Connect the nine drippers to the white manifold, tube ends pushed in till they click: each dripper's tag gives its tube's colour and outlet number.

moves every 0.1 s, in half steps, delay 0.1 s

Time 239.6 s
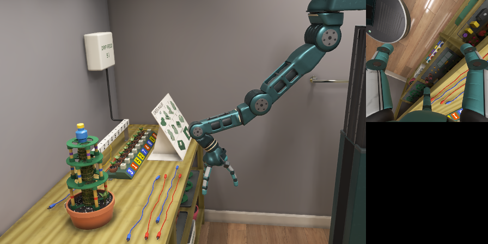C518 R528670568500600500400500508148t500416653i573542653m427542653e571588577

hold
R503502492496494499500t500506500i495497500m505497500
R507504480492484497500t500512500i490494500m510494500
R515506464486470495500i490494500m510494500
R522508449481458495500t500509500i491495500m509495500
R529506439476452495500t500506500i491495500m509495500
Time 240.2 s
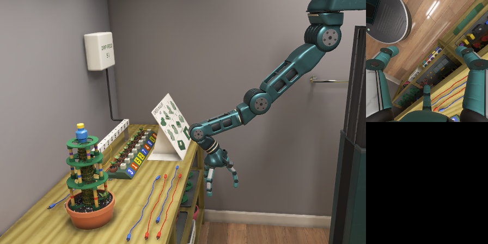C518 R530671562503600493400503493129t500427653i563536653m437536653e570587575

R534504433475448493500t500505500i491495500m509495500
R537498432473446492500t500505500i491495500m509495500
R540494435473446492500t500507500i491495500m509495500
R541490436473446492500t500508500i490495500m510495500
R544488436475446493500t500508500i490494500m510494500
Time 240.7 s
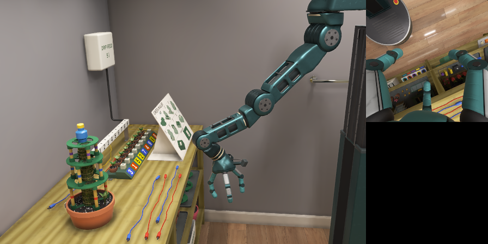C518 R540671544518595474416501446103t500437653i550529653m450529653e571586568

R544486436476446492500t500508500i490494500m510494500
R547484435474444491500t500508500i490494500m510494500
R547480435474444491500t500508500i490494500m510494500
R550478438474446491500t500508500i489494500m511494500
R553474437476446492500t500511500i495497500m505497500
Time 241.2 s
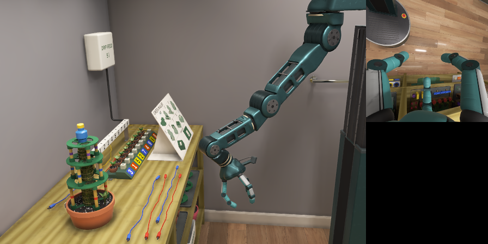C518 R553667527540586468452490413073t500449653i536521653m464521653e573585557

R553472437477446490500t500512500i495497500m505497500
R555470439477444490500t500512500
R552468439474446491500t500503499i494497498m506497498
R555468439476446492500t500510497i485491495m515491495
R556466440476444492500t500502500i499499500m501499500
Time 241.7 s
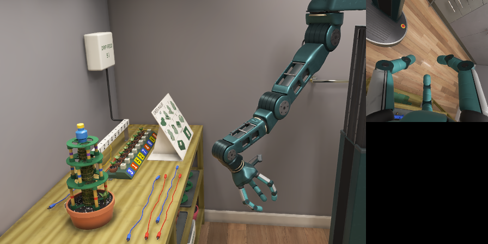C518 R568659511562575476498471404051t500462652i528516652m472516652e579583546

R559464439476444492500t500509498i493496498m507496498
R561462441476444492500t500500501i508504502m492504502
R562460442476446492500
R562460442476446495500
R564458443476446495500
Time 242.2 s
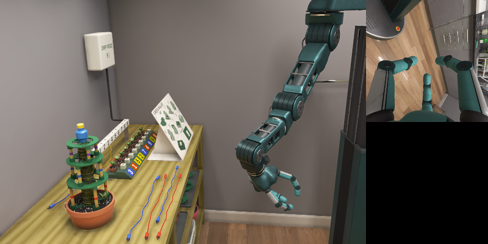C518 R584649496574567497541451423047t500468652i527516652m473516652e588581534

R564456443476446495500
R565456444475444493500
R566456447475444493500
R566456447476446495500
R567456448475446496500
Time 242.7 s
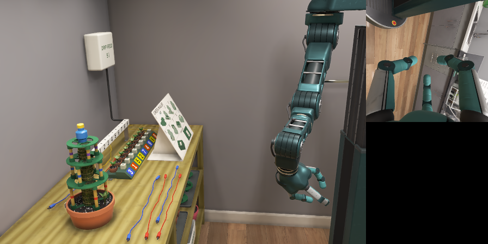C518 R602637482573566521568436465049t500467652i529517652m471517652e599578523

R567454448474446495500
R569454449474446495500
R569454449475446496500
R568454451475446496500
R568452451474446498500
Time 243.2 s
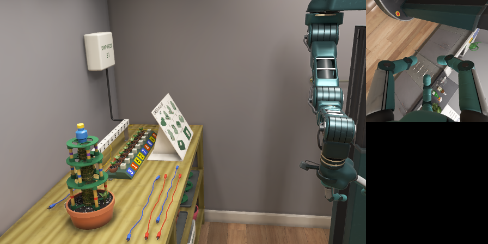C518 R620625469560570539570431517049t500467652i529517652m471517652e612572514

R568452454474446498500
R570452455472446497500
R570452455472448497500
R568452457472448497500
R569452459474446498500
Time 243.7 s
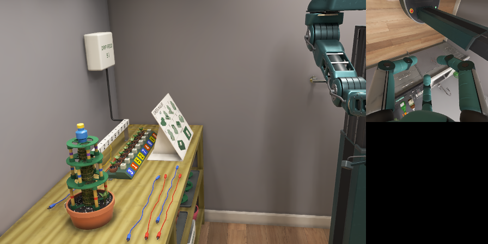C518 R637612456539580546548440564049t500467652i529517652m471517652e626564507

R569454459474448498500
R565456461474450498500
R554462469477458497500
R541470476483468499500
R524482485488480499500
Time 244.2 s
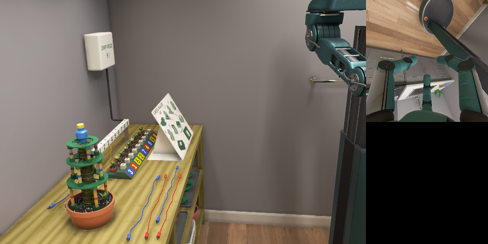C518 R653602447521589540512457589049t500467652i529517652m471517652e637555504

hold
R500500500
hold
hold
B501500498
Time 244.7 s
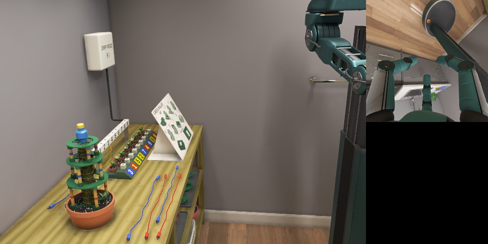C518 R655600445519590539506460591049t500467652i529517652m471517652e639554504

B503500494
B507500487
B510500479
B514500472
B517499465
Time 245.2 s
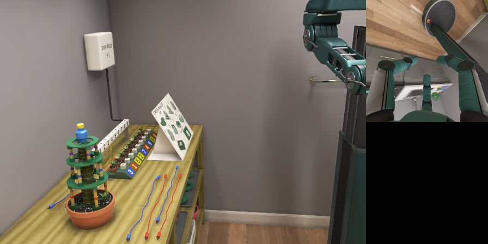C518 R646600446520590538510460591049t500467652i529517652m471517652e634554504

R494498501 B520499460
R496498502 B523499454
B526499449
B528499443
B531498438
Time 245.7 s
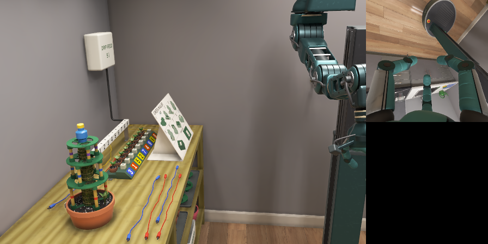C518 R611600450527590534525459588049t500467652i529517652m471517652e611554510

B534498433
R496500502 B536498430
B537497427
B539497422
B540497420
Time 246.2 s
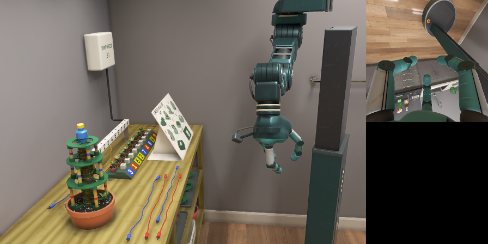C518 R560600469535590526547459578049t500467652i529517652m471517652e576554526

B542497419
B542496416
B543496415
R500498503500502500500 B543496415
B544496416
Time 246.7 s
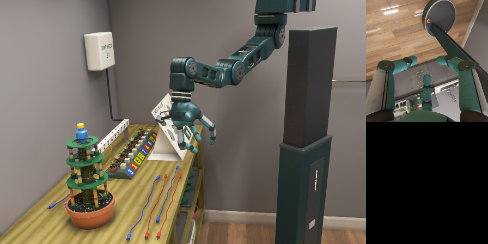C518 R507600508541590514569459560049t500467652i529517652m471517652e540554557

R503498502 B543496415
B543496416
B542496418
B541496420
B539496423
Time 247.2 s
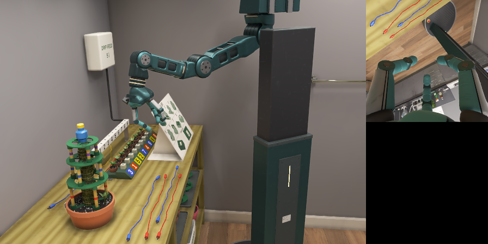C518 R468600563543590500584459535049t500467652i529517652m471517652e515554599

B538497426
B536497430
B534497433
B532497437
B530497443
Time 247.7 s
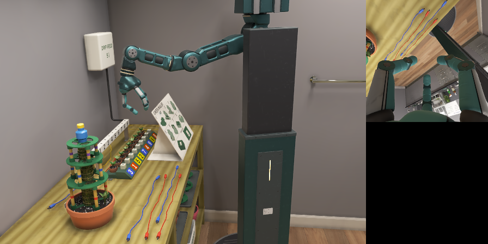C518 R451600618542590488591459511050t500467652i529517652m471517652e505554640

B527498449
R502500497 B524498455
B521498461
B518498465
R501498496 B515499472
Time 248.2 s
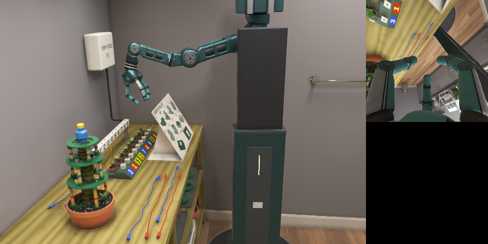C518 R447600656539590481591459494050t500467652i529517652m471517652e505554670

B511499479
B508499484
R499500494500498500500 B505499489
B503499494
B507499498
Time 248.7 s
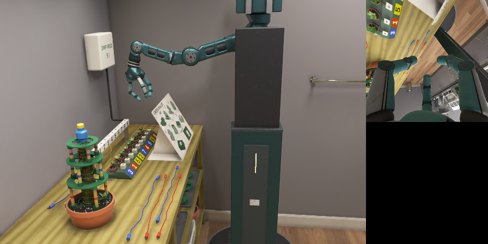C518 R448600669538590478591459489050t500467652i529517652m471517652e507554682

B518499499
B532499501
B543499507
B552500509
B559501510
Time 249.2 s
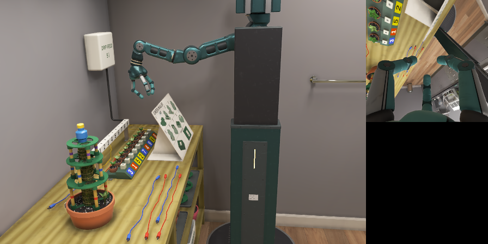C518 R450600686537590478590459487050t500467652i529517652m471517652e509554695

B564501510
B566501508
B565501507
B561502507
B555502506
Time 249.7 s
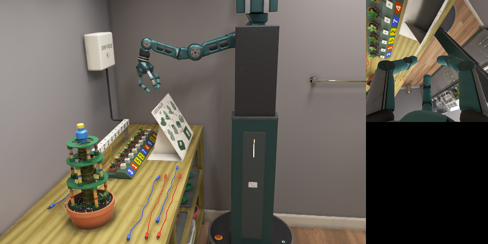C518 R455600719538590478591459488050t500467652i529517652m471517652e514554728

B548502503
B537502501
B525502501
B512502499
hold
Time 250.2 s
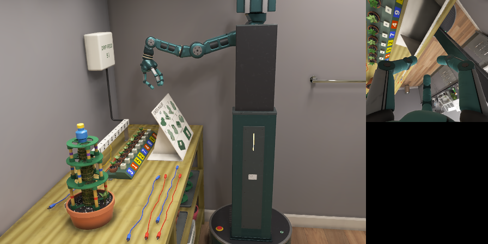C518 R458600738538590478591459489050t500467652i529517652m471517652e517554750

hold
hold
hold
hold
hold
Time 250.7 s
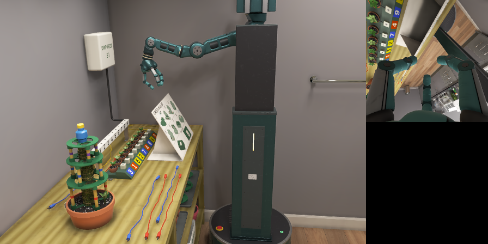C518 R458600737538590479591459489050t500467652i529517652m471517652e517554750

hold
hold
B500500500
R500506500
R502520501e500518500
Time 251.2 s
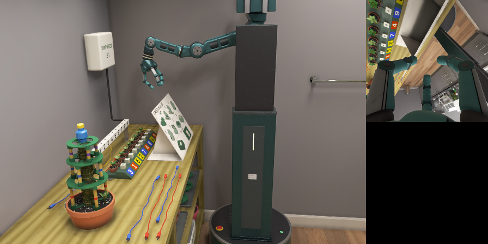C518 R458600738538590479591459488050t500467652i529517652m471517652e517554751

R502536501e500536500
R502548501e500548500
R500550500e500546500
R500546500e500542500
R500538500e500538500
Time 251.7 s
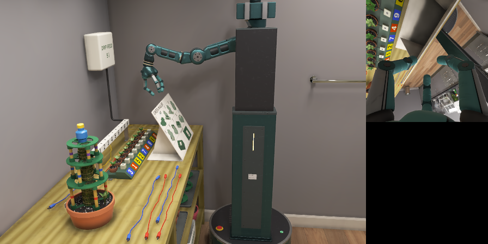C518 R458611738538590478591459488050t500467652i529517652m471517652e517563751

R500536500e500538500
R500536500e500538500
R500530500e498536499
Re500524500
hold
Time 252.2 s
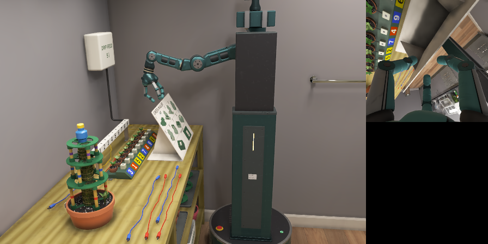C518 R458620738538590478591459488050t500467652i529517652m471517652e517573751

hold
hold
hold
R509512502500500497500t500501500i499499500m501499500
R517524501499502494500t500504500i496498500m504498500
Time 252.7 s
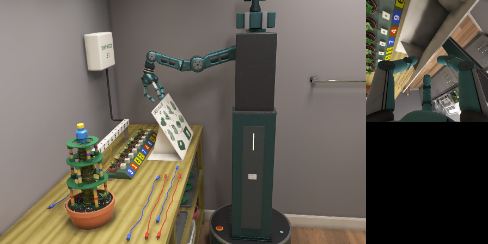C518 R458620738538590478591459488049t500467652i529517652m471517652e517574751

R524536501499502492500
R529540502499502492500t500504500
R529542502500502490500t500503500i497498500m503498500
R527540501500500490500t500505499i493496498m507496498
R524538498499500492500t500501500i499500500m501500500
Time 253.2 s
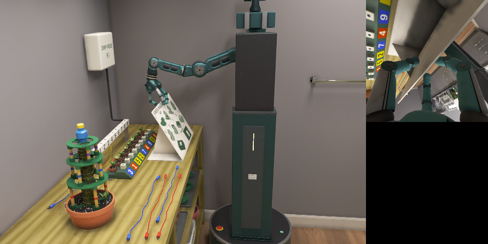C518 R465630738544587477587452487039t500473652i524514652m476514652e520581751

R522538497499500492500t500504499i495497498m505497498
R520536497499500492500t500511496i487492494m513493494
R518536496499500492500t500501500i498499500m502499500
R516530495498500493500t500496502i504502503m496502503
R512522497498500496500i509505504
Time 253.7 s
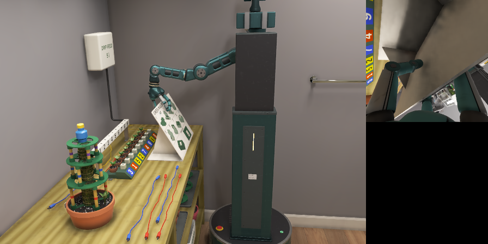C518 R471639738551583477583445488021t500480650i515509649m485509649e522586751

R507512500
hold
hold
hold
Rt500506500i496498501m505497500
R501500498i496498501
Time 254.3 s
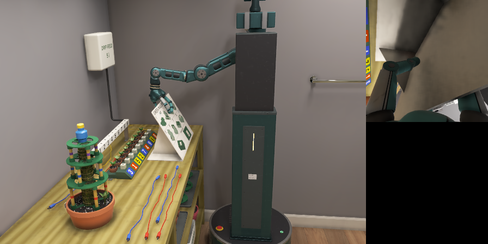C518 R472641738552582476582444488036t500474653i523513652m478513653e523587751

Rt500506500i496498500m505497500
Rt500506500i494497500m505497500
Rt500506500i494497500m505497500
Rt500506500i495497500m505497500
Rt500506499i494497499m506497499
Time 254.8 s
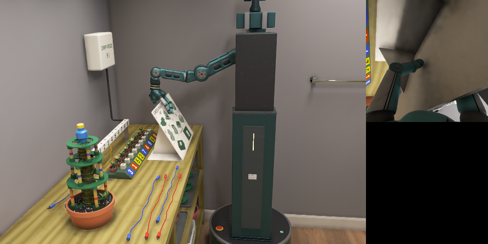C518 R472642737552582476582444488018t500484653i516509653m485509653e523588751

Rt500506499i494497499m506497499
Rt500501500i495497500m505497500
Ri496497500m504497500
Ri496497500m504497500
Ri495497500m505497500
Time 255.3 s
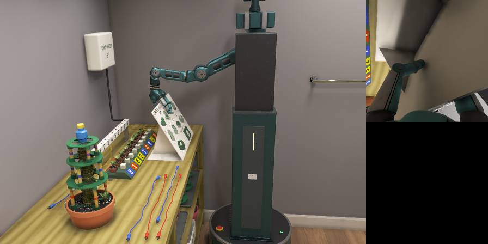C518 R472642737552582476582444488006t500486653i509505653m492505653e523587751

Rt500502499i497498499m502499499
Rt500509496i491495494m509495494
Rt500516491i483490486m518490486
Rt500521488i477487481m524486481
Ri478487483m523487482
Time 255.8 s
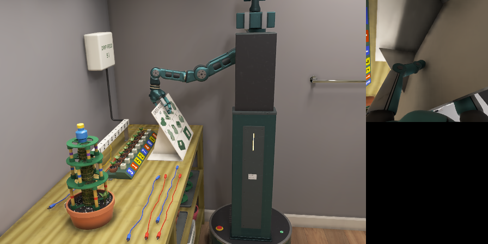C518 R472642737552582476582444488000t500488652i506503651m495503652e523588751

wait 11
R502496501
R502494501
hold
hold
hold
R502490501
R504486501
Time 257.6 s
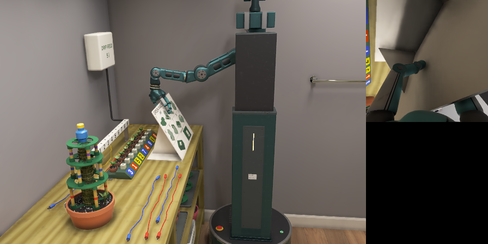C518 R472641737552582476582444488000t500489652i506503651m495503652e523588751

R508478499
R512474497
R521470496
R532476494
R539478495
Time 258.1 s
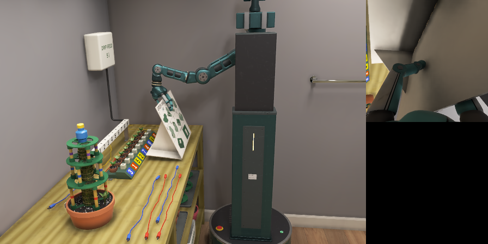C518 R475636737551582476583445488000t500489652i506503651m495503652e525591751

R544482496500500497500
R544482496
R540484493
R532486494
R524490495
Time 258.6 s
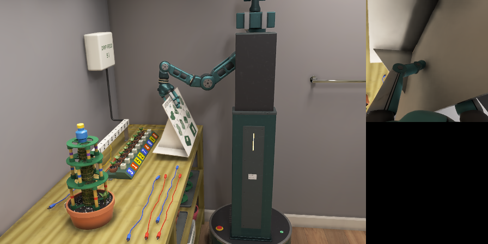C518 R486633735552582476582445488000t500489652i506503651m495503652e531601750

R511492499
R504496501
hold
hold
hold
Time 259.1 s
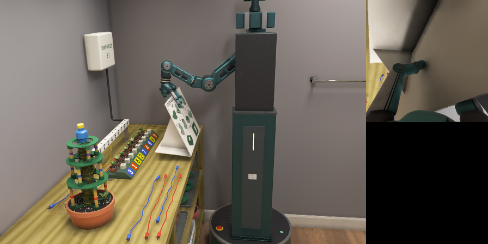C518 R488632735552582476582444488000t500489652i506503651m495503652e533603750

hold
R501496498
R501498498
hold
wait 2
B499500500
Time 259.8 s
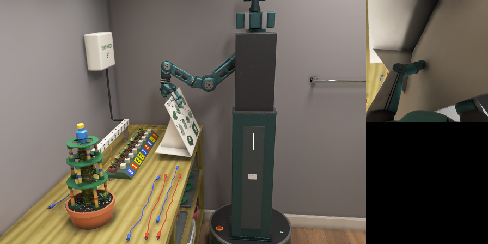C518 R488633735552582476582444488000t500489652i506503651m495503652e533603750

B496500500
B492500500
B488500500
B483500500
B478500501
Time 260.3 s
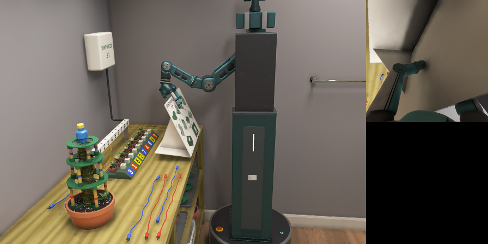C518 R488633732552582476582444488000t500489652i506503651m495503652e533603747

B474500501
B471500501
B467500500
B463500500
B459500500
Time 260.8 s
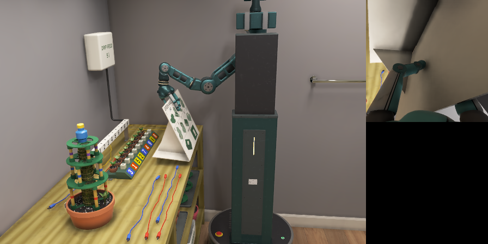C518 R486633718552582476582444488000t500489652i506503651m495503652e531603733

B455500500
B451500500
B448500500
B445500500
B442500500
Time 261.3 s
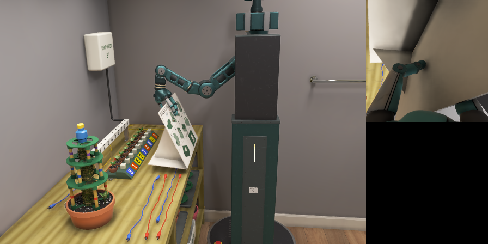C518 R483633694552582476582444488000t500489652i506503651m495503652e527603709

B439500500
B437500500
B434500500
B433500500
B430500500
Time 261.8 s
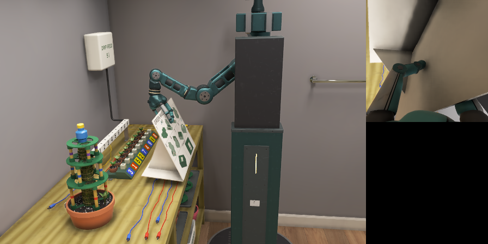C518 R478633662552582476582444488000t500489652i506503651m495503652e522603676

B428500500
B427500500
B426500500
B424500500
B424500500
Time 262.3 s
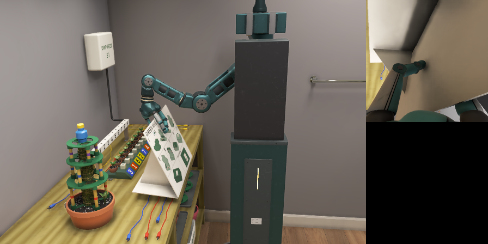C518 R473633624552582476582444488000t500489652i506503651m495503652e517603638

B423500500
B422500500
B422500499
B422500499
B423500500
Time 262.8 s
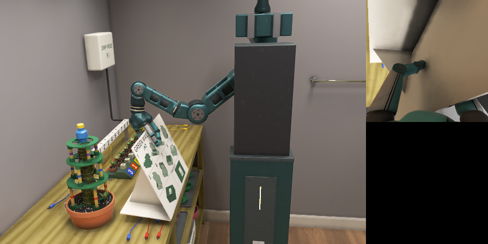C518 R467633583552582476582444488000t500489652i506503651m495503652e511603598

B424500500
B424500500
B425500500
B426500500
B428500500
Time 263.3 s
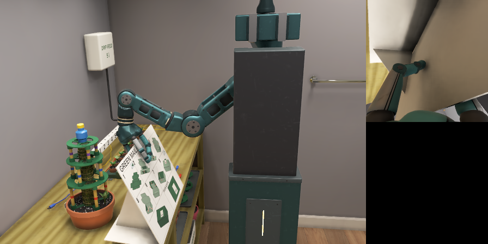C518 R461633543552582476582444488000t500489652i506503651m495503652e505603558

B431500500
B433500500
B435500499
B437500499
B440500500
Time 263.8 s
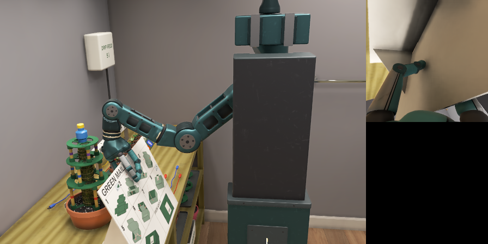C518 R456633506552582476582444488000t500489652i506503651m495503652e500603521

B443500500
B446500500
B449500500
B452500500
B455500500
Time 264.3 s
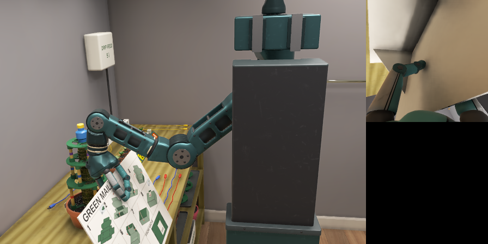C518 R451633477552582476582444488000t500489652i506503651m495503652e496603492

B459500500
B463500500
B468500500
B472500500
B475500500
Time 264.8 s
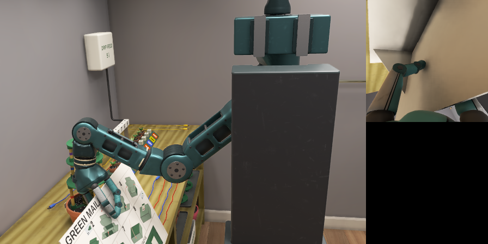C518 R448633455552582476582444488000t500489652i506503651m495503652e493603471

B479500500
B484500500
B488500500
B492500500
hold
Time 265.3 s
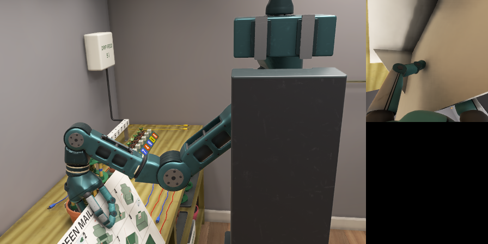C518 R447633445552582476582444488000t500489652i506503651m495503652e491603460

hold
hold
R493500502
R482504501500500497500
R469508501499500494500
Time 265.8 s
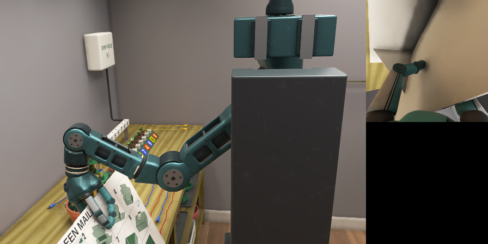C518 R446633445552582476582444488000t500489652i506503651m495503652e491603460

R460510502499500494500
R458514503499500494500
R459514504499500494500
R465512503
R470512503500500497500
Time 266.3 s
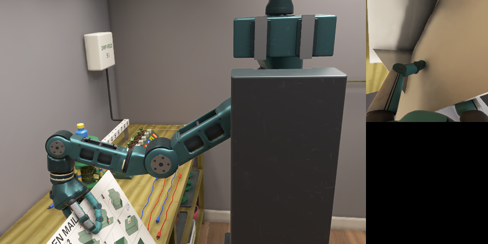C518 R436637446557579475579439488000t500489652i506503651m495503652e483591460

R480512503
R490510503
R496508502
R500504500
R500500500
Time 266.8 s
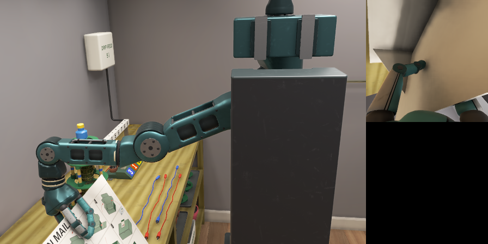C518 R432641446558578475578438489000t500489652i506503651m495503652e478581460

hold
hold
R503498500
hold
hold
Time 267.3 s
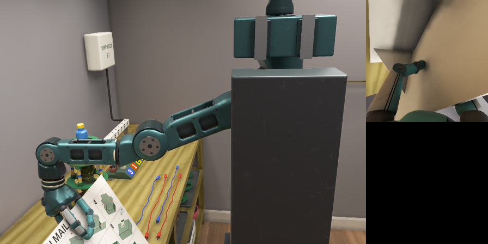C518 R431641446558578475578439489000t500489652i506503651m495503652e478580460

R503502500t500514492i484490488m517490487
Rt500505498i494497497m506496497
Rt500499500i501500500m499500500
Rt500499500i501501500
Rt500499499i501501499m498501499
Rt500499499i501501499m498501499
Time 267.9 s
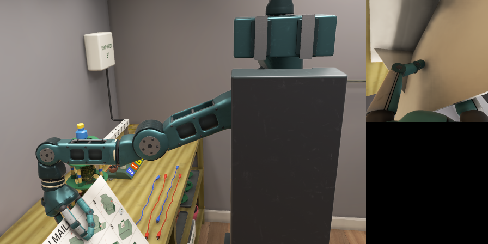C518 R431641446558578475578439489004t500486653i508504652m493504652e478580460

Rt500495500i506503500m494503500
Rt500489500i511507501m488507501
Rt500486500i512507501m488507501
Rt500492500
Rt500499500
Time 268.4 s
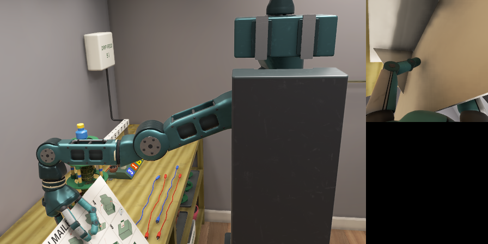C518 R432642446558578475578438489029t500473652i518510652m482510652e478580460

Rt500504500
Rt500503500
hold
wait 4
R500496500
R494488501501500506500
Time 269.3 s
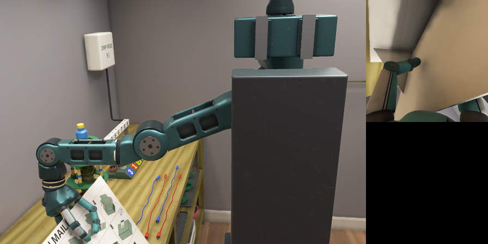C518 R432642446558578475578438489032t500475652i521512652m479512653e478580460

R489480501501500511500
R486470502502500517500
R483460502503500520500
R478452503503500520500
R472446504503500520500
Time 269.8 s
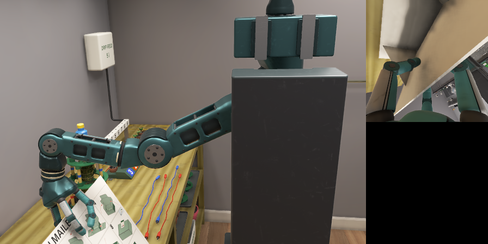C518 R428635447548584477584448488032t500475652i521512652m479512653e481587460

R471442505504500518500
R471442505504500518500
R474450505501500516500
R480462503501500511500
R489480501501500506500
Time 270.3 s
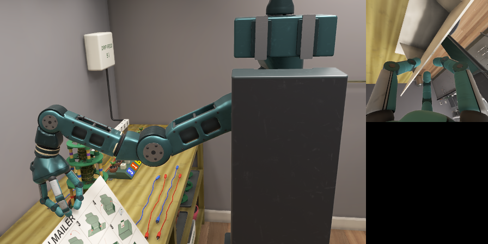C518 R420621448533592479592463486032t500475652i521512652m479512653e479584460

R496492499500500503500
hold
hold
hold
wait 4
R500496500
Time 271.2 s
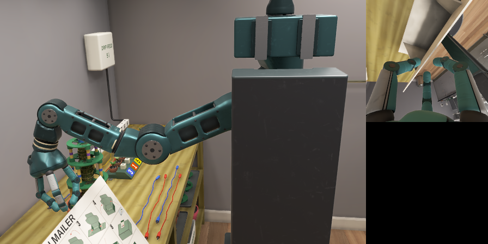C518 R419619448531593479593466486032t500475652i521512652m479512653e479583460

R500482500e500482500
R500466500e500464500
R500452500e500452500
R501450498e500452500
R500452500e500454500
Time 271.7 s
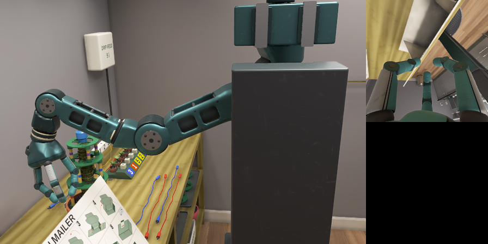C518 R419611448531593479593466486032t500475652i521512652m479512653e479576460

R500462500e500460500
R500480500e502476501
hold
hold
R500500500
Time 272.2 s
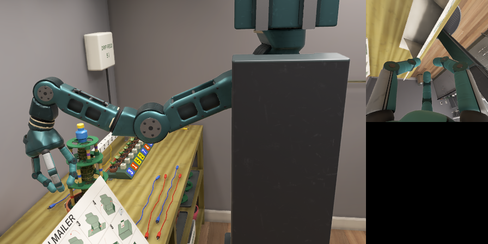C518 R419604448531593479593466486032t500475652i521512652m479512653e479568460

hold
Rt500501500m501499500
R501500508498508499500t500505500i496498500m503498500
R501502521495518496500t500501500i499499500m502499499
R504506538492532491500t500507497i490494496m510494495
R504510551490544487500t500502500i498499500m502499500
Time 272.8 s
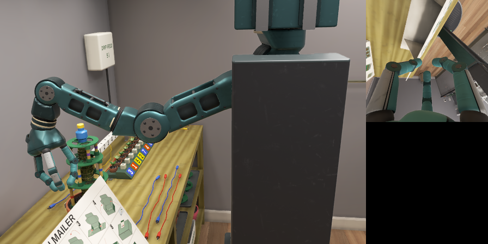C518 R419605450531592474591464479027t500478652i519511652m482511652e479569461

R505512559488552486500t500507498i492496497m508496497
R507512563488554486500t500512495i486492492m514492492
R507512563488556486500t500498501i503501501m497502501
R507512563488556486500t500495503m493504504
R509514564488556486500
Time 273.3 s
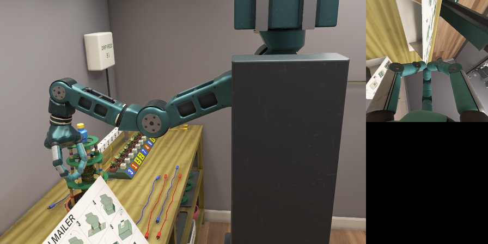C518 R420608466523584451566449445008t500486650i510506648m491505648e480570473

R509514564489556484500
R510514566488556483500t500499500
R512512567488554483500
R515512569488554483500i500500501
R514508571489556481500
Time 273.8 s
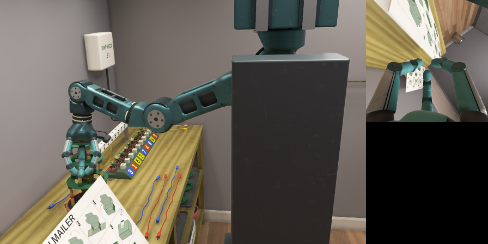C518 R422611483505575434523435428023t500480652i517510652m483510653e484571486

R516508575489556481500
R517506576489554481500
R521512574487554480500
R522516570487554480500
R527528563487552477500
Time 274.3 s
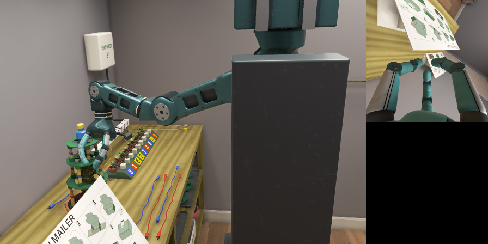C518 R425614502482568429475427436023t500480652i517510653m483510653e488570499

R529538555487552475500
R533550546488552473500
R536562535491552473500
R541574529492550471500
R544580528493550470500
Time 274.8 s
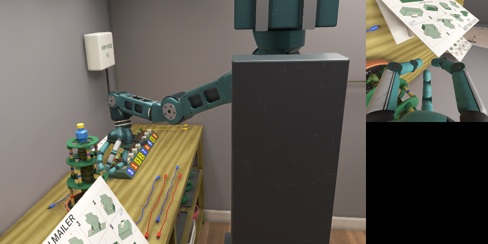C518 R433627515465567435434433467023t500480652i517510653m483510653e495572508

R547582528496550469500
R552586527500550467500
R557584528503550467500
R559582528504550468500
R564578529503548470500
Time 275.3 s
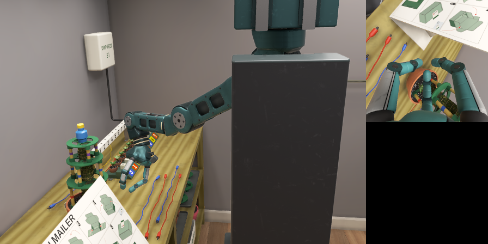C518 R447649523459578452410456505023t500480652i517510653m483510653e502581510

R564572529505546471500
R553558526504540475500
R541542519503530482500
R524522511503518490500
hold
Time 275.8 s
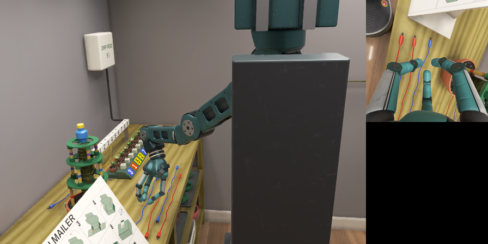C518 R461665530463587469410475536023t500480652i517510653m483510653e510587511

R502502501
hold
hold
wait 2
R498498499
hold
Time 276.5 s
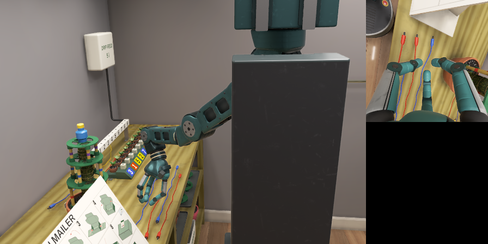C518 R461666530463588470410475537023t500480652i517510653m483510653e510588510

R497498500
hold
R500500500
hold
hold
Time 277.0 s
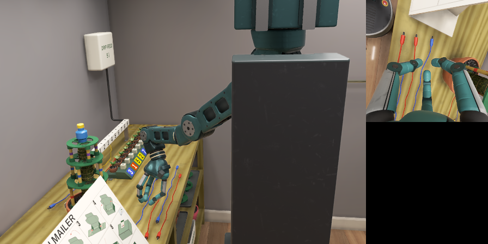C518 R461666530463588470410475537023t500480652i517510653m483510653e510588511

B503500500
B507500500
B513500500
B518500500
B523500500
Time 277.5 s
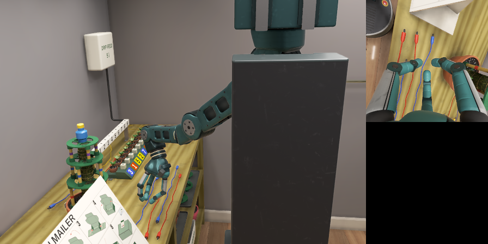C518 R461665534463588470410475537023t500480652i517510653m483510653e511588513

B527500500
B532500500
B537500500
B541500500
B545500500
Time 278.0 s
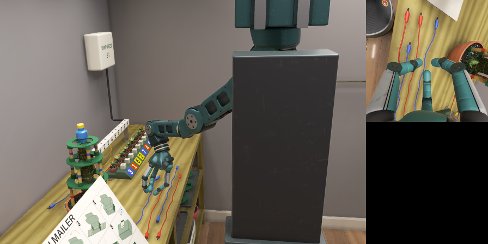C518 R464665550463588470410475537023t500480652i517510653m483510653e513588528

B549500499
B553500499
B557500499
B560500500
B563500500
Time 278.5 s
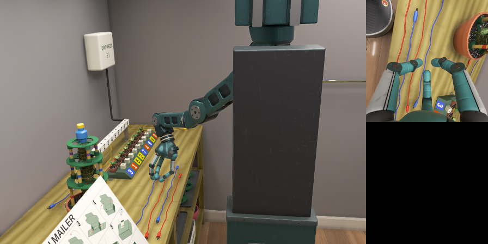C518 R468665578463588470411475537023t500480652i517510653m483510653e517588555

B565500500
B568500500
B570500499
B572500499
B574500499
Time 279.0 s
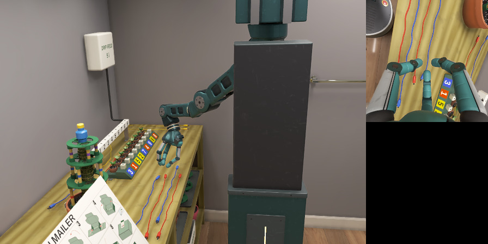C518 R473666609463588470411475537023t500480652i517510653m483510653e522588590

B576500500
B576500500
B576500500
B577500499
B576500499
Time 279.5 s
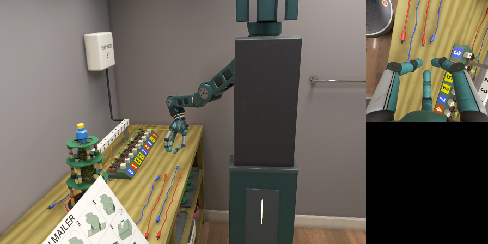C518 R479666653463588470411475538023t500480652i517510653m483510653e528588629

B576500499
B576500500
B575500500
B574500500
B573500499
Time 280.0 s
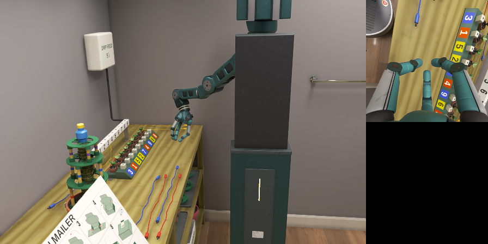C518 R486666694463588470411475538023t500480652i517510653m483510653e534588669

B570500499
B567500500
B565500500
B563500500
B560500499
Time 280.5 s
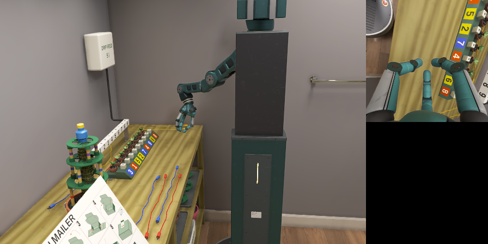C518 R491666730463588470411475538023t500480652i517510653m483510653e540588706

B556500500
B552500500
B548500500
B544500499
B541500499
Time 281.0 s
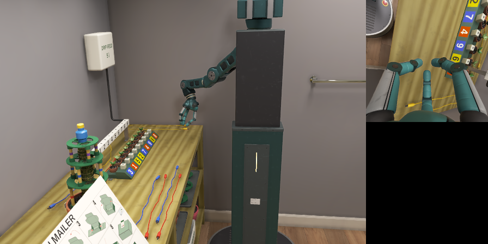C518 R496666758463588470411475538023t500480652i517510653m483510653e544588735

B536500500
B532500500
B527500500
B523500500
B518500500
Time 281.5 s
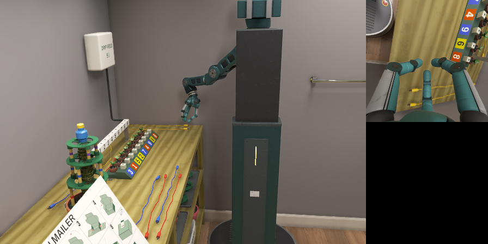C518 R498666775463588470411475538023t500480652i517510653m483510653e547588754

B513500500
B507500500
hold
B500500504
B501500510
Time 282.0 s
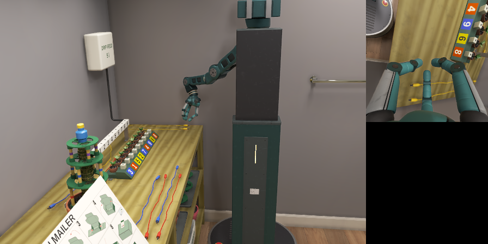C518 R499666780463588470411475538023t500480652i517510653m483510653e548588759

B502500518
B503500525
R499500502 B503500532
B504500538
B504500545
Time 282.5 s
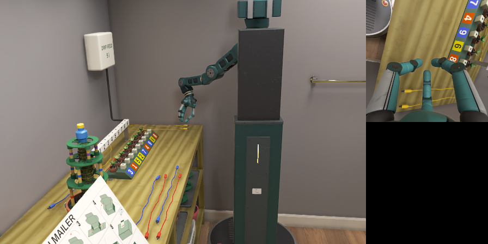C518 R492665773466588467408475530023t500480652i517510653m483510653e543588757

R500500497 B505500550
B505500556
B506500561
B507500565
B507500569
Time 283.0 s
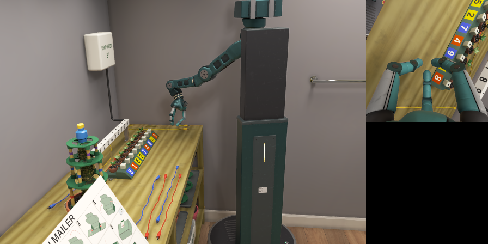C518 R478665754473588461404475511023t500480652i517510653m483510653e532588749

R498500499 B507500574
B507501578
B508501581
B508501583
B509501584
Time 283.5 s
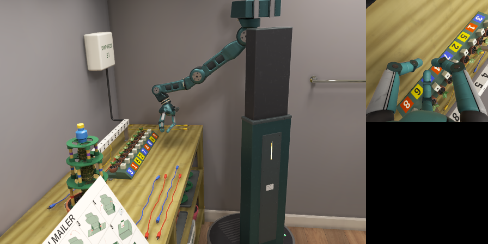C518 R465666723485588455404475484023t500480652i517510653m483510653e518588734

B509501586
B509501587
B508501587
B508501586
B508501585
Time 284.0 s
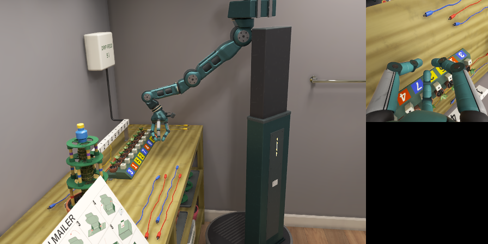C518 R461666686500588452414475455023t500480652i517510653m483510653e509588714

B509501584
B508501581
B508501579
B507501575
B507501571
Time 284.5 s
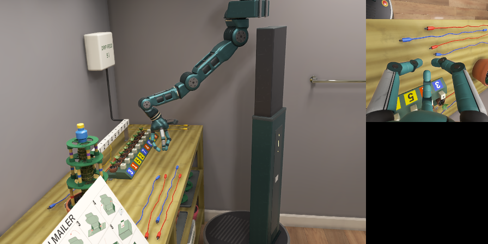C518 R469666652514588455432475431023t500480652i517510653m483510653e506588692

B506501566
B506501562
B506500557
R500500503 B505500552
B504500546
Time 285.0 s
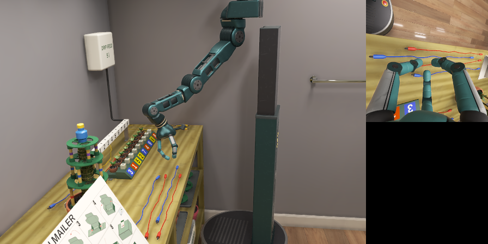C518 R482666628524588459450475417023t500480652i517510653m483510653e508588675

B504500540
B503500533
B502500527
R499500502 B502500520
B502500513
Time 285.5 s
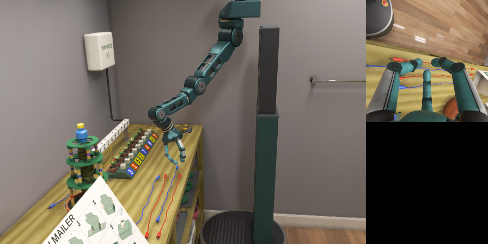C518 R491666616529588463461475411023t500480652i517510653m483510653e512588666

B501500506
R499498502
R499498502
hold
R500500500
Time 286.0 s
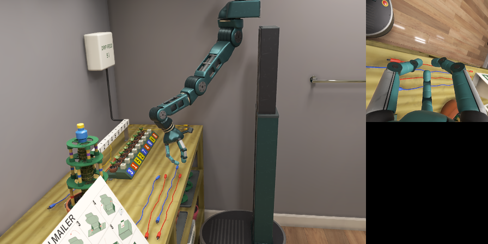C518 R492665615530588463462475411023t500480652i517510653m483510653e512588664

hold
hold
R493504510503510500500t500499500i501501500
R485510519508522499500
R476516532514536498500
R470520540517544501500
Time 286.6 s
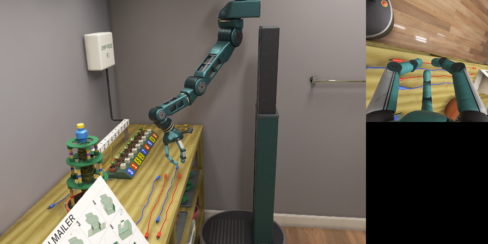C518 R490667617528589463455478413024t500480652i518510653m483510653e512588665

R466522547520550500500
R466520547521554499500
R465518549521556499500
R468518551521554499500
R470514553521554499500
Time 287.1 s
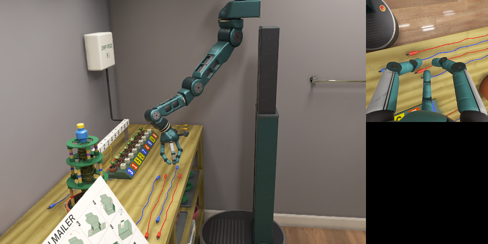C518 R482671627514594470424491436024t500479652i518510653m483510653e509591672

R470512553521554499500
R471510554521554499500
R475508556522552497500
R479510560522552497500
R487514566524552498500
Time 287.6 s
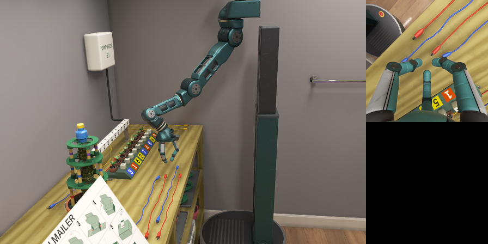C518 R473675644504599486401501484024t500479652i518511653m483510653e507593680

R500524573524548498500
R511530571520540500500
R516532558516528502500
R517528541512518504500
R510516520
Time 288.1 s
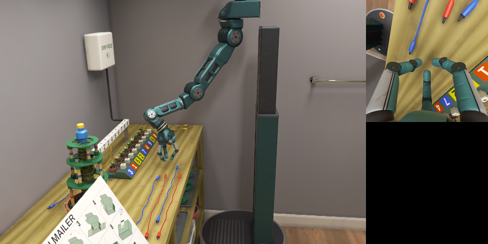C518 R474682662502600504403501523024t500479652i518511653m483510653e511601689

hold
R500502500
hold
hold
hold
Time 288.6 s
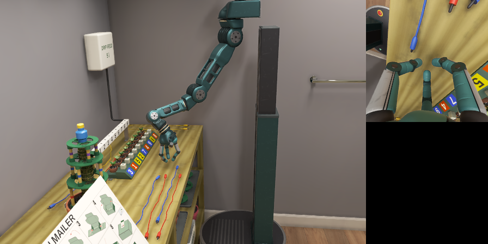C518 R475684664501600507404499527024t500479652i518511653m483510653e514603690

R511504489t500497500i503502500m496502500
R521510476
R531516466500498500500t500497500
R536518462
R529522469
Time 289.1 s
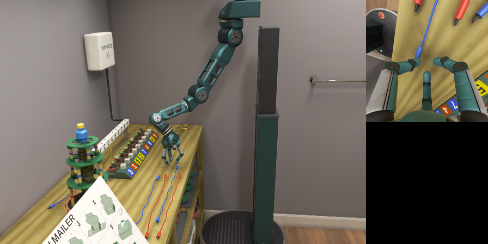C518 R480686659501600507403499526031t500476652i521512653m479512653e516604689

R520522480
R509520489
R502516497
R498510499
R500504500
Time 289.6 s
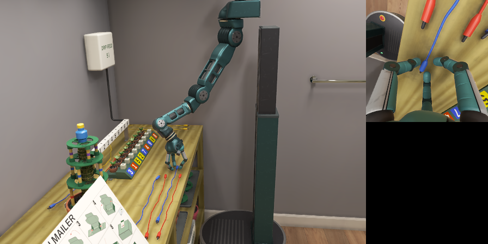C518 R483691655501600507403499526032t500476652i521512652m479512653e516604685

hold
hold
R503502502t500505500i496498501m505497500
hold
Rt500505500i496498500
Rt500505500i495497500m505497500
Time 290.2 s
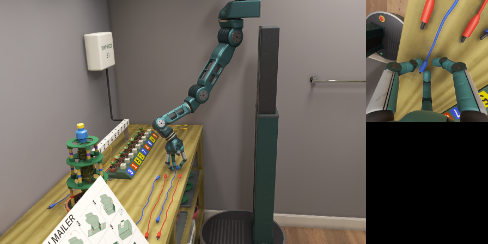C518 R483691655501600507403499526024t500480652i518510653m483510653e516603685

Rt500505500i495497500m505497500
R503502502t500499500m505497500
Rt500498500i496497500m501500499
Ri495497500
Rt500507498i494497497m508496496
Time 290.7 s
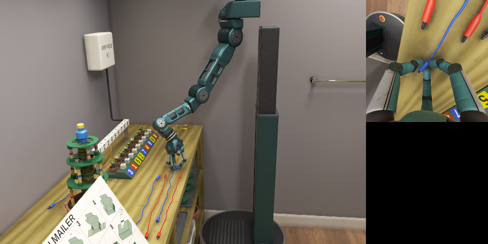C518 R483691655501600507403499526015t500481653i512507653m487508653e517604686

R502500501t500516493i485491490m519489490
Rt500524488i477486481m527484481
Rt500524486i476486480m526485480
Rt500525486i479488483
Ri479488483
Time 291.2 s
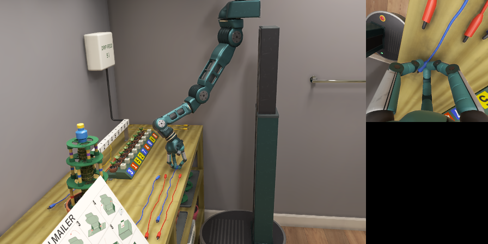C518 R484691655501600507403499526005t500483652i506504649m493504650e517604686

hold
hold
R500488500
R499476504499500502500
R499468514495504506500
R498464529490510513500
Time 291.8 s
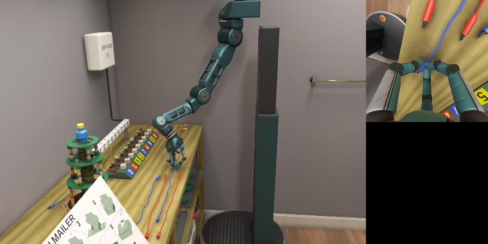C518 R483688656500600506403498526005t500483652i506504649m493504650e519605687

R498464549486516522500
R500464566481520528500
R501462581477524530500
R499458590473524532500
R498456594473522532500
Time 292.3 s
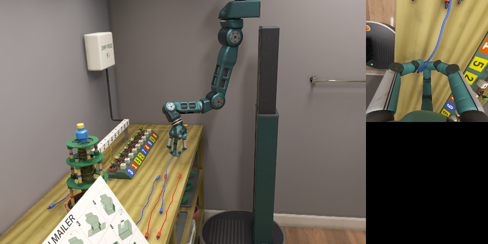C518 R482678671478597491411484543005t500483652i506504649m493504650e539617703

R497456596474520531500
R493456595475520529500
R488458594475520529500
R478458591474520531500
R466458587474520531500
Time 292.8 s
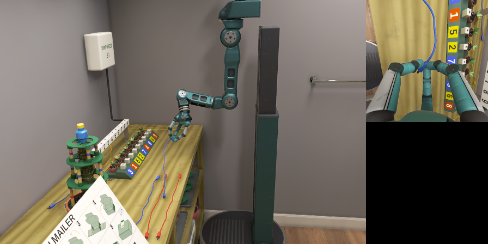C518 R480666696450583475427475564005t500483652i506504649m493504650e559620711

R452458579476520532500
R443458575476520532500
R435458569474520533500
R430460565473520532500
R430462562473520532500
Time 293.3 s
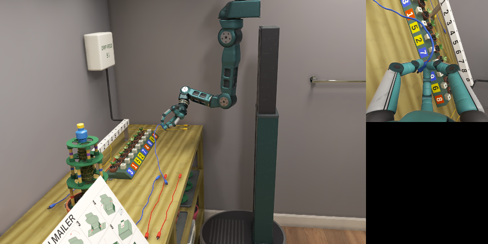C518 R465654715424557468447475581004t500483652i506503649m493504650e556620713

R428460561473520532500
R428460561473520532500
R428460561474520531500
R432462559476518532500
R435464556477516530500
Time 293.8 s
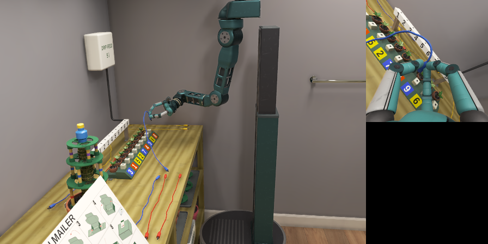C518 R445642732407525473469485594004t500483652i506503649m493504650e546618722

R448472545480514523500
R460480532485512516500
R479488517493508510500
hold
hold
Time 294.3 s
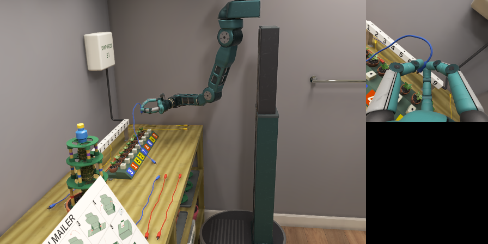C518 R434636741402506480480494598004t500483652i506503649m493504650e537615730

hold
hold
hold
R498502499
hold
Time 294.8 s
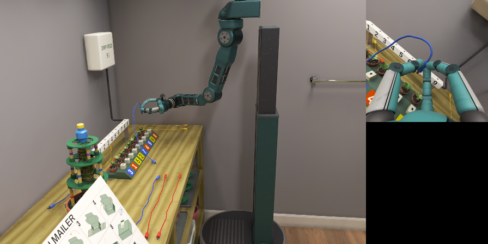C518 R434636741402506481480493598004t500483652i506503649m493504650e537615729

R498500499
hold
Ri480488484m522486482
hold
hold
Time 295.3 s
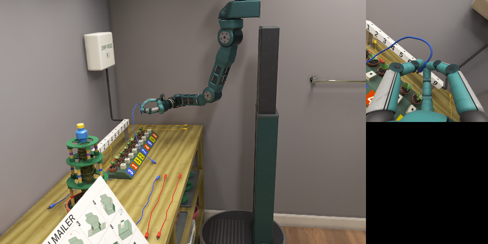C518 R434636741402506480480493598004t500483652i506503649m493504650e537615729

hold
hold
hold
R500502500
R500510500e499510502
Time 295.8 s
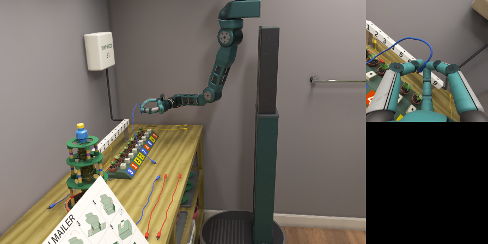C518 R434636741402506480480493598004t500483652i506503649m493504650e537615729

R500524500e499524502
R500538500e499536502
R500548500e498540503
R500550500e498540503
R500544500e499540502
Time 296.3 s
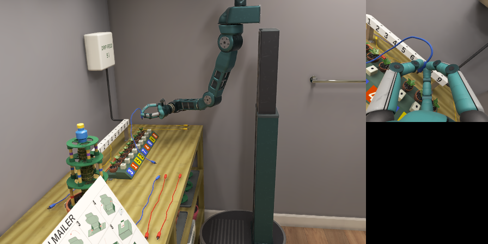C518 R434645741402506480480494598004t500483652i506503649m493504650e537621730

R500538500e499540502
R500538500i481488484m522486482e499540502
R500538500i481488484m522486482e500540500
R500538500i481488484m522486482e500542500
R500540500i481488484m522486482e500542500
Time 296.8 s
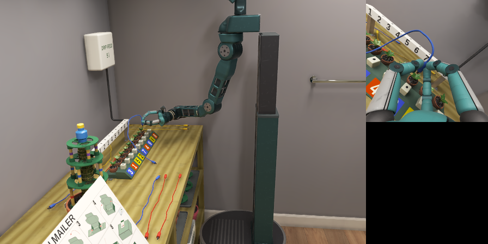C518 R434656741402506480480493598004t500483652i506503649m493504650e536632730

R500542500i481488484m522486482e499542502
R500542500i481487484m522486482e499542502
R500540500i481487484m522486482e500542500
R500536500i481487484m522486482e501542498
R500524500i481487484m522486482e502540497
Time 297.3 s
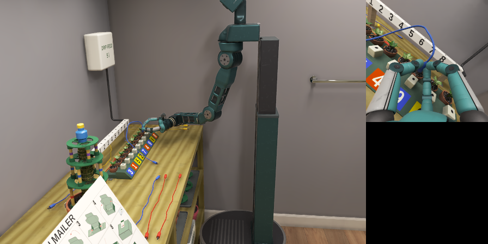C518 R434667741402506480480493598004t500483652i506503649m493504650e536643730

Ri481487484m522486482
Ri481487484m522486482
Ri481487484m522486482
Ri481487484m522485482
Ri481487484m521485482
Ri481487484m521485482
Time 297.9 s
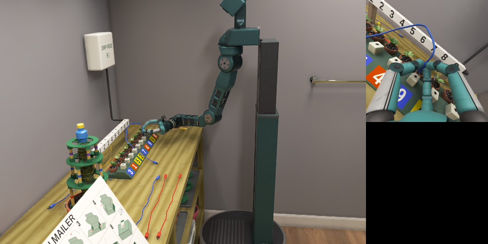C518 R434669741402506480480493598004t500483652i506503649m493504650e537648729

Ri481487484m521485482
Ri481487484m521485482
R501502498i481487484m521485482
R506504499500500503500i481487484m521485482
R510508500i481487484m521485482
R509510502i481487484m521485482
R504508501502500501500i481487484m521485482
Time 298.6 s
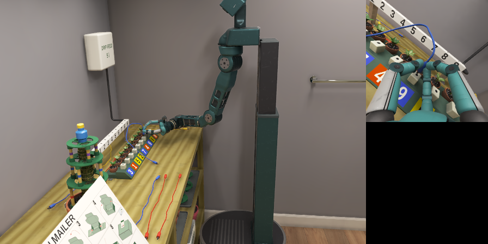C518 R435670741402505480480493598004t500483652i506503649m493504650e538648729

R499506502i481487484m521485482
R494506501i481487484m521485482
R493506500i481487484m521485482
R494506501i481487484m521485482
R497508500i481487484m521485482
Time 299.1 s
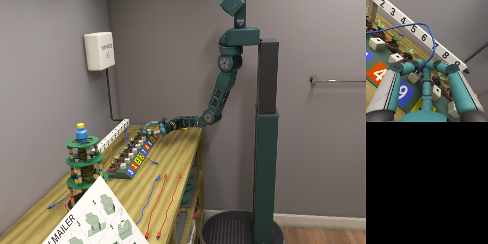C518 R435672741402505481480492598004t500483652i506503649m493504650e537648730

R500508500i481487484m521485482
R503510500i481487484m521485482
R503512500i481487484m521485482
R501510498i481487484m521485482
Ri481487484m521485482
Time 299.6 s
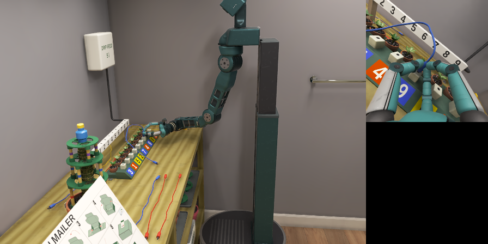C518 R435673741402504481480492598004t500483652i506503649m494504650e536647731

Ri481487484m521485482
Ri481487484m521485482
Ri481487484m521485482
R501508498499500502500i481487484m521485482
R503516500498500509500i481487484m521485482
R506522499499498512500i481487484m521485482
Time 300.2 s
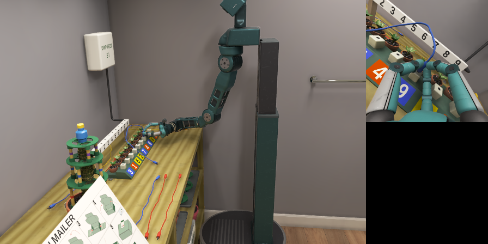C518 R435673741402502481481492598004t500483652i506503649m494504650e536647731

R504522498506500505500i481486484m521485483
R501516496512500494500i481486484m521485482
R498514496507500480500t500525485i481486483m520485482
R496516499496500472500i481486483m520485482
R498520503486500479500i481486483m520485482
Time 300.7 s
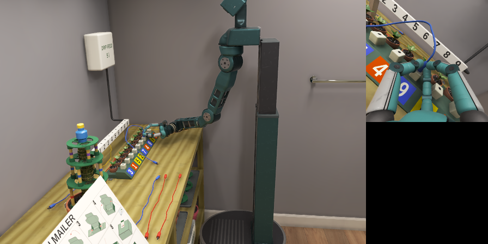C518 R435674741402504480480488597004t500483652i506503649m494504650e535647731

R499526504482502491500m520485482
R499532502494502498500
R501536498507500498500
R501536498508500496500
R501532498
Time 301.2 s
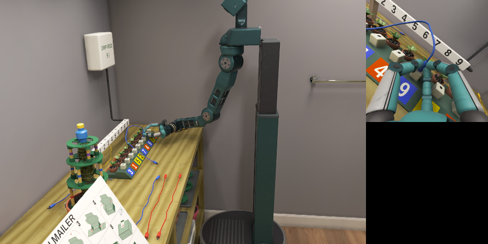C518 R434675741402504480479492598004t500482652i506503649m494503650e534646732

R501518498500502493500
R501508498499502494500
R500506500
hold
hold
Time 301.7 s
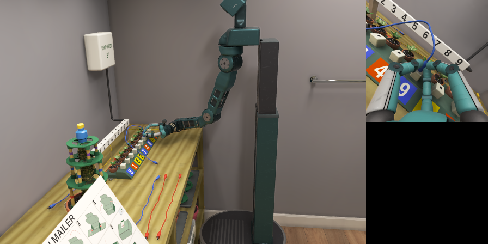C518 R435675741402505480480493598004t500482652i506503649m494503650e535647731

Rt500518491i485491489m516491488
Rt500505498i495497497m505497497
Rt500499500i501500500m499500500
Rt500499500i501501500m499501500
Rt500499500i502501500m498501500
R498504499500500500500t500498500i502501500m498501500
Rt500497500i503501500m497502500
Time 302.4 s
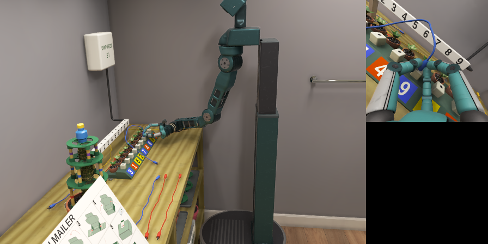C518 R435675741402505480480493598009t500480653i508504650m492504650e535647731

Rt500497499
Rt500499499m497502500
Rt500502500
Rt500503500
Rt500503500m498501501
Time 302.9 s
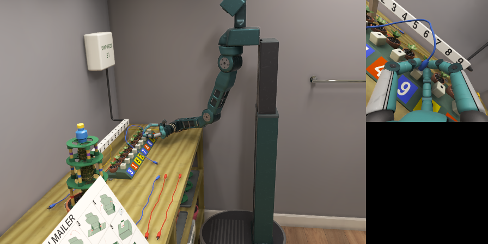C518 R435676741402505480480493598014t500478652i510506650m490506650e535647731

R502500501
R510492503m498501501
R520484503500500497500
R530470497498502493500
R537458491494504488500i505503501m496502501
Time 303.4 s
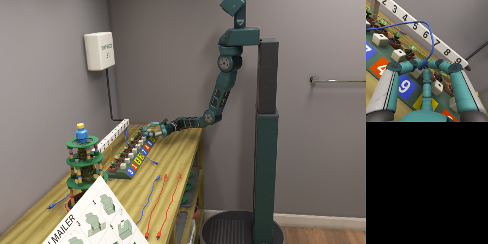C518 R437673742402507480480493598014t500480652i510506650m488507650e537648730

R539446479490508480500i506503502m495503501
R536440470488512473500t500499500i506504502m495503501
R534442458486514466500i504502502m497502501
R532450452484516462500m498501501
R532464442483518459500i502501501
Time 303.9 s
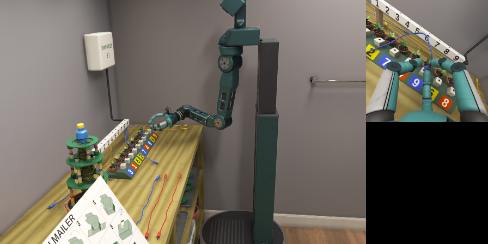C518 R447660734405529488490507599023t500479652i517510652m483510652e551652719

R531478436481520455500
R529496429481520453500
R527512425481520453500
R524522423481522453500
R524524423482524451500
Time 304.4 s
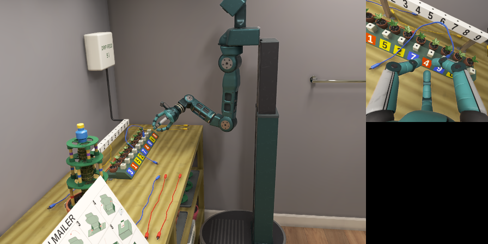C518 R456659717424564497514521597025t500479652i518510652m482510652e557653712

R524526420482524451500
R522526419484526452500
R521530420484526452500
R518532421484528452500
R517540422486530452500
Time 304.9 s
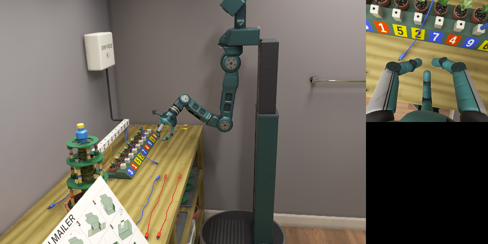C518 R462667695458591500546521586025t500479652i518510652m482510652e552653711

R513546427488530453500
R509554432490530454500
R505556441489528459500
R502550454492522468500
R500536470495516476500
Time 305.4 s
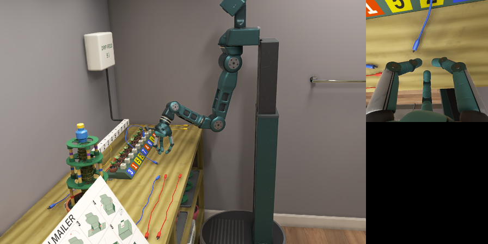C518 R466681677497600497573504569025t500479652i518510652m482510652e540651706

R501518486
hold
hold
hold
R500500500
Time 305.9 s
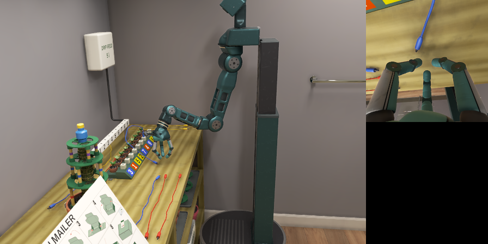C518 R467684675505600496576499565025t500479652i518510652m482510652e537650705

Rt500499500i501501500m499501500
R490504500t500497500i503502500m497502500
R476508502
R462514504
R452518504
R458522503
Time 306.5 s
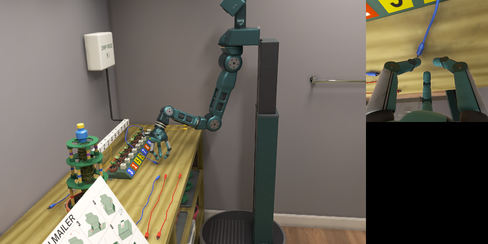C518 R462686675505600496576499565031t500476652i521512652m480512652e534649704

R468522503
R483522502
R493518502
R499512502
hold
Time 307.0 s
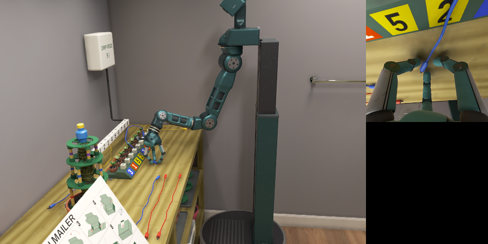C518 R455691675505600496576499565031t500476652i521512652m479512652e529647704

hold
hold
Rt500504500i497498501m504498500
R503504500498500499500
Rt500504500
Rt500504500i496498500m504498500
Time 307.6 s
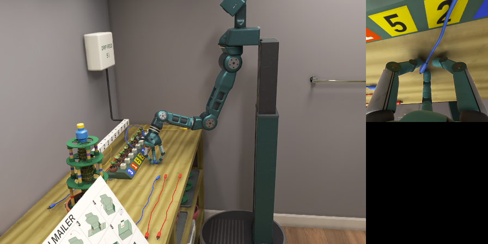C518 R455691676504600495576500565025t500479652i518511652m482510652e529647704

Rt500504500i496498500m504498500
Rt500504500i496498500m504498500
Rt500505500i496498500m504497500
Rt500499500m499500500
Rt500499500i496498501
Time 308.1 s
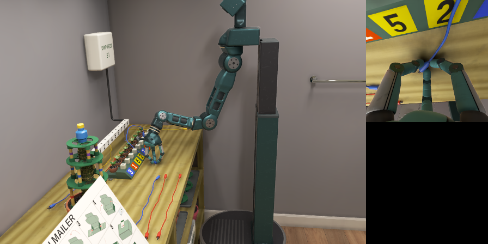C518 R455691676504600495576500565016t500484653i514508652m486508653e529647704

Ri496498500
Ri496498500
Rt500506497i494497496m508495496
Rt500515493i484491489m519489489
Rt500523488i476486481m528484481
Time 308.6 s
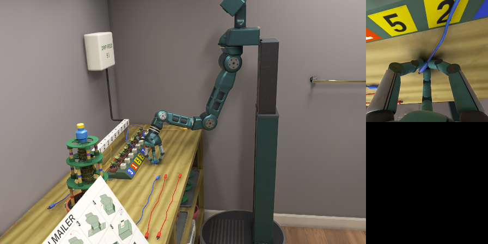C518 R455692676504600495576500565012t500483652i510506651m487508651e529647704

Rt500523487i476486481m525486482
Ri479488483
hold
hold
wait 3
R501500498
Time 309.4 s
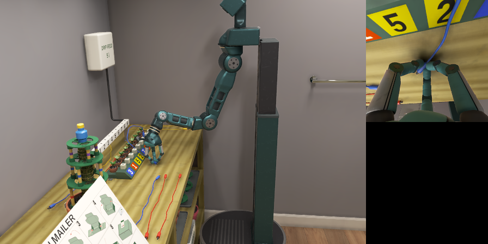C518 R455692676504600495576500565004t500483652i506503649m493504649e529647704

hold
R500500500
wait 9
R502488501
R500472503502500501500t500518491i485492490m515491490
R497452513506498505500t500517492i487492491m513492491
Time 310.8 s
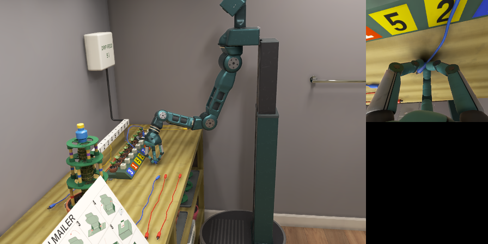C518 R455690676505600495576500565004t500483652i506503649m493504649e529647704

R495436526511498509500
R491424541516496515500
R487420553521496521500t500519490i485491489m515491489
R484420561525496524500t500521489i482490487m518490487
R481420564526496522500t500523487i480489484m520488484
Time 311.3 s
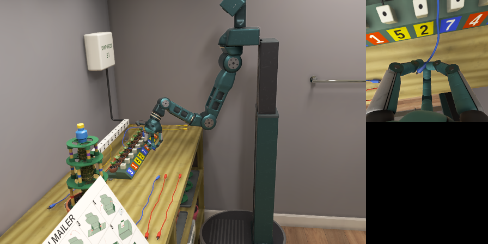C518 R452672686491599509574501567005t500483652i506503649m493504649e528646704

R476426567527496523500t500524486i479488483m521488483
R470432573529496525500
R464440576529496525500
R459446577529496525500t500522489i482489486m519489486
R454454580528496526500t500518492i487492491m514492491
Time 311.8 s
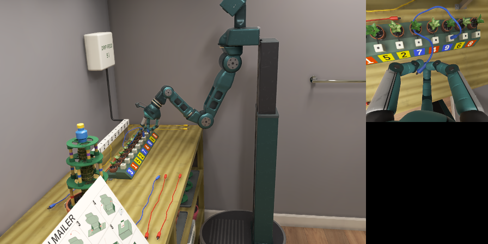C518 R444653706469590532571500570004t500483652i505503649m493504649e524645706

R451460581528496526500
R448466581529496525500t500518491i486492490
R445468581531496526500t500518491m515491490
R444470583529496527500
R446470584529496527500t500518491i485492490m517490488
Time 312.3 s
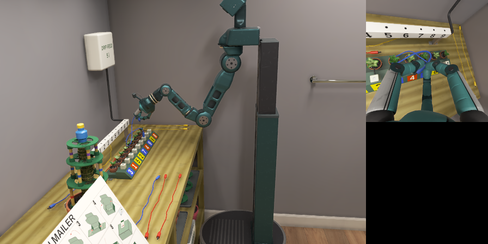C518 R429643728448569551569498573000t500488651i502501647m491505651e523644711

R446472584529494527500t500515492i486492490m520488485
R444474583529494527500t500517490i483490487m523487482
R444484583531496526500t500499502i507504505m499500502
R444494583532496527500t500502499i499499500m506496497
R446512580533496530500t500511494i489493493m517490489
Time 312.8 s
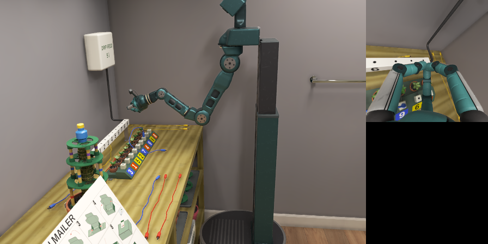C518 R414636751433539563567494574000t500490651i503502648m491505652e522644717

R452528572531496529500t500499501i505503503m500500501
R463544558527496523500t500501500i502501502m502499499
R478536536516498515500t500498502i505503504m498501501
R493520512506500505500t500502499i500500501m504498498
Rt500508496i491495494m512493493
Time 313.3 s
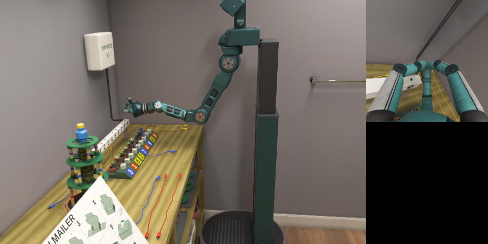C518 R404642766426510567566491574003t500489652i507504652m492505652e521643722

Rt500501501i501501501m500500501
Rt500499501i502501501m498501501
R500500500
R505494496497500498500t500494500i506503500m494503500
R516480489491498496500t500489500i510506500m490506500
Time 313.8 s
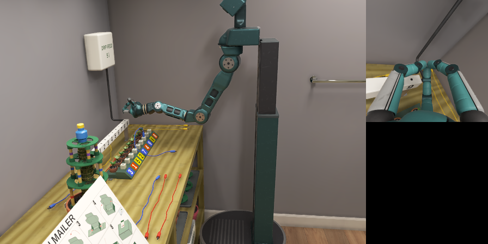C518 R404642765426511567566490574003t500490652i509505652m492505652e521643722

R534468476481496488500i509505500
R555466464473494479500
R571476453466496472500
R580502448463498466500
R582522442463498466500
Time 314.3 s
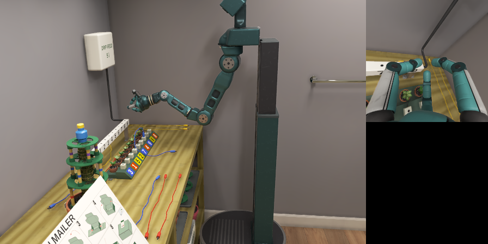C518 R417636756428537559562496578025t500479652i518510652m482510652e526645721

R582534442466498466500
R582538442468498466500
R584540443470498467500
R581542444472500468500
R580546445474500465500
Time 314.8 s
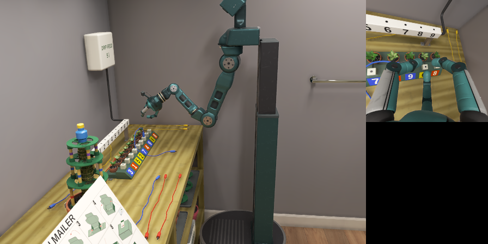C518 R440646741444571542561501579025t500479652i518510652m482511652e531648718

R575552444474498465500
R573560445477496465500
R570564448477496465500
R569566449478498466500
R569566449478498466500
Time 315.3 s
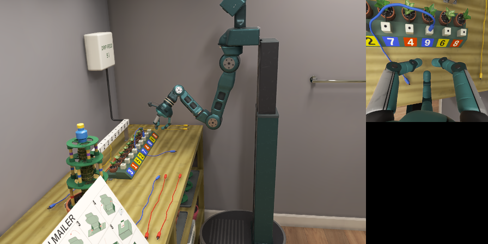C518 R460662726469592524560500580025t500479652i518510652m482511652e538650716

R570564451480498467500
R572562455480498467500
R570562458482498468500
R561556463485500471500
R546544472488500476500
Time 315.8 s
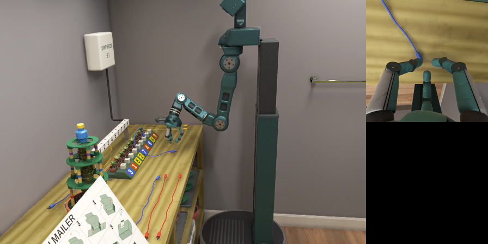C518 R480679714498600507558496582025t500479652i518510652m482511652e548652714

R531528483492500484500
R513512493
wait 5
R499500502
hold
hold
hold
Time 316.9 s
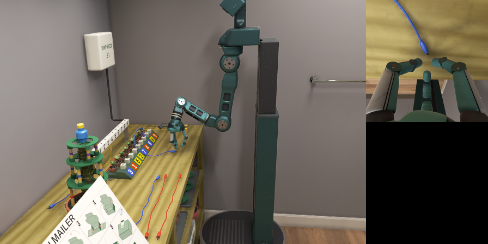C518 R486684711507600502557494582025t500479652i518510652m482511652e551652713

R487504497t500497500i503502500m497502500
R475512493
R466518492t500497500
R463522492
R472522494
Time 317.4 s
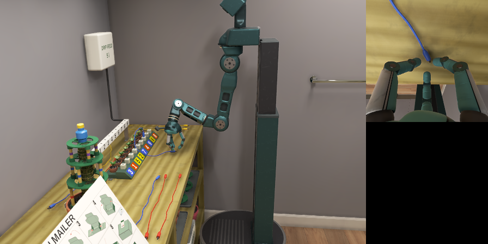C518 R480687710507600502557494582031t500476652i521512652m479512652e548652713

R484522495
R492518497
R496514499
hold
hold
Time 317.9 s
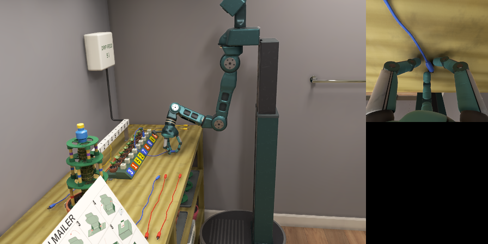C518 R477691708507600502557494582032t500476652i521512652m479512652e545652713

hold
Rt500504501i496498500m504498500
hold
Ri496498500m504498500
R500504503t500505500i496498500m504498500
Rt500506500i496498500m504498500
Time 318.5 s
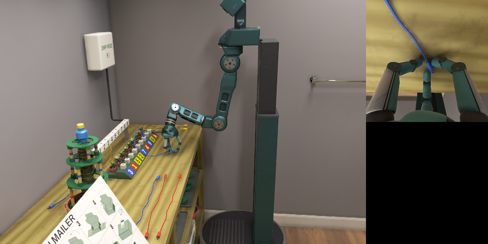C518 R476691708506600502557495582024t500480653i517510652m482510652e545652713

Ri496498500m504497500
Rt500505500i495497500m505497500
Rt500505500i499500500m500500499
Rt500508496i489494494m511494494
R502504501t500516491i479488486m521488486
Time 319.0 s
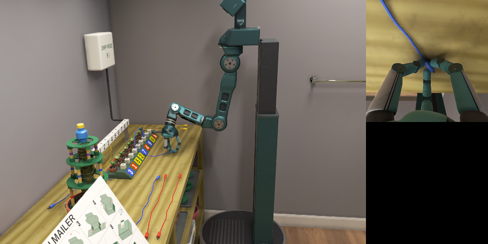C518 R476691708506600502557495582015t500486653i515509653m485508653e545652713

Rt500523485i469482477m529483479
Ri470483478m525486482
Rt500519488
Rt500517490m521488484
hold
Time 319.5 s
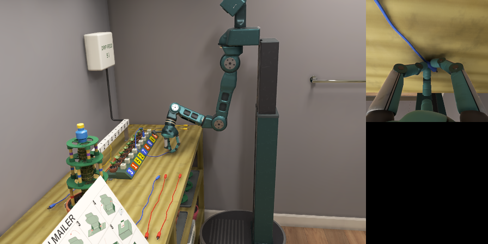C518 R476691708507600502557494582005t500493649i515509653m493504649e545652713

hold
hold
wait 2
R502500501
hold
hold
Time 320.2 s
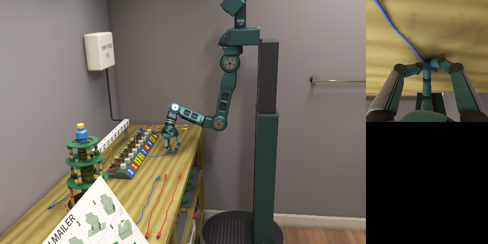C518 R477691709507600502557494582005t500493650i515509653m494504649e545652713

R500500500
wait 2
R500488500
R499474504499500502500
R493456510495500506500
R484444518493502512500
R471434528491502518500
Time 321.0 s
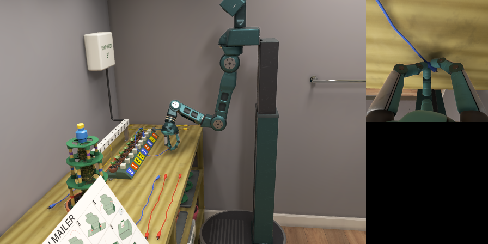C518 R476686709505600501558497582005t500493650i516509653m494504649e544652714

R462428536487504523500
R453426542484504528500
R452428544484504528500
R448430545484504531500
R446432544484504531500
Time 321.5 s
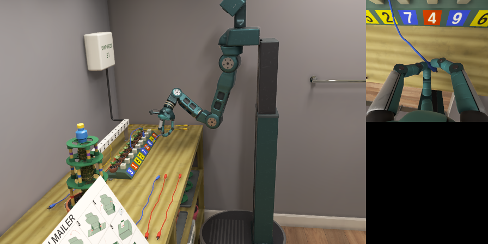C518 R465668719483598489558519579005t500493650i516509653m494504649e538650719

R448436545485504529500
R450442542487504527500
R459456534489504521500
R469468524492502517500
R485482513
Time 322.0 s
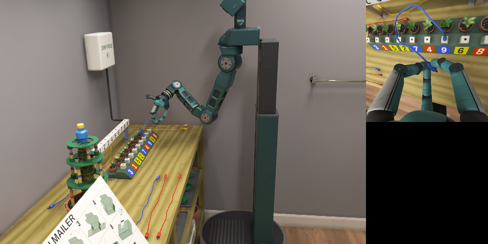C518 R451651729459588477553543573005t500493650i516509653m494504649e531646728

hold
R500500500
hold
hold
hold
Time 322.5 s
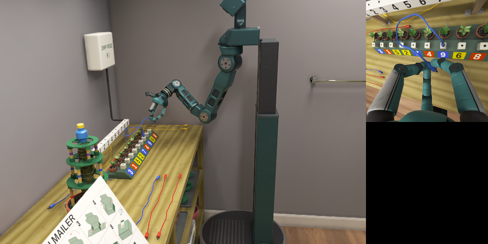C518 R449649731456586476552546572005t500493650i516509653m494504649e530645729

hold
hold
hold
Re496508502
Re494512505
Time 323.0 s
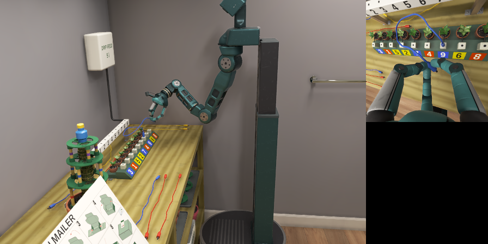C518 R449649731456586476552546572005t500493650i516509653m494504649e530645729

R500498500e491516506
Re490516507
Re487520507
Re486522509
Re481524511
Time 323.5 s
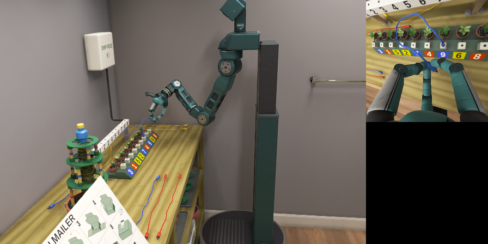C518 R449649731456586476552546572005t500493650i516509653m494504649e527649731

Re480524513
Re479526514
Re476526515
R500498500e475526516
Re475524516
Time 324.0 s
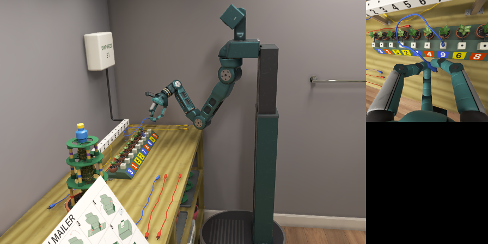C518 R449649731456586476552546572005t500493650i516509653m494504649e522656734

Re476522515
Re476520515
Re476520515
Re476520515
Re476518515
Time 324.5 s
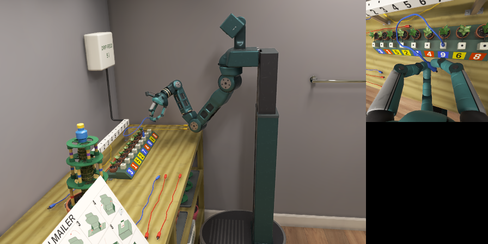C518 R449649731456586476552546572005t500493650i516509653m494504649e515662738

Re476518515
Re476518515
Re476516515
R500500500e477516513
Re477514513
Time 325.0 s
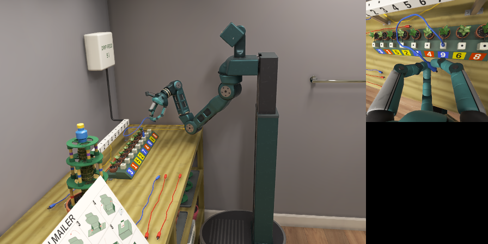C518 R449649731456586476552546572005t500493650i516509653m494504649e509666742

Re480512513
Re484510511
Re490508507
R500502500e492506504
Re495506504
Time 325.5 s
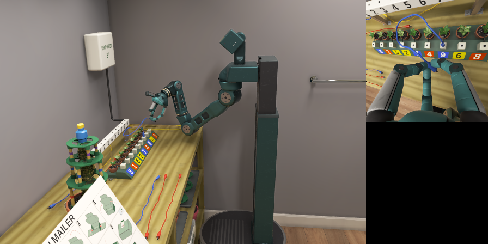C518 R449649731455586476552546572005t500493650i516509653m494504649e504669745

hold
hold
hold
hold
R486494512496502509500
R468488526491502518500
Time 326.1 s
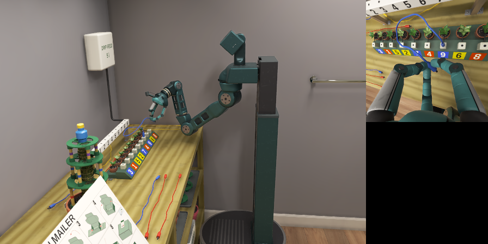C518 R449649731456586476552546572005t500493650i516509653m494504649e503669746

R449480544485504526500
R435474556482504534500
R427470562481506538500
R423468564478508541500
R422468566479508544500
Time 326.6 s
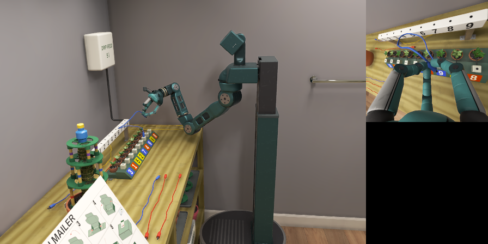C518 R434643742435569467540567563005t500493650i516509653m494504649e507670750

R422474566479508544500
R423486564480508543500
R423502562478508541500
R430528555480510540500
R439550547482512534500
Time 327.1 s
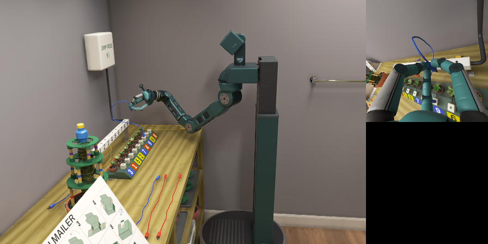C518 R413637759414532462513588545005t500493650i516509653m494504649e508669754

R457562533488510526500
R473560519492506517500
R487548510496504509500
R495532504
R500516500
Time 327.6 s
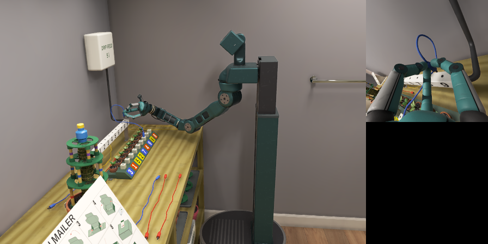C518 R402650767407510465497594534005t500493650i516509653m494504649e507668753

hold
hold
hold
R503504502502500497500
R506508502506500495500
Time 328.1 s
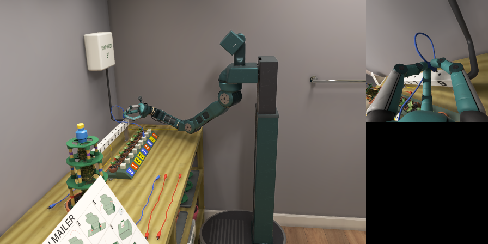C518 R402652767407510466497594534005t500493650i516509653m494504649e508669752

R504510501
R501508498502500497500
R497508498
R495506496
R495506496
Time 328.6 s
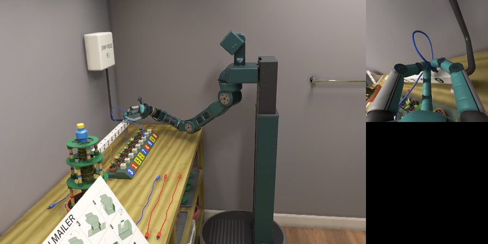C518 R403654767407514466500593537005t500493650i516509653m494504649e508669752

R498506496
R498508499
R498512499
R498514499
R500516500
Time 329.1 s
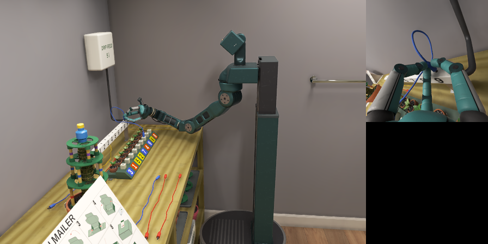C518 R403655767407513466500593537005t500493650i516509653m494504649e508669752

hold
hold
hold
hold
hold
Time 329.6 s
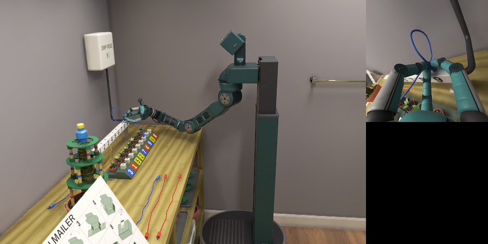C518 R403656767407513466499593537005t500493650i516509653m494504649e508669752

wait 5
R498508499
hold
hold
hold
R502516501498498506500
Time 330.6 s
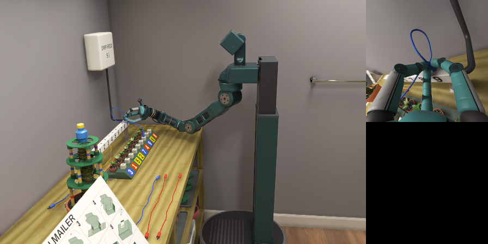C518 R403656767407513466499593537005t500493650i516509653m494504649e508669752

R504526501496498512500
R503526500504500508500
R500526497512502497500
R495524496509500482500
R493524500499500472500i468481477
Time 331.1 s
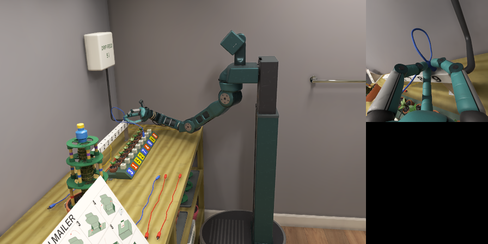C518 R403657767406508466493591540005t500493650i516509653m494503649e507668753

R493528502488500476500
R495534504481500485500
R496542502492500494500
R498548499504500498500t500517489
R498548499505500496500
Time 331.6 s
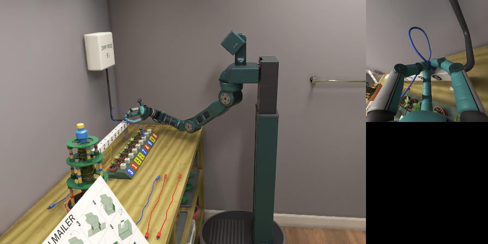C518 R403658767408515465502593536005t500493650i516509653m494503649e508668753

R496540499
R490516497498502496500t500516489i470483479m518490486
R490500497497500498500t500518488i470483478
R490498497497500500500i469482478m518490486
Rt500517489i471483479m517490487
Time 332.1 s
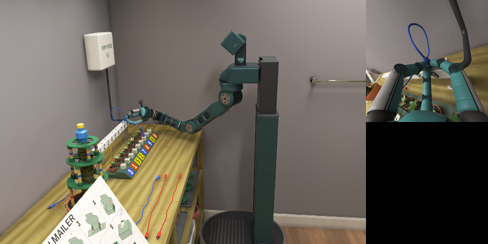C518 R404659768407515466501593538002t500492650i514508653m496502647e509670753

Ri470483479m518490486
Rt500518489i470483478
Rt500517489
Rt500510493i477487485m511494492
Rt500497499i492496495m497502501
Rt500487502i504502500m486508505
Rt500485503i505503500m485509505
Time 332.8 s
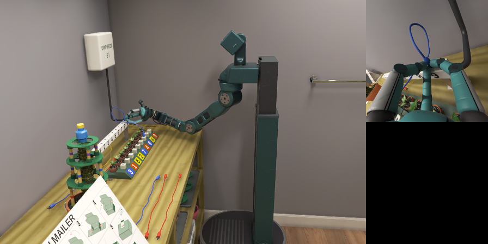C518 R404659768407514466501593537003t500492650i514508652m496502647e509670752

Rt500486503i507504501m483510506
Rt500495501m483510506
Ri502501500m483510506
R492510497t500502500m482510507
R492506497i499499500m481511507
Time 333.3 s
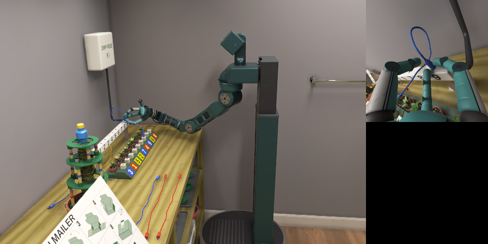C518 R403658767407514466500593537023t500476653i520512653m489507649e508669753

R492502497m481511507
R492500497m481511506
R494498495500500500500m483510505
R494498495
R495496496499502502500
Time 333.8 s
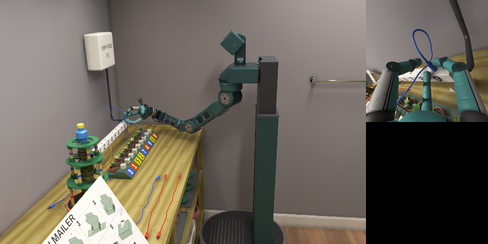C518 R403656767407514466500593537029t500478653i519511653m479512653e508669753

R496494499m490506503
R497494498m493504502
Rm496502501
Rm499500500
Rm502499500
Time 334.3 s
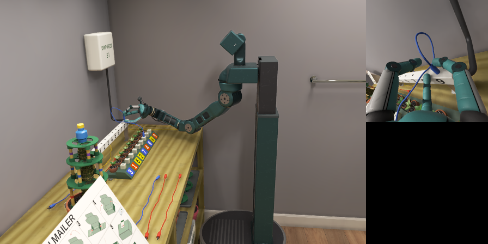C518 R403654767407513466499593537035t500478653i519511653m471517656e508669752

Rm504498499
Rt500503500i497499500m507496498
R497502500t500506500i496497500m511494497
R496504502
R497506500t500506500i495497500m507496499
R498508499t500506500i499500500m506497500
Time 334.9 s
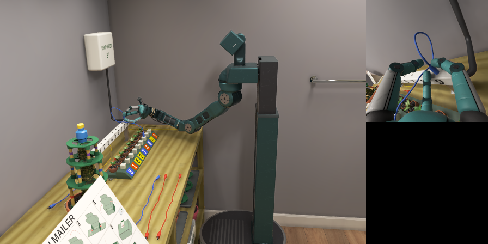C518 R402654767407513466499593537021t500483653i516509653m482511653e508669752

R498510499t500506500m505497500
R500510497m505497499
Rm506497499
R500504500t500504498i494497498m504498498
Rt500511494i485491492m512493493
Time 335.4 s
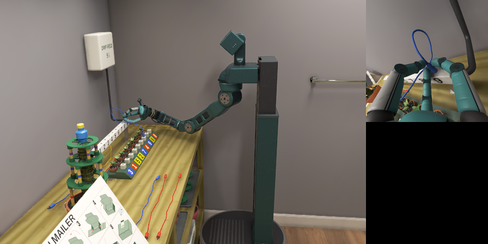C518 R402656767407513466499593537013t500489653i517510653m489506652e508669752

R500502500t500516491i478487488m517490489
Rt500517491i477487486m518490488
Rt500518489i473485482m520488485
Rt500519488i471483480m521488484
Rt500518489i472484481
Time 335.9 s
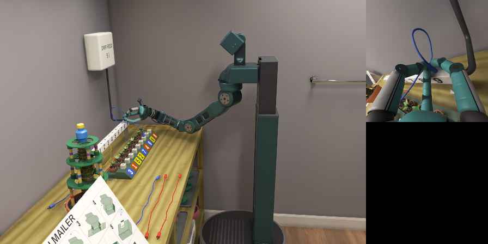C518 R402656767407513466499593537006t500493651i516509653m493504650e508669752

Rm520489485
hold
R500502500499500502500
R502504501498500509500
R503504500499500514500
R503502500503500502500
R501500498505500486500
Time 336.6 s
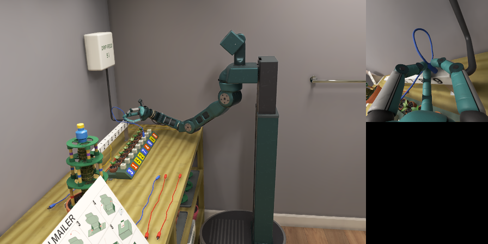C518 R402656767406507466494593536005t500493651i516509653m493504650e507669752

R500498500507500478500t500517490i473484482m519489486
R502500501509500479500
R506514502501500496500
R512526504496500512500
R512530501506500512500t500516490m518490487
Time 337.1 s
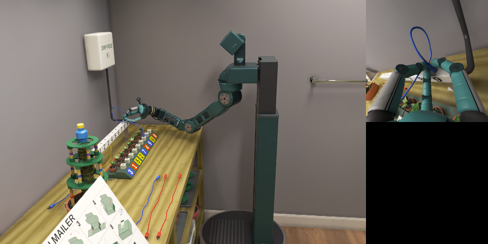C518 R402656767408519467504591541005t500493651i516509653m494504649e508669753

R508530496519500502500i473484483
R500524493523502487500t500515491i474485484m516491489
R495522494515502474500m515491489
R491520498498500466500i475485484
R489520501483500467500t500514492i475486485m514492490
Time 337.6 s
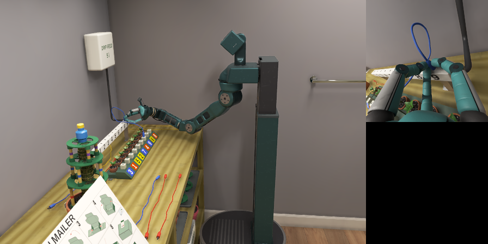C518 R403658767407522470504585552005t500494651i517510654m494503649e508670752

R491522506472500481500
R494528508470502497500t500513492
R498530506479502511500i476486486
R499532504494502518500
R497536500508500506500
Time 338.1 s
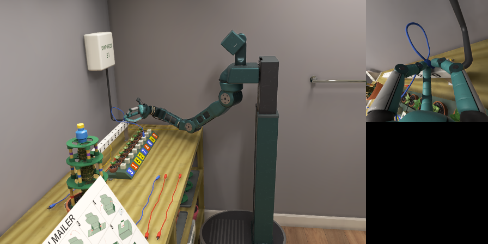C518 R404658767409523465510593536005t500492652i516509653m495503649e508669753

R491534496516500489500t500513493i481489488m510494493
R489532494512500484500t500509495i486492492m504498497
R488528496t500505498i492495496m499501501
R488512496498500496500t500507497i491495495m500500501
R488496496497500500500t500505498i493496497m498501502
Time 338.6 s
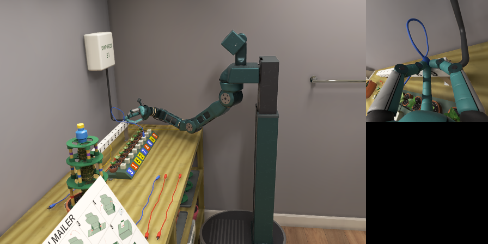C518 R404660768409525467509589544001t500491652i513508652m497502647e508669753

R488492496
R489494494
hold
R491496496499500502500
hold
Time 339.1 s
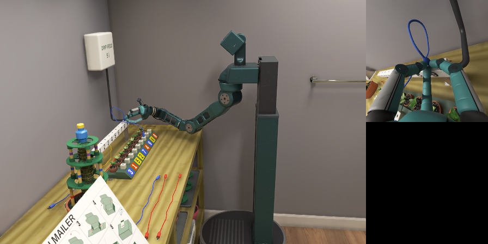C518 R404659768409525467509590542003t500492652i513508652m495503649e509670753

Rt500504498
Rt500500499i496498498m497502501
Rt500492500i502501499m491505502
Rt500487501i505503500m487508503
Rt500486501i506503501m486508504
Rt500489501i506503501m486508504
R495506496t500497500m486508505
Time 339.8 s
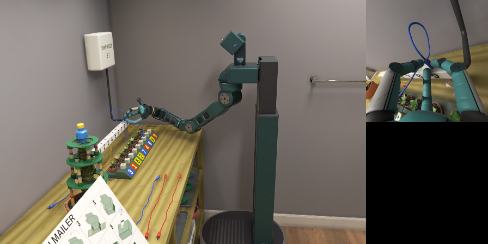C518 R403658768409524467509590542017t500481652i517510652m490506649e508669753

Ri501501500m485509505
Rm484509505
R495504496499500502500m483510506
R495500496496500505500m483510506
R495498496495500506500m483510506
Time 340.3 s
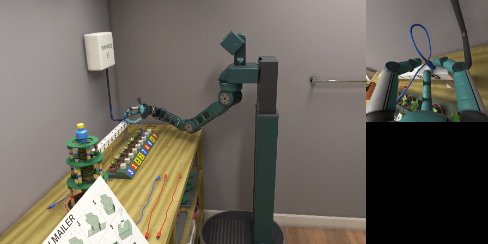C518 R403657767408522467507591542025t500478652i520511652m485509650e508669753

R497498498495500506500m484509505
R497496498495502506500m486508505
R497496498495502506500
R497494498497500508500
R497494498497500508500m493504502
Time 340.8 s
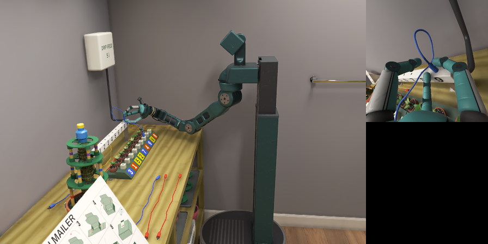C518 R403655767407515467502593538033t500478652i520511652m475514655e508670752

Rm496502501
Rm499500500
Rm502499499
Rm504498499
Rt500502500i498499500m507496498
R497502500t500505500i496498500m510494498
R497504500m509495498
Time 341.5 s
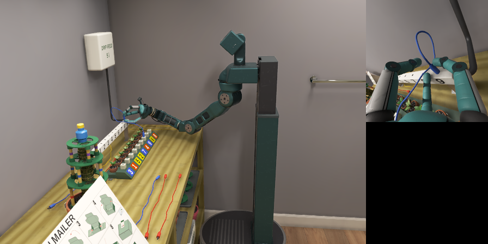C518 R403654767407512467499593536032t500478652i519511652m475514655e508670752

R497506500t500505500i496498500m508496498
R497506500t500505500i499500500m506496499
R498508499t500505500m505497500
R500508497t500505500m504498500
R501508498t500504500m505497500
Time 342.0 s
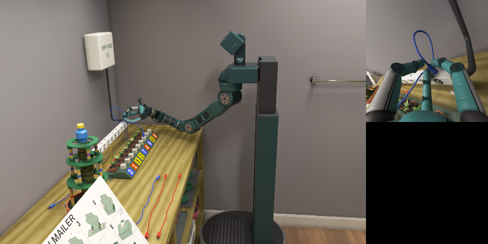C518 R402655767406512467499593537016t500486652i517510653m486508653e508669752

Rt500502499i495497498m504498498
Rt500509495i485491493m512493493
Rt500516491i476486486m520489486
Rt500513493i480488489m516490489
Rt500514493i477487487m518490488
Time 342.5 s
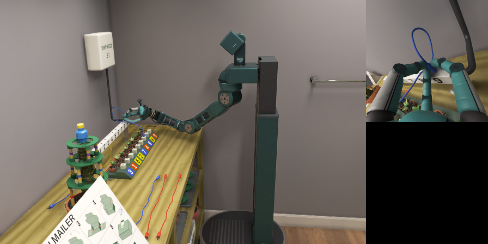C518 R402656767406512467499593537008t500491651i516509652m492505651e508669752

hold
hold
R502502501494500505500i477487486
R502502504488500509500
R502502501493500500500
R500498500501500488500t500515491i474485484m519489486
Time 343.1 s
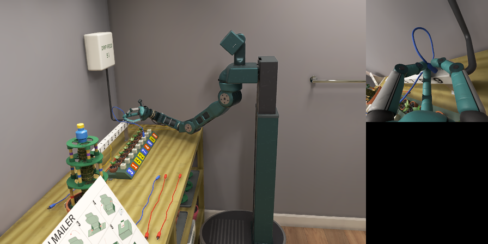C518 R402656767406508466496594533006t500492651i516509653m493504650e508669752

R500498500506500482500t500517489i472484481m521488484
R502500501506500482500t500518488i470483479m523487482
R506512502501500498500
R510524503496500515500m523487482
R512528501505500514500t500518488i469482478
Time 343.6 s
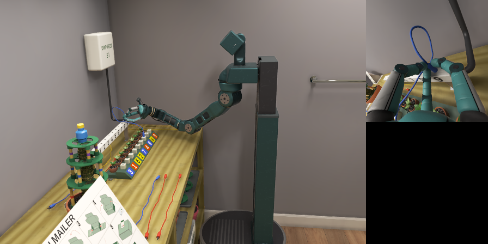C518 R402656767408519467506593536005t500493650i516509653m494504650e508670752

R507528498519502502500
R504526495521502486500
R499524494514500475500t500517489i469482479
R496524499497500468500m521488483
R495524504481502465500
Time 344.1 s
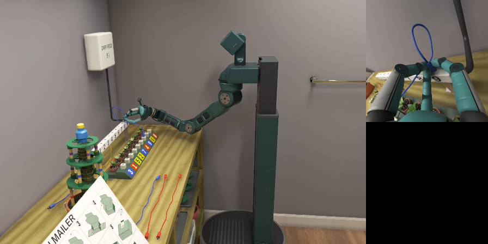C518 R402657767407520469504588547005t500493650i517510653m495503649e508669752

R497526508471502478500
R500530510470500497500
R503536510479500511500i469482479
R507538508492502517500
R505544504505502504500
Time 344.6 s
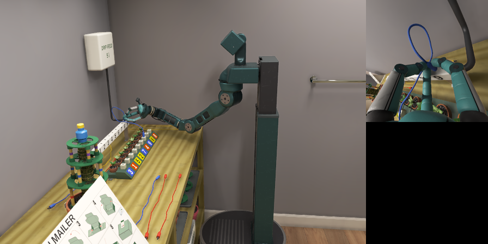C518 R402657767409520465509595531005t500493650i517510653m495503649e508669753

R500548500513502487500
R497544500511502483500
R496536502
R493518502498500493500i469482478
R495502504496500499500
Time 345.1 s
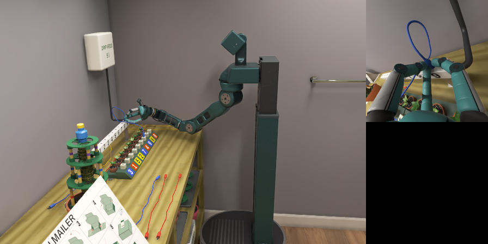C518 R403659767408522467508592538005t500492651i517510654m496502649e508670752

R495498504
hold
hold
Ri469482479
Rt500511493i476486485m513493490
Rt500497499i490494494m498501499
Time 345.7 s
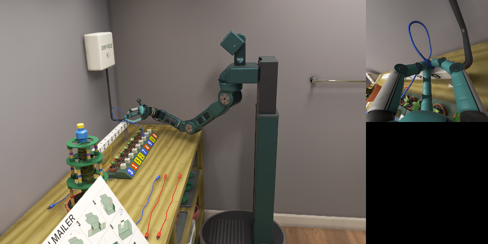C518 R403658767408522467509593537005t500493650i517510653m495503649e509670752

Rt500487502i501500499m487507503
Rt500485502i502501499m486508503
Rt500486502i502501499m485509504
R498504499t500493501m485509504
Rt500499500m485509504
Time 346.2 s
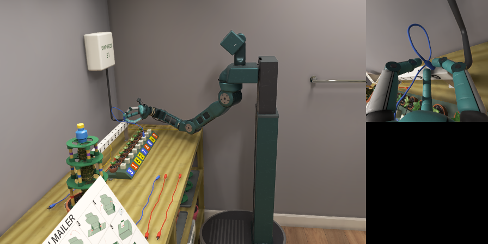C518 R403658768408521467509593536022t500477652i518511652m488507649e508670752

Rt500502500m486508505
R496504499499500502500m486508505
R496500499499500504500m485508505
R495498496501500506500m485508505
R496496495501500506500m487508505
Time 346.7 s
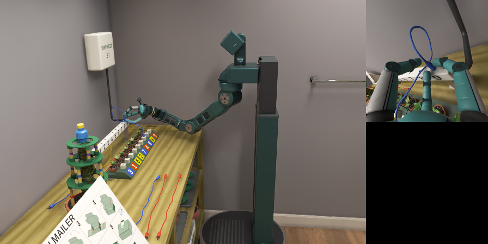C518 R403656768408519467507593536027t500478652i519511652m482511651e508670752

R496496495500500507500
R497496498501500508500
R497494498501498508500m493504502
R498492496m495503502
R500496497499500504500m499501501
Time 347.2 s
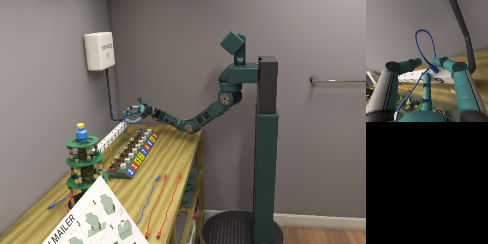C518 R403654767407514466500593536034t500478652i519511652m473516655e508669752

R500498500m502499500
Rm505497499
Rm507496498
Rt500502500i498499500m508495497
R497504500t500505500i497498500m509495498
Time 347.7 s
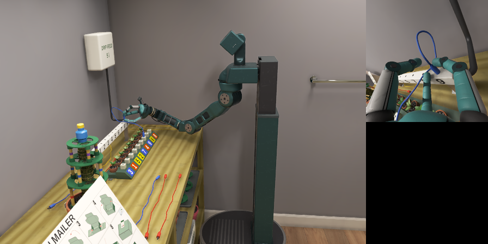C518 R403654767407512466499593536031t500478652i519511652m477513654e508669752

R496506499m507496498
R496508499t500505500i497498500m505497499
R498508499t500505500i501500500m505497500
R500510500
R501510498t500505500m504498500
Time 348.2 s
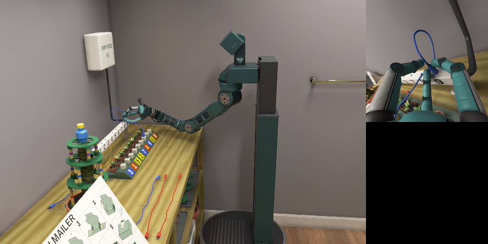C518 R402655767407512467499593536017t500485652i517510652m486508653e508669752

R500506500t500504500m505497500
R500504500t500504498i492496497m507496496
Rt500512493i481489490m516491489
Rt500516491i477487487m520489486
hold
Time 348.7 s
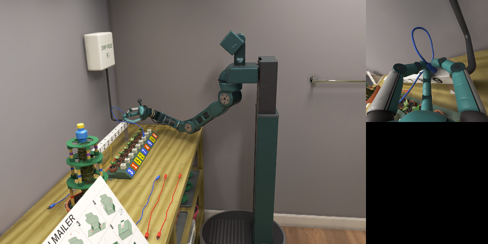C518 R402657767407512466499593536008t500491651i516509652m492504650e508669752

Ri478487487
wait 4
R500502500
hold
hold
R503504500496500509500t500516490i474485483m521488484
R504504501492500514500t500518489i471483481m523487482
R503502502496500502500t500518488i471483480
R502498501504500485500
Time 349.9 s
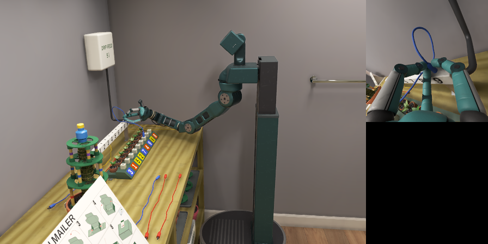C518 R402657767406507466495594534006t500493650i516509652m494504650e507669752

R502498501508500476500m523487482
R502500501507500478500
R508512503501500496500
R512524504496500512500
R512528501506500512500
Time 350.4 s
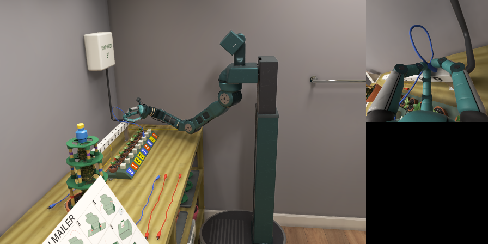C518 R402657767408518466504593538005t500493650i517510652m494503650e508669752

R510528497519502502500
R502524494520502487500
R495518494514500475500
R491516498498500466500t500517489
R489518504484502465500
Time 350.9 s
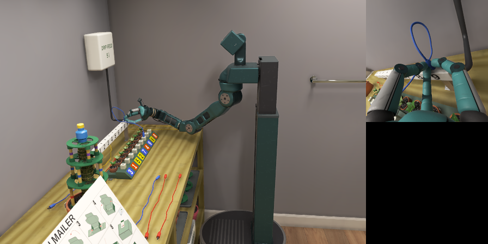C518 R403658767407521469504588548004t500493650i517510652m495503649e508670752

R492522507473502479500
R496526509470502497500
R498530509480500513500
R501534506494502518500
R499538502506502505500
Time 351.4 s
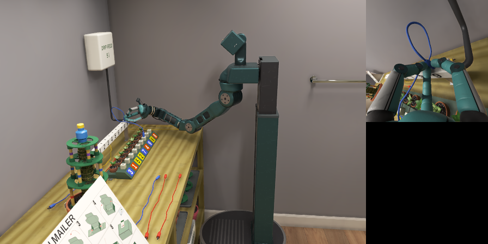C518 R403658767409522465510594533004t500493650i516509652m495503649e508669753

R492538497514502488500i472484481
R491536498511500483500
R491534498504500488500
R488514499499500494500t500517490i475485483m518490486
R488496499496500499500t500515491i478487486m515492489
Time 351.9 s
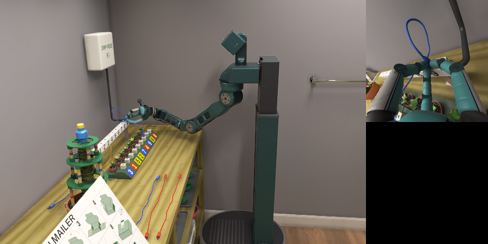C518 R404660768409524467509591540002t500492650i514508651m497502648e509670753

R488494499t500511494i483490490m510494493
R490494497t500507497i488493494m505497497
R490494497t500502499i494496497m501500500
R490494497i495497498m500500501
Rt500502499
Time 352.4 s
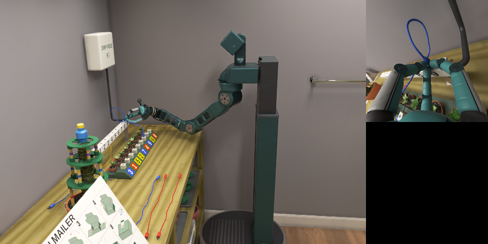C518 R404659768409524467510592538003t500492651i514508651m496502649e509670752

Rt500499500i497498499m497502501
Rt500493501i501501500m492505502
Rt500489502i504502501m488507503
Rt500488502m487508503
Rt500490502i504502502m487508504
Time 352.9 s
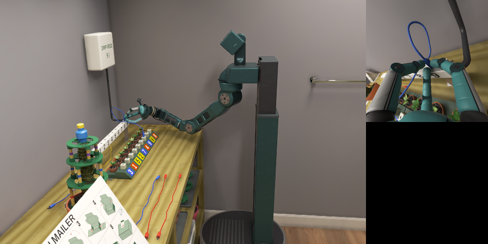C518 R403658768409523467510592538013t500484652i516509652m491505649e509670753

Rt500496500i502501500m487508504
Rt500499500m486508505
Rt500501500m486508505
Rt500501500m485509505
Rm485509506
Rm484509506
R497510498m484510506
R501508498m483510506
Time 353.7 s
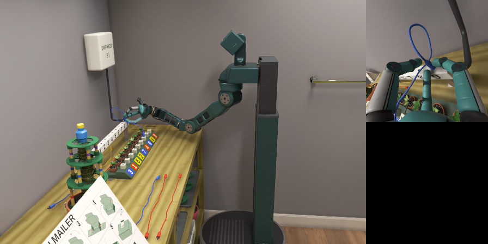C518 R403657768408523467509592538023t500479653i518511652m486508650e508669753

R507504500m482510506
R516500505
R522496507m483510505
R520494507
R514490505m505497499
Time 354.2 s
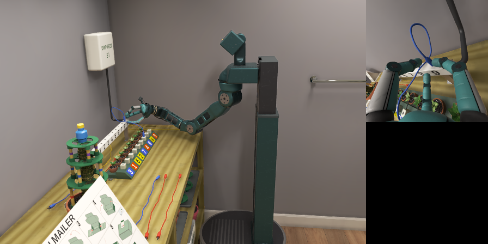C518 R407656769409523467510592538035t500479653i518511652m470517656e510671753

R510492503m512493497
R504496501m513493496
hold
hold
hold
hold
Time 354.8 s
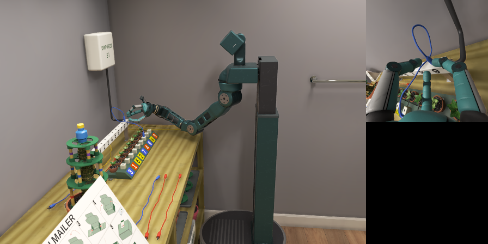C518 R408655769409523467510592538026t500479653i518511652m481511653e512672753

hold
R500498500
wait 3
R501498498
R500492500e500494500
R500482500e500482500
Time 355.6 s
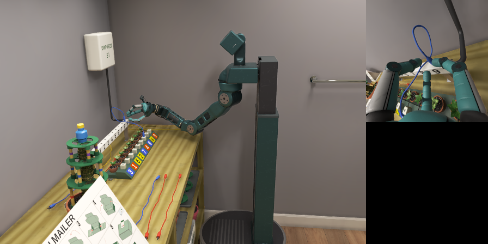C518 R408655769409523467510592538026t500479653i518511652m481511653e512672753

R500470500e500470500
R501462498e501464498
R500456500e500460500
R500450500e499458502
R500454500e500458500
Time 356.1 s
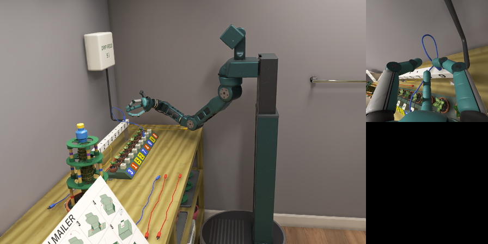C518 R408645769409523467510592538026t500479653i518511652m481511653e511664753

R500456500e500458500
R500458500e500460500
R500460500e500462500
R500462500e501462498
R500464500e501462498
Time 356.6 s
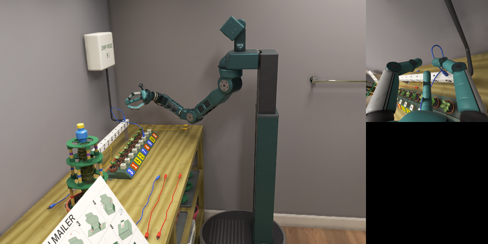C518 R408633770409523467510592538026t500479653i518511652m481511653e511653753

R501464498e501462498
R501460498e501460498
R500454500e500456500
R500458500e500458500
R500458500e500458500
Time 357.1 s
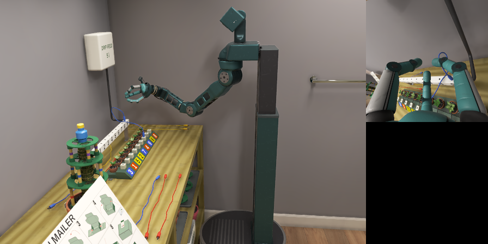C518 R408622769409523467510592538026t500479653i518511652m481511653e511642753

R500462500e501460498
R498458499e500458500
R498458499e500458500
R500458500e500458500
R500460500e501460498
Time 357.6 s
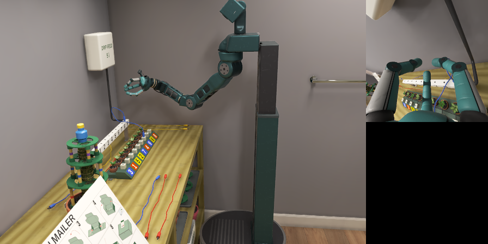C518 R408612769409523467510592538026t500479653i518511652m481511653e511631753

R500460500e501460498
R500460500e501460498
R500460500e500460500
R500462500e501460498
R500462500e501460498
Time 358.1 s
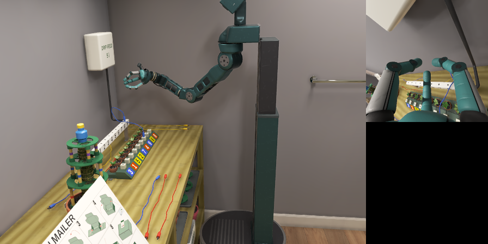C518 R408601769409523467510592538026t500479653i518511652m481511653e511620753

R500470500e501462498
R500480500e501472498
R500490500e501486498
R500496500e501496498
hold
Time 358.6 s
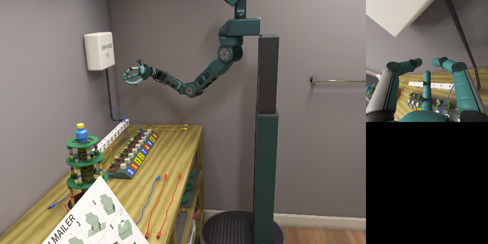C518 R408595769409523467510592538026t500479653i518511652m481511653e511612753

hold
R502500497
R507508485506496499500
R511520466511490496500
R520530445516482495500
R526542427520476493500
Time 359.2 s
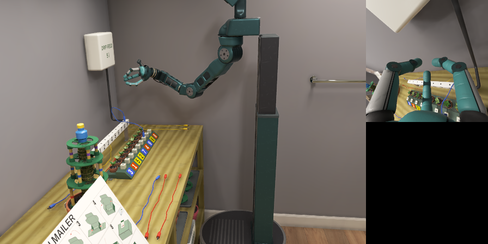C518 R410597766410526465509590542026t500479653i518511652m481511653e512614752

R530548417523472493500
R530550415524472491500
R530550415524472491500
R531552413524472491500
R531552413524470491500
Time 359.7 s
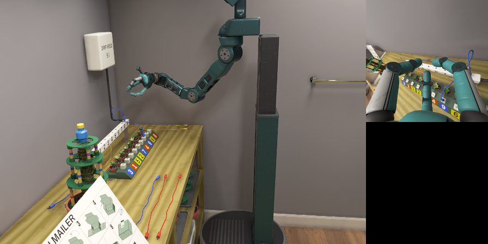C518 R418610745422540452503579561026t500479653i518511652m481511653e514619745

R531550413526470489500
R531550413526472489500
R531550413524472491500
R533552414524472491500
R533550414524472491500
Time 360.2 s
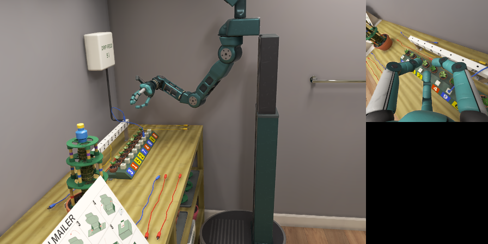C518 R427625721440558446491563577026t500479653i518511652m481511653e515624736

R531550413524472491500
R531550413523472493500
R532552412524472491500
R534552413524474491500
R534550413524474491500
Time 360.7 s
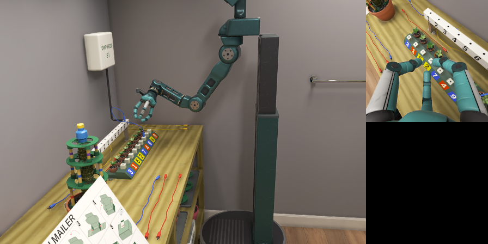C518 R436639698458575448474545585026t500479653i518511652m481511653e515627725

R534550413524472491500
R535550411524472491500
R537550412524472491500
R537550412526472492500
R538548414525472494500
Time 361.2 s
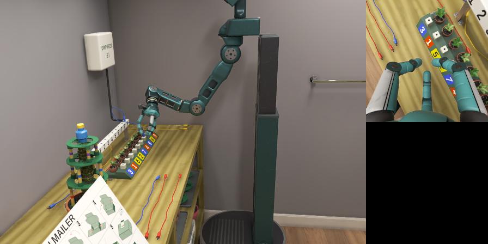C518 R446653675477588459455528585026t500479653i518511652m481511653e514628712

R538550414525470494500
R540552415526468492500
R542552416528466493500
R544552420528466493500
R546554427528462493500
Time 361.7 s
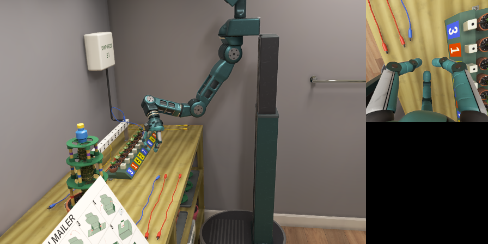C518 R457667653491597477434511574026t500479653i518511652m481511653e513625697

R547554435528458493500
R548548451526454495500
R543542467524456495500
R533532483518462496500
R523520493510472497500
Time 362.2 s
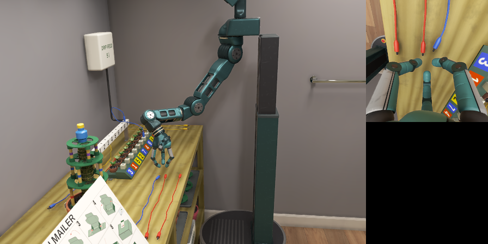C518 R470681638500600501411500545026t500479653i518511652m481511653e510617680

R511508499504486498500
R504502501
hold
R500500500500500500500
hold
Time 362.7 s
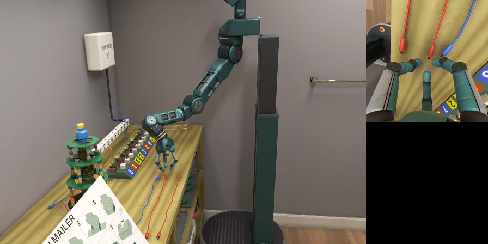C518 R473684638501600506406499533026t500479653i518511652m481511653e509615676

R501500498t500497500i503501500m498501500
R512504494
R527508488500498500500
R539512482500494500500
R545512477500494500500
R547514475500494500500
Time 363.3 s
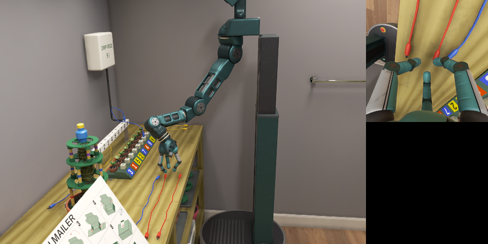C518 R477685635501600507405499531031t500476653i521512652m480512653e513617676

R543516477
R532520484500496500500
R520520490
R508518496
R503516500
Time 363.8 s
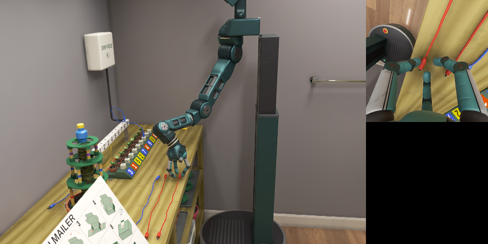C518 R487690630500600507404499527031t500476653i521512652m479512653e518621674

hold
R500504500
Ri501500501
hold
Rt500503500i499500501m503499500
Rt500505500i497498501m504497500
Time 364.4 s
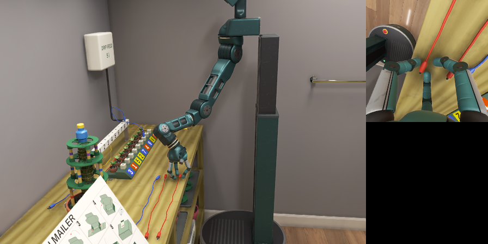C518 R487691630501600506404499527031t500476652i520512652m479512653e518620674

R502504501
Rt500505500i497498501m505497500
Rt500505500i496498500m505497500
Rt500505500i496498500m505497500
Rt500500499i496497500m503498500
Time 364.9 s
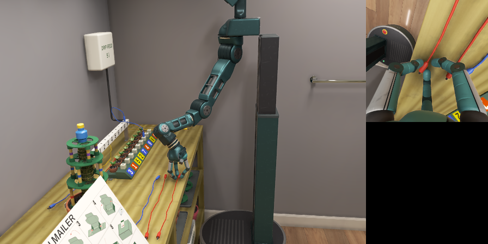C518 R487691630500600506404499527019t500483653i516509652m485509653e518621674

Ri496498500m500500499
Rt500498500i496498500
Ri496498500
hold
Rt500508497i491495495m511493495
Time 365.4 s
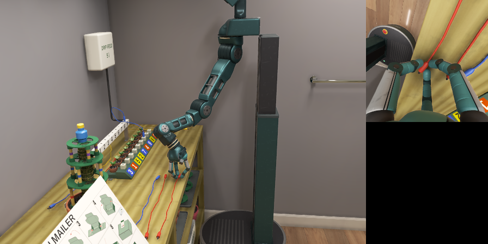C518 R487691630500600506404499527015t500482652i511506652m485508652e518621674

Rt500516492i482489487m522487487
Rt500523487i474485479m529483479
Rt500523487m524486482
Ri479488483
hold
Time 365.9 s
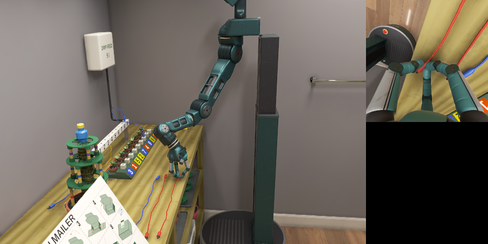C518 R487692630501600506404499527004t500483652i505503649m493504649e518621674

hold
hold
hold
hold
R500502503
R500500503
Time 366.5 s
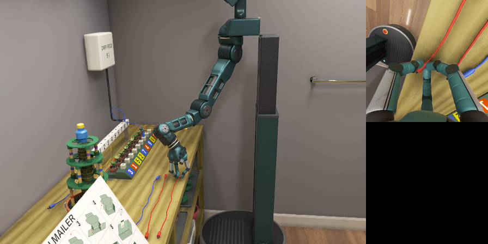C518 R487692630501600507404499527004t500483652i505503649m493504649e518621674

hold
hold
hold
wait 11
R500498500
R500490500500504500500
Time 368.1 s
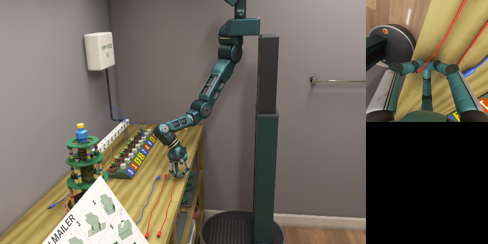C518 R488692630501600507404499527004t500483652i505503649m493504650e519621674

R499480504500510503500
R498472516496518509500
R497470533491526516500
R496472558483530522500
R496474578478532526500
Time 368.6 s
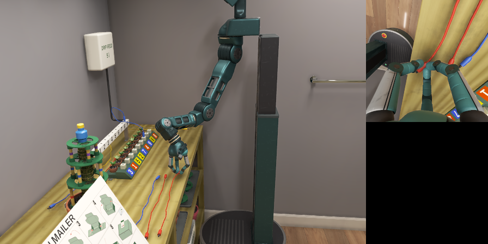C518 R487686633495600504408494539004t500483652i505503649m493504650e524627681

R495474595477530527500
R495474602479526527500
R495474605482522527500
R493474608485522526500
R491476607486520525500
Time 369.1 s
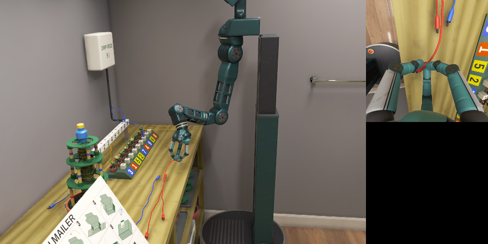C518 R485679657471595488424484563004t500483652i505503649m493504650e545639704

R494476606486518525500
R494476606488518526500
R493476605489520527500
R491476604489522527500
R488478604491524528500
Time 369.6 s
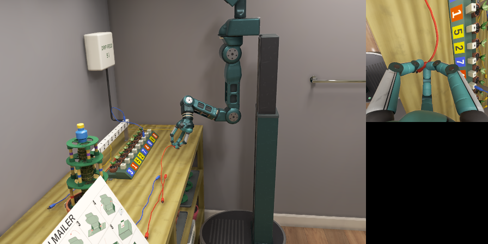C518 R482672685448584483440478577004t500483652i505503649m493504650e565641711

R485480605494524528500
R480482605494524528500
R471484604494524531500
R466488600494526531500
R459492597494526531500
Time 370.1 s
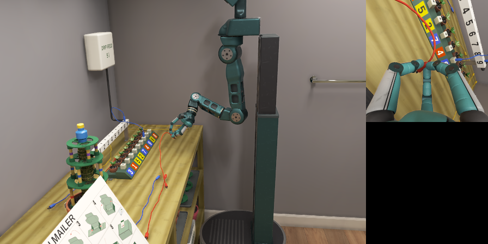C518 R477666713425566490464473589004t500483652i505503649m493504650e571640705

R451494594496526532500
R444496590496526532500
R439498589496526532500
R438500588496528532500
R438500588496528532500
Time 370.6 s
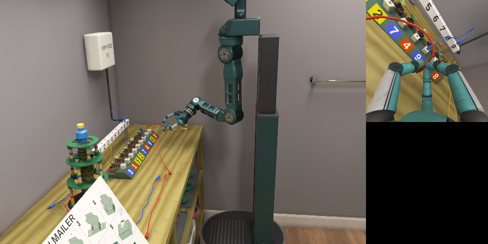C518 R463664738409541507494472596004t500483652i505503649m493504650e564641708

R439500587494528531500
R439498587495528529500
R441500583497526528500
R444504576495524526500
R456514557495520519500
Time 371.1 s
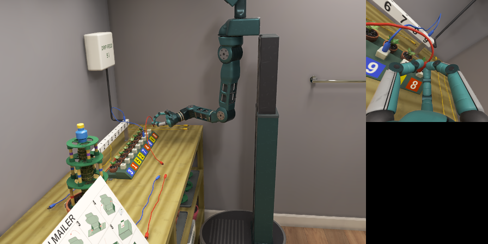C518 R447663762406516529525479594004t500483652i505503649m493504650e553641717

R470522540497514513500
R484526518500508507500
R494524505t500518491i485491489m516491489
R500514500t500517492i486492490m514492490
hold
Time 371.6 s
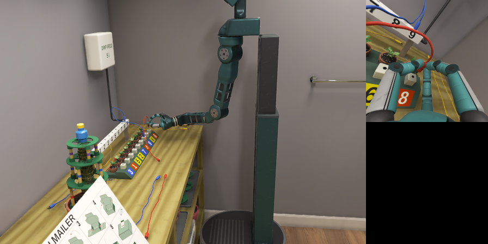C518 R440668772408506539538484591004t500483652i505503649m493504650e546639724

R500500500
hold
hold
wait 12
R502506497
R506510495501500498500
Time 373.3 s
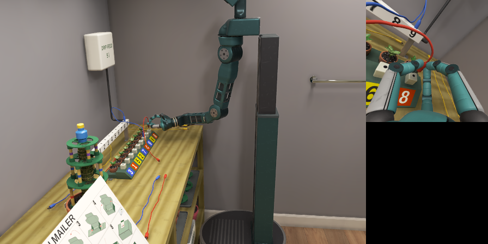C518 R440668772408506539538484591004t500483652i506503649m493504650e546639724

R505512496
R503508500
R499506502
R496506505
R494506505
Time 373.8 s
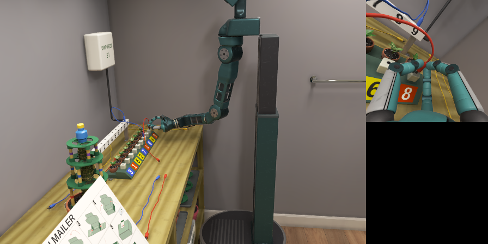C518 R441671772408506539538483591004t500483652i506503649m493504650e546639724

R495506504
R499506502
R500510500t500518491i484491489m516491489
R500512500t500520489i482489486m519489486
R500514500t500523488i479488484m521488484
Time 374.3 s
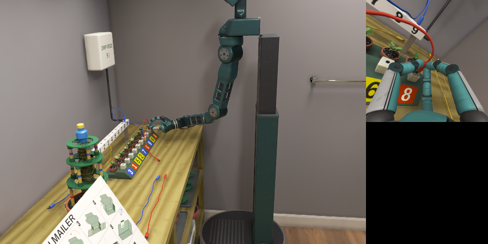C518 R440672772408506539538483591004t500483652i506503650m493504650e544638725

Rt500524487i478487482m522487482
hold
hold
hold
hold
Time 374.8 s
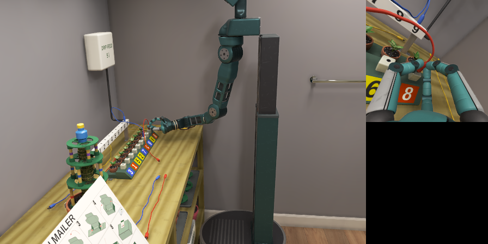C518 R440673772408506539538483591004t500483652i505503650m493504650e544638726

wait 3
R501516498505500506500
R502524497507500513500
R501524496509500502500
R498516496509500489500
R496516499496502479500
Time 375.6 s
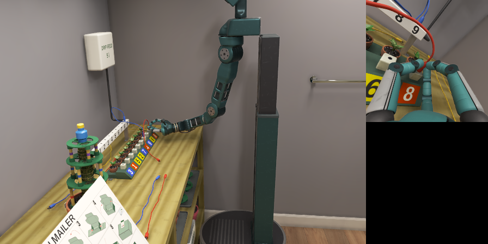C518 R440674772408499539538481590004t500483652i506503650m493504650e542637728

R493518502483502479500
R496524505477500490500
R498530506482500501500
R498536503494502501500
R498542499505502494500
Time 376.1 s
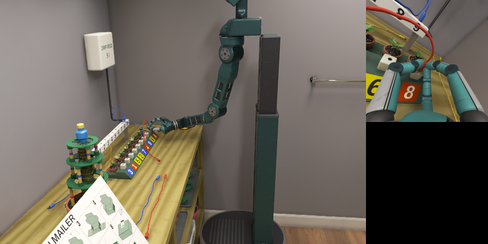C518 R440674772408508538537487592004t500483652i505503650m494504650e542638727

hold
R498538499500500490500
R497524500499500492500
R497512500499502494500
R497510500498502496500
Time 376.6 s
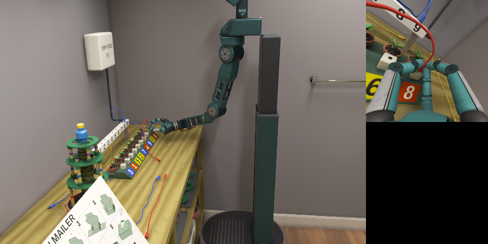C518 R440674772408505538537483591004t500483652i506503650m494504650e542638727

hold
hold
Rt500523487
Rt500517491i486492489m515492489
Rt500506497i500500498m500500498
Rt500497500i511506502m490506502
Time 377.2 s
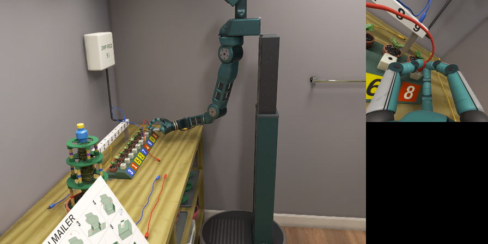C518 R440674772408506539538483591004t500483652i506503650m493504650e543638726

Rt500496501i513508503m488507503
Rt500496501i513508503m487507504
R499504502t500497501i508505502m486508505
Rt500499500i502501501m485509505
Ri499499500m489506503
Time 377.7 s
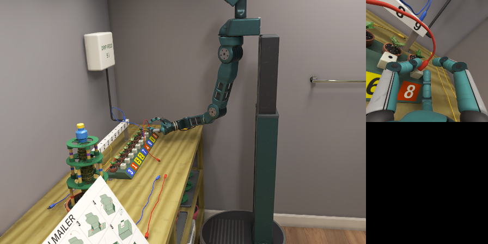C518 R440675772408507539538483591027t500478653i520512653m482511652e543638726

Rt500501500m497502501
R501498498m504498499
R510490497m506496499
R519482492
R527470485495502496500m503498499
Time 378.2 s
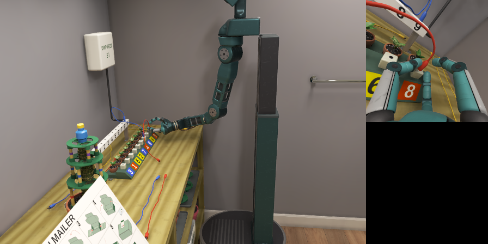C518 R441674772408507539538483591027t500479653i519511653m480512653e544638726

R529460479490504493500
R527452475484508488500
R523448473481512483500
R522448469476514479500
R521450463473514477500
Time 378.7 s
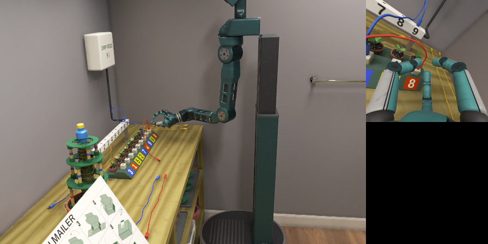C518 R448663766413523543542490590026t500479653i519511653m482511652e555641715

R523458457470516477500
R526470449468518476500
R530486435466518472500
R531498423463518469500
R533514414460520467500
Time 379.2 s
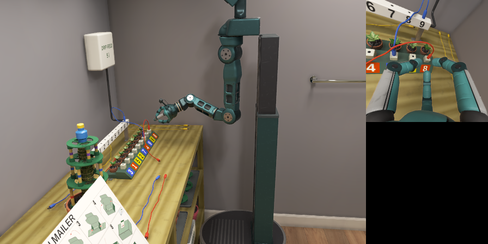C518 R456656752429555545555503584026t500479653i519511653m482511652e562641710

R532526409460522464500
R531532403461522465500
R533534402461522465500
R533538402461522465500
R531540400461524465500
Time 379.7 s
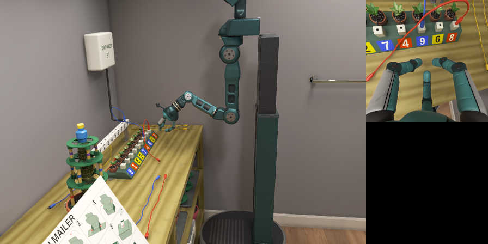C518 R465664726459586531572509569026t500479653i518511653m482511652e562641711

R528542401461524465500
R526544404463522466500
R521552410464522468500
R516556419467522470500
R509550439474518475500
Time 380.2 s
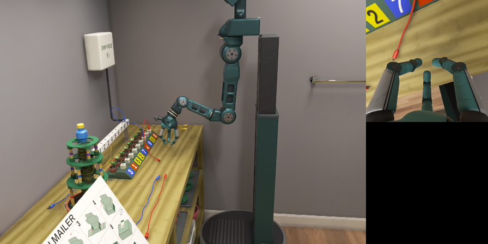C518 R473677701492600505587504550026t500479653i518511653m482511652e556641711

R504538458481512483500
R501520478489506491500
R500506493
hold
hold
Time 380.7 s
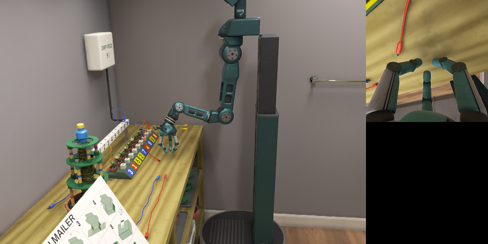C518 R474684693503600494591500542026t500479653i518511653m482510652e553641710

R486504495500498500500t500498500i502501500m498501500
R473508487500496500500
R459512478500494500500
R451514475500492500500
R448514475500492500500
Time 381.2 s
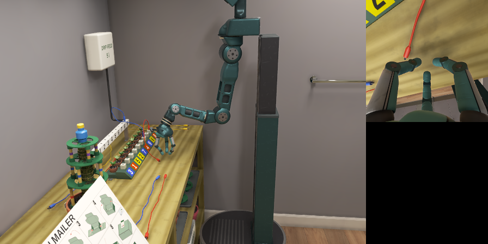C518 R468686689504600494589500545029t500477653i520512653m480511652e548640710

R454516478500494500500
R467518484499496502500
R480520490
R491518496
R497514498502498501500
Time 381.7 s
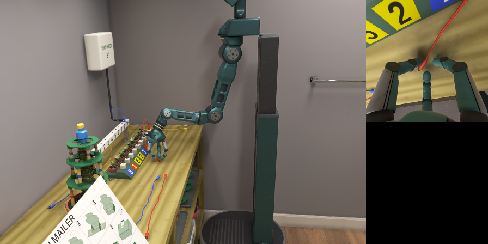C518 R459690685504600494587500549030t500477653i520512653m480512652e537638708

R500510500
R500504500500500500500
R500504500
hold
Rt500504500i499499501m502499500
Rt500506500i497498501m504498500
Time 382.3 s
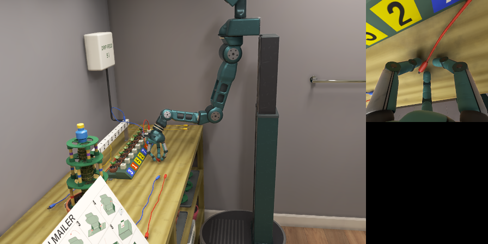C518 R459691685503600494587500549029t500477653i520511652m480512652e537638707

hold
R500504497t500506500i496498500m504497500
Rt500506500i496497500m504497500
Rt500503500i496498500m505497500
Rt500500499i496498500m500500499
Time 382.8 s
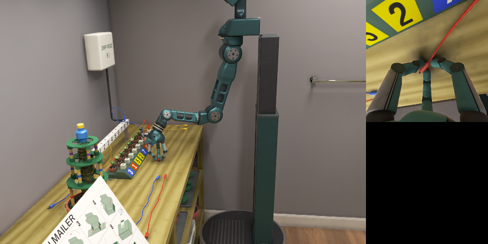C518 R458691685503600494587500550017t500485653i515509652m484509653e537638707

Rt500499499i496497500m500500499
Ri495497500
hold
Rt500506498i494497497m507496497
Rt500515493i484491489m518490490
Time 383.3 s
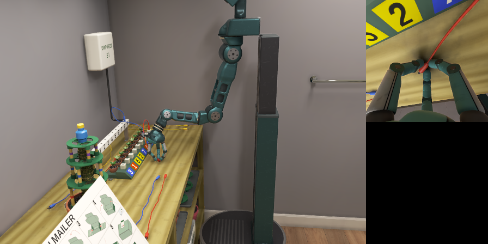C518 R458691685503600494587500550015t500484653i511506653m484509653e537638707

Rt500523487i475486480m527485482
Rt500521489i477487483m523487485
Rt500520489i480488485m519489487
Rt500521488m519489486
Rt500522487i482490486m520489485
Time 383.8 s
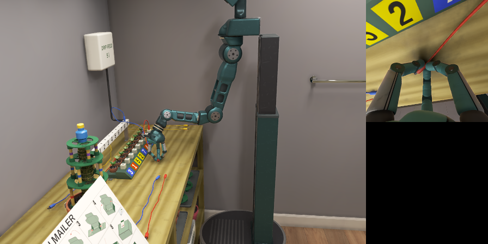C518 R459692684503600494587500550004t500485652i505503648m491505650e537638707

Rt500523487i481489485m521488484
hold
Rt500524486i480488484m522487483
hold
Rt500513493i489494493m515491490
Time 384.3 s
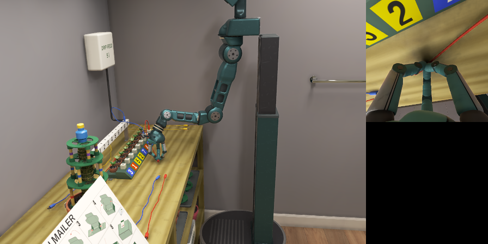C518 R459692684504600494587500550000t500491650i502501646m492505649e537638707

R500498500t500497502i507504506m497502503
Rt500499502m499500503
R500500500t500499500i504502503m501500500
Rt500505498i499499500m506497497
Rt500502499i502501501m503498498
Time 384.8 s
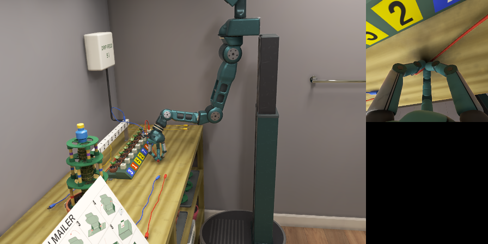C518 R459691684504600494587500550002t500488652i504502649m490506652e537638707

Rt500505498i499499500m506496497
hold
Rt500503498i501500500m505497497
R500498500t500497500i507504502m498501499
Rt500490501i514508504m491505501
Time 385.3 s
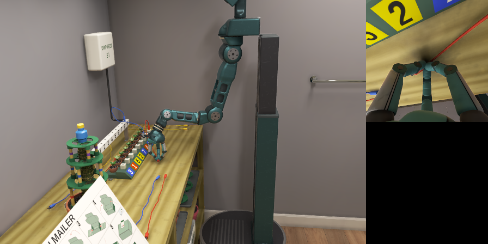C518 R459691684504600494587500550001t500489652i504502649m491505651e537638707

Rt500488501i516509504m489506501
Ri516509503
Ri514508503
Ri512507502
Ri511506503
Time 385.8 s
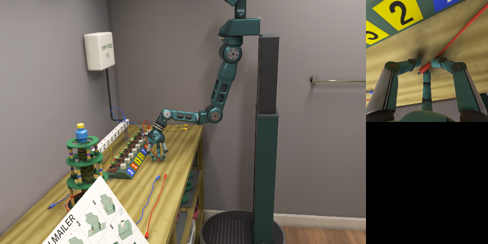C518 R459691684504600494587500550028t500477652i518510651m480511652e537638707

R500502503
Ri508505503
hold
Ri507504503
hold
Ri506504504
R500498503
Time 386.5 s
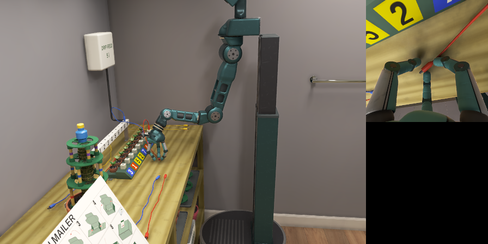C518 R459691684503600494587500550031t500477652i522512651m480512652e537638707

R500488503i505503504
R500480503
R500476500i501500501
R498478499i495497498
Ri494497497
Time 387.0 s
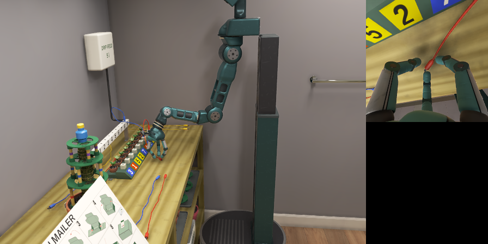C518 R459687685504600494587500550035t500477652i526515656m480512652e537638707

hold
hold
hold
hold
hold
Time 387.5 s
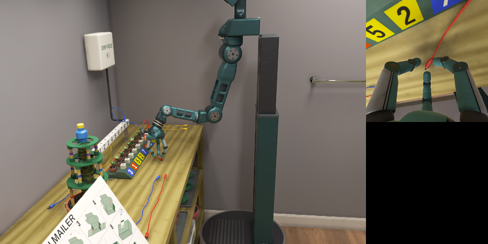C518 R458686685504600494587500550031t500477652i521512653m480512652e536638707

hold
R502500501t500499500m499500500
R509508504500504500500
R517516508500508500500
R517520508501508498500
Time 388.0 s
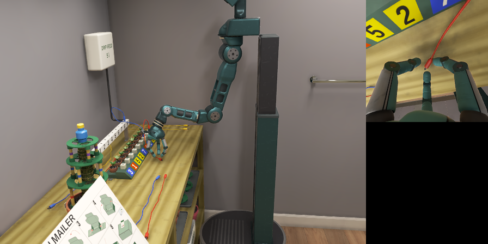C518 R459686685504600494587500549031t500476652i521512653m479512652e537638707

R512522504501506498500
R506522502
R502516501
R500508500
hold
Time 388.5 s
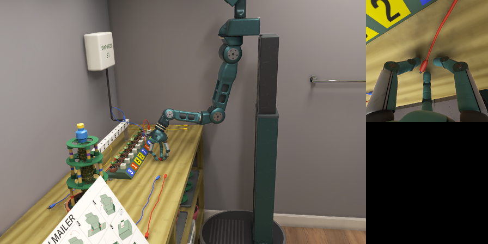C518 R462691686504600495589499545032t500476652i521512652m479512652e540639708

hold
Rt500505500i496498500m504498500
hold
Rt500505500m504498500
Rt500505500i496498500m504498500
Rt500505500m504498500
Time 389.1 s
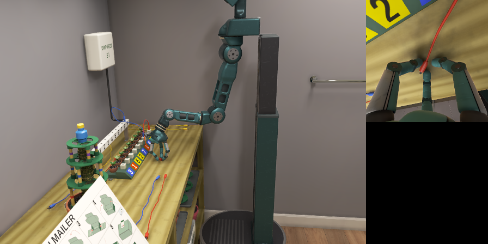C518 R462691686504600495589499545024t500480653i518510652m482510652e540639708

Rt500505500i496498500m504498500
Rt500505500i496498500m505497500
R500504500t500500499m500500499
Rt500499499i496498500m500500499
Rt500502499i499500500m502499499
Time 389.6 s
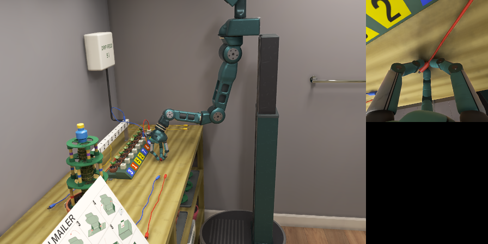C518 R462691686504600495589499545015t500485653i514508653m485508653e540639708

Rt500511496i490494494m513492494
Rt500520490i480488486m523487486
Rt500525486i473484479m529483479
Ri475486481
Rm524486482
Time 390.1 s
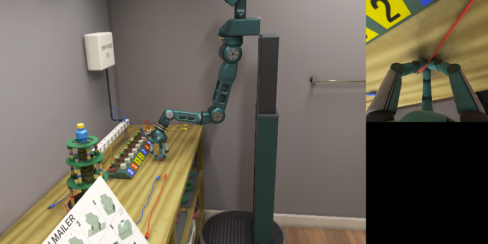C518 R462691686504600495589499545006t500485652i507504649m491505650e540639708

Ri479488484
hold
hold
hold
hold
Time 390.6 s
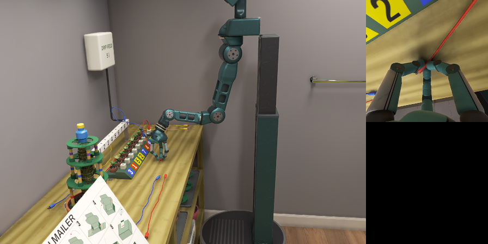C518 R462691686504600495589499545005t500485653i507504649m492505650e540639708

R500502500
hold
R500500500
hold
Rt500523487i482490486m521488484
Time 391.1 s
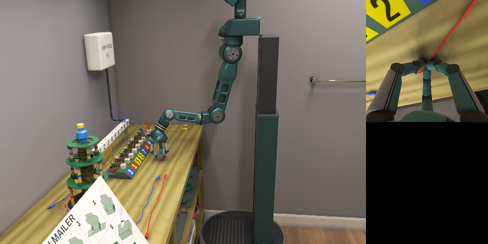C518 R462691686504600495589499545005t500485653i506504649m492505650e540639708

Rt500518491i487492491m516491489
hold
Rt500516492i489494492m514492491
R500498500t500507496i499499498m503498497
Rt500496499i510506502m492505501
Rt500492499i514508503m487507502
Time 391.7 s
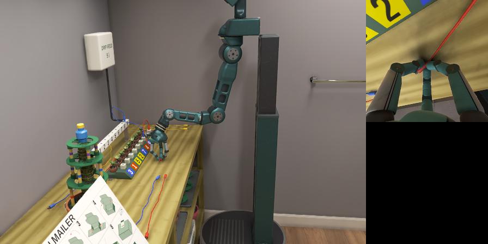C518 R462691686504600495589499545006t500484653i507504649m492505650e540639708

Rt500490500i516509504m486508502
Rt500493501i510506503m491505502
Rt500498501i504502501m497502501
hold
Rt500501500
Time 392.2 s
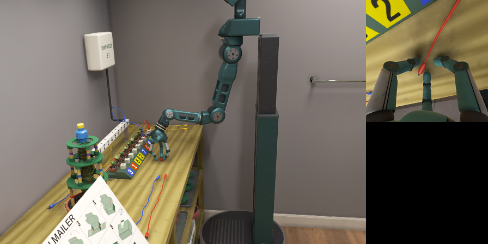C518 R462691686504600495589499545034t500475653i522513653m478513652e540639708

hold
Ri499500500
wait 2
R502500494500504500500
R504500491500508500500
R506502489
R505504494500504500500
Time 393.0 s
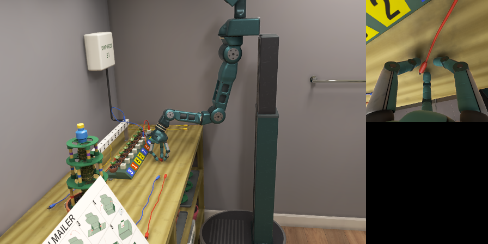C518 R462691685504600495591499542032t500476653i521512652m479512653e541639708

R502504497
hold
hold
R501504498t500505500i496498500m505497500
hold
Rt500505500m505497500
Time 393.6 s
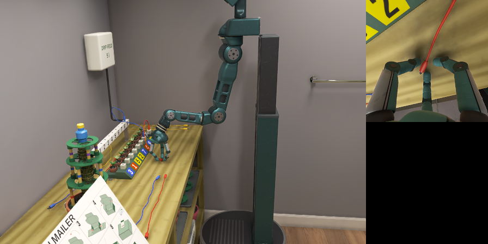C518 R463691684504600495591499541028t500478653i520511652m480511653e541639707

Rt500505500i496498501m505497500
Rt500505500m505497500
Rt500506500i496498501m505497500
Rt500501500i495497500m506497500
R501504498m501500499
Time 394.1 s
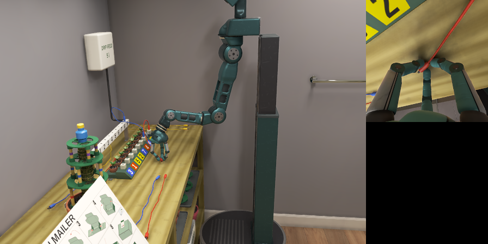C518 R463691684503600495591499541016t500484653i515509653m486508654e541639707

Ri495497499
Rt500507497i494497497m508495496
Rt500516493i484491490m520489489
Rt500524487i475486481m528484480
Rt500525485i474485479m529483478
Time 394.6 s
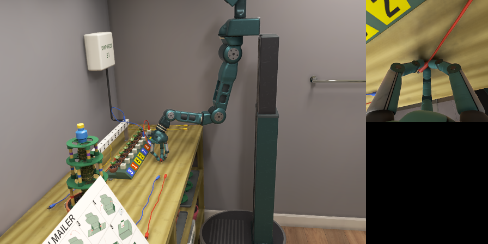C518 R463691684504600494591499541008t500484653i509505651m490506652e541639707

Ri478487482m526485479
hold
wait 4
R500502500
R500500500
hold
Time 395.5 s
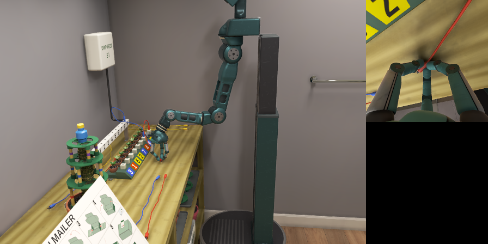C518 R463691684504600494591499541005t500484653i507504649m493504651e541639707

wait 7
R500500500t500524487i481489485m522487483
R500498500t500513493i492495494m510494492
Rt500499498i507504501m494504500
R500498500t500493500i514508503m486508502
Rt500492499i516509503m485509502
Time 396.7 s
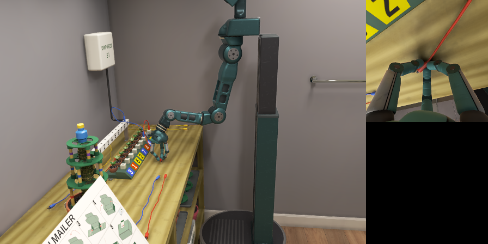C518 R463691684504600494591499541009t500482652i508505649m491505650e541639707

Rt500492501i512507503
Rt500497500i505503501m495503501
Ri501500500m499500500
Rt500501500
Rm501499500
hold
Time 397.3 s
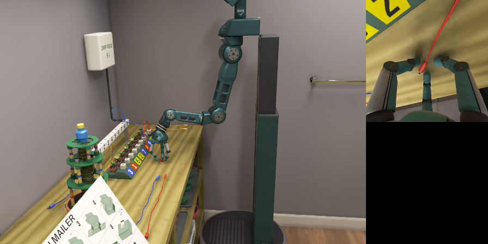C518 R463691684504600494591499541033t500476652i522513652m478512652e541639707

hold
R502500497499502502500
R502502494499506502500
R501504496
R501504498
R501504498i499500500
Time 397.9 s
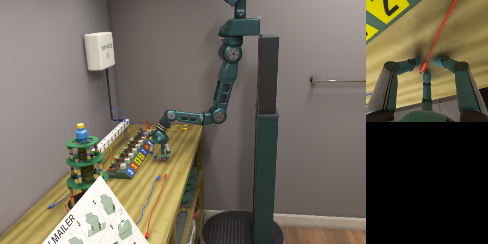C518 R463691683503600494592500538032t500476652i521512652m479512652e542639707

hold
Ri499500501
hold
Rt500502500i499499501m502499500
Rt500505500i496498500m504498500
R501504496m504498500
Rt500505500i496498500m504497500
R501504498498500499500t500505500i496498500m504497500
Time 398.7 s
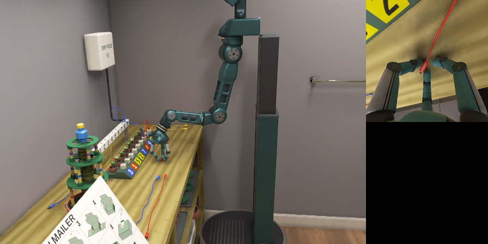C518 R463691683503600494592500538024t500480652i518511652m482510652e542639707

Rt500505500m504497500
Rt500505500i497498500m505497500
Rt500499500i497498501m501500500
Ri497498501
R501502498i496498500
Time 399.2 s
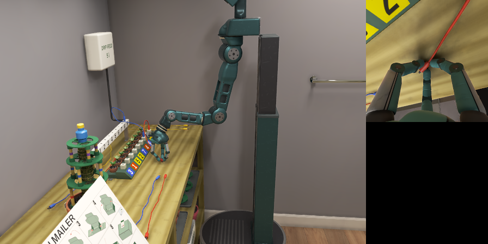C518 R463691683503600494592500538017t500484653i514508652m485509653e542639707

Ri496498500
Rt500504498i496497497m506497497
R500500500t500513494i486492491m517490491
Rt500521489i477487483m526485483
Rt500523487i475486481m526485481
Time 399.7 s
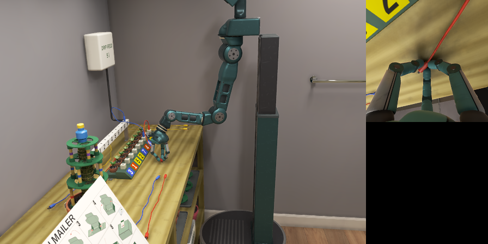C518 R463691683503600494592499538007t500483652i508505650m491505650e542639707

Rt500524487
Ri479488483m521488483
Ri479488483m521488483
hold
hold
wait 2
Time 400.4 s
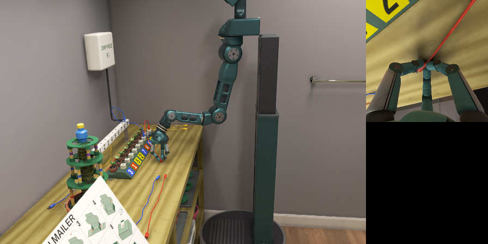C518 R463691683503600493592499538005t500483652i506503649m493504649e542639707

hold
hold
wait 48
R500490500
R498474503502498501500
R493456510505494504500
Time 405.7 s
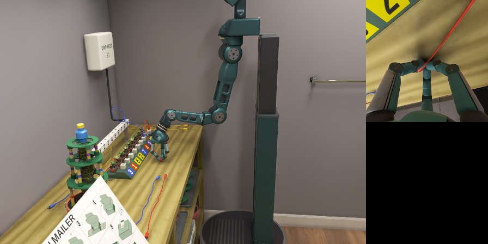C518 R463690683503600494592499538004t500483652i506503649m493504649e542639707

R487444520510492507500
R481436531517492511500
R476434537523492513500
R480444533520494513500
R485458523516498509500
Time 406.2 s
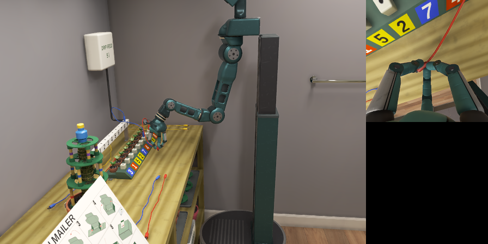C518 R458674690494600507589502545004t500483652i506503649m493504649e539638707

R492478514509500504500t500522489i481489486m519489486
Rt500518491i486492490m514492490
hold
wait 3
R500498500
Re496508499
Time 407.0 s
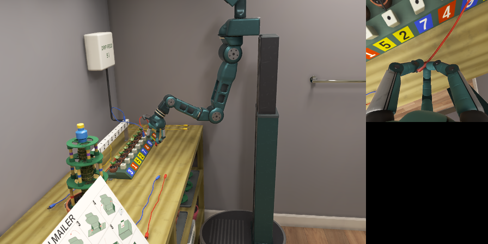C518 R457670693491599512589502545005t500483652i506503650m493504650e538638706

Re491518498
Re487524497
Re485526496
Re482530497
R500498500e481534495
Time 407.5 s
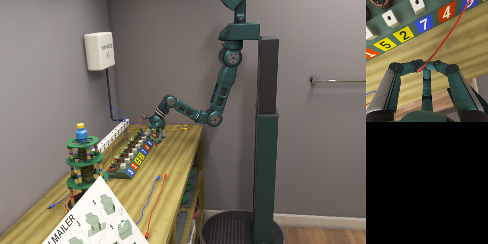C518 R457670693491599512589503545005t500483652i506503650m493504650e536643706

Re478534496
Re476532495
R500500500e476532495
Re478530496
Re479526494
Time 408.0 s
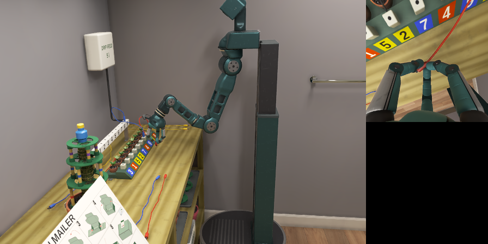C518 R457670693491599512589503545005t500483652i506503650m493504650e531652705

R498500499e481522495
R500502500e485518496
Re490514497
hold
hold
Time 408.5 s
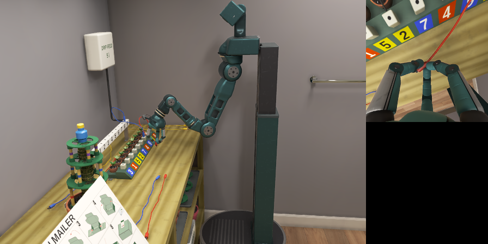C518 R457670693491599512589503545005t500483652i506503650m493504650e526657704

hold
R500502500
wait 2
R493484510508500503500
R483466522516500509500
R469448534525500514500
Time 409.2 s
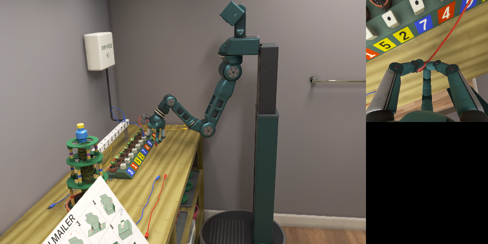C518 R456669693490599514589502545005t500483652i506503650m493504650e526657704

R458436546531500516500
R449434554535500520500
R442436559538500519500
R435442561540500520500t500519491i484491489m516491489
R431448563540500520500t500521489i483490487m517490487
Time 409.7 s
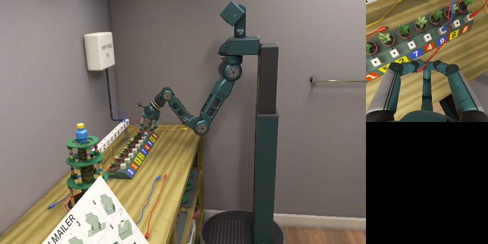C518 R444653706476588540589503546005t500483652i506503650m493504650e517652701

R427454565540500520500t500522489i482490486m518490486
R426458564540500520500t500524487i479488484m521488484
R425464566540498520500t500525486i478487482m522487482
R422470566540498520500
R422484566543498523500
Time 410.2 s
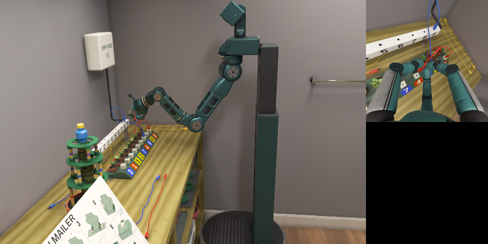C518 R425640724462563568588502547004t500483652i506503650m493504650e510648702

R424504563546496525500
R432532556547494524500
R442552549549492522500
R459560544542490517500
R473560542531490512500
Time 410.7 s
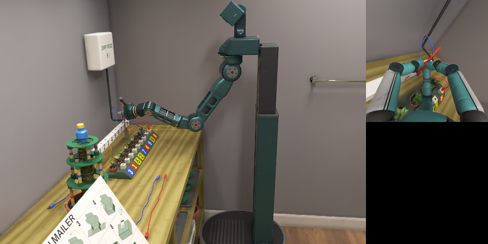C518 R407641739452527584587500549004t500483652i506503650m493504650e511649707

R484546543517494508500
R492532544508496503500
R495518536
R498512529
R498506516
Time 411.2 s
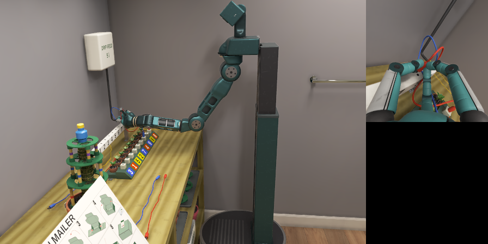C518 R401652752447505584584496554004t500483652i506503650m493504650e512650712

hold
hold
hold
R502500494503500490500
R502502491507500480500
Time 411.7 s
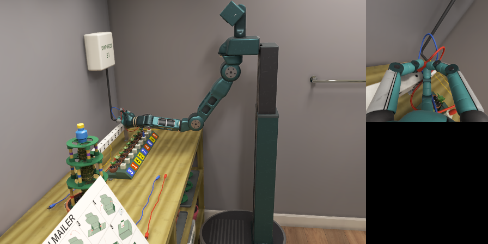C518 R400652754447505584584495554004t500483652i506503650m493504650e512650713

R502504491509500479500
R501504496508500483500
R499506502
R498506506
R500506507
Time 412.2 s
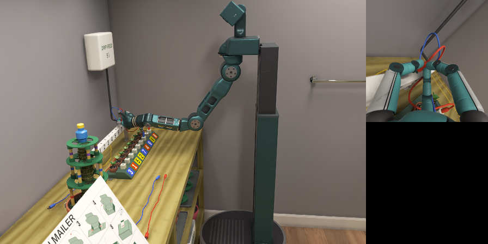C518 R401654752447508585583481553004t500483652i506503650m493504650e512650712

R501506506
R500510503
R502512501
R500516500
R498518499500500497500
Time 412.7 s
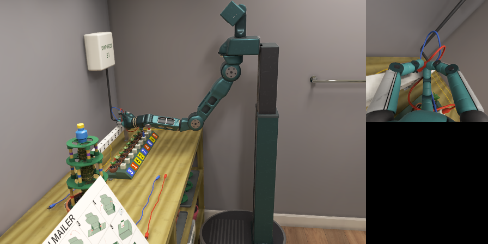C518 R401655753447507585583481553004t500483652i506503650m493504650e512650712

hold
hold
hold
hold
hold
R501522498505500504500
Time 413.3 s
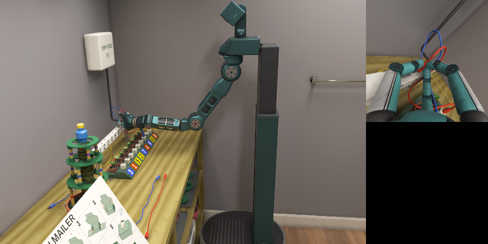C518 R401655753447507585583481553004t500483652i506503650m493504650e511650712

R502530497511500506500
R499530494509500494500
R494522498502500484500
R496522502487500485500
R498526506473500492500
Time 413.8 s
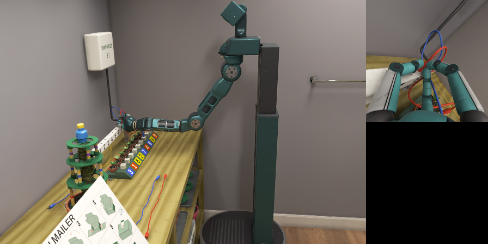C518 R401657753447501585583477551004t500483652i506503650m493504650e511649712

R501530506475500503500
R502538504486502509500
R500544500496502502500
R498548499501500488500
hold
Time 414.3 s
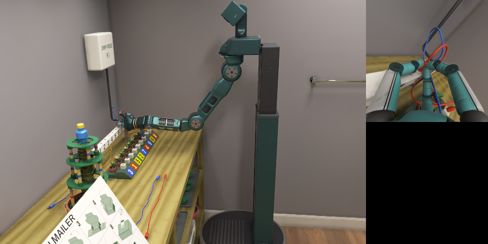C518 R401657753447509584583486554004t500483652i506503650m494504650e511650712

R498544499
R497530500498502493500
R497516500500502493500
R497514500499500494500
hold
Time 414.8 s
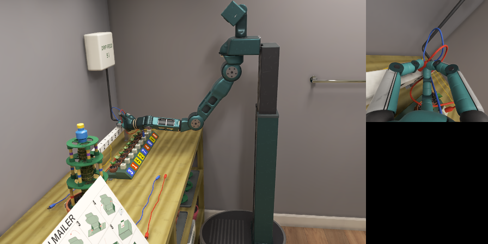C518 R401657753447508585583482553004t500483652i506503650m494504650e511650712

R500514500
hold
hold
R499514502500500497500
Rt500518491i486492489m515492489
Rt500506497i500500498m500500498
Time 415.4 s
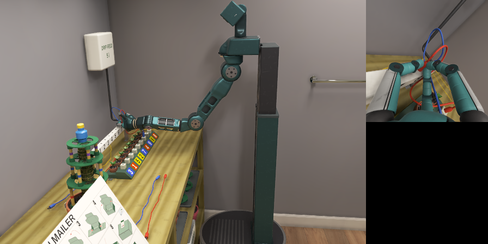C518 R401657753447508584582481554004t500483652i506503650m493504650e512650712

Rt500497500i511506502m490506502
Rt500496500i513507502m488507502
Rt500496500i513507503m487507503
Rm487507504
Ri502501501m487508505
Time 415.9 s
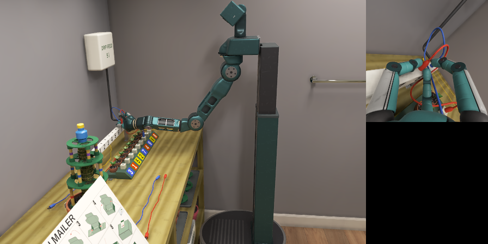C518 R401658753447508584582481554021t500479652i518511652m488507649e512650712

R499510502i499499500m487507504
Rm487507505
R500510500t500501500m487508505
R505502494m487508505
R509492484498500496500m487508505
R512472469498498493500
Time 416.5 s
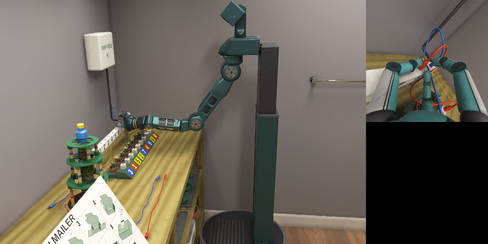C518 R402657752447509584582480553027t500479652i519511652m480512653e512650712

R511448456497496488500m497502501
R511430443495492476500m506496498
R505422434494488465500m509495497
R504426422492482458500
R508438413491478453500
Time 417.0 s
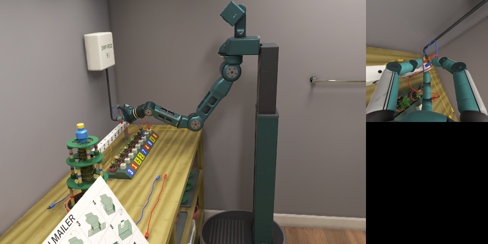C518 R404642738444523580572466560028t500480652i519511652m479512653e511649708

R513456404489476451500
R516472397489478451500m501499500
R519490393490480454500
R517502392490480457500
R517508392490480457500
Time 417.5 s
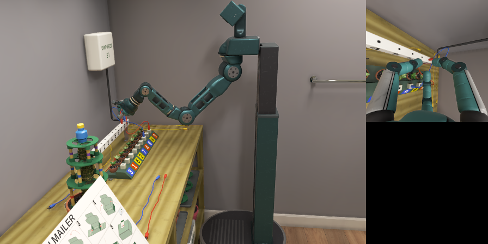C518 R408634711445553564539448576025t500480652i519511652m482511653e498637699

R517510392490482457500
R519512393489482459500
R520514395489480459500
R525516395489476459500
R528522398490474460500
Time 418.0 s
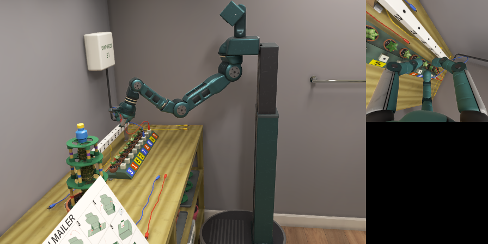C518 R413638681460577550503447585025t500480652i519511652m482510653e490622687

R533532404489472461500
R538542411488470460500
R544554420488466460500
R548564431488462463500
R552574442486460466500
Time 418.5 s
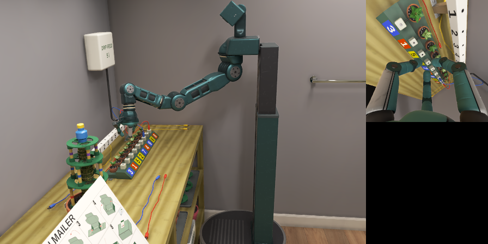C518 R424650657479592534462461584025t500480652i519511652m482510653e487610679

R554578453485460471500
R558584461483460472500
R558586467484460475500
R557584471484462478500
R557580475483464482500
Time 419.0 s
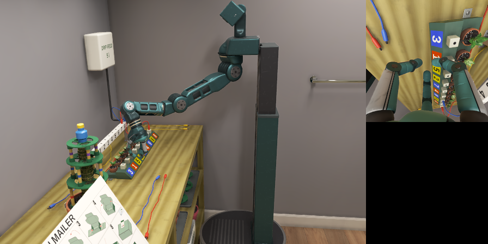C518 R440671645495599516426485566025t500480652i519511652m482510653e489612677

R546564482485470486500
R533544487490478490500
R516522492495490494500
hold
hold
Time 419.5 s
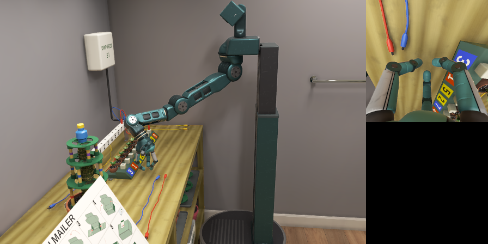C518 R449684641503600507414499551025t500480652i519511652m482510653e490614676

hold
hold
R510502490t500496500i502501500m497502500
R520506477500502500500i503502500
R530512467500504500500
R534512463500506500500
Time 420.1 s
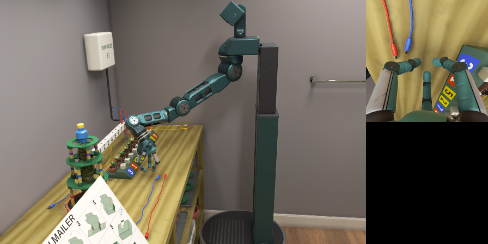C518 R452685638503600506415499552030t500476652i520512652m480512653e492617675

R538514461500506500500
R534514463500506500500
R525518474
R514520485500502500500
R506520492
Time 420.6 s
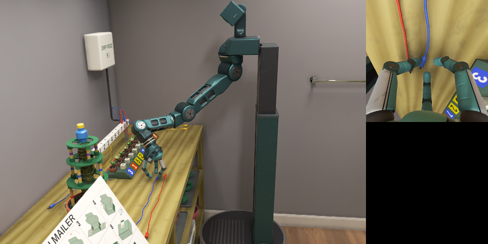C518 R460689629503600507417499556032t500476652i522512653m479512653e498623671

R501516496
R498508499
hold
hold
R502504501t500504501i497498501m505497500
hold
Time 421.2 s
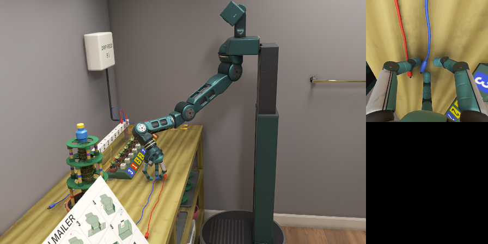C518 R460691628502600506417498556032t500476652i520512652m479512653e498622670

R503502502t500505500
Rt500506500i496498500m505497500
R503504502t500506500i495497500m505497500
Rt500506500m505497500
Rt500499499i496498500m506497499
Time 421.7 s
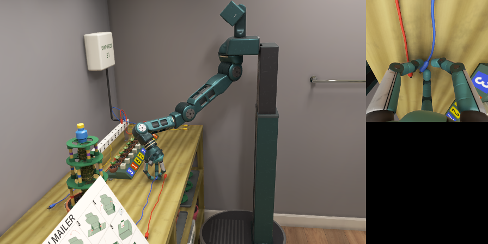C518 R460691628502600506417499556018t500483653i515509653m485509653e498623671

Ri495497500m502499499
hold
R502502501t500505498i496498498m506496497
Rt500515494i487492492m517490490
Rt500523489i478487484m526485482
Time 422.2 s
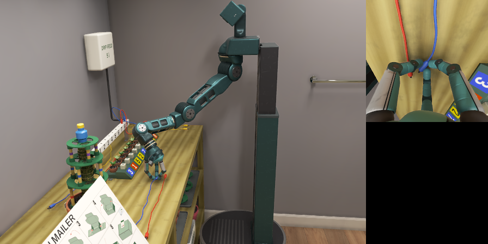C518 R460691628502600506417499556012t500482652i511506652m488507652e499623671

Rt500524487i476486481m526485480
Rt500523487i482489486m520488485
R499500502i483489486m519488485
Rt500524487i482488486m519487485
Ri482487485m520487484
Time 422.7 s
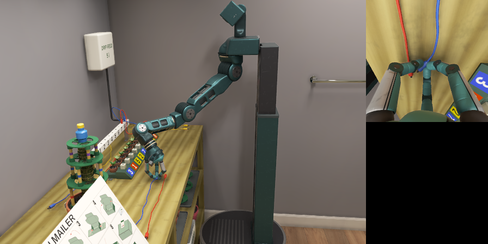C518 R460691629503600506417499556005t500483652i507504650m493504650e499623671

Ri482487485m519486484
Rt500524486i482487485m519486484
Ri483487485m519486484
Ri483486485m519486484
Ri483486485m518485484
Ri483486485m518485484
Ri484485485m518485484
Ri484485485m518484484
Rt500525486i484485486m517484485
Ri484485486m517484485
R500490500499502502500i485484486m517484485
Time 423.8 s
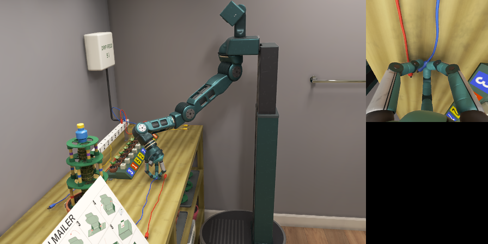C518 R460691629503600506417499556005t500483652i507504650m494504650e499623671

R500478500497504500500i485484486m517484485
R500468503492508504500i485484486m517484485
R501462508486516505500i485484486m516484485
R505462519478522509500i486484486m516484485
R509460527473526512500t500525485i486484486m516483485
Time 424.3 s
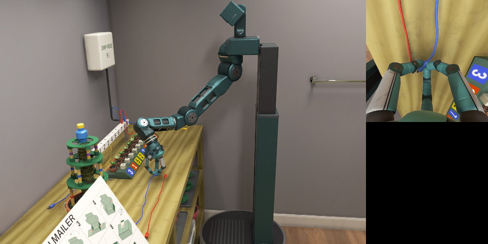C518 R460685629500600501421500561005t500483652i507504650m494504650e502630675

R516456538468526516500i486484486m516483485
R522446547464524518500i486484487m515483486
R527436556461520521500i487484487m515483486
R531426564461514525500i487484487m515483486
R532420570460508530500i487483487m515483486
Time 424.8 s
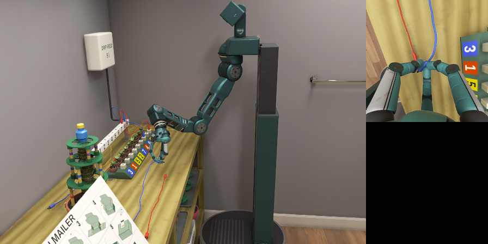C518 R464672639483595473435510575005t500483652i507504650m494504650e516650692

R532418570463502532500i487483487m514483486
R531418572464496533500i488483487m514483486
R529418570468494536500i488483488m514483487
R528418569470494535500t500526485i488483488m514483487
R528416569472494537500i488483488m513483487
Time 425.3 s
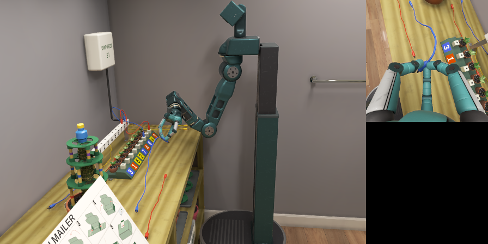C518 R472649657458571444432516571005t500483652i507504650m494504650e529659707

R528418569472492537500i489483488m513483487
R526416568474490538500i489483488m513482487
R525418567476490537500i489483488m513482487
R525420567479490537500i489483488m512482487
R524428561483490535500t500526484i490482488m512482487
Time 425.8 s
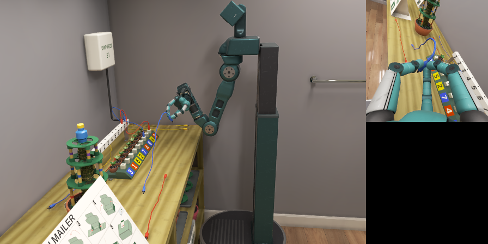C518 R479627674444539427423508563005t500483652i507504650m494504650e533660718

R518438552484492531500i490482488m512482487
R514446544488494526500t500524487i478488482m523487481
R510454536489494521500
R511460531490496520500
R511464531491496518500
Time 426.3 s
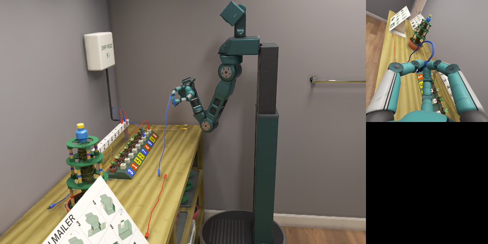C518 R484610687443514419418495557005t500483652i507504650m494504650e532658727

R508468529492496517500
R501476528491500516500
R488496526493506512500
R467526523495514506500
R448552518497520500500
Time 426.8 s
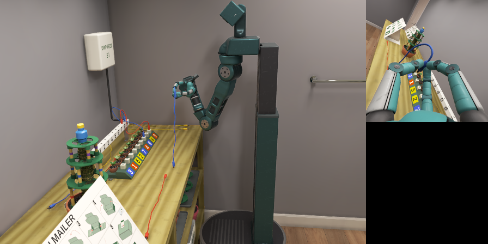C518 R485603695442500419419487558005t500483652i507504650m494504650e532657732

R436570514500526497500
R429580514501528496500
R428582515501528496500
R428582515501530496500
R427582517501530496500
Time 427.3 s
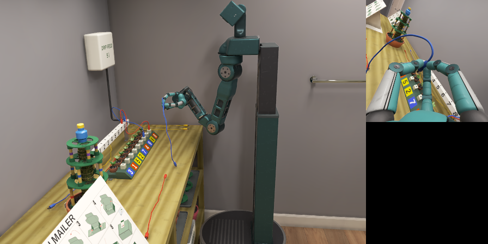C518 R468621699426499433433489574005t500483652i507504650m494504650e541662723

R428582515502530494500
R428582515502530494500
R426582514501532496500
R425582516501532496500
R428580515501530496500
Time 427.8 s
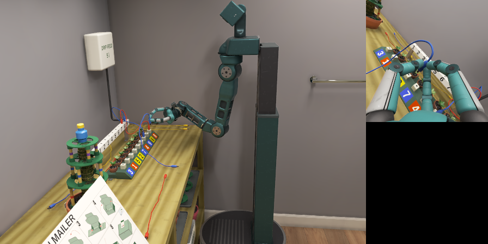C518 R448643704411503455455491589005t500483652i507504650m494504650e547663718

R431578515501528496500
R437576513500526497500
R451570511500522497500
R470556507500514497500
R485538503
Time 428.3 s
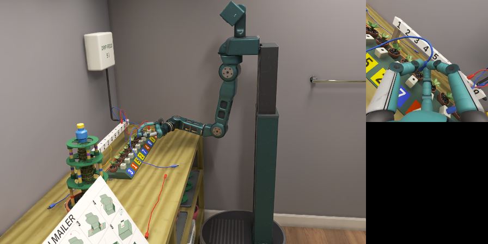C518 R431664708403506477477491597005t500483652i507504650m494504650e545663716

R496524502500502500500
R499510502
hold
hold
hold
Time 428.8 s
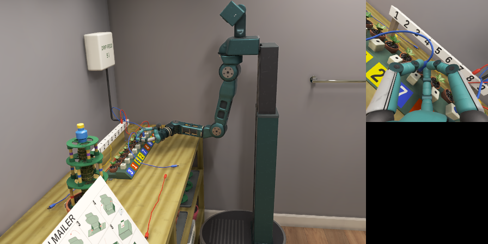C518 R429670708402506480479491597005t500483652i507504650m494504650e545663716

R506502499503500500500
R510504500506500499500
R508506499506500499500
R503504500506500499500
R497506500
R494506501
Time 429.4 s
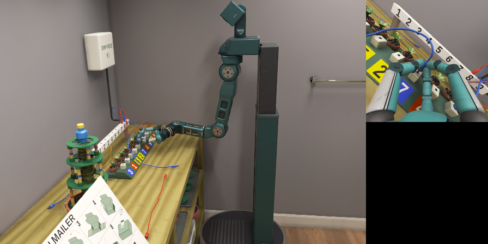C518 R431671708402507480479487597005t500483652i507504650m494504650e546663716

R494504501
R496504502
R497506500
R500510500
R500512500
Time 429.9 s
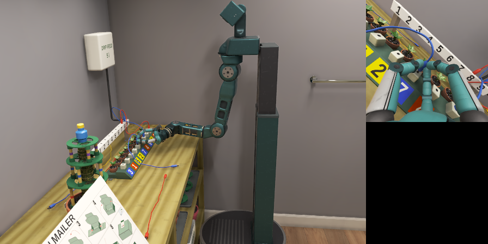C518 R430672709402507480479487597005t500483652i507504650m494504650e545663716

R503514500
hold
hold
hold
R503518500498500506500
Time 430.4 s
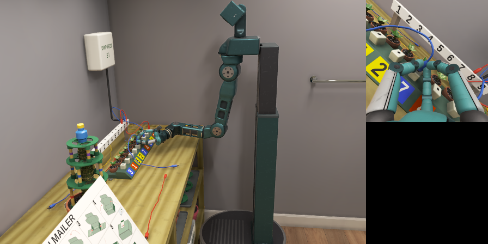C518 R430673709402507480479487597005t500483652i507504650m494504650e545663716

R504526501499500514500
R504524498507502508500
R500516497514502495500
R497514498507500480500
R496516499498500473500
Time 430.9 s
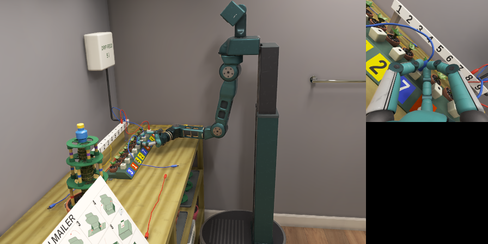C518 R430675709402503481481481596005t500483652i507504650m494503650e545663716

R496522502487500480500
R496528505482500491500
R499534502492500497500
R498538499507502498500
R500538497511502496500
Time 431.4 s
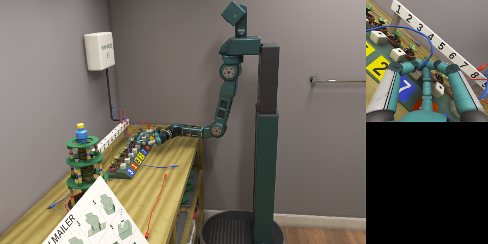C518 R430675709402507480479490597004t500482652i506504649m495503650e544663717

R500536497
R498522499500500493500
R498510499499500494500
R498508499
hold
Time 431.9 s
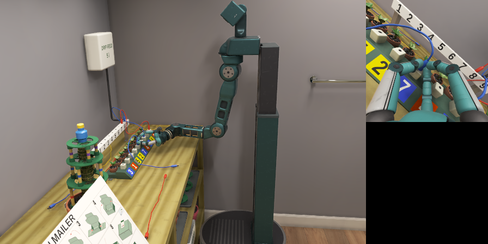C518 R430675709402507480479488597004t500482652i506504649m494503650e544663716

hold
Rt500519491i484491488m517490487
Rt500507497i494497496m506496496
Rt500499500i501500500m499500500
Rt500499500i501501500m499501500
Rt500498500i502501500m498501500
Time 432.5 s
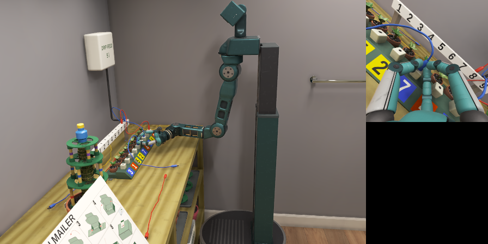C518 R430675709402507480479487597006t500481652i507504650m494503650e545663716

Rt500498500i501501500m498501500
Rt500497500i502501500m496502500
Rt500497499i502501499
Ri502501500m496502501
Rt500501500i502501500m496502501
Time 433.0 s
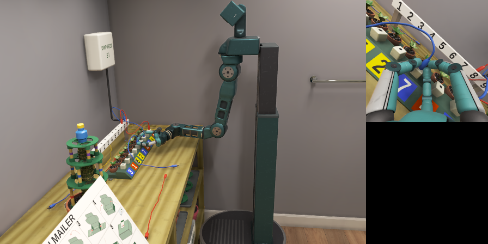C518 R430676709402508480479487597013t500477652i510506650m492505649e545663716

Rt500503500
Ri500500501m496502501
R501500498t500502500i499500500
R510494500m496502502
R520484503501500498500
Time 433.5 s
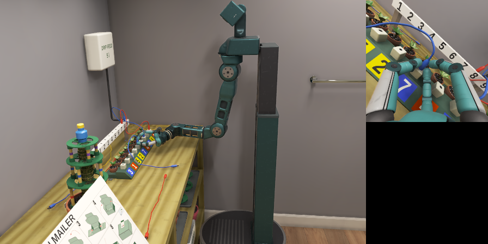C518 R430676709402508480479487597014t500479652i511507650m490506649e545663716

R532468502500500493500
R539452495499500484500i504502501m496502501
R543440483501502476500i505503502m496502501
R545438474500504467500i506503502m496502501
R550444465500504457500
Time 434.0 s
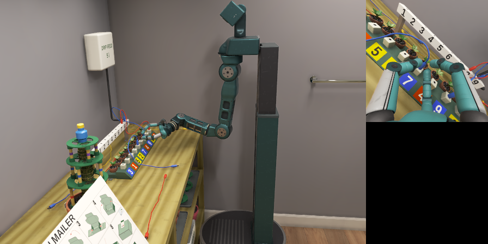C518 R440665707404522481479489597020t500480652i514508651m485509652e552664714

R554458459499506452500m498501501
R560478448500508447500
R566500440501508443500
R569518437501510440500i501501501
R568532434501510440500
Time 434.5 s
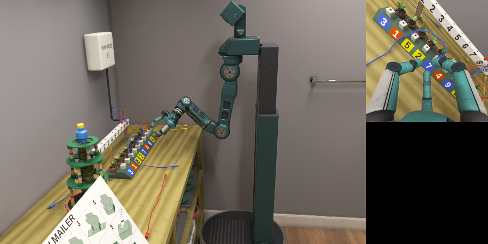C518 R456660694424563488482497598024t500480652i517510652m482510653e549664713

R569540429501510440500
R569544429502510438500
R568546431502510438500
R564548433503512440500
R560552438504512442500
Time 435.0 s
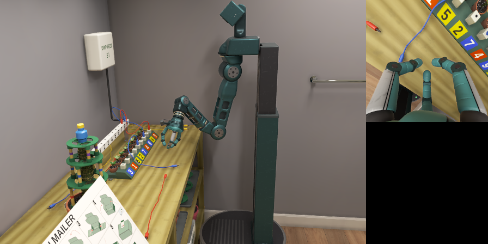C518 R476672676467594495492502600024t500480652i518510653m482510653e541663708

R553552445506510446500
R540546458506508456500
R527536471503506470500
R514520485501504483500
R505506496499502494500
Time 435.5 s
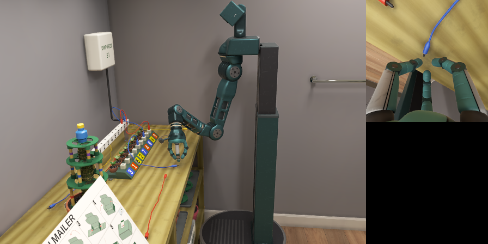C518 R487683665504600502500498600024t500480652i518510653m482510653e537661702

hold
R499500502
R496502499t500497500i502501500m497501500
R487506497t500496500i503502500m496502500
R476512495
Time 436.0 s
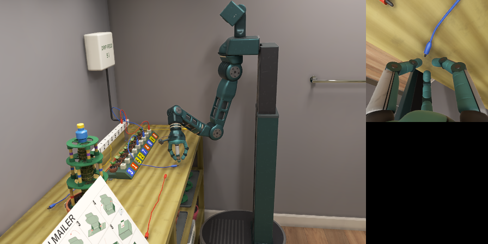C518 R488684664507600501501499600026t500478652i519511653m481511653e537661702

R466518492500498500500
R462520491
R472522494
R485522496
R494520498
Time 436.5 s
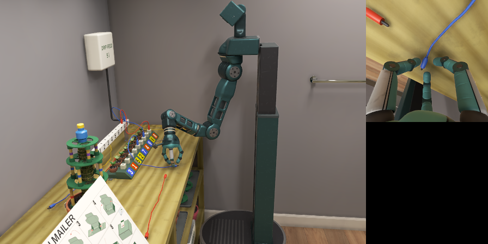C518 R480689662507600502500498600032t500476652i521512653m479512653e532659700

R498514499
R500508500
hold
hold
R503504500t500505500i497498501m505497500
hold
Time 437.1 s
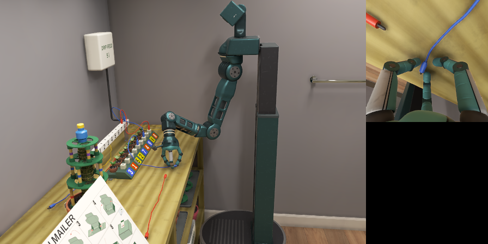C518 R479691662506600501500499600031t500476652i520512652m479512653e532659701

R506504499
Rt500505500i496497500m505497500
Rt500505500i495497500m505497500
Rt500499500m505497500
Rt500498500i496498500m506497499
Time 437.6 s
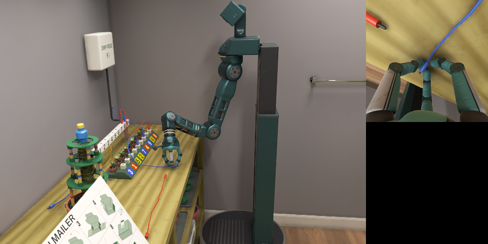C518 R479691662506600501500499600018t500483653i515509652m485509653e533660701

R502504501i496498500m506496499
Ri496498500m501499499
R502502501i496498500
Rt500509496i492495495m511493493
Rt500517491i483490487m522487485
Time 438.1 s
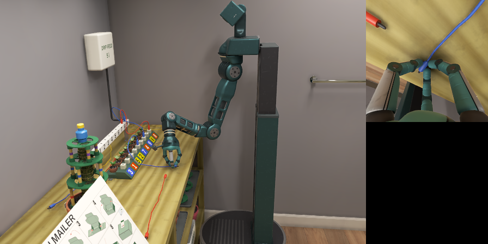C518 R480691662506600501500499600013t500481652i510506652m488507653e533660701

Rt500524487i476486481m528483479
Ri479488484m522486483
R500500500t500523487i481489486m521487484
Rt500522488i482489486m521487484
Ri482488486m520487484
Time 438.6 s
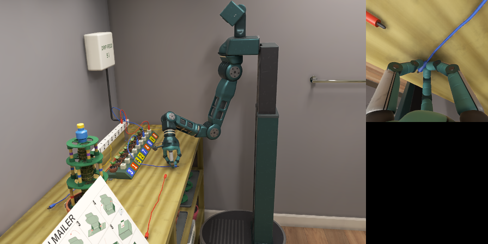C518 R480692662507600501500499600004t500482652i506503649m494504650e533660701

R500492500i482488486m520486484
R499480502500500503500t500523487i482488486m520486484
R491462508502502507500i483488486m520486484
R481446518503504512500i483488486m519486484
R467434533506508522500i483487486m519485484
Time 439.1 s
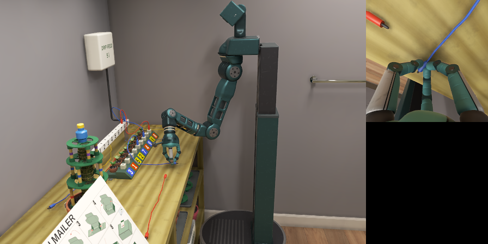C518 R478686663503600502501498600004t500482652i506503649m494504650e532659700

R452432546510512530500i483487486m519485484
R442434556512514534500i483487486m519485484
R436436564512514537500i484487487m519485485
R435440566512514537500i484487487m518484485
R435442569513514535500t500524486i484486486m518484484
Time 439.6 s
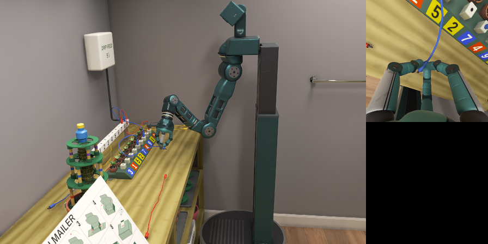C518 R463668678475596512514492599004t500482651i506503649m494504650e527657701

R435444569515514537500i484486487m518484485
R435446566515514537500i484486486m518484484
R433448567515514537500i484486487m518484485
R432450569516514535500i485486487m518484485
R429452569516514535500i485486487m517484485
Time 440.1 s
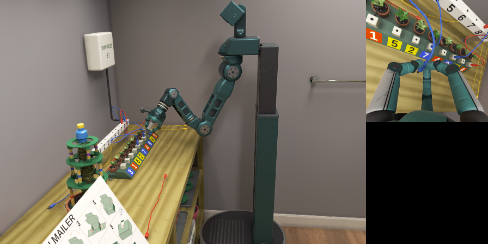C518 R447655694451583526528487595004t500483651i506503649m494504650e522655704

R428454571516514535500i485486487m517483485
R427456570516512538500i485486487m517483485
R427458570518512536500i485486487m517483485
R427462570518514536500i486485487m517483485
R425466571516514538500i486485487m516483485
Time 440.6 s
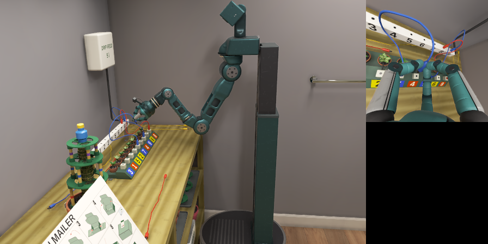C518 R425641715431556546546485588004t500483651i506503649m494504650e519654708

R425480571516512538500i486485488m516483486
R424496573518512539500i486485488m516483486
R427518565519512537500i486485488m516483486
R435542559518512536500t500525485i487485488m516483486
R450560545514510531500i487485488m516483486
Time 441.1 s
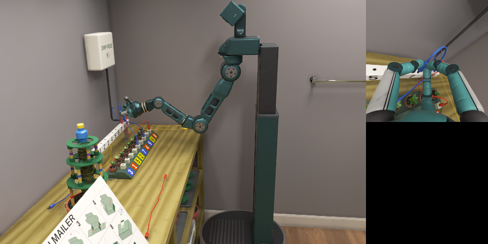C518 R405638734424522561560490579004t500483651i506504649m494504650e518654712

R470568530510506523500i487485488m515483486
R483560515507502513500t500524486i487485488m515483486
R495546506504502505500i487485488m515482486
R499526502i487485488m515482486
Rt500525485i488485488m515482486
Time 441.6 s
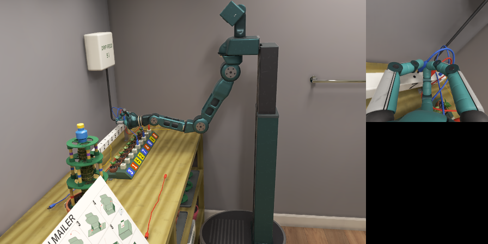C518 R399651741425507566565493575004t500483651i506504649m494504650e519654713

Ri488485488m515482486
Ri488485488m514482486
Ri488485489m514482487
R502504497i489485489m514482487
R503508492503500500500i489485489m514482487
R503510492504500498500i489485489m514482487
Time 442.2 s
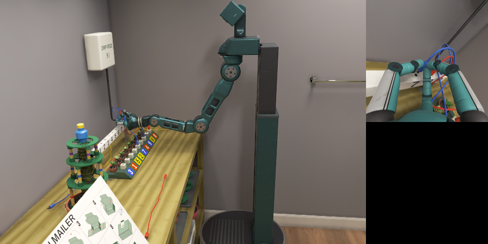C518 R399653740425507566565493575004t500483651i506504649m494504650e519654713

R501508496504500498500i489485489m513482487
R500508500i489485489m513482487
R498508503i490484490m513482488
R498506506i490484490m513482488
R498504506i490484490m513482488
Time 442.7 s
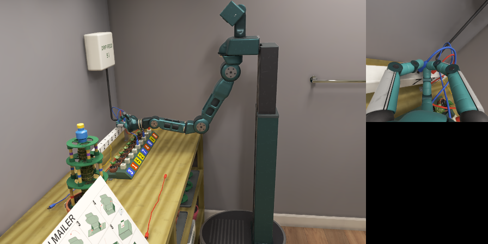C518 R399655740425506566565491575004t500483651i506504649m494504650e520655713

R499506504t500525484i490484489m513481487
R499510502i490484490m512481488
R500514500i490484490m512481488
R501516498t500525485i490484490m512481488
R500516497i490484490m512481488
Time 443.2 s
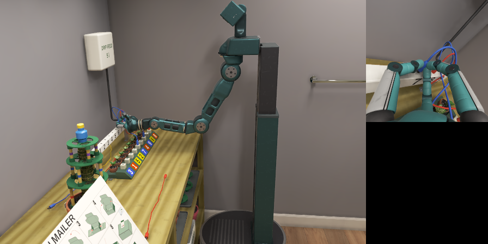C518 R399656740425505566565491575004t500483651i506504650m494504650e519654713

Ri490484490m512481488
Ri490484490m512481488
Ri491484490m512481488
Ri491483490m512481488
R498510499496498495500i491483490m512481488
R498508499491498488500i491483490m512481488
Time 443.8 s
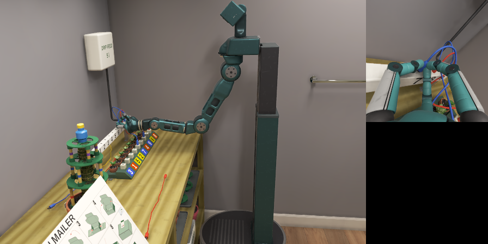C518 R399656740425505566565491575004t500483651i506504650m494504650e519654713

R501514498i491483490m512481488
R504524495502500501500i491483490m512481488
R503530492509500502500i491483490m512482488
R499530494509500492500i491483490m512482488
R496522499499500482500i491482489m512482487
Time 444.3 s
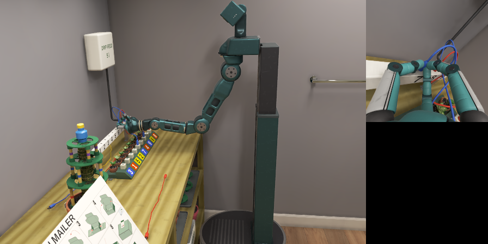C518 R399658740425506566565490575004t500484650i507504650m494504651e520655713

R496524502483500479500i491482489m512482487
R498528503474500488500i491482489m512482487
R499534504478500503500i491482489m512482487
R500540503t500523487i492483491m511483489
R500546500500500493500t500515493i484491488m518490486
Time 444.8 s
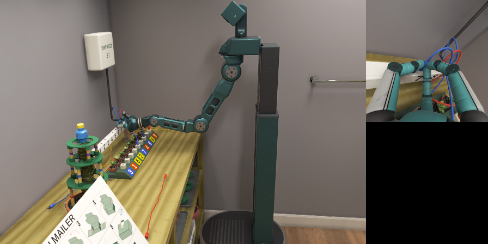C518 R399658740425515564564495576004t500484650i507504649m494504651e519654713

R498546499505500486500i485492489m517490487
R497546498t500514494i486492490m515491488
R497538498497500490500
R498522499498500493500
R498514499499500494500
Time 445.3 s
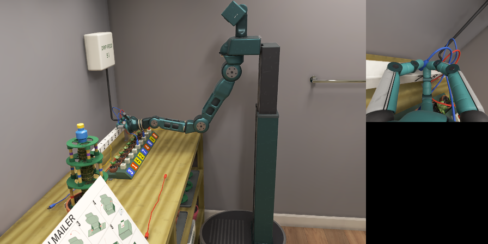C518 R399658740425512565565492576004t500483651i507504650m494503651e519654713

R497514500
Rt500515493i485491489m517490487
R497514500t500516492m518490486
Rt500517492i483490488m519489485
Rt500509496i491495494m510494493
Rt500499500i499500500m501500500
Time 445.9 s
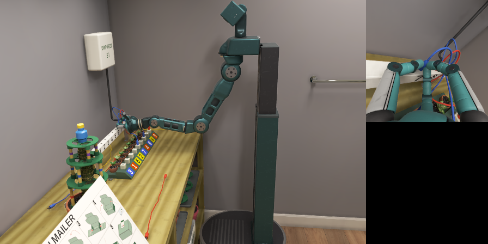C518 R399658740425513565565492576005t500482651i507504650m494504651e519654713

Ri501501500m499501500
Rt500498500i502501500m498501500
Rt500498500i502501500m497502500
Rt500498500i502501500m496502500
Rt500498500m495503501
Rm494503502
Rm493504503
hold
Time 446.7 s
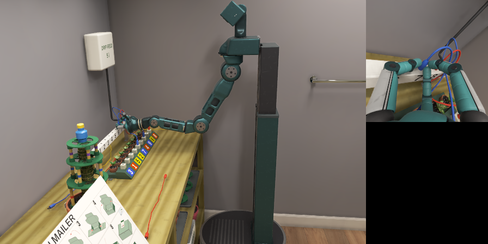C518 R399658740426513565565491576010t500478651i510506650m494503649e519654713

R502506494m492505504
R509498489m491505504
R521480486498500499500t500501500m491505504
R535460484495500496500t500503500
R550440493490502493500i504502500m497502500
R561428509484506488500t500502501i506503502m497502500
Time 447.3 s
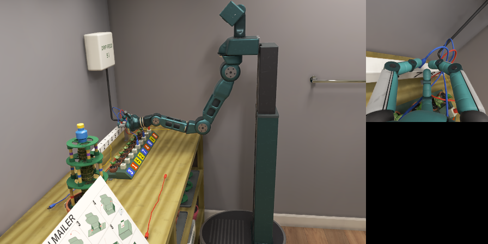C518 R403654738426516565564491576016t500479651i510506650m486508653e523656712

R569432528478508483500t500500501i506504502
R574442544474508478500t500499501i505503502
R575460560473510477500
R576482568471510475500
R577504574471510473500
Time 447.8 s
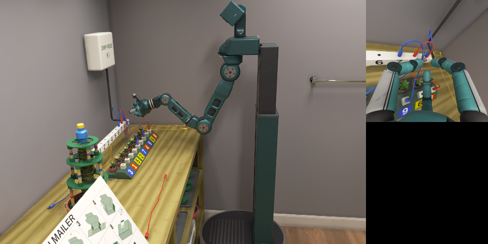C518 R422639746434540563568495573023t500480652i517510652m483510653e523656716

R574520577471510473500
R572530580469510474500
R570536579469510474500
R570536579471510473500
R568538579472510474500
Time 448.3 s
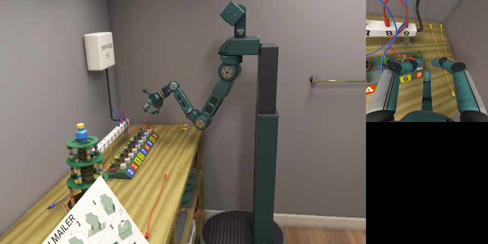C518 R442645765452570553573498569024t500480652i517510652m483510653e522654728

R566542578472510474500
R563548579471510473500
R560554576471510473500
R554560574469510474500
R551566572471508475500
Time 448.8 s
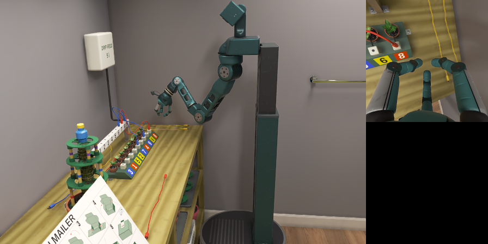C518 R460658786476591535578497563024t500480652i517510652m483510653e524650744

R549570570471508475500t500499500
R546572568471508475500
R543572566471510478500
R536564555475508481500
R528550539481506485500
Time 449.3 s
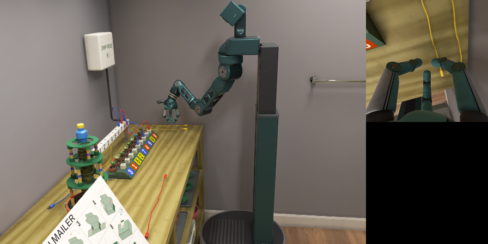C518 R473677804499600509582496557024t500479652i517510652m483510653e525641759

R517530523489504491500
R508514509
R503502502501500498500
hold
hold
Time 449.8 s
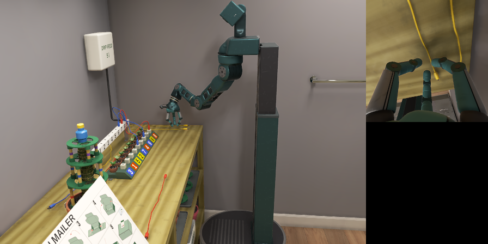C518 R478684809507600499583495555024t500479652i517510652m483510653e525635765

R512504497t500496500i504502500m496502499
R528508496m496502499
R544512496500498500500m496502500
R549512495
R551514496
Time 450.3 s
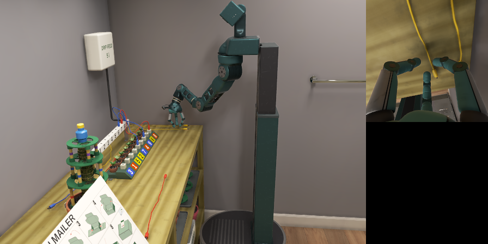C518 R483686809507600500583495556031t500475652i521512652m479512652e528639763

R548514496500498500500
R535518497
R520520497
R508518499498500499500
R503514500
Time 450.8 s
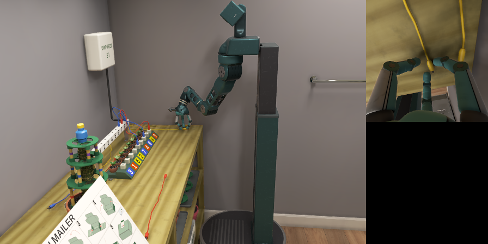C518 R494690808506600500582495557033t500475652i521512652m479512652e534644761

R500508500
hold
Rt500500501
hold
R500504503t500501501i498499500m502499500
Rt500504500i496498500m504498500
Rt500505500
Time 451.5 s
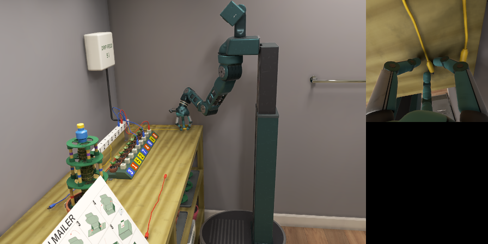C518 R494691808506600499582495557032t500476652i521512652m479512652e534644761

Rt500505500i496498500m504498500
Rt500505500i496498500m504498500
Rt500504500i496498500m504498500
Rt500505500i496498500m505497500
Rt500504500i501500500m505497500
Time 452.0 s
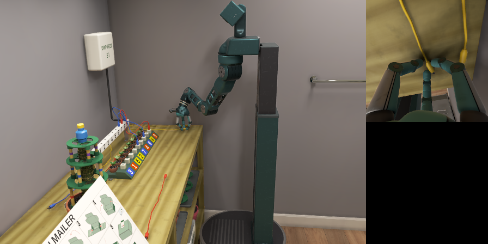C518 R494691808506600499582495557020t500482652i516509652m484509653e534644761

Rt500504500m500500499
Rt500504500m499500499
R502502501t500503499i494497498m506496497
Rt500511494i483490491m518490491
Rt500518489i473485483m527485483
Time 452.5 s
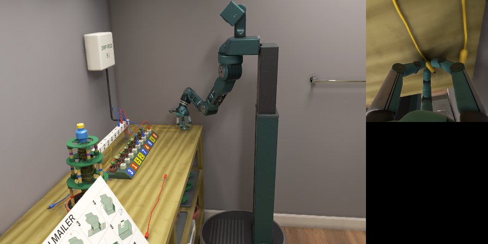C518 R494691808507600499582495557014t500488652i516509652m486508652e534644761

Rt500520487i472484479m525485481
Rt500517489i471483479m524486481
Rt500510494i477487486m517490488
Rt500508496i479488488m516491490
R498494499t500509495i477487486m517490488
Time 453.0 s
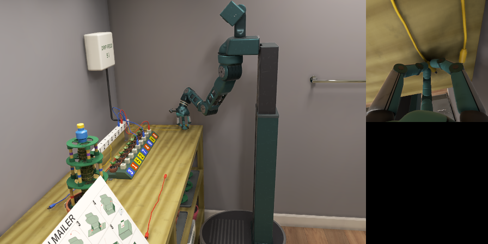C518 R494692808507600499582495557004t500494648i515508652m493504650e534644761

R498482499500502503500t500511493i475485483m520489485
R502464497503508510500t500510494i476486485m518489487
R509446492504514518500t500508495i479488487m516491489
R515430487507520528500
R525416481506524538500t500510494i476486485m519489487
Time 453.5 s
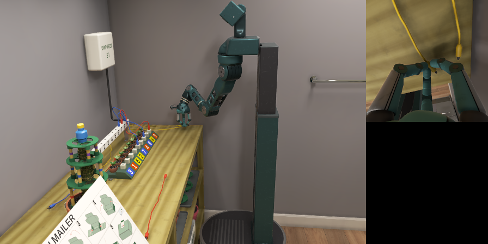C518 R494685808500600501585500552004t500494649i515508652m493504650e537646759

R531408479503522542500t500512492i474485482m521488484
R536400480500518543500t500514491i471483479m523486481
R538396484498512539500
R538396486496508535500
R533392490494502531500
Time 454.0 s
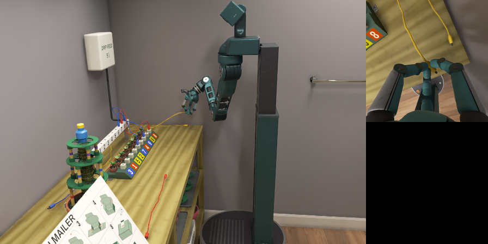C518 R501660803465594507588530537004t500494648i515508652m493504650e549652755

R527392491494496528500
R523390490491492526500
R519392485490488523500
R514392478491486521500
R509394472493486520500
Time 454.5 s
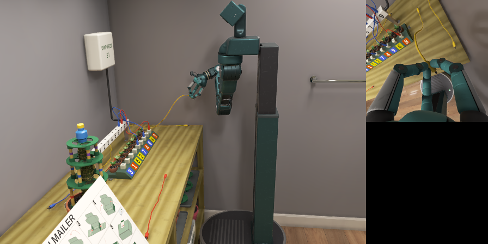C518 R508630799443582499576553538004t500494649i515508652m493504650e557645766

R505398464494484518500
R500402450495482516500
R496414436495480516500
R490430424495478519500
R483448414496476522500
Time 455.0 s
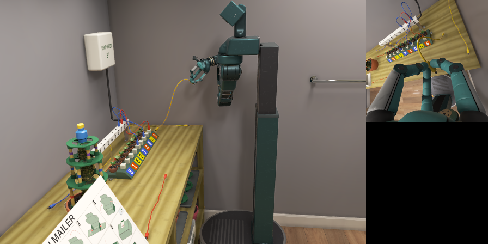C518 R509604787432572486560566545004t500494648i515508652m493504650e559634777

R476468403495472524500
R471488397492466524500
R468504397491464526500
R465510398489464527500
R466512396487464527500
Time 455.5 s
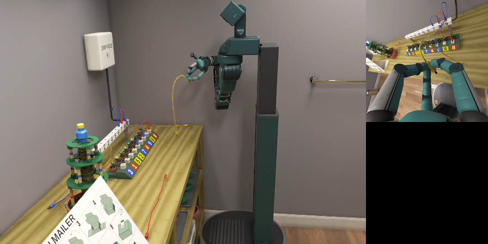C518 R502596761425555463532578554004t500494648i515508652m493504650e553640771

R465512395486462525500t500511493i474485483m521488484
R463510396487462523500t500513492i473484481m522487482
R463508401490464520500t500508495i479488487m516491488
R463504406491468516500
R469502418493472512500t500509495i478487486m517490487
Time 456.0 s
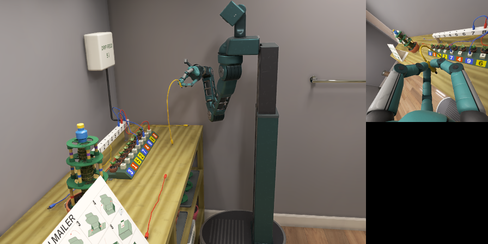C518 R493598733433534434496587549004t500494649i515508652m493504650e543653752

R475502433497478510500t500511493i475485483m520489484
R479500446498482509500t500510494i477486485m518489486
R480500450497484508500t500508495i479488487m516491488
R481502455498484506500
R481506455498486506500
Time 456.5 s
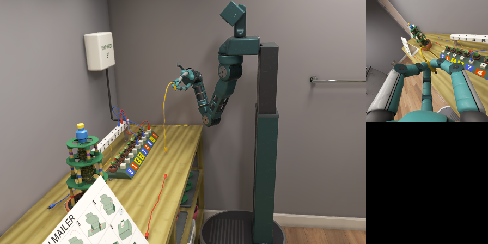C518 R487598716445527421480588544004t500494649i515508652m493504650e536655741

R478514466498490506500
R472526484496498505500
R466542509498508503500
R457558533498518503500
R450570550499524502500
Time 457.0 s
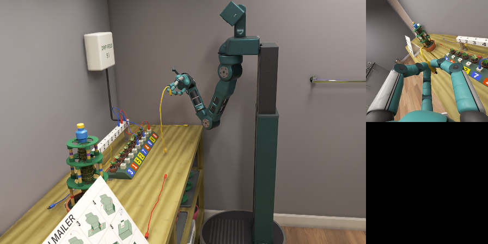C518 R480604708449522417473588540004t500494649i515508652m493504650e535658734

R446576557497528500500t500509495i478487486m518490487
R445578559497528500500i478487486
R446578557499528502500t500511493i475485483m520489484
R446576557500530500500t500513492i473484481m522487482
R445576559500530500500t500514491i472483480m524487481
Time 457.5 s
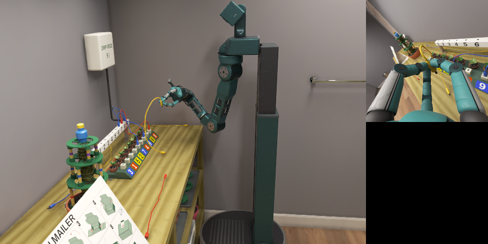C518 R465623723430518431481588543004t500494649i515508652m493504650e542661729

R447576560497530500500
R445578559497530500500
R446578557500532500500
R445576556500532500500
R447576555498530499500
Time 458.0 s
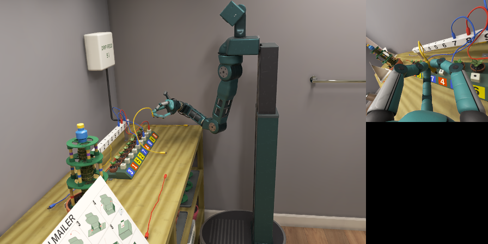C518 R450644739414517452492589545004t500494649i515508652m493504650e544661728

R447576555498528499500
R455572546500526500500
R466566534500520500500
R481554521500512500500
R491540511500506500500t500511493i474485483m521488484
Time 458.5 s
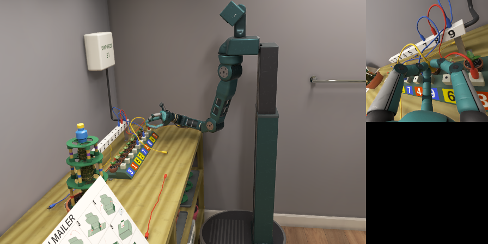C518 R438664752405516473503590544004t500494649i515508652m493504650e540660730

R498522503t500509494i477486485m519489486
Rt500508495i479488487m516491488
hold
hold
hold
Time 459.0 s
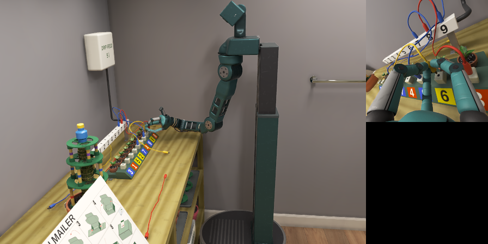C518 R436669754404516475504590544004t500494649i515508652m493504650e538659732

hold
R503506502496500505500
R508510503496500509500
R506510505496502509500m517491488
R502508501
R498508499498500503500
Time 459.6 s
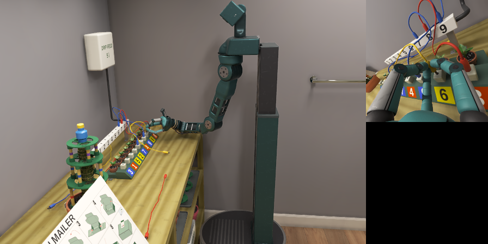C518 R437671754404511475500591541004t500494649i515508652m493504650e538659732

R495506496
R495506496
R497506498
R498508499
R498510499
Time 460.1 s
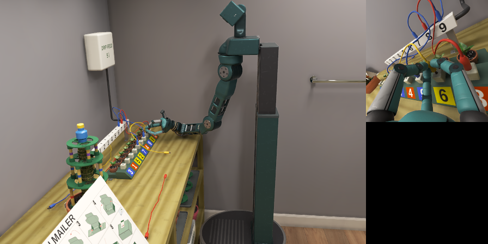C518 R437672754404509475498591541004t500494649i515508652m493504650e537658733

R500512500t500509495i478487487m518490487
R500512500t500511493i475485484m520489484
R500512500t500513491i473484481m523487481
Rt500514491i472483480m524487481
Ri472483480
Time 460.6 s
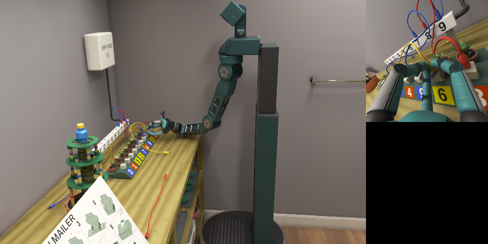C518 R437673754403508475497591541004t500494649i515508652m493504650e536658734

Ri472483480
Ri472483480
R500508500i472483480
R503508500i472483480
R504506501501500496500i472483480
R504504501503500482500i472483480m524487480
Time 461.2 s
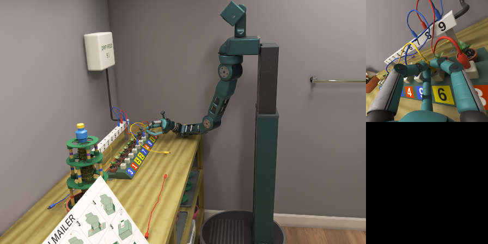C518 R437673754403508475497591541004t500494649i515508652m493504650e536658734

R503504500506500472500i472483480m524487480
R506512502501500486500i472483480m524487480
R508522503499502504500i472483480
R506524502505502506500i472483480
R501518498512500497500i472483480m524487480
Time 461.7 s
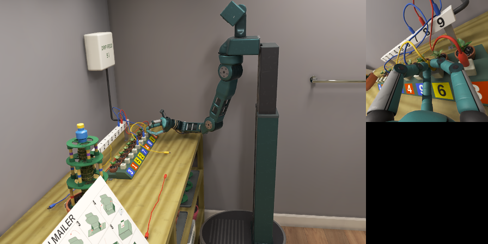C518 R438674754404516475504590543004t500494648i515508652m493504650e538659732

R497514498507500480500i472483480m524487480
R494514501499502472500i472483480m524487480
R495518504487502477500i472483480m524487480
R497522508482500491500i472483480m524487480
R499530504492500497500i472483480m524487480
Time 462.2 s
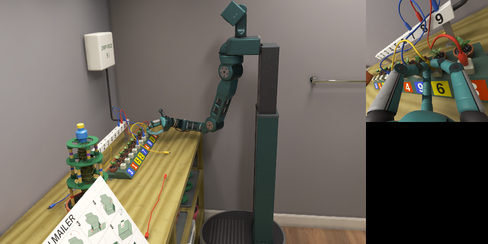C518 R438674754406526476513589545003t500495648i515509652m494504650e539660731

R500534500506502499500m523487481
R498536499508502496500
R498532499
R497520500499500494500
R497508500
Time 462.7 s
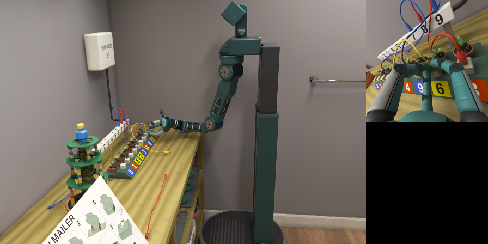C518 R438675754406522476509589545004t500494648i515509652m494504650e539659732

R497506500498502496500
Ri471483480
hold
hold
Rt500507496i484491492m512493492
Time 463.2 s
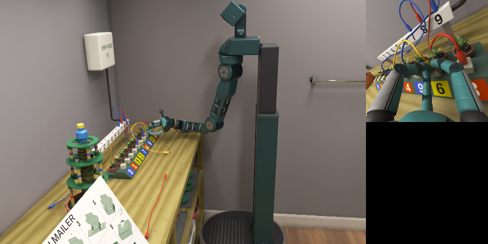C518 R438675754406523476510589544004t500494648i515509652m493504651e539660731

Rt500500501i499500500m501500500
Rt500499500i501500500m499500500
Rt500498500i501501500m498501500
Rt500498499i501501499
Rt500498500i502501500m498501500
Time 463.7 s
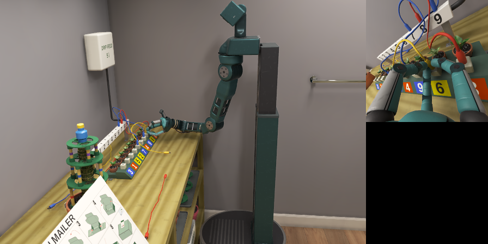C518 R438675754406523476511589544008t500492649i517510653m491505651e540660731

Rt500492502i504503500m493504501
Rt500488503i504503500m491505501
Rt500486504i502501500m489506502
Rt500492502i499500500m488507503
Rt500498501i497499500m488507504
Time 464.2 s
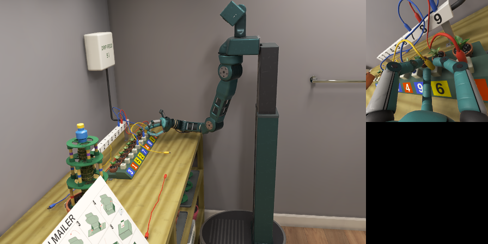C518 R438675754406523476511589544022t500479652i520512652m489507649e539660731

Rm487508504
R504504498t500502500m486508505
R508500499m485508505
R516496502m485508505
R524490505m486508505
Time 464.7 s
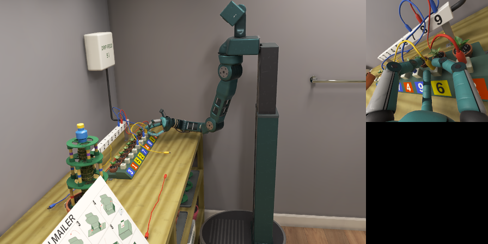C518 R439674754406523476511589544025t500479652i518510652m481511652e540660731

R522484507m500500501
R519486505m507496499
R512490501m509495498
hold
hold
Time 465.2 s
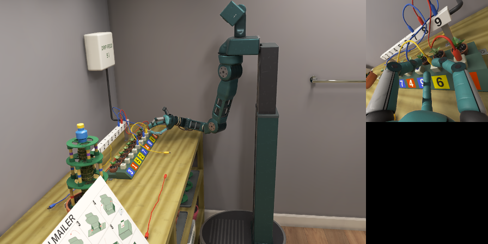C518 R443671756406524476511589544027t500479652i518510652m480512653e543661729

R500500500m502499499
hold
R502494501
R500482500e500484500
R500466500e499466502
R500456500e499456502
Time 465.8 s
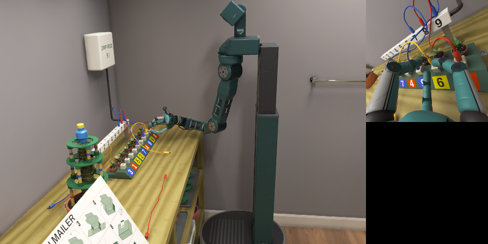C518 R444670756406524476511589544025t500479652i518510652m482510652e544660729

R500456500e500456500
R500462500e499456502
R500476500e499470502
R500492500
hold
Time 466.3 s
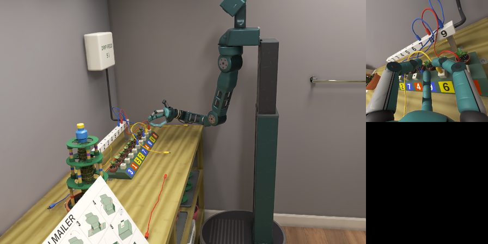C518 R444660756406524476511589544025t500479652i518510652m482510652e543649729

hold
hold
R507484488505494494500
R512470474513488487500
R520460455520482477500
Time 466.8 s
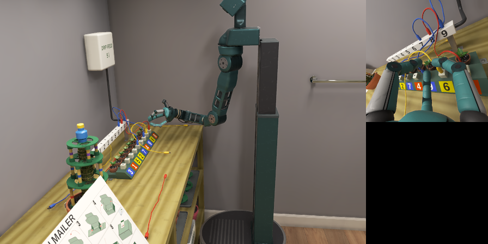C518 R444659755407525475512588545025t500479652i518510652m482510652e544650729

R520462437525478471500
R519476426527474465500
R512496421529472462500
R504514422530474460500
R499530426530474460500
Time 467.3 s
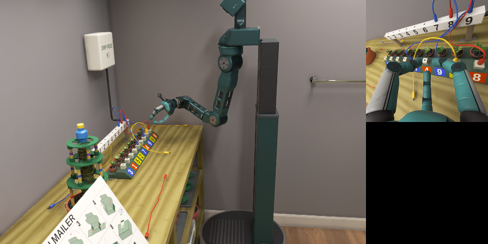C518 R449652740421552467522573564025t500479652i518510652m482510652e544650726

R495540434529474459500
R495548441529472459500
R496552446530472460500
R497554448530474460500
R499556449529474459500
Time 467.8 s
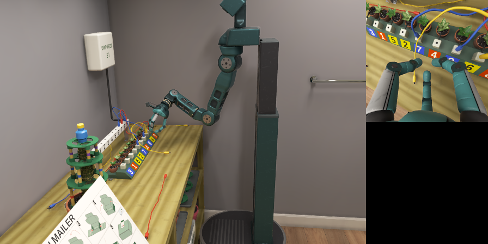C518 R449665721458587473524539589025t500479652i518510652m482510652e532647725

R502556448529474459500
R500556450529474459500
R501552453528476463500
R504540462522480471500
R503528472516486479500
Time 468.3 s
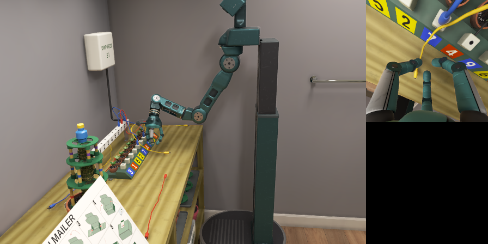C518 R451680709498600494510507599025t500479652i518510652m482510652e517641719

R503514487
R501504496501498498500
hold
R499500502500500500500
hold
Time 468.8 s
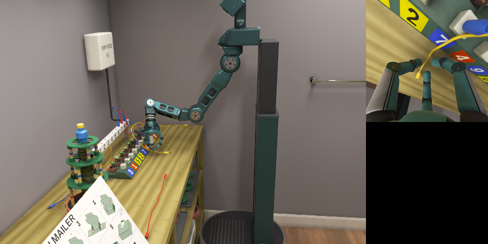C518 R452684705507600501504499600025t500479652i518510652m482510652e513639716

R500500500
R503500500t500497500i503502500m497502500
R514502501t500496500
R528506503
R541512506
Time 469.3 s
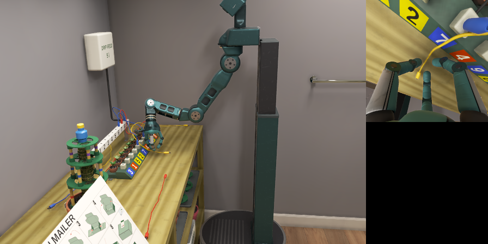C518 R453684705507600501504498600029t500477652i520511652m480511652e514639716

R548514506
R550516508
R544516506
R530518503
R518520503500498500500
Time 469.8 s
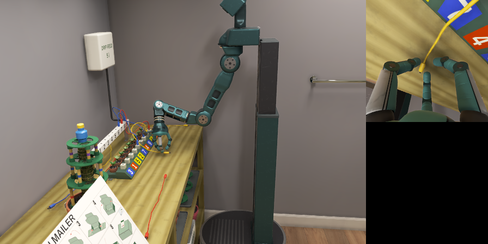C518 R464688707507600501504499600032t500475652i521512652m479512652e525645716

R507520500
R502516501
R500508500
hold
Ri501501501
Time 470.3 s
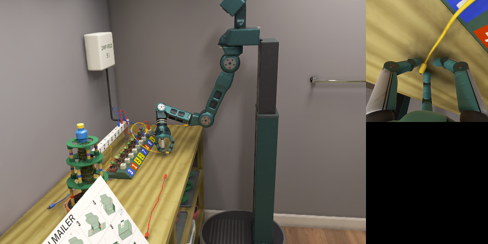C518 R466691707506600501503499600032t500476652i520512652m479512652e527646715

hold
Rt500502500i499500501m502499500
R503504500t500505500i497498501m504498500
hold
R506504499t500505500i496498500m504498500
Rt500505500i496498500m504498500
Ri496498500m504498500
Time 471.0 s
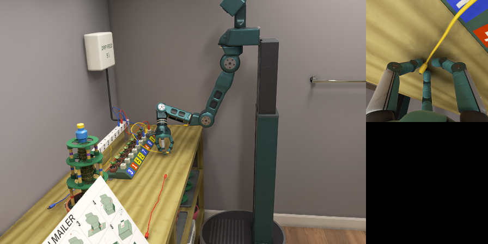C518 R467691707506600501503498600023t500481652i517510652m483510652e528647715

Rt500505500m504497500
Rt500499500i496498500m500500499
Rt500499500m499500500
R502502501i496498500
Ri496498500
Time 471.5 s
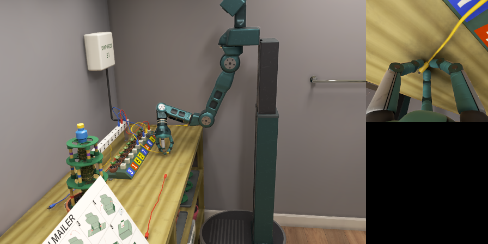C518 R467691707506600501503499600017t500483652i513508652m484509653e528647715

Ri496498500
Rt500505498i495497497m507496497
Rt500514494i484491490m518489490
Rt500522488i476486481m527484481
R500500500t500523487i475486481m525485482
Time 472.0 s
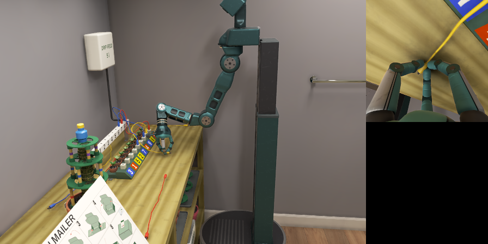C518 R467692707507600501503499600010t500484652i509505651m488507651e528647715

Ri479488483
Rt500521488i482490486m519489486
Rt500523487i480489484m521488484
Rm521488483
hold
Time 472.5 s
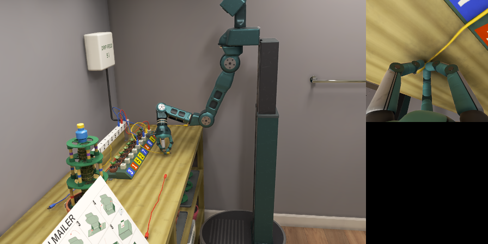C518 R467691707507600501503499600003t500485651i504502648m492505650e528647715

hold
R500500500
hold
Rt500520490i484491488m518490487
R500498500t500516492i488493491m514492490
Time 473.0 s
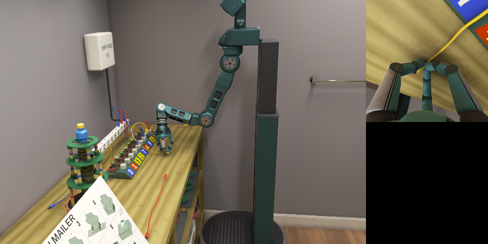C518 R467691707507600501503499600003t500485651i504502648m492505650e528647715

hold
hold
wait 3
R500498500t500516492m514492490
Rt500509495i495497496m507496495
R500498500t500498499i508505501m495503500
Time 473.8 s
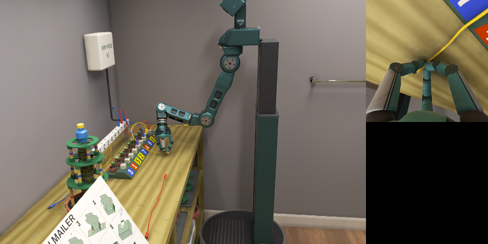C518 R467691707507600501503499600003t500485652i504503649m492505650e528647715

Rt500492501i516509504m487507503
Rt500488503i517510505m487508503
Rt500491502
Ri510506502m496503501
Rt500499500i509505502
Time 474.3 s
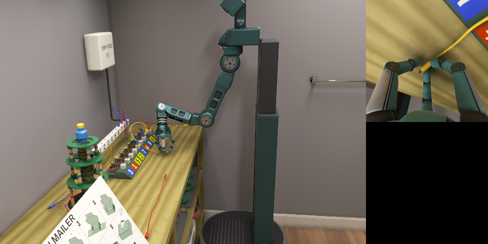C518 R467691707507600501503499600025t500477653i516509651m481511652e528647715

Ri508505502
Ri507504502
hold
Ri506504503
R497502500500502500500
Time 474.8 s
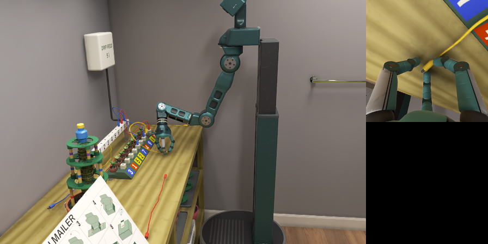C518 R467690707507600501503499600033t500475653i521512651m478512653e528647715

R498498503500508500500
R496496505500516500500
R497494508498526499500
R497492508498532499500
R497490508500532500500i501500500
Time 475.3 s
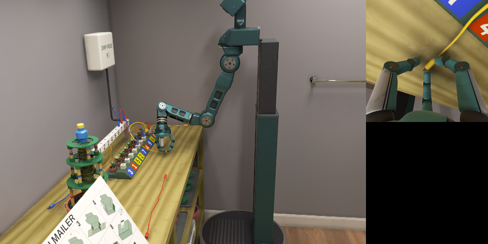C518 R466689708507600500514499599036t500475653i525514654m478512653e529647716

R497490508500530500500i496498499
R498494506500526500500
R498502506500520500500i496498499
R500512503500512500500
R500518500
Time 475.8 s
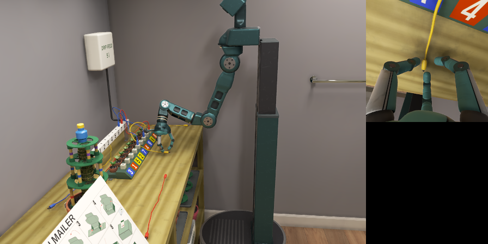C518 R466688710507600498539499592034t500475653i523513653m478512653e531648716

R501518498
R500514500
R500508500
hold
hold
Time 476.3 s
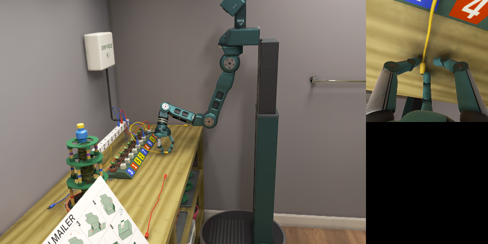C518 R466691710507600498541499591033t500475653i521512652m478512653e532648716

R501504498501492498500
R501502496501482498500
R499502494498474499500
R498500493498472499500
R498502496500476500500
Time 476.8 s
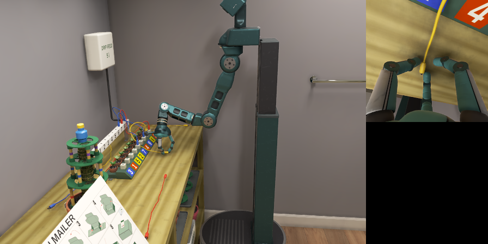C518 R466691709507600499531499595033t500475653i521512652m478512653e531648716

R500504497500484500500
R500504497498492499500
hold
hold
R501504498t500503500i499499501m503499500
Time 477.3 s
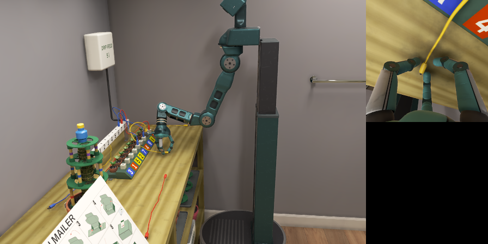C518 R465691709507600500519499598033t500475653i521512652m478512653e529647716

R502504497t500506500i496498501m504497500
Ri496498500
Rt500506500i496497500m505497500
Rt500506500i495497500m505497500
Rt500503500m505497500
R503504500t500500499i496498500m505497499
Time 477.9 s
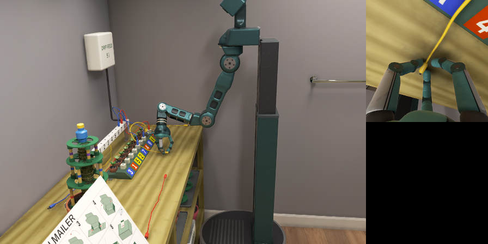C518 R465691709507600500519499598021t500482653i516509652m483510653e529647716

Ri496498500m506497499
Ri496498500m506497499
R501502498i496498500
R501500498t500505498i495497497m506496496
Rt500514494i486492491m516491489
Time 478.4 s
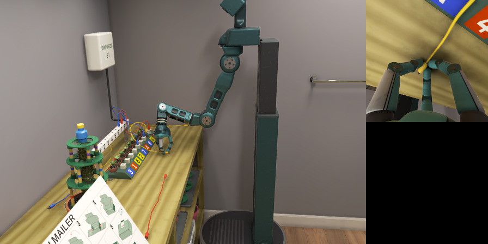C518 R466691709507600500519499598013t500481652i511506652m488507653e529647716

Rt500522488i478487482m525486481
Rt500523487i477487481m525485480
Ri479488483
Rm523487482
hold
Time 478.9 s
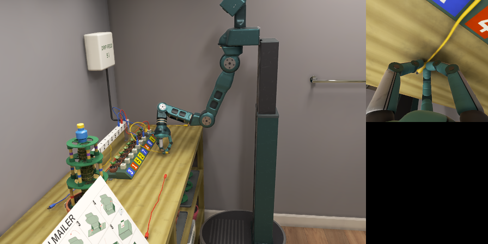C518 R466692709507600500519499598004t500483652i505503649m493504650e529647716

hold
hold
hold
hold
hold
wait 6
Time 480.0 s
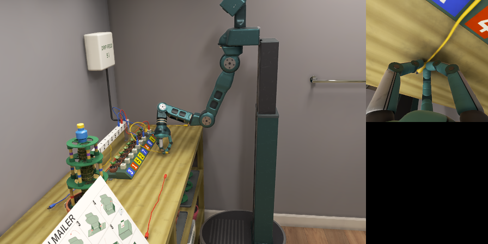C518 R466691709507600500519499598004t500483652i505503649m493504650e529647716

R500488500502500501500
R497474500503500502500
R486456502508504509500
R475442503515508517500
R462432506522512527500
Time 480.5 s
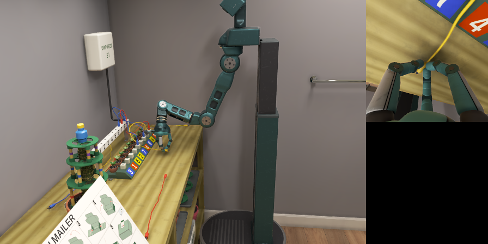C518 R464686709504600503520497598004t500483652i505503649m493504650e528647716

R452426506527516533500
R446424509532518537500
R443424509532520540500
R443426509533520543500
R443426509533518543500
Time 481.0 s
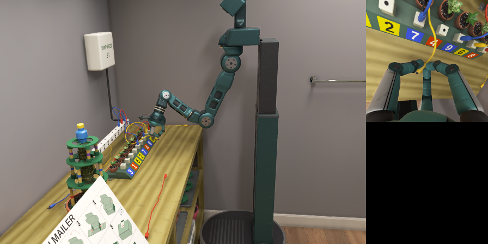C518 R451667712477593528537481591004t500483652i505503649m493504650e526646711

R441428511533518543500
R437430513533518543500
R432436513533518543500
R425442516533518543500
R420450519530516543500
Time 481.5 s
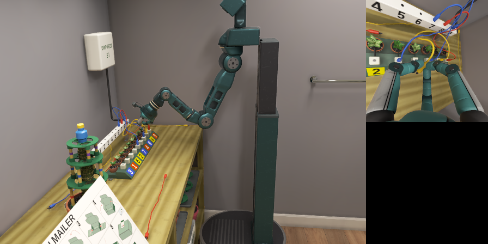C518 R434647715453566559560476576004t500483652i505503649m493504650e524645704

R413458522530516543500
R409470523530514543500
R405478525530512543500
R412492526526508538500
R421500525523506533500
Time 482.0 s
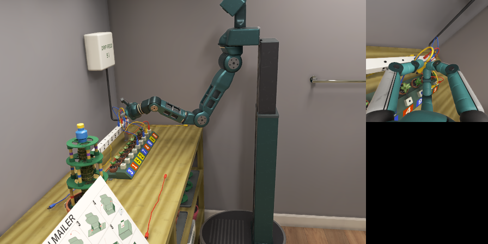C518 R413636721445531578577483561004t500483652i505503649m493504650e516640701

R440510519516502522500
R459512514509500514500
R481510508504500508500
R495504504
hold
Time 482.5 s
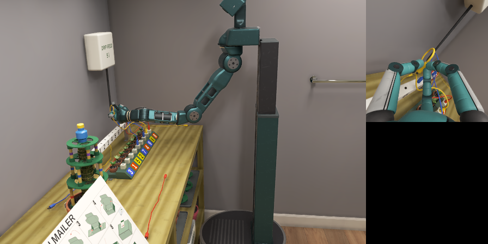C518 R396635725444505583583492556004t500483652i505503649m493504650e508634701

hold
hold
hold
R500502503
hold
hold
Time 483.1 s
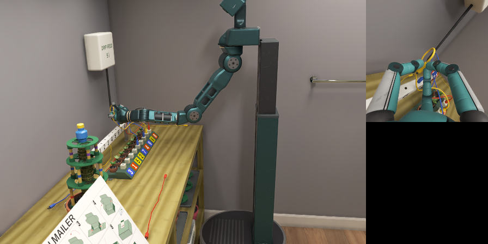C518 R396636726444505583582493556004t500483652i505503649m493504650e508635701

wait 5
R500506500e500508500
R500522500e500522500
R500540500e500536500
R500550500e500542500
R500552500e500542500
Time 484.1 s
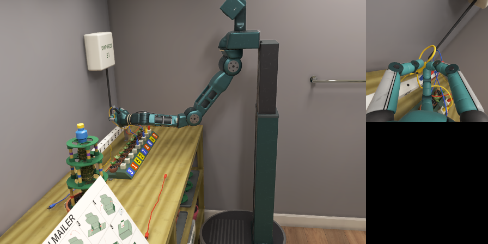C518 R396642726444505583582492556004t500483652i505503649m493504650e508639701

R500544500e500540500
R500538500e500540500
R500526500e500540500
R500512500e500524500
hold
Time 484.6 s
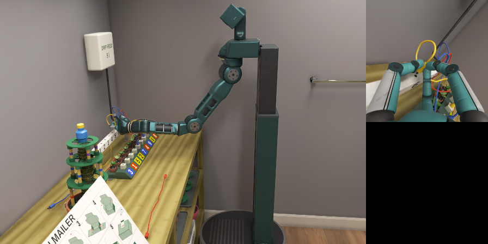C518 R396652726444505583582493556004t500483652i505503649m493504650e508650701

hold
hold
hold
hold
hold
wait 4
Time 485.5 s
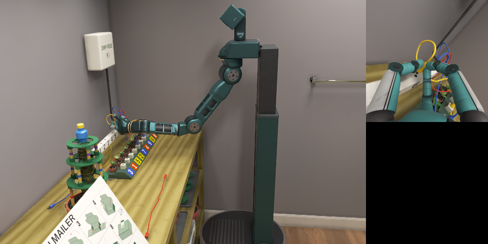C518 R396652726444505583582493556004t500483652i505503649m493504650e508650701

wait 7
R501502496505500496500
R503506492508500493500
R502506494506500495500
R501506498
R499506504501500498500
R500506507
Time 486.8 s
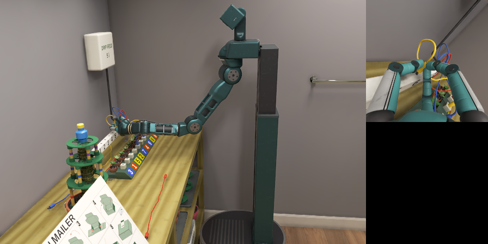C518 R397653725444503583582488556004t500483652i505503649m493504650e508650700

R500506507
R499506504
R499508502
R500510500
R501514498
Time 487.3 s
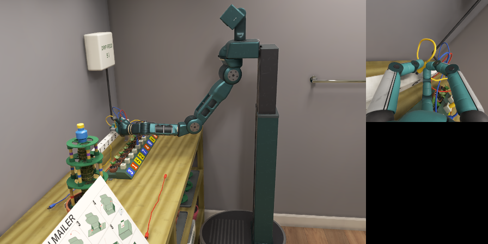C518 R396654726444503583582487556004t500483652i505503649m493504650e508650701

R501514498
R500512500
hold
hold
hold
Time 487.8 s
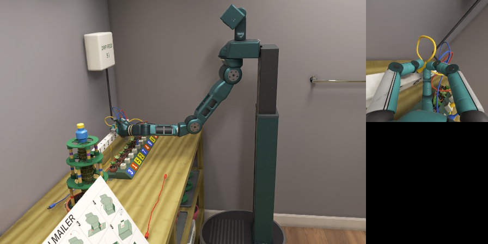C518 R397655726444503583582487556004t500483652i505503649m493504650e508650701

hold
hold
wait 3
R501518498506502502500
R502526497512502507500
R500528497510500497500
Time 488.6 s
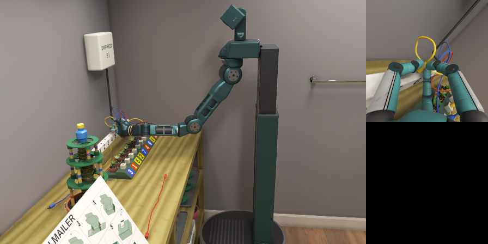C518 R397656726444500583582487555004t500483652i506503649m493504650e508650700

R496522499501500486500
R498520503485500483500
R498522506476500489500
R502528507478500503500
R504534505486500512500
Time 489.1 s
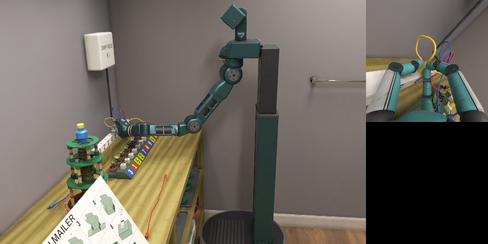C518 R396657726444505583582485556004t500483652i506503649m493504650e507650700

R502542504496500502500
R500546500503500490500
R500546500501502486500
R500542500499502489500
R500528500498502493500
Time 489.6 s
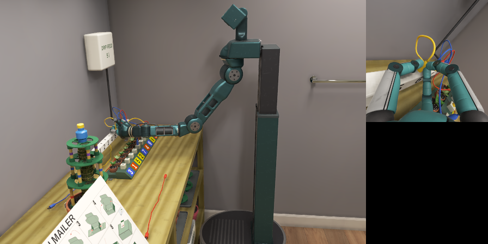C518 R397657726444503583582489556004t500483652i506503649m494503650e507650701

R500514500499500494500
R499512502
R499512502500500497500
hold
hold
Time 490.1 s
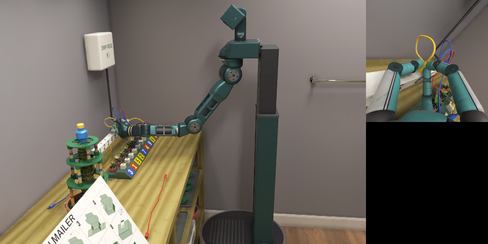C518 R397657726444503583582488556004t500483652i505503649m494504650e508650701

Rt500518491i484491488m517490487
Rt500506497i494497496m506496496
Rt500499500i501500500m499500500
Rt500499500i501501500m499501500
Rt500498500i502501500m498501500
R499506502t500498500m498501500
Rt500494500i506504500m492505501
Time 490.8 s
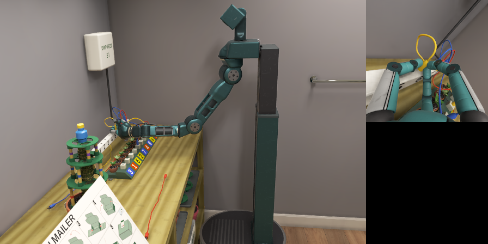C518 R397658725444504583582487556008t500480652i508505650m493504650e508650701

Rt500487500i516509502m481511502
Ri520512502m476514503
Rt500494500i513508502m474515503
Rt500501500m476514504
Ri501500501m477513504
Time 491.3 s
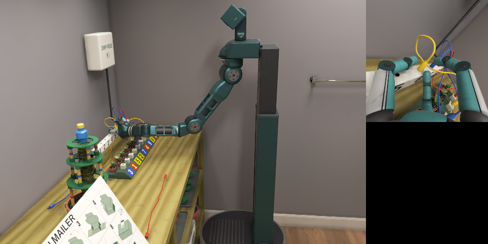C518 R397657725444503583582487556038t500467652i525514651m483510648e508650701

Rm477514506
Rm476514506
Rm475515506
Rm474515506
R504518505m473516506
R508512499m472516506
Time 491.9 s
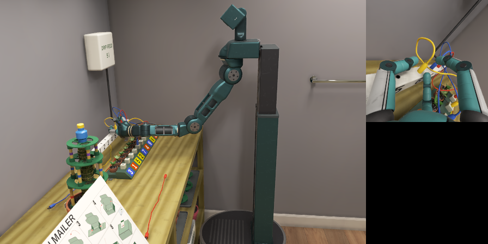C518 R396656725444502583582487556039t500470652i526515652m479512649e508650700

R514504491m472516506
R519484482496500495500m476514504
R526452479495498494500m509495499
R540438493491498488500m520489498
R550430513489496484500m521488497
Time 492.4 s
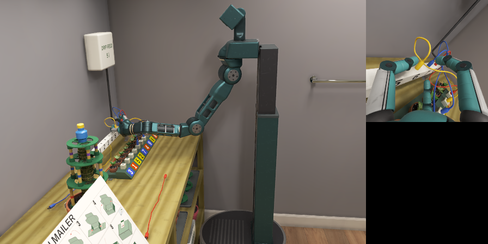C518 R400652722444507583581486556060t500470652i526515652m453527655e511653699

R555436540488496483500
R558452559489496481500
R561472575489496481500
R566486581489496481500
R570502583491498483500
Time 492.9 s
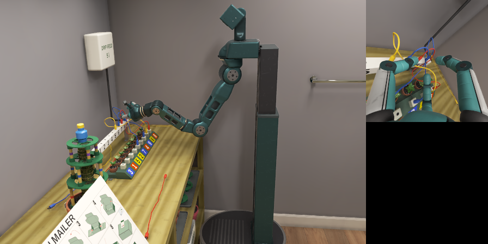C518 R415639733443524578576479562044t500470652i526515652m473515652e517657705

R570510583491498483500
R567518584492498484500
R567522584492498484500
R567526584492500484500
R567526584491500486500
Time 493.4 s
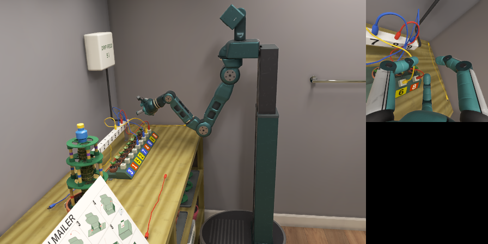C518 R434642755445539574570473566044t500470652i526515652m474515652e525661717

R565530583491498486500
R565532583492498484500
R562534583492498484500
R560538583491498486500
R558542582493498487500
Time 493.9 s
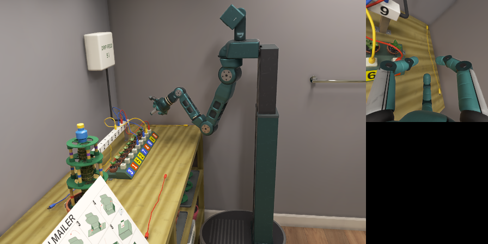C518 R451651777450552569564469570044t500470652i526515652m474515652e532663727

R556544581493496487500
R554548581491496486500
R554548581493498487500
R552548583493498487500
R552550580491496488500
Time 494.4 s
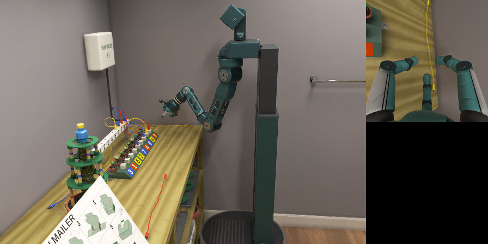C518 R466663799455563563558467574044t500470652i526515652m474515652e537662736

R552552580491496488500
R552552580493496487500
R549550578493496487500
R545548572493496490500
R536538558493498492500
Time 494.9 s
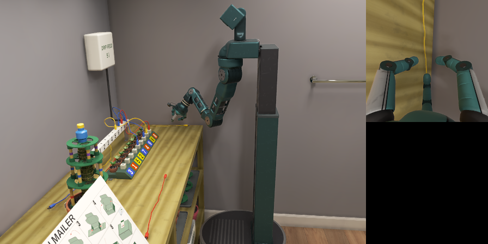C518 R480677820460572556551467579044t500470652i526515652m474515652e540658748

R527526541496498495500
R514514521
R506504505500500497500
hold
hold
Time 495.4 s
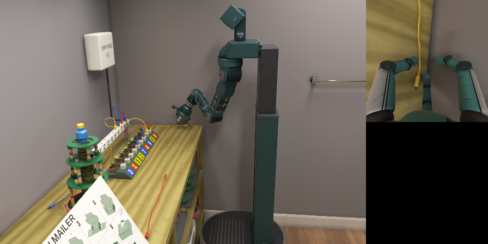C518 R486683829462575553548467581044t500470652i526515652m474515652e541654755

hold
hold
R498500499
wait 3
R513504500
R527508501
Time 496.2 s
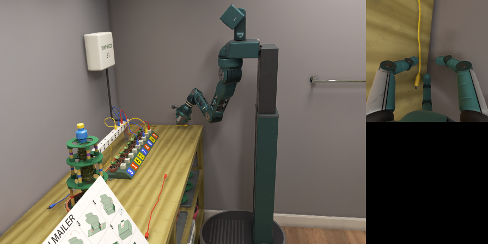C518 R486683829462576553548467581044t500470652i526515652m474515652e541654755

R537514501
R539516502
R530520500
R517520501
R506520499
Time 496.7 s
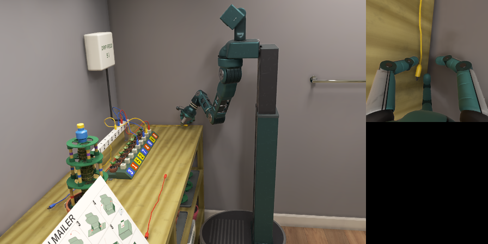C518 R494687829462575553548467581044t500470652i526515652m474515652e545656753

R502514501
R500508500
hold
hold
R501506498t500504501i495497500m505497500
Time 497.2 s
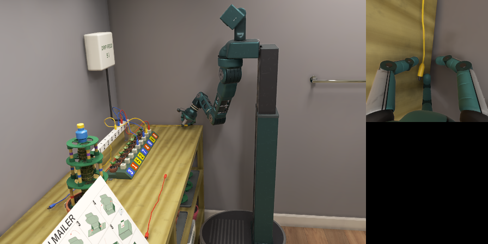C518 R495689829462575553548467581043t500471652i526515652m474515652e546657752

Rt500510501i490494500m509495500
R504508498t500511501i490494500m510494500
R504506498t500502499i496498499m504498499
R502506497t500508497i488493495m512493495
Rt500514494i481489490m519489490
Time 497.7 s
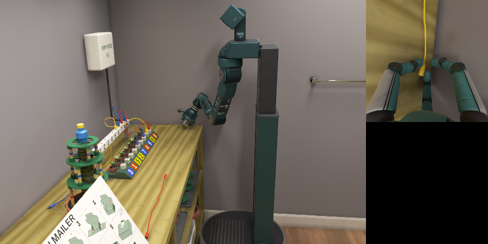C518 R495690829462575553548467581023t500481652i517510652m482510652e546657752

R501504498t500516493i480488489m520488489
Rt500510496i490494495m512493494
R501500498t500505498i503502502m505497498
R501498498t500506498i503502502m506496498
Rt500506497i501501501m508495496
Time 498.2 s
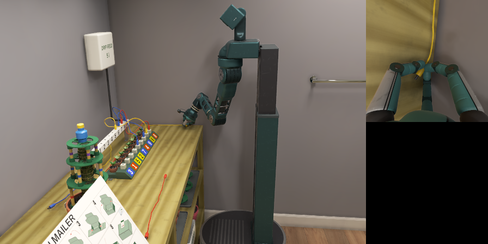C518 R496691828462576553548467581003t500486651i503502646m489506650e546658751

R500500500t500505498i501501501m507496497
Rt500501499i505503503m502499499
Rt500501500i505503504m501499500
Rt500501500i505503503m501500500
hold
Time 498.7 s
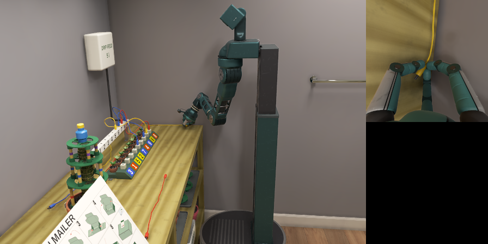C518 R496690828462576553548467581008t500486651i508505649m489507650e547658751

Rt500505501i501500500m504497500
hold
Rt500505501
Rt500505501m504497500
Rt500505501
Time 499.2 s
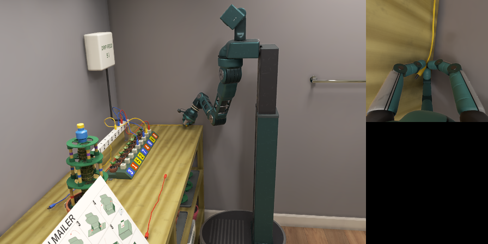C518 R496690828462575553548467581008t500488653i509505650m488507653e547658751

Rt500506500m504497500
Rt500510497m504497500
hold
hold
hold
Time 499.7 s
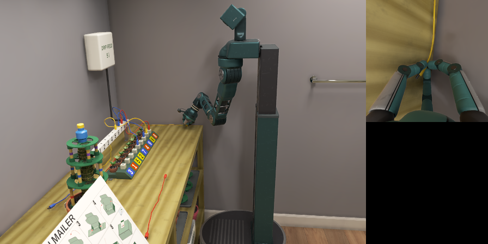C518 R496690828462575554548467581007t500493654i509505650m485508656e546658751

Rt500498498
Rt500495499
hold
Rt500497498
Rt500501497
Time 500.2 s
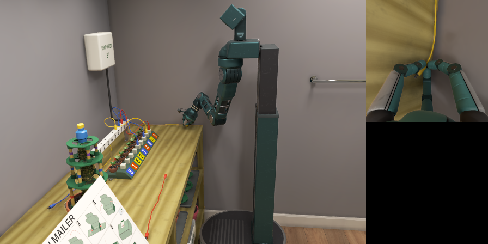C518 R496690828462575554548467581008t500488653i509505650m488507655e546658751

Rt500506496m505497498
Rt500510497
hold
Rt500503501
Rt500504501
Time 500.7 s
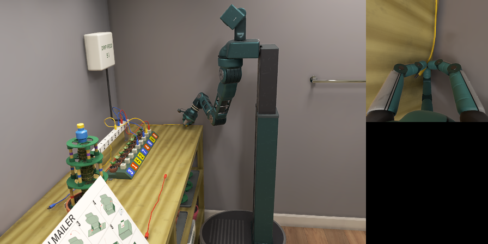C518 R496690828462575554548467581006t500491652i509505650m487507656e547658751

Rt500506500
hold
R498506499t500507498
R498508486500504500500t500506497
R498508466500508500500t500505496
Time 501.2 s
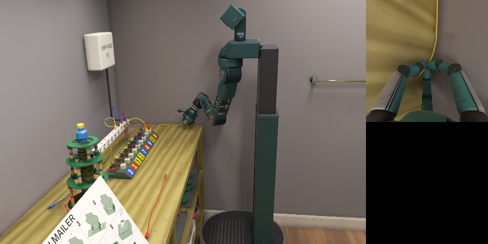C518 R496690828462575554548467581006t500493654i509505650m486508656e546658751

R496508439498512499500
R495506421497516500500
R494506412497520500500
R494504410498520499500
R494504410498520499500
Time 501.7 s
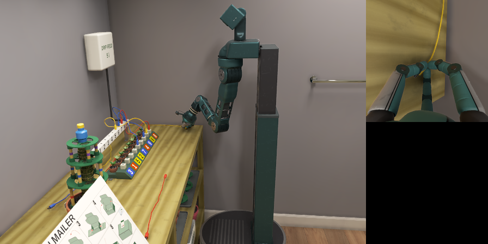C518 R495690811470575559559467573006t500493652i509505650m486508656e549664737

R492504411499518502500
R488504410499518502500
R486504409497518500500
R484504409498518499500
R484504412500518500500
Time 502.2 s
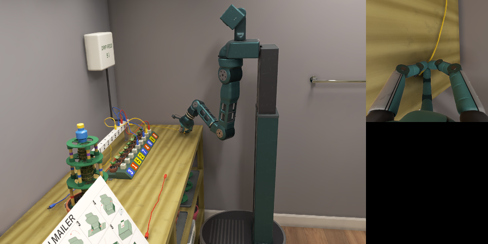C518 R493690788480575563571467562006t500493652i509505650m486508656e554668718

R485504411499518502500
R485504411497516500500
R486504413497516500500
R485504418499516502500
R487504435500512500500
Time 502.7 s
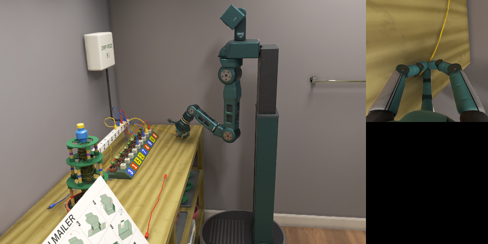C518 R489690766490575565580467551006t500493652i509505650m486508656e562669710

R491504453498508499500
R495504474497506500500
hold
hold
hold
Rt500499500m504498498
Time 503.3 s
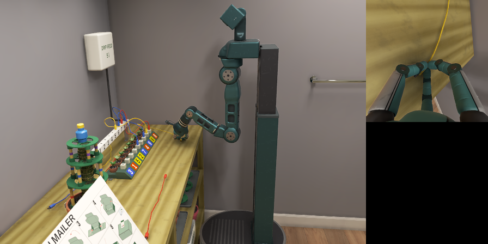C518 R488690758494575566583467546006t500493652i509505650m486508656e563669710

Rt500501500m500500501
Rt500499500i501501500m499501500
Rt500499500i502501500m498501500
Rt500498499i503502500m497502499
Rt500497500i503502500m497502500
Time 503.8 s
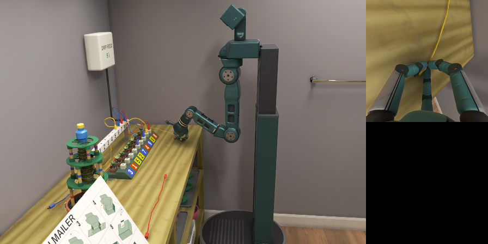C518 R488690758494575566583467546008t500492652i510506650m485508656e563669710

Rt500488500i509505501m492505498
Rt500482500i512507502m490506497
Rt500482500i510506502m490506497
Rt500493500i505503502m492505498
Rt500498501i500500501m497502500
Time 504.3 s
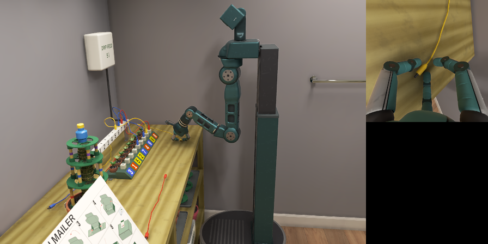C518 R488690758494575565583467546033t500476651i522513651m478513651e563669710

Rt500501500i497498499m503498499
Rt500509497i486492494m515491495
Rt500517493i477487487m524486488
R497494500t500519491i476486485m526485485
R494482501t500514494i484491490m517490490
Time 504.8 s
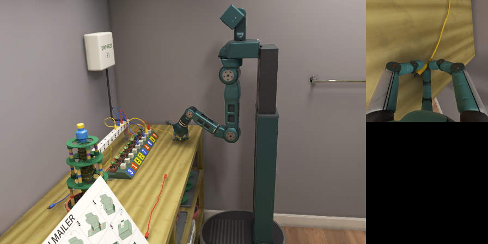C518 R488690758494576565582467546004t500486647i507504645m491505645e563669710

R486470505t500504499i497498500m506497498
R476460509t500486507i515509509m486508508
R465456513
R458458516t500488505
R459462514
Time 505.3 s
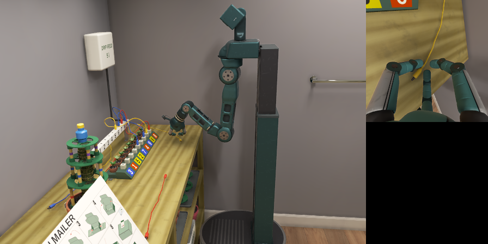C518 R482681760494576565583467546022t500480652i516509651m483510651e554669713

R470470510
R482482507
hold
R497498500
hold
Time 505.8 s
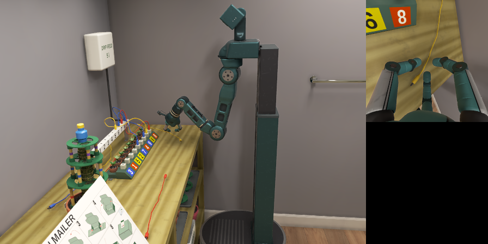C518 R476676762494576565582467546029t500477652i520511652m480512652e544667716

hold
R505496496493506502500t500501500i499500500m501500500
R512490494484514505500t500506498i493496497m507496497
R521488489472524507500t500502500i499499500m501499500
R528490483464530508500t500505498i495497498m505497498
R534498478458534508500t500510496i489493495m512493495
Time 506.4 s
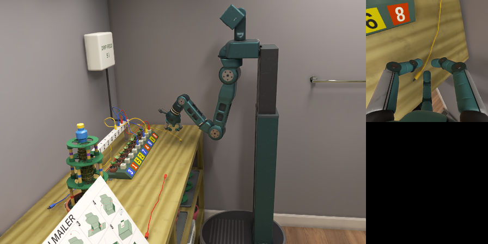C518 R479674760497582557588475541021t500481651i516509651m484510651e542667718

R538506474456536509500t500501500i500500501m501500500
R539516472454536508500t500496502i504502502m496502502
R538522474455534506500
R535528477456534504500i505503502
R531534479461532505500m498501501
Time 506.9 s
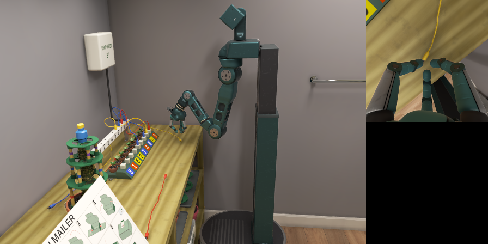C518 R488677752503598520598494517021t500481652i516509651m484509651e544667721

R522532484469526504500
R516524489476518502500
R509512494486510502500
hold
hold
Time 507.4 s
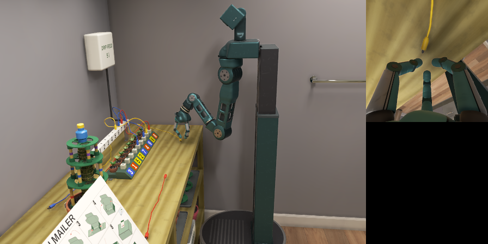C518 R494684748501600493600499498025t500480652i518510652m482510652e550668719

hold
R492506514501498498500t500496500i503502500m497502500
R487512527501496498500
R481516538500496500500
R480520543500496500500
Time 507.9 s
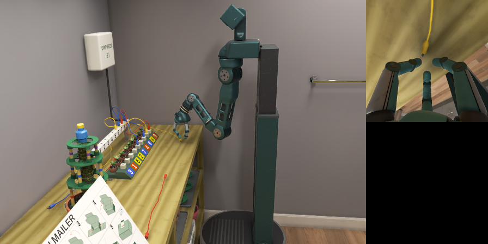C518 R493685750502600493600498499029t500477652i520511652m480511652e549668720

R483522535502496501500
R490522523
R496520509
R499516502
R500510500
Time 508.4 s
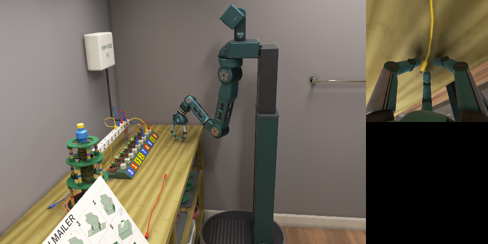C518 R489690758502600493600499501032t500476652i521512652m479512652e547667723

hold
hold
Rt500503500i499500501m502499500
R500504497t500505500i497498501m504498500
hold
Rt500505500i496498500m504498500
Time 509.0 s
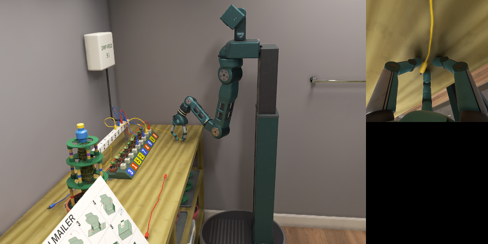C518 R489691758501600494600499501028t500478652i520511652m480511652e547667723

Rt500505500i496498500m504498500
Rt500505500i496498500m504498500
Rt500499500i497498501m505497500
Ri496498501m502499500
Ri496498500m500500499
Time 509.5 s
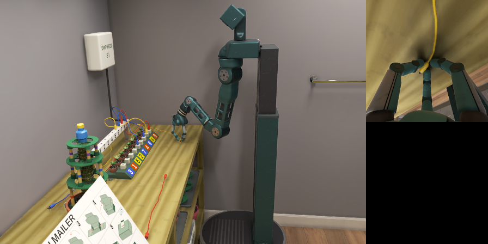C518 R489691758501600494600499501018t500483653i515509652m484509653e547667723

Ri496498500
Rt500501499i499499499m502499499
Rt500510496i490494494m513492494
Rt500518491i480489486m523486486
Rt500523487i475485480m527484480
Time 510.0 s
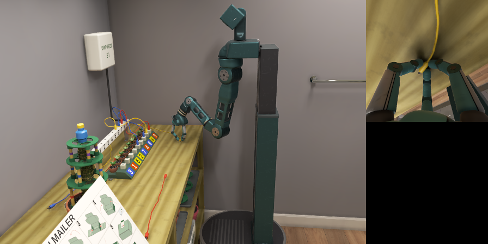C518 R489692758501600494600499501013t500482652i510506651m487507652e548667723

Rt500522488i478487483
Rm522487483
hold
hold
hold
hold
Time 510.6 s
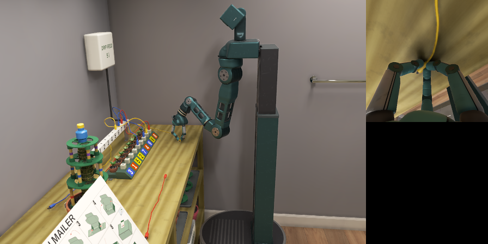C518 R489692758501600494600499501004t500483652i506503649m493504649e548667723

hold
R501500498
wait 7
R498486499
R498470496503500500500
R494450491514504498500
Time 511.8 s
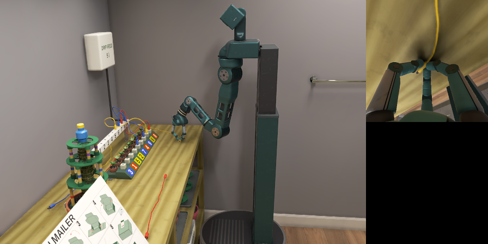C518 R489691758501600493600499501004t500483652i506503649m493504649e547667723

R491432486525508497500
R487420477538514496500
R483414472548516496500
R479410469554516499500
R480406467556516500500
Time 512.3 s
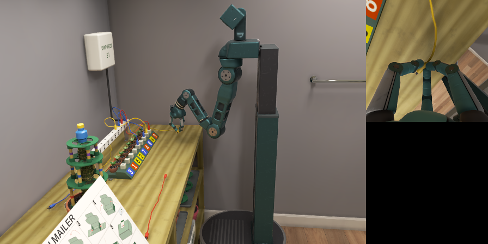C518 R486673754504598520600498492004t500483652i505503649m493504649e540666721

R483402467554516499500
R487400465551512499500
R490398464547508498500
R496396466542506497500
R499394469538502496500
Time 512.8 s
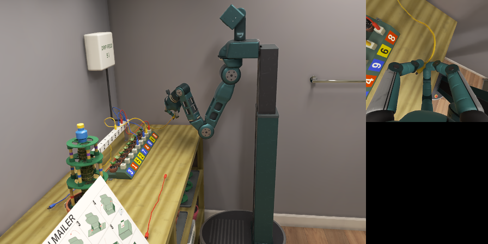C518 R482649747508581559598504482004t500483652i505503649m493504649e524661709

R499394469534498496500
R502396468529494495500
R504398465526492492500
R507402455524486491500
R510406444520482490500
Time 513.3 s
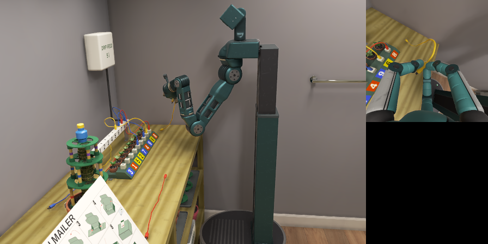C518 R482618738508557582599506486004t500483652i505503649m493504649e510650693

R514418433517476491500
R515432421516472489500
R513452407514468491500
R512470399513464493500
R510490394514464495500
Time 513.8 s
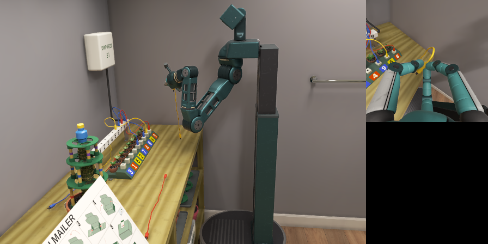C518 R485597718491543590599498510004t500483652i505503649m493504649e509638669

R508504390514464498500
R505514391514464498500
R504516392514462501500
R502514398515464504500
R499510403516466505500
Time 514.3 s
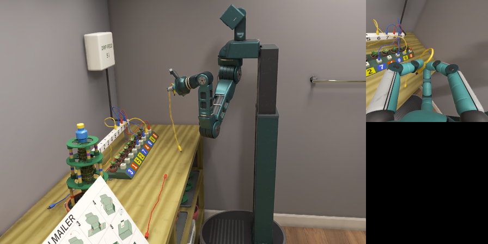C518 R486598689461531587590493543004t500483652i505503649m493504649e530643657

R498508418514470505500
R495504431512474504500
R494502442509480504500
R493502450508482503500
R495502454509482502500
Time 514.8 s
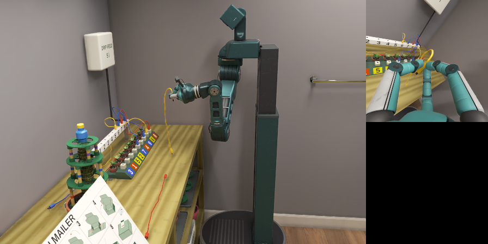C518 R485599668439519577577490563004t500483652i505503649m493504649e542648658

R494504455509482502500
R490512460506484502500
R482522471506486502500
R464542488504490501500
R445560506503492502500
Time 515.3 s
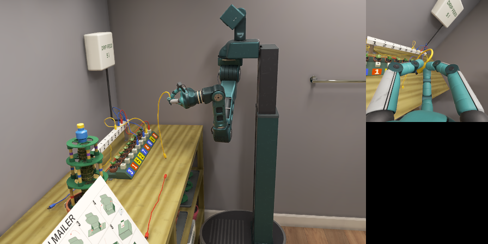C518 R482601656428513568567487573004t500483652i505503649m493504649e545650660

R433572519502494504500
R428576525
R428578528500496503500
R427580527500494503500
R427580527502492504500
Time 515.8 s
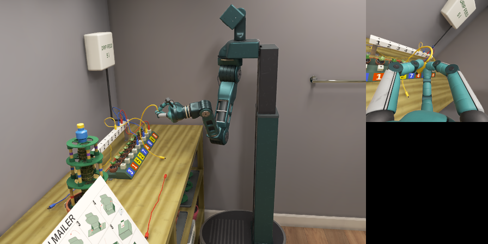C518 R467618660425510566564487575004t500483652i505503649m493504649e542659677

R427580527
R427580527500494503500
R428580525500492503500
R428578525502492504500
R427578527503492502500
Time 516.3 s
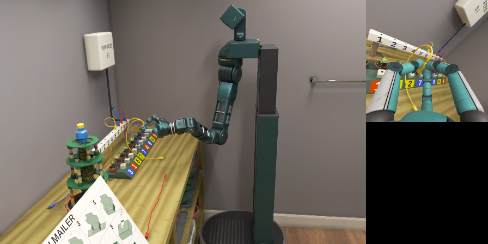C518 R445641667421507561560488579004t500483652i505503649m493504649e541664690

R429578527502492501500
R433578525502492501500
R448570518500492503500
R464560510
R481546505500496500500
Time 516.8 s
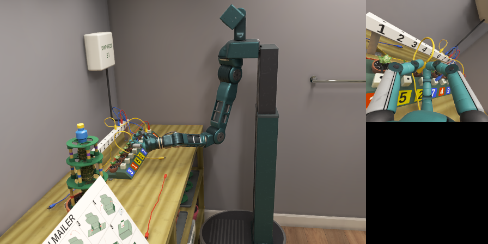C518 R428662674418504557556488582004t500483652i505503649m493504649e538664695

R492530501
R500514500
hold
R500500500
hold
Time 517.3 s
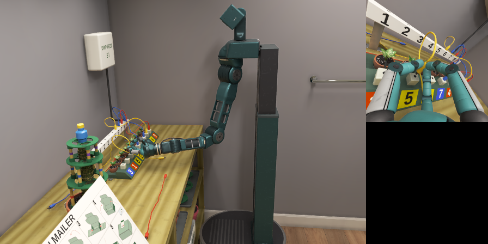C518 R425669674417504555554488583004t500483652i505503649m493504649e537664695

R500500500
R502502497503500500500
R505506494506500499500t500517492i486492490m516491489
R505508496506500499500t500516492i487493491m514492490
R502506501504500498500
R498506503
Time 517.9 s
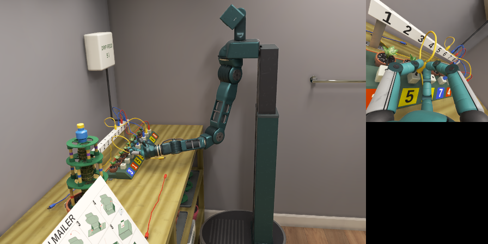C518 R426670674417503555554485583004t500483652i505503649m493504649e537664695

R496504505
R496504505
R498506506
R499508502
R500510500
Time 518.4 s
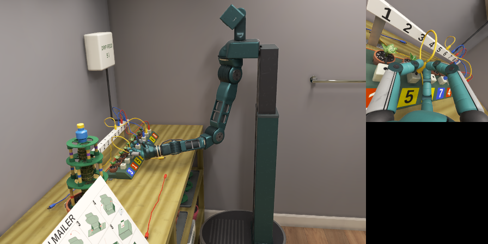C518 R425671675417503555554484583004t500483652i505503649m493504649e537664695

R501512498t500519491i484491489m517490488
R501512498t500521489i482490486m519489485
R500510500t500523487i480488483m522487482
R500508500
hold
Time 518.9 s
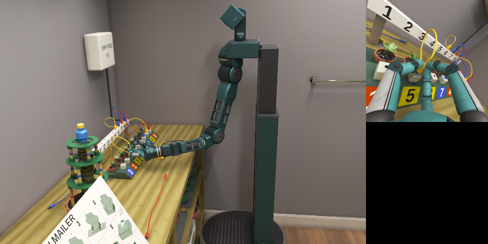C518 R425672674417503555554485583004t500483652i505503649m493504649e537664695

hold
hold
hold
hold
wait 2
R503516500504500505500
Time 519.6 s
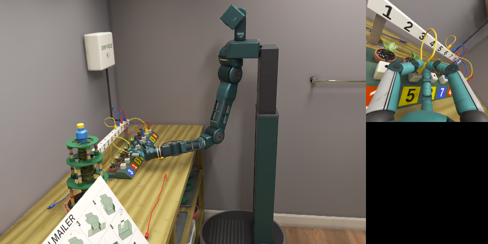C518 R425673674417503555554484583004t500483651i505503649m493504649e537664695

R504524498509500512500
R500524497510500500500
R494516498507500488500
R494516501495500481500
R494518505481500483500
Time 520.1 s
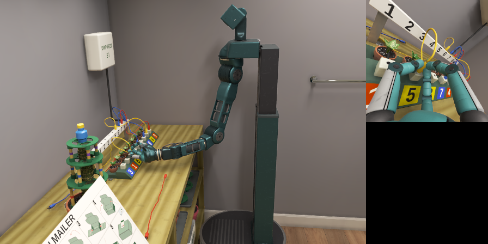C518 R426674674417499555554480582004t500483651i505503649m493504649e536664694

R497522508478500493500
R500528507484502505500
R500536503496502502500
R497540500506500492500
R497540500506500489500
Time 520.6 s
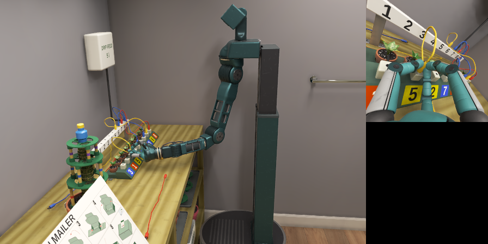C518 R426674674417503555554489583004t500483651i505503649m494504649e537664695

R497538500
R496524502500500493500
R496512502499500494500
R496510502501500496500
hold
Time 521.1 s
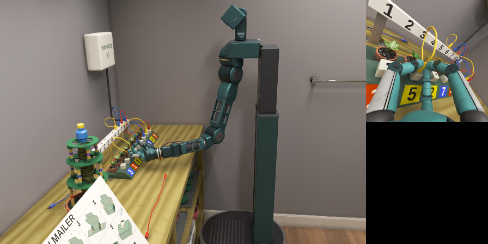C518 R426674674417503555554486583004t500483651i505503649m493504650e537664695

hold
Rt500523488i480488484m521488483
Rt500517492i487492490m514492489
Rt500505498i501501499m500500498
Rt500497500i511507503m490506502
Rt500496501i513508504m488507503
R498508503t500496501i514508504m487507504
Ri508505502m487507504
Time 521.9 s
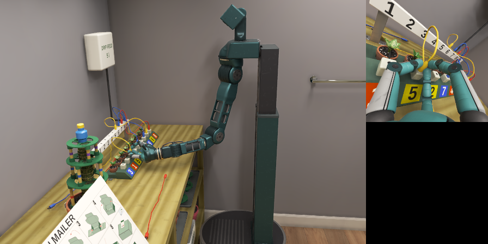C518 R425675674416503555554484583014t500481652i513507651m490506649e537664695

Rt500499500i502501501m486508505
R498506503i499499500m486508505
R503502500t500501500m486508506
R508498496m486508506
R514492491m488507505
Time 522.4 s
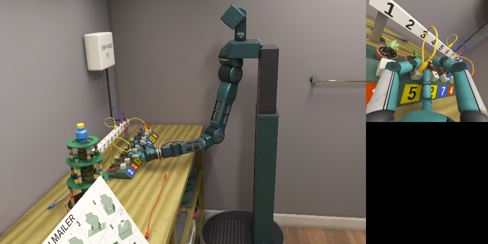C518 R426674674417504555554484583025t500479652i519511653m484509651e537664695

R518482486m496502501
R518480486m506497498
R514486491m508495497
R508494496m508495497
hold
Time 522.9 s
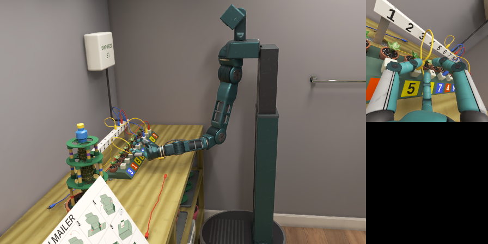C518 R430671671417504555554484583029t500479653i519511653m477513654e540665695

hold
R500498500
R500488500e498490499
R500474500e498474499
R500464500e498462499
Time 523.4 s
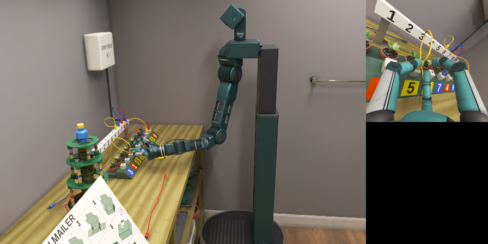C518 R430670671417504555554484583026t500479653i519511653m482511652e540664695

R500464500e498462499
R500474500e498472499
hold
hold
hold
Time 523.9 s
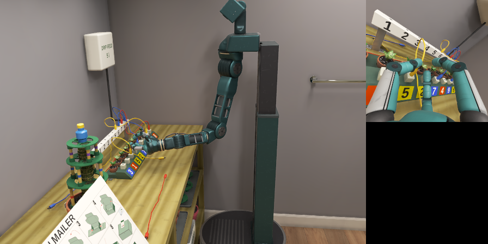C518 R430662671417504555554484583025t500479653i519511653m482511652e540657695

hold
R506500502496500492500
R512500501493500482500
R516502502490498470500
R518506506486496459500
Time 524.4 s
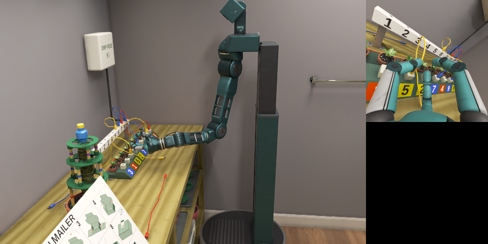C518 R431663671417511555553483583025t500479653i519511653m482511652e540657695

R517514511485494451500
R516520512484490445500
R513522515481488443500
R511522519481486443500
R511524519483486444500
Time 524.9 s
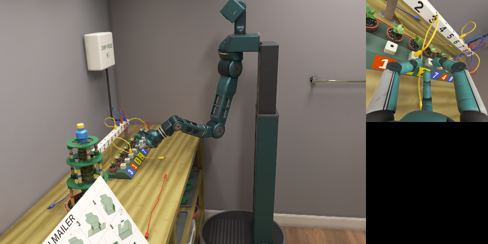C518 R436668674428553545537474589025t500479653i518511653m482511652e537656697

R511526519483486444500
R511528519481486443500
R513526520480484444500
R513526520480484444500
R513528520480484444500
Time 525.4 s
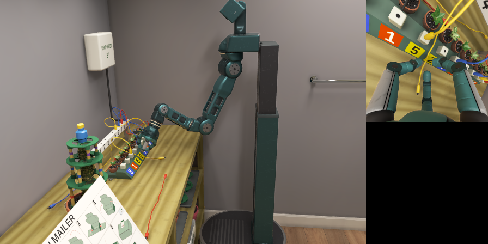C518 R440676679460588525511477597025t500479653i518511653m482511652e521651699

R513528520480484447500
R513526520479484451500
R511520516482486461500
R506514512486490472500
R504508505
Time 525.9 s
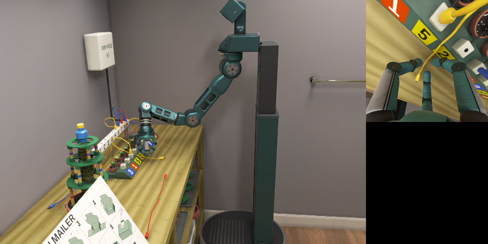C518 R444683683501600505490495599025t500479653i518511653m482511652e506641705

R502502501498500496500
hold
R500500500500500500500
hold
R502502501t500497500i502501500m498501500
R512504504500502500500t500496500i503502500m497502500
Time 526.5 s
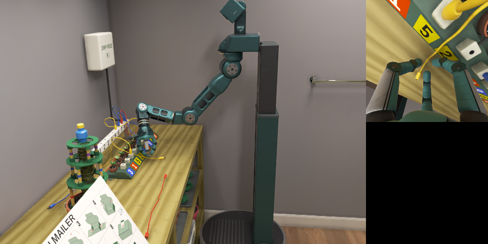C518 R445684684507600502487499599025t500479653i518511653m482511652e503639706

R527508508500504500500
R540512513500506500500
R548514516500508500500
R548516516500508500500
R545516514500506500500
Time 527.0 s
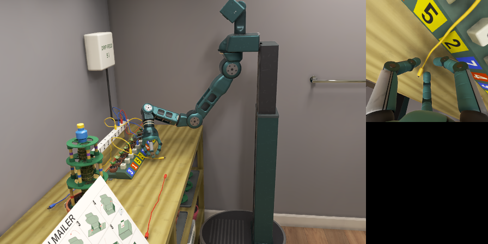C518 R453686686507600502492499600032t500475653i521512653m479512652e511645707

R533518510501504498500
R521520506
R509520502500502500500
R503516502
R499508502
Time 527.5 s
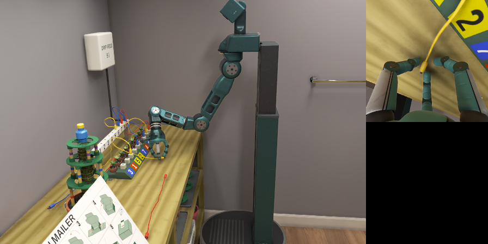C518 R460691689507600502495498600033t500475653i521512653m479512652e519650709

R502506501
hold
hold
R503506500t500505500i497498501m504498500
hold
Rt500505500m504498500
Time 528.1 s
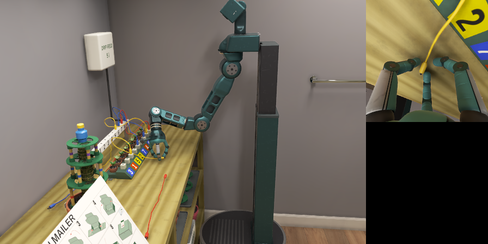C518 R460691689506600502495499600031t500476653i521512652m479512652e519651709

Rt500505500i496498500m504497500
Rt500505500i496498500m504498500
Rt500505500i496498500m504497500
R504506501t500499500i496498500m505497500
Rt500498500i496498501m501500500
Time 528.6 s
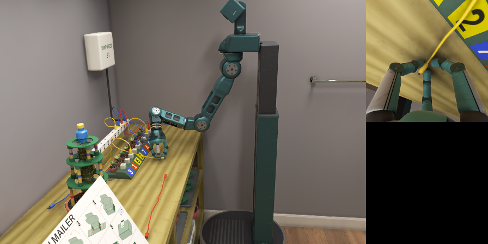C518 R460691689506600502496499600020t500483653i516509652m484509653e520651709

Rt500498500i496498500
R503504500i496498500
Rt500501500i499500500m502499499
Rt500509496i490494494m513492493
Rt500518491i480488486m524486485
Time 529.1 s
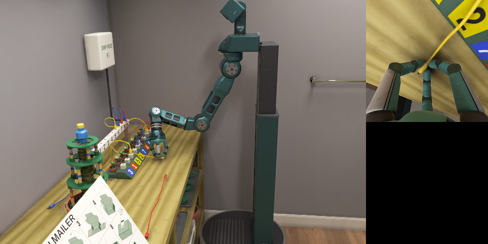C518 R460691689506600502496499600015t500483652i511506652m485509653e520651709

R500502500t500523487i474485479m529483479
Ri477487482m525486481
Rm523487482
hold
hold
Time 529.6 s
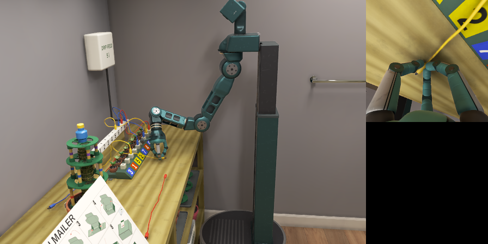C518 R461692689507600502495499600004t500484652i505503648m492504650e520651709

R500500500
hold
Rt500520489i483490487m520488485
Rt500516492i487493491m515491490
hold
hold
R500500500
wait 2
R500498500t500514493i490494493m513492491
R500496500t500506497i500500499m503498497
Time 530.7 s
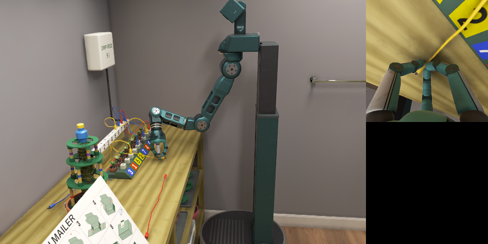C518 R461692689507600502495499600004t500484652i505503649m492504650e520651709

Rt500495500i512507503m491505502
Rt500492501i516509504m487508503
Rt500491501i518510504m485508503
Ri510506502m491505501
Rt500498500i503502501m497502500
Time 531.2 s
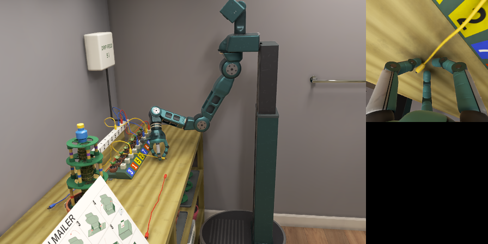C518 R461691689507600502495499600031t500476653i520512652m480512653e519651709

hold
Rt500501500
hold
hold
R503500500500510500500
R506500499500520500500
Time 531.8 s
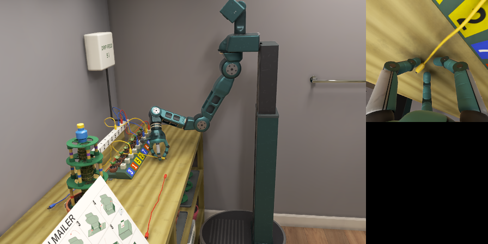C518 R461691689507600502496499600033t500475653i521512653m478512652e519651709

R510500497500528500500
R508502496500530500500
R508504496500524500500
R504506498500518500500
R503506500
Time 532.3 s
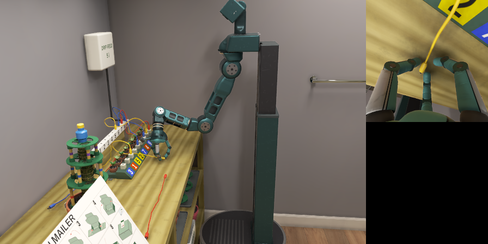C518 R462691688507600500519499598033t500475653i521512653m478512652e524653709

hold
hold
R506504499t500506500i496498500m504498500
hold
R506504499t500506500m504498500
Rt500506500i496498500m504498500
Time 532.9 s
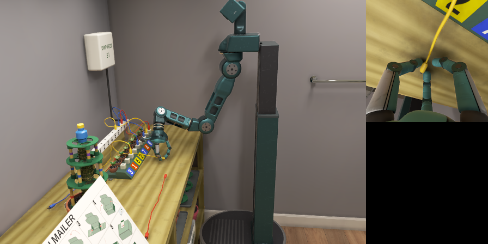C518 R463691688506600500522499598025t500480653i518510652m481511652e526654709

Rt500506500i496498500m504498500
Rt500506500i496498500m504498500
Rt500500499i496498500m499500500
R502504501501500498500t500505497i495497497m506497497
Rt500514492i485491490m517490490
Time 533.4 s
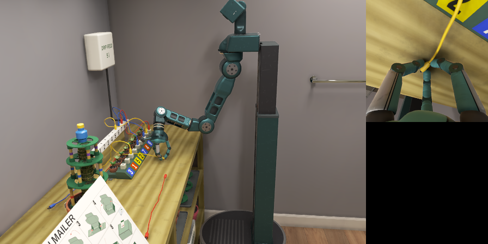C518 R463691688506600500522499598018t500484653i514508653m483510653e526654709

Rt500523488i477486484m526485483
R500500500t500525486i474485481m527485481
Rm524486483
Ri477487483m521488484
hold
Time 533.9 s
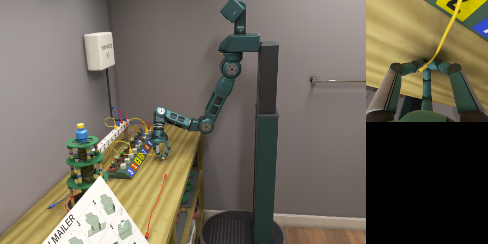C518 R463691688507600500522498598008t500484653i509505649m492505649e525654709

hold
hold
R500490500
R497474500500500503500
R486452505504502508500t500524487i481489487m518490488
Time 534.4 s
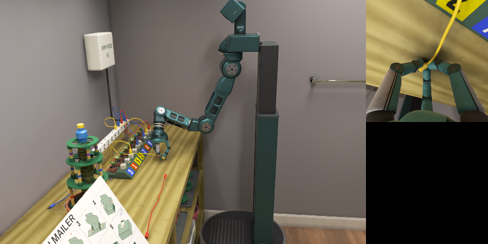C518 R463690688507600500522498598008t500483653i509505649m492505649e525653709

R477436510509504514500t500520490i486492491m513493492
R461424515515506524500
R451420518517508531500
R443416522517510533500
R442418523519510535500
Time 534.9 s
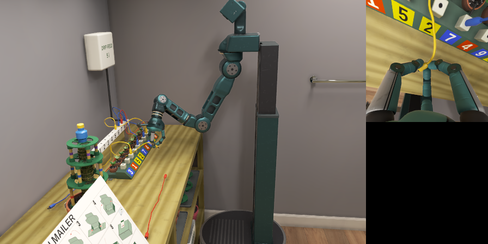C518 R453672692487599511528493596008t500483653i509505650m492505649e520651708

R440418522520510536500
R439420521520510536500
R435422523520510536500
R431428525520510536500
R423438529519510537500
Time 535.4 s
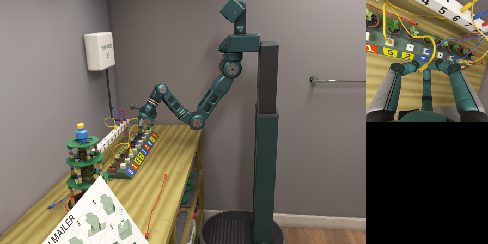C518 R436650698459586530540487591008t500483653i509505650m492505649e512646704

R418446531521510539500t500522489i484491490m514492491
R416454531522512537500t500524487i482489487m517490488
R411466530522512540500t500526486i479488485m519489486
R410484529522510540500t500527484i478487483m521488484
R411504528524510541500m520488485
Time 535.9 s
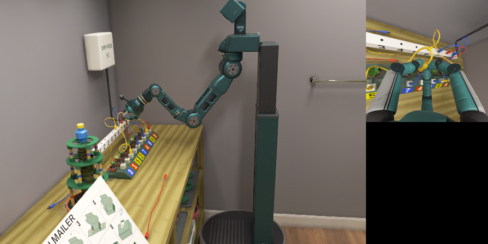C518 R412637707438560550554487583007t500483654i508505649m492504649e507642702

R421530525522510540500
R435552519519508537500
R457562510515504529500
R474562505510502520500
R489550501504500511500
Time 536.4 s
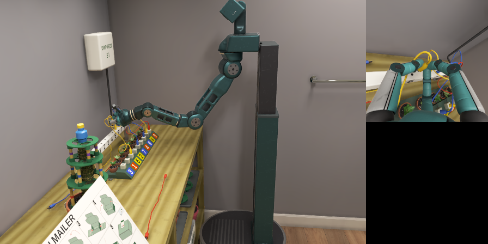C518 R395645712428530563563490577006t500483654i508504649m493504648e510644701

R497536500t500522488i485492490m513492491
R500518500t500521489i487492491m512493492
hold
hold
hold
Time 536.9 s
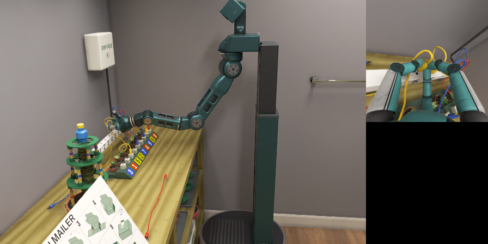C518 R394652712427527563564492577007t500483654i508505649m493504648e511645702

R504504498501500498500
R506506495
R505508496500500497500
R502506501
R499506504
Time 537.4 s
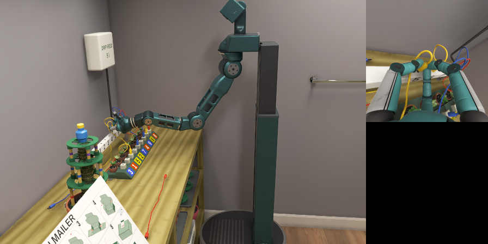C518 R395653712428528563563491577007t500483654i508505649m493504648e512645701

R499506504
R499508504
R499508504
R499508502
R500510500
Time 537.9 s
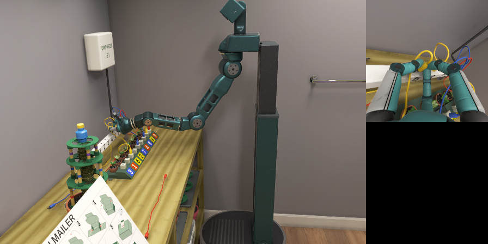C518 R395655713428528563563491577007t500483654i508505649m493504648e512645702

R501510498
R501512498t500523488i485491490m513492491
R501512498t500525487i483490488m516491489
Rt500527485i480489485m518490486
Rt500528484i479488484m519489485
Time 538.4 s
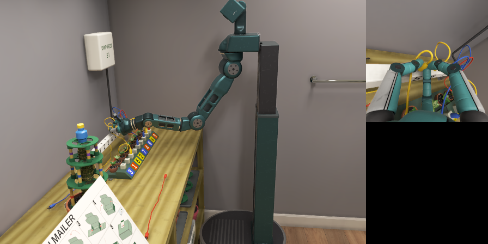C518 R395656713428527563564491577007t500482654i508505649m493504648e512646702

hold
R501508498501500498500
R503518500506502505500
R504526498510500507500
R501526496510500497500
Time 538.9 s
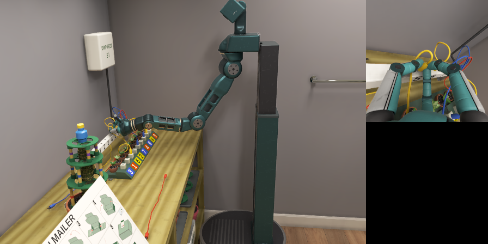C518 R395656713427523565564491576006t500482654i507504648m493504648e512646702

R497526498505500484500
R496526502490500480500
R497528508478500483500
R502532507476500495500
R505536504484502505500
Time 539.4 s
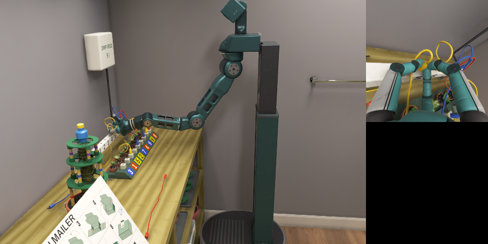C518 R394657713428531562563491577005t500482654i507504648m494504648e511645702

R506536499496502502500
R504540498507500490500
R502540497
R504538498
R504524498500502493500
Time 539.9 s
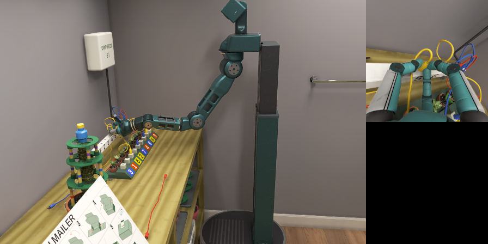C518 R394658713427528563563493577005t500482654i507504648m495503647e511645702

R504510498502502494500
R504508498504500495500
hold
R504508498500500497500
hold
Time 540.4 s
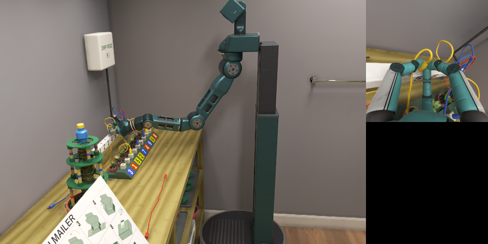C518 R394657713428528563564491577005t500482654i507504648m494503647e512645702

Rt500528484i481489485m517490487
Rt500522488i487493491m511494492
Rt500508495i501500500m498501501
Rt500499498i510506504m489506505
Rt500498498i512507504m487507505
Rt500498499i512507504m486508505
Rt500499499i506503502m486508505
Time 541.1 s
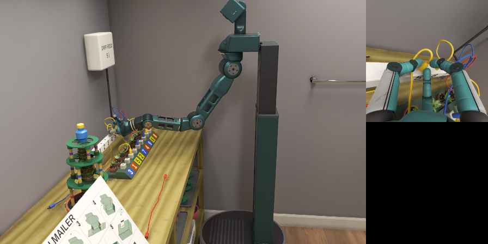C518 R394657713428528563564491577017t500479652i516509652m490506649e512645702

Ri501501501m486508505
Ri499499500m486508505
Rm486508505
Rm485508505
R504508498t500500501m485509506
R509504494m484509506
R516498489m485509505
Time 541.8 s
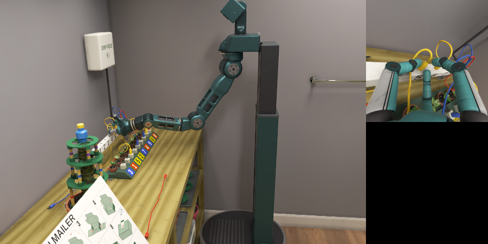C518 R395657712428528563564491577024t500479652i518511653m485509651e512645702

R519492485m486508504
R517488485
R511486489m505497499
R508492493m510494497
Rm511494497
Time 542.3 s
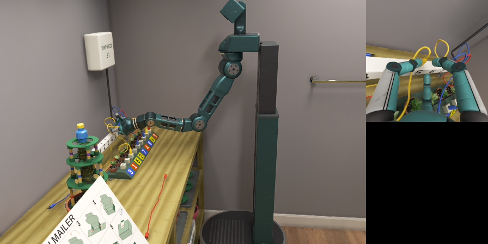C518 R399654709428529563564491577034t500479653i518511653m471517656e515647701

hold
Rm503498499
hold
R499490502e500490500
R500474500e500476500
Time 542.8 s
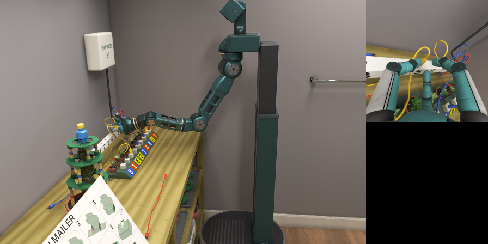C518 R399654709428529563564490577026t500479653i518511653m482511653e515647701

R500462500e500464500
R502464501e502462501
R502474501e502472501
R500492500
hold
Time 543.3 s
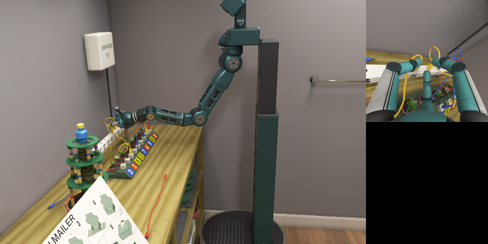C518 R399646709428529563564491577026t500479653i518511653m482511653e515640701

hold
hold
hold
R508484493502494491500
R513470483502488481500
R523458467503480470500
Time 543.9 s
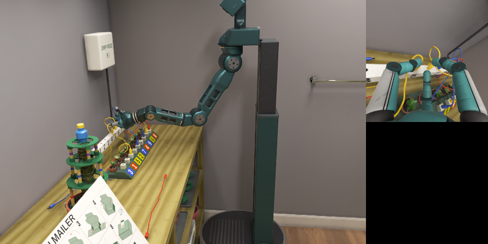C518 R400645708428530562562489577026t500479653i518511653m482511653e515639701

R534456453503472460500
R544464436504466452500
R549480426502464451500
R552500419502466451500
R554514413502466451500
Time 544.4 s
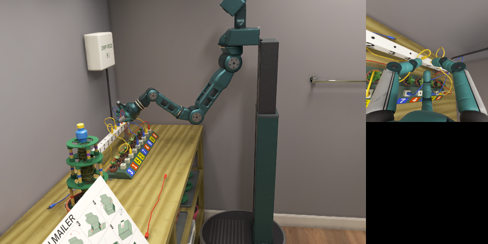C518 R409637694429554545533469589026t500479653i518511653m482511653e510635698

R555524409502468454500
R555530409501470456500
R555536409501470456500
R552538409500468457500
R550544412500466457500
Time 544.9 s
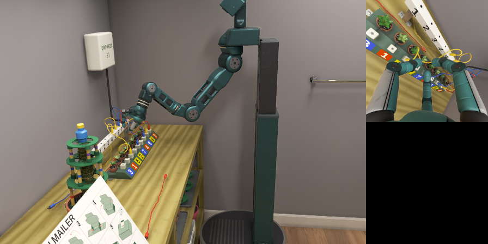C518 R424644670446580528490462592026t500479653i518511653m482511653e504629690

R547548415503464457500
R544554423503460457500
R543560430503458457500
R544564443504456458500
R545568454505454461500
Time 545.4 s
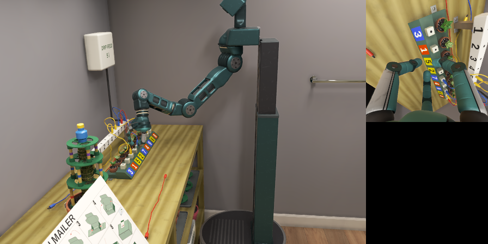C518 R438658648473595516447471579026t500479653i518511653m482511653e499620681

R548570466501450466500
R551568479497448470500
R553566490495446476500
R551562499495448481500
R542550504494458488500
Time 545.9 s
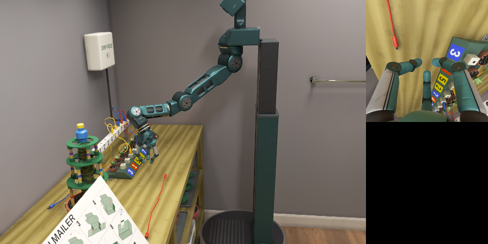C518 R451676640496599511411491545026t500479653i518511653m482511653e495609674

R529534505493470492500
R518518503495484496500
R506506502
hold
hold
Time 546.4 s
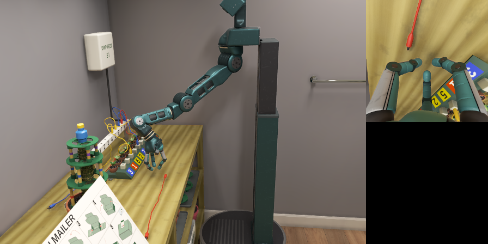C518 R458684641500600506403499523026t500479653i518511653m482511653e496611674

R509502492t500498500i502501500m498501500
R521506483500504500500t500497500i503502500m497502500
R531512473t500497500
R536514470501506498500
R537514468500506500500
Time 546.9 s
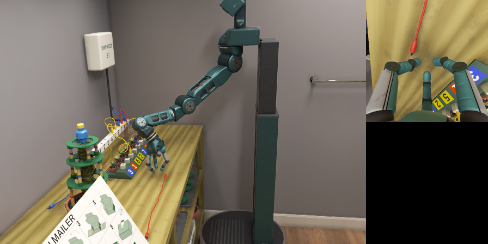C518 R462685637500600506403499525031t500476653i521512653m479512653e499614673

R535516471500506500500
R523520480
R511520489
R504518495
R501514498
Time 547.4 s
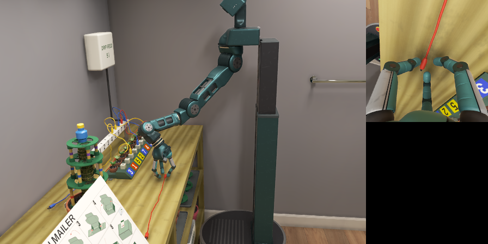C518 R469690631501600507404499529032t500476653i521512653m479512653e504617670

R500508500
hold
hold
R502504501t500506500i496498501m505497500
R504504501
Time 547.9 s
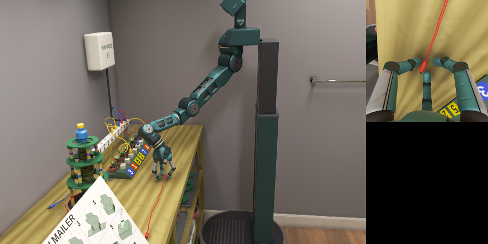C518 R469691631500600506404499529032t500476653i520512652m479512653e503616670

Rm505497500
Rt500506500i495497500m506497500
Rt500506500i495497500m506497500
Rt500501500i495497500m506497500
Ri495497500m501499499
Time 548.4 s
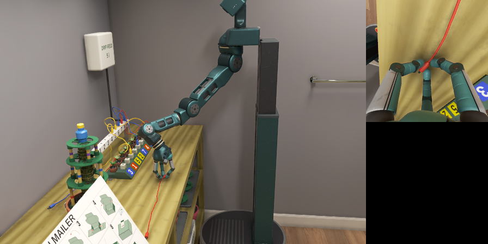C518 R469691630500600506404499529016t500484653i514508653m485508654e504617670

Ri495497499
Rt500507498i494497497m509495496
R503502502t500516493i484491490m520489489
Rt500524487i476486481m528484480
R500502503t500525485i475485480m528484478
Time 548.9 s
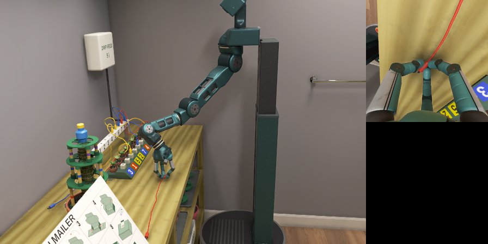C518 R470691631501600506404499529007t500484653i508505650m491505651e504617670

Ri478487482m525485480
hold
hold
hold
hold
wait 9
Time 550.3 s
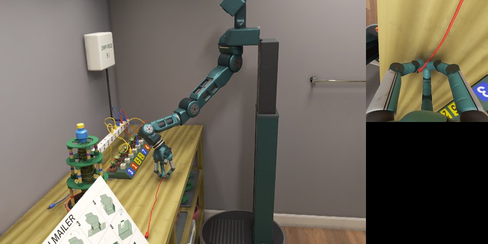C518 R470691631501600507404499529005t500483653i507504650m493504651e504617670

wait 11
R500490500501502498500
R500478500502506497500
R496470499498516496500
R495470504494526495500
R496472509485538496500
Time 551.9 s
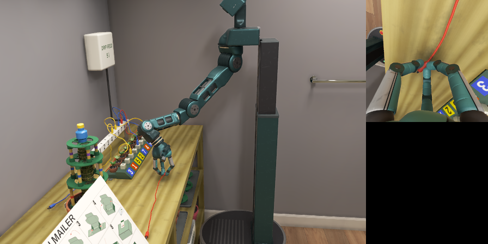C518 R469687631504600506407501536005t500483653i507504650m493504651e504618671

R497472518478546496500
R503466530471548498500
R510456540467546500500
R518444552464540505500
R524434561461534508500
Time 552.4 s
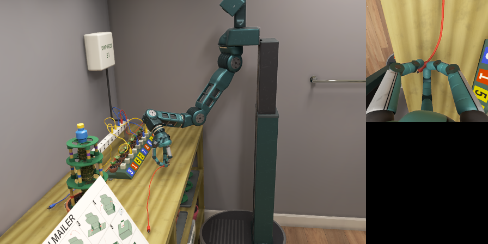C518 R470677637503598481428516568005t500483653i507504650m493504651e512634687

R528428569461526515500
R530422573460520520500
R528420575459512527500
R524420574460508535500
R522418573462506539500
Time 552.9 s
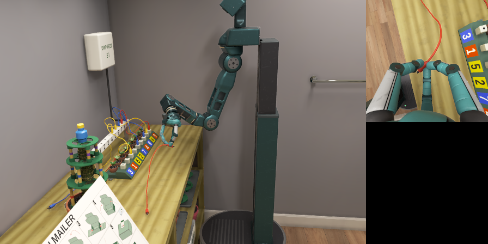C518 R477657655480583448437530572005t500483653i507504650m493504651e531648705

R522418573465506539500
R521418574468508541500
R521420571471508541500
R521418571476508542500
R521418571477510543500
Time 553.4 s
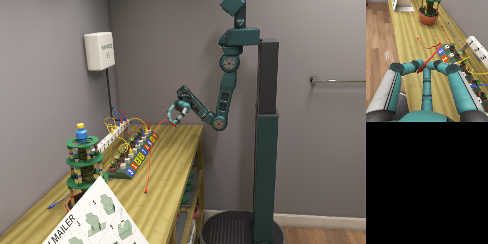C518 R482634674451552430432527568005t500483653i507504650m493504651e546652714

R519420567480510543500
R517424563484508541500
R515434557488506536500
R511446549491506531500
R507454540495504526500
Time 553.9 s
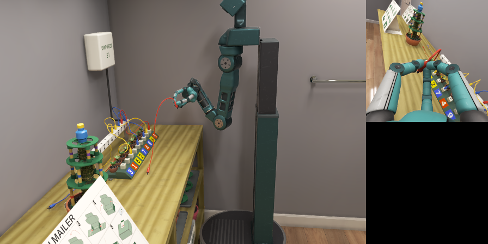C518 R487614690433520428429513570005t500483653i507504650m493504651e550652717

R509460534496502522500
R508462532496502522500
R508466532497502520500
R501474531498504519500
R491488531498508516500
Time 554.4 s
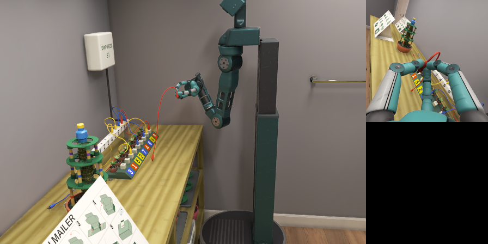C518 R489603699429504430430501571005t500483653i507504650m493504651e548651722

R473516529497514510500
R454544528498518503500
R439564527498520499500
R432574526501520498500
R429580527504518498500
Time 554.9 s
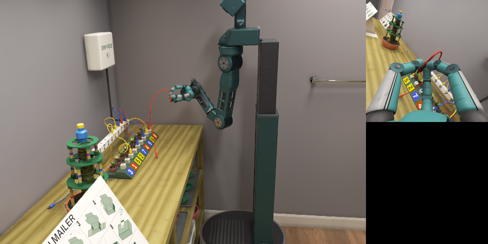C518 R478612707420498440440498580005t500483653i506504650m493504651e551652720

R428582528507516498500
R428580528507516498500
R428578528507516498500
R428580528507516498500
R428580528508516499500
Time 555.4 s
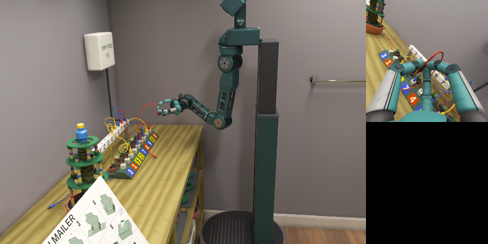C518 R460632714413502451451495587005t500483653i506504650m493504651e550652719

R427578527508518499500
R427578527507518498500
R429578527506518499500
R435578526507516500500
R446572521506514499500
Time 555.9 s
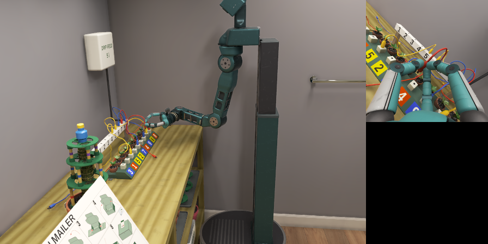C518 R439655722406504466466489593005t500483653i506504649m493504651e543651722

R461564515504512498500
R478550509
R492534504
R499516502
hold
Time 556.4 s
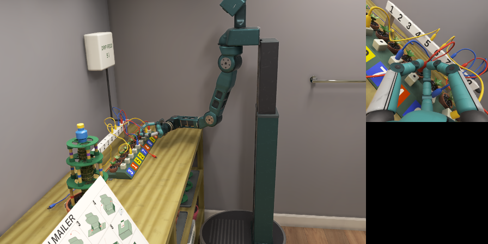C518 R432669725404505472472487595005t500483653i506504649m493504651e537649725

R500500500
hold
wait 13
R504504501499500502500
R509508502496500502500
R507510500
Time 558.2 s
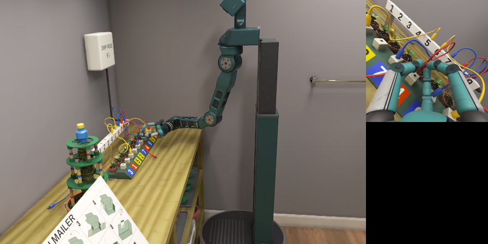C518 R432669725404505472472487595005t500483653i506504649m493504651e537649725

R503508500497500500500
R499506502
R494506501
R494506501
R496506499
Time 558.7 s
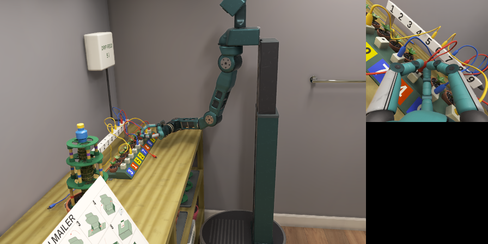C518 R432671725404504472472489595005t500483653i506504649m493504651e537649725

R497506500
R500508500
R500510500
R500512500
hold
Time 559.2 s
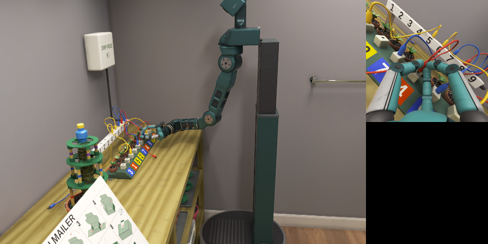C518 R432673725404504472472489595005t500483653i506504649m493504650e536648726

hold
hold
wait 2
R502514501497500508500
R504520501496500515500
R503520500506502509500
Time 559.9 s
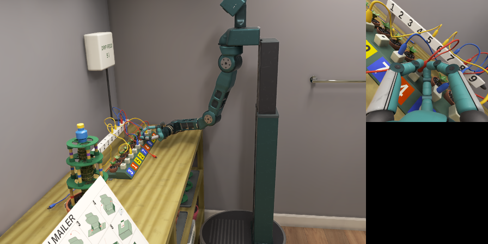C518 R432674725404501472472489595005t500483653i507504650m493504650e535648726

R500516497515502497500
R497512498509500482500
R494512501499500474500
R495516504489500479500
R496522505483502489500
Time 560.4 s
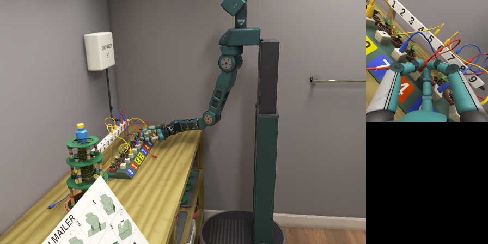C518 R432675725404505472472487595005t500483653i506504649m494504650e535648726

R498528503494502498500
R500532500507502500500
hold
R500528500505500494500
R500518500502500494500
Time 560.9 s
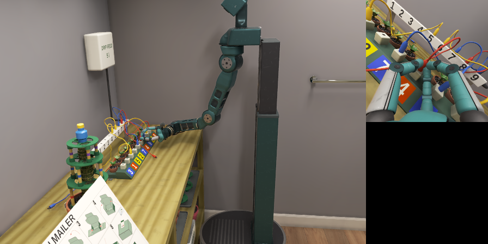C518 R432675725404503472472490595004t500482653i506504649m494503650e534647727

R500508500501502496500
R500506500500502497500
hold
hold
Rt500514494i489494493m512493492
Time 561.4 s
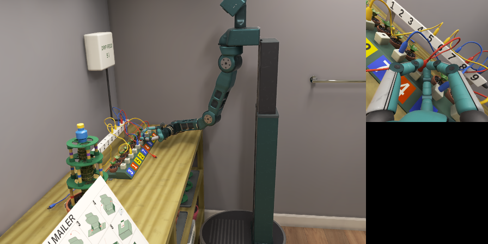C518 R432675725404504472472490595004t500482653i506504649m494503650e535648726

Rt500499500i499500500m501500500
Ri501500500m499500500
Rt500499500i502501500m499501500
Rt500499499m498501499
Rt500498499i502501499m498501499
Rt500496499i507504501m491505501
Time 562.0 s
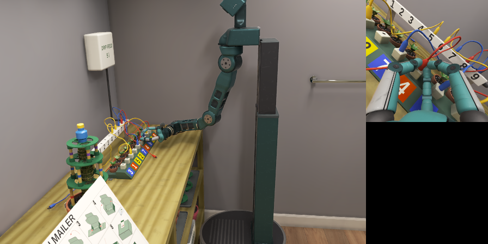C518 R432676725404504472472490595010t500479654i509505650m493504651e535648726

Ri510506502m490506502
Rt500499500i509505503m490506503
Rt500503500i504503502m491505503
Rm492505502
Rm492504502
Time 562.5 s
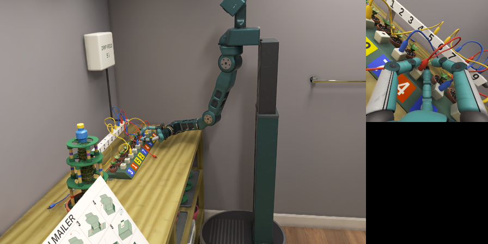C518 R432675725404504473472489595024t500477653i518510652m485509651e535648726

R504500501
R512492504m493504502
R524480505498502496500
R533466503494504491500m499500501
R538456494489508481500m503498500
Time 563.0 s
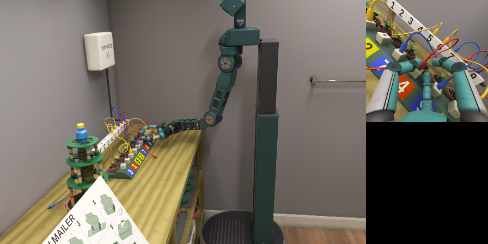C518 R434673726404506473473490596028t500479653i518510652m478513653e539649724

R538448484485512473500m505497499
R535446477480518467500
R533446473478520463500
R534454468478522460500
R533464467477524457500
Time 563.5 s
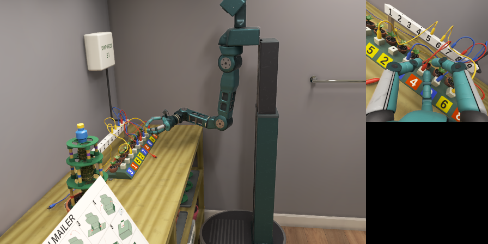C518 R444661722405528483485509598025t500479653i518510652m482511653e553653715

R531476463476524456500
R526490462474526455500
R522506461475526453500
R519516459477528455500
R516524459477528455500
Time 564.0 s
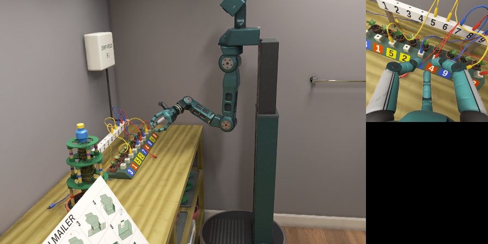C518 R452657713421561494516530594025t500479653i518510652m482510652e557653712

R513530460477528455500
R508536460480530454500
R505540461480530454500
R503544460481532453500
R502546461482532454500
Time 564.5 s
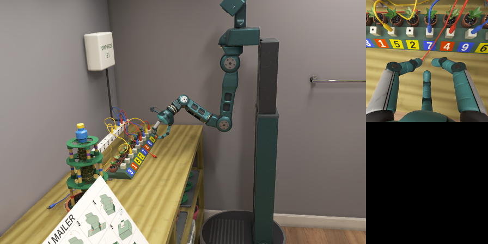C518 R456666702452588497553532579025t500479653i518510652m482510652e551652712

R502544461483532457500
R502546461484532458500
R501540466486528462500
R499530474489522471500
R499518484493514482500
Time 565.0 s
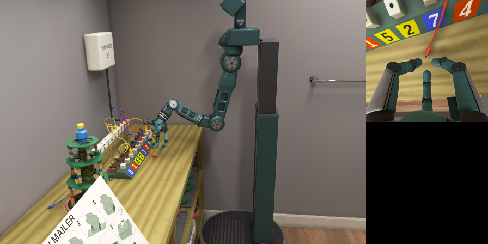C518 R458678692488599492582514555025t500479653i518510652m482510652e539650710

R500508493
hold
hold
R494510508500498500500t500496500i503502500m497502500
R485522516500494500500
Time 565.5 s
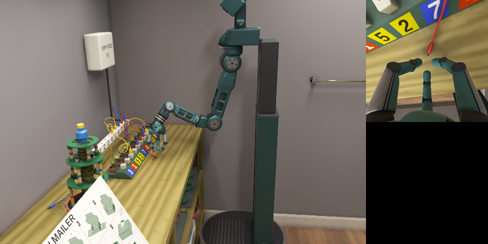C518 R458681690495599490586509550025t500479653i518510652m482510652e537650709

R480532523500492500500i503502500
R478536526500492500500
R484534521
R489528514499496502500
R495522506
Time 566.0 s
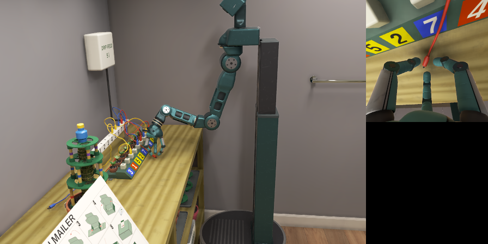C518 R453689695496599490583509554032t500475653i521512652m479512653e534649711

R496514502
R500508500
hold
hold
Rt500506500i498499501m504497500
hold
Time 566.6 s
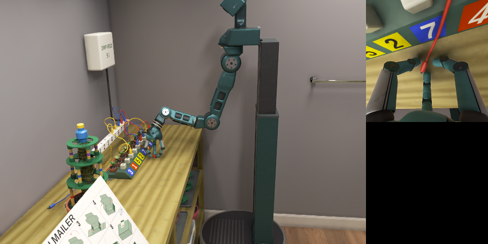C518 R452691696496599489583510556031t500475653i520511651m479512653e534649711

hold
R500506497t500506500i498499501m505497500
Rt500506500i498499501m505497500
Rt500506500i498499501
R501506498t500500499i497499501m500500499
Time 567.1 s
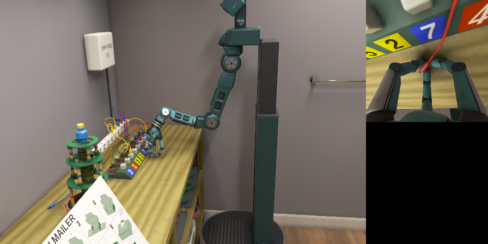C518 R452691696496599490583510556020t500483653i517510652m484509653e534649711

Ri497498501
hold
Ri497498501
Ri497498500
Ri496498500
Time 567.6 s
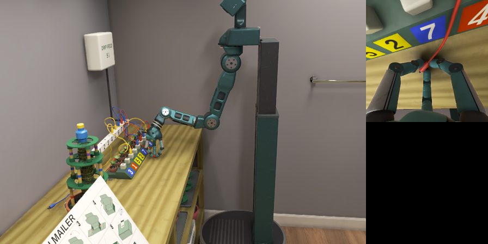C518 R452691697495599490583510556017t500483652i513508652m484509652e534649711

Rt500505498i495497497m506497497
Rt500514494i485492491m516491491
Rt500521488i477487482m525485483
Rt500523487i476486482m524486483
Rm520488485
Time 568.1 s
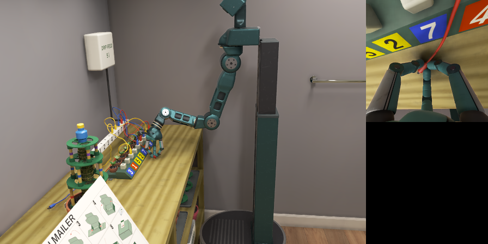C518 R452692696496599489583509556006t500483652i507504649m491505649e534649711

Ri481489485
hold
Rt500519490i486492490m513492491
Rt500518492i488493492m512493493
hold
R500500500t500518491m512493492
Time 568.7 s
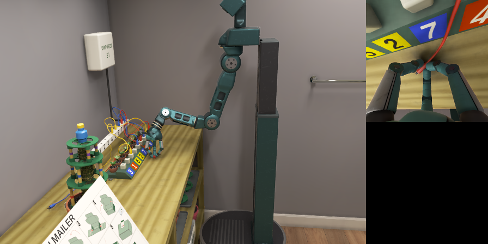C518 R452692696496599489583510555005t500483652i506503648m492504648e534649711

R500500500t500521489i484491489m515491489
Rt500520490i485492490m514492490
Rt500519490i487492491m513493491
R500498500t500519491
hold
hold
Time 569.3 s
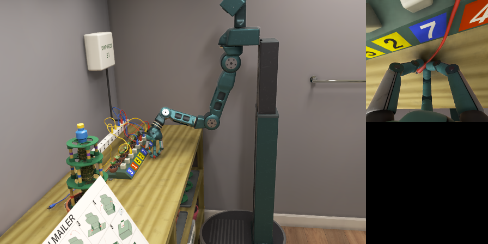C518 R452692696496599489583509555005t500483653i506503649m493504649e534649711

hold
hold
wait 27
R500498500t500512494i494497496m506497496
R500496500t500501497i507504501m494503501
Rt500493499i515509503m487508503
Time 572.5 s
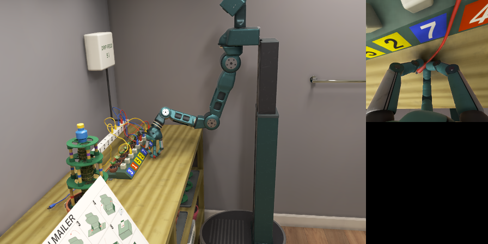C518 R452692696496599489583509555005t500483653i506503649m492504649e534649711

Rt500493500i517510504m485508504
Rt500492501i513507503m488507503
Rt500497500i505503501m495503501
Ri502501501
Rt500501500m501500500
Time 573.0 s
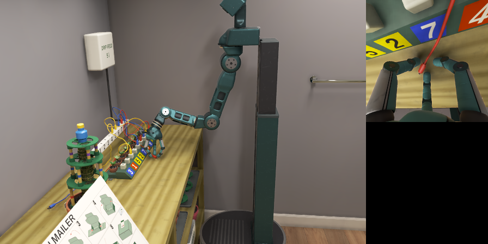C518 R452691696496599489583510555034t500475652i521512652m478513652e534649711

hold
R500502500
hold
R500502500500502500500
R501502496500506500500
R504504491500512500500i502501501
R506508489500512500500
R506510492498508499500
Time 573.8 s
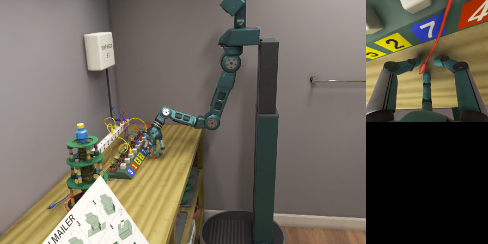C518 R452691696495599490585510552033t500476652i521512652m478512652e535649711

R506510495500504497500
hold
hold
Rt500502500i499500501m502499500
R506508495t500505500i497498501m504498500
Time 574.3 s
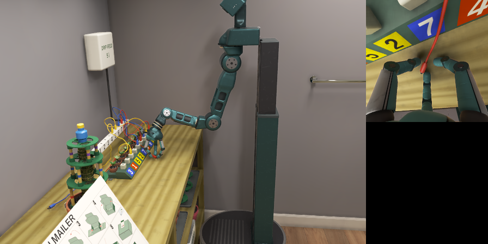C518 R453691695495599491587509548033t500476652i521512652m478512652e536649710

Rm504498500
Rt500505500i497498501m504497500
Rt500505500i497498501m504497500
Rt500505500i497498501m505497500
Rt500499500i497498501m501500500
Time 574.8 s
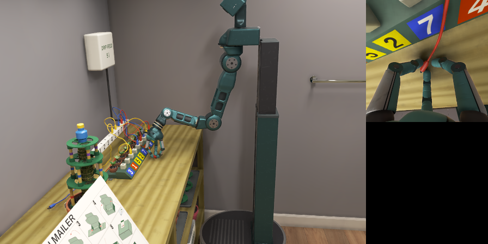C518 R453691695495599491587509548021t500482653i517510652m483510653e536650710

Rt500499500i496498501
R501506496
Ri496498501
Ri496498500
R501504498t500506498i495497497m507496497
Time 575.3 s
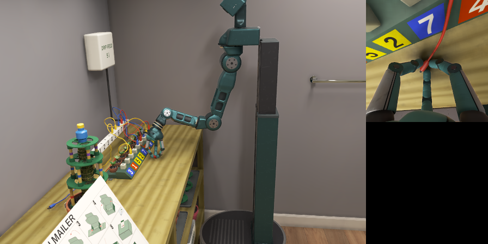C518 R453691694495599490587509548017t500482653i512507652m484509653e536650710

Rt500515493i485491490m518490490
R501504498t500523488i477487482m527485482
Rt500524486i476486481
Rm521488484
hold
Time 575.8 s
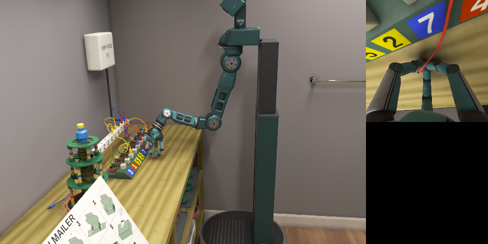C518 R454692694496599490587509548005t500483653i506504649m493504649e536650710

hold
R500498500e500506500
Re497514500
Re496522499
Re493526500
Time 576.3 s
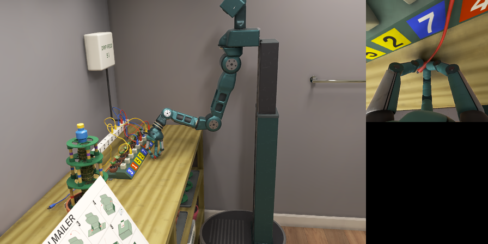C518 R454692694495599490587509548005t500482653i506503649m493504649e536651710

Re490530500
Rt500519490i485491489m514492490e490534500
Rt500518491i486492491m512493492e487536500
Re486536499
Re484536501
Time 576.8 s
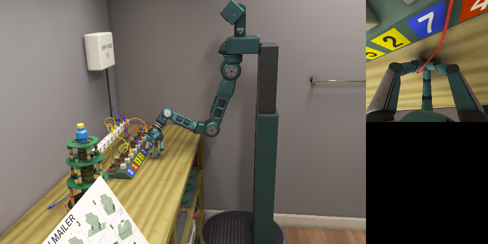C518 R454692694495599490587509548005t500482653i506504649m493504649e534659710

Re483536499
Re483532499
R498500499e486528499
Re488522499
Re490518500
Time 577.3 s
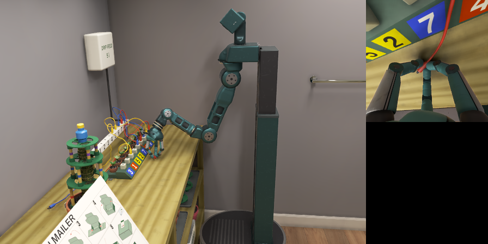C518 R454692694495599490587509548005t500482653i506504649m493504649e530668710

R500500500
hold
hold
hold
R500490500
R497474498503500502500
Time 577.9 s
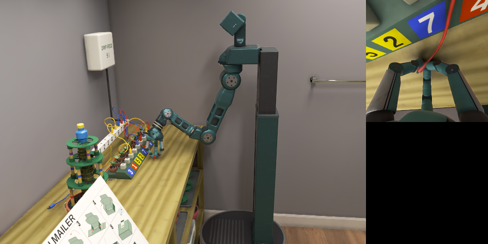C518 R454692694495599490587509548005t500482653i506504649m493504649e528670710

R485454496510500507500
R475440493517500513500
R459428491528500519500
R446422489537498524500
R439420488542498527500
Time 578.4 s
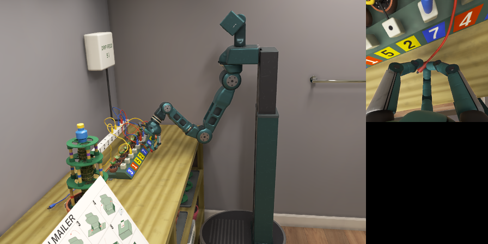C518 R448679693486599502586511550005t500482653i506504649m493504649e521667706

R436422489544498528500
R436420489544498528500
R436420489545498530500t500520490i484491489m514492490
R436420489545498530500
R436424489545498530500t500522489i482489487m516490488
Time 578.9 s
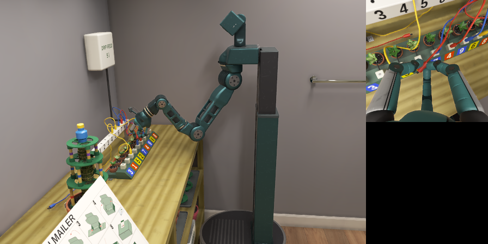C518 R430657691462584539582511556005t500482653i506504649m493504649e510658694

R431430488545498530500t500524487i479488484m519489486
R426440488545498530500t500525486i478487483m520488484
R422464490545498530500
R418492492545496530500
R420524496542496527500
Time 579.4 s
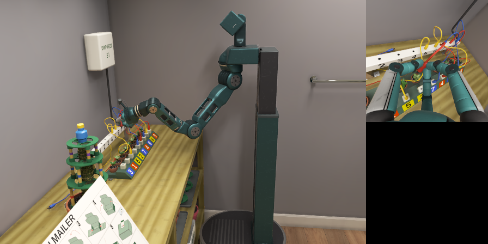C518 R411640689444549567579508561005t500482653i506503649m493504649e506651685

R428548502537494524500
R442560513528494519500
R459558524519494512500
R478544536510496507500
R490528543t500523488i481489486m517490487
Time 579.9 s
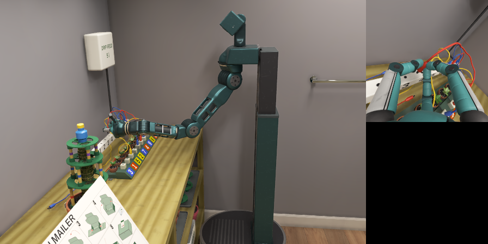C518 R394648691435515574576504565005t500482653i506503649m493504649e504651686

R496518538t500519490i486492490m512493491
R497510528
R499506514
hold
hold
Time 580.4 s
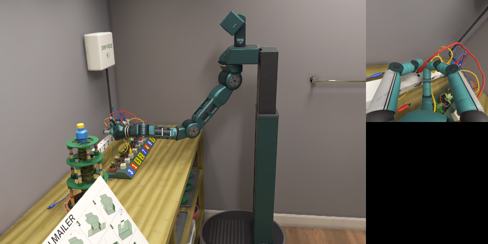C518 R392653698434513574575504566005t500482653i506503649m493504649e505653690

hold
hold
hold
R500502497509498492500
R501502496516498482500
R501502498516498482500
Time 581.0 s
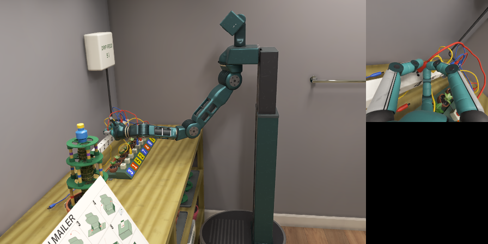C518 R392653698434513574575501566005t500482653i506503649m493504649e505653690

R500504500513498487500
R499506504506500492500
R498506506
R498506506
R499506504500500500500
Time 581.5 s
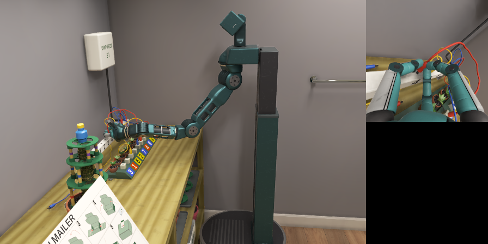C518 R392654699435513575574487566005t500482653i506503649m493504649e504652690

R500508503
R502512501
R500514500t500521489i483490488m515491489
R500516500t500524487i480489485m518490487
Rt500526486i478487483m520489485
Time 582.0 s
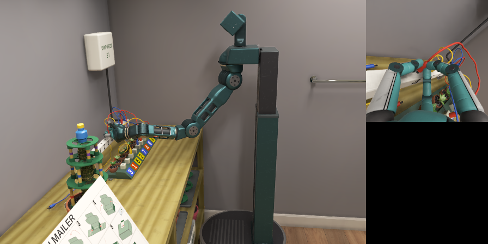C518 R392655699435513575574487567005t500482653i506503649m493504649e504652691

R500512500
hold
hold
hold
R501510498
R502512497501500498500
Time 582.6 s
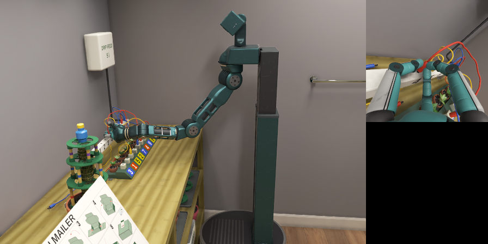C518 R392656699435512575574487566005t500482653i506503649m494504649e504652690

R502520497508500503500
R502528497511500506500
R501530496508500496500
R497526498504500485500
R495522504489500481500
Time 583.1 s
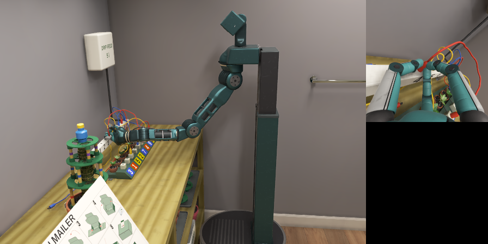C518 R392657698435506575574484565005t500482653i506503649m494504649e505653690

R495524506475500486500
R498530509476502499500
R501536506486502509500
R499544504497500500500
R497548500504500488500
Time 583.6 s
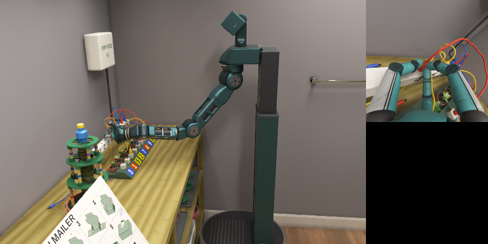C518 R392657699434514574574493567005t500482653i506503649m494503649e505653691

hold
R497544500
R498530503499502492500
R498516503502500494500
R498514503
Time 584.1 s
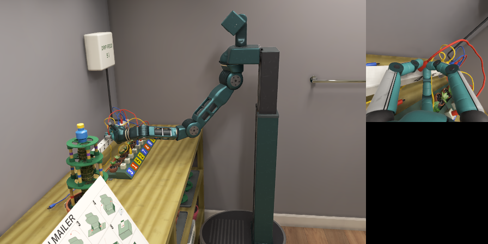C518 R392657698435513574573488567005t500482653i506503649m494503649e504652690

hold
hold
Rt500520490i483490488m516491488
Rt500507497i494496496m506497496
Rt500499500i501500500m499500500
Rt500499500m499501500
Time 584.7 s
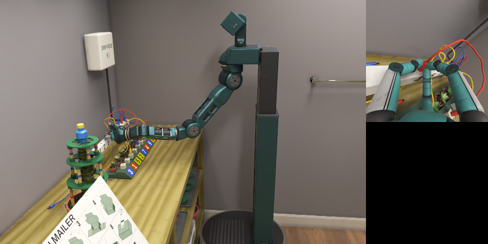C518 R392657698434513574573487567006t500481653i506504649m494504649e505653690

Rt500499500i501501500m498501500
Rt500498499i501500499m497502500
Ri501501500m496502501
Rt500498499m495503501
Rm494504503
Rm493504503
R497506500t500501500i500500499m492505504
R504500495t500503500m491505504
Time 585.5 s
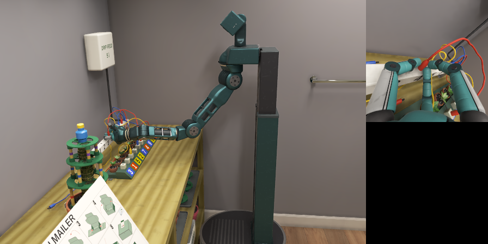C518 R392658699435514574573486567011t500477653i510506650m494503647e505653691

R513490487m491505504
R525470481496500502500m493504503
R535448477490500503500i503502501
R551434483486498502500i505503502
R562430492480498503500i506503503m499501501
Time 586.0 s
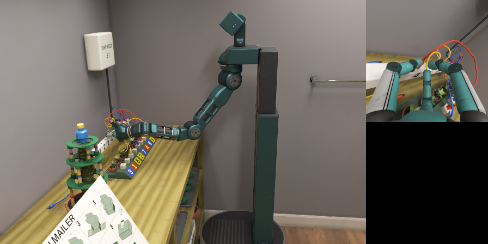C518 R397652695434516574573489567016t500479652i510506649m485509651e508655689

R576440500476498502500i505503503
R585460504473498499500t500501500
R595488507474496498500i502501501m499500501
R598514510475496496500
R600534511476498495500
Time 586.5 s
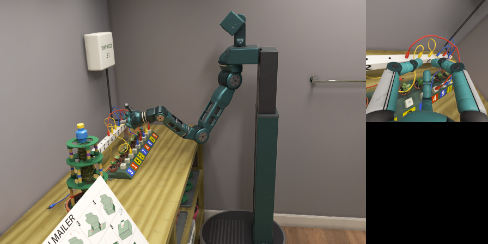C518 R417640694432531566570504571022t500480652i516509652m484510652e518662691

R597544511475498493500
R594550512475498493500
R591552512475498493500
R590554514478498493500
R584550512478498493500
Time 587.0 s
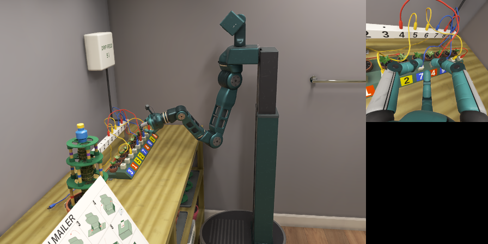C518 R443652697431548554568517571022t500480652i517510652m483510653e537673700

R567540508482498494500
R546528505486500495500
R525516504
R507506500498500499500
hold
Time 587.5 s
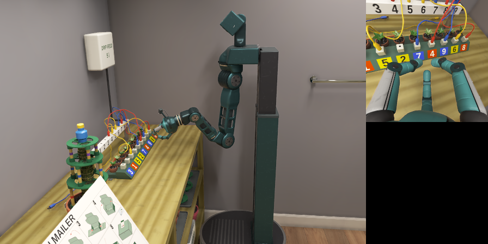C518 R459661699433559546568524569022t500480652i517510652m483510653e553676707

hold
hold
B499500504
B498500510
B497500518
B496500525
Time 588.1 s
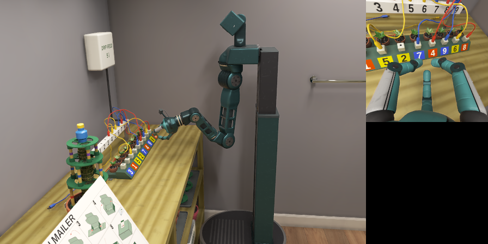C518 R459661697432559545567524570022t500480652i517510652m483510653e553676707

B494500532
R501500498 B492500539
B491500546
B491500552
B490499558
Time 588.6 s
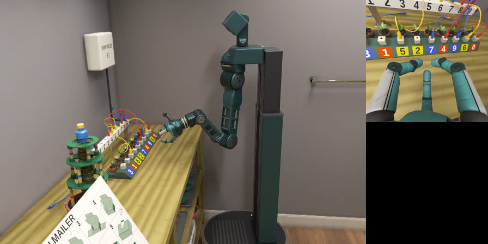C518 R465661682427559536558524578022t500480652i517510652m483510653e557676703

B488499563
R500500500 B487499567
B487499571
B486499576
B485499579
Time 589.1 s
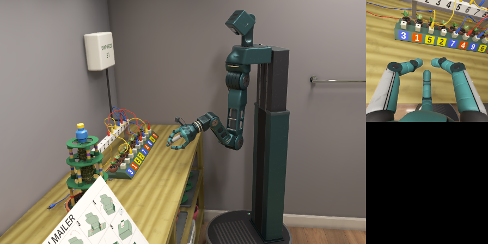C518 R481661655421559518538524590022t500480652i517510652m483510653e565676698

R500500500 B484499582
B484499583
B484499586
R500500500 B484499587
B484498587
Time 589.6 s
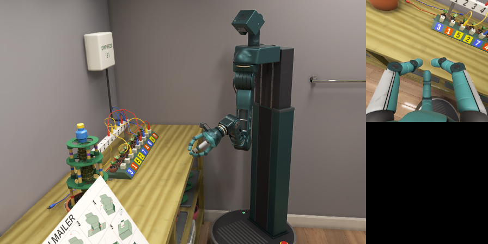C518 R509661628419558494509524597022t500480652i517510652m483510653e577676694

R500500500 B484498586
B485498584
B485498581
B485498579
B485499576
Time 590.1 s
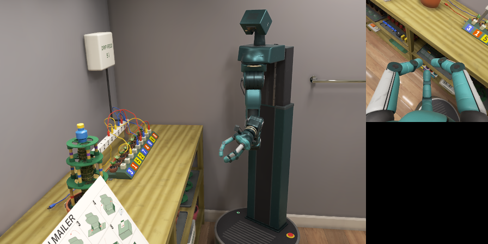C518 R546661610425558469478523595022t500480652i517510652m483510653e590676694

B486499573
B487499570
B488499565
B489499560
B490499555
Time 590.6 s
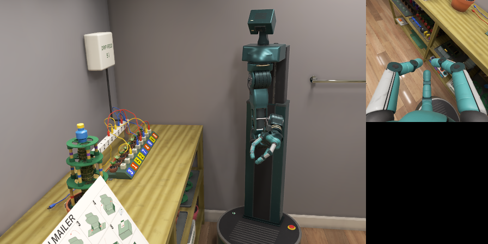C518 R581661604436558450454524586022t500480652i517510652m483510653e601676697

R497500500 B491499549
B492499542
B494499535
B495499528
B496499522
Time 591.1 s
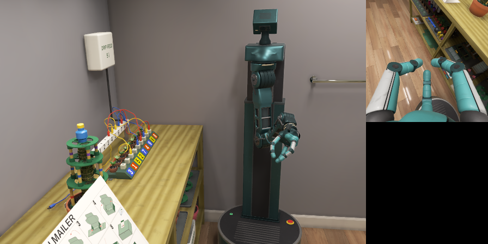C518 R603661606446558440440524577022t500480652i517510652m483510653e607676700

B497499515
R497500500
B503499502
R498500499 B510499500
B518499501
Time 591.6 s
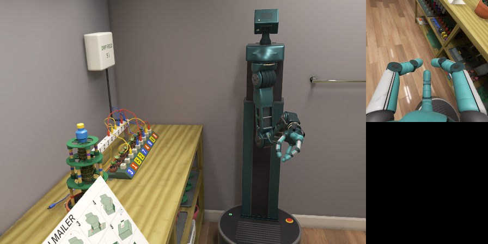C518 R608661607449558437437524574022t500480652i517510652m483510653e608676701

B527499503
B535500506
B542500507
B549500506
B555500504
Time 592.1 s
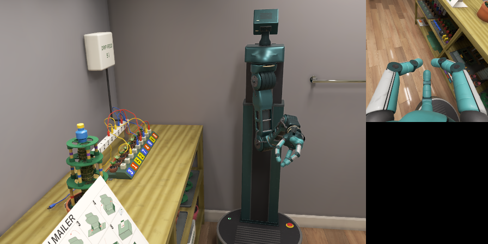C518 R604661592448558437437524574022t500480652i517510652m483510653e604676686

B561500505
B565501505
B569501505
B571501503
B572501501
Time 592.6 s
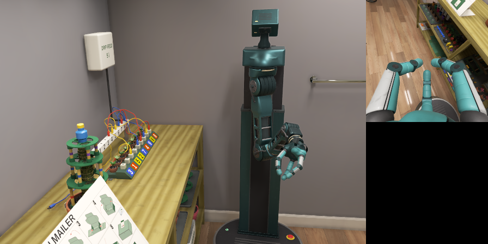C518 R596661560449558437437524574022t500480652i517510652m483510653e597676655

B572501501
B571501501
B569501500
B566501500
B563501499
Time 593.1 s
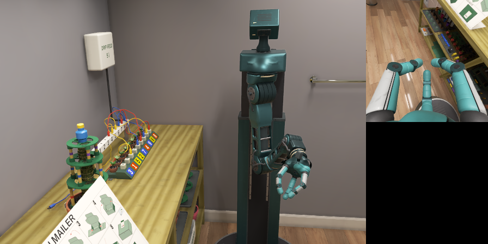C518 R588662523449559437437523574022t500480652i517510652m483510653e588676618

B557501499
B551501498
B545500498
B537500497
B529500499
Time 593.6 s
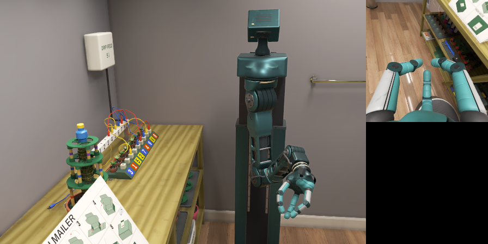C518 R581662494449559437437523574022t500480652i517510652m483510653e581676589

B521500500
B513500500
B505500499
B501500495
B500500489
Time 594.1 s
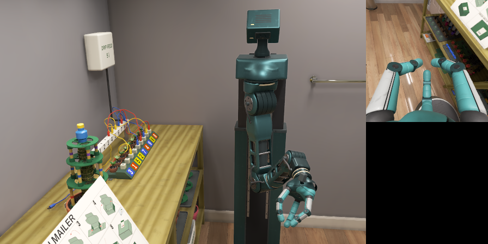C518 R578662485449559437437523574022t500480652i517510652m483510653e578676580

B501500481
B503500473
B504500466
B505500459
R497500500 B505500453
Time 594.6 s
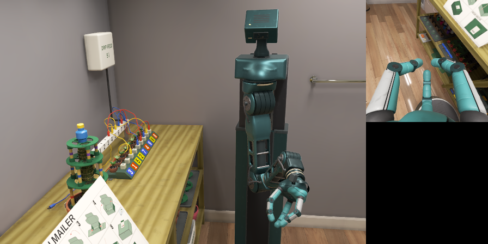C518 R569661485444559441443524578022t500480652i517510652m483510653e576676579

B505500447
B506500442
B507500437
B507500432
B508500427
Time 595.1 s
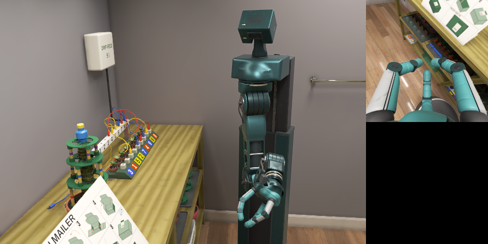C518 R544661486433558454459524588022t500480652i517510652m483510653e569676578

B508500424
B508500419
R499500502500502500500 B508500416
B509500415
B510500414
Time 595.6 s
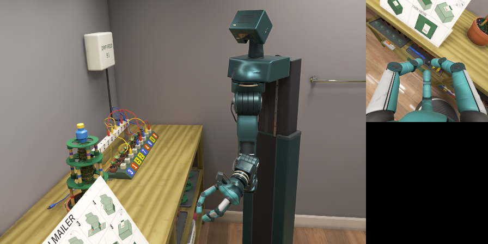C518 R510661498423559475486524596022t500480652i517510652m483510653e560676578

B510500413
B509500412
B509500412
B509500414
B509500415
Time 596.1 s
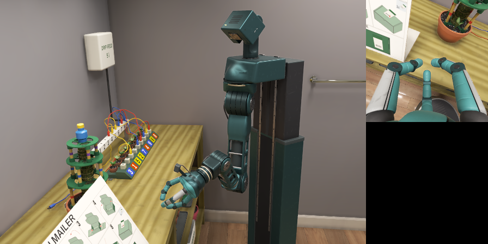C518 R477661521419559500517523596022t500480652i517510652m483510653e550676581

B509500418
B509500422
B508500425
B507500428
B507500434
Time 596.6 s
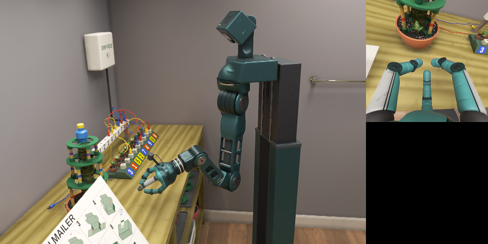C518 R455661550422559524544524587022t500480652i517510652m483510653e542676586

B507500440
R500500497 B506500446
B505500452
B505500458
B504500466
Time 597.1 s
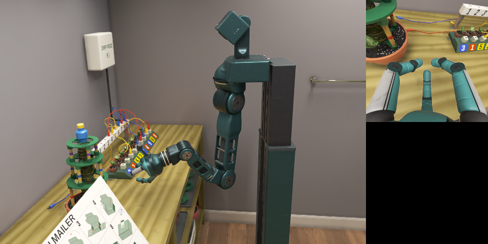C518 R445661575429559540562524575022t500480652i517510652m483510653e538676592

B503500473
B503500480
R501500498500498500500 B502500487
hold
hold
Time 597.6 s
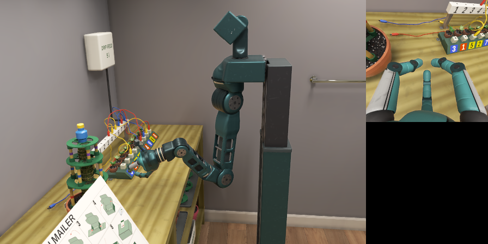C518 R442661586433559546568524569022t500480652i517510652m483510653e536676595

hold
R484498498494502501500t500495500i505503500m496502500 B500500500
R462498496487502500500t500490500i509505500m491505500
R441496498479504501500
R433494499473504502500
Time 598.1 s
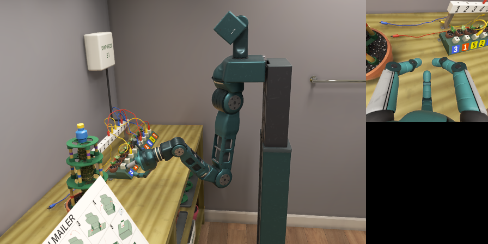C518 R439661586433560544569527568030t500476653i520512652m480511653e533676594

R440492499474504501500
R454494500480504500500
R476496499489502501500
hold
hold
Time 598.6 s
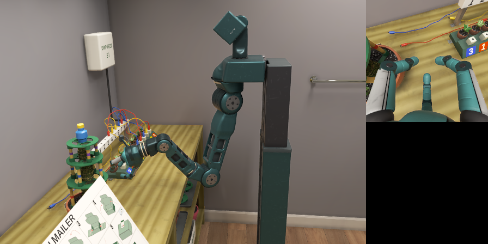C518 R425660586435568534571539559042t500471652i525515652m474515653e521673591

hold
hold
hold
Re492508497
R500498500e485514496
Re479518494
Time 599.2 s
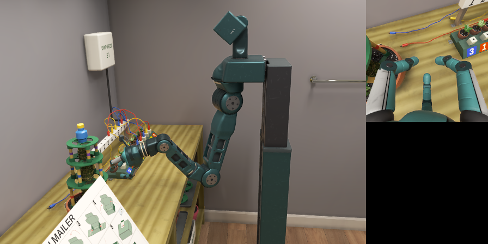C518 R425660585434567534570539559042t500471652i525515652m474515653e521674591

Re476522492
Re472526491
Re467526490
Re466526489
Re464526488
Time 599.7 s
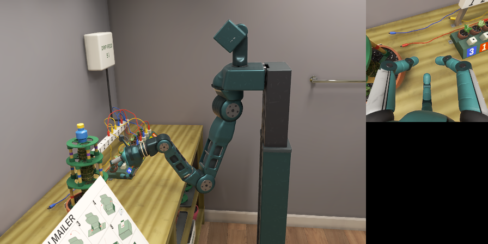C518 R425660585434567534570539559042t500471652i525515652m474515653e515680589

Re461524488
Re461524488
Re464522488
Re467518490
R500500500e472514491
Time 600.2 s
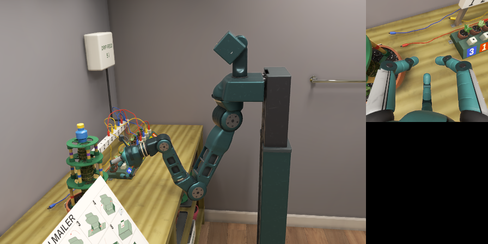C518 R425660585434567534570539559042t500471652i525515652m474515653e505686586

Re476512492
R497504500
hold
R500500500
hold
hold
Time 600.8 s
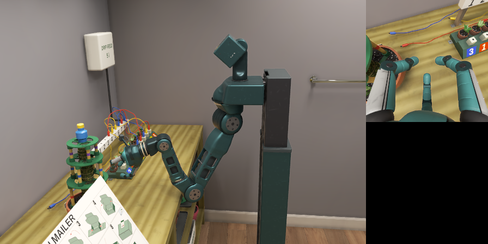C518 R425660585434567534570539559042t500471652i525515652m474515653e503687585

R511490489500502503500
R527478475501506506500
R540462458501510506500
R544448446501512506500
R533436450497514500500
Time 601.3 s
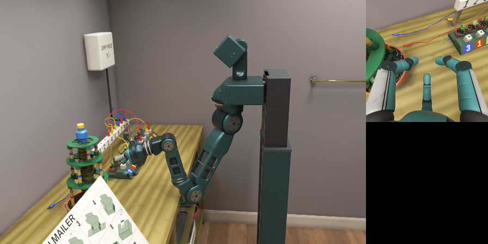C518 R431654579433565537572542556042t500471652i525515652m474515653e503686580

R511432466491512496500
R476440499484508488500
R447452533479506484500
R426470554478502486500
R413488557479500489500
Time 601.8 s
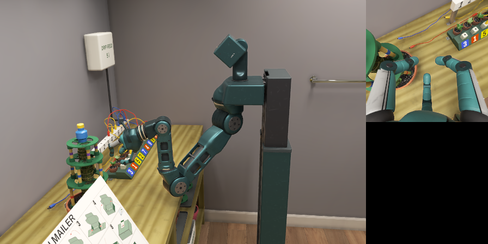C518 R427639577442574534579542544042t500471652i525515652m474515653e487670569

R405502548480496493500
R399514536482494497500
R396524524483490502500
R396532514481490505500
R398538505475488506500
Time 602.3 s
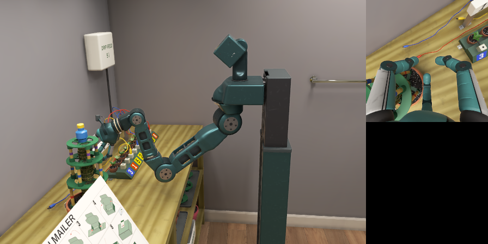C518 R402641587445581519580544541042t500470652i525515652m474515653e475663586

R398544498472486507500
R404552490471486508500
R412560480468488508500
R421570472470488507500
R432578468472490507500
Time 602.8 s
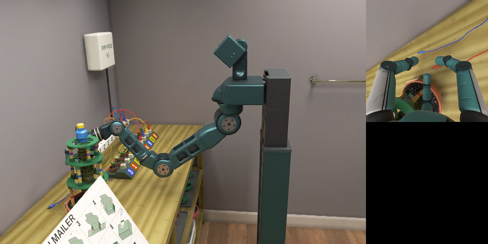C518 R377654584441581492574557536043t500470652i525515652m474515653e473662596

R448584465478492506500
R462588468481494505500
R475576473486498505500
R486558482492500504500
R494530491496500502500
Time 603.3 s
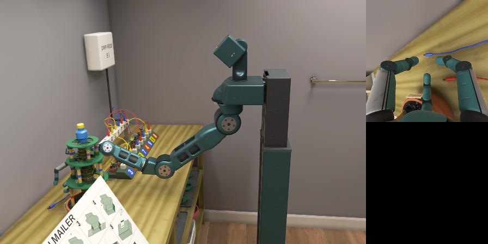C518 R365674576440576476570565529043t500470652i525515652m474515653e474664597

R500512497
hold
hold
R488508493
R476518489
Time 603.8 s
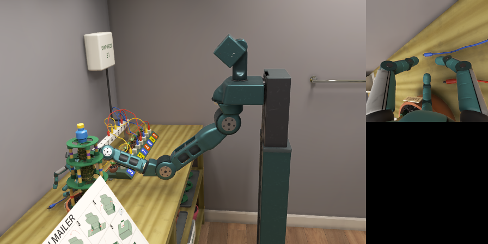C518 R365677576439575475570566528043t500470652i525515652m474515653e475665597

R465526483
R459530481
R456530482
R461530485
R473528489
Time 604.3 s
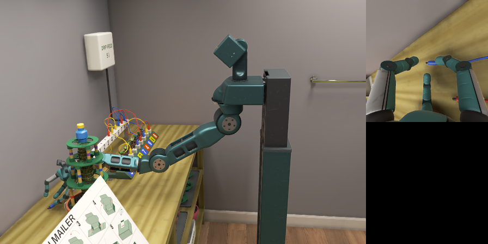C518 R355684571439575475570566529043t500470652i525515652m474515653e469655594

R486526495
R496522499
R500516500
R500510500
hold
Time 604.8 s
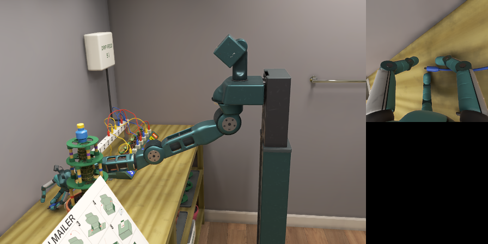C518 R352689570439575475570566528042t500470652i525515652m475515652e464645593

hold
hold
R502506501t500506500i496497500m505497500
R504506501t500511500i491495500m509495500
R504508501t500512500i490494500m510494500
R504506501t500502499i497499499m503498499
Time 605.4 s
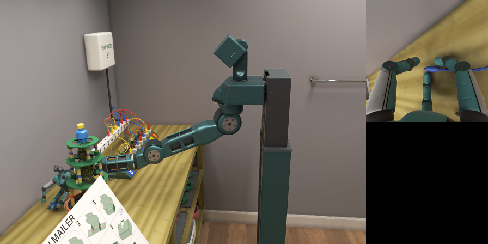C518 R352690570439575475570566528033t500475653i522513652m478513652e464645594

R504506501t500507497i491495496m509495496
Rt500511494i486492492m515491492
R502504501t500516493i482489490m518489490
Rt500511495
R502498501
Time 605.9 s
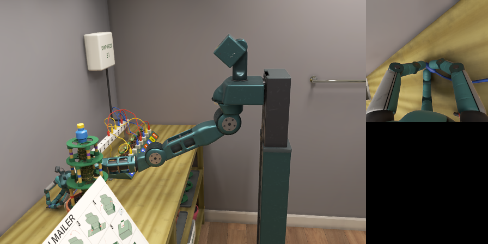C518 R353691570439575475570566529007t500491647i512507649m489506649e465648594

Rt500501500
R500498500
hold
hold
Ri497498500m503498500
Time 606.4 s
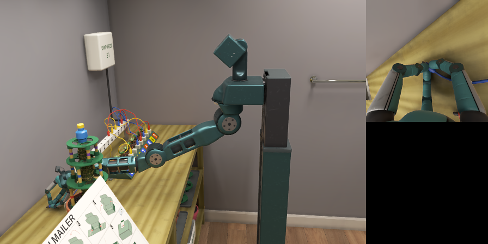C518 R353691570439575475570566529004t500495646i512507649m489506649e466649594

hold
hold
Ri495497499m505497499
Ri495497498m505497498
hold
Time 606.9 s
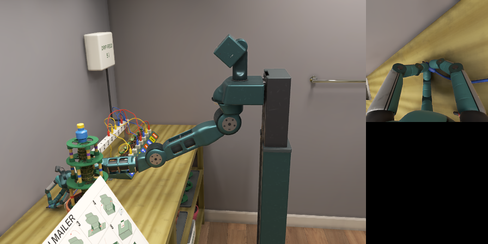C518 R353691570439575475570566529005t500495646i513507651m488507651e466648594

hold
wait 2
R509496504500494500500
R520492510500486500500
R532488517500476500500
R544482521500468500500
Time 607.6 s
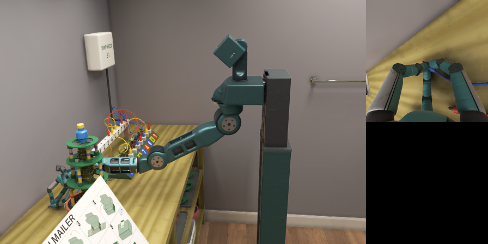C518 R356690572441575471568566533005t500495646i513507651m488507651e467652595

R551480522500466500500
R553480523500464500500
R553482526498462499500
R557486528498462499500
R558492529500462500500
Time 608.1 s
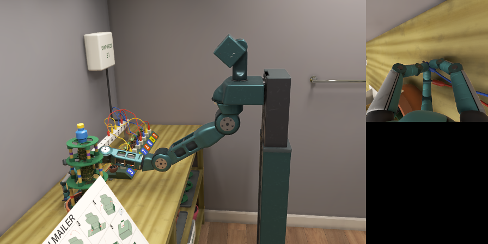C518 R370685577453576454554566553005t500495646i513507651m488507651e471659605

R558498532500462500500
R560500533498462499500
R558502532500462500500
R555508530502462501500
R551512529503464502500
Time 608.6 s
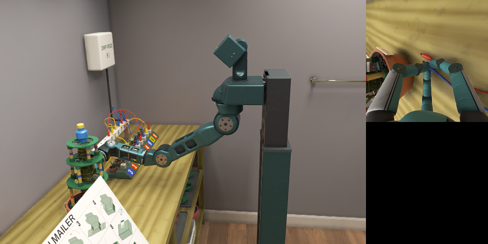C518 R386685585471576442532565568005t500495646i513507651m488507651e473659615

R545518527504466501500
R539520522504466501500
R529520517503472500500
R520512513502480501500
R511506506
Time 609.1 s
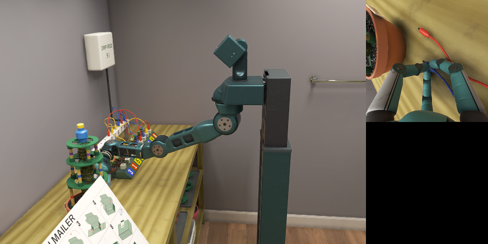C518 R396690591486577438512564576005t500495646i513507651m488507651e469649621

hold
hold
R500500500
Ri496498498m504498498
Ri499499499m501499499
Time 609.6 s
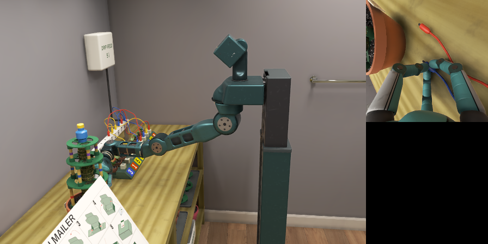C518 R397691592488577438509564577005t500495646i513507651m488507651e468647622

Rt500499500i501500500m499500500
Rt500498500i501501500m499501500
Rt500497500i502501500m498501500
Rt500497500i502501500m498501500
Rt500493502i505503500m494503500
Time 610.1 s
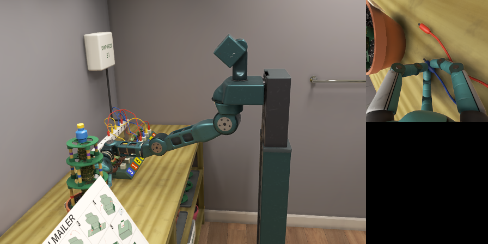C518 R397691592488577438509564577009t500493646i514508651m487508652e468647622

Rt500490504m494503500
Rt500489505i504502501m495503501
Rt500491505m495503502
Rt500494503
Rt500496502i502501501m495503502
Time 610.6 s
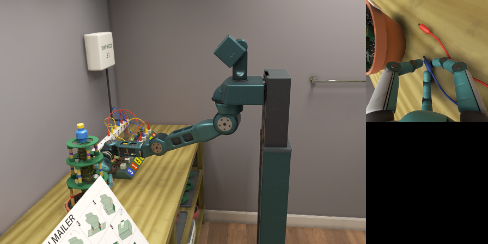C518 R397690592488577438509564577025t500480651i519511652m482510651e468647622

Rm495503502
Rm494503502
R500500500t500499500
R503492500m494504502
R507482500
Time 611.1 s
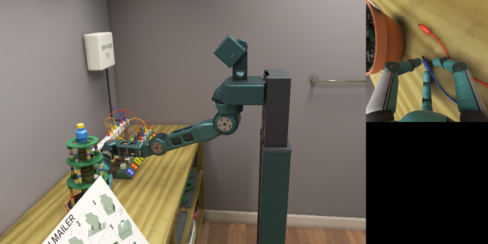C518 R397690592488577438509563577029t500477652i520512653m480511652e468647622

R518472499m497501501
R530468497m502499500
R539468495m503498499
R544470496
R538476496m502499499
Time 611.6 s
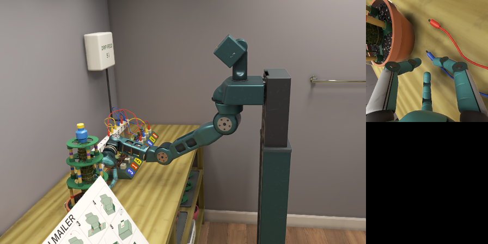C518 R404683591487577438509563577031t500477652i520512653m478513653e474658621

R528482496498498499500
R514490498
hold
R500500500
hold
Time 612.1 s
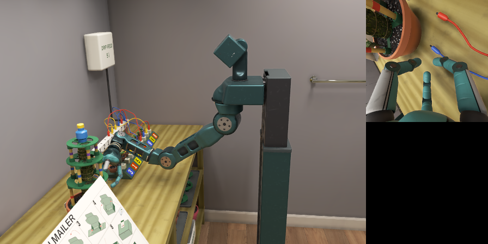C518 R409680591488577437509564577030t500477652i520512653m479512653e478664620

hold
hold
hold
hold
R500498500
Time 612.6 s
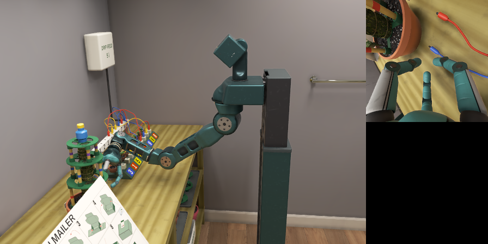C518 R409680591488577437509564577030t500477652i520512653m479512653e478664620

R500492500e500494500
R500478500e500480500
R500462500e500466500
R500450500e499458502
R500450500e500458500
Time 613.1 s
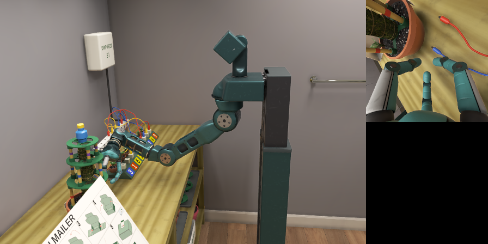C518 R409674591488577437509564577030t500477652i520512653m479512653e478660620

R500456500e500460500
R500464500e501462498
R500464500e501462498
R500464500e501462498
R501464498e501462498
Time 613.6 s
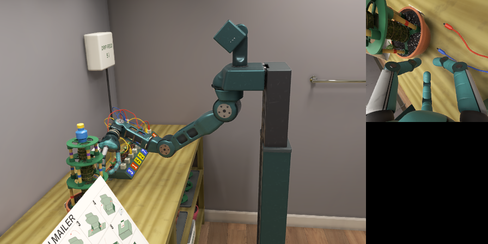C518 R409662591488577437509564577030t500477652i520512653m479512653e478649620

R501460498e501460498
R500462500e503460500
R500474500e503466500
hold
hold
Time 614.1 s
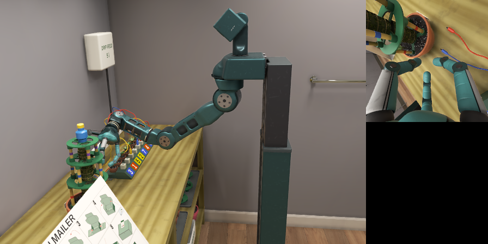C518 R410654591488577437509564577030t500477652i520512653m479512653e478639620

hold
hold
hold
R505518496500506500500t500498500i501501500m499500500
R507540490498514499500
R512566484495522496500
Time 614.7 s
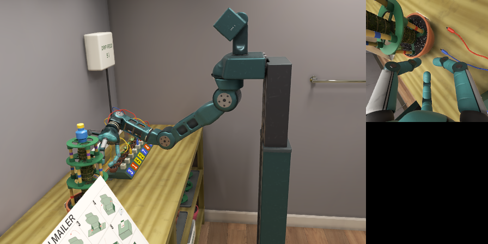C518 R410655590487577437510564576031t500477652i521512653m479512652e479640620

R514582478495528496500
R515592474497528498500
R511588473498526499500
R507570475498522499500
R502550481500516500500
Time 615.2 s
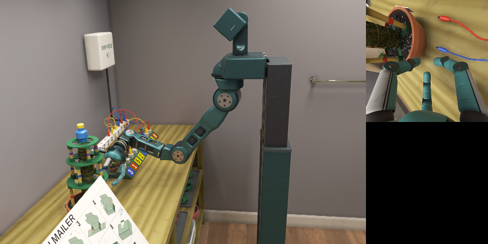C518 R413676585475576439528566570033t500475652i521512653m479512653e494656613

R500526490502508501500
hold
R500500500500502500500
hold
hold
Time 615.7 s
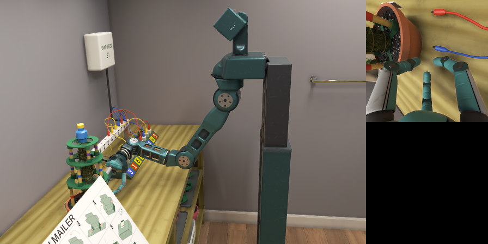C518 R413683582470576442534565568033t500475652i521512653m479512653e499660611

R486504499
R469510501
R455514503
R450516502
R460518500
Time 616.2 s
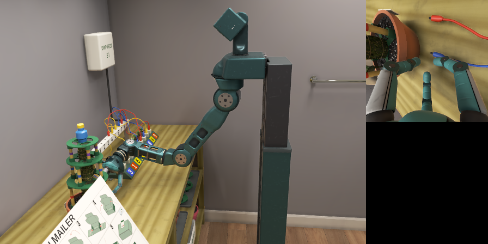C518 R407685582471576442534565568033t500475652i521512653m479512653e494656611

R474520501
R487520500
R496516499
R500510500
hold
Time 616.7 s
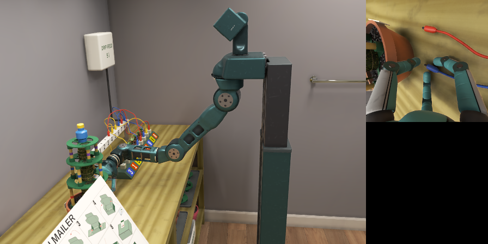C518 R401690582471576441534565568033t500475652i521512653m479512653e487651612

hold
R502504501t500505500i496497500m504498500
R503504502
R502506504t500505500m504498500
R502504504t500505500i496498500m504498500
Rt500502499i498499499m502499499
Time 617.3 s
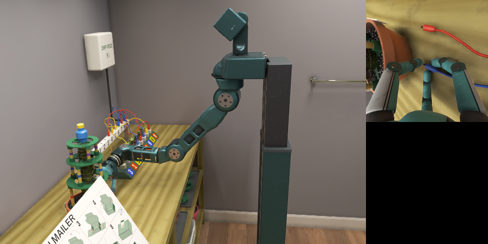C518 R401690583470576442534565568023t500480652i517510652m483510652e488651612

Rt500507497i491495496m508495496
R500500500t500512494i484491491m515491492
Rt500515493i481489489m519489489
hold
Rt500504498i485491491m515491491
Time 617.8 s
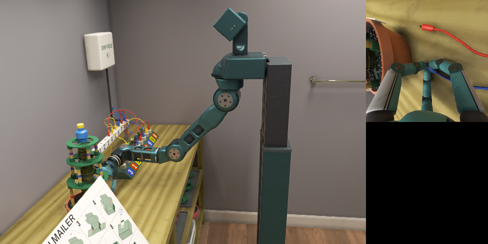C518 R401691583471576442534565568006t500492647i511506650m488507650e488651613

Ri496497500m504497500
Ri497498500m503498500
hold
hold
Ri495497498m505497498
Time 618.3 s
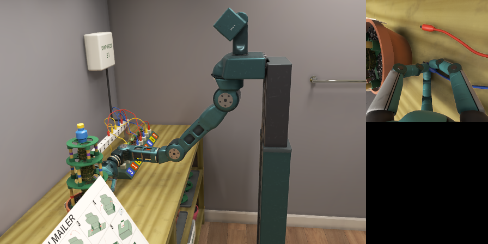C518 R401691583470576442534565568005t500496645i512507652m488507652e488651613

hold
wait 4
R516500502500494500500
R534498506500486500500
R554496509500480500500
R568494509500474500500
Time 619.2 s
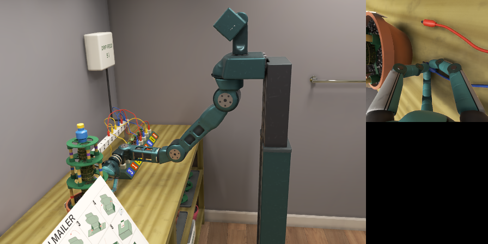C518 R405690584473576440531565569004t500496645i512507652m488507652e489652613

R579494512500472500500
R580492514502472501500
R583496513503478502500
R582498515506482505500
R583500516508488509500
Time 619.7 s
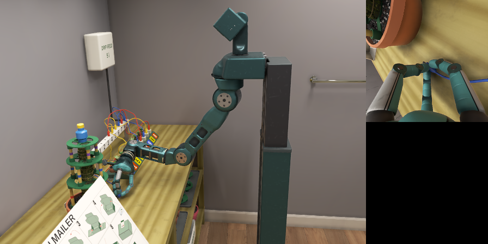C518 R425689587486576437513564575004t500496645i512507652m488507652e498658614

R582502518510494513500
R579504515513496520500
R573504513515496524500
R566504513515498527500
R561504512512498527500
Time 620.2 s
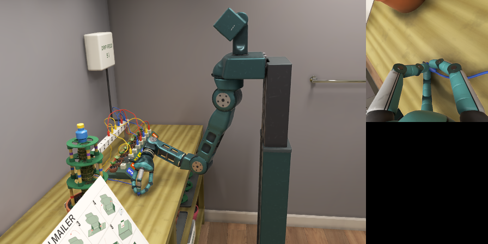C518 R446690592477580445499557582005t500496645i512507652m488507652e517668611

R550502510510498523500
R535502507507498518500
R518502503
hold
hold
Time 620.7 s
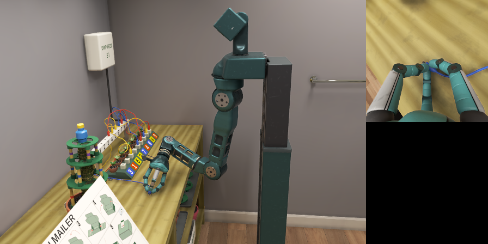C518 R457690594463579451489549586004t500496645i512507652m488507652e531672606

hold
Ri497498499m502499499
Ri499500500m501500500
Rt500499500i501500500m499501500
Rt500498500i501501499m498501500
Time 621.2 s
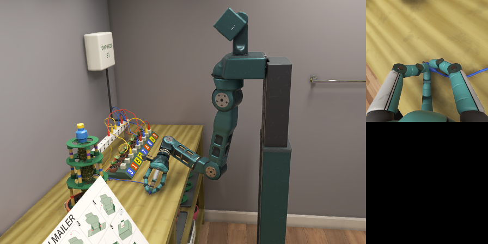C518 R457690594464579450489549586005t500496645i513507653m488507652e531672606

Rt500497500i502501499m497502500
Rt500496500i502501499m496502500
Rt500490504i507504500m491505501
Rt500488505i506503500m490506501
Rt500488505m489506502
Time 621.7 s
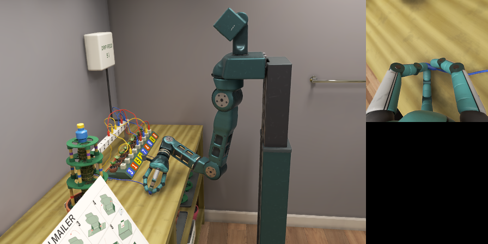C518 R457690594464579450489549586012t500491646i516509652m487508651e531672606

Rt500492504m489507503
Rt500495502m489507503
Rt500497501m488507504
Rm488507504
Rt500499501m487507505
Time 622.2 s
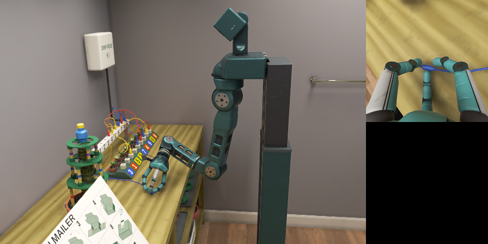C518 R457690594463579450489549586027t500478652i520512652m483510650e531672606

R501498498m487508505
R501490498m486508505
R499478492m487508505
R495466484
R491456476m499500501
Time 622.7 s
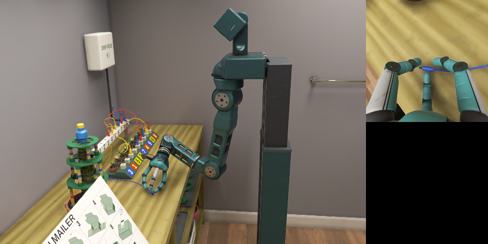C518 R457687593464579451489549586035t500477653i521512652m473515654e530672606

R490454470m508496498
R490456467m510494497
R488456466
R489462471
R491472478
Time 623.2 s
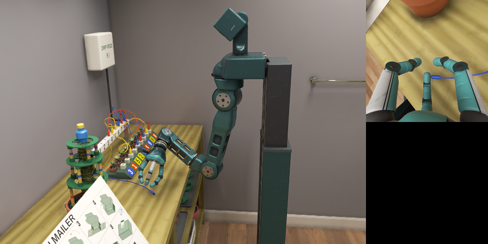C518 R454676586464579451489549587031t500477653i521512652m478513653e526671606

R495482486
hold
hold
hold
R503502502501510496500t500502499i499499499m502499499
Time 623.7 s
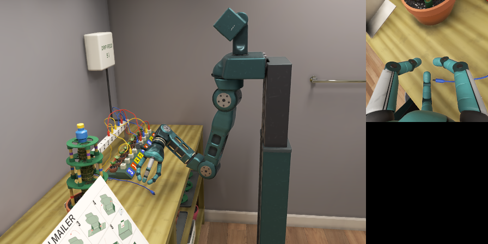C518 R453672582464579451489549586030t500477653i521512652m479512653e524671606

R508504503504520488500t500506498i494496498m507496497
R512506507506528482500t500502500i499499500m502499500
R516510509508536476500t500504499i496498499m504497499
R517510511509542472500t500509496i489494495m511494495
R520510510507546470500t500499501i501500501m499501501
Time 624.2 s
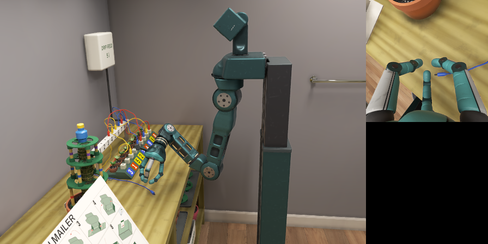C518 R455673584465585461512545588023t500481652i517510651m483510652e527672604

R520512510507546470500
R520512510509546472500t500493503
R519512512510546470500
R520512513509546472500
R520512513509546472500
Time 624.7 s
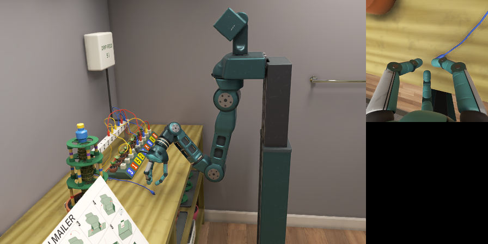C518 R461677588478596481558529576024t500479653i518510652m482510652e530672601

R520512510507546470500
R518510509506544472500
R516510509507542475500
R512510507506534479500
R509506504504524485500
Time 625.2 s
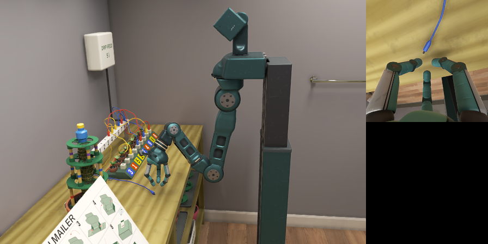C518 R467680591498600492588506547025t500479653i518510652m482510653e528672600

R506504502503514492500
hold
R500500500
hold
R497502500t500498500i502501500m498501500
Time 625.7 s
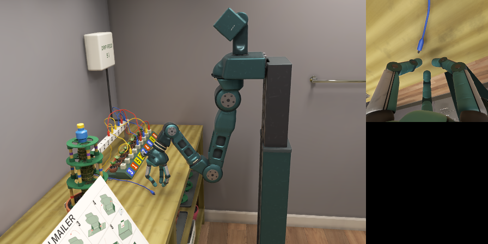C518 R468681591504600495593498536025t500479653i518510652m482510653e527672599

R489510504t500496500i503502500m497502500
R477520510
R468528516
R464532518
R470532513
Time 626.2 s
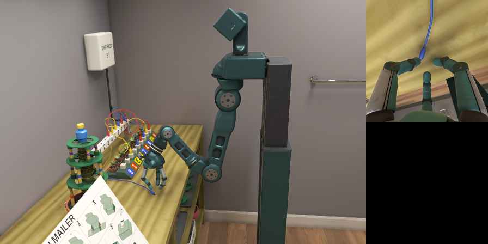C518 R463685594504600495593498536032t500475653i521512652m479512653e526671599

R481530508
R492524504
R498518503
hold
R500504500
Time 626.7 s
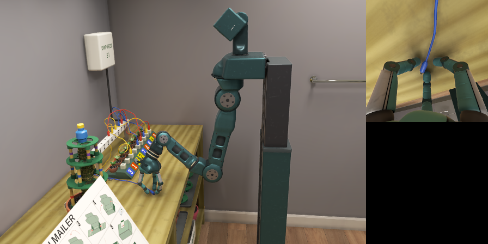C518 R459691595504600495593499536032t500475653i520512652m479512653e527672600

Ri501501501
hold
Rt500503500i499499501m503498500
R501504498t500505500i497498501m505497500
Rt500505500
Rt500505500i496498500m505497500
Rt500505500i496498500m505497500
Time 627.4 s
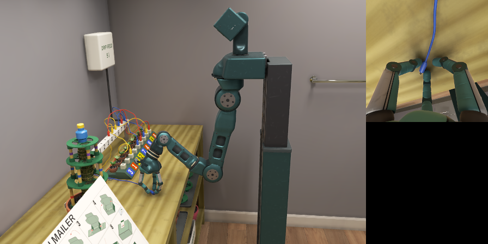C518 R459691596503600495593499536025t500479653i519511652m483510653e527672600

Rt500500499i496498500m505497500
Ri496498500m506497499
Rt500498500i496498500m506496499
Ri497498500
Rt500499500i497498500
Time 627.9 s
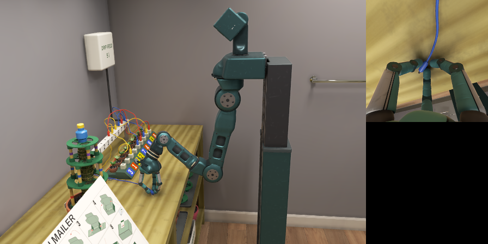C518 R459692596503600495593499536016t500480652i514508652m488507653e528672600

Ri497498500m501499499
Rt500504499i497498499m506496497
Rt500513495i487493492m517490490
R501502498t500521490i478487483m526485481
Rt500523487i477487481m526485479
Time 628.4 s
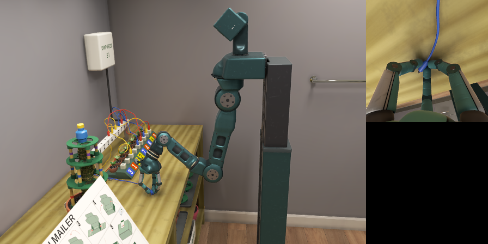C518 R459692595503600495593499536009t500481652i508505651m492505652e528672600

Rt500523488i480488484m523486482
Rt500523487i479488483
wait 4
Rt500522488i479487483m522486483
R501500498
Ri479486483m521486484
Ri479486482m521486483
Ri479486482m521486483
Ri479486482m521486484
R500498500i479486482m521486484
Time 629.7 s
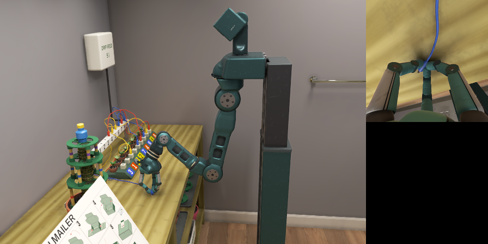C518 R459692595504600495593499536004t500482651i506503649m494503651e527672600

R500486500i479485482m521486484
R498470496503500502500i479485481m521486483
R494448488510500507500i479485481m520486484
R490428480516502512500i479485481m520486484
R483412469524504518500i479484481m520486484
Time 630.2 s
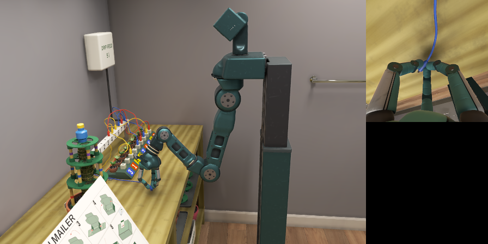C518 R458683594500600499593500536004t500482651i506503649m494503651e524671599

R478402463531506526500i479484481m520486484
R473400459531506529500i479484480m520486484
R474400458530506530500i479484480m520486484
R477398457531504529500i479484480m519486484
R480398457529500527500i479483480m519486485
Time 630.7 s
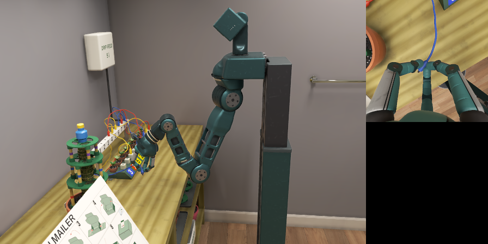C518 R452657584476594525593515533004t500482651i506503649m494503651e510666588

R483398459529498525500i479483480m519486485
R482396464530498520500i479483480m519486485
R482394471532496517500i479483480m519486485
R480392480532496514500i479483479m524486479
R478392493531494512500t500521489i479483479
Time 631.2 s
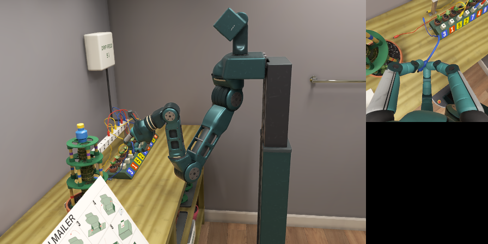C518 R446629575458577548588523541004t500483651i506503649m494503651e500654567

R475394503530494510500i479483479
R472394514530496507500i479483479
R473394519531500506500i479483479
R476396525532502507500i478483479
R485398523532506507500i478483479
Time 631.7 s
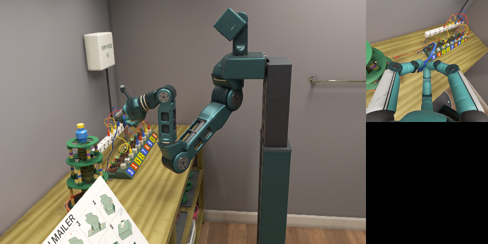C518 R439600578452558566586516549003t500483651i506503649m495503651e489637554

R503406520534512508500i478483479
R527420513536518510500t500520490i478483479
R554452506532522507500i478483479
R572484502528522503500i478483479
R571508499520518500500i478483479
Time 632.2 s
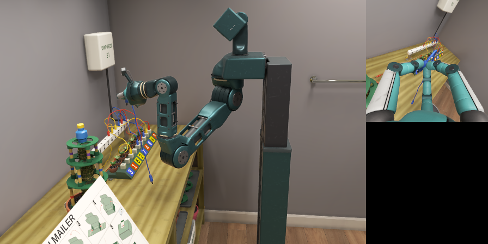C518 R446580583460533586591509540003t500483651i506503649m495503651e489628546

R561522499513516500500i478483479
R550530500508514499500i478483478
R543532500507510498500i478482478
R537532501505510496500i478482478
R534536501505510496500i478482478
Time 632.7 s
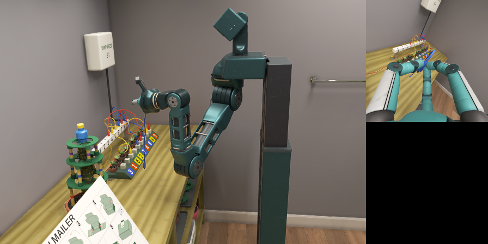C518 R461586583470523593595504530003t500483651i506503649m495503651e501637543

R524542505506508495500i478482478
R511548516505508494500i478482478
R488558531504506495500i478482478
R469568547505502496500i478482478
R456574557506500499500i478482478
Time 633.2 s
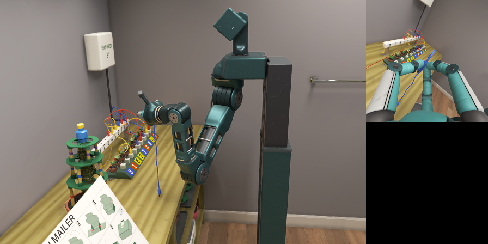C518 R464599587478520595597499523003t500483651i506503649m495503651e506649551

R450578562506500499500i478482478
R449578564i478482478
R449578564503498500500i478482478
R449578564506496499500i478482477
R449578564506496499500i478482477
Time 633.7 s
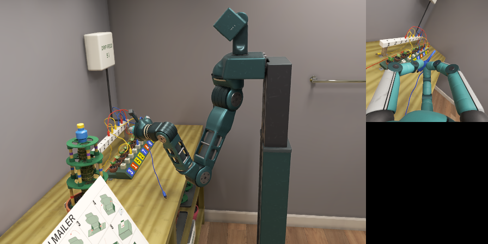C518 R450619604478515596597497523003t500483651i506503649m495503651e511663573

R449578564504496501500i478482477
R449578564504496501500i478482477
R447578563506496499500i478482477
R447576563506494499500t500520490i478481477
R447578563506494499500i478481477
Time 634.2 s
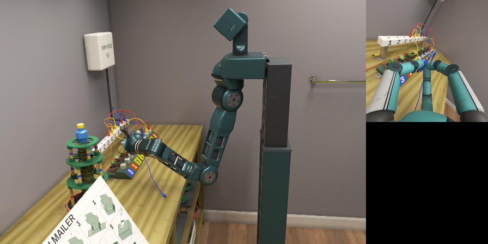C518 R436640621476511596597495525003t500483651i506503649m495503651e519669588

R447576563504494501500i478481477
R448576561504494501500i478481477
R452574556504494501500i478481477
R462568544504494501500i478481477
R473560529503494500500t500519491i478481477
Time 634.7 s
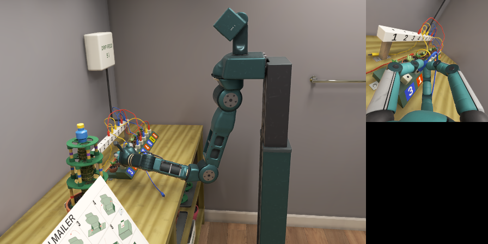C518 R423661637472507596596494528003t500483651i506503649m495503651e521670595

R483546515i478481477
R494530505t500520490i478481476
R497514500i478481477
Ri478481477
Rt500519490i478481476
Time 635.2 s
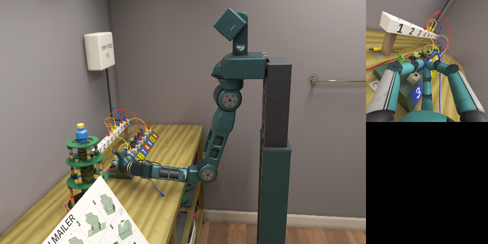C518 R420670640470506595595494530004t500483651i506503649m495503651e520670596

Ri478481476
Rt500520490i478481476
Ri478481476
Rt500516493i481482480m521488484
R501500496502500497500t500513495i485485485m517490488
R500502490503500492500t500513494i485485485
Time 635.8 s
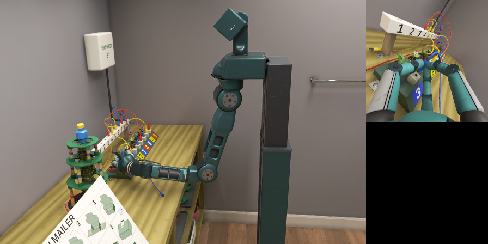C518 R420670640470506595595494530004t500482651i506503649m495503651e520670596

R500506490504500491500t500514494i485485485
R500506493504500491500i486492491
R501506498
R500506503
R501506506501500498500t500513494i486492490m517490487
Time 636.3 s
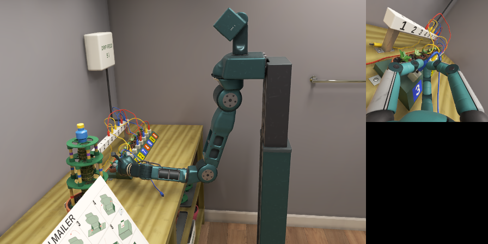C518 R421671639470505595594487530004t500483652i506504650m494503651e520670596

R501506506
R501506506
R500506503
R501508498
R500512497t500514493i485491488m518489486
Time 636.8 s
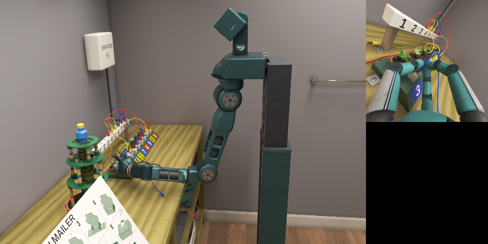C518 R421672640470504595594486530004t500483652i506504650m495503651e520670596

Rt500516492i482490486m521488483
R498508499t500519490i480488483m523487480
Rt500520490i479488482m524486479
hold
R500504500t500519490
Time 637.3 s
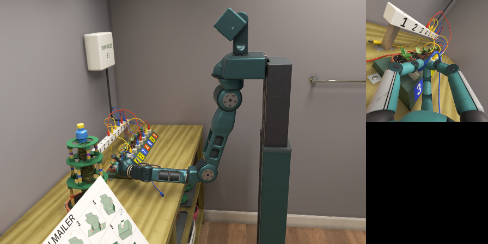C518 R421673639470504595594486530004t500483652i506504650m495503651e520670596

hold
R501508498502500501500
R502518497510500503500
R501522496511500499500
R497520498504500488500
R496518502491500486500
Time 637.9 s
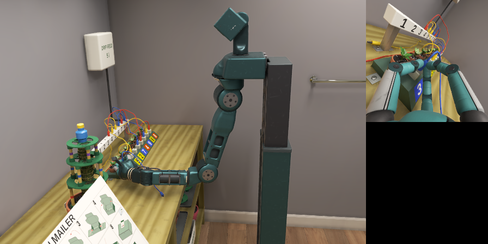C518 R421674639470497595595485529004t500483652i506504650m495503651e520670596

R498518506476500492500
R501520506475500503500
R503520502486502515500
R503526500
R501532498501500496500
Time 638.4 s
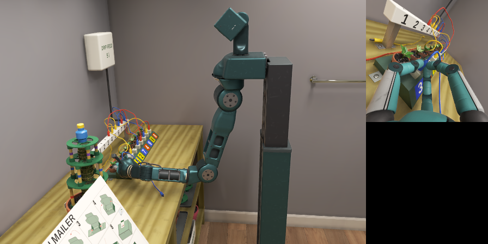C518 R421675640470508595595490530004t500483652i506504649m495503651e520670596

R498532499501500488500t500522488i479488483
R498532499
R498524499
R498512499496500495500
R498506499498500496500
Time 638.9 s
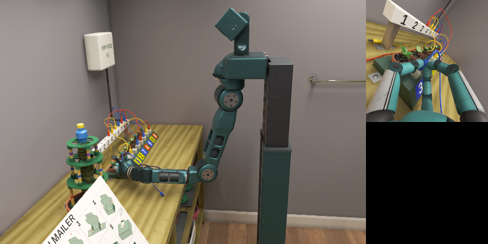C518 R421675640471505596595488530004t500483651i506504650m495503651e520670596

R498504499
R500506500500498497500
hold
hold
Rt500511495i489493493m513492491
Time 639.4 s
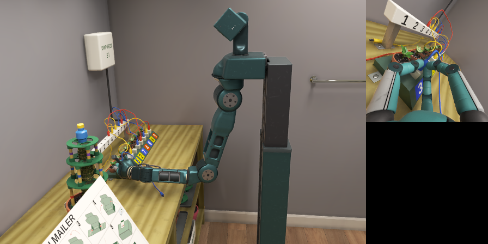C518 R421675640470505595594487530004t500483651i506504649m495503651e520670596

Rt500501500i499500500m501500500
Rt500499500i501500500m499501500
R500506500t500498500i501501500m498501500
Rt500498499i501501499m498501499
Rt500497499i502501499m498501499
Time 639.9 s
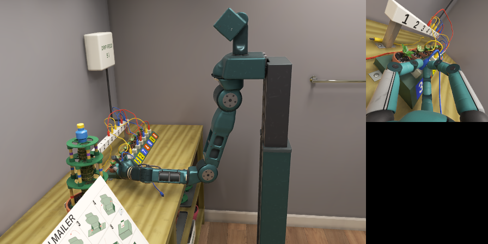C518 R421676639470506595594486530008t500481652i508505650m493504652e520670596

R500500500t500496500i503502499m498501500
Rt500498500i502501500m498501500
Rt500499501i506503502m492504501
Rt500501501i506503502m492505501
Rt500502501i506503502m492504501
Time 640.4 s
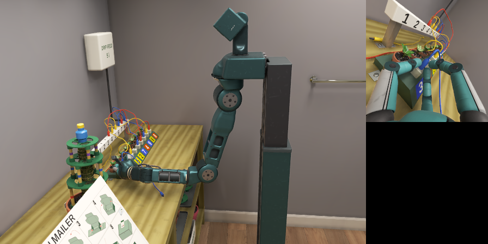C518 R421676639470506595594486530017t500478652i512507650m489507651e520670596

Rm494503501
R501496496i502501501
R504490488m496502501
R510478477496502499500m499501501
R515466471487502497500
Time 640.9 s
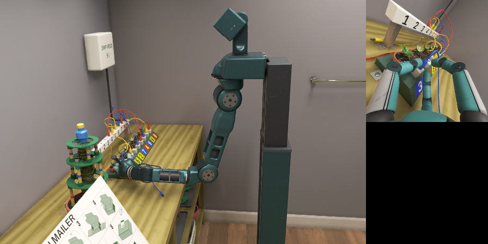C518 R421674638470506595594486530024t500480652i517510652m481511652e521670596

R519456469475504496500i501500500
R524450475462506494500
R525448481452506491500
R527446485447504490500
R531452486446504489500
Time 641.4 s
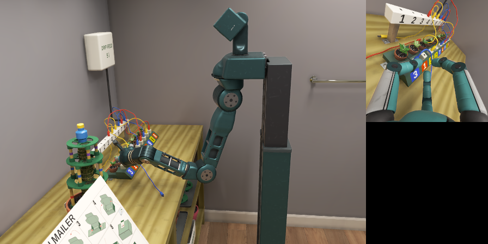C518 R427663631475537590595490530025t500480652i518510652m481511653e518669594

R537464485444504487500
R543482480444504487500
R552502475444504487500
R559522469445504486500
R562542465445504486500
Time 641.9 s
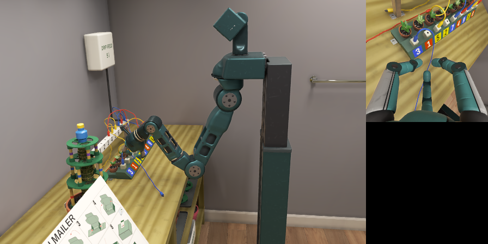C518 R439658624483578560595496532025t500480652i518510652m481511653e507665596

R562558462445504483500
R560566461445504483500
R558568461447504484500
R556570463448504485500
R548562466455504486500
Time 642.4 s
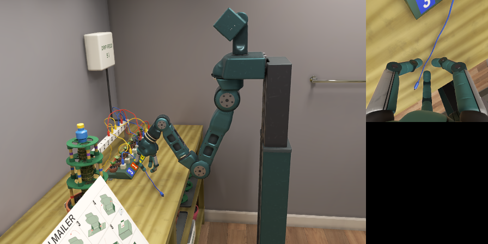C518 R455675613496599517595498531025t500480652i518510652m481511653e514668602

R535548474464502488500
R522530484478500493500
R509512494490500497500
R501502498
hold
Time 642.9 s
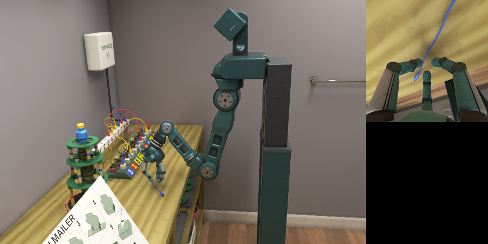C518 R462684608504600494595498530025t500480652i518510652m481511653e524671604

hold
R507504488500502503500t500496500i503502500m498501499
R513508473498502506500
R522512459497502508500m498501500
R525514451498502509500
R526516447497504510500
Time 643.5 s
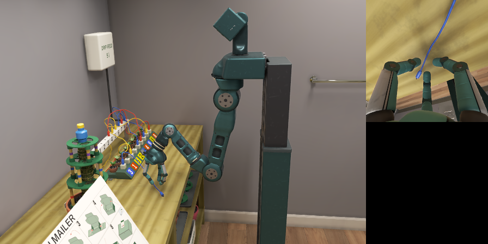C518 R465685603500600493596502529030t500476652i520512652m480512652e530672601

R525516451497504510500
R520518465498502506500
R511520479498500503500
R503520490
R501518496499500502500
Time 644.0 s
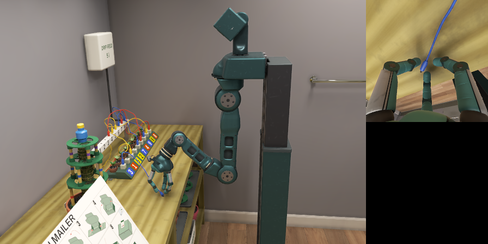C518 R470690592493599491596509527031t500476652i521512652m479512653e544673598

hold
R501506498i501501501
Ri502501502
hold
Rt500502500i501500502m503498500
R501506498t500505500i498499501m505497500
hold
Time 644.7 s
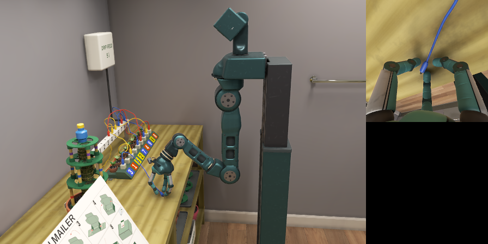C518 R470691591492599491596510527030t500476652i520511651m480512653e546673598

Rt500505500i497499501m505497500
Rt500505500i498499501m505497500
Ri498499501m505497500
Rt500499500i498499501m505497500
Ri497498501m505497500
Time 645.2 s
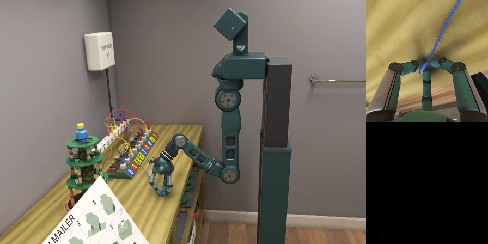C518 R470691591492599491596510527018t500483653i516509652m486508653e546673598

hold
Ri497498501m501500499
Ri496498500
hold
Rt500504498i497498498m506497497
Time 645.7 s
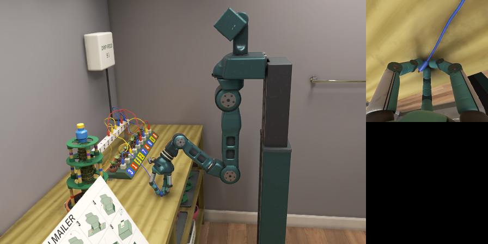C518 R470691591492599491596510527014t500480653i512507652m489506653e546673598

Rt500513494i487493492m517490491
Rt500521489i478488484m526485482
Rt500523487i477487482m525485480
Rt500524487i480488485m522487483
hold
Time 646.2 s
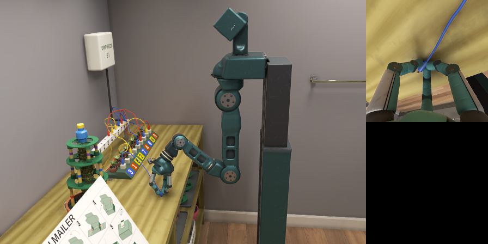C518 R470692591493599491596510527005t500482652i506503649m494503650e546673598

Ri481488485
Ri481488485m522487483
hold
Ri481488485m521487483
Ri482487485m521487483
Ri482487485m521486483
R500500500i482487485m521486483
Ri482487485m521486483
Rt500521488i485488488m518488486
Rt500517492i490491493m513490491
Ri490491493m513490491
R500498500t500517491i490490492m513490490
R499488502500498500500i490490492m513489490
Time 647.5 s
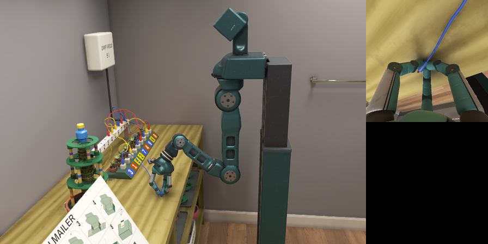C518 R470692591493599491596510527005t500482652i506504649m494504650e546673598

R495474504502496501500t500518491i490490492m513489490
R484458511506494502500i491490492m513489490
R471444518512490504500i491489492m513489490
R457434530516488505500i491489492m513489490
R446428537520488507500i491489492m513489490
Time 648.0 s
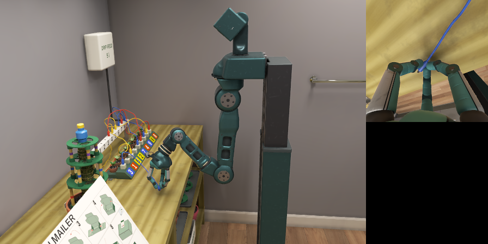C518 R467683593491599495594510532005t500482652i506504649m494504650e537673599

R442424543524488511500i491489493m513489490
R443424545526490515500i491489492m513489490
R443422542527494518500i491489492m513489490
R444422540527496521500i491489492m513489490
R444422540529496522500t500518490i492488492m512489490
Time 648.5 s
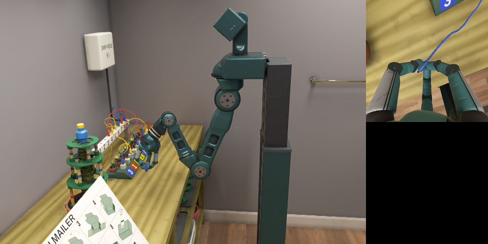C518 R452664605479597514590513543005t500482652i506504649m494504650e512667601

R444422540529496522500i492488492m512489490
R443422542529496522500t500519490i492488493m512489491
R443426545530496523500i492488493m512489491
R441432548531498522500i492488493m512489491
R438436551531498519500i492488493m512489491
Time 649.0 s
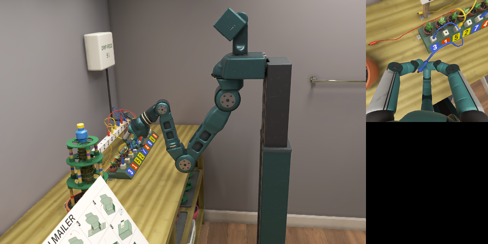C518 R436642617460584537585518550005t500482652i506504649m494504650e497659602

R435444556529498517500i492488493m512489491
R431452561531498516500i492488493m512489491
R430462565530498513500t500521488i490486491m514487489
R429470569529500512500t500524486i487485488m517486486
R427480572529500512500t500526485i485484486m519484484
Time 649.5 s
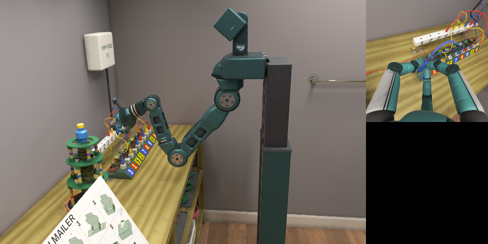C518 R418628632449564557581515556005t500482652i506504649m494504650e489654606

R427488575530502510500i485484486m519484484
R430500578530502510500i485484486m519485484
R435510579531502509500t501524486i485484486m519485484
R444526583531502509500i485484486m519485484
R454540583531502509500i485484487m518485485
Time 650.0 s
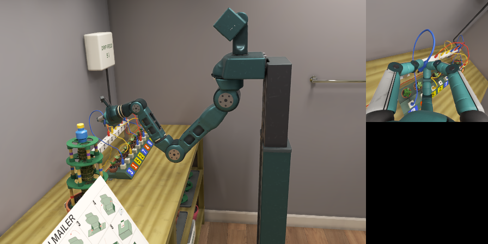C518 R399625653446542573582507557005t500483651i506504649m494504650e488651611

R468556584531500509500i485484487m518485485
R478564584531502509500i486483487m518485485
R488570579527502508500t501525485i486483487m518485485
R494576571525502507500i486483487m518485485
R500572553519502505500i486483487m518485485
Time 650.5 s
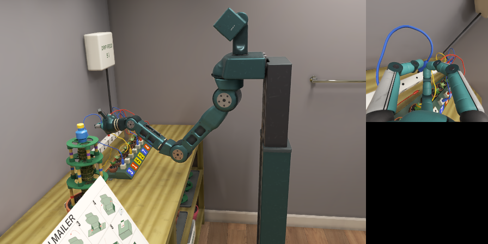C518 R391637676445516582583496556005t500483651i506504649m494504650e493654617

R500566536513504503500t501524486i486483487m518485485
R501546518t501522488i489485490m515486488
R501530506t501518490i494487493m509489492
R500514500t501519490i494487494m509489493
Rt501521488i494487493m509488492
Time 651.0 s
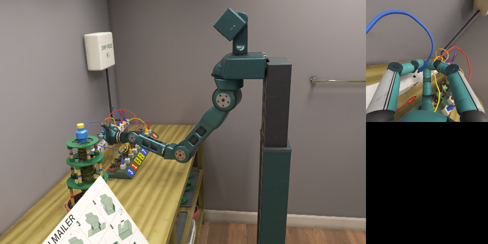C518 R390651684447506584584493554005t500483651i506504649m494504650e496656619

Rt501521488i494487493m510488492
R500500500t501521488i494487493m510488492
Rt501521488i494487493m510488492
R501500498t501521488i494487493m510488492
R499506494502500497500t501521488i494487493m509488492
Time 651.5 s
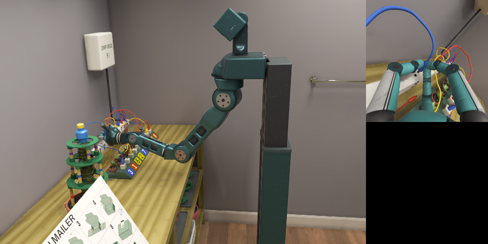C518 R390652684447506584584493554005t500483651i506504650m493504651e496656619

R499510492505500494500t501521488i494487493m509488492
R499512494t501521488i494487493m509488492
R498510499501500496500t501521488i494487493m509488492
R499508502t501521488i494487493m509488492
R499506504t501521488i494487493m509488492
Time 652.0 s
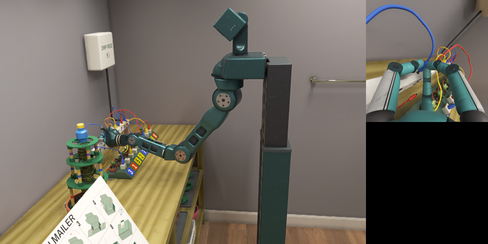C518 R390654683447507585584489553005t500483651i506504649m493504651e496656618

R500506507t501521488i494487493m509488492
R500506507t501521488i494487493m509488492
R500510503t501521488i493487493m509488492
R500514500t501522487i491486491m512486490
R500518500t501524486i488484489m514485488
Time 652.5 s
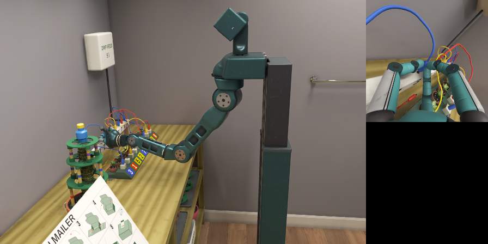C518 R390655684447506585584488553005t500483651i507504650m493504651e496656619

R500520500t501526484i485483486m517484485
Rt501524485i485483486m516484485
Rt501524486i485483486m516484486
Rt501524486i485483486m516484486
Rt501524486i486483486m516484486
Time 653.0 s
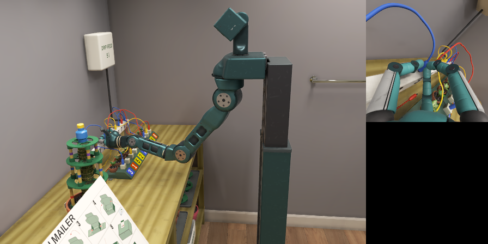C518 R390656684447506585584489553005t500483651i507504650m494504650e496656619

R497512500497500498500t501524486i486483486m516484486
R497510500486498489500i486483486m516484486
R499510502478498483500t501524486i486482487m516484487
R502518497487500490500t501524486i486483487m516484487
R503530492503502500500t501524486i486482487m515484487
R500532493505500494500t501524486i486482486m515484486
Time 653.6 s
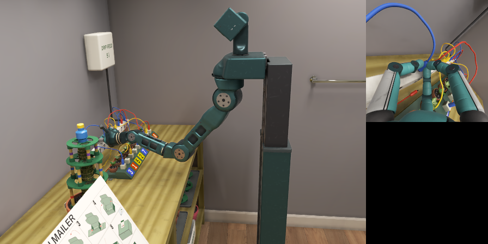C518 R390656684447516583583489555004t500483651i507504650m494504651e495655619

R495524496499500484500t501524486i486482486m515484486
R496526499486500482500t501524486i486482486m515484486
R496528502474500488500t501524486i485482486m515484486
R499536504474500501500t500521489i478487483m524486480
R500542503483500509500t500519490i481489485m521488483
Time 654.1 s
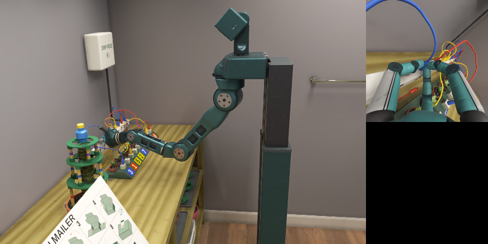C518 R390657684449521583583486555004t500483651i507504650m494503651e494654620

R500546500494500501500t500515493i486492490m517490488
R497548498500498487500t500512495i491495494m511494492
Rt500509497i494497497m507496495
R496540499496500489500
R496526499498500493500
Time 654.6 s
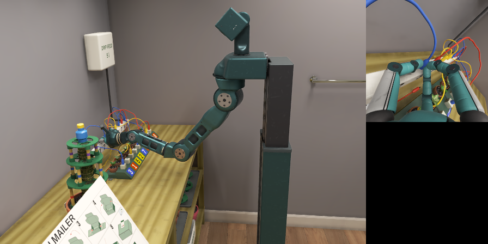C518 R391658684447521582583490555005t500482652i507504649m495503651e495655620

R496514499499500494500
R494510501500500497500
Ri492496495m509495494
Rt500511495i491495494m510494493
Rt500512495i490494494m511494493
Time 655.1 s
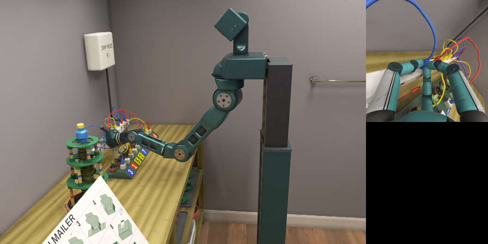C518 R391658684448521583583489555006t500482652i507504650m494503650e495655619

Rt500510496i492496495m509495494
Rt500503499i497499499m503498498
Rt500499500i501500500m499500500
Rt500498500i501501500m499501500
Rt500498500i502501500m498501500
Rt500498500i502501500m497502500
Rt500495500i506504501m491505502
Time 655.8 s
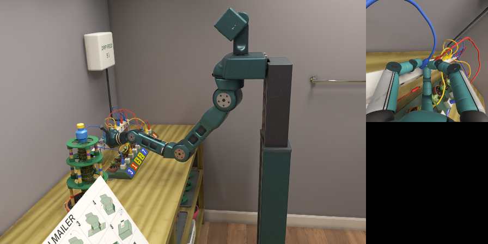C518 R391659684448521583583489555009t500479652i509505650m495503649e495655620

Rt500495500i508504502m485509503
Ri508504502m481511504
Rt500500501m480512505
Rt500503500i503502501m479512506
Rt500504500m480511506
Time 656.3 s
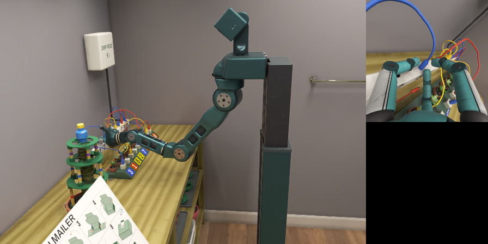C518 R390658684448520583583489555023t500474653i518510652m488507648e495655620

R498516499m480512506
R503510492m479512507
R509502484m478513507
R515486471496502495500
R515464461496506492500m486508504
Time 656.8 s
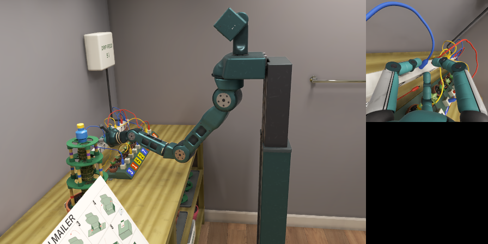C518 R392657681448522583583488555034t500478653i519511652m472516654e495656619

R515436451497512488500m508495499
R514426445495516484500m514492498
R511418443495520481500m514492497
R506420439494522478500
R496430436494524478500
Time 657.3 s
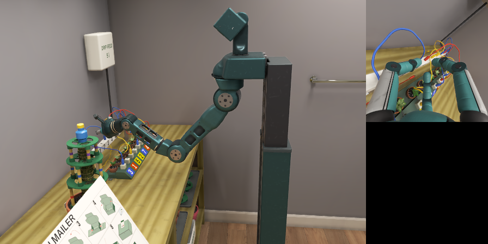C518 R396639668463531587587478545029t500478653i519511652m478513653e489653613

R482442431494524478500
R462466428493522477500
R446486429494520478500
R440502434495516481500
R441508439494510485500
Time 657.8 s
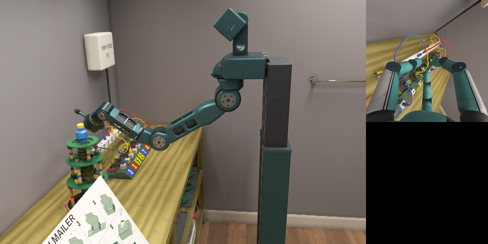C518 R388630650488540591588462528028t500478653i519511652m480512652e471633602

R449510448494506488500
R457510457494504491500
R469508468
R481506478497498498500
R492506491
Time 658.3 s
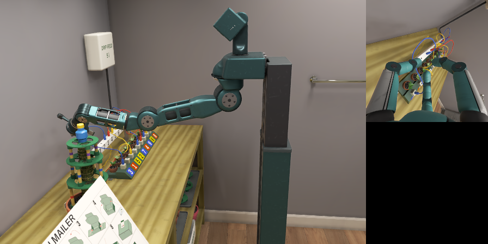C518 R377631638496544590586456525028t500478653i519511652m480512652e460607594

R497504498
hold
hold
hold
R500504500
R500514500e497504500
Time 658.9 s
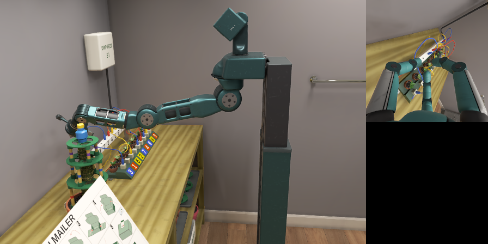C518 R376632637496545589586456526028t500478653i519511652m480512652e459604594

R500524500e497516500
R500534500e497528500
R500538500e497532500
R500534500e497528500
R500526500e497524500
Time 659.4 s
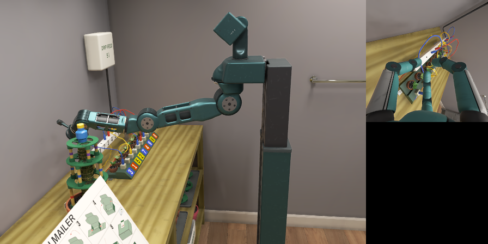C518 R376638637496545589586456526028t500478653i519511652m480512652e459609594

R500522500e497524500
R500526500e497526500
R500528500e497528500
R500530500e497530500
R500528500e498530499
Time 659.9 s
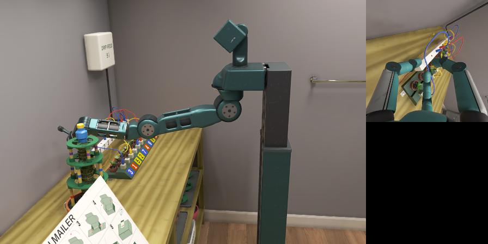C518 R376645637496545589586456526028t500478653i519511652m480512652e459616594

R500532500e497530500
R500530500e497532500
R502534501e497534500
R500530500e497530500
R500532500e497530500
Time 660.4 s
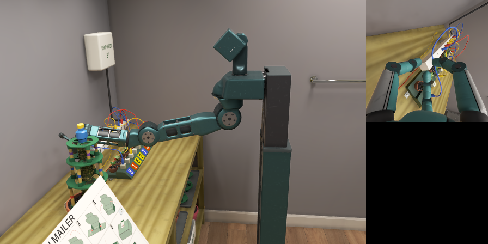C518 R376655637496545589586456526028t500478653i519511652m480512652e459625594

R500530500e497532500
R500534500e500534500
R500532500e497532500
R502534501e497534500
R502528501e497530500
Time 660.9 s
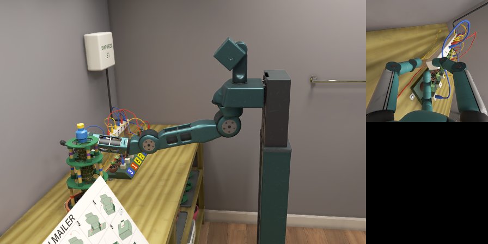C518 R376663637496545589586456526028t500478653i519511652m480512652e459633594

R500528500e498526499
R500528500e497528500
R500528500e498530499
R500530500e498530499
R500528500e497530500
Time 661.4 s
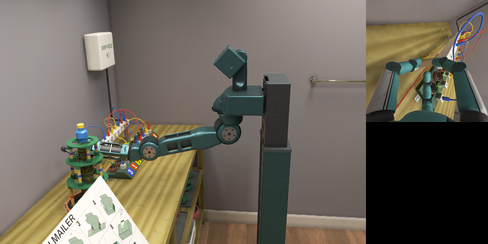C518 R376671637496545589586456526028t500478653i519511652m480512652e459641594

R500532500e498532499
R500534500e498532499
R500532500e497532500
R500532500e498534499
R500534500e500536500
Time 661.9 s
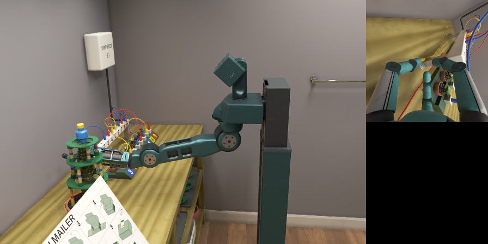C518 R376680637496545589586456526028t500478653i519511652m480512652e459650594

R500534500e500534500
R500528500e500530500
R500518500e498526499
Re498516499
hold
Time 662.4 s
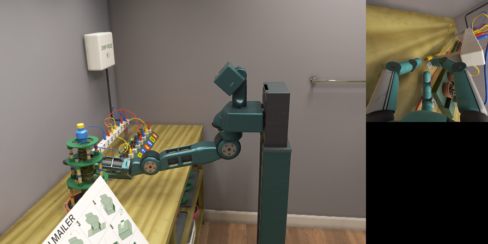C518 R376687637496545589586456526028t500478653i519511652m480512652e459658594

hold
hold
hold
R501504511
R503504522
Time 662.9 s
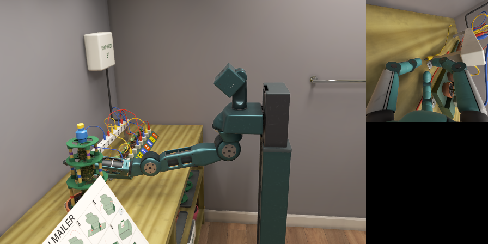C518 R376687637496545589586456526028t500478653i519511652m480512652e459659594

R502506534
R501508538
R500508536
R501506531
R503506525
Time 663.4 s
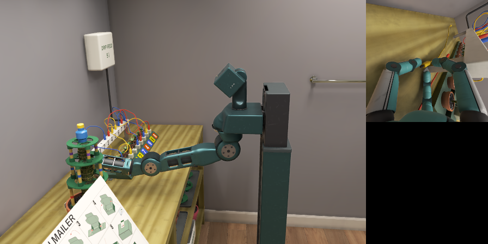C518 R376689646496545589586456526028t500478653i519511652m480512652e460661598

R504506521
R503506515
R503506510
Rm496502502
hold
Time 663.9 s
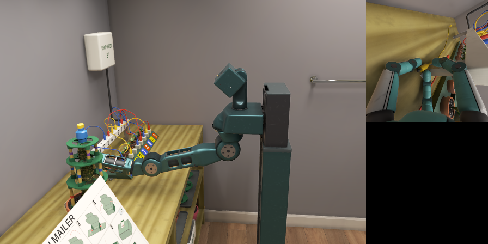C518 R377689649496545589586456526025t500478653i519511652m484509651e460663601

R501506506m495503503
Rm494503503
Rm493504504
R500504507
R500502507501500498500m492505504
R501500508500498493500
R501500508500494487500m491505504
Rm491505504
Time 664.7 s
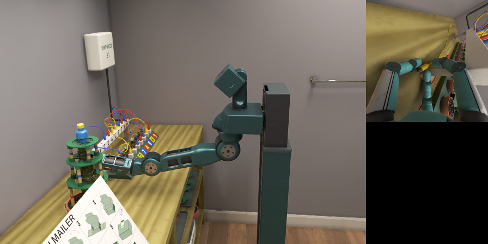C518 R377689649496545589585455527025t500478653i519511652m483510652e460661601

R503500510501498496500m491505504
Rm490505504
R503500510
Rt500503500i498499500m497502502
R504502508t500505500i496498500m502499501
R506504509t500505500m503498501
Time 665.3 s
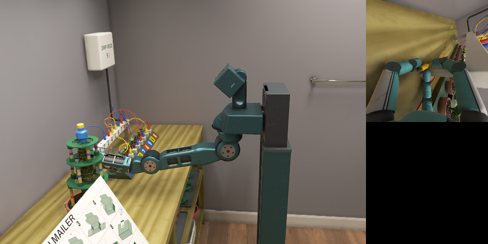C518 R376689649496546589582451529025t500478653i518511652m483510652e459659601

R506504509t500504499i495497498m504498499
R504504508t500509496i488493494m511494495
R501504508t500514493i482490490m517490491
R502504507t500512494i486492492m514492492
R501502506t500507497i495497497m510494495
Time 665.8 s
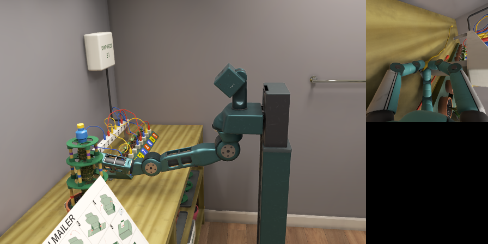C518 R378690649496546589582451529005t500488650i506504648m490506650e460662601

Rt500504498i500500501m506497497
Rt500502500i502501502m503498499
Rt500501500i504502503m501499500
Rt500498501i506503503m499501501
R500506503t500497501i506503503m497501502
R500506500i505503502m497502502
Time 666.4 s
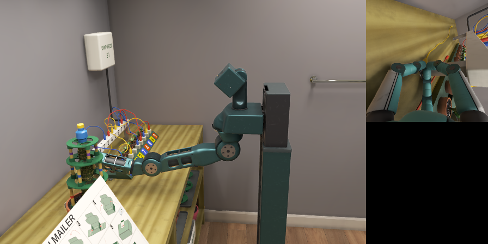C518 R378690650496545589582451529003t500488650i507504649m491505649e460663601

R501506496t500497501m496502502
R502506491i503502501m495503502
R500504487t500499501i501500501m497502502
R501502483t500502500i498499499m501500500
R501502478t500504499i495497498m504498499
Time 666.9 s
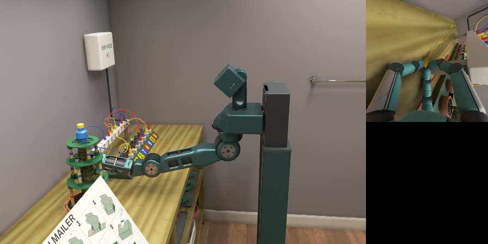C518 R378690648496545589582451529012t500485652i513507651m489506650e460663600

R501500476t500499501i502501501m497502502
R502498471t500497501
R502498468
R501500473
R501500478
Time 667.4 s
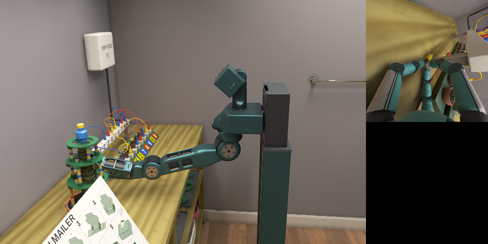C518 R378691641496545589582451529014t500484652i513508652m487508652e460665597

R502500484
R501500488
hold
hold
hold
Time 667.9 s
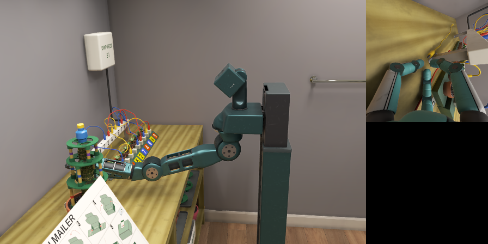C518 R379691638496545589582451529016t500484652i514508652m486508653e461665594

R497488500
R493476502500498503500
R481460505500494510500
R467454510499490517500
R451446515500486523500
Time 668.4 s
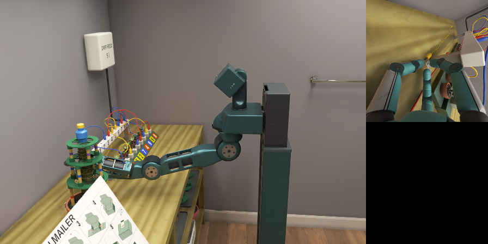C518 R377686638493545589583453530016t500484652i514508652m486508653e460663595

R440448519499484527500
R437450520500482530500
R440452519500482530500
R451462515500484523500
R464472510499488517500
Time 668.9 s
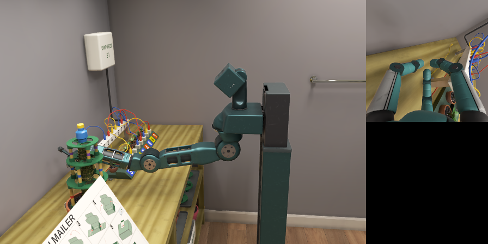C518 R361672642470541586587474542016t500484652i514508652m486508653e459656599

R481486505
hold
hold
hold
Rm494504499
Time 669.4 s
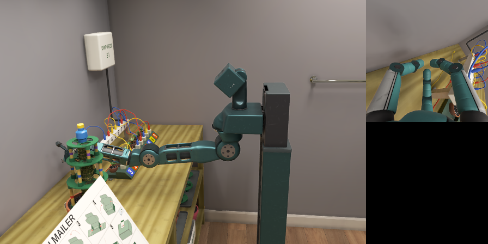C518 R356669644463539584586481547016t500484652i514508652m486508653e458652601

hold
Rm486508504
Rm486508504
Rm486508504
Rm485509502
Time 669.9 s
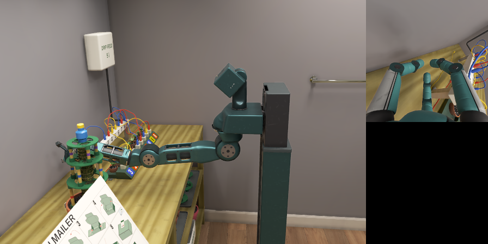C518 R356669644463539584586481547026t500484652i514508652m472516655e458652601

Rm485509501
Rm485509501
Rm485509500
Rm485509499
Rm485509498
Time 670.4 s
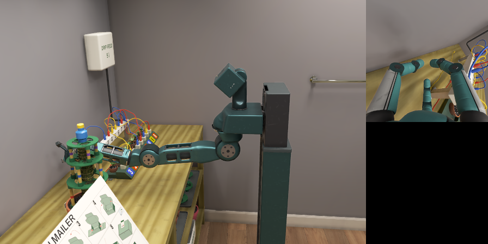C518 R356669644463539584586481547043t500484652i514508652m451528657e458652601

Rm485509497
R502500501m485509496
R509506504m485509495
R518514509m485509494
R529520512m485508493
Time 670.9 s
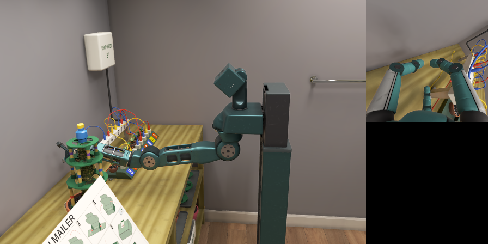C518 R357670644463539584586481547060t500484652i514508652m429541653e459655601

R536522515m487508493
R537522518m490505494
R531518522
R522514524
R513512525
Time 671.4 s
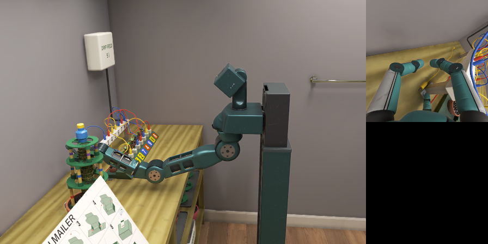C518 R366675649462539584586481547072t500484652i514508652m413550644e463673604

R507508523
R505510524
R503510522503500500500m497502498
R503510522m496502498
hold
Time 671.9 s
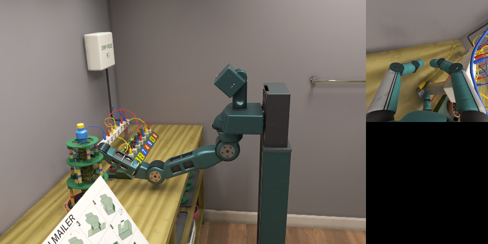C518 R367675651463540584587482546071t500484652i514508652m414549645e464674606

R504510521
Rm495503497
Rm493504495
R501510518m492505494
R499508512m490506492
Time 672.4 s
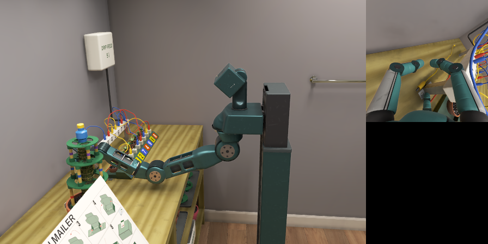C518 R367675651464541584587483546071t500484652i514508652m414549645e464674606

R496504502m489506491
R492500491m489506491
R487494485
R475484483m500500499
R467480490m504498503
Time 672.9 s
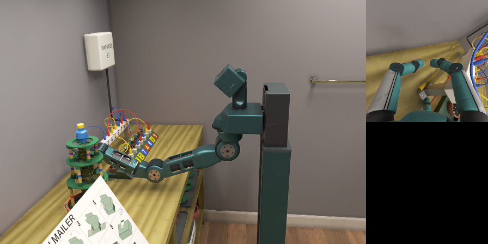C518 R365674650464539585587481546079t500484652i514508652m404556637e463672605

R466482504
R474488518
R487494527
R495500529
R502502527
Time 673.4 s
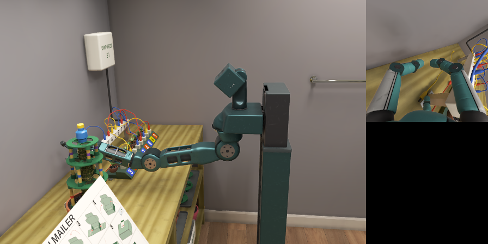C518 R358671652463539584586481547077t500484652i514508652m407554639e459659606

R505506529
hold
R505506524
R505504524
hold
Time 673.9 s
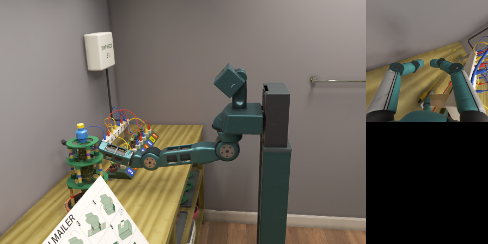C518 R359671653464541584587483546078t500484652i514508652m405555638e459658607

hold
R501506516
R498504509
R494504501
R489502494
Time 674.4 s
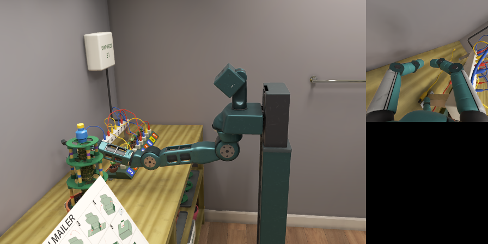C518 R359671653465540584588483545078t500484652i514508652m405555638e459657607

R485500493
R482496494
R485496493
R492498491e497438498
R496500495500498500500e498462499
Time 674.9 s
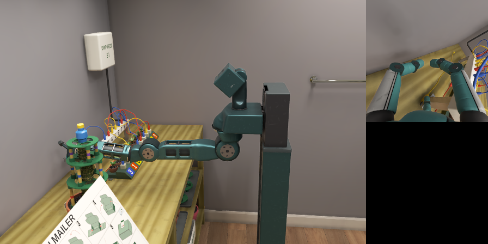C518 R356671652463538585586481546076t500484652i514508652m408553640e458647606

Re500484500
R499500502
hold
R500498503
R502500504
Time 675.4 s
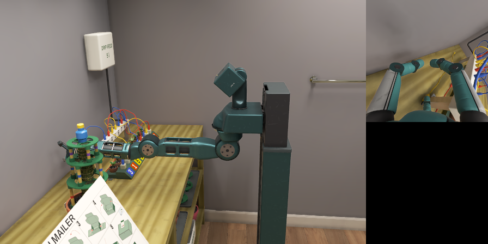C518 R355671651462538584586481547076t500484652i514508652m408553640e458643606

R503500510
R507502513
R512502517
R511500521e509634512
R509502522e509664514
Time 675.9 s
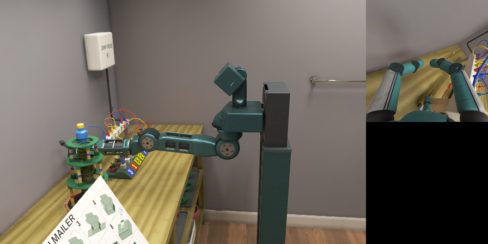C518 R357670655463538585586481546076t500484652i514508652m408553640e458635607

R509504514
hold
hold
hold
hold
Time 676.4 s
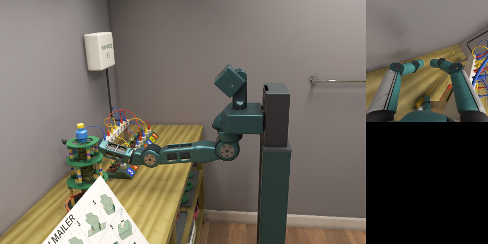C518 R358671657462539584586481547076t500484652i514508652m408553640e459656609

hold
R500502500
R500502500
R500502500
hold
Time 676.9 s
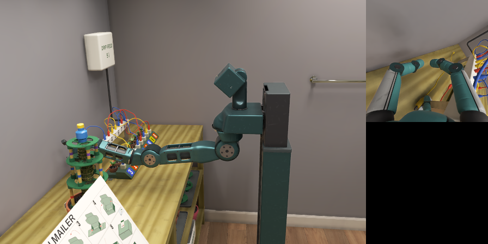C518 R358671657462539584586481547076t500484652i514508652m408553640e459656609

hold
R500500500
R501504498
R503508500
R501512498
R500512500
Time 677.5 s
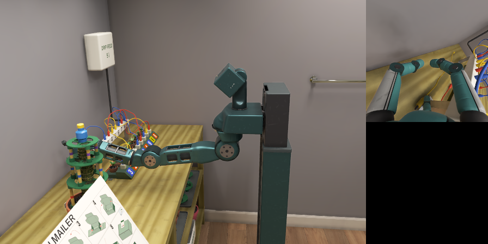C518 R358673657462538584586481547076t500484652i514508652m408553641e459657609

hold
hold
hold
hold
hold
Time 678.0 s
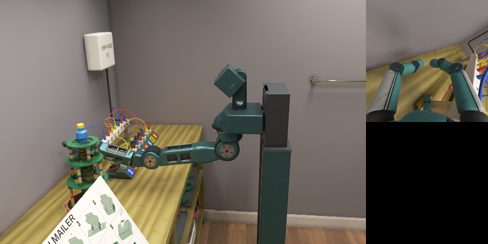C518 R358674657462539584586480547075t500484652i514508652m409552641e460658609

hold
hold
R502498501
hold
Rm500500499
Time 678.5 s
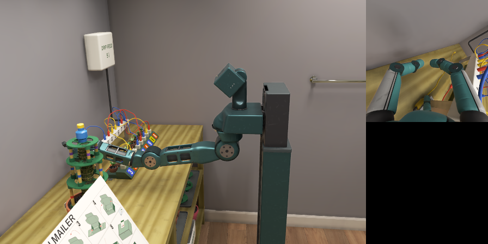C518 R358674657462539584586481547075t500484652i514508652m409553641e460658609

hold
hold
Rm499501499
hold
hold
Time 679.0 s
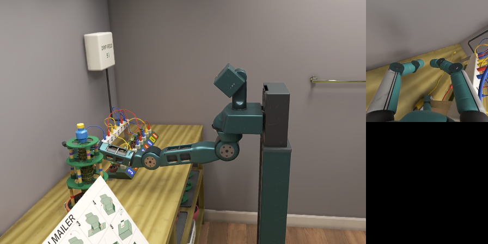C518 R358674657462538584586481547074t500484652i514508652m410552641e460658609

hold
R501500496
R500500493
R499500489
R498502486
R499502482m500500501
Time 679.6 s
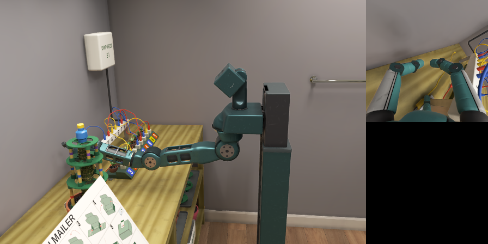C518 R358674656462538584586481547075t500484652i514508652m410552641e460658608

R497502478m501500500
R496500472
R496500469m500500499
R496500466
R495500464m499500500
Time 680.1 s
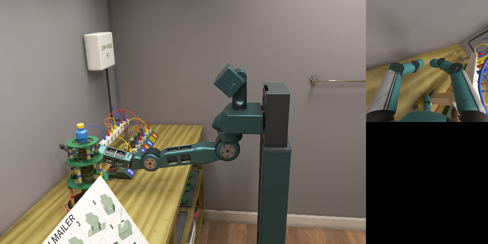C518 R357674649462538584586481547074t500484652i514508652m411551641e459658605

R496500462
R496500466
R496500472
R497500478
R498500486
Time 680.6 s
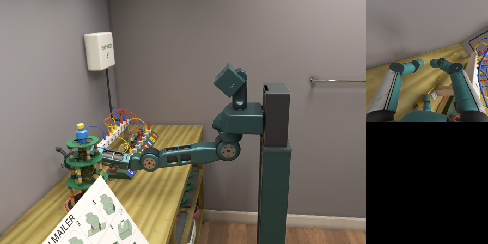C518 R356674640462538584586481547074t500484652i514508652m411551642e459656600

R500500490
R499502494
hold
Rm500500499
hold
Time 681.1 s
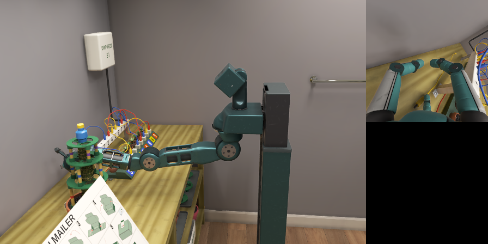C518 R356674638462538584586480547074t500484652i514508652m411551642e458655598

R500500500m500500499
hold
hold
hold
R501500496500498500500
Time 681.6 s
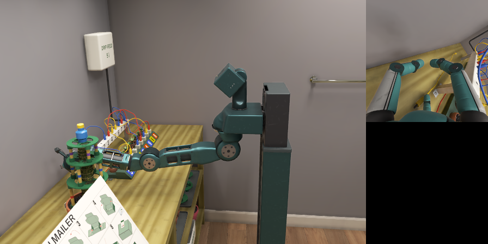C518 R356674638462539584586481547073t500484652i514508652m412551642e459655598

R500502490500496500500m501500500
R499502482499494502500
R499500474499490502500
R502500464500486500500
R503500457500484500500
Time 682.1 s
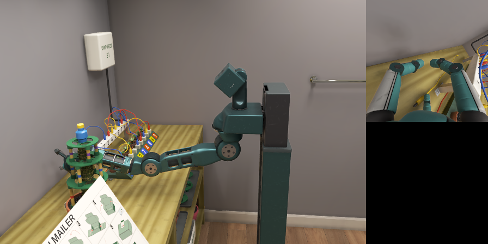C518 R356674634457539582583481553072t500484652i514508652m413550642e460661597

R503500450502482501500
R504500445502480501500
R504500445500480500500
R506500446500480500500
R506500452500482500500
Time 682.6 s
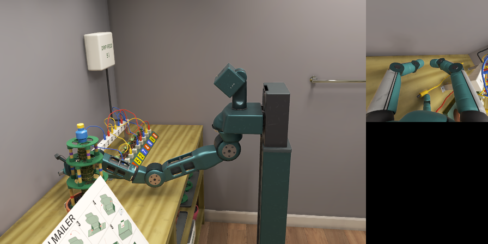C518 R357674620443538573572481566072t500484652i514508652m413550642e463672594

R506500456500484500500
R504498468500488500500
R503500480500492500500
R500500490
hold
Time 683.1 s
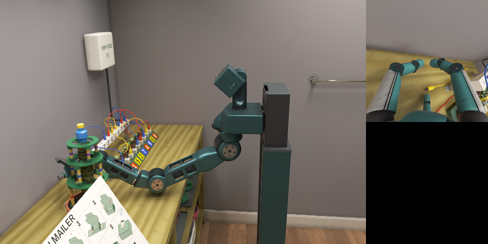C518 R358674611435538566564481574072t500484652i514508652m413550642e465678591

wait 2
Rt500491500i507504500m505497505
Rm514492508
Ri507504500
Rm514492507
Rm515491505
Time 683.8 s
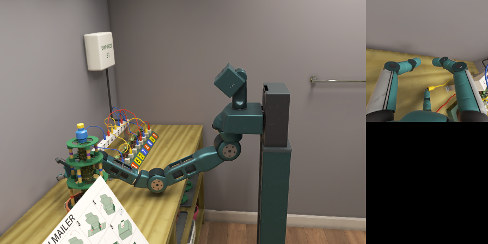C518 R357674610435538566564481574075t500475652i520512652m423544648e465678591

Rm515491505
Rm515491504
Rm515491503
Rm515491502
Rm515491501
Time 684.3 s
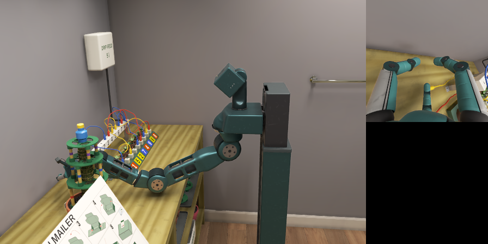C518 R357674610435538566564481574061t500475652i522513653m443533655e465677591

Rm515491500
Rm515491499
R503498500498500499500m515491498
R516492505495502494500m514492497
R534482511491506486500m512493498
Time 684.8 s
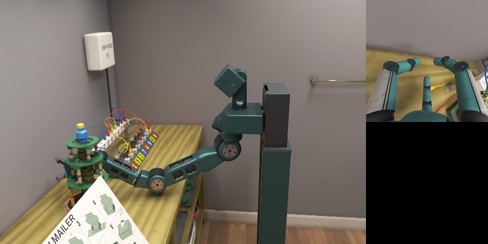C518 R358674610435539566564481574044t500475652i522513653m466520655e465677591

R553474516487510477500
R570472521483514472500
R572494528482518468500
R566518535481520465500
R554544541482520464500
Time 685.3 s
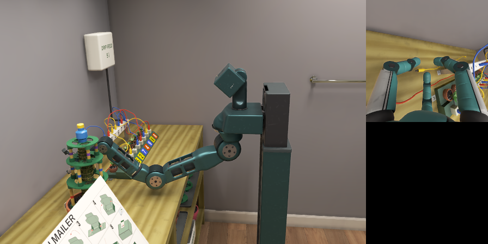C518 R372670615451558565567477571034t500475652i522513653m477513653e464674593

R544558541484516468500
R534556534488514476500
R523542523493510482500
R511520511
hold
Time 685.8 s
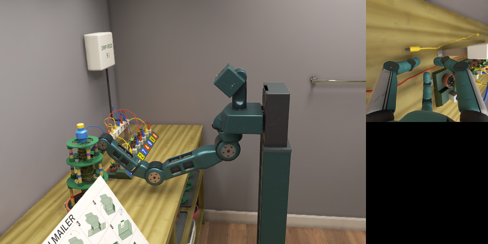C518 R384683624477575562569467565034t500475652i522513653m478513653e463673599

R502500501
R500500500
R497502500
R486504502500502500500
R474506505498506499500
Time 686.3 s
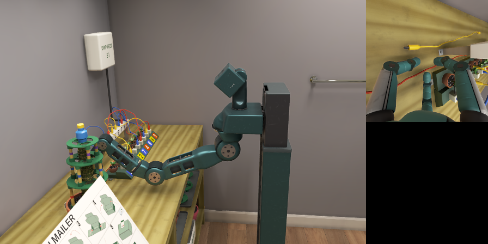C518 R384684625478575562569467564034t500475652i522513653m478513653e463673599

R462508506500508500500
R455510506500508500500
R455512506500508500500
R464512505499506502500
R478516503499504502500
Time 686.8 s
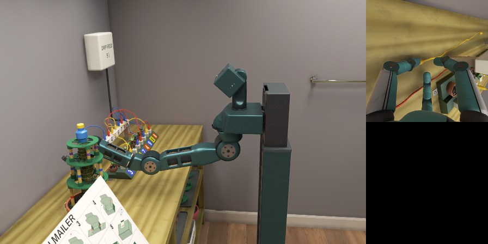C518 R374687626484576563573466559034t500475652i522513653m478513653e459660599

R489518501
R494516501
R497514500
Rt500499500
hold
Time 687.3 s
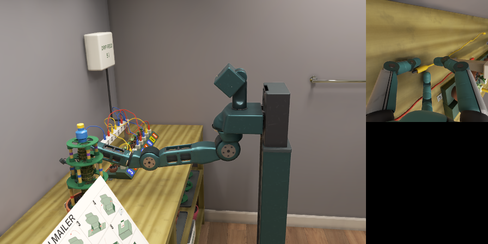C518 R372690626484576563574467558033t500476652i522513653m478513653e458655599

hold
R501508498t500503501i496497500m505497500
R501510498
R502510497t500504501m505497500
R502510497t500504501i495497500m505497500
Rt500500501i499499499m502499499
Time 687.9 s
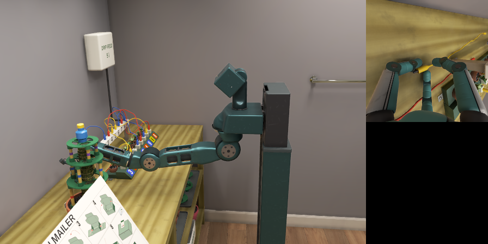C518 R372690626483576563574468558025t500480652i518511653m482510653e459656599

R503510500t500506498i491495496m509495496
R503508500t500512494i484491491m516491491
R503506500t500514493i481489490m519489489
Rt500512494
Rt500511495i494496497m514492492
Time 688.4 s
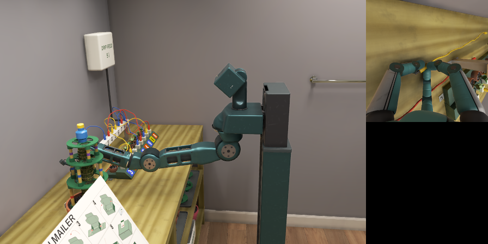C518 R372691626484576563574467558005t500486651i505503646m489506650e459656599

Rt500509495i498499499m512493493
Rt500505498i501500501m509494495
Rt500505501i501501501m505497500
Rm503498500
Rt500505502
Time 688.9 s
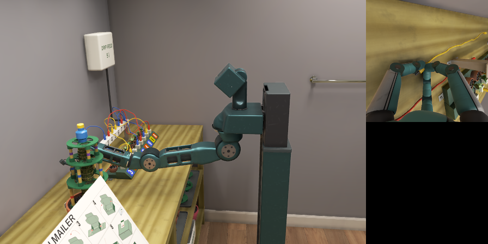C518 R372691626484576563574467558002t500487651i503502646m490506651e459656599

Rt500505501
Rt500505501
Rt500507499
hold
hold
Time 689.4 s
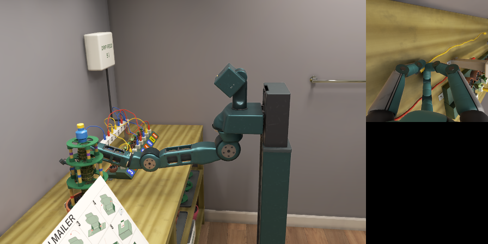C518 R372690625483576563574468558002t500489655i503502646m489506652e459656599

hold
hold
R504508491
R509508479
R512508461500498500500
R516508449
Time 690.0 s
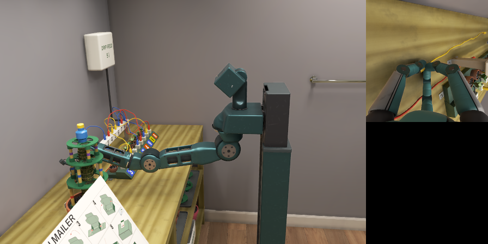C518 R372690624483575564574467558002t500489655i504502647m488507653e459657598

R520506445499496502500
R521506446499494502500
R520508457
R517508468
R512508481498500499500
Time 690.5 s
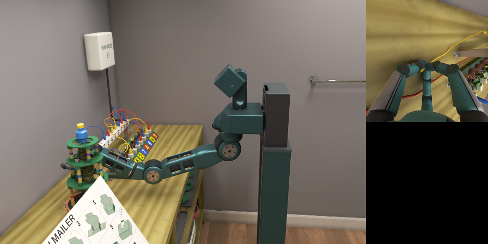C518 R377690612479575563573469561002t500489655i504502647m488507653e462668591

R504508491
hold
Rt500503497
Rt500501498
Rt500499498
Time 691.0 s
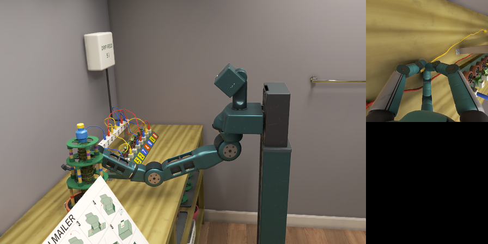C518 R378690609479575563573469561002t500489655i504502647m488507653e462669590

Rt500502497
Rt500506495m504498499
Rt500510494
Rt500508496m503499500
Rt500502500m501499500
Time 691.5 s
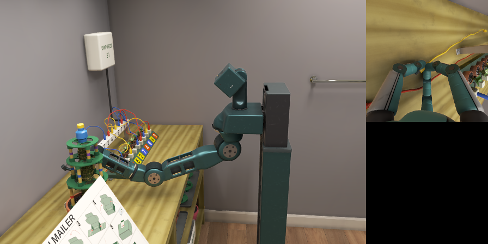C518 R378690609480575562573469561002t500489652i504502646m489507652e462669590

Rt500498501i501500500m500500499
Rt500497501i501501500m500500499
Rt500496500i502501500m499501499
Rt500496500i503502500m497501500
Rt500492500i507504502m494504500
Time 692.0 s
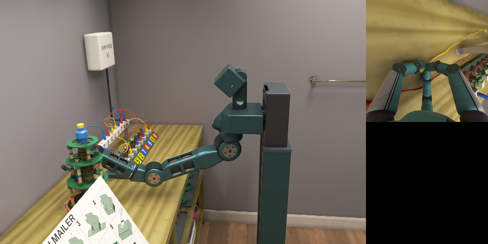C518 R378690609480575562573469561005t500487653i504503646m488507652e462669590

Rt500489500i512507504m490506501
Rt500488500i511507505m490506501
Rt500489501i509505504m493504501
Rt500491501m495503501
Rt500496501i503502501m498501501
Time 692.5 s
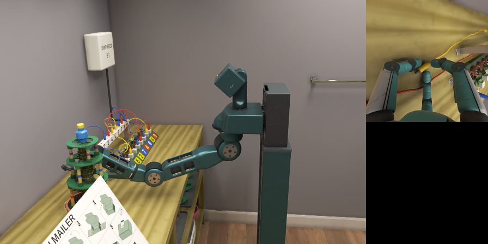C518 R378690609479575562573469561027t500477651i517510651m480511651e462669590

Rt500501500i497498499m503498499
Rt500509497i488493494m512493494
R500504500t500517493i478487487m521488488
R503494500t500517492i479488486m521488487
R507478500t500509497i490494495m511494495
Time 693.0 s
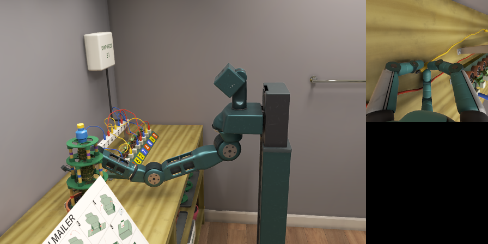C518 R378691609480576562573469561005t500485648i505503644m490506647e462670590

R520468503t500500501i504502504m503498499
R532466504t500492504i511507508m496503503
R540468508t500492504i515509508m493504504
R544470508t500491504i515509507m490506505
R538478506
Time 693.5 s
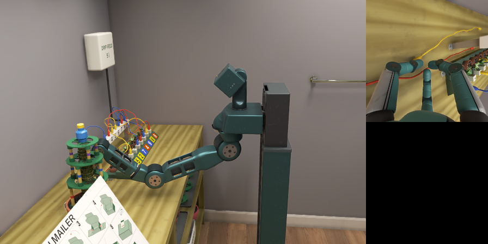C518 R385683610479576562573469562017t500481651i513507650m486508650e463672590

R528484503
R516492502i502501500
hold
hold
hold
hold
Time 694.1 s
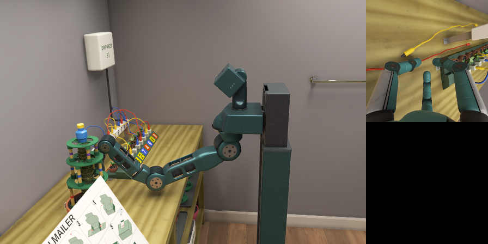C518 R391680611480576562573469561029t500477652i520511652m480511653e464675591

R498492499e500494500
R500482500e500482500
R500468500e500468500
R500458500e500460500
R500448500e497452500
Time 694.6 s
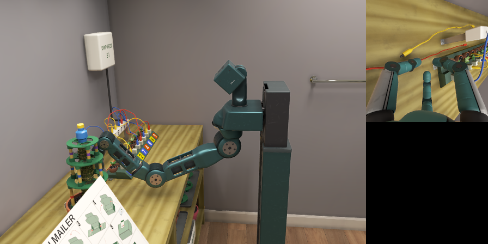C518 R391675611480576562573469561029t500477652i520511652m480511653e464671591

R500452500e498454499
R500458500e500460500
R500466500e500464500
R500466500e502466501
R500462500e500462500
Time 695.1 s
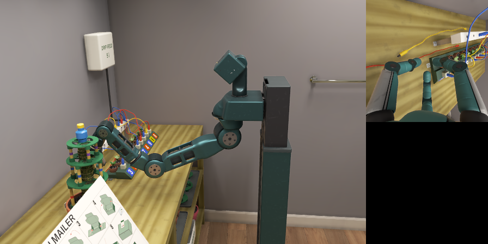C518 R390663611480576562573469561029t500477652i520511652m480511653e464659591

R500462500e500462500
R500460500e500462500
R500466500e502466501
R500466500e503466500
R500462500e502462501
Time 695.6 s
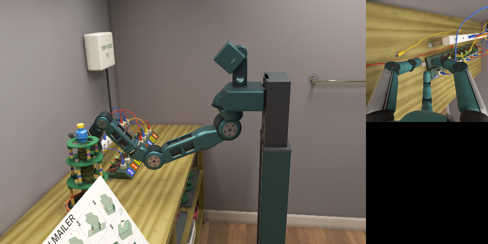C518 R390653611480576562573469561029t500477652i520511652m480511653e464649591

R500458500e500460500
R500460500e500462500
R500464500e500466500
R500468500e502468501
R500474500e504472501
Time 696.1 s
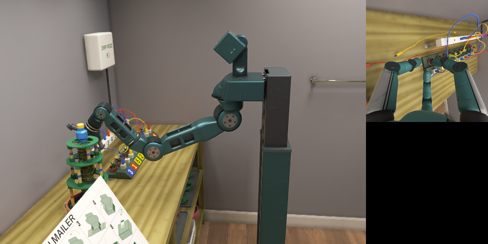C518 R390643611480576562573469561029t500477652i520511652m480511653e464639591

R500484500e504482501
Re503492500
hold
hold
hold
hold
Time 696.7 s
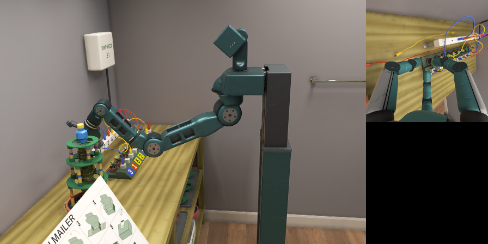C518 R390641611480576562573469561029t500477652i520511652m480511653e464635591

R504510505492506501500t500501499i498499499m502499499
R506526509482516501500t500507497i491495496m510494495
R506542515470526500500t500502500i498499499m503498499
R508554519463532499500t500508498i490494496m510494496
R510562523457536500500t500513494i484491491m515491491
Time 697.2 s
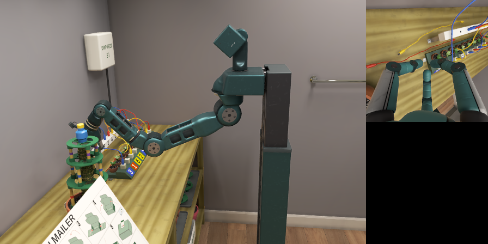C518 R392647613488585552581478555019t500481651i515509650m486508650e464636594

R513564523454538500500t500499500i501501501m499501501
R511564521454538500500t500493503i508505504m491505504
R511564521454538500500t500490505i511506506
R511562521456538499500m493504503
R511556519458538498500
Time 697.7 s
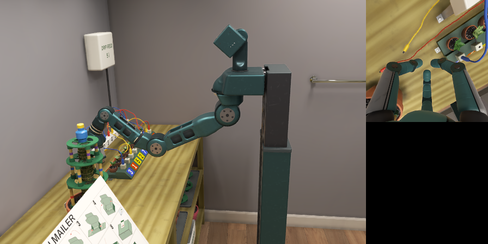C518 R395665618500599515596496529022t500480652i517510652m484509651e467641606

R509542512467530500500
R505528506479522501500
R503514502490512500500
hold
hold
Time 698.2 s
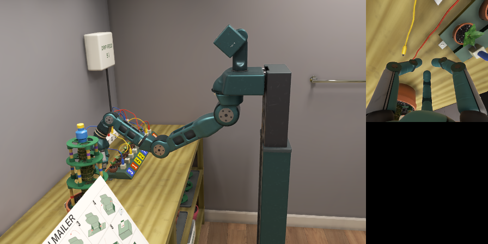C518 R397673619501600493600499509025t500479653i518510652m482510652e471646613

R500500500500500500500
Rt500497500i503502500m497502500
R491508496
R479520491
R470528487
R465534483
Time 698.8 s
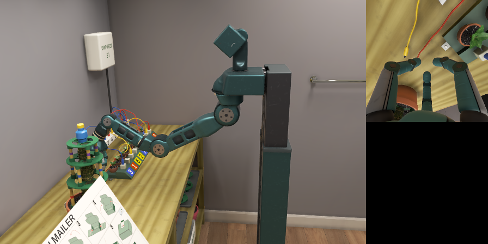C518 R394676618502600493600499509031t500476653i520512652m480512652e470645612

R462536481
R461536482
R461536482500498503500
R465536483
R476532489
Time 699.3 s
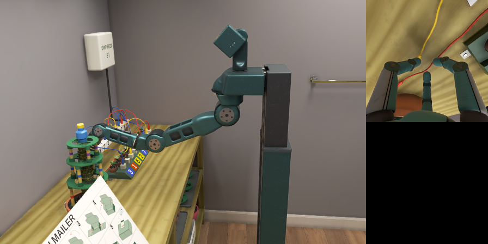C518 R384686613502600493600499510031t500476653i521512652m479512652e466638610

R485526493500500500500
R492522497
R498516499
R500510500
hold
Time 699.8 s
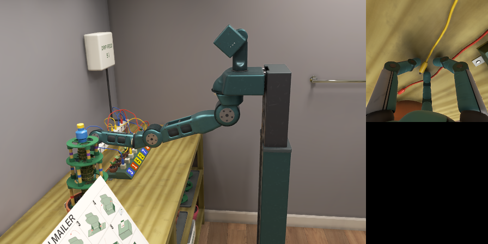C518 R381691612502600494600499510031t500476653i520512652m479512652e463631609

hold
R500504497t500503500i499499501m502499500
Rt500505500i497498501m504498501
Rt500505500m504498500
Rt500505500i496497500m504498500
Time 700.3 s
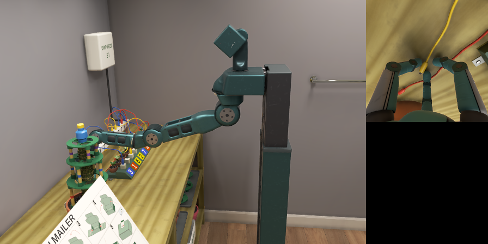C518 R381691612501600494600499510026t500479653i519511653m481511653e463631609

Rt500505500i495497500m505497500
Rt500505500
Rt500503500i496498500m505497500
Rt500499500i496498500m500500499
R501504498i496497500
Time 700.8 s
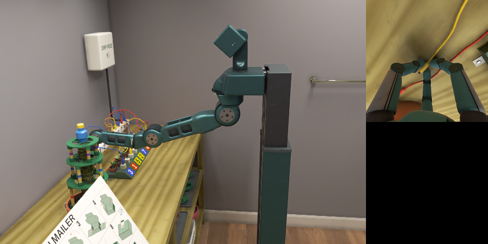C518 R381691612501600494600499510016t500484653i514508652m485509654e463631609

R501502498i496497500
Rt500510496i491495494m513493494
Rt500519491i481489487m523487487
Rt500525486i474485479m530483480
Ri479488483m525486481
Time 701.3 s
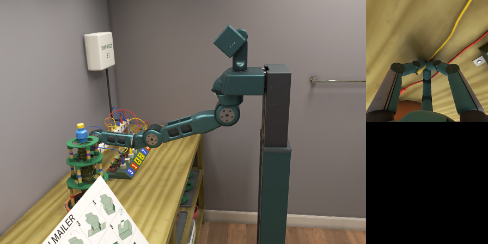C518 R381691612501600493600499510002t500487652i504502648m491505650e463632609

Rt500519489i484491488m522488484
Rt500513494i492495494m514492491
Rt500507497i498499499m507496496
R500500500t500506498i500500499m505497497
R500498500t500499499i507504502m498501499
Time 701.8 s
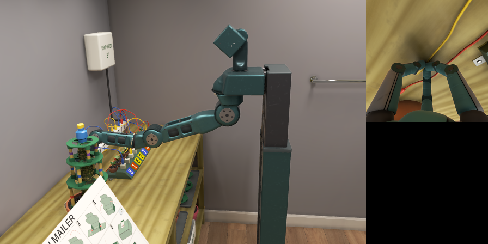C518 R381691612502600493600499510001t500487651i503502648m492505650e463632609

Rt500492500i514508504m490506501
Rt500489501i516509505m488507502
Rt500489502i515509504m488507503
Rt500494501i507504502m494504502
Rt500498500
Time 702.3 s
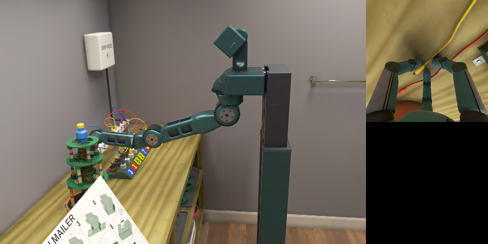C518 R381691612502600493600499510030t500477652i520512652m480511652e463632609

hold
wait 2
R497500488500504500500
R497500478500506500500
R505500481500506500500
R515502494
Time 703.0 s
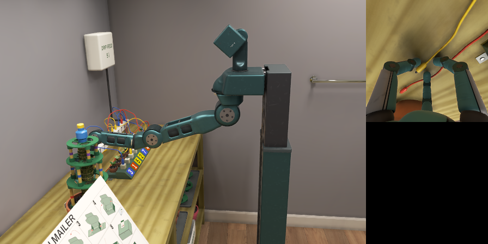C518 R381691609502600493600499507032t500476652i521512653m479512653e463632607

R520500500500500500500
R519500502500498500500
R512500501
hold
hold
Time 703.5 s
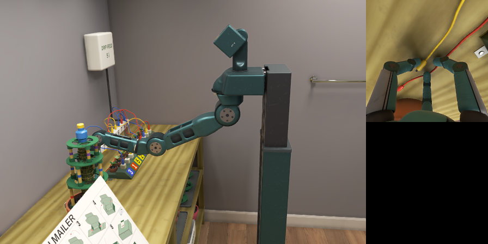C518 R385691609501600494600499507032t500476652i521512653m479512653e467641606

hold
hold
R500502497t500505500i495497499m505497499
R499504494
R499504494i495497500m505497500
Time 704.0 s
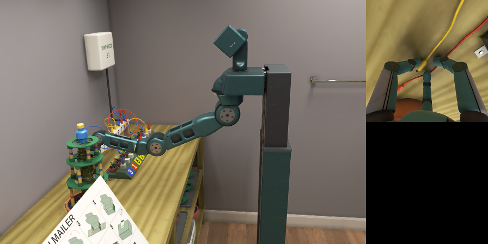C518 R385691608501600494600499507028t500478652i519511652m481511653e467641606

Rt500505500i496498500m504498500
Rt500505500i497498500m504498500
Ri496498500m505497500
Rt500499500i496498500m501500500
hold
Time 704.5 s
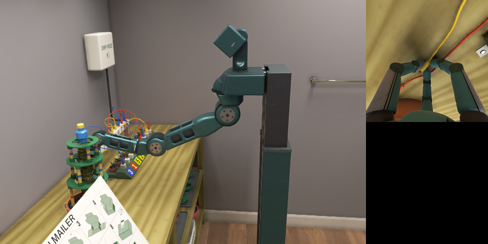C518 R385691608501600494600499507016t500483653i514508652m486508653e467641606

Rt500506497i495497497m507496496
Rt500516493i486492491m518490490
R500500500t500524487i477487483m527485481
Rt500525486i476486482
Rt500524486m522487482
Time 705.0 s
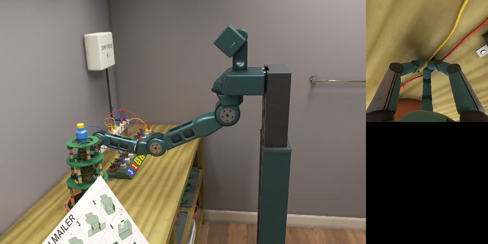C518 R385691608501600494600499507006t500483652i508504649m493504650e467641606

R500500500
hold
Rm521488483
hold
R500498500500498500500
R498486499500496500500
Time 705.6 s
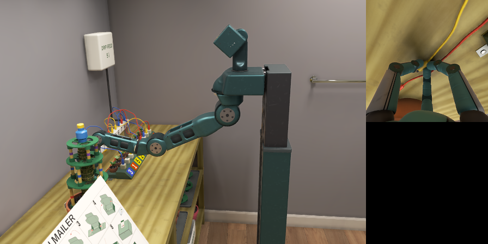C518 R385691608501600494600499507005t500483652i507504649m494504649e467641606

R498470496500494500500
R494444488502486504500
R490426480504476505500
R484410468507468508500
R480402457509460512500
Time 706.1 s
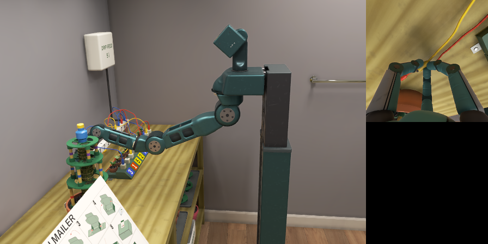C518 R383681606500600495598501518005t500483652i507504649m494504649e465638606

R476400452510456513500
R475398453510456513500
R478396460510458513500
R482394471509458514500
R487390480507460513500
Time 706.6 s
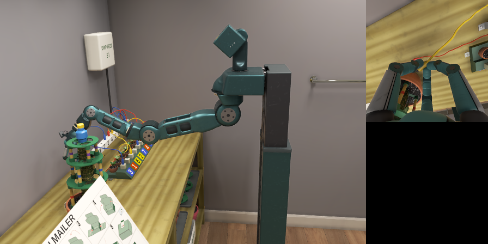C518 R377654594489599502584508554005t500483652i507504649m494504649e460623601

R492388491509464512500
R498386503509468512500
R502386514506472512500
R507388520505474514500
R512390524503476515500
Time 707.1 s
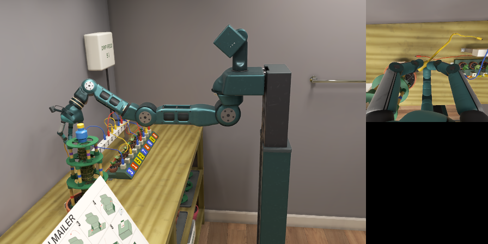C518 R375624593476597504561512578005t500483652i507504649m494504649e458602602

R517392528501478518500
R520392530500480523500
R527396533499480524500
R536398532498480529500
R550404530498480532500
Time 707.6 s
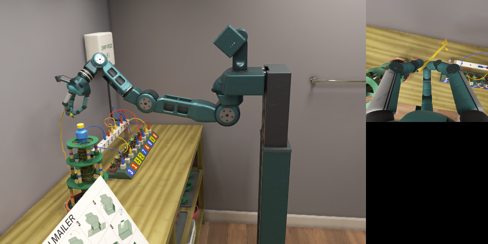C518 R379595600458591499541520589005t500483652i507504649m494504649e459591610

R563412526498480532500
R577426518500478530500
R589438512501476531500
R600454504502476527500
R608470497503476520500t500525486i480487484m520488484
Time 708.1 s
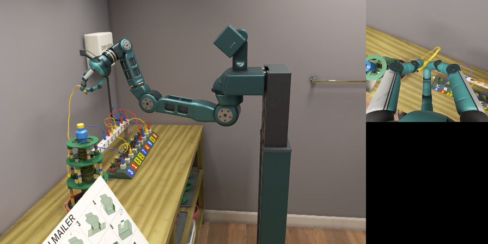C518 R396573606434574488515529595005t500483652i507504649m494504649e461596622

R612484492505478514500i480487484m520487484
R614494492506478509500i480487484m520487484
R614504496506480505500i480487484m520487484
R613512504509482502500i480487483m520487483
R613518511510486500500i480487483m520487483
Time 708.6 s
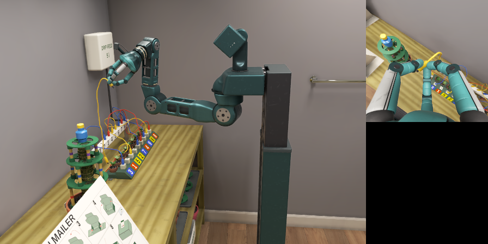C518 R425568604427565478492524597005t500483652i507504649m494504650e466601635

R611522517510488500500i480487483m520487483
R609528525512492501500i481487484m520487483
R607530531513496500500i481487484m520487483
R602534535513498500500i481487484m520487483
R592534535511500499500i481487484m520487483
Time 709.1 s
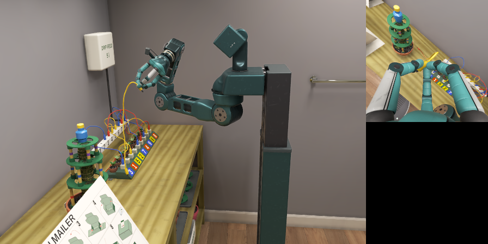C518 R455574610427565479483512598005t500483652i506504649m494504650e477601653

R578532532510502497500i481487484m520487483
R565528527508502496500i481487484m520487483
R553526523508502496500i481487484m520487483
R544524521508502496500i481487484m520487483
R541522522506502495500i481487484m520487483
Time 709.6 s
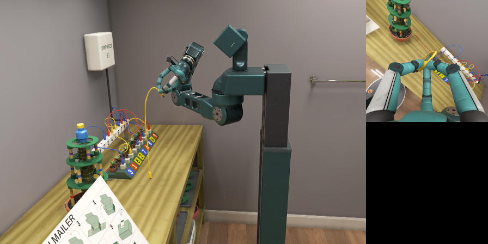C518 R474582619427567487485502599005t500483652i506504649m494504650e496602670

R537522524506504495500i481487484m520487483
R528528529506504499500i481487484m520487483
R514536534505504504500i481487484m520487483
R490548546501504511500i481487484m520487483
R467562556499504517500i481487484m520486483
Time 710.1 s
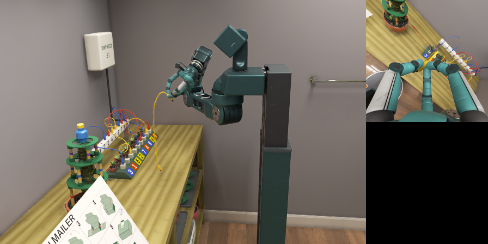C518 R483590626427568494488496599005t500483652i506504649m494504650e510607677

R454572563497504520500i481487484m520486483
R447574565497506523500i481487484m520486483
R445574566496506525500i481487484m520486483
R445576566496506525500i481487484m520486483
R445576566498506526500i481487484m519486483
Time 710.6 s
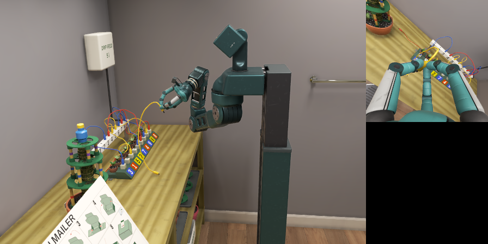C518 R471607642415553495492497600005t500483652i507504649m494504650e516642669

R443576567499506524500i481487484m519486483
R442574566500504523500i481487484m519486483
R442576566501504521500
R443576567504504521500
R443574567507502518500
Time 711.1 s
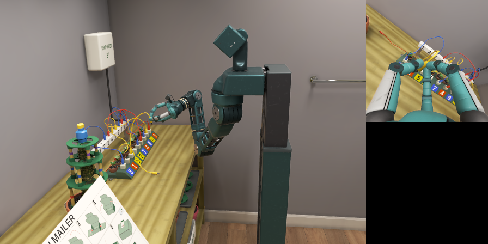C518 R455627660406533497496498600005t500483652i507504649m494504650e521667651

R442574569508502516500
R441576568508502516500
R441576568508502516500
R444570563509502514500
R466542542506502509500
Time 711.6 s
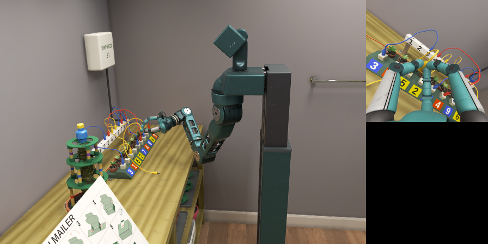C518 R440647677402518499498492600005t500483652i507504649m494504650e521671645

hold
R498498503
hold
hold
hold
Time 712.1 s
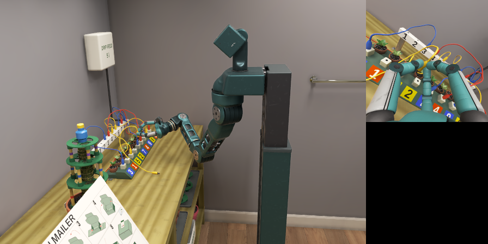C518 R436653682401514500499489599005t500483652i507504649m494504650e520670646

hold
hold
R479530524502502507500
R459560547506504512500
R459572547506504512500
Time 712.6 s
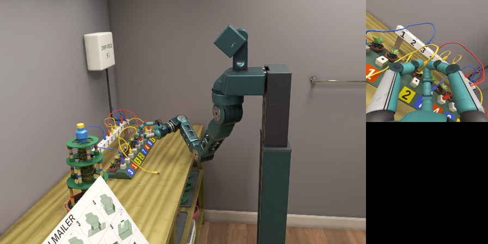C518 R434655684401512501500488599005t500483652i507504649m494504650e519670646

R470564535506504509500
R485548519
R495530506
R500514500
R500506500
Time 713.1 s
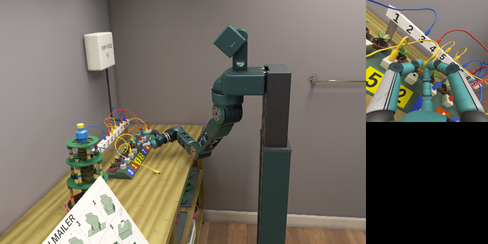C518 R428669692400505503503485599005t500483652i507504649m494504650e516667649

hold
hold
hold
hold
hold
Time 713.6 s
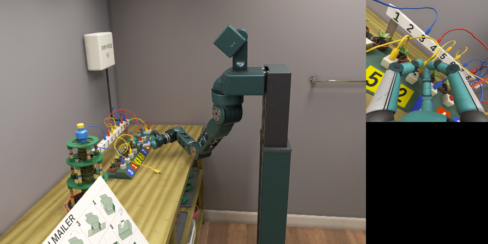C518 R428670692400505504503485599005t500483652i507504649m494504650e517667649

hold
hold
hold
hold
hold
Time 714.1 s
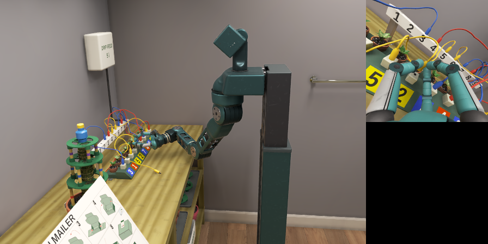C518 R428670692400505504503485599005t500483652i507504649m494504650e517667649

hold
hold
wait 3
R504502498506500499500
R508506496511500499500
R505508496510500497500
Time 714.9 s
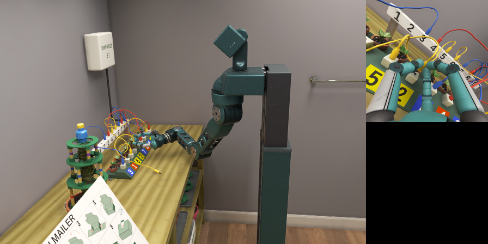C518 R428670692400505504503482598005t500483652i507504649m494504650e517667649

R501506498507500498500
R496504502
R493504502
R493504502
R496506502
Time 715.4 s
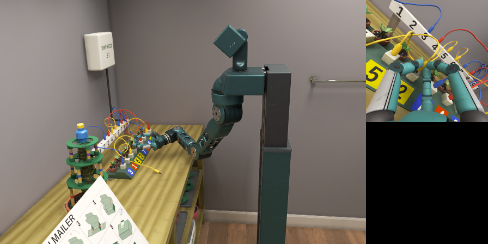C518 R428672692400506504502478598005t500483652i507504649m494504650e517667649

R499508502
R499512502
R500514500
R500516500
hold
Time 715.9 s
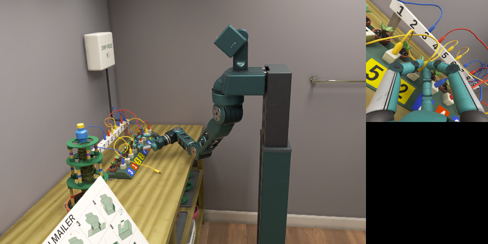C518 R428673692400506504502478598005t500483652i507504650m494504650e517667649

hold
hold
hold
hold
hold
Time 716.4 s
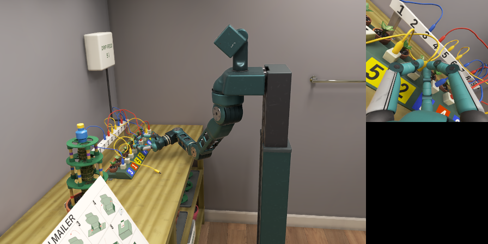C518 R428673692400506504502478598005t500483652i507504650m494504650e517667649

hold
hold
R500516500500500507500
R503524500502500514500
R501524498507500508500
R498516496510500493500
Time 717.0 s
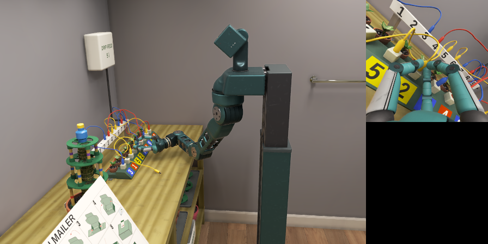C518 R428675692400499504504477597005t500483652i507504650m494504650e517667649

R496516499503502480500
R494518501492502474500
R495522504482500484500
R498528506478500496500
R498536503491500498500
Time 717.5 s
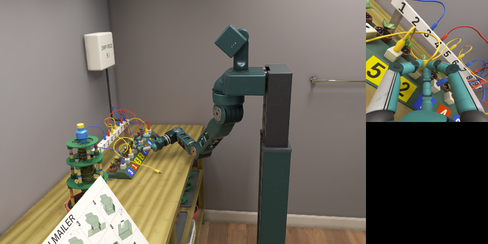C518 R428674692400508503501480598005t500483652i507504650m494504650e516667649

R498540499505502496500
R498540499506502495500
R498536499
R498524499498500493500
R498512499
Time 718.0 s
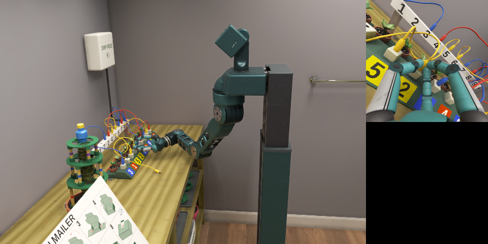C518 R428675692400505504503478597005t500483652i507504650m494503650e516667649

R498510499498500496500
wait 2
Rt500519491i484491488m516490488
Rt500507497i494497496m506497496
Rt500499500i501500500m499500500
Rt500499500i501501500m499501500
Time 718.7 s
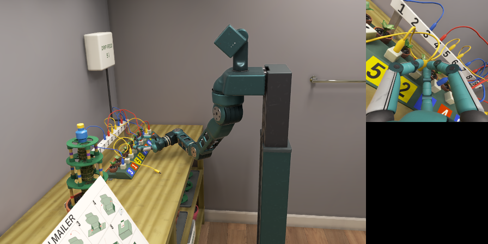C518 R428675692400506504502479598005t500483652i507504650m494504650e517667649

R497510500t500498500i502501500m498501500
R497506500501500498500t500498500i501501500m498501500
Rt500497499i502501499m496502500
hold
Rm498501500
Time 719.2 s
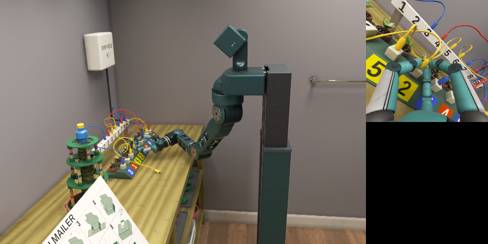C518 R428676692400507504502478598013t500479652i511506650m491505650e517667649

Rt500501500i501501500
Rt500502500
hold
R500500500
R506496499m499501501
R511490499i500500501
R518484499
R523478500i503502501m495503501
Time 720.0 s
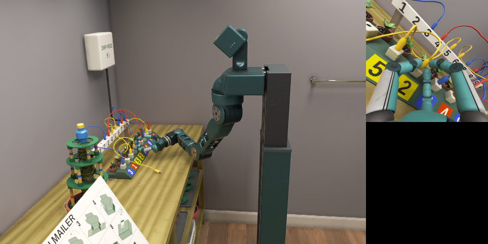C518 R429675692400507504502478598015t500480652i512507650m489506650e517668648

R523480500t500500501i504503502m494503502
R517486498i505503502m494503502
R508494499
R503498500
Rm499501500
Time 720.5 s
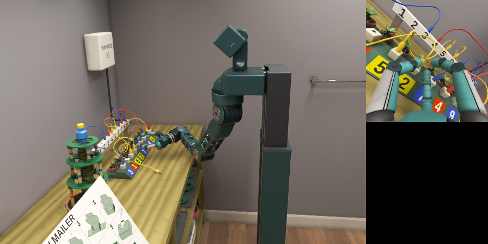C518 R434671692400507504502478598023t500480653i517510652m483510652e520670647

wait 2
R500492500e500490500
R500476500e500476500
R500462500e500462500
R500450500e500456500
R500446500e499456502
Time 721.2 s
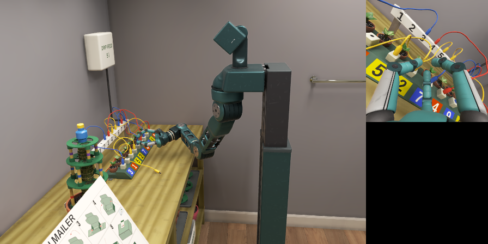C518 R434666692400507504502478598024t500480653i517510652m482510652e520665647

R498452499e500458500
R498458499e500458500
R500460500e500458500
R500460500e500458500
R500460500e500458500
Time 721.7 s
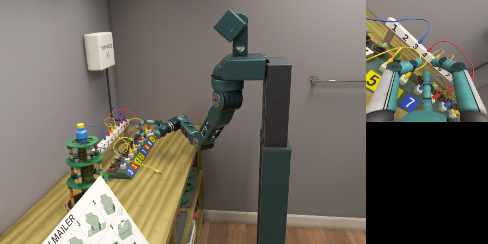C518 R434654692400507504502478598024t500480653i517510652m482510652e520654648

R500466500e501460498
R501482498e501470498
hold
R500500500
hold
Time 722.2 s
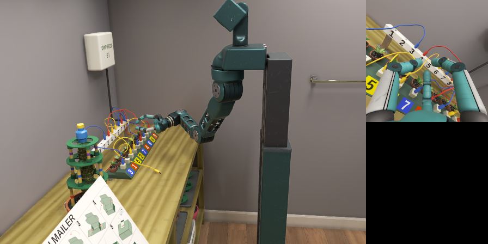C518 R434647692400507504502478598024t500480653i517510652m482510652e520645647

hold
R501498498498500499500
R504500491496502492500
R509504484492506481500
R512510474485512471500
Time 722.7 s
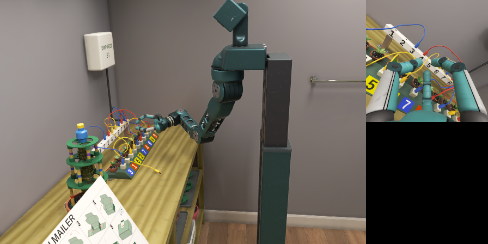C518 R434647691401510504502480598024t500480653i517510652m482510652e520646647

R516514467481516463500
R515518461480518457500
R512524461478520456500
R508532463477520455500
R507536465477522455500
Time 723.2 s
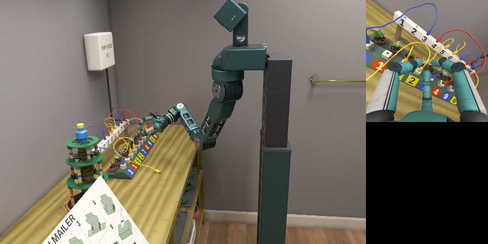C518 R438652683411544514512493599024t500480653i517510652m482510652e521651639

R504538465480524454500
R504538462480524454500
R504540462478524456500
R504542465478524456500
R504544465478524456500
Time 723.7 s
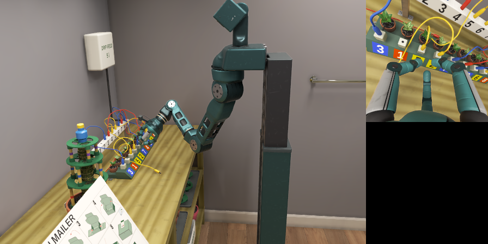C518 R440664673441578518533503594024t500480653i517510652m482510652e515652634

R504544462478526456500
R504544462478526456500
R505544464477524457500
R508544466477522457500
R509540469479522461500
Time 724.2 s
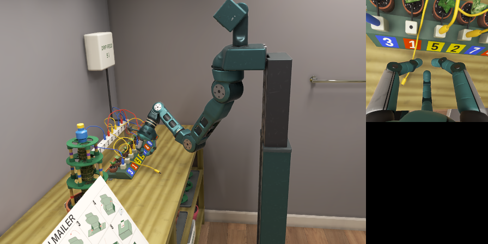C518 R443676664480598509555503584024t500480653i517510652m482510652e507649632

R507532475483518469500
R505524484487512477500
R502512491493506490500
hold
R501500498500500500500
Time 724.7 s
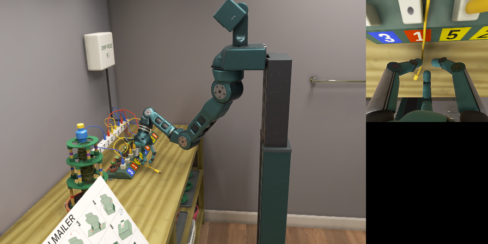C518 R445684658506600496566499575024t500480653i517510652m482510652e502646633

hold
R503500500t500497500i503502500m498501500
R513504493t500496500i504502500m496502500
R525508484500502500500
R538510474500504500500
R546512470
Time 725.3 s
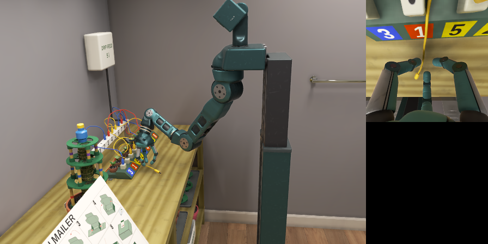C518 R448685656506600496566498575030t500476653i520512652m480512652e504648631

R548514466500504500500
R546516470
R535518477500502500500
R521520486
R509520494
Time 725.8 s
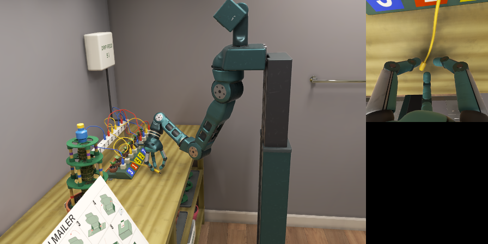C518 R459689648506600497569499573032t500476653i521512652m479512652e514656623

R501518498
R499510502
hold
Ri501501501
hold
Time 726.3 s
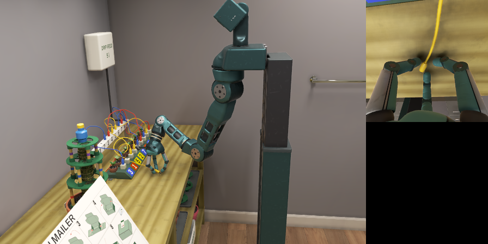C518 R460691647505600497569499573032t500476652i520512652m479512652e516657622

Rt500503500i499500501m502499500
R498504499t500505500i497498501m504498500
R497504498
R497504498t500505500i496498500m504498500
Rt500505500i496498500m504498500
Rt500505500i496498500m504498500
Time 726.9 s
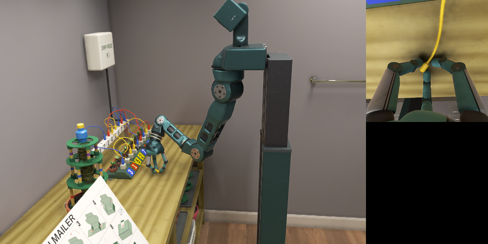C518 R460691648505600497569498573022t500481653i517510652m482510652e516657622

Rt500505500i496498500m504498500
Rt500500499i496498500m499500500
Rt500501499i499500500m501499499
Rt500510495i490494494m512493493
R500502500t500519491i481489487m523487486
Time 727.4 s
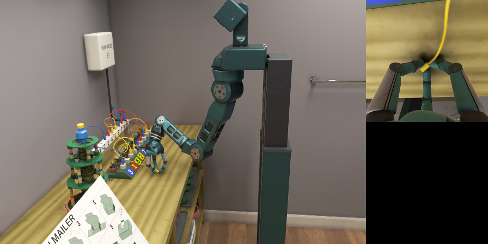C518 R460691647505600497569499573017t500483652i513508652m484509653e516657622

Rt500524486i474485480m528483480
Rt500524486i476486483m524486483
Rt500524486i480488485m520488486
Ri483489488m516490490
Rt500520490i487491492m512492493
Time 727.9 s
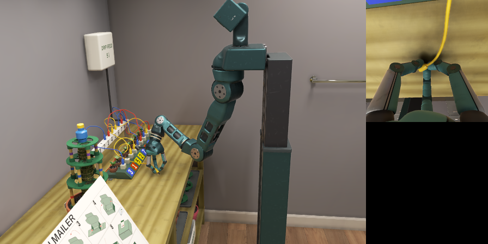C518 R460691647506600496569499573006t500483653i507504648m492505648e516657622

R500500500t500507497i495497498m504497498
R500498500t500499500i500500499m500500499
Ri501500499m499500499
Rt500499499i501501499m499501499
Rt500499499i502501500m498501500
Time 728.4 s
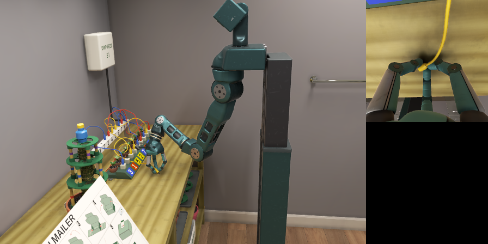C518 R460691647506600496569499573010t500481653i509505649m491505648e516657622

Rt500495499i506504501m494503501
Rt500494499i509505502m489506503
Ri509505503m490506504
Rt500499500i507504503
hold
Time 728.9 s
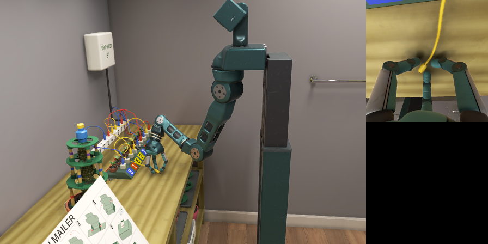C518 R460691647506600497569499573029t500474652i518510651m481511651e516657622

hold
Ri502501500
R501500498500506500500i501501500
R501500498500512500500
R504500498500518500500
R504500498500524500500
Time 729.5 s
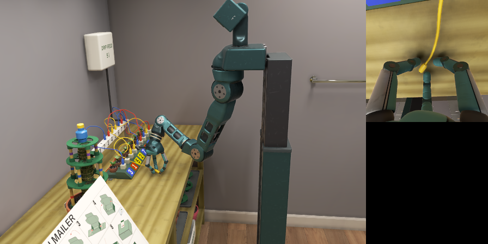C518 R460691647506600496572499570032t500475652i521512652m479512652e516657622

R504502498500524500500
R504504498500518500500
R503504500500510500500
hold
R500504500i501501501
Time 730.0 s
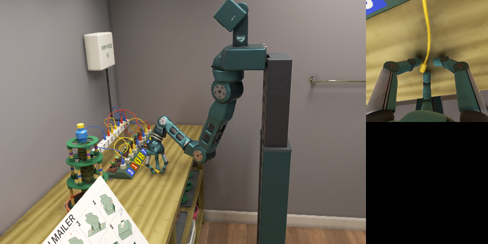C518 R461691647505600495582499557032t500475652i521512652m479512652e519658620

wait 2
Rt500504500i497499501m504498500
R498504499
Rt500504500i497498501
Rt500505500i496498500m504498500
Ri496498500m504498500
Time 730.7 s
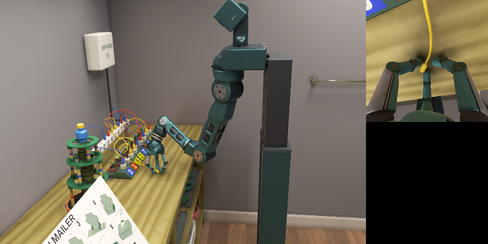C518 R461691647505600496583499556025t500479652i518511652m482510652e519658619

Rt500505500i496498500m504498500
Rt500499500i497498500m499500500
Rt500499500i497498501
R501502498i496498501
hold
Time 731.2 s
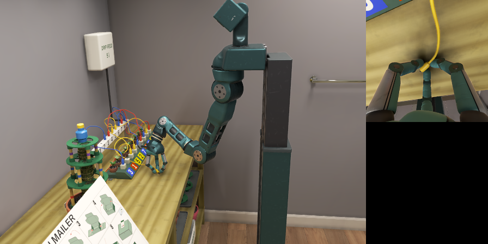C518 R460692647505600495583499556019t500482652i514508652m484509653e519658619

Ri498499500m501500500
Rt500509496i490494493m512493494
Rt500518491i480488485m522487486
Rt500524487i474485479m528484480
Rt500518491i483490489m514492492
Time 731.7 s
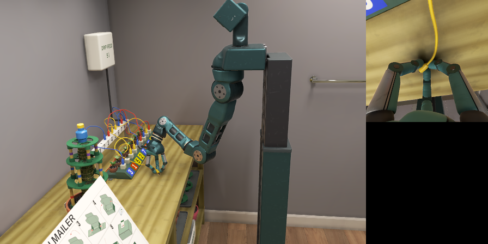C518 R461692647505600495583499556009t500483652i508505650m489506650e519658619

Rt500517491m513492492
Rt500516492i486492491m512493493
R500500500
R500498500t500518491i484491489m514492492
Rt500517492i486492490m512493493
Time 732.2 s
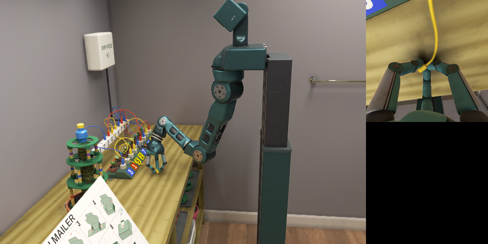C518 R461692647505600495582499557006t500482652i506504649m492505648e519658619

hold
Rm512493492
hold
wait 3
R500498500t500509496i493496495m506496496
R500496500t500501500i499500500m501500500
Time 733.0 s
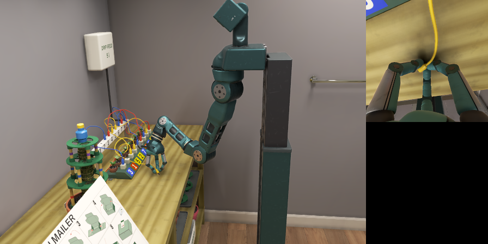C518 R461691647505600495582499557006t500482652i506504649m492505648e519658620

Rt500499500i501500500m499500500
Rt500499500i501501500m499501500
Rt500499499i502501500m498501500
Rt500498499i502501500m497501500
Rt500494499i510506501m491505502
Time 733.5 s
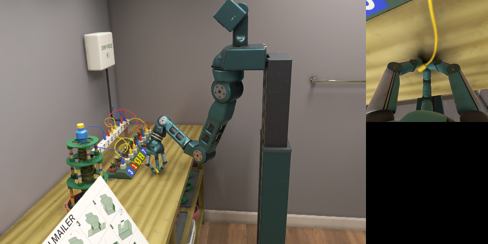C518 R461691647505600495582499557011t500479653i508505650m490506649e519658620

Ri511506502m490506503
Rt500497500i510506502
Rt500501500i506504502
hold
Rm499501501
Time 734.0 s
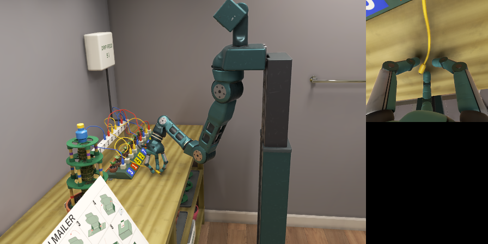C518 R461691647505600495582499557030t500474652i519511652m480511652e519658620

R500498500
R502490497500504500500
R505484494500506500500
R505488494500506500500
R504498495
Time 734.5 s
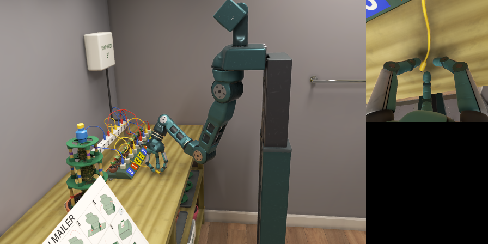C518 R461689646505600495584499554032t500476652i521512652m479512653e519658619

R501508498
R500516500
R500516500
R500514500
hold
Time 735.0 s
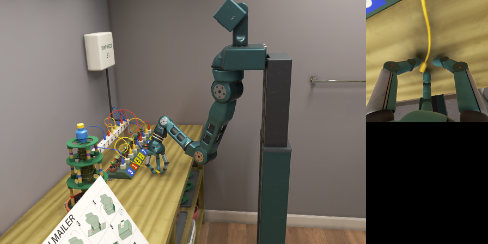C518 R461691646505600495585499553032t500476652i520512652m479512653e520659618

Ri501501500
Ri502501501
hold
Rt500502500i500500501m503499500
R498504499t500504500i497499501m504497500
hold
R498504496t500504501i497498501m505497500
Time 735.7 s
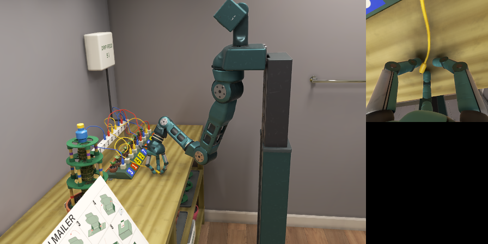C518 R461691646504600496585499553027t500478652i519511652m481511653e520659618

Rt500504501i496498501m505497500
Rt500505500i496498500m505497500
Rt500506500i496498500m505497500
Rt500501499i495497500m500500499
hold
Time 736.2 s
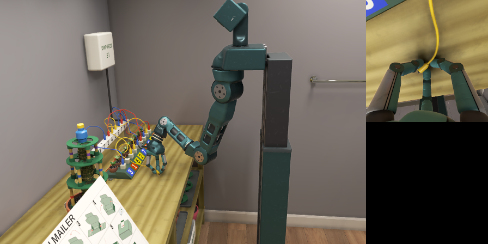C518 R461691645504600495585499553017t500483653i515508652m486508653e520659618

R503504500i495497500
Rt500506498i495497497m508496497
R501502498t500515493i485492490m519489490
Rt500523488i477487482m527484482
Rt500524487i476486481m527484480
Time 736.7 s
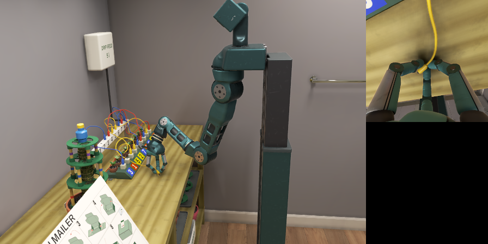C518 R461692645505600495585499553009t500483652i509505650m489506651e520659618

hold
Rt500525486i480489484m522487483
Ri481489485
R500500500t500518490i488493491m514492490
R500498500t500504497i504502500m499501499
Rt500494500i515508504m488507503
Rt500493500i517510504m485508503
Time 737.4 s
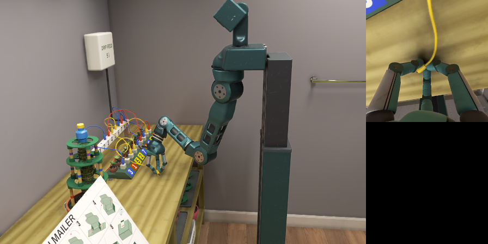C518 R461691645505600495585499553006t500482653i506503648m492505649e520659618

Rt500493500i517510504m485509504
Rt500496500i507504502m493504502
Rt500499500
Rt500501500i499499500m501499500
hold
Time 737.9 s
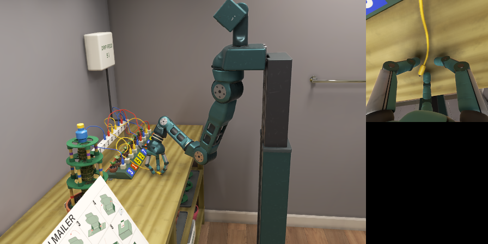C518 R461691645505600495585499553034t500475652i522513653m478513653e520659618

Ri498499500
Ri499499500
hold
R501500498
R505500494505500504500
R509498489508500509500
R511498486510500510500
R510500487508500509500
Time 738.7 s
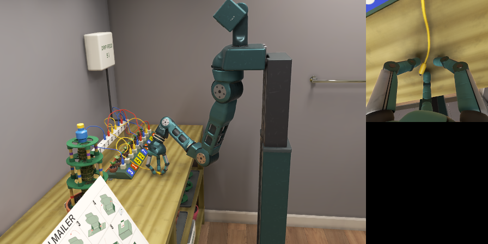C518 R462691644501600499585500553033t500475652i521512653m478512653e522660616

R506502492506500505500
hold
R500500500
hold
Rt500503500i497498500m503498500
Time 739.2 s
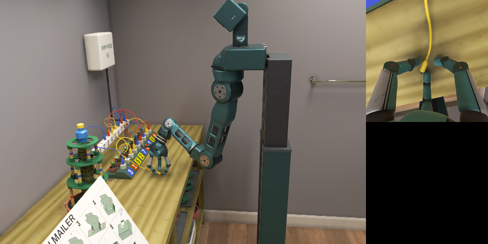C518 R463691643498600503585500553033t500475652i521512653m478512653e526662613

Rt500505500i495497500m505497500
hold
Rt500505500i495497500m505497500
Rt500505500i495497500m505497500
Rt500505500i495497500m505497500
Rt500499500i495497500m501500499
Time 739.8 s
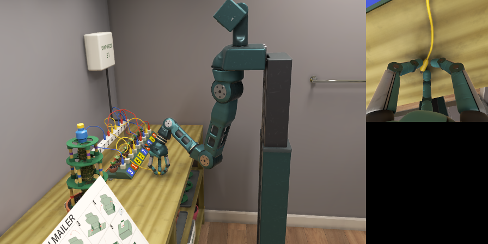C518 R463691643498600503585501553020t500482653i515509653m484509653e526662613

Rt500501499i498499499m503498498
Rt500510495i489494493m514492492
Rt500520490i480488485m523487486
Rt500516492i483490488m518489489
Rt500515493i487492491m512493493
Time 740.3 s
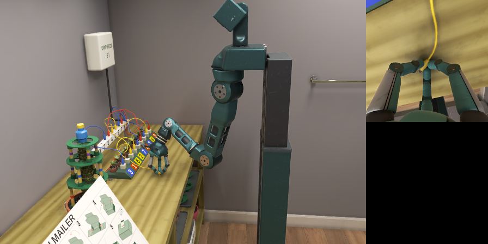C518 R463691643498600503585501553008t500484652i509505651m491505650e526662613

Rt500516492i487492491
Rt500518491i486491490
Ri485490490m512493492
Ri486490490
Ri486490490
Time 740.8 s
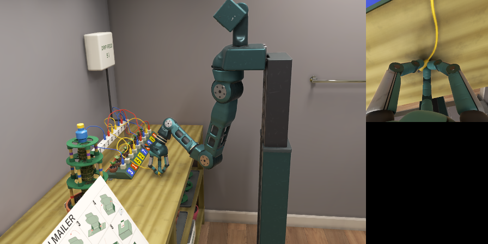C518 R463691643498600503585501553006t500484652i508505650m492504650e526662613

Ri486489489m512492492
R500498500i486489489m512492492
Ri487489489m511492492
Ri487489489m511492492
Ri487488489m511492492
Ri487488489m511492492
Rt500514493i490491492m508494494
Rt500505498i497497498m503498498
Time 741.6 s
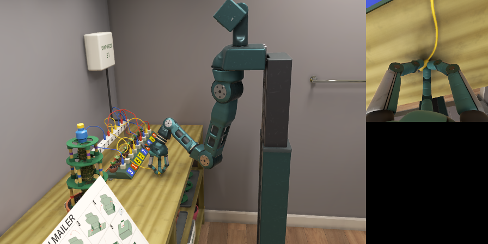C518 R463691643498600503585501553006t500484652i508505651m492504650e526662613

Rt500499500i501500500m499500500
Rt500499500i501501500m499501500
Rt500498500i502501500m498501500
Rt500498500i503502500m497502500
Rt500494500i507504501m493504501
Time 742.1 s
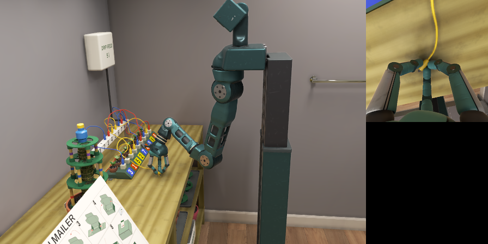C518 R463691643498600503585501553010t500481652i509505651m491505650e526662613

Rt500493500i510506501m490506501
Rt500496500i509505501m491505502
Ri507504501m493504501
Rm496502501
hold
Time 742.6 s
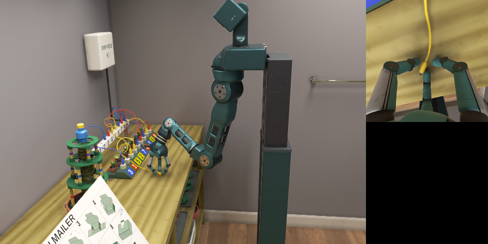C518 R463691643498600503585501553030t500475652i520512652m480511652e526662613

hold
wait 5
R500500500495500496500
R501500498490502493500
R501500498490502490500
R501500498490502490500
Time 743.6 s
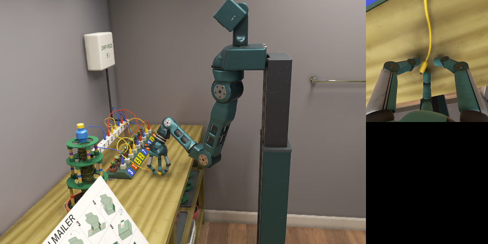C518 R464691642501600498585500553032t500475652i521512652m479512652e524661614

hold
hold
R501500498
hold
Rt500503500i498499500m502499500
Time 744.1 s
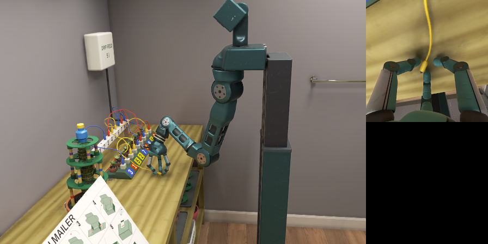C518 R464691642505600495585499552032t500475652i521512652m479512652e522660616

R500504500t500505500i496498500m504498500
R501506498t500505500
Rt500505500i496498500m504498500
R501502498t500505500i496498500m504498500
Rt500505500m504498500
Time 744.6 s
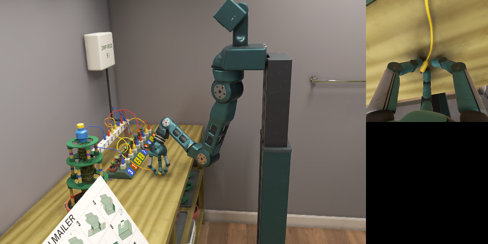C518 R464691642505600495585499552022t500481653i517510652m483510652e523660615

Rt500499500i496498500m504497500
Rt500498500i496498501m505497500
Ri496498500
Ri496498500m501500499
R498500499t500505498i495497498m506497497
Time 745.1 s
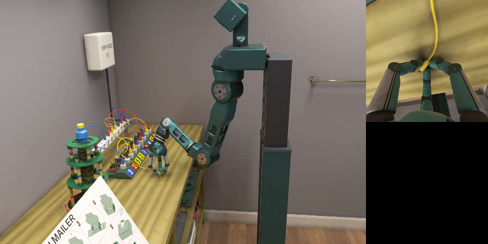C518 R464691642504600495585499552015t500481653i512507653m487507653e523660615

Rt500514493i486492491m516491490
Rt500522488i477487483m525485483
Rt500524486i476486480m524486482
Ri479487484m520488484
Rt500524487i480488485m519488485
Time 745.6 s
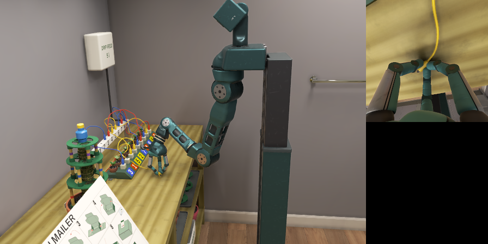C518 R464691642505600495585499552005t500482652i507504650m494504650e523660615

Ri481487485m519488486
Ri481487485m519487486
Ri481487484m518487485
Ri481486484m518487485
Ri481486484m518487485
R500498500i482486484m517487485
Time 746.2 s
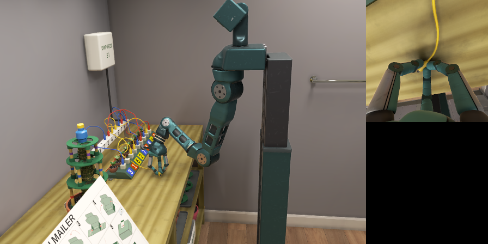C518 R464691642505600495585499552005t500483652i507504650m494504650e523660615

R500488500t500524486i482485484m517486485
R498472503502500501500i482485484m517486485
R491452506508498506500i482485484m517486485
R481434511514496511500i483484484m517486485
R471420515522496517500i483484484m516485485
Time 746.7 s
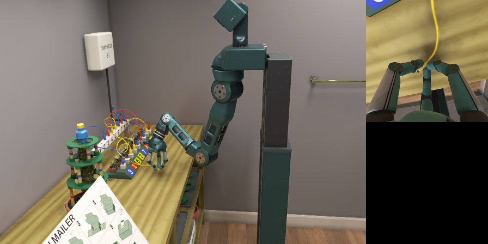C518 R463684643502600499585499553005t500483652i507504650m494504650e521660616

R463412519528494519500i483484485m516485486
R457410523531492522500i483484485m516485486
R456408524532492524500i483484485m516485486
R459408524533494526500i484484485m515485486
R459408524533494526500t500525486i484483485m515485486
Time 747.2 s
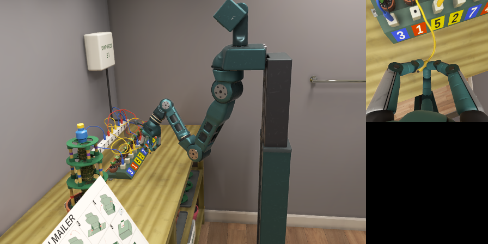C518 R452660649481595524582501558005t500483652i507504650m494504650e513656620

R459410524536494525500i484483485m515485487
R453412525536494525500i484483485m515485487
R448418525536494525500i484483485m514485487
R439426527536492525500t500525485i485483485m514485487
R428438531536492525500i485483485m514485487
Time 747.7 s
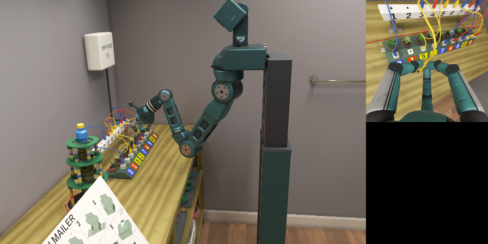C518 R440639656461578549578500562005t500483652i507504650m494504650e504651622

R418452531535492524500i485483485m514485487
R410470529533492523500i485483485m513485487
R405484528533494523500i485482486m513485488
R404502527534494521500i486482486m513485488
R403520524536494522500i486482486m513485488
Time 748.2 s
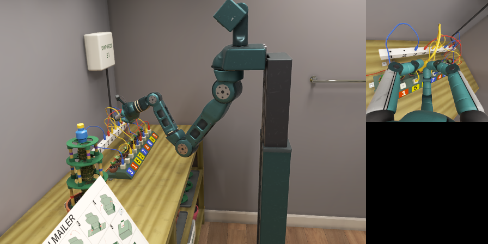C518 R415626665442547567574496567005t500483652i507504650m494504650e499649620

R407542522535494524500i486482486m512485488
R418560518535494524500i486482486m512484488
R432576513534494521500i486482486m512484489
R446586509531494519500i486482486m512484489
R464582505523496513500t500525485i487482486m511484489
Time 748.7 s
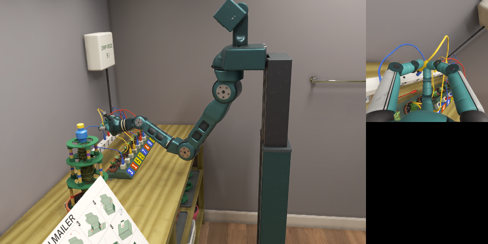C518 R393638670433512573572488568005t500483652i507504650m494504650e501651616

R479572504512498507500i487481486m511484489
R490554503506500502500i487481486m511484489
R499536502i487481486m511484489
R500516500i487481486m510484489
Ri487481486m510484489
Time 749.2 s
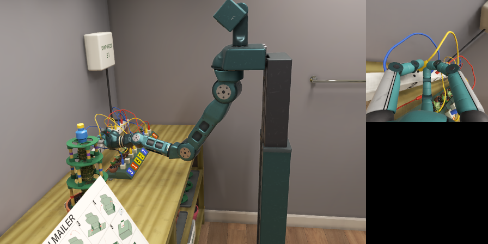C518 R388652670432502573572485567005t500483651i507504650m494504650e501652615

R500500500i488481487m510484490
Ri488481487m510484490
Ri488481487m509484490
R501502498t500526484i488481487m509484490
R502504494498500499500i488481487m509484490
R503508492496500499500i488481487m509484490
R502508494i488481487m509483490
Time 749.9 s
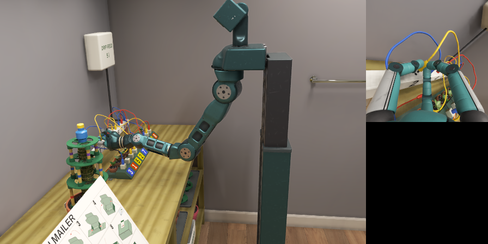C518 R389653670432503573572486568005t500483651i507504650m493504650e502652615

R501508498498500499500i488481487m508483490
R500508503i488481487m508483490
R498508506i488481487m508483490
R498506506i488481487m508483490
R498506506i488481487m509483490
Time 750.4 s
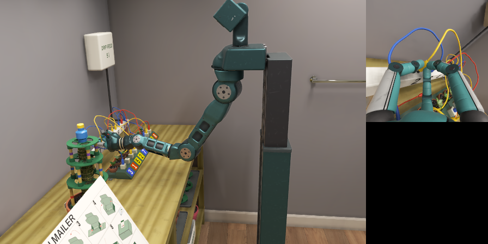C518 R389655670432505573572486568005t500484651i507504650m493504650e502652615

R500508503i488481487m509483490
R500512500i488481487m509483490
R500516500i488481486m508483490
R500516500i488481486m508483490
Ri488481486m508483490
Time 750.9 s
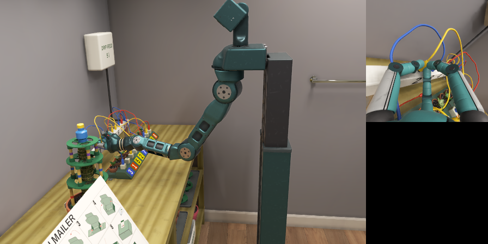C518 R388656670432504573572487568005t500484651i507504650m493504650e501652615

R501512498i487481486m508483490
Ri487481486m508483490
R500510500i487481486m508483490
Ri487481486m508483490
Ri487481486m508483490
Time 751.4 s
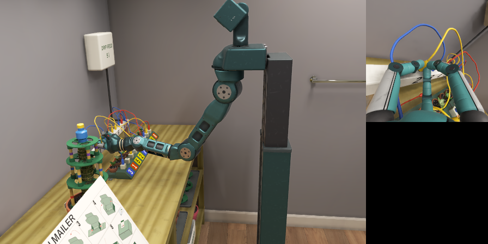C518 R388657670432504573572487568005t500484651i507504650m493504650e502652615

Ri487481486m508483490
Ri487481486m508483490
R500508500497500498500i487481486m508483490
R498508499493498492500t501525485i487481486m508483490
R500508500490498490500t501525485i487481486m508483490
R502516497497500498500t501525485i487481486m508483490
R504524495506500502500t501525485i487481486m508483490
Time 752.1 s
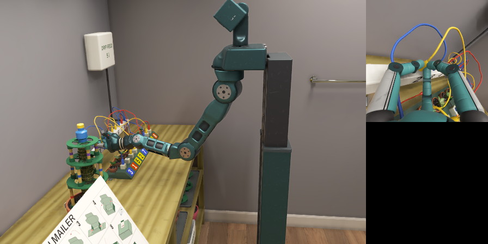C518 R388657670432509573571487569005t500484651i507504650m493504651e501652615

R502526494508500496500t501525485i487481486m508483490
R498524496504500485500t500521489i478487482m523487481
R497524498489500481500
R498528503475500483500
R500534503475500496500
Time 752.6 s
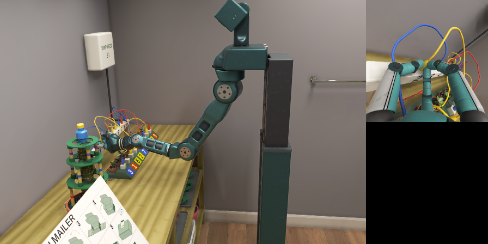C518 R389658670433511573571483568005t500484651i507504650m494504651e501651615

R502540501482500507500t500520490i479488484m521488483
R500546500493500500500t500517492i484491488m516491487
R500548497501500488500t500513495i489494493m511494492
Rt500510497i493496496m507496495
R496538499497498490500t500511496i491495495m507496495
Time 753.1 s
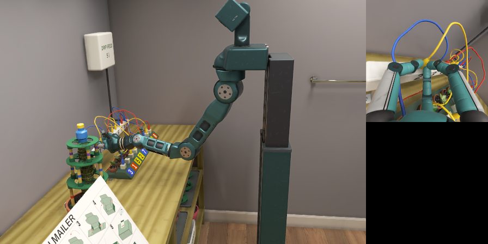C518 R389659670433512573572488568004t500482652i507504650m495503650e501651616

R493522500499498494500i493496496m505497497
R493508502501500498500t500506498i497498499m499500501
R493504502501500498500
Ri497498498
hold
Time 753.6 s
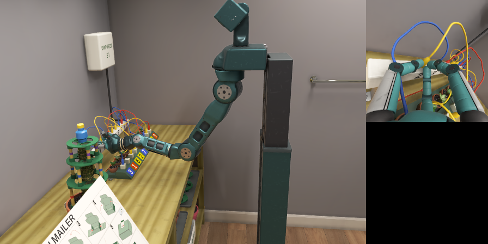C518 R389659670432513573571487569005t500483652i508505651m495503649e502652615

hold
Ri497498498m499500500
Rt500502499i502501500m494503502
Rt500498500i507504501m489507503
Rt500496500i509505502m487508504
Ri509505501m485509504
Rt500497501i505503501m484509506
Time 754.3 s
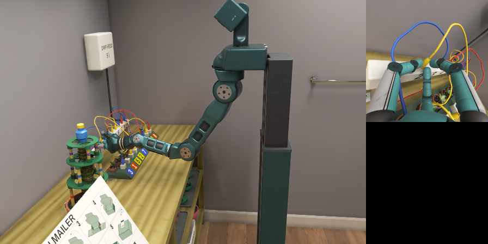C518 R389659670432513573571486569013t500481652i515509652m493504648e502652615

R496510502t500498500i502501500m482510506
Rt500499500m482511507
Rt500501500m481511507
Rt500501500m480512507
R500510500m479512507
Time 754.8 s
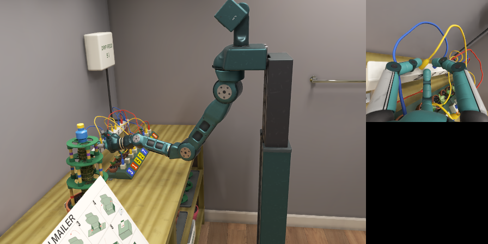C518 R389658670432512573571486569020t500479653i518510652m488507649e501652615

R506504492m478513508
R512494481504496498500m479512507
R519480469512494497500m480511506
R515464461525488497500m489506503
R506450459538482496500m509495498
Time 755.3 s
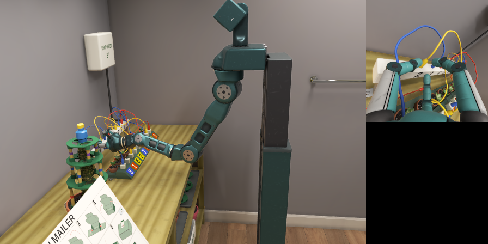C518 R392654665430508571569481570036t500479653i518510652m467519657e505654613

R500448457546478495500m515492496
R496450459552476495500m514492496
R495452461554474496500
R495456461554474496500
R493464460554474496500
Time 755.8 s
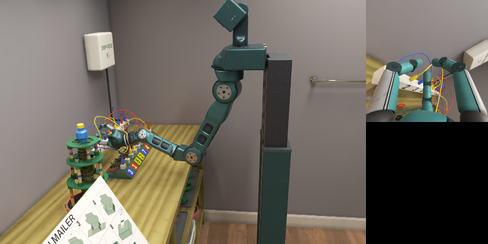C518 R391640654417484553553447567026t500479653i518510652m481511653e508656612

R493470460554474496500
R492476461554474499500
R492482461554474499500
R492490461552472497500
R493494460552472497500
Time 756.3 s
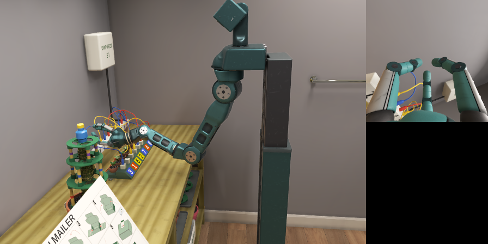C518 R389633642407468519537418543025t500479653i518510652m481511653e508655613

R493500460553472500500
R492504458553472500500
R490506460551472499500
R490508460552470497500
R489508461552470497500
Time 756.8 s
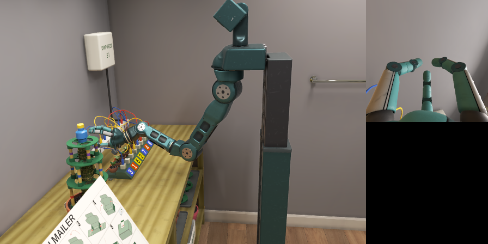C518 R387634630407469479530405509025t500479653i518510652m481511653e504653616

R488510460552470497500
R489512459552470497500
R489512459551468496500
R489512461551468496500
R488510463551468496500
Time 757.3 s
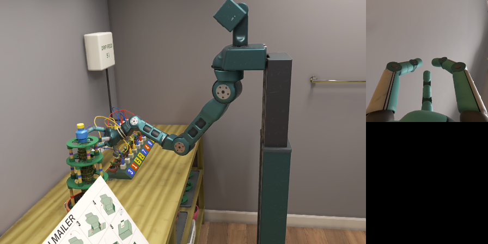C518 R384637618418490443530409472025t500479653i518510652m481511653e496647620

R488512463551468496500
R489512461549468495500
R489512461549468495500
R489512461550468498500
R489512461550468498500
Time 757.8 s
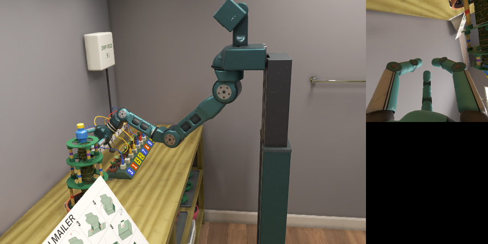C518 R382642608439524425540427444025t500479653i518510652m482511653e484637620

R490512460548466496500
R490510460548466496500
R490510460548466496500
R492512458548466496500
R492512458548466496500
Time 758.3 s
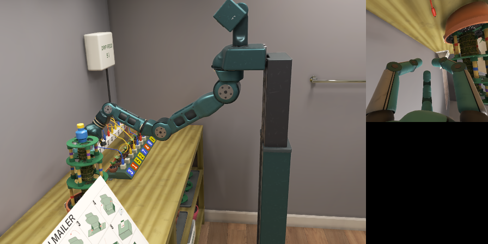C518 R380646597464559428559454433025t500479653i518510652m482511653e474626615

R492510458548466496500
R492510458548466496500
R493512457548466496500
R494512458548466496500
R496510459548466496500
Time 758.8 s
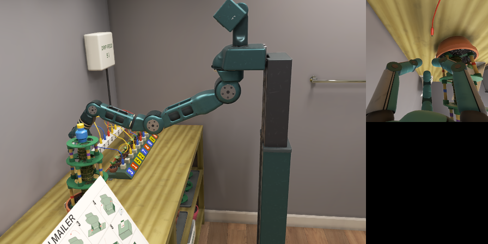C518 R379650587486587452578480441025t500479653i518510652m482511653e465614603

R496510459545466497500
R497510465538470499500
R498508473528478499500
R499504484518486499500
hold
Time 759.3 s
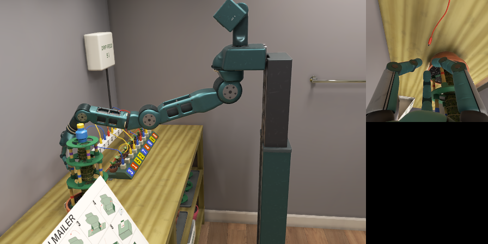C518 R378653579497598483591496460025t500479653i518510652m482511653e462604590

hold
hold
hold
R500502500
R500510500e500510500
R500524500e500526500
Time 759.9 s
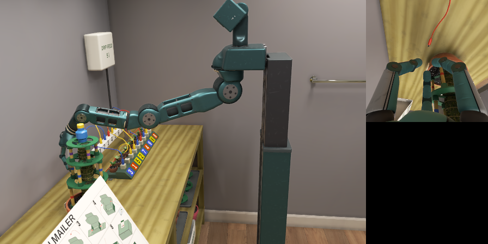C518 R378653579497599484592497461025t500479653i518510652m482511653e461602588

R500540500e501542498
R498552499e501548498
R498558499e501550498
R500552500e501548498
R502546501e500548500
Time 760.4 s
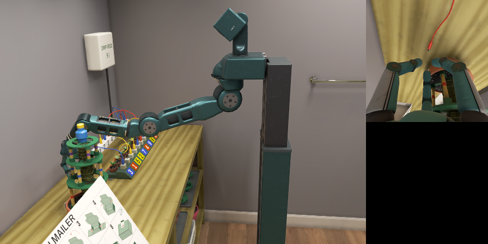C518 R378664578497599484592497461025t500479653i518510652m482511653e462613588

R500540500e500546500
R500528500e500538500
R500510500
hold
hold
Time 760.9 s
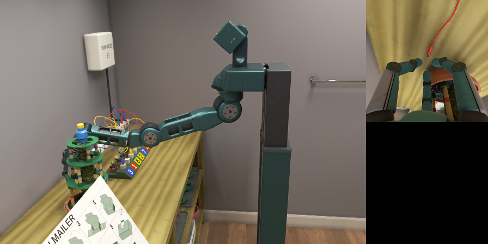C518 R378673578497599484592497461025t500479653i518510652m482511653e461623588

hold
hold
R503516500t500497500i503502500m498501500
R504530501500498500500t500496500m497502500
R509542502
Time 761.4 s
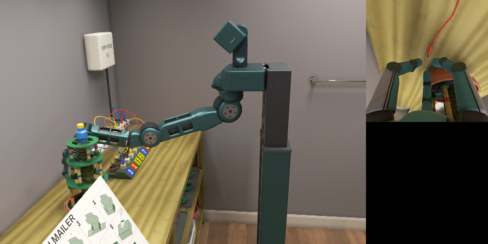C518 R379674579497599484592497461026t500479653i518511652m481511653e462623588

R509548502502498501500
R512554501502496501500
R510550500
R507542500500498500500
R503534500
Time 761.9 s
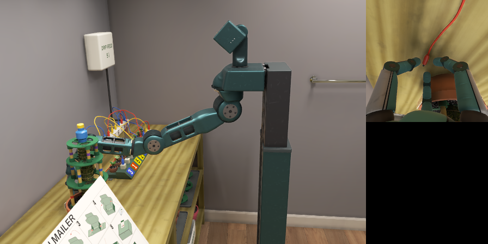C518 R381686579497599485593497463033t500475653i521512652m479512653e465632589

R502524501
R502516501
R500510500
hold
Ri502501502
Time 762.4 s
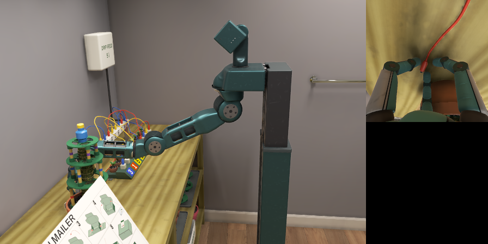C518 R382691579497599485593498463032t500475653i520511651m479512653e465633589

hold
Rt500503500i500500502m503498500
Rt500505500i497498501m505497500
Rt500505500
Rt500505500i496498501m505497500
Rt500505500i497498501m505497500
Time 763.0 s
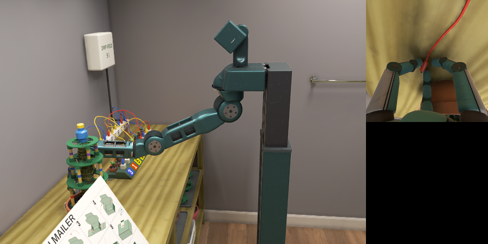C518 R381691579497599485593497463024t500480653i517510652m483510653e465632589

Rt500505500i497498501m505497500
Rt500505500i496498501m505497500
Rt500500499i496498500m501499499
Ri496498500
Rt500507497i495497497m508495496
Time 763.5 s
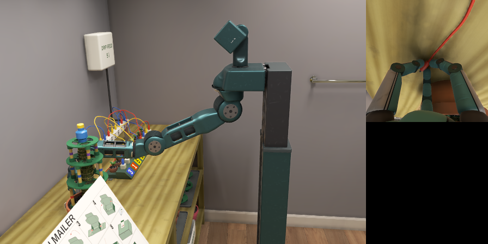C518 R381691579497599485593498463015t500483653i513507652m486508653e465633589

Rt500517493i486492491m519489489
Rt500524487i478487483m527484481
Rt500525486i475485481m528484479
hold
R500508500m524486481
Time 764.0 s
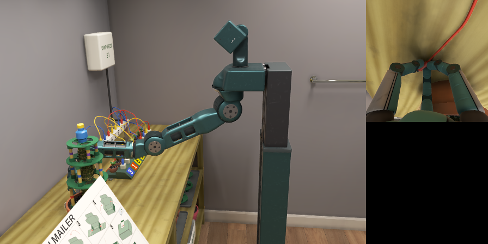C518 R381691579496599485593498463006t500484653i508504649m493504650e465633589

Ri479488483
hold
hold
hold
R502506501
hold
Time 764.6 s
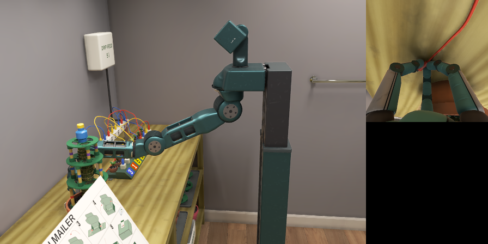C518 R381691579496599485593498464005t500483653i507504649m493504650e465632589

hold
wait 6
R503504500t500521489i483490487m519489485
R503502500t500508496i493496495m508496495
Rt500499500i501500500m499500500
Rt500499500i501501500m499501500
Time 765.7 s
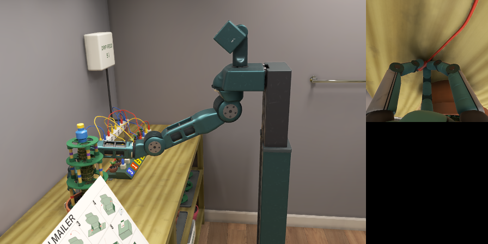C518 R381691579497599485593498464006t500482653i507504650m493504650e465633589

Rt500499500i502501500m498501500
Rt500498500i502501500m497501500
Rt500495500i506503501m494504501
Rt500491499i512507502m487507501
Rt500490499
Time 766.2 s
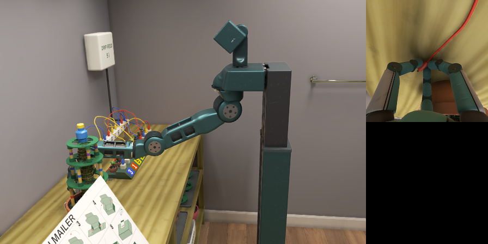C518 R381691579497599485593497464011t500480653i510506650m490505651e465633589

Rt500491500i508505502m492505501
hold
hold
R497504500500508500500t500507498i494496498m508495497
R494504498500514500500t500516494i484491492m518490491
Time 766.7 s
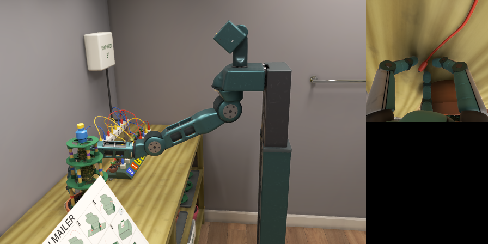C518 R381691579497599485593497463034t500470652i518511651m479512652e465633589

R495504496500510500500t500523490i476486485m526485484
Rt500520491i478487485m522487485
R500500500t500512495i487493492m512493493
Rt500508498i492496496m507496497
hold
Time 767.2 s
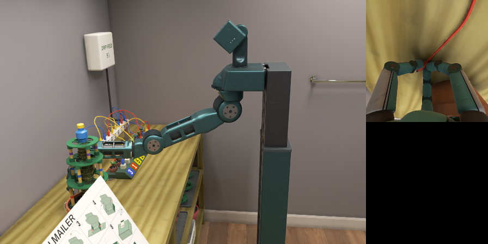C518 R381692579496599485591497458005t500482648i507504646m494504646e464631588

hold
Rt500511496i490494494m509495495
R500500500
Rt500513494i488493492m512493492
Rt500515493i485491489m515491489
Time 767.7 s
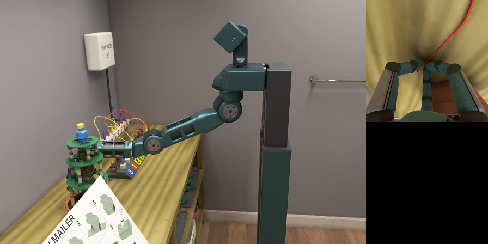C518 R381691579496599485591497458005t500482649i506504647m494504647e464631588

Rt500513494i488493491m512493491
Rt500515493i486492490m514492490
Rt500516491i483490487m516491488
Rt500514493i485491489m514492490
Rt500506498i488493493m511494494
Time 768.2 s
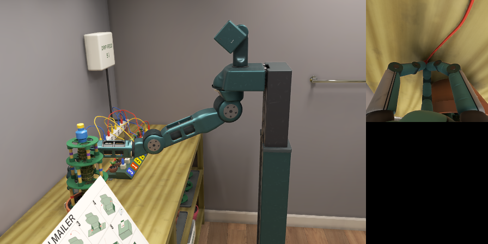C518 R380690579495599485591498458000t500489646i506503647m495503646e464630588

Rt500500501i493496497m506497497
Rt500496503i498499500m501499501
R501510498t500493503i503501502m497502502
R500498500498502499500t500494503
R498480503496504499500t500497502i500500501m499500501
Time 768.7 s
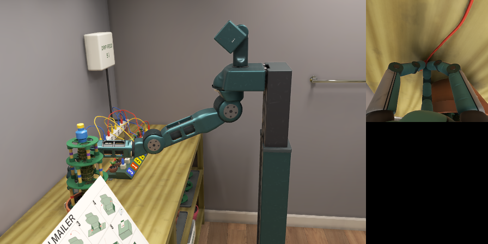C518 R381691579496599485591498458004t500486649i508504649m493504648e464630588

R488454509489512501500
R478432519481520505500t500502500i498499500m502499500
R470420530471528508500t500503499i496498498m503498499
R461416538463534509500t500500502i501501503m498501503
R457416543457540510500t500500502m499501503
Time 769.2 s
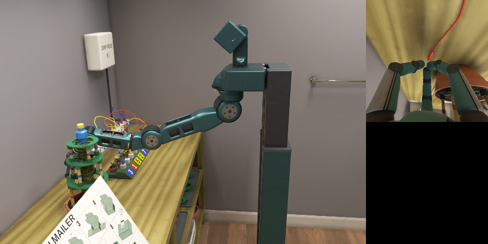C518 R375675583488595470582493444004t500486650i507504649m493504649e463627593

R459416544457540510500t500500502
R475442529471526505500t500503501
R491476511489510501500t500504500
Rt500503499i495497498m504498498
Rt500511494i485491490m515492491
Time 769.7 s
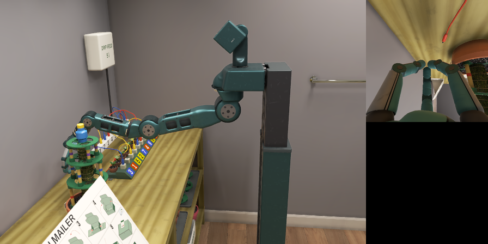C518 R368661589474584452568480429005t500488652i509505653m491505652e460619602

R500504497500500500500t500497500i504503500m495503500
R504516491498504499500t500490501i511507501m489506501
R509532479498510496500t500485502i514508502m486508502
R512552464496516495500t500489501i511506501
R515564454495520494500
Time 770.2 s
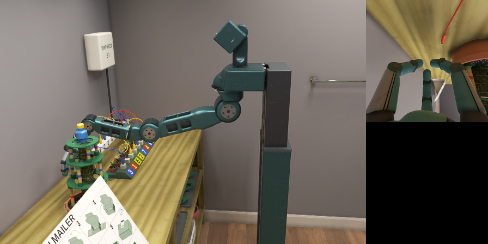C518 R369665586473584452564478426023t500479652i516510652m483510652e461622600

R519570452495522494500
R517566455496520495500
R515554464498516496500
R509538474497512498500
R505520486
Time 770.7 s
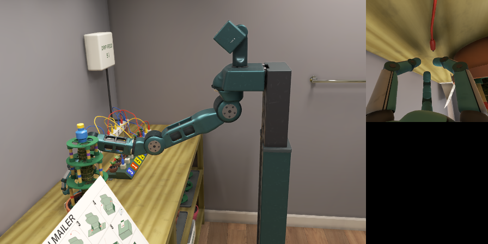C518 R373682575469583454550473418031t500476652i520512652m480512653e465634593

hold
hold
R510508507
R519518512
R520528513
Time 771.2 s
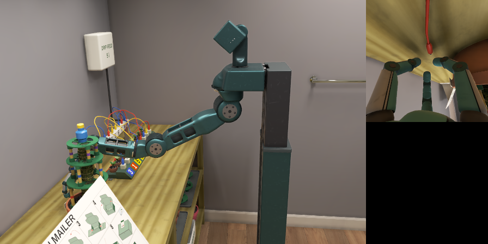C518 R375685575469583454548472417031t500476652i520512652m480512653e466636592

R513528510
R508524506
R503518502
R500510500
R500506500
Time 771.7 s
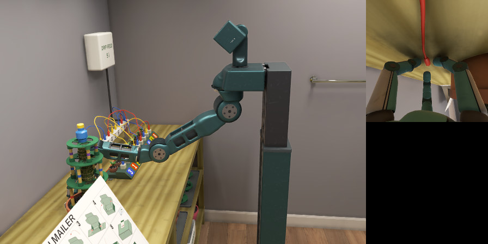C518 R377690577468583454548472417030t500477652i520512652m480512653e470643593

hold
hold
R503506500t500503501i496498500m505497500
R502508501
R503508502t500504500i496498500
R504508501m502499499
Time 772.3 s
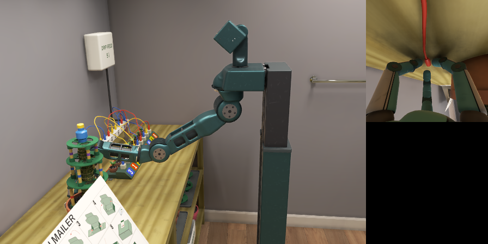C518 R377690577468583454548472417023t500481652i517510652m483510653e470643594

R503506500t500505498i492496497m509495496
R503504500t500511495i485492492m516491491
Rt500514493i481489488m520489488
Rt500510496i488493493m512493493
Rt500506498i493496496m507496496
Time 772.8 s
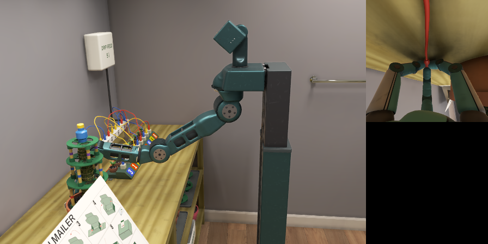C518 R377691578468583454548472417005t500487649i510506649m493504649e470643594

Rt500504499i493496497m506497497
Rt500505498
hold
Rt500505501i496497500
hold
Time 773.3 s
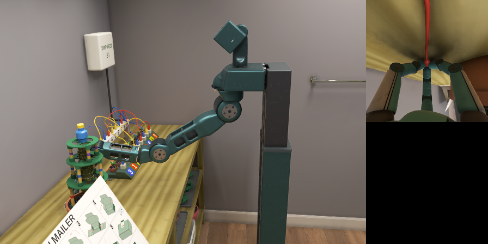C518 R378691578468583454548472417006t500487650i510506650m493504650e470643594

Rt500505501
Rt500505501i496497500
hold
R500506497t500505501i496497500
hold
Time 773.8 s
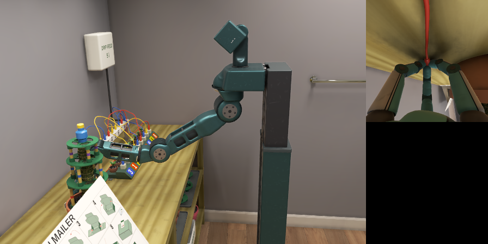C518 R378690578468583454548472417002t500488655i511506653m497502647e470643594

hold
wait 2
R510510500500494497500
R522508504501484498500
R539508512500474500500
R551508519498466499500
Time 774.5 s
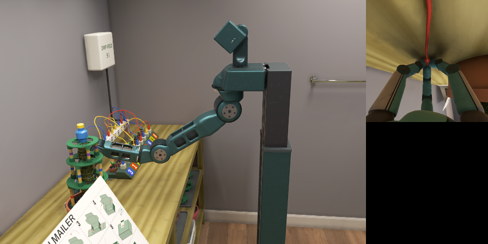C518 R379690578470583452552472419002t500488656i511506654m497502647e471645595

R560508523500462497500
R563508523501460498500
R565508520501460498500
R569508518500458497500
R571508516500458497500
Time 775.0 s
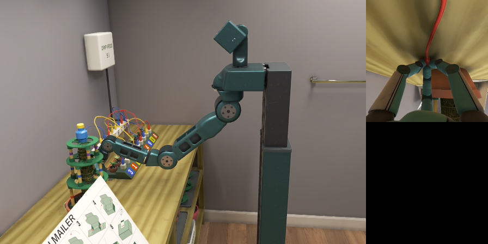C518 R394690583487583446576473441002t500488656i511506654m497502647e478655601

R571506519500458497500
R569508518500458497500
R567508514500460497500
R569506512502462494500
R570506511503466490500
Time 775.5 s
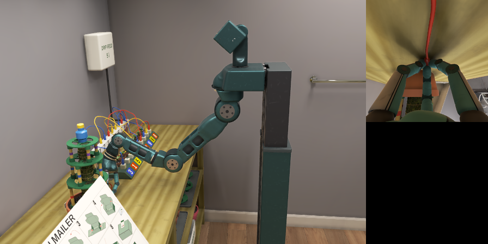C518 R412690587507583445592473472002t500488656i511506654m497502647e485661606

R573508510505472484500
R578508510505476481500
R581508506503474482500
R576506506501474486500
R563508503500476490500
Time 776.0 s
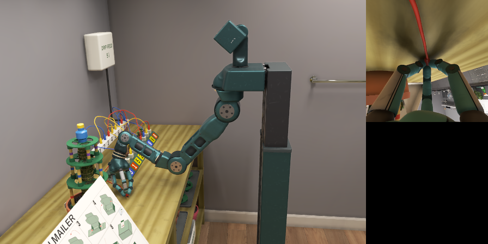C518 R431690590530583452593463494002t500489656i511506654m497502647e489665607

R547508501499480494500t500500498i494496497
R530506500t500497498i492495496
Rt500496498
Rt500499497i492495496
Rt500506495
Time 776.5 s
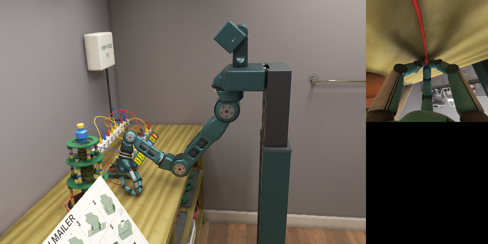C518 R442690591539581457591460507002t500486654i510506653m498501647e492668607

Rt500507497i494497498
R500504500501500498500t500502500i498499499m501500500
Rt500498502i501500500m499500500
Rt500497501m499501500
Rt500496501i501501500m498501500
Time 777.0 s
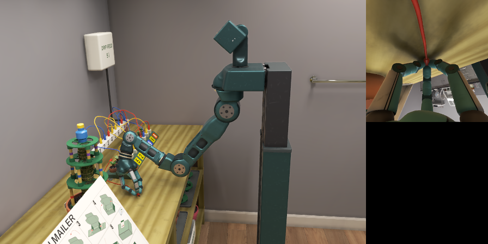C518 R442690591540581457591459507003t500486653i511506654m497502647e492667607

Rt500496501i502501500m497502501
Rt500492501i506504500m493504502
Rt500488500i511507499m487508504
Rt500487500i511507498m488507504
Rt500487501i506503499m490506503
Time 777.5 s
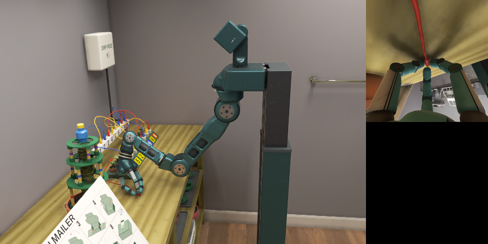C518 R442690590540581457591459507013t500484652i516509653m491505649e492667607

Rt500488502i501500500m494503502
R497504500500500500500t500489503
Rt500489503m498501501
R497504500t500489504
hold
Rt500489505
hold
Rt500488505
Rt500488505
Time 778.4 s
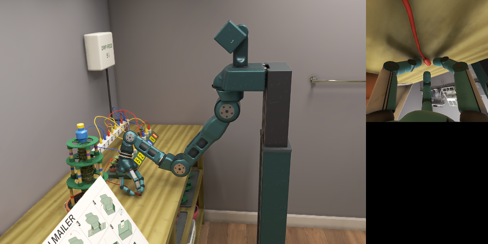C518 R442690591540581457591459507029t500478651i521512652m480511652e492667607

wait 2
Rt500487505
R498506499
R497498498
R495490496t500486504
R489478491t500488503
R484472488t500493501
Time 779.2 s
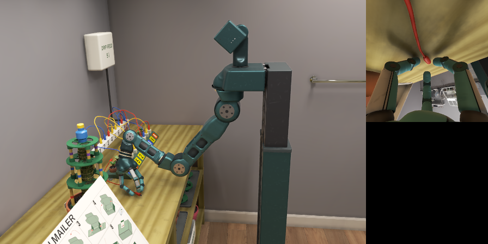C518 R442688591540581457591459507033t500472655i521512652m480511652e491667607

R485472486t500505499
R489478489t500510497
R494488495t500510497
Rt500507498
Rt500503499
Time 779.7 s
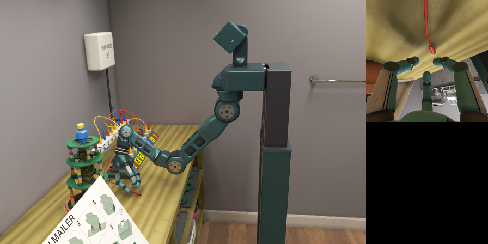C518 R439683588540581457591459507032t500474654i521512652m480511652e487663606

hold
R500500500500502500500t500503500i498499500m502499500
R495496496497510498500t500505498i494497498m505497498
R490492493492522497500t500502500i498499500m501499500
R486488489488536493500t500505498i493496497m506496497
R481484485484546491500t500510496i488493494m512493494
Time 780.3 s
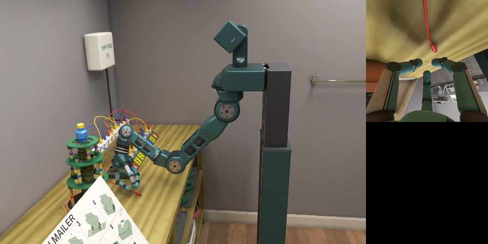C518 R437682587538579452591458501023t500480652i517510652m483510651e487663607

R477480485481552488500t500499501i501501501m499501501
R477478485481554485500t500496502
R477478485479554484500
R477478485479552484500
R478478486479552484500
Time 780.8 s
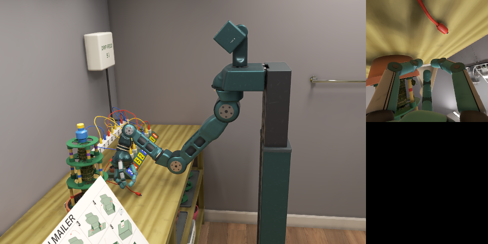C518 R431676582518566427578445469022t500480652i517510652m484510652e489665609

R477478487478552483500
R476480492476554482500
R474480495477552480500
R474482498477552480500
R474482498476552482500
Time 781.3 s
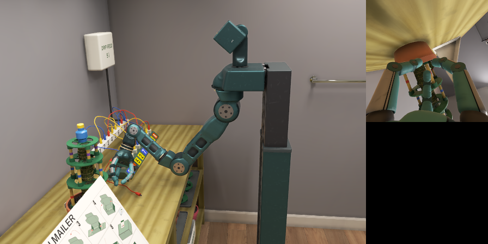C518 R424670579488549414547426451024t500479653i518510653m482510652e492667609

R474484501475552481500
R475486503473550482500
R474488508473550482500
R476488509473550479500
R477490510473550479500
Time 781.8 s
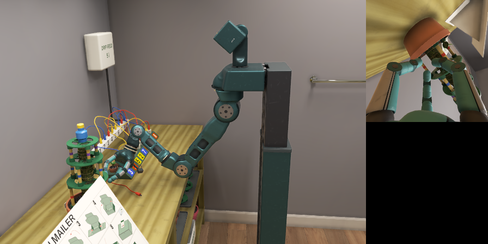C518 R416665580454534418511411457024t500479653i518510653m482510652e496670609

R477492510472550481500
R479494511472550481500
R481496511473548479500
R483498509471548478500
R484498508471548478500
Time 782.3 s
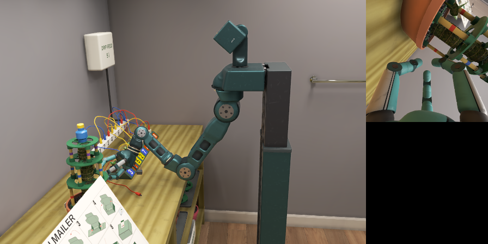C518 R410663583427527438479404483024t500479653i518510653m482510652e499672607

R488500509471548478500
R491502508471548478500
R495504506471548478500
R500506507471546478500
R504506508470546477500
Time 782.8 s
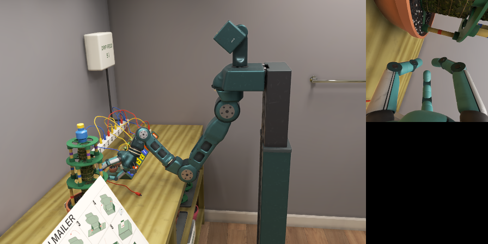C518 R406664586411531467460411522024t500479653i518510653m482510652e500673603

R506506509470548477500
R508506509469548478500
R513508510469546478500
R519508512470546477500
R521508511470546477500
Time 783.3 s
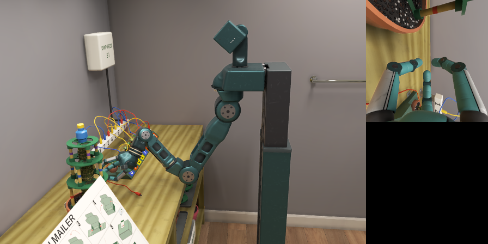C518 R408666589411545495462431561024t500479653i518510653m482510652e501673600

R524508511470546477500
R527510511469546478500
R530512507469546478500
R532514507468546476500
R535514504468546476500
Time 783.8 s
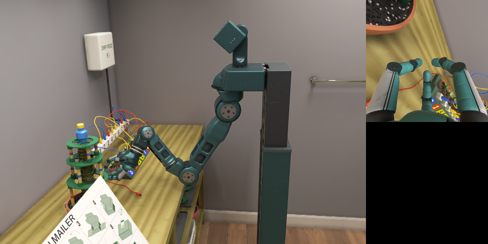C518 R415669592424564515483458589024t500479653i518510653m482510652e501673599

R534514501470546477500
R537516498471546475500
R539516495469546474500
R539516492469544474500
R540518490469544474500
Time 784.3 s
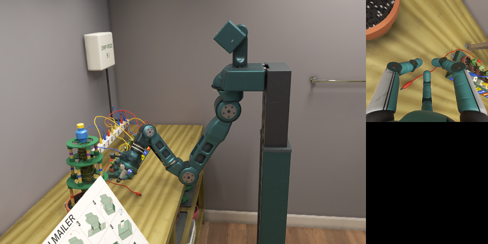C518 R426673593449584521517485597024t500479653i518510653m482510652e500673598

R543520487471546473500
R545522487471546473500
R547520485472544471500
R550520488475544471500
R551522489476544469500
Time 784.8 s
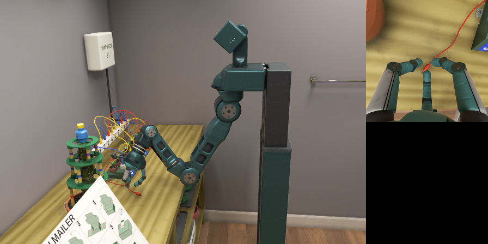C518 R438679589480597511554501584024t500479653i518510653m482510652e501674598

R550522490477540470500
R540516493483532477500
R529512495488524483500
R515506497494512491500
hold
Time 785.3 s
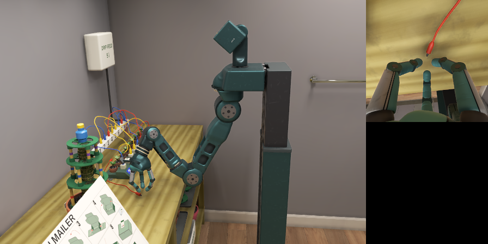C518 R450684586504600496578499562024t500479653i518510653m482510652e505676599

R500500500500500500500
hold
R498500503t500497500i502501500m498501500
R490504510t500496500i504502500m496502500
R478512519500498500500
R471518525
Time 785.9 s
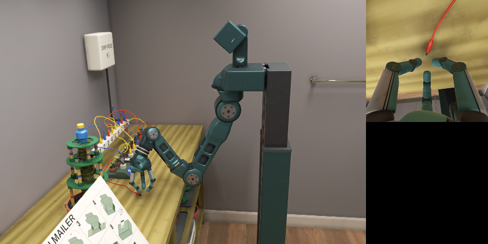C518 R450684587505600496579499561026t500478653i519511653m482511652e505676599

R467520527500496500500
R475522523
R483522515
R492520507
R499516502
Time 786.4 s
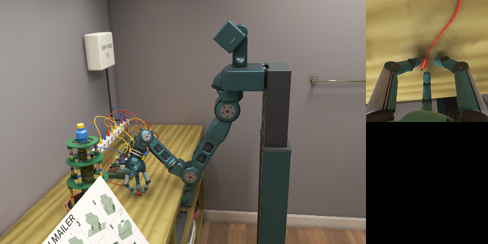C518 R443690593506600496578498563033t500476653i522512653m479512652e503675602

R500510500
hold
hold
R501504496t500505500i497498501m504498500
hold
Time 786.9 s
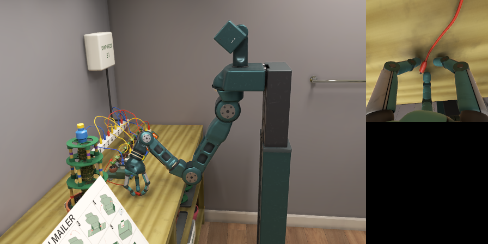C518 R443691593505600496578499563032t500476653i521512652m479512652e504675602

Rt500505500
Rt500505500i496498500m504498500
Rt500505500i495497500m504498500
Rt500505500m504498500
Rt500500499i496498500m504497500
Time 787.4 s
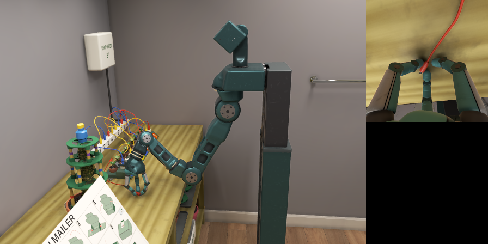C518 R443691593505600496578499563021t500483653i517510652m483510653e504675602

Rt500499500i496498500m501500500
Ri496498500
R501502498i496498500
Ri498499500
Rt500509496i491495495m512493494
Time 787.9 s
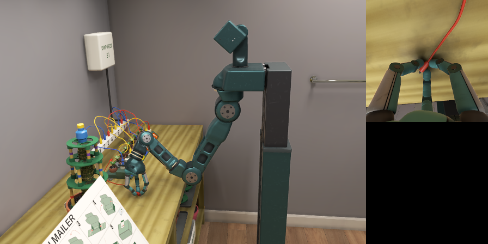C518 R443691593505600496578499563016t500483653i512507652m484509653e504675602

Rt500518491i481489487m523487486
Rt500524486i474485479m529483479
Rm524486482
Ri478487483
hold
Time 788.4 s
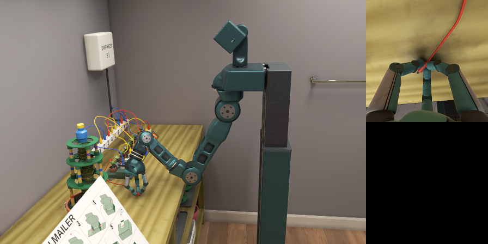C518 R443692593505600496578499563005t500484652i507504649m492504650e504675602

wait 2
R501500498
R500498500
R500498500
hold
Rt500519491i484491489m516491489
Rt500518491i486492490m514492490
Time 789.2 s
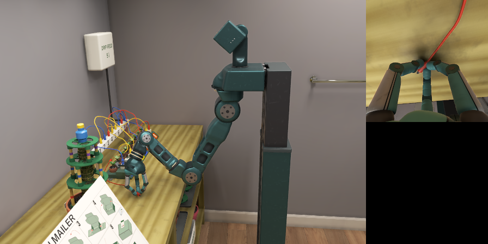C518 R443691593505600496578498563005t500483652i507504650m492504650e504675602

hold
Ri485491490m515492490
hold
hold
R500502500t500514494i490494494m510494494
R500504500t500511495i494496496m506496496
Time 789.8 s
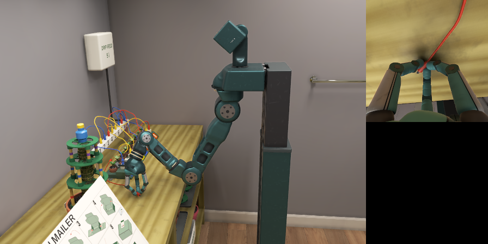C518 R443691593505600496578498563006t500483653i507504650m492504650e504675602

R500504500t500509497i496498498m504498498
Rt500508497i497498499m503498499
Ri498499499m502499499
Rt500507497
Ri499499500m501500500
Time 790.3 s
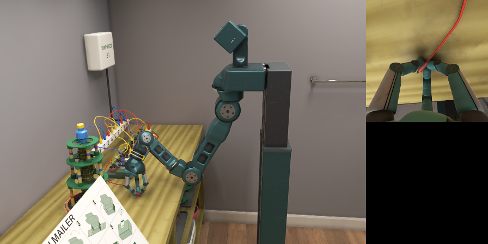C518 R443691593505600496578499563007t500483653i507504650m492505650e504675602

Rt500506498i499500500
Rt500507497i498499499m502499499
Rt500515493i489494493m511494493
Rt500523488i480489485m520489485
Rt500526485i477486481m523486481
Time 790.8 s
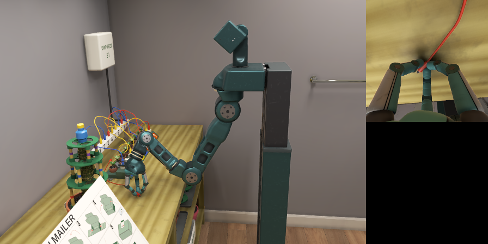C518 R443691593505600496578499563006t500483653i507504650m492505650e504675602

Rm523487482
hold
hold
R501490498
R499474494499498502500
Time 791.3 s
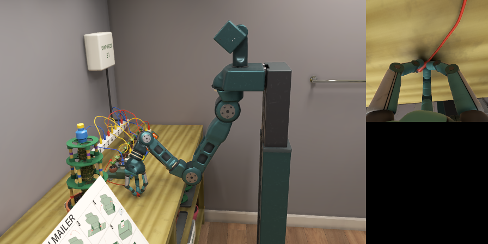C518 R443691593505600496578499563005t500483653i506504650m493504650e504675602

R497454480498494506500
R496438466494488511500
R487424455492482517500
R478418450491478521500
R466412459492476524500
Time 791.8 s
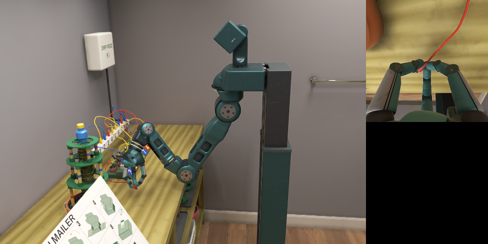C518 R441676585496600492571509570005t500483653i506504650m493504650e498672601

R456408472492474524500
R446408489495474524500
R440410502499478524500
R437412513502480524500
R438412518503482525500
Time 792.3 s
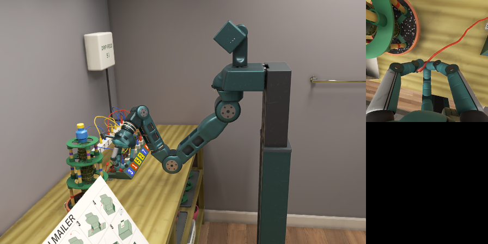C518 R427652580477596485550525583005t500483653i506504650m493504650e483660601

R439412524506482525500
R441412528508484526500
R445410529508488526500
R450408530509488524500
R457404530509490524500
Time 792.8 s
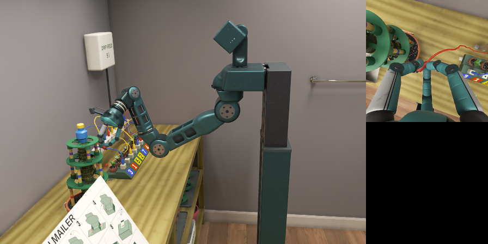C518 R411628587458590486531529591005t500483653i506504650m493504650e470643607

R464402530507490523500
R473398529507492523500
R483396529507492523500
R495396529507492523500
R507396528505490524500
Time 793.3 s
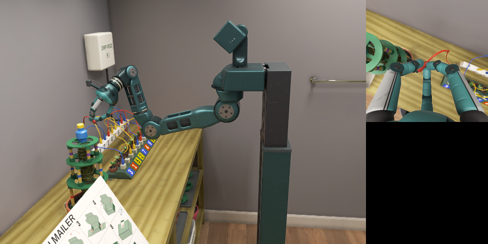C518 R402601595441580488517527595005t500483653i506504650m493504650e463623613

R526400525503488522500
R544408521503486522500
R564420519504484521500t500523487i480489484m520489485
R580434514504482518500t500519491i485491490m515491490
R594454509505480514500t500520489i484491488m516491488
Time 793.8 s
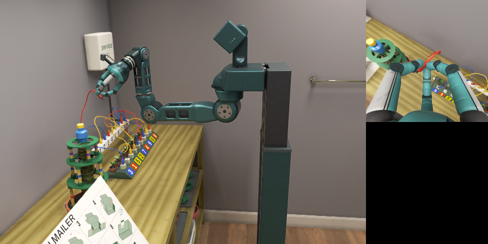C518 R413576600428567482499525597005t500483653i506504650m493504650e462608624

R604472506507478510500t500523488i481489486m519489486
R608490504511478506500t500525486i479488483m521488483
R609502503513478503500t500526485i477487481m522487482
R610514501516478499500
R607522501517480498500
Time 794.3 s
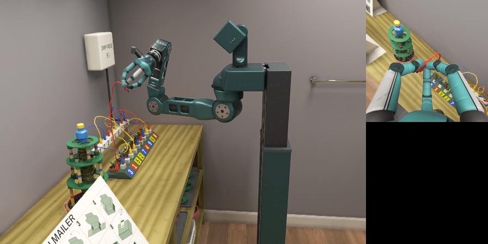C518 R441571602427563474479515596005t500483653i506503650m493504650e468603638

R602528502516482495500
R594530502516482492500
R580530504514484491500
R564526501512488491500
R552524502510490493500
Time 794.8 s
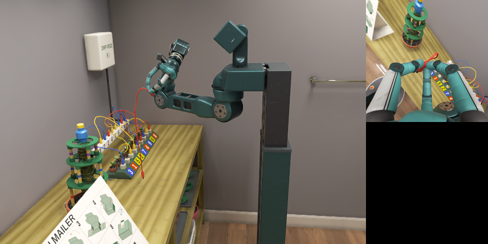C518 R465579602433569473465502593005t500483653i506503650m493504650e475599651

R547524501510492493500
R544524501509492492500
R540524503508492493500t500520490i483490488m516491488
R532528507505494496500t500519490i485491489m515491489
R521536516502496501500
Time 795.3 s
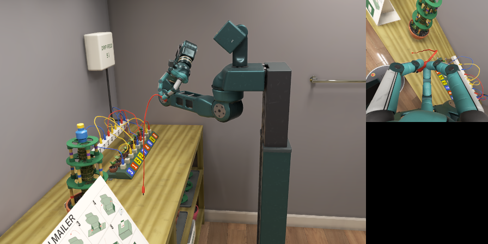C518 R477585603439575474458496591005t500483653i506503650m493504650e480598656

R497550528498500509500
R474562541495504516500
R455570549490508523500
R446574554488510526500
R442576556487512527500t500520490i484490488m516491488
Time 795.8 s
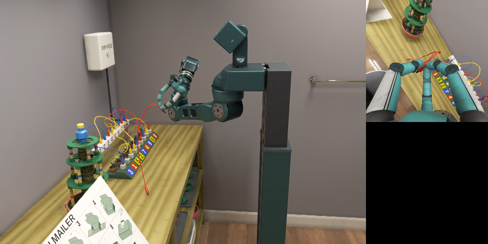C518 R472600613429565473461495592005t500483653i506504650m493504650e490620662

R442576556487512527500t500523488i481489485m519489486
R442576556488512529500t500525486i479488482m521488483
R442576556489512527500t500526485i478487481m522487482
R442578556492512527500
R441578558496510525500
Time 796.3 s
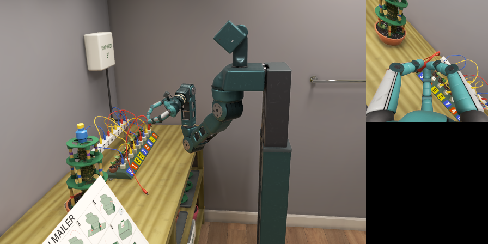C518 R456620628413542475471498596005t500483653i506503650m493504650e507658650

R441578558497508523500
R441578558501506521500
R439578557504504521500
R438576558505502519500
R438576558507502518500
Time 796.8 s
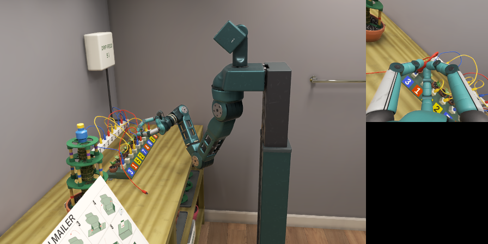C518 R440640643405523479477494597005t500483653i506503650m493504650e518672635

R439576557507504518500
R440574555507504518500
R447568550508504516500
R466540532
R486514512502502504500
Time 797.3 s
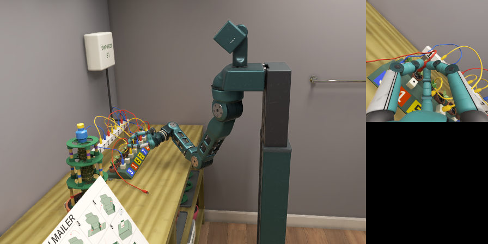C518 R426660656402509481480485597005t500483653i506503650m493504650e517673634

Rt500523488i480489485m520489485
Rt500519491i485491489m515491490
hold
hold
R499498502m515491489
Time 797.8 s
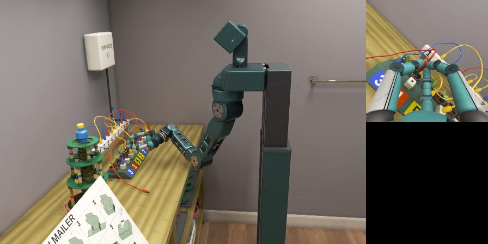C518 R425660657402508482481484597005t500483653i506504650m493504650e516672634

hold
hold
hold
R488524509500500503500
R481548518504502505500
R485548513502502504500
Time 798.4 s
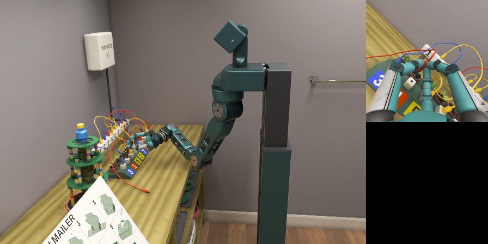C518 R424661658402507482481484597005t500483653i506504650m493504650e516672635

R494532505
R499516502500500500500
hold
R500500500
hold
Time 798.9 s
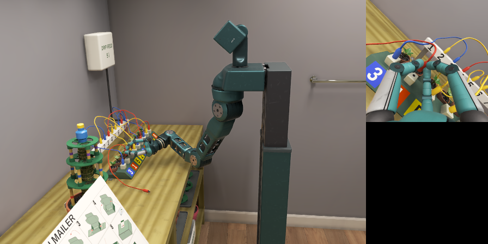C518 R422669660402505483482483597005t500483653i506504650m493504650e515671635

hold
hold
R506504499488500499500
R510508500480500497500
R510510500480500497500
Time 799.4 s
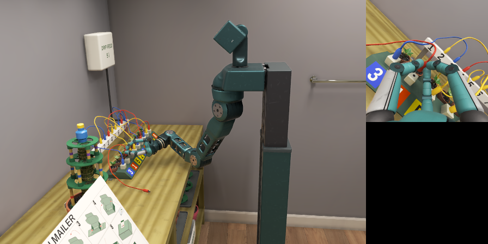C518 R422669660402505483482486597005t500483653i506504650m493504650e516672635

R504508501485500496500
R500506500491500498500
R496506502
R494506501
R494506501
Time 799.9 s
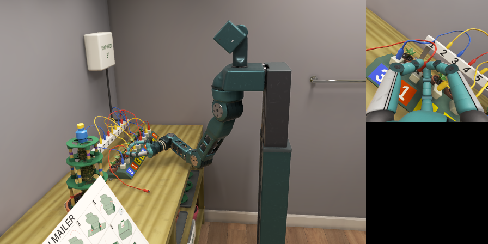C518 R423671660402505482482498598005t500483653i506504650m493504650e516672635

R497506500
R498510499
R500512500t500522489i482490487m517490487
R500516500t500524487i479488484m520489484
Rt500526485i477487481m522487482
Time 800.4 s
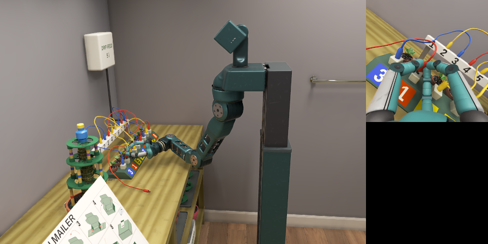C518 R423672660402504482482497598005t500483653i506504650m493504650e516671635

hold
R500516497
hold
R500514497499500494500
R500510497
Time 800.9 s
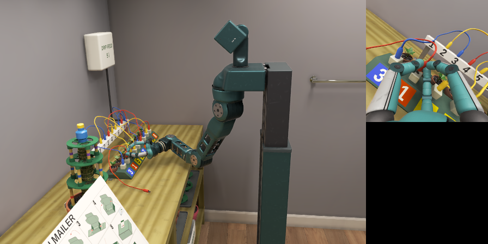C518 R423672660402504482482497598005t500483653i506504650m493504650e516671635

R500504497
R498496499
R498490499
R500484500
R501486498
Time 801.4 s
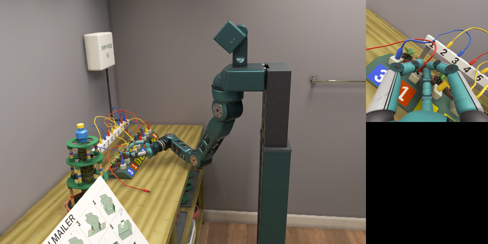C518 R422671660402506482482498598004t500483653i506503650m493504650e516672635

R501490498
R500496500
hold
hold
hold
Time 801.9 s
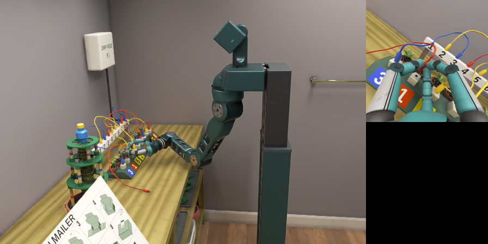C518 R423669660402506482482498598004t500483653i506503650m493504650e516671635

hold
R501502498
hold
hold
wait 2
R506502499510500500500
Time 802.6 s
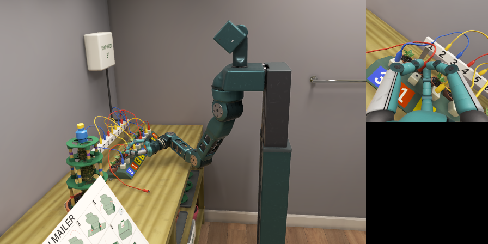C518 R423669660402506482482498598004t500483653i506503650m493504650e516672635

R510506500517500501500
R507508500517500501500
R502506501511500499500
R497506500506500499500
R494506501
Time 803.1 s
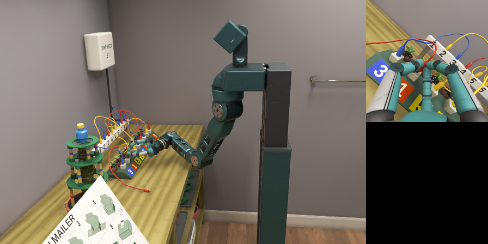C518 R424671660402508483482487597004t500483653i506503650m493504650e517672634

R494506501
R494504501
R497506500
R497510500
R500514500
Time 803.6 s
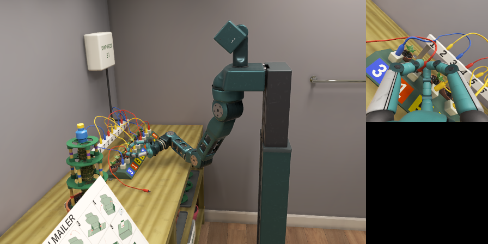C518 R423672660402507483482486597004t500483653i506503650m493504650e516672635

R500516500
hold
hold
R498512499
R498506499
R497498500
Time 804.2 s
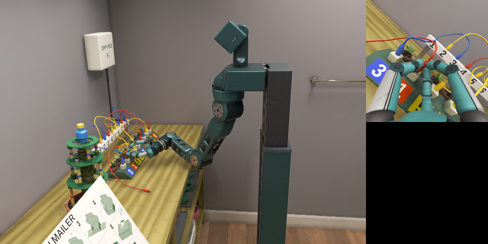C518 R423672660402507483482486597004t500483653i506504650m493504650e516672635

R497490500
R497484500
R498484499
hold
hold
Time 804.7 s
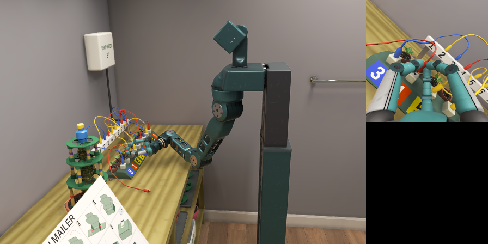C518 R423669660402508483482486597004t500483653i506503650m493504650e516672635

hold
hold
R503504500
R504510501
R502512501502500501500
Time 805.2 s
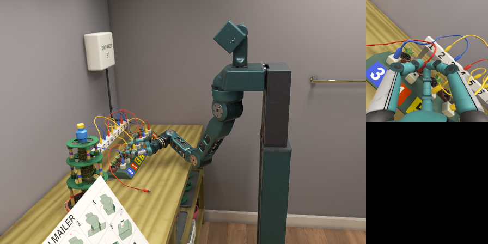C518 R423669660402508483482486597004t500483653i506503650m493504650e516672635

R497510500
R494506501
R493506502
R494506501
R497508500
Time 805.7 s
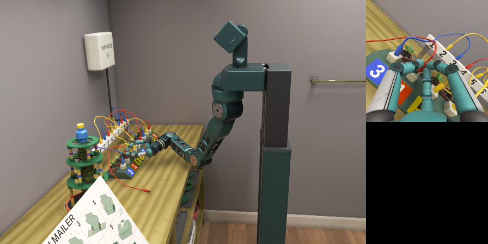C518 R422671660402508483482486597004t500483653i506503650m493504650e515671635

R500512500
R500516500
hold
hold
hold
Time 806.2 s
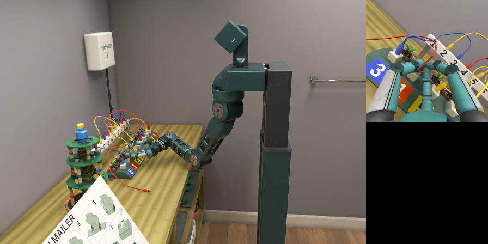C518 R422673660402507483482485597004t500483653i506503650m493504650e515671635

hold
hold
hold
hold
hold
hold
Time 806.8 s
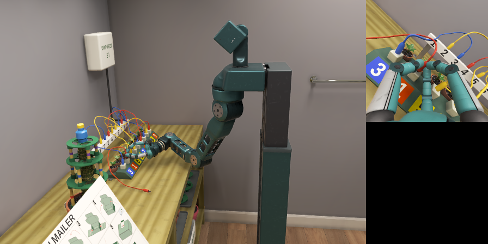C518 R422673660402507483482486597004t500483653i506503650m494504650e515671635

hold
R502514501500500507500
R504522501499500514500
R503522500504502508500
R498516499511502496500
R494512498509500482500
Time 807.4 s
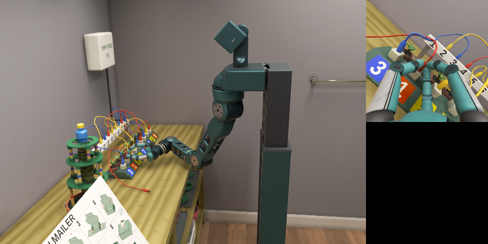C518 R423674660401501483483482597004t500483653i506504650m494504650e516672635

R492512501498500473500
R494518505486500479500
R494524508480502493500
R496530505491502498500
R497534500506502499500
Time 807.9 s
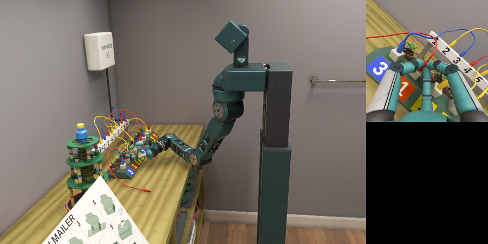C518 R423674660402510482481489598004t500483653i506503650m494504650e515671636

R497534500508502496500
R497530500
R496520502499500494500
R496510502
R496508502
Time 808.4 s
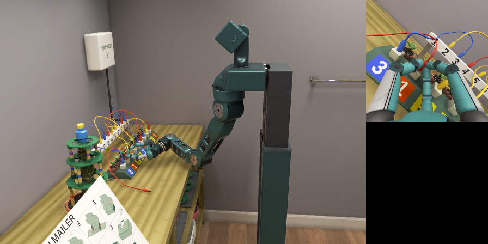C518 R423675660402507482481485597004t500483653i506503650m494504650e515671635

R496508502500502497500
hold
hold
R496508502t500514494i488493492m512493492
Rt500499500i499500500m501500500
Ri501500500m499500500
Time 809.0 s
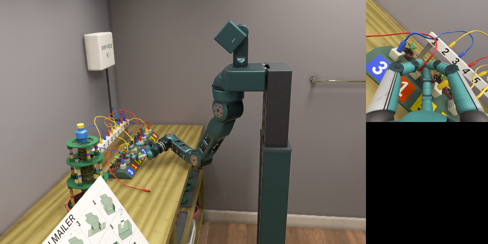C518 R423675660402507483482486597004t500483653i506503650m494504650e516672635

Rt500498500i502501500m498501500
Rt500499500m498501500
Rt500498500i502501500m498501500
Rt500497499i508505501m493504501
Ri511506501m492505501
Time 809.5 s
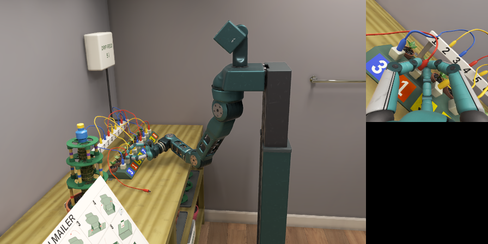C518 R422675660402508483482486597012t500478653i509505651m491505650e516672635

Rt500498499m492504502
Rt500500499i505503501
Rt500503500i501501501
hold
R504498501m499501500
R509494502
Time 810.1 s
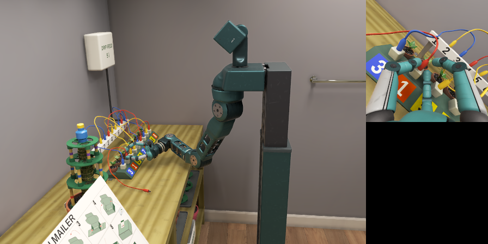C518 R422675660402508483482486597026t500478652i519511652m483510652e516672635

R516488502
R522484504t500501500
R524482505
R519486502
R512492501
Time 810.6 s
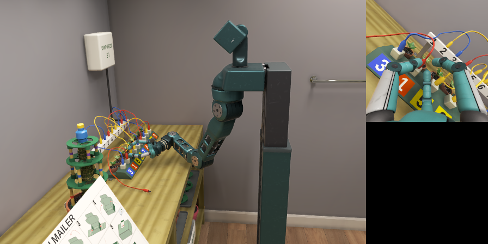C518 R427672661402508483482486597025t500479653i518511652m482510652e518673635

R504496501
hold
hold
hold
R500496500
R500484500e500482500
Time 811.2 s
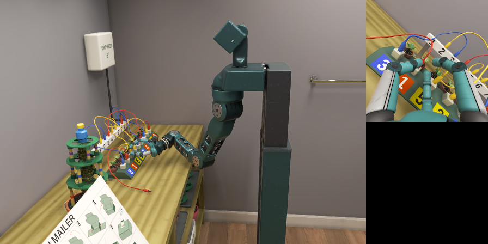C518 R428671661402508483482486597025t500480653i518511652m482510652e519673635

R500466500e500464500
R501452498e500454500
R501448498e500456500
R500448500e499456502
R500456500e499456502
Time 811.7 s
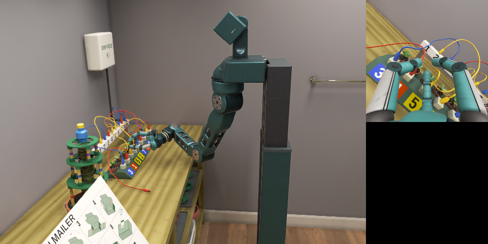C518 R428660661402508483482486597025t500480653i518511652m482510652e519664635

R500470500e501458498
hold
hold
hold
hold
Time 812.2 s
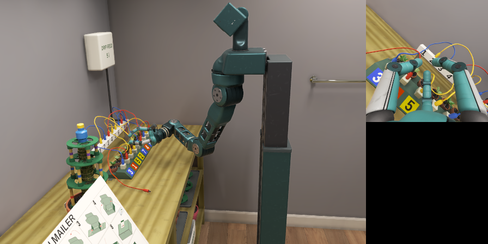C518 R428655661402508483482486597025t500480653i518511652m482510652e519657634

hold
R504490491498502493500
R512480481495506484500
R521476466491512473500
R528480451490516464500
R532492439486520459500
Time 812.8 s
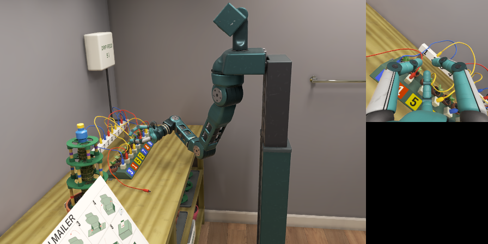C518 R431652658403519487485491599025t500480653i518511652m482510652e520659631

R533506430484522455500
R533518424484522452500
R532528422485522451500
R532534422483524449500
R532536422482524451500
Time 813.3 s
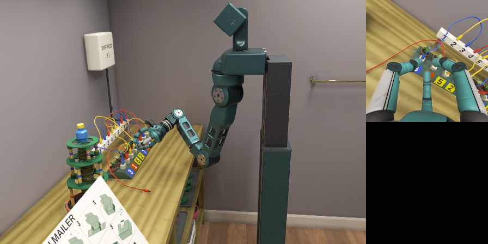C518 R440656640417556501505506600025t500480653i518511652m482510652e524664619

R532536422484524452500
R531538423484524452500
R528542423482524451500
R527544422482524451500
R526548424485524451500
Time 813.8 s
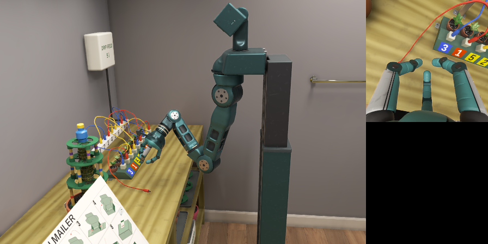C518 R449667619451587505532512594025t500480653i518511652m482510652e523666610

R524550425485524451500
R522550431486522452500
R519546439488518456500
R516538452491514463500
R512528469493510472500
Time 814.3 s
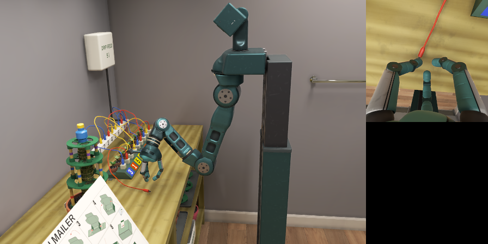C518 R456680600493600500554504584025t500480653i518511652m482510652e519665604

R507514485497506485500
hold
hold
hold
R488506506t500496500i503502500m497502500
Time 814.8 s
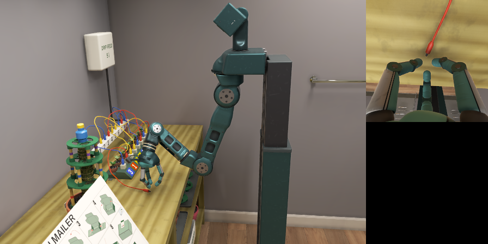C518 R459684596507600497558498581025t500480653i518511652m482510652e517665603

R477514513
R469520517500502500500
R467522517
R475522513
R487522507502502501500
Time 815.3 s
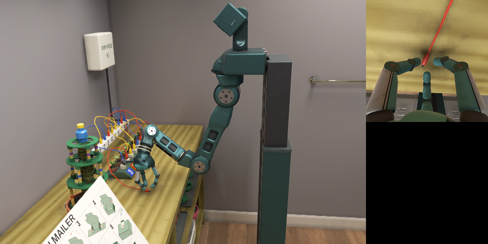C518 R452688599507600497559499581032t500476653i521512652m479512652e515664604

R495520504
R497514500
R500508500
hold
hold
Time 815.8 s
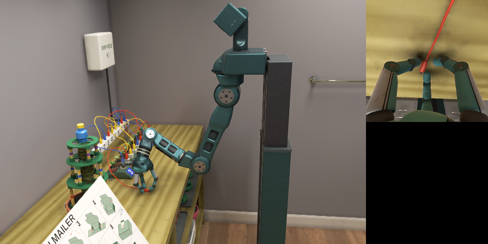C518 R451691600506600497560498580032t500476653i521512652m479512652e515664604

R501504498498500499500t500505500i497498501m504498500
hold
Rt500505500m504498500
Rt500505500i496498500m504497500
Rt500505500i496497500m504497500
Rt500503500m504497500
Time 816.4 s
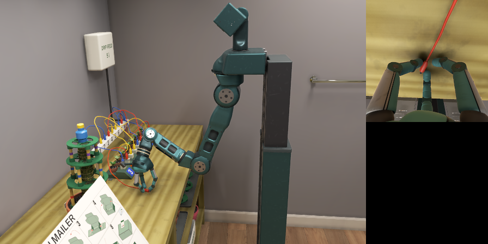C518 R451691600506600497560499580023t500481653i518511652m483510653e515664604

Rt500499500i496498501m505497500
Ri496498501m500500499
Ri496498500
Ri495497500
Rt500506498i494497497m507496497
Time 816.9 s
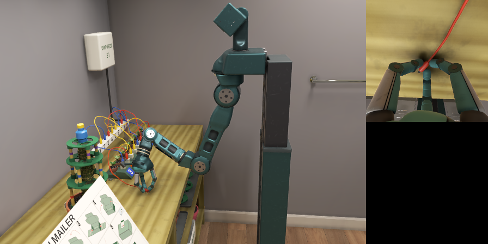C518 R451691600506600497560499580016t500482653i513507653m486508652e515664604

Rt500514493i485491490m518489490
Rt500522488i477487482m527484482
Rt500523486i476486480m526485481
Rt500523487i479488483m523487483
hold
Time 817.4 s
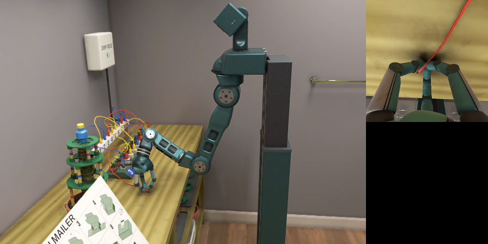C518 R451692600506600497560499580005t500483652i506504649m493504649e515664604

hold
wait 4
R501500498
hold
hold
hold
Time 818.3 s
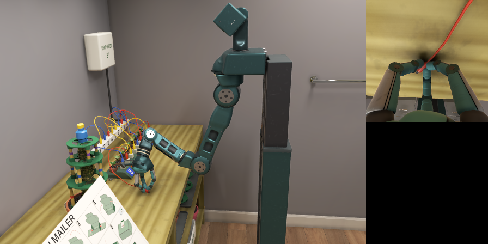C518 R451692600507600497560499580005t500483652i506503649m493504650e515664604

hold
hold
hold
hold
hold
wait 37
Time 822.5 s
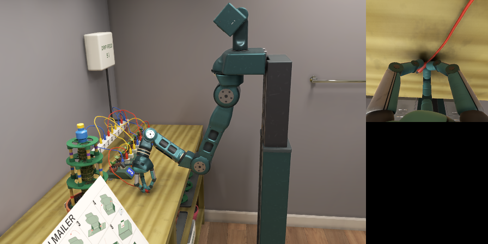C518 R451692600507600497560499580004t500483652i506503649m493504650e515664604

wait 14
R500486500502500501500
R497470500502500504500
R492446501507502510500
R486428505514504518500
R478410506521506529500
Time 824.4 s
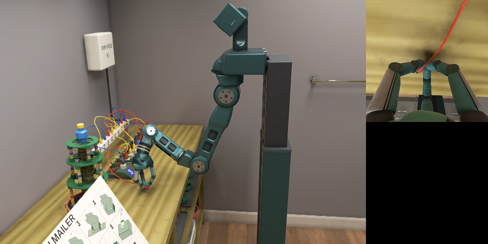C518 R450686600503600499560499580004t500483652i506503649m493504650e513663604

R472402507525508537500
R468400508530508540500
R463400512531508542500
R457404517534510541500
R449412524535510540500
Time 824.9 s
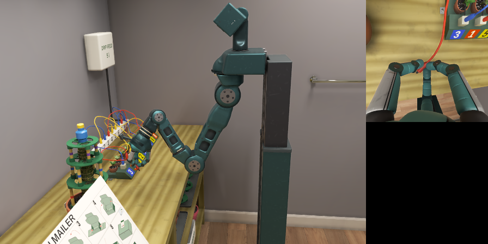C518 R441660603471593523565502576004t500483652i506503649m493504650e507661601

R440424532536512538500
R432434539538512536500
R426444547540512533500
R420454552540512530500
R416468557541512529500
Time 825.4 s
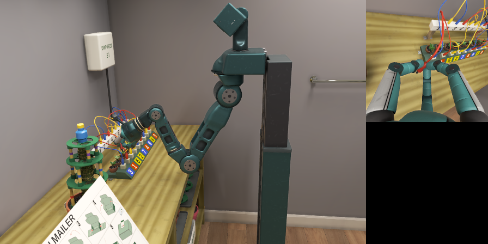C518 R424639613448566554573501569004t500483652i506503649m493504650e501658596

R415482561542512527500
R417500565541510522500
R419518566539508518500
R422536569539508515500
R427548570536506512500
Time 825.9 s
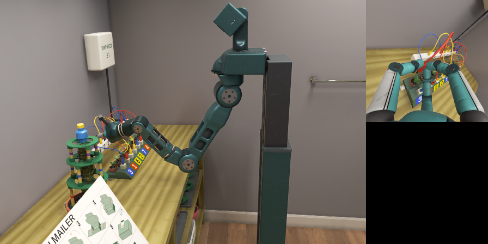C518 R402634630445530578580493560004t500483652i506503649m493504649e500657597

R437554563528504509500
R449554557524502505500
R467552550513500503500
R482546544504498501500
R492536544
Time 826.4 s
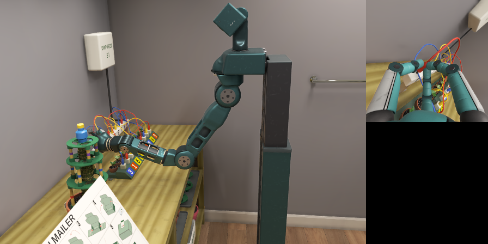C518 R387646645447505585583485553004t500483652i506503649m493504649e497655602

R496524545500500500500
R499512537
R502506527
R501502516
R501502506
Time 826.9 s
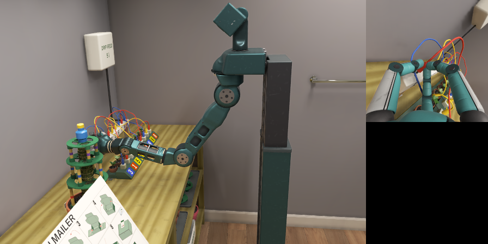C518 R386651655446505584583485554004t500483652i506503649m493504649e496654606

R500500500
hold
hold
hold
hold
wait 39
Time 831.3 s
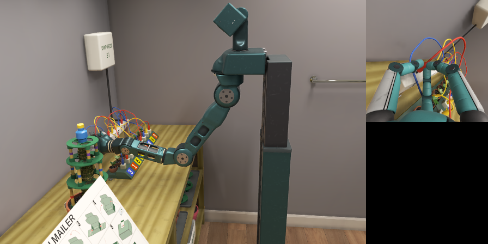C518 R386651656446505584583485554004t500483652i506503649m493504649e496654606

hold
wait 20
R499500489501500498500
R499502479501500496500
R499506479501500496500
R498508486501500496500
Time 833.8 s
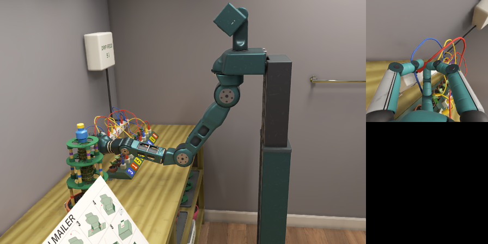C518 R386651654446505584583483554004t500483652i506503649m493504649e496654605

R500510500
R501508511
R505506524
R504500528
R503500525
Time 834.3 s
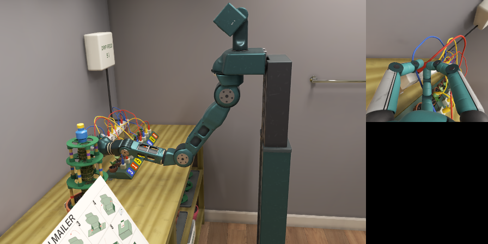C518 R386653655447506584582482554004t500483652i506503649m493504649e496654605

R503498515
R502500501
R500500487
R497500485
R497502490
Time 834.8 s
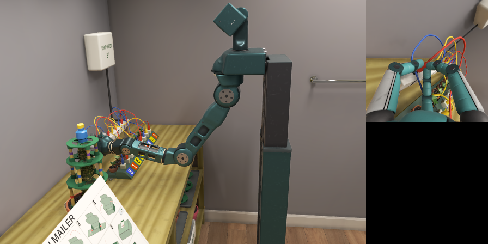C518 R386653657447506584582482554004t500483652i506503649m493504649e496654606

R498504499
R500506503
R500508503
R500510500
R500514500
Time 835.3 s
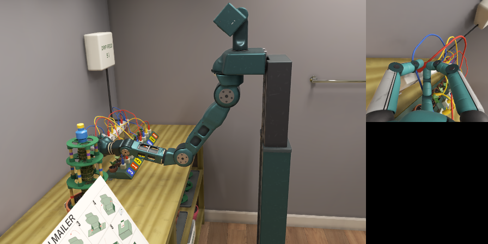C518 R386654656447506584582482554004t500483652i506503649m493504649e496654606

R500516497
hold
hold
hold
hold
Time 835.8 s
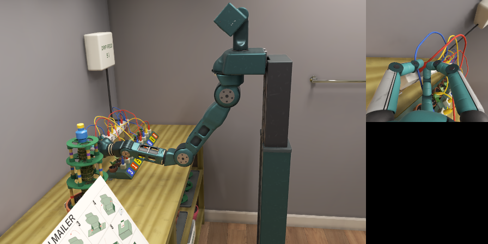C518 R386655656447505584583482553004t500483652i506503649m493504649e496654606

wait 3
R500508500
hold
hold
R500510503
R502514504
R498514503
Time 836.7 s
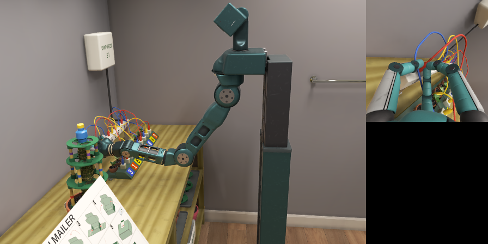C518 R386656656446505584583482554004t500483652i506503649m494504649e496655606

R494514501
R497512498
R501512496
hold
R500512500
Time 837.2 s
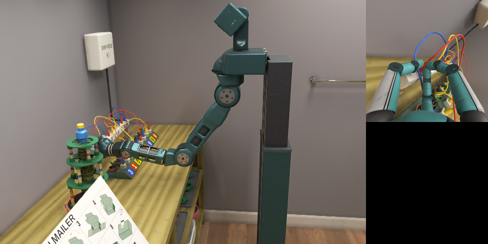C518 R386656656447505584583482553004t500483652i506503649m493504650e496654606

R499510502
hold
hold
hold
hold
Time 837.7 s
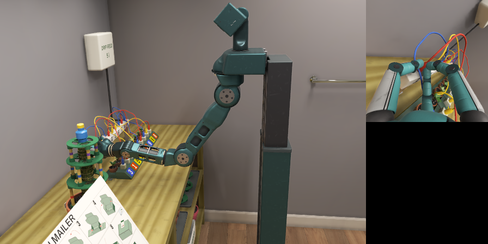C518 R386657656447505584583482554004t500483652i506503649m494504650e496654606

hold
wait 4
R500506500500500500500
R501512498508500503500
R502520497512500504500
R501520496508500496500
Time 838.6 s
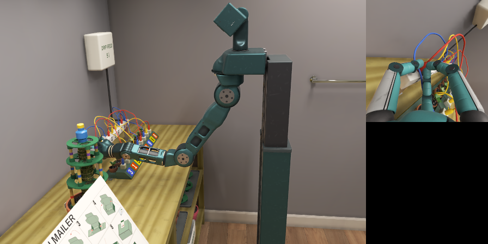C518 R386657656446501584583482553004t500483652i506503649m494504649e497655606

R497520498501500486500
R496522502487500485500
R496524505474500491500
R501530506476500502500
R503538502486500509500
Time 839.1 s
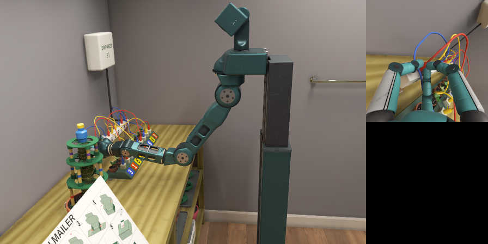C518 R386657656446509584582482554004t500483652i506503649m494504649e496654606

R502542501496500502500
R498546499501500488500
hold
R498542499497502490500
R498530499498502493500
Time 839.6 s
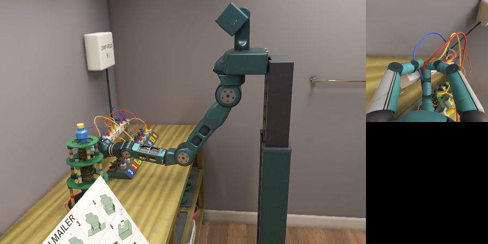C518 R386657656446506584582484554004t500482652i506503649m494503649e496654606

R498516499499500494500
R498512499499500494500
hold
hold
Ri480488484
Rt500515492i489494491m511494490
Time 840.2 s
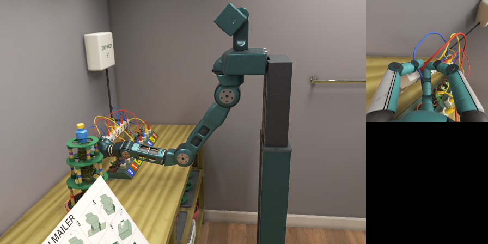C518 R386657656446506584582482554004t500482652i506503649m494503650e496654606

Rt500498498i508505500m492504499
Rt500486501i521512504m479512503
Rt500484501i524514504m476514504
Rt500483502i522512504m475514505
Rt500488500i509505501m476514504
Ri502501500m477513503
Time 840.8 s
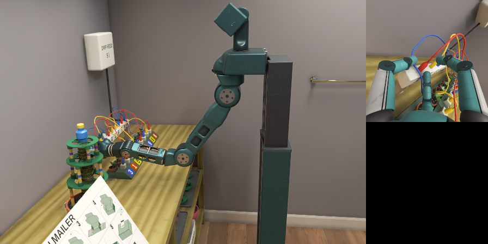C518 R386657656446506584582482554043t500466653i529517652m481511649e496654606

Rt500501500m477514504
Rt500504500m476514504
Rt500505500m475515504
R508514496m473515505
R511506489m475514504
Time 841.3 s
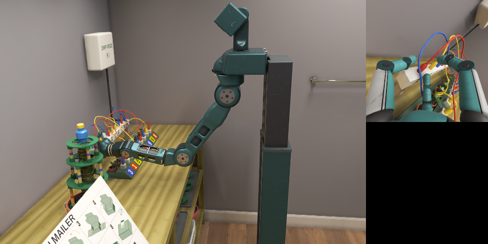C518 R386656655446506584582482554050t500466652i529517652m472516650e496654606

R514482478m493504502
R526472467m512493499
R538468461m517490499
R542472462
R541478463m508496499
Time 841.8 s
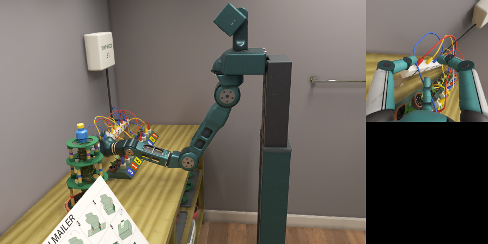C518 R392653649446508584582482554056t500466652i529517652m464521653e502658603

R538482466
R531486473
R523488480
R513494490
hold
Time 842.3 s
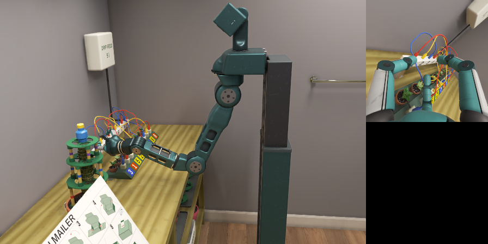C518 R401648641446508584582482554051t500466652i529517652m471517652e509662600

hold
hold
hold
R500498500
R500492500e500492500
R500480500e500480500
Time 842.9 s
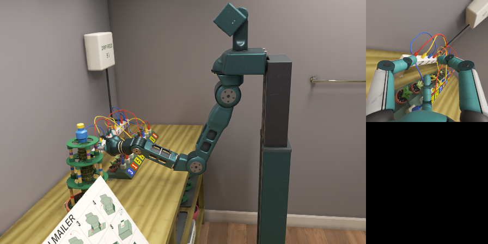C518 R401648641447507584582482554051t500466652i529517652m471517652e509662599

R500466500e500466500
R500456500e500458500
R500446500e497454500
R500448500e497456500
R500454500e500458500
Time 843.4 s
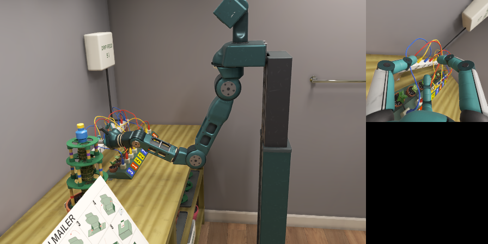C518 R401638641446507584582482554051t500466652i529517652m471517652e509653599

R500460500e500458500
R500460500e502458501
R500460500e502458501
R500458500e500458500
R500460500e502458501
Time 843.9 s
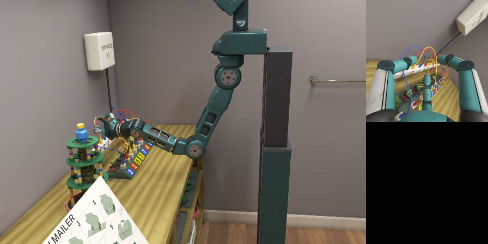C518 R401626641447507584582482554051t500466652i529517652m471517652e509642599

R500458500e502458501
R500458500e502458501
R500462500e503458500
R500472500e506460499
R502484501e504476501
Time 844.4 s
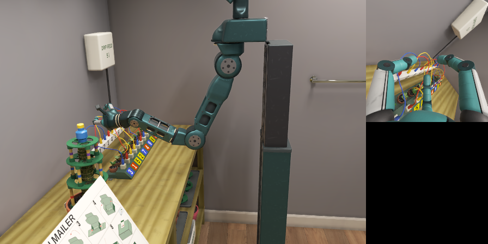C518 R401615641447507584582482554051t500466652i529517652m471517652e509630599

hold
R500500500
hold
hold
R501496498502500501500
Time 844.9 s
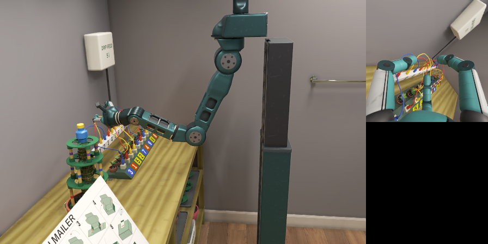C518 R401613641447508584582482554051t500466652i529517652m471517652e509627599

R508488486508496503500
R517478468516490505500
R527464448528484506500
R534454433537478508500
R537448425541476509500
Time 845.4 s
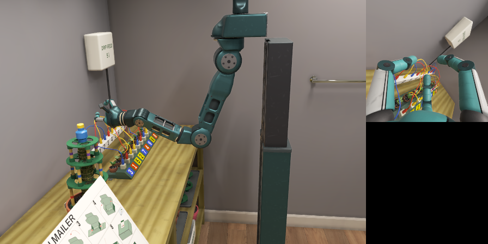C518 R405607632439493579578476558051t500466652i529517652m471517652e515629598

R540446425541476512500
R541446423543476513500
R540446422544476511500
R540444422544478511500
R540444422543478513500
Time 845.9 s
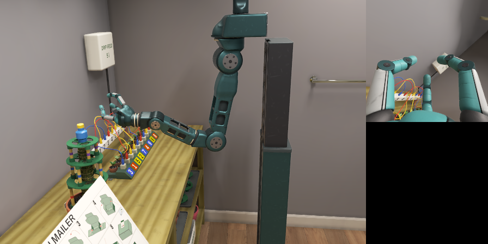C518 R416592611426460555568460562051t500466652i529517652m471517652e530633597

R540446422543478513500
R538446421543478513500
R538448421543480513500
R540446422542480514500
R541446420542478514500
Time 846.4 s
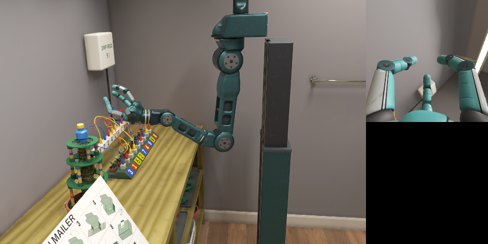C518 R426577589425437520562445556051t500466652i529517652m471517652e538634597

R540446422543478513500
R538448424542478514500
R536450427539480515500
R529460442533484513500
R522472459524488508500
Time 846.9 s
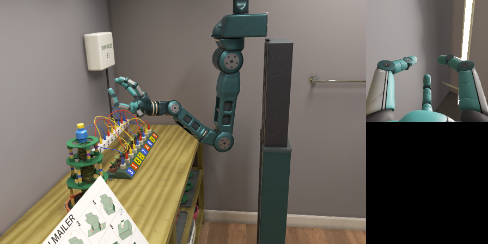C518 R436564570432428485560434546051t500466652i529517652m471517652e537634597

R511484479512492504500
hold
R499500502502500501500
R499500502
hold
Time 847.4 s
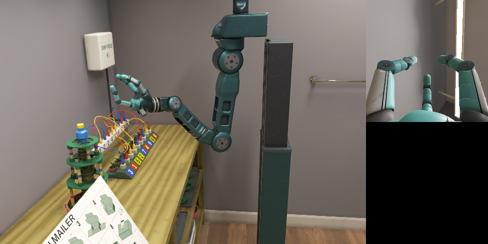C518 R439561564437428473560432542051t500466652i529517652m471517652e535634597

hold
B500500497
B499500491
B498500483
B497500475
B497500468
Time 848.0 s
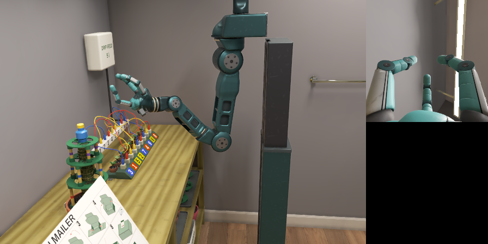C518 R438561567436427474561432541051t500466652i529517652m471517652e535634597

R500500503 B497500462
B496500457
B495500451
B494500445
B494500440
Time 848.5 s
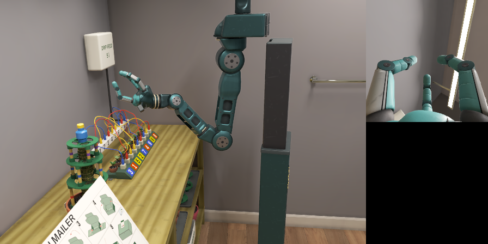C518 R437561585433428484566432532051t500466652i529517652m471517652e538634601

B494500435
B493500430
R499500502 B493501426
B492501422
B492501420
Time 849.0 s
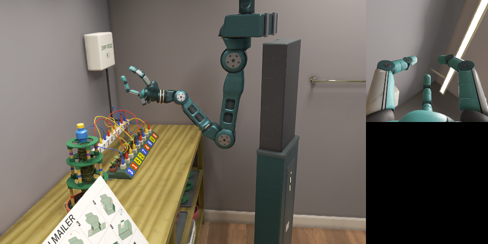C518 R442561615431427500572432515051t500466652i529517652m471517652e543634606

B492501418
B492501416
B491501414
B491501413
B491501413
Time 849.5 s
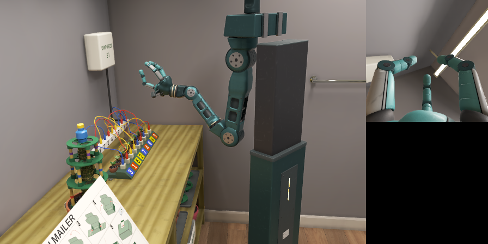C518 R458561649434427521573432492051t500466652i529517652m471517652e551634610

B492501414
B492501414
B492501417
B492501419
B492501422
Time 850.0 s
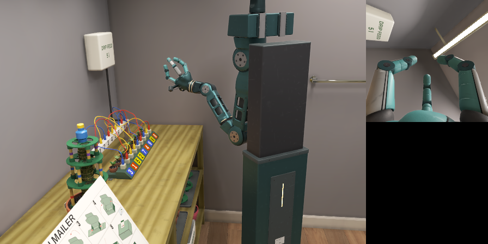C518 R485561678444427541567432470051t500466652i529517652m471517652e561634612

B492501425
B493501428
B494501432
B494501437
B494501441
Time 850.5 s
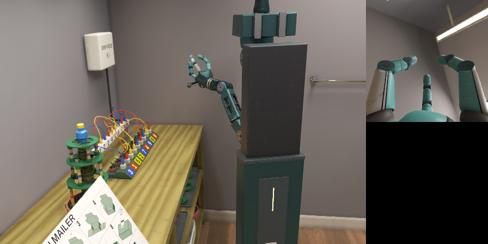C518 R514560695458427554556432453051t500466652i529517652m471517652e569634611

B495501447
B496501453
R498500499 B496501459
B497500466
B497500473
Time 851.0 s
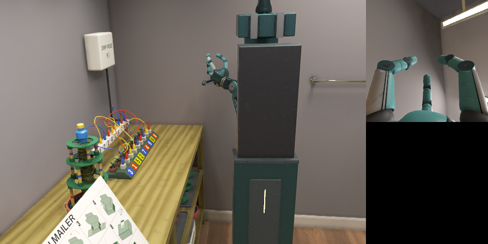C518 R537560702469427561546432443051t500466652i529517652m471517652e575634609

B498500479
B499500485
R497500500 B500500492
B498500497
B492500500
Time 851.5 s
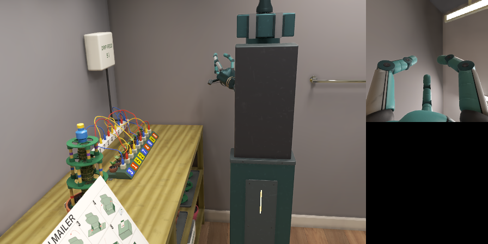C518 R545560703473427563542432440051t500466652i529517652m471517652e577634608

B484500501
R500498493500500500500 B476500502
B468500502
B460500503
B454500503
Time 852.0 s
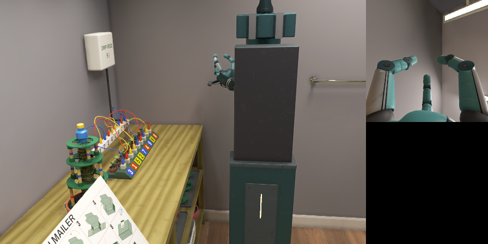C518 R544561695473428564542432440051t500466652i529517652m471517652e575634598

B448500502
B443500501
B438500501
B434500501
B431500501
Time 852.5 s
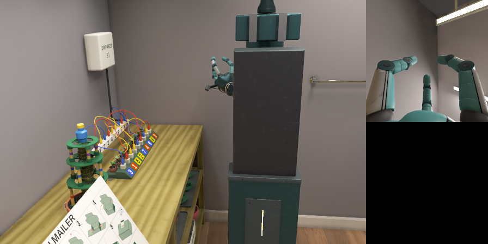C518 R539561667473428564542432440051t500466652i529517652m471517652e571634570

B428500501
B427500501
B427500500
B427500500
B429500500
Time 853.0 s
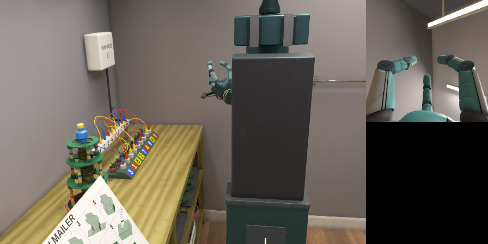C518 R533561629473428564542432440051t500466652i529517652m471517652e564634533

B432500501
B434500500
B439500500
B444500500
B449500500
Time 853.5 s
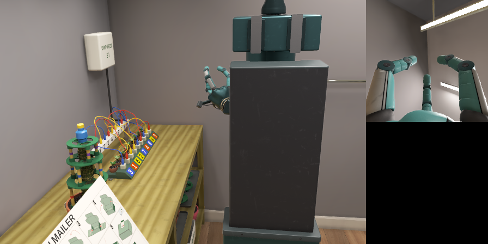C518 R527560593473428563542432440051t500466652i529517652m471517652e559634497

B455500500
B462500500
B470500500
B477500500
B485500500
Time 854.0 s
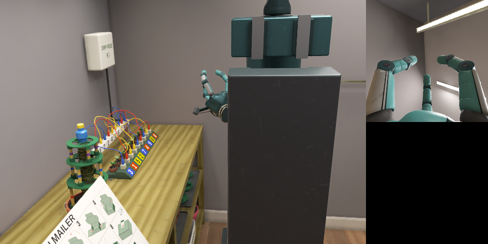C518 R523560570473427563542432440051t500466652i529517652m471517652e555634475

B493500500
hold
hold
hold
hold
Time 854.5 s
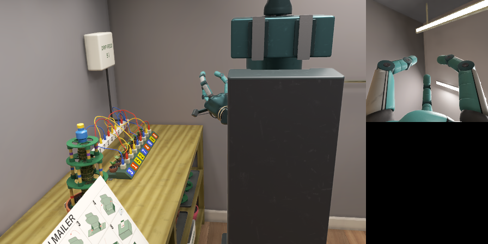C518 R522561567473428564542432440051t500466652i529517652m471517652e554634471

hold
hold
hold
hold
R487504490505494494500
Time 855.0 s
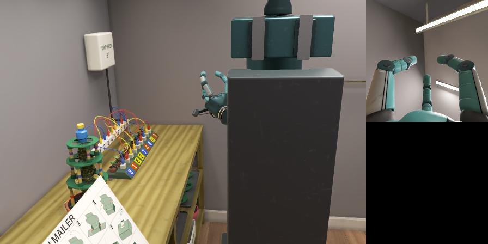C518 R522561567473428563542432440051t500466652i529517652m471517652e554634471

R473506477511488483500
R456510462516480472500
R442512451521472466500
R435516447526468462500
R433518446528468461500
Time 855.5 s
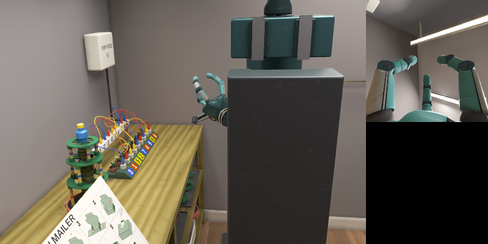C518 R515562561456428553539431438051t500466652i529517652m471517652e555634469

R431518445530466460500
R433520443532466462500
R434522445532464464500
R434522445532464464500
R435524447533464467500
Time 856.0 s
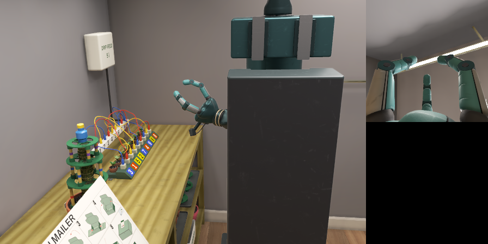C518 R494568543420442512536437431051t500466652i529517652m471517652e554634474

R436526449534462468500
R439526448534462468500
R439526448533462470500
R439528448535462471500
R439530445536462472500
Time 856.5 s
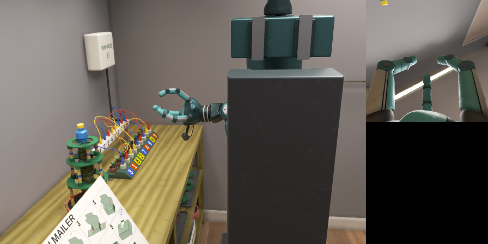C518 R477576528410469468544448427051t500466652i529517652m471517652e549630487

R439530445535462474500
R438530443533460473500
R437532441535462474500
R435532440535462474500
R436534439535460474500
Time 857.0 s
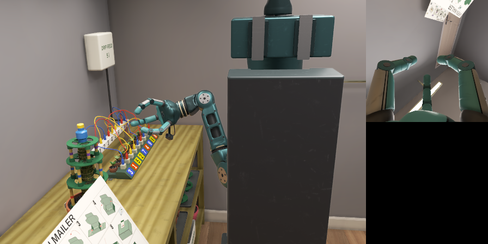C518 R461585511425506434559459430051t500466652i529517652m471517652e536624499

R437534437535460477500
R436534436535460477500
R436534436535462477500
R435536433537460478500
R438538430537460478500
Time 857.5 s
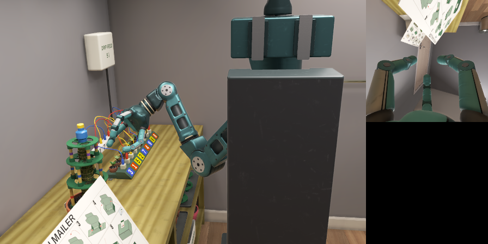C518 R445595494459543420574465443051t500466652i529517652m471517652e515613500

R439536428536460480500
R442536425536460480500
R441538422536460480500
R444538419537460481500
R448538417539462482500
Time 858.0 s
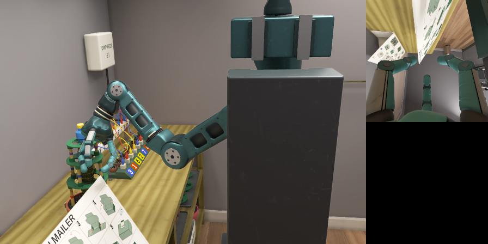C518 R430607475500573431586465463051t500466652i529517652m471517652e493600488

R454538415539462485500
R462538415538462486500
R470538421535464487500
R481532435530472490500
R490524454522480494500
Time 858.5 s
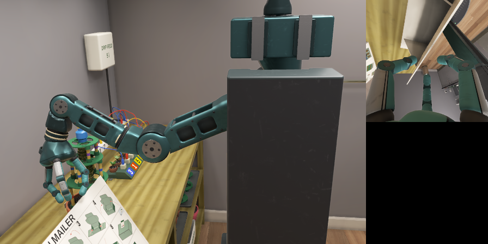C518 R420617454532588466590460482051t500466652i529517652m471517652e478584467

R495512476511490499500
hold
hold
hold
R506510499500500497500t500502500i498499500m502499500
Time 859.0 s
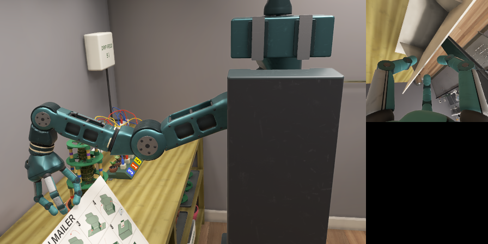C518 R418620448537590478591460487051t500466652i529517652m471517652e476580460

R510520497498500493500t500504500i496498500m504498500
R515532497499500489500t500504500
R520540497497500488500t500504500i496498500m504498500
R524546495498500486500t500501500i499500500m501500500
R522546497499500489500t500506498i492495497m508495497
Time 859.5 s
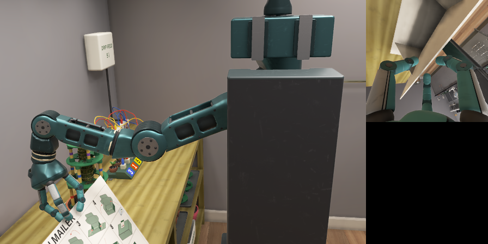C518 R422627447544587477587453488042t500471652i526515652m475515652e477581460

R522542497499500492500t500502500i498499500m502499500
R522538497499500492500t500505499i493496498m507496498
R520532497t500512496i485492494m515492494
R518532496498500496500t500501500i498499500m502499500
R515526497500500497500t500496501i505503502m495503502
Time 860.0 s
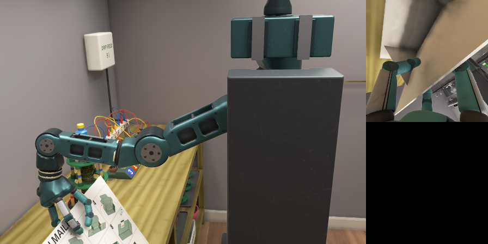C518 R428637447551583476583446488025t500478651i518510650m483510650e479586460

R510518497t500492503m489506504
hold
Rm497502501
hold
hold
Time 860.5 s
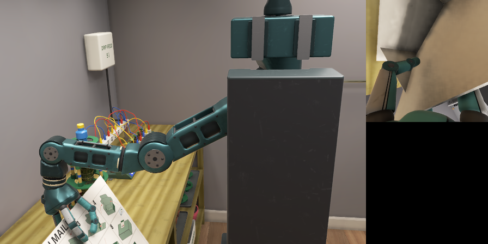C518 R430641446552582476582445488036t500474652i522513652m477513652e480589460

R502498501t500504500i497498500m504498500
R504498501
Rt500505500m504498500
Rt500504500i497498500m504498500
Rt500504500i497498500m504498500
Rt500504500i497498500m504498500
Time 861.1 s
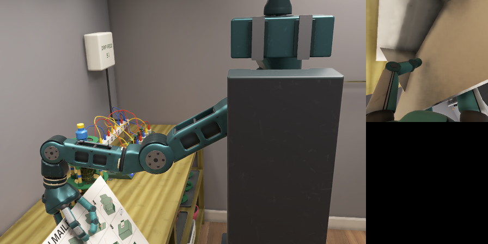C518 R430641446552582476582445488027t500479652i519511652m481511652e481590460

Rt500504500i497498500m504497500
Rt500504500i497498500m504498500
Rt500504500i497498500m504497500
Rt500504500i496498500m505497500
Rt500504500
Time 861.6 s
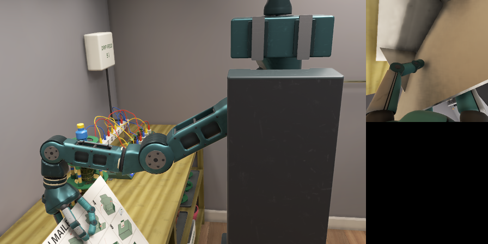C518 R430641446552582476582445488015t500485652i515509652m486508653e481590460

Rt500504500i496498500m505497500
Rt500499500i496498500m505497500
Rt500499500m505497500
R503498500i496498500m505497499
R503494500i496498500
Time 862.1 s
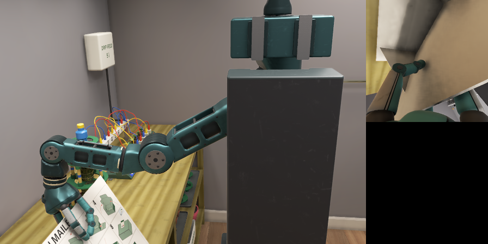C518 R430641446552582476582445488006t500487653i510506652m492505654e481590460

R503486500i496498500
R508480499i496497500
R518476496t500507497i495497497m506496496
R532478494t500515493i486492490m515491490
R542480494t500521488i479488483m523487482
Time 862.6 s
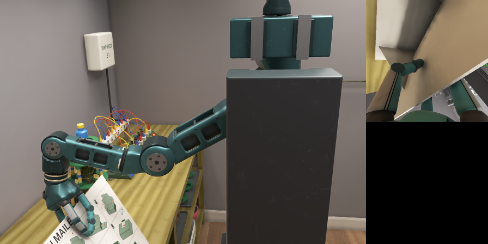C518 R432638446552582476583445488005t500484654i507504653m494504653e482592460

R548482494t500520489i477487482m524486481
R549482492500500497500m524486481
R543486493
R532486494
R517488498
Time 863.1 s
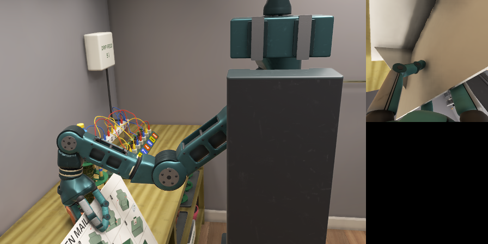C518 R444634444552582476582444488000t500488652i506503651m495503652e489602459

R504488501
R499492502
hold
hold
R500492500
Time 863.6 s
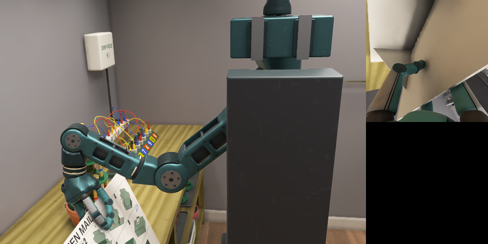C518 R445633444552582476582444488000t500488652i506503651m495503652e490603459

R503490500
hold
hold
R500496500
hold
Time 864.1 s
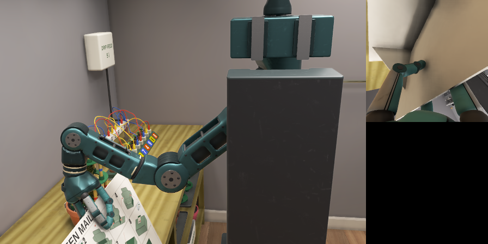C518 R446632444552582476582444488000t500488652i506503651m495503652e490603459

hold
hold
hold
hold
hold
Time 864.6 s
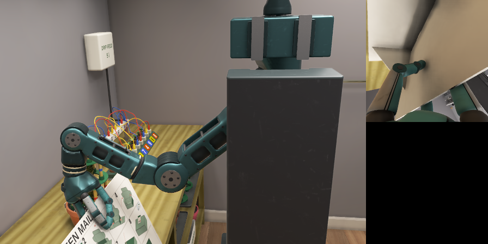C518 R446632444552582476582444488000t500488652i506503651m495503652e490603459

hold
R502492501
R502484501e499486502
R500476500e500476500
R500478500e502478501
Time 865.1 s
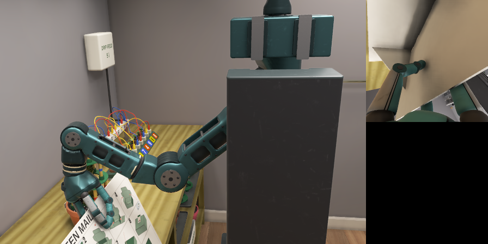C518 R446631444552582476582444488000t500488652i506503651m495503652e490602459

hold
hold
hold
hold
hold
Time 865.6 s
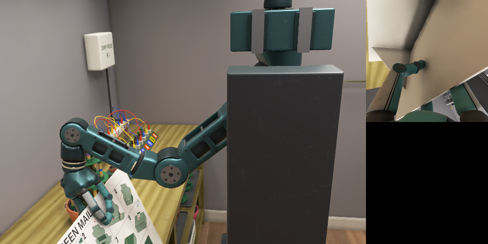C518 R446629444552582476582444488000t500488652i506503651m495503652e490600459

B503500500
B507500500
B512500500
B516500500
B521500500
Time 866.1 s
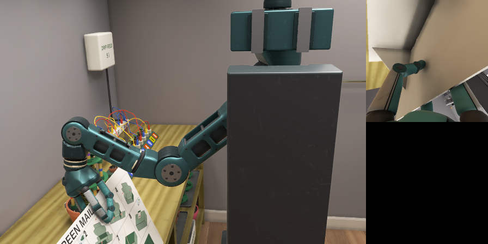C518 R446628447552582476582444488000t500488652i506503651m495503652e490600461

B525500500
B529500500
B533500500
B537500500
B540500500
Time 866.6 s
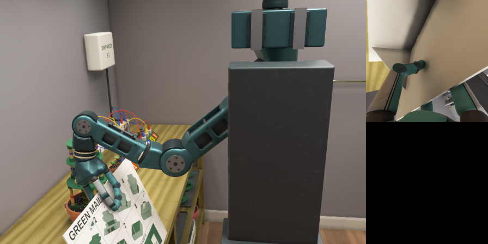C518 R448628462552582476582444488000t500488652i506503651m495503652e492600475

B544500500
B548500500
B552500500
B554500501
B557500501
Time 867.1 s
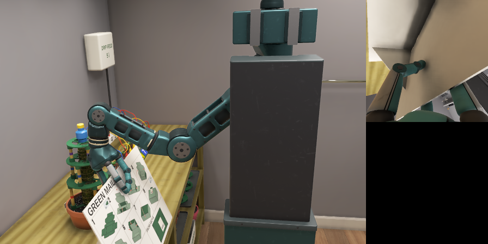C518 R452628486552582476582444488000t500488652i506503651m495503652e496600499

B560500500
B563500500
B566500500
B568500500
B570500500
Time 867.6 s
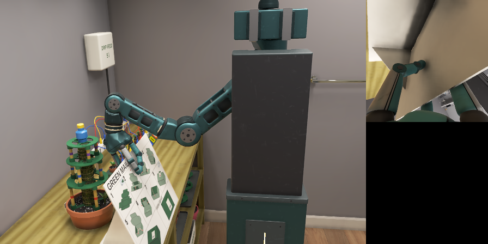C518 R458628519552582476582444488000t500488652i506503651m495503652e501600531

B571500501
B573500501
B575500500
B576500500
B577500500
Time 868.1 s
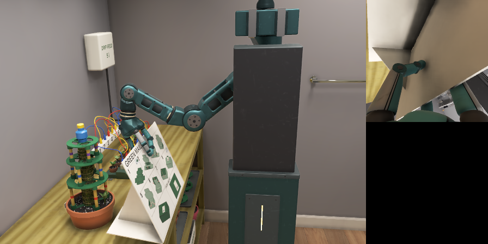C518 R464628557552582476582444488000t500488652i506503651m495503652e507600569

B577500501
B577500500
B577500500
B577500500
B576500501
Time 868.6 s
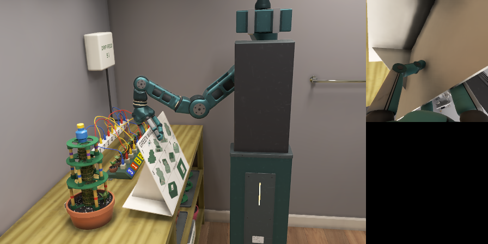C518 R470628598552582476582444488000t500488652i506503651m495503652e514600609

B576500501
B576500500
B574500500
B573500500
B571500501
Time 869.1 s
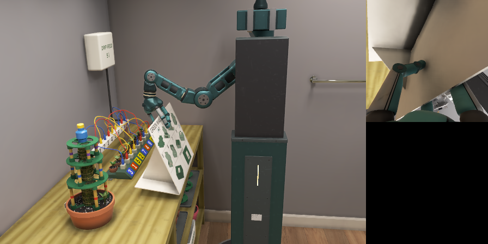C518 R476628634552582476582444489000t500488652i506503651m495503652e520600649

B569500500
B567500500
B565500500
B563500501
B560500501
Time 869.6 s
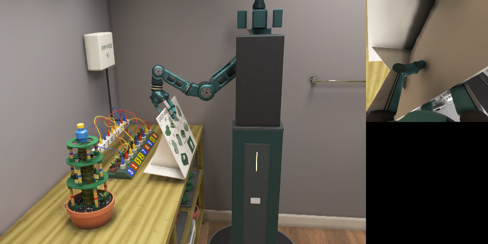C518 R482628673552582476582444489000t500488652i506503651m495503652e525600685

B556500500
B553500500
B551500500
B547500500
B543500500
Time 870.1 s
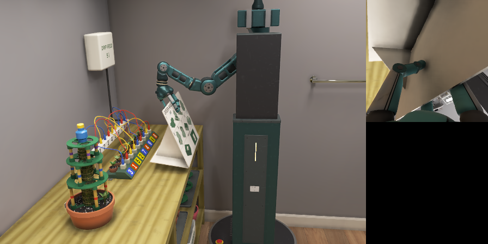C518 R486628702552582476582444489000t500488652i506503651m495503652e530600715

B540500500
B536500500
B532500500
B527500500
B524500501
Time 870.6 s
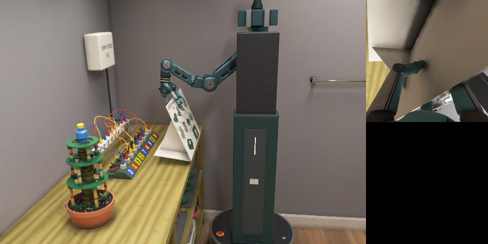C518 R489628721552582476582444489000t500488652i506503651m495503652e533600735

B519500500
B515500500
B511500500
B507500500
hold
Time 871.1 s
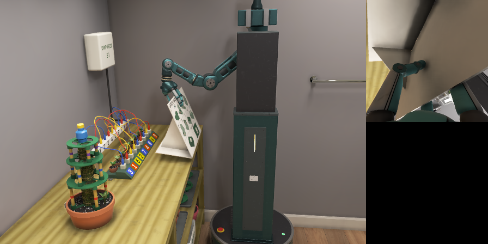C518 R490628730552582476582444489000t500488652i506503651m495503652e535600744

hold
hold
hold
hold
hold
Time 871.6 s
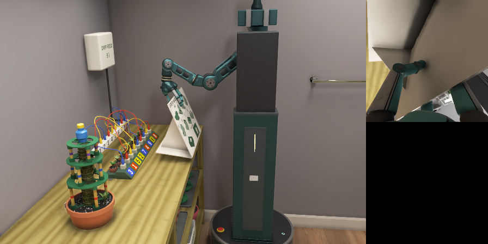C518 R490628729552582477582444489000t500488652i506503651m495503652e535600745

R496498505
R488502509500500497500
R479508511
R473510515499502494500
R470512520499502494500
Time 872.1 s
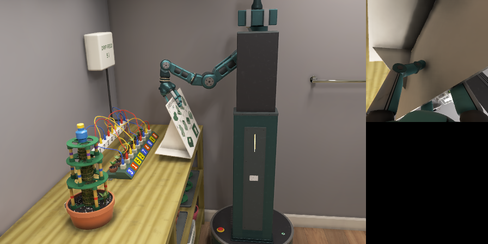C518 R487630731554581476581443489000t500488652i506503651m495503652e533598746

R469512521499500494500
R471514518498500496500
R472512517498500496500
R477510513
R481508508
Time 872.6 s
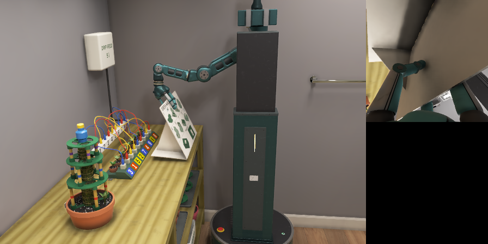C518 R480635736558578475578439489000t500488652i506503651m495503652e527588749

R486508505
R488506503
R490506503
R490506503
R493504502
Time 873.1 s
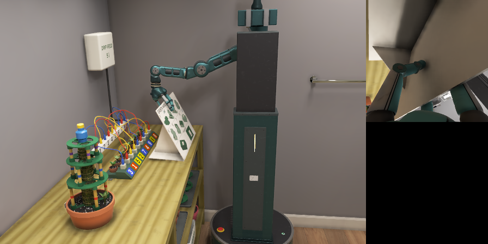C518 R476638737557578475578439489000t500488652i506503651m495503652e523581749

R497504500
R500502500
hold
hold
R503502500i479488484m523486482
Rt500509493i488493490m513492489
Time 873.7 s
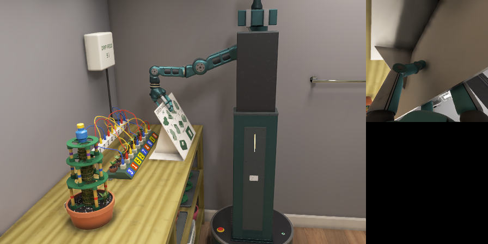C518 R475638738557578475578439489000t500488652i506503651m495503652e521578750

Rt500492499i508504499m492504498
Rt500483500i521512501m478513500
Rt500482501i522513502m477514502
Rt500481501
Rt500491501m491505501
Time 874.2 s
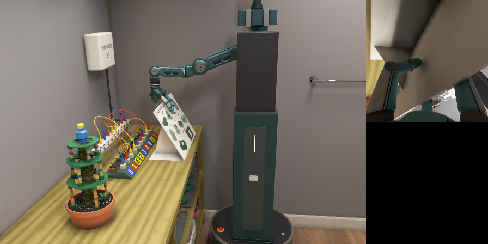C518 R475639737558578475578439489031t500474652i520512652m480511652e521578750

R500500500t500497500
hold
hold
Rt500501500
hold
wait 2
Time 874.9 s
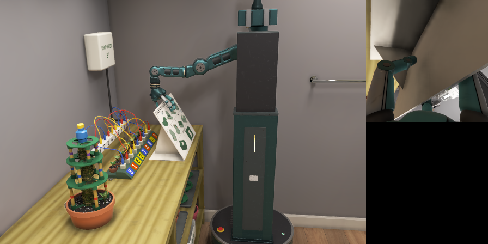C518 R475639737558578475578439489050t500467652i529517653m471517653e521578750

hold
R494492501502500504500
R489480501503500510500
R484468501502500514500
R480458503503500520500
R474446505503500522500
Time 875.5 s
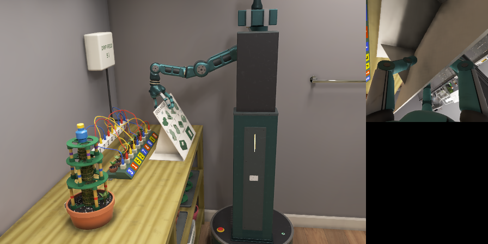C518 R472634738551583476583445488050t500467652i529517653m471517653e523581749

R471440505505500524500
R469432504503500525500
R471428505503500525500
R476424505504500528500
R482418504506500532500
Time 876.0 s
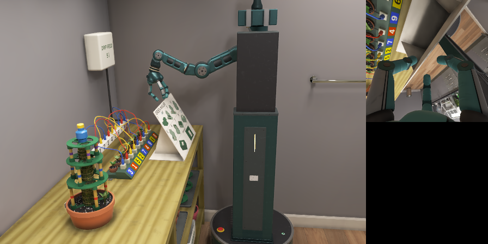C518 R463617739530593479593467487050t500467652i529517653m471517653e524583749

R489418501506500532500
R492422501504500531500
R494438501503500525500
R496456499503500520500
R497476500
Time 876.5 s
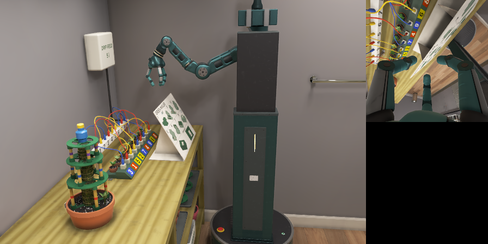C518 R460598740503599483599494486050t500467652i529517653m471517653e524584748

hold
hold
hold
hold
hold
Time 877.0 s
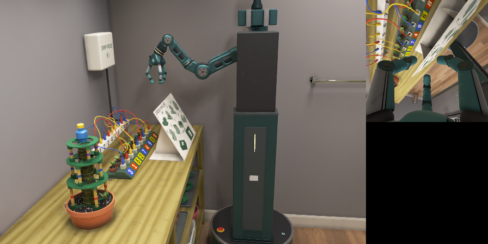C518 R460596740501599483599496486050t500467652i529517653m471517653e524584748

hold
hold
hold
hold
hold
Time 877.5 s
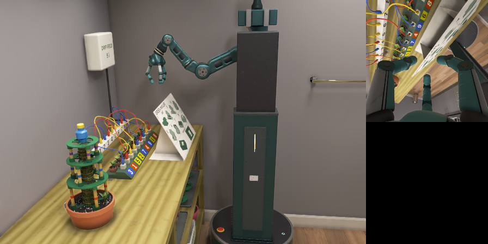C518 R460596740501599483599496486050t500467652i529517653m471517653e524584748

done
